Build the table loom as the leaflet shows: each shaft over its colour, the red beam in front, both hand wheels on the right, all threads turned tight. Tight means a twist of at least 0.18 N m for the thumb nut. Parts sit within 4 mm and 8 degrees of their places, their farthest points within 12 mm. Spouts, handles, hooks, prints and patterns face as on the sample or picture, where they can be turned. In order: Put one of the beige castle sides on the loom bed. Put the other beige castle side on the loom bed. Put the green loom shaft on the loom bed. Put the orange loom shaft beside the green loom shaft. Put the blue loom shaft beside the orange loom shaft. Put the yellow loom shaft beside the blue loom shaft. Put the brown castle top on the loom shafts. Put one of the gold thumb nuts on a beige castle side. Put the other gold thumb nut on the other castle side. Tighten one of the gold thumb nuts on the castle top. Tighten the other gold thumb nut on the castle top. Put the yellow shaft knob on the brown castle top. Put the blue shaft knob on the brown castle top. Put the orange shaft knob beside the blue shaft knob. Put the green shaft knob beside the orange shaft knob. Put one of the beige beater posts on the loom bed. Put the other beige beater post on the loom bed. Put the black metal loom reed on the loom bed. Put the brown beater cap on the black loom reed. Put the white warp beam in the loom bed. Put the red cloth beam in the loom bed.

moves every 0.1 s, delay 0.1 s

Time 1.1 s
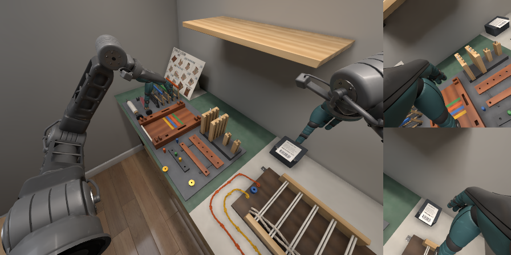C547 R584575313500600500580500560096t515488623i521606624m504606625r487607622e572547208 L465585364500600499420500440096t515512623i521394624m504394625r487393622e388597321 E553547

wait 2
R498502501501500502500
R494504503503500506500
R489506506506500510500e504504497
R485507508508500513500e506505495
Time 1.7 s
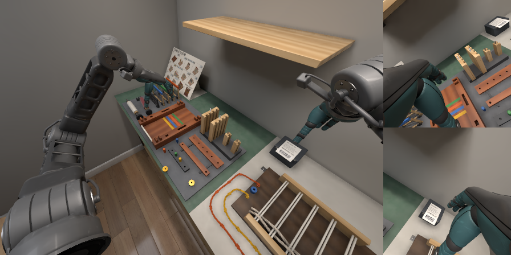C547 R581577314492600504580504560096t515488623i521606624m504606625r487607622e573548208 L465585364500600499420500440096t515512623i521394624m504394625r487393622e388597321 E553547

R481508509509500517500e507507494
R476508511511501522500e509511493
R472506512513502527500e510512493
R469501511514504531500e512514490
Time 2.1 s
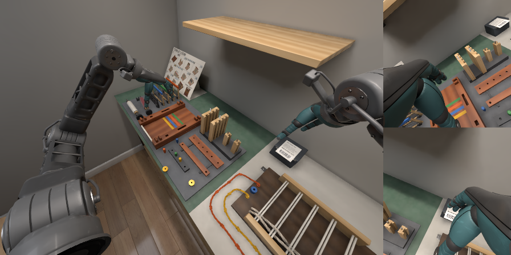C547 R570579319464591519578518560096t515488623i521606624m504606625r487607622e576551205 L465585364500600499420500440096t515512623i521394624m504394625r487393622e388597321 E553547

R468496510514506535500e512516489
R468489509514507540500e513519486
R470482507514508544500e513518486
R476473504513510548500e514521483
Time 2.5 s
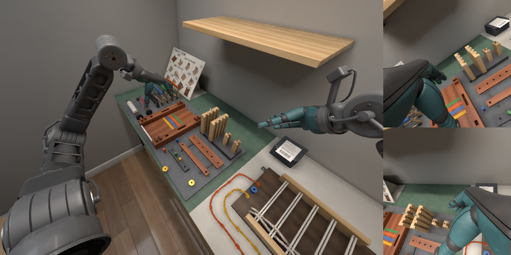C547 R556574324426553540565547560096t515488623i521606624m504606625r487607622e581558200 L465585364500600499420500440096t515512623i521394624m504394625r487393622e388597321 E553547

R484467501511512552500e513522482
R494462499509514557500e513524480
R506459496507514560500e512525479
R520458492505514563500e511526479
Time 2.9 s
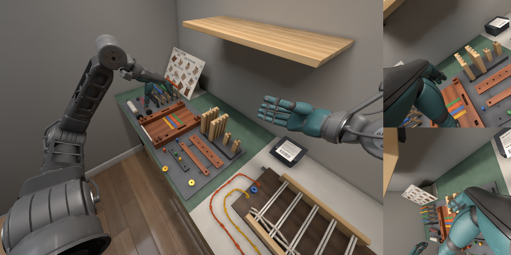C547 R552555324421482559526577559096t515488623i521606624m504606625r487607622e586567192 L465585364500600499420500440096t515512623i521394624m504394625r487393622e388597321 E553547

R534464488503514565500e511528476
R546471485501514567500e509525475
R557482483499513568500e507526475
R564496480498513569500e506524473
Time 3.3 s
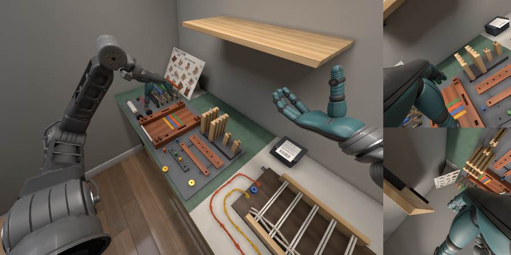C547 R572541319481430569464570561096t515488623i521606624m504606625r487607622e590578182 L465585364500600499420500440096t515512623i521394624m504394625r487393622e388597321 E553547

R567510477497513569500
R566525475496512569500
R561538473496512568500
R553550470495512566500
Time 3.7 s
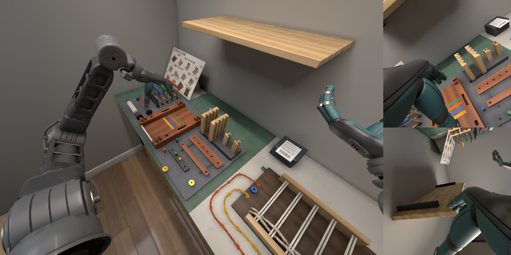C547 R602551309557455569430517569096t515488623i521606624m504606625r487607622e591588171 L465585364500600499420500440096t515512623i521394624m504394625r487393622e388597321 E553547

R543559467494512563500e499517471
R533565465493513561500e498514472
R521568464492514558500e497513474
R510567462491515553500e497511475
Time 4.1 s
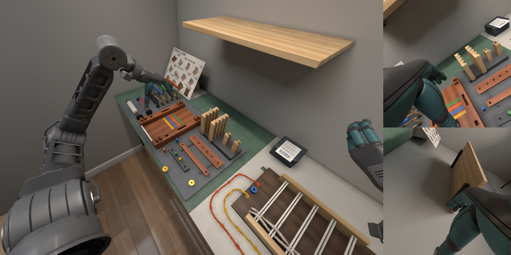C547 R618580294579526556452468582096t515488623i521606624m504606625r487607622e590594159 L465585364500600499420500440096t515512623i521394624m504394625r487393622e388598321 E553547

R500565460490515549500
R491560459489515545500
R484555460488514541500
R480548461487513536500
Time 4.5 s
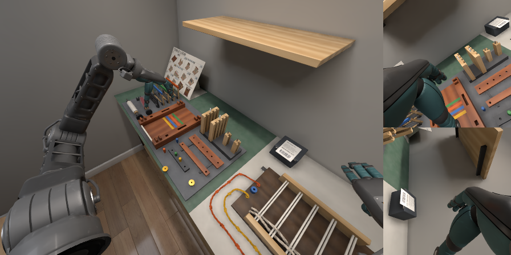C547 R614607276553578533496464593096t515488623i521606624m504606625r487607622e589598149 L465585364500600499420500440096t515512623i521394624m504394625r487393622e388597321 E553547

R477542463487512532500e495506484
R476534465488511528500e495507486
R476528468489509524500
R478522472489507520500
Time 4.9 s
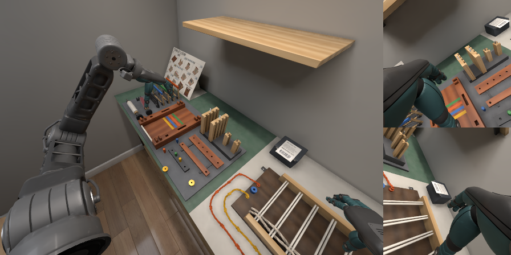C547 R602623260520597512522484596096t515488623i521606624m504606625r487607622e587600143 L465585364500600499420500440096t515512623i521394624m504394625r487393622e388598321 E553547

R482516477491506516500
R485512482493505512500
R489508486495503508500
R494504492496502505500
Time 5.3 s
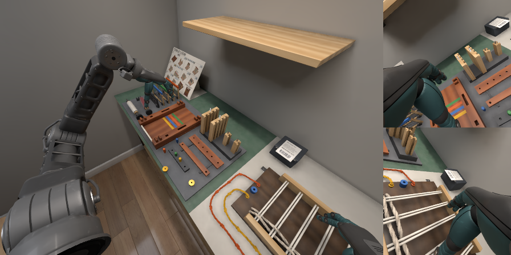C547 R595629252502600501530499595096t515488623i521606624m504606625r487607622e586600139 L465585364500600499420500440096t515512623i521394624m504394625r487393622e388597321 E553547

R498501497
hold
hold
hold
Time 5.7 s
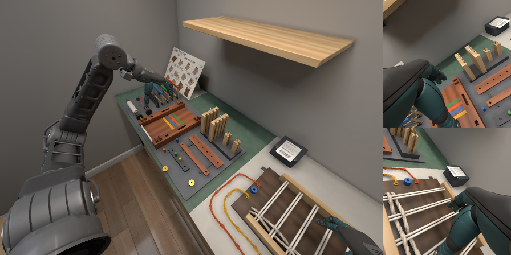C547 R594629251500600499531501595096t515488623i521606624m504606625r487607622e586600139 L465585364500600499420500440096t515512623i521394624m504394625r487393622e388597321 E553547

R500498501e499501501 L500498500e500498500
R500494501e499497501 L500494500e500494500
R500489501e499490500 L500489500e500489500
R500485500e500484499 L500485500e500484500
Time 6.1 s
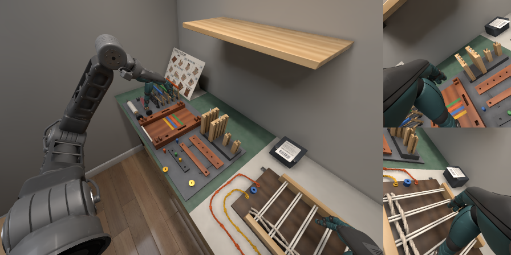C547 R594628251500600499531501595096t515488623i521606624m504606625r487607622e586599140 L465583364500600499420500440096t515512623i521394624m504394625r487393622e388596321 E553547

R500481500e500481499 L500480500e500480500
R500477500e500479500 L500476500e500477501
R500473500e500477500 L500473500e501475502
R500474500e500477500 L500475500e500476501
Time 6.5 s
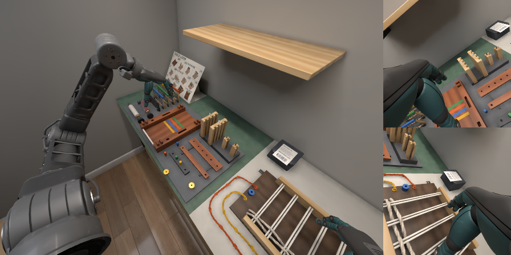C547 R595625258500600499530501595096t515488623i521606624m504606625r487607622e587598147 L465581370500600499421500439096t515512623i521394624m504394625r487393622e388594327 E553547

R500476500e500477500 L500476500e500476501
R500478500e500478500 L500478500e500477500
R500478500e500478499 L500478500e500478500
R500478500e500478499 L500478500e500478500
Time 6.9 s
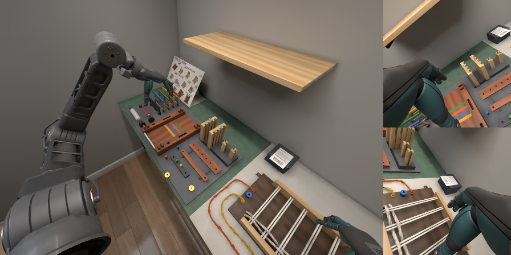C547 R597622253500600499531501595096t515488623i521606624m504606625r487607622e588595141 L467578365500600499420500440096t515512623i521394624m504394625r487393622e390591323 E553547

R500479500e500478499 L500479500e500479500
R500478500e500478500 L500478501e500478500
R500479500e500478499 L500479500e500479500
R500478500e500479500 L500478500e500478500
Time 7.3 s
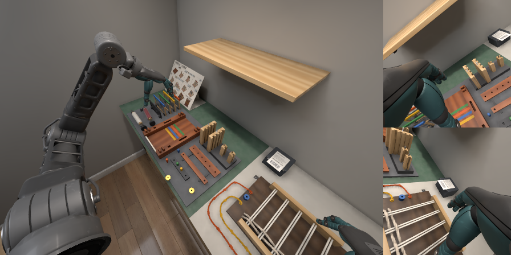C547 R597623257500600499531501595096t515488623i521606624m504606625r487607622e589596145 L468579369500600499420500440096t515512623i521394624m504394625r487393622e390592326 E553547

R500479500e500479500 L500479500e500479500
R500480500e500479499 L500480500e500479500
R500481500e500480499 L500481500e500481500
R500481500e500481500 L500481500e500481500
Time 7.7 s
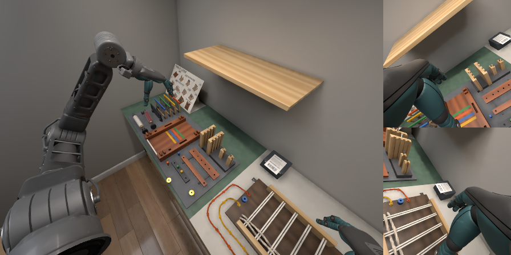C547 R597627247500600499533501594096t515488623i521606624m504606625r487607622e587599135 L470583362500600499419500441096t515512623i521394624m504394625r487393622e392596321 E553547

R500479500e500481500 L500479500e500480500
R500480500e500480500 L500480500e500480500
R500480500e500480500 L500480500e500480500
R500480500e500480500 L500481500e500480500
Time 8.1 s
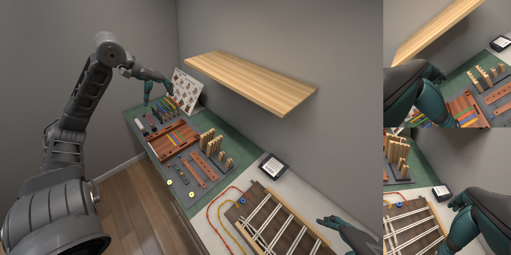C548 R596623252500600499531501595096t515488623i521606624m504606625r487607622e588596141 L466579364500600499420500440096t515512623i521394624m504394625r487393622e389592322 E553547

R500480500e500480500 L500480500e500480500
R500480500e500480499 L500480500e500480500
R500481500e500480499 L500480500e500480500
R500481500e500480500 L500481500e500481500
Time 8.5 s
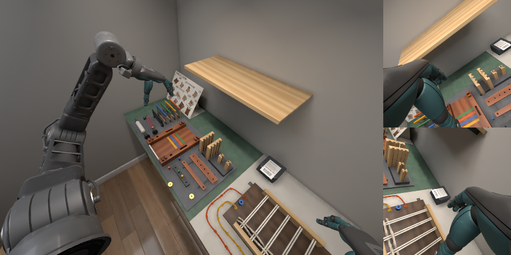C548 R596623252500600499531501595096t515488623i521606624m504606625r487607622e589596140 L467579364500600499420500439096t515512623i521394624m504394625r487393622e389592321 E553547

R500481500e499481500 L500481500e500481500
R500482500e499480499 L500483500e500481499
R500486500e499481499 L500485500e499483497
R500491500e499487499 L500490500e499489498
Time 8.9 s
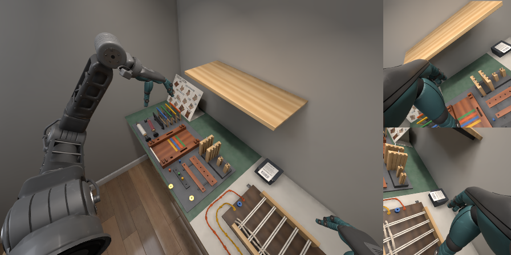C547 R597625252500600499531501595096t515488623i521606624m504606625r487607622e589597141 L468581365500600499420500439096t515512623i521394624m504394625r487393622e390594321 E553547

R500495500
hold
hold
hold
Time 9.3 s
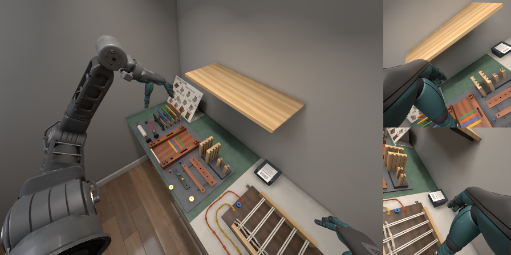C547 R598626253500600499530501595096t515488623i521606624m504606625r487607622e590597141 L468582365500600499420500439096t515512623i521394624m504394625r487393622e391594321 E553547

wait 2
B500503500
B500508500
B500517500
B500525500
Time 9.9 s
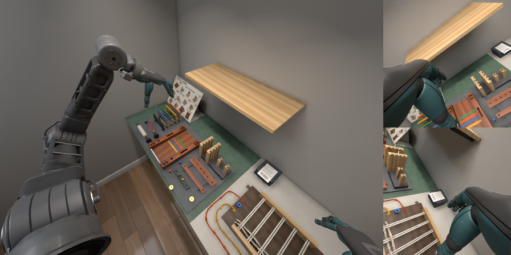C547 R597625254500600499530501595096t515488623i521606624m504606625r487607622e588597143 L467582366500600499421500439096t515512623i521394624m504394625r487393622e389594323 E553547

B500533500
B500540500
B499548500
B499554500
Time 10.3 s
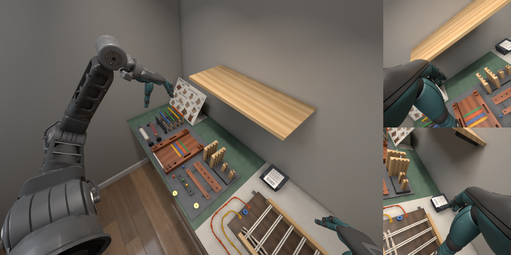C548 R594628256500600499531501595096t515488623i521606624m504606625r487607622e583599147 L465584369500600499420500440096t515512623i521394624m504394625r487393622e385596328 E553547

B500559500
B500563500
B499568500
B500571500
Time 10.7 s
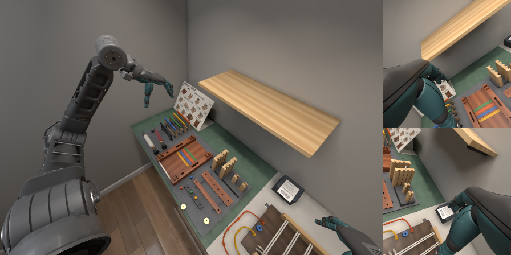C547 R592628261500600499529501596096t515488623i521606624m504606625r487607622e583599152 L461584372500600499421500438096t515512623i521394624m504394625r487393622e381596330 E553547

B500573500
B499574500
B499575500
B500575500
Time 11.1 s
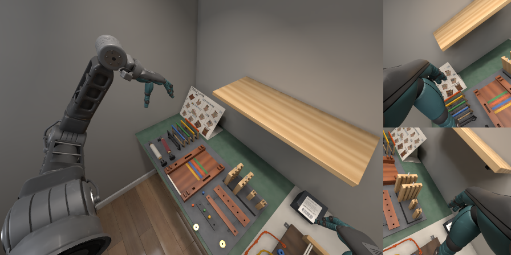C548 R589627257500600499531501595096t515488623i521606624m504606625r487607622e578599149 L460583370500600499420500440096t515512623i521394624m504394625r487393622e380596330 E553547

B500573500
B499571500
B499568500
B500564500
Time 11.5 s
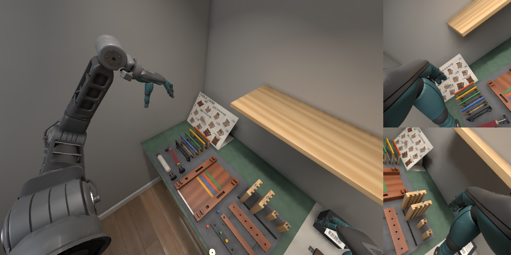C548 R594629259500600499530501595096t515488623i521606624m504606625r487607622e584601150 L463585370500600499421500439096t515512623i521394624m504394625r487393622e384598329 E553547

B500558500
B500553500
B500547500
B500540500
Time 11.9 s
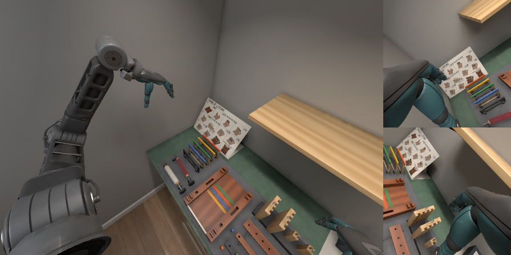C547 R592627256500600499531501595096t515488623i521606624m504606625r487607622e581598146 L463583369500600499420500440096t515512623i521394624m504394625r487393622e384595328 E553547

B499532500
B499525500
B500517500
B501509500
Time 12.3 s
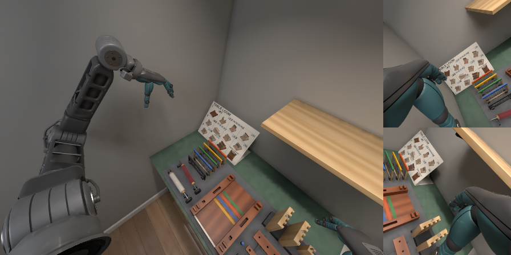C548 R592629251500600499532501595096t515488623i521606624m504606625r487607622e583601141 L464585365500600499420500441096t515512623i521394624m504394625r487393622e386598323 E553547

hold
hold
hold
hold
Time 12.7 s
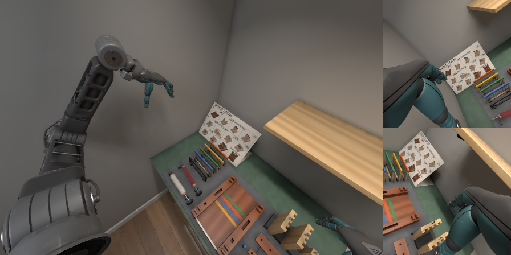C547 R597625253500600499530501595096t515488623i521606624m504606625r487607622e589597142 L466581364500600499421500439096t515512623i521394624m504394625r487393622e389594320 E553547

hold
E490504
E466515
E432530
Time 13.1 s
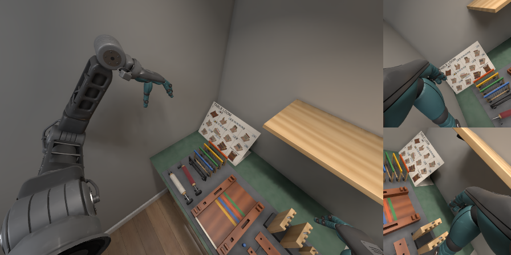C547 R597625254500600499529501596096t515488623i521606624m504606625r487607622e590597142 L465581364500600499421500438096t515512623i521394624m504394625r487393622e388594320 E551548

E400545
E380553
E379554
E396546
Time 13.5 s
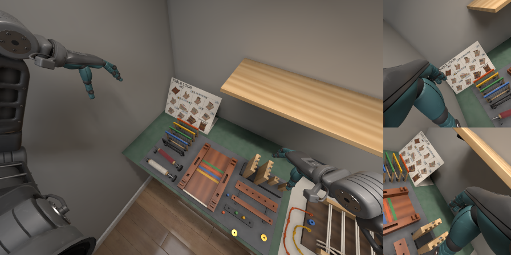C556 R581624285500600499497501600096t515488623i521606624m504606625r487607622e611595177 L421580347500600499445500416096t515512623i521394624m504394625r487393622e363592280 E526559

E428532
hold
hold
hold
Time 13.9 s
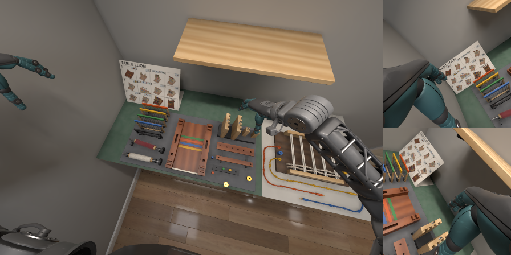C565 R557621316500600499460501592096t515488623i521606624m504606625r487607622e625592226 L386577314500600500480500402096t515512623i521394624m504394625r487393622e356589231 E512566

hold
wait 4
Li501500500r500513502
Li502500500m501500500r501546492
Lm502500500r502561468
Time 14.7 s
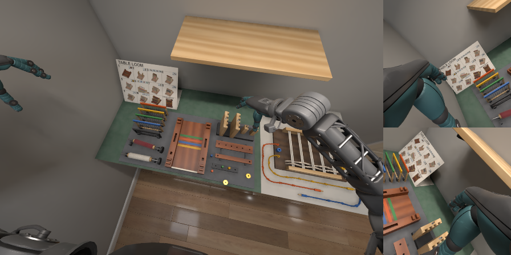C566 R556623318500600499460501592096t515488623i521606624m504606625r487607622e624594229 L385579316500600500480500402096t515512623i522395624m504394625r488401623e355591233 E511566

Li502500500r502550450
Lr502523457
hold
Lr500501493
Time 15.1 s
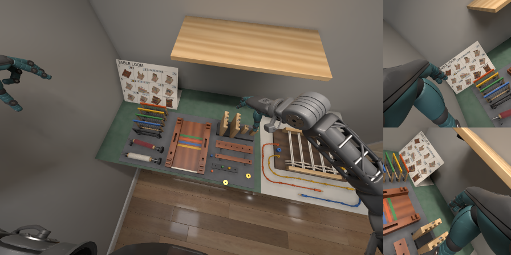C566 R556623318500600499460501592096t515488623i521606624m504606625r487607622e624594229 L385579316500600500480500402096t515512623i524395624m506394625r490460574e355591233 E511566

Lr500500495
Lr500499495
Ri501500500r500487501
Ri502500500m501500500r500460494
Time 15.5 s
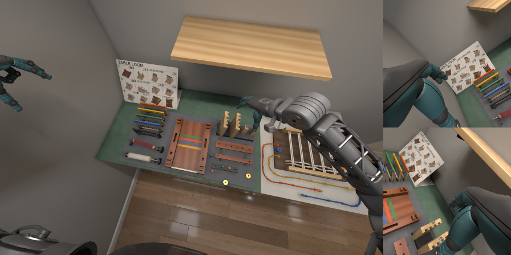C566 R556623318500600499460501592096t515488623i521606624m504606625r487606622e624594229 L385579316500600500480500402096t515512623i524395624m506394625r490460567e355591233 E511566

Rm502500500r502439468
Ri502500500m502500500r503448451
Rr503475452
hold
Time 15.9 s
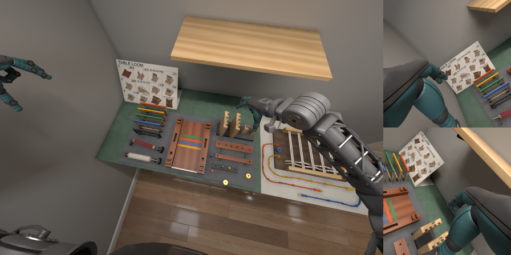C566 R556623318500600499460501592096t515488623i523605624m506606625r490541584e624594229 L385579316500600500480500402096t515512623i524395624m506394625r490460566e355591233 E511566

Rr500501491
Rt500502501i500497501m500498500r500500497 Lt500498501i500503501m500502500
R500503500t500512501i500485501m500488500r500500499 L501504500t500488501i500515501m500512500
R500508500 L502509501t500489501
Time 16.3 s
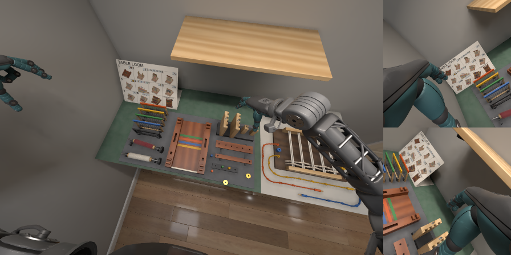C566 R556623318500600499460501592096t515489623i524604625m506605625r490540567e624594229 L385579316500600500480500402096t515511623i524396625m506395625r490460566e356592233 E511566

R500517500t500513501i500489500m500488500 L503519502t500487501i500511500m500512500
R500524501500499500500t500512500i500490500m500488500 L505530503t500488500i500510500m500512500
R500530503500496500500t500513500i500489500m500488500 L507541505t500488500i500511500m500512500
R499532507500493500500t500511500i500489500m500488500 L508548506t500489500i500511500m500512500
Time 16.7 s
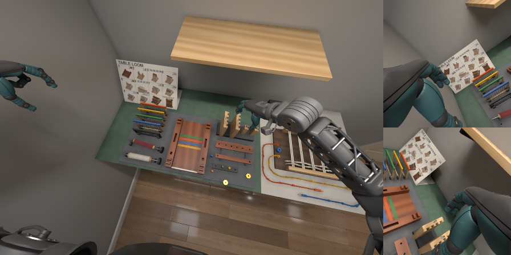C566 R556631318500600499459501591067t515506625i524586626m506588625r490540566e623597228 L387588317500600500480500402067t515494625i524414626m506412625r490460566e357598229 E511566

R498529511500490500500t500511500i500491500m500488500 L508552506t500489500i500511500m500512500e508521481
R498524513500487500500t500503500m500495500 L509553505t500490500i500512500m500512500e508519481
R497519516501484500500t500502500m500495500 L509554506t500491500i500512500m500512500e508517482
R497517517501482500500t500503500 L509554506t500490500i500507500m500505500e508515484
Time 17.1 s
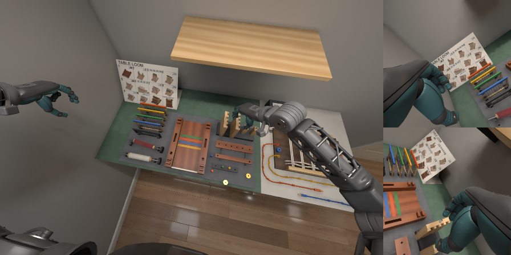C566 R555640322501600499443501582045t515516625i524575626m506577625r490540566e621599230 L389608315500600499482499402039t515482625i524429626m506427625r490460566e362604217 E511566

R497515518500481501500t500506499i500496499m500496499 L509553506t500491500i500504500m500505500
R497515518500482501500t500501500i500499500m500499500 L509553505t500495499i499505499m500504499
R497515519500482500500t500501500 L510552507t500499500i500501500m501501500
R497516518500481499500 L511550508t501491498i499504499m500504499
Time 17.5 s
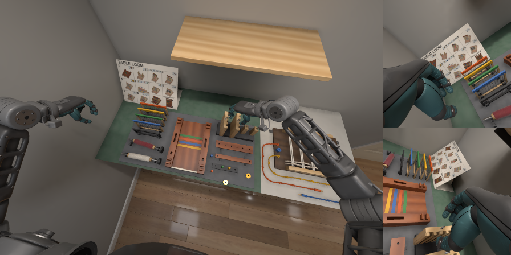C566 R553647329500600499424500565039t515519624i524573625m506574625r490540566e615601238 L393630318500600499482499402023t515473624i523436625m506434625r490460566e365609212 E511566

R497515519500481500500i500501500 L514546512t500501500i500498500m500501500
R497516518501482500500 L516543515t499500500
R497516518501482500500 L519538519t499503501
R497517518500482500500 L521535521
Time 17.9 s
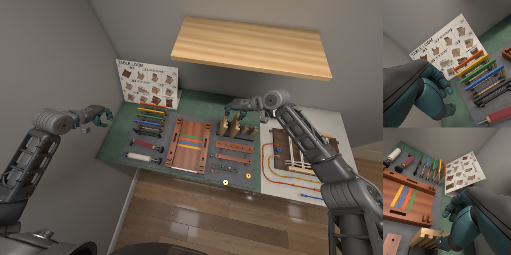C566 R552653336500600499409500543040t515519624i524574626m506574625r490540566e606603247 L399649323500600499482499402022t515471624i523435625m506435625r490460566e366612217 E511566

R497521516500484500500 L525530526500499501500
R498526513500487500500 L528526529
R499528509501491499500 L531522532
R499527506501494499500 L533521534
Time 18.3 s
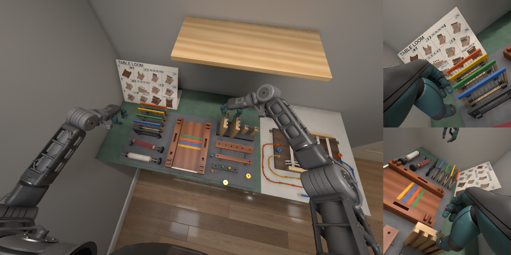C566 R551663342499600499402500522040t515519624i524574626m506574625r490540566e594604255 L410661334500600499483499401022t515472625i523434625m506435625r490460566e372617230 E511566

R500523503500497500500 L534519536
R501517501 L535519536
R501509501 L530523532
L523530524
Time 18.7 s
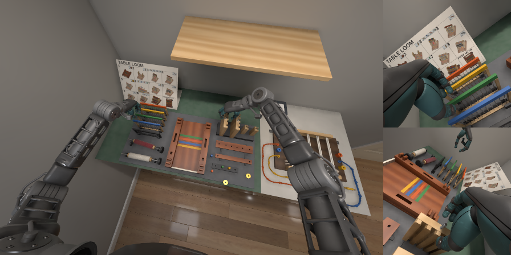C566 R551671343499600499402500518040t515519624i524574626m506574625r490540566e590606257 L424669349500600499483499402022t515472625i523434625m506435625r490460566e385625245 E511566

R499500500 L513532513
L505530505
L500520500
L499509499
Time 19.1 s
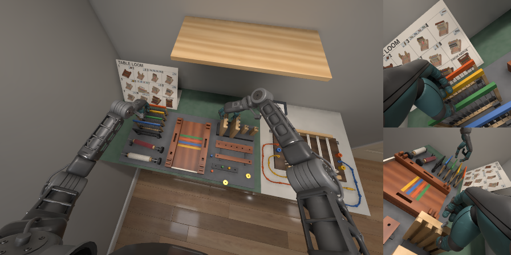C566 R550672343500600499402500518040t515519624i524574626m506574625r490540566e590606257 L429682354500600499483499402022t515472625i523434625m506435625r490460566e391628247 E511566

hold
hold
R500503500t500501500i500499500m500499500 L500500500
R499507500500499500500t500506499i500496499m500497499r500500499
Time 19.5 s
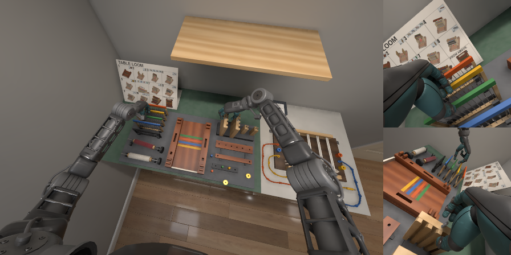C566 R551672344500600499402500518040t515519624i524574626m506574625r490540566e589606257 L429683354500600499483499402022t515472625i523434625m506435625r490460566e391629247 E511566

R499513500t500503500i500496500m500497500r500499500
R498516499t500506499i500497499m500497499r500500499
R499518499t500499500i500501500m500501500r500500501
R500517500t500506499i500497499m500497499r500500499
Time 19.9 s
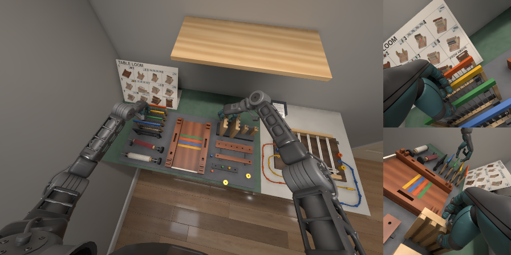C566 R550678343500600499402500517031t515524624i524571625m506571625r490540565e586607258 L429683354500600499483499402022t515472625i523434625m506435625r490460566e391629247 E511566

R500514500t500498501i500501501m500501501r500500501
R500510500t500504500i500498500m500498500r500500499
R500506500t500502501i500498501m500497501r500500501
R500503501t500504500i500495500m500496500
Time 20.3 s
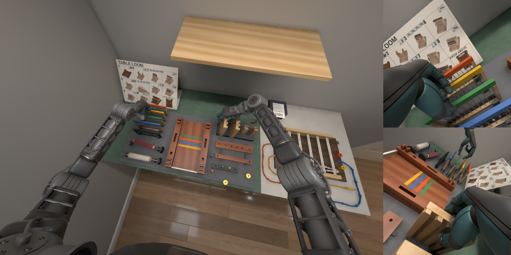C566 R550683343499600499402500517028t515527624i524569625m506570625r490540566e583608259 L429683354500600499483499402022t515472625i523434625m506435625r490460566e391629247 E511566

Rt500504500m500496500
Rt500505500i500494500m500495500
Rt499499500i500495500m500495500
Rt499500500i500499500m501500500
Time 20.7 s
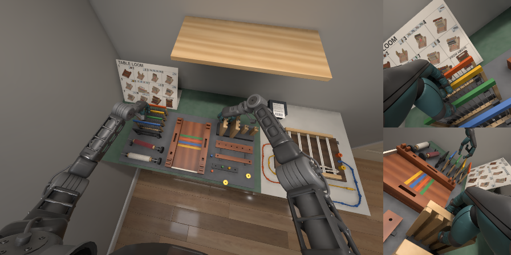C566 R550683343500600499402500517021t515528625i524565626m506565626r490540566e583608259 L429683354500600499483499402022t515472625i523434625m506435625r490460566e391629247 E511566

Rt500508498i499498499m500498499r500500499
R501495499t501516495i499496498m500497498r500500497
R500488499t502519494i499493498m499493497
R500476500t502516495i499492498m500492497r500500497e517493497
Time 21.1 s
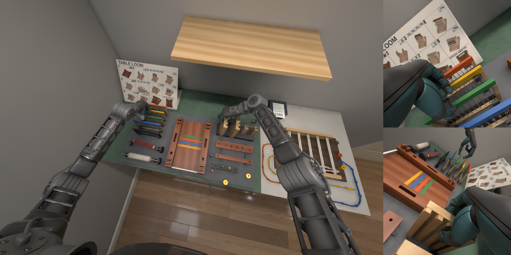C566 R550681343500600499402500518019t515531624i524565625m506565625r490540564e585608258 L429683354500600499483499402022t515472625i523434625m506435625r490460566e391629247 E511566

R498466501i499490497m500491496r500500497
R492461500500500499500r500500497
R483462497r500500497
R471470494499500499500t501516495m499492497r500500497
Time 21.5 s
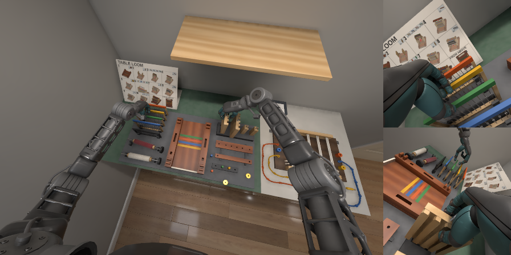C566 R548668344501600499402501519019t516530624i524564625m507564625r490540561e591606258 L430685358500600499481499402022t515472625i523434625m506435625r490460566e390631251 E511566

R462480492
R452491490499500499500i498492498r500501497
R446498489498500499500
R443503489e480503509
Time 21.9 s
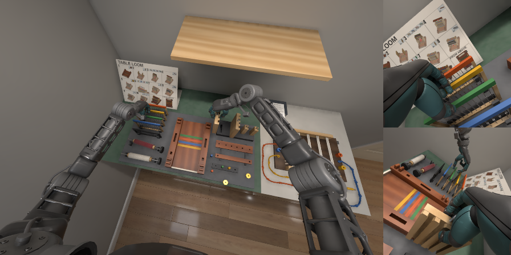C566 R529663340502600497402503519019t515530624i523565625m506565625r490541557e588607259 L431685358500600499481499402022t515472625i523434625m506435625r490460566e390631251 E511566

R443505489499499499500i499491497r500501499e478502509
R444505489499499499500e475503509
R443505489498500499500e471504509
R443506489498500499500r499501499e468503509
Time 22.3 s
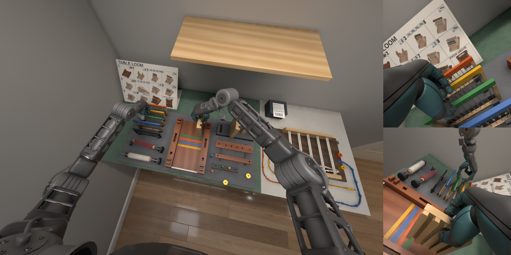C566 R506666336504600495402505519019t515530624i523564625m506564625r490542556e578609263 L430685358500600499481499402022t515472625i523434625m506435625r490460566e390631251 E511566

R444506489499500498500e466501508
R445506489e465500508
R447507489499500499500
R455507491499500499500
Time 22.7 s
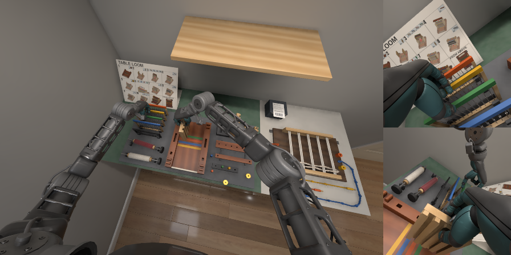C566 R482667328507600494402507517019t515530624i524564625m506564625r489543555e563607265 L429683354500600499483499402022t515472625i523434625m506435625r490460566e391629247 E511566

R464507493499500499500e473493506
R476506495e483490506
R487504498e491493504
R495502499e497498501
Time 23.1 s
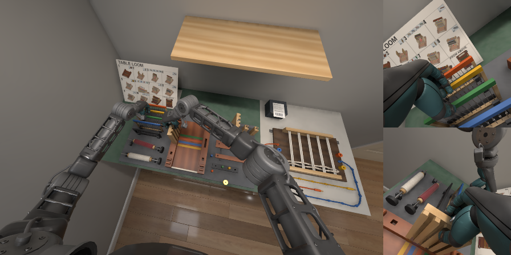C566 R472671329507599493402509518019t515530624i524564625m506564625r489543555e555606268 L431685358500600499481499402022t515472625i523434625m506435625r490460566e391631251 E511566

R499502500e499499501
hold
hold
R501500501499500501500
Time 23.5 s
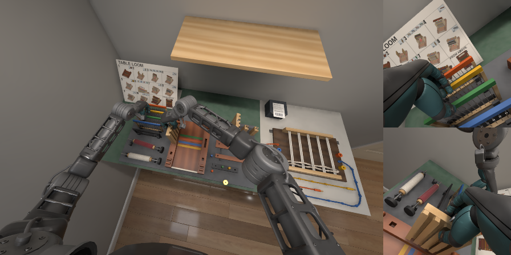C566 R470669326507599493402509517019t515530624i524564625m506564625r489543555e554603267 L429683354500600499483499402022t515472625i523434625m506435625r490460566e391629247 E511566

R502499501498500503500
R502499502497500504500e501498501
R501500502497500504500
R500501502e500495503
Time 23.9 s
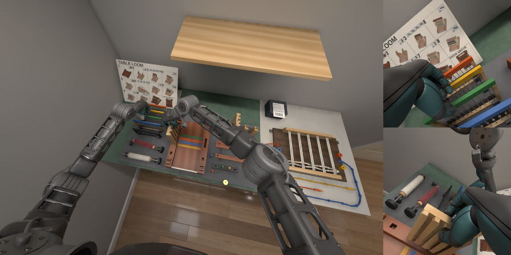C566 R472671329503599489402505518019t515530624i524564625m506564625r489543555e554605268 L431685358500600499481499402022t515472625i523434625m506435625r490460566e390631251 E511566

Re501495503
R500502500
R500502501
R499501501e498497501
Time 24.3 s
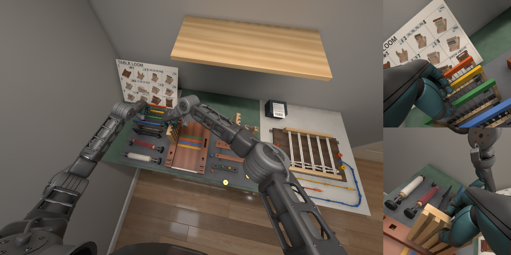C566 R471672329502599489402504518019t515530624i524564625m506564625r489543555e554604269 L430685358500600499481499402022t515472625i523434625m506435625r490460566e390631251 E511566

R499501502e498497500
R501502501502500501500e504500500
R502502498502500503500
R505503496503500504500
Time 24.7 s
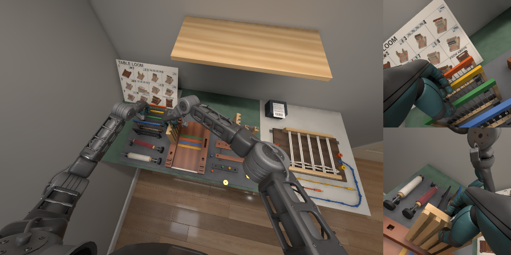C566 R472672330501600491402502518019t515530624i524564625m506564625r489543555e555604269 L431685358500600499481499402022t515472625i523434625m506435625r490460566e390631251 E511566

R506505494503500504500
R506506492503500503500
R506506493503500503500
R505506495
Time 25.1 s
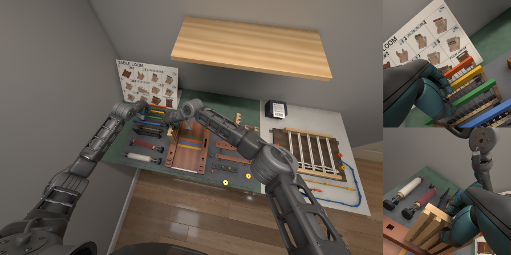C565 R473673328496600495402496518019t515530624i523564625m506564624r489543555e562606267 L430685358500600499481499402022t515472625i523434625m506435625r490460566e390631251 E511566

Rm500493498
hold
hold
R501505497500501500500t502520493i499489497m500491497r500500501
R502507496501501500500t503532486i498483494m499485494
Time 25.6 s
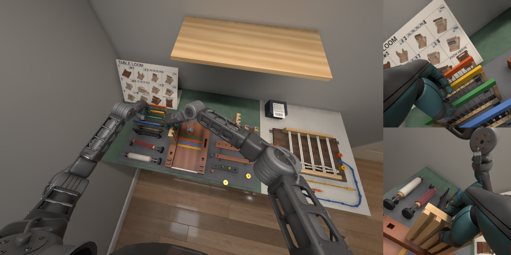C565 R474673328495600496402495519019t515530624i524564625m506564625r489543555e564607267 L430685358500600499481499402022t515472625i523434625m506435625r490460566e390631251 E511566

R503510496501501500500t505538481i497480492m499482492
R503514497t505538481
R502516498i497479492m499481492
R502519498500500499500t505537482
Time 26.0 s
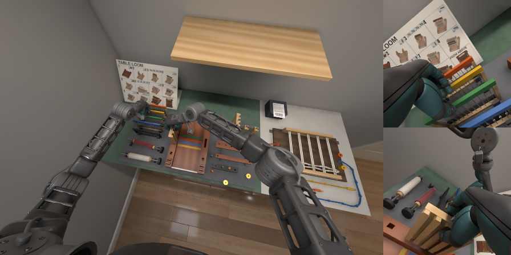C565 R474675327494600498402494520017t515532623i523564625m506564625r489543556e565608266 L430685358500600499481499402022t515472625i523434625m506435625r490460566e390631251 E511566

R502518497
R503517497
R503515497499500499500
R504515496
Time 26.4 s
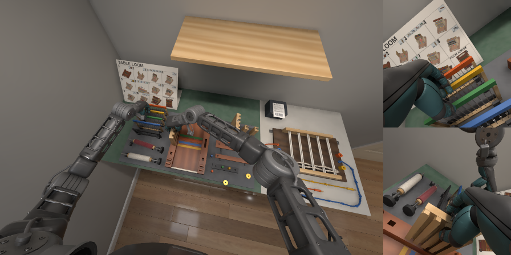C565 R474678327494600498402494520017t515532624i525564625m505564625r489543556e563610265 L430685358500600499481499402022t515472625i523434625m506435625r490460566e390631251 E511566

R504514496499500498500
hold
hold
R503510497499501499500
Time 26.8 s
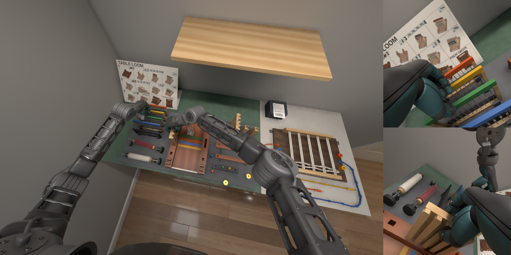C565 R474679327494600497402495520017t515532624i525564625m505564625r489543556e563610265 L430685358500600499481499402022t515472625i523434625m506435625r490460566e391631251 E511566

R503507498
R502506498
R501504499500500500500
hold
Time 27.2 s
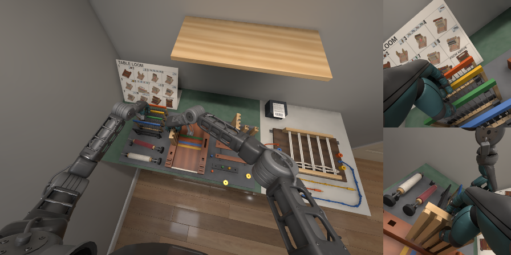C565 R474679327494600497402495521017t515532624i525564625m505564625r489543556e563610265 L430685358500600499481499402022t515472625i523434625m506435625r490460566e390631251 E511566

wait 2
Rt502521493i498490497m500490496
Rt500501500i500499500m500499500
Rt500498500i500502500m500502500
Rt500496500i500504500m500504500
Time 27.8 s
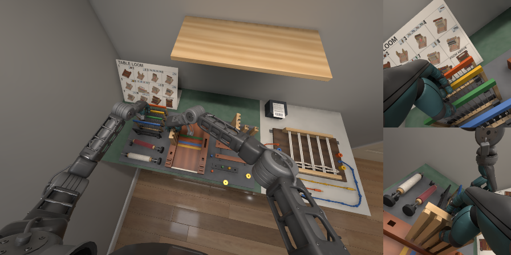C566 R474679327494600497402494521020t514530624i525565625m505565625r489543556e563610265 L430685358500600499481499402022t515472625i523434625m506435625r490460566e390631251 E511566

Rt500492500i500507500m500507500r500499502
Ri499507500m501507500r500499505
Rt500496500i499503500m501503500r501497505
Rm501499500r501498507
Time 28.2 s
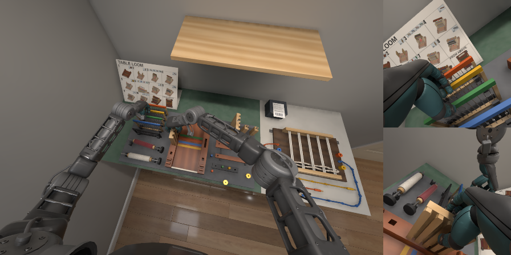C566 R474680327494600497402495521035t514523624i525572625m506573625r489542559e563610265 L431685358500600499481499402022t515472625i523434625m506435625r490460566e390631251 E511566

R500497500t501497500i500502500m500501500
R500492500i500502500m500502500r500500504
R500483501
R500472501e510485507
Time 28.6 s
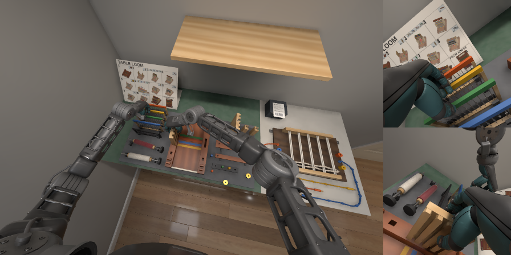C566 R474678327494600497402495521038t515520624i524574625m506574625r490540565e564609266 L430685358500600499481499402022t515472625i523434625m506435625r490460566e390631251 E511566

R501462501500501500500
R502455501500502500500
R504455500500504500500
R507462501500507500500
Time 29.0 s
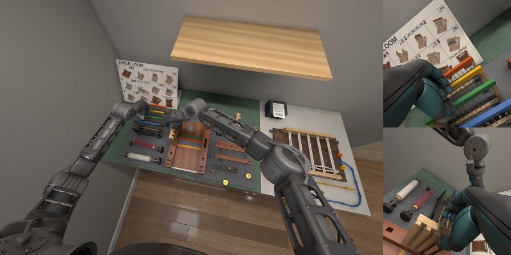C566 R475662327494600498403495523039t515520624i524574625m506574625r490540566e571601268 L431685358500600499481499402022t515472625i523434625m506435625r490460566e390631251 E511566

R511474501499510500500
R515485501499514500500
R518494502500517499500e522490497
R520500503500519499500e521492496
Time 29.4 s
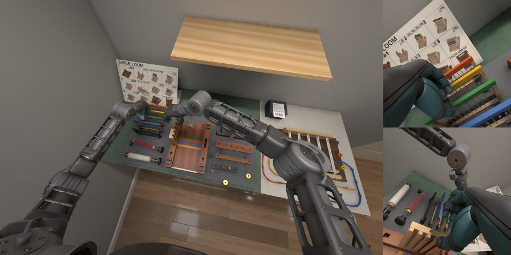C566 R480652328494600498408495539039t515520624i524574625m506574625r490540566e579597268 L430685358500600499481499402022t515472625i523434625m506435625r490460566e390631251 E511566

R520502503500519500500
R520503502500520500500
R520503502500520500500
R520503502500520499500
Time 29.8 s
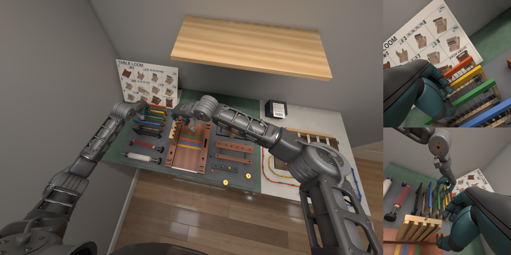C566 R488653329495600500422496563039t515520624i524574625m506574625r490540566e587596265 L431685358500600499481499402022t515472625i523434625m506435625r490460566e390631251 E511566

R520503502500519499500
R520503503500519500500
R520504503499520500500
R521503503499520499500
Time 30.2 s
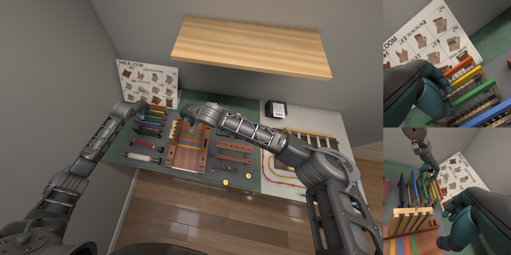C566 R497654330495600501443496582039t515520624i524574625m506574625r490540566e592598262 L430685358500600499481499402022t515472625i523434625m506435625r490460566e390631251 E511566

R520503502500520499500e506503495
R520503502500520500500
R520503502500519500500
R520503502500519499500
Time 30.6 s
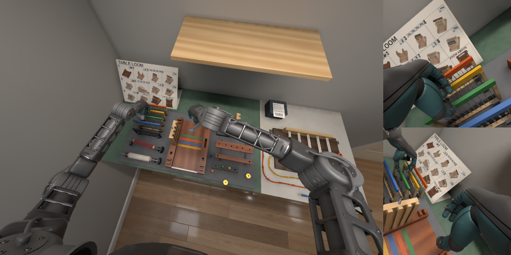C566 R505655331496600502468497595039t515520624i524574625m506574625r490540566e594600259 L431685358500600499481499402022t515472625i523434625m506435625r490460566e390631251 E511566

R520503503500520499500
R520503503500520499500
R520503503499519499500
R520503502499519500500e500501499
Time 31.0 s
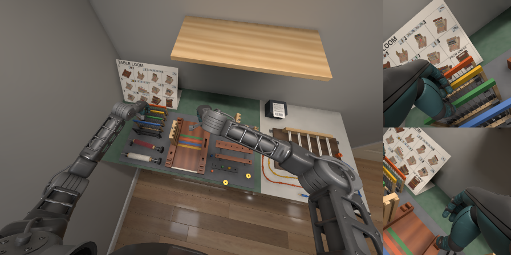C566 R514656332498600502496497600039t515520624i524574625m506574625r490540566e594603258 L431685358500600499481499402022t515472625i523434625m506435625r490460566e390631251 E511566

R520503503500520500500
R521503503500520499500
R520503502500519499500
R520503502499519500500
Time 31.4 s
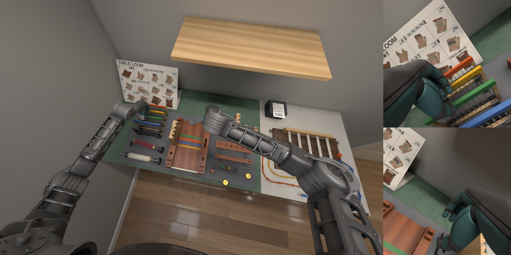C566 R521655331499600502522498597039t515520624i524574625m506574625r490540566e594602256 L429683354500600499483499402022t515472625i523434625m506435625r490460566e391629247 E511566

R520503503499520500500
R520503503500520499500
R520503503500519499500e496501502
R520503503500519500500e497500502
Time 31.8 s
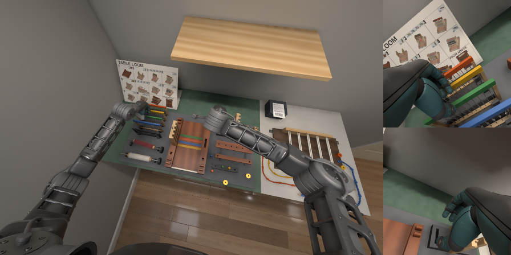C566 R530657332500600502549498587039t515520624i524574625m506574625r490540566e593604256 L429683354500600499483499402022t515472625i523434625m506435625r490460566e391629247 E511566

R520502503499519500500
R520502502499520500500
R520503502500520499500
R520503503500519499500
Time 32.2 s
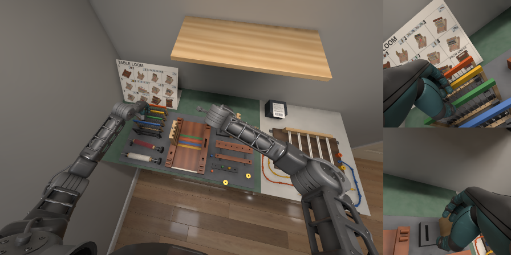C566 R538658333500600501571499570039t515520624i524574625m506574625r490540566e591605257 L429683354500600499483499402022t515472625i523434625m506435625r490460566e391629247 E511566

R520503503500519500500
R521503503499520500500
R521503503499520500500
R520503503500519500500
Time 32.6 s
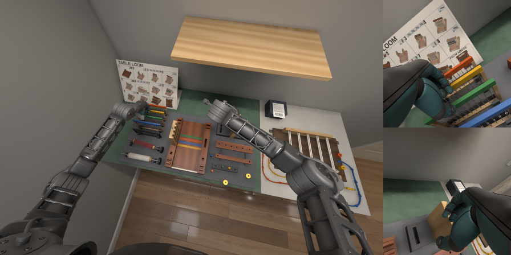C566 R547659335501600500588499547039t515520624i524574625m506574625r490540566e588606257 L429683354500600499483499402022t515472625i523434625m506435625r490460566e391629247 E511566

R520503503500519500500e495499504
R520503502500519500500
R521502503500520500500
R520503503500520500500
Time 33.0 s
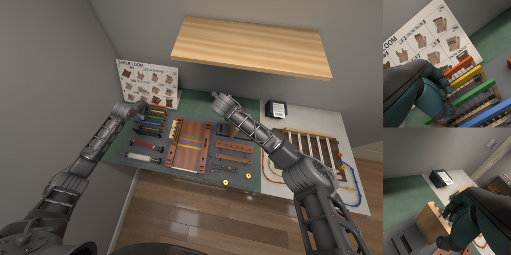C566 R556662337500600500598500520039t515520624i524574625m506574625r490540566e586608259 L431685358500600499481499402022t515472625i523434625m506435625r490460566e390631251 E511566

R520507503499519500500
R519513502499518500500
R517518502500516500500
R513520502500513500500
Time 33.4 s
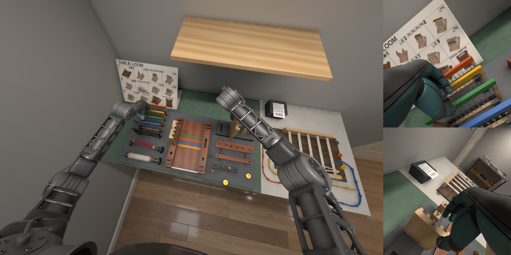C566 R564666338500600499600500493039t515520624i524574625m506574625r490540566e581609261 L431685358500600499481499402022t515472625i523434625m506435625r490460566e390631251 E511566

R510519501500509500500
R506516501500505500500
R503511500501503499500
hold
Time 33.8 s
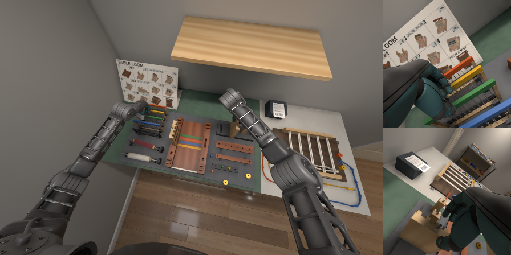C566 R568673339500600499598500481039t515520624i524574625m506574625r490540566e578611261 L431685358500600499481499402022t515472625i523434625m506435625r490460566e390631251 E511566

R500501500500500500500
hold
hold
R500503499t500502500i499499500m500499500
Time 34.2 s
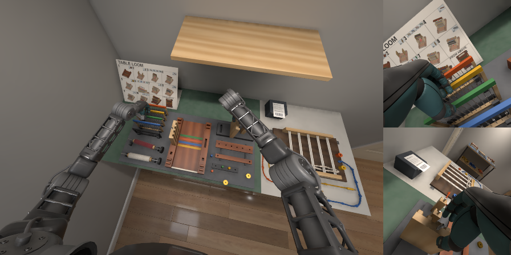C566 R568674339500600499598500480039t515520624i524574625m506574625r490540566e578611261 L431685358500600499481499402022t515472625i523434625m506435625r490460566e390631251 E511566

R500507499t500508499i499496499m500496499r500500499
R499512498t500503500i500499500m500499500r500501500
R499515499500499501500t500508499i500496500m500496499r500500498
R499516499t500500501i500501500m501500500r500500501
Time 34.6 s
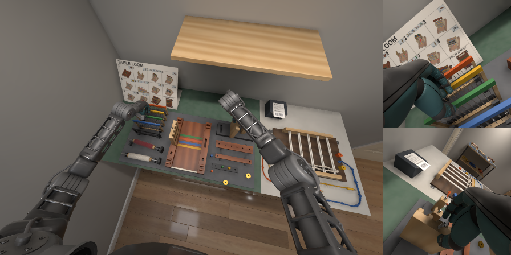C566 R568677338500600499598500481032t515525624i524572625m506572625r490540566e577612261 L430685358500600499481499402022t515472625i523434625m506435625r490460566e390631251 E511566

R500516499t500507499i500497499m500496499r500500499
R499513500t500496501i500500501m500500501r500500501
R500510500t500503501i500497501m500497501
R501505500t500502501i500497501m500497501
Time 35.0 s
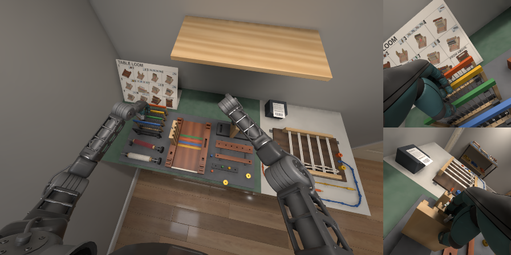C566 R567683338499600499598501481028t515527624i524570625m506570625r490540565e575613260 L430685358500600499481499402022t515472625i523434625m506435625r490460566e390631251 E511566

R501503500i500494500m500495500e500498501
R500501500t500505500i500494500m500495500e501497502
Rt500501500i500494500m500495500
Rt500504499i500498499m500499499
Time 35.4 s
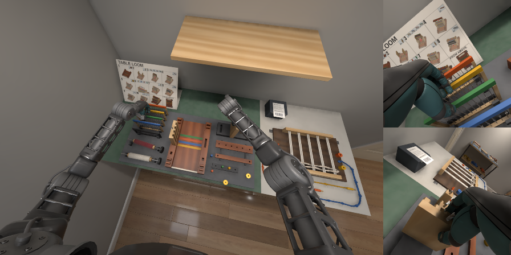C566 R568685338499600499598500481021t515529625i524565626m506565626r490540566e575613261 L430685358500600499481499402022t515472625i523434625m506435625r490460566e390631251 E511566

Rt501511497i499495498m500497498r500500499
Rt501518494i499493497m500495497r500500497
R500495500t501519494i499491497m500492497
R500488500r500500497
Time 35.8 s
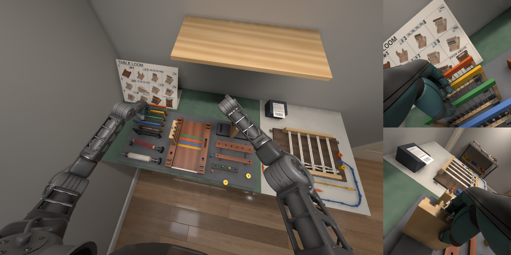C566 R568684338499600499598501481019t515531624i524565625m507565625r490540563e575613261 L430685358500600499481499402022t515472625i523434625m506435625r490460566e390631251 E511566

R500477501i499490497r500500497
R500468501500499500500m499492497
R498465500500496500500r500500497
R497467499500493500500
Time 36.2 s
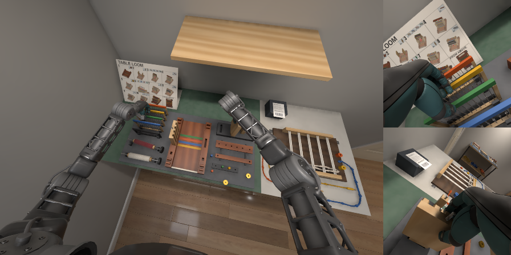C566 R567673338499600499599501483019t515531624i524564625m506565625r490540560e580611260 L431685358500600499481499402022t515472625i523434625m506435625r490460566e390631251 E511566

R494476497500488500500t502517494r500501497
R492486497501485500500
R491495497500483500500e516498493
R490499497500481501500r500501498e515498493
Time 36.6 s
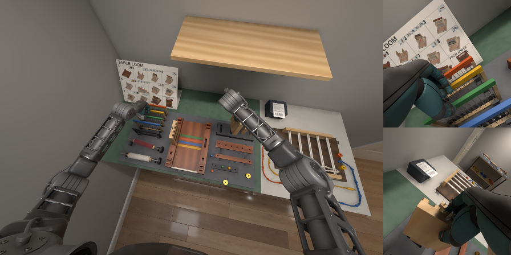C566 R564666337499600499600501503019t515531624i524564625m506565625r490541557e586610258 L430685358500600499481499402022t515472625i523434625m506435625r490460566e390631251 E511566

R490499497500480501500e515499492
R490500496500480501500e514500492
R489501496500481501500e514500492
R489500497501481501500e514499492
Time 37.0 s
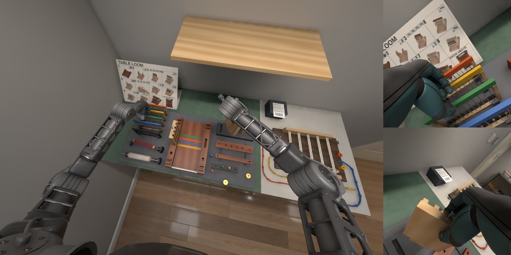C566 R560667335498600499595502531019t515531624i524564625m506565625r490542556e592610255 L431685358500600499481499402022t515472625i523434625m506435625r490460566e390631251 E511566

R490500497501480501500e514498492
R490500497500480501500e513497492
R490501496500480501500e512497493
R489500496500481501500
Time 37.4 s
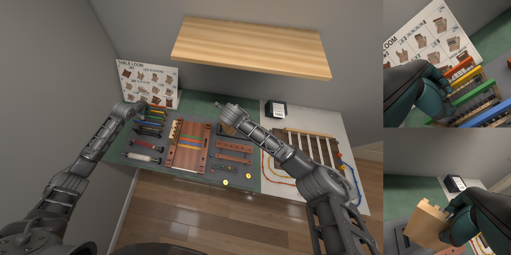C566 R556667334497600499582503557019t515531624i524564625m506565625r490542556e597609252 L430685358500600499481499402022t515472625i523434625m506435625r490460566e391631251 E511566

R489500496500481501500
R490500497500480501500
R490500497500480501500t503517495r500501500
R490500497500481501500
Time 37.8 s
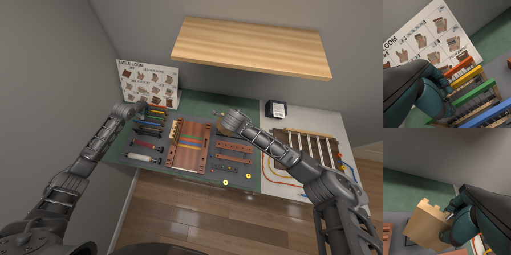C566 R550665331497600498561504579019t515531624i524564625m506565625r490542556e602606248 L429683354500600499483499402022t515472625i523434625m506435625r490460566e391629247 E511566

R489500497500481501500
R490500497500480501500
R490500497500480501500e510493496
R490500497500480501500
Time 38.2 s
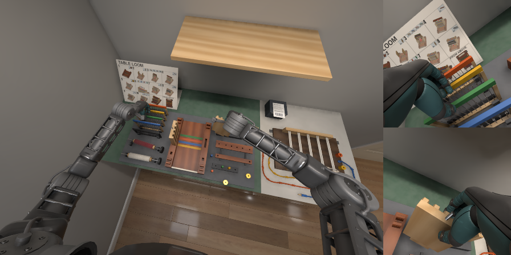C566 R546666330496600497537504593019t516531624i524564625m506565625r490543556e606604246 L429683354500600499483499402022t515472625i523434625m506435625r490460566e391629247 E511566

R489500497500480501500
R489500497499481501500
R489499497499481501500
R490499497500480501500
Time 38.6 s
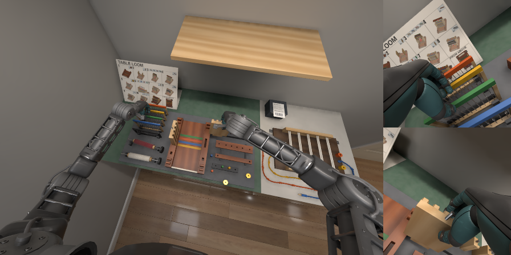C566 R542668330496600495511506599019t516531624i524564625m506565625r490543556e608604245 L430685358500600499481499402022t515472625i523434625m506435625r490460566e390631251 E511566

R490500496500480501500
R490501496499480500500
R489500497499481500500e502492503
R489500497500481501500e502491504
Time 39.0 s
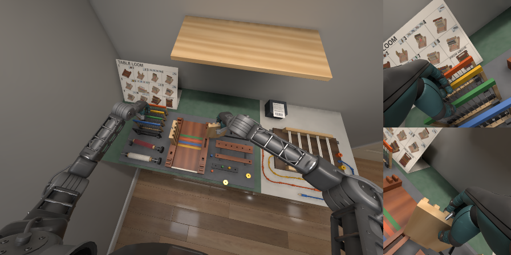C566 R538668328498600493482506598019t516531624i524564625m506565625r490543556e609602245 L430685358500600499481499402022t515472625i523434625m506435625r490460566e390631251 E511566

R489500497500480501500
R490500497499480501500 L500500500
R490500497499481500500
R489500497499481500500
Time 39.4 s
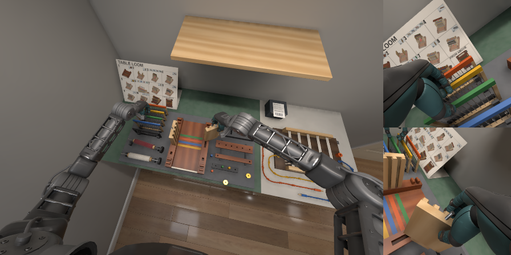C566 R534669327499600492456507589019t516530624i524564625m506565625r490543556e610599247 L430685358500600499481499402022t515472625i523434625m506435625r490460566e390631251 E511566

R488500497499480500500
R489500497499480500500
R490500496500480501500
R490500496500480500500
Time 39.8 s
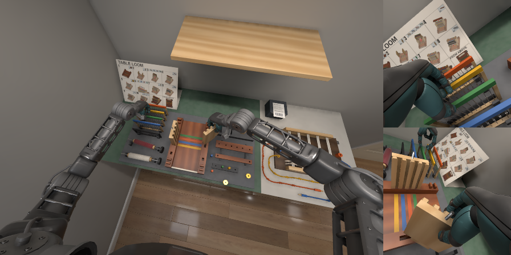C566 R529669325501600491432507573019t516530624i524564625m506565625r490543556e608598250 L430685358500600499481499402022t515472625i523434625m506435625r490460566e390631251 E511566

R489500497499480500500
R488499497499480500500
R489500497499480500500
R490500497500480500500
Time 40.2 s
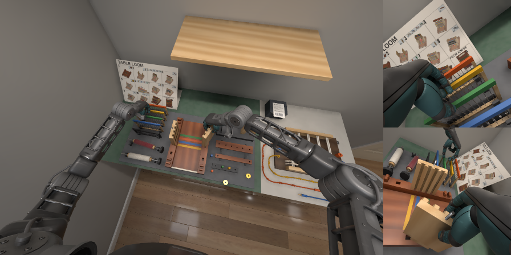C566 R525669324504600491414508551019t516530624i524564625m506565625r490543556e604599253 L430685358500600499481499402022t515472625i523434625m506435625r490460566e390631251 E511566

R490501497500481500500
R490502496499482500500
R491503497499484499500
R493503498500487499500e490499508
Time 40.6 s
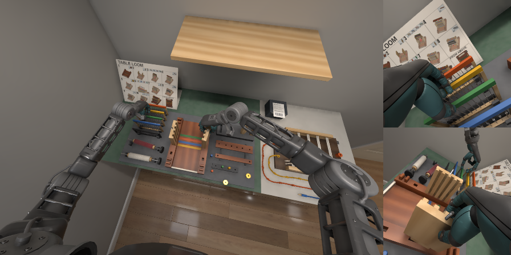C566 R521670322506599492404508527019t516530624i524564625m506565625r490543556e599600256 L430685358500600499481499402022t515472625i523434625m506435625r490460566e390631252 E511566

R495503499500492500500
R498503499500495500500
R499502499
hold
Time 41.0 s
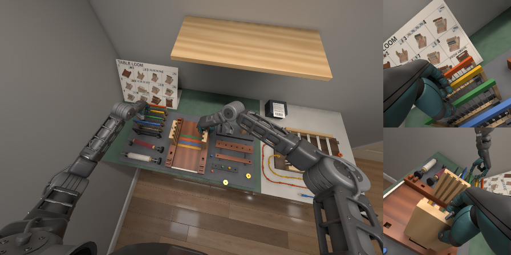C566 R519671322507599493402508518019t516530624i524564625m506565625r490543556e597600258 L430685358500600499481499402022t515472625i523434625m506435625r490460566e390631252 E511566

hold
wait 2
R500501502498500500500
R501503503496500500500
R501503503496500500500
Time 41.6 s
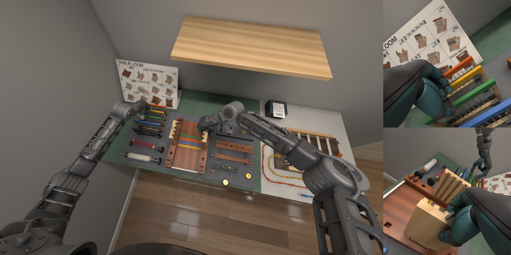C566 R519672322507599492402509519019t516531624i524564625m506565625r490543556e596600258 L430685358500600499481499402022t515472625i523434625m506435625r490460566e390631252 E511566

R501503502497500500500
R500503502
R500503501
R500502501
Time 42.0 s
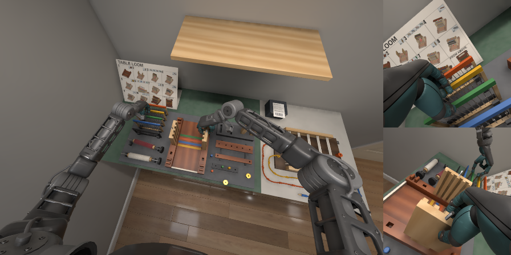C566 R520674323507599487402509518019t516530624i524564625m506565625r490543556e594602259 L430685358500600499481499402022t515472625i523434625m506435625r490460566e390631251 E511566

R500501502
R499500502
R499501502501500501500
R500501500t501518495i498490497m500493498
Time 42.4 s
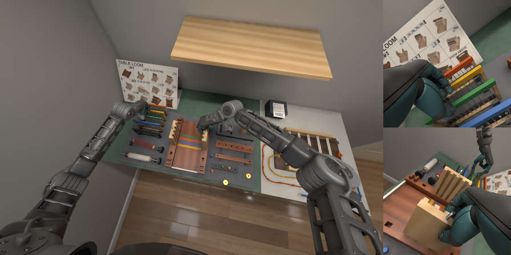C566 R519674323507599487402509518019t516531624i524564625m506564625r490543556e593602259 L430685358500600499481499402022t515472625i523434625m506435625r490460566e390631251 E511566

R502501499502500502500
R504500496503500503500
R506502495504500504500
R506503494503500504500
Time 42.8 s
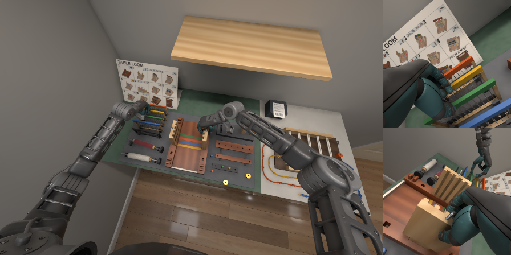C566 R520674323503600491402505519019t515531625i524565625m507565625r490543556e596603256 L430685358500600499481499402022t515472625i523434625m506435625r490460566e390631251 E511566

R505504494502500503500
R503503496501500502500
hold
hold
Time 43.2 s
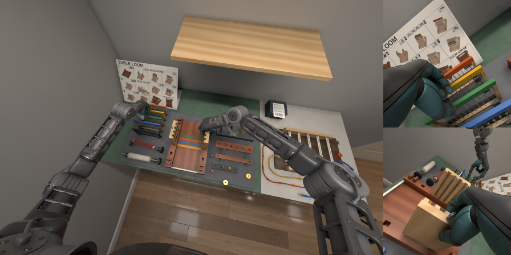C565 R522675322499600494402500519019t515531625i524565625m507565625r490543556e599604254 L430685358500600499481499402022t515472625i523434625m506435625r490460566e390631251 E511566

hold
R501503497500501500500t503527489i498485495m499487495r500500501
R501504496501502500500t505539481i497478492m499481492
R501508495t506539480i497478491m499481491
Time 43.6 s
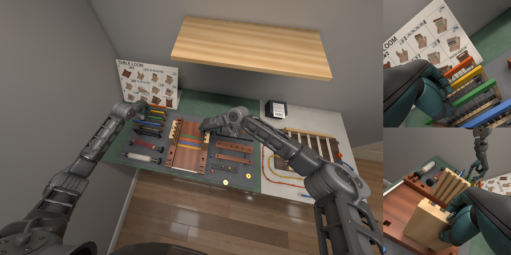C565 R522675321499600495402500520018t515532624i524564625m507565625r490543556e600604253 L431685358500600499481499402022t515472625i523434625m506435625r490460566e390631251 E511566

R501512496500501499500t506539480i497477491m499480491r500500499
R501516496t506539480
R502519496m497481491
R502521494
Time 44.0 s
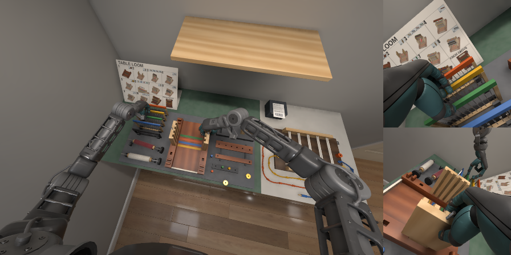C565 R522677322499600497402500521017t516532624i526564625m508564625r490543556e600605252 L431685358500600499481499402022t515472625i523434625m506435625r490460566e390631251 E511566

R502521493i494479492
R502519493
R502516493
R502513494
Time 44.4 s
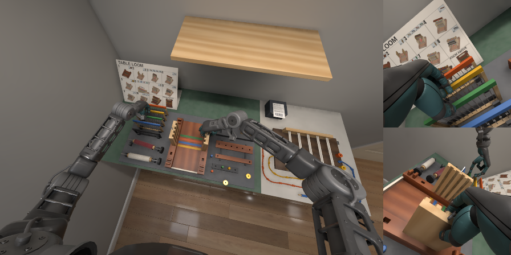C565 R522680321499600496402499521017t514532624i523564625m505564624r490543556e599607252 L430685358500600499481499402022t515472625i523434625m506435625r490460566e390631251 E511566

R502513495498500499500
hold
hold
R502510495500500499500
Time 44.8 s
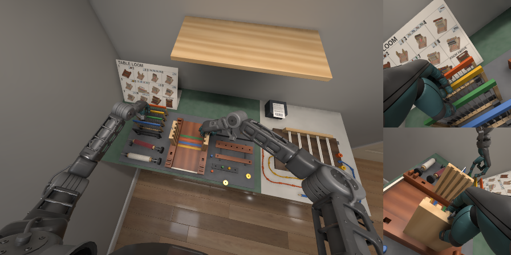C565 R522680321499600496402499521017t514532624i522564625m505564624r490543555e599607252 L431685358500600499481499402022t515472625i523434625m506435625r490460566e390631251 E511566

R502508496
R502506496500500500500
R501503497501500500500
hold
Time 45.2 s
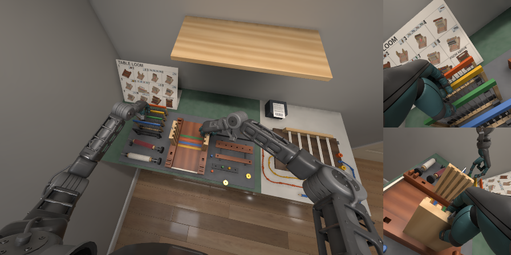C565 R522680320498600498402499520017t514532624i522564625m505564624r490543555e600607251 L430685358500600499481499402022t515472625i523434625m506435625r490460566e390631251 E511566

hold
hold
R501504498t503522492i499489496m500490496 L501503499t500497499i500501500
Rt500501500i500499500m500499500 L503507498t501494499i500502500m500501500r500500498
Rt500498500i500502500m500502500 L504511497500500499500t500498500i500501500m501500500r501500500
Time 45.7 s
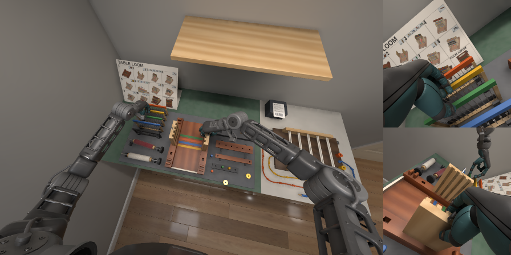C565 R522680320498600498402499520018t514531624i522565625m505565625r490543555e600607251 L431685358500600499481499402021t515470624i523435625m506435625r490460566e391631251 E511566

Rt500496500i500504500m500504500 L503513498t500497500i500501500m500501500r500500499
Rt501491500i500507500m500507500r500499503 L501512499t500500501i500503500m500503500r500500501
Rt501491500i501507500m501507500r500498507 L501509500t500498500i500502500m500501500
Rt501495500i501502500m501502500r500498506 L500506500t500497500i500504500m500504500r500500501
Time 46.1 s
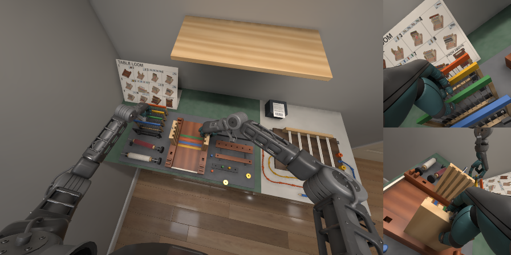C566 R522681320499600498402499520031t514525624i522570626m505570625r490542557e600607251 L432690357501600499481499402015t515467624i523437625m506437625r490460565e392632251 E511566

Rr500497507 L500503500t500495500i500505500m500504500
Rt500501500r500498507 L500501500
Rr500499508 Lt500496500i500505500m500504500
Rt500501500r500501507 Lt500496500i500505500m500504500
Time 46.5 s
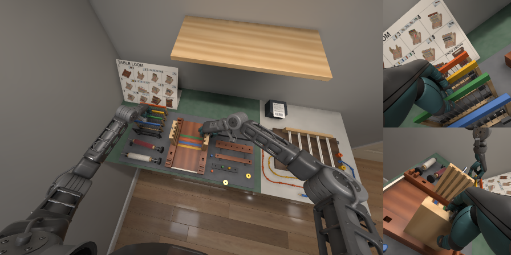C566 R522680320499600499402499521034t515522624i523571625m506571625r490539564e600607251 L432691357501600499481499402007t515463625i523442626m506441625r490460566e392632251 E511566

Rr500502506 Lt500501500i500501500m500504500
Rr500502505 Lt500498499i500502499m500500499
R500503499 Lt500493498i500503499m500500499r500500499
R499499499e500496502 Lr500500497
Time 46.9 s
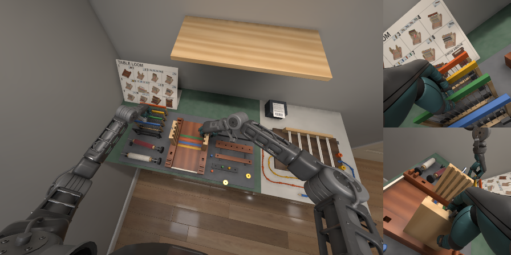C566 R522680320498600499402499521034t515522624i523571625m506571625r490540568e601607251 L432691357501600499481499402006t515464625i524443626m506443625r490460566e392632251 E511566

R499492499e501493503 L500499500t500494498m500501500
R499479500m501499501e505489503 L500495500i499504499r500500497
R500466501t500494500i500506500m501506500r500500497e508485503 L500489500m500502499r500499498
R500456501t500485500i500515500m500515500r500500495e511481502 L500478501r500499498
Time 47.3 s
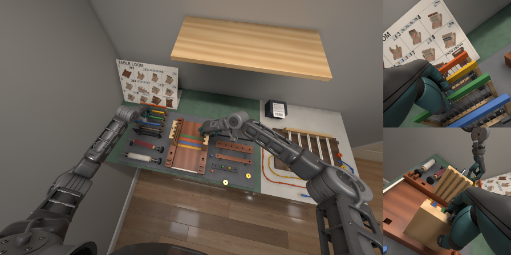C566 R522673318499600498402499519034t515522624i523571625m506571625r490541571e603601251 L431688353501600499483499402005t515463624i524443626m506442625r490460562e393630247 E511566

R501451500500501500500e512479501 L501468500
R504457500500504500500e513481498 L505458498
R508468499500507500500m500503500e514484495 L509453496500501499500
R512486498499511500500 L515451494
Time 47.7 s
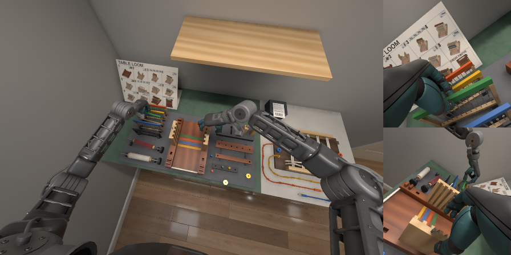C566 R523657320499600499403499524062t515508624i523586625m506586625r490541566e608595251 L433676357501600499481500402005t515463624i524444626m507442625r490459561e389629252 E511566

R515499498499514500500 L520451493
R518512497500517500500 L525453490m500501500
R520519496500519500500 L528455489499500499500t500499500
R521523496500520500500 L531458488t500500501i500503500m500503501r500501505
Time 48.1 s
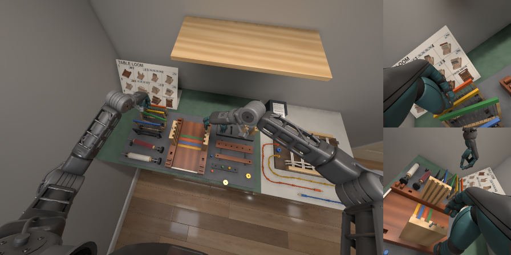C566 R530657319499600498410499544063t515507624i523586625m506586625r490541566e614595245 L442656353502600500480500402000t515458623i523447625m506444624r490459561e389628256 E511566

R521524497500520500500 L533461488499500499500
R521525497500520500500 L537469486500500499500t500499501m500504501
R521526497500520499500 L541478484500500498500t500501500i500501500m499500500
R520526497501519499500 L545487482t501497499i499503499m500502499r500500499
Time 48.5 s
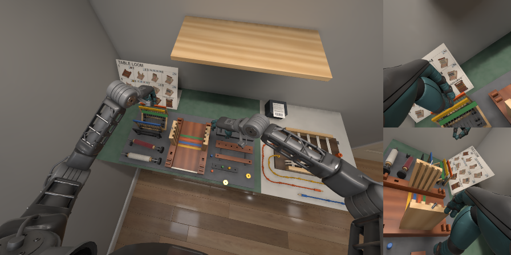C566 R538666318498600498424500566063t515507624i523586625m506586625r490541566e617597239 L454642349503600499480500402000t515459624i524448625m506447625r490460566e393628261 E511566

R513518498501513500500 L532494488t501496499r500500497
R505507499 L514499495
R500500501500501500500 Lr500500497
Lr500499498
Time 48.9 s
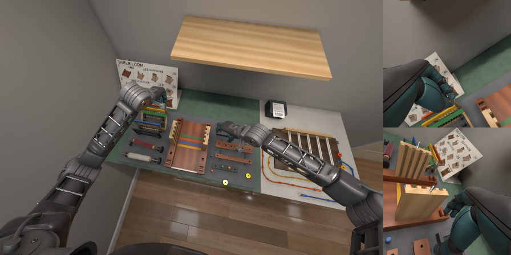C566 R543673317498600500438499578064t515507624i523586625m506586625r490541566e619600235 L466638344505600499480500402000t515458624i523449625m506448625r490460563e400629264 E511566

Li500503499r500499498
L500501500t500497499i500502499
R502502500500502500500 L500505502500500502500t500503500i500497500m500496500r500500501
R504506499500504500500 L499511504499499504500t500512500i501487501m500488500r500501504
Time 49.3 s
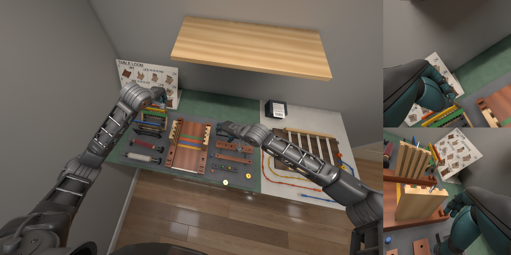C566 R543673317499600499439500579064t515507624i523586625m506586625r490541566e619600235 L466639344504600499480500402000t515458624i524449625m507447625r490459561e400629264 E511566

R508511498500508500500 L499519508499499506500t500517500i501482501m500484500r500501505
R511515498500511500500 L498528512499498509500t500515500i500485500m500487501
R515519497500514500500 L498538516498498512500
R518523497500516499500 L498544519497497514500
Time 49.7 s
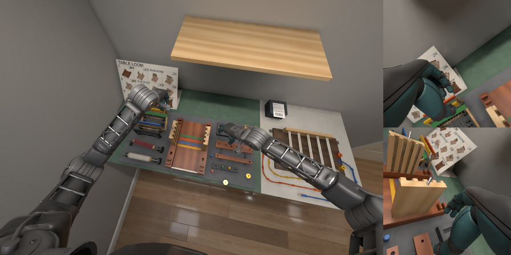C566 R548679316499600499451500587064t515507624i523586625m506586625r490541566e619603231 L465650348492600497483495402028t515475624i524431626m507431625r490460566e403630266 E511566

R520525497500518499500 L497548520497497516500
R520526497500519500500 L496549521497497516500
R520525497500519500500 L497549520497497515500
R520525496500519499500 L497547519497497514500
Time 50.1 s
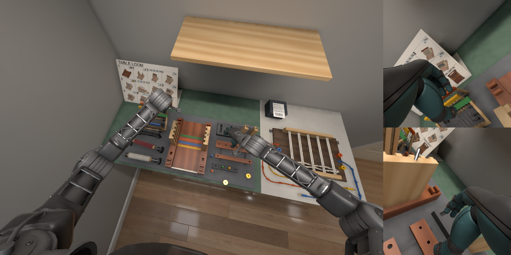C566 R556690315499600499476501597064t515507624i523586625m506586625r490541566e618609226 L464671356470595491489487401030t515476624i524431625m507431626r490460566e413629271 E511566

R520525497500519499500 L498541515498498512500
R519526497500518499500 L498533512498499509500
R518526497500517500500 L499522508499499506500
R517525497500517500500e493512495 L499514504
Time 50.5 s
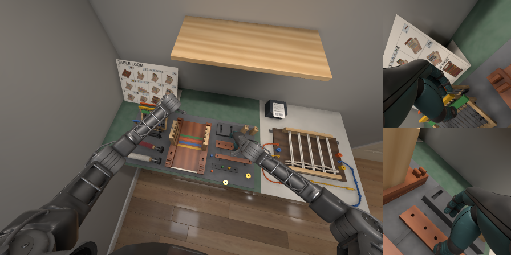C566 R563699313500600499499501600064t515507624i523586625m506586625r490541566e616614223 L463684361458590487493482402030t515476624i524431625m507431626r490460566e421629274 E511566

R515522498500514499500 L500506501500500501500
R511519498500511499500
R507514499500507500500
R504509499500504500500 L500500500
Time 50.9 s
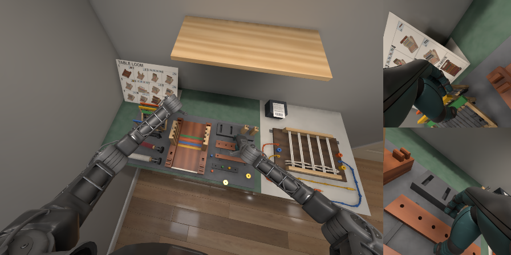C566 R569708312500600499518502598064t515507624i523586625m506586625r490541566e612620221 L463686362456589487494482402030t515476624i524431625m507431626r490460566e423628275 E511566

R502504500
hold
hold
L500501500
L500504500
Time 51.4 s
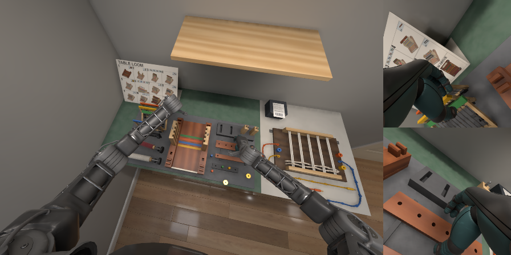C566 R570710312500600499520501598064t515507624i523586625m506586625r490541566e612620221 L463686362456589487494482402030t515476624i524431625m507431626r490460566e423628275 E511566

L500509500
L500515500
L501520500
L500520499
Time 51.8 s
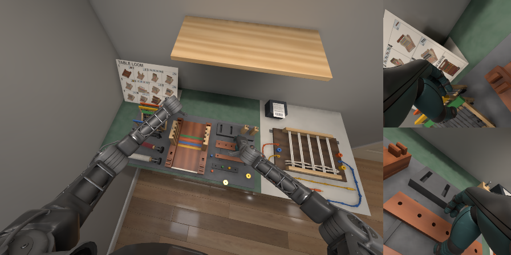C566 R570709312500600499519501598064t515507624i523586625m506586625r490541566e612620221 L463691362456589486494482402030t515476624i524431625m507431626r490460566e425629275 E511566

L500517499
L500514500
L501512500
L499509497
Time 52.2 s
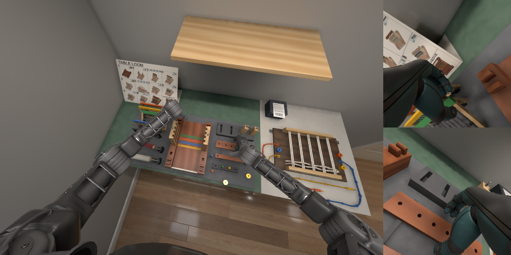C566 R570709312500600499519501598064t515507624i523586625m506586625r490541566e612620221 L463698361456589486494482402030t515476624i524431625m507431626r490460566e427630274 E511566

L498505493
L497502491e490502496
L498500491t500499500i500501500m500501500
L498498493t500496499i500503499m500503499r500500499
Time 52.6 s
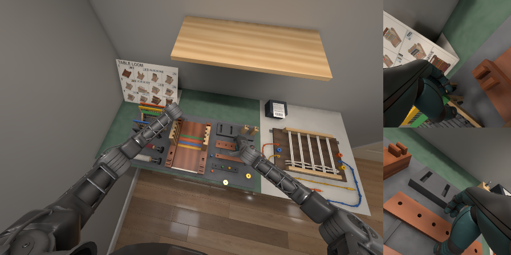C566 R570709312500600499519501598064t515507624i523586625m506586625r490541566e612620221 L462700359456589487494482402030t515476624i524431625m507431626r490460566e425631273 E511566

L499497493t500497500i500504500m500503500r500500501
L499496495t500497500i500502500m500502500r500500499
L499496495t500498500m500501500r500500498
L499495495t500501500m500501500r499500500
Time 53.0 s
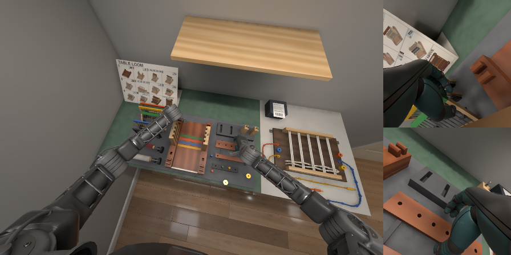C566 R570709312500600499519501598064t515507624i523586625m506586625r490541566e612620221 L461698356456589487494482402024t515472624i524434625m507433625r490460566e422632271 E511566

L498495495t500498499i500502499m500503499r500500499
L498496495t500498500r500500498
L499496496
L500498497r500500497
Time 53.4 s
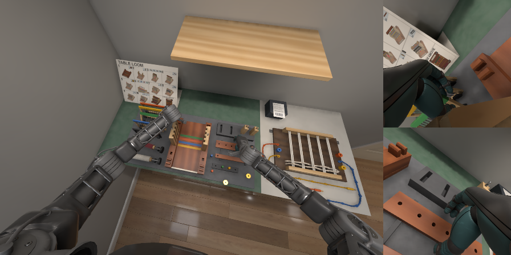C566 R570709312500600499519501598064t515507624i523586625m506586625r490541566e612620221 L461696354456589487494482402020t515471623i524435624m507436625r490460564e420632270 E511566

L500499499i500501501r500499498
Lt500499500
Li500502500m500501500r500499499
Lt500498500m500502500
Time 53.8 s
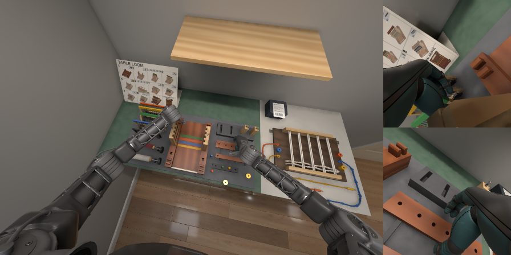C566 R570709312500600499519501598064t515507624i523586625m506586625r490541566e612620221 L461696354456589487494482402019t515470624i524436625m507436625r490459561e419632270 E511566

hold
L499499500500499499500i500501500
L498499500500497497500i500499500m500499500r500501505
L494498500500497495500t500498500i499500500m500501500r500501503
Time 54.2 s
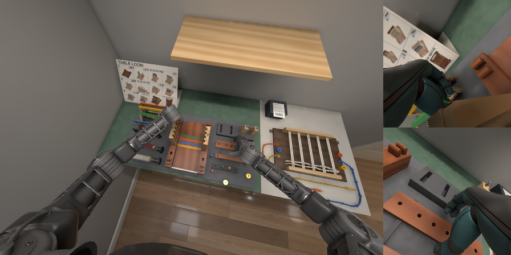C566 R570709312500600499519501598064t515507624i523586625m506586625r490541566e612620221 L461696354457589486495482402015t516468624i524438625m507438625r490459561e419632270 E511566

L491498500500498494500t499500500i500499500m500500501r500501504
L485497501499499492500t500498500i500501500m500501500r501500500
L483497501498500489500m500501499r500500498
L480497501497502488500m500502499
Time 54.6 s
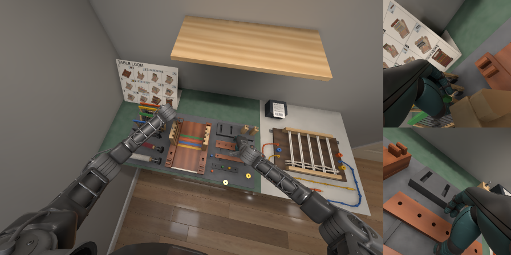C566 R570709312500600499519501598064t515507624i523586625m506586625r490541566e612620221 L458695354465593485496482402015t515467624i524437625m507438625r490460565e415632268 E511566

R499500500 L479497502497503488500t500498500i500501500r500500497
L479497503496504489500r500499498
L480498503496504490500i500501500
L480498503496504491500t500503501i500500501m500499501r500500505
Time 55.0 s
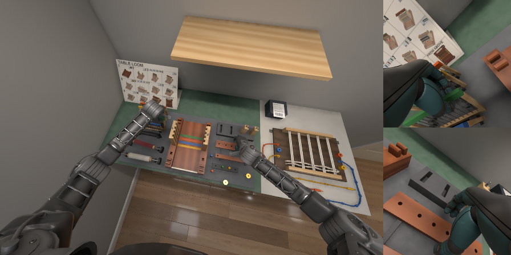C566 R569709312500600499519501598064t515507624i523586625m506586625r490541566e612620221 L450694355480596481489479403011t515465624i524439625m507439624r490459561e406631265 E511566

L480499503496503491500r500501505
L480499504496502493500
L481499504496502494500
L484498504497501496500
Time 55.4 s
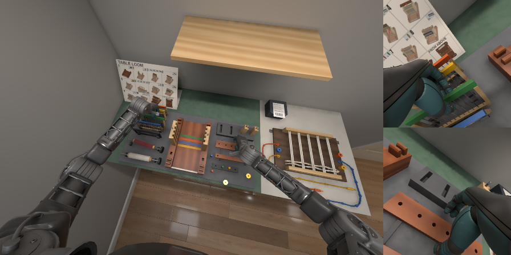C566 R569709312500600499519501598064t515507624i523586625m506586625r490541566e612620221 L441693356492597476481474405014t515468625i524439626m507438625r490460566e400628265 E511566

L487499503498501497500
L493500501
hold
hold
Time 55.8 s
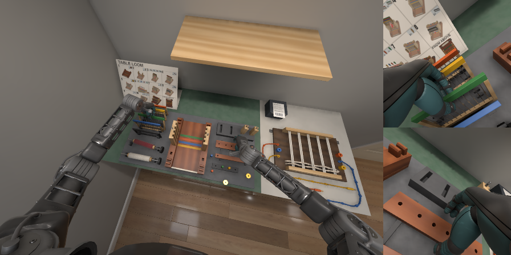C566 R569709312500600499519501598064t515507624i523586625m506586625r490541566e612620221 L436693357495596473479473406014t515468625i524439626m507438625r490460566e398628265 E511566

L500500500
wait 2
L498500500
L496500500499500500500t500494500i500506500m500505500
hold
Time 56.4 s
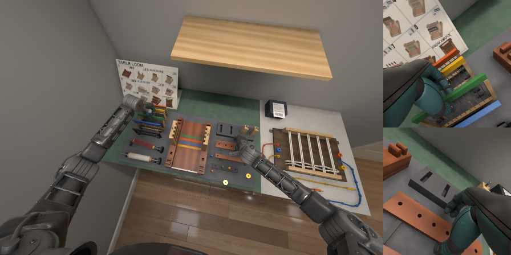C566 R569709312500600499519501598064t515507624i523586625m506586625r490541566e612620221 L436693357495596473479473406014t515468625i524439626m507438625r490460566e398627265 E511566

Lt500494500i500507500m500505500
Lt500494500i500505500m500505500
Lt500499499i500502499m500506500
L500501500t500495498i499504498m500501499
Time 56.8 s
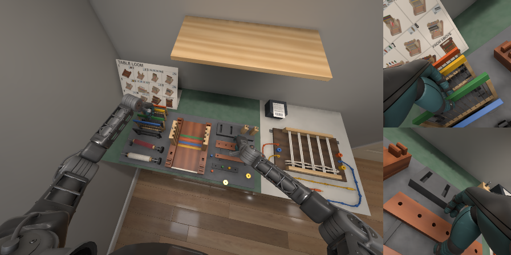C566 R569709312500600499519501598064t515507624i523586625m506586625r490541566e612620221 L435693357495596472479472406005t515464626i524444627m507444626r490460566e398627265 E511566

Lt500492497i499505498m499501498r500500498
Li499504499r500500497
Lt500493498
Lr500500497
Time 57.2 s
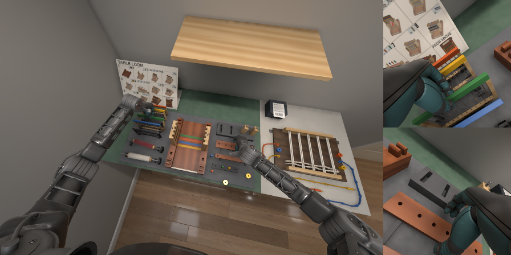C566 R569709312500600499519501598064t515507624i523586625m506586625r490541566e612620221 L435693357495596472479472406005t515463625i524444626m506444625r490460564e398627265 E511566

hold
hold
L500497500
L500493500
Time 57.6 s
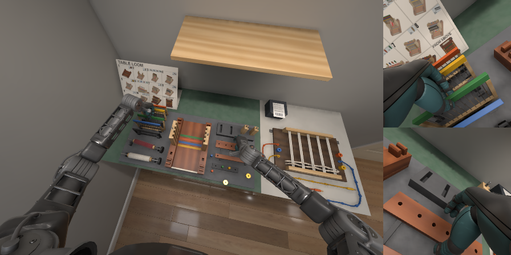C566 R569709312500600499519501598064t515507624i523586625m506586625r490541566e612620221 L435693357495596472479472406005t515463625i524444626m506444625r490460561e398627265 E511566

L500490500502500500500
L500489500504500499500
L499489499506500498500
L499489500509500498500
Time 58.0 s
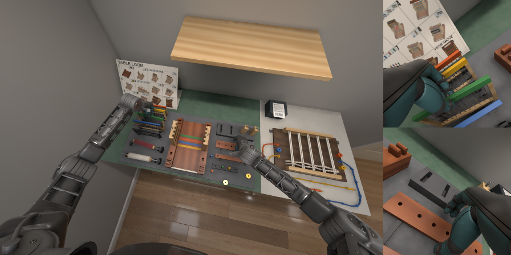C566 R569709312500600499519501598064t515507624i523586625m506586625r490541566e612620221 L436690357495597475479475406005t515463625i524445626m506443625r490460561e396627264 E511566

L500489499511500498500
L500490499511500498500
L500490499511500498500
L500491499510500498500
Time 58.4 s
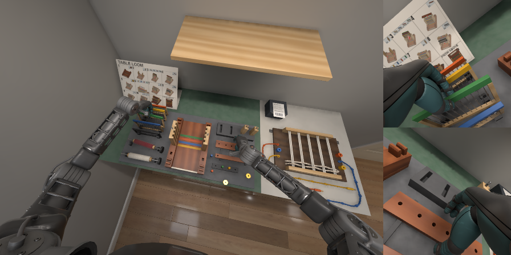C566 R569709312500600499519501598064t515507624i523586625m506586625r490541566e612620221 L435685357499600491478491403004t515463625i524445626m506443625r490460561e390628256 E511566

L500494499508500498500
L500496500505500499500
L500498500503500499500
L500499500
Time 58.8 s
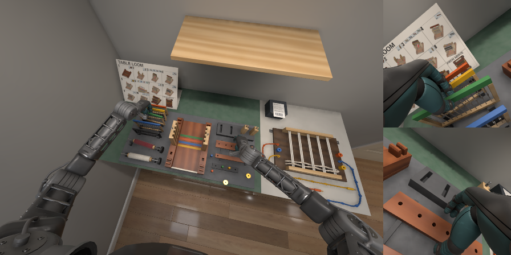C566 R569709312500600499519501598064t515507624i523586625m506586625r490541566e612620221 L435682357501600501478501402004t514463625i524445626m506443625r490460561e388628253 E511566

hold
hold
L500495500
L501488499
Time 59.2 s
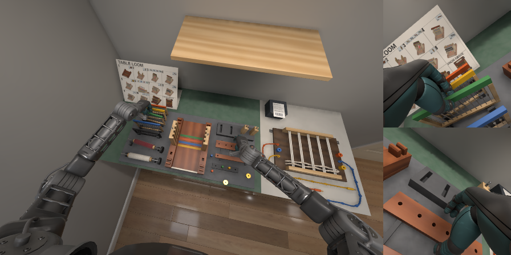C566 R569709312500600499519501598064t515507624i523586625m506586625r490541566e612620221 L435682357501600502479502402004t514463625i524445626m506443625r490460561e388628253 E511566

L504478499500499500500t502493498m500503499r500499499
L508470497e494493504
L513460495
L517453493
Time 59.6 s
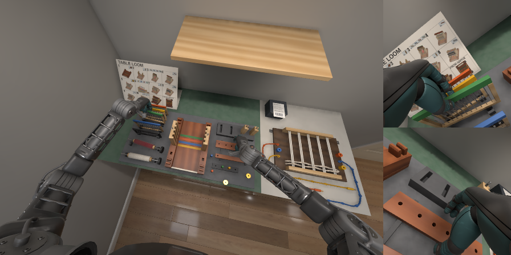C566 R569709312500600499519501598064t515507624i523586625m506586625r490541566e612620221 L437674357501600502479502402004t515463625i524445626m506443625r490459560e386627253 E511566

L521450492499499499500
L523451491
L526453490500499499500
L529457488500499499500
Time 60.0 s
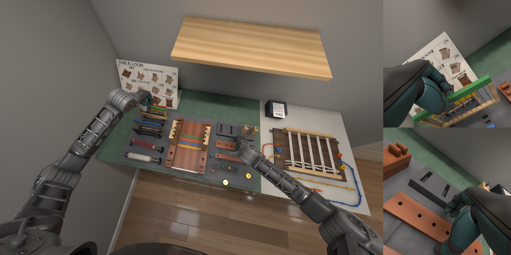C566 R569709312500600499519501598064t515507624i523586625m506586625r490541566e612620221 L446652353502600501480502402004t515463625i524445626m506443625r490459560e387624259 E511566

L534466486499499498500
L539476485499499498500
L545486482500498498500
L549494480500498498500
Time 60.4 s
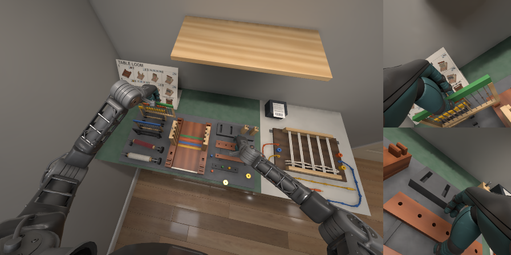C566 R569709312500600499519501598064t515507624i523586625m506586625r490541566e612620221 L461639347504600501482502402004t515463625i524445626m506443625r490459560e395626264 E511566

L552499479500498498500
L552501479500498498500
L551502480500498498500
L547504481500498498500
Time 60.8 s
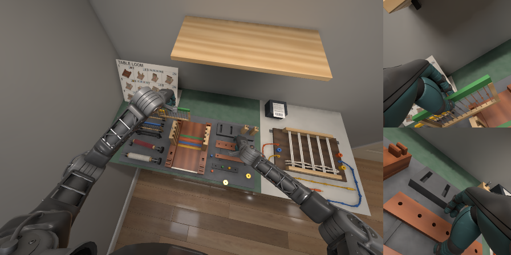C566 R569709312500600499519501598064t515507624i523586625m506586625r490541566e612620221 L482638338507600501486503401004t515463625i524445626m506443625r490459560e409631267 E511566

L540506484e526506504
L532507487499499499500e520504502
L520506492
L512506495500500499500
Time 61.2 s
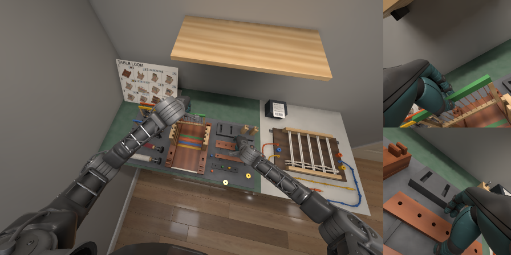C566 R569709312500600499519501598064t515507624i523586625m506586625r490541566e612620221 L498640332509600501488502401004t515463625i524445626m506443625r490459560e418633268 E511566

L504504498
hold
L500500500
hold
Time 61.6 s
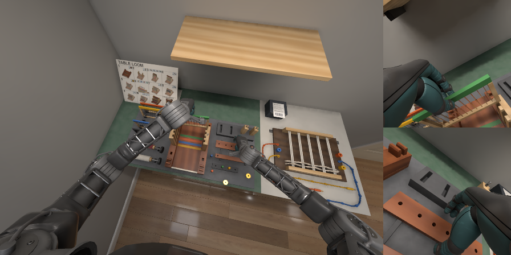C566 R569707311500600499518501598064t515507624i523586625m506586625r490541566e613618220 L499640329510600501489502401004t515463625i524445626m506443625r490459560e419631264 E511566

hold
L499502500501500500500
L499504500
L499506500501500500500
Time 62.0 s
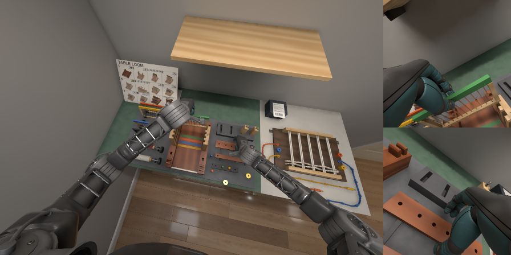C566 R569707311500600499518501598064t515507624i523586625m506586625r490541566e613618220 L498640329510600502489503401004t515463625i524445626m506443625r490459560e418631263 E511566

L499506501
L498505501501500500500
L498504500
L498503500
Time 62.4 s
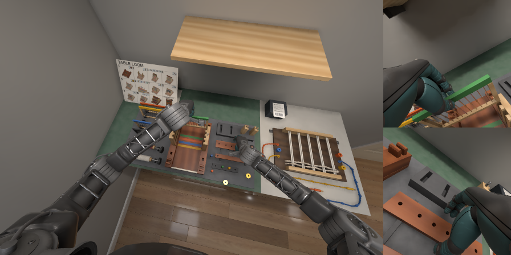C566 R569707311500600499518501598064t515507624i523586625m506586625r490541566e613618220 L498642329510599503489504401004t515463625i524445626m506443625r490459560e417632262 E511566

L499502500
L499501500
L500501500500500501500
L502503499501500502500
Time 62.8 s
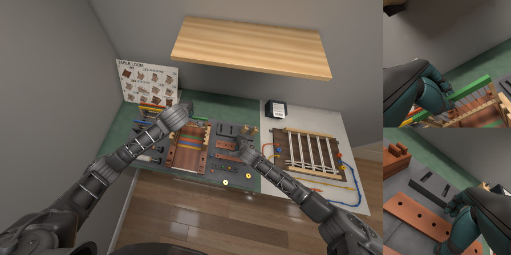C566 R569707311500600499518501598064t515507624i523586625m506586625r490541566e613618220 L497643329510599503489504401004t515463625i524445626m506443625r490459560e416632262 E511566

L504504499501500503500
L504506499500500503500
L504506500500500504500
L504507499
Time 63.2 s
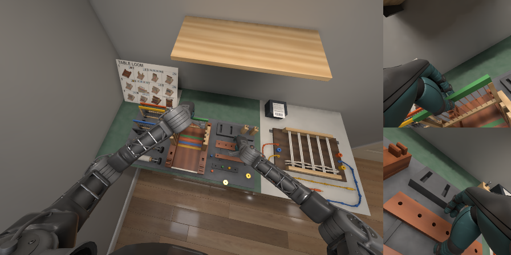C566 R569710312500600499519501598064t515507624i523586625m506586625r490541566e612620221 L499648331506600504488504401004t515463625i524445626m506443625r490459560e418634266 E511566

L504506499501500502500
hold
L501501500
hold
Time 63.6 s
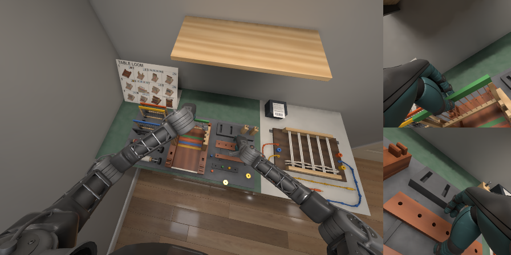C566 R569707311500600499518501598064t515507624i523586625m506586625r490541566e613618220 L500647328503600505489505401004t515463625i524445626m506443625r490459560e419632262 E511566

hold
L500503500500501500500
L500508499501501500500
L500516499503501500500
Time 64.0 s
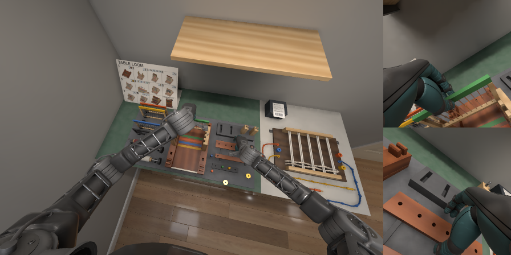C566 R569707311500600499518501598064t515507624i523586625m506586625r490541566e613618220 L500649328503600505488505401004t515463625i524445626m506443625r490459560e419633262 E511566

L500523499505501499500
L500530499506502499500
L499535498507502499500e486505486
L500537498507503499500
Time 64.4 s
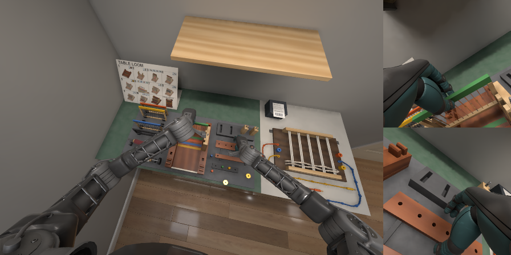C566 R569707311500600499518501598064t515507624i523586625m506586625r490541566e613618220 L500660328504599513486513402004t515463625i524444626m506443625r490459560e415635256 E511566

L500536498507503499500
L500534498506502499500
L500529498506502499500
L500521499t501494499i499506498
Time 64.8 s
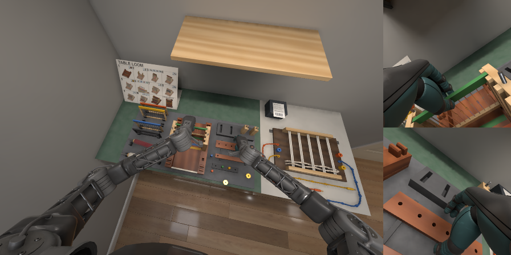C566 R569710312500600499519501598064t515507624i523586625m506586625r490541566e612620221 L501676330506597522482522404004t515463625i524444626m506443626r490459560e411639255 E511566

L500512499t501496499i499504499
L500505500t500499500i500502500m500501500
L500501499t500501500i500499500m500499500
L499500498t500503500i500497500m500497500
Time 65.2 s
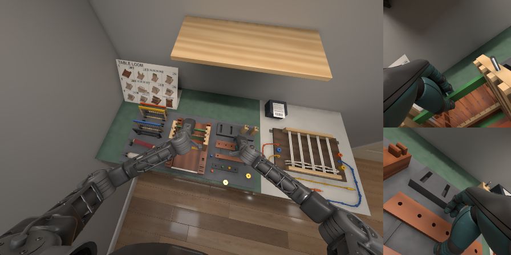C566 R569710312500600499519501598064t515507624i523586625m506586625r490541566e612620221 L501680330506597523481524405006t515464625i525443627m506442626r490459560e411640253 E511566

Lt500504500i500496500m500496500
Li499497499
L500500500
Li499498499m500500499r500500501
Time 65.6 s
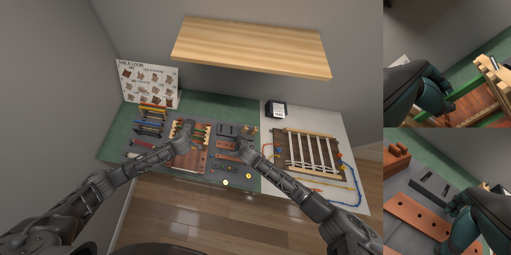C566 R569710312500600499519501598064t515507624i523586625m506586625r490541566e612620221 L501680329506597523481524405013t515467625i524439626m506439626r490459560e411640253 E511566

Li500499500r500501503
L500499500i500501500m500501500r500501504
L500495500t500499499r500501504
L500489500
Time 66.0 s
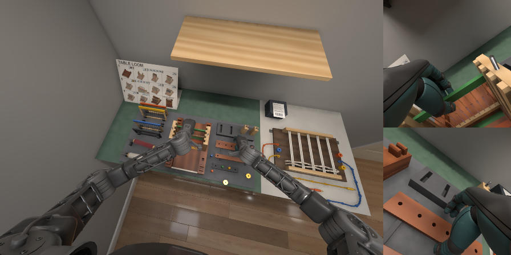C566 R569710312500600499519501598064t515507624i523586625m506586625r490541566e612620221 L501679329506597523481524405013t515467625i524439626m506439626r490460564e411640253 E511566

L497481502
L493474505t500504500i500497499m500497499r500500501e493493510
L485472512498500501500
L478474518497500501500i500497500m500497500
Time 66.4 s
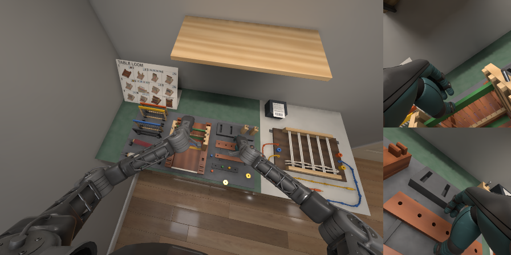C566 R569710312500600499519501598064t515507624i523586625m506586625r490541566e612620221 L498670332506597522481523404017t515469624i524438625m506437625r490460566e408637257 E511566

L469481525497500500500
L462490529496500501500
L458497532496500501500
L457503534496500501500
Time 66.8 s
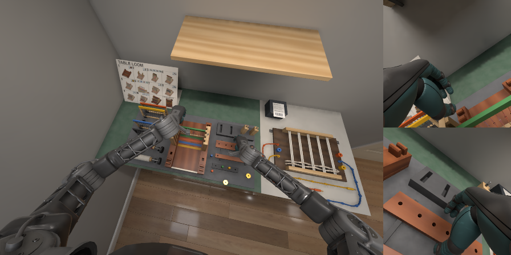C566 R569709312500600499519501598064t515507624i523586625m506586625r490541566e612620221 L483665343505598517481517403019t515470624i524436626m506436625r490460566e400631261 E511566

L457509533496499501500e481484508
L457513534495499501500
L457515533495500501500
L458517533496500500500
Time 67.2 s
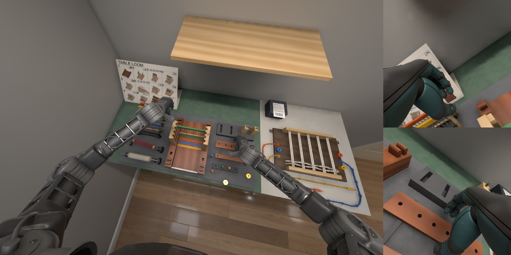C566 R569709312500600499519501598064t515507624i523586625m506586625r490541566e612620221 L466670357503599510481510402019t515470624i524436626m506436625r490460566e394625264 E511566

L458518532496500501500
L458518533496500501500
L459518532496500501500
L461518530497500501500
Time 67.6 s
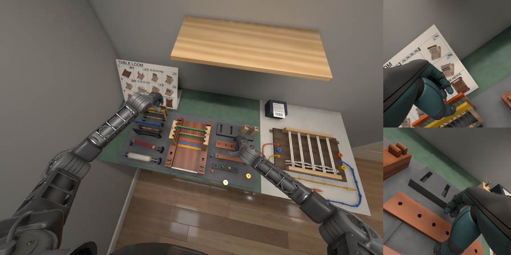C566 R569709312500600499519501598064t515507624i523586625m506586625r490541566e612620221 L448678370502600504480504402019t515470624i524436626m506436625r490460566e393621268 E511566

L467517525497500501500
L474515520
L484512513499499500500
L491508507
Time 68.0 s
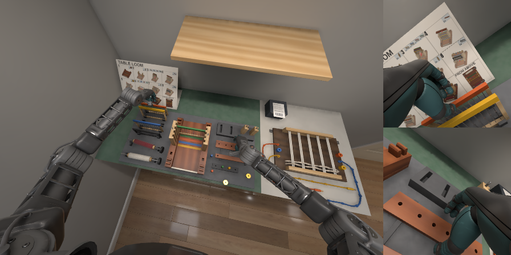C566 R569709312500600499519501598064t515507624i523586625m506586625r490541566e612620221 L437684378501600500481501402019t515470624i524436626m506436625r490460566e396619273 E511566

L497504503500500500500
L499501501
hold
hold
L500503500t500498499i500502499m500502499
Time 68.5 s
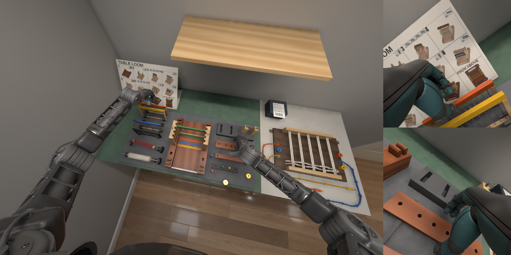C566 R569709312500600499519501598064t515507624i523586625m506586625r490541566e612620221 L437685379502600500480501402019t515470624i524436626m506436625r490460566e397619273 E511566

L501507501499500501500t500496499i500503499r500499498
L501511501t500498500i500501500m500501500r500499500
L502512501t500497500i500501500m500501500r500500498
L500512500r500500498
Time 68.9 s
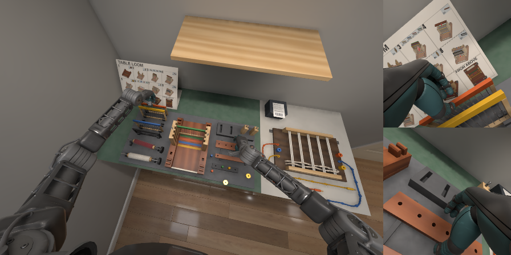C566 R569709312500600499519501598064t515507624i523586625m506586625r490541566e612620221 L437689380501600499480500402015t515467624i524438625m506438625r490459565e399620274 E511566

L501509499t500498500i500504500m500504500r500501501
L500506500t499498500m500504500
Lt499498500i500504500m500504500
Lt500498500i500504500m500505500
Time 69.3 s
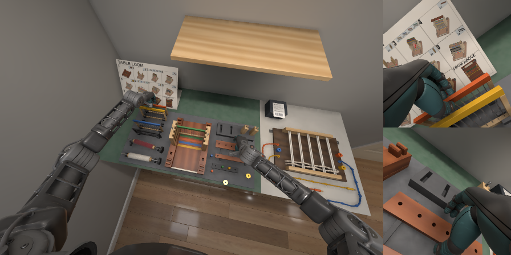C566 R569709312500600499519501598064t515507624i523586625m506586625r490541566e612620221 L437692379501600499480500402008t515465624i524442625m506442625r490460566e400621274 E511566

Lt500497500i500504500
Lt500501500i500505500m500505500
Li500502500m500501500
Lt501496499i499501499m500502499r500499499
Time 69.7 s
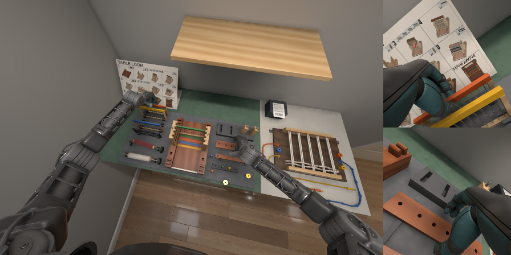C566 R569709312500600499519501598064t515507624i523586625m506586625r490541566e612620221 L437692380501600500480500402006t515467624i524446626m506445626r490460566e400621274 E511566

Lr500500498
Lt501494499r500500497
L500496500t500495499i500502500r500500497
L500489500
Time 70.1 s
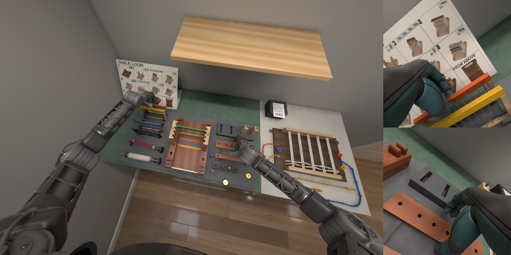C566 R569709312500600499519501598064t515507624i523586625m506586625r490541566e612620221 L437691379501600499480500402005t515465624i524444625m506445626r490460563e400621274 E511566

L500479500r500499498e490492500
L501470500
L506463500
L513461499
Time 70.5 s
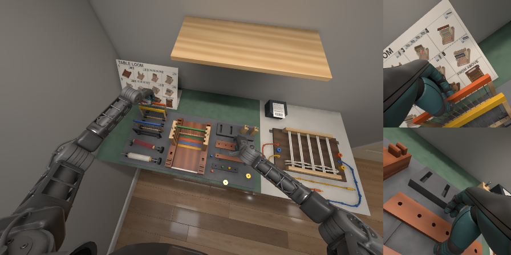C566 R569707311500600499518501598064t515507624i523586625m506586625r490541566e613618220 L436678376501600500482500402005t515465624i524445626m506445626r490459561e396615270 E511566

L523462497500500499500
L532467496
L540473492499500499500
L545477489499500499500
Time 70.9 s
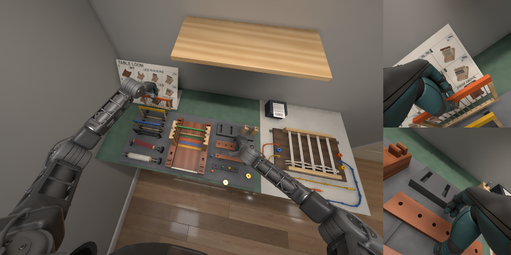C566 R569707311500600499518501598064t515507624i523586625m506586625r490541566e613618220 L448664374502600500482500402005t515465624i524445626m506445626r490459561e397614272 E511566

L547478485
L546478482500500499500
L544478478499500498500e510502505
L541478475e509501504
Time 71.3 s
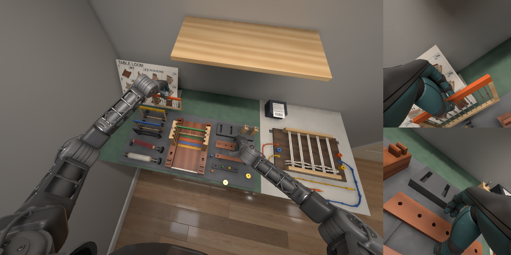C566 R569707311500600499518501598064t515507624i523586625m506586625r490541566e613618220 L465656368503600499483500402005t515465624i524445626m506445626r490459561e401615274 E511566

L539477472
L537477469500500499500
L533478465500500498500
L530479462499500498500
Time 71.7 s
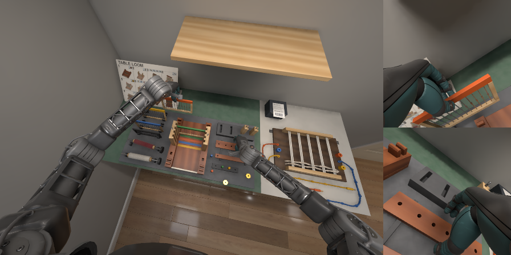C566 R569707311500600499518501598064t515507624i523586625m506586625r490541566e613618220 L481646356505600499483500401005t515465624i524445626m506445626r490459561e405616275 E511566

L527480459
L524482457499500499500
L520488456
L517493458499500499500e501506495
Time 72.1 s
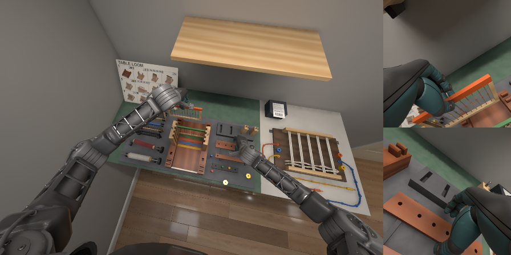C566 R569707311500600499518501598064t515507624i523586625m506586625r490541566e613618220 L493638337507600499483500401005t515465624i524445626m506445626r490459561e408620273 E511566

L513499464
L508504471
L505506481
L503506489
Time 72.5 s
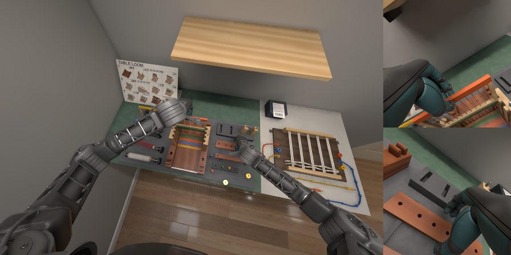C566 R569707311500600499518501598064t515507624i523586625m506586625r490541566e613618220 L497638325508600498483499401005t515465624i524445626m506445626r490459561e408622271 E511566

hold
hold
L500500501500500499500
hold
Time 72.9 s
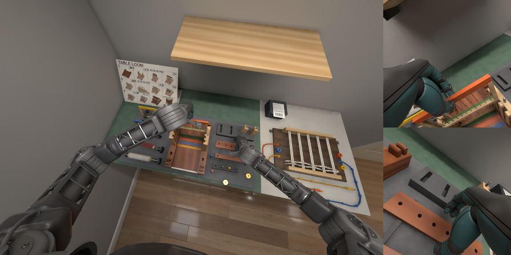C566 R569707311500600499518501598064t515507624i523586625m506586625r490541566e613618220 L497639324508600498483499401005t515465624i524445626m506445626r490459561e408623270 E511566

hold
L500501499501500499500
L499502498502500498500
L499504497503500497500
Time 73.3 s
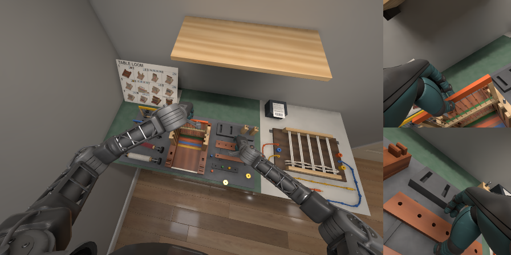C566 R569707311500600499518501598064t515507624i523586625m506586625r490541566e613618220 L497640323510599499483501401005t515465624i524445626m506445626r490459561e407623269 E511566

L499506498503500497500
L499506498502500498500
L499506500
L498504501
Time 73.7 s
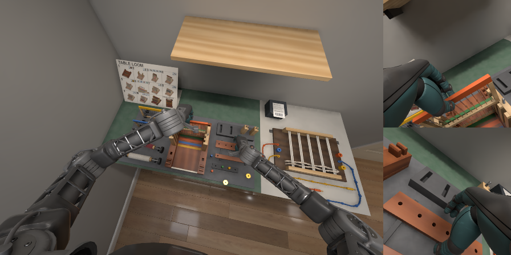C566 R569707311500600499518501598064t515507624i523586625m506586625r490541566e613618220 L497642323513599502483504402005t515465624i524445626m506445626r490459561e405624266 E511566

L498502501500499500500
L499501501
L500502500500499501500
L502503500501500502500
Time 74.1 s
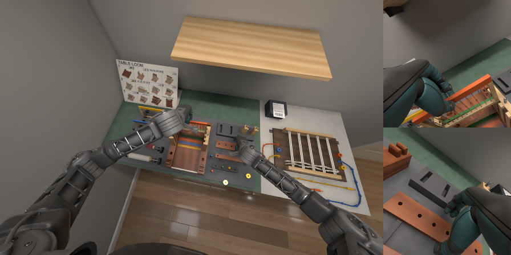C566 R569707311500600499518501598064t515507624i523586625m506586625r490541566e613618220 L496643323512599502484504401005t515465624i524445626m506445626r490459561e405625266 E511566

L503503499501500503500
L504505499501500503500
L505506499500500503500
L505507499500500503500
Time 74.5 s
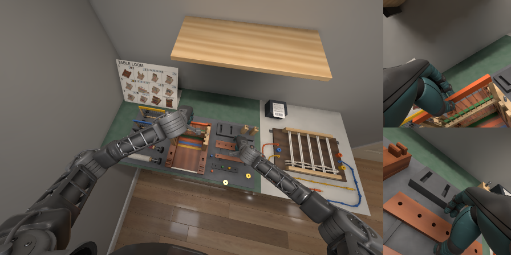C566 R569707311500600499518501598064t515507624i523586625m506586625r490541566e613618220 L498645323508600503484504401005t515465624i524445626m506445626r490459561e407625267 E511566

L504507500501500503500
hold
hold
hold
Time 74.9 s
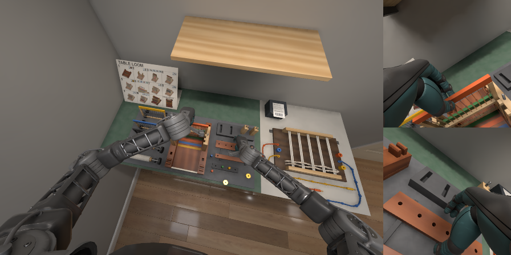C566 R569707311500600499518501598064t515507624i523586625m506586625r490541566e613618220 L499647323506600504484505401005t515465624i524445626m506445626r490459561e409625267 E511566

L500503499
L500508499501500500500
L500516499503500500500
L501523499505501500500
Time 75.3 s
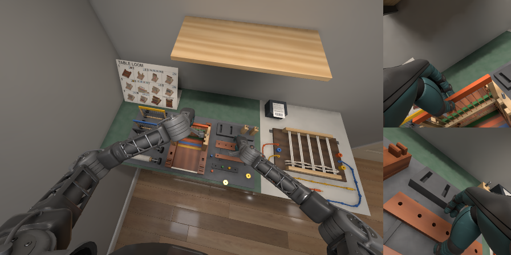C566 R569707311500600499518501598064t515507624i523586625m506586625r490541566e613618220 L499650322506600506484507402005t515465624i524445626m506445626r490459561e408626266 E511566

L500531498506501500500
L500535498507501500500e492506487
L500537498508500500500e493506487
L500536498508500500500
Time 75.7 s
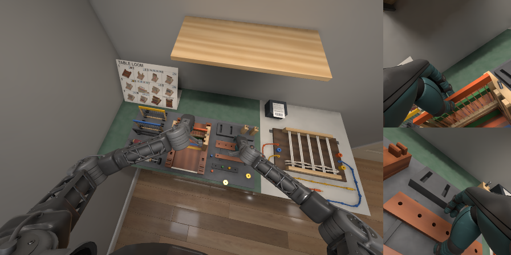C566 R569707311500600499518501598064t515507624i523586625m506586625r490541566e613618220 L499664322505599516483516403005t515465624i524445626m506444626r490459561e405629260 E511566

L501534497507501499500
L501529498505501499500
L500521499503500500500
L500512499t500498499
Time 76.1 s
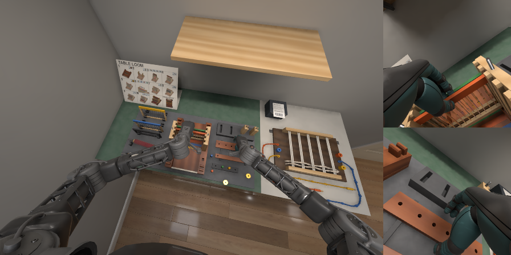C566 R569707311500600499518501598064t515507624i523586625m506586625r490541566e613618220 L499676322506597523483523404005t515464624i524444626m507444626r490459561e405632256 E511566

L500505499t500499500i500501500m500501500
Lt500501500i500499500m500499500
Lt500503500i500497500m500496500
L499501498t500503500i500497500
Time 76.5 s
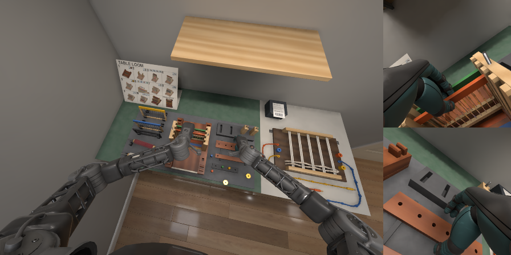C566 R569708311500600499518501598064t515507624i523586625m506586625r490541566e613618220 L499677322506597523483524404007t515465624i524442626m506443626r490459561e405632255 E511566

hold
Lt500499500
Lt500499500
Lm500498500
hold
L500496500
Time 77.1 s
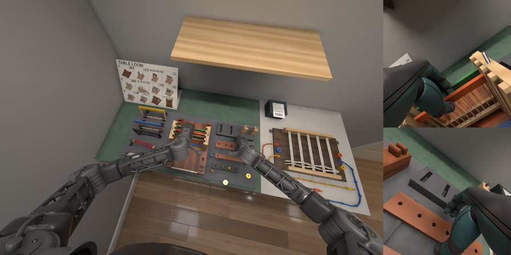C566 R569707311500600499518501598064t515507624i523586625m506586625r490541566e613618220 L499677321506597523483524404011t515466624i524440626m507441625r490459561e405632255 E511566

L499490501m500498501
L495482502
L490476503499501500500t500505500i499493499m500494500r500500501e488491508
L481470506498500500500i499494499m500495499r500501503e482486509
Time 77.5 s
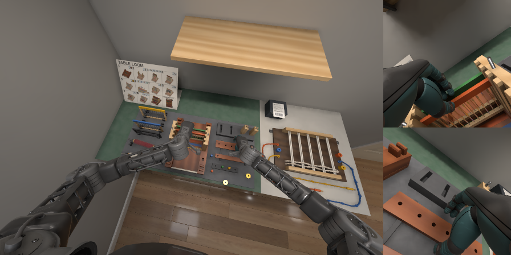C566 R569708311500600499518501598064t515507624i523586625m506586625r490541566e613618220 L497671322506597523483523404013t515467624i524439626m507438626r490459561e403630256 E511566

L473467510497500501500m500497499r500501504
L466469512496500501500
L460475514496500501500r500500502
L456484514496500501500
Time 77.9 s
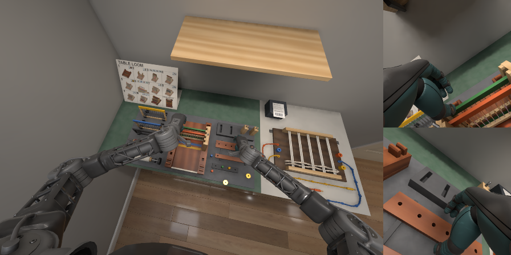C566 R569710312500600499519501598064t515507624i523586625m506586625r490541566e612620221 L484660329505598518481519404022t515471624i523434625m507435625r490460565e391625263 E511566

L455493514495500501500t500501500
L454505515495500501500e469475493
L454514515495500501500e472476492
L454521515496500501500e476479491
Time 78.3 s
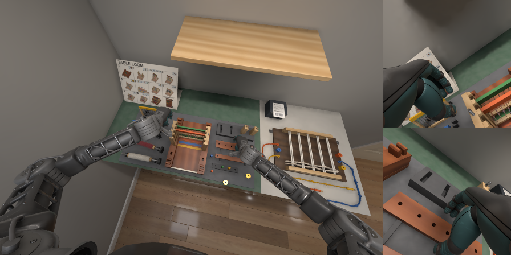C566 R569707311500600499518501598064t515507624i523586625m506586625r490541566e613618220 L464659332503599511482512402022t515472624i523434625m507435625r490460566e379612256 E511566

L455524515496500500500
L455526515496500500500
L455526514495499501500
L457527514495499501500
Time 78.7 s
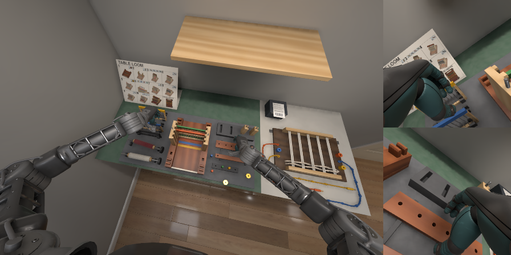C566 R569710312500600499519501598064t515507624i523586625m506586625r490541566e612620221 L447672341503600505480505402022t515472624i523434625m507435625r490460566e371608256 E511566

L460526513496500501500
L466524511497500501500
L474520508498500501500
L484515505
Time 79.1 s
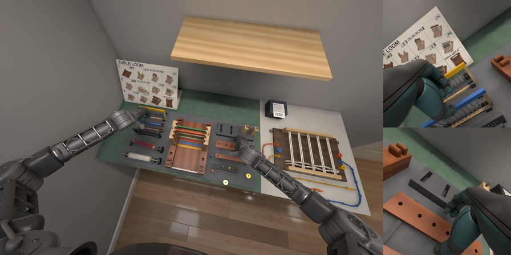C566 R569710312500600499519501598064t515507624i523586625m506586625r490541566e612620221 L433682345501600500480500402022t515472624i523434625m507435625r490460566e370606255 E511566

L490510503499500500500
hold
L499501501
hold
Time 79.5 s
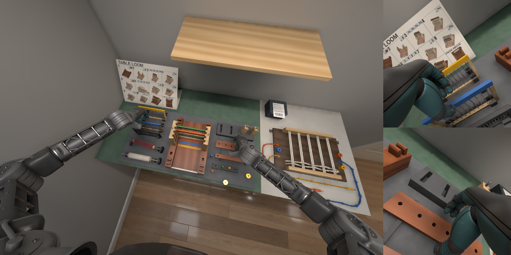C566 R569710312500600499519501598064t515507624i523586625m506586625r490541566e612620221 L430685346502600499480499402022t515472624i523434625m507435625r490460566e370606255 E511566

hold
L500503500t501498500i500501500
L500507501t501496499i500502499m500502499r500500498
L500511501t500499500i500501500m500501500r500500501
L501512501t500497500i500502500m500502500r500500499
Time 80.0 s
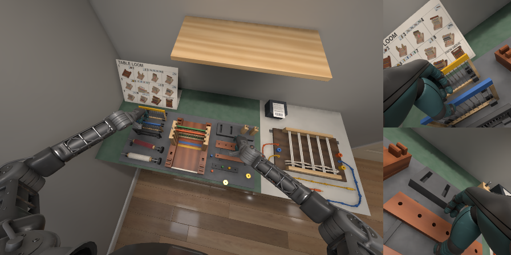C566 R569710312500600499519501598064t515507624i523586625m506586625r490541566e612620221 L430687346502600499480499402019t515469624i523436625m507436624r490460565e371608256 E511566

L500511500t500498500i500501500r500499498
L500508500t500498500i500504500m500504500r500500501
L500505500t500497500i500504500m500504500
L500503500m500504500
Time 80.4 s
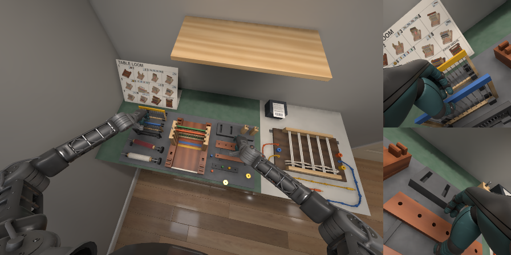C566 R569710312500600499519501598064t515507624i523586625m506586625r490541566e612620221 L430691346502600499480499402013t515467624i523439625m507439625r490460566e372610256 E511566

Lt500497500i500504500m500504500
Lt500497500i500504500m500504500
Li500504500m500504500
Lt500497500i500505500m500505500
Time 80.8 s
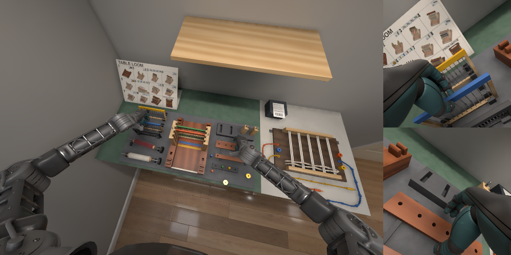C566 R569710312500600499519501598064t515507624i523586625m506586625r490541566e612620221 L430691346502600499480499402006t515465624i523443625m507443625r490460566e372610256 E511566

Lt500502500i500505500m500499500
Lt500498499i500501499m500501499
L500500500t500495498r500500497
L500496500t500493498m500502499
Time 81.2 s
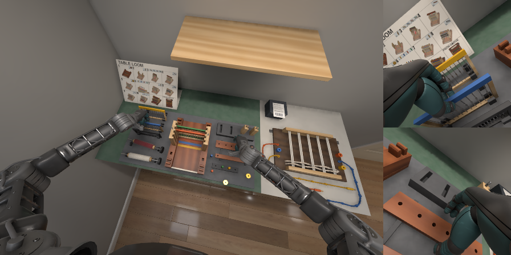C566 R569710312500600499519501598064t515507624i523586625m506586625r490541566e612620221 L430691346501600499480499402006t515465624i524445625m507444625r490460566e372610256 E511566

L500489500t500495499i500501500r500500497
L500478500r500500497
L501470500i499503499r500499498
L504460499r500499498
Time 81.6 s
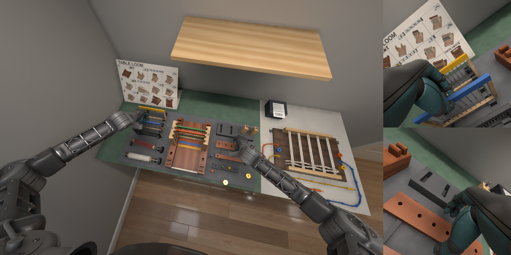C566 R569710312500600499519501598064t515507624i523586625m506586625r490541566e612620221 L430683346501600499480500402005t515464624i524444625m507444625r490460562e369606255 E511566

L508454498e490479503
L513452495
L517452493
L522453491
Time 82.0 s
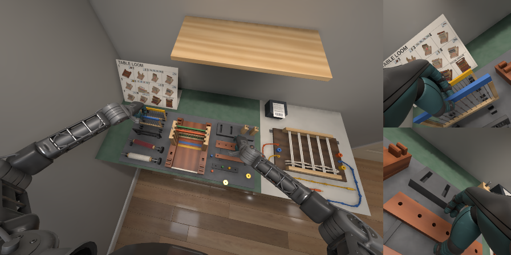C566 R569710312500600499519501598064t515507624i523586625m506586625r490541566e612620221 L434666345501600500480500402005t515464624i523445625m507444625r490459561e367600256 E511566

L526454491500500499500t501496499i500501500m499503499
L528456489
L530458488499500499500
L534462487499500499500
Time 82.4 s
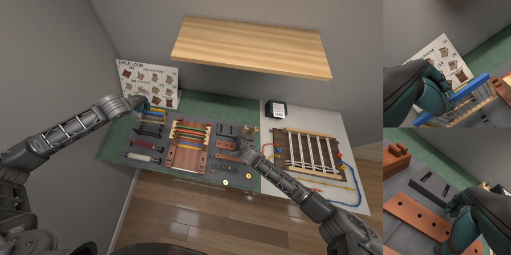C566 R569710312500600499519501598064t515507624i523586625m506586625r490541566e612620221 L446645340502600499480500402005t516464624i524444625m506445625r490459561e367597260 E511566

L537467486
L541473484500500498500
L544478483e525513523
L547482482499500498500e529514525
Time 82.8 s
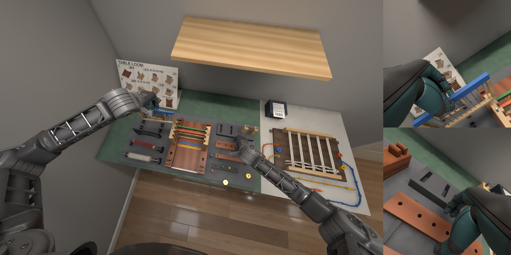C566 R569710312500600499519501598064t515507624i523586625m506586625r490541566e612620221 L463634333504600499480500402005t516464624i524444625m506445625r490459561e375602268 E511566

L548484482e534515526
L548485481500500499500e537515525
L548486481500500498500e540512524
L544492483
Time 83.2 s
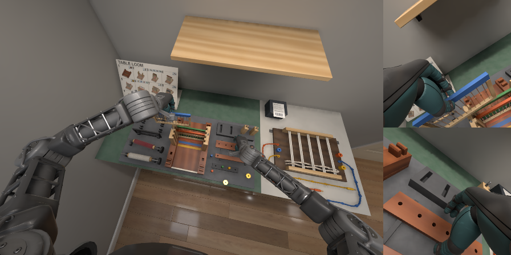C566 R569709312500600499519501598064t515507624i523586625m506586625r490541566e612620221 L482627325507600499480500402005t516464624i524444625m506445625r490459561e390608278 E511566

L538501485
L529513488500500499500
L521522492
L511529495
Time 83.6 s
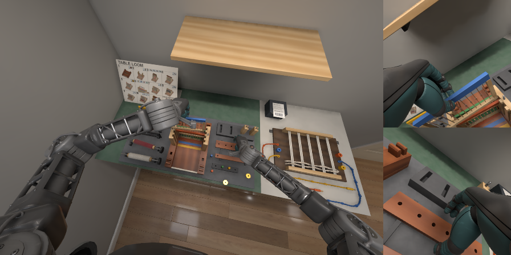C566 R569710312500600499519501598064t515507624i523586625m506586625r490541566e612620221 L495631320508600498481500402005t516464624i524444625m506445625r490459561e401613281 E511566

L505530498
L501524499
L500515500t499496499i500503499m500501500
L500507501
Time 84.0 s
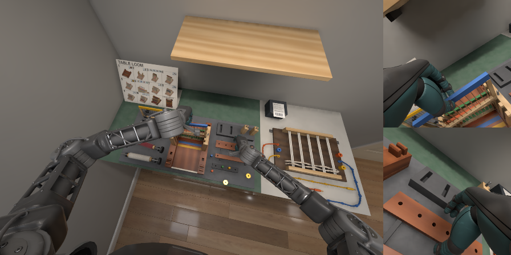C566 R569710312500600499519501598064t515507624i523586625m506586625r490541566e612620221 L497641319508600498480500402005t516464624i524444625m506445625r490459561e401617278 E511566

hold
hold
hold
L500501498501500500500
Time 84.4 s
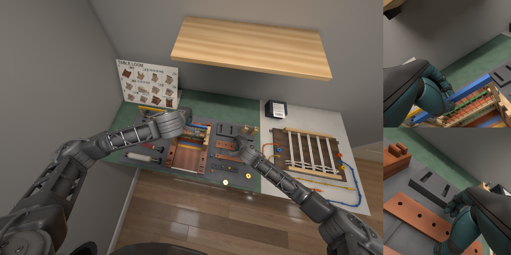C566 R569710312500600499519501598064t515507624i523586625m506586625r490541566e612620221 L497641319508600498480500402005t515464624i524445625m506444625r490459561e401617278 E511566

L500502497503500500500
L500504497503500500500
L500506499503499500500
L500506500t501496499m500503499
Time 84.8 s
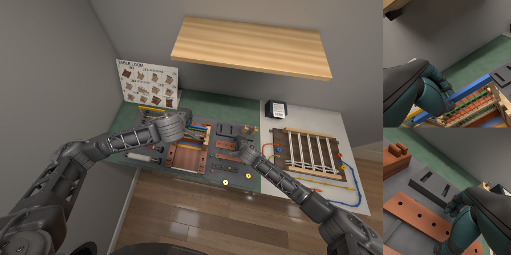C566 R569710312500600499519501598064t515507624i523586625m506586625r490541566e612620221 L497643319508600502481504402005t515464624i524445625m506444625r490459561e400618277 E511566

L499505501
L498503502500499500500
L498502502500498501500
hold
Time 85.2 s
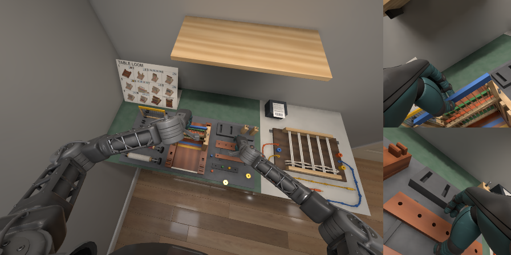C566 R569710312500600499519501598064t515507624i523586625m506586625r490541566e612620221 L496645319508600503483504402005t515465624i524445625m506445625r490459561e400618276 E511566

L501501500500499501500
L502503500500500502500
L503504499501500503500e505498504
L504505499501500503500
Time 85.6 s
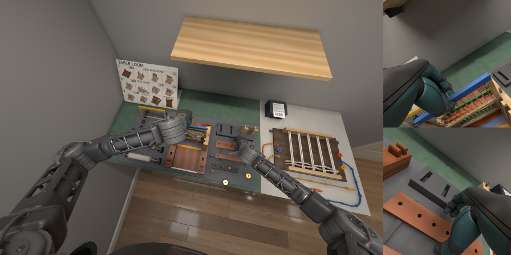C566 R570710312500600499519501598064t515507624i523586625m506586625r490541566e612620221 L497646319505600503483504402005t515465624i524445625m506445625r490459561e401618277 E511566

L504506499501500503500
L504507499500500503500
L504507499500500503500
hold
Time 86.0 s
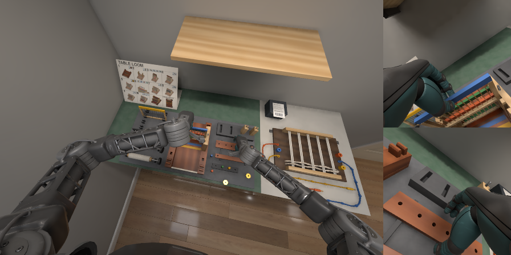C566 R569707311500600499518501598064t515507624i523586625m506586625r490541566e613618220 L498646316501600504485504401005t515465624i524445625m506445625r490459561e404617274 E511566

hold
hold
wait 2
L500504500501500500500
L500508500502500499500
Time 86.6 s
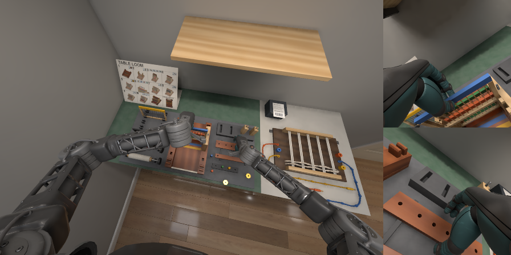C566 R569707311500600499518501598064t515507624i523586625m506586625r490541566e613618220 L498647316500600504485504401005t515465624i524445625m506445625r490459561e404617274 E511566

L500516499503501499500
L500523499504501499500
L500531498506501499500
L500535498507501498500
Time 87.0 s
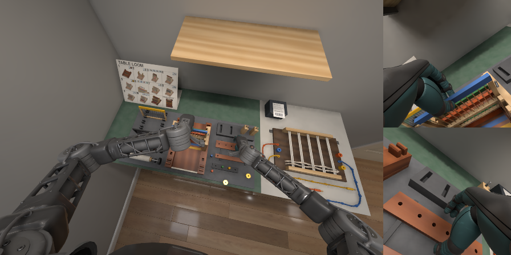C566 R569707311500600499518501598064t515507624i523586625m506586625r490541566e613618220 L498653316501600508484508402005t515465624i524445625m506445626r490459561e403619272 E511566

L499537498507501498500e493508488
L499536498507501498500
L500534498507501498500
L500530498505501498500
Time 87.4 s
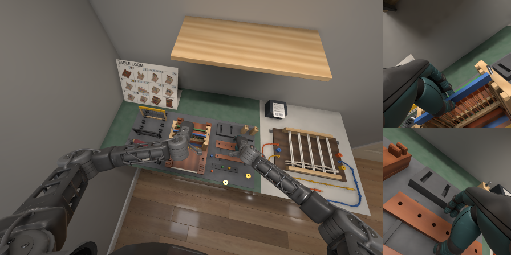C566 R569710312500600499519501598064t515507624i523586625m506586625r490541566e612620221 L499671318504598519481520404005t515464624i524444625m506444626r490459561e400626269 E511566

L500521499503501499500
L500512499t500497499i499502499
Lt500499500i500501500m500501500
L500502499t500501500i500499500m500499500
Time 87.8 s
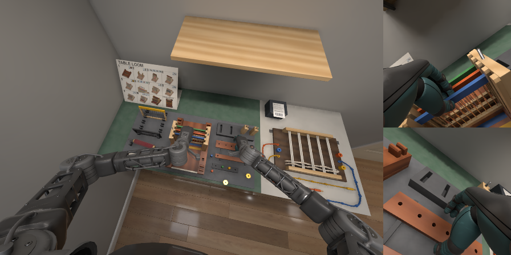C566 R569710312500600499519501598064t515507624i523586625m506586625r490541566e612620221 L499679318506597523481524405005t515464624i524444625m506444626r490459561e401627267 E511566

L499501498t500503500i500497500m500497500
Lt500503500m500497500
Lt500502500
Lt500499500
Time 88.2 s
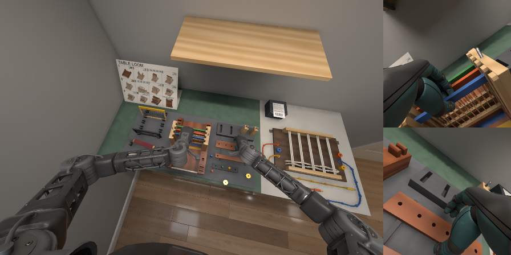C566 R569710312500600499519501598064t515507624i523586625m506586625r490541566e612620221 L499679318506597523481524405010t515466624i524441626m506442626r490459561e400627267 E511566

L500500500t500499500m500499500
hold
L500499500
L500495500m500499500
L499489501m500499500
L496480504499500500500e494491507
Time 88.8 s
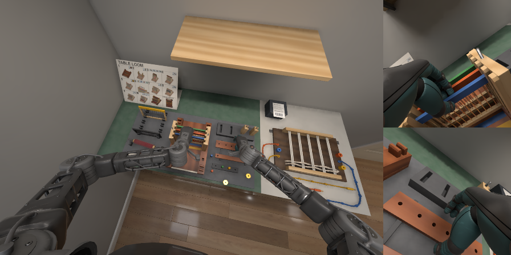C566 R569710312500600499519501598064t515507624i523586625m506586625r490541566e612620221 L499678318506597523481524405011t515466624i524440626m506440626r490459561e400627267 E511566

L491474508t500505500i500494500m500493500r500500501e490487509
L483469516497500500500m500494500r500501503
L475470521495500501500t500505500r500501504
L468474529494500501500
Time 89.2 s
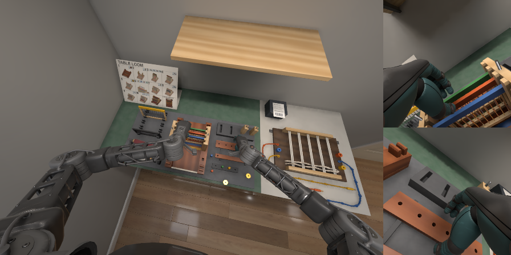C566 R569709312500600499519501598064t515507624i523586625m506586625r490541566e612620221 L492665323505598519481520404021t515471624i524435625m506435626r490460563e394620270 E511566

L463481533494500501500r500500502
L459490535493500502500
L459498535493500502500r500500501e480477502
L460508535493500501500e485481501
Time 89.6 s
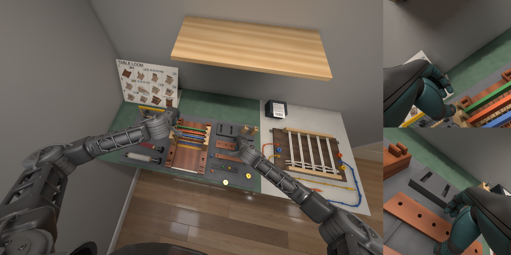C566 R569709312500600499519501598064t515507624i523586625m506586625r490541566e612620221 L476661337503599510480510403022t515472624i524434626m506434626r490460565e385610272 E511566

L460515535493499501500e489486500
L460520535493499501500e494490501
L459522535493500502500
L459523535493500502500
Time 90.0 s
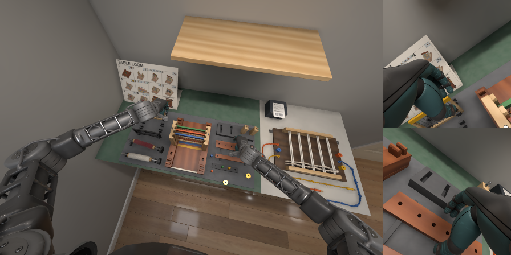C566 R569710312500600499519501598064t515507624i523586625m506586625r490541566e612620221 L460669351501600499480499402022t515472624i524434626m506434626r490460566e382606272 E511566

L460523535494500501500
L462523534494500501500
L463522532494500501500
L468520527495500501500
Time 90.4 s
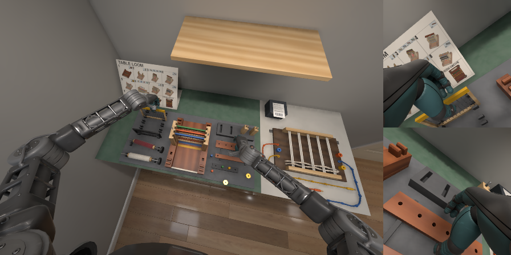C566 R569707311500600499518501598064t515507624i523586625m506586625r490541566e613618220 L442676362499599489481489402022t515472624i524434626m506434626r490460566e385603271 E511566

L475519521496500501500
L484514514
L491510508499500501500
L496505503
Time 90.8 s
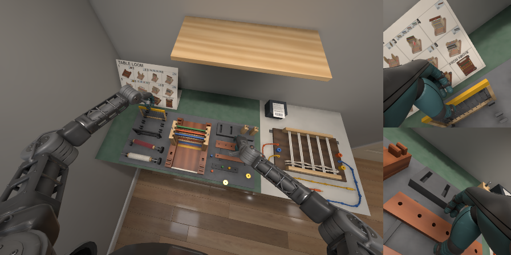C566 R569707311500600499518501598064t515507624i523586625m506586625r490541566e613618220 L435683368498599485481485403022t515472624i524434626m506434626r490460566e390605274 E511566

hold
hold
hold
L500503501t500496500i500504500m500504499
L500507501t500496499i499503499m500503499r500500499
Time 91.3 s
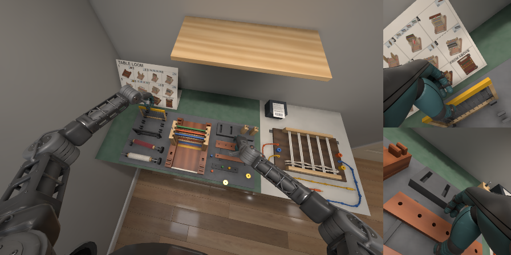C566 R569707311500600499518501598064t515507624i523586625m506586625r490541566e613618220 L434683368498599485481485403021t515471624i524435626m506435626r490460566e391605275 E511566

L500512501t500497500i500504500m500504500r500500501
L501514501t500498500i499502500m500502500r500500499
L500512500i500501500r500500501
L500508500500499500500t500497499i500502499m500502499r500500499
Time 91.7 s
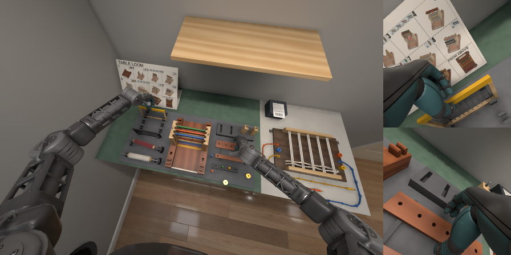C566 R569707311500600499518501598064t515507624i523586625m506586625r490541566e613618220 L434688369498599485481485403014t515468624i523439625m506439625r490460565e393607275 E511566

L500505500t500497500i500505500m500505500r500500501
L501503500i500504500
Lt500498501m500504501
Lt500497500i500505500m500505500
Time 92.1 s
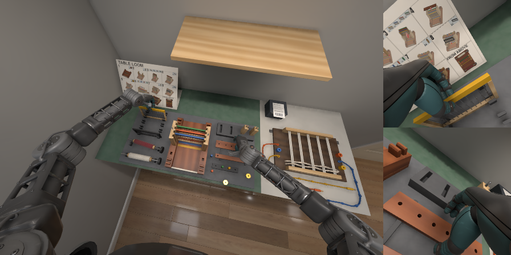C566 R569707311500600499518501598064t515507624i523586625m506586625r490541566e613618220 L434690369498599485482485403007t515465624i524443625m506443626r490460566e394607275 E511566

Lt500496500m500505500
Lt500501500i500505500m500501499
Lt500495498i500500499m500502498r500500499
Lt500493498i499500499r500500497
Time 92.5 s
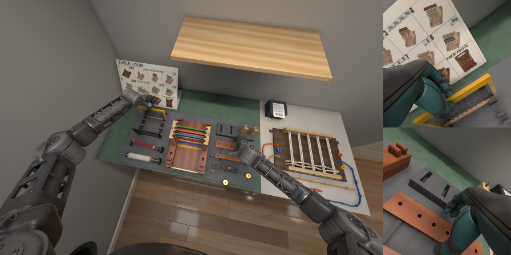C566 R569707311500600499518501598064t515507624i523586625m506586625r490541566e613618220 L434690369498599485482485403006t515466625i524446626m507445625r490460566e394607275 E511566

Li499500499m500503499
L500495500i499502500r500500497
L500488500i500503499r500500497
L500478501e490489501
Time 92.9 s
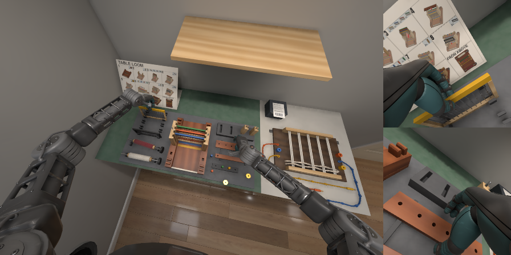C566 R569707311500600499518501598064t515507624i523586625m506586625r490541566e613618220 L434688368498599485482485403005t515464624i523445626m507445626r490460562e393607275 E511566

L501469500
L504460496
L509454492
L514454487500500499500
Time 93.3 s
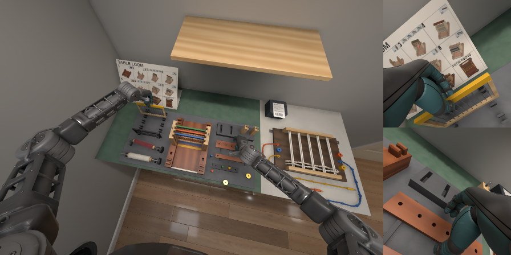C566 R569709312500600499519501598064t515507624i523586625m506586625r490541566e612620221 L438674370498599485480485403005t515465625i524445625m507445626r490460561e386603278 E511566

L519455482501500499500
L523458477501500499500
L527459475501500499500
L528461474501500498500e491488498
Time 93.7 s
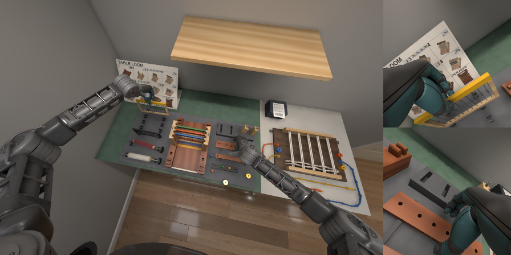C566 R569709312500600499519501598064t515507624i523586625m506586625r490541566e612620221 L446656362499599487480488403005t515465625i524445625m507445626r490460561e381598276 E511566

L529462473501500498500
L529466471502500498500
L532470469
L535476467502500499500
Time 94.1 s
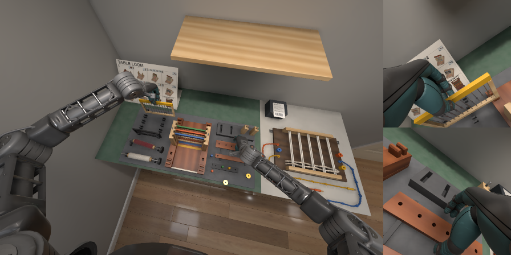C566 R569709312500600499519501598064t515507624i523586625m506586625r490541566e612620221 L459642350502600490480491402005t515465625i524445625m507445626r490460561e379595276 E511566

L537481466502500498500
L538487464502500498500
L539489463502500498500t501494498r500499499
L539491462502500498500e516507510
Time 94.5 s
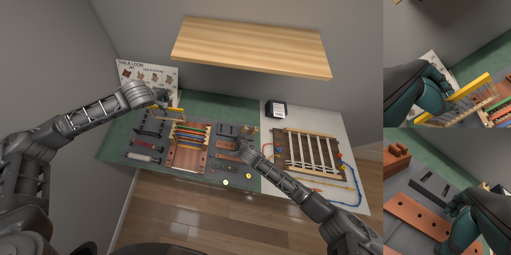C566 R569709312500600499519501598064t515507624i523586625m506586625r490541566e612620221 L474635335504600494480495402005t515465624i524445625m507445626r490460561e383597278 E511566

L538495463502500498500e519508511
L537501465502500498500e521512510
L535508467e522515508
L528514473501500499500
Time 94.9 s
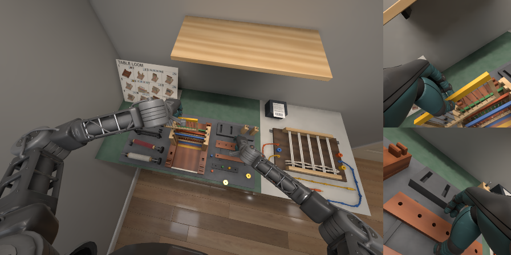C566 R570709312500600499520501598064t515507624i523586625m506586625r490541566e612620221 L489635320507600497481498402005t515464624i524445625m507445626r490459560e391602282 E511566

L521516480501500499500
L513515487
L507511492
L503506497
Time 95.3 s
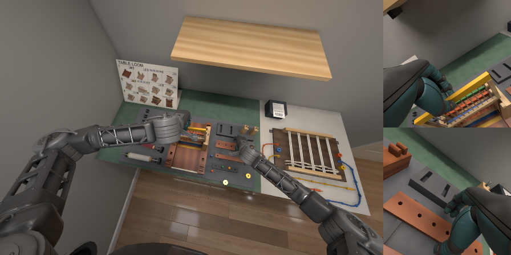C566 R569708311500600499518501598064t515507624i523586625m506586625r490541566e613618220 L495639312508600498482499402005t515464624i524445625m507445626r490459560e396605278 E511566

L501502499
hold
hold
hold
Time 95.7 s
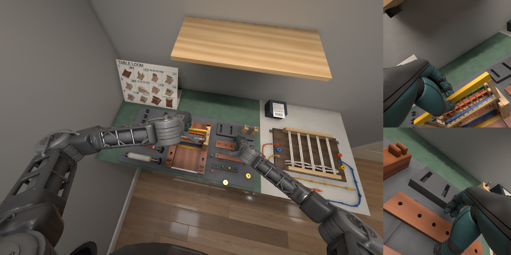C566 R569708311500600499518501598064t515507624i523586625m506586625r490541566e613618220 L495639311508600498482499402005t515464624i524445625m507445626r490459560e396605278 E511566

L500501500502500500500
L500503500504500500500
L501505499504500501500
L501506499503500501500
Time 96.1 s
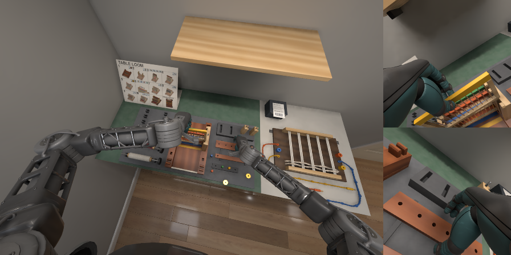C566 R569708311500600499518501598064t515507624i523586625m506586625r490541566e613618220 L495640311508600502482503402005t515464624i524445625m507445626r490459560e396606278 E511566

L500506500
L498505500
L498503500
L498502499500501500500
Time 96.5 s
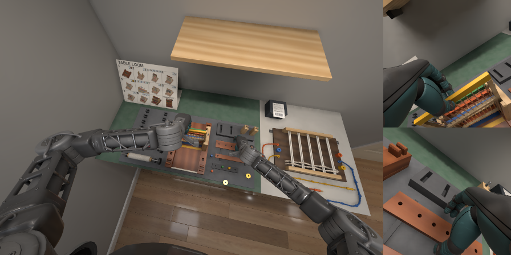C566 R569708311500600499518501598064t515507624i523586625m506586625r490541566e613618220 L495642311507600503482504402005t515464624i524445625m507445626r490459560e396606277 E511566

hold
L500501500501501501500
L502502500501501502500
L503504499501500503500
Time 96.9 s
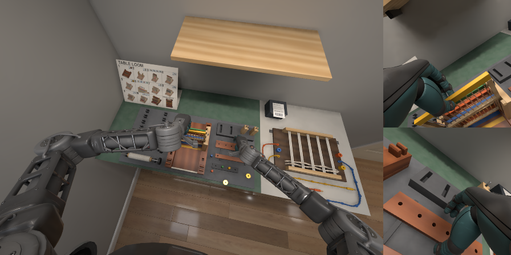C566 R569708311500600499518501598064t515507624i523586625m506586625r490541566e613618220 L495643311506600504481505402005t515464624i524445625m507445626r490459560e396607277 E511566

L504506499500500503500
L505507499500500503500
L504507500501500503500
L504506499501500503500
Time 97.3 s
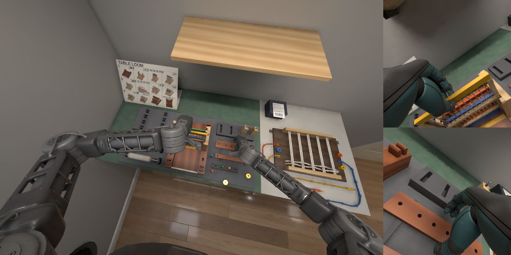C566 R569708311500600499518501598064t515507624i523586625m506586625r490541566e613618220 L496646311501600504481505402005t515464624i524445625m507445626r490459560e399608278 E511566

hold
L501501500
hold
hold
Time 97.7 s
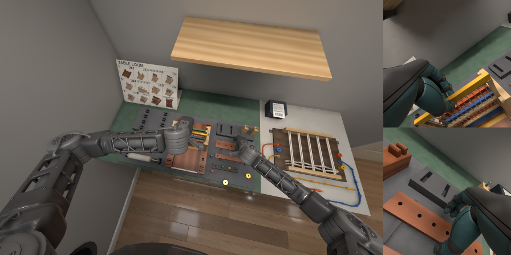C566 R569708311500600499518501598064t515507624i523586625m506586625r490541566e613618220 L497647311500600505481504402005t515464624i524445625m507445626r490459560e400608278 E511566

L500503500
L500508500502500499500
L500516499503500499500
L500523498504500498500e496506494
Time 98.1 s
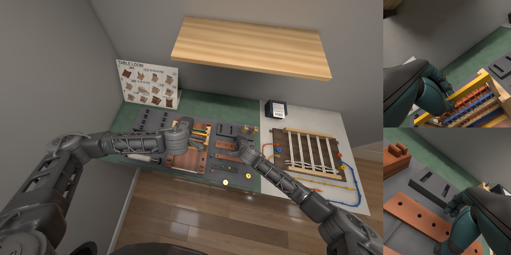C566 R569708311500600499518501598064t515507624i523586625m506586625r490541566e613618220 L497650311501600507481507402005t515464624i524445625m507445626r490459560e400610277 E511566

L499530498506500498500e495508492
L499535499507500498500e496511489
L499538498508500498500e498513488
L500537498508500497500
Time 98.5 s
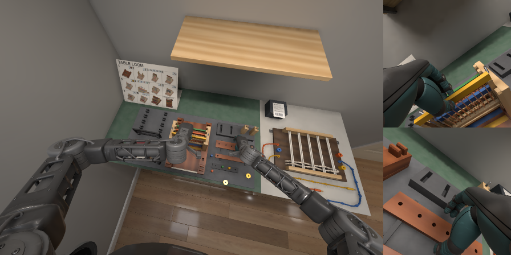C566 R570709312500600499519501598064t515507624i523586625m506586625r490541566e612620221 L498666313503599516480516403005t515464624i524445625m507445626r490459560e398616277 E511566

L500534498507500497500
L500529498505500498500
L500520499
L500512500t501496499m499502499
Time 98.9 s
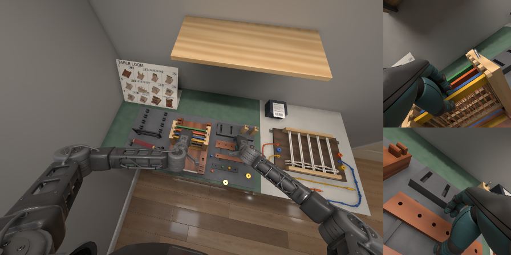C566 R569709312500600499519501598064t515507624i523586625m506586625r490541566e612620221 L498678312506597523480524405005t515464624i524444625m507445626r490459560e399621273 E511566

L500505500t500499500i500501500m500501500
Lt500501500i500499500m500499500
L499501499t500503500i500497500m500496500
L499501498t500503500m500496500
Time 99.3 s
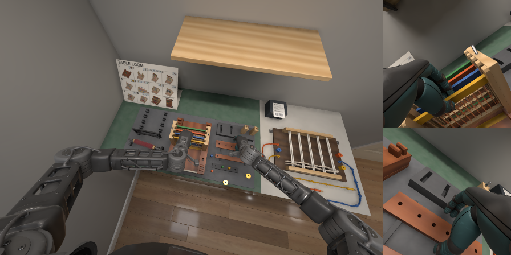C566 R569710312500600499519501598064t515507624i523586625m506586625r490541566e612620221 L498679312507597523481524405007t515466624i524443626m507444626r490459560e399621273 E511566

Lt500502500i500498500
Lt500499500
Lt500499500
hold
R500501500t500504500i500496500m500496500
R500505501501500500500t500505500i500498500m500498500r500500499
R500510502t500503500i500497500m500497500r500499500 Lm501498501
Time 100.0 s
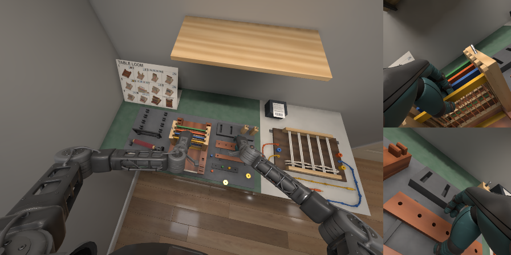C566 R570710312500600499519501598060t515509624i523584625m506584625r490541566e611621221 L498679312506597523480524405010t515466624i524441626m507442626r490459560e398621273 E511566

R500512501t500504500m500498500
R501510501t500504500i500495500m500495500
R500507500t500504500m500495500
Rt500504500i500495500m500495500r500501500 Lm500497500
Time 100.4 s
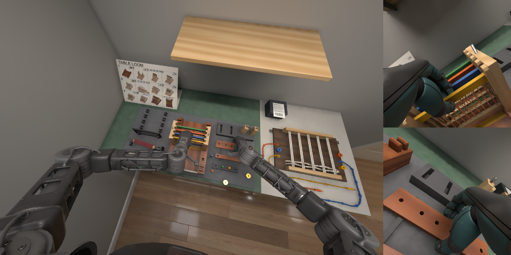C566 R570714313500600499519501598054t515513624i523582625m506581625r490540566e610622221 L497679312506597523481524405010t515466624i524441626m507442626r490459560e398621273 E511566

R500501500t500504500i500495500m500495500
Rt500504500i500495500m500495500
Rt500499500i500495500m501500500 Lm500497501
Rt500504500i500499500m500499500
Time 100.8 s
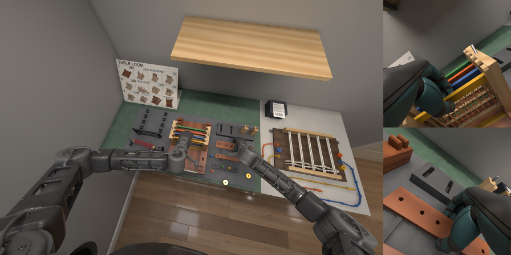C566 R570715313500600500519500598045t515516625i524576626m506576625r490541566e609623221 L497679312506597523481524405010t515466624i524441626m507442625r490459560e398621273 E511566

Rt501509499i500498499m500497499r500500498
Rt501514498i500496499m500495498r500500497 L500496501
Rt501512498 L499490501
R500495501t501512498i499493499m500493498r500500497 L496482502500499500500m500498501e495491505
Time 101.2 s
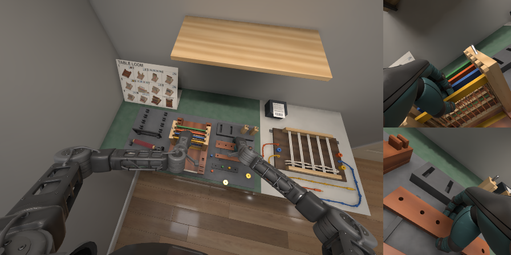C566 R570715313500600499519501598044t515517624i524576625m507576625r490541564e609623221 L497678312506597523481524405011t515467624i524441626m507440626r490459560e398621273 E511566

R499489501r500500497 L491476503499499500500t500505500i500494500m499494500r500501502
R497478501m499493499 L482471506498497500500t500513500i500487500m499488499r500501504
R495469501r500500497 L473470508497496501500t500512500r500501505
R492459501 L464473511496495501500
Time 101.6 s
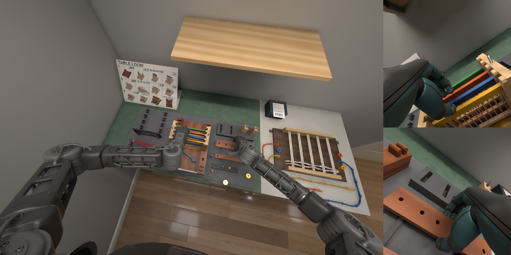C566 R568705312500600500518500598044t515517624i523576625m506576625r490541560e613618220 L490664311505598521486522403032t515476624i524430626m506429625r490460564e392612270 E511566

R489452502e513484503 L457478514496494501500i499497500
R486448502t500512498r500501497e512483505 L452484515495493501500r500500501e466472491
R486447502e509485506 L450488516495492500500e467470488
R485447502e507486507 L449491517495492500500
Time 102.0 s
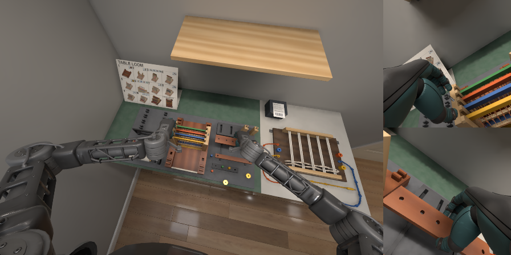C566 R564686314500600500520500598043t515517624i523576625m506575625r490541557e617614222 L471659320502599515493515401037t515479624i523427626m506427625r490460566e378603270 E511566

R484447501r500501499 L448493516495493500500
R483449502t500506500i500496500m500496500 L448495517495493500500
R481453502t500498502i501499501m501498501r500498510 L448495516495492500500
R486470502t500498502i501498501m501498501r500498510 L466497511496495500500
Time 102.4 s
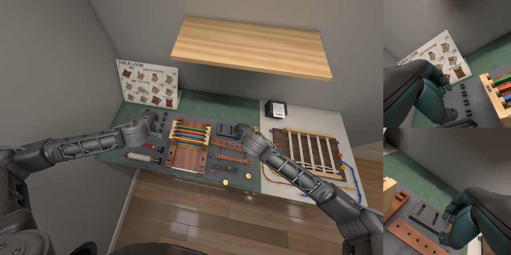C566 R557665314500600500519500598023t515530623i523568625m506568624r490541558e618610226 L450657327501600508503508400037t515479624i523427626m506427625r490460566e367592262 E511566

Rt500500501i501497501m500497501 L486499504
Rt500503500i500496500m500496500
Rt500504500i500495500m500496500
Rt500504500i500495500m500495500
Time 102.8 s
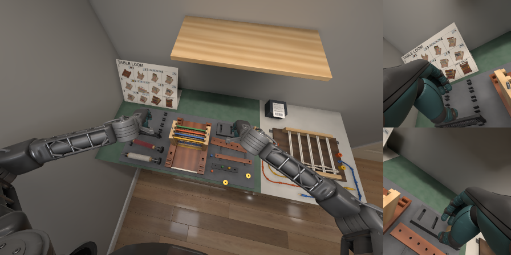C566 R555662315500600500519500598019t515530624i524564625m506564625r490540566e617609227 L446656328501600506505506400037t515479624i523427626m506427625r490460566e365590261 E511566

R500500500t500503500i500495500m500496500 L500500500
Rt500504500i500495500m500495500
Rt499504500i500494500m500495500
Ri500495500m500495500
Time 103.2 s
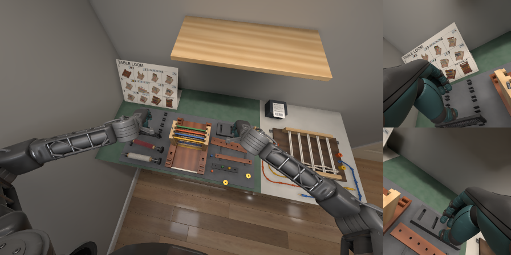C566 R555662315500600499519501598009t515534624i524558626m506558625r490540566e617609227 L446657328501600506505506400037t515479624i523427626m506427625r490460566e365590261 E511566

Rt500504500i500494500m500495500
Rt500504500i500494500m500495500
Rt500493500i500506500m500509500 L499500500
R500502500t500480500i500520500m500520500 L495499502499499500500
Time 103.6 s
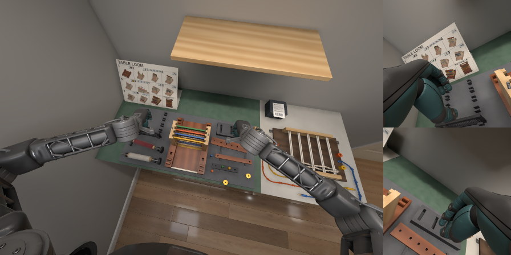C566 R555662315500600500519500598001t515537624i524553626m506554625r490540566e617609227 L446657328501600506505506400037t515479624i523427626m506427625r490460566e365590261 E511566

R501505500t500470500i501529500m500526500 L488499504499498500500
R501509500i499521500m500524500 L478498507498497500500
R502512500500501500500i499516499 L471498508497496500500
R502516501 L468497510497495500500
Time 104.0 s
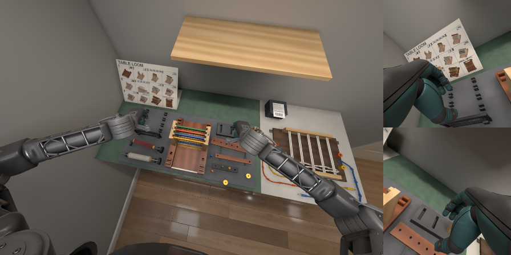C566 R556665315500600499520501598059t515509624i524581626m506584625r490540566e617610227 L438656330501600504508503400037t515479624i523427626m506427625r490460566e363587258 E511566

R503519501500501500500 L469497510497495500500
R503523501500501500500 L476497508497496500500
R503527501500502500500 L485498505
R504529501 L494499502
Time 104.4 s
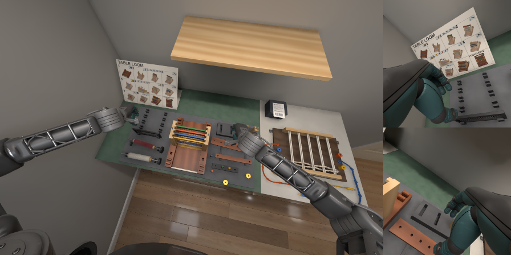C566 R557674315500600499522501598064t515507624i523586625m506586625r490540566e615614226 L428655334501600500514500401037t515479624i523427626m506427625r490460566e360583255 E511566

R505531501500502500500
R506532501e495507499
R505533501500502500500
R505532501
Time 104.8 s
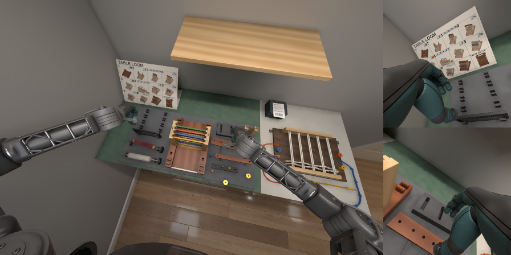C566 R559686316500600499524501597064t515507624i523586625m506586625r490540566e613616225 L428655334500600500514500401037t515479624i523427626m506427625r490460566e360582255 E511566

R504532501500501500500
R504530501501501500500
R504528501501502500500
R503525501
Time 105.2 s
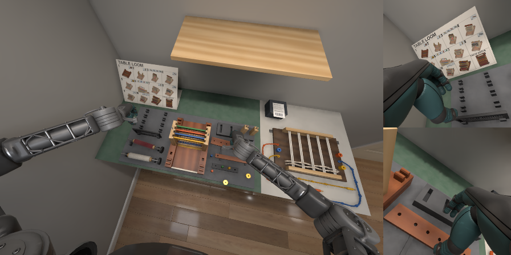C566 R561700316500600500526500597064t515507624i523586625m506586625r490540566e609622224 L428655334500600500514500401037t515479624i523427626m506427625r490460566e360582255 E511566

R502521501500501500500
R503516501
R502513500e497502502
R501509500
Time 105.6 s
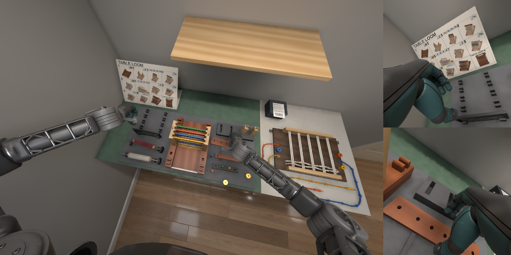C566 R561708316500600499527501596064t515507624i523586625m506586625r490540566e606624225 L428655334500600500514500401037t515479624i523427626m506427625r490460566e360582255 E511566

R500505501
hold
hold
R500501499t500503500i500499500m500499500
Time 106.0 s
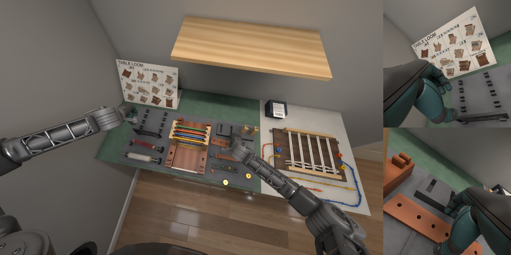C566 R562709316500600500527500596064t515507624i523586625m506586625r490540566e606624225 L428655334500600500514500401037t515479624i523427626m506427625r490460566e360582255 E511566

R500506499500501500500t500504500
R500511499t500509500i500496500m500496500r500500498
R500513500t500502500i500499500m500499500r500500499
R500512500t500506500i500496500m500497500r500500499
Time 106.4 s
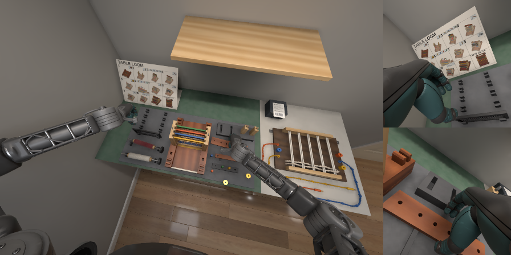C566 R561713316500600500528500596055t515513624i523583625m506584625r490540565e604626225 L428655334500600500514500401037t515479624i523427626m506427625r490460566e360582255 E511566

R500508500i500495500m500495500r500500501
R500504500
Rt500503500i500495500m500495500
Rt500503500i500495500m500495500
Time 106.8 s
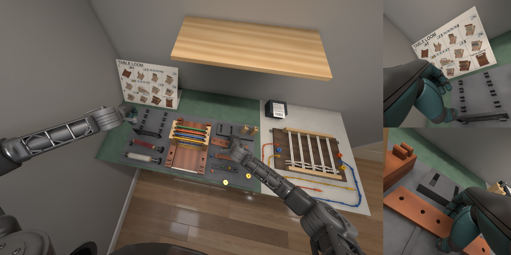C566 R562715316500600500528500596047t515517624i523579625m506579625r490540566e603626225 L428655334500600500514500401037t515479624i523427626m506427625r490460566e360582255 E511566

Rt500499500i500495500m500495500
Rt500501500i500499500m500499500
Rt500507499i500499500m500499499r500500499
Rt501513498i500498499m500498499r500500497
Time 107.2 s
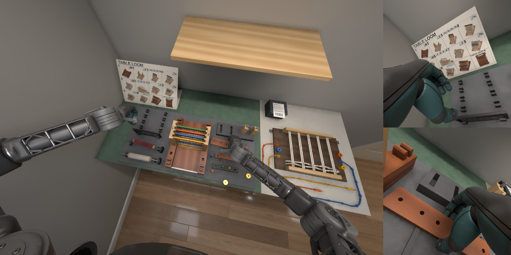C566 R562715316500600500528500596046t515516624i523577625m506577625r490540566e603626225 L428655334500600500514500401037t515479624i523427626m506427625r490460566e360582255 E511566

Rt501513498i500496499m500496499
R500495500i500494499m500494499r500500497
R500488500r500500497
R500478501
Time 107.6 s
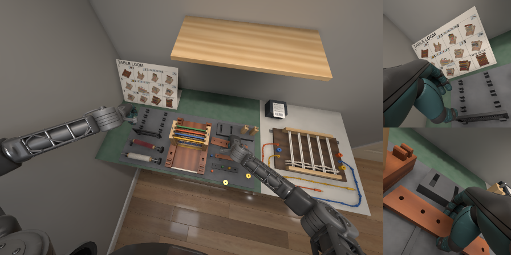C566 R561713316500600500528500596044t515518624i524577625m507577625r490540562e604626225 L428655334500600500514500401037t515479624i523427626m506427625r490460566e360582255 E511566

R500468501r500500497e513487500
R499457501e516484501
R498450500r500501497e517483500
R497447500e515483501
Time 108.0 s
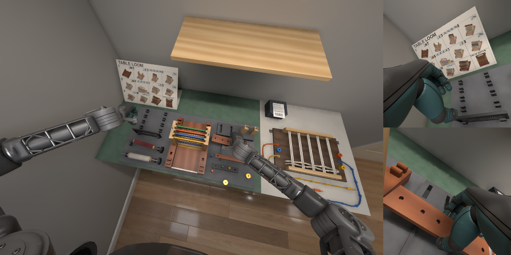C566 R561695315500600500526500597044t515518624i524577625m507577625r490541559e611618224 L427653330500600500516500401037t515479624i523427626m506427625r490460566e361580250 E511566

R496445500e513483503
R495445501r500501498e511483505
R494446501
R491448502499499500500
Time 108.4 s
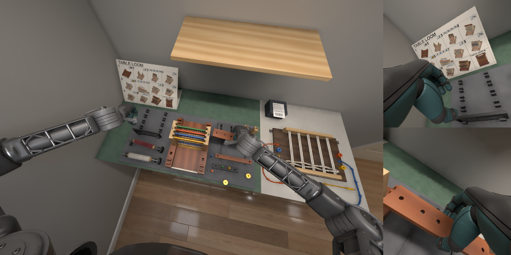C566 R559674317500600500528500596044t515518624i524577625m507577625r490542556e615613226 L428655334500600500514500401037t515479624i523427626m506427625r490460566e360582255 E511566

R487452501
R478460502
R469470503500499500500
R459483504500498499500e479505527
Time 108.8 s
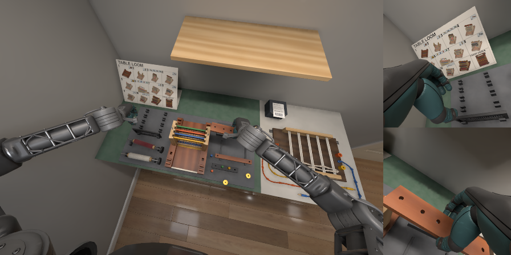C566 R550655316500600499525501597044t515518624i524577625m507577625r490542556e614609232 L427653330500600500516500401037t515479624i523427626m506427625r490460566e361580250 E511566

R452493505e472508530
R447500505499498499500e465511530
R445503505499498499500e461512528
R445504505500497499500e459510527
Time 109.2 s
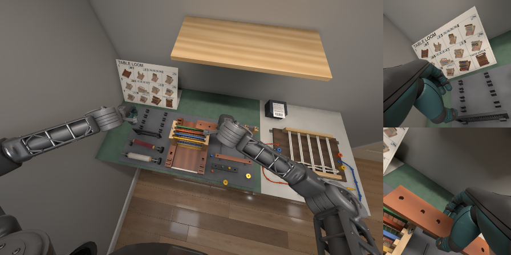C566 R530656319502600498524501597044t515518624i524577625m507577625r490542556e599616244 L428655334500600500514500401037t515479624i523427626m506427625r490460566e360582255 E511566

R445504505e458508525
R447506505500498499500e458506522
R450507504500498499500e459505518
R459508504e465504513
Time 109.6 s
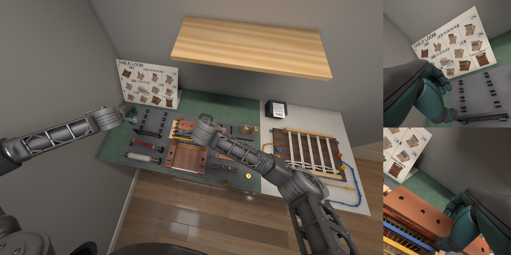C566 R508658321504600498521501598044t515518624i524577625m507577625r490542556e582618254 L428655334500600500514500401037t515479624i523427626m506427625r490460566e360582255 E511566

R468509503500499500500e472503508
R480509502500499500500e482502504
R488507501
R496505500 L500501500
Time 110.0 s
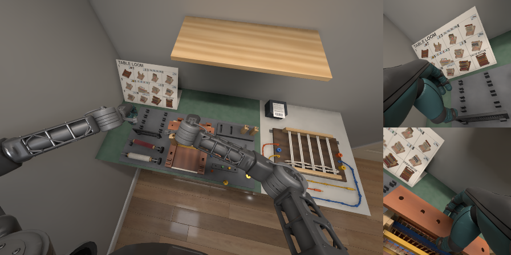C566 R497659320504600498518501598044t515518624i524577625m507577625r490542556e574617255 L427653330500600500516500401037t515479624i523427626m506427625r490460566e361580250 E511566

hold
R500500500
hold
Rt502511499i499494500r500501500
R500501500
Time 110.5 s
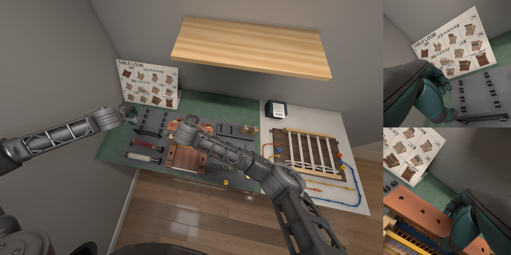C566 R497660320504600499518501598044t515518624i524577625m507577625r490542556e573617255 L427653330500600500516500401037t515479624i523427626m506427625r490460566e361580250 E511566

R500502500500500499500
R500504499
R500504499499500499500
R500505499
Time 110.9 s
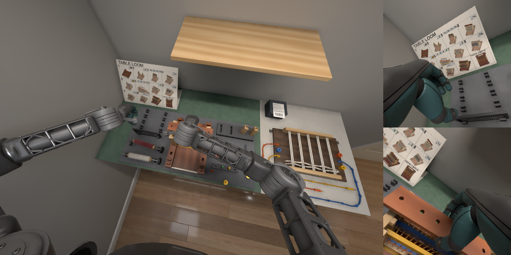C566 R497661320505600498518501598044t516518625i524577626m507577625r490543556e573618255 L427653330500600500516500401037t515479624i523427626m506427625r490460566e361580250 E511566

R500504500
R500504500501500501500
R500503500
R501503500500500502500
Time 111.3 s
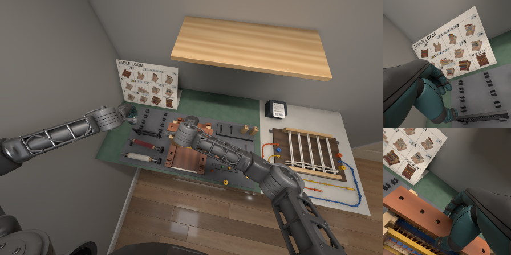C566 R497663320504600498518501598044t516518625i524577626m507577625r490543556e573618254 L427653330500600500516500401037t515479624i523427626m506427625r490460566e361580250 E511566

R501502500500501502500
R501502500500501502500t500511498i499494499
hold
R500501500500500501500
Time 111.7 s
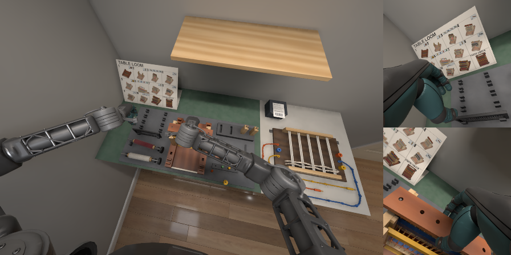C566 R497664320502600498519501598044t516518624i523577626m507577625r490543556e574619254 L427653330500600500516500401037t515479624i523427626m506427625r490460566e361580250 E511566

hold
hold
hold
R500502500
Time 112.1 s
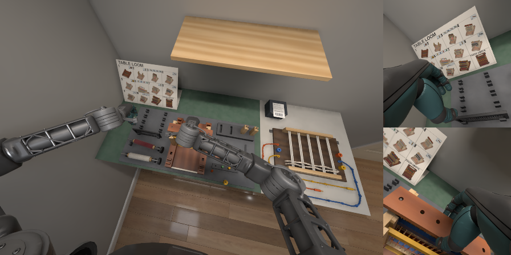C566 R497664320501600498519501598044t516518624i523577626m507577625r490543556e574619253 L427653330500600500516500401037t515479624i523427626m506427625r490460566e361580250 E511566

R500505500501500501500
R501509499501500502500
R501510499500499502500
R500509499500499502500
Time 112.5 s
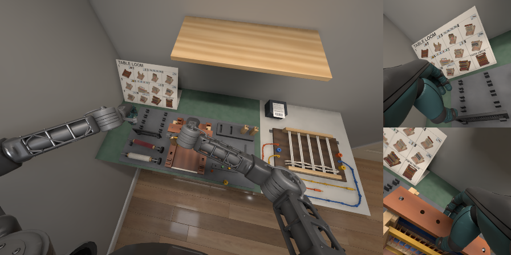C566 R497667319499600499518501598044t516518624i523577626m507577625r490543556e575620252 L427653330500600500516500401037t515479624i523427626m506427625r490460566e361580250 E511566

R500506500500500501500t500509499i500496499m500496499
Rt500503500i500499500m500499500
Rt500499500i500501500m500501500
R500501500t500497500i500504500m500504500
Rt500495500i500505500m500505500
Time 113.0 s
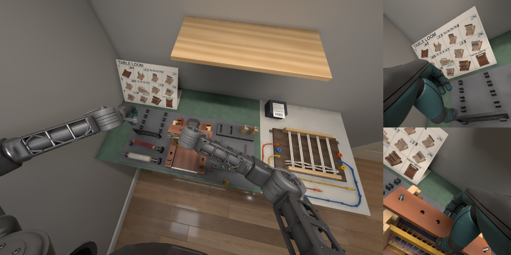C566 R497669319498600499518501598045t515517625i523577626m507577625r490543556e575621251 L427653330500600500516500401037t515479624i523427626m506427625r490460566e361580250 E511566

Rt500494500i500505500m500505500r500498504
Rt500496500i500503500m500502500r500499505
Ri500501500r500499506
Rr500499506
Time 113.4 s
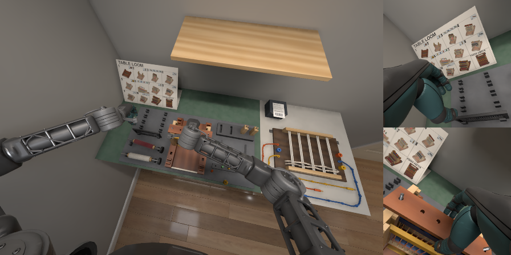C566 R497669319498600499518501598057t515511625i523583625m507582625r490542560e575621251 L427653330500600500516500401037t515479624i523427626m506427625r490460566e361580250 E511566

hold
Rr500499503
hold
Rr500500501
R500499500r500500501
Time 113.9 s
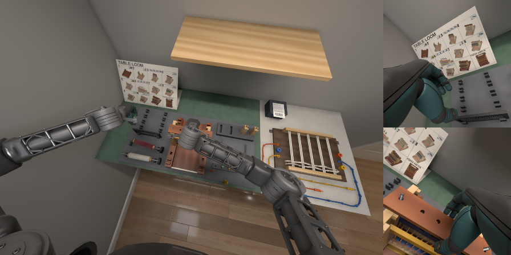C566 R497669319498600499518501598057t515511625i523583625m507582625r490540565e575621251 L427653330500600500516500401037t515479624i523427626m506427625r490460566e361580250 E511566

R500495500
R501490500
R505484497
R510480494500501500500t500506500i500494500m500495500e512494501
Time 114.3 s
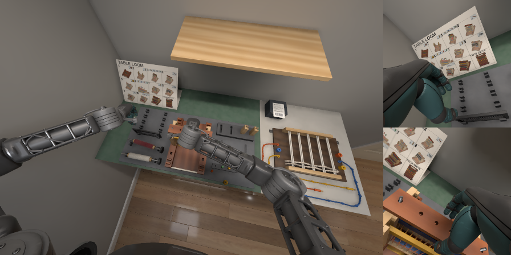C566 R497666319498600499518501598057t515511625i523583625m507582625r490540566e575621252 L427653330500600500516500401037t515479624i523427626m506427625r490460566e361580250 E511566

R519479488500502500500t500510500i500490500e520494498
R527480484500503499500t500505500i500495500m500495500
R536486478500504499500t500504500i500495500m500495500
R541493474500505500500i500499500m500499500
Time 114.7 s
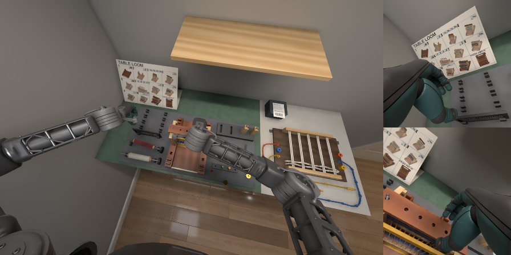C566 R509659315499600500524500597043t515518625i523575626m507576625r490540566e586621250 L428655334500600500514500401037t515479624i523427626m506427625r490460566e360582255 E511566

R544502472499505500500t500506499i500496499m499498499r500500499e539499473
R544509473499505500500t500501500i500499500m500499500r500499500e538497471
R542516475500505500500t500505499i500497499m500496499r500500499e535497469
R541522475500505499500t500501500i500500501m500500501r500500501
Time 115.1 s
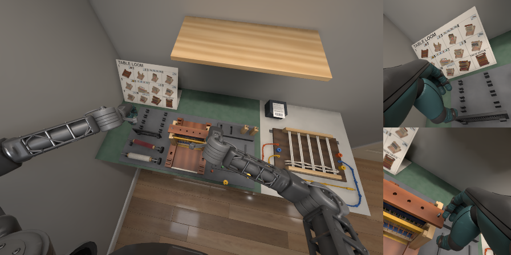C566 R527660302498600500529501596037t515521624i523572625m506574625r490540566e602618237 L427653330500600500516500401037t515479624i523427626m506427625r490460566e361580250 E511566

R539527476500504499500t500499500i500501500m500499500
R538529476499504500500
R538531476499504500500t500498500m500499500
R538531476500505500500e523489467
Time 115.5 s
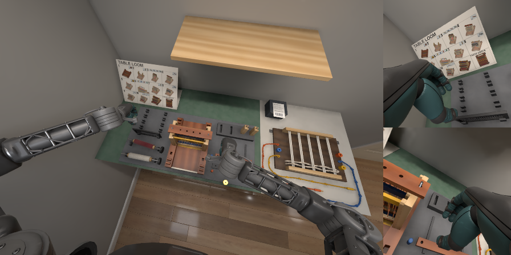C566 R543674294499600499537501593037t515521624i523573625m506573625r490540566e613618222 L428655334500600500514500401037t515479624i523427626m506427625r490460566e360582255 E511566

R538531477500505499500e522487469
R538530477500504499500e519487471
R538531477500504500500e517487471
R539531476500504500500e515486473
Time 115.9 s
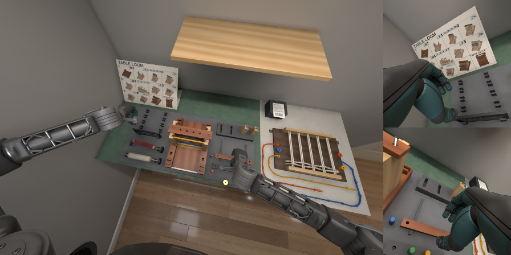C566 R559684283499600499541501591037t515520624i523573625m506573625r490540566e622611209 L427653330500600500516500401037t515479624i523427626m506427625r490460566e361580250 E511566

R539531476500505500500
R538531477500505500500
R536530478500504500500
R534529479500503500500
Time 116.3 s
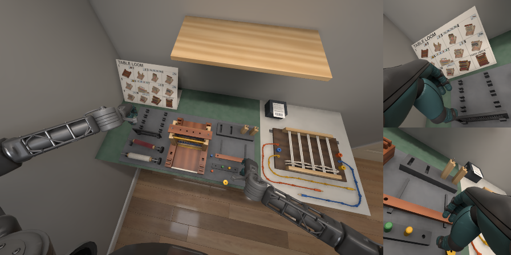C566 R574699274499600499548501588038t515520624i523573625m506573625r490540566e625608200 L428655334500600500514500401037t515479624i523427626m506427625r490460566e360582255 E511566

R529527482500503499500
R523523486500503499500
R514516491500502500500
R508510495
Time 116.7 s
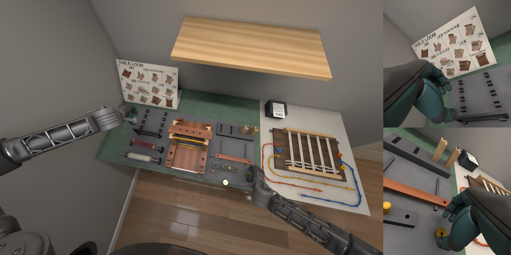C566 R584709268500600500551501586038t515520624i523573625m506573625r490540566e626607196 L428655334500600500514500401037t515479624i523427626m506427625r490460566e360582255 E511566

R503506498
hold
R500500500
hold
R500500500
R500505500t500504500i500498500m500498500r500500499
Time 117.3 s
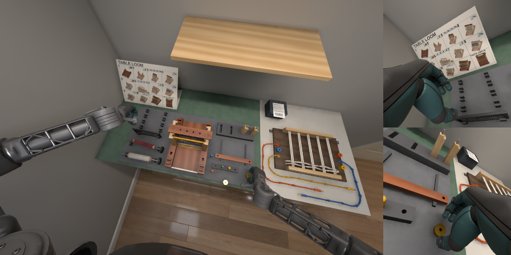C566 R585710267500600499551501586038t515520624i523573625m506573625r490540566e626607195 L428655334500600500514500401037t515479624i523427626m506427625r490460566e360583255 E511566

R500510500500501500500t500502500
R500512500t500504500
R500511501t500503500i500496500m500496500
R501508500t500504500i500496500m500495500r500500501
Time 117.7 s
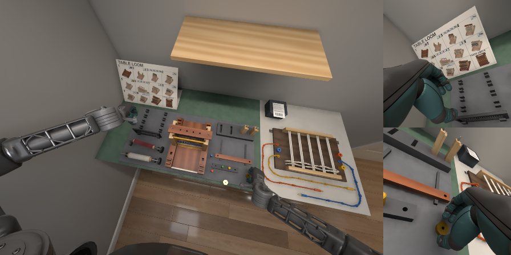C566 R585714267500600499552501585032t515524624i523571625m506571625r490540566e625610196 L428655334500600500514500401037t515479624i523427626m506427625r490460566e360583255 E511566

R500504500t500503500i500496500m500495500
Rt500503500i500496500m500495500
Rt500503500i500496500m500495500
Rt499501500i500496500m500495500
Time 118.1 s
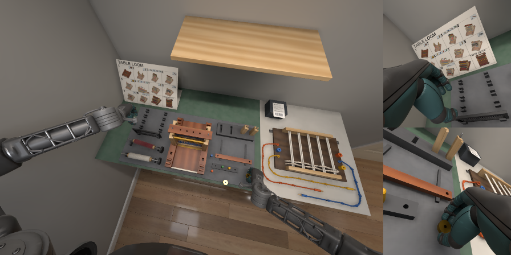C566 R585716267500600499552501585024t516527624i523566625m506565625r490540566e624610196 L428655334500600500514500401037t515479624i523427626m506427625r490460566e360583255 E511566

Rt499499500i500495500m500501500
Rt500504499i500499500m500498499r500500499
Rt501509498i500499499m500497498r500500497
Ri500500499
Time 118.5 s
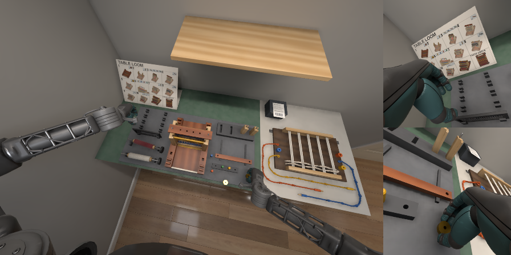C566 R585716267500600499552501585023t515526624i524564626m506564625r490540566e624610196 L428655334500600500514500401037t515479624i523427626m506427625r490460566e360583255 E511566

R499496501t501506499m500497499r500500497e502497503
R496490502500499500500i499498499r500500497e503495504
R490482506500498500500r500500497
R483477508500497500500i499497500m500496499
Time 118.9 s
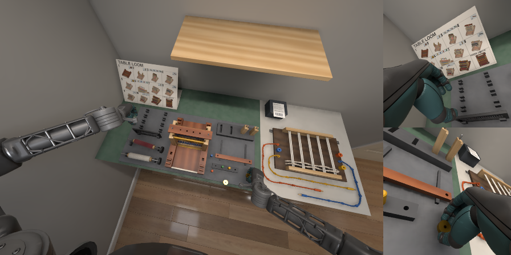C566 R584713268500600499551501586022t516528624i524565625m507564625r490540562e625608197 L428655334500600500514500401037t515479624i523427626m506427625r490460566e360582255 E511566

R475472514500496500500r500501498
R468469517500494500500
R461468521500493500500t500506499
R459468521500492500500t500507499i500497499r500501499
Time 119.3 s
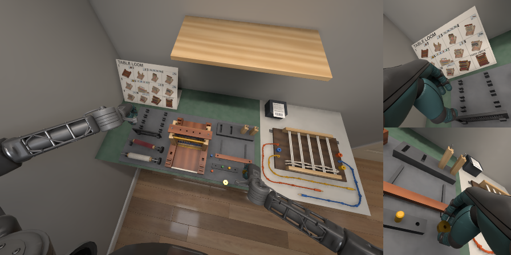C566 R573701274500600500545500589022t516527624i523565626m507563625r490541560e624610201 L428655334500600500514500401037t515479624i523427626m506427625r490460566e360582255 E511566

R458468522500492500500r500501498e490510524
R459469522500493500500t500508498e488511527
R458469523500493500500e486512528
R458469522500493500500e483513529
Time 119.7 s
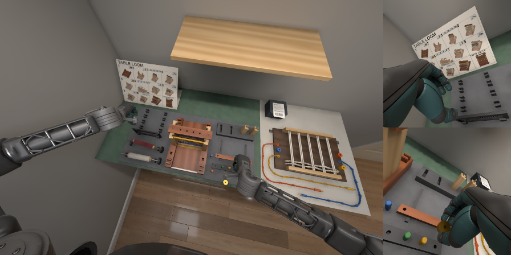C566 R556688283500600500536500593021t516528624i524564625m507564626r490542558e619615211 L428655334500600500514500401037t515479624i523427626m506427625r490460566e360583255 E511566

R458468522500492500500e481511531
R458469522500492500500e480510532
R458469522500492500500e477509534
R458470522500493500500e475508535
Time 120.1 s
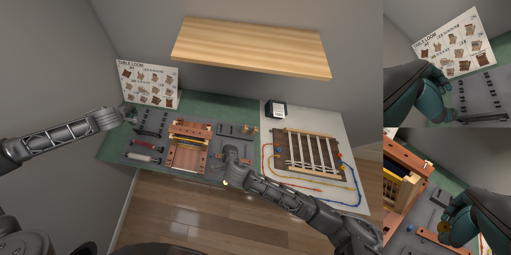C566 R538673291500600500523500597021t516528624i524564625m507564626r490542558e612617224 L427653330500600500516500401037t515479624i523427626m506427625r490460566e361580250 E511566

R458473523500493501500e472506535
R456477524500492501500e469504535
R454482524500491500500e465503535
R452486525500491500500e463502533
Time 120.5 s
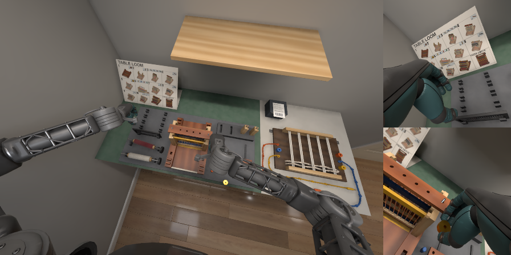C566 R520664302500600499514501599021t516528624i524564625m507564626r490542558e598621240 L428655334500600500514500401037t515479624i523427626m506427625r490460566e360582255 E511566

R451491525500492500500e461500531
R451494526500491500500e460498529
R450495526501491500500e459497527
R451495526501491501500e458495524
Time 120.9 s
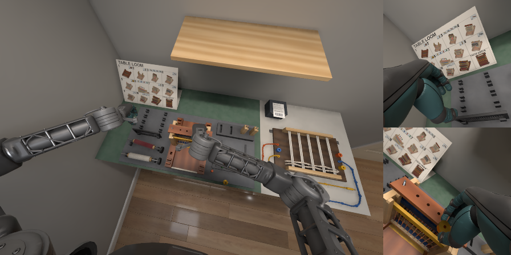C566 R500659311500600499500501600021t516528624i524565625m507564626r490542558e582618251 L427653330500600500516500401037t515479624i523427626m506427625r490460566e361580250 E511566

R452496526500492501500e459493521
R455498525500492500500e460491518
R462501520501493500500e465493514
R470504515501494501500e473495508
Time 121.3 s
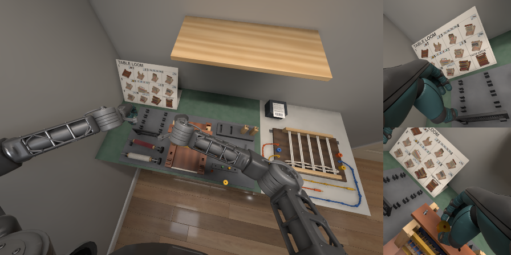C566 R483660322500600499491501600021t515528624i524565625m507564626r490542558e568618259 L428655334500600500514500401037t515479624i523427626m506427625r490460566e360583255 E511566

R481506510
R490506506500498500500
R496504502
hold
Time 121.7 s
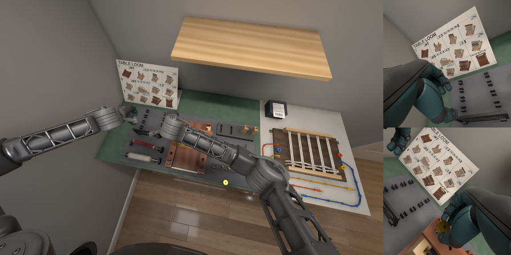C566 R473660324500600499483501599021t515528624i524565625m507564626r490542558e560614260 L427653330500600500516500401037t515479624i523427626m506427625r490460566e361580250 E511566

Rt501506499i499496499m499495498
hold
hold
R500501500501500501500
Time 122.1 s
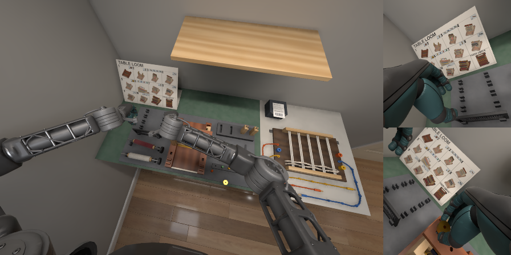C566 R473660324500600499483501599021t516528624i524564625m506563625r490542558e560614260 L427653330500600500516500401037t515479624i523427626m506427625r490460566e361580250 E511566

R500502500501500502500
R501503499
R500502499501500501500
R500503500t500507498m501497499
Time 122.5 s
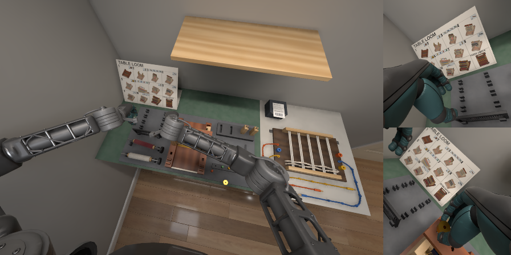C566 R473661324498600500483499599021t516528624i524564625m506563625r490542558e561615259 L427653330500600500516500401037t515479624i523427626m506427625r490460566e361580250 E511566

R500504500
hold
hold
hold
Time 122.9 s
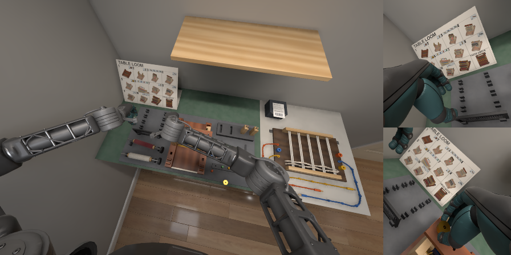C566 R473662324498600501483499599021t516528624i524564625m507563625r490542558e561616259 L427653330500600500516500401037t515479624i523427626m506427625r490460566e361580250 E511566

R500502500t500511497i499495498m499495498r500500499
R500503500r500501499
R500504500
R500503501t501508498i499496499m500496498
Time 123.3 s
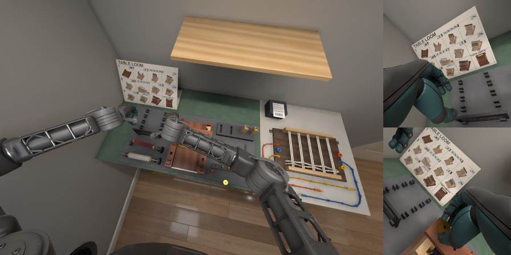C566 R473663324498600501483499599020t515528624i523564625m506563625r490543557e561616259 L427653330500600500516500401037t515479624i523427626m506427625r490460566e361580250 E511566

R500502501t500503500i500499500m500499500
Rt500499500i500501500m500501500r500499500
R500500500t500497500i500503500m500504500
Rt500496500i500505500m500506500
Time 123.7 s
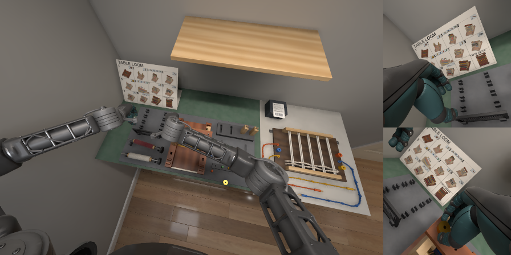C566 R473663324498600501483499599023t516526624i524565625m506563625r490543557e560616258 L427653330500600500516500401037t515479624i523427626m506427625r490460566e361580250 E511566

hold
Rm500505500r500499503
Rr500499505
Ri500501500m501502500r500499505
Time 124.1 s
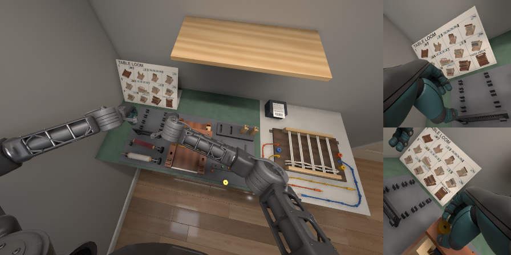C566 R473663324498600501483499599032t515523624i524570625m506570625r490541559e561616258 L427653330500600500516500401037t515479624i523427626m506427625r490460566e361580250 E511566

Rr500499506
hold
hold
R500495500r500500502
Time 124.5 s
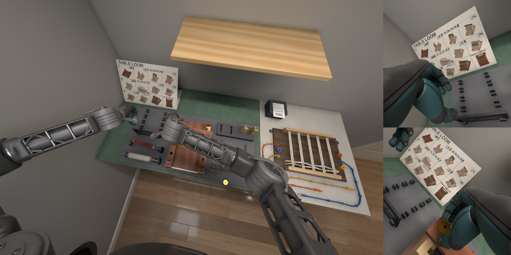C566 R473663324498600501483499599033t515523624i524570625m507571625r490540565e560616258 L427653330500600500516500401037t515479624i523427626m506427625r490460566e361580250 E511566

R501489500r500500501
R503482498
R506479495t500498500i500502500m500502500
R512481489500498500500
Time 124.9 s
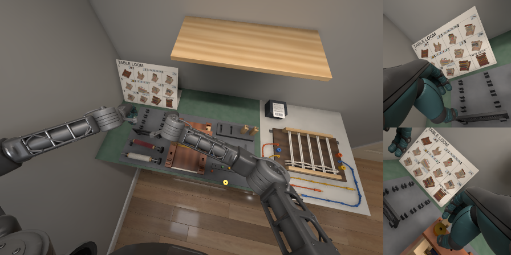C566 R474657323498600501483499599033t515523624i524571625m507571625r490540566e562615259 L427653330500600500516500401037t515479624i523427626m506427625r490460566e361580250 E511566

R519487484500497500500e526498497
R527498476499496500500e535502491
R533508471499496500500e541507484
R537516467499495499500e544509477
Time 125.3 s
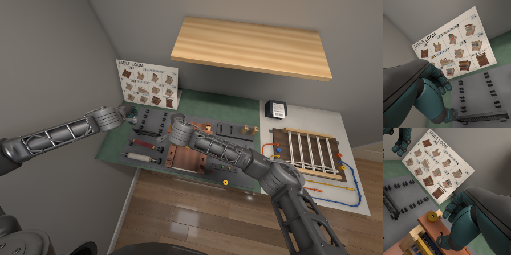C566 R484655314498600501478499598036t515521624i524572625m507573625r490540566e576616256 L427653330500600500516500401037t515479624i523427626m506427625r490460566e361580250 E511566

R538519466500495499500e545507473
R538520465500495500500e544504470
R538522465499495500500e543502468
R538522466499495499500e541499467
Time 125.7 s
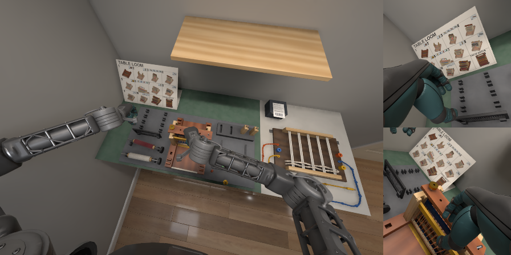C566 R501666303498600501473499596036t515521624i524572625m507573625r490540566e594620244 L428655334500600500514500401037t515479624i523427626m506427625r490460566e360582255 E511566

R537523467500495499500e539496466
R536525468500495500500
R536528468499495500500
R535530469499496500500
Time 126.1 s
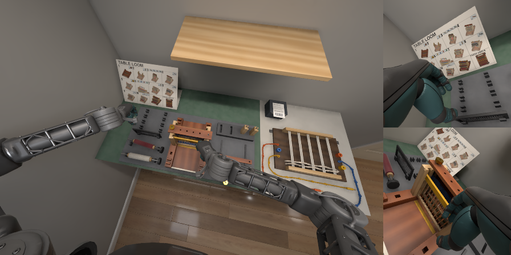C566 R516674287499600500464499593036t515521624i524572625m507573625r490540566e610616229 L427653330500600500516500401037t515479624i523427626m506427625r490460566e361580250 E511566

R534531469500496499500
R533532470500496499500
R534532470500495500500
R534532470499495500500e519485471
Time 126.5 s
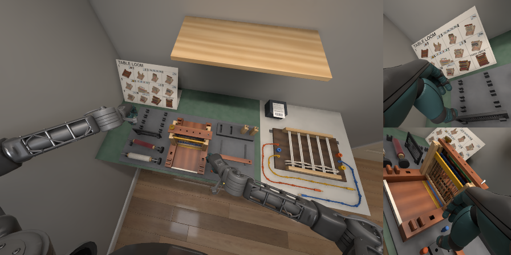C566 R528685276499600500459500591036t515521624i524572625m507573625r490540566e618613218 L427653330500600500516500401037t515479624i523427626m506427625r490460566e361580250 E511566

R534532470499496500500e516485474
R532532472500496500500e513487476
R531532472500496500500
R526529477500497499500
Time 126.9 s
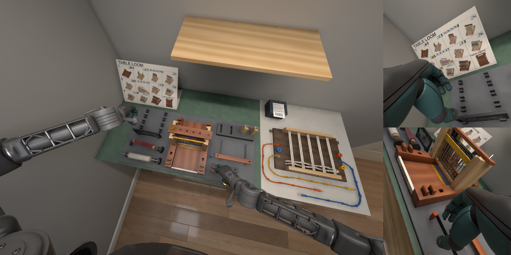C566 R543702264499600500454500589036t515521624i524572625m507573625r490540566e625609204 L428655334500600500514500401037t515479624i523427626m506427625r490460566e360583255 E511566

R520524482500498499500
R513517489500498500500
R508511494
R503505498
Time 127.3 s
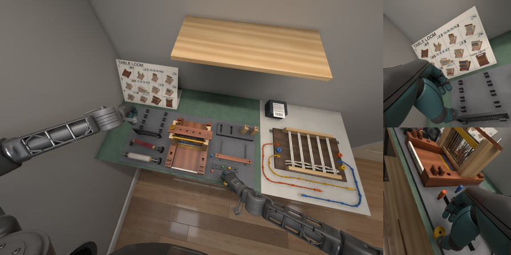C566 R550710258500600500452500588036t515521624i524572625m507573625r490540566e625608200 L428655334500600500514500401037t515479624i523427626m506427625r490460566e360582255 E511566

hold
hold
hold
R500505501t500503500m500499500
R500510502t500508499i500498500m500497499r500500498
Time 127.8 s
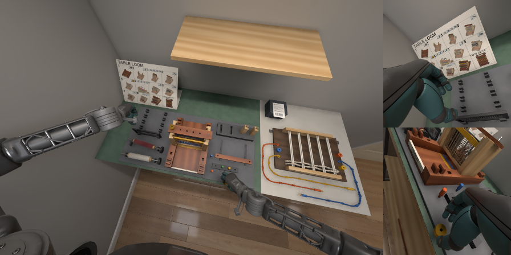C566 R550710258500600500452500588036t515521624i524572625m507573625r490540566e625608199 L428655334500600500514500401037t515479624i523427626m506427625r490460566e360582255 E511566

R500512501t500502500i500499500m500499500r499500500
R501511500t500505499i500497500m500497500r500500498
R500508500t500503500i500496500m500496500r500500501
R500504501t500503500
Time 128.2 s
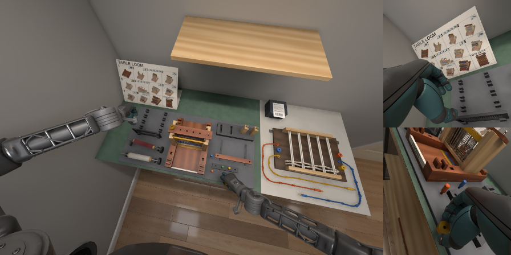C566 R550715259500600500452500588027t515527624i524569625m507569625r490540565e624611200 L428655334500600500514500401037t515479624i523427626m506427625r490460566e360582255 E511566

Ri500496500m500496500
Rt500497500i500496500m500496500
Ri500496500m500496500
Ri500496500m500501500
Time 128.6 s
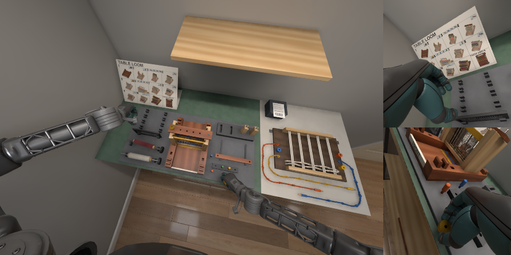C566 R550716259500600500452500588024t515526624i524565625m507565625r490540566e623611200 L428655334500600500514500401037t515479624i523427626m506427625r490460566e360582255 E511566

Ri500496500 L501500500500499500500
Ri500496500 L505500499
Rt500503500i500499500m500498500 L511500499500498499500
R500496500t500505499m500496499r500500498 L520501497500497499500
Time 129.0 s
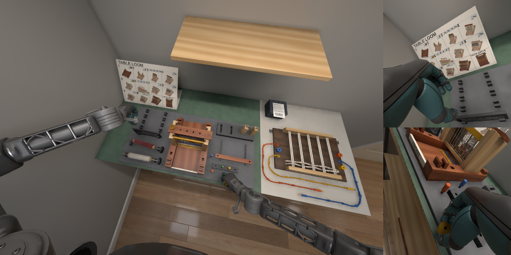C566 R550716259500600500452500588025t515525624i524562625m507567625r490540566e623611200 L430655334501600500515500401037t515479624i523427626m506427625r490460566e361584256 E511566

R499491502r500500497 L529502496500496500500
R497483507500499499500i499498499 L539503494500494500500
R494477513500497499500m500498500r500500497 L547503494500492500500e528527530
R490469520500496500500t500501500r500501498 L551503493500492500500
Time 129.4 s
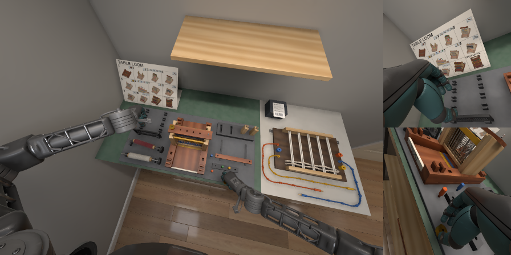C566 R548709261500600500451500587018t515529623i523561625m507563624r490540563e625609202 L445656331501600500524499403037t515479624i523427626m506427625r490460566e369593265 E511566

R488465526500496500500t500501501i500497500m500497501r500500503 L552503493500492501500
R486463530500495500500m500497501e503487526 L551504492500492500500
R485462532500494500500t500502501i501497501m500496501 L548505493500493500500
R484462534499494500500t500504500i501497500m500495500 L539506494500494500500
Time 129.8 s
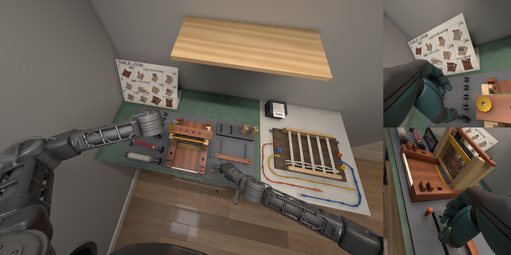C566 R543694274501600500445500583014t515530624i523558625m507559625r490540565e626603212 L465657328501600500535499406037t515479624i523427626m506427625r490460566e385605276 E511566

R483462533499494500500t500504500i500496500m500495500r500500501 L530506495500495500500
R483462534500494501500t500504500i500495500m500494500 L519506497500497500500e520507509
R484462534500494501500t500504500i500496500m500495500 L511505499500498500500
R484463535500495500500t500504500i500496500m500496500 L504503500
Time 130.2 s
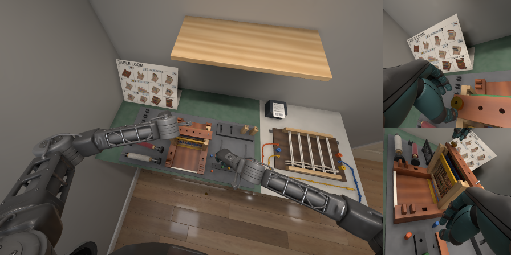C566 R536679287500600499437500578003t516535624i524553625m507553626r490540566e625599224 L475660326501600500540499408037t515479624i523427626m506427625r490460566e395609280 E511566

R484464535500495500500t499504500i500497500
R483465535500494500500t499504500
R482468536500493500500t500504500e487485533
R482476537500494500500t500504500e484487533
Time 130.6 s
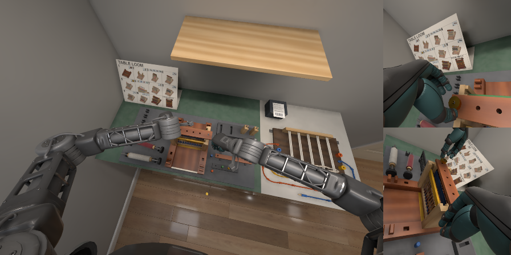C566 R530664302500600499431501572000t515539624i524551626m507551626r490540566e620593237 L475660326501600500540499408037t515479624i523427626m506427625r490460566e395609280 E511566

R483485536500494500500t500501499i499499499m500499499
R486494530500495500500t501506498i499497499m499496498r500500498
R488500524500496501500t501507498i499496499r500500497
R492505516500497500500t500504499i500498499m500498499r500500497
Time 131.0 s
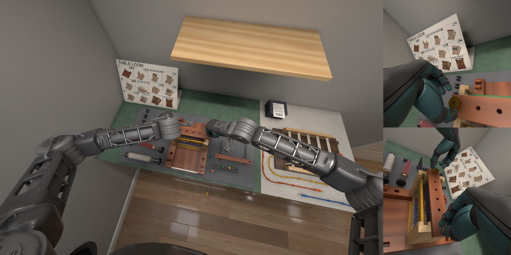C566 R523661315500600499426501567000t515541624i524550625m506550625r490540565e613591247 L475660326501600500540499408037t515479624i523427626m506427625r490460566e395610280 E511566

R496506509r500500497
R499505504r500500497
Rr500501498
hold
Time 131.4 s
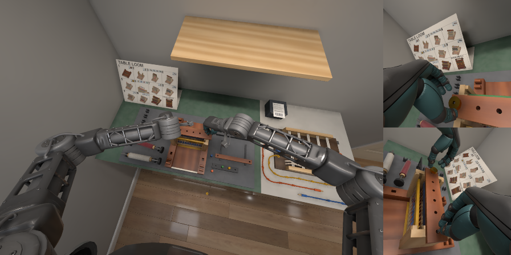C566 R522662318501600499425501566000t515541624i524550625m507550625r490541561e611592249 L475660326501600500540499408037t515479624i523427626m506427625r490460566e395609280 E511566

Ri499498500m499498499
R500498498 L500499498
R499492490501502501500 L497496489
R498488480501505500500t501503499i499498499 L493494478
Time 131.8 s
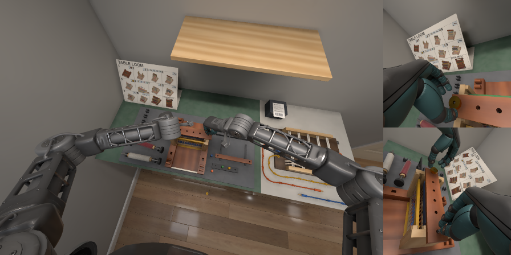C566 R522661316500600500425500567000t515541624i524550625m506550625r490541561e612592248 L475659325501600500540499408037t515479624i523427626m506427625r490460566e394609280 E511566

R496495464500509500500t500497500i500504500m500504500r500500501 L487501464500499500500
R495504452499513500500t500487501i501514502m501515501r500499503 L484510455500498500500
R494510444499514500500t500481501i501520501m500521501r500499505e511515477 L482516449e481504481
R494511444500514500500t500483500i500519500m500518500e508517478 L482518449499498500500e482503481
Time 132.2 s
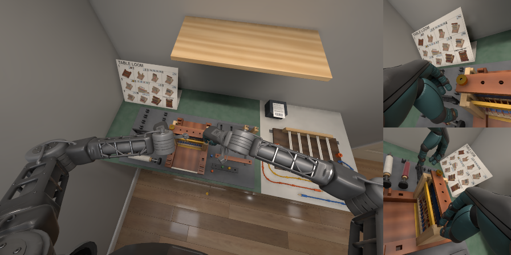C566 R521661301500600499435501576009t515534625i524558626m506559626r490541563e616594242 L469661310502600500542499409037t515479624i523427626m506427625r490460566e389611275 E511566

R494513447500514500500 L482519452500498500500e483504480
R495517448500514500500 L483523452500498500500e485506479
R494521450500514500500 L483526454e488505479
R494524452500514499500 L483528455499499501500
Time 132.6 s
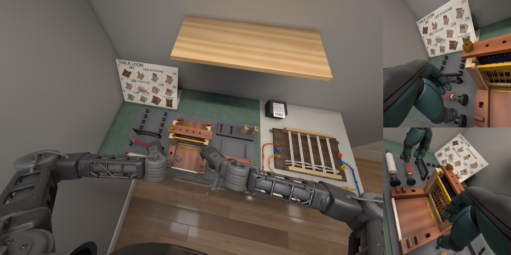C566 R518668277500600500454500589037t515521624i524573626m506573625r490540566e618605231 L461671288502600500544499410037t515479624i523427626m506427625r490460566e380612265 E511566

R493529454500514499500 L483531457499499500500
R494532455500513500500 L484533458500498500500
R494534456500513500500e487530478 L484534458
R495535457500513500500e485528479 L484534458
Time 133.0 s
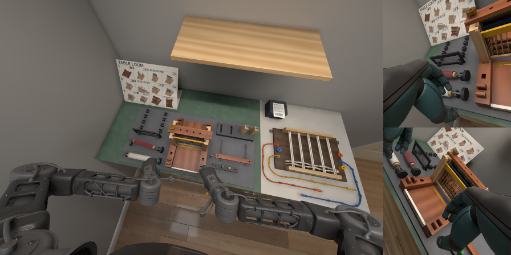C566 R516680257500600499472501596037t515521624i524573626m506573625r490540566e613618222 L454684270502600500546499411037t515479624i523427626m506427625r490460566e376616255 E511566

R494536459500513500500e484527478 L483534459500499500500
R496537461500512500500e484524477 L485535460
R501539467500510499500e487518479 L488538464
R506542474500507499500e491513482 L490542469499499500500
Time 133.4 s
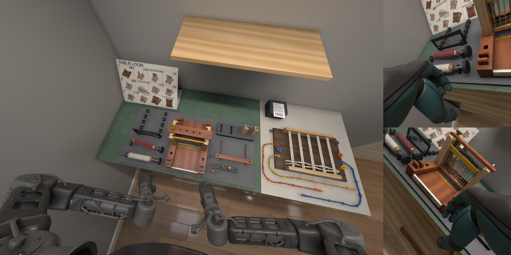C566 R514696241500600500489501599037t515521624i524573626m506573625r490540566e607628213 L448699254502600500547499412037t515479624i523427626m506427625r490460566e375619248 E511566

R510546482500505500500e495508486 L492543476
R514549489e497505490 L495542481
R518551495500501500500e497503493 L498531487
R519552497e496504496 L499520492
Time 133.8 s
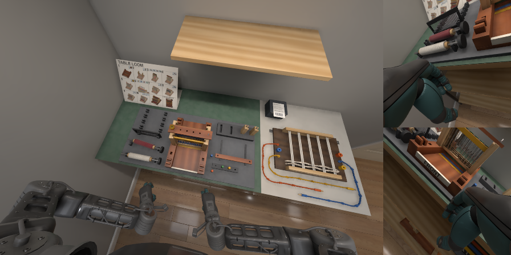C566 R519716236501600500494500600037t515521624i524573626m506573625r490540566e605631208 L446715245502600499548499412037t515479624i523427626m506427625r490460566e379625244 E511566

R520552498e494505497 L499509497
R520551500e493506498
R523550504e491506499
R524549507e490507501
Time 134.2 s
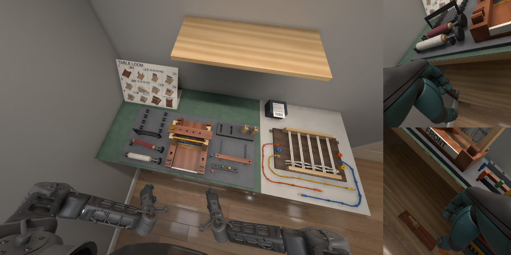C566 R528737236501600500494500600037t515521624i524573626m506573625r490540566e602633207 L446718244502600499548499412037t515479624i523427626m506427625r490460566e380626243 E511566

R527547510e489507503
R527545513e488508504
R526540513e487508503 L500500500
R522534511e486508503
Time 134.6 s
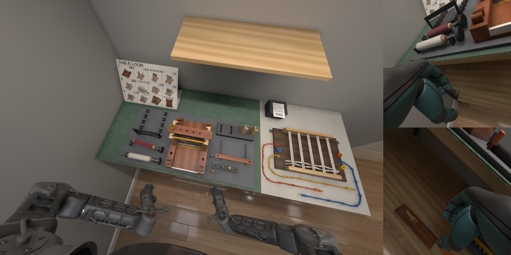C566 R539756240500600500494500600037t515521624i524573626m506573625r490540566e597637209 L446718244502600499548499412037t515479624i523427626m506427625r490460566e380626243 E511566

R516524507
R510515505
R505506502
R502502501
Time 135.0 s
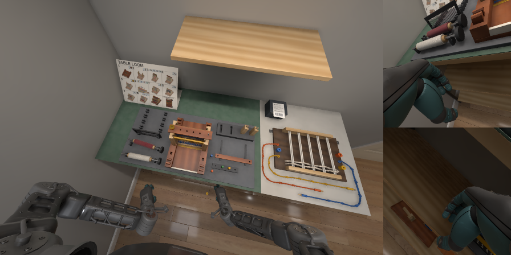C566 R543763243500600500494500600037t515521624i524573626m506573625r490540566e593638209 L446718244502600499548499412037t515479624i523427626m506427625r490460566e380626243 E511566

hold
hold
hold
R500501500 L500502500
R500504500e500505500 L500505500e501505503
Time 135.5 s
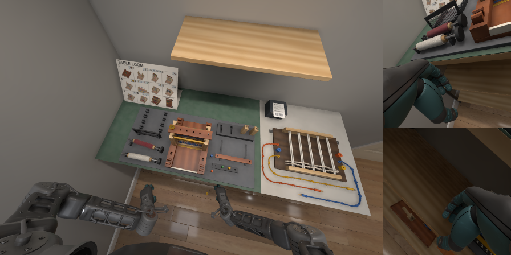C566 R544764243500600500494500600037t515521624i524573626m506573625r490540566e593639209 L446718244502600499548499412037t515479624i523427626m506427625r490460566e380626243 E511566

R499508500e501509500 L500508500e501509503
R499512499e501512500 L500511500e500512501
R500514500e500515501 L500514499e500515500
R500518500e501518500 L500518500e500518500
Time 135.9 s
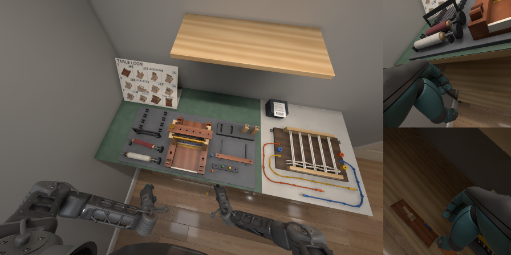C566 R544764245500600500493500600037t515521624i524573626m506573625r490540566e594640212 L446718245502600499549499413037t515479624i523427626m506427625r490460566e380627244 E511566

R500521500e500521500 L500521500e500521500
R500524500e498523500 L500524500e500523499
R500527500e496524500 L500527500e502524499
R500527500e496524499 L500527500e502524499
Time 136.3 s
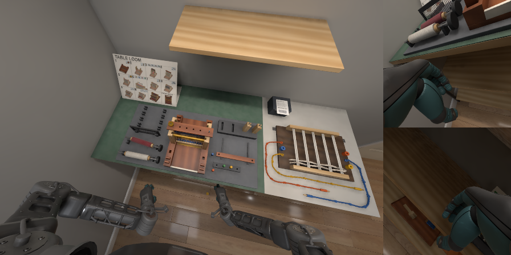C566 R543765244501600500493500600037t515521624i524573626m506573625r490540566e592641211 L446720244502600499548499413037t515479624i523427626m506427625r490460566e380628244 E511566

R500523500e499522499 L500523500e500522500
R500522500e500522500 L500522500e500522500
R501521500e501522500 L500521500e500522500
R500522500e500522500 L500521500e500522500
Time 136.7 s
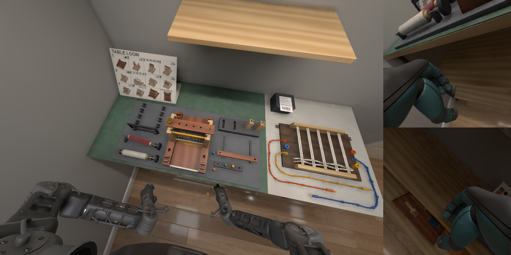C566 R543767242500600500493500600037t515521624i524573626m506573625r490540566e591642208 L445722242502600499549499413037t515479624i523427626m506427625r490460566e380630241 E511566

R500522500e500522500 L500521500e500522500
R500522500e500522500 L500523500e500522500
R500521500e501521500 L500522500e500522500
R500522500e500522500 L500522500e500522500
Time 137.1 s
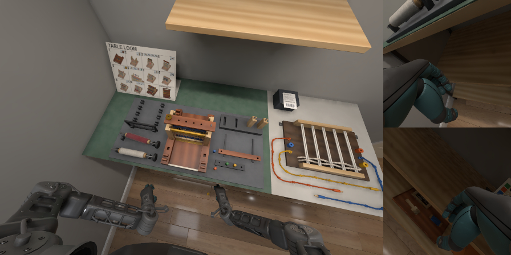C566 R542768240500600500494500600037t515521624i524573626m506573625r490540566e590643206 L444722241502600499548499412037t515479624i523427626m506427625r490460566e379630241 E511566

R500521500e501522500 L500521500e499522500
R500522500e500522500 L500522500e500522500
R501522500e500521500 L500521500e500522500
R500521500e500522500 L500521500e500521500
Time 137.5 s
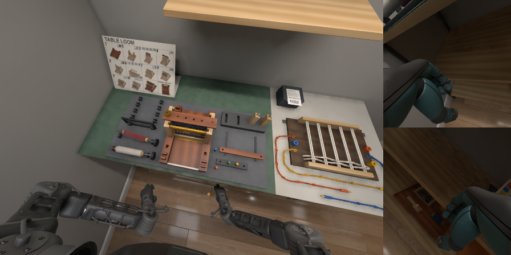C566 R543769242501600500494500600037t515521624i524573626m506573625r490540566e591644208 L446723243502600499548499412037t515479624i523427626m506427625r490460566e380631243 E511566

R500520499e501521500 L500521500e500521500
R500521500e500521500 L500521500e500521500
R500521500e500521500 L500521500e500521500
R499521500e500521500 L500520500e500521500
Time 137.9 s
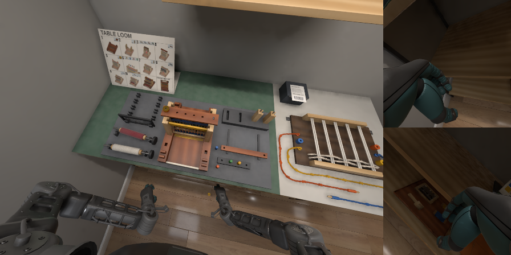C566 R545766240501600500493500600037t515521624i524573626m506573625r490540566e594641207 L447720241502600499549499413037t515479624i523427626m506427625r490460566e382628240 E511566

R500520500e501521500 L500520500e500521500
R500522500e499522500 L500522500e500522500
R500522500e500522500 L500522500e500522500
R500523500e499523500 L500523500e500522500
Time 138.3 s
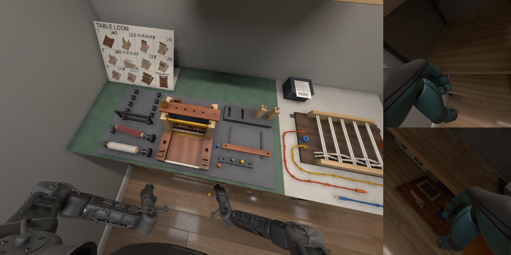C566 R539770240501600500493500600037t515521624i524573626m506573625r490540566e587645207 L441724241502600499548499412037t515479624i523427626m506427625r490460566e376632241 E511566

R500521500e500521500 L500522500e500522500
R500520500e501521500 L500521500e500521500
R500521500e501521500 L500520500e500521500
R500522500e500522500 L500522500e500522500
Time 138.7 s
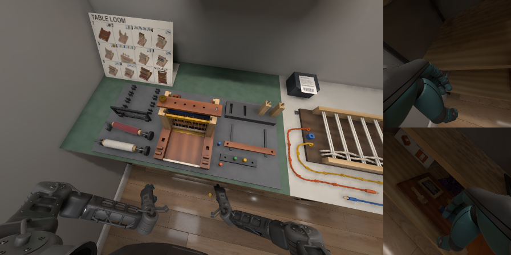C566 R545766242501600500493500600037t515521624i524573626m506573625r490540566e594641208 L447720242502600499549499413037t515479624i523427626m506427625r490460566e382628241 E511566

R500522500e499522500 L500522500e500522500
R500522500e499522500 L500522500e500521500
R500521500e500521500 L500521500e500521500
R500520500e501521500 L500520500e500521500
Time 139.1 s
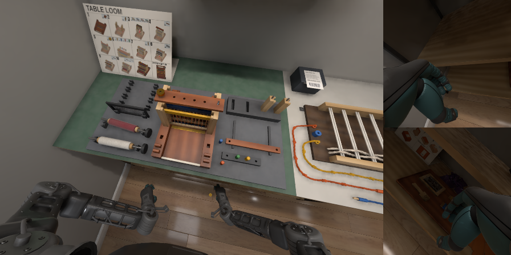C566 R544765242500600500493500600037t515521624i524573626m506573625r490540566e592641209 L446720242502600499549499413037t515479624i523427626m506427625r490460566e381628241 E511566

R500521500e501521500 L500520500e500521500
R500521500e500522500 L500521500e500521500
R500522500e500522500 L500522500e500522500
R500521500e501521500 L500522500e500522500
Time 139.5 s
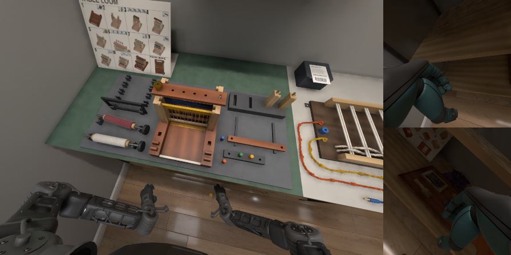C565 R544767243500600500494500600037t515521624i524573626m506573625r490540566e593643210 L447722245502600499548499412037t515479624i523427626m506427625r490460566e381630245 E511566

R500522500e500522500 L500522500e500522500
R500521500e500521500 L500521500e500521500
R500519500e502520500 L500519500e499520500
R500516500e505518501 L500516500e498519501
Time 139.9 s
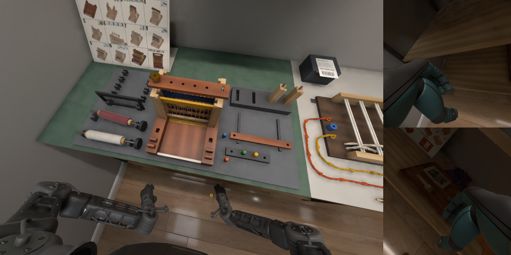C566 R546766240500600500493500600037t515521624i524573626m506573625r490540566e594642207 L448721240502600499549499413037t515479624i523427626m506427625r490460566e382629239 E511566

R500513500e505515501 L500512500e498516501
R500509500e502510500 L500509500e499511501
R500505500e500505500 L500505500e500505500
L500503500
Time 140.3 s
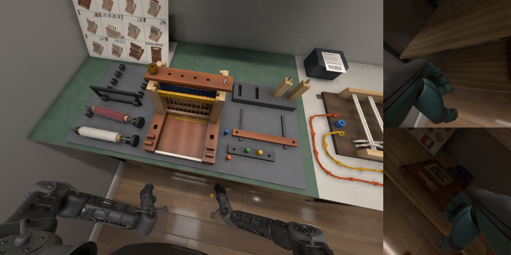C566 R546763240500600500492500600037t515521624i524573626m506573625r490540566e597638207 L448717239502600499549499413037t515479624i523427626m506427625r490460566e382626239 E511566

hold
hold
hold
R500503500 L500502500
R500507500e500507500 L500507500e500507500
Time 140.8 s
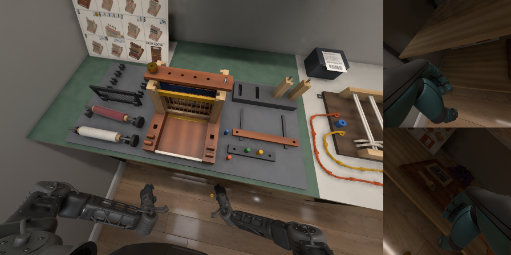C566 R546763240500600500492500600037t515521624i524573626m506573625r490540566e596638207 L448717239502600499549499413037t515479624i523427626m506427625r490460566e383625238 E511566

R500512500e501513500 L500513500e500513500
R500518500e501519500 L500518500e500519500
R500523500e498522500 L500522500e500521500
R499528500e495525499 L500528500e502524499
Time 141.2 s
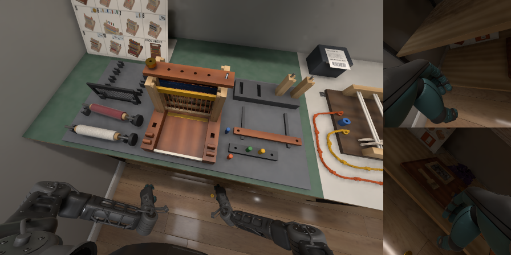C566 R545767241501600500493500600037t515521624i524573626m506573625r490540566e595643208 L447721242502600499549499413037t515479624i523427626m506427625r490460566e382630241 E511566

R499525500e496524499 L500526500e501523499
R500522499e499522500 L500522500e500522500
R501521500e501521500 L500520500e500521500
R501522500e500522500 L500522500e500522500
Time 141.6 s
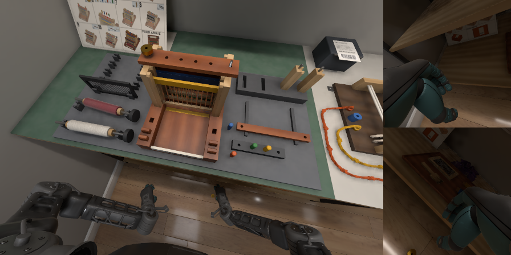C566 R541761240500600500494500600037t515521624i524573626m506573625r490540566e590637207 L443715241502600499548498412037t515479624i523427626m506427625r490460566e378624241 E511566

R500522500e499522500 L500523500e500522500
R499521500e500521500 L500521500e500521500
R500521500e500521500 L500521500e500521500
R500522500e500521500 L500521500e500521500
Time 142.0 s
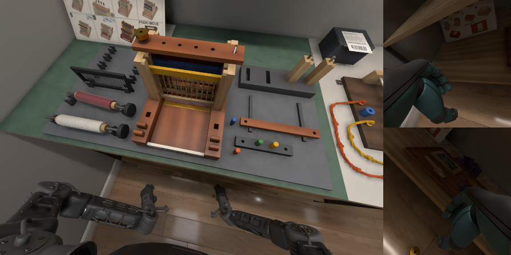C566 R541767239500600500493500600037t515521624i524573626m506573625r490540566e589642206 L443721240502600499548498413037t515479624i523427626m506427625r490460566e378629239 E511566

R500522500e500522500 L500522500e500522500
R500521500e501522500 L500521500e500522500
R500522500e501522500 L499522500e500522500
R500522500e500522500 L500522500e500522500
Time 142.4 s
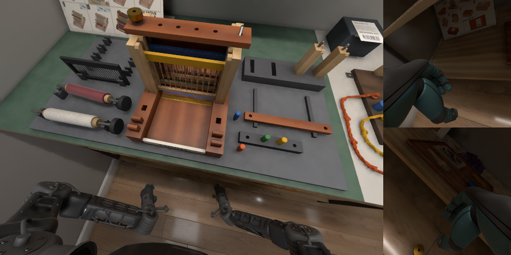C566 R541762241500600500493500600037t515521624i524573626m506573625r490540566e590637208 L443716242502600499548499413037t515479624i523427626m506427625r490460566e378624241 E511566

R500522500e500522500 L500522500e500522500
R500521500e501521500 L500521500e500522500
R500520500e502521500 L500520500e499521500
R500516500e505519500 L500516500e498520501
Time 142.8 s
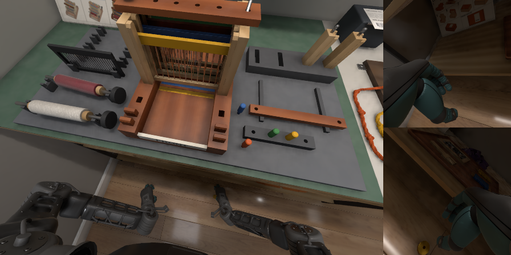C566 R545762242500600500493500600037t515521624i524573626m506573625r490540566e594637209 L447716243502600499548499412037t515479624i523427626m506427625r490460566e382624243 E511566

R500510500e505513501 L500510500e498514501
L500505500
R500501500
hold
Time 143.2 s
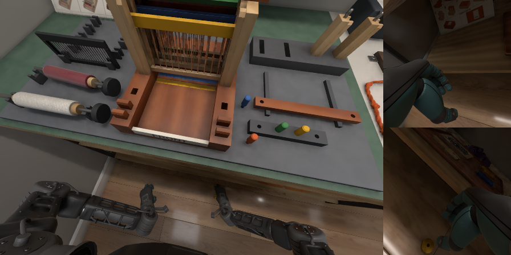C566 R543762246500600500494500600037t515521624i524573626m506573625r490540566e593637213 L445716247502600499548499412037t515479624i523427626m506427625r490460566e380625247 E511566

hold
R500501500
hold
R500503499
R500505496
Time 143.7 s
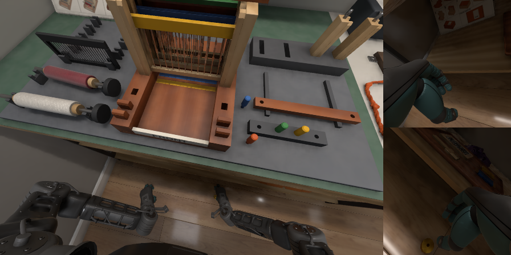C566 R543763246501600500494500600037t515521624i524573626m506573625r490540566e593638213 L445717247502600499548499412037t515479624i523427626m506427625r490460566e380625247 E511566

R499510492 L500500500
R499514489
R499516487
R499515488
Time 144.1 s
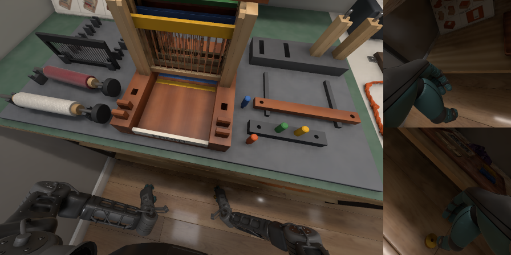C566 R543767243501600500494500600037t515521624i524573626m506573625r490540566e588640211 L445717247502600499548499412037t515479624i523427626m506427625r490460566e380625247 E511566

R499512490
R500507494
R501503497
hold
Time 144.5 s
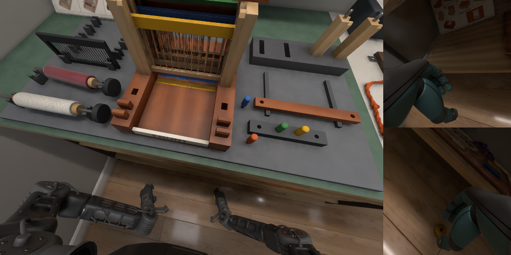C566 R543771239500600500494500600037t515521624i524573626m506573625r490540566e585642209 L445717247502600499548499412037t515479624i523427626m506427625r490460566e380625247 E511566

hold
hold
R500505501t500501500i500498500
R500510501t501505499i500496499m500498499r500500499
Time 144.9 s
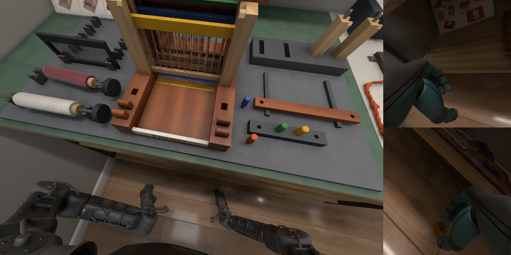C566 R543772239501600500494500600037t515521624i524573626m506573625r490540566e584642209 L445717247502600499548499412037t515479624i523427626m506427625r490460566e380625247 E511566

R499510500500501501500t501500500i500499500m501500500r500500501
R499508500t500504500i500498500m500498500r500500499
R500506500500500500500i500496500m500496501r500500501
Ri500494500
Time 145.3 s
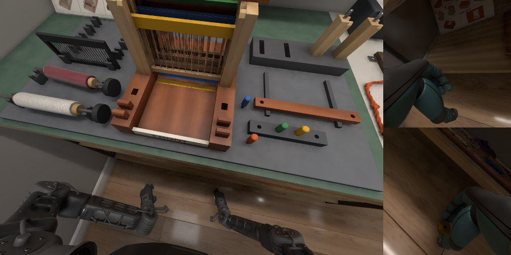C566 R543775239500600500494500600030t515524624i524569625m506571625r490540566e580644209 L445717247502600499548499412037t515479624i523427626m506427625r490460566e380625247 E511566

Rt500503500i500495500m500495500
Rt500503501i500495500m500494500
Ri500495500m500494500
Rt500498500i500499500m500495500
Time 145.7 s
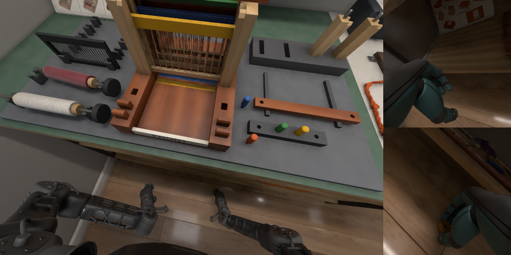C566 R543776239500600500494500600022t515526625i524564626m506564626r490540566e579644209 L445717247502600499548499412037t515479624i523427626m506427625r490460566e380625247 E511566

R500501500m500494500
Rt500505499i499497499m500499499
Rt501511498i499495499m500499499r500500498
Rr500500497
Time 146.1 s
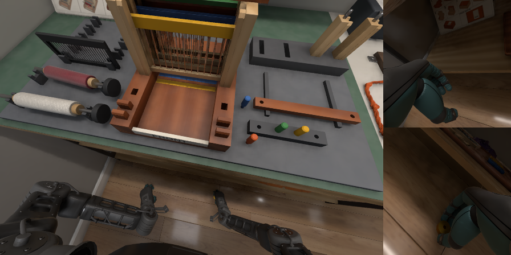C566 R543776239500600500494500600021t515527624i524563626m506561625r490540566e579644209 L445717247502600499548499412037t515479624i523427626m506427625r490460566e380625247 E511566

Rt501508499
R500500500m500498499r500500497
Rr500500497
hold
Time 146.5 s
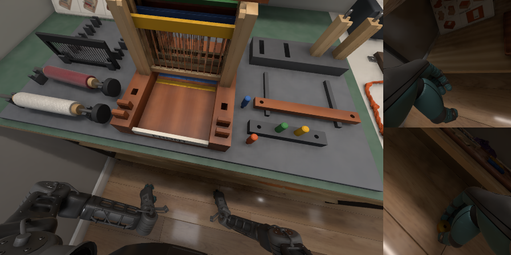C566 R543776239500600500494500600020t515528625i524563626m506562625r490540562e579644209 L445717247502600499548499412037t515479624i523427626m506427625r490460566e380625247 E511566

R500497500r500501498e500497502 L500497500
R500492500i499494498r500501498e500492502 L500492500e500492500
R500486500e500486501 L500486500e500486500
R500480500r500501498e501481500 L500481500e500481500
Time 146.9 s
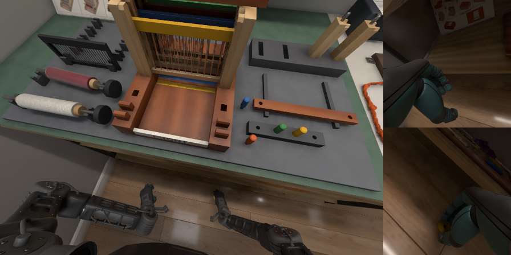C566 R543774239500600500494500600020t515527625i524563626m506562625r490541560e580643210 L445715247502600499548499412037t515479624i523427626m506427625r490460566e380623247 E511566

R500475500t501508498e504477500 L500476500e499477500
R500472501e507475500 L500473500e498476500
R500475501e504477500 L500475500e499477500
R501478501e500478500 L500478500e500478500
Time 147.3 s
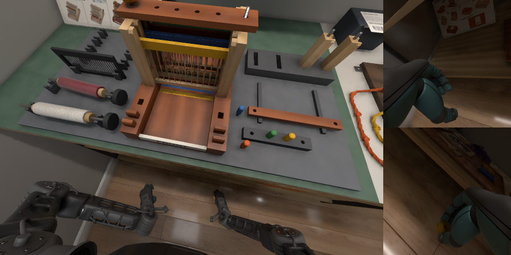C566 R540771233500600500494500600020t515527625i524563626m506562625r490542558e579641203 L443713240502600499549498413037t515479624i523427626m506427625r490460566e376622240 E511566

R500478500e500478500 L500478500e500478500
R499479499e499478500 L499479500e500478500
R500479500e500479500 L499479500e500478500
R500478500r500500499e501478500 L500478500e500478500
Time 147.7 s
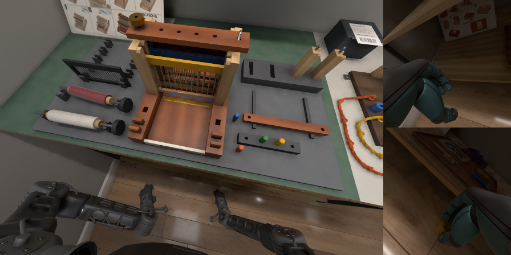C566 R547771233500600500493500600020t515527625i524563626m506562625r490542558e586641203 L450712240502600499549499413037t515479624i523427626m506427625r490460566e383621239 E511566

R500477500e502478500 L500477500e500478500
R500479500e499479500 L500479500e500479500
R500480500e498479500 L500480500e500479500
R500479500e500478500 L500479500e500479500
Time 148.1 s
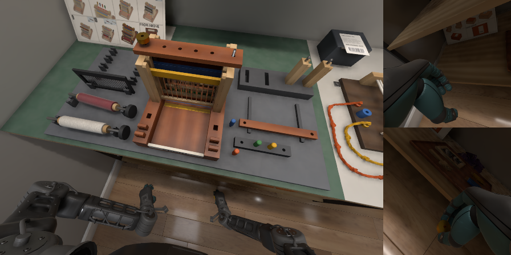C566 R542772236500600500494500600020t515527625i524563626m506562625r490542557e581642206 L444713243502600499549499413037t515479624i523427626m506427625r490460566e378623243 E511566

R500479500e500479500 L500479500e500479500
R500479500e500479500 L500479500e500479500
R500479500e499479500 L500479500e500479500
R500479500e500478500 L500479500e500479500
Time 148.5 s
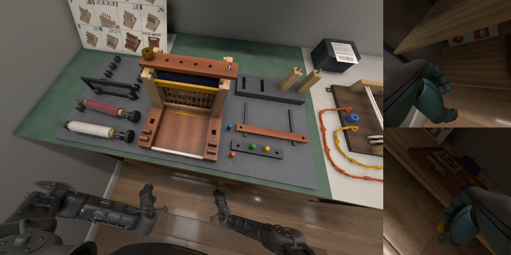C566 R541766233500600500494500600020t515527625i524563626m506562625r490542557e579636204 L443707241502600499548499412037t515479624i523427626m506427625r490460566e377617241 E511566

R500481500e498480500 L500481500e501480500
R500485500e492482500 L500485500e502482500
R500491500e492488500 L500491500e502487500
Re496495500
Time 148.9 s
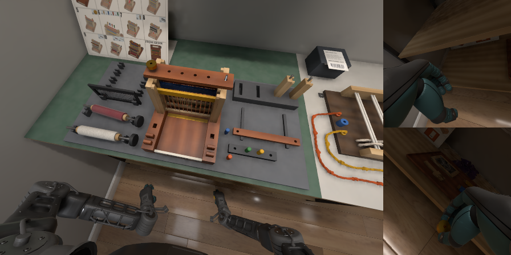C566 R543778233500600500494500600020t515527625i524563626m506562625r490542557e580646204 L445719241501600499549499413037t515479624i523427626m506427625r490460566e380627240 E511566

hold
hold
hold
hold
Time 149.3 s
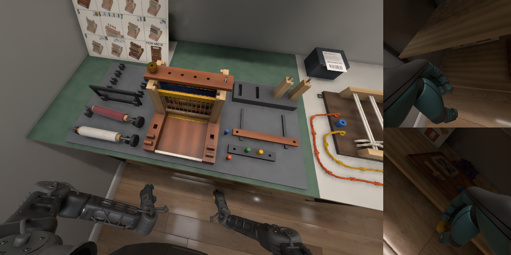C566 R543779233500600500494500600020t515527625i524563626m506562625r490542557e580648204 L446720241502600499548499413037t515479624i523427626m506427625r490460566e380628240 E511566

R499499500
R500497500e500497500 L500497500
R500494500e500494500 L500494500e500494500
R500490500e500490500 L500491500e500490500
R499487500e500487500 L500488500e500487500
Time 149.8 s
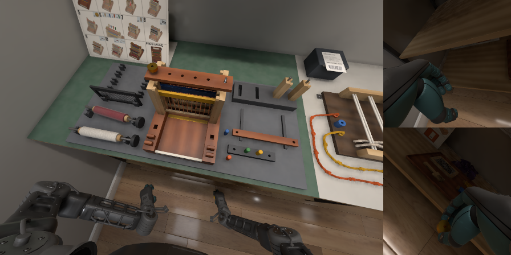C566 R546775233500600500493500600020t515527625i524563626m506562625r490542557e583643203 L448716239502600499549499413037t515479624i523427626m506427625r490460566e383623238 E511566

R500484500e500483500 L500484500e500484500
R500481500e500481500 L500481500e500481500
R500478500e502478500 L500478500e500479500
R500475500e505477500 L500475500e499477500
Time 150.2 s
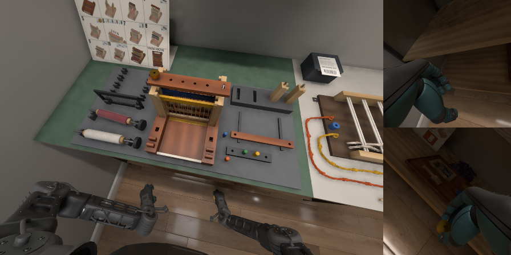C566 R544773236500600500494500600020t515527625i524563626m506562625r490542557e581641206 L447714244502600499548499412037t515479624i523427626m506427625r490460566e381621244 E511566

R501473500e507476500 L500473500e498477500
R501475500e505476500 L500475501e499477500
R501478501e500478500 L500478500e500478500
R499478501e500478500 L500478500e500478500
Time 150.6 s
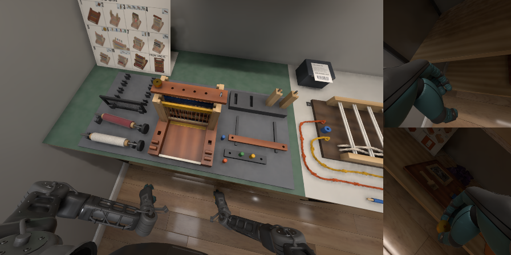C567 R547774231500600500495500600020t515527625i524563626m506562625r490542557e585643202 L449715240502600499548499412037t515479624i523427626m506427625r490460566e383623240 E511566

R499478500e500478500 L500478500e500478500
R500478499e501478500 L500478500e500478500
R500478500e501478500 L500478500e500478500
R500479500e500479500 L500479500e500479500
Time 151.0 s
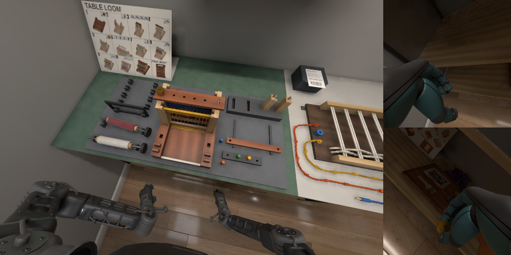C565 R544771233500600500493500600020t515527625i524563626m506562625r490542557e584640204 L447712240502600499549499413037t515479624i523427626m506427625r490460566e380621240 E511566

R500480500e499479500 L500480500e500479500
R500479500e500479500 L500479500e500479500
R500478500e500478500 L500479500e500479500
R500477500e501478500 L500478500e500478500
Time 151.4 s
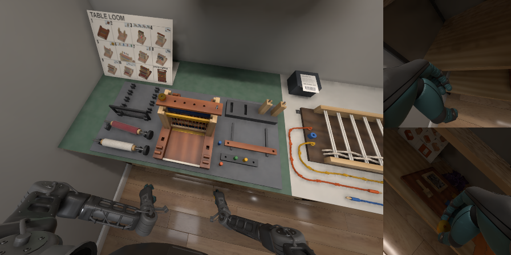C566 R543772233500600500493500600020t515527625i524563626m506562625r490542557e582640204 L446713241502600499549499413037t515479624i523427626m506427625r490460566e379621240 E511566

R500478500e500478500 L500478500e500478500
R500479500e499478500 L500478500e500478500
R500479500e498479500 L500479500e500479500
R500478500e501478500 L500478500e500478500
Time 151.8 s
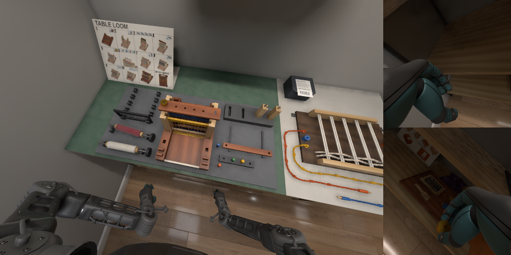C566 R547771235500600500493500600020t515527625i524563626m506562625r490542557e586639206 L450711242502600499549499413037t515479624i523427626m506427625r490460566e383620241 E511566

R500478500e501478500 L500478500e500478500
R500478500e500478500 L500479500e500478500
R500479500e499478500 L500479500e501479500
R500478500e501478500 L500478500e500478500
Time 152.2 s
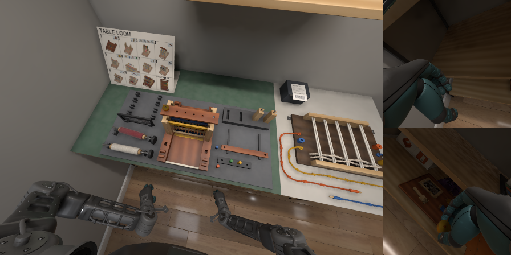C566 R543770234500600500493500600020t515527625i524563626m506562625r490542557e582639205 L445711241502600499549499413037t515479624i523427626m506427625r490460566e379620241 E511566

R500478500e501478500 L500478500e500478500
R500479500e500478500 L500479500e500478500
R500478500e500478500 L500478500e500479500
R500479500e500478500 L500479500e500479500
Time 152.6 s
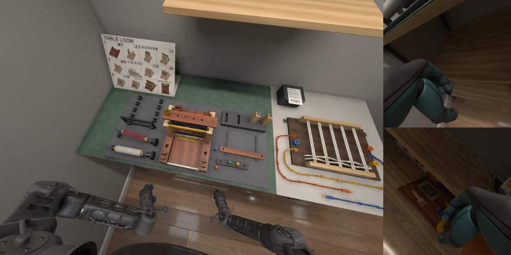C566 R543774235500600500495500600020t515527625i524563626m506562625r490542557e582642205 L445715243502600499548499412037t515479624i523427626m506427625r490460566e379623243 E511566

R501478500e501478500 L500478500e500478500
R500478500e501478500 L500478500e500478500
R500479500e499479500 L500479500e500479500
R500480500e498479500 L500480500e500479500
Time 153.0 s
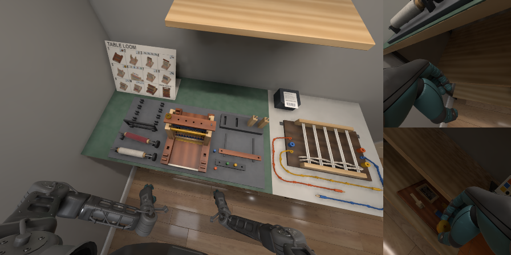C566 R549773229500600500493500600020t515527625i524563626m506562625r490542557e588642200 L451714237502600499549499413037t515479624i523427626m506427625r490460566e385623236 E511566

R499478500e500478500 L500478500e500479500
R500478500e500478500 L500478500e500478500
R501479500e500478500 L500479500e500478500
R500478500e501478500 L500478500e500478500
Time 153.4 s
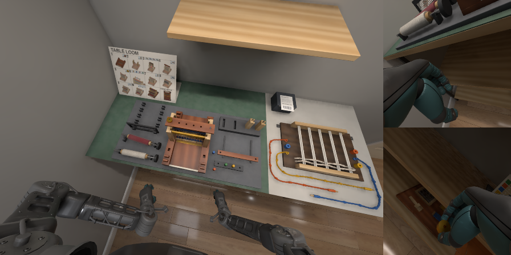C567 R542776228500600500494500600020t515527625i524563626m506562625r490542557e580644199 L444717236502600499548499412037t515479624i523427626m506427625r490460566e378625236 E511566

R500478500e500478500 L500479500e500479500
R500478501e500478500 L500479500e500478500
R500478500e500478500 L500478500e500478500
R500479500e499478500 L500478500e500478500
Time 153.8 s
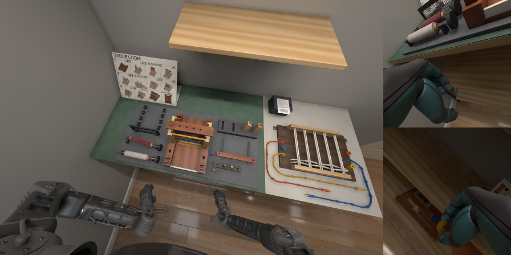C566 R546771233500600500493500600020t515527625i524563626m506562625r490542557e585639204 L448712240502600499549499413037t515479624i523427626m506427625r490460566e382620240 E511566

R500482500e496480500 L500481500e501479500
R500485500e492482500 L500485500e502481500
R500488500e494486500 L500489500e502486500
R500491500e498491500 L500492500e501491500
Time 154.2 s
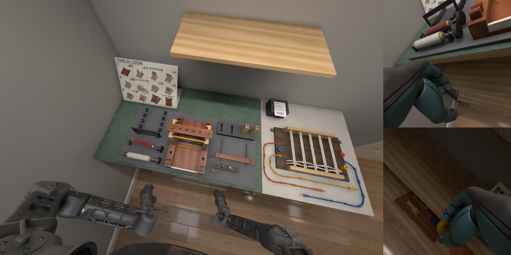C566 R544773238500600500493500600020t515527625i524563626m506562625r490542557e580641208 L446714245501600499549499413037t515479624i523427626m506427625r490460566e380622244 E511566

R500495500e501496500 L501495500e500496500
hold
hold
hold
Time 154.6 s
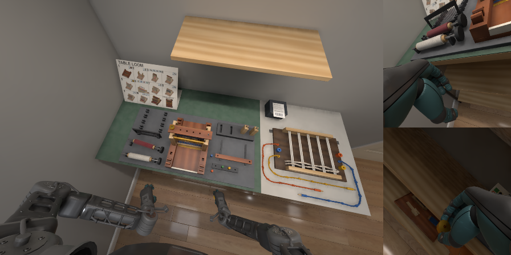C566 R543777236500600500494500600020t515527625i524563626m506562625r490542557e579645206 L446718244502600499548499412037t515479624i523427626m506427625r490460566e380626244 E511566

R497494500
R494487500
R490476499
R487466499
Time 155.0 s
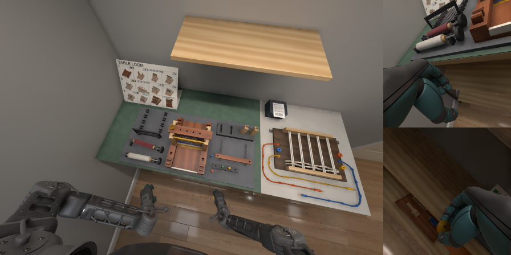C566 R541772236500600500494500600020t515527625i524563626m506562625r490542557e585643206 L446718244502600499548499412037t515479624i523427626m506427625r490460566e380626244 E511566

R482456499e532485501
R479450499e530484503
R477447498e526485502
R477447497e522486500
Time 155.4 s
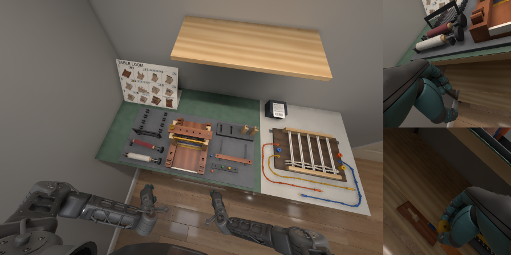C566 R533752235500600500494500600020t515527625i524563626m506562625r490542557e597637206 L446718244502600499548499412037t515479624i523427626m506427625r490460566e380626244 E511566

R478447498e518488500
R479447499e515489501
R480447500e512491501
R480447500e510492501
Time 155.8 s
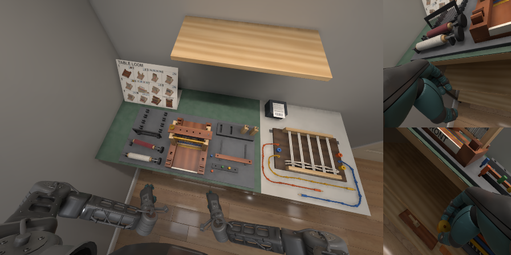C566 R524730235500600499494501600020t515527625i524563626m506562625r490542557e604632206 L446718244502600499548499412037t515479624i523427626m506427625r490460566e380626244 E511566

R481446501e507494502
R481446501e505495503
R483447504500499500500e503497505
R484449507500498500500e502497508
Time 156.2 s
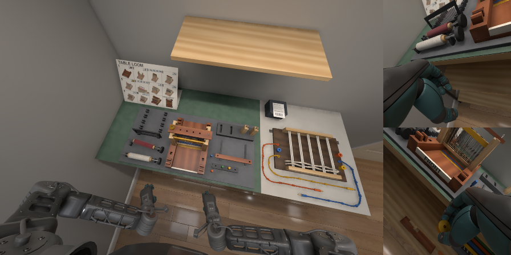C566 R517708235500600499494501600020t515527625i524563626m506562625r490542557e606630207 L446718244502600499548499412037t515479624i523427626m506427625r490460566e380626244 E511566

R488451514500496500500e503495512
R492454520500494500500e505491515
R498457530500492500500e509486520
R501460536500490500500e512482523 L500500500
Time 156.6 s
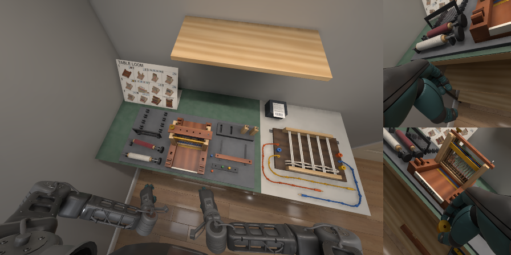C566 R513688243500600499486501599020t515527625i524563626m506562625r490542557e608627214 L446718244502600499548499412037t515479624i523427626m506427625r490460566e380626244 E511566

R503462541500489500500e513478525
R504462542500488500500e513474525
R505463543500487500500e513472524
R505465544500487500500e512471523
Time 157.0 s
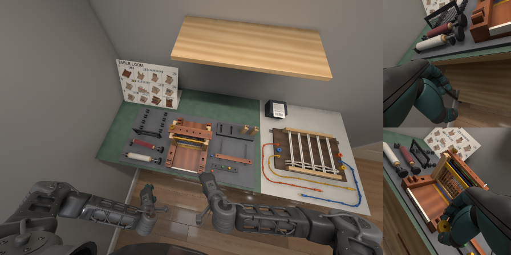C566 R515673261501600499469501595020t515527625i524563626m506562625r490542557e614616224 L446718244502600499548499412037t515479624i523427626m506427625r490460566e380626244 E511566

R505469545500487501500e510471521
R505473547500487501500e508471521
R506480550500487500500e506473520
R507485552499486500500e502475520
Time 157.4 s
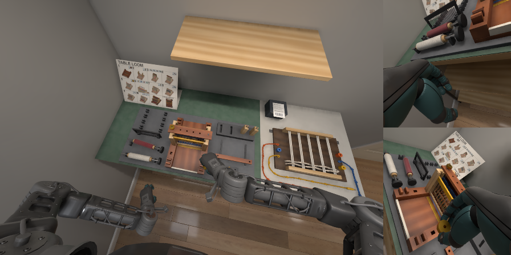C566 R517662280500600499452501588020t515527625i524563626m506562625r490542557e617605233 L446718244502600499548499412037t515479624i523427626m506427625r490460566e380626244 E511566

R507491554499486501500e499478520
R507495555499486501500e496481521
R508498556500485501500e492483522
R508499555500485501500
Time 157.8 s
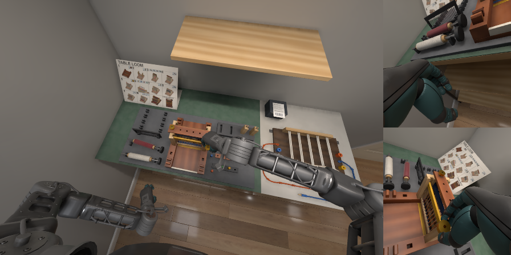C566 R520659303500600498435501576020t515527625i524563626m506562625r490542557e615596242 L446718244502600499548499412037t515479624i523427626m506427625r490460566e380626244 E511566

R507502546500488501500
R504506534500491501500
R502510517
R501511506500498500500
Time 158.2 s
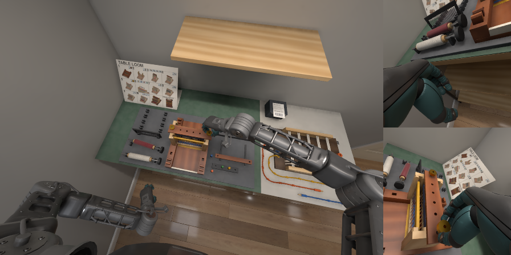C566 R522659316499600498424501565020t515527625i524563626m506562625r490542557e612592248 L446716241502600499549499413037t515479624i523427626m506427625r490460566e381624240 E511566

R500508499
hold
hold
hold
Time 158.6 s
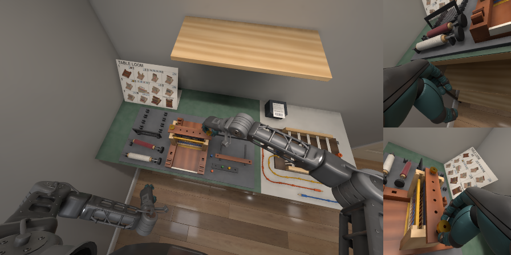C566 R522661316499600498424501564020t515527625i524563626m506562625r490542557e611593248 L446716241502600499549499413037t515479624i523427626m506427625r490460566e381624240 E511566

R500500500
R500501501500500499500
hold
R499502500
R499503500
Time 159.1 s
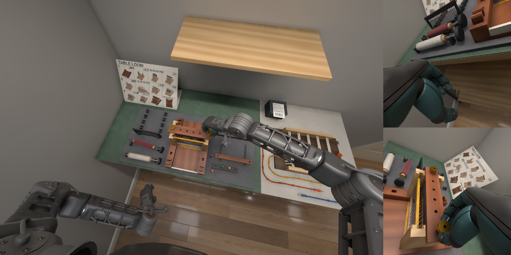C566 R522661316500600498424501565020t515527625i524563626m506562625r490542557e611593248 L446716241502600499549499413037t515479624i523427626m506427625r490460566e381624240 E511566

R500504500
R500502500
hold
hold
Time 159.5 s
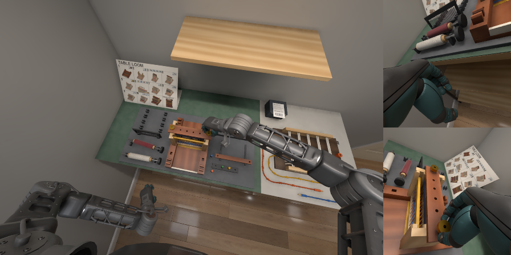C566 R522663316500600498424501564020t515527625i524563626m506562625r490542557e611594248 L446716241502600499549499413037t515479624i523427626m506427625r490460566e381624240 E511566

R500500500 L500494502
L501486504
L502473508
L502462512
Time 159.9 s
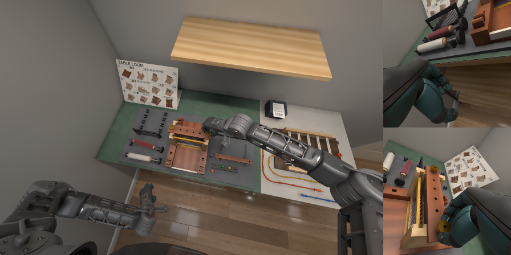C566 R522663316500600498424501564020t515527625i524563626m506562625r490542557e611594248 L447710242502600499549499413037t515479624i523427626m506427625r490460566e379621240 E511566

L504455518501501500500e489484510
L507453523e491484513
L511456530e495487515
L513459535500501500500e498488516
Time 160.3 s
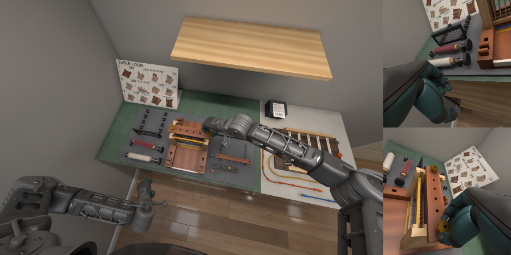C566 R522665318500600498425501566020t515527625i524563626m506562625r490542557e610596248 L449693255502600500547499412037t515479624i523427626m506427625r490460566e374617249 E511566

L514462540e501490518
L515463542500501500500
L515464542500501500500
L516465542
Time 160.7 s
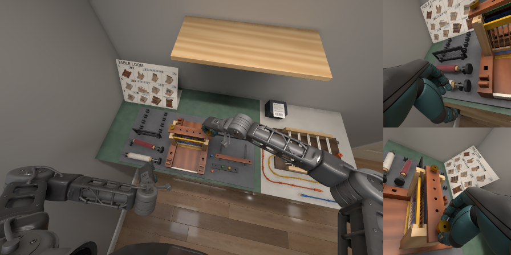C566 R522665318500600498425501566020t515527625i524563626m506562625r490542557e610596248 L455678272502600500545499411037t515479624i523427626m506427625r490460566e375613257 E511566

L516467543500501500500
L517469544e512493524
L517473546500502500500
L517476548
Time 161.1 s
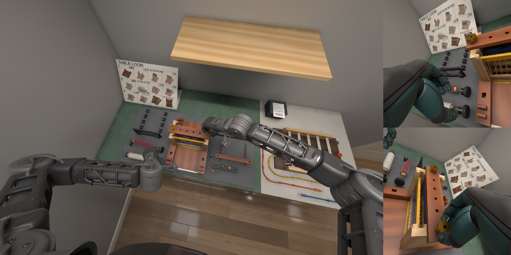C566 R522665318500600498425501566020t515527625i524563626m506562625r490542557e610596248 L461665290502600500544499410037t515479624i523427626m506427625r490460566e380611266 E511566

L518481549500502500500
L520485551e520497523
L520488552501502500500e521496523
L520489551501502500500e522496521
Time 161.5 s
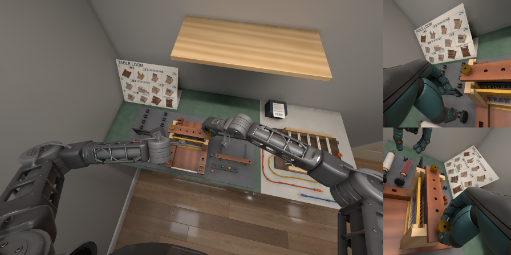C566 R522665318500600498425501566020t515527625i524563626m506562625r490542557e610596248 L470658311501600499541499409037t515479624i523427626m506427625r490460566e388610275 E511566

L516494545e520497517
L513499537501501500500
L507506520
L503510507
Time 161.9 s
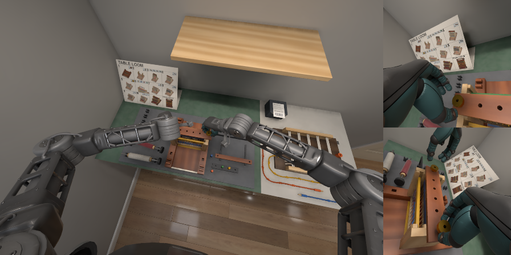C566 R522665318500600498425501566020t515527625i524563626m506562625r490542557e610596248 L475657326501600500540500408037t515479624i523427626m506427625r490460566e395609281 E511566

L500509500
hold
hold
hold
R500502500t502512497i499492498m500497499 L500502500t500497500i500502500m500501500
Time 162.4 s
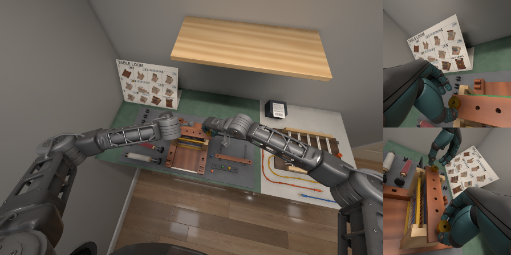C566 R522665318500600498425501566020t515527625i524563626m506562625r490542557e610596248 L475660326501600500540500408037t515479624i523427626m506427625r490460566e395610280 E511566

R500503500t502513497r500501499 L500505500t500492499i500504499m500503499r500499498
R500504500 L500509500t500497500i500502500m500501500r500499500
R500503500i499491497m499496499 L500511500t500501500m500501500r500500501
R500502500r500500499 L500511500499500499500
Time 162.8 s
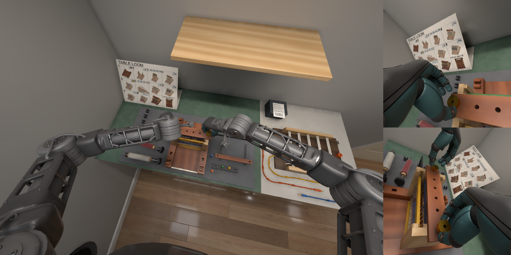C566 R522666318500600498425501566019t515528625i524563626m507562625r490543557e610597248 L475662326501600500540500408030t515474624i523430625m506429625r490459565e396611280 E511566

R500501500 L500508500t500497500i500505500m500504500
Rm500497499 L499504500t500496500m500504500
L500502500i500506500m500505500
Lt500496500i500505500m500504500
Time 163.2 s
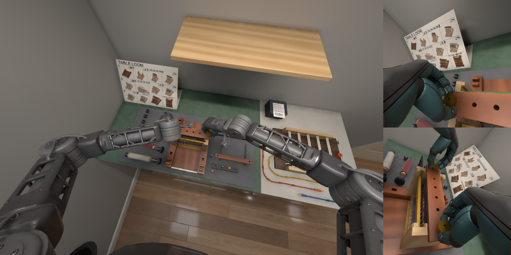C566 R522666318500600498425501566019t515528625i524563625m506561625r490543556e610597248 L475665326502600499540499408026t515473624i523434626m506432625r490460566e395612279 E511566

Li500501500m500504500
Lt500501500m500505500
Lt500499500i500503499m501500500
R500500499500501500500 L500501499500502500500t500495499i500506499m500501499r500500499
R500500497501506499500 L500501499500511500500t501492499m500502499r500500497
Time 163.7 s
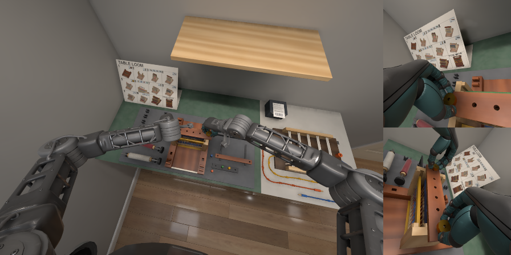C566 R522666318500600498425501566019t515528625i524563625m506561625r490543556e610597248 L475665326502600499539499408022t515473624i524435626m507435625r490460566e395612279 E511566

R500499496502512499500 L500501499500522500500t501494499
R499499496501520499500 L499501500500536500500t500493498r500500497e471479493
R499499498501526500500 L499501500500547500500t500492498i499506498m500502499r500500497
R499499500501528500500e494513498 L498501500500552500500t500491498m500503499r500500497
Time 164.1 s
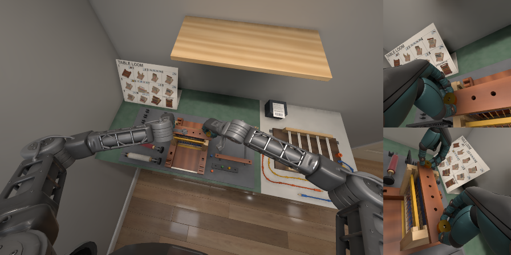C566 R522666317501600499444501583019t514528625i524563625m506561625r490543556e610601246 L475665326501600499493499400021t516472624i524436626m506436625r490460562e385604276 E511566

R500499500500528500500 L499501499500553500500t500490498i499507498r500500497
R500499500500526500500 L500500499500548500500t500489497m500504499r500500497e481472496
R500499500500524500500 L499501499499543499500
R500499500500522500500 L500501500499539499500t501490497i498508498r500499497
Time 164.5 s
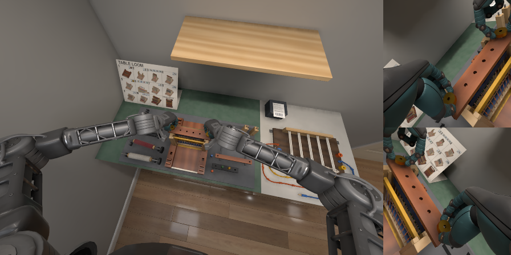C566 R522666317500600499479501598019t514528625i525563625m506561625r490543556e606606246 L475665326500600499431500428020t515471624i524435626m506436625r490460559e376593274 E511566

R500499500500520500500t504512497i498491497 L499501500500536499500
R500499500500518500500 L500501500500535500500
R500499500500518499500 L499501500500534500500t501493498i499506498m500502499r500499499
R500499500500519499500e487506507 L500501500500535500500t501492498i499507498
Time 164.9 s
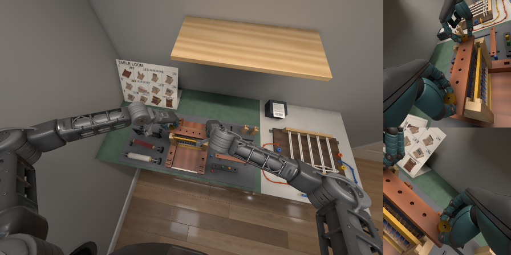C566 R523666317500600499506501600019t515528625i524563625m506561625r490543556e601610247 L475666326501600499405500470020t515471624i524436626m506436625r490459557e377589277 E511566

R499499500500519500500 L500500499500536500500t501493498i499506498r499498499
R499499500500520500500 L501500499500539500500t501491498m500503499
R499499500500524500500 L501500499500546500500t501493499m500502500e526507519
R500499500500527499500 L500500500500551500500t501492498m500502499
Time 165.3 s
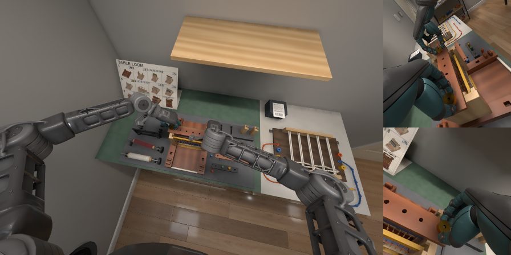C566 R522666317500600499531501595019t515528625i524563625m506561625r490543556e597613249 L475666326501600500401501517020t515471624i523436625m506436625r489457556e382591280 E511566

R500499500500528499500 L500500501500554500500t501491498
R500500500500527500500t502508498i499494498m500498499 L501500500500551500500t500494498i500504499e541502524
R500500500501522500500t501502500i500499500m500499500 L501500500500541500500t500499500i500501500m500501500
R500499500500512500500t500498500i500502500m500502500e489501505 L500500500500525501500t500502500i500498500m500498500
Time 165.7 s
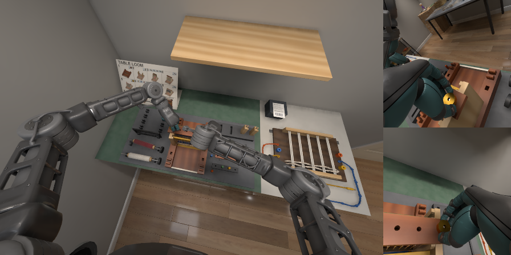C566 R522666317500600499567500574020t515527625i524563626m506561626r490543556e585618252 L475666326501600499442501582021t516472624i524436625m506436625r489457556e400593291 E511566

R500499500500495499500t500496500i500504500m500504500 L499500499500502501500t500504500i500496500m500496500
R500499501500478500500t500494500i500507500m500509500r500500501 L499500500500480501500t500505500i500493500m500493500r500501501
R500501499500462500500t501494500i500507500m500509500r500499505 L499501500500462500500r500502505
R500501499499451500500t501498500m500506500r500497506e542480488 L500501500500452500500i500497500m500496501r501503506e461497478
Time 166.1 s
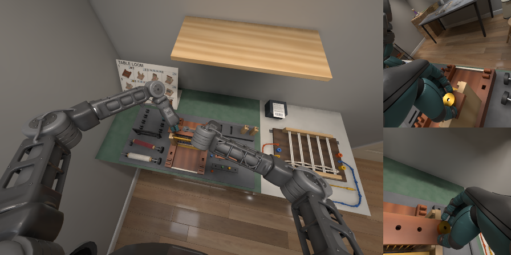C566 R522666317500600499547500588033t515522625i525570626m506569626r490543557e591615251 L475666326500600499427501569032t515477624i524429626m506430625r489458557e395594289 E511566

R501500500499447500500i499502500r500497507 L500500500500447500500r501502507
R501500500500448500500r500499505e538474488 L500499500500448499500r500501505
R500500499500454501500r500500504 L500499499500455499500r500500504
R500500500500461501500 L500500499501461499500
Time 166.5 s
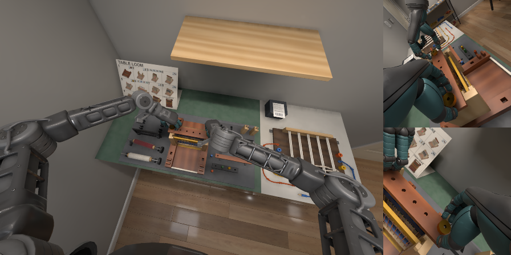C566 R522666317501600499477501597035t515522625i524572626m506572626r490540565e606605247 L475666326500600499400500505034t515478624i524429626m506429625r490460564e381590280 E511566

R500500500500464501500 L500499500501464500500
R501500500499465501500e511473505 L500500499500465500500r500500501
R501500500499465500500 L501500499499466499500e492511487
R501499501500466500500 L501500499500466499500e495524484
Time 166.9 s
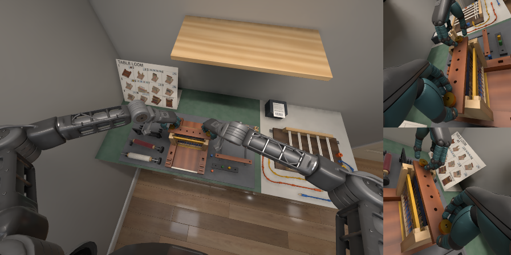C566 R523666317501600499433501574035t515522625i524572626m506572626r490540566e611595248 L475665326501600499410500456035t515478624i524429626m506429625r490460566e376590276 E511566

R500500499500466501500 L500501499500465500500e499531483
R501500501500466501500 L501500501501465500500e505534485
R500499502500465500500 L501500502501464500500e509534488
R499500499500462500500e484513510 L500500501500462500500
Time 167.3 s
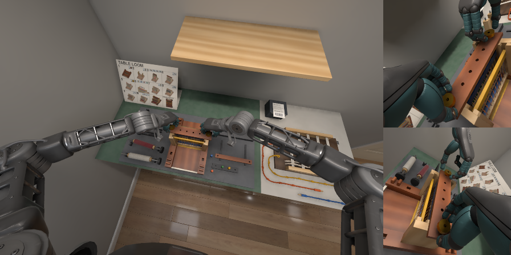C566 R522664316501600500405501532035t515522625i524572626m506572626r490540566e609590252 L475663323501600499444500417035t515478624i524429626m506429625r490460566e378601265 E511566

R499500499499458500500 L500500500500459500500
R500500500499455500500t500506500i500494500m500494500 L501499500500455501500t500495500i500505500m500505500
R500499501500451500500 L501500500500451501500
R500499500500453501500t500506500i500494500m500494500 L501500500500454501500t499495500i500506500m500506500
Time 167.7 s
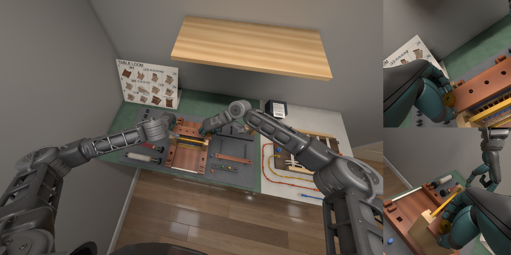C566 R523666317501600499404500472027t515526625i524568626m506567626r490540566e597597259 L475665326502600499502499400028t516475624i524432626m506432626r490460566e388615270 E511566

R499499500500462500500t500506500i500494500m500494500 L501500500500463501500t499496500i500506500m500506500
Rt500505500i500494500m500494500 Lt500496500i500506500m500501500
R500501500500505499500t499501499i500498499m500498499 L500501499500505501500t500496500i500506500m500500499
R501502500500526500500t499506498i500497499m500497498e524499487 L499502499500526500500t501498499i500501499m500503498e476483498
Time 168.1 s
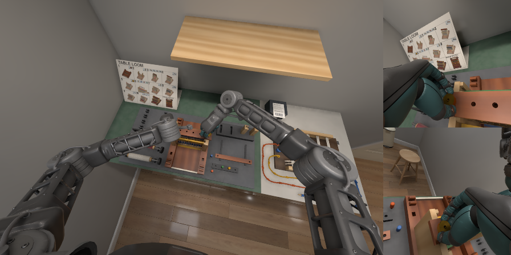C565 R522665317500600499416500446021t516528625i524564626m506564626r490540566e590597263 L475665326501600500530499405022t515472625i524437626m507433626r490460566e395620271 E511566

R501502500501542500500t500511496i499496498m500496497r500500497 L499502499500542500500t501494498i499503498m500507498r500500499
R501500500501549500500t502513496i499495498m500494497 L500501500500549500500t500490497i499506498m500508498r500500497
R501500499500549500500t502512497m500493497r500500497 L500500499500549500500t499489497
R500500500500546500500m500493498r500500497e527490481 L500500500500546500500r500500497
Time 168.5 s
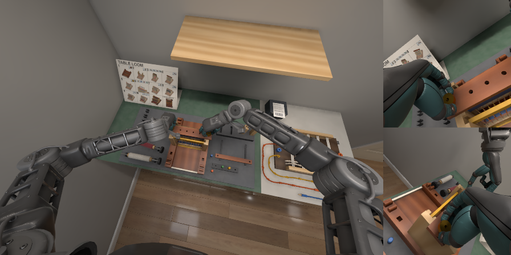C566 R523666317501600499400501506020t515529624i524563625m506565625r490540563e604596254 L475665326501600500468500405019t516471624i524438625m507436625r490460564e381609269 E511566

R500500500501542501500e520495484 L499500500499543500500r500500497
R500500500501539501500i499495499r500500497e513511481 L499500500499540499500e488472506
R499500499500538501500e506528478 L499500500499539499500t499490497r500500497
R499500500500538500500r500501497e498538477 L498500500500538499500
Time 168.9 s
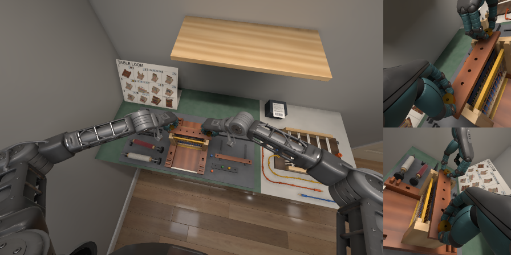C566 R522666317500600500419501559020t515529624i524563625m506565625r490540560e610600246 L475666326500600499421500438019t516471624i524438626m507436625r490460561e376599271 E511566

R500500500500537500500e490543478 L499500500500537499500r500499497
R501500500500538500500 L500500501500537500500
R500500501500540500500r500501498 L501500501500539500500
R500500501500542499500 L501500500500541500500r500499498
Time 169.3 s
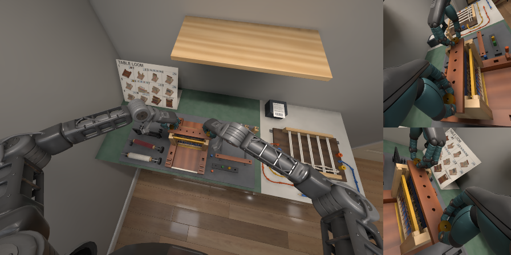C566 R523666317500600499461501592020t515529624i524563625m506565626r490541557e605614240 L475666326500600499401500487019t516471624i524438625m507436625r490459558e379597275 E511566

R500500500500545499500 L500500501500546500500
R500500500501550499500t502512497r500501499 L500499501500550500500
R500500501501553499500 L501499501500553500500
R499500501500553500500t502510498m500494498 L500500501500553500500t499491498i499504499m499505499r500499500e542501527
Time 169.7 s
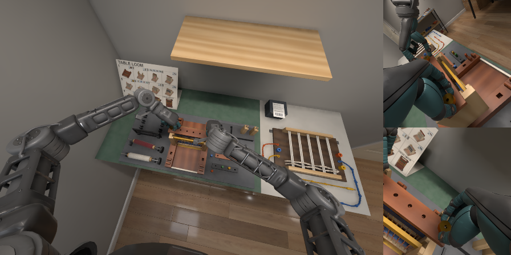C566 R522666317500600500529500596020t515529624i524563625m506565626r490543556e591625241 L475666326501600500415501553019t516471624i524438625m507436625r490458556e391600283 E511566

R500500501500545499500t501504499i500498499m500498499 L501499501500546500500t499496499i499502499m500502499
R500500500500535499500t500499500i500501500m500501500r500499500 L501499501500535501500t500501500i500499500m500499500r500501500
R499500499500520499500t500498500i500503500m500503500 L500500500500520501500t500503500i500497500m501497500r500501500
Rt500496500i500505500m500505500 L500500501500508501500t500505500i500495500m500495500
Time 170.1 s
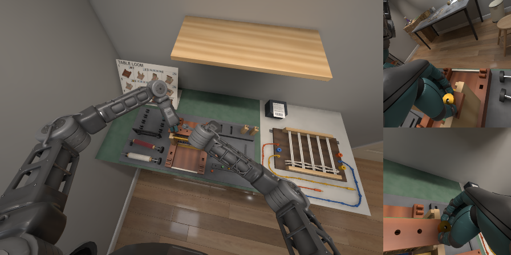C566 R522666317500600500570500571022t515528625i524564625m507566626r490542555e579629244 L475666326501600499450501587021t516473624i524437626m507435625r490458556e402600289 E511566

Rt500494500i500507500m500506500r500499504 Lt499507500i500491500m500493500r500501504
Rm500504500r500499506 Lt499505500m500495500r500501505
Rt500498500r500499507 L500500500t499501500i500496500m500498500r500501507
R500500500r500499506 L500500500500499500500r500501506
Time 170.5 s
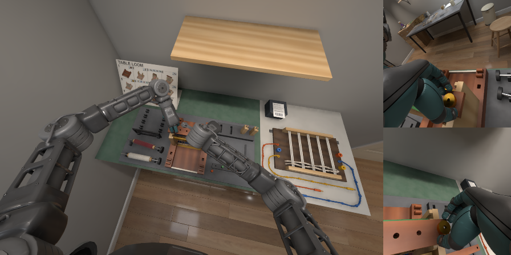C566 R522666317501600500572500569034t515522625i524571625m507571626r490541561e577629245 L475666326501600499453501588036t515479624i524428626m507428626r490459561e404600290 E511566

R500500500499492500500r500499504e510496501 L500500500500491500500
R500500500499481500500r500500503 L500501501501481500500
R501500500499466500500 L499501501501467500500r500500501
R500501500500455501500 L500501500500455500500e462497479
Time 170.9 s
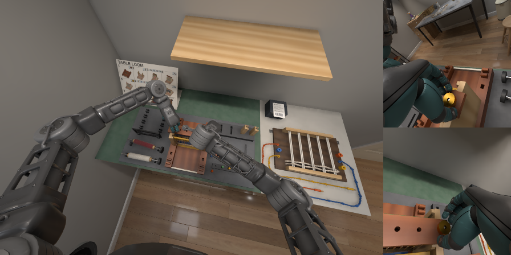C566 R522666317501600499552501585034t515522625i524571625m507571626r490540566e584627244 L475666326500600500432500573034t515478624i524428626m507428626r490460565e398600287 E511566

R500500500500448501500 L499501499500448499500
R500500500500447501500e545475490 L500500500500446499500
R500499499500451501500 L500500500500450499500
R501499500500456501500 L500499500500456499500
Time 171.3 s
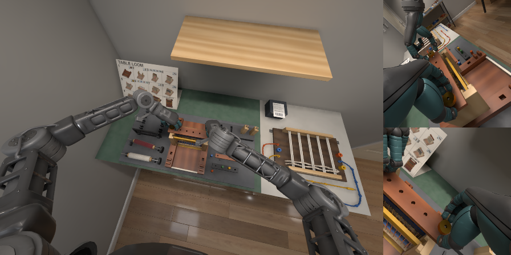C566 R522666317501600499483501598034t515522625i524572625m507571626r490540566e601618240 L475666326500600500400500509034t515478624i524429626m507428626r490460566e382598278 E511566

R500500500500459501500 L500500499500460499500
R500500501500460501500e516474507 L501500498500461499500e487506483
R501499501500461501500 L502500498500461499500e493521480
R502499501500461500500 L502500499500460500500e500533477
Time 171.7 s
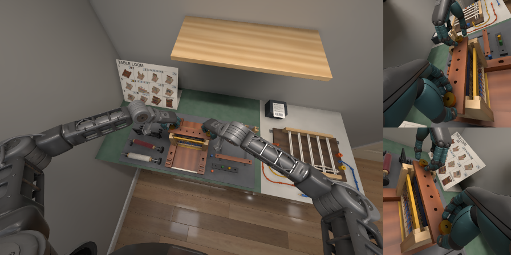C566 R522666317501600500432501573034t515522625i524572625m507571626r490540566e608609242 L475666326501600499411501454034t515478624i524429626m507428626r490460566e377600270 E511566

R501500500499460500500 L501500500500459500500e508541476
R499499501499459501500 L500500501500458500500e514540480
R499500501499456501500 L499501501500456500500
R499500501500453501500t500502500i500499500m500498500 L500500501501453501500i500502500m500502500
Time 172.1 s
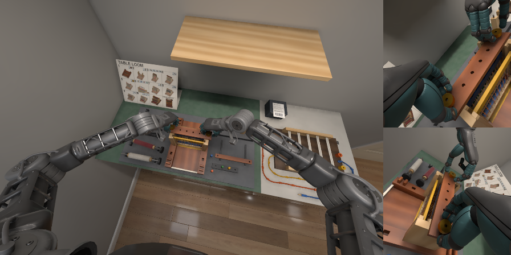C566 R522664315501600499402501521034t515522625i524572625m507571626r490540566e606602248 L474664323502600499454500411034t515478624i524429626m507428626r490460566e381613258 E511566

R500499501500450501500t500506500i500496500m500494500 L500500501501450501500t500496500i500506500m500506500
R500500500500448500500 L501500500500448501500
R499499500500453500500t500505500i500495500m500494500 L501500500500453501500t500496500i500506500m500506500
R499499500500463500500t500505500i500495500m500494500 L501500500500463501500t500496501i500506500m500501500
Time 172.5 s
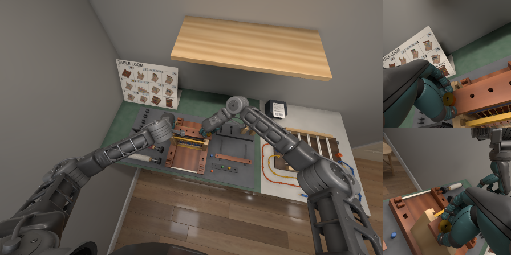C566 R522666317500600499411499455024t515527625i524567625m507566626r490540566e591604259 L475666327502600500521500402025t515474624i524434626m507433626r490460566e397629262 E511566

R500500500500484500500t500500499m500499499 L500501499500484501500t500497500i500506500
R500501500500507500500 L500501499499507501500t500500499i499502499m500502499
R501502499500529499500t500506499m500497499e526503484 L500502499499529501500t501495498i499503498m499505498e471483500
R501501499501544499500t501511498i499497499m499494499r500500497 L500502499499543500500t501492498i499504498m499506498r500500497
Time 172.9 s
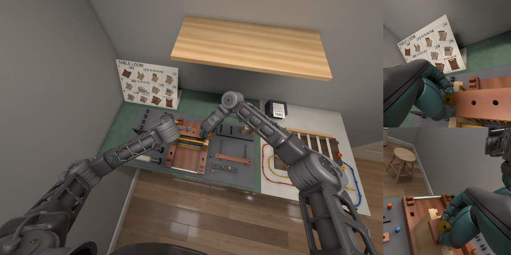C566 R522666317500600499413499450023t515527624i524565625m507565625r490540566e588603261 L475666326501600500525499403023t515474624i524436626m507435625r490460566e400630262 E511566

R500500499501550500500 L499501499500550500500t501491498i499505499
R500501499500550500500t502510498i499496499m499494498r500500497 L500500499500551500500t500491498i499506499r500500497
R500501499500549501500t503512497i499495498m500494497r500500497 L500500499500549500500t499491498i499507498m500504499r500500497
R499500499500547501500e518511475 L499500499499547500500e477467509
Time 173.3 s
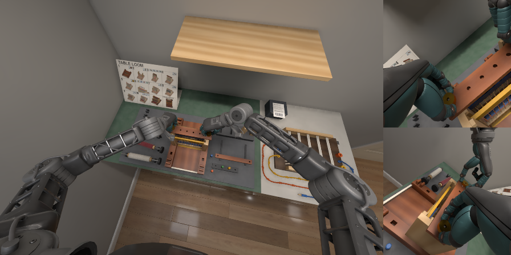C566 R523666317501600499403501525020t515529624i524565625m506563625r490540562e605605248 L475666326500600500450500413020t516471624i524437626m506436625r490460562e382616262 E511566

R499500498501545501500t502511497r500500497e505528472 L499500499499545499500r500500497e484467514
R498500499501543500500i499495499r500500497e492541470 L498500501499543499500r500499497
R500500499501542500500e486539475 L499500501500542499500
R500500500500542500500r500501497 L500500500500542500500
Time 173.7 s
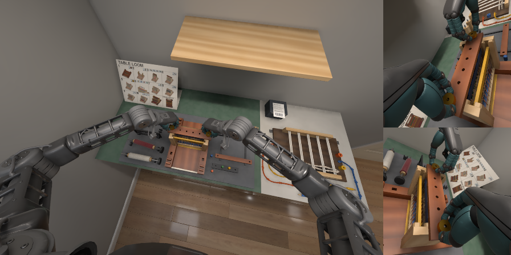C566 R522666317500600499436501577019t515530624i524565625m506563625r490541559e604618237 L475666326501600500409500459020t515472624i524437625m506437625r490459558e378606268 E511566

R500500500500544499500 L501500500500543500500r500499498
R499500500501545499500 L500500500500545500500
R499500500501548499500m500493498r500501499 L500500500500549500500
R500500500500552499500 L500500500500552500500r500499499
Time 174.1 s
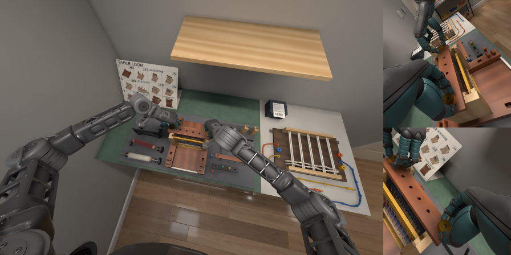C566 R522666317500600499494501600019t515530624i524565625m506563625r490542556e594628234 L475666326500600500402500521020t515472624i524438625m506437625r490458557e386606276 E511566

R500500501500554499500 L501500501500553500500
R499500501501552499500t501508498i499496499m500496498r500501500e450515511 L500500501500552500500t499493498i499504499m501503499
R499500500501543499500t500503499i500499499m500499499r499500500 L500499501500543501500t500498500i500501500m500501500
R500500500500530499500t500499500i500502500m500502500r500499500 L500499501500530501500t500501500i500499500m500499500r500501501
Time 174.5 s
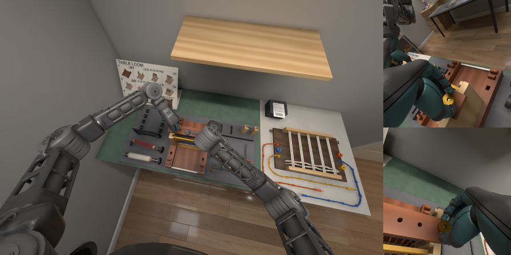C566 R522666317500600500560501580020t514529624i524565625m506563625r490543556e575635238 L475666326501600499439501580020t515472624i524437625m506436625r490457556e401607286 E511566

R500500500499507499500t501497500i500504500m500503500r500499500 L500500500500507501500t500503500i500497500m499497500
R500500500500485499500t501496500i500506500m500505500 L500500500500484500500t500505500i500495500m500495500
R501500500500465500500t502495500i500505500m500507500r500499504e537492493 L500501500500465500500t500506500i499493500m500493500r500501504e470501484
R501500500499453500500t501496500r500499505 L500501500500453500500t500503500r500501505
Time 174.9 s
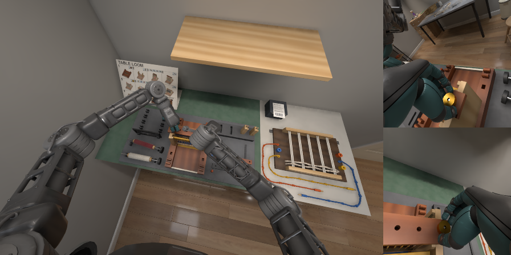C566 R522666317500600499549501587030t515524624i524570625m506568625r490541557e579634237 L475666326501600499429501571030t515477624i524432625m506431625r490459558e398607284 E511566

R501499500499448500500t500498500r500499505 L500500500500447500500m501497500r500501506
R499500499500447501500r500499506e546478493 L499500499500447500500r500501505
R500500499500449501500 L500500499501449500500r500500504
R501499500500451501500r500500504 L501500500501452499500
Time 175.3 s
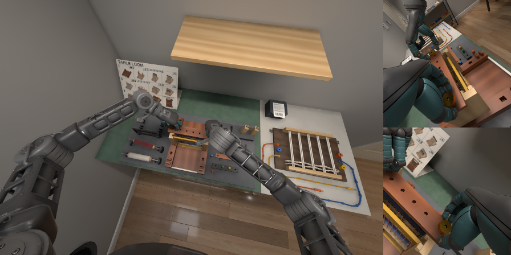C566 R522666317501600499478501598034t515522624i524571625m506571625r490540564e597626235 L475666326500600499400500504035t515478624i524428625m506429625r490460564e383606274 E511566

R500500500500452501500 L501500499500454499500e484509475
R500500501500453501500 L502500499500454499500r500500501e496528470
R501500501499454501500 L503500498500454499500e507541467
R501499501499454501500 L501500499500453500500e513540472
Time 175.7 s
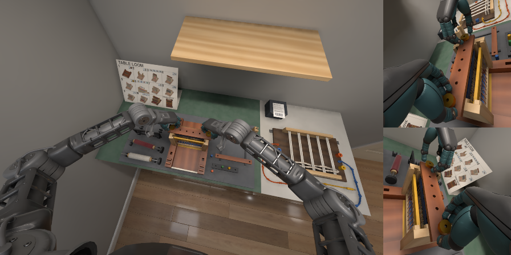C566 R522664315501600499421501562034t515522624i524571625m506571625r490540566e605614238 L475664323501600499419500441035t515478624i524428625m507429625r490460566e381613258 E511566

R500499501500453501500 L499500501500452500500
R500499501500451501500 L500500501501451500500
R499500500500449501500t500505500i500496500m500495500 L501500500501450501500t500496500i500505500m500505500
R499499501500448500500 L501500500500448501500
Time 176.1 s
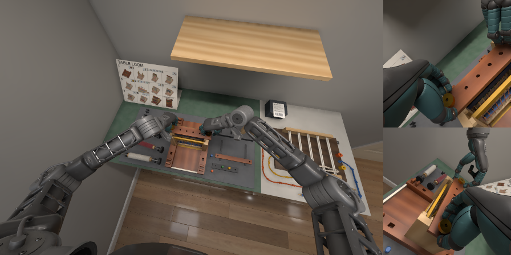C566 R523666317500600499400500508034t515522624i524571625m506571625r490540566e601612246 L475666326502600500466501406034t515478624i524428625m507429625r490460566e386625256 E511566

R499499501500449500500t500505500m500495500 L501500501500448500500t500496500i500505500m500505500
R499499501500457500500t500504500i500496500m500495500 L500500500500456500500t500496500i500505500m500505500
R500500500500470500500t500504500m500495500e477489519 L501501498499470501500i500505500m499500500
R501500500500493500500t500504500i500496500m500499500 L501501498499493501500t500497500i500506500m500499500
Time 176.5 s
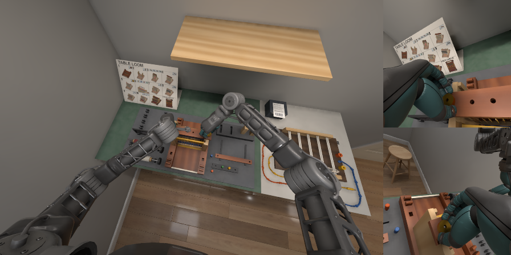C566 R522666317500600499418499442023t515528625i524566625m506565626r490540566e586607260 L475666326502600500534500406022t515472624i524436626m506434626r490460566e407638254 E511566

R501501500500516499500t500499500i500499501 L501502499499516501500t500496500i500506499
R500502499500536499500t500504499i499499500m500496499 L499502499500535501500t499499500i500500499e462483501
R500501499500547500500t501508498i499497499m500493498r500500497 L499501499500547501500t500497499i499503499m500503499r500500499
R501500500500552500500t501512497i499495498m500493497 L499500499499552501500t500493498i499504499m500506498r500500497
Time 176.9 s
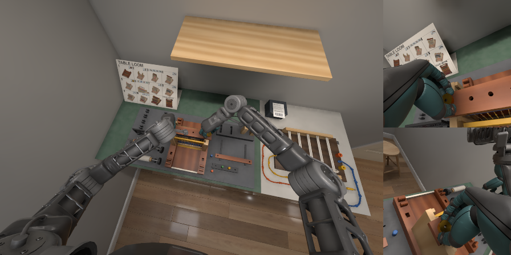C566 R522666317501600499402501480021t514529624i523565626m506564626r490540565e595610253 L475666326501600500494500400021t516471624i524438625m506432626r490460566e396632255 E511566

R500500499500552500500r500500497 L499500499499552500500t500490497i499506499m500508498
R499500499501549501500t503512497i499494499m499494498r500500497e519515468 L498500501500550499500m500506498r500500497
R499499499501548501500t503511497e510520470 L498500501500548499500t498490497r500500497
R500499500501547500500r500500497 L498500501500547500500e484468520
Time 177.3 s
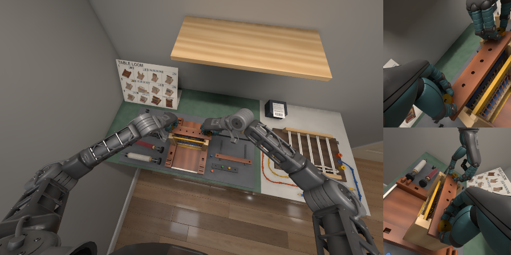C566 R522666317500600499412501548019t514530624i523565626m506563625r490540561e603616240 L475666326500600500430500428017t517470624i523441625m506435625r490460562e382619259 E511566

R500500500501547500500i499494498m500494498r500501497 L499500502499547500500r500500497
R500500500501547500500 L499500502499547500500r500500497
R499499500501548500500r500501497 L499500501499548499500
R499499500501550500500 L500500501500549499500r500499497
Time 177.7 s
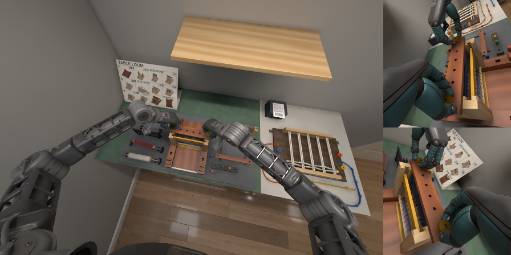C566 R522664315500600499460501591019t515530624i523565625m506563625r490541558e601622233 L474664323500600500401500485017t517470624i524440625m506435625r490460559e383610263 E511566

R499499500501552500500 L500500502500551499500
R500499501500553499500r500501499 L501500501499554500500
R500499501500554499500 L501500501499555500500t497490498r500499499
R500499501501552499500t502508498i500496499m500496499 L501500501500552500500t498493498i500503499m500503499
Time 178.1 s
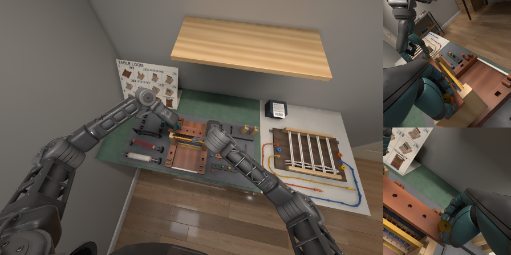C566 R522664315500600498532502595019t515529624i523565625m506563625r490542556e584632234 L474664323500600500417501556017t517470624i524440625m506435625r490458556e396610275 E511566

R499499500501543499500t500502500i500499500m500499500e458509511 L501500501500542500500t499498500i500501500m500501500
R499499500500531499500t500499500i500502500m500502500r500499501 L501500501499531500500t500501500i500499500m500499500r500501501
R500499501500516499500t500497500i500504500m500504500 L502499501499517500500t500503500i500496500m500497500
Rt501495500i500506500m500507500 Lt500505500i500494500m500494500
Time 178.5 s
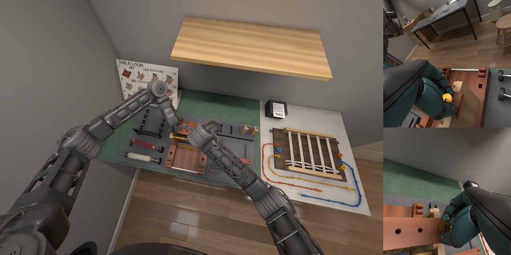C566 R522666317500600499572501570024t514527624i524567625m506565626r490542557e570636238 L475666326501600499451501587021t517472624i524438625m507433625r490459557e406610285 E511566

Rt502494500m500507500r500499504 Lt499507500i500489500m500494500r500501504
Rr500499505 L500500500t498505500i499490499m500497500r500501506
Rt501498500r500499506 Lt498502500i500495500
R500500499500498500500r500500505 L500500500500498500500r500500505
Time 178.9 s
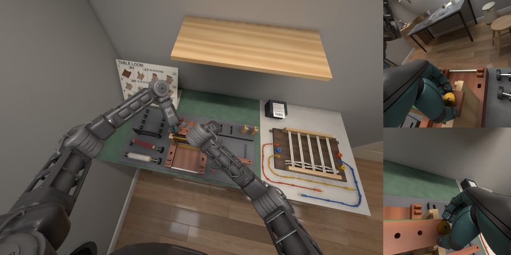C566 R522666317500600499572500569035t515522624i524571625m506571626r490540562e569636238 L475666326501600499452501588035t516478624i524427625m507428625r490460562e407610286 E511566

R500500499500489500500t500501500r500500504 L500500501500489500500
R500500499500477500500 L500500501500477500500i500501500r500500503
R500501499499463500500 L499500500500463500500
R500501500499452501500e548487490 L500500499501452500500e461503475
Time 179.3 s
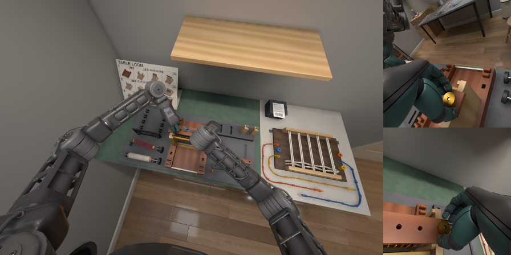C566 R522666317501600499548501588034t515522624i524571625m506572626r490540566e578635236 L475666327500600499428501569034t515477624i524428625m507428625r490460566e400612281 E511566

R500500500500447501500 L499500499501447500500
R501499500500446501500 L500500500500447499500
R500499500500446501500 L500500500500447499500
R501499500500447501500 L501500499500448499500e478510468
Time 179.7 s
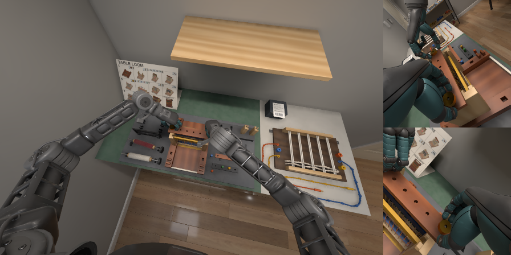C566 R522666317501600499474502597034t515523624i524571625m506572626r490540566e596627233 L475666327500600499400500501034t515477624i524428625m507428625r490460566e385612270 E511566

R501500501500449501500 L502499498501449499500e494528463
R501500501500451501500 L502500499500450499500e505535464
R501499501500451501500 L501500500500451500500
R500499501500451501500e499479524 L500500501500451500500e517528478
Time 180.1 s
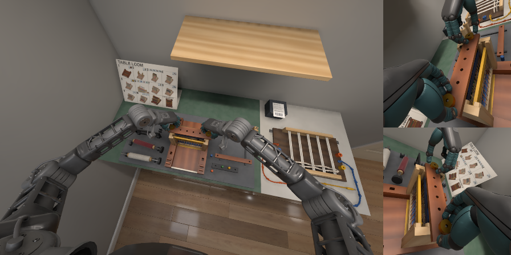C566 R522666317501600499417501556034t515523624i524571625m506572626r490540566e604617239 L475666326501600499424500435034t515477624i524428625m507428625r490460566e384623257 E511566

R500499501499450501500 L501500500501450500500
R500499501499448501500t500502500i500498500m500497500 L501501500501448500500t500498500i500502500m500502500
R499499501500447501500t500505500i500495500m500494500 L500500500500447500500t500496500i500505500m500505500
R499500501500447501500 L500500500500446500500t500496500
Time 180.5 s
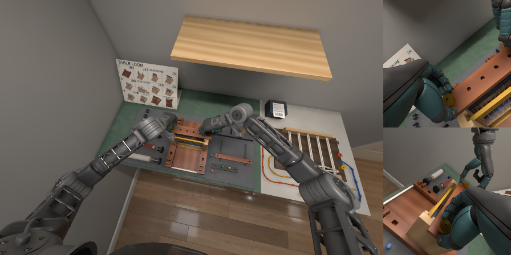C566 R522666317500600499401500486030t516524624i524569625m506569626r490540566e596611251 L475666327502600500487500401030t515476624i524430625m507430625r490460566e398636250 E511566

R500500500500454500500t499505500i500495500m500494500 L501500500500453501500t500496500i500505500m500505500
R500499500500465500500t499504500i500495500m500499500 L502500500500465501500t500497500i500505500m500505500
R500500500500486500500t500504500i500495500 L501501499499486501500t500501500i500505500m500505500
R500501500500509500500t500499500i500494500 L500501499499509501500i500505500m499500500
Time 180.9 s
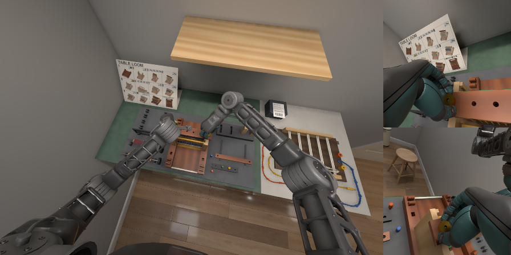C566 R522666317499600499419499441022t515528625i524565626m506566626r490540566e586608259 L475666327502600501536500407023t515473624i524436625m507435626r490460566e412642249 E511566

R500501500500530499500t500504499i499498499m500496499 L500502499499531501500t500498500i500501500m500501500e466488502
R500501499500545499500t500508498i499497499m500493498r500500498e534509473 L500502499500545501500t500492499i499502499m500502499r500500499
R500501500501552500500t501513496i499496498m500493497r500500497 L500501499500552500500t500489498i499505498m500505498r500500497
R501501500501553500500 L500500499499554500500t500488497i499506498m500506498
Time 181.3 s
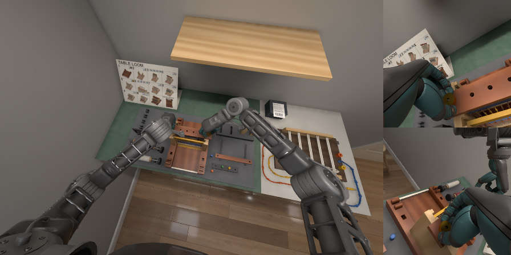C566 R522666317501600499400501494020t515529624i524563625m506565626r490540564e597612250 L475666327501600500481500402020t516472624i524437625m506435625r490460565e397635250 E511566

R500500500500552500500t501512497i499495499m500493498r500500497e520516467 L500499500499552500500t500490497r500500497
R500500500500550500500i499495499r500500497e509522468 L499499500500550500500t500490497m500508497r500500497
R500500500500549501500 L499500500500550499500i499505499
R500500501501549500500r500500497 L499500501499549499500r500500497
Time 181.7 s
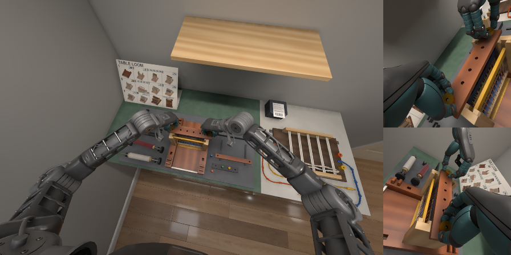C566 R521664315500600499420501560019t515529624i524562625m507565626r490540561e603617237 L474664323500600500421500438019t516471624i524438625m506436625r490460561e385620253 E511566

R501500501500550500500 L500499502499550499500
R500500500500552500500 L500499501499552500500t498489498m499506498r500499497
R500500501500553499500r500501498 L500499501500553500500
R500500501501554499500 L500499501500554500500
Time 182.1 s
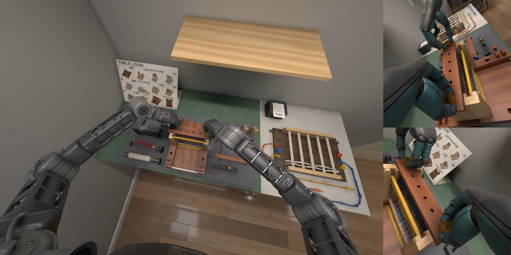C566 R522664315500600498479501598019t515529624i524562625m507565626r490541558e596626232 L474664324500600500400500506019t517471624i524438625m506437625r490459558e388615264 E511566

R500500501501554499500 L500499501499554500500t498489497m500506498r500499498
R500500501500554499500m499492497r500501499 L501499501499554500500
R500499500500550499500t501507498i499497499m500495498 L501499501499551500500t499494498i500503499m500504498r500500499
R499499500500540499500t500501500i500499500m500499500r500500501e460506512 L501499501499541500500t500499500i500501500m500501500r500501501
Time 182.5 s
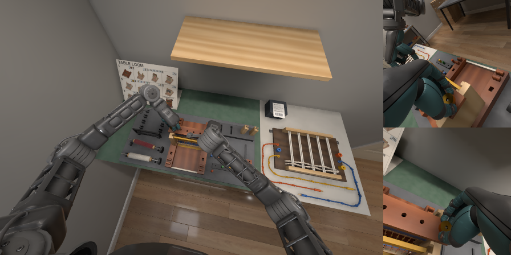C566 R522664315499600499552501586019t515529624i524562625m506565626r490542557e576635234 L474664324501600500430500572019t516471624i524438625m506436625r490458556e403613276 E511566

R499500500499523499500t500498500i500502500m500502500r500499501 L501499501499524500500t500502500i500498500m500498500
R500500500499500499500t500496500i500504500m500504500 L501499501500501500500t500504500i500496500m500496500
R501500499500478500500t500493500i500509500m500507500r500499501 L501500500500479500500t499507500i500491500m500492500r500500502
R501501499500460500500i500508500m500505499r500499504 L500501499500461500500t499505500i499491500r500501505
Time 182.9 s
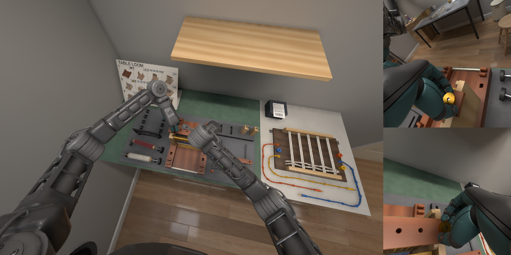C565 R522666317500600499558501581028t515525624i524567626m506569626r490541558e574637236 L475666327501600500437501578028t517476625i524433626m506432625r490459558e405615282 E511566

R500501500499450500500t500497500i500505500r500499506e549487491 L500500499500451500500t499503500i499494500m500496500r500501506
R500500500500447500500m500500499r500499506 L500500499500447500500t499500500i500499500r500500506
R500499500500446501500r500500504 L500500500500446499500
R500500499500446501500r500500503 L500500499500447499500
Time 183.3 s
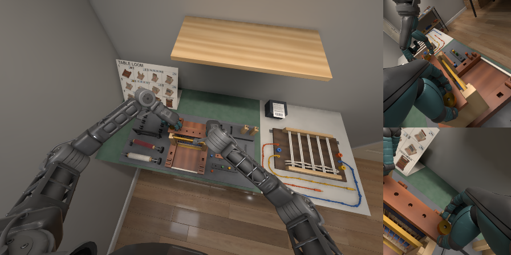C566 R522666317501600499499501600035t515522624i524572626m506572625r490540564e588632233 L475666327500600500403500525035t516478625i524428626m506428625r490460564e394617273 E511566

R500500500500447501500 L500500499501448499500r500500501
R501500501500449501500 L502499499501450499500e491516469
R501499502499450501500 L502500499500451499500
R501499501499451501500 L502501499500451499500e511526475
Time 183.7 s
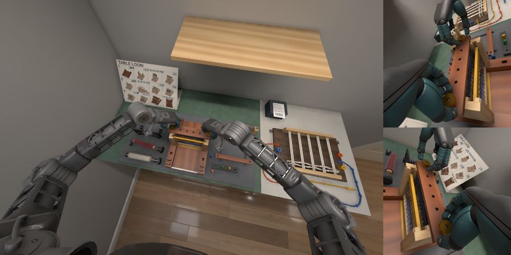C566 R522667317501600499426501567035t515522624i524572626m506572625r490540566e603620237 L475666326501600500416501446035t516478625i524429626m506428625r490460565e385623257 E511566

R500499502500451501500e498480525 L500500501500451500500
R500499501500450501500 L500500500500449500500
R501499501500448501500t500505500i500495500m500496500 L501500501500447500500t499494500i500506500m501505500
R499499501499446501500i500494500 L501500501500446500500
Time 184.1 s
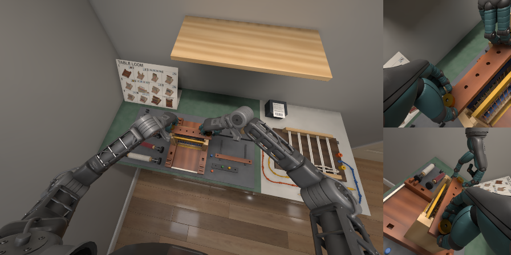C566 R523666317500600499400500502033t515523624i524571626m506571625r490540566e598613248 L475666327502600500472500404033t515477625i524430626m506429625r490460565e395634250 E511566

R499499501500447500500t500505500i500494500m500496500 L500500500500447501500t500494500i500506500m500505500
R499499501500456500500t500505500i500494500m500495500 L500500499500456501500t500495500i500506500m500505500
R500500500500469500500t500504500i500494500 L501501499500468501500t500499500i500506500m500505500
R500500500500491500500t500499500i500499500m500495500 L501501499499491501500t500499499i500502499m500501499
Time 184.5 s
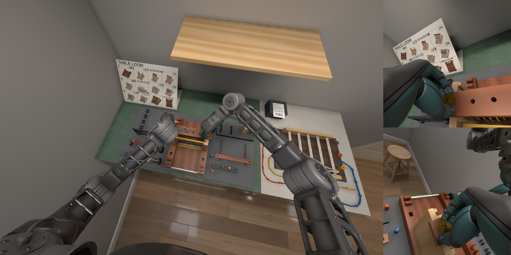C566 R522666317500600499418499443022t515528625i524565626m506565625r490540566e585609259 L475666327502600501534500406022t514472625i524436626m506434626r490460565e413643248 E511566

R500500500500513500500m500495500 L501502499499513501500t502494498i499502498m500502498
R501502499500534499500t500500499m500495500e527508479 L499502499499534501500t502488497i499503498m500503498r500500498
R500501500500547499500t500506499i499494499m500500499 L499501499499546501500t502486497i499506499m500505499r500500497
R500500500500553500500t501512498i499493499m500500499r500501498 L499501500500552500500t500488497i499506499m500505499e448473508
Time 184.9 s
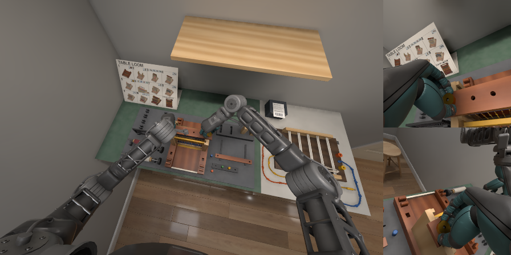C566 R522666317501600499402501478022t514526624i524564626m506562626r490540566e594612252 L475666327500600500496500400020t516471624i524437625m506434625r490460564e402639248 E511566

R500500499501553501500t503516497i499492498m500497498r500500497 L500501500500554499500m500506498r500500497
R500500499501551501500t504514497 L499500500500552500500t499490497r500500497
R500500499500549500500i499491497m499494498r500500497e514512473 L499500501499549500500t498490497i499503499
R499500499500548500500r500500497 L499500501499547500500r500500497
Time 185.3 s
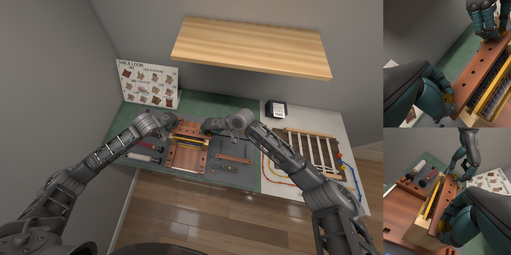C566 R523666317501600499412501548020t513529624i524564626m507563625r490540563e603616240 L475666326500600500430500429018t517470624i524439625m506435625r490460560e386626255 E511566

R499500499501547500500t505512497 L499500501499546499500
R499500499501548500500r500500497 L499500501500547499500
R499500499501550500500 L499500502500550499500t497490497r500499498
R499500500501553500500 L500500502499553500500
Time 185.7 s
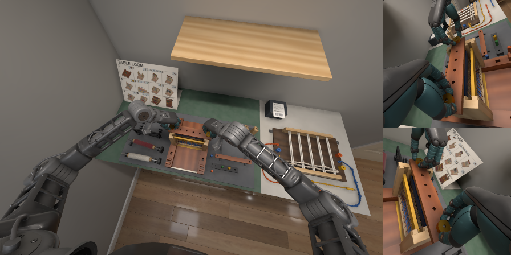C566 R522664315501600499461502592019t514529625i525564626m506562625r490540559e600622234 L474664323500600500401500487018t517470624i523438625m506435625r490459558e386617260 E511566

R499500500501554500500m500497499r500501498 L501500501499554500500
R499500500501555500500 L501500501499555500500i500503499r500499499
R499500500500554500500e450519510 L500501501499555500500
R499499500500550499500t502508498i498494498m500498499 L501500501499551500500t498494499i500502500m500503499
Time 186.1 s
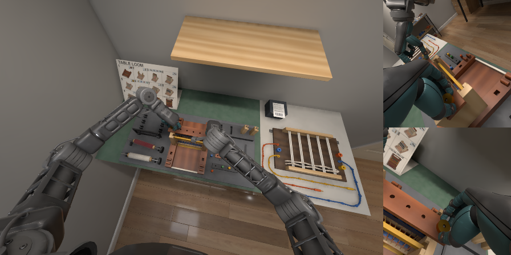C566 R522667317499600498537502593019t515528625i525563626m506562625r490541557e582634235 L475666326500600500420500561018t516470624i524439625m507435625r490458556e399616278 E511566

R499499500501541499500t500501500i500499500m500499500r500500501 L501500500500540500500t500499500i499500500m500501500r500501500
R498500499501528499500t500498500i500502500m500502500 L501500500500528500500t500502500i499498500m500498500
R499500500500514499500t501496500i500504500m500504500 Lt500503500i500496500m500496500
Rt501493500i500509500m500508500r500499501 L502500501500505500500t499506500i500492500m500494500r500500502
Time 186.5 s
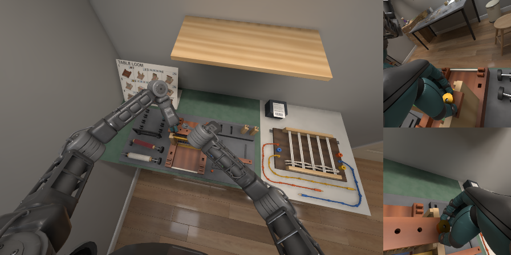C566 R522666317500600499572501570024t514526625i525566626m506564625r490541558e570636238 L475666326501600500452500588023t517472624i523436625m507433625r490459556e408614284 E511566

Rt501494500i499508500m500508500r500499504 L501500500t499506500i500492500m500496500r500501505
Rt501498499i499504499m500505500r500499506 Lt499504500i500494500r500500507
Li500498500r500501506
Rt500501500i500499500m501500500r500500504 Lr500500505
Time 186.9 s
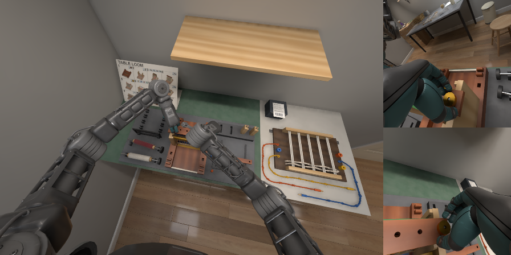C566 R522666317500600499572501569035t515522624i524572625m506571625r490540564e569636238 L475666326501600500453500588034t516477624i523428625m507429625r490459563e408614284 E511566

R500500500500492500500 L500500500499492500500
R499500500500481501500 L499500500499480500500
R500500499500466501500e537493492 L499501499500466500500
R500500499500454500500 L499500499500455500500
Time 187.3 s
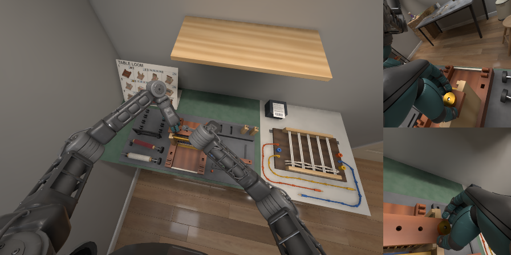C566 R522666317500600499552501585035t515522624i524572626m507571625r490540566e577635236 L475666326501600500431501573034t516478624i523428625m507429625r490460566e403616280 E511566

R501500500500448500500 L500500500500448500500
R500500500500447501500 L500500500500447500500
R500500500500446501500e544475497 L500500499500447500500
R501499500500446501500 L500500499500447500500
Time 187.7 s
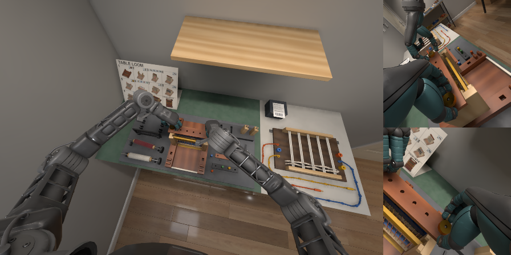C566 R522667317500600499490501599035t515522624i524572626m507571625r490540566e591630234 L475666327500600499401500516034t516478624i523428625m507429625r490460566e392618271 E511566

R502499500500448501500 L500500499501448499500e481508470
R501499500500450501500 L501500500501450499500e496520468
R501500501500452501500 L501500499500452499500
R501499502500453501500 L501500500500453500500e515526476
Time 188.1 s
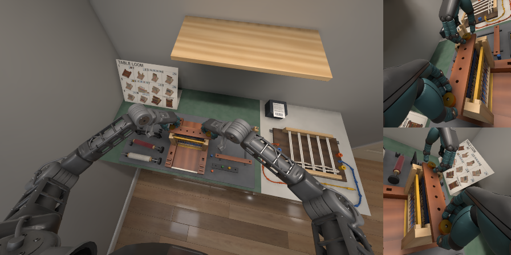C566 R523667317501600499420501561035t515522624i524572626m507571625r490540566e604616238 L475666326501600499421500439034t516478624i523428625m507429625r490460566e385625256 E511566

R499499502500452501500 L500500500500452500500
R499500500500450501500 L501500500500449500500
R500500500500447501500t500505500i500493500m500495500 L501500500500447501500t499496500i500504500m500505500
R500499501500446500500 L501500501500446501500
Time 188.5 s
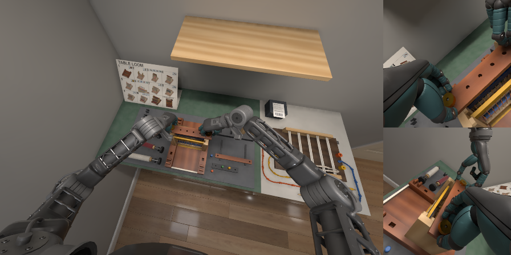C566 R522664315500600500400500492033t515523625i524571626m507571625r490540566e598610248 L474664324502600499482500402033t515477624i523429625m507430625r490460566e399634244 E511566

R500499501500450500500t500505500i500493500 L500501500500450501500t500496500i500505500m500505500
R499499500500460500500t500505500i500493499m500495500 L500500500500460501500t500496500i500505500m500505500
R500500500500477500500t500505500i500498499 L501501499500476501500t500496500i500505500m500505500
R500501500500500499500t500500499m500495500e501497502 L501501499500500501500t500501500i500505500m500505500
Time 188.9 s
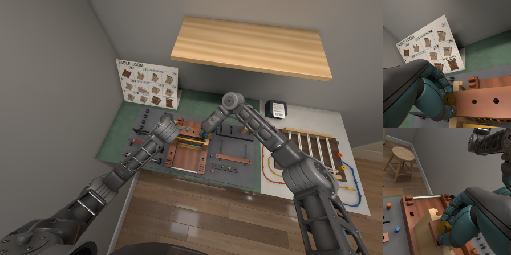C566 R522664315499600499420499440022t515527625i524564626m507565625r490540566e586606258 L474664324502600500537500407023t515473624i523435625m507435626r490460566e416641243 E511566

R500501500500522499500t500504499i499497499m500499499e519503488 L500502499499522501500i500502500m500500499
R500501500500540500500t500508498i499494499m499497498r500500498 L499502499499540501500t501495499m500502499
R501501500500549500500t501512497i499492498m499497498r500500497 L500501499499549500500t501490498i500503498m500503498r500500498e449478505
R501501499500552500500t503512497m500497499 L500501499499552500500t501487497i499506498m499505498r500500497
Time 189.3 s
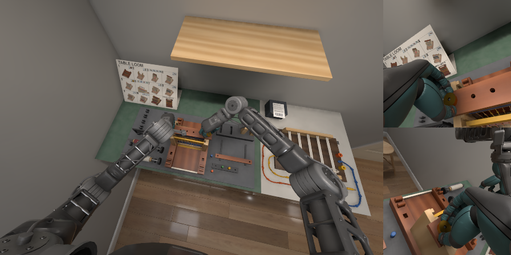C566 R522666317500600499403500476020t513528624i524564626m506564625r490540565e592610255 L474666327500600500498500400022t515473624i524435626m507437625r490460566e406641247 E511566

R500500499500551500500i498492498m500497499r500500497 L500500500499552499500t500490498
R499500499500550501500r500500497e515520467 L500500499500550499500i499508498m500505498r500500497
R499500499501549501500 L500500499500549499500r500500497
R499500499501549500500r500500497e499522475 L499500499499549500500
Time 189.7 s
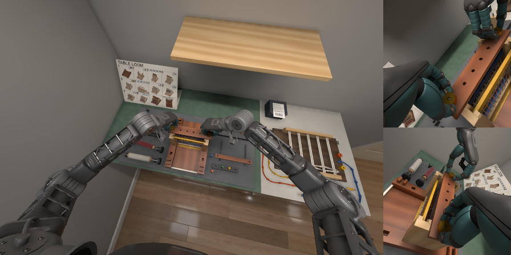C565 R522666317500600499416500554019t513529624i524564626m506563624r490540561e603617239 L475666326500600500426500432020t515471624i524435625m506438624r490459561e386626254 E511566

R501500500500549499500 L500500501499549500500m500505499r500500497
R499500499500551500500t505510497r500501497 L500500501499550499500
R499500499501553500500 L500500500499552499500
R499500500501554499500 L500500500499554499500t501489497i499506498r500499498
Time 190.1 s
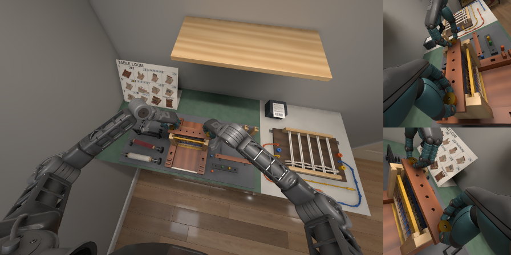C566 R522664315500600499461501592019t514529624i524564626m506563624r490541558e601622233 L474664324500600499401500486020t515472624i524436625m507438625r490459559e386618258 E511566

R499500500500554499500r500501499 L500500500500554500500
R500500500500554499500 L500500500500554500500
R500500500500553499500t503509498i499493498m500498499r500501499e450515511 L500500500500553500500t501491498m500504499r500499499
R500500500500545499500t501504499i500497499m500499500 L500500500500545500500t500496499i500502499m500501499
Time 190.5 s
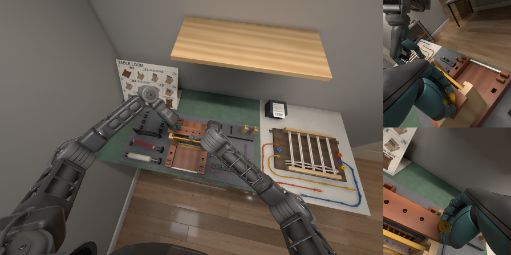C566 R521664315499600499544501590020t515529624i524564626m506563624r490542556e579633234 L474664324501600499425501567020t515472624i524436625m507438625r490458557e402614275 E511566

R500499500500534499500t500499500i500501500m500501500r500499501 L500499500500533500500t500501500i500499500m500499500r500500501
R500500499500512499500t500497500i500503500m500503500r500499501 L500500500500511500500t500503500i500497500m500497500r500501501
R499500500500489499500t501496500i499505500m500505500 L500500500500489500500t500504500i500495500m500495500
R501501500499468499500t501495500i500508500m500506501r500499503 L500500499500468500500t500506500i500493500m500491500r500501503
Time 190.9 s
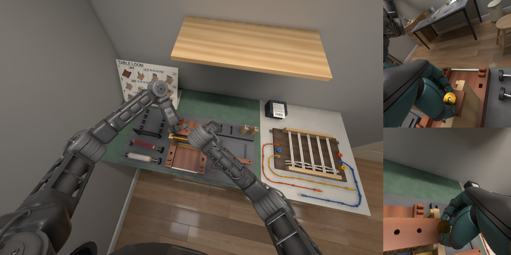C566 R522666317500600500563500578026t514525624i524566626m506566624r490541557e572637236 L475666326501600500442501581026t515475624i524433625m507435625r490459558e406615282 E511566

R500500500499455500500i500505500m500505501r500499506e546489492 L500501499500454500500t500503500i500496500m500493500r500501505
R500500499500448500500t500498501 L500501500500448500500m500496500r500501506
R500500499500446500500m500502500r500500505 L500500500500447500500r500500505
R500500499500446501500r500500504 L500499500500447500500
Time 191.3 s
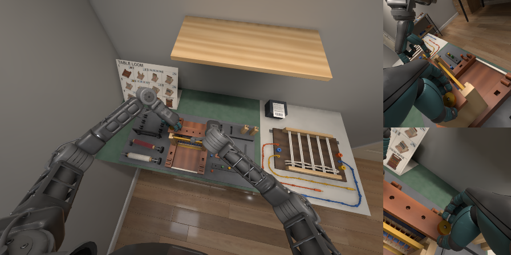C566 R522667317501600499499501600034t515522625i524571626m506570625r490540563e591631233 L475667326500600499403500525034t515478624i524428625m507428625r490460564e393619270 E511566

R500499500500446501500t500501500 L500500500501447500500r500500502
R501499501500447501500 L501500500501448499500
R501499501500449501500 L501500499500450499500e490511474
R501499501500451501500 L501499499500451499500
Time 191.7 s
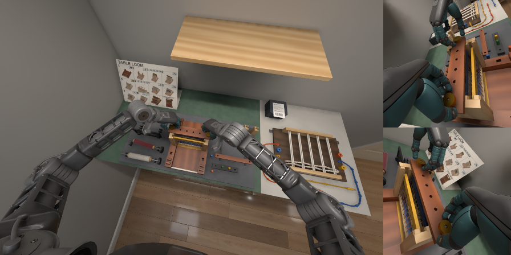C566 R522667317501600499432501573034t515522625i524571626m506571625r490540566e602620236 L475666326500600499412500453034t515478624i524428625m507428625r490460566e384622259 E511566

R501499501500452501500e502476524 L501500499500451500500
R500499501499451501500 L501500500500450500500
R500499501499449500500 L501500501501449500500
R499500500500446501500t500506500i500494500m500495500 L500501500500447501500t500495500i499504500m500505500
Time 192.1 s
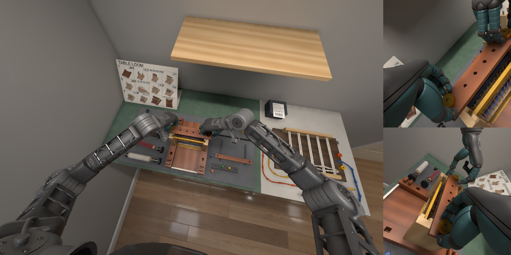C566 R522665315501600499400501510034t515522625i524571626m506571625r490540566e600611246 L474664324502600499465500406034t515478624i524428625m507428625r490460566e392630247 E511566

R499499501500446501500 L500500500500446501500
R500499501500451501500t500506500i500494500 L501500501500451501500t500495500i500504500
R500499501500461500500t500506500i500493500m500495500 L501500500500461501500t500496500i500504500m500505500
R500500500500479500500i500493500m500495500 L500501499500479501500t500498500i500504500
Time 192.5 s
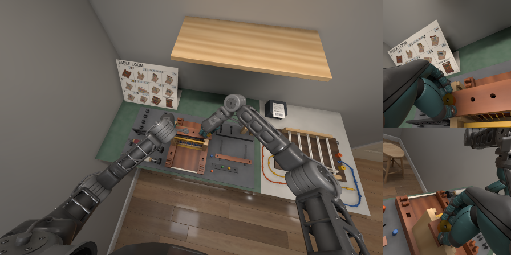C566 R522664315499600499417499445022t515528625i524565626m506566625r490540566e587607258 L474664324502600500532499405024t515473625i524433625m507434625r490460566e412639245 E511566

R500501500500503499500t500502499i499498499m500499500 L500501499500502501500t500501500i500504500m500505500
R500502500500524499500t500507498i499497499m500499499r500500499 L500501499499524501500i500504500m500499500
R500502500501541499500t500511496i499496498m500497498r500500497e533510474 L500502499499541501500i500504500
R500501500501550500500t501512496i499494498m500495497 L500501499499550500500t500497499i499500500m500502499
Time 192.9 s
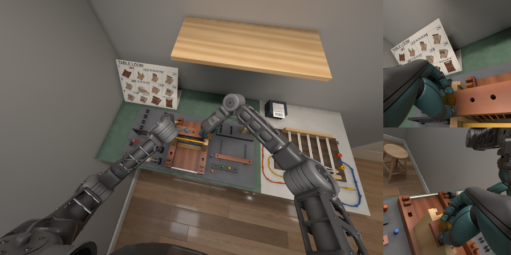C566 R522664315501600499405500468020t515530624i524564626m506566625r490540565e592609253 L474664324501600500507499400024t515474625i524437626m507434626r490460566e405637245 E511566

R501500499500553500500m500494498r500500497 L499500499499553500500t500492498i499502499m500505499
R500500500500553501500r500500497 L499499500500553499500t500489497i499504498m499507498r500500497
R499500500501551501500t502511497e512521466 L499500501500551499500t500488497i500505498m499507497
R500500500500549501500r500500497e499530467 L500500501499550499500t500490498r500500497
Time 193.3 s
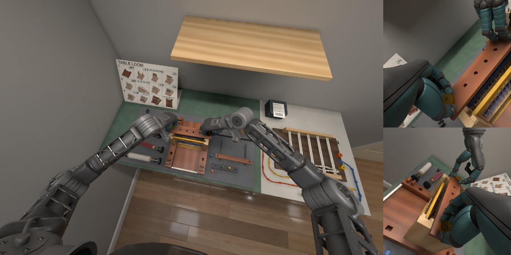C566 R522666317500600500409500542019t514530624i524563625m506566625r490540561e603616241 L475667326500600500436500423019t516471624i523438625m506436625r490460563e387627254 E511566

R500500500500549500500 L499499501499549499500m500506498r500500497
R501500501500549499500r500501497 L499499502499549499500
R500500501501551500500 L500499501500551499500t498490497r500500497
R500500501501553500500 L500499502500553499500
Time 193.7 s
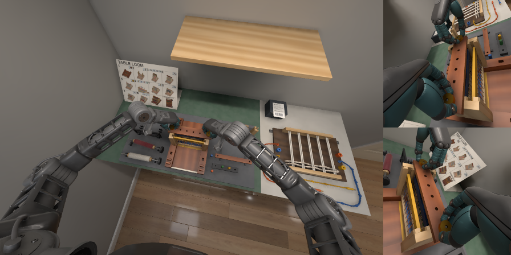C566 R522667317500600499457501590019t514530624i524563625m506566625r490541558e598627232 L475667326500600499401500483019t517471624i524438625m506436625r490460560e386619264 E511566

R500500501500554500500r500501498 L500499501499554499500r500499497
R500499501500554499500 L501499501499554500500
R500500501500554499500 L501499501500554500500
R500500501500552499500t502508498i499496499m500496498r500501500e453510515 L501499501500553500500t498493498i499503499m500505498
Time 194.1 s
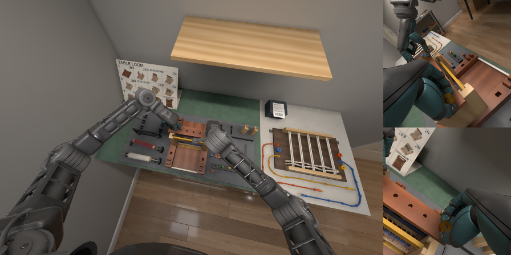C566 R522667317499600499532501595019t514530624i524563625m506566625r490542556e580637231 L475667326500600500417500555019t517471624i524438625m506436625r490459558e398617276 E511566

R500499500500543499500t501503500i500499500m500499500r500500501 L501499501499544500500t499498500i500501500m500502500
R500499500499532499500t500499500i500501500m500501500 L501499501499532500500t500501500i500499500m500499500r500500501
R499500500499518499500t500497500i500503500m500503500 L500499500499518500500t500503500i500497500m500497500
R499500500t500495500i500505500m500505500 Lt500505500i500495500m500495500
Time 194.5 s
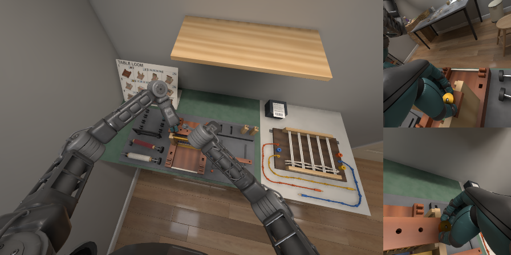C566 R522666317499600499572501569023t514528624i524565626m506568626r490542557e567638236 L475667326501600499451501587023t517473624i524436625m506434626r490459558e408614284 E511566

Rt500494500i500508500m500506500r500499504 Lt499506500i500493500m500493500r500501504
Ri500506500m500503500r500499505 L501500500t499504500m500495499r500501505
Rt501497500i499503500r500498506 Lt499502500m500498499r500501506
R500500500500498500500t501499500m500499500r500499505 L500500500500499500500t499500500
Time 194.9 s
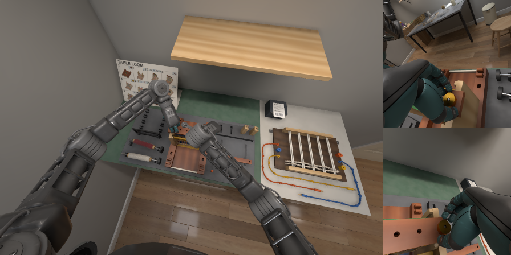C566 R522666317500600499573500569034t514523624i524572626m506572625r490541562e567638236 L475666326501600499452501588034t516478624i524429625m506428625r490460563e409614284 E511566

R500501500500491500500m500499500r500500504 L500500500501491500500r500500503
R500501500500481501500e522497496 L500501500501480500500
R500501500500469501500 L499501500500467500500
R501500500500460500500r500500501 L500500500500458500500
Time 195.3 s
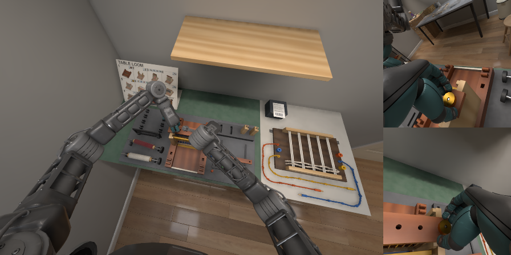C566 R522667317500600499553501585034t515522624i523572626m506572625r490541566e575637234 L475667326501600500431501572034t516478624i524429625m506429625r490460566e403616280 E511566

R501500499500456500500 L500500499500453500500
R500499499500455500500 L500500499500452500500
R500499500500454501500e541480497 L500500500500452499500
R500500500500454501500 L500500500501452499500
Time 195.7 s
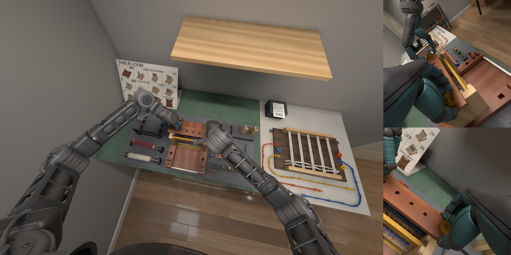C566 R522667317500600499492501600034t515522624i523572626m506572625r490540566e591631232 L475667327500600499401500513034t516478624i524429625m506429625r490460566e390619269 E511566

R502500501500455501500 L500500500501452499500
R501500500500455501500 L500500499500452500500
R500499501500455501500 L500500500500452499500
R501499501500454501500 L501500499500452499500
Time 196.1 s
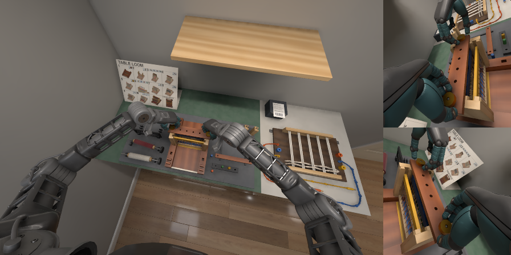C566 R522667317500600499433501575034t515522624i523572626m506572625r490540566e602622235 L475667327500600500415500447034t516478624i524429625m506429625r490460566e383621259 E511566

R501500501499454501500 L501500499500452500500e515526480
R501500501500455500500t500505500i500494500m500495500 L501500500500452500500t499496500i500504500m500504500
R500499501500455500500 L501500501500451500500
R499499500500456501500i500494500m500495500 L500500501500453500500t500496500
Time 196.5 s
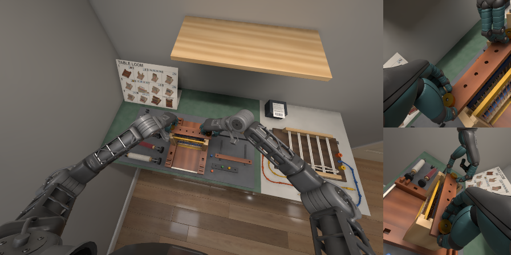C566 R522667317500600499402500519027t515526624i523568626m506568625r490540566e600616244 L475666326502600499468500405028t515475624i524432625m506431625r490460566e392632252 E511566

R499499501500463501500t500504500i500494500m500495500 L500500501501461501500t500496500i500503500m500504500
R500500500500474500500t500504500i500494500m500495500 L500501500500473501500i500503500
R500501500500494500500t500499500i500498500m500494500 L500501499500494501500t500496500i500503500m500504500
R500501500500514500500t500503499i500498499m500498499 L500501500500514501500t500502500i500503500m500499500
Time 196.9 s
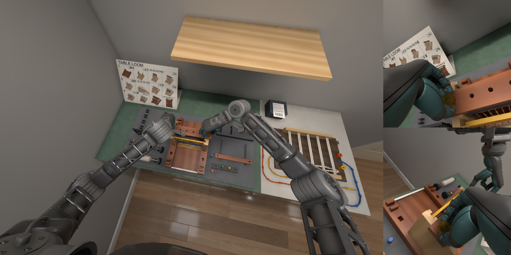C566 R522666317499600499401499483022t516527625i524563626m506564626r490540566e594614250 L475666327502600500505500400023t515472624i524435625m506434625r490460566e402638250 E511566

R500501500500530499500t500508498i499496498m500497498r500500497 L499501500499531501500i500504500
R500501500500540499500t500514496i499495498m500497497 L499501500499542500500
R500500500500545500500t501512497m499495498r500500497 L499500500500548500500t500497500i499499500m500501500
R500500500500545501500t501512497i499495499m499494498r500500497 L499500499500549500500t501491498i499501499m500504499r500500498
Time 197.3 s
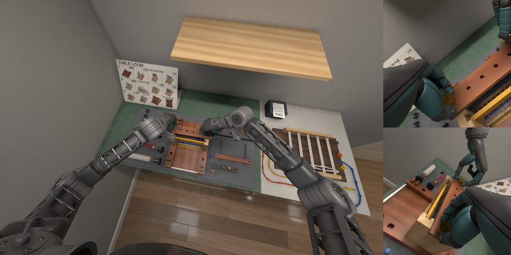C566 R522667317500600499406501534020t515529624i524563625m507565625r490540563e601616241 L475667326500600500453500412024t515474624i524437625m506433625r490460566e389629253 E511566

R500500500500545501500r500500497 L500499500499548500500t501487497i499504498m500506498r500500497
R500500500500546500500r500500497 L499499501499548499500i499506498
R500500500500546500500r500500497 L499499502499548499500t499491498r500500497
R499500500500546500500 L499499502500548499500r500500497
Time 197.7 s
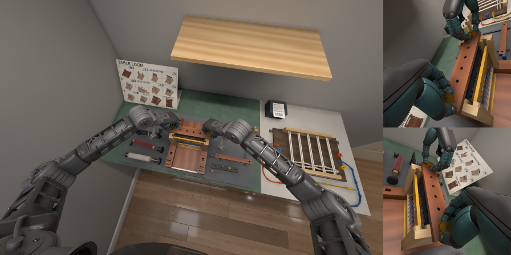C566 R522667317500600499445501584020t514529624i523563626m506565625r490541560e602622234 L475667326500600500408500461019t517470624i523437624m506435625r490460563e383619261 E511566

R500500500500546499500t502511497i499494498r500501497 L500499501500549500500
R500500500500546499500 L501500501499549500500t498491498i500503500r500500497
R500500500500545499500 L501499501499549500500
R500500500500546500500t503511498r500501499 L501499501499549500500t497492498m500505499r500499497
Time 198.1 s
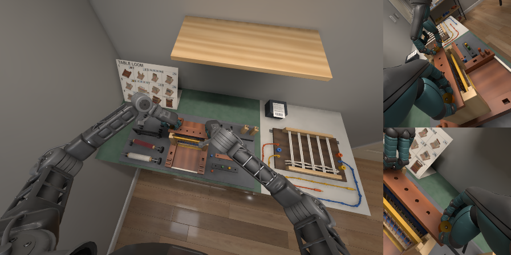C566 R522667317499600499507501600020t514529624i523562625m506565625r490541557e590632233 L475667326500600500404500529019t517470624i524437625m506435625r490460559e392617272 E511566

R499500500499546500500 L501500500500549500500
R499500500499544499500t502508498i500496499m500495498e456510512 L501500501500548500500t498494498m500504499
R499500500499536499500t500503499i500498499m500498499 L501500501499540500500t500498499i500501499m500501499r500501501
R500500500500526499500t499499500i500501500m500501500r500499501 L501499501499527500500t500501500i500499500m500499500
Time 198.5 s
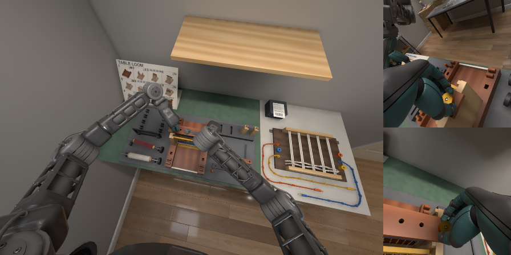C566 R522667317499600499558501582020t515529624i524563625m506565625r490542556e576636235 L475667326501600500436500577019t516470624i524437625m506434625r490459557e402615280 E511566

R500500499500506499500t499497500i499503500m500503500 L501500499500506500500t500503500i500496500m500497500
R500500499499487499500t500495500i499505500m500505500 L500500499500487501500t500505500i500495500m500495500
R501501499499470500500t501494500i500508500m500506500r500499504 L500500499500469501500t499506500i500493500m500494500r500500504
R500500500500460500500t501497500i500508500m500504500r500499506e541490492 L500500500500458500500m500497500r500500505
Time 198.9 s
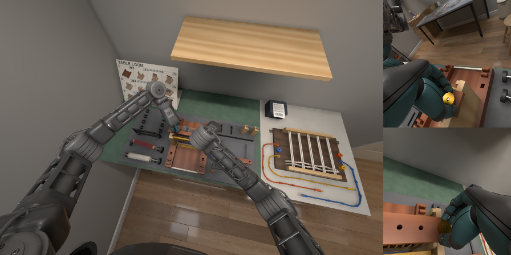C566 R522667317500600499553501585030t514524624i523568625m506570626r490541558e576636235 L475667326500600500431500573029t517475624i524432625m506429625r490460559e403615281 E511566

R500500499500455500500i500504500 L500500500500453499500t499503500r500500505
R500500500500454500500r500500505 L500500500500452499500r500500504
R500500500500454501500i500499500 L500500500500452500500
R500499500500454501500 L500500499500452500500t499500500
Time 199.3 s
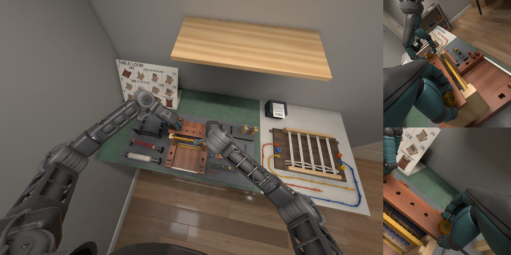C566 R521665315501600499490501599034t515523624i523572625m506572626r490540565e593628232 L474665324500600500401500511034t516478624i524428625m506428625r490460565e390615265 E511566

R501499500500455501500r500500501 L501500499501452499500
R501500501500455501500 L501500499501452499500
R500500501500454501500 L500500499500452499500
R501499501500454501500 L500500500500452499500
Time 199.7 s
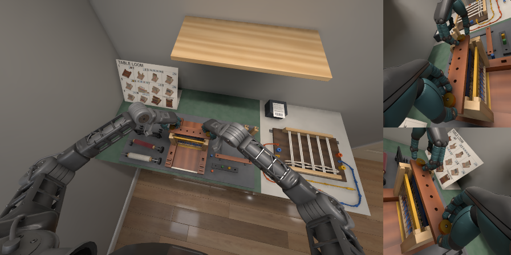C566 R522665315501600499432501573034t515523624i523572625m506572626r490540566e603618235 L474664324500600500416500446034t515478624i524428625m506428625r490460566e383617255 E511566

R501499501500455501500 L501500500500452500500
R501500501499455501500t500505500i500495500m500494500 L501500500500452500500t500496500i500504500m500504500
R500500501499454500500 L500500501500451500500
R499499501500456501500i500495500m500494500 L500500501500453500500i500504500m500505500
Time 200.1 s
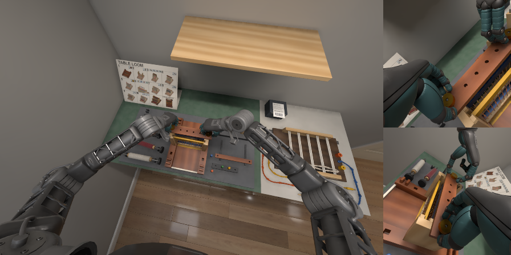C566 R522665315500600499401500517027t515526624i523568625m506567626r490540566e601612244 L474664324501600499469500405029t515475624i524431625m506431625r490460566e391628249 E511566

R499499500500463501500t500504500i500495500m500494500 L501500500501461501500t500497500i500504500m500505500
R500500500500475500500t500504500i500495500m500499500 L500501500500473501500t500497500i500504500
R500500500500494500500t500499500i500495500 L499501500500494501500i500504500m501500500
R500501500500513500500t500502500i500499500m500497499 L499501500500514501500t500500501i500505500m500499500
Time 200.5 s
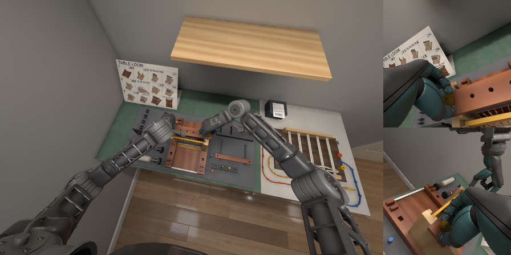C566 R522664315499600499402499482022t516528625i524565626m506566626r490540566e595611250 L474664324501600500507500400023t515473624i524436625m506434626r490460566e401634248 E511566

R500501499500530499500t500506499i500497499m500494498r500500499 L500501499500532501500t500502500i500505500
R500501500500540499500t500508498r500500497 L500500500499542500500t499500500i499500500m500501500
R500500500501545500500t501508498i499497499 L499500500499547500500t500495499i499501499m500503499
R500500500501546500500t501509497m500495498r500500497 L499500500499548500500t501490498i499503499m500505499r500499498
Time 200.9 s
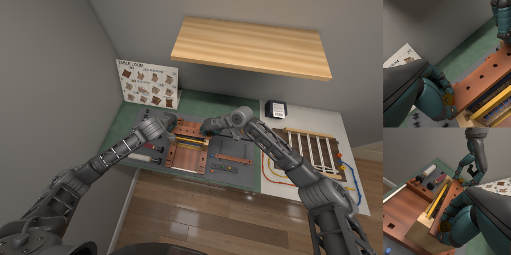C566 R522665315500600499405501532021t515528624i524564626m506564626r490540563e603613241 L474665324500600500454500411023t515473624i524437625m506434625r490460566e388625250 E511566

R500500499500546500500t502510497i499495498m500494498r500500497 L499500501500548500500t501488497i499505498m500506498r500500497
R500500500500545501500t502510497 L499499501500548499500t499489497
R499500500500545501500t502511497i499494498r500500497 L499500501499549499500t498489497i499505498m500506498r500500497
R499499500500546500500m500493498r500501497 L499500502499549499500r500500497
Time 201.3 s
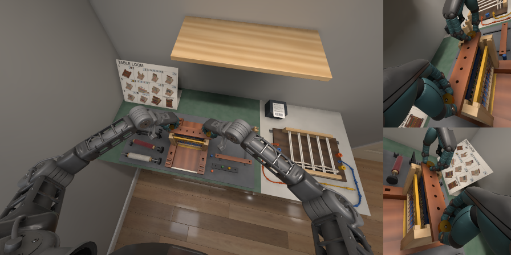C566 R522665315500600499444500583020t515529624i524564625m506564626r490540560e603619234 L474665323500600500408500460020t517471624i523439625m506435625r490460562e383615258 E511566

R499499500500546500500 L500499502500549500500i500505499
R500500500500546499500e471521500 L500500501500549500500r500500497
R500499500500546499500m500493497r500501498 L501500501499549500500
R500499500499546499500 L501499501499549500500
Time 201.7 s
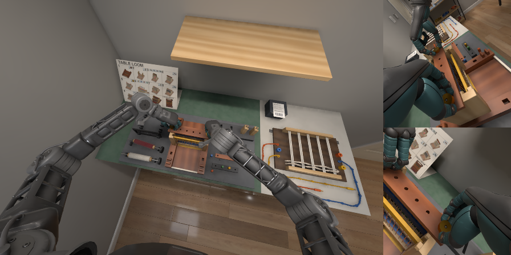C566 R522665315500600499505501600020t515529624i524564625m506564626r490542557e592628233 L474665324500600500404500527019t516471624i524439625m506435625r490460559e391613268 E511566

R499499500499546500500 L501500501499549500500t498489497i499503499r500499498
R499499500500544500500t502508498i499496499m500495498r500501499e456511512 L501500501499547500500t498492498m500505498
R499499500500537499500t501503500i500499500m500498500r500500501 L501499501500539500500t499497500i500501500m500502500r499500500
R499499500499527499500t500499500i500501500m500501500 L502499501500529500500t500501500i500499500m500499500r500501501
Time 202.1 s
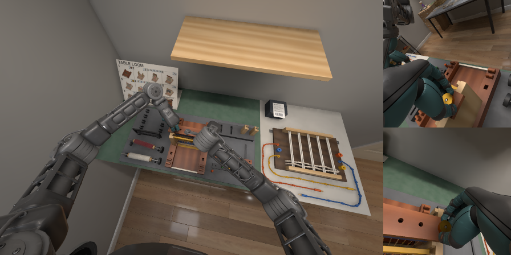C566 R522665315499600500561500579021t515529624i524564625m506564626r490543556e576633236 L474665324501600500439501579020t516472624i524439625m506435625r490459557e404611279 E511566

R499500500499515499500t500497500i500503500m500503500 L501499500500517500500t500503500i500497500m500497500
Rt500495500i500505500m500505500 Lt499505500i500495500m500495500
Rt501494500i500506500m500507499r500499504 L501500500t499506500i500491500m500494500r500500504
Rt501496500m500505499r500499505 Lt499503500i499491500m500497500r500500505
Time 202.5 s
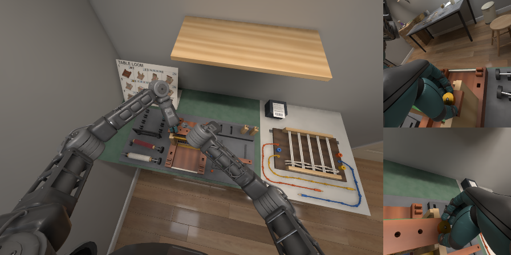C566 R521665315500600499571500571030t515524624i524569625m506569626r490542558e571633237 L474665324501600500451500587030t516477625i524433625m507430626r490460559e408610281 E511566

Rt500499500r500499506 Lt499501500i499495500r500500505
Rr500499505 L500500500499498500500i499499500r500500504
R500500499500498500500 L500500500499491500500i500501500r500500503
R500500499500496501500 L500500500500482500500i500501500
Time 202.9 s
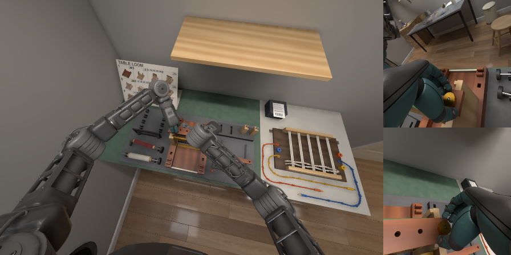C566 R522667317500600499571500570034t515523624i524571625m506572625r490540565e571636238 L475667327501600499448501586035t515478625i523428625m507428625r490460565e407613284 E511566

R500500499499493501500m500499500r500500501 L499500500500471500500
R500500500499491500500 L500500500500463500500
R499500500500490500500 L500500500500458500500
R499500500500490500500 L500500500500457500500e467503476
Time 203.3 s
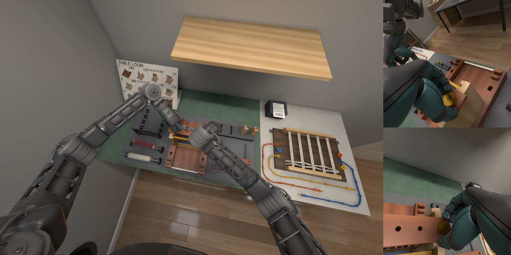C566 R521665315500600499563501578034t515523624i524571625m506571625r490540566e574633237 L474665324500600499417501556034t515478625i524429625m507428625r490460566e400613275 E511566

R500500500500490500500 L500500500500457500500
R500499500500490500500t500505500i500495500m500496500 L500500500501457500500t500495500i500504500m500505500
R501500500500490500500 L500500499501457499500
R501500500500490500500i500495500m500495500e513495499 L500500499500459499500t500495500i500504500m500505500
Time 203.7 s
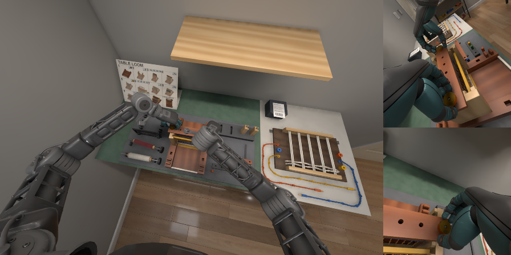C566 R522666317500600499551501586027t515526624i524568625m506568625r490540566e578635236 L475667327500600500400500492028t515475625i524431625m506432625r490460566e385615267 E511566

R500500500500492500500t500504500i500495500m500495500 L500499500500466499500t500495500i500504500m500505500
R500499500501494500500t500504500i500495500 L501500500500476499500t499495500i500504500m500505500
R500500500500499500500t500499500i500495500m500495500 L500501499500495500500t499500500i500504500m500506500
R500500500500503500500t500503499i499498499m500499499 L500501500500513500500t501497499i500501500m500502499
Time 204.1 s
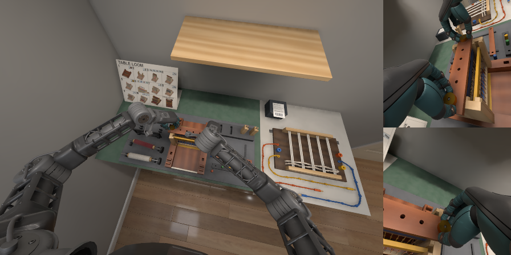C566 R522667317500600499544501590022t515528625i525564626m506565626r490540566e581634236 L475666327501600500408501460022t514472625i524435626m506436626r490460566e381616263 E511566

R500500500500507500500t501507498i499497498m500497498r500500498 L500501500500528501500t502492498i500502499m500503498r500500499
R500501499500509500500t501514497i499496499m500497498r500500497 L500501499499538500500t501487497i499503499r500500497
R500500500500510500500t501512497i499495499m500495498 L500500500499542500500t500489497m500503498
R500500500500510500500m500494498r500500497 L500500500499543500500t500489497i499505499m500505498r500500497
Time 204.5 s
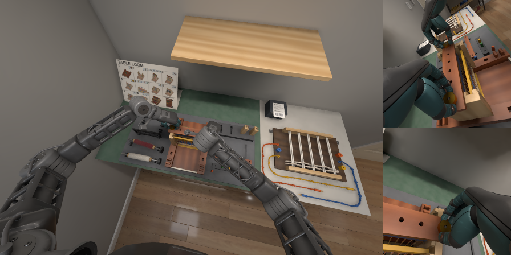C566 R522667317500600499554501584020t514529624i524564626m506565625r490540563e577635237 L475667327501600499400501507021t516471624i524434625m506436625r490460563e387615270 E511566

R500500500500510500500i499494498r500500497 L501500500500543500500t500489497i499506498m500506498r500500497
R500500500500510500500 L501500500500544500500
R500500500500511500500r500500497 L500500500500543500500r500500497
R500500500500510500500t502508498i499496499m500495499 L500499500500542500500t500491498i500504499m500504499
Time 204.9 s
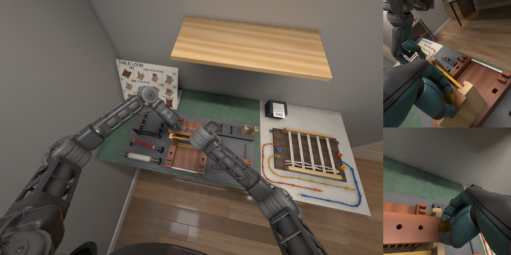C566 R522667317500600499565501576020t514529624i524563625m506565625r490540560e573636238 L475667327501600499423501564020t516471624i524434625m506436625r490460560e399614280 E511566

R500500500500508500500t501503500i500499500m500498500r500500501 L500499500500534500500t500497500i500501500m500501500r500500501
R500500500500506500500t500499500i500501500m500501500 L501500500500525500500t500501500i500499500m500499500
Rt500497500i500503500m500504500 L500500500500514501500t500503500i500497500m500497500
Rt500495500i500505500m500505500 Lt500505500i500495500m500495500
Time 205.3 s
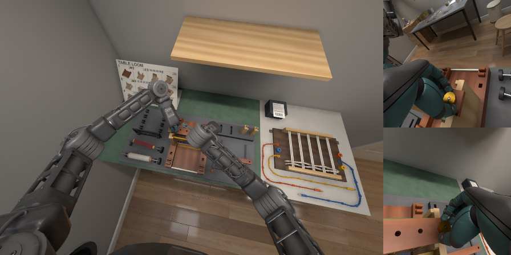C566 R522667317500600499572501570023t514527624i524564625m506566625r490540560e570636238 L475667327501600499451501587023t516472625i524433625m506435625r490460561e407612284 E511566

Rt501494500i499508500m500506500r500500502 Lt499506499i500494500m500493499r500500502
Rt501496500i500505500m500503500r500500504 Lt499504500i500497500m500495500r500500504
Rt501499500r500500504 Lm500498500r500500504
R500500500500499500500r500500503 L500500500500498500500
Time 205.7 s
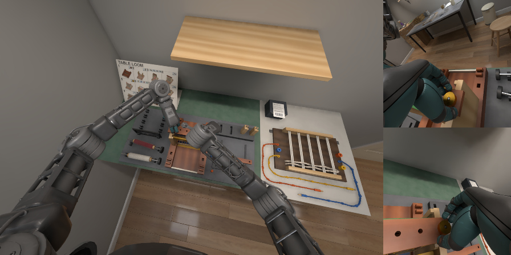C566 R522667317500600499572501569034t515522624i524571625m506571625r490540564e570636238 L475667327500600499453501588035t515478625i524428625m506428625r490460564e408612285 E511566

R500500499500494500500 L499500500500492499500
R500500499500487500500r500500501 L499500499500484499500r500500501
R500500499500478500500e525495496 L499501499500474500500
R500500500500471500500 L500500499501466500500
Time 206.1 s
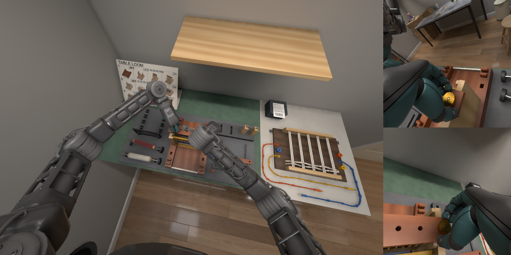C566 R522667316500600499559501581034t515523624i524571625m506571625r490540566e575635237 L475667326501600499435501576034t515478625i524428625m506429625r490460566e403613282 E511566

R501499500500468500500 L500500500500462500500
R500500499500467500500 L499500499500461499500
R500500500500467501500 L500500500500461499500e471501478
R500500500500467501500 L500500500500462500500
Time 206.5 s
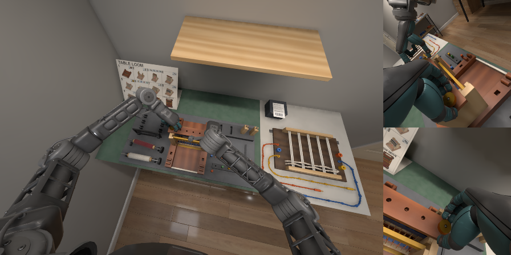C566 R522667316500600499515501599034t515523624i524571625m506571625r490540566e588631234 L475667326501600500405501530034t515478625i524428625m506429625r490460566e391615273 E511566

R501499501500468501500 L500500500500462500500
R501500500500468500500 L500500499500461499500
R501500500500468500500e524481503 L500501499500461499500
R500500500500467500500 L500500500500461500500
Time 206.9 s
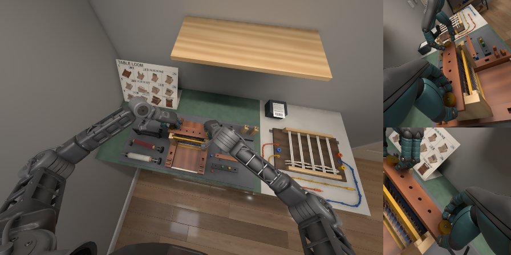C566 R522667316500600499469501595034t515523624i524571625m506571625r490540566e599625234 L475667326501600500403501475034t515478625i524428625m506429625r490460566e382615265 E511566

R501499501500467501500 L501500500500461500500
R500500501500468501500 L501500500500461499500
R501501500500468500500 L500500499500461499500
R500500500500467500500 L500500500500461500500
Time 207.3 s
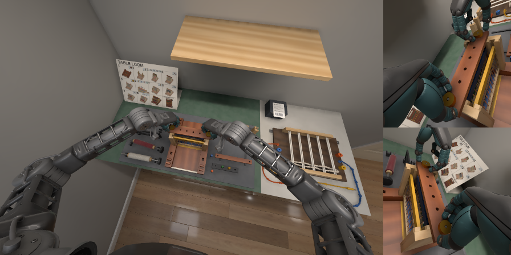C566 R522667317500600499430500571034t515523624i524571625m506571625r490540566e604618237 L475667326502600499431501428034t515478625i524428625m506429625r490460566e381619259 E511566

R501499500500467500500 L500500500500461500500
R500500500500467500500 L501500501500461500500
R500500500499467500500 L500500501500461501500
R499500500499467501500t500505500i499495500m500495500 L500500501500461501500t500494500i500505500m500505500
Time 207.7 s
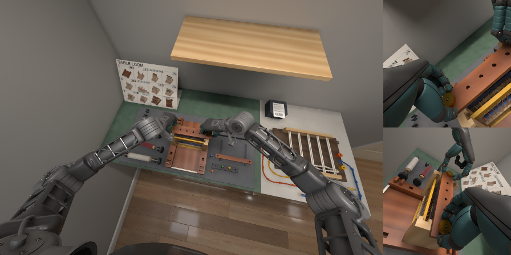C566 R522667317500600499405500532034t515523624i524571625m506571625r490540566e603613243 L474667326502600499479500402034t515478625i524428625m506429625r490460566e391629255 E511566

R500500500500467501500 L500500500500461501500
R500500500500468500500i500495500m500495500 L500501499500462501500t500494500i500505500m500505500
R500499500500474500500t500504500i500495500m500495500 L501501500500469501500t500495500i500505500m500505500
R500499501500482500500t500504500i500495500m500495500 L501500501500479501500t500499500i500505500m500505500
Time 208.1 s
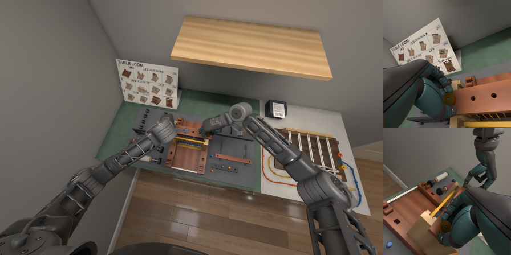C566 R522666317499600499401499489023t515527624i524565625m506566626r490540566e596612250 L474667326502600500530499405023t515473625i524434625m506434625r490460566e405637254 E511566

R500501500500495500500t500501500i500495500m500499500 L500500500500495500500i500505500m500502500
R500501500500507500500t500503499i500498499m500498499 L500500500500510500500i500503500m500500499
R500501499500517500500t500509497i499496498m500495497r500500499 L499501499500524501500t501490497i499502499m500504498
R500501500500523499500t501516496i499494498m500492497r500500497 L500501499500533501500t500484496i499504498m500506498r500500497
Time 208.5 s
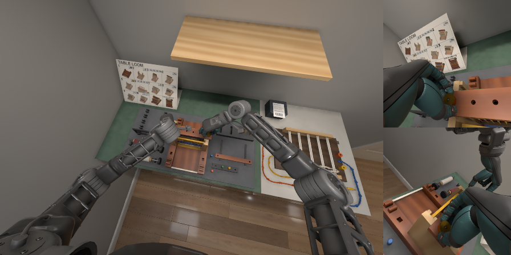C566 R522667317499600499400499494021t515528624i524563625m506565625r490540566e597612249 L474667327501600500522500402022t516473625i524437626m506435625r490460566e403636254 E511566

R500500500500526500500t501515496 L499501500499537500500t500483496i499505498m500507498
R500500500500526500500r500500497 L499500500499537500500t500484495i499507498m499508497r500500497e464476504
R500500500500526500500i499494498m499491497r500500497 L500500500500537500500t500483495i499508498m499509497r500500497
R500500500500526500500t502514496 L500500500500537499500t500482495r500500497
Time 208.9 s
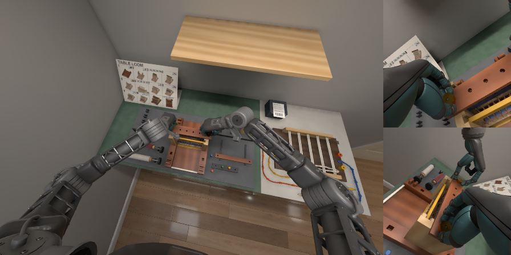C566 R522667317500600499405500530019t514530624i524563625m507565626r490540562e602614243 L475667326500600500470500405019t516471624i524437625m506436625r490460562e389628255 E511566

R500500500500526500500r500500497 L499500501500537499500r500500497
R500500500500526500500t503515495r500501497 L499500501500537500500t499482495r500500497
R500500500500527500500i498493498 L499500501500537500500
R500500500500527500500t503516495r500501498 L500500501499537500500r500499498
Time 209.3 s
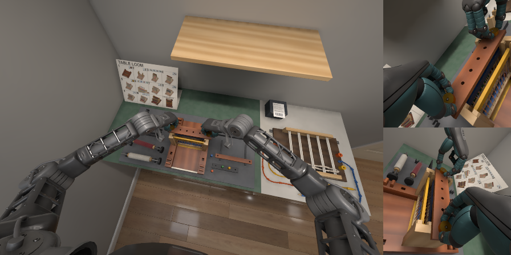C566 R522667317500600499422500563019t514530624i524562625m506565626r490541558e605616238 L475667326501600500426501432019t516470625i524437625m506436625r490460559e381618259 E511566

R500500500500526500500m500490496r500501498 L499500501499537500500
R501500500500526500500e496509494 L500500501500537499500
R501500500500526499500 L500500501500537499500t498482494r500499499
R501500500500527499500r499501499 L500500501500538500500
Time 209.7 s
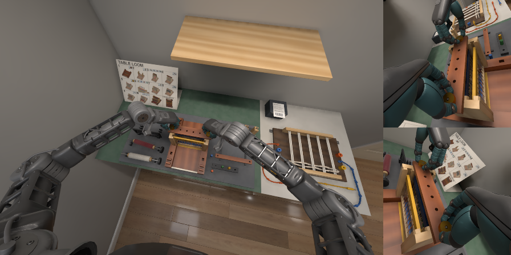C566 R522667317499600499450500587019t514530624i524562625m507565626r490542556e603620236 L475667326501600500402501478019t518471625i524436626m506436625r490459557e382613266 E511566

R501500500500527500500 L500500501500538500500t496482494i498510497r500499499
R501500500500527500500 L501500500499537500500
R501500500500526499500t506515496 L501500499499537500500r500499499
R501500500500526499500 L501500499500537500500
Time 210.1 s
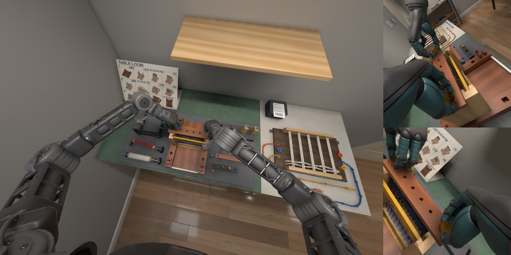C566 R522667317499600499486500599019t512530624i524562625m507566626r489543556e597626235 L475667327501600499405501530018t517469624i524435626m505438625r490458556e390614274 E511566

R502500500500527500500 L501500499500537500500t495484495m501506498
R502500500499526500500e480509505 L500500499500536501500
R502500500499522499500t508517495i499495498 L500500499500530501500
R502500500500516499500 L500501499500523501500t492483494i498512496m501504498
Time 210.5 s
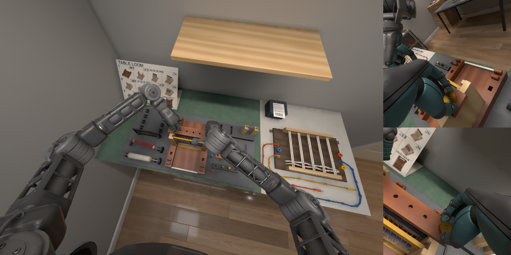C566 R522667317499600499520501598019t512529624i524562625m507564625r489543556e589630236 L475667327501600500430501571018t517470625i524434626m505440625r490457556e401612281 E511566

R501501500500509499500 L499501499500513501500
Ri498492498m499495498 Lt501484495i498514496
hold
hold
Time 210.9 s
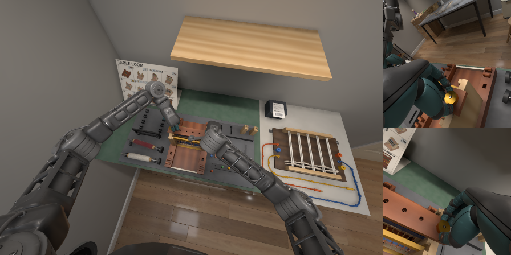C566 R522667316500600499528501596018t514529624i524563625m506561624r489543556e587631236 L476667327501600499438501579015t511468624i524435626m506442624r490457556e404612283 E511566

R498500500500492500500t504509498i499496499m500498499 L497500499500491500500t501492498i499508498m500501500
R498500500500484501500t500499500i500500499m501500500 L497500499500481500500t499500500i499500500m500499500
R498501500500474501500t500498500i500502500m501502500 L497501498500470501500t500502500i500498500m500498500
R498501500500466500500t500496500i500504500m500504500 L498501499500461501500t501504500i500495500m500496500
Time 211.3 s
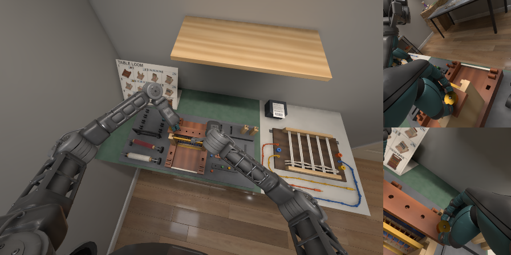C566 R522667317500600499508501600022t514526624i524564625m506562624r489543556e592629235 L475667327501600499422501562018t509469624i524434626m505440624r490457556e399613280 E511566

R499501499500463500500t500495500i500507500m500508500r500499502e529480500 L498501499501456500500t503508500i500492499m500490500r500501502e465501475
R500500500499462501500t500495500m500509500r501498506 L498500499501455500500t505509500i500494499m501488500r500501505
R501500501499463501500t500498500m500508501r501498508 L499500500500455499500t505507501i500498500m501489501r500501505
R501500500500463501500m500503501r501498506 L500499500500455499500t503502500i500501500m501496501r500501505
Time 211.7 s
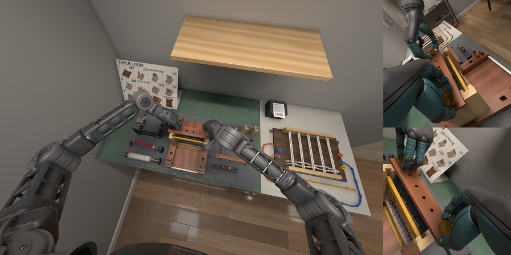C566 R522667317500600499456501590035t514522624i524571625m506572625r490541561e602621236 L475667326500600499400500505036t514478624i524427625m506428624r490458560e386613270 E511566

R500500500500463501500m500500501r500499504 L500500500501456499500m500501501r500501505
R500499500500462500500t501506500i500496500m500495500r500500503 L501500500501457500500t500493500i500505500m500504500r500501505
R501499501500463500500m500495500 L501500500500457499500t500495500m500505500
R501500500500464501500m500494500 L501499500500457499500i500505500m500505500
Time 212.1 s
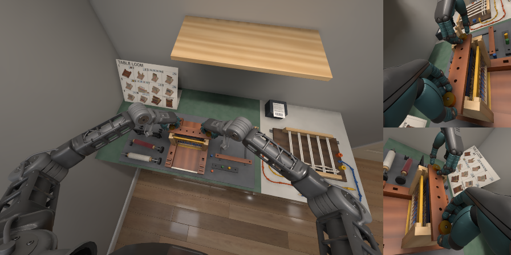C566 R522667317500600499417501555028t515526624i524568625m506569625r490540566e605613240 L475667326501600499416500446029t515475624i524431625m506430625r490460566e380614262 E511566

R499500500500470501500t500504500i500496500m500495500 L500499500500464499500t500496500i500505500m500505500
R499500500500478500500t500504500i500496500m500495500 L500499500501475500500i500505500m500505500
R499500500500492500500t500499500m500499500 L500500501500491500500t500501500i500505500m500505500
R500500500500506500500i500496501 L500500501500505500500i500505500m500501500
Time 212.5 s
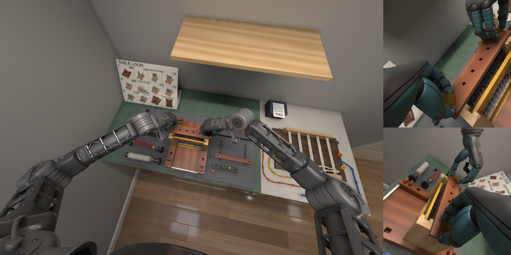C566 R522667317500600499404500527023t516527625i524565625m506565626r490541566e603612244 L475666326502600500441501419022t515473625i524437626m506435626r490460566e382619259 E511566

R500500499500517500500t500506499i499499500m500497499 L499500500500516501500t501494499i499502500m500502499
R500500499500522500500t501516496i499495498m500492497r500500498 L499500499500522501500t501482495i499505498m500505497r500500497
R500500500500525500500t501520494i499494497m500490496r500500497 L499501500500525500500t502475492i498509496m499509496
R500500500500525500500t501517495i499493498 L500500501500525499500i498512496m499510496r500500497
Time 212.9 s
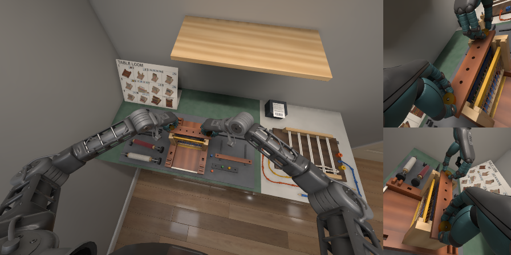C566 R522667317500600499415500553019t514530624i524563625m507565626r490541564e605613241 L475667326501600500421500439020t517471624i524436626m506437625r490459564e380615262 E511566

R500500501500525500500t503516495m499489496r500500497 L501500500500525500500t500477492i498513495r500500497
R501500501500526500500t505519494i499493498m499487495r500500497 L501500500500526500500t498478492r500500497
R501500501500526500500t507521493m499486495 L501500499500526500500i498514495
R502500501500526499500t508524492i498493498m499484494r500500497 L501500499500526500500i498515495m501506497r500500497
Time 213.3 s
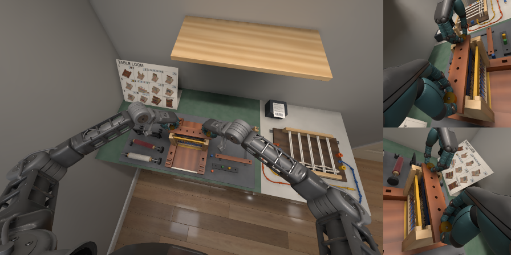C566 R522667316499600499439500580018t511530624i524561624m507566626r490541561e605617237 L475667326501600500404501471017t518470623i524435625m505439624r490459560e381612266 E511566

R502500501500526499500t510524492 L501500500500525500500
R501500501500525500500r500501497 L501500499499525500500t495479493r500499497
R501500501500521500500t512524492i498492497m498484493 L501500498499521500500
R501500501500516499500 L501500498500516500500t492480493m501505498
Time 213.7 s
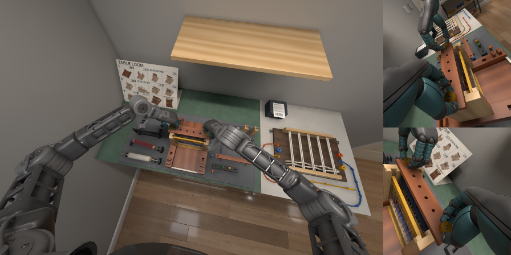C566 R522667316499600499469501595018t510530624i524561625m507565626r490541558e601622235 L475666327501600500400501503017t521469624i524435626m505440624r490459557e385612270 E511566

R502500501500509499500t514524491r500501498e496501502 L501501497500509500500t491479493r500499499
R502500501
L501500497499502501500t490479492r499499499
Rt515524491i497493497m500485494r499501500
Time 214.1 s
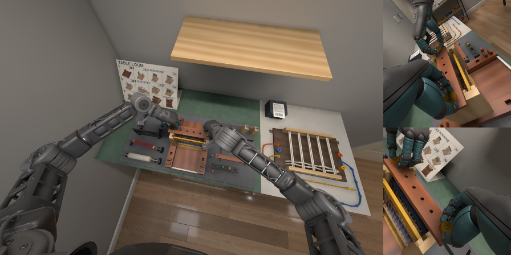C566 R521665314500600499474501597017t510530624i525560624m505565626r490542556e601621235 L474664324501600500400501508017t521470624i524435626m505440624r490458556e386610267 E511566

Lt488479492
Rt512519494i498494498m500489495 L500501497500501500500t492484495i498512497m501503499
R502500501500500500500t503506499i499498500m500496499r501500500 L500501497500500500500t497495499i499504499m500501500
R502500501500499500500t499499500i500501500m500501500r501499500 L500501497500499500500t500501500i500499500m500499500
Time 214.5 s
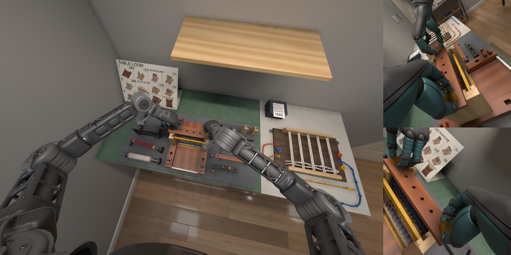C566 R521665315499600499473501596018t511530624i525561624m506565626r489543556e601621235 L474664324501600500400501508018t520470624i524434626m505440624r489457556e386610267 E511566

Rt499497500i500503500m500503500 Lt500503500i500497500m500497500
R501500500500498499500t500496500i500504500m500505500 L500501498499499501500t500505500i500495500m500494500
Rt502493500i500508500m500506500r500499504 L500501498t497507500i500494500m501490501r501502504
Rt503495500i499508500r500499505 L500500500500499500500t495505500i500497500m501491501r501503506
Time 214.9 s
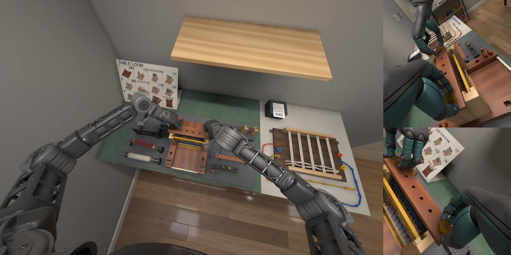C566 R522665315500600500471500596028t511525624i525567625m506570626r490542557e601620235 L474665324501600499400501507029t520475624i524429626m505434624r489458557e386610267 E511566

Rt504497500i498506500r500500506 Lm501495501r501502508
Ri499501501m501500500r500499506
R500499500r500499505 L500499500r500500504
R500495500 L500495500t499500500
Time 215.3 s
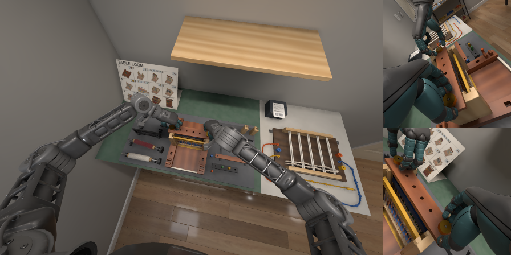C566 R521665315500600499471501596035t514522624i524572625m506571626r490541564e601620235 L474665324501600499400501506035t516478624i524428626m506428625r490460564e386610266 E511566

R501490499 L499490500
R503484497 L497484501500498500500
R506480494t500504501i500496500m500496500 L495481501500496500500t499495500i500506500m500505500
R511483488500499500500t501506499i499495499m500496499 L492482502500492500500
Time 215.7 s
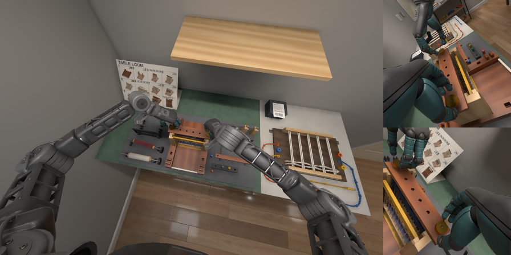C566 R523659313500600499471501596033t515522624i524570626m507570626r490540566e603618235 L473659324501600499400501503033t515477624i524429626m506429625r490460566e384608266 E511566

R517490481499498500500t500504500i500497500m500497500 L488486502500489500500m500505500
R523505474499497500500t501508498i499495499m500496499r500500499 L484495502500485500500i500503499m500501499
R526518471500496500500t500499500i500501500m500499500r500500501 L480503503500483500500t501491498i499506498m500505498r500499499
R526530470500496500500i500501500m500501500 L478508503500481500500t501497499i499502499m500502499r500499500
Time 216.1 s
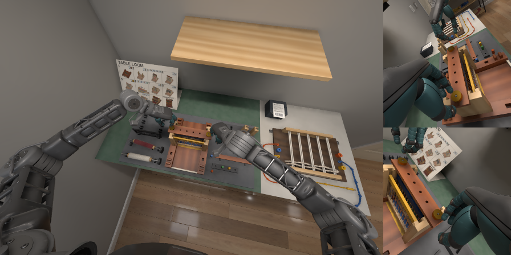C566 R530658306500600499468501595022t515529624i523565625m507566625r490540565e610616229 L468656325501600500401501487024t515473624i524435625m506434625r490460566e379605263 E511566

R525536471500497500500m500502500r500500501 L478510503500481500500t501490498i499505499m500505499r500500498
R524540473500497501500t500499501 L478513504500481500500t500503501i500497501m500498501r500500501
R524542473e515492470 L479516504500481500500i501497501
R524543474500498500500 L479518504500481500500
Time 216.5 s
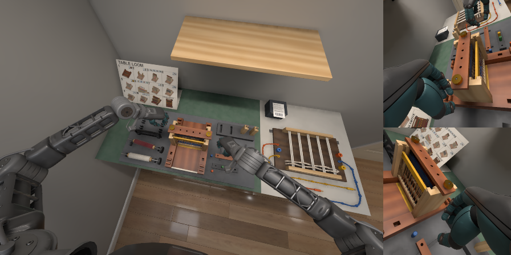C566 R542675293499600499464500593026t515526624i524567625m507568625r490540566e620613211 L458661326501600500410501457018t515469624i523436625m506436625r490460565e371602255 E511566

R524542474500497500500 L478519504500481500500
R523542474499497500500 L478519504500481500500
R522541476500497500500 L479520503500481500500
R518536480500498500500 L479519504501481500500
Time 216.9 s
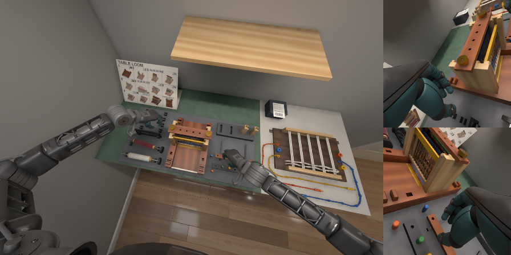C566 R552695284500600499461501592026t515527625i524567625m507568625r490540566e622613202 L450671331501600499424500435021t515471624i524435625m506435625r490459566e367603255 E511566

R514529484500498500500 L478519504501481500500
R509520490 L478519504500481500500
R505514494 L478520504500480500500
L479519504500480500500
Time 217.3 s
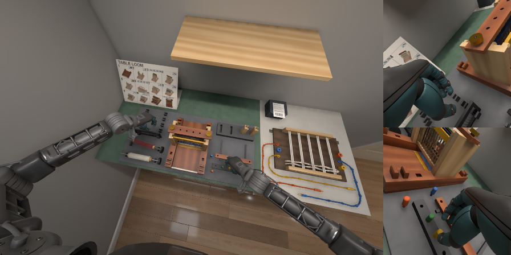C566 R556704278500600499460501592026t515527625i524567625m507568625r490540566e622613199 L440679333502600500444501417021t515471624i524435625m506435625r490459566e366604250 E511566

R500502499 L479519504500481500500
L480519504500482500500
R500500500 L480520503500482500500
L483519503500485500500
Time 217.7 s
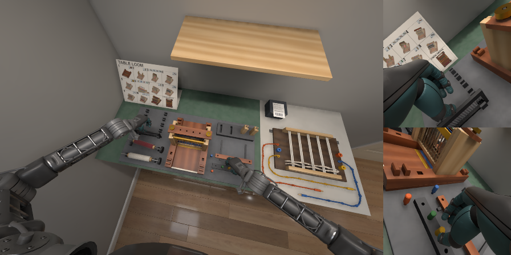C566 R556705278499600499460501592026t515527625i524567625m507568625r490540566e622614198 L432687334502600500469500405021t515471624i524435625m506435625r490459566e367609247 E511566

L487516502500488501500
L492512502500492501500
L496509501
L498505501500499500500
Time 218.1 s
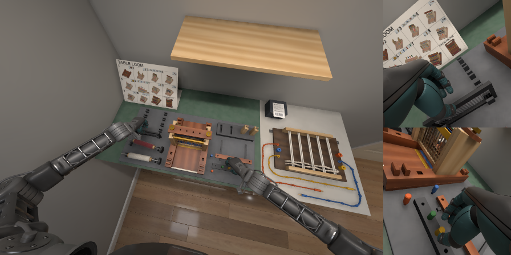C566 R556705278500600499460501592026t515527625i524567625m507568625r490540566e622614198 L428693335501600499481500402021t515471624i524435625m506435625r490459566e369613245 E511566

L499501500
hold
hold
R501505501t500503500i500497500m500497500
R502510501t500505499i500498500m500499500r500500499
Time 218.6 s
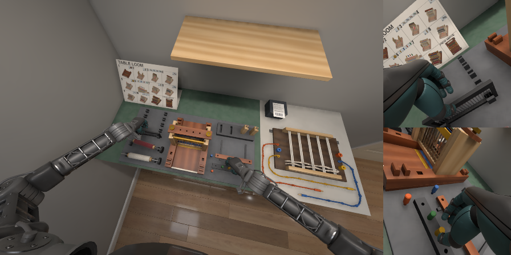C566 R556705278500600499460501592025t515527625i524567625m507567625r490540566e622614199 L428693335501600499481500402021t515471624i524435625m506435625r490459566e369613245 E511566

R501513500t500502500i500497500m500497500
R500512500t500504499m500499500
R500508501t500503500i500495500m500496500
R500504501t500504500i500495500m500496500
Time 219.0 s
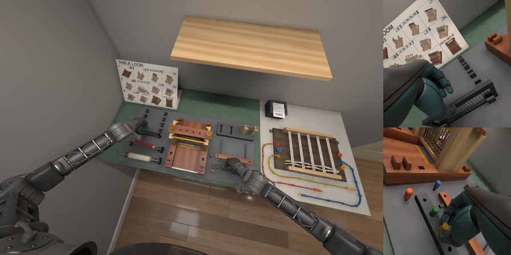C566 R556710279499600499460501592017t515532624i524563625m507564625r490540566e620616199 L428693335501600499481500402021t515471624i524435625m506435625r490459566e369613245 E511566

Ri500495500m500496500r500500501
Rt500503500i500495500m500496500
Rt500504500i500495500m500496500
Ri500494500m500495500
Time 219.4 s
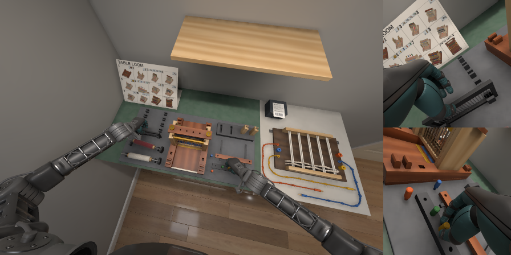C566 R556710279500600499460501592009t515534624i524558626m507559625r490540566e620616199 L428693335501600500481500402021t515471624i524435625m506435625r490459566e369613245 E511566

Rt500499500i500499500m500495500
Rt500504499i499498499m500499500r500500499
R500499500t500506498m500500499r500500497
R500495500t500508498i499497499m500499499
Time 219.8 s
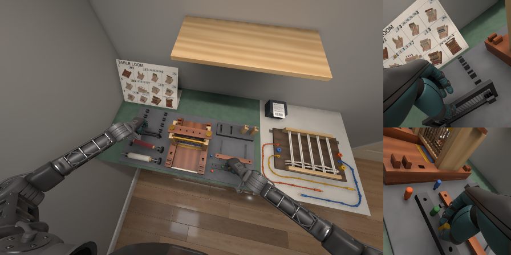C566 R556710279500600499460501592008t515534625i524556626m507558626r490540565e620616199 L428693335501600500481500402021t515471624i524435625m506435625r490459566e369613245 E511566

R500488500r500500497
R498478502t501505499i500496499r500500497
R495469504
R488461507e507488508
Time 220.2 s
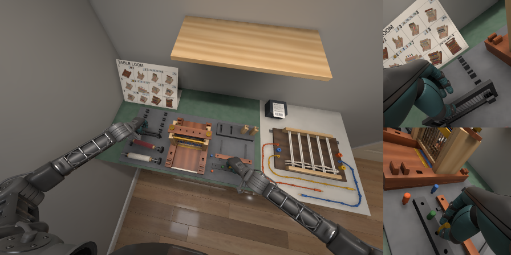C566 R555702279500600499460500592007t515535624i524556626m507558626r490540562e622613199 L428693335501600499481500402021t515471624i524435625m506435625r490459566e369613245 E511566

R482458511
R474457517
R469459520
R465460522
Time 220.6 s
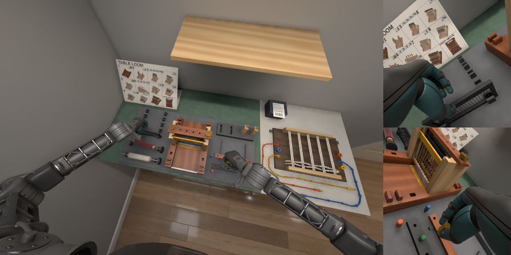C566 R546685286500600499460501592007t515535625i524555626m507558626r490540561e622612205 L428693335501600500481500402021t515471624i524435625m506435625r490459566e369613245 E511566

R464461523
R463462523
R464463523
R463466524
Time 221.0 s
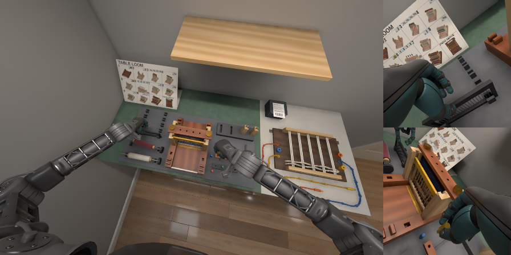C566 R531669295500600499460501592007t515535625i524555626m507558626r490540561e614618219 L428693335501600500481500402021t515471624i524435625m506435625r490459566e369613245 E511566

R461471525e471509542
R458478527e466508543
R456484528e461507541 L500500500
R453491529
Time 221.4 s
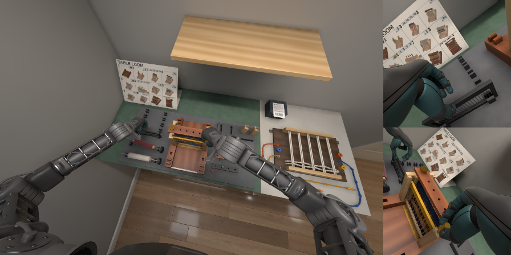C566 R514659306500600499460501592007t515535625i524555626m507558626r490540561e601622236 L428693335501600500481500402021t515471624i524435625m506435625r490459566e369613245 E511566

R453497530
R453501530t502506498m499497498r500501499
R455502528
R461504524
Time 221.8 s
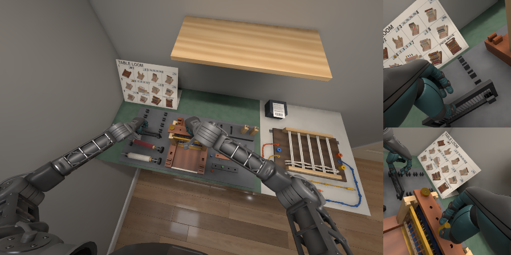C566 R494658319500600499460501591006t516535624i524556626m506558625r490541560e582623249 L428693335501600500481500402021t515471624i524435625m506435625r490459566e369613245 E511566

R470505519
R480506513
R488505508
R495503503
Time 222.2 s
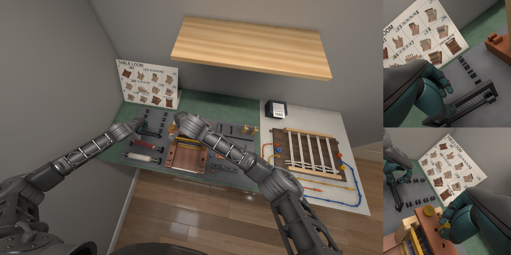C566 R485661325500600499460501591006t516536624i524555626m506558625r490541560e571623254 L428693335501600500481500402021t515471624i524435625m506435625r490459566e369613245 E511566

hold
hold
R500502499501500500500
R500503498502500501500t500505499m500498500
R499504497503500501500e505502497
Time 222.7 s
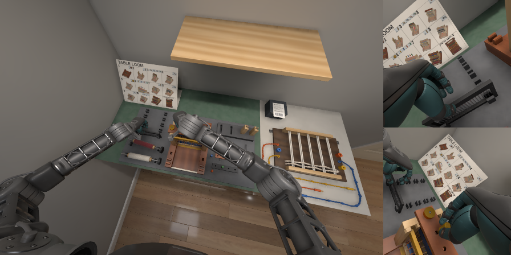C566 R484661325500600500460500591006t516536624i524555626m506558625r490541560e572624253 L428693335501600500481500402021t515471624i524435625m506435625r490459566e369613245 E511566

R499505498503500501500
R500505499502500501500
R500506499
hold
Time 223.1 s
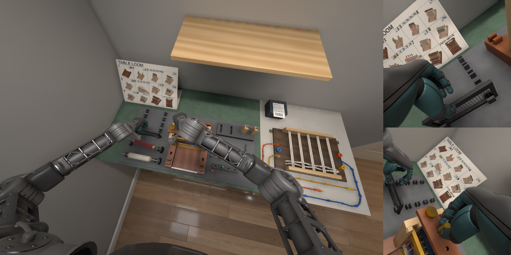C566 R484663324498600503460496591006t516536624i524555626m506558625r490541560e573624252 L428693335501600499481500402021t515471624i524435625m506435625r490459566e369613245 E511566

hold
hold
R500502500
R500504500500500499500
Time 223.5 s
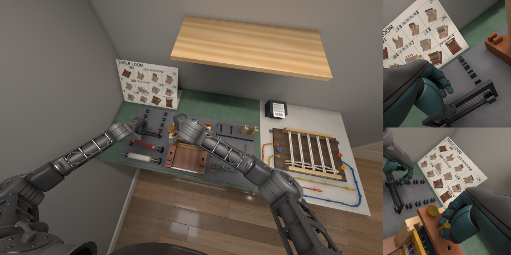C566 R484664324498600503460496591006t516536624i524555626m506558625r490541560e573624252 L428693335501600500481500402021t515471624i524435625m506435625r490459566e369613245 E511566

R500505500
R500505500500500499500t500504499
Rt500501500i500499500m500499500
Rt500499500i500501500m500501500
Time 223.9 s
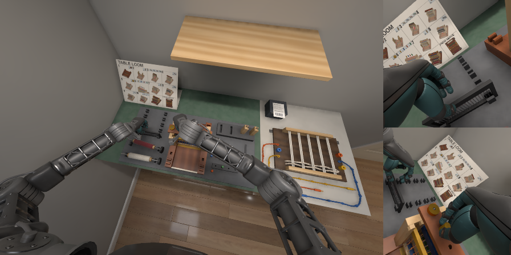C566 R484666324499600503460497591006t515536624i524555626m506558625r490541560e572625252 L428693335501600500481500402021t515471624i524435625m506435625r490459566e369613245 E511566

Rt500497500i500504500m500504500
Rt500495500i500506500m500506500
Rt500493500i500510500m500508500r500499503
Rt500496500i499507500m500504500r500499504
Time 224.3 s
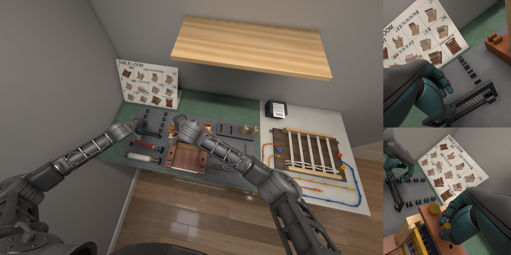C566 R484666324499600503460497591015t515532625i525560626m506563626r490541560e572625252 L428693335501600499481500402021t515471624i524435625m506435625r490459566e369613245 E511566

Ri499504500r500499504
Ri499500500r500500503
hold
hold
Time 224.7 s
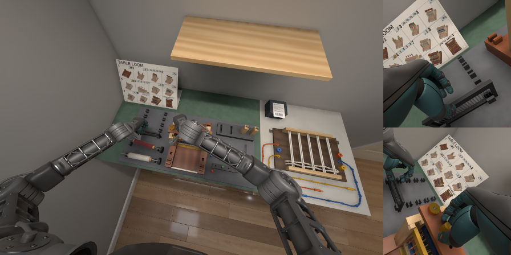C566 R484666324499600503460497591022t515529625i523565626m506565626r490540565e572625252 L428693335501600499481500402021t515471624i524435625m506435625r490459566e369613245 E511566

R500495500t500498500i500502500m500502500
R500489500
R501480500
R504474498500501500500
R511471494499504500500
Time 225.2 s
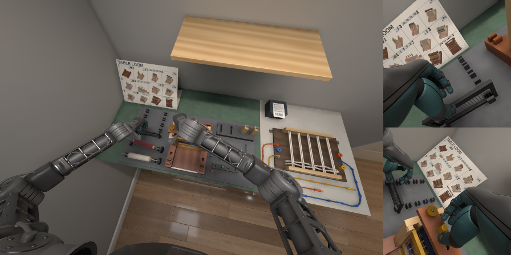C566 R484660324499600503460497591025t515527625i523567626m506567626r490540566e573623253 L428693335501600499481500402021t515471624i524435625m506435625r490459566e369613245 E511566

R519474489499507500500
R529483484499509500500e523499492
R537492480499511500500e528502485
R543500476499514499500e531505478
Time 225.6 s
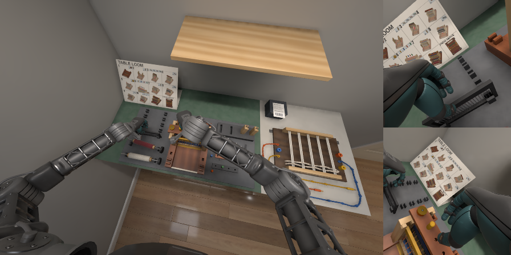C566 R494651319499600503470497595026t515527625i523567626m506567626r490540566e582623250 L428693335501600499481500402021t515471624i524435625m506435625r490459566e369613245 E511566

R546504474499515499500e532506474
R547505474498515500500e533505471
R548505474498515500500e532503469
R544508475499514500500e529501469
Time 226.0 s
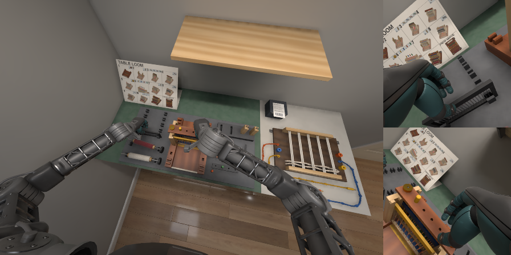C566 R513652308500600501490499600026t515527625i523567626m506567626r490540566e595625238 L428693335501600499481500402021t515471624i524435625m506435625r490459566e369612245 E511566

R540514478499513500500e526500470
R533522483499511500500
R524531487499508499500
R514541492499504499500
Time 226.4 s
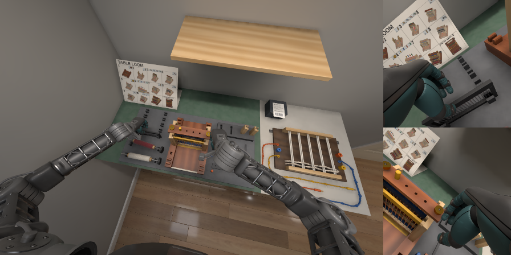C566 R527657300499600500506500600026t515527625i523567626m506567626r490540566e603625228 L428693335501600499481500402021t515471624i524435625m506435625r490459566e369613245 E511566

R506548496500502500500
R502553499
R500555499e494509491
R500554500e492508494
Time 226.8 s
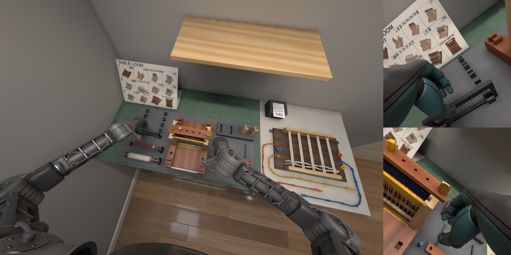C566 R531679298500600499511501599026t515527625i523567626m506567626r490540566e603629219 L428693335501600499481500402021t515471624i524435625m506435625r490459566e369613245 E511566

R501551501500500500500e490509494
R500545500e490509495
R500537499
R500526500
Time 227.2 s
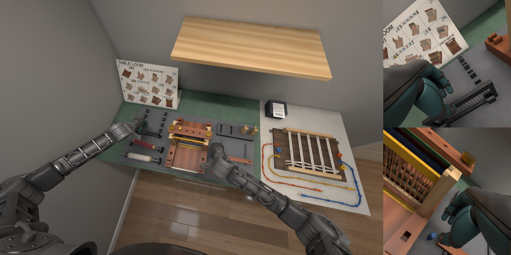C566 R531700298500600499511501599026t515527625i523567626m506567626r490540566e599633217 L428694335501600499481500402021t515471624i524435625m506435625r490459566e369613245 E511566

R500516500
R500507500
hold
hold
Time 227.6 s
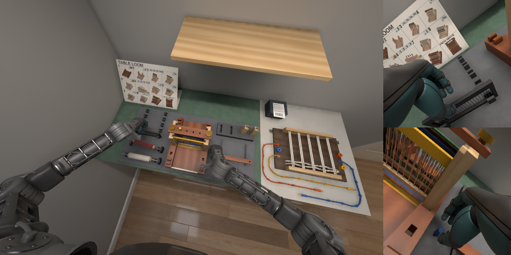C566 R531705298500600499511501599026t515527625i523567626m506567626r490540566e598634217 L428693335501600500481500402021t515471624i524435625m506435625r490459566e369613245 E511566

R500500500
R500501500t500502500i500498500m500499500
R500505500t500506499i500496499m500497499r500500499
R501509500t500502500i500498500m500497500r500500501
R501512500t500504499i500497499m500498499r500500499
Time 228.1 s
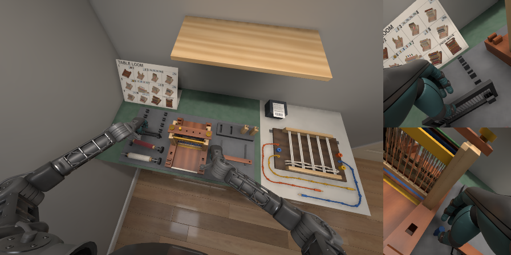C566 R531707298500600499511501599019t515530624i523564625m506565625r490540565e597634217 L428693335501600500481500402021t515471624i524435625m506435625r490459566e369613245 E511566

R500511500t500503500i500496500m500496500r500500501
R499508500t500504500i500495500m501495500
hold
Rt500503500i500495500m500495500
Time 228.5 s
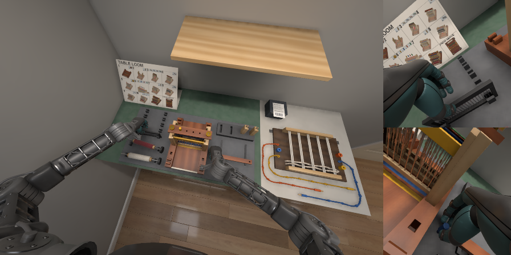C566 R531711298500600499511501599012t515533624i524560625m506561625r490540566e596635216 L428693335501600499481500402021t515471624i524435625m506435625r490459566e369613245 E511566

R501500501t500504500i500495500m500495500
Ri500495500m500495500
Rt500501500i500499500m500499500
Rt500505498i499499499m500499499r500500498
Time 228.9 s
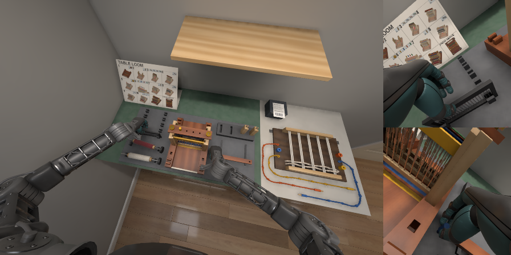C566 R531711298500600499511501599008t515534625i524556626m507557626r490540566e596635217 L428693335501600500481500402021t515471624i524435625m506435625r490459566e369613245 E511566

Rr500500497
R500500499t500507498i500496499m500497499
R500495500m500496499r500500497
R500489500
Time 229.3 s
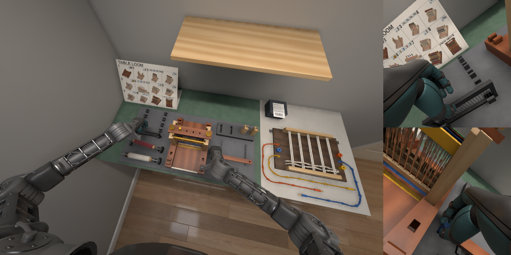C566 R531710298500600499511501599007t515535624i524556626m507558626r490540563e596635216 L428693335501600499481500402021t515471624i524435625m506435625r490459566e369613245 E511566

R500478501
R499468500e510492504
R500457500e513489506
R501450500m499496498r500501499e513488506
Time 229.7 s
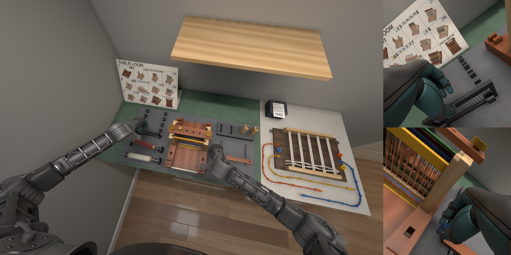C566 R531698298500600500511500599006t515535624i524556626m507557626r490540562e600632218 L428693335501600500481500402021t515471624i524435625m506435625r490459566e369613245 E511566

R500445500e511489507
R499444501e509489509
R499445501e507490511
R498448502499499500500e504490514
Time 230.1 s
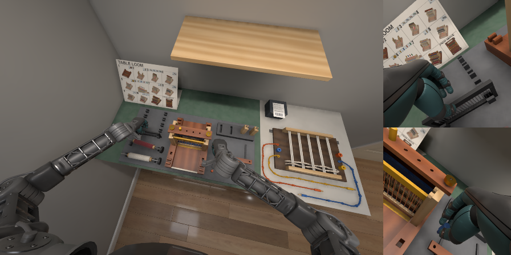C566 R531675298500600500511500599006t515535624i524555626m506557625r490541561e604627221 L428693335501600500481500402021t515471624i524435625m506435625r490459566e369613245 E511566

R491455506499496500500
R483462512500493500500
R473474518500490500500
R466485522500487500500
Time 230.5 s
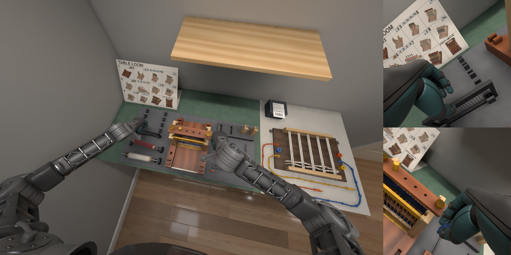C566 R525659302500600499502501600006t515535624i524555626m506557625r490541561e601626230 L428694335501600500481500402021t515471624i524435625m506435625r490459566e369613245 E511566

R459494527500484500500
R455499529500482500500e472496533
R454502530500482500500e471494532
R457504529501483500500t501506499i499497499
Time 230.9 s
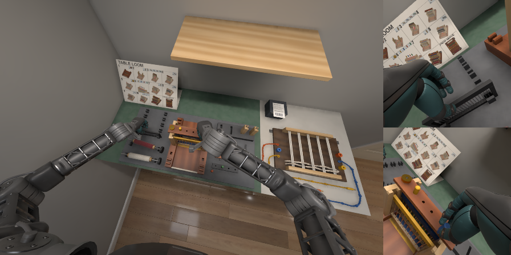C566 R507658314501600499478501597006t515535624i524555626m506557625r490541561e590624243 L428693335501600500481500402021t515471624i524435625m506435625r490459566e369613245 E511566

R463506524501485501500
R471507518500488501500
R482506512500493501500
R490505508500496500500
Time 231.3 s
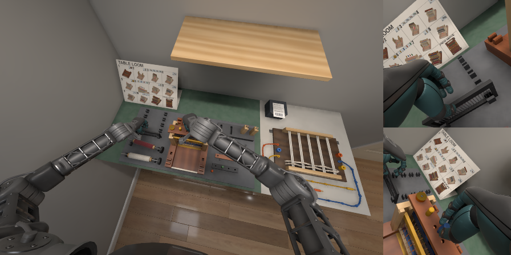C566 R494658320500600499460501592006t516535625i524555626m506557625r490541561e581621249 L427691332501600500482500402021t515471624i524435625m506435625r490459566e370611240 E511566

R496504503
hold
hold
R500500500
hold
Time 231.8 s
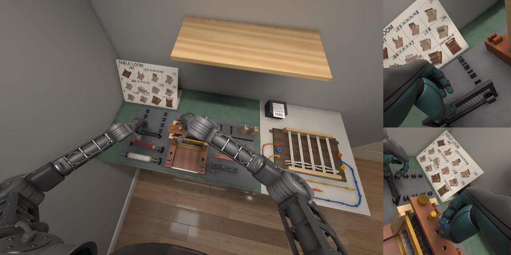C566 R493659321500600499458501591006t516535625i524555626m506557625r490541561e580621250 L427691332501600500482500402021t515471624i524435625m506435625r490459566e369610240 E511566

R499501499501500500500
R498502498501500499500
R498503498
R499503499500500499500
R500505500
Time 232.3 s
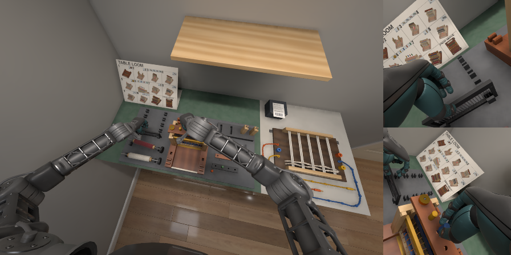C566 R492660320501600500458501591006t516535625i524555626m506557625r490541561e579621250 L427691332501600500482500402021t515471624i524435625m506435625r490459566e369610240 E511566

R500505500
R500503500
R500501500
hold
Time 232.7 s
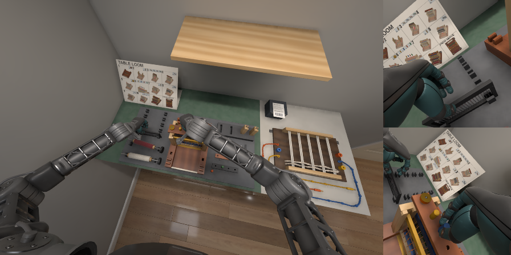C566 R492661320502600500458501591006t516535625i524555626m506557625r490541561e579621250 L427691332501600500482500402021t515471624i524435625m506435625r490459566e370610240 E511566

hold
R500502500
R500504500
R500505500499500500500
R500505501t500504498i499498499m500498499
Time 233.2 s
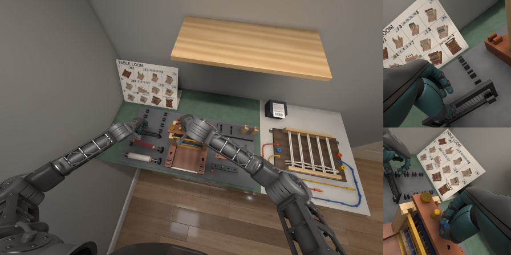C566 R492662320502600500458501591006t516535625i524555626m506557625r490541561e579622249 L427691332501600500482500402021t515471624i524435625m506435625r490459566e369610240 E511566

Rt500501500i500499500m500499500
Rt500499500i500501500m500501500
Rt500497500i500503500m500503500
Rt500495500i500506500m500506500
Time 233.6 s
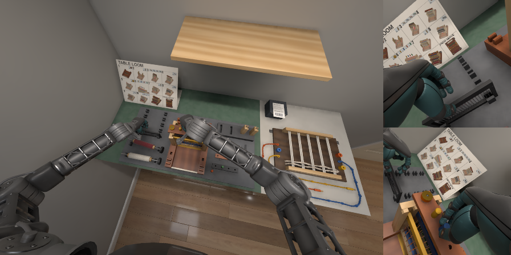C566 R492663320502600499458502591008t515534625i524556626m506558626r490541561e579622249 L427691332501600500482500402021t515471624i524435625m506435625r490459566e370610240 E511566

Rt500493500i500510500m500509500r500499502
Rt500496500i500507500m500505500r500499504
Rr500499504
Rt500501500r500500503
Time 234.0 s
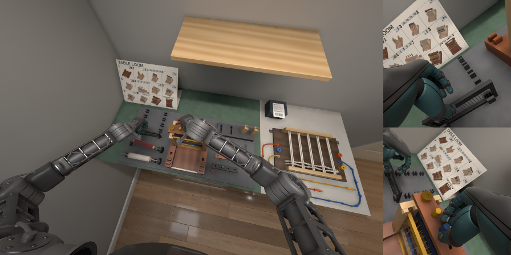C566 R492663320502600499458502591022t515528625i524565626m506565625r490540563e579622249 L427691332501600500482500402021t515471624i524435625m506435625r490459566e370610240 E511566

hold
hold
hold
R500495500t500498500i500502500m500502500
R501489499
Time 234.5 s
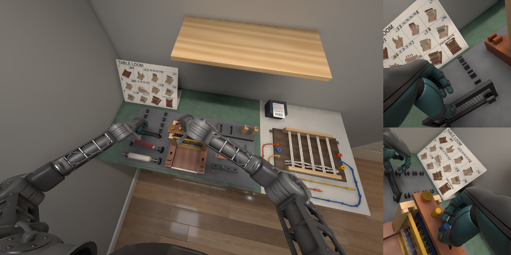C566 R492663320502600499458502591022t515528625i524566626m506565625r490541565e579622249 L427691332501600500482500402021t515471624i524435625m506435625r490459566e370610240 E511566

R502481498
R504477495r500500501
R509478488
R514485481500500501500e521497493
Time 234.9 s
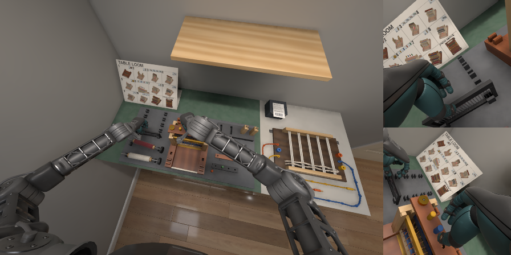C566 R494654318502600499458501591025t515527625i524567626m506567625r490541566e581620250 L427691332501600500482500402021t515471624i524435625m506435625r490459566e369610240 E511566

R521498473
R527510467
R530519462
R531523460
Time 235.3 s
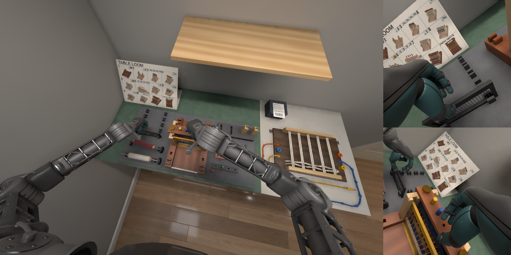C566 R505659307501600499460501592025t515527625i524567626m506567625r490541566e594624241 L428693335501600499481500402021t515471624i524435625m506435625r490459566e369613245 E511566

R530526461
R528530464
R525535468
R523539471
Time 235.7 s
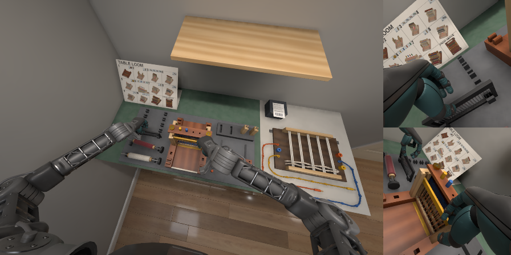C566 R516671292501600499460501592025t515527625i524567626m506567625r490541566e606625224 L428693335501600499481500402021t515471624i524435625m506435625r490459566e369613245 E511566

R521543473500500501500
R519546475e514498471
R518548477
R517546479
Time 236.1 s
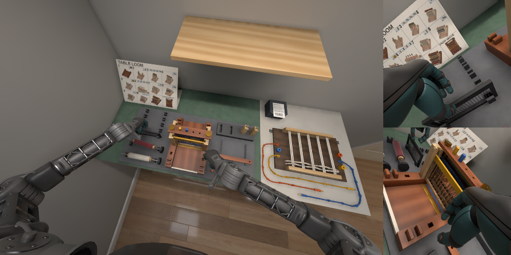C566 R525689282500600499460500592025t515527625i524567626m506567625r490541566e611624212 L428693335501600499481500402021t515471624i524435625m506435625r490459566e369613245 E511566

R514540481
R512533485
R508524491
R504515495
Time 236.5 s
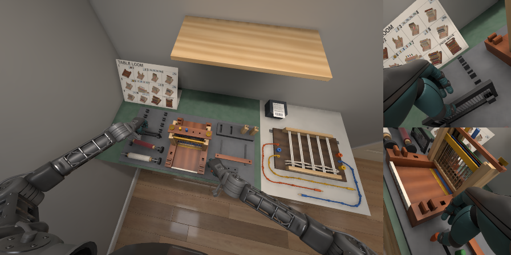C566 R530704275500600499460500592025t515527625i524567626m506567625r490541566e612625205 L428693335501600499481500402021t515471624i524435625m506435625r490459566e369613245 E511566

R501507498
hold
hold
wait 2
R501505501t500503500i499499500m500499500
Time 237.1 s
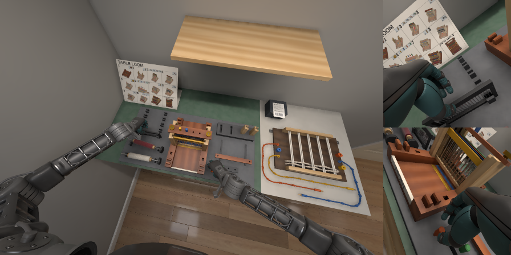C566 R530705275500600499460500592025t515527625i524567626m506567625r490541566e611626204 L428693335501600499481500402021t515471624i524435625m506435625r490459566e369613245 E511566

R501510501t500506498i499497499m500498499r500500498
R501512500t500502500i500499500m500499500r500499500
R500511500t500505499i500497500m500498500r500500499
R500507500t500502500i500496500m500496500r500500501
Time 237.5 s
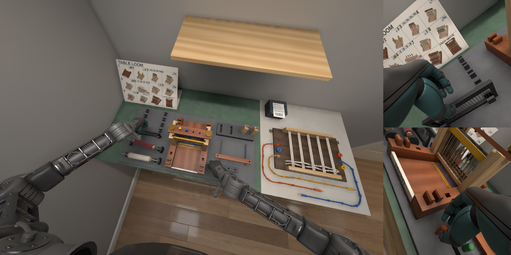C566 R530710275500600499460500592020t515531624i524565625m506565625r490540566e610627204 L428693335501600499481500402021t515471624i524435625m506435625r490459566e369613245 E511566

R500504500t500504500i500495500m500495500
Ri500495500m500495500
Rt500503500i500495500m500495500
Rt500503500i500495500m500495500
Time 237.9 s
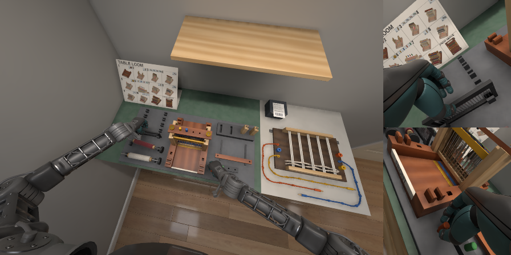C566 R530711275500600499460500592010t515534624i524559626m506559625r490540566e610627204 L428693335501600499481500402021t515471624i524435625m506435625r490459566e369613245 E511566

Rt500504500i500494500m500495500
Rt500499500i500500499m500495500
Rt500504499i499498499m500499499r500500499
Rt500505498r500500497
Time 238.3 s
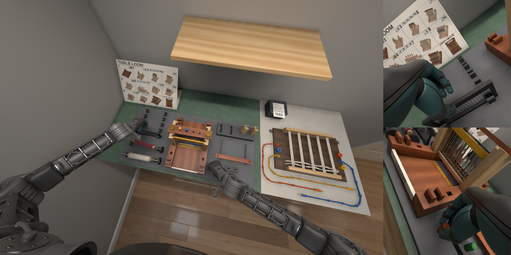C566 R530711275500600499460500592008t515533625i524557626m506556626r490540566e610627204 L428693335501600500481500402021t515471624i524435625m506435625r490459566e369613245 E511566

R500495500t500507498i500497500m500500499
R499489502m500498499r500500497
R497480505i499496499r500500497e505493507
R495472509
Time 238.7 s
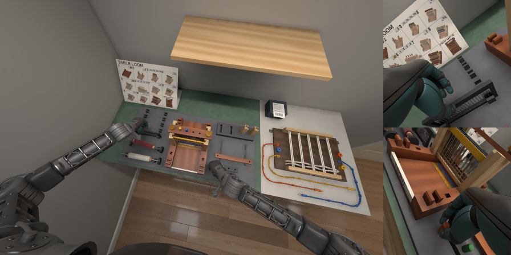C566 R530706276500600499460500592007t515535624i524557626m506557625r490541562e611626205 L428693335501600499481500402021t515471624i524435625m506435625r490459566e369613245 E511566

R492462514
R490456517
R487452520500499500500
R486452522
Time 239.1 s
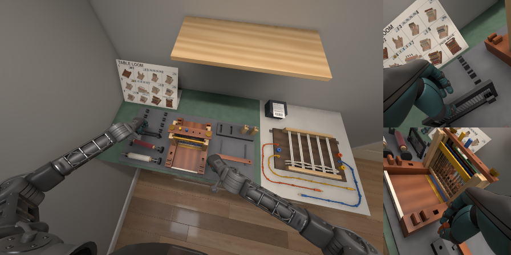C566 R526687281500600500458500591007t515535624i524557626m506557625r490540561e613621211 L427691332501600500482500402021t515471624i524435625m506435625r490459566e369610240 E511566

R485453524
R484455525e492497531
R483457528e488497534
R481461531e483498536
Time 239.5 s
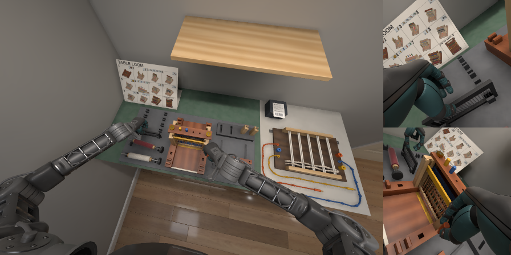C566 R519670293500600500459500591007t515535624i524557626m506557625r490540561e608622224 L428693335501600500481500402021t515471624i524435625m506435625r490459566e369613245 E511566

R478467535e477498537
R476474538e473498538
R475483540
R476491540
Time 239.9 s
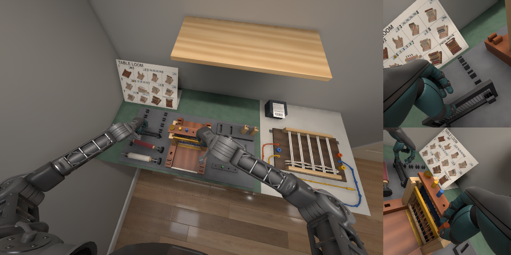C566 R509657306500600499458501591007t515535624i524557626m506557625r490540561e599620238 L427691332501600500482500402021t515471624i524435625m506435625r490459566e369611240 E511566

R479498535
R483503528t502505499r500501500
R489506517
R494506510
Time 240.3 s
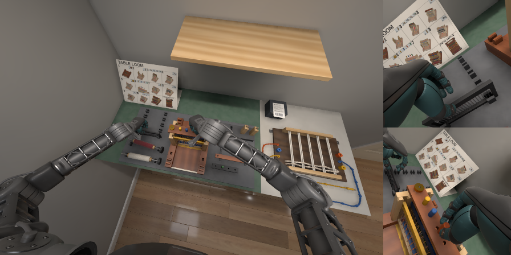C566 R503660320500600499459501591007t516535624i524557626m506557625r490541561e588622247 L428693335501600500481500402021t515471624i524435625m506435625r490459566e369613245 E511566

R498504504
hold
R500501500
hold
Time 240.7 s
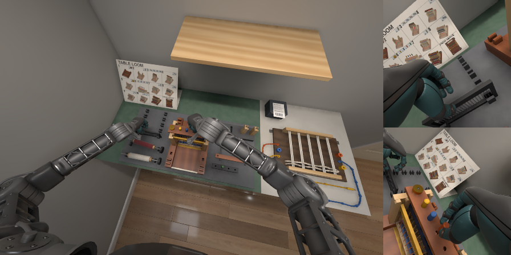C566 R502661321500600499459500591007t516535624i524557626m506557625r490541561e587622248 L428693335501600499481500402021t515471624i524435625m506435625r490459566e369613245 E511566

hold
R500500500500500502500
R501501500500500503500
R502503500500501504500
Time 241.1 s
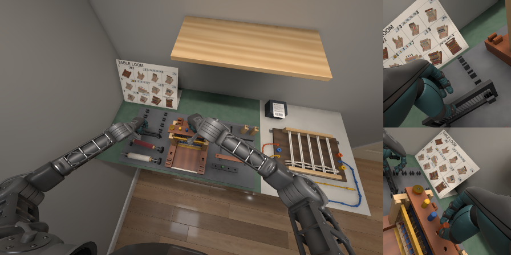C566 R502661321498600499459500591007t516535624i524557626m506557625r490541561e588622247 L428693335501600499481500402021t515471624i524435625m506435625r490459566e369613245 E511566

R501504499500501504500
R500506499500500503500
R500506499t500505499
R500504500
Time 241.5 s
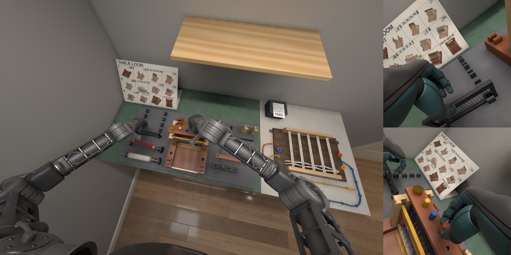C566 R502663321494600499460498592007t516535624i524557626m506557625r490541561e589623245 L428693335501600499481500402021t515471624i524435625m506435625r490459566e369613245 E511566

hold
hold
hold
R500502500
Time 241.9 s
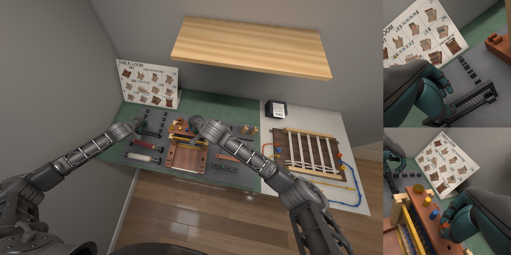C566 R502663321494600499460498592007t515535625i524557626m506557625r490541561e589623245 L428693335501600499481500402021t515471624i524435625m506435625r490459566e369613245 E511566

R500504500
R500505500499500500500
R500505500t500504499i500497499m500499500
Rt500501500i500499500
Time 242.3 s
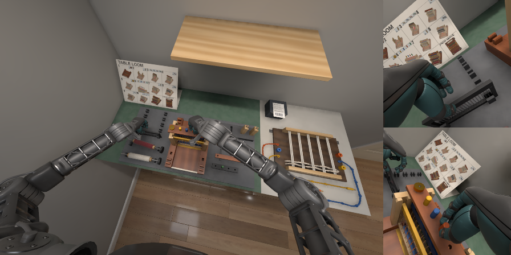C566 R502665321494600499460499592007t515535625i524557626m506557625r490541561e588624245 L428693335501600500481500402021t515471624i524435625m506435625r490459566e369613245 E511566

Rt500499500i500501500m500501500
Rt500497500i499503500m500503500
Rt500495500i500505500m500506500
Rt500493500i500509500m500508500r500499502
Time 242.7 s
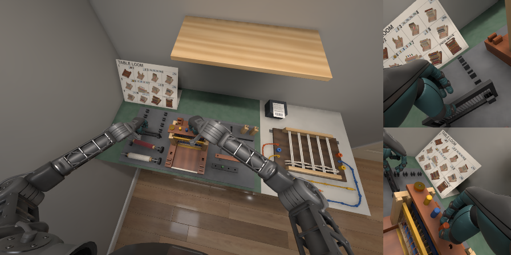C566 R502665321494600499460499592013t515532625i523560626m506560625r490541561e588624245 L428693335501600499481500402021t515471624i524435625m506435625r490459566e369613245 E511566

Rt500496500i500506500m500505500r500499504
Ri500502500
Rr500500503
hold
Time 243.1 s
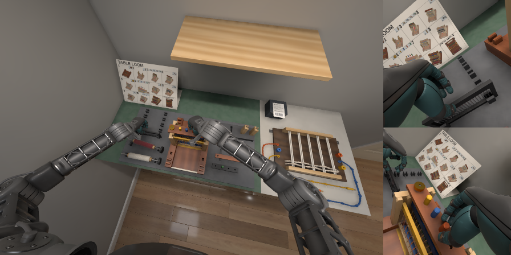C566 R502666321494600499460499592022t515528625i524565626m506565625r490540566e588624245 L428693335501600499481500402021t515471624i524435625m506435625r490459566e369613245 E511566

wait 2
R500495500t500498500i500503500m500503500
R500489500
R502481499
R505477496
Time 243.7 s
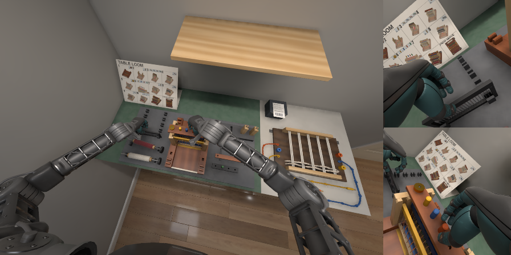C566 R502663321494600499460499592026t515527625i524567626m506567625r490541566e589623245 L428693335501600500481500402021t515471624i524435625m506435625r490459566e369613245 E511566

R512478490
R518484483500500499500e521492492
R526496476
R532507471500500498500
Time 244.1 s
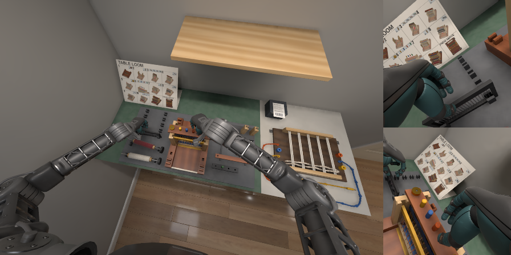C566 R508655316494600499460498592026t515526625i524568626m506568626r490541566e597620242 L428693335501600499481500402021t515471624i524435625m506435625r490459566e369613245 E511566

R536517467
R536521467500500498500
R535526469
R532531470500500499500
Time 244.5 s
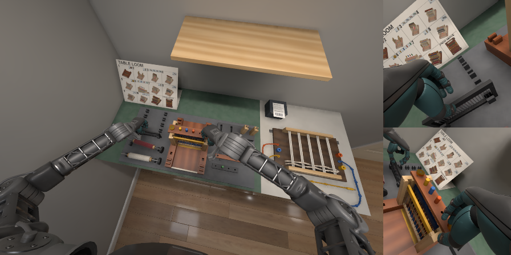C566 R522662303497600499460499592026t515526625i524568626m506568626r490541566e610619226 L428693335501600499481500402021t515471624i524435625m506435625r490459566e369613245 E511566

R529536473500500499500
R526541476
R524544479500500499500
R523546480e509497477
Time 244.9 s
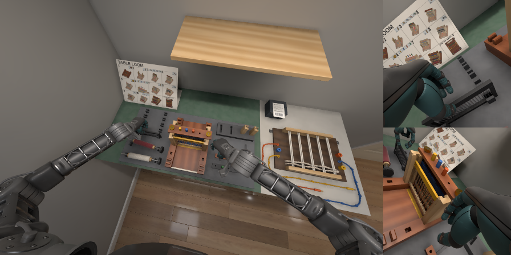C566 R533675293498600500460499592026t515526625i524568626m506568626r490541566e616618215 L428693335501600499481500402021t515471624i524435625m506435625r490459566e369613245 E511566

R522547481500500499500
R520545482
R517540484500500499500
R514533488
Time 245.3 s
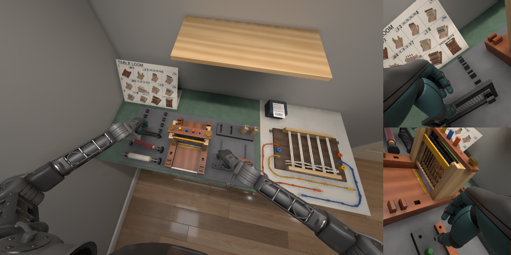C566 R543696284499600500460500592026t515526625i524568626m506568626r490541566e618618204 L428693335501600499481500402021t515471624i524435625m506435625r490459566e369613245 E511566

R509523492500500499500
R504515496
R502507498
hold
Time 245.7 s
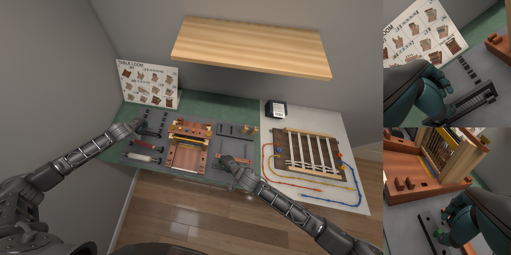C566 R546705281500600499460501592026t515526625i524568626m506568626r490541566e618619202 L428693335501600499481500402021t515471624i524435625m506435625r490459566e369613245 E511566

hold
hold
R500505501t500503499i500497499
R500510501t500507499i500495499m500497499r500500499
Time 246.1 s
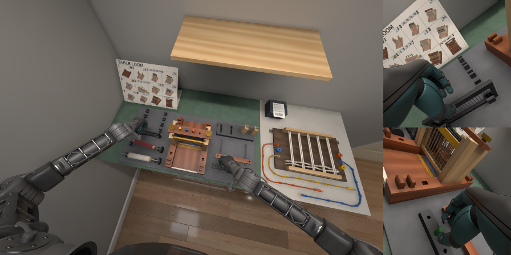C566 R546705281500600499460500592026t515526625i524568626m506568626r490541566e617619202 L428693335501600499481500402021t515471624i524435625m506435625r490459566e369613245 E511566

R500512500t500503500i500497500m500497500r500500501
R500511500t500504499i500498499m500498499r500500499
R500507500t500502500i500496500m500496500r500500501
R500504500t500504500i500495500m500495500
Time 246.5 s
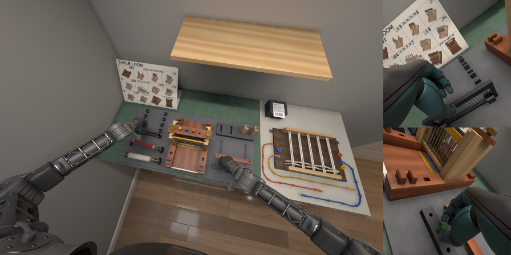C566 R547710281500600499460501592018t515532624i524563625m506565625r490541565e616621202 L428693335501600499481500402021t515471624i524435625m506435625r490459566e369613245 E511566

Rt500502501
Rt500503500i500495500m500496500
Rt500504500i500495500m500495500
Rt500501500i500496500
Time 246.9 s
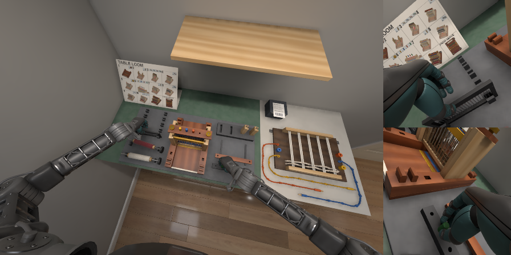C566 R546710281500600500460500592010t515534625i524558626m506559625r490540566e616621202 L428693335501600499481500402021t515471624i524435625m506435625r490459566e369613245 E511566

Ri500500499m500495500
Rm500495500
R500499500t501506498i499496499m500499499r500500499
R500495500t500507498r500500497
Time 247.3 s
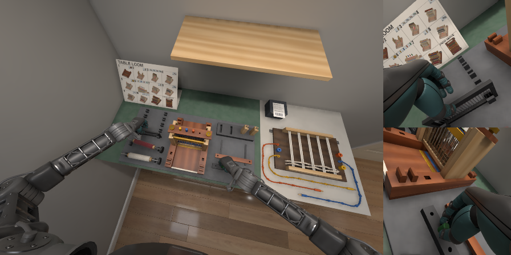C566 R547710281500600499460501592008t515533625i524558625m506555626r490541566e616621202 L428693335501600499481500402021t515471624i524435625m506435625r490459566e369613245 E511566

R500488500i499495499
R498478502r500500497
R495469506r500500497
R490461512t501505499m500498499e506490511
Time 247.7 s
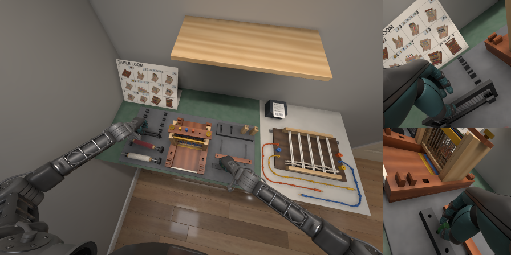C566 R546704281500600499460501592007t514535624i524557626m506556625r490541563e618619203 L428693335501600499481500402021t515471624i524435625m506435625r490459566e369613245 E511566

R486456516e504491517
R481454521
R477455523
R475455526
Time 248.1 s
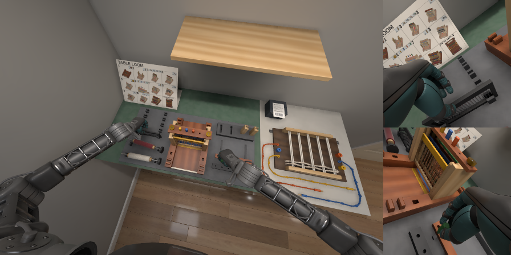C566 R540686288500600500460500592007t514535625i524556626m506556625r490541561e618617211 L428694335501600499481500402021t515471624i524435625m506435625r490459566e369613245 E511566

R475455527
R475456527
R475457527
R475460528
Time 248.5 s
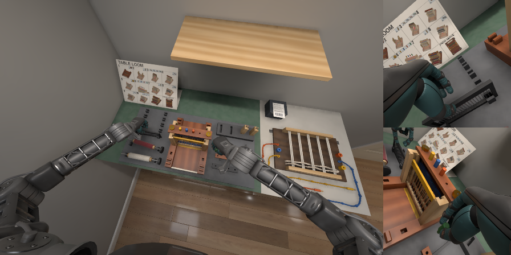C566 R529667300500600499460501592007t514535625i524556626m506556625r490541561e612619224 L428693335501600500481500402021t515471624i524435625m506435625r490459566e369613245 E511566

R474465528e479498538
R473478529
R473491529
R475505525
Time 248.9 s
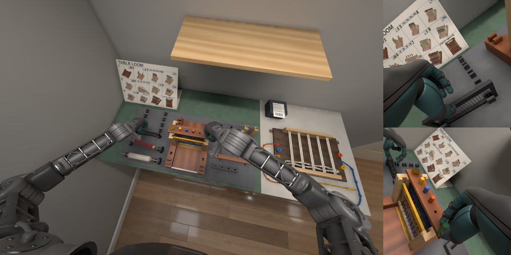C566 R519655312500600499460501592007t514535625i524556626m506556625r490541561e602619239 L428693335501600500481500402021t515471624i524435625m506435625r490459566e369613245 E511566

R480512521
R487514514t502506499m500499500r500501500
R493511508
R498507503
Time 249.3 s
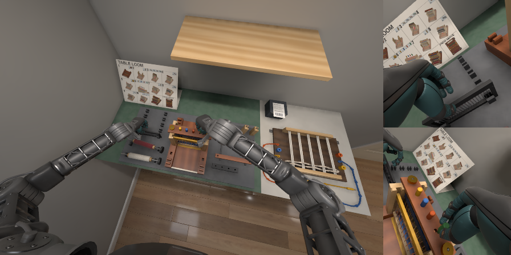C566 R511659319500600499460501592007t514535625i524557626m506556625r490541561e594621244 L428693335501600500481500402021t515471624i524435625m506435625r490459566e369613245 E511566

hold
hold
hold
R500501500500500501500
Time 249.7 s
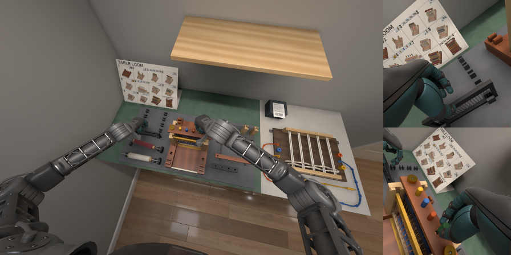C566 R511661320500600499460501592007t515535625i524557626m506556625r490541561e594621243 L428693335501600499481500402021t515471624i524435625m506435625r490459566e369613245 E511566

R500502500501500502500
R501504499
R501504499
R500505500500500501500
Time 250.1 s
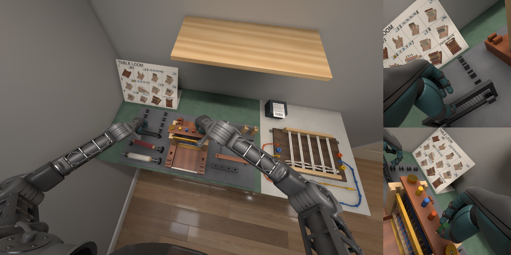C566 R511662319498600500460499592007t515535625i524557626m506556625r490541561e595622242 L428693335501600499481500402021t515471624i524435625m506435625r490459566e369613245 E511566

R500505500
hold
hold
hold
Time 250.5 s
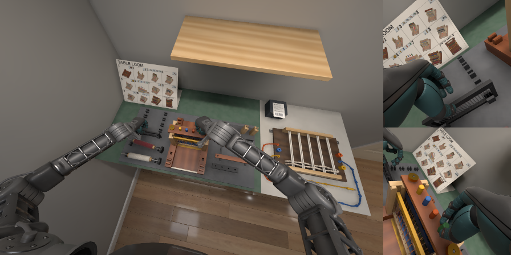C566 R511663319498600500460499592007t515535625i524557626m506556625r490541561e595622242 L428693335501600500481500402021t515471624i524435625m506435625r490459566e369613245 E511566

R500502500
R500504500
R500505500
R499505500t501504498i500497499
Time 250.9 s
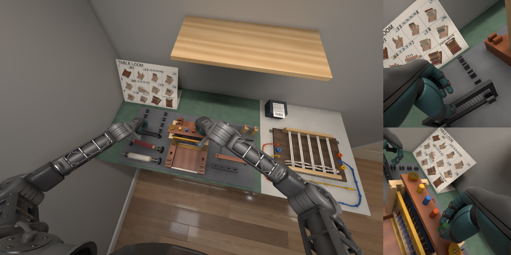C566 R511664319498600500460499592007t515535625i524557626m506556625r490541561e595622241 L428693335501600499481500402021t515471624i524435625m506435625r490459566e369613245 E511566

Rt500501500i500499500m500499500
Rt500499500i500501500m500501500
R500500500t500497500i500503500m500504500
Rt500495500i500505500m500506500
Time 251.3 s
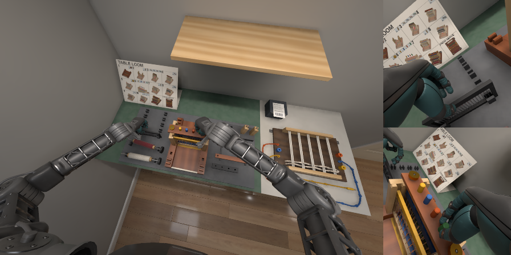C566 R511665319498600500460499592009t514533625i524558626m506557625r490541561e595623241 L428693335501600499481500402021t515471624i524435625m506435625r490459566e369613245 E511566

Rt500493500i499508500m500508500r500499502
Rt500496500i499506500r500499504
Ri499503500m500503500
Rr500500503
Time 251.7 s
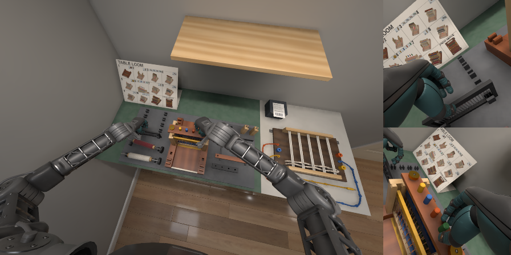C566 R511665319498600500460499592022t514528625i524565626m506565625r490540564e594623241 L428693335501600499481500402021t515471624i524435625m506435625r490459566e369613245 E511566

Rt501501500
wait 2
R500495500t500492500i500508500m500508500
R501488500
R502479501500499499500m500507500
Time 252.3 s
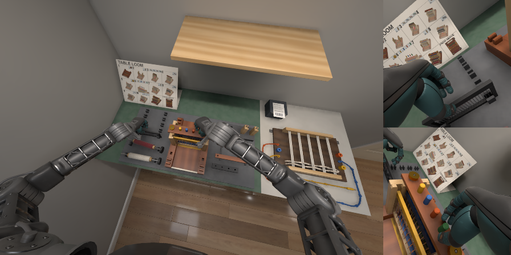C566 R511663319497600500460499592032t515523625i523571626m506571625r490541566e595622242 L428693335501600499481500402021t515471624i524435625m506435625r490459566e369613245 E511566

R505474502500498499500
R513474504501495499500
R522482505501492499500e519483500
R533495508501488498500
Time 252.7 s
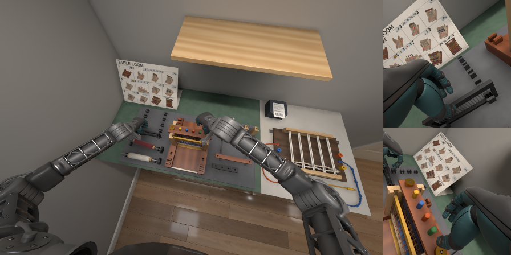C566 R516654321499600501454499589037t515521625i523573626m506573625r490541566e599617243 L428693335501600499481500402021t515471624i524435625m506435625r490459566e369613245 E511566

R540507510501485497500
R547516511501483497500
R550520512502482497500
R551522513503481497500
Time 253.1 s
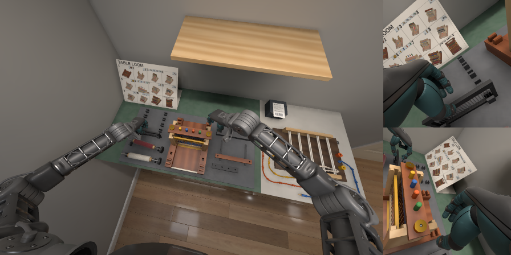C566 R535659325503600503434499575037t515521625i523573626m506573625r490541566e609611238 L428693335501600500481500402021t515471624i524435625m506435625r490459566e369613245 E511566

R551523513503481497500
R551523512503481498500
R551523512503481498500
R550523512503481497500
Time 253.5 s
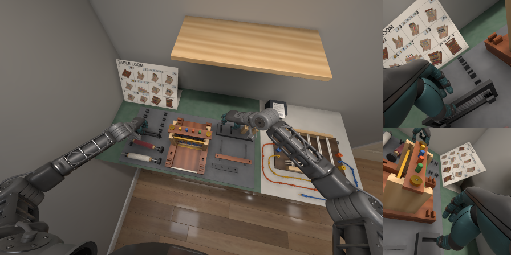C566 R556668330504600508417499555037t515521625i523573626m506573625r490541566e613608235 L428693335501600500481500402021t515471624i524435625m506435625r490459566e369613245 E511566

R550523512503481497500
R549523512503481498500
R546524511503482498500
R538522509503485499500
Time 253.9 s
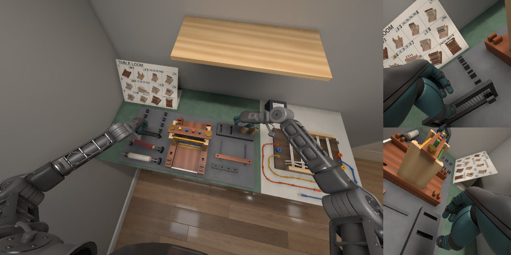C566 R576678335504599513405499531037t515521625i523573626m506573625r490541566e610610239 L428693335501600500481500402021t515471624i524435625m506435625r490459566e369613245 E511566

R530520507503488499500
R520516505502492499500
R511512503501496499500
R505506502
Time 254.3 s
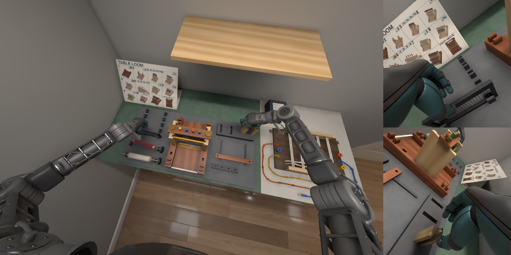C566 R585685338502599517402499520037t515521625i523573626m506573625r490541566e605611244 L428693335501600500481500402021t515471624i524435625m506435625r490459566e369613245 E511566

hold
R500500500500500499500
R500500500
Rt500502500i500498500
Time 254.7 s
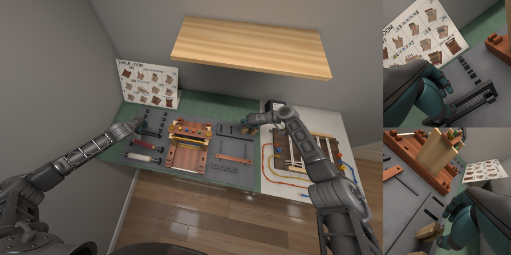C566 R585686338503599517402500519037t515521625i523573626m506573625r490541566e604611244 L428693335501600499481500402021t515471624i524435625m506435625r490459566e369613245 E511566

R500503500t501507499i500496499m500497499
R500508500500499500500t500502500i500497500m500497500
R500514499
R500516499500499499500
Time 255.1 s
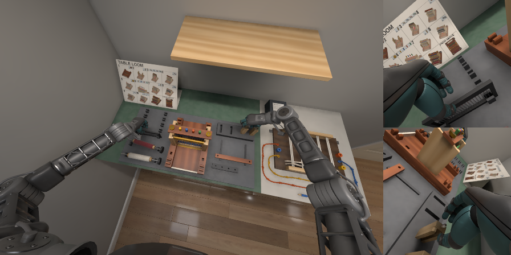C566 R586689338503599517402500518031t515524625i523570626m506571625r490541566e603612245 L428693335501600500481500402021t515471624i524435625m506435625r490459566e369613245 E511566

R500514500
R500510500t500505500i500494500m500495500
R500506501
Rt500506500i500493500m500495500
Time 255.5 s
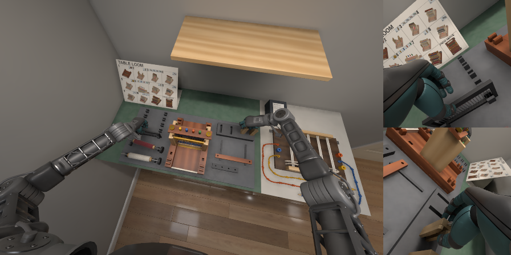C566 R585693337504599517402501518025t515527625i523566626m506567625r490541566e600613246 L428693335501600500481500402021t515471624i524435625m506435625r490459566e369613245 E511566

R500501500t500505500i500493500m500495500
Rt500505500i500495500m500495500
Rt500500499i500499499m500495500
Rt500506498i500495498m500499499
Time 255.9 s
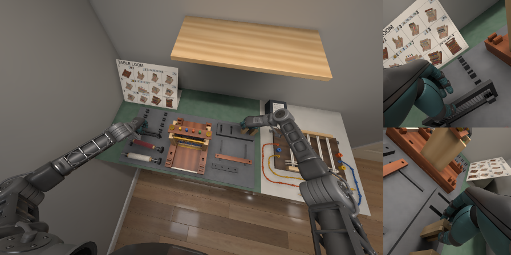C566 R585693338504599517402501518019t515528625i524562627m506563626r490541566e600613246 L428693335501600500481500402021t515471624i524435625m506435625r490459566e369613245 E511566

Rt501513496i499492498m500496498r500500498
Rt502520494i499490497m500494497r500500497
Rt502520494i498489497m500493497
Rr500500497
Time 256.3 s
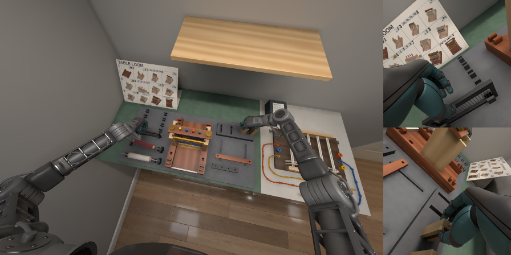C566 R585694337504599517402501518017t515530624i524562626m507562625r490541563e600613246 L428693335501600499481500402021t515471624i524435625m506435625r490459566e369613245 E511566

R500497500t502518495m499493497r500500497
R500493500i498489496
R501484500r500500497
R501475500e515490494
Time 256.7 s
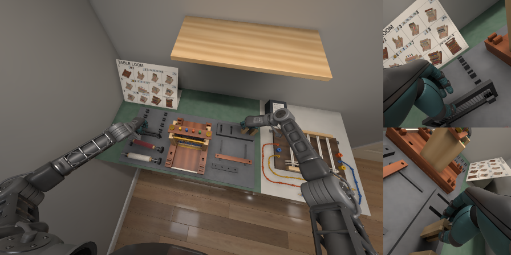C566 R585691337504599517402501518017t515530624i524561626m506562625r490541560e602612245 L428693335501600499481500402021t515471624i524435625m506435625r490459566e369613245 E511566

R498467498r500501497
R495464492
R490468483
R485476474500500500500r499501499
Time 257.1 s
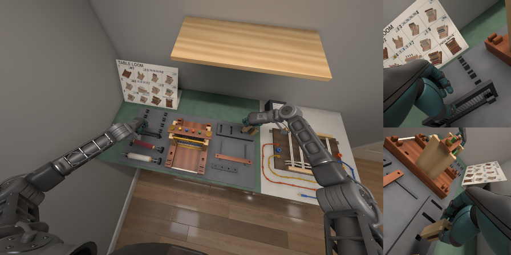C566 R583675333504598517401501516017t515530624i524561626m506562625r490542557e611606238 L427691332501600499482500402021t515471624i524435625m506435625r490459566e370611240 E511566

R479485466
R473494460500500499500
R469500457e520494469
R466501457501500499500
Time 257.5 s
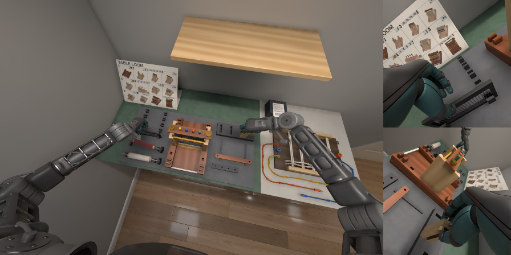C566 R573671318505598517401503517017t515530624i524561626m506562625r489542556e621604225 L427691332501600499482500402021t515471624i524435625m506435625r490459566e369611240 E511566

R464501459
R461501461
R459502464500500499500
R458501466
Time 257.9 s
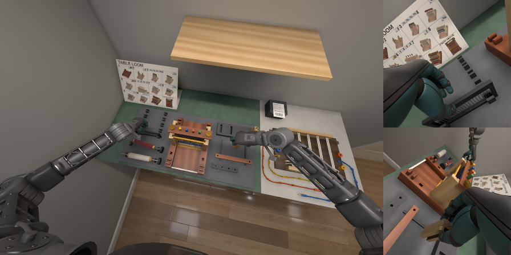C566 R558673303507598518402504519017t515530624i524561626m506562625r489542556e624605217 L428693335501600499481500402021t515471624i524435625m506435625r490459566e369613245 E511566

R455502469501500499500
R453501474501500499500
R450502478
R449501482501500499500
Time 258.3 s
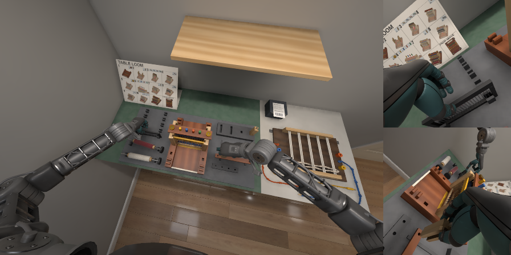C566 R538674291509598519402505519017t515530624i524561626m506562625r489542556e621610217 L428693335501600499481500402021t515471624i524435625m506435625r490459566e369613245 E511566

R448502485
R447502490501500499500
R446502495501500498500
R445502499
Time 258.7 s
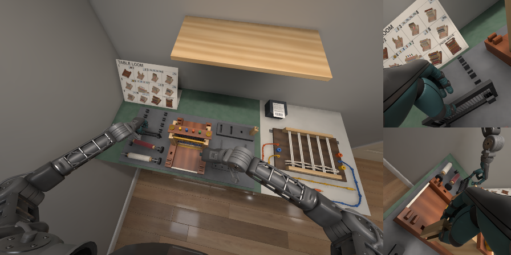C566 R517675287511597521402507519017t515530624i524561626m506562625r489542556e610621225 L428693335501600499481500402021t515471624i524435625m506435625r490459566e369613245 E511566

R446503503
R447504506501500499500
R447504509
R446504512501500499500
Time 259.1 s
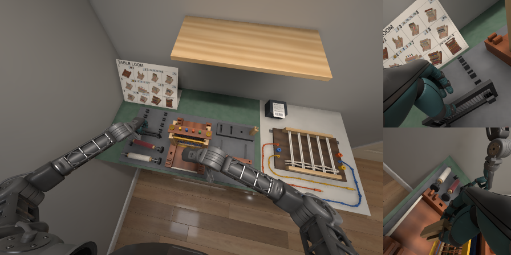C566 R494676289513597522402509519017t515530624i524561626m506562625r489542556e592629235 L428693335501600499481500402021t515471624i524435625m506435625r490459566e369613245 E511566

R448505515501501499500
R451505517
R457506516501500499500
R465506514
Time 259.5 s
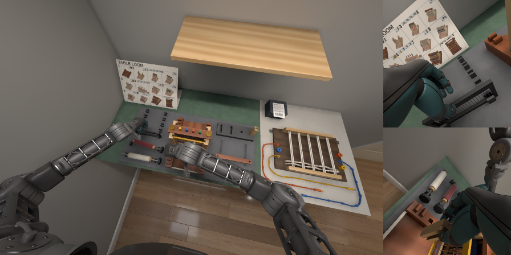C566 R474679296515596522403510520017t515530624i524561626m506562625r489542556e572632243 L428693335501600500481500402021t515471624i524435625m506435625r490459566e369613245 E511566

R475505511
R485504507
R493503504
R497502501t504518495r500501499
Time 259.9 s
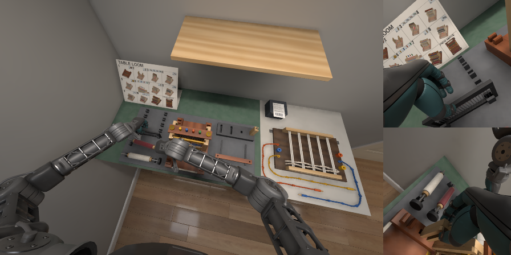C566 R466680299515596523403511520017t515530624i524561626m506562625r489542556e564632246 L428693335501600500481500402021t515471624i524435625m506435625r490459566e369613245 E511566

hold
hold
Rt501518494
R500500500500501499500
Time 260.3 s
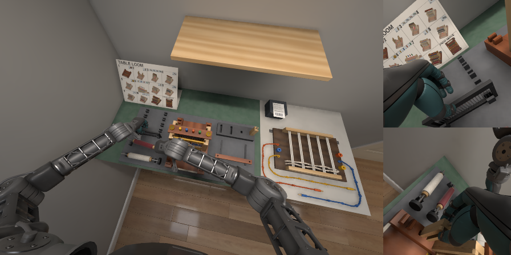C566 R466681299515596523403510520016t515530625i524562626m506562625r489543556e564632246 L428693335501600499481500402021t515471624i524435625m506435625r490459566e369613245 E511566

R499501501500503498500
R498502501500503498500
R498503500500503499500
R498503500
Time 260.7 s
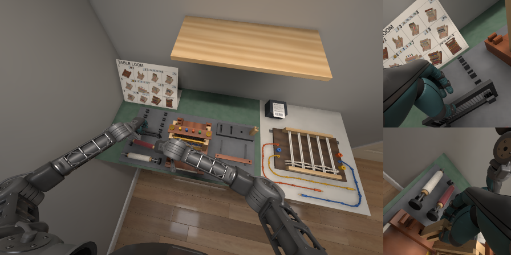C566 R466681299518596522404513524016t515531624i524561626m506562625r489543556e562632246 L428693335501600500481500402021t515471624i524435625m506435625r490459566e369613245 E511566

R499503500
R500502500
R500502499
R499501499
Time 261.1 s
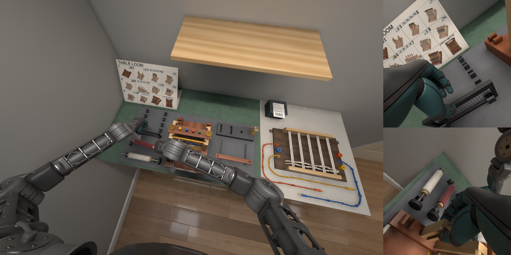C566 R466683299518596522404513524016t514531624i524561626m506562625r489543556e562632246 L428693335501600499481500402021t515471624i524435625m506435625r490459566e369613245 E511566

R498501499499500500500
R499500500499500501500
R502500501498500503500
R505501502497500505500
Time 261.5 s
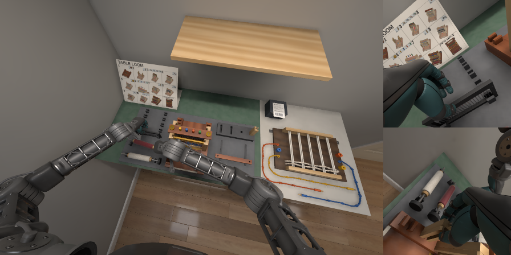C566 R465683299516597520404511524016t514531624i524561626m506562625r489543556e562632245 L428693335501600499481500402021t515471624i524435625m506435625r490459566e369613245 E511566

R506503503497500506500
R506503504497500506500
R507503504497500505500
R506503503498500504500
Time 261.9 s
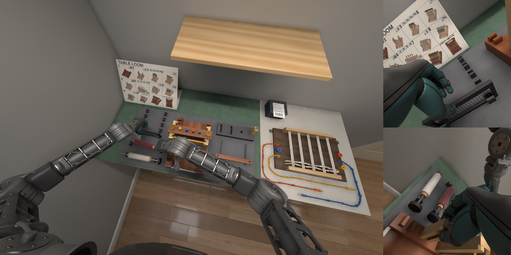C566 R467683300508598516403504524016t514531624i524561626m506562625r489543556e565633244 L428693335501600500481500402021t515471624i524435625m506435625r490459566e369613245 E511566

hold
R501503499
hold
hold
R502504498500501500500t504528489i497485494m500488494r500499501
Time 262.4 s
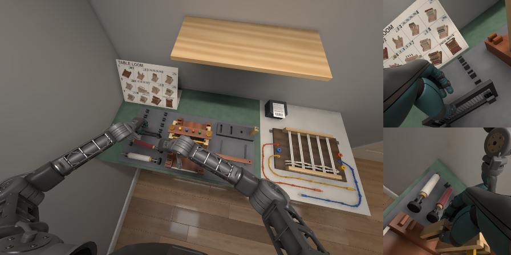C566 R468683301506599516403502524016t514531624i524561626m506562625r489543556e566633244 L428693335501600500481500402021t515471624i524435625m506435625r490459566e369613245 E511566

R502506498500502500500t506539481i496479491m499482491
R503509498501502499500t506540480i496478491
R502513499e501501499
R503516500r500501499
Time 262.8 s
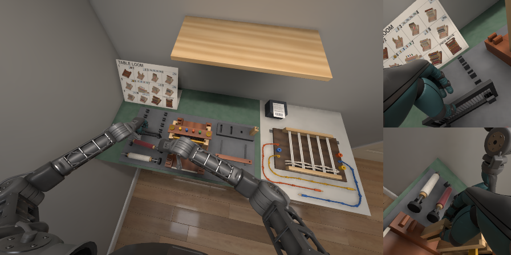C566 R468684300506598517403501525012t514534623i520561625m505561624r489542556e567633243 L428693335501600500481500402021t515471624i524435625m506435625r490459566e369613245 E511566

R504520500
R505522498499501499500
R506523497
R506521498499501498500
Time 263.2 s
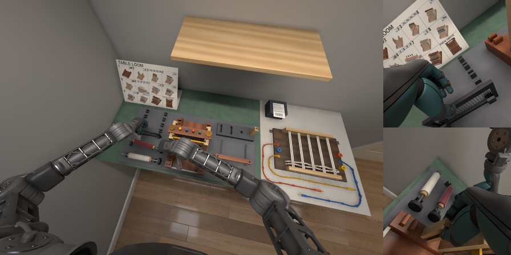C565 R468687300505599516403501525012t514534623i519561625m505561624r489543555e567634243 L428693335501600500481500402021t515471624i524435625m506435625r490459566e369613245 E511566

R506519498
R506517498
hold
hold
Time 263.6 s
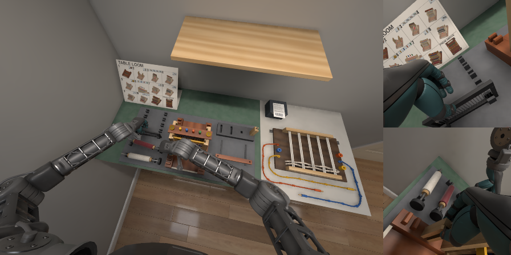C565 R468689300506599516403501525012t514535623i519561625m505561624r489543555e567634242 L428693335501600500481500402021t515471624i524435625m506435625r490459566e369613245 E511566

hold
R506515497499500498500
R507517497499499498500
R507518497498498498500
R507518497498497498500
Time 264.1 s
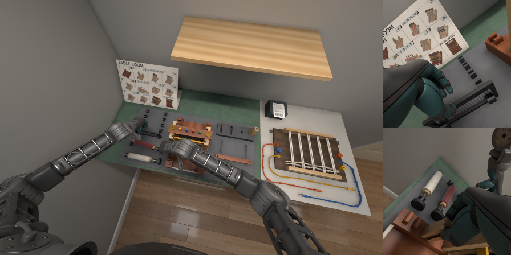C565 R468690300505599516403501523012t514535623i519561625m505561624r489543555e567634243 L428693335501600500481500402021t515471624i524435625m506435625r490459566e369613245 E511566

hold
R507517496499500498500
hold
hold
R505514497499499498500
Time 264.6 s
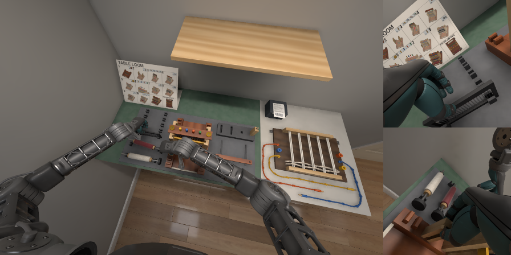C565 R468690300504599515402501522012t514535623i519562626m505561624r489543555e567633243 L428693335501600500481500402021t515471624i524435625m506435625r490459566e369613245 E511566

R504511498500498498500
R502507498500498499500
R501504499500498499500
R501504499
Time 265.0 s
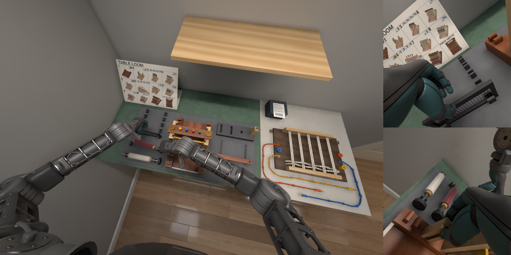C565 R468689300504599515402501519012t515535623i519562626m505561624r489543555e567633244 L428693335501600500481500402021t515471624i524435625m506435625r490459566e369613245 E511566

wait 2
Rt502520493i502487496m500491497
Rt500499500i500499500m500499500
Rt500498500i499502500m500502500
Rt499496500i499504500m500504500
Rt499490500i500508499m500509500r500499502
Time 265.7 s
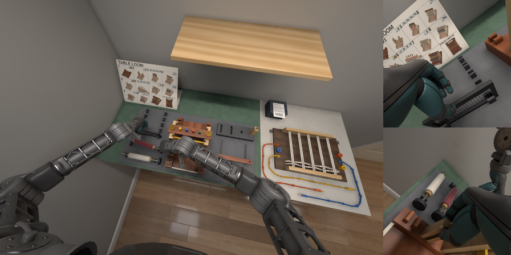C565 R468689301504599515402502518015t516533623i519563626m505563624r489543555e567633244 L428693335501600500481500402021t515471624i524435625m506435625r490459566e369613245 E511566

Rt500488501i502508499m501510500r500499505
Rt500486502i503505500m501505501r500499506
Rt500486502i503501500r500499505
R503500499t500482502i503502500m500502500r500499505
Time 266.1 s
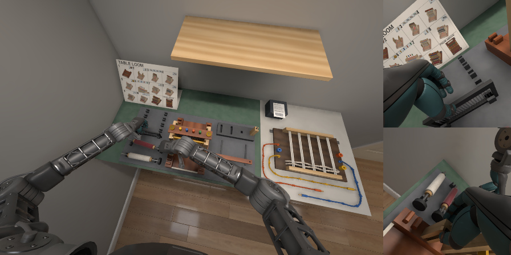C566 R468689301504599515402502518027t515530622i521571625m506572625r490542561e566633244 L427693335501600500481500402021t515471624i524435625m506435625r490459566e369613245 E511566

R504496499t501480502m500502500r500498504
R503485499t501487501
R500473500t500502500r500499502
R501464500500501500500t500508500
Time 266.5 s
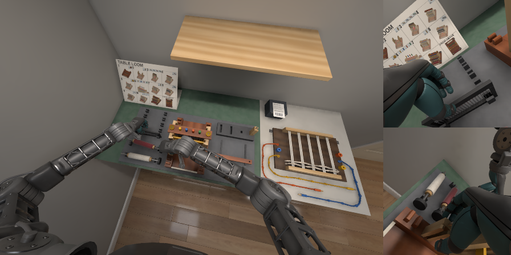C566 R469686300505599515402502518046t515512624i524573625m506573625r490540565e568632245 L428693335501600499481500402021t515471624i524435625m506435625r490459566e369612245 E511566

R505460500500503500500
R511463498500507500500
R516471498499510500500
R522481497499514500500
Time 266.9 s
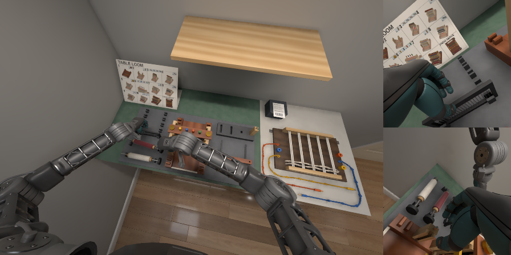C566 R472670300506599515403502525039t515520624i524573625m506573625r490540566e572630246 L428693335501600500481500402021t515471624i524435625m506435625r490459566e369613245 E511566

R526490497499517500500
R529496497499518501500
R530498498499519501500
R531498499499519500500
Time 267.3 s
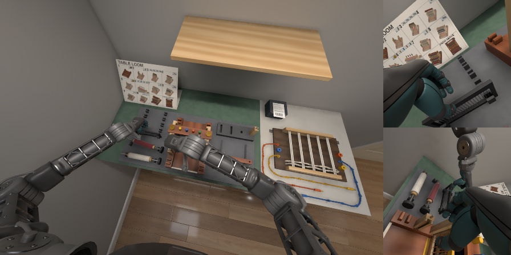C566 R483666299508599512412501547038t516520624i524573625m506573625r490540566e580632239 L428693335501600499481500402021t515471624i524435625m506435625r490459566e369613245 E511566

R530499498499519500500
R530499499500519500500
R530499500500519501500
R529498501500519501500
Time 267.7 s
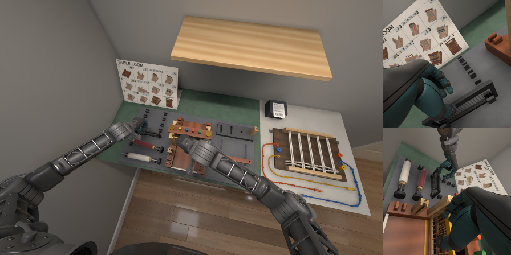C566 R495665298510599508428501570038t516520624i524573625m506573625r490540566e586634231 L428693335501600499481500402021t515471624i524435625m506435625r490459566e369613245 E511566

R529498501499520501500
R529499501499520500500
R530499502500519500500e509500488
R530499503500519500500e509499489
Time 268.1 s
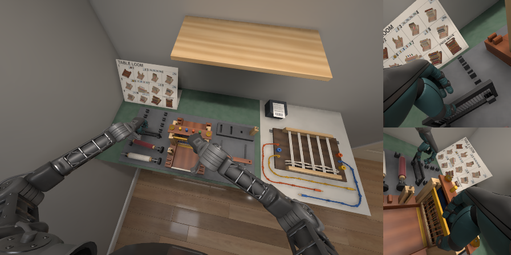C566 R508665298511599504451501587038t516520624i524573625m506573625r490540566e590635225 L428693335501600499481500402021t515471624i524435625m506435625r490459566e369612245 E511566

R529498504500519501500
R528499504500519501500
R528499504500519501500
R529500505500519501500
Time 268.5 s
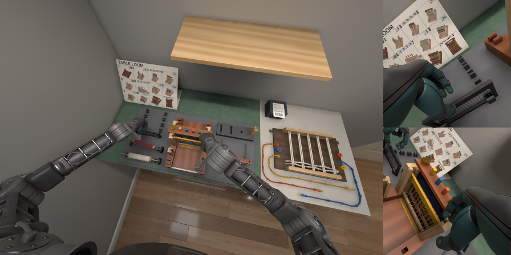C566 R518662297510599502471501596038t516520624i524573625m506573625r490540566e593633221 L427691332501600500482500402021t515471624i524435625m506435625r490459566e369610240 E511566

R529502505500519501500
R529504506500519500500
R528505506500520500500
R528505507500520501500
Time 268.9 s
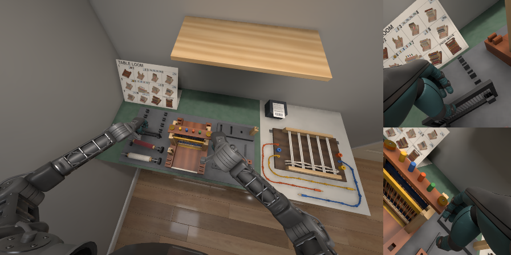C566 R532663300509600499502501600038t516520624i524573625m506573625r490540566e594635216 L427691332501600500482500402021t515471624i524435625m506435625r490459566e369610240 E511566

R528506508500519501500
R528506508500519501500e501500498
R528506508500519500500
R528506509501519500500
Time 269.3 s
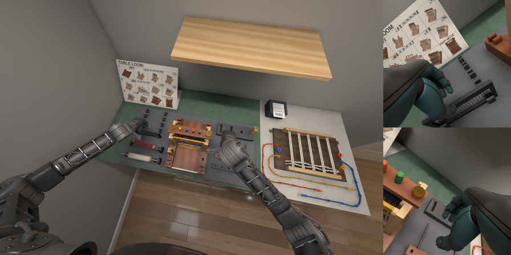C566 R543666303506600496530502595038t516520624i524573625m506573625r490540566e594635215 L427691332501600500482500402021t515471624i524435625m506435625r490459566e369610240 E511566

R527507510501519501500
R527507510501519501500
R528506511501519500500
R527506511501519500500
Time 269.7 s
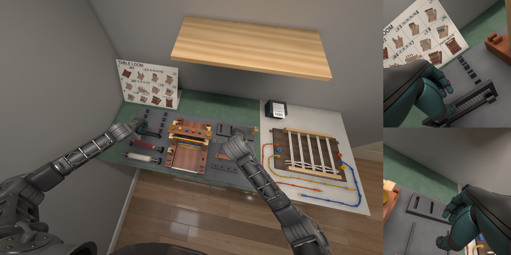C566 R555668307504600496555501584038t516520624i524573625m506573625r490540566e592636215 L427691332501600500482500402021t515471624i524435625m506435625r490459566e369610240 E511566

R527506512501520501500
R527506512501520501500
R526506513501519500500
R526506513501519500500
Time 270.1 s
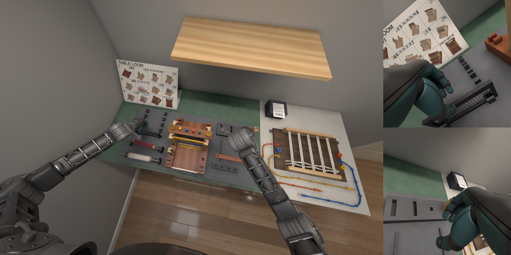C566 R566671312502600496576501565038t516520624i524573625m506573625r490540566e588637218 L427691332501600500482500402021t515471624i524435625m506435625r490459566e369610240 E511566

R526506514501519500500e494498515
R527507514501519500500
R527506516501519500500
R526506515501519500500
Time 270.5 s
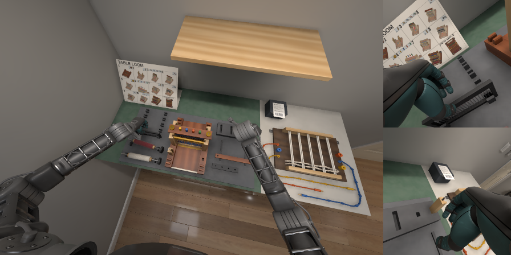C566 R577676319501600497591501540038t516520624i524573625m506573625r490540566e584638226 L428693335501600500481500402021t515471624i524435625m506435625r490459566e369613245 E511566

R525506516501519500500
R526506516501519500500
R525506517501519500500
R525507517501519500500
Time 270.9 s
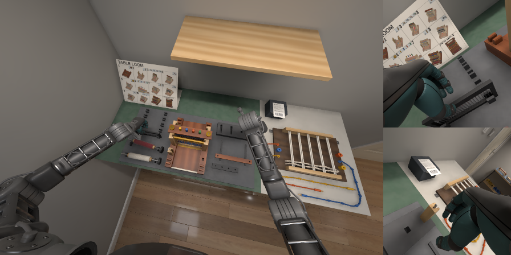C566 R588679326499600498599501514038t516520624i524573625m506573625r490540566e580635235 L428693335501600500481500402021t515471624i524435625m506435625r490459566e369613245 E511566

R524509517501519500500
R521510516501517499500
R517510514501513499500
R512509510501509500500
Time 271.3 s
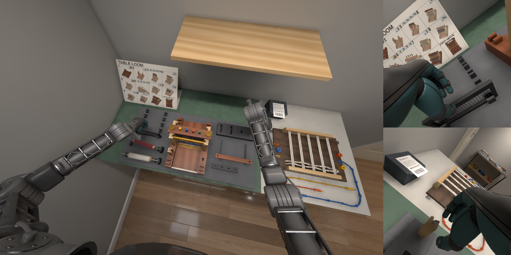C566 R597682333500600499599500488038t516520624i524573625m506573625r490540566e576629246 L428693335501600500481500402021t515471624i524435625m506435625r490459566e369613245 E511566

R508508505501506500500
R504506502
hold
hold
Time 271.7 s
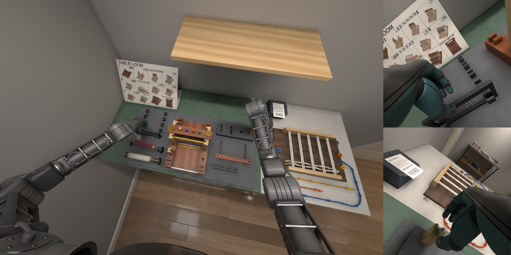C566 R600686335499600499598500481038t516520624i524573625m506573625r490540566e575627249 L428693335501600499481500402021t515471624i524435625m506435625r490459566e369613245 E511566

hold
R500504500t500502500m500499500
R501508500t500508499i500497500m500497499r500500499
R500513500t500502500i500499500m500499500r501500500
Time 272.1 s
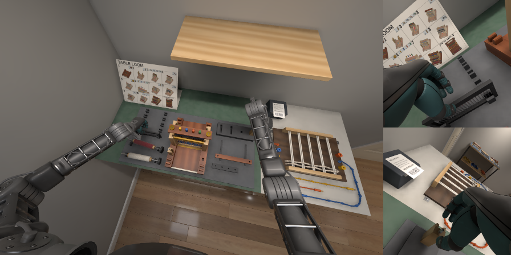C566 R600687335500600499598500481037t516521624i524573625m506573625r490540566e574627249 L428693335501600499481500402021t515471624i524435625m506435625r490459566e369613245 E511566

R500516500t500508498i500496499m500496499r500500498
R500515499t500501500i500499500m500499500r501500500
R501511500t500507499i500497500m500497500r500501498
R501506500t499501501i500498501m500497501r500500501
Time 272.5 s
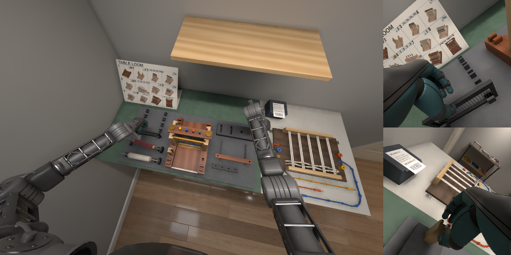C566 R600692334500600499598500481028t516527623i524570625m506570624r490540565e573626250 L428693335501600500481500402021t515471624i524435625m506435625r490459566e369613245 E511566

R500503500t499501501i500496501
Rt500501501i500496500m500496500
Rt500503500i500494500m500495500
Rt500505500i500494500m500495500
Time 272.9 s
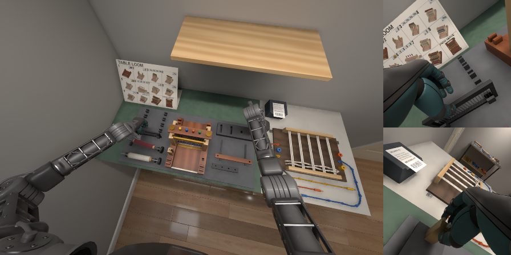C566 R600694334500600500598500481023t515528625i524566626m506566625r490540566e573626250 L428693335501600499481500402021t515471624i524435625m506435625r490459566e369613245 E511566

Rt500503499i500498499m500500499
Rt501510497i499497498m500498498r500500499
Rt502517494i499494497m500495497r500500497
R500499501t502518495i499492498m500492498
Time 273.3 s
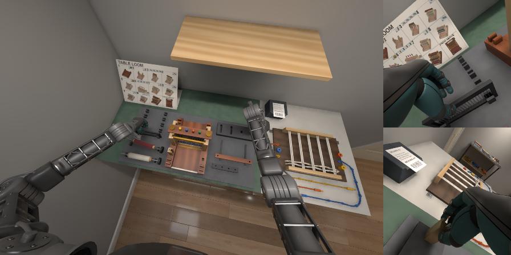C566 R600694334500600499598500481020t515530624i524565625m506565625r490540565e573627250 L428693335501600499481500402021t515471624i524435625m506435625r490459566e369613245 E511566

R500494501t502516495m500492497r500500497
R500488500t501515496i498491498r500500497
R500478499
R499470499500499500500r500500497
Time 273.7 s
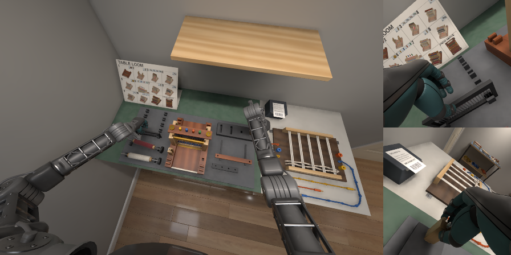C566 R600690334500600500598500481019t515531624i524565625m507565625r490540561e574627249 L428693335501600499481500402021t515471624i524435625m506435625r490459566e369613245 E511566

R498465497500496500500e513503491
R496467493499493500500t502516495r500501497
R493476488499490501500
R490485485499486501500
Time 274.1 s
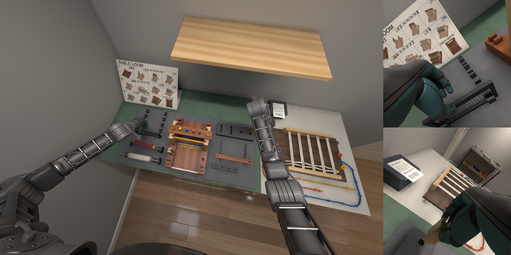C566 R598675332500600499599500490019t515530624i523564625m507565625r490541558e580627242 L427691332501600499482500402021t515471624i524435625m506435625r490459566e370610240 E511566

R488494482499483501500r500501499
R487499481499481500500
R486501481499480500500
R485501481499480501500r500501499
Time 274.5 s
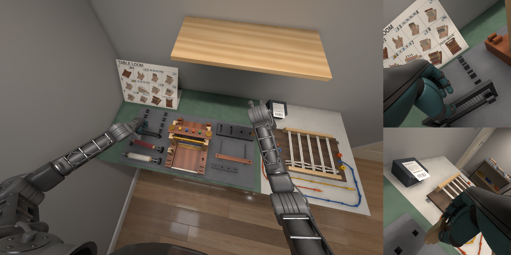C566 R593672325499600498599501515019t515530624i523564625m507565625r490542557e585633230 L427691332501600499482500402021t515471624i524435625m506435625r490459566e369610240 E511566

R485501482499480501500
R485501482499481501500
R485501483499481501500e517502475
R485501484499480501500
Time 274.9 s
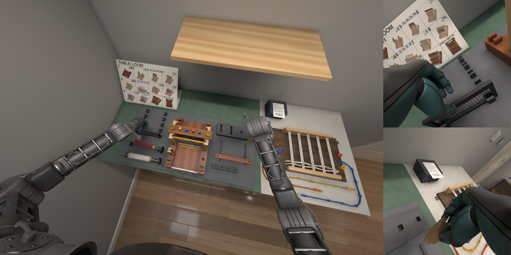C566 R587673317499600497591503542019t515530624i523564625m507565625r490543556e591635219 L427691332501600499482500402021t515471624i524435625m506435625r490459566e369610240 E511566

R485501485499480500500
R484501484499481501500
R483500485499481501500
R484500486499480500500
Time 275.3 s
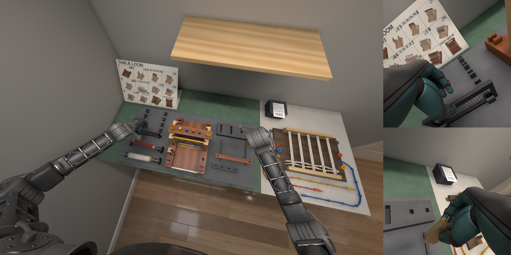C566 R581675311499600495577504564019t515530624i523564625m507565625r490543556e596637211 L428693335501600499481500402021t515471624i524435625m506435625r490459566e369613245 E511566

R483501486499480500500
R483501486499480500500
R482501487499480501500
R483501488499481501500
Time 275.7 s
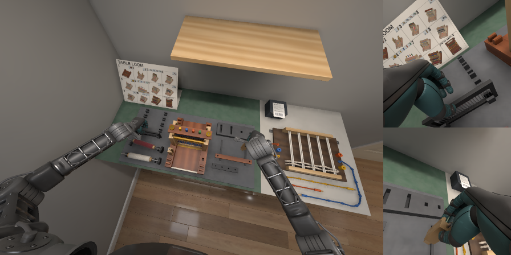C566 R574675305501600494555505583019t515530624i523564625m507565625r490543556e601634205 L428693335501600499481500402021t515471624i524435625m506435625r490459566e369613245 E511566

R482501489499481500500e514491491
R481501489499480500500
R482500490499480500500
R481501490499481500500
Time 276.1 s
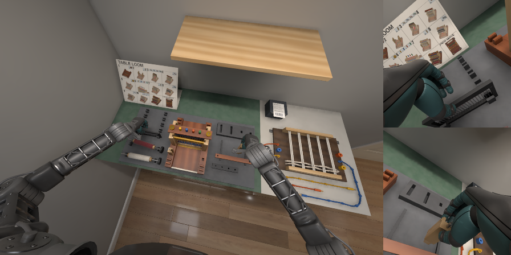C566 R566676300502600493529506595019t515530624i523564625m507565625r490543556e606631201 L428693335501600499481500402021t515471624i524435625m506435625r490459566e369613245 E511566

R481501490500481500500
R480500491500480500500
R481500491499480500500
R480500492499480500500
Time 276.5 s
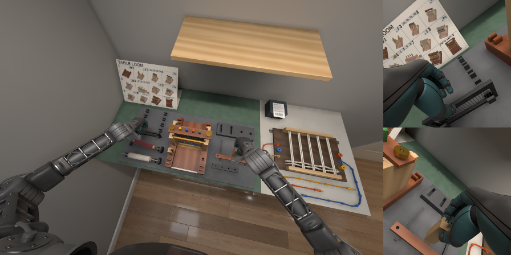C566 R559676296505600494502506600019t515530624i523564625m507565625r490543556e609628200 L428693335501600499481500402021t515471624i524435625m506435625r490459566e369613245 E511566

R480501492499480500500
R479501493499481499500
R479501494500481499500
R478501494500480500500
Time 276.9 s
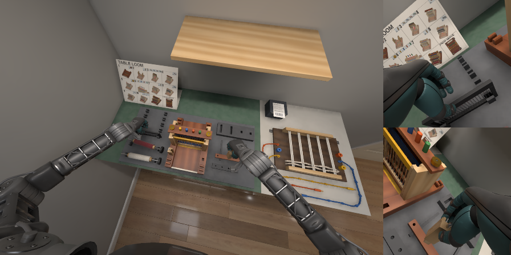C566 R550676293508600494474508596019t515530624i523564625m507565625r490543556e611627202 L428693335501600499481500402021t515471624i524435625m506435625r490459566e369613245 E511566

R479501494499480500500
R479500495499480500500
R478500496499481499500
R477501496500481499500
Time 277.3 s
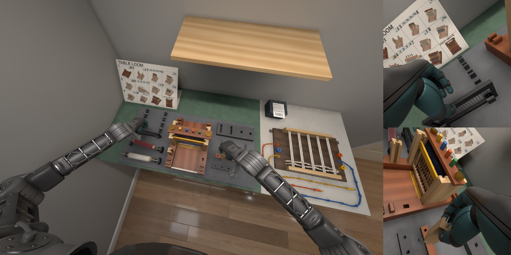C566 R541676291509599496447508585019t515530624i523564625m507565625r490543556e611626206 L428693335501600500481500402021t515471624i524435625m506435625r490459566e369613245 E511566

R477501497500480500500
R477501497500480500500
R477500497500480499500
R476501498500481499500
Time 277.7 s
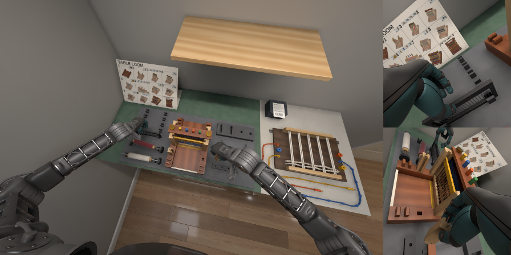C566 R532677290511599499426509567019t515530624i523564625m507565625r490543556e609627213 L428693335501600500481500402021t515471624i524435625m506435625r490459566e369613245 E511566

R477502498500481499500
R477502499500480499500
R477503499500480499500
R477504500500482500500
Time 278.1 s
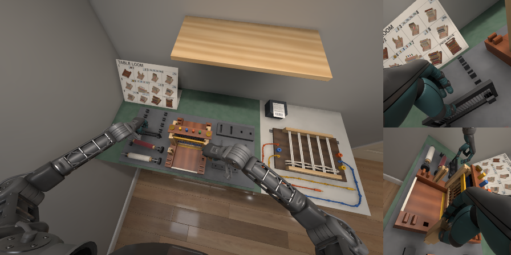C566 R522678289513599503410510543019t515530624i523564625m507565625r490543556e604627220 L428693335501600500481500402021t515471624i524435625m506435625r490459566e369613245 E511566

R480506500500485500500
R484506501500488500500
R490505501500491500500
R494504500500495500500
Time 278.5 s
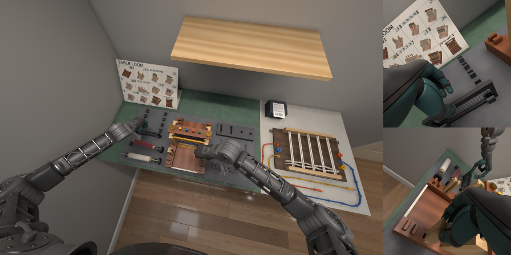C566 R514680290512599506403510523019t515530624i523564625m507565625r490543556e600628226 L428693335501600500481500402021t515471624i524435625m506435625r490459566e369613245 E511566

R498503500
hold
R500500500
hold
hold
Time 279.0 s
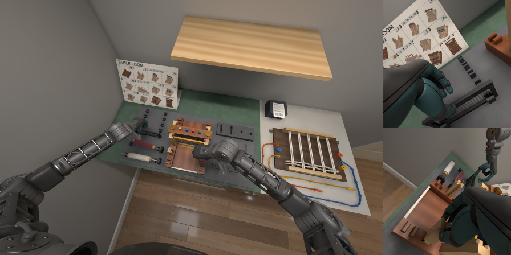C566 R513681290512599506403510521019t515530624i523564625m507565625r490543556e600629226 L428693335501600499481500402021t515471624i524435625m506435625r490459566e369613245 E511566

R500501501499500500500
R501503502498500501500
R501504502
R500504500
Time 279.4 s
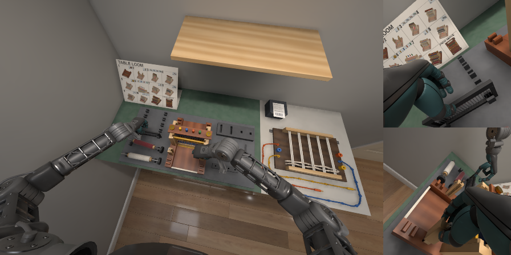C566 R513682290511599504403510521019t515530624i523564625m507565625r490543556e599629227 L428693335501600500481500402021t515471624i524435625m506435625r490459566e369613245 E511566

R499503499
R499502500
R500502500
R499501499
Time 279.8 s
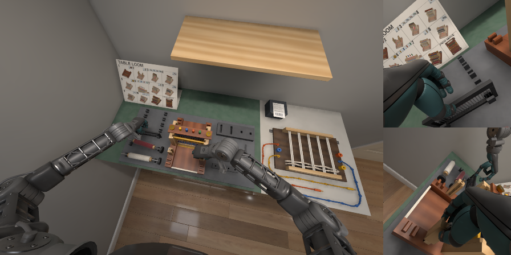C566 R513683290511599504403510521019t515530624i523564625m507565625r490543556e599629226 L428693335501600500481500402021t515471624i524435625m506435625r490459566e369613245 E511566

R499501499499499500500
R499501499499499501500
R501501501499500503500
R503502501498500505500
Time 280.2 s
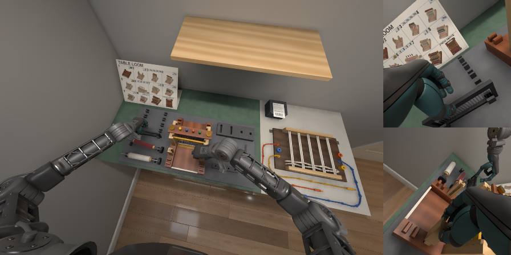C566 R513683290509600503402508520019t515531624i523565626m507565625r490543556e599629226 L428693335501600500481500402021t515471624i524435625m506435625r490459566e369613245 E511566

R506502503497500506500
R507502504496500506500
R507503504497500505500
R506503503498500504500
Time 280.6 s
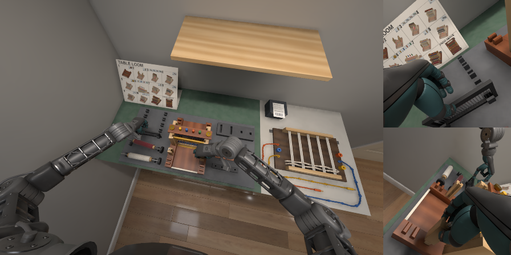C566 R515684291501600499402501519019t515531624i523565626m507565625r490543556e600629225 L428693335501600500481500402021t515471624i524435625m506435625r490459566e369613245 E511566

hold
R502503500499500501500
hold
hold
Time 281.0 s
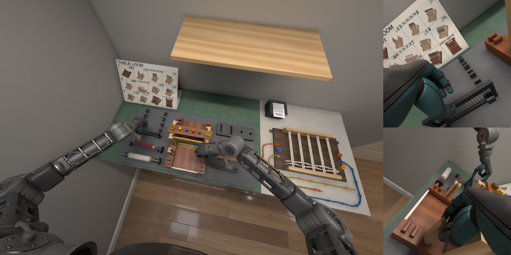C566 R516684292498600498402499519019t515531624i523565626m507565625r490543556e601628225 L428693335501600500481500402021t515471624i524435625m506435625r490459566e369613245 E511566

R501505498500499500500t502519494i500489497m499491497
R502506497t503531487i499483494m499485494r500500501
R502510497500499500500t504537482i498480492m499482492
R502514497500499500500t505538481i496480492m499481492r500501500
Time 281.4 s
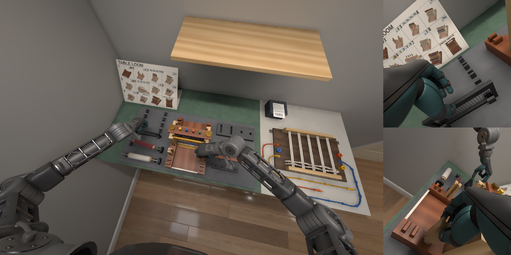C565 R516684292498600498402498519018t515531624i525564625m507564624r490543557e601628224 L428693335501600500481500402021t515471624i524435625m506435625r490459566e369613245 E511566

R501517497
R502520496m498480491
R502519496i497479492
R502517496499500499500
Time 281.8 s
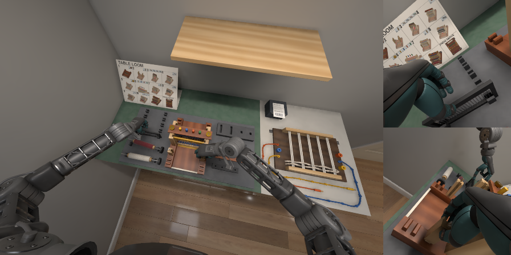C565 R516688292497600499402497518017t515532624i524564625m506565625r490544556e600629224 L428693335501600500481500402021t515471624i524435625m506435625r490459566e369613245 E511566

R502516496
R503514495498500498500
R503513495
R503512496
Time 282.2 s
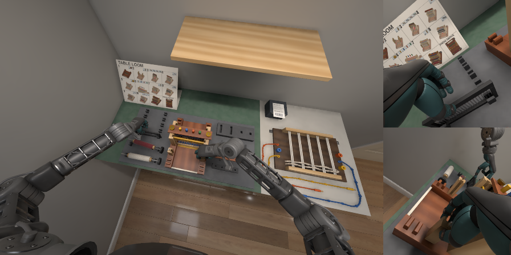C565 R516690291498600498402498518017t515532623i525564625m505565624r490544556e600630224 L428693335501600500481500402021t515471624i524435625m506435625r490459566e369613245 E511566

R503512496499500499500
hold
R503510496
R502508496500501499500
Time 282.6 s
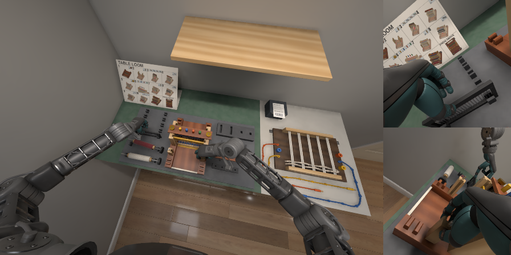C565 R516690291497600498402498518017t515532623i525564625m505565624r490544556e600630224 L428693335501600500481500402021t515471624i524435625m506435625r490459566e369613245 E511566

R502506497500501500500
R502504497500501501500
R502502498500502501500
hold
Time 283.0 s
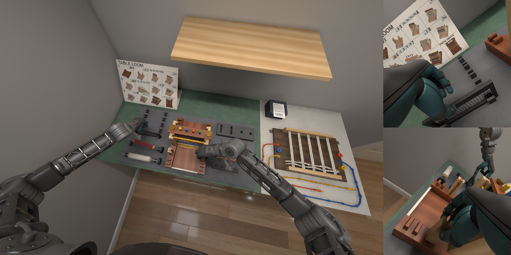C565 R516690291496600499402496520017t514532624i525564625m505565625r490544556e601630223 L428693335501600500481500402021t515471624i524435625m506435625r490459566e369613245 E511566

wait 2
Rt503521493i498489497m500490496
Rt499500500i500499500m500499500
Rt500498500i500502500m500502500
Rt500496500i500504500m500504500
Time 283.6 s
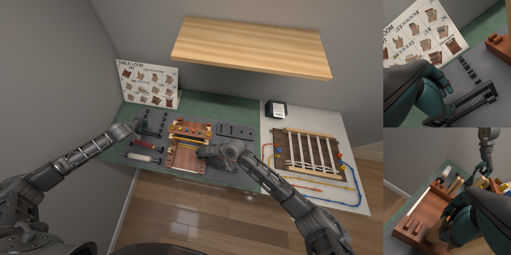C566 R516690291495600499402496521021t514530624i525566626m505566625r490544556e601630222 L428693335501600500481500402021t515471624i524435625m506435625r490459566e369613245 E511566

Rt501493500i499506500m500506500r500499502
Rt501493500i499506500m501506500r500499505
Rt501495500i499502500m501503500r500499505
Rm501499500r500499505
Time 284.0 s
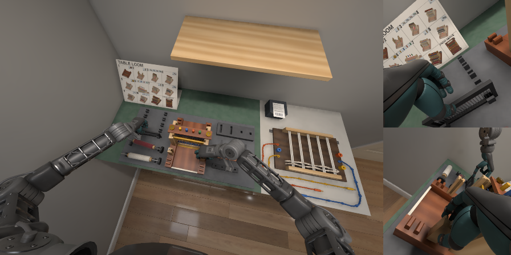C566 R517690291496600499402496521034t515523624i524572626m506573625r490542560e601630222 L428693335501600499481500402021t515471624i524435625m506435625r490459566e369613245 E511566

R499497500t500495501i499503500m500502500r500499504
R499492500m500503500r500498504
R500484500
R501475500r500499502
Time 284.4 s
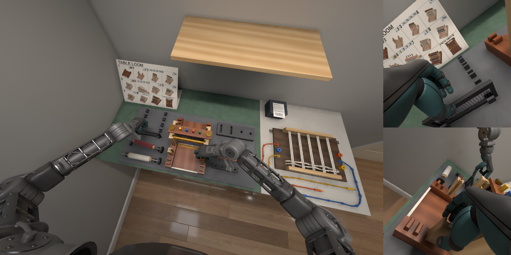C566 R516687291496600499402496521041t515519625i523575626m506575625r490540565e601629222 L428693335501600499481500402021t515471624i524435625m506435625r490459566e369613245 E511566

R502467500500501500500i500501500
R503463501500503500500
R506466501500506500500
R509474501500509500500
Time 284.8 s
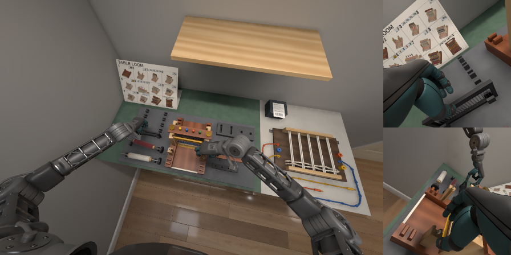C566 R518673291496600499403496525042t515518625i524575626m506575625r490540566e605626223 L428693335501600500481500402021t515471624i524435625m506435625r490459566e369613245 E511566

R513485500500512500500
R517495500500515499500
R519502501499518499500
R519506501500519500500
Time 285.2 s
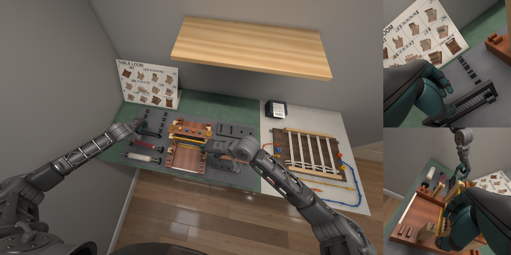C566 R524669291497600500411497545042t515518625i524575626m506575625r490540566e610624217 L428693335501600499481500402021t515471624i524435625m506435625r490459566e369613245 E511566

R519509501500519500500
R520512501500519499500
R520515502500519499500
R519518501500518500500
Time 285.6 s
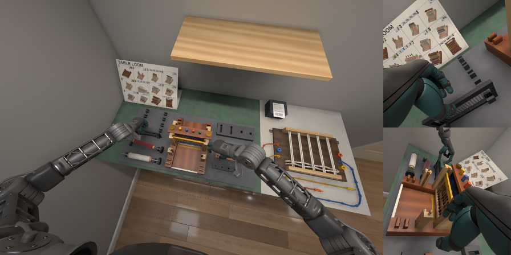C566 R533674292497600500426498567042t515518625i524575626m506575625r490540566e612624209 L428693335501600499481500402021t515471624i524435625m506435625r490459566e369613245 E511566

R519520501500518500500
R520520501500519499500
R520520501500519499500
R520520501500519499500e496505485
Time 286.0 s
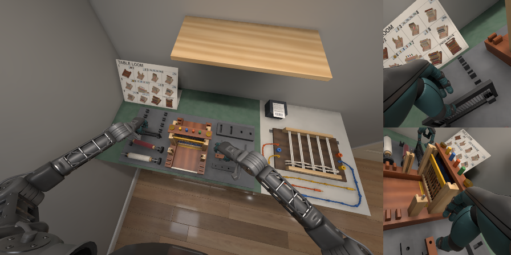C566 R541682292498600500447499585042t515518625i524575626m506575625r490540566e611626201 L428693335501600499481500402021t515471624i524435625m506435625r490459566e369613245 E511566

R520520502500519499500
R519520502500519499500
R519521501500518500500
R519520501500518500500
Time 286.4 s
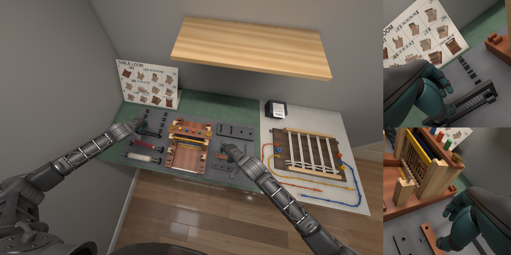C566 R549691293499600500471499596042t515518625i524575626m506575625r490540566e608629195 L428693335501600499481500402021t515471624i524435625m506435625r490459566e369613245 E511566

R520520502500519499500
R519520501499519499500
R519520501499518499500
R519520501500518499500
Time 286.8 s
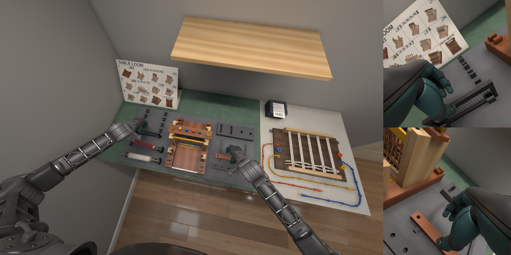C566 R557699293499600499498501600042t515518625i524575626m506575625r490540566e602634191 L428693335501600499481500402021t515471624i524435625m506435625r490459566e369613245 E511566

R516520501500516500500
R512518501500513500500
R510514501500509499500
R506511500500505499500
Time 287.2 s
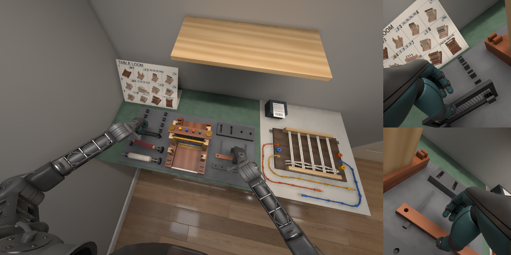C566 R563707294500600499517501599042t515518625i524575626m506575625r490540566e596638189 L428693335501600500481500402021t515471624i524435625m506435625r490459566e369613245 E511566

R503507500500503500500
hold
hold
hold
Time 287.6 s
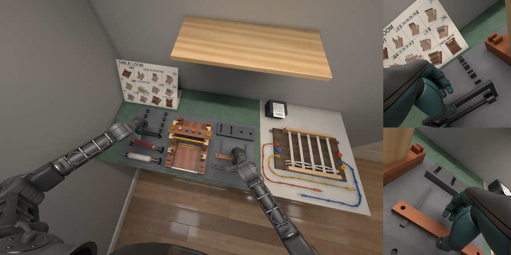C566 R563709294500600499520501598042t515518625i524575626m506575625r490540566e595639188 L428693335501600499481500402021t515471624i524435625m506435625r490459566e369613245 E511566

L500503500t500497500i500504500m500504500
L500507500t500496500i500502500m500501500r500500499
L500511500t500497500i500503500m500503500r500501500
L500513500t500497500m500501500
L500512500t499500500m500502500r500500501
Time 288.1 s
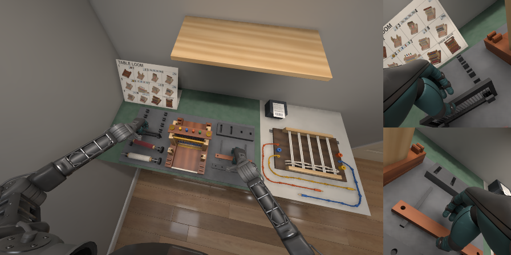C566 R563708294500600499520501598042t515518625i524575626m506575625r490540566e595638188 L428697335501600499481500402016t515468624i524438625m506437625r490460566e370615245 E511566

L501509500t500497499i499502499r500500499
L500505500t500497500i500505500m500504500r500499500
L500503500m500504500
Lt500498500i500504500m500504500r500500501
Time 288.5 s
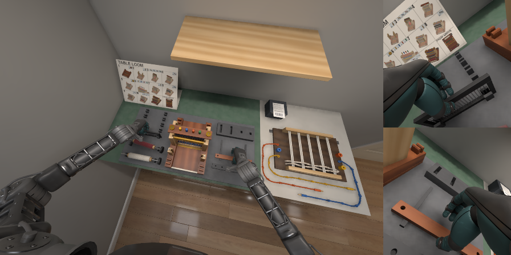C566 R563708294500600499520501598042t515518625i524575626m506575625r490540566e595638188 L428700335501600500481500402010t515465624i524441625m506440625r490460565e371616245 E511566

Lt500497500i500505500m500504500
Lt500496500i500505500m500504500
Lt500501500i499500500m500504500
Lt500498499i499502499m500500499
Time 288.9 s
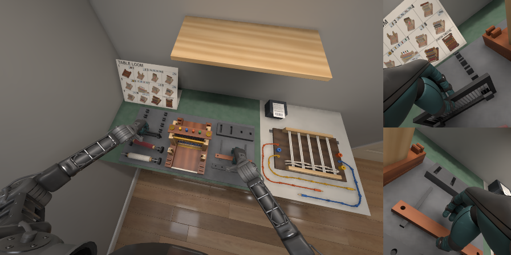C566 R563708294500600499520501598042t515518625i524575626m506575625r490540566e595638188 L428700335501600500481500402005t515465625i524444626m506444625r490460566e371616245 E511566

Lt500495498i499503498m500501499r500500498
L500499500i500503499m500500499r500500497
L500495500
L500489501r500500497
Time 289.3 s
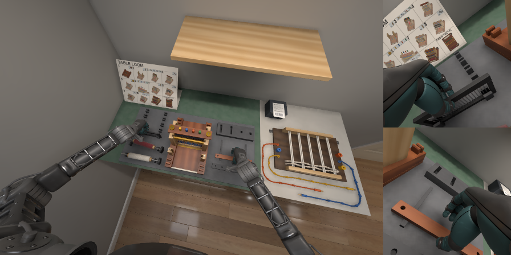C566 R563708294500600499520501598042t515518625i524575626m506575625r490540566e595638188 L428700335501600499481500402005t515465624i524445625m506444625r490460564e371616244 E511566

L500479501
L500470500r500499498
L503460498
L506454496
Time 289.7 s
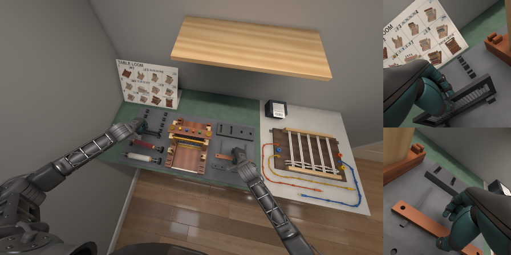C566 R563708294500600499520501598042t515518625i524575626m506575625r490540566e595638188 L428690335501600500481500402005t515464624i524445626m506443625r490459561e367610245 E511566

L511451495
L514451492e489477505
L518451490
L520452488500500499500
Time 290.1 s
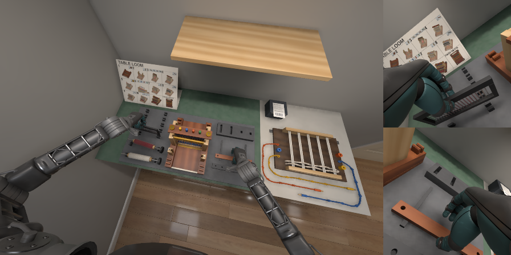C566 R563708293500600499520501598042t515518625i524575626m506575625r490540566e595639188 L433670332501600500481500402005t515464624i524445626m506443625r490459561e363601246 E511566

L522453488
L523456487499500499500
L525463486
L529471483499500499500
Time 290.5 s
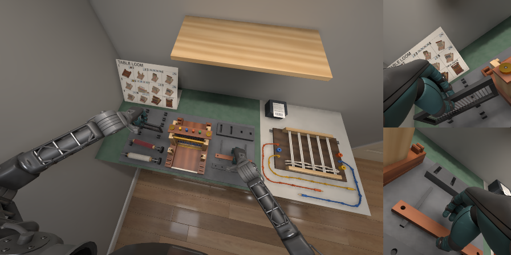C566 R563708294500600499520501598042t515518625i524575626m506575625r490540566e595638188 L440653328502600500481500402005t515464624i524445626m506443625r490459561e362598248 E511566

L535483480
L539493478500500498500
L543503476
L544508474499501498500
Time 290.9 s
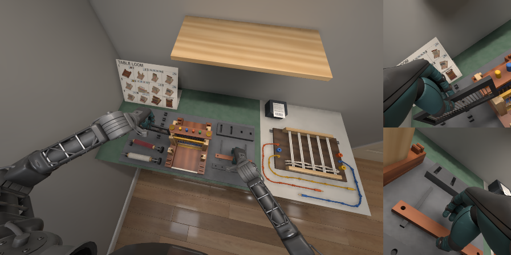C566 R563708294500600499520501598042t515518625i524575626m506575625r490540566e595638188 L456645319504600499481500402005t515464624i524445625m506443625r490459561e370609253 E511566

L545511473e530532510
L545511473e533531509
L545512474500500499500e536531507
L544513475500500498500e536529504
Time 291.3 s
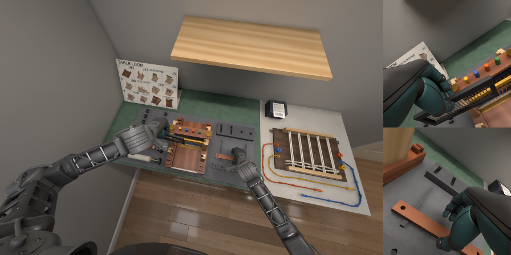C566 R563708294500600499520501598042t515518625i524575626m506575625r490540566e595638188 L475649307506600498480500402005t515464624i524445626m506443625r490459561e384623256 E511566

L538518478499500498500t502496499m500503499r500500499e531525500
L532521481e526520497
L523523486
L515522491
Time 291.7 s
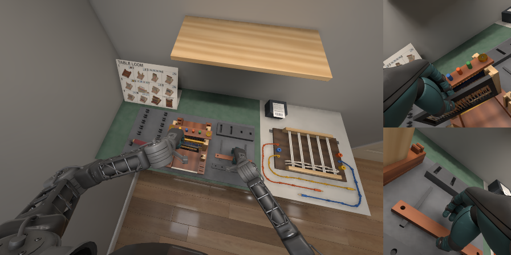C566 R563708294500600499520501598042t515518625i524575626m506575625r490540566e595638188 L489655299508600498480499402005t516464624i524445626m506444625r490459561e393630256 E511566

L507518496500500499500
L502513498
L500507500
hold
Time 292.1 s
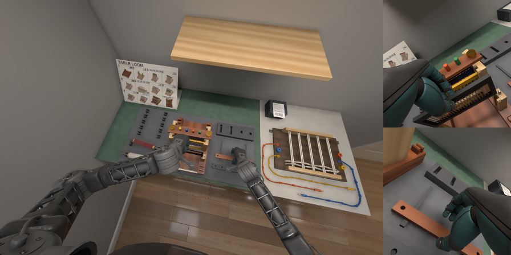C566 R563708294500600499520501598042t515518625i524575626m506575625r490540566e595638188 L493663297509600498480499402005t516465624i524445626m506444625r490459560e395633253 E511566

L500500500
hold
hold
L500501499501500499500
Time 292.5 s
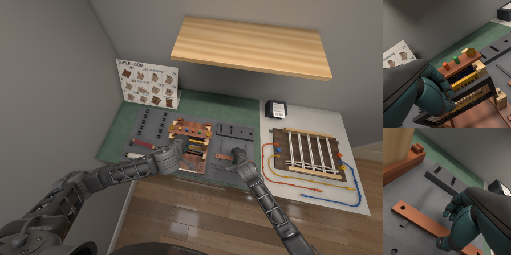C566 R563708294500600499520501598042t515518625i524575626m506575625r490540566e595638188 L493664297509600498480499402005t516465624i524445626m506444625r490459560e395633253 E511566

L500503498
L500505498501500499500
L500506499
L499506500t500495499m500501500
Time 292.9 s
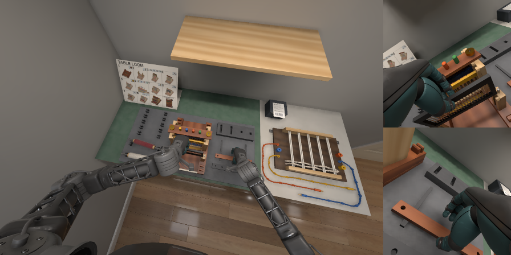C566 R563708294500600499520501598042t515518625i524575626m506575625r490540566e595638188 L493665296510599499480501402005t516465624i524445626m506444625r490459560e395633252 E511566

L498505501500499500500
L498503501500498500500
L498501501
L499501501500499500500
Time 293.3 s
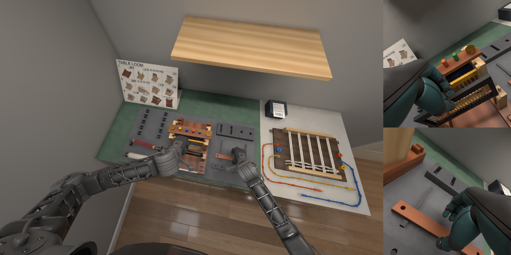C566 R563708294500600499520501598042t515518625i524575626m506575625r490540566e595638188 L492667296510599499482501402005t515464624i524445626m506444625r490459560e394633251 E511566

L500502501500499501500
L502503500501500502500
L503504499501500503500
L503505499501500504500
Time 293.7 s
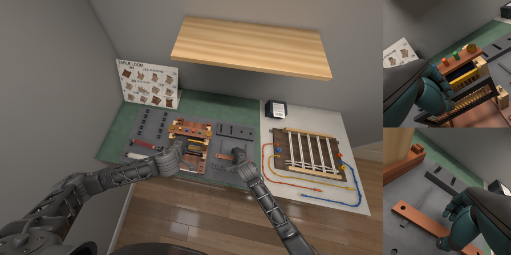C566 R563708294500600499520501598042t515518625i524575626m506575625r490540566e595638188 L492668296508600500483501402005t515464624i524445626m506444625r490459560e396634251 E511566

L504506500
L504507500500500503500
L503506500
L502503499
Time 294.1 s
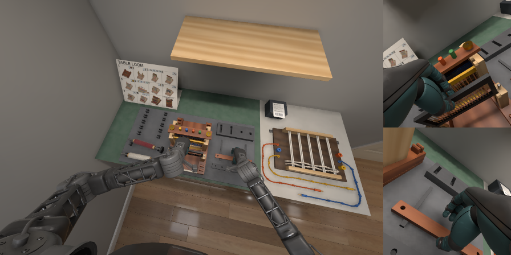C566 R563708294500600499520501598042t515518625i524575626m506575625r490540566e595638188 L494671296504600500483501401005t515464624i524445626m506444625r490459560e399636252 E511566

hold
Lm500502499
hold
L500501501
L500504500
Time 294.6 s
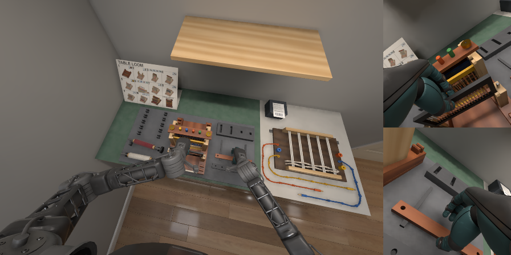C566 R563708294500600499520501598042t515518625i524575626m506575625r490540566e595638188 L494671296504600500483501401005t515464624i524445626m506444625r490459560e399636251 E511566

L500509500501500501500
L500518500e499500499
L500527500
L499530500
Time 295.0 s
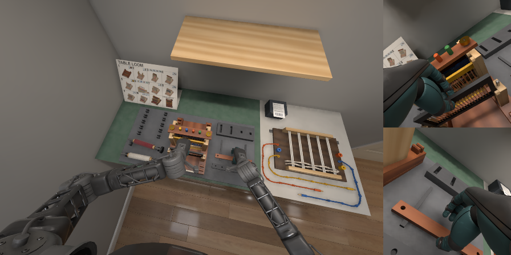C566 R563708293500600499520501598042t515518625i524575626m506575625r490540566e595638188 L494675296503600501483501401005t515464624i524445626m506444625r490459560e399636251 E511566

L499529499
L500521500
L500512501500499500500t500497499i500502500
Lt500499500i500501500m500501500
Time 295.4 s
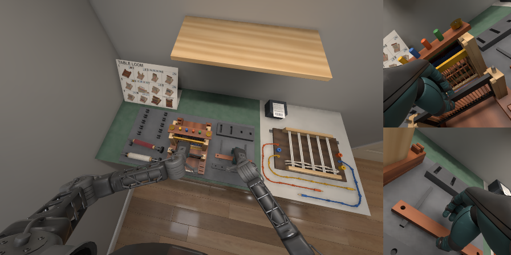C566 R563708294500600499520501598042t515518625i524575626m506575625r490540566e595638188 L494687296503600501483501401005t515464624i524445626m506444625r490459560e399637248 E511566

L500501500t500501500i500499500m500499500
Lt500503500i500497500m500496500
Lt500505500i500495500m500494500
hold
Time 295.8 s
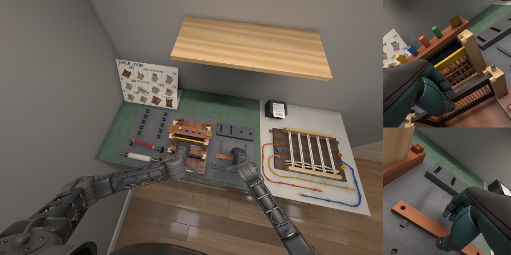C566 R563708294500600499520501598042t515518625i524575626m506575625r490540566e595638188 L494688296502600501484501401009t515466624i524443626m506442625r490459560e399637248 E511566

Lt500501500i500495500r500500502
Lr500501504
Lt500499500r500501504
Lr500501503
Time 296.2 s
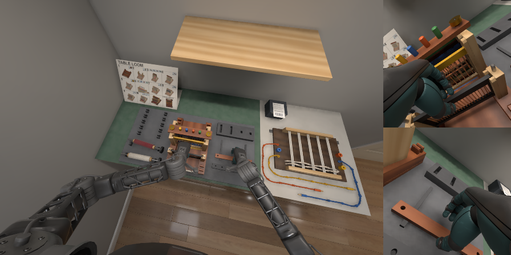C566 R563708294500600499520501598042t515518625i524575626m506575625r490540566e595638188 L494688296502600501484501401016t515469624i524438626m507438626r490460563e399637248 E511566

Lr500500502
hold
hold
L499495500t500511500i499490500m500489500
L498489500t500517500i499484500m500483500
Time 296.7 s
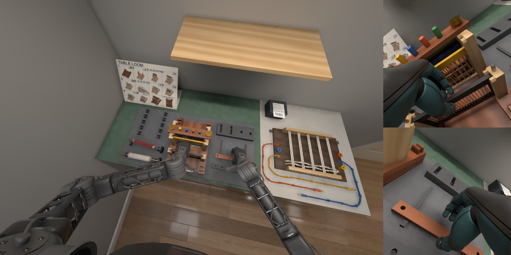C566 R563708294500600499520501598042t515518625i524575626m506575625r490540566e595638188 L494687296502600501484501401020t515470625i524435626m507436626r490460566e399637248 E511566

L492483500499500500500
L483479500498501501500
L471477500496501501500e474483505
L462477501495500501500e465476503
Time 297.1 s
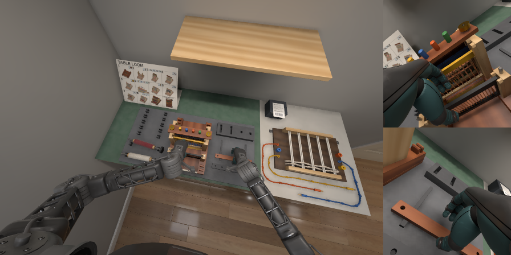C566 R563708293500600499519501598042t515518625i524575626m506575625r490540566e595639188 L487679296502600498483498401049t515485625i523421626m507421626r490460566e393633249 E511566

L453483501494500501500e459470499
R500500500 L449490500493501502500e456464495
L447500499492501502500
L448507500493500501500
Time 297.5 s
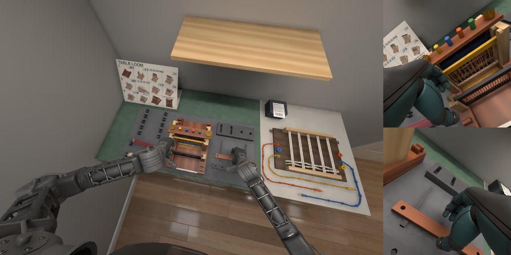C566 R563708294499600499519501598042t515518625i524575626m506575625r490540566e595638188 L467674296499599489482489402050t515486625i523421626m507421626r490460566e375619248 E511566

L450518500493500501500
L451525500493500502500
L453530500494501502500
L453532501494501501500
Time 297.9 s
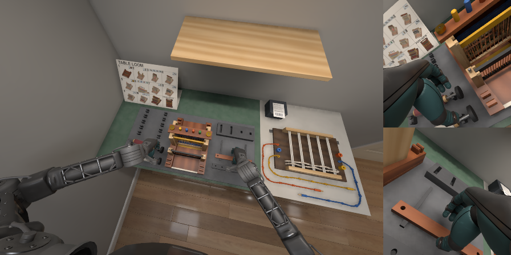C566 R563708294500600499520501598042t515518625i524575626m506575625r490540566e595638188 L447684296497598480482479404050t515486625i523421626m507421626r490460566e364605244 E511566

L454533500494500501500
L457532500494500501500
L464530500495500501500
L471525500497500501500
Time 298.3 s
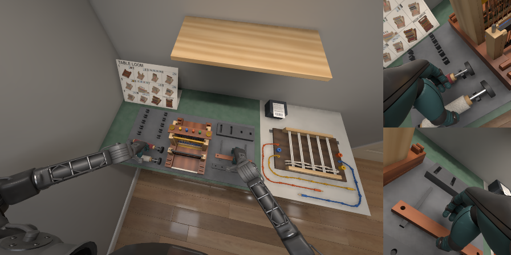C566 R563706292500600499518501598042t515518625i524575626m506575625r490540566e597636188 L429695292496596471483471406050t515486625i523421626m507421626r490460566e361596237 E511566

L482518500498500501500
L489512500
L496506500
hold
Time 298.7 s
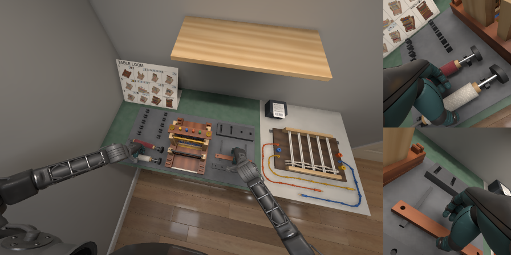C566 R563709294500600499520501598042t515518625i524575626m506575625r490540566e595638188 L423703295495595470482469407050t515486625i523421626m507421626r490460566e360598242 E511566

hold
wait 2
R500505500t500504500i500496500m500496500
R501511499t501506499i500497500m500498500r500500499
R500514499t500503500i500496500m500497500r500500501
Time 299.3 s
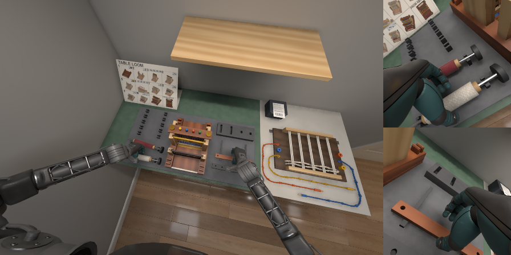C566 R563708292500600499518501598039t515520625i524574626m506574625r490540566e596637188 L423701292496595470483469406050t515486625i523421626m507421626r490460566e361596237 E511566

R500512499t500505499r500500499
R500508500t500504500i500495500m500495500r500500501
R500504500t500504500i500494500m500495500
Rt500503500i500494500m500495500
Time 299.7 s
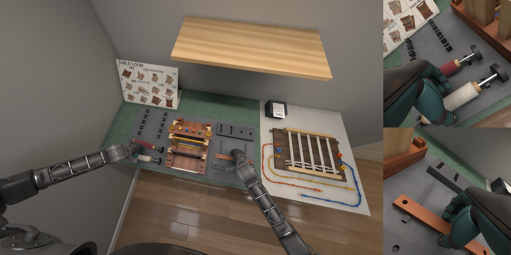C566 R564714293500600499520501598029t515525624i524569626m506570625r490540566e593640189 L424703295495595470482469407050t515486625i523421626m507421626r490460566e360598242 E511566

Rt500504500i500494500m500495500
Rt500504500i500496500m500495500
Rt500499500i500499499m500495500
Rt500503499i500497499m500499499r500500499
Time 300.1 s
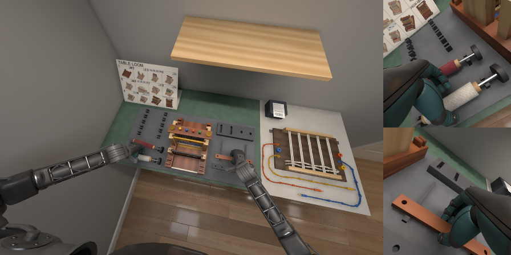C566 R563712292500600499518501598023t515526625i524565626m506565626r490540567e595637188 L423701292496595470483469406050t515486625i523421626m507421626r490460566e361596237 E511566

Rt501509498i499495499m500498499r500500497
Rt501513497i499494499m500498498
R500495500m500497498r500500497
R499489499i499493498m500496498r500500497
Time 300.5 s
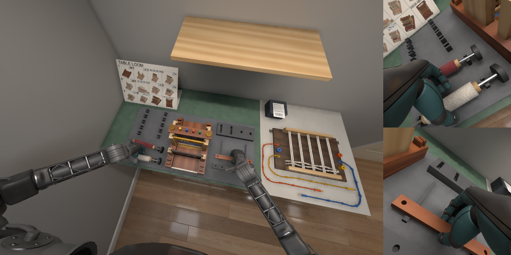C566 R563714293500600499519501598022t515528624i524564626m506565625r490540564e593639189 L424703295495595470482469407050t515486625i523421626m507421626r490460566e360598242 E511566

R496480497r500500497
R491471494r500500497
R486462491e508495494
R483455488r500501497
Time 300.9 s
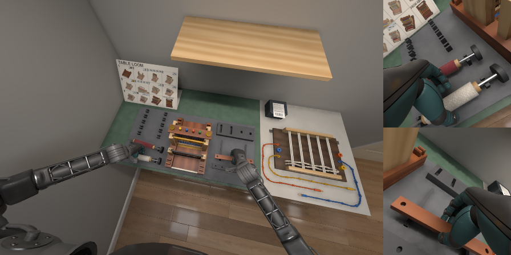C566 R560702291500600499520501598022t515528624i524564626m507565625r490540560e595638186 L424703295495595470482469407050t515486625i523421626m507421626r490460566e360598242 E511566

R480452487
R477452487499500499500
R474455487r500501498
R471459487
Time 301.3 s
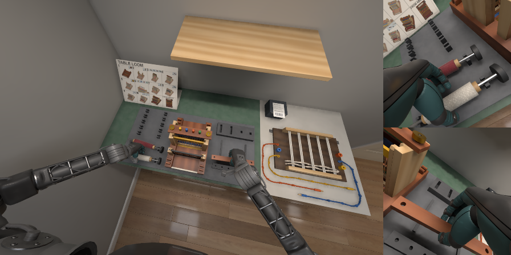C566 R551683286501600499520501598022t515528624i524564626m507565625r490541558e595638185 L424703295495595470482469407050t515486625i523421626m507421626r490460566e360598242 E511566

R466468486
R459477487r500501499e478512509
R453487491500500499500
R449494495
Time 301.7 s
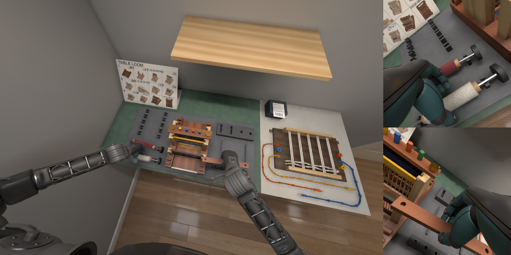C566 R535672281501600499520501598022t515528624i524564626m507565625r490543556e587643188 L424703295495595470482469407050t515486625i523421626m507421626r490460566e360598242 E511566

R446499501
R446501506499500499500
R447501514e457510528
R448502519e458506531
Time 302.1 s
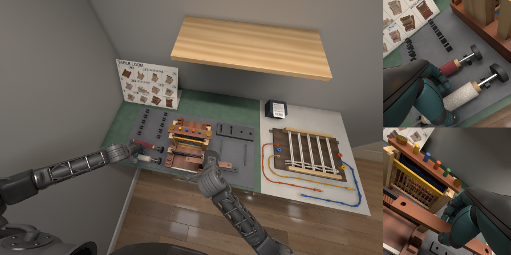C566 R513672283503600498520501598022t515528624i524564626m507565625r490543556e569648197 L424703295495595470482469407050t515486625i523421626m507421626r490460566e360598242 E511566

R452503523e460503531
R457505524500500500500
R466507523
R475508519
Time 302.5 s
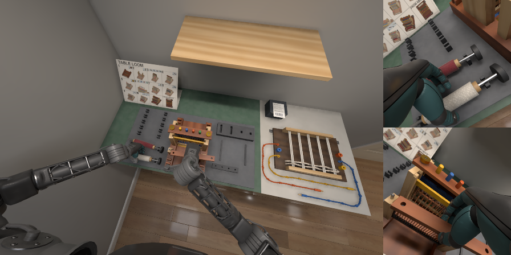C566 R495674293503600498520501598022t515528624i524564626m507565625r490543556e553649208 L423703295495595470482469407050t515486625i523421626m507421626r490460566e360598242 E511566

R485509512
R492508507500500500500t503511497m499496499
hold
hold
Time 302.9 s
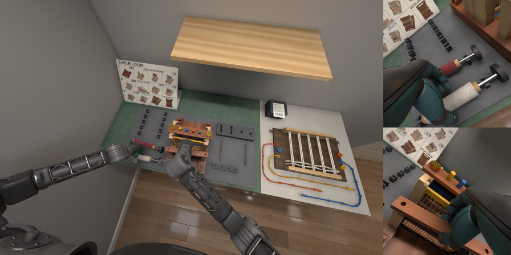C566 R490677296504600498520501598022t515528624i524564626m506565625r490543556e550648211 L424703295495595470482469407050t515486625i523421626m507421626r490460566e360598242 E511566

hold
hold
R500502500501500500500
R500503501501499501500
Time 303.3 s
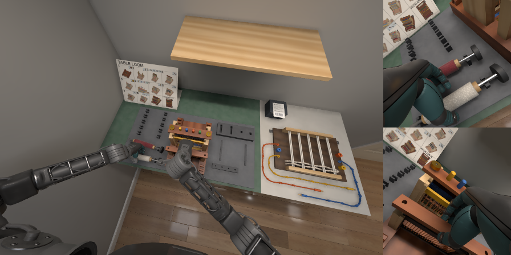C566 R490677296503600498520501598022t516527624i524564626m506564625r490543556e550648211 L424703295495595470482469407050t515486625i523421626m507421626r490460566e360598242 E511566

R500504501501499501500
R501503501501500501500t500511497
R500504500501500501500
R500505500
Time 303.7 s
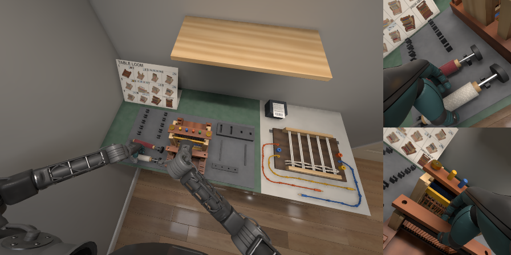C566 R491678297502600500519500598022t515527624i524564626m506565625r490543556e550648211 L424703295495595470482469407050t515486625i523421626m507421626r490460566e360598242 E511566

R500505500500500501500
R501503500
R501502500501500502500
R501502500501500502500
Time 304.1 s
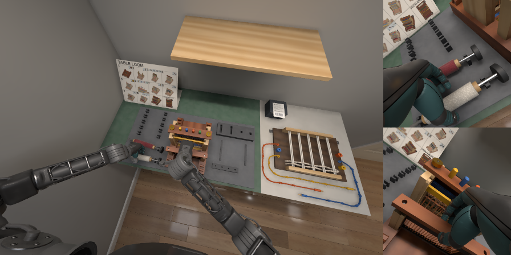C566 R491680297500600500519500598022t515527624i523564626m506564625r490543556e551648210 L423703295495595470482469407050t515486625i523421626m507421626r490460566e360598242 E511566

R501502500500500502500
R500502500500500501500
hold
hold
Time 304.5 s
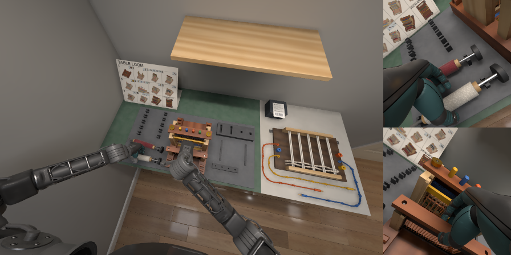C566 R491681297498600501519499598022t515527624i523564626m506564625r490543556e552649209 L424703295495595470482469407050t515486625i523421626m507421626r490460566e360598242 E511566

hold
R500502500
R499505500501500500500
R499506500
R499505500t501508498i500495498m500497499
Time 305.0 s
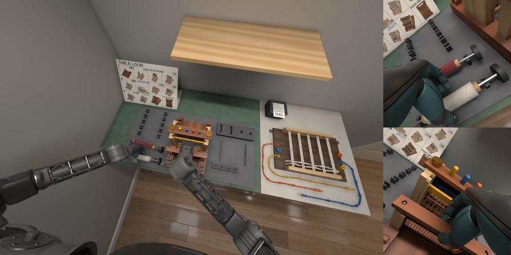C566 R491682297499600502519499598022t515527624i523564626m506564625r490543556e552649208 L424703295495595470482469407050t515486625i523421626m507421626r490460566e360598242 E511566

R499503500500501500500t500503500i500498500m500499500
R499502500t500499500i500501500m500501500
Rt500497500i500504500m500504500
Rt501495500i500505500m500505500
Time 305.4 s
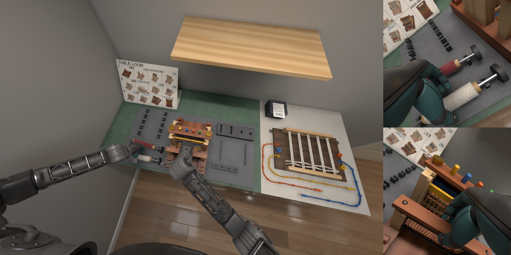C566 R490683297499600502520499598025t515525624i524565626m506566625r490543556e552649208 L424703295495595470482469407050t515486625i523421626m507421626r490460566e360598242 E511566

Rt501495500i500508500m500506500r500498504
Rt500498500i500505500m500504500r500497506
Rr500498508
hold
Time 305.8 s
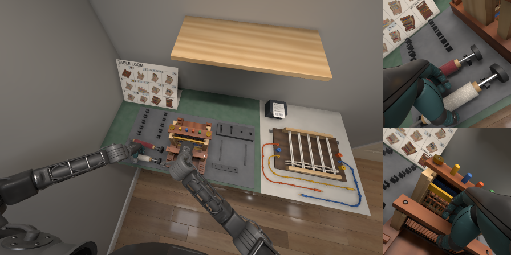C566 R490683297499600502520499598035t515522624i524572626m506571625r490540561e552649208 L424703295495595470482469407050t515486625i523421626m507421626r490460566e360598242 E511566

Ri500499500r500500504
hold
hold
R500495500r500500501
R499490500
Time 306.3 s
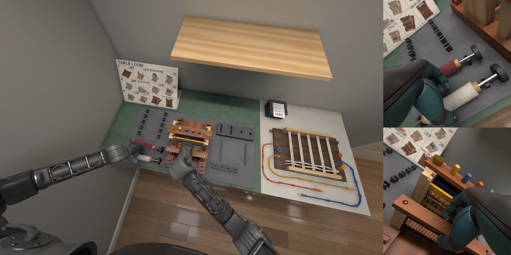C566 R490683297499600502520499598034t515522624i524571626m506572625r490540565e552649208 L424703295495595470482469407050t515486625i523421626m507421626r490460566e360598242 E511566

R494487499501500500500
R487488497502500499500
R478492495504499499500e493498508
R471497494505499499500e497497517
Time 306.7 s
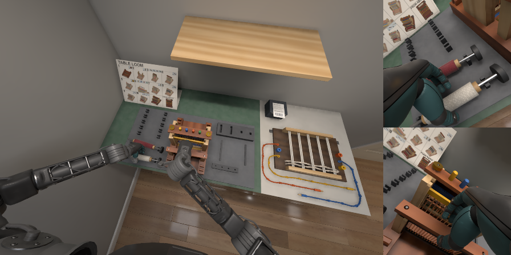C566 R488679296499600503520497598034t515522624i524571626m506572625r490540566e550648209 L424703295495595470482469407050t515486625i523421626m507421626r490460566e360598242 E511566

R469501494505499499500e499495524
R470502494504500499500e497494525
R479503495503500499500e498494519
R489505496e500496512
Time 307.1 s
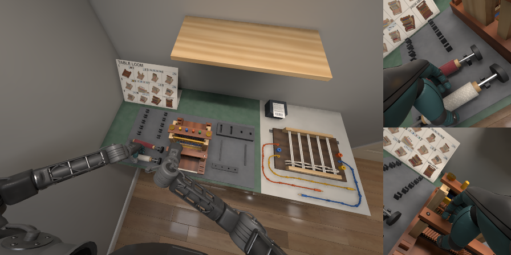C566 R475678294501599511519489598034t515522624i524571626m506572625r490540566e548646219 L424703295495595470482469407050t515486625i523421626m507421626r490460566e360598242 E511566

R497508497500500499500e503498508
R500509498e504498507
R501508499499500500500e505498506
R501510498e505498506
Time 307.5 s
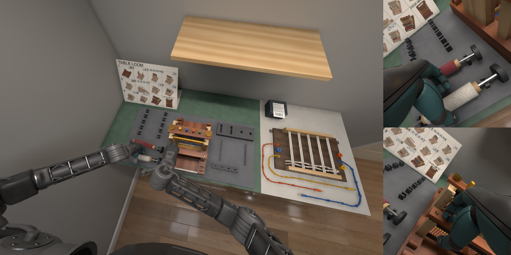C566 R473680293502599512519488597034t515522624i524571626m506572625r490540566e549645221 L424703295495595470482469407050t515486625i523421626m507421626r490460566e360598242 E511566

R502512497498500499500i500501500
R502512497
R502509498
R502505498m501499501
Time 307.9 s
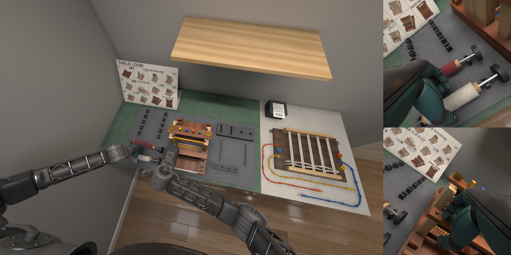C566 R473679290502599512517487598034t515522624i524571625m506572624r490540566e551643222 L423701292496595470483469406050t515486625i523421626m507421626r490460566e361596237 E511566

R501501499498500500500i500501501
R501498500i500501501
R500495501500500501500 L500500500
R499493502
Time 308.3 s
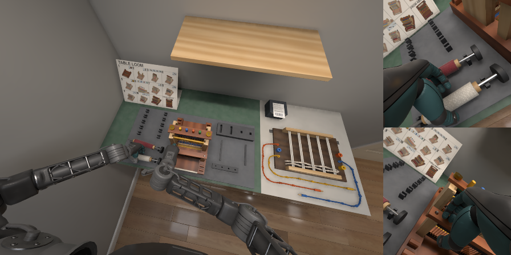C566 R473681293502599511519489598035t515522624i524572626m507571626r490540566e550645223 L424703295495595470482469407050t515486625i523421626m507421626r490460566e360598242 E511566

R499495502i500499500
hold
hold
hold
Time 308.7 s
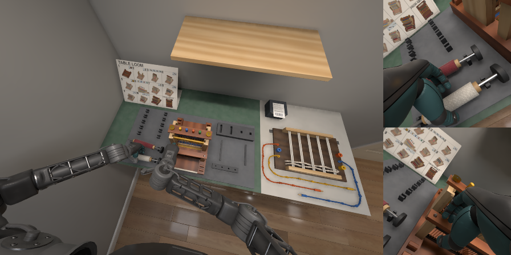C566 R473679294502599512519488597034t515522624i524571626m507571626r490540566e550645224 L424703295495595470482469407050t515486625i523421626m507421626r490460566e360598242 E511566

R504498500t500489500i500512500m500512500
R508496500t500477500i500524500m500524500
R516494500499500500500t501470500i500531499m500533500
R522492500t500476499i500523498
R531488501499500500500t500486498i500512498e526500499
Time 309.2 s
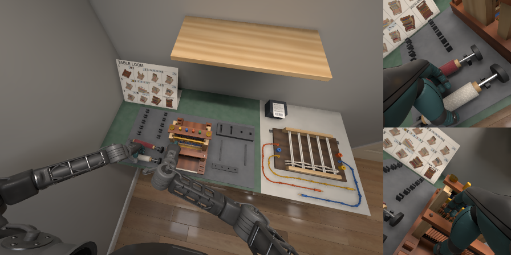C566 R477677294501599511519489598088t515496625i524599626m507599626r490540566e555645223 L423703295495595470482469407050t515486625i523421626m507421626r490460566e360598242 E511566

R537485501499500500500
R542483501498500500500
R544483500
R545482501498500500500
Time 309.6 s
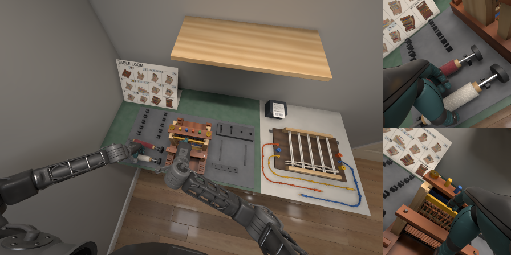C566 R493671294501600509519491598096t515488623i524606624m507606626r490540566e568645220 L424703295495595470482469407050t515486625i523421626m507421626r490460566e360598242 E511566

R545482502498500500500e535493495
R544484501498500500500e535491495
R545486501498500500500e535490493
R545491501498500500500
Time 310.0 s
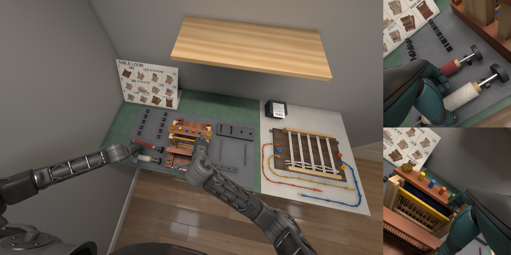C566 R511664294500600506519494598096t515488623i524606624m507606626r490540566e583641217 L424703295495595470482469407050t515486625i523421626m507421626r490460566e360598242 E511566

R546496501498500500500
R546501501498501500500
R546506501498501500500
R546510501498500500500
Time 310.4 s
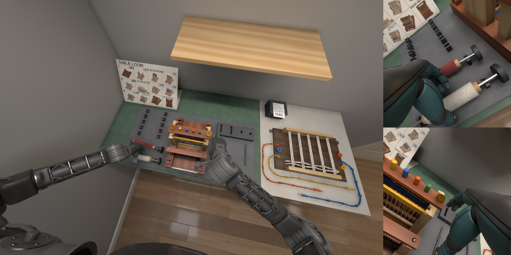C566 R531663294500600504519497598096t515488623i524606624m507606626r490540566e597636210 L424703295495595470482469407050t515486625i523421626m507421626r490460566e360598242 E511566

R546512501498500500500e534480481
R545513501e531479483
R542512501499500500500e527479483
R534510500498500500500
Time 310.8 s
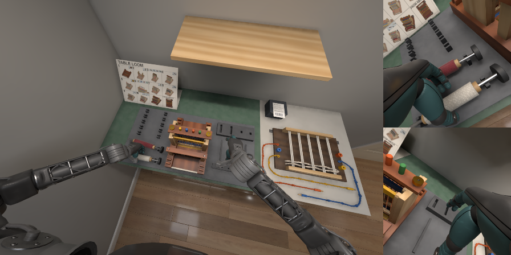C566 R549668295500600501519499598096t515488623i524606624m507606626r490540566e609628203 L424703295495595470482469407050t515486625i523421626m507421626r490460566e360598242 E511566

R527508500
R519506501
R513504500
hold
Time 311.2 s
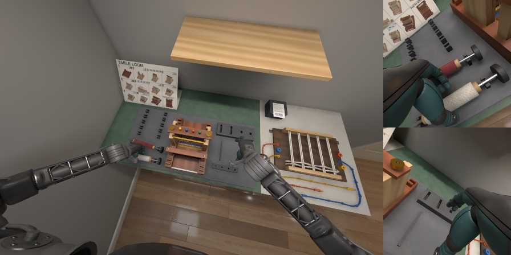C566 R560671294500600500519500598096t515488623i524606624m507606626r490540566e614624199 L424703295495595470482469407050t515486625i523421626m507421626r490460566e360598242 E511566

hold
hold
R500500500
Lt500498500i500501500m500501500
L500504500t500494499i500504499m500503499
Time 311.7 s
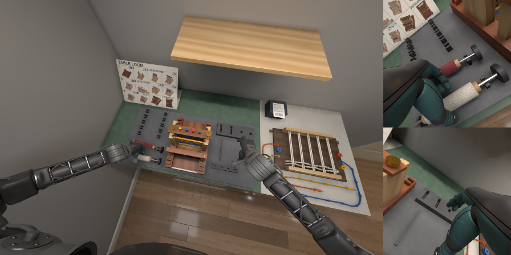C566 R561671295500600500520500598096t515488623i524606624m507606626r490540566e614623199 L424703295495595470482469407049t515485625i523421626m507421626r490460566e360598242 E511566

L500509500t500496500m500504500
L501514500499501500500t500496500m500502500
L500517500t500501500i501500500m500499500
L500516500t500501500m500501500
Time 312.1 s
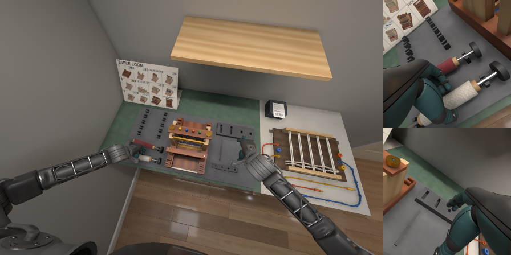C566 R561671295500600500520500598096t515488623i524606624m507606626r490540566e614623199 L424708295495595469481468407042t515481624i523425625m507424625r490460566e362602242 E511566

L500512500t500496500i500504500m500505500
L500507500t500496500m500505500
L500503501t500495500i500504500m500505500
Lt500496500i500504500m500505500
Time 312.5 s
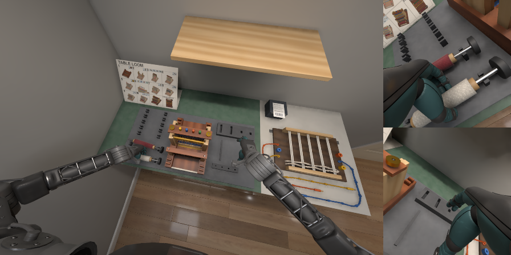C566 R561671295500600500520500598096t515488623i524606624m507606626r490540566e614623199 L424712295495595469481468407034t515478624i524429625m506428625r490460566e363605241 E511566

Lt500496500i500504500m500505500
L500500500t500499500i500504500m500505500
Lt500498499i499500500m500501499
Lt500493499i500501500m500502499r500500499
Lt501488497i499503499m500504498r500500497
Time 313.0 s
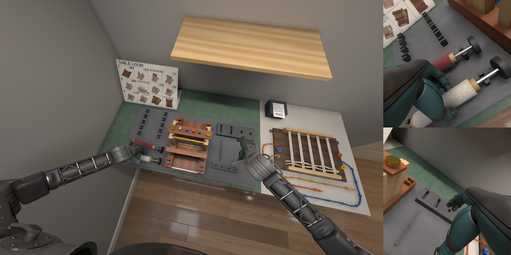C566 R561671295500600500520500598096t515488623i524606624m507606626r490540566e614623199 L424712295495595469481469407031t515478625i524431625m507432626r490460566e363605241 E511566

L500499500t501488497i500504499
L500495500t501488498i499506499m499507498r500500497
L500489501t500490498r500500497
L499480504
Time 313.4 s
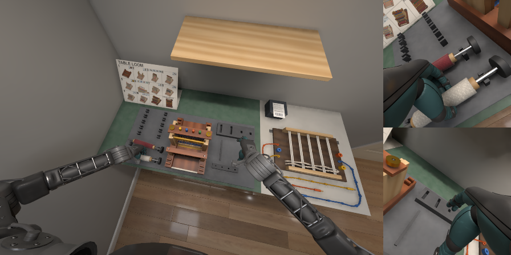C566 R561671295500600500520500598096t515488623i524606624m507606626r490540566e614623199 L424711295495595469481468407029t515475624i523431625m506431625r490460562e362603241 E511566

L500473508t501489498r500500497
L500468516
L500467525r500499497
L500473536
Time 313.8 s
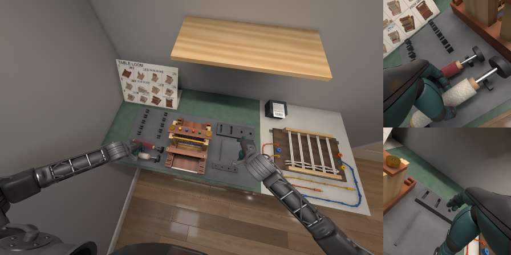C566 R561671294500600500520500598096t515488623i524606624m507606626r490540566e614623199 L424699300495595469481469407029t515475624i523431625m506431625r490460559e360597244 E511566

L501481545e509508516
L504489550t500489497m500506498r499499499e515517520
L505493554
L508496554
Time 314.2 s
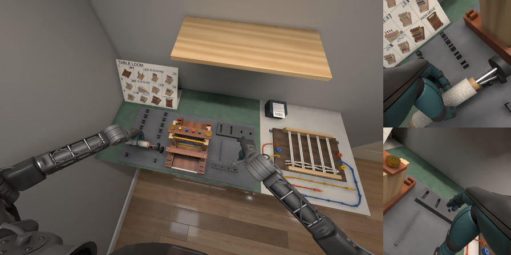C566 R561671295500600500520500598096t515488623i524606624m507606626r490540566e614623199 L425693319495595469481468407029t515475624i523431625m506431625r490458557e366604251 E511566

R500500500 L511496554r500499499
L515496552
L519497550
L525497547
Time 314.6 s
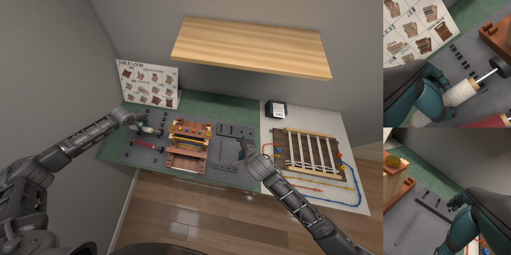C566 R561671295500600500520500598096t515488623i524606624m507606626r490540566e614623199 L430691340495595468480468407029t515475624i523431625m506431625r490457556e379613263 E511566

L530496544
L536495538
L541495532
L546496524
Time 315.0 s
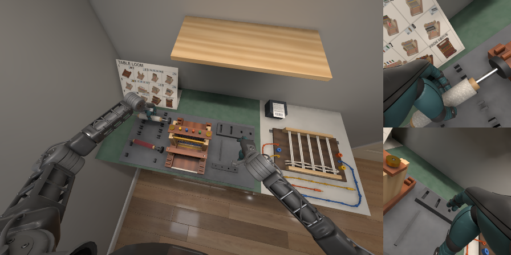C566 R561671295500600500520500598096t515488623i524606624m507606626r490540566e614623199 L443690358495595468480468407029t515475624i523431625m506431625r490457556e397617276 E511566

L549496517e538500521
L552496509e535499517
L553496503e533500513
L554497496e531502509
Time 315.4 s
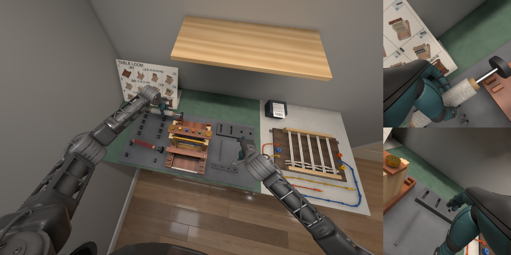C566 R561671295500600500520500598096t515488623i524606624m507606626r490540566e614623199 L464688363495595468480468407029t515475624i523431625m506431625r490457556e412617283 E511566

L554497491e530503506
L553496488e529503504
L552497485e529503502
L550499483e528503501
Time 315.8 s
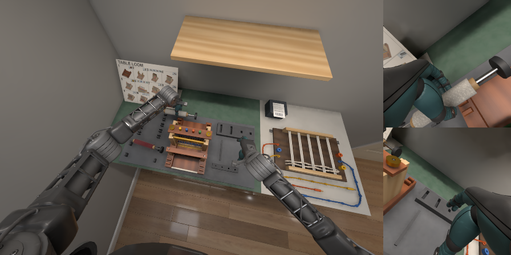C566 R561671295500600500520500598096t515488623i524606624m507606626r490540566e614623199 L486687359495595469481468407029t515475624i523431625m506431625r490457556e425618285 E511566

L548503482e528503499
L541510483
L532517486
L521523490
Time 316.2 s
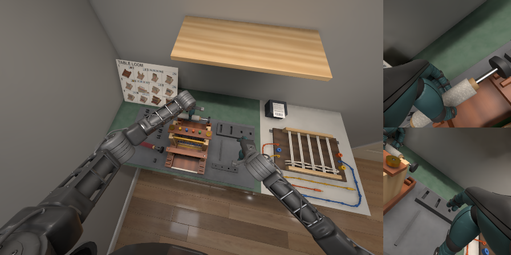C566 R561671295500600500520500598096t515488623i524606624m507606626r490540566e614623199 L503689353495595469480468407029t515475624i523431625m506431625r490457556e434619284 E511566

L513524494
L505520497
L502514499
L500507500
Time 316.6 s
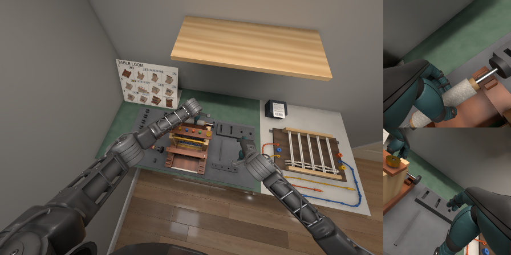C566 R561671294500600500520500598096t515488623i524606624m507606626r490540566e614623199 L509699349495595468481468407029t515475624i523431625m506431625r490457556e442621282 E511566

hold
hold
hold
hold
L500500501
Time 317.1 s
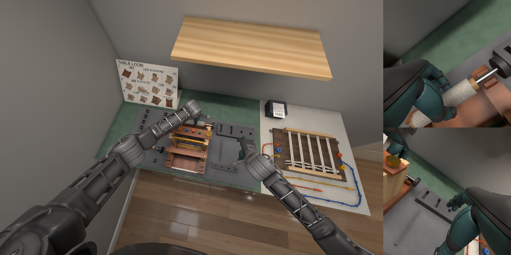C566 R561671295500600500520500598096t515488623i524606624m507606626r490540566e614623199 L509700349495595468480468407029t515475624i523431625m506431625r490457556e442621282 E511566

L500502501500501500500
L500504501
L500507501
L500509500
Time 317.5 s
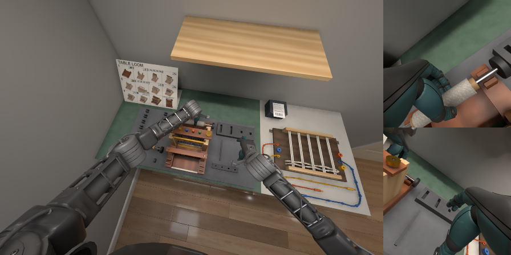C566 R561671295500600500520500598096t515488623i524606624m507606626r490540566e614623199 L509702349494595468480468407029t515475624i523431625m506431625r490457556e443621282 E511566

L500510500
L500509500
L500507500501500500500
hold
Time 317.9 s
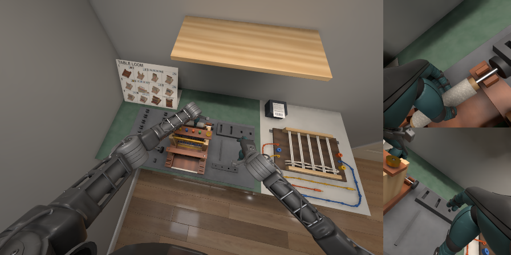C566 R561671295500600500520500598096t515488623i524606624m507606626r490540566e614623199 L510706349494595469480468407029t515475624i523431625m506431625r490457556e445622281 E511566

hold
hold
L500500501t500492499i500504499m500505499
Lt500497500i500501500m500502500
Lt500501500i500499500m500499500
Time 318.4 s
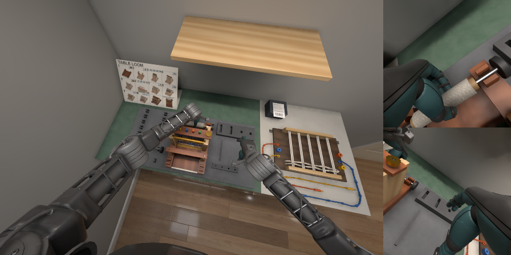C566 R561671295500600500520500598096t515488623i524606624m507606626r490540566e614623199 L509706349494595469480469407030t515476624i523431625m506431626r490457556e445622281 E511566

Lt500503500i500496500m500497500
Lt500505500i500495500m500495500
Lt500507500i500494500m500493500r500502504
Lt500504500r500501505
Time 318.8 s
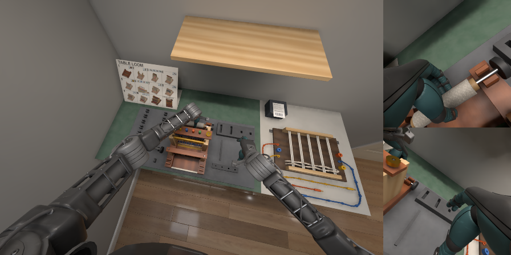C566 R561671295500600500520500598096t515488623i524606624m507606626r490540566e614623199 L510706349494595469480469407040t515481625i523426626m506426626r490458556e445622281 E511566

Lm500497500r500500506
Lr500501506
hold
L500499500t500503500i500497500m500497500r500501503
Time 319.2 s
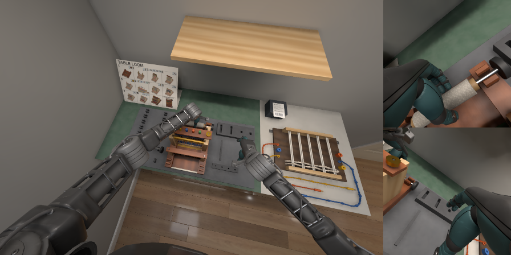C566 R561671295500600500520500598096t515488623i524606624m507606626r490540566e614623199 L509706349494595469480469407044t515483624i523424626m506423626r490459564e445622281 E511566

L500495500
L499490500r500500501
L495485503m500500499
L489481506501500499500
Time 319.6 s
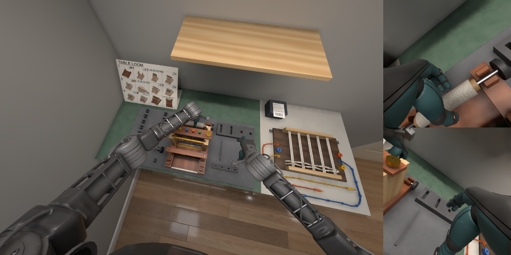C566 R561671295500600500520500598096t515488623i524606624m507606626r490540566e614623199 L509702350494595469480469407050t515486624i523421626m506421626r490459566e443622282 E511566

L480480511503501498500
L471482514505501498500e465499503
L462488516507501498500e460499500
L455494518508501498500
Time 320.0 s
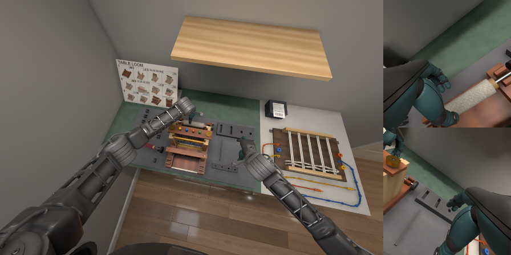C566 R561671295500600500520500598096t515488623i524606624m507606626r490540566e614623199 L498695356497597476478476405050t515486624i523421626m506421625r490459566e429621283 E511566

L450499516509501497500
L448500514510501496500
L447501508511501496500
L446501503511501496500
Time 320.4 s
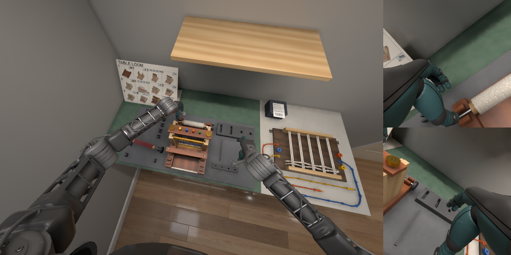C566 R561671295500600500520500598096t515488623i524606624m507606626r490540566e614623199 L477695363501600490476491403050t515486624i523421626m506421625r490459566e411623277 E511566

L447501496511502496500
L447501490512502496500e449495472
L450502482513501495500e450493466
L453502475513501495500
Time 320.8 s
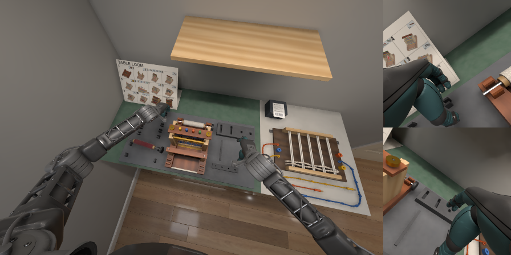C566 R561671295500600500519500598096t515488623i524606624m507606626r490540566e614623199 L455695360507599508474510404050t515486624i523421626m506421625r490459566e390621266 E511566

L458502467512502495500
L462502462511502496500
L467501458510501496500
L472502457510501496500
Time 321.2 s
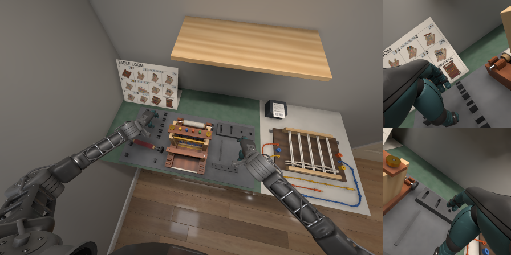C566 R560669293500600500518500598096t515488623i524606624m507606626r490540566e616621199 L438693342513596524475527407050t515486624i523421626m506421625r490459566e375617242 E511566

L477503456509501496500
L480503455508501496500
L482506456508500497500
L484512458507500497500
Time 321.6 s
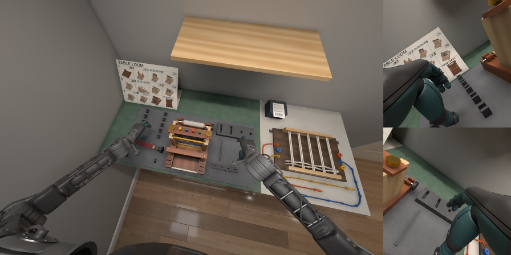C566 R560669293500600500518500598096t515488623i524606624m507606626r490540566e616621199 L429693325518592536475539411050t515486624i523421626m506421625r490459566e372619217 E511566

L487517464506500498500
L491518474504500499500
L495517484502500499500
L498514493
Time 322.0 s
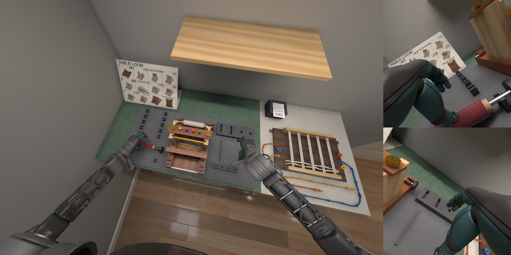C566 R561669293500600500518500598096t515488623i524606624m507606626r490540566e616621199 L424700313520589541476545414050t515486624i523421626m506421625r490459566e381625200 E511566

L499509498
L500504500
hold
hold
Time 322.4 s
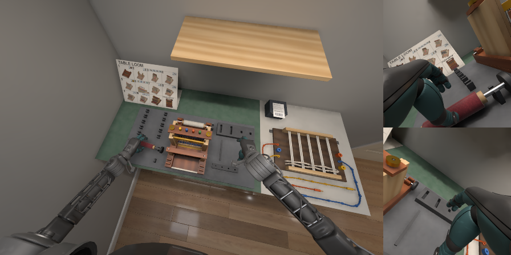C566 R561669293500600500518500598096t515488623i524606624m507606626r490540566e616621199 L424702312521589541476545414050t515486624i523421626m506421625r490459566e383627199 E511566

Lt500498500i500501500m500501500
L500501501498500501500t500497500
L501503501496500502500t501492500i500504500m500503500r500500499
L501506502492500503500t500498500i500501500m500501500r500500501
L501509502489500504500t500495499i500504499m500503499r500500499
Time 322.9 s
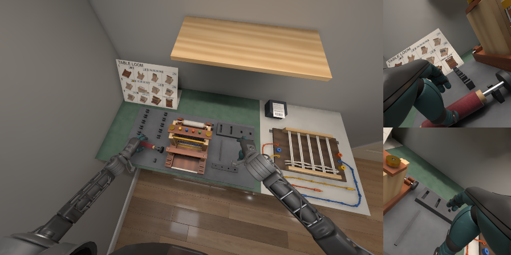C566 R560669293500600500518500598096t515488623i524606624m507606626r490540566e616621199 L424703312519591538475542412043t515481625i523423626m506423625r490459565e378624204 E511566

L499512502490500504500t500501500i500501500m500501501r500500501e479484533
L499514501494500503500t500501500m500501501e490492523
L500513499497500501500e499500511
L500510499t500496500i500505500m500505500e503504503
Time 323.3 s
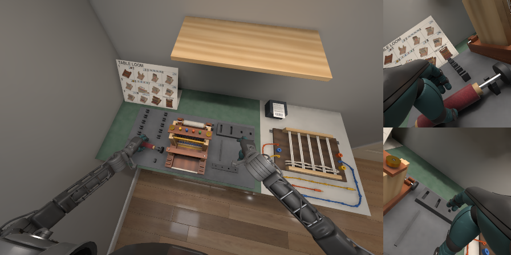C566 R561669293500600500518500598096t515488623i524606624m507606626r490540566e616621199 L425709312515595527474530408041t515481624i523424626m506424626r490460566e373620213 E511566

L500506500m500506500e503504500
L500503500i500506500m500506500e502502500
Lt500496500i500505500m500506500e501501500
Lt500496500i500505500m500506500
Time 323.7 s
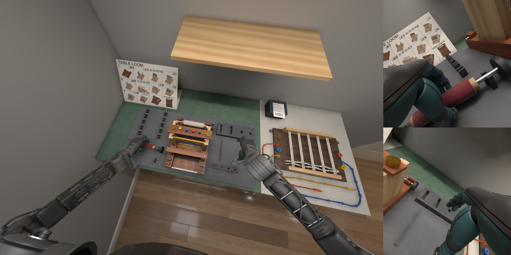C566 R561671295500600500520500598096t515488623i524606624m507606626r490540566e614623199 L425713316516595526472530409032t515477624i523430626m506430626r490459566e373623218 E511566

Lt500499500i500501500m500501500
Lt500495499i500502499m500502498r500500499
Lt501490498i500504499m500504498r500500497
Lt501488497i500505498m500506497
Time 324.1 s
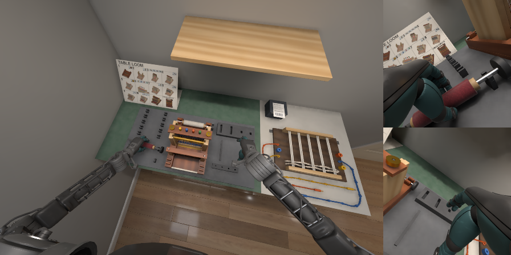C566 R561671295500600500520500598096t515488623i524606624m507606626r490540566e614623199 L425713316516595526472530409031t515477625i524431625m506431625r490459566e373624218 E511566

Lm500506498r500500497
L500495500t500488497i499507498m500507498r500500497
L500489500i499506499
L500479500r500500497
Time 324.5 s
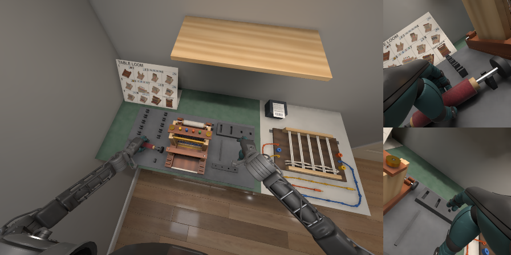C566 R561671294500600500520500598096t515488623i524606624m507606626r490540566e614623199 L425712316516595526472530409029t515476624i524432625m507432625r490459562e372622218 E511566

L500469498
L502459495t501488498r500499497
L504454491
L508451487501500500500
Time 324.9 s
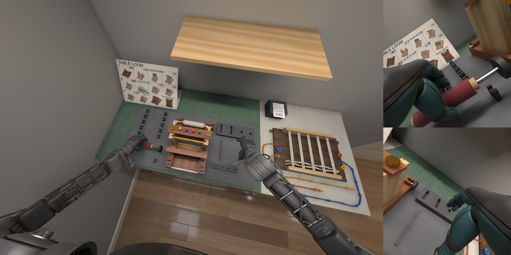C566 R561671295500600500519500598096t515488623i524606624m507606626r490540566e614623199 L426698315516595526472530409029t515476624i524432625m507432625r490459559e364611218 E511566

L510452483501499500500r500499498
L513456479501499500500
L516462476502499500500
L520472472502499500500
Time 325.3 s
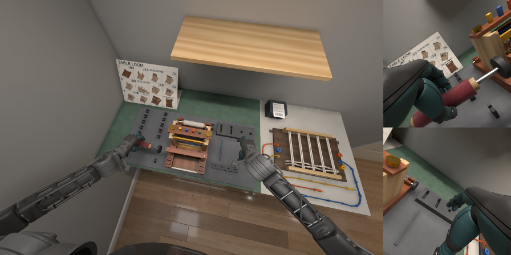C566 R561671295500600500519500598096t515488623i524606624m507606626r490540566e614623199 L430679307515595528473531409029t515476625i524432625m507432625r490458556e359601213 E511566

L524483468503498500500e507505472
L530495466503498500500e516518467
L535505466503498500500e526529463
L541511468503498500500e534536463
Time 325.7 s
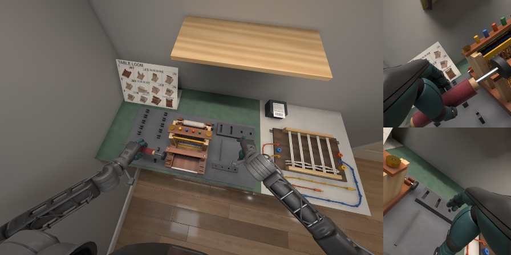C566 R561671295500600500520500598096t515488623i524606624m507606626r490540566e614623199 L440673294514594532476534409029t515476625i524432625m507432625r490458556e365607199 E511566

L544512472504497500500e540537466
L547513477504497500500
L549513482503498500500
L551513487503498500500
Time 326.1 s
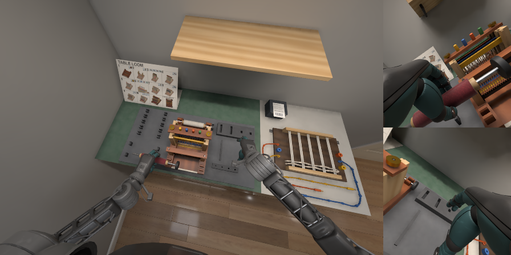C566 R561671295500600500520500598096t515488623i524606624m507606626r490540566e614623199 L458678284512592537480539410029t515476625i524432625m507432625r490458556e383622186 E511566

L551512491503498500500e550530488
L552513496503498500500e549527495
L549515500503498500500e547524500
L543520503502499500500
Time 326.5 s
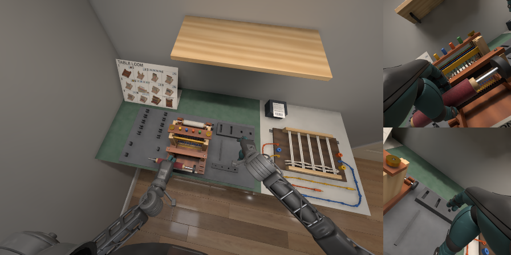C566 R561671295500600500520500598096t515488623i524606624m507606626r490540566e614623199 L479684281510590542483543411029t515476625i524432625m507432625r490458556e404633182 E511566

L534525503501499500500
L522526503501499500500e518513514
L513526502e504511520
L504521502e498507516
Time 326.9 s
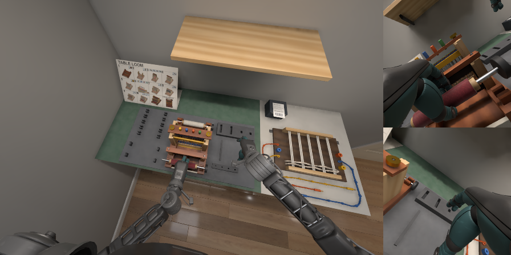C566 R561671294500600500520500598096t515488623i524606624m507606626r490540566e614623199 L493694282509589544484545412029t515477625i524432625m507432625r490458556e413640188 E511566

L501514500
L500507499
hold
hold
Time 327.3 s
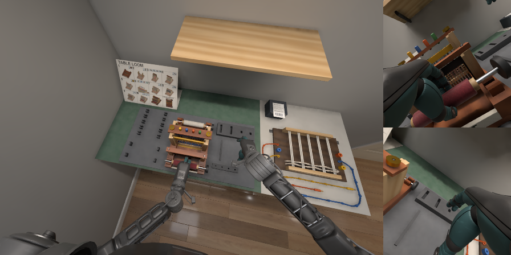C566 R561672294500600500520500598096t515488623i524606624m507606626r490540566e614623199 L493699282509589544484545412029t515477625i524432625m507432625r490458556e413641190 E511566

hold
L500501500500500501500t502487497m499505498r500499499
L499503500
L499505501501500501500
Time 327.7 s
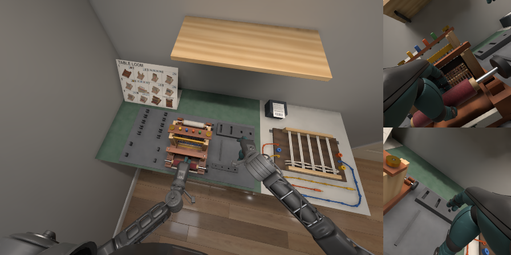C566 R561671295500600500520500598096t515488623i524606624m507606626r490540566e614623199 L493700282508590544484545412029t516476625i524432625m506432625r490457555e413641190 E511566

L499507501
L500509501
L501510500
L500509500
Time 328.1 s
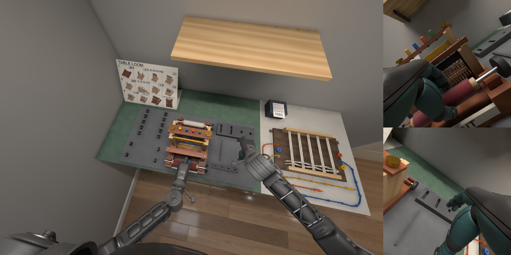C566 R561672295500600500520500598096t515488623i524606624m507606626r490540566e614623199 L493704282508589545483545412029t516476624i524432625m506432625r490457555e414641191 E511566

L500507500
hold
hold
hold
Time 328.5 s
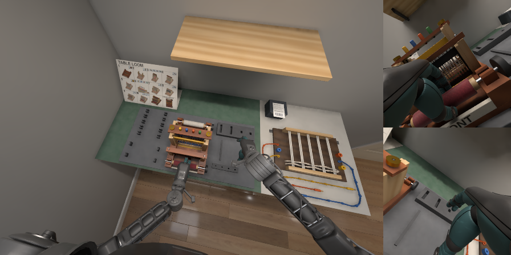C566 R561672295500600500520500598096t515488623i524606624m507606626r490540566e614623199 L493705282508589544483545412029t516476624i524432625m506432625r490457555e414642191 E511566

Lt500494499i500503500m500503500
Lt499500500i500501500m500501500
Lt500502500i500498500m500498500
Lt500504500i500496500m500496500
Lt500504500i500495500m500495500
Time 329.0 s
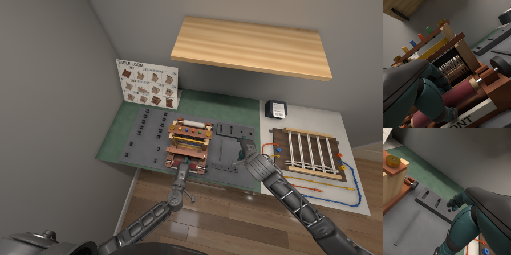C566 R561671295500600500520500598096t515488623i524606624m507606626r490540566e614623199 L493705282508589544483545412034t515479625i524430625m506430625r490457555e414642191 E511566

hold
Lt500502500m500497500r500501503
hold
Lr500501502
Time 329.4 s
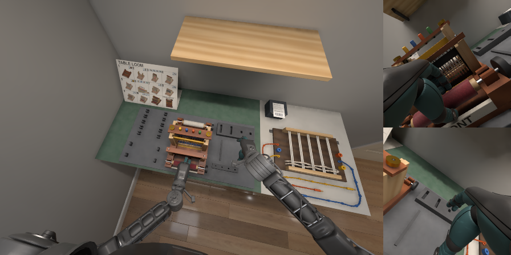C566 R561672295500600500520500598096t515488623i524606624m507606626r490540566e614623199 L493705283508589544483545412039t515480624i524427626m506426626r490458557e414642191 E511566

hold
L500498498
L499494496t500502500
L498485494
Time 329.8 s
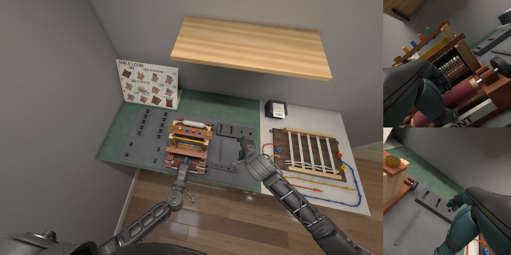C566 R561672295500600500520500598096t515488623i524606624m507606626r490540566e614623199 L493704282508589544483545412040t515482625i524427626m506425626r490458558e414641191 E511566

L496474492t500500499r500501503
L494465492499500500500t500499500i500499500r500501505
L492462496498500500500r500501505
L487462504498500501500t500511501i500487500m500488500r500501505
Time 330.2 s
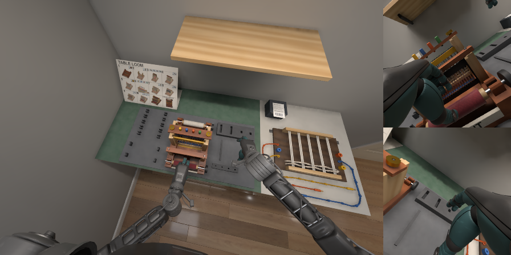C566 R561672294500600500520500598096t515488623i524606624m507606626r490540566e614623199 L490691279508590543483544412041t515481624i524426626m506425626r490459562e410638185 E511566

L482463510497500501500t500523500i500476500m500476500e484495502
L477465516495500501500t500529498i500471498m500470499e480497509
L472469520494500501500i500480498m500479499r500500501e477498516
L468475524493500501500e474498521
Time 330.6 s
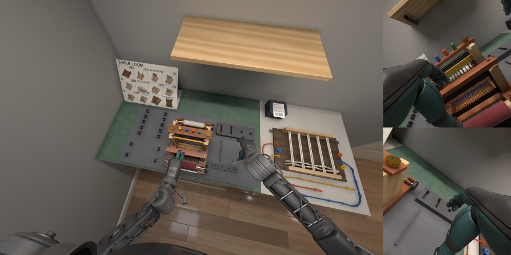C566 R561671295500600500520500598096t515488623i524606624m507606626r490540566e614623199 L481677285507593537483538409096t515508624i524397625m506396625r490460565e402636188 E511566

L463480526492500501500e471497527
L460484528492500502500e469495530
L459488529492500502500e468492532
L459493529491499501500e469489532
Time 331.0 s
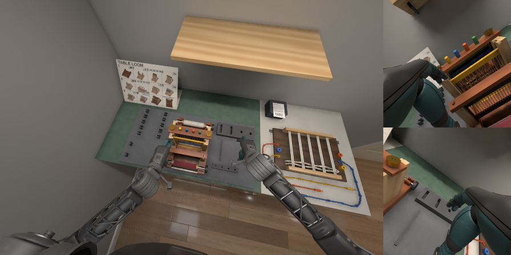C566 R561671295500600500520500598096t515488623i524606624m507606626r490540566e614623199 L465670296505596527482527406096t515512623i524394624m506394625r490460566e389634200 E511566

L459496529491499501500e470485532
L458498530491500502500
L458501530491500502500
L458503530491500501500
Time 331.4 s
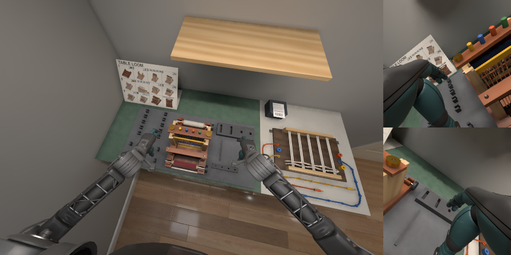C566 R560669293500600500518500598096t515488623i524606624m507606626r490540566e616621199 L448668304502599514483514403096t515512623i524394624m506394625r490460566e378625209 E511566

L459503528492499501500
L463502526492499501500
L470502521493500501500
L477501516495500501500
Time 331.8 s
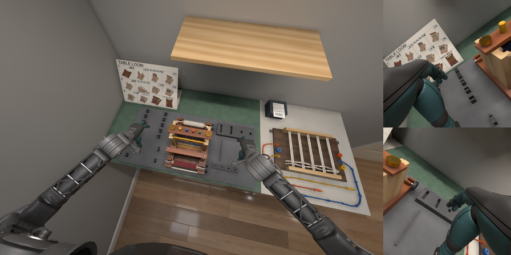C566 R561669293500600500518500598096t515488623i524606624m507606626r490540566e616621199 L433669314502600503483503402096t515512623i524394624m506394625r490460566e371617218 E511566

L484501510497500501500
L492501506
hold
hold
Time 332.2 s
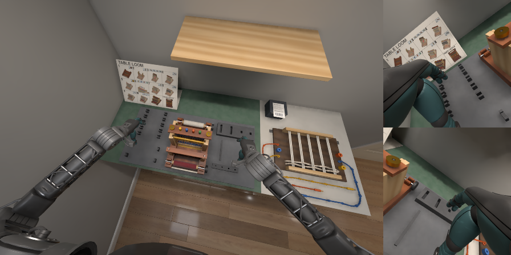C566 R561669293500600500518500598096t515488623i524606624m507606626r490540566e616621199 L428669317501600500483500402096t515512623i524394624m506394625r490460566e369615221 E511566

L500500500
hold
hold
hold
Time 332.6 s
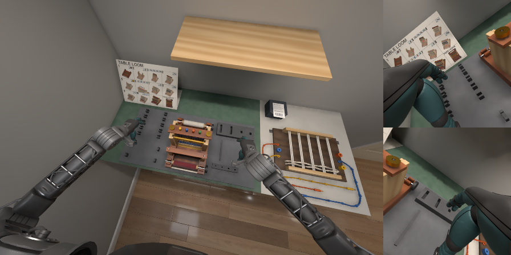C566 R561669293500600500518500598096t515488623i524606624m507606626r490540566e616621199 L428669317501600500483500401096t515512623i524394624m506394625r490460566e369615221 E511566

hold
hold
hold
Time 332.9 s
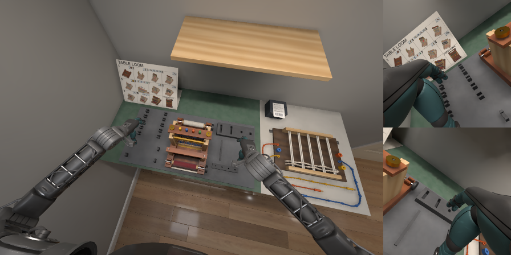C566 R561669293500600500518500598096t515488623i524606624m507606626r490540566e616621199 L428669317501600500483500401096t515512623i524394624m506394625r490460566e369615221 E511566

hold
hold
hold
hold
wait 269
done
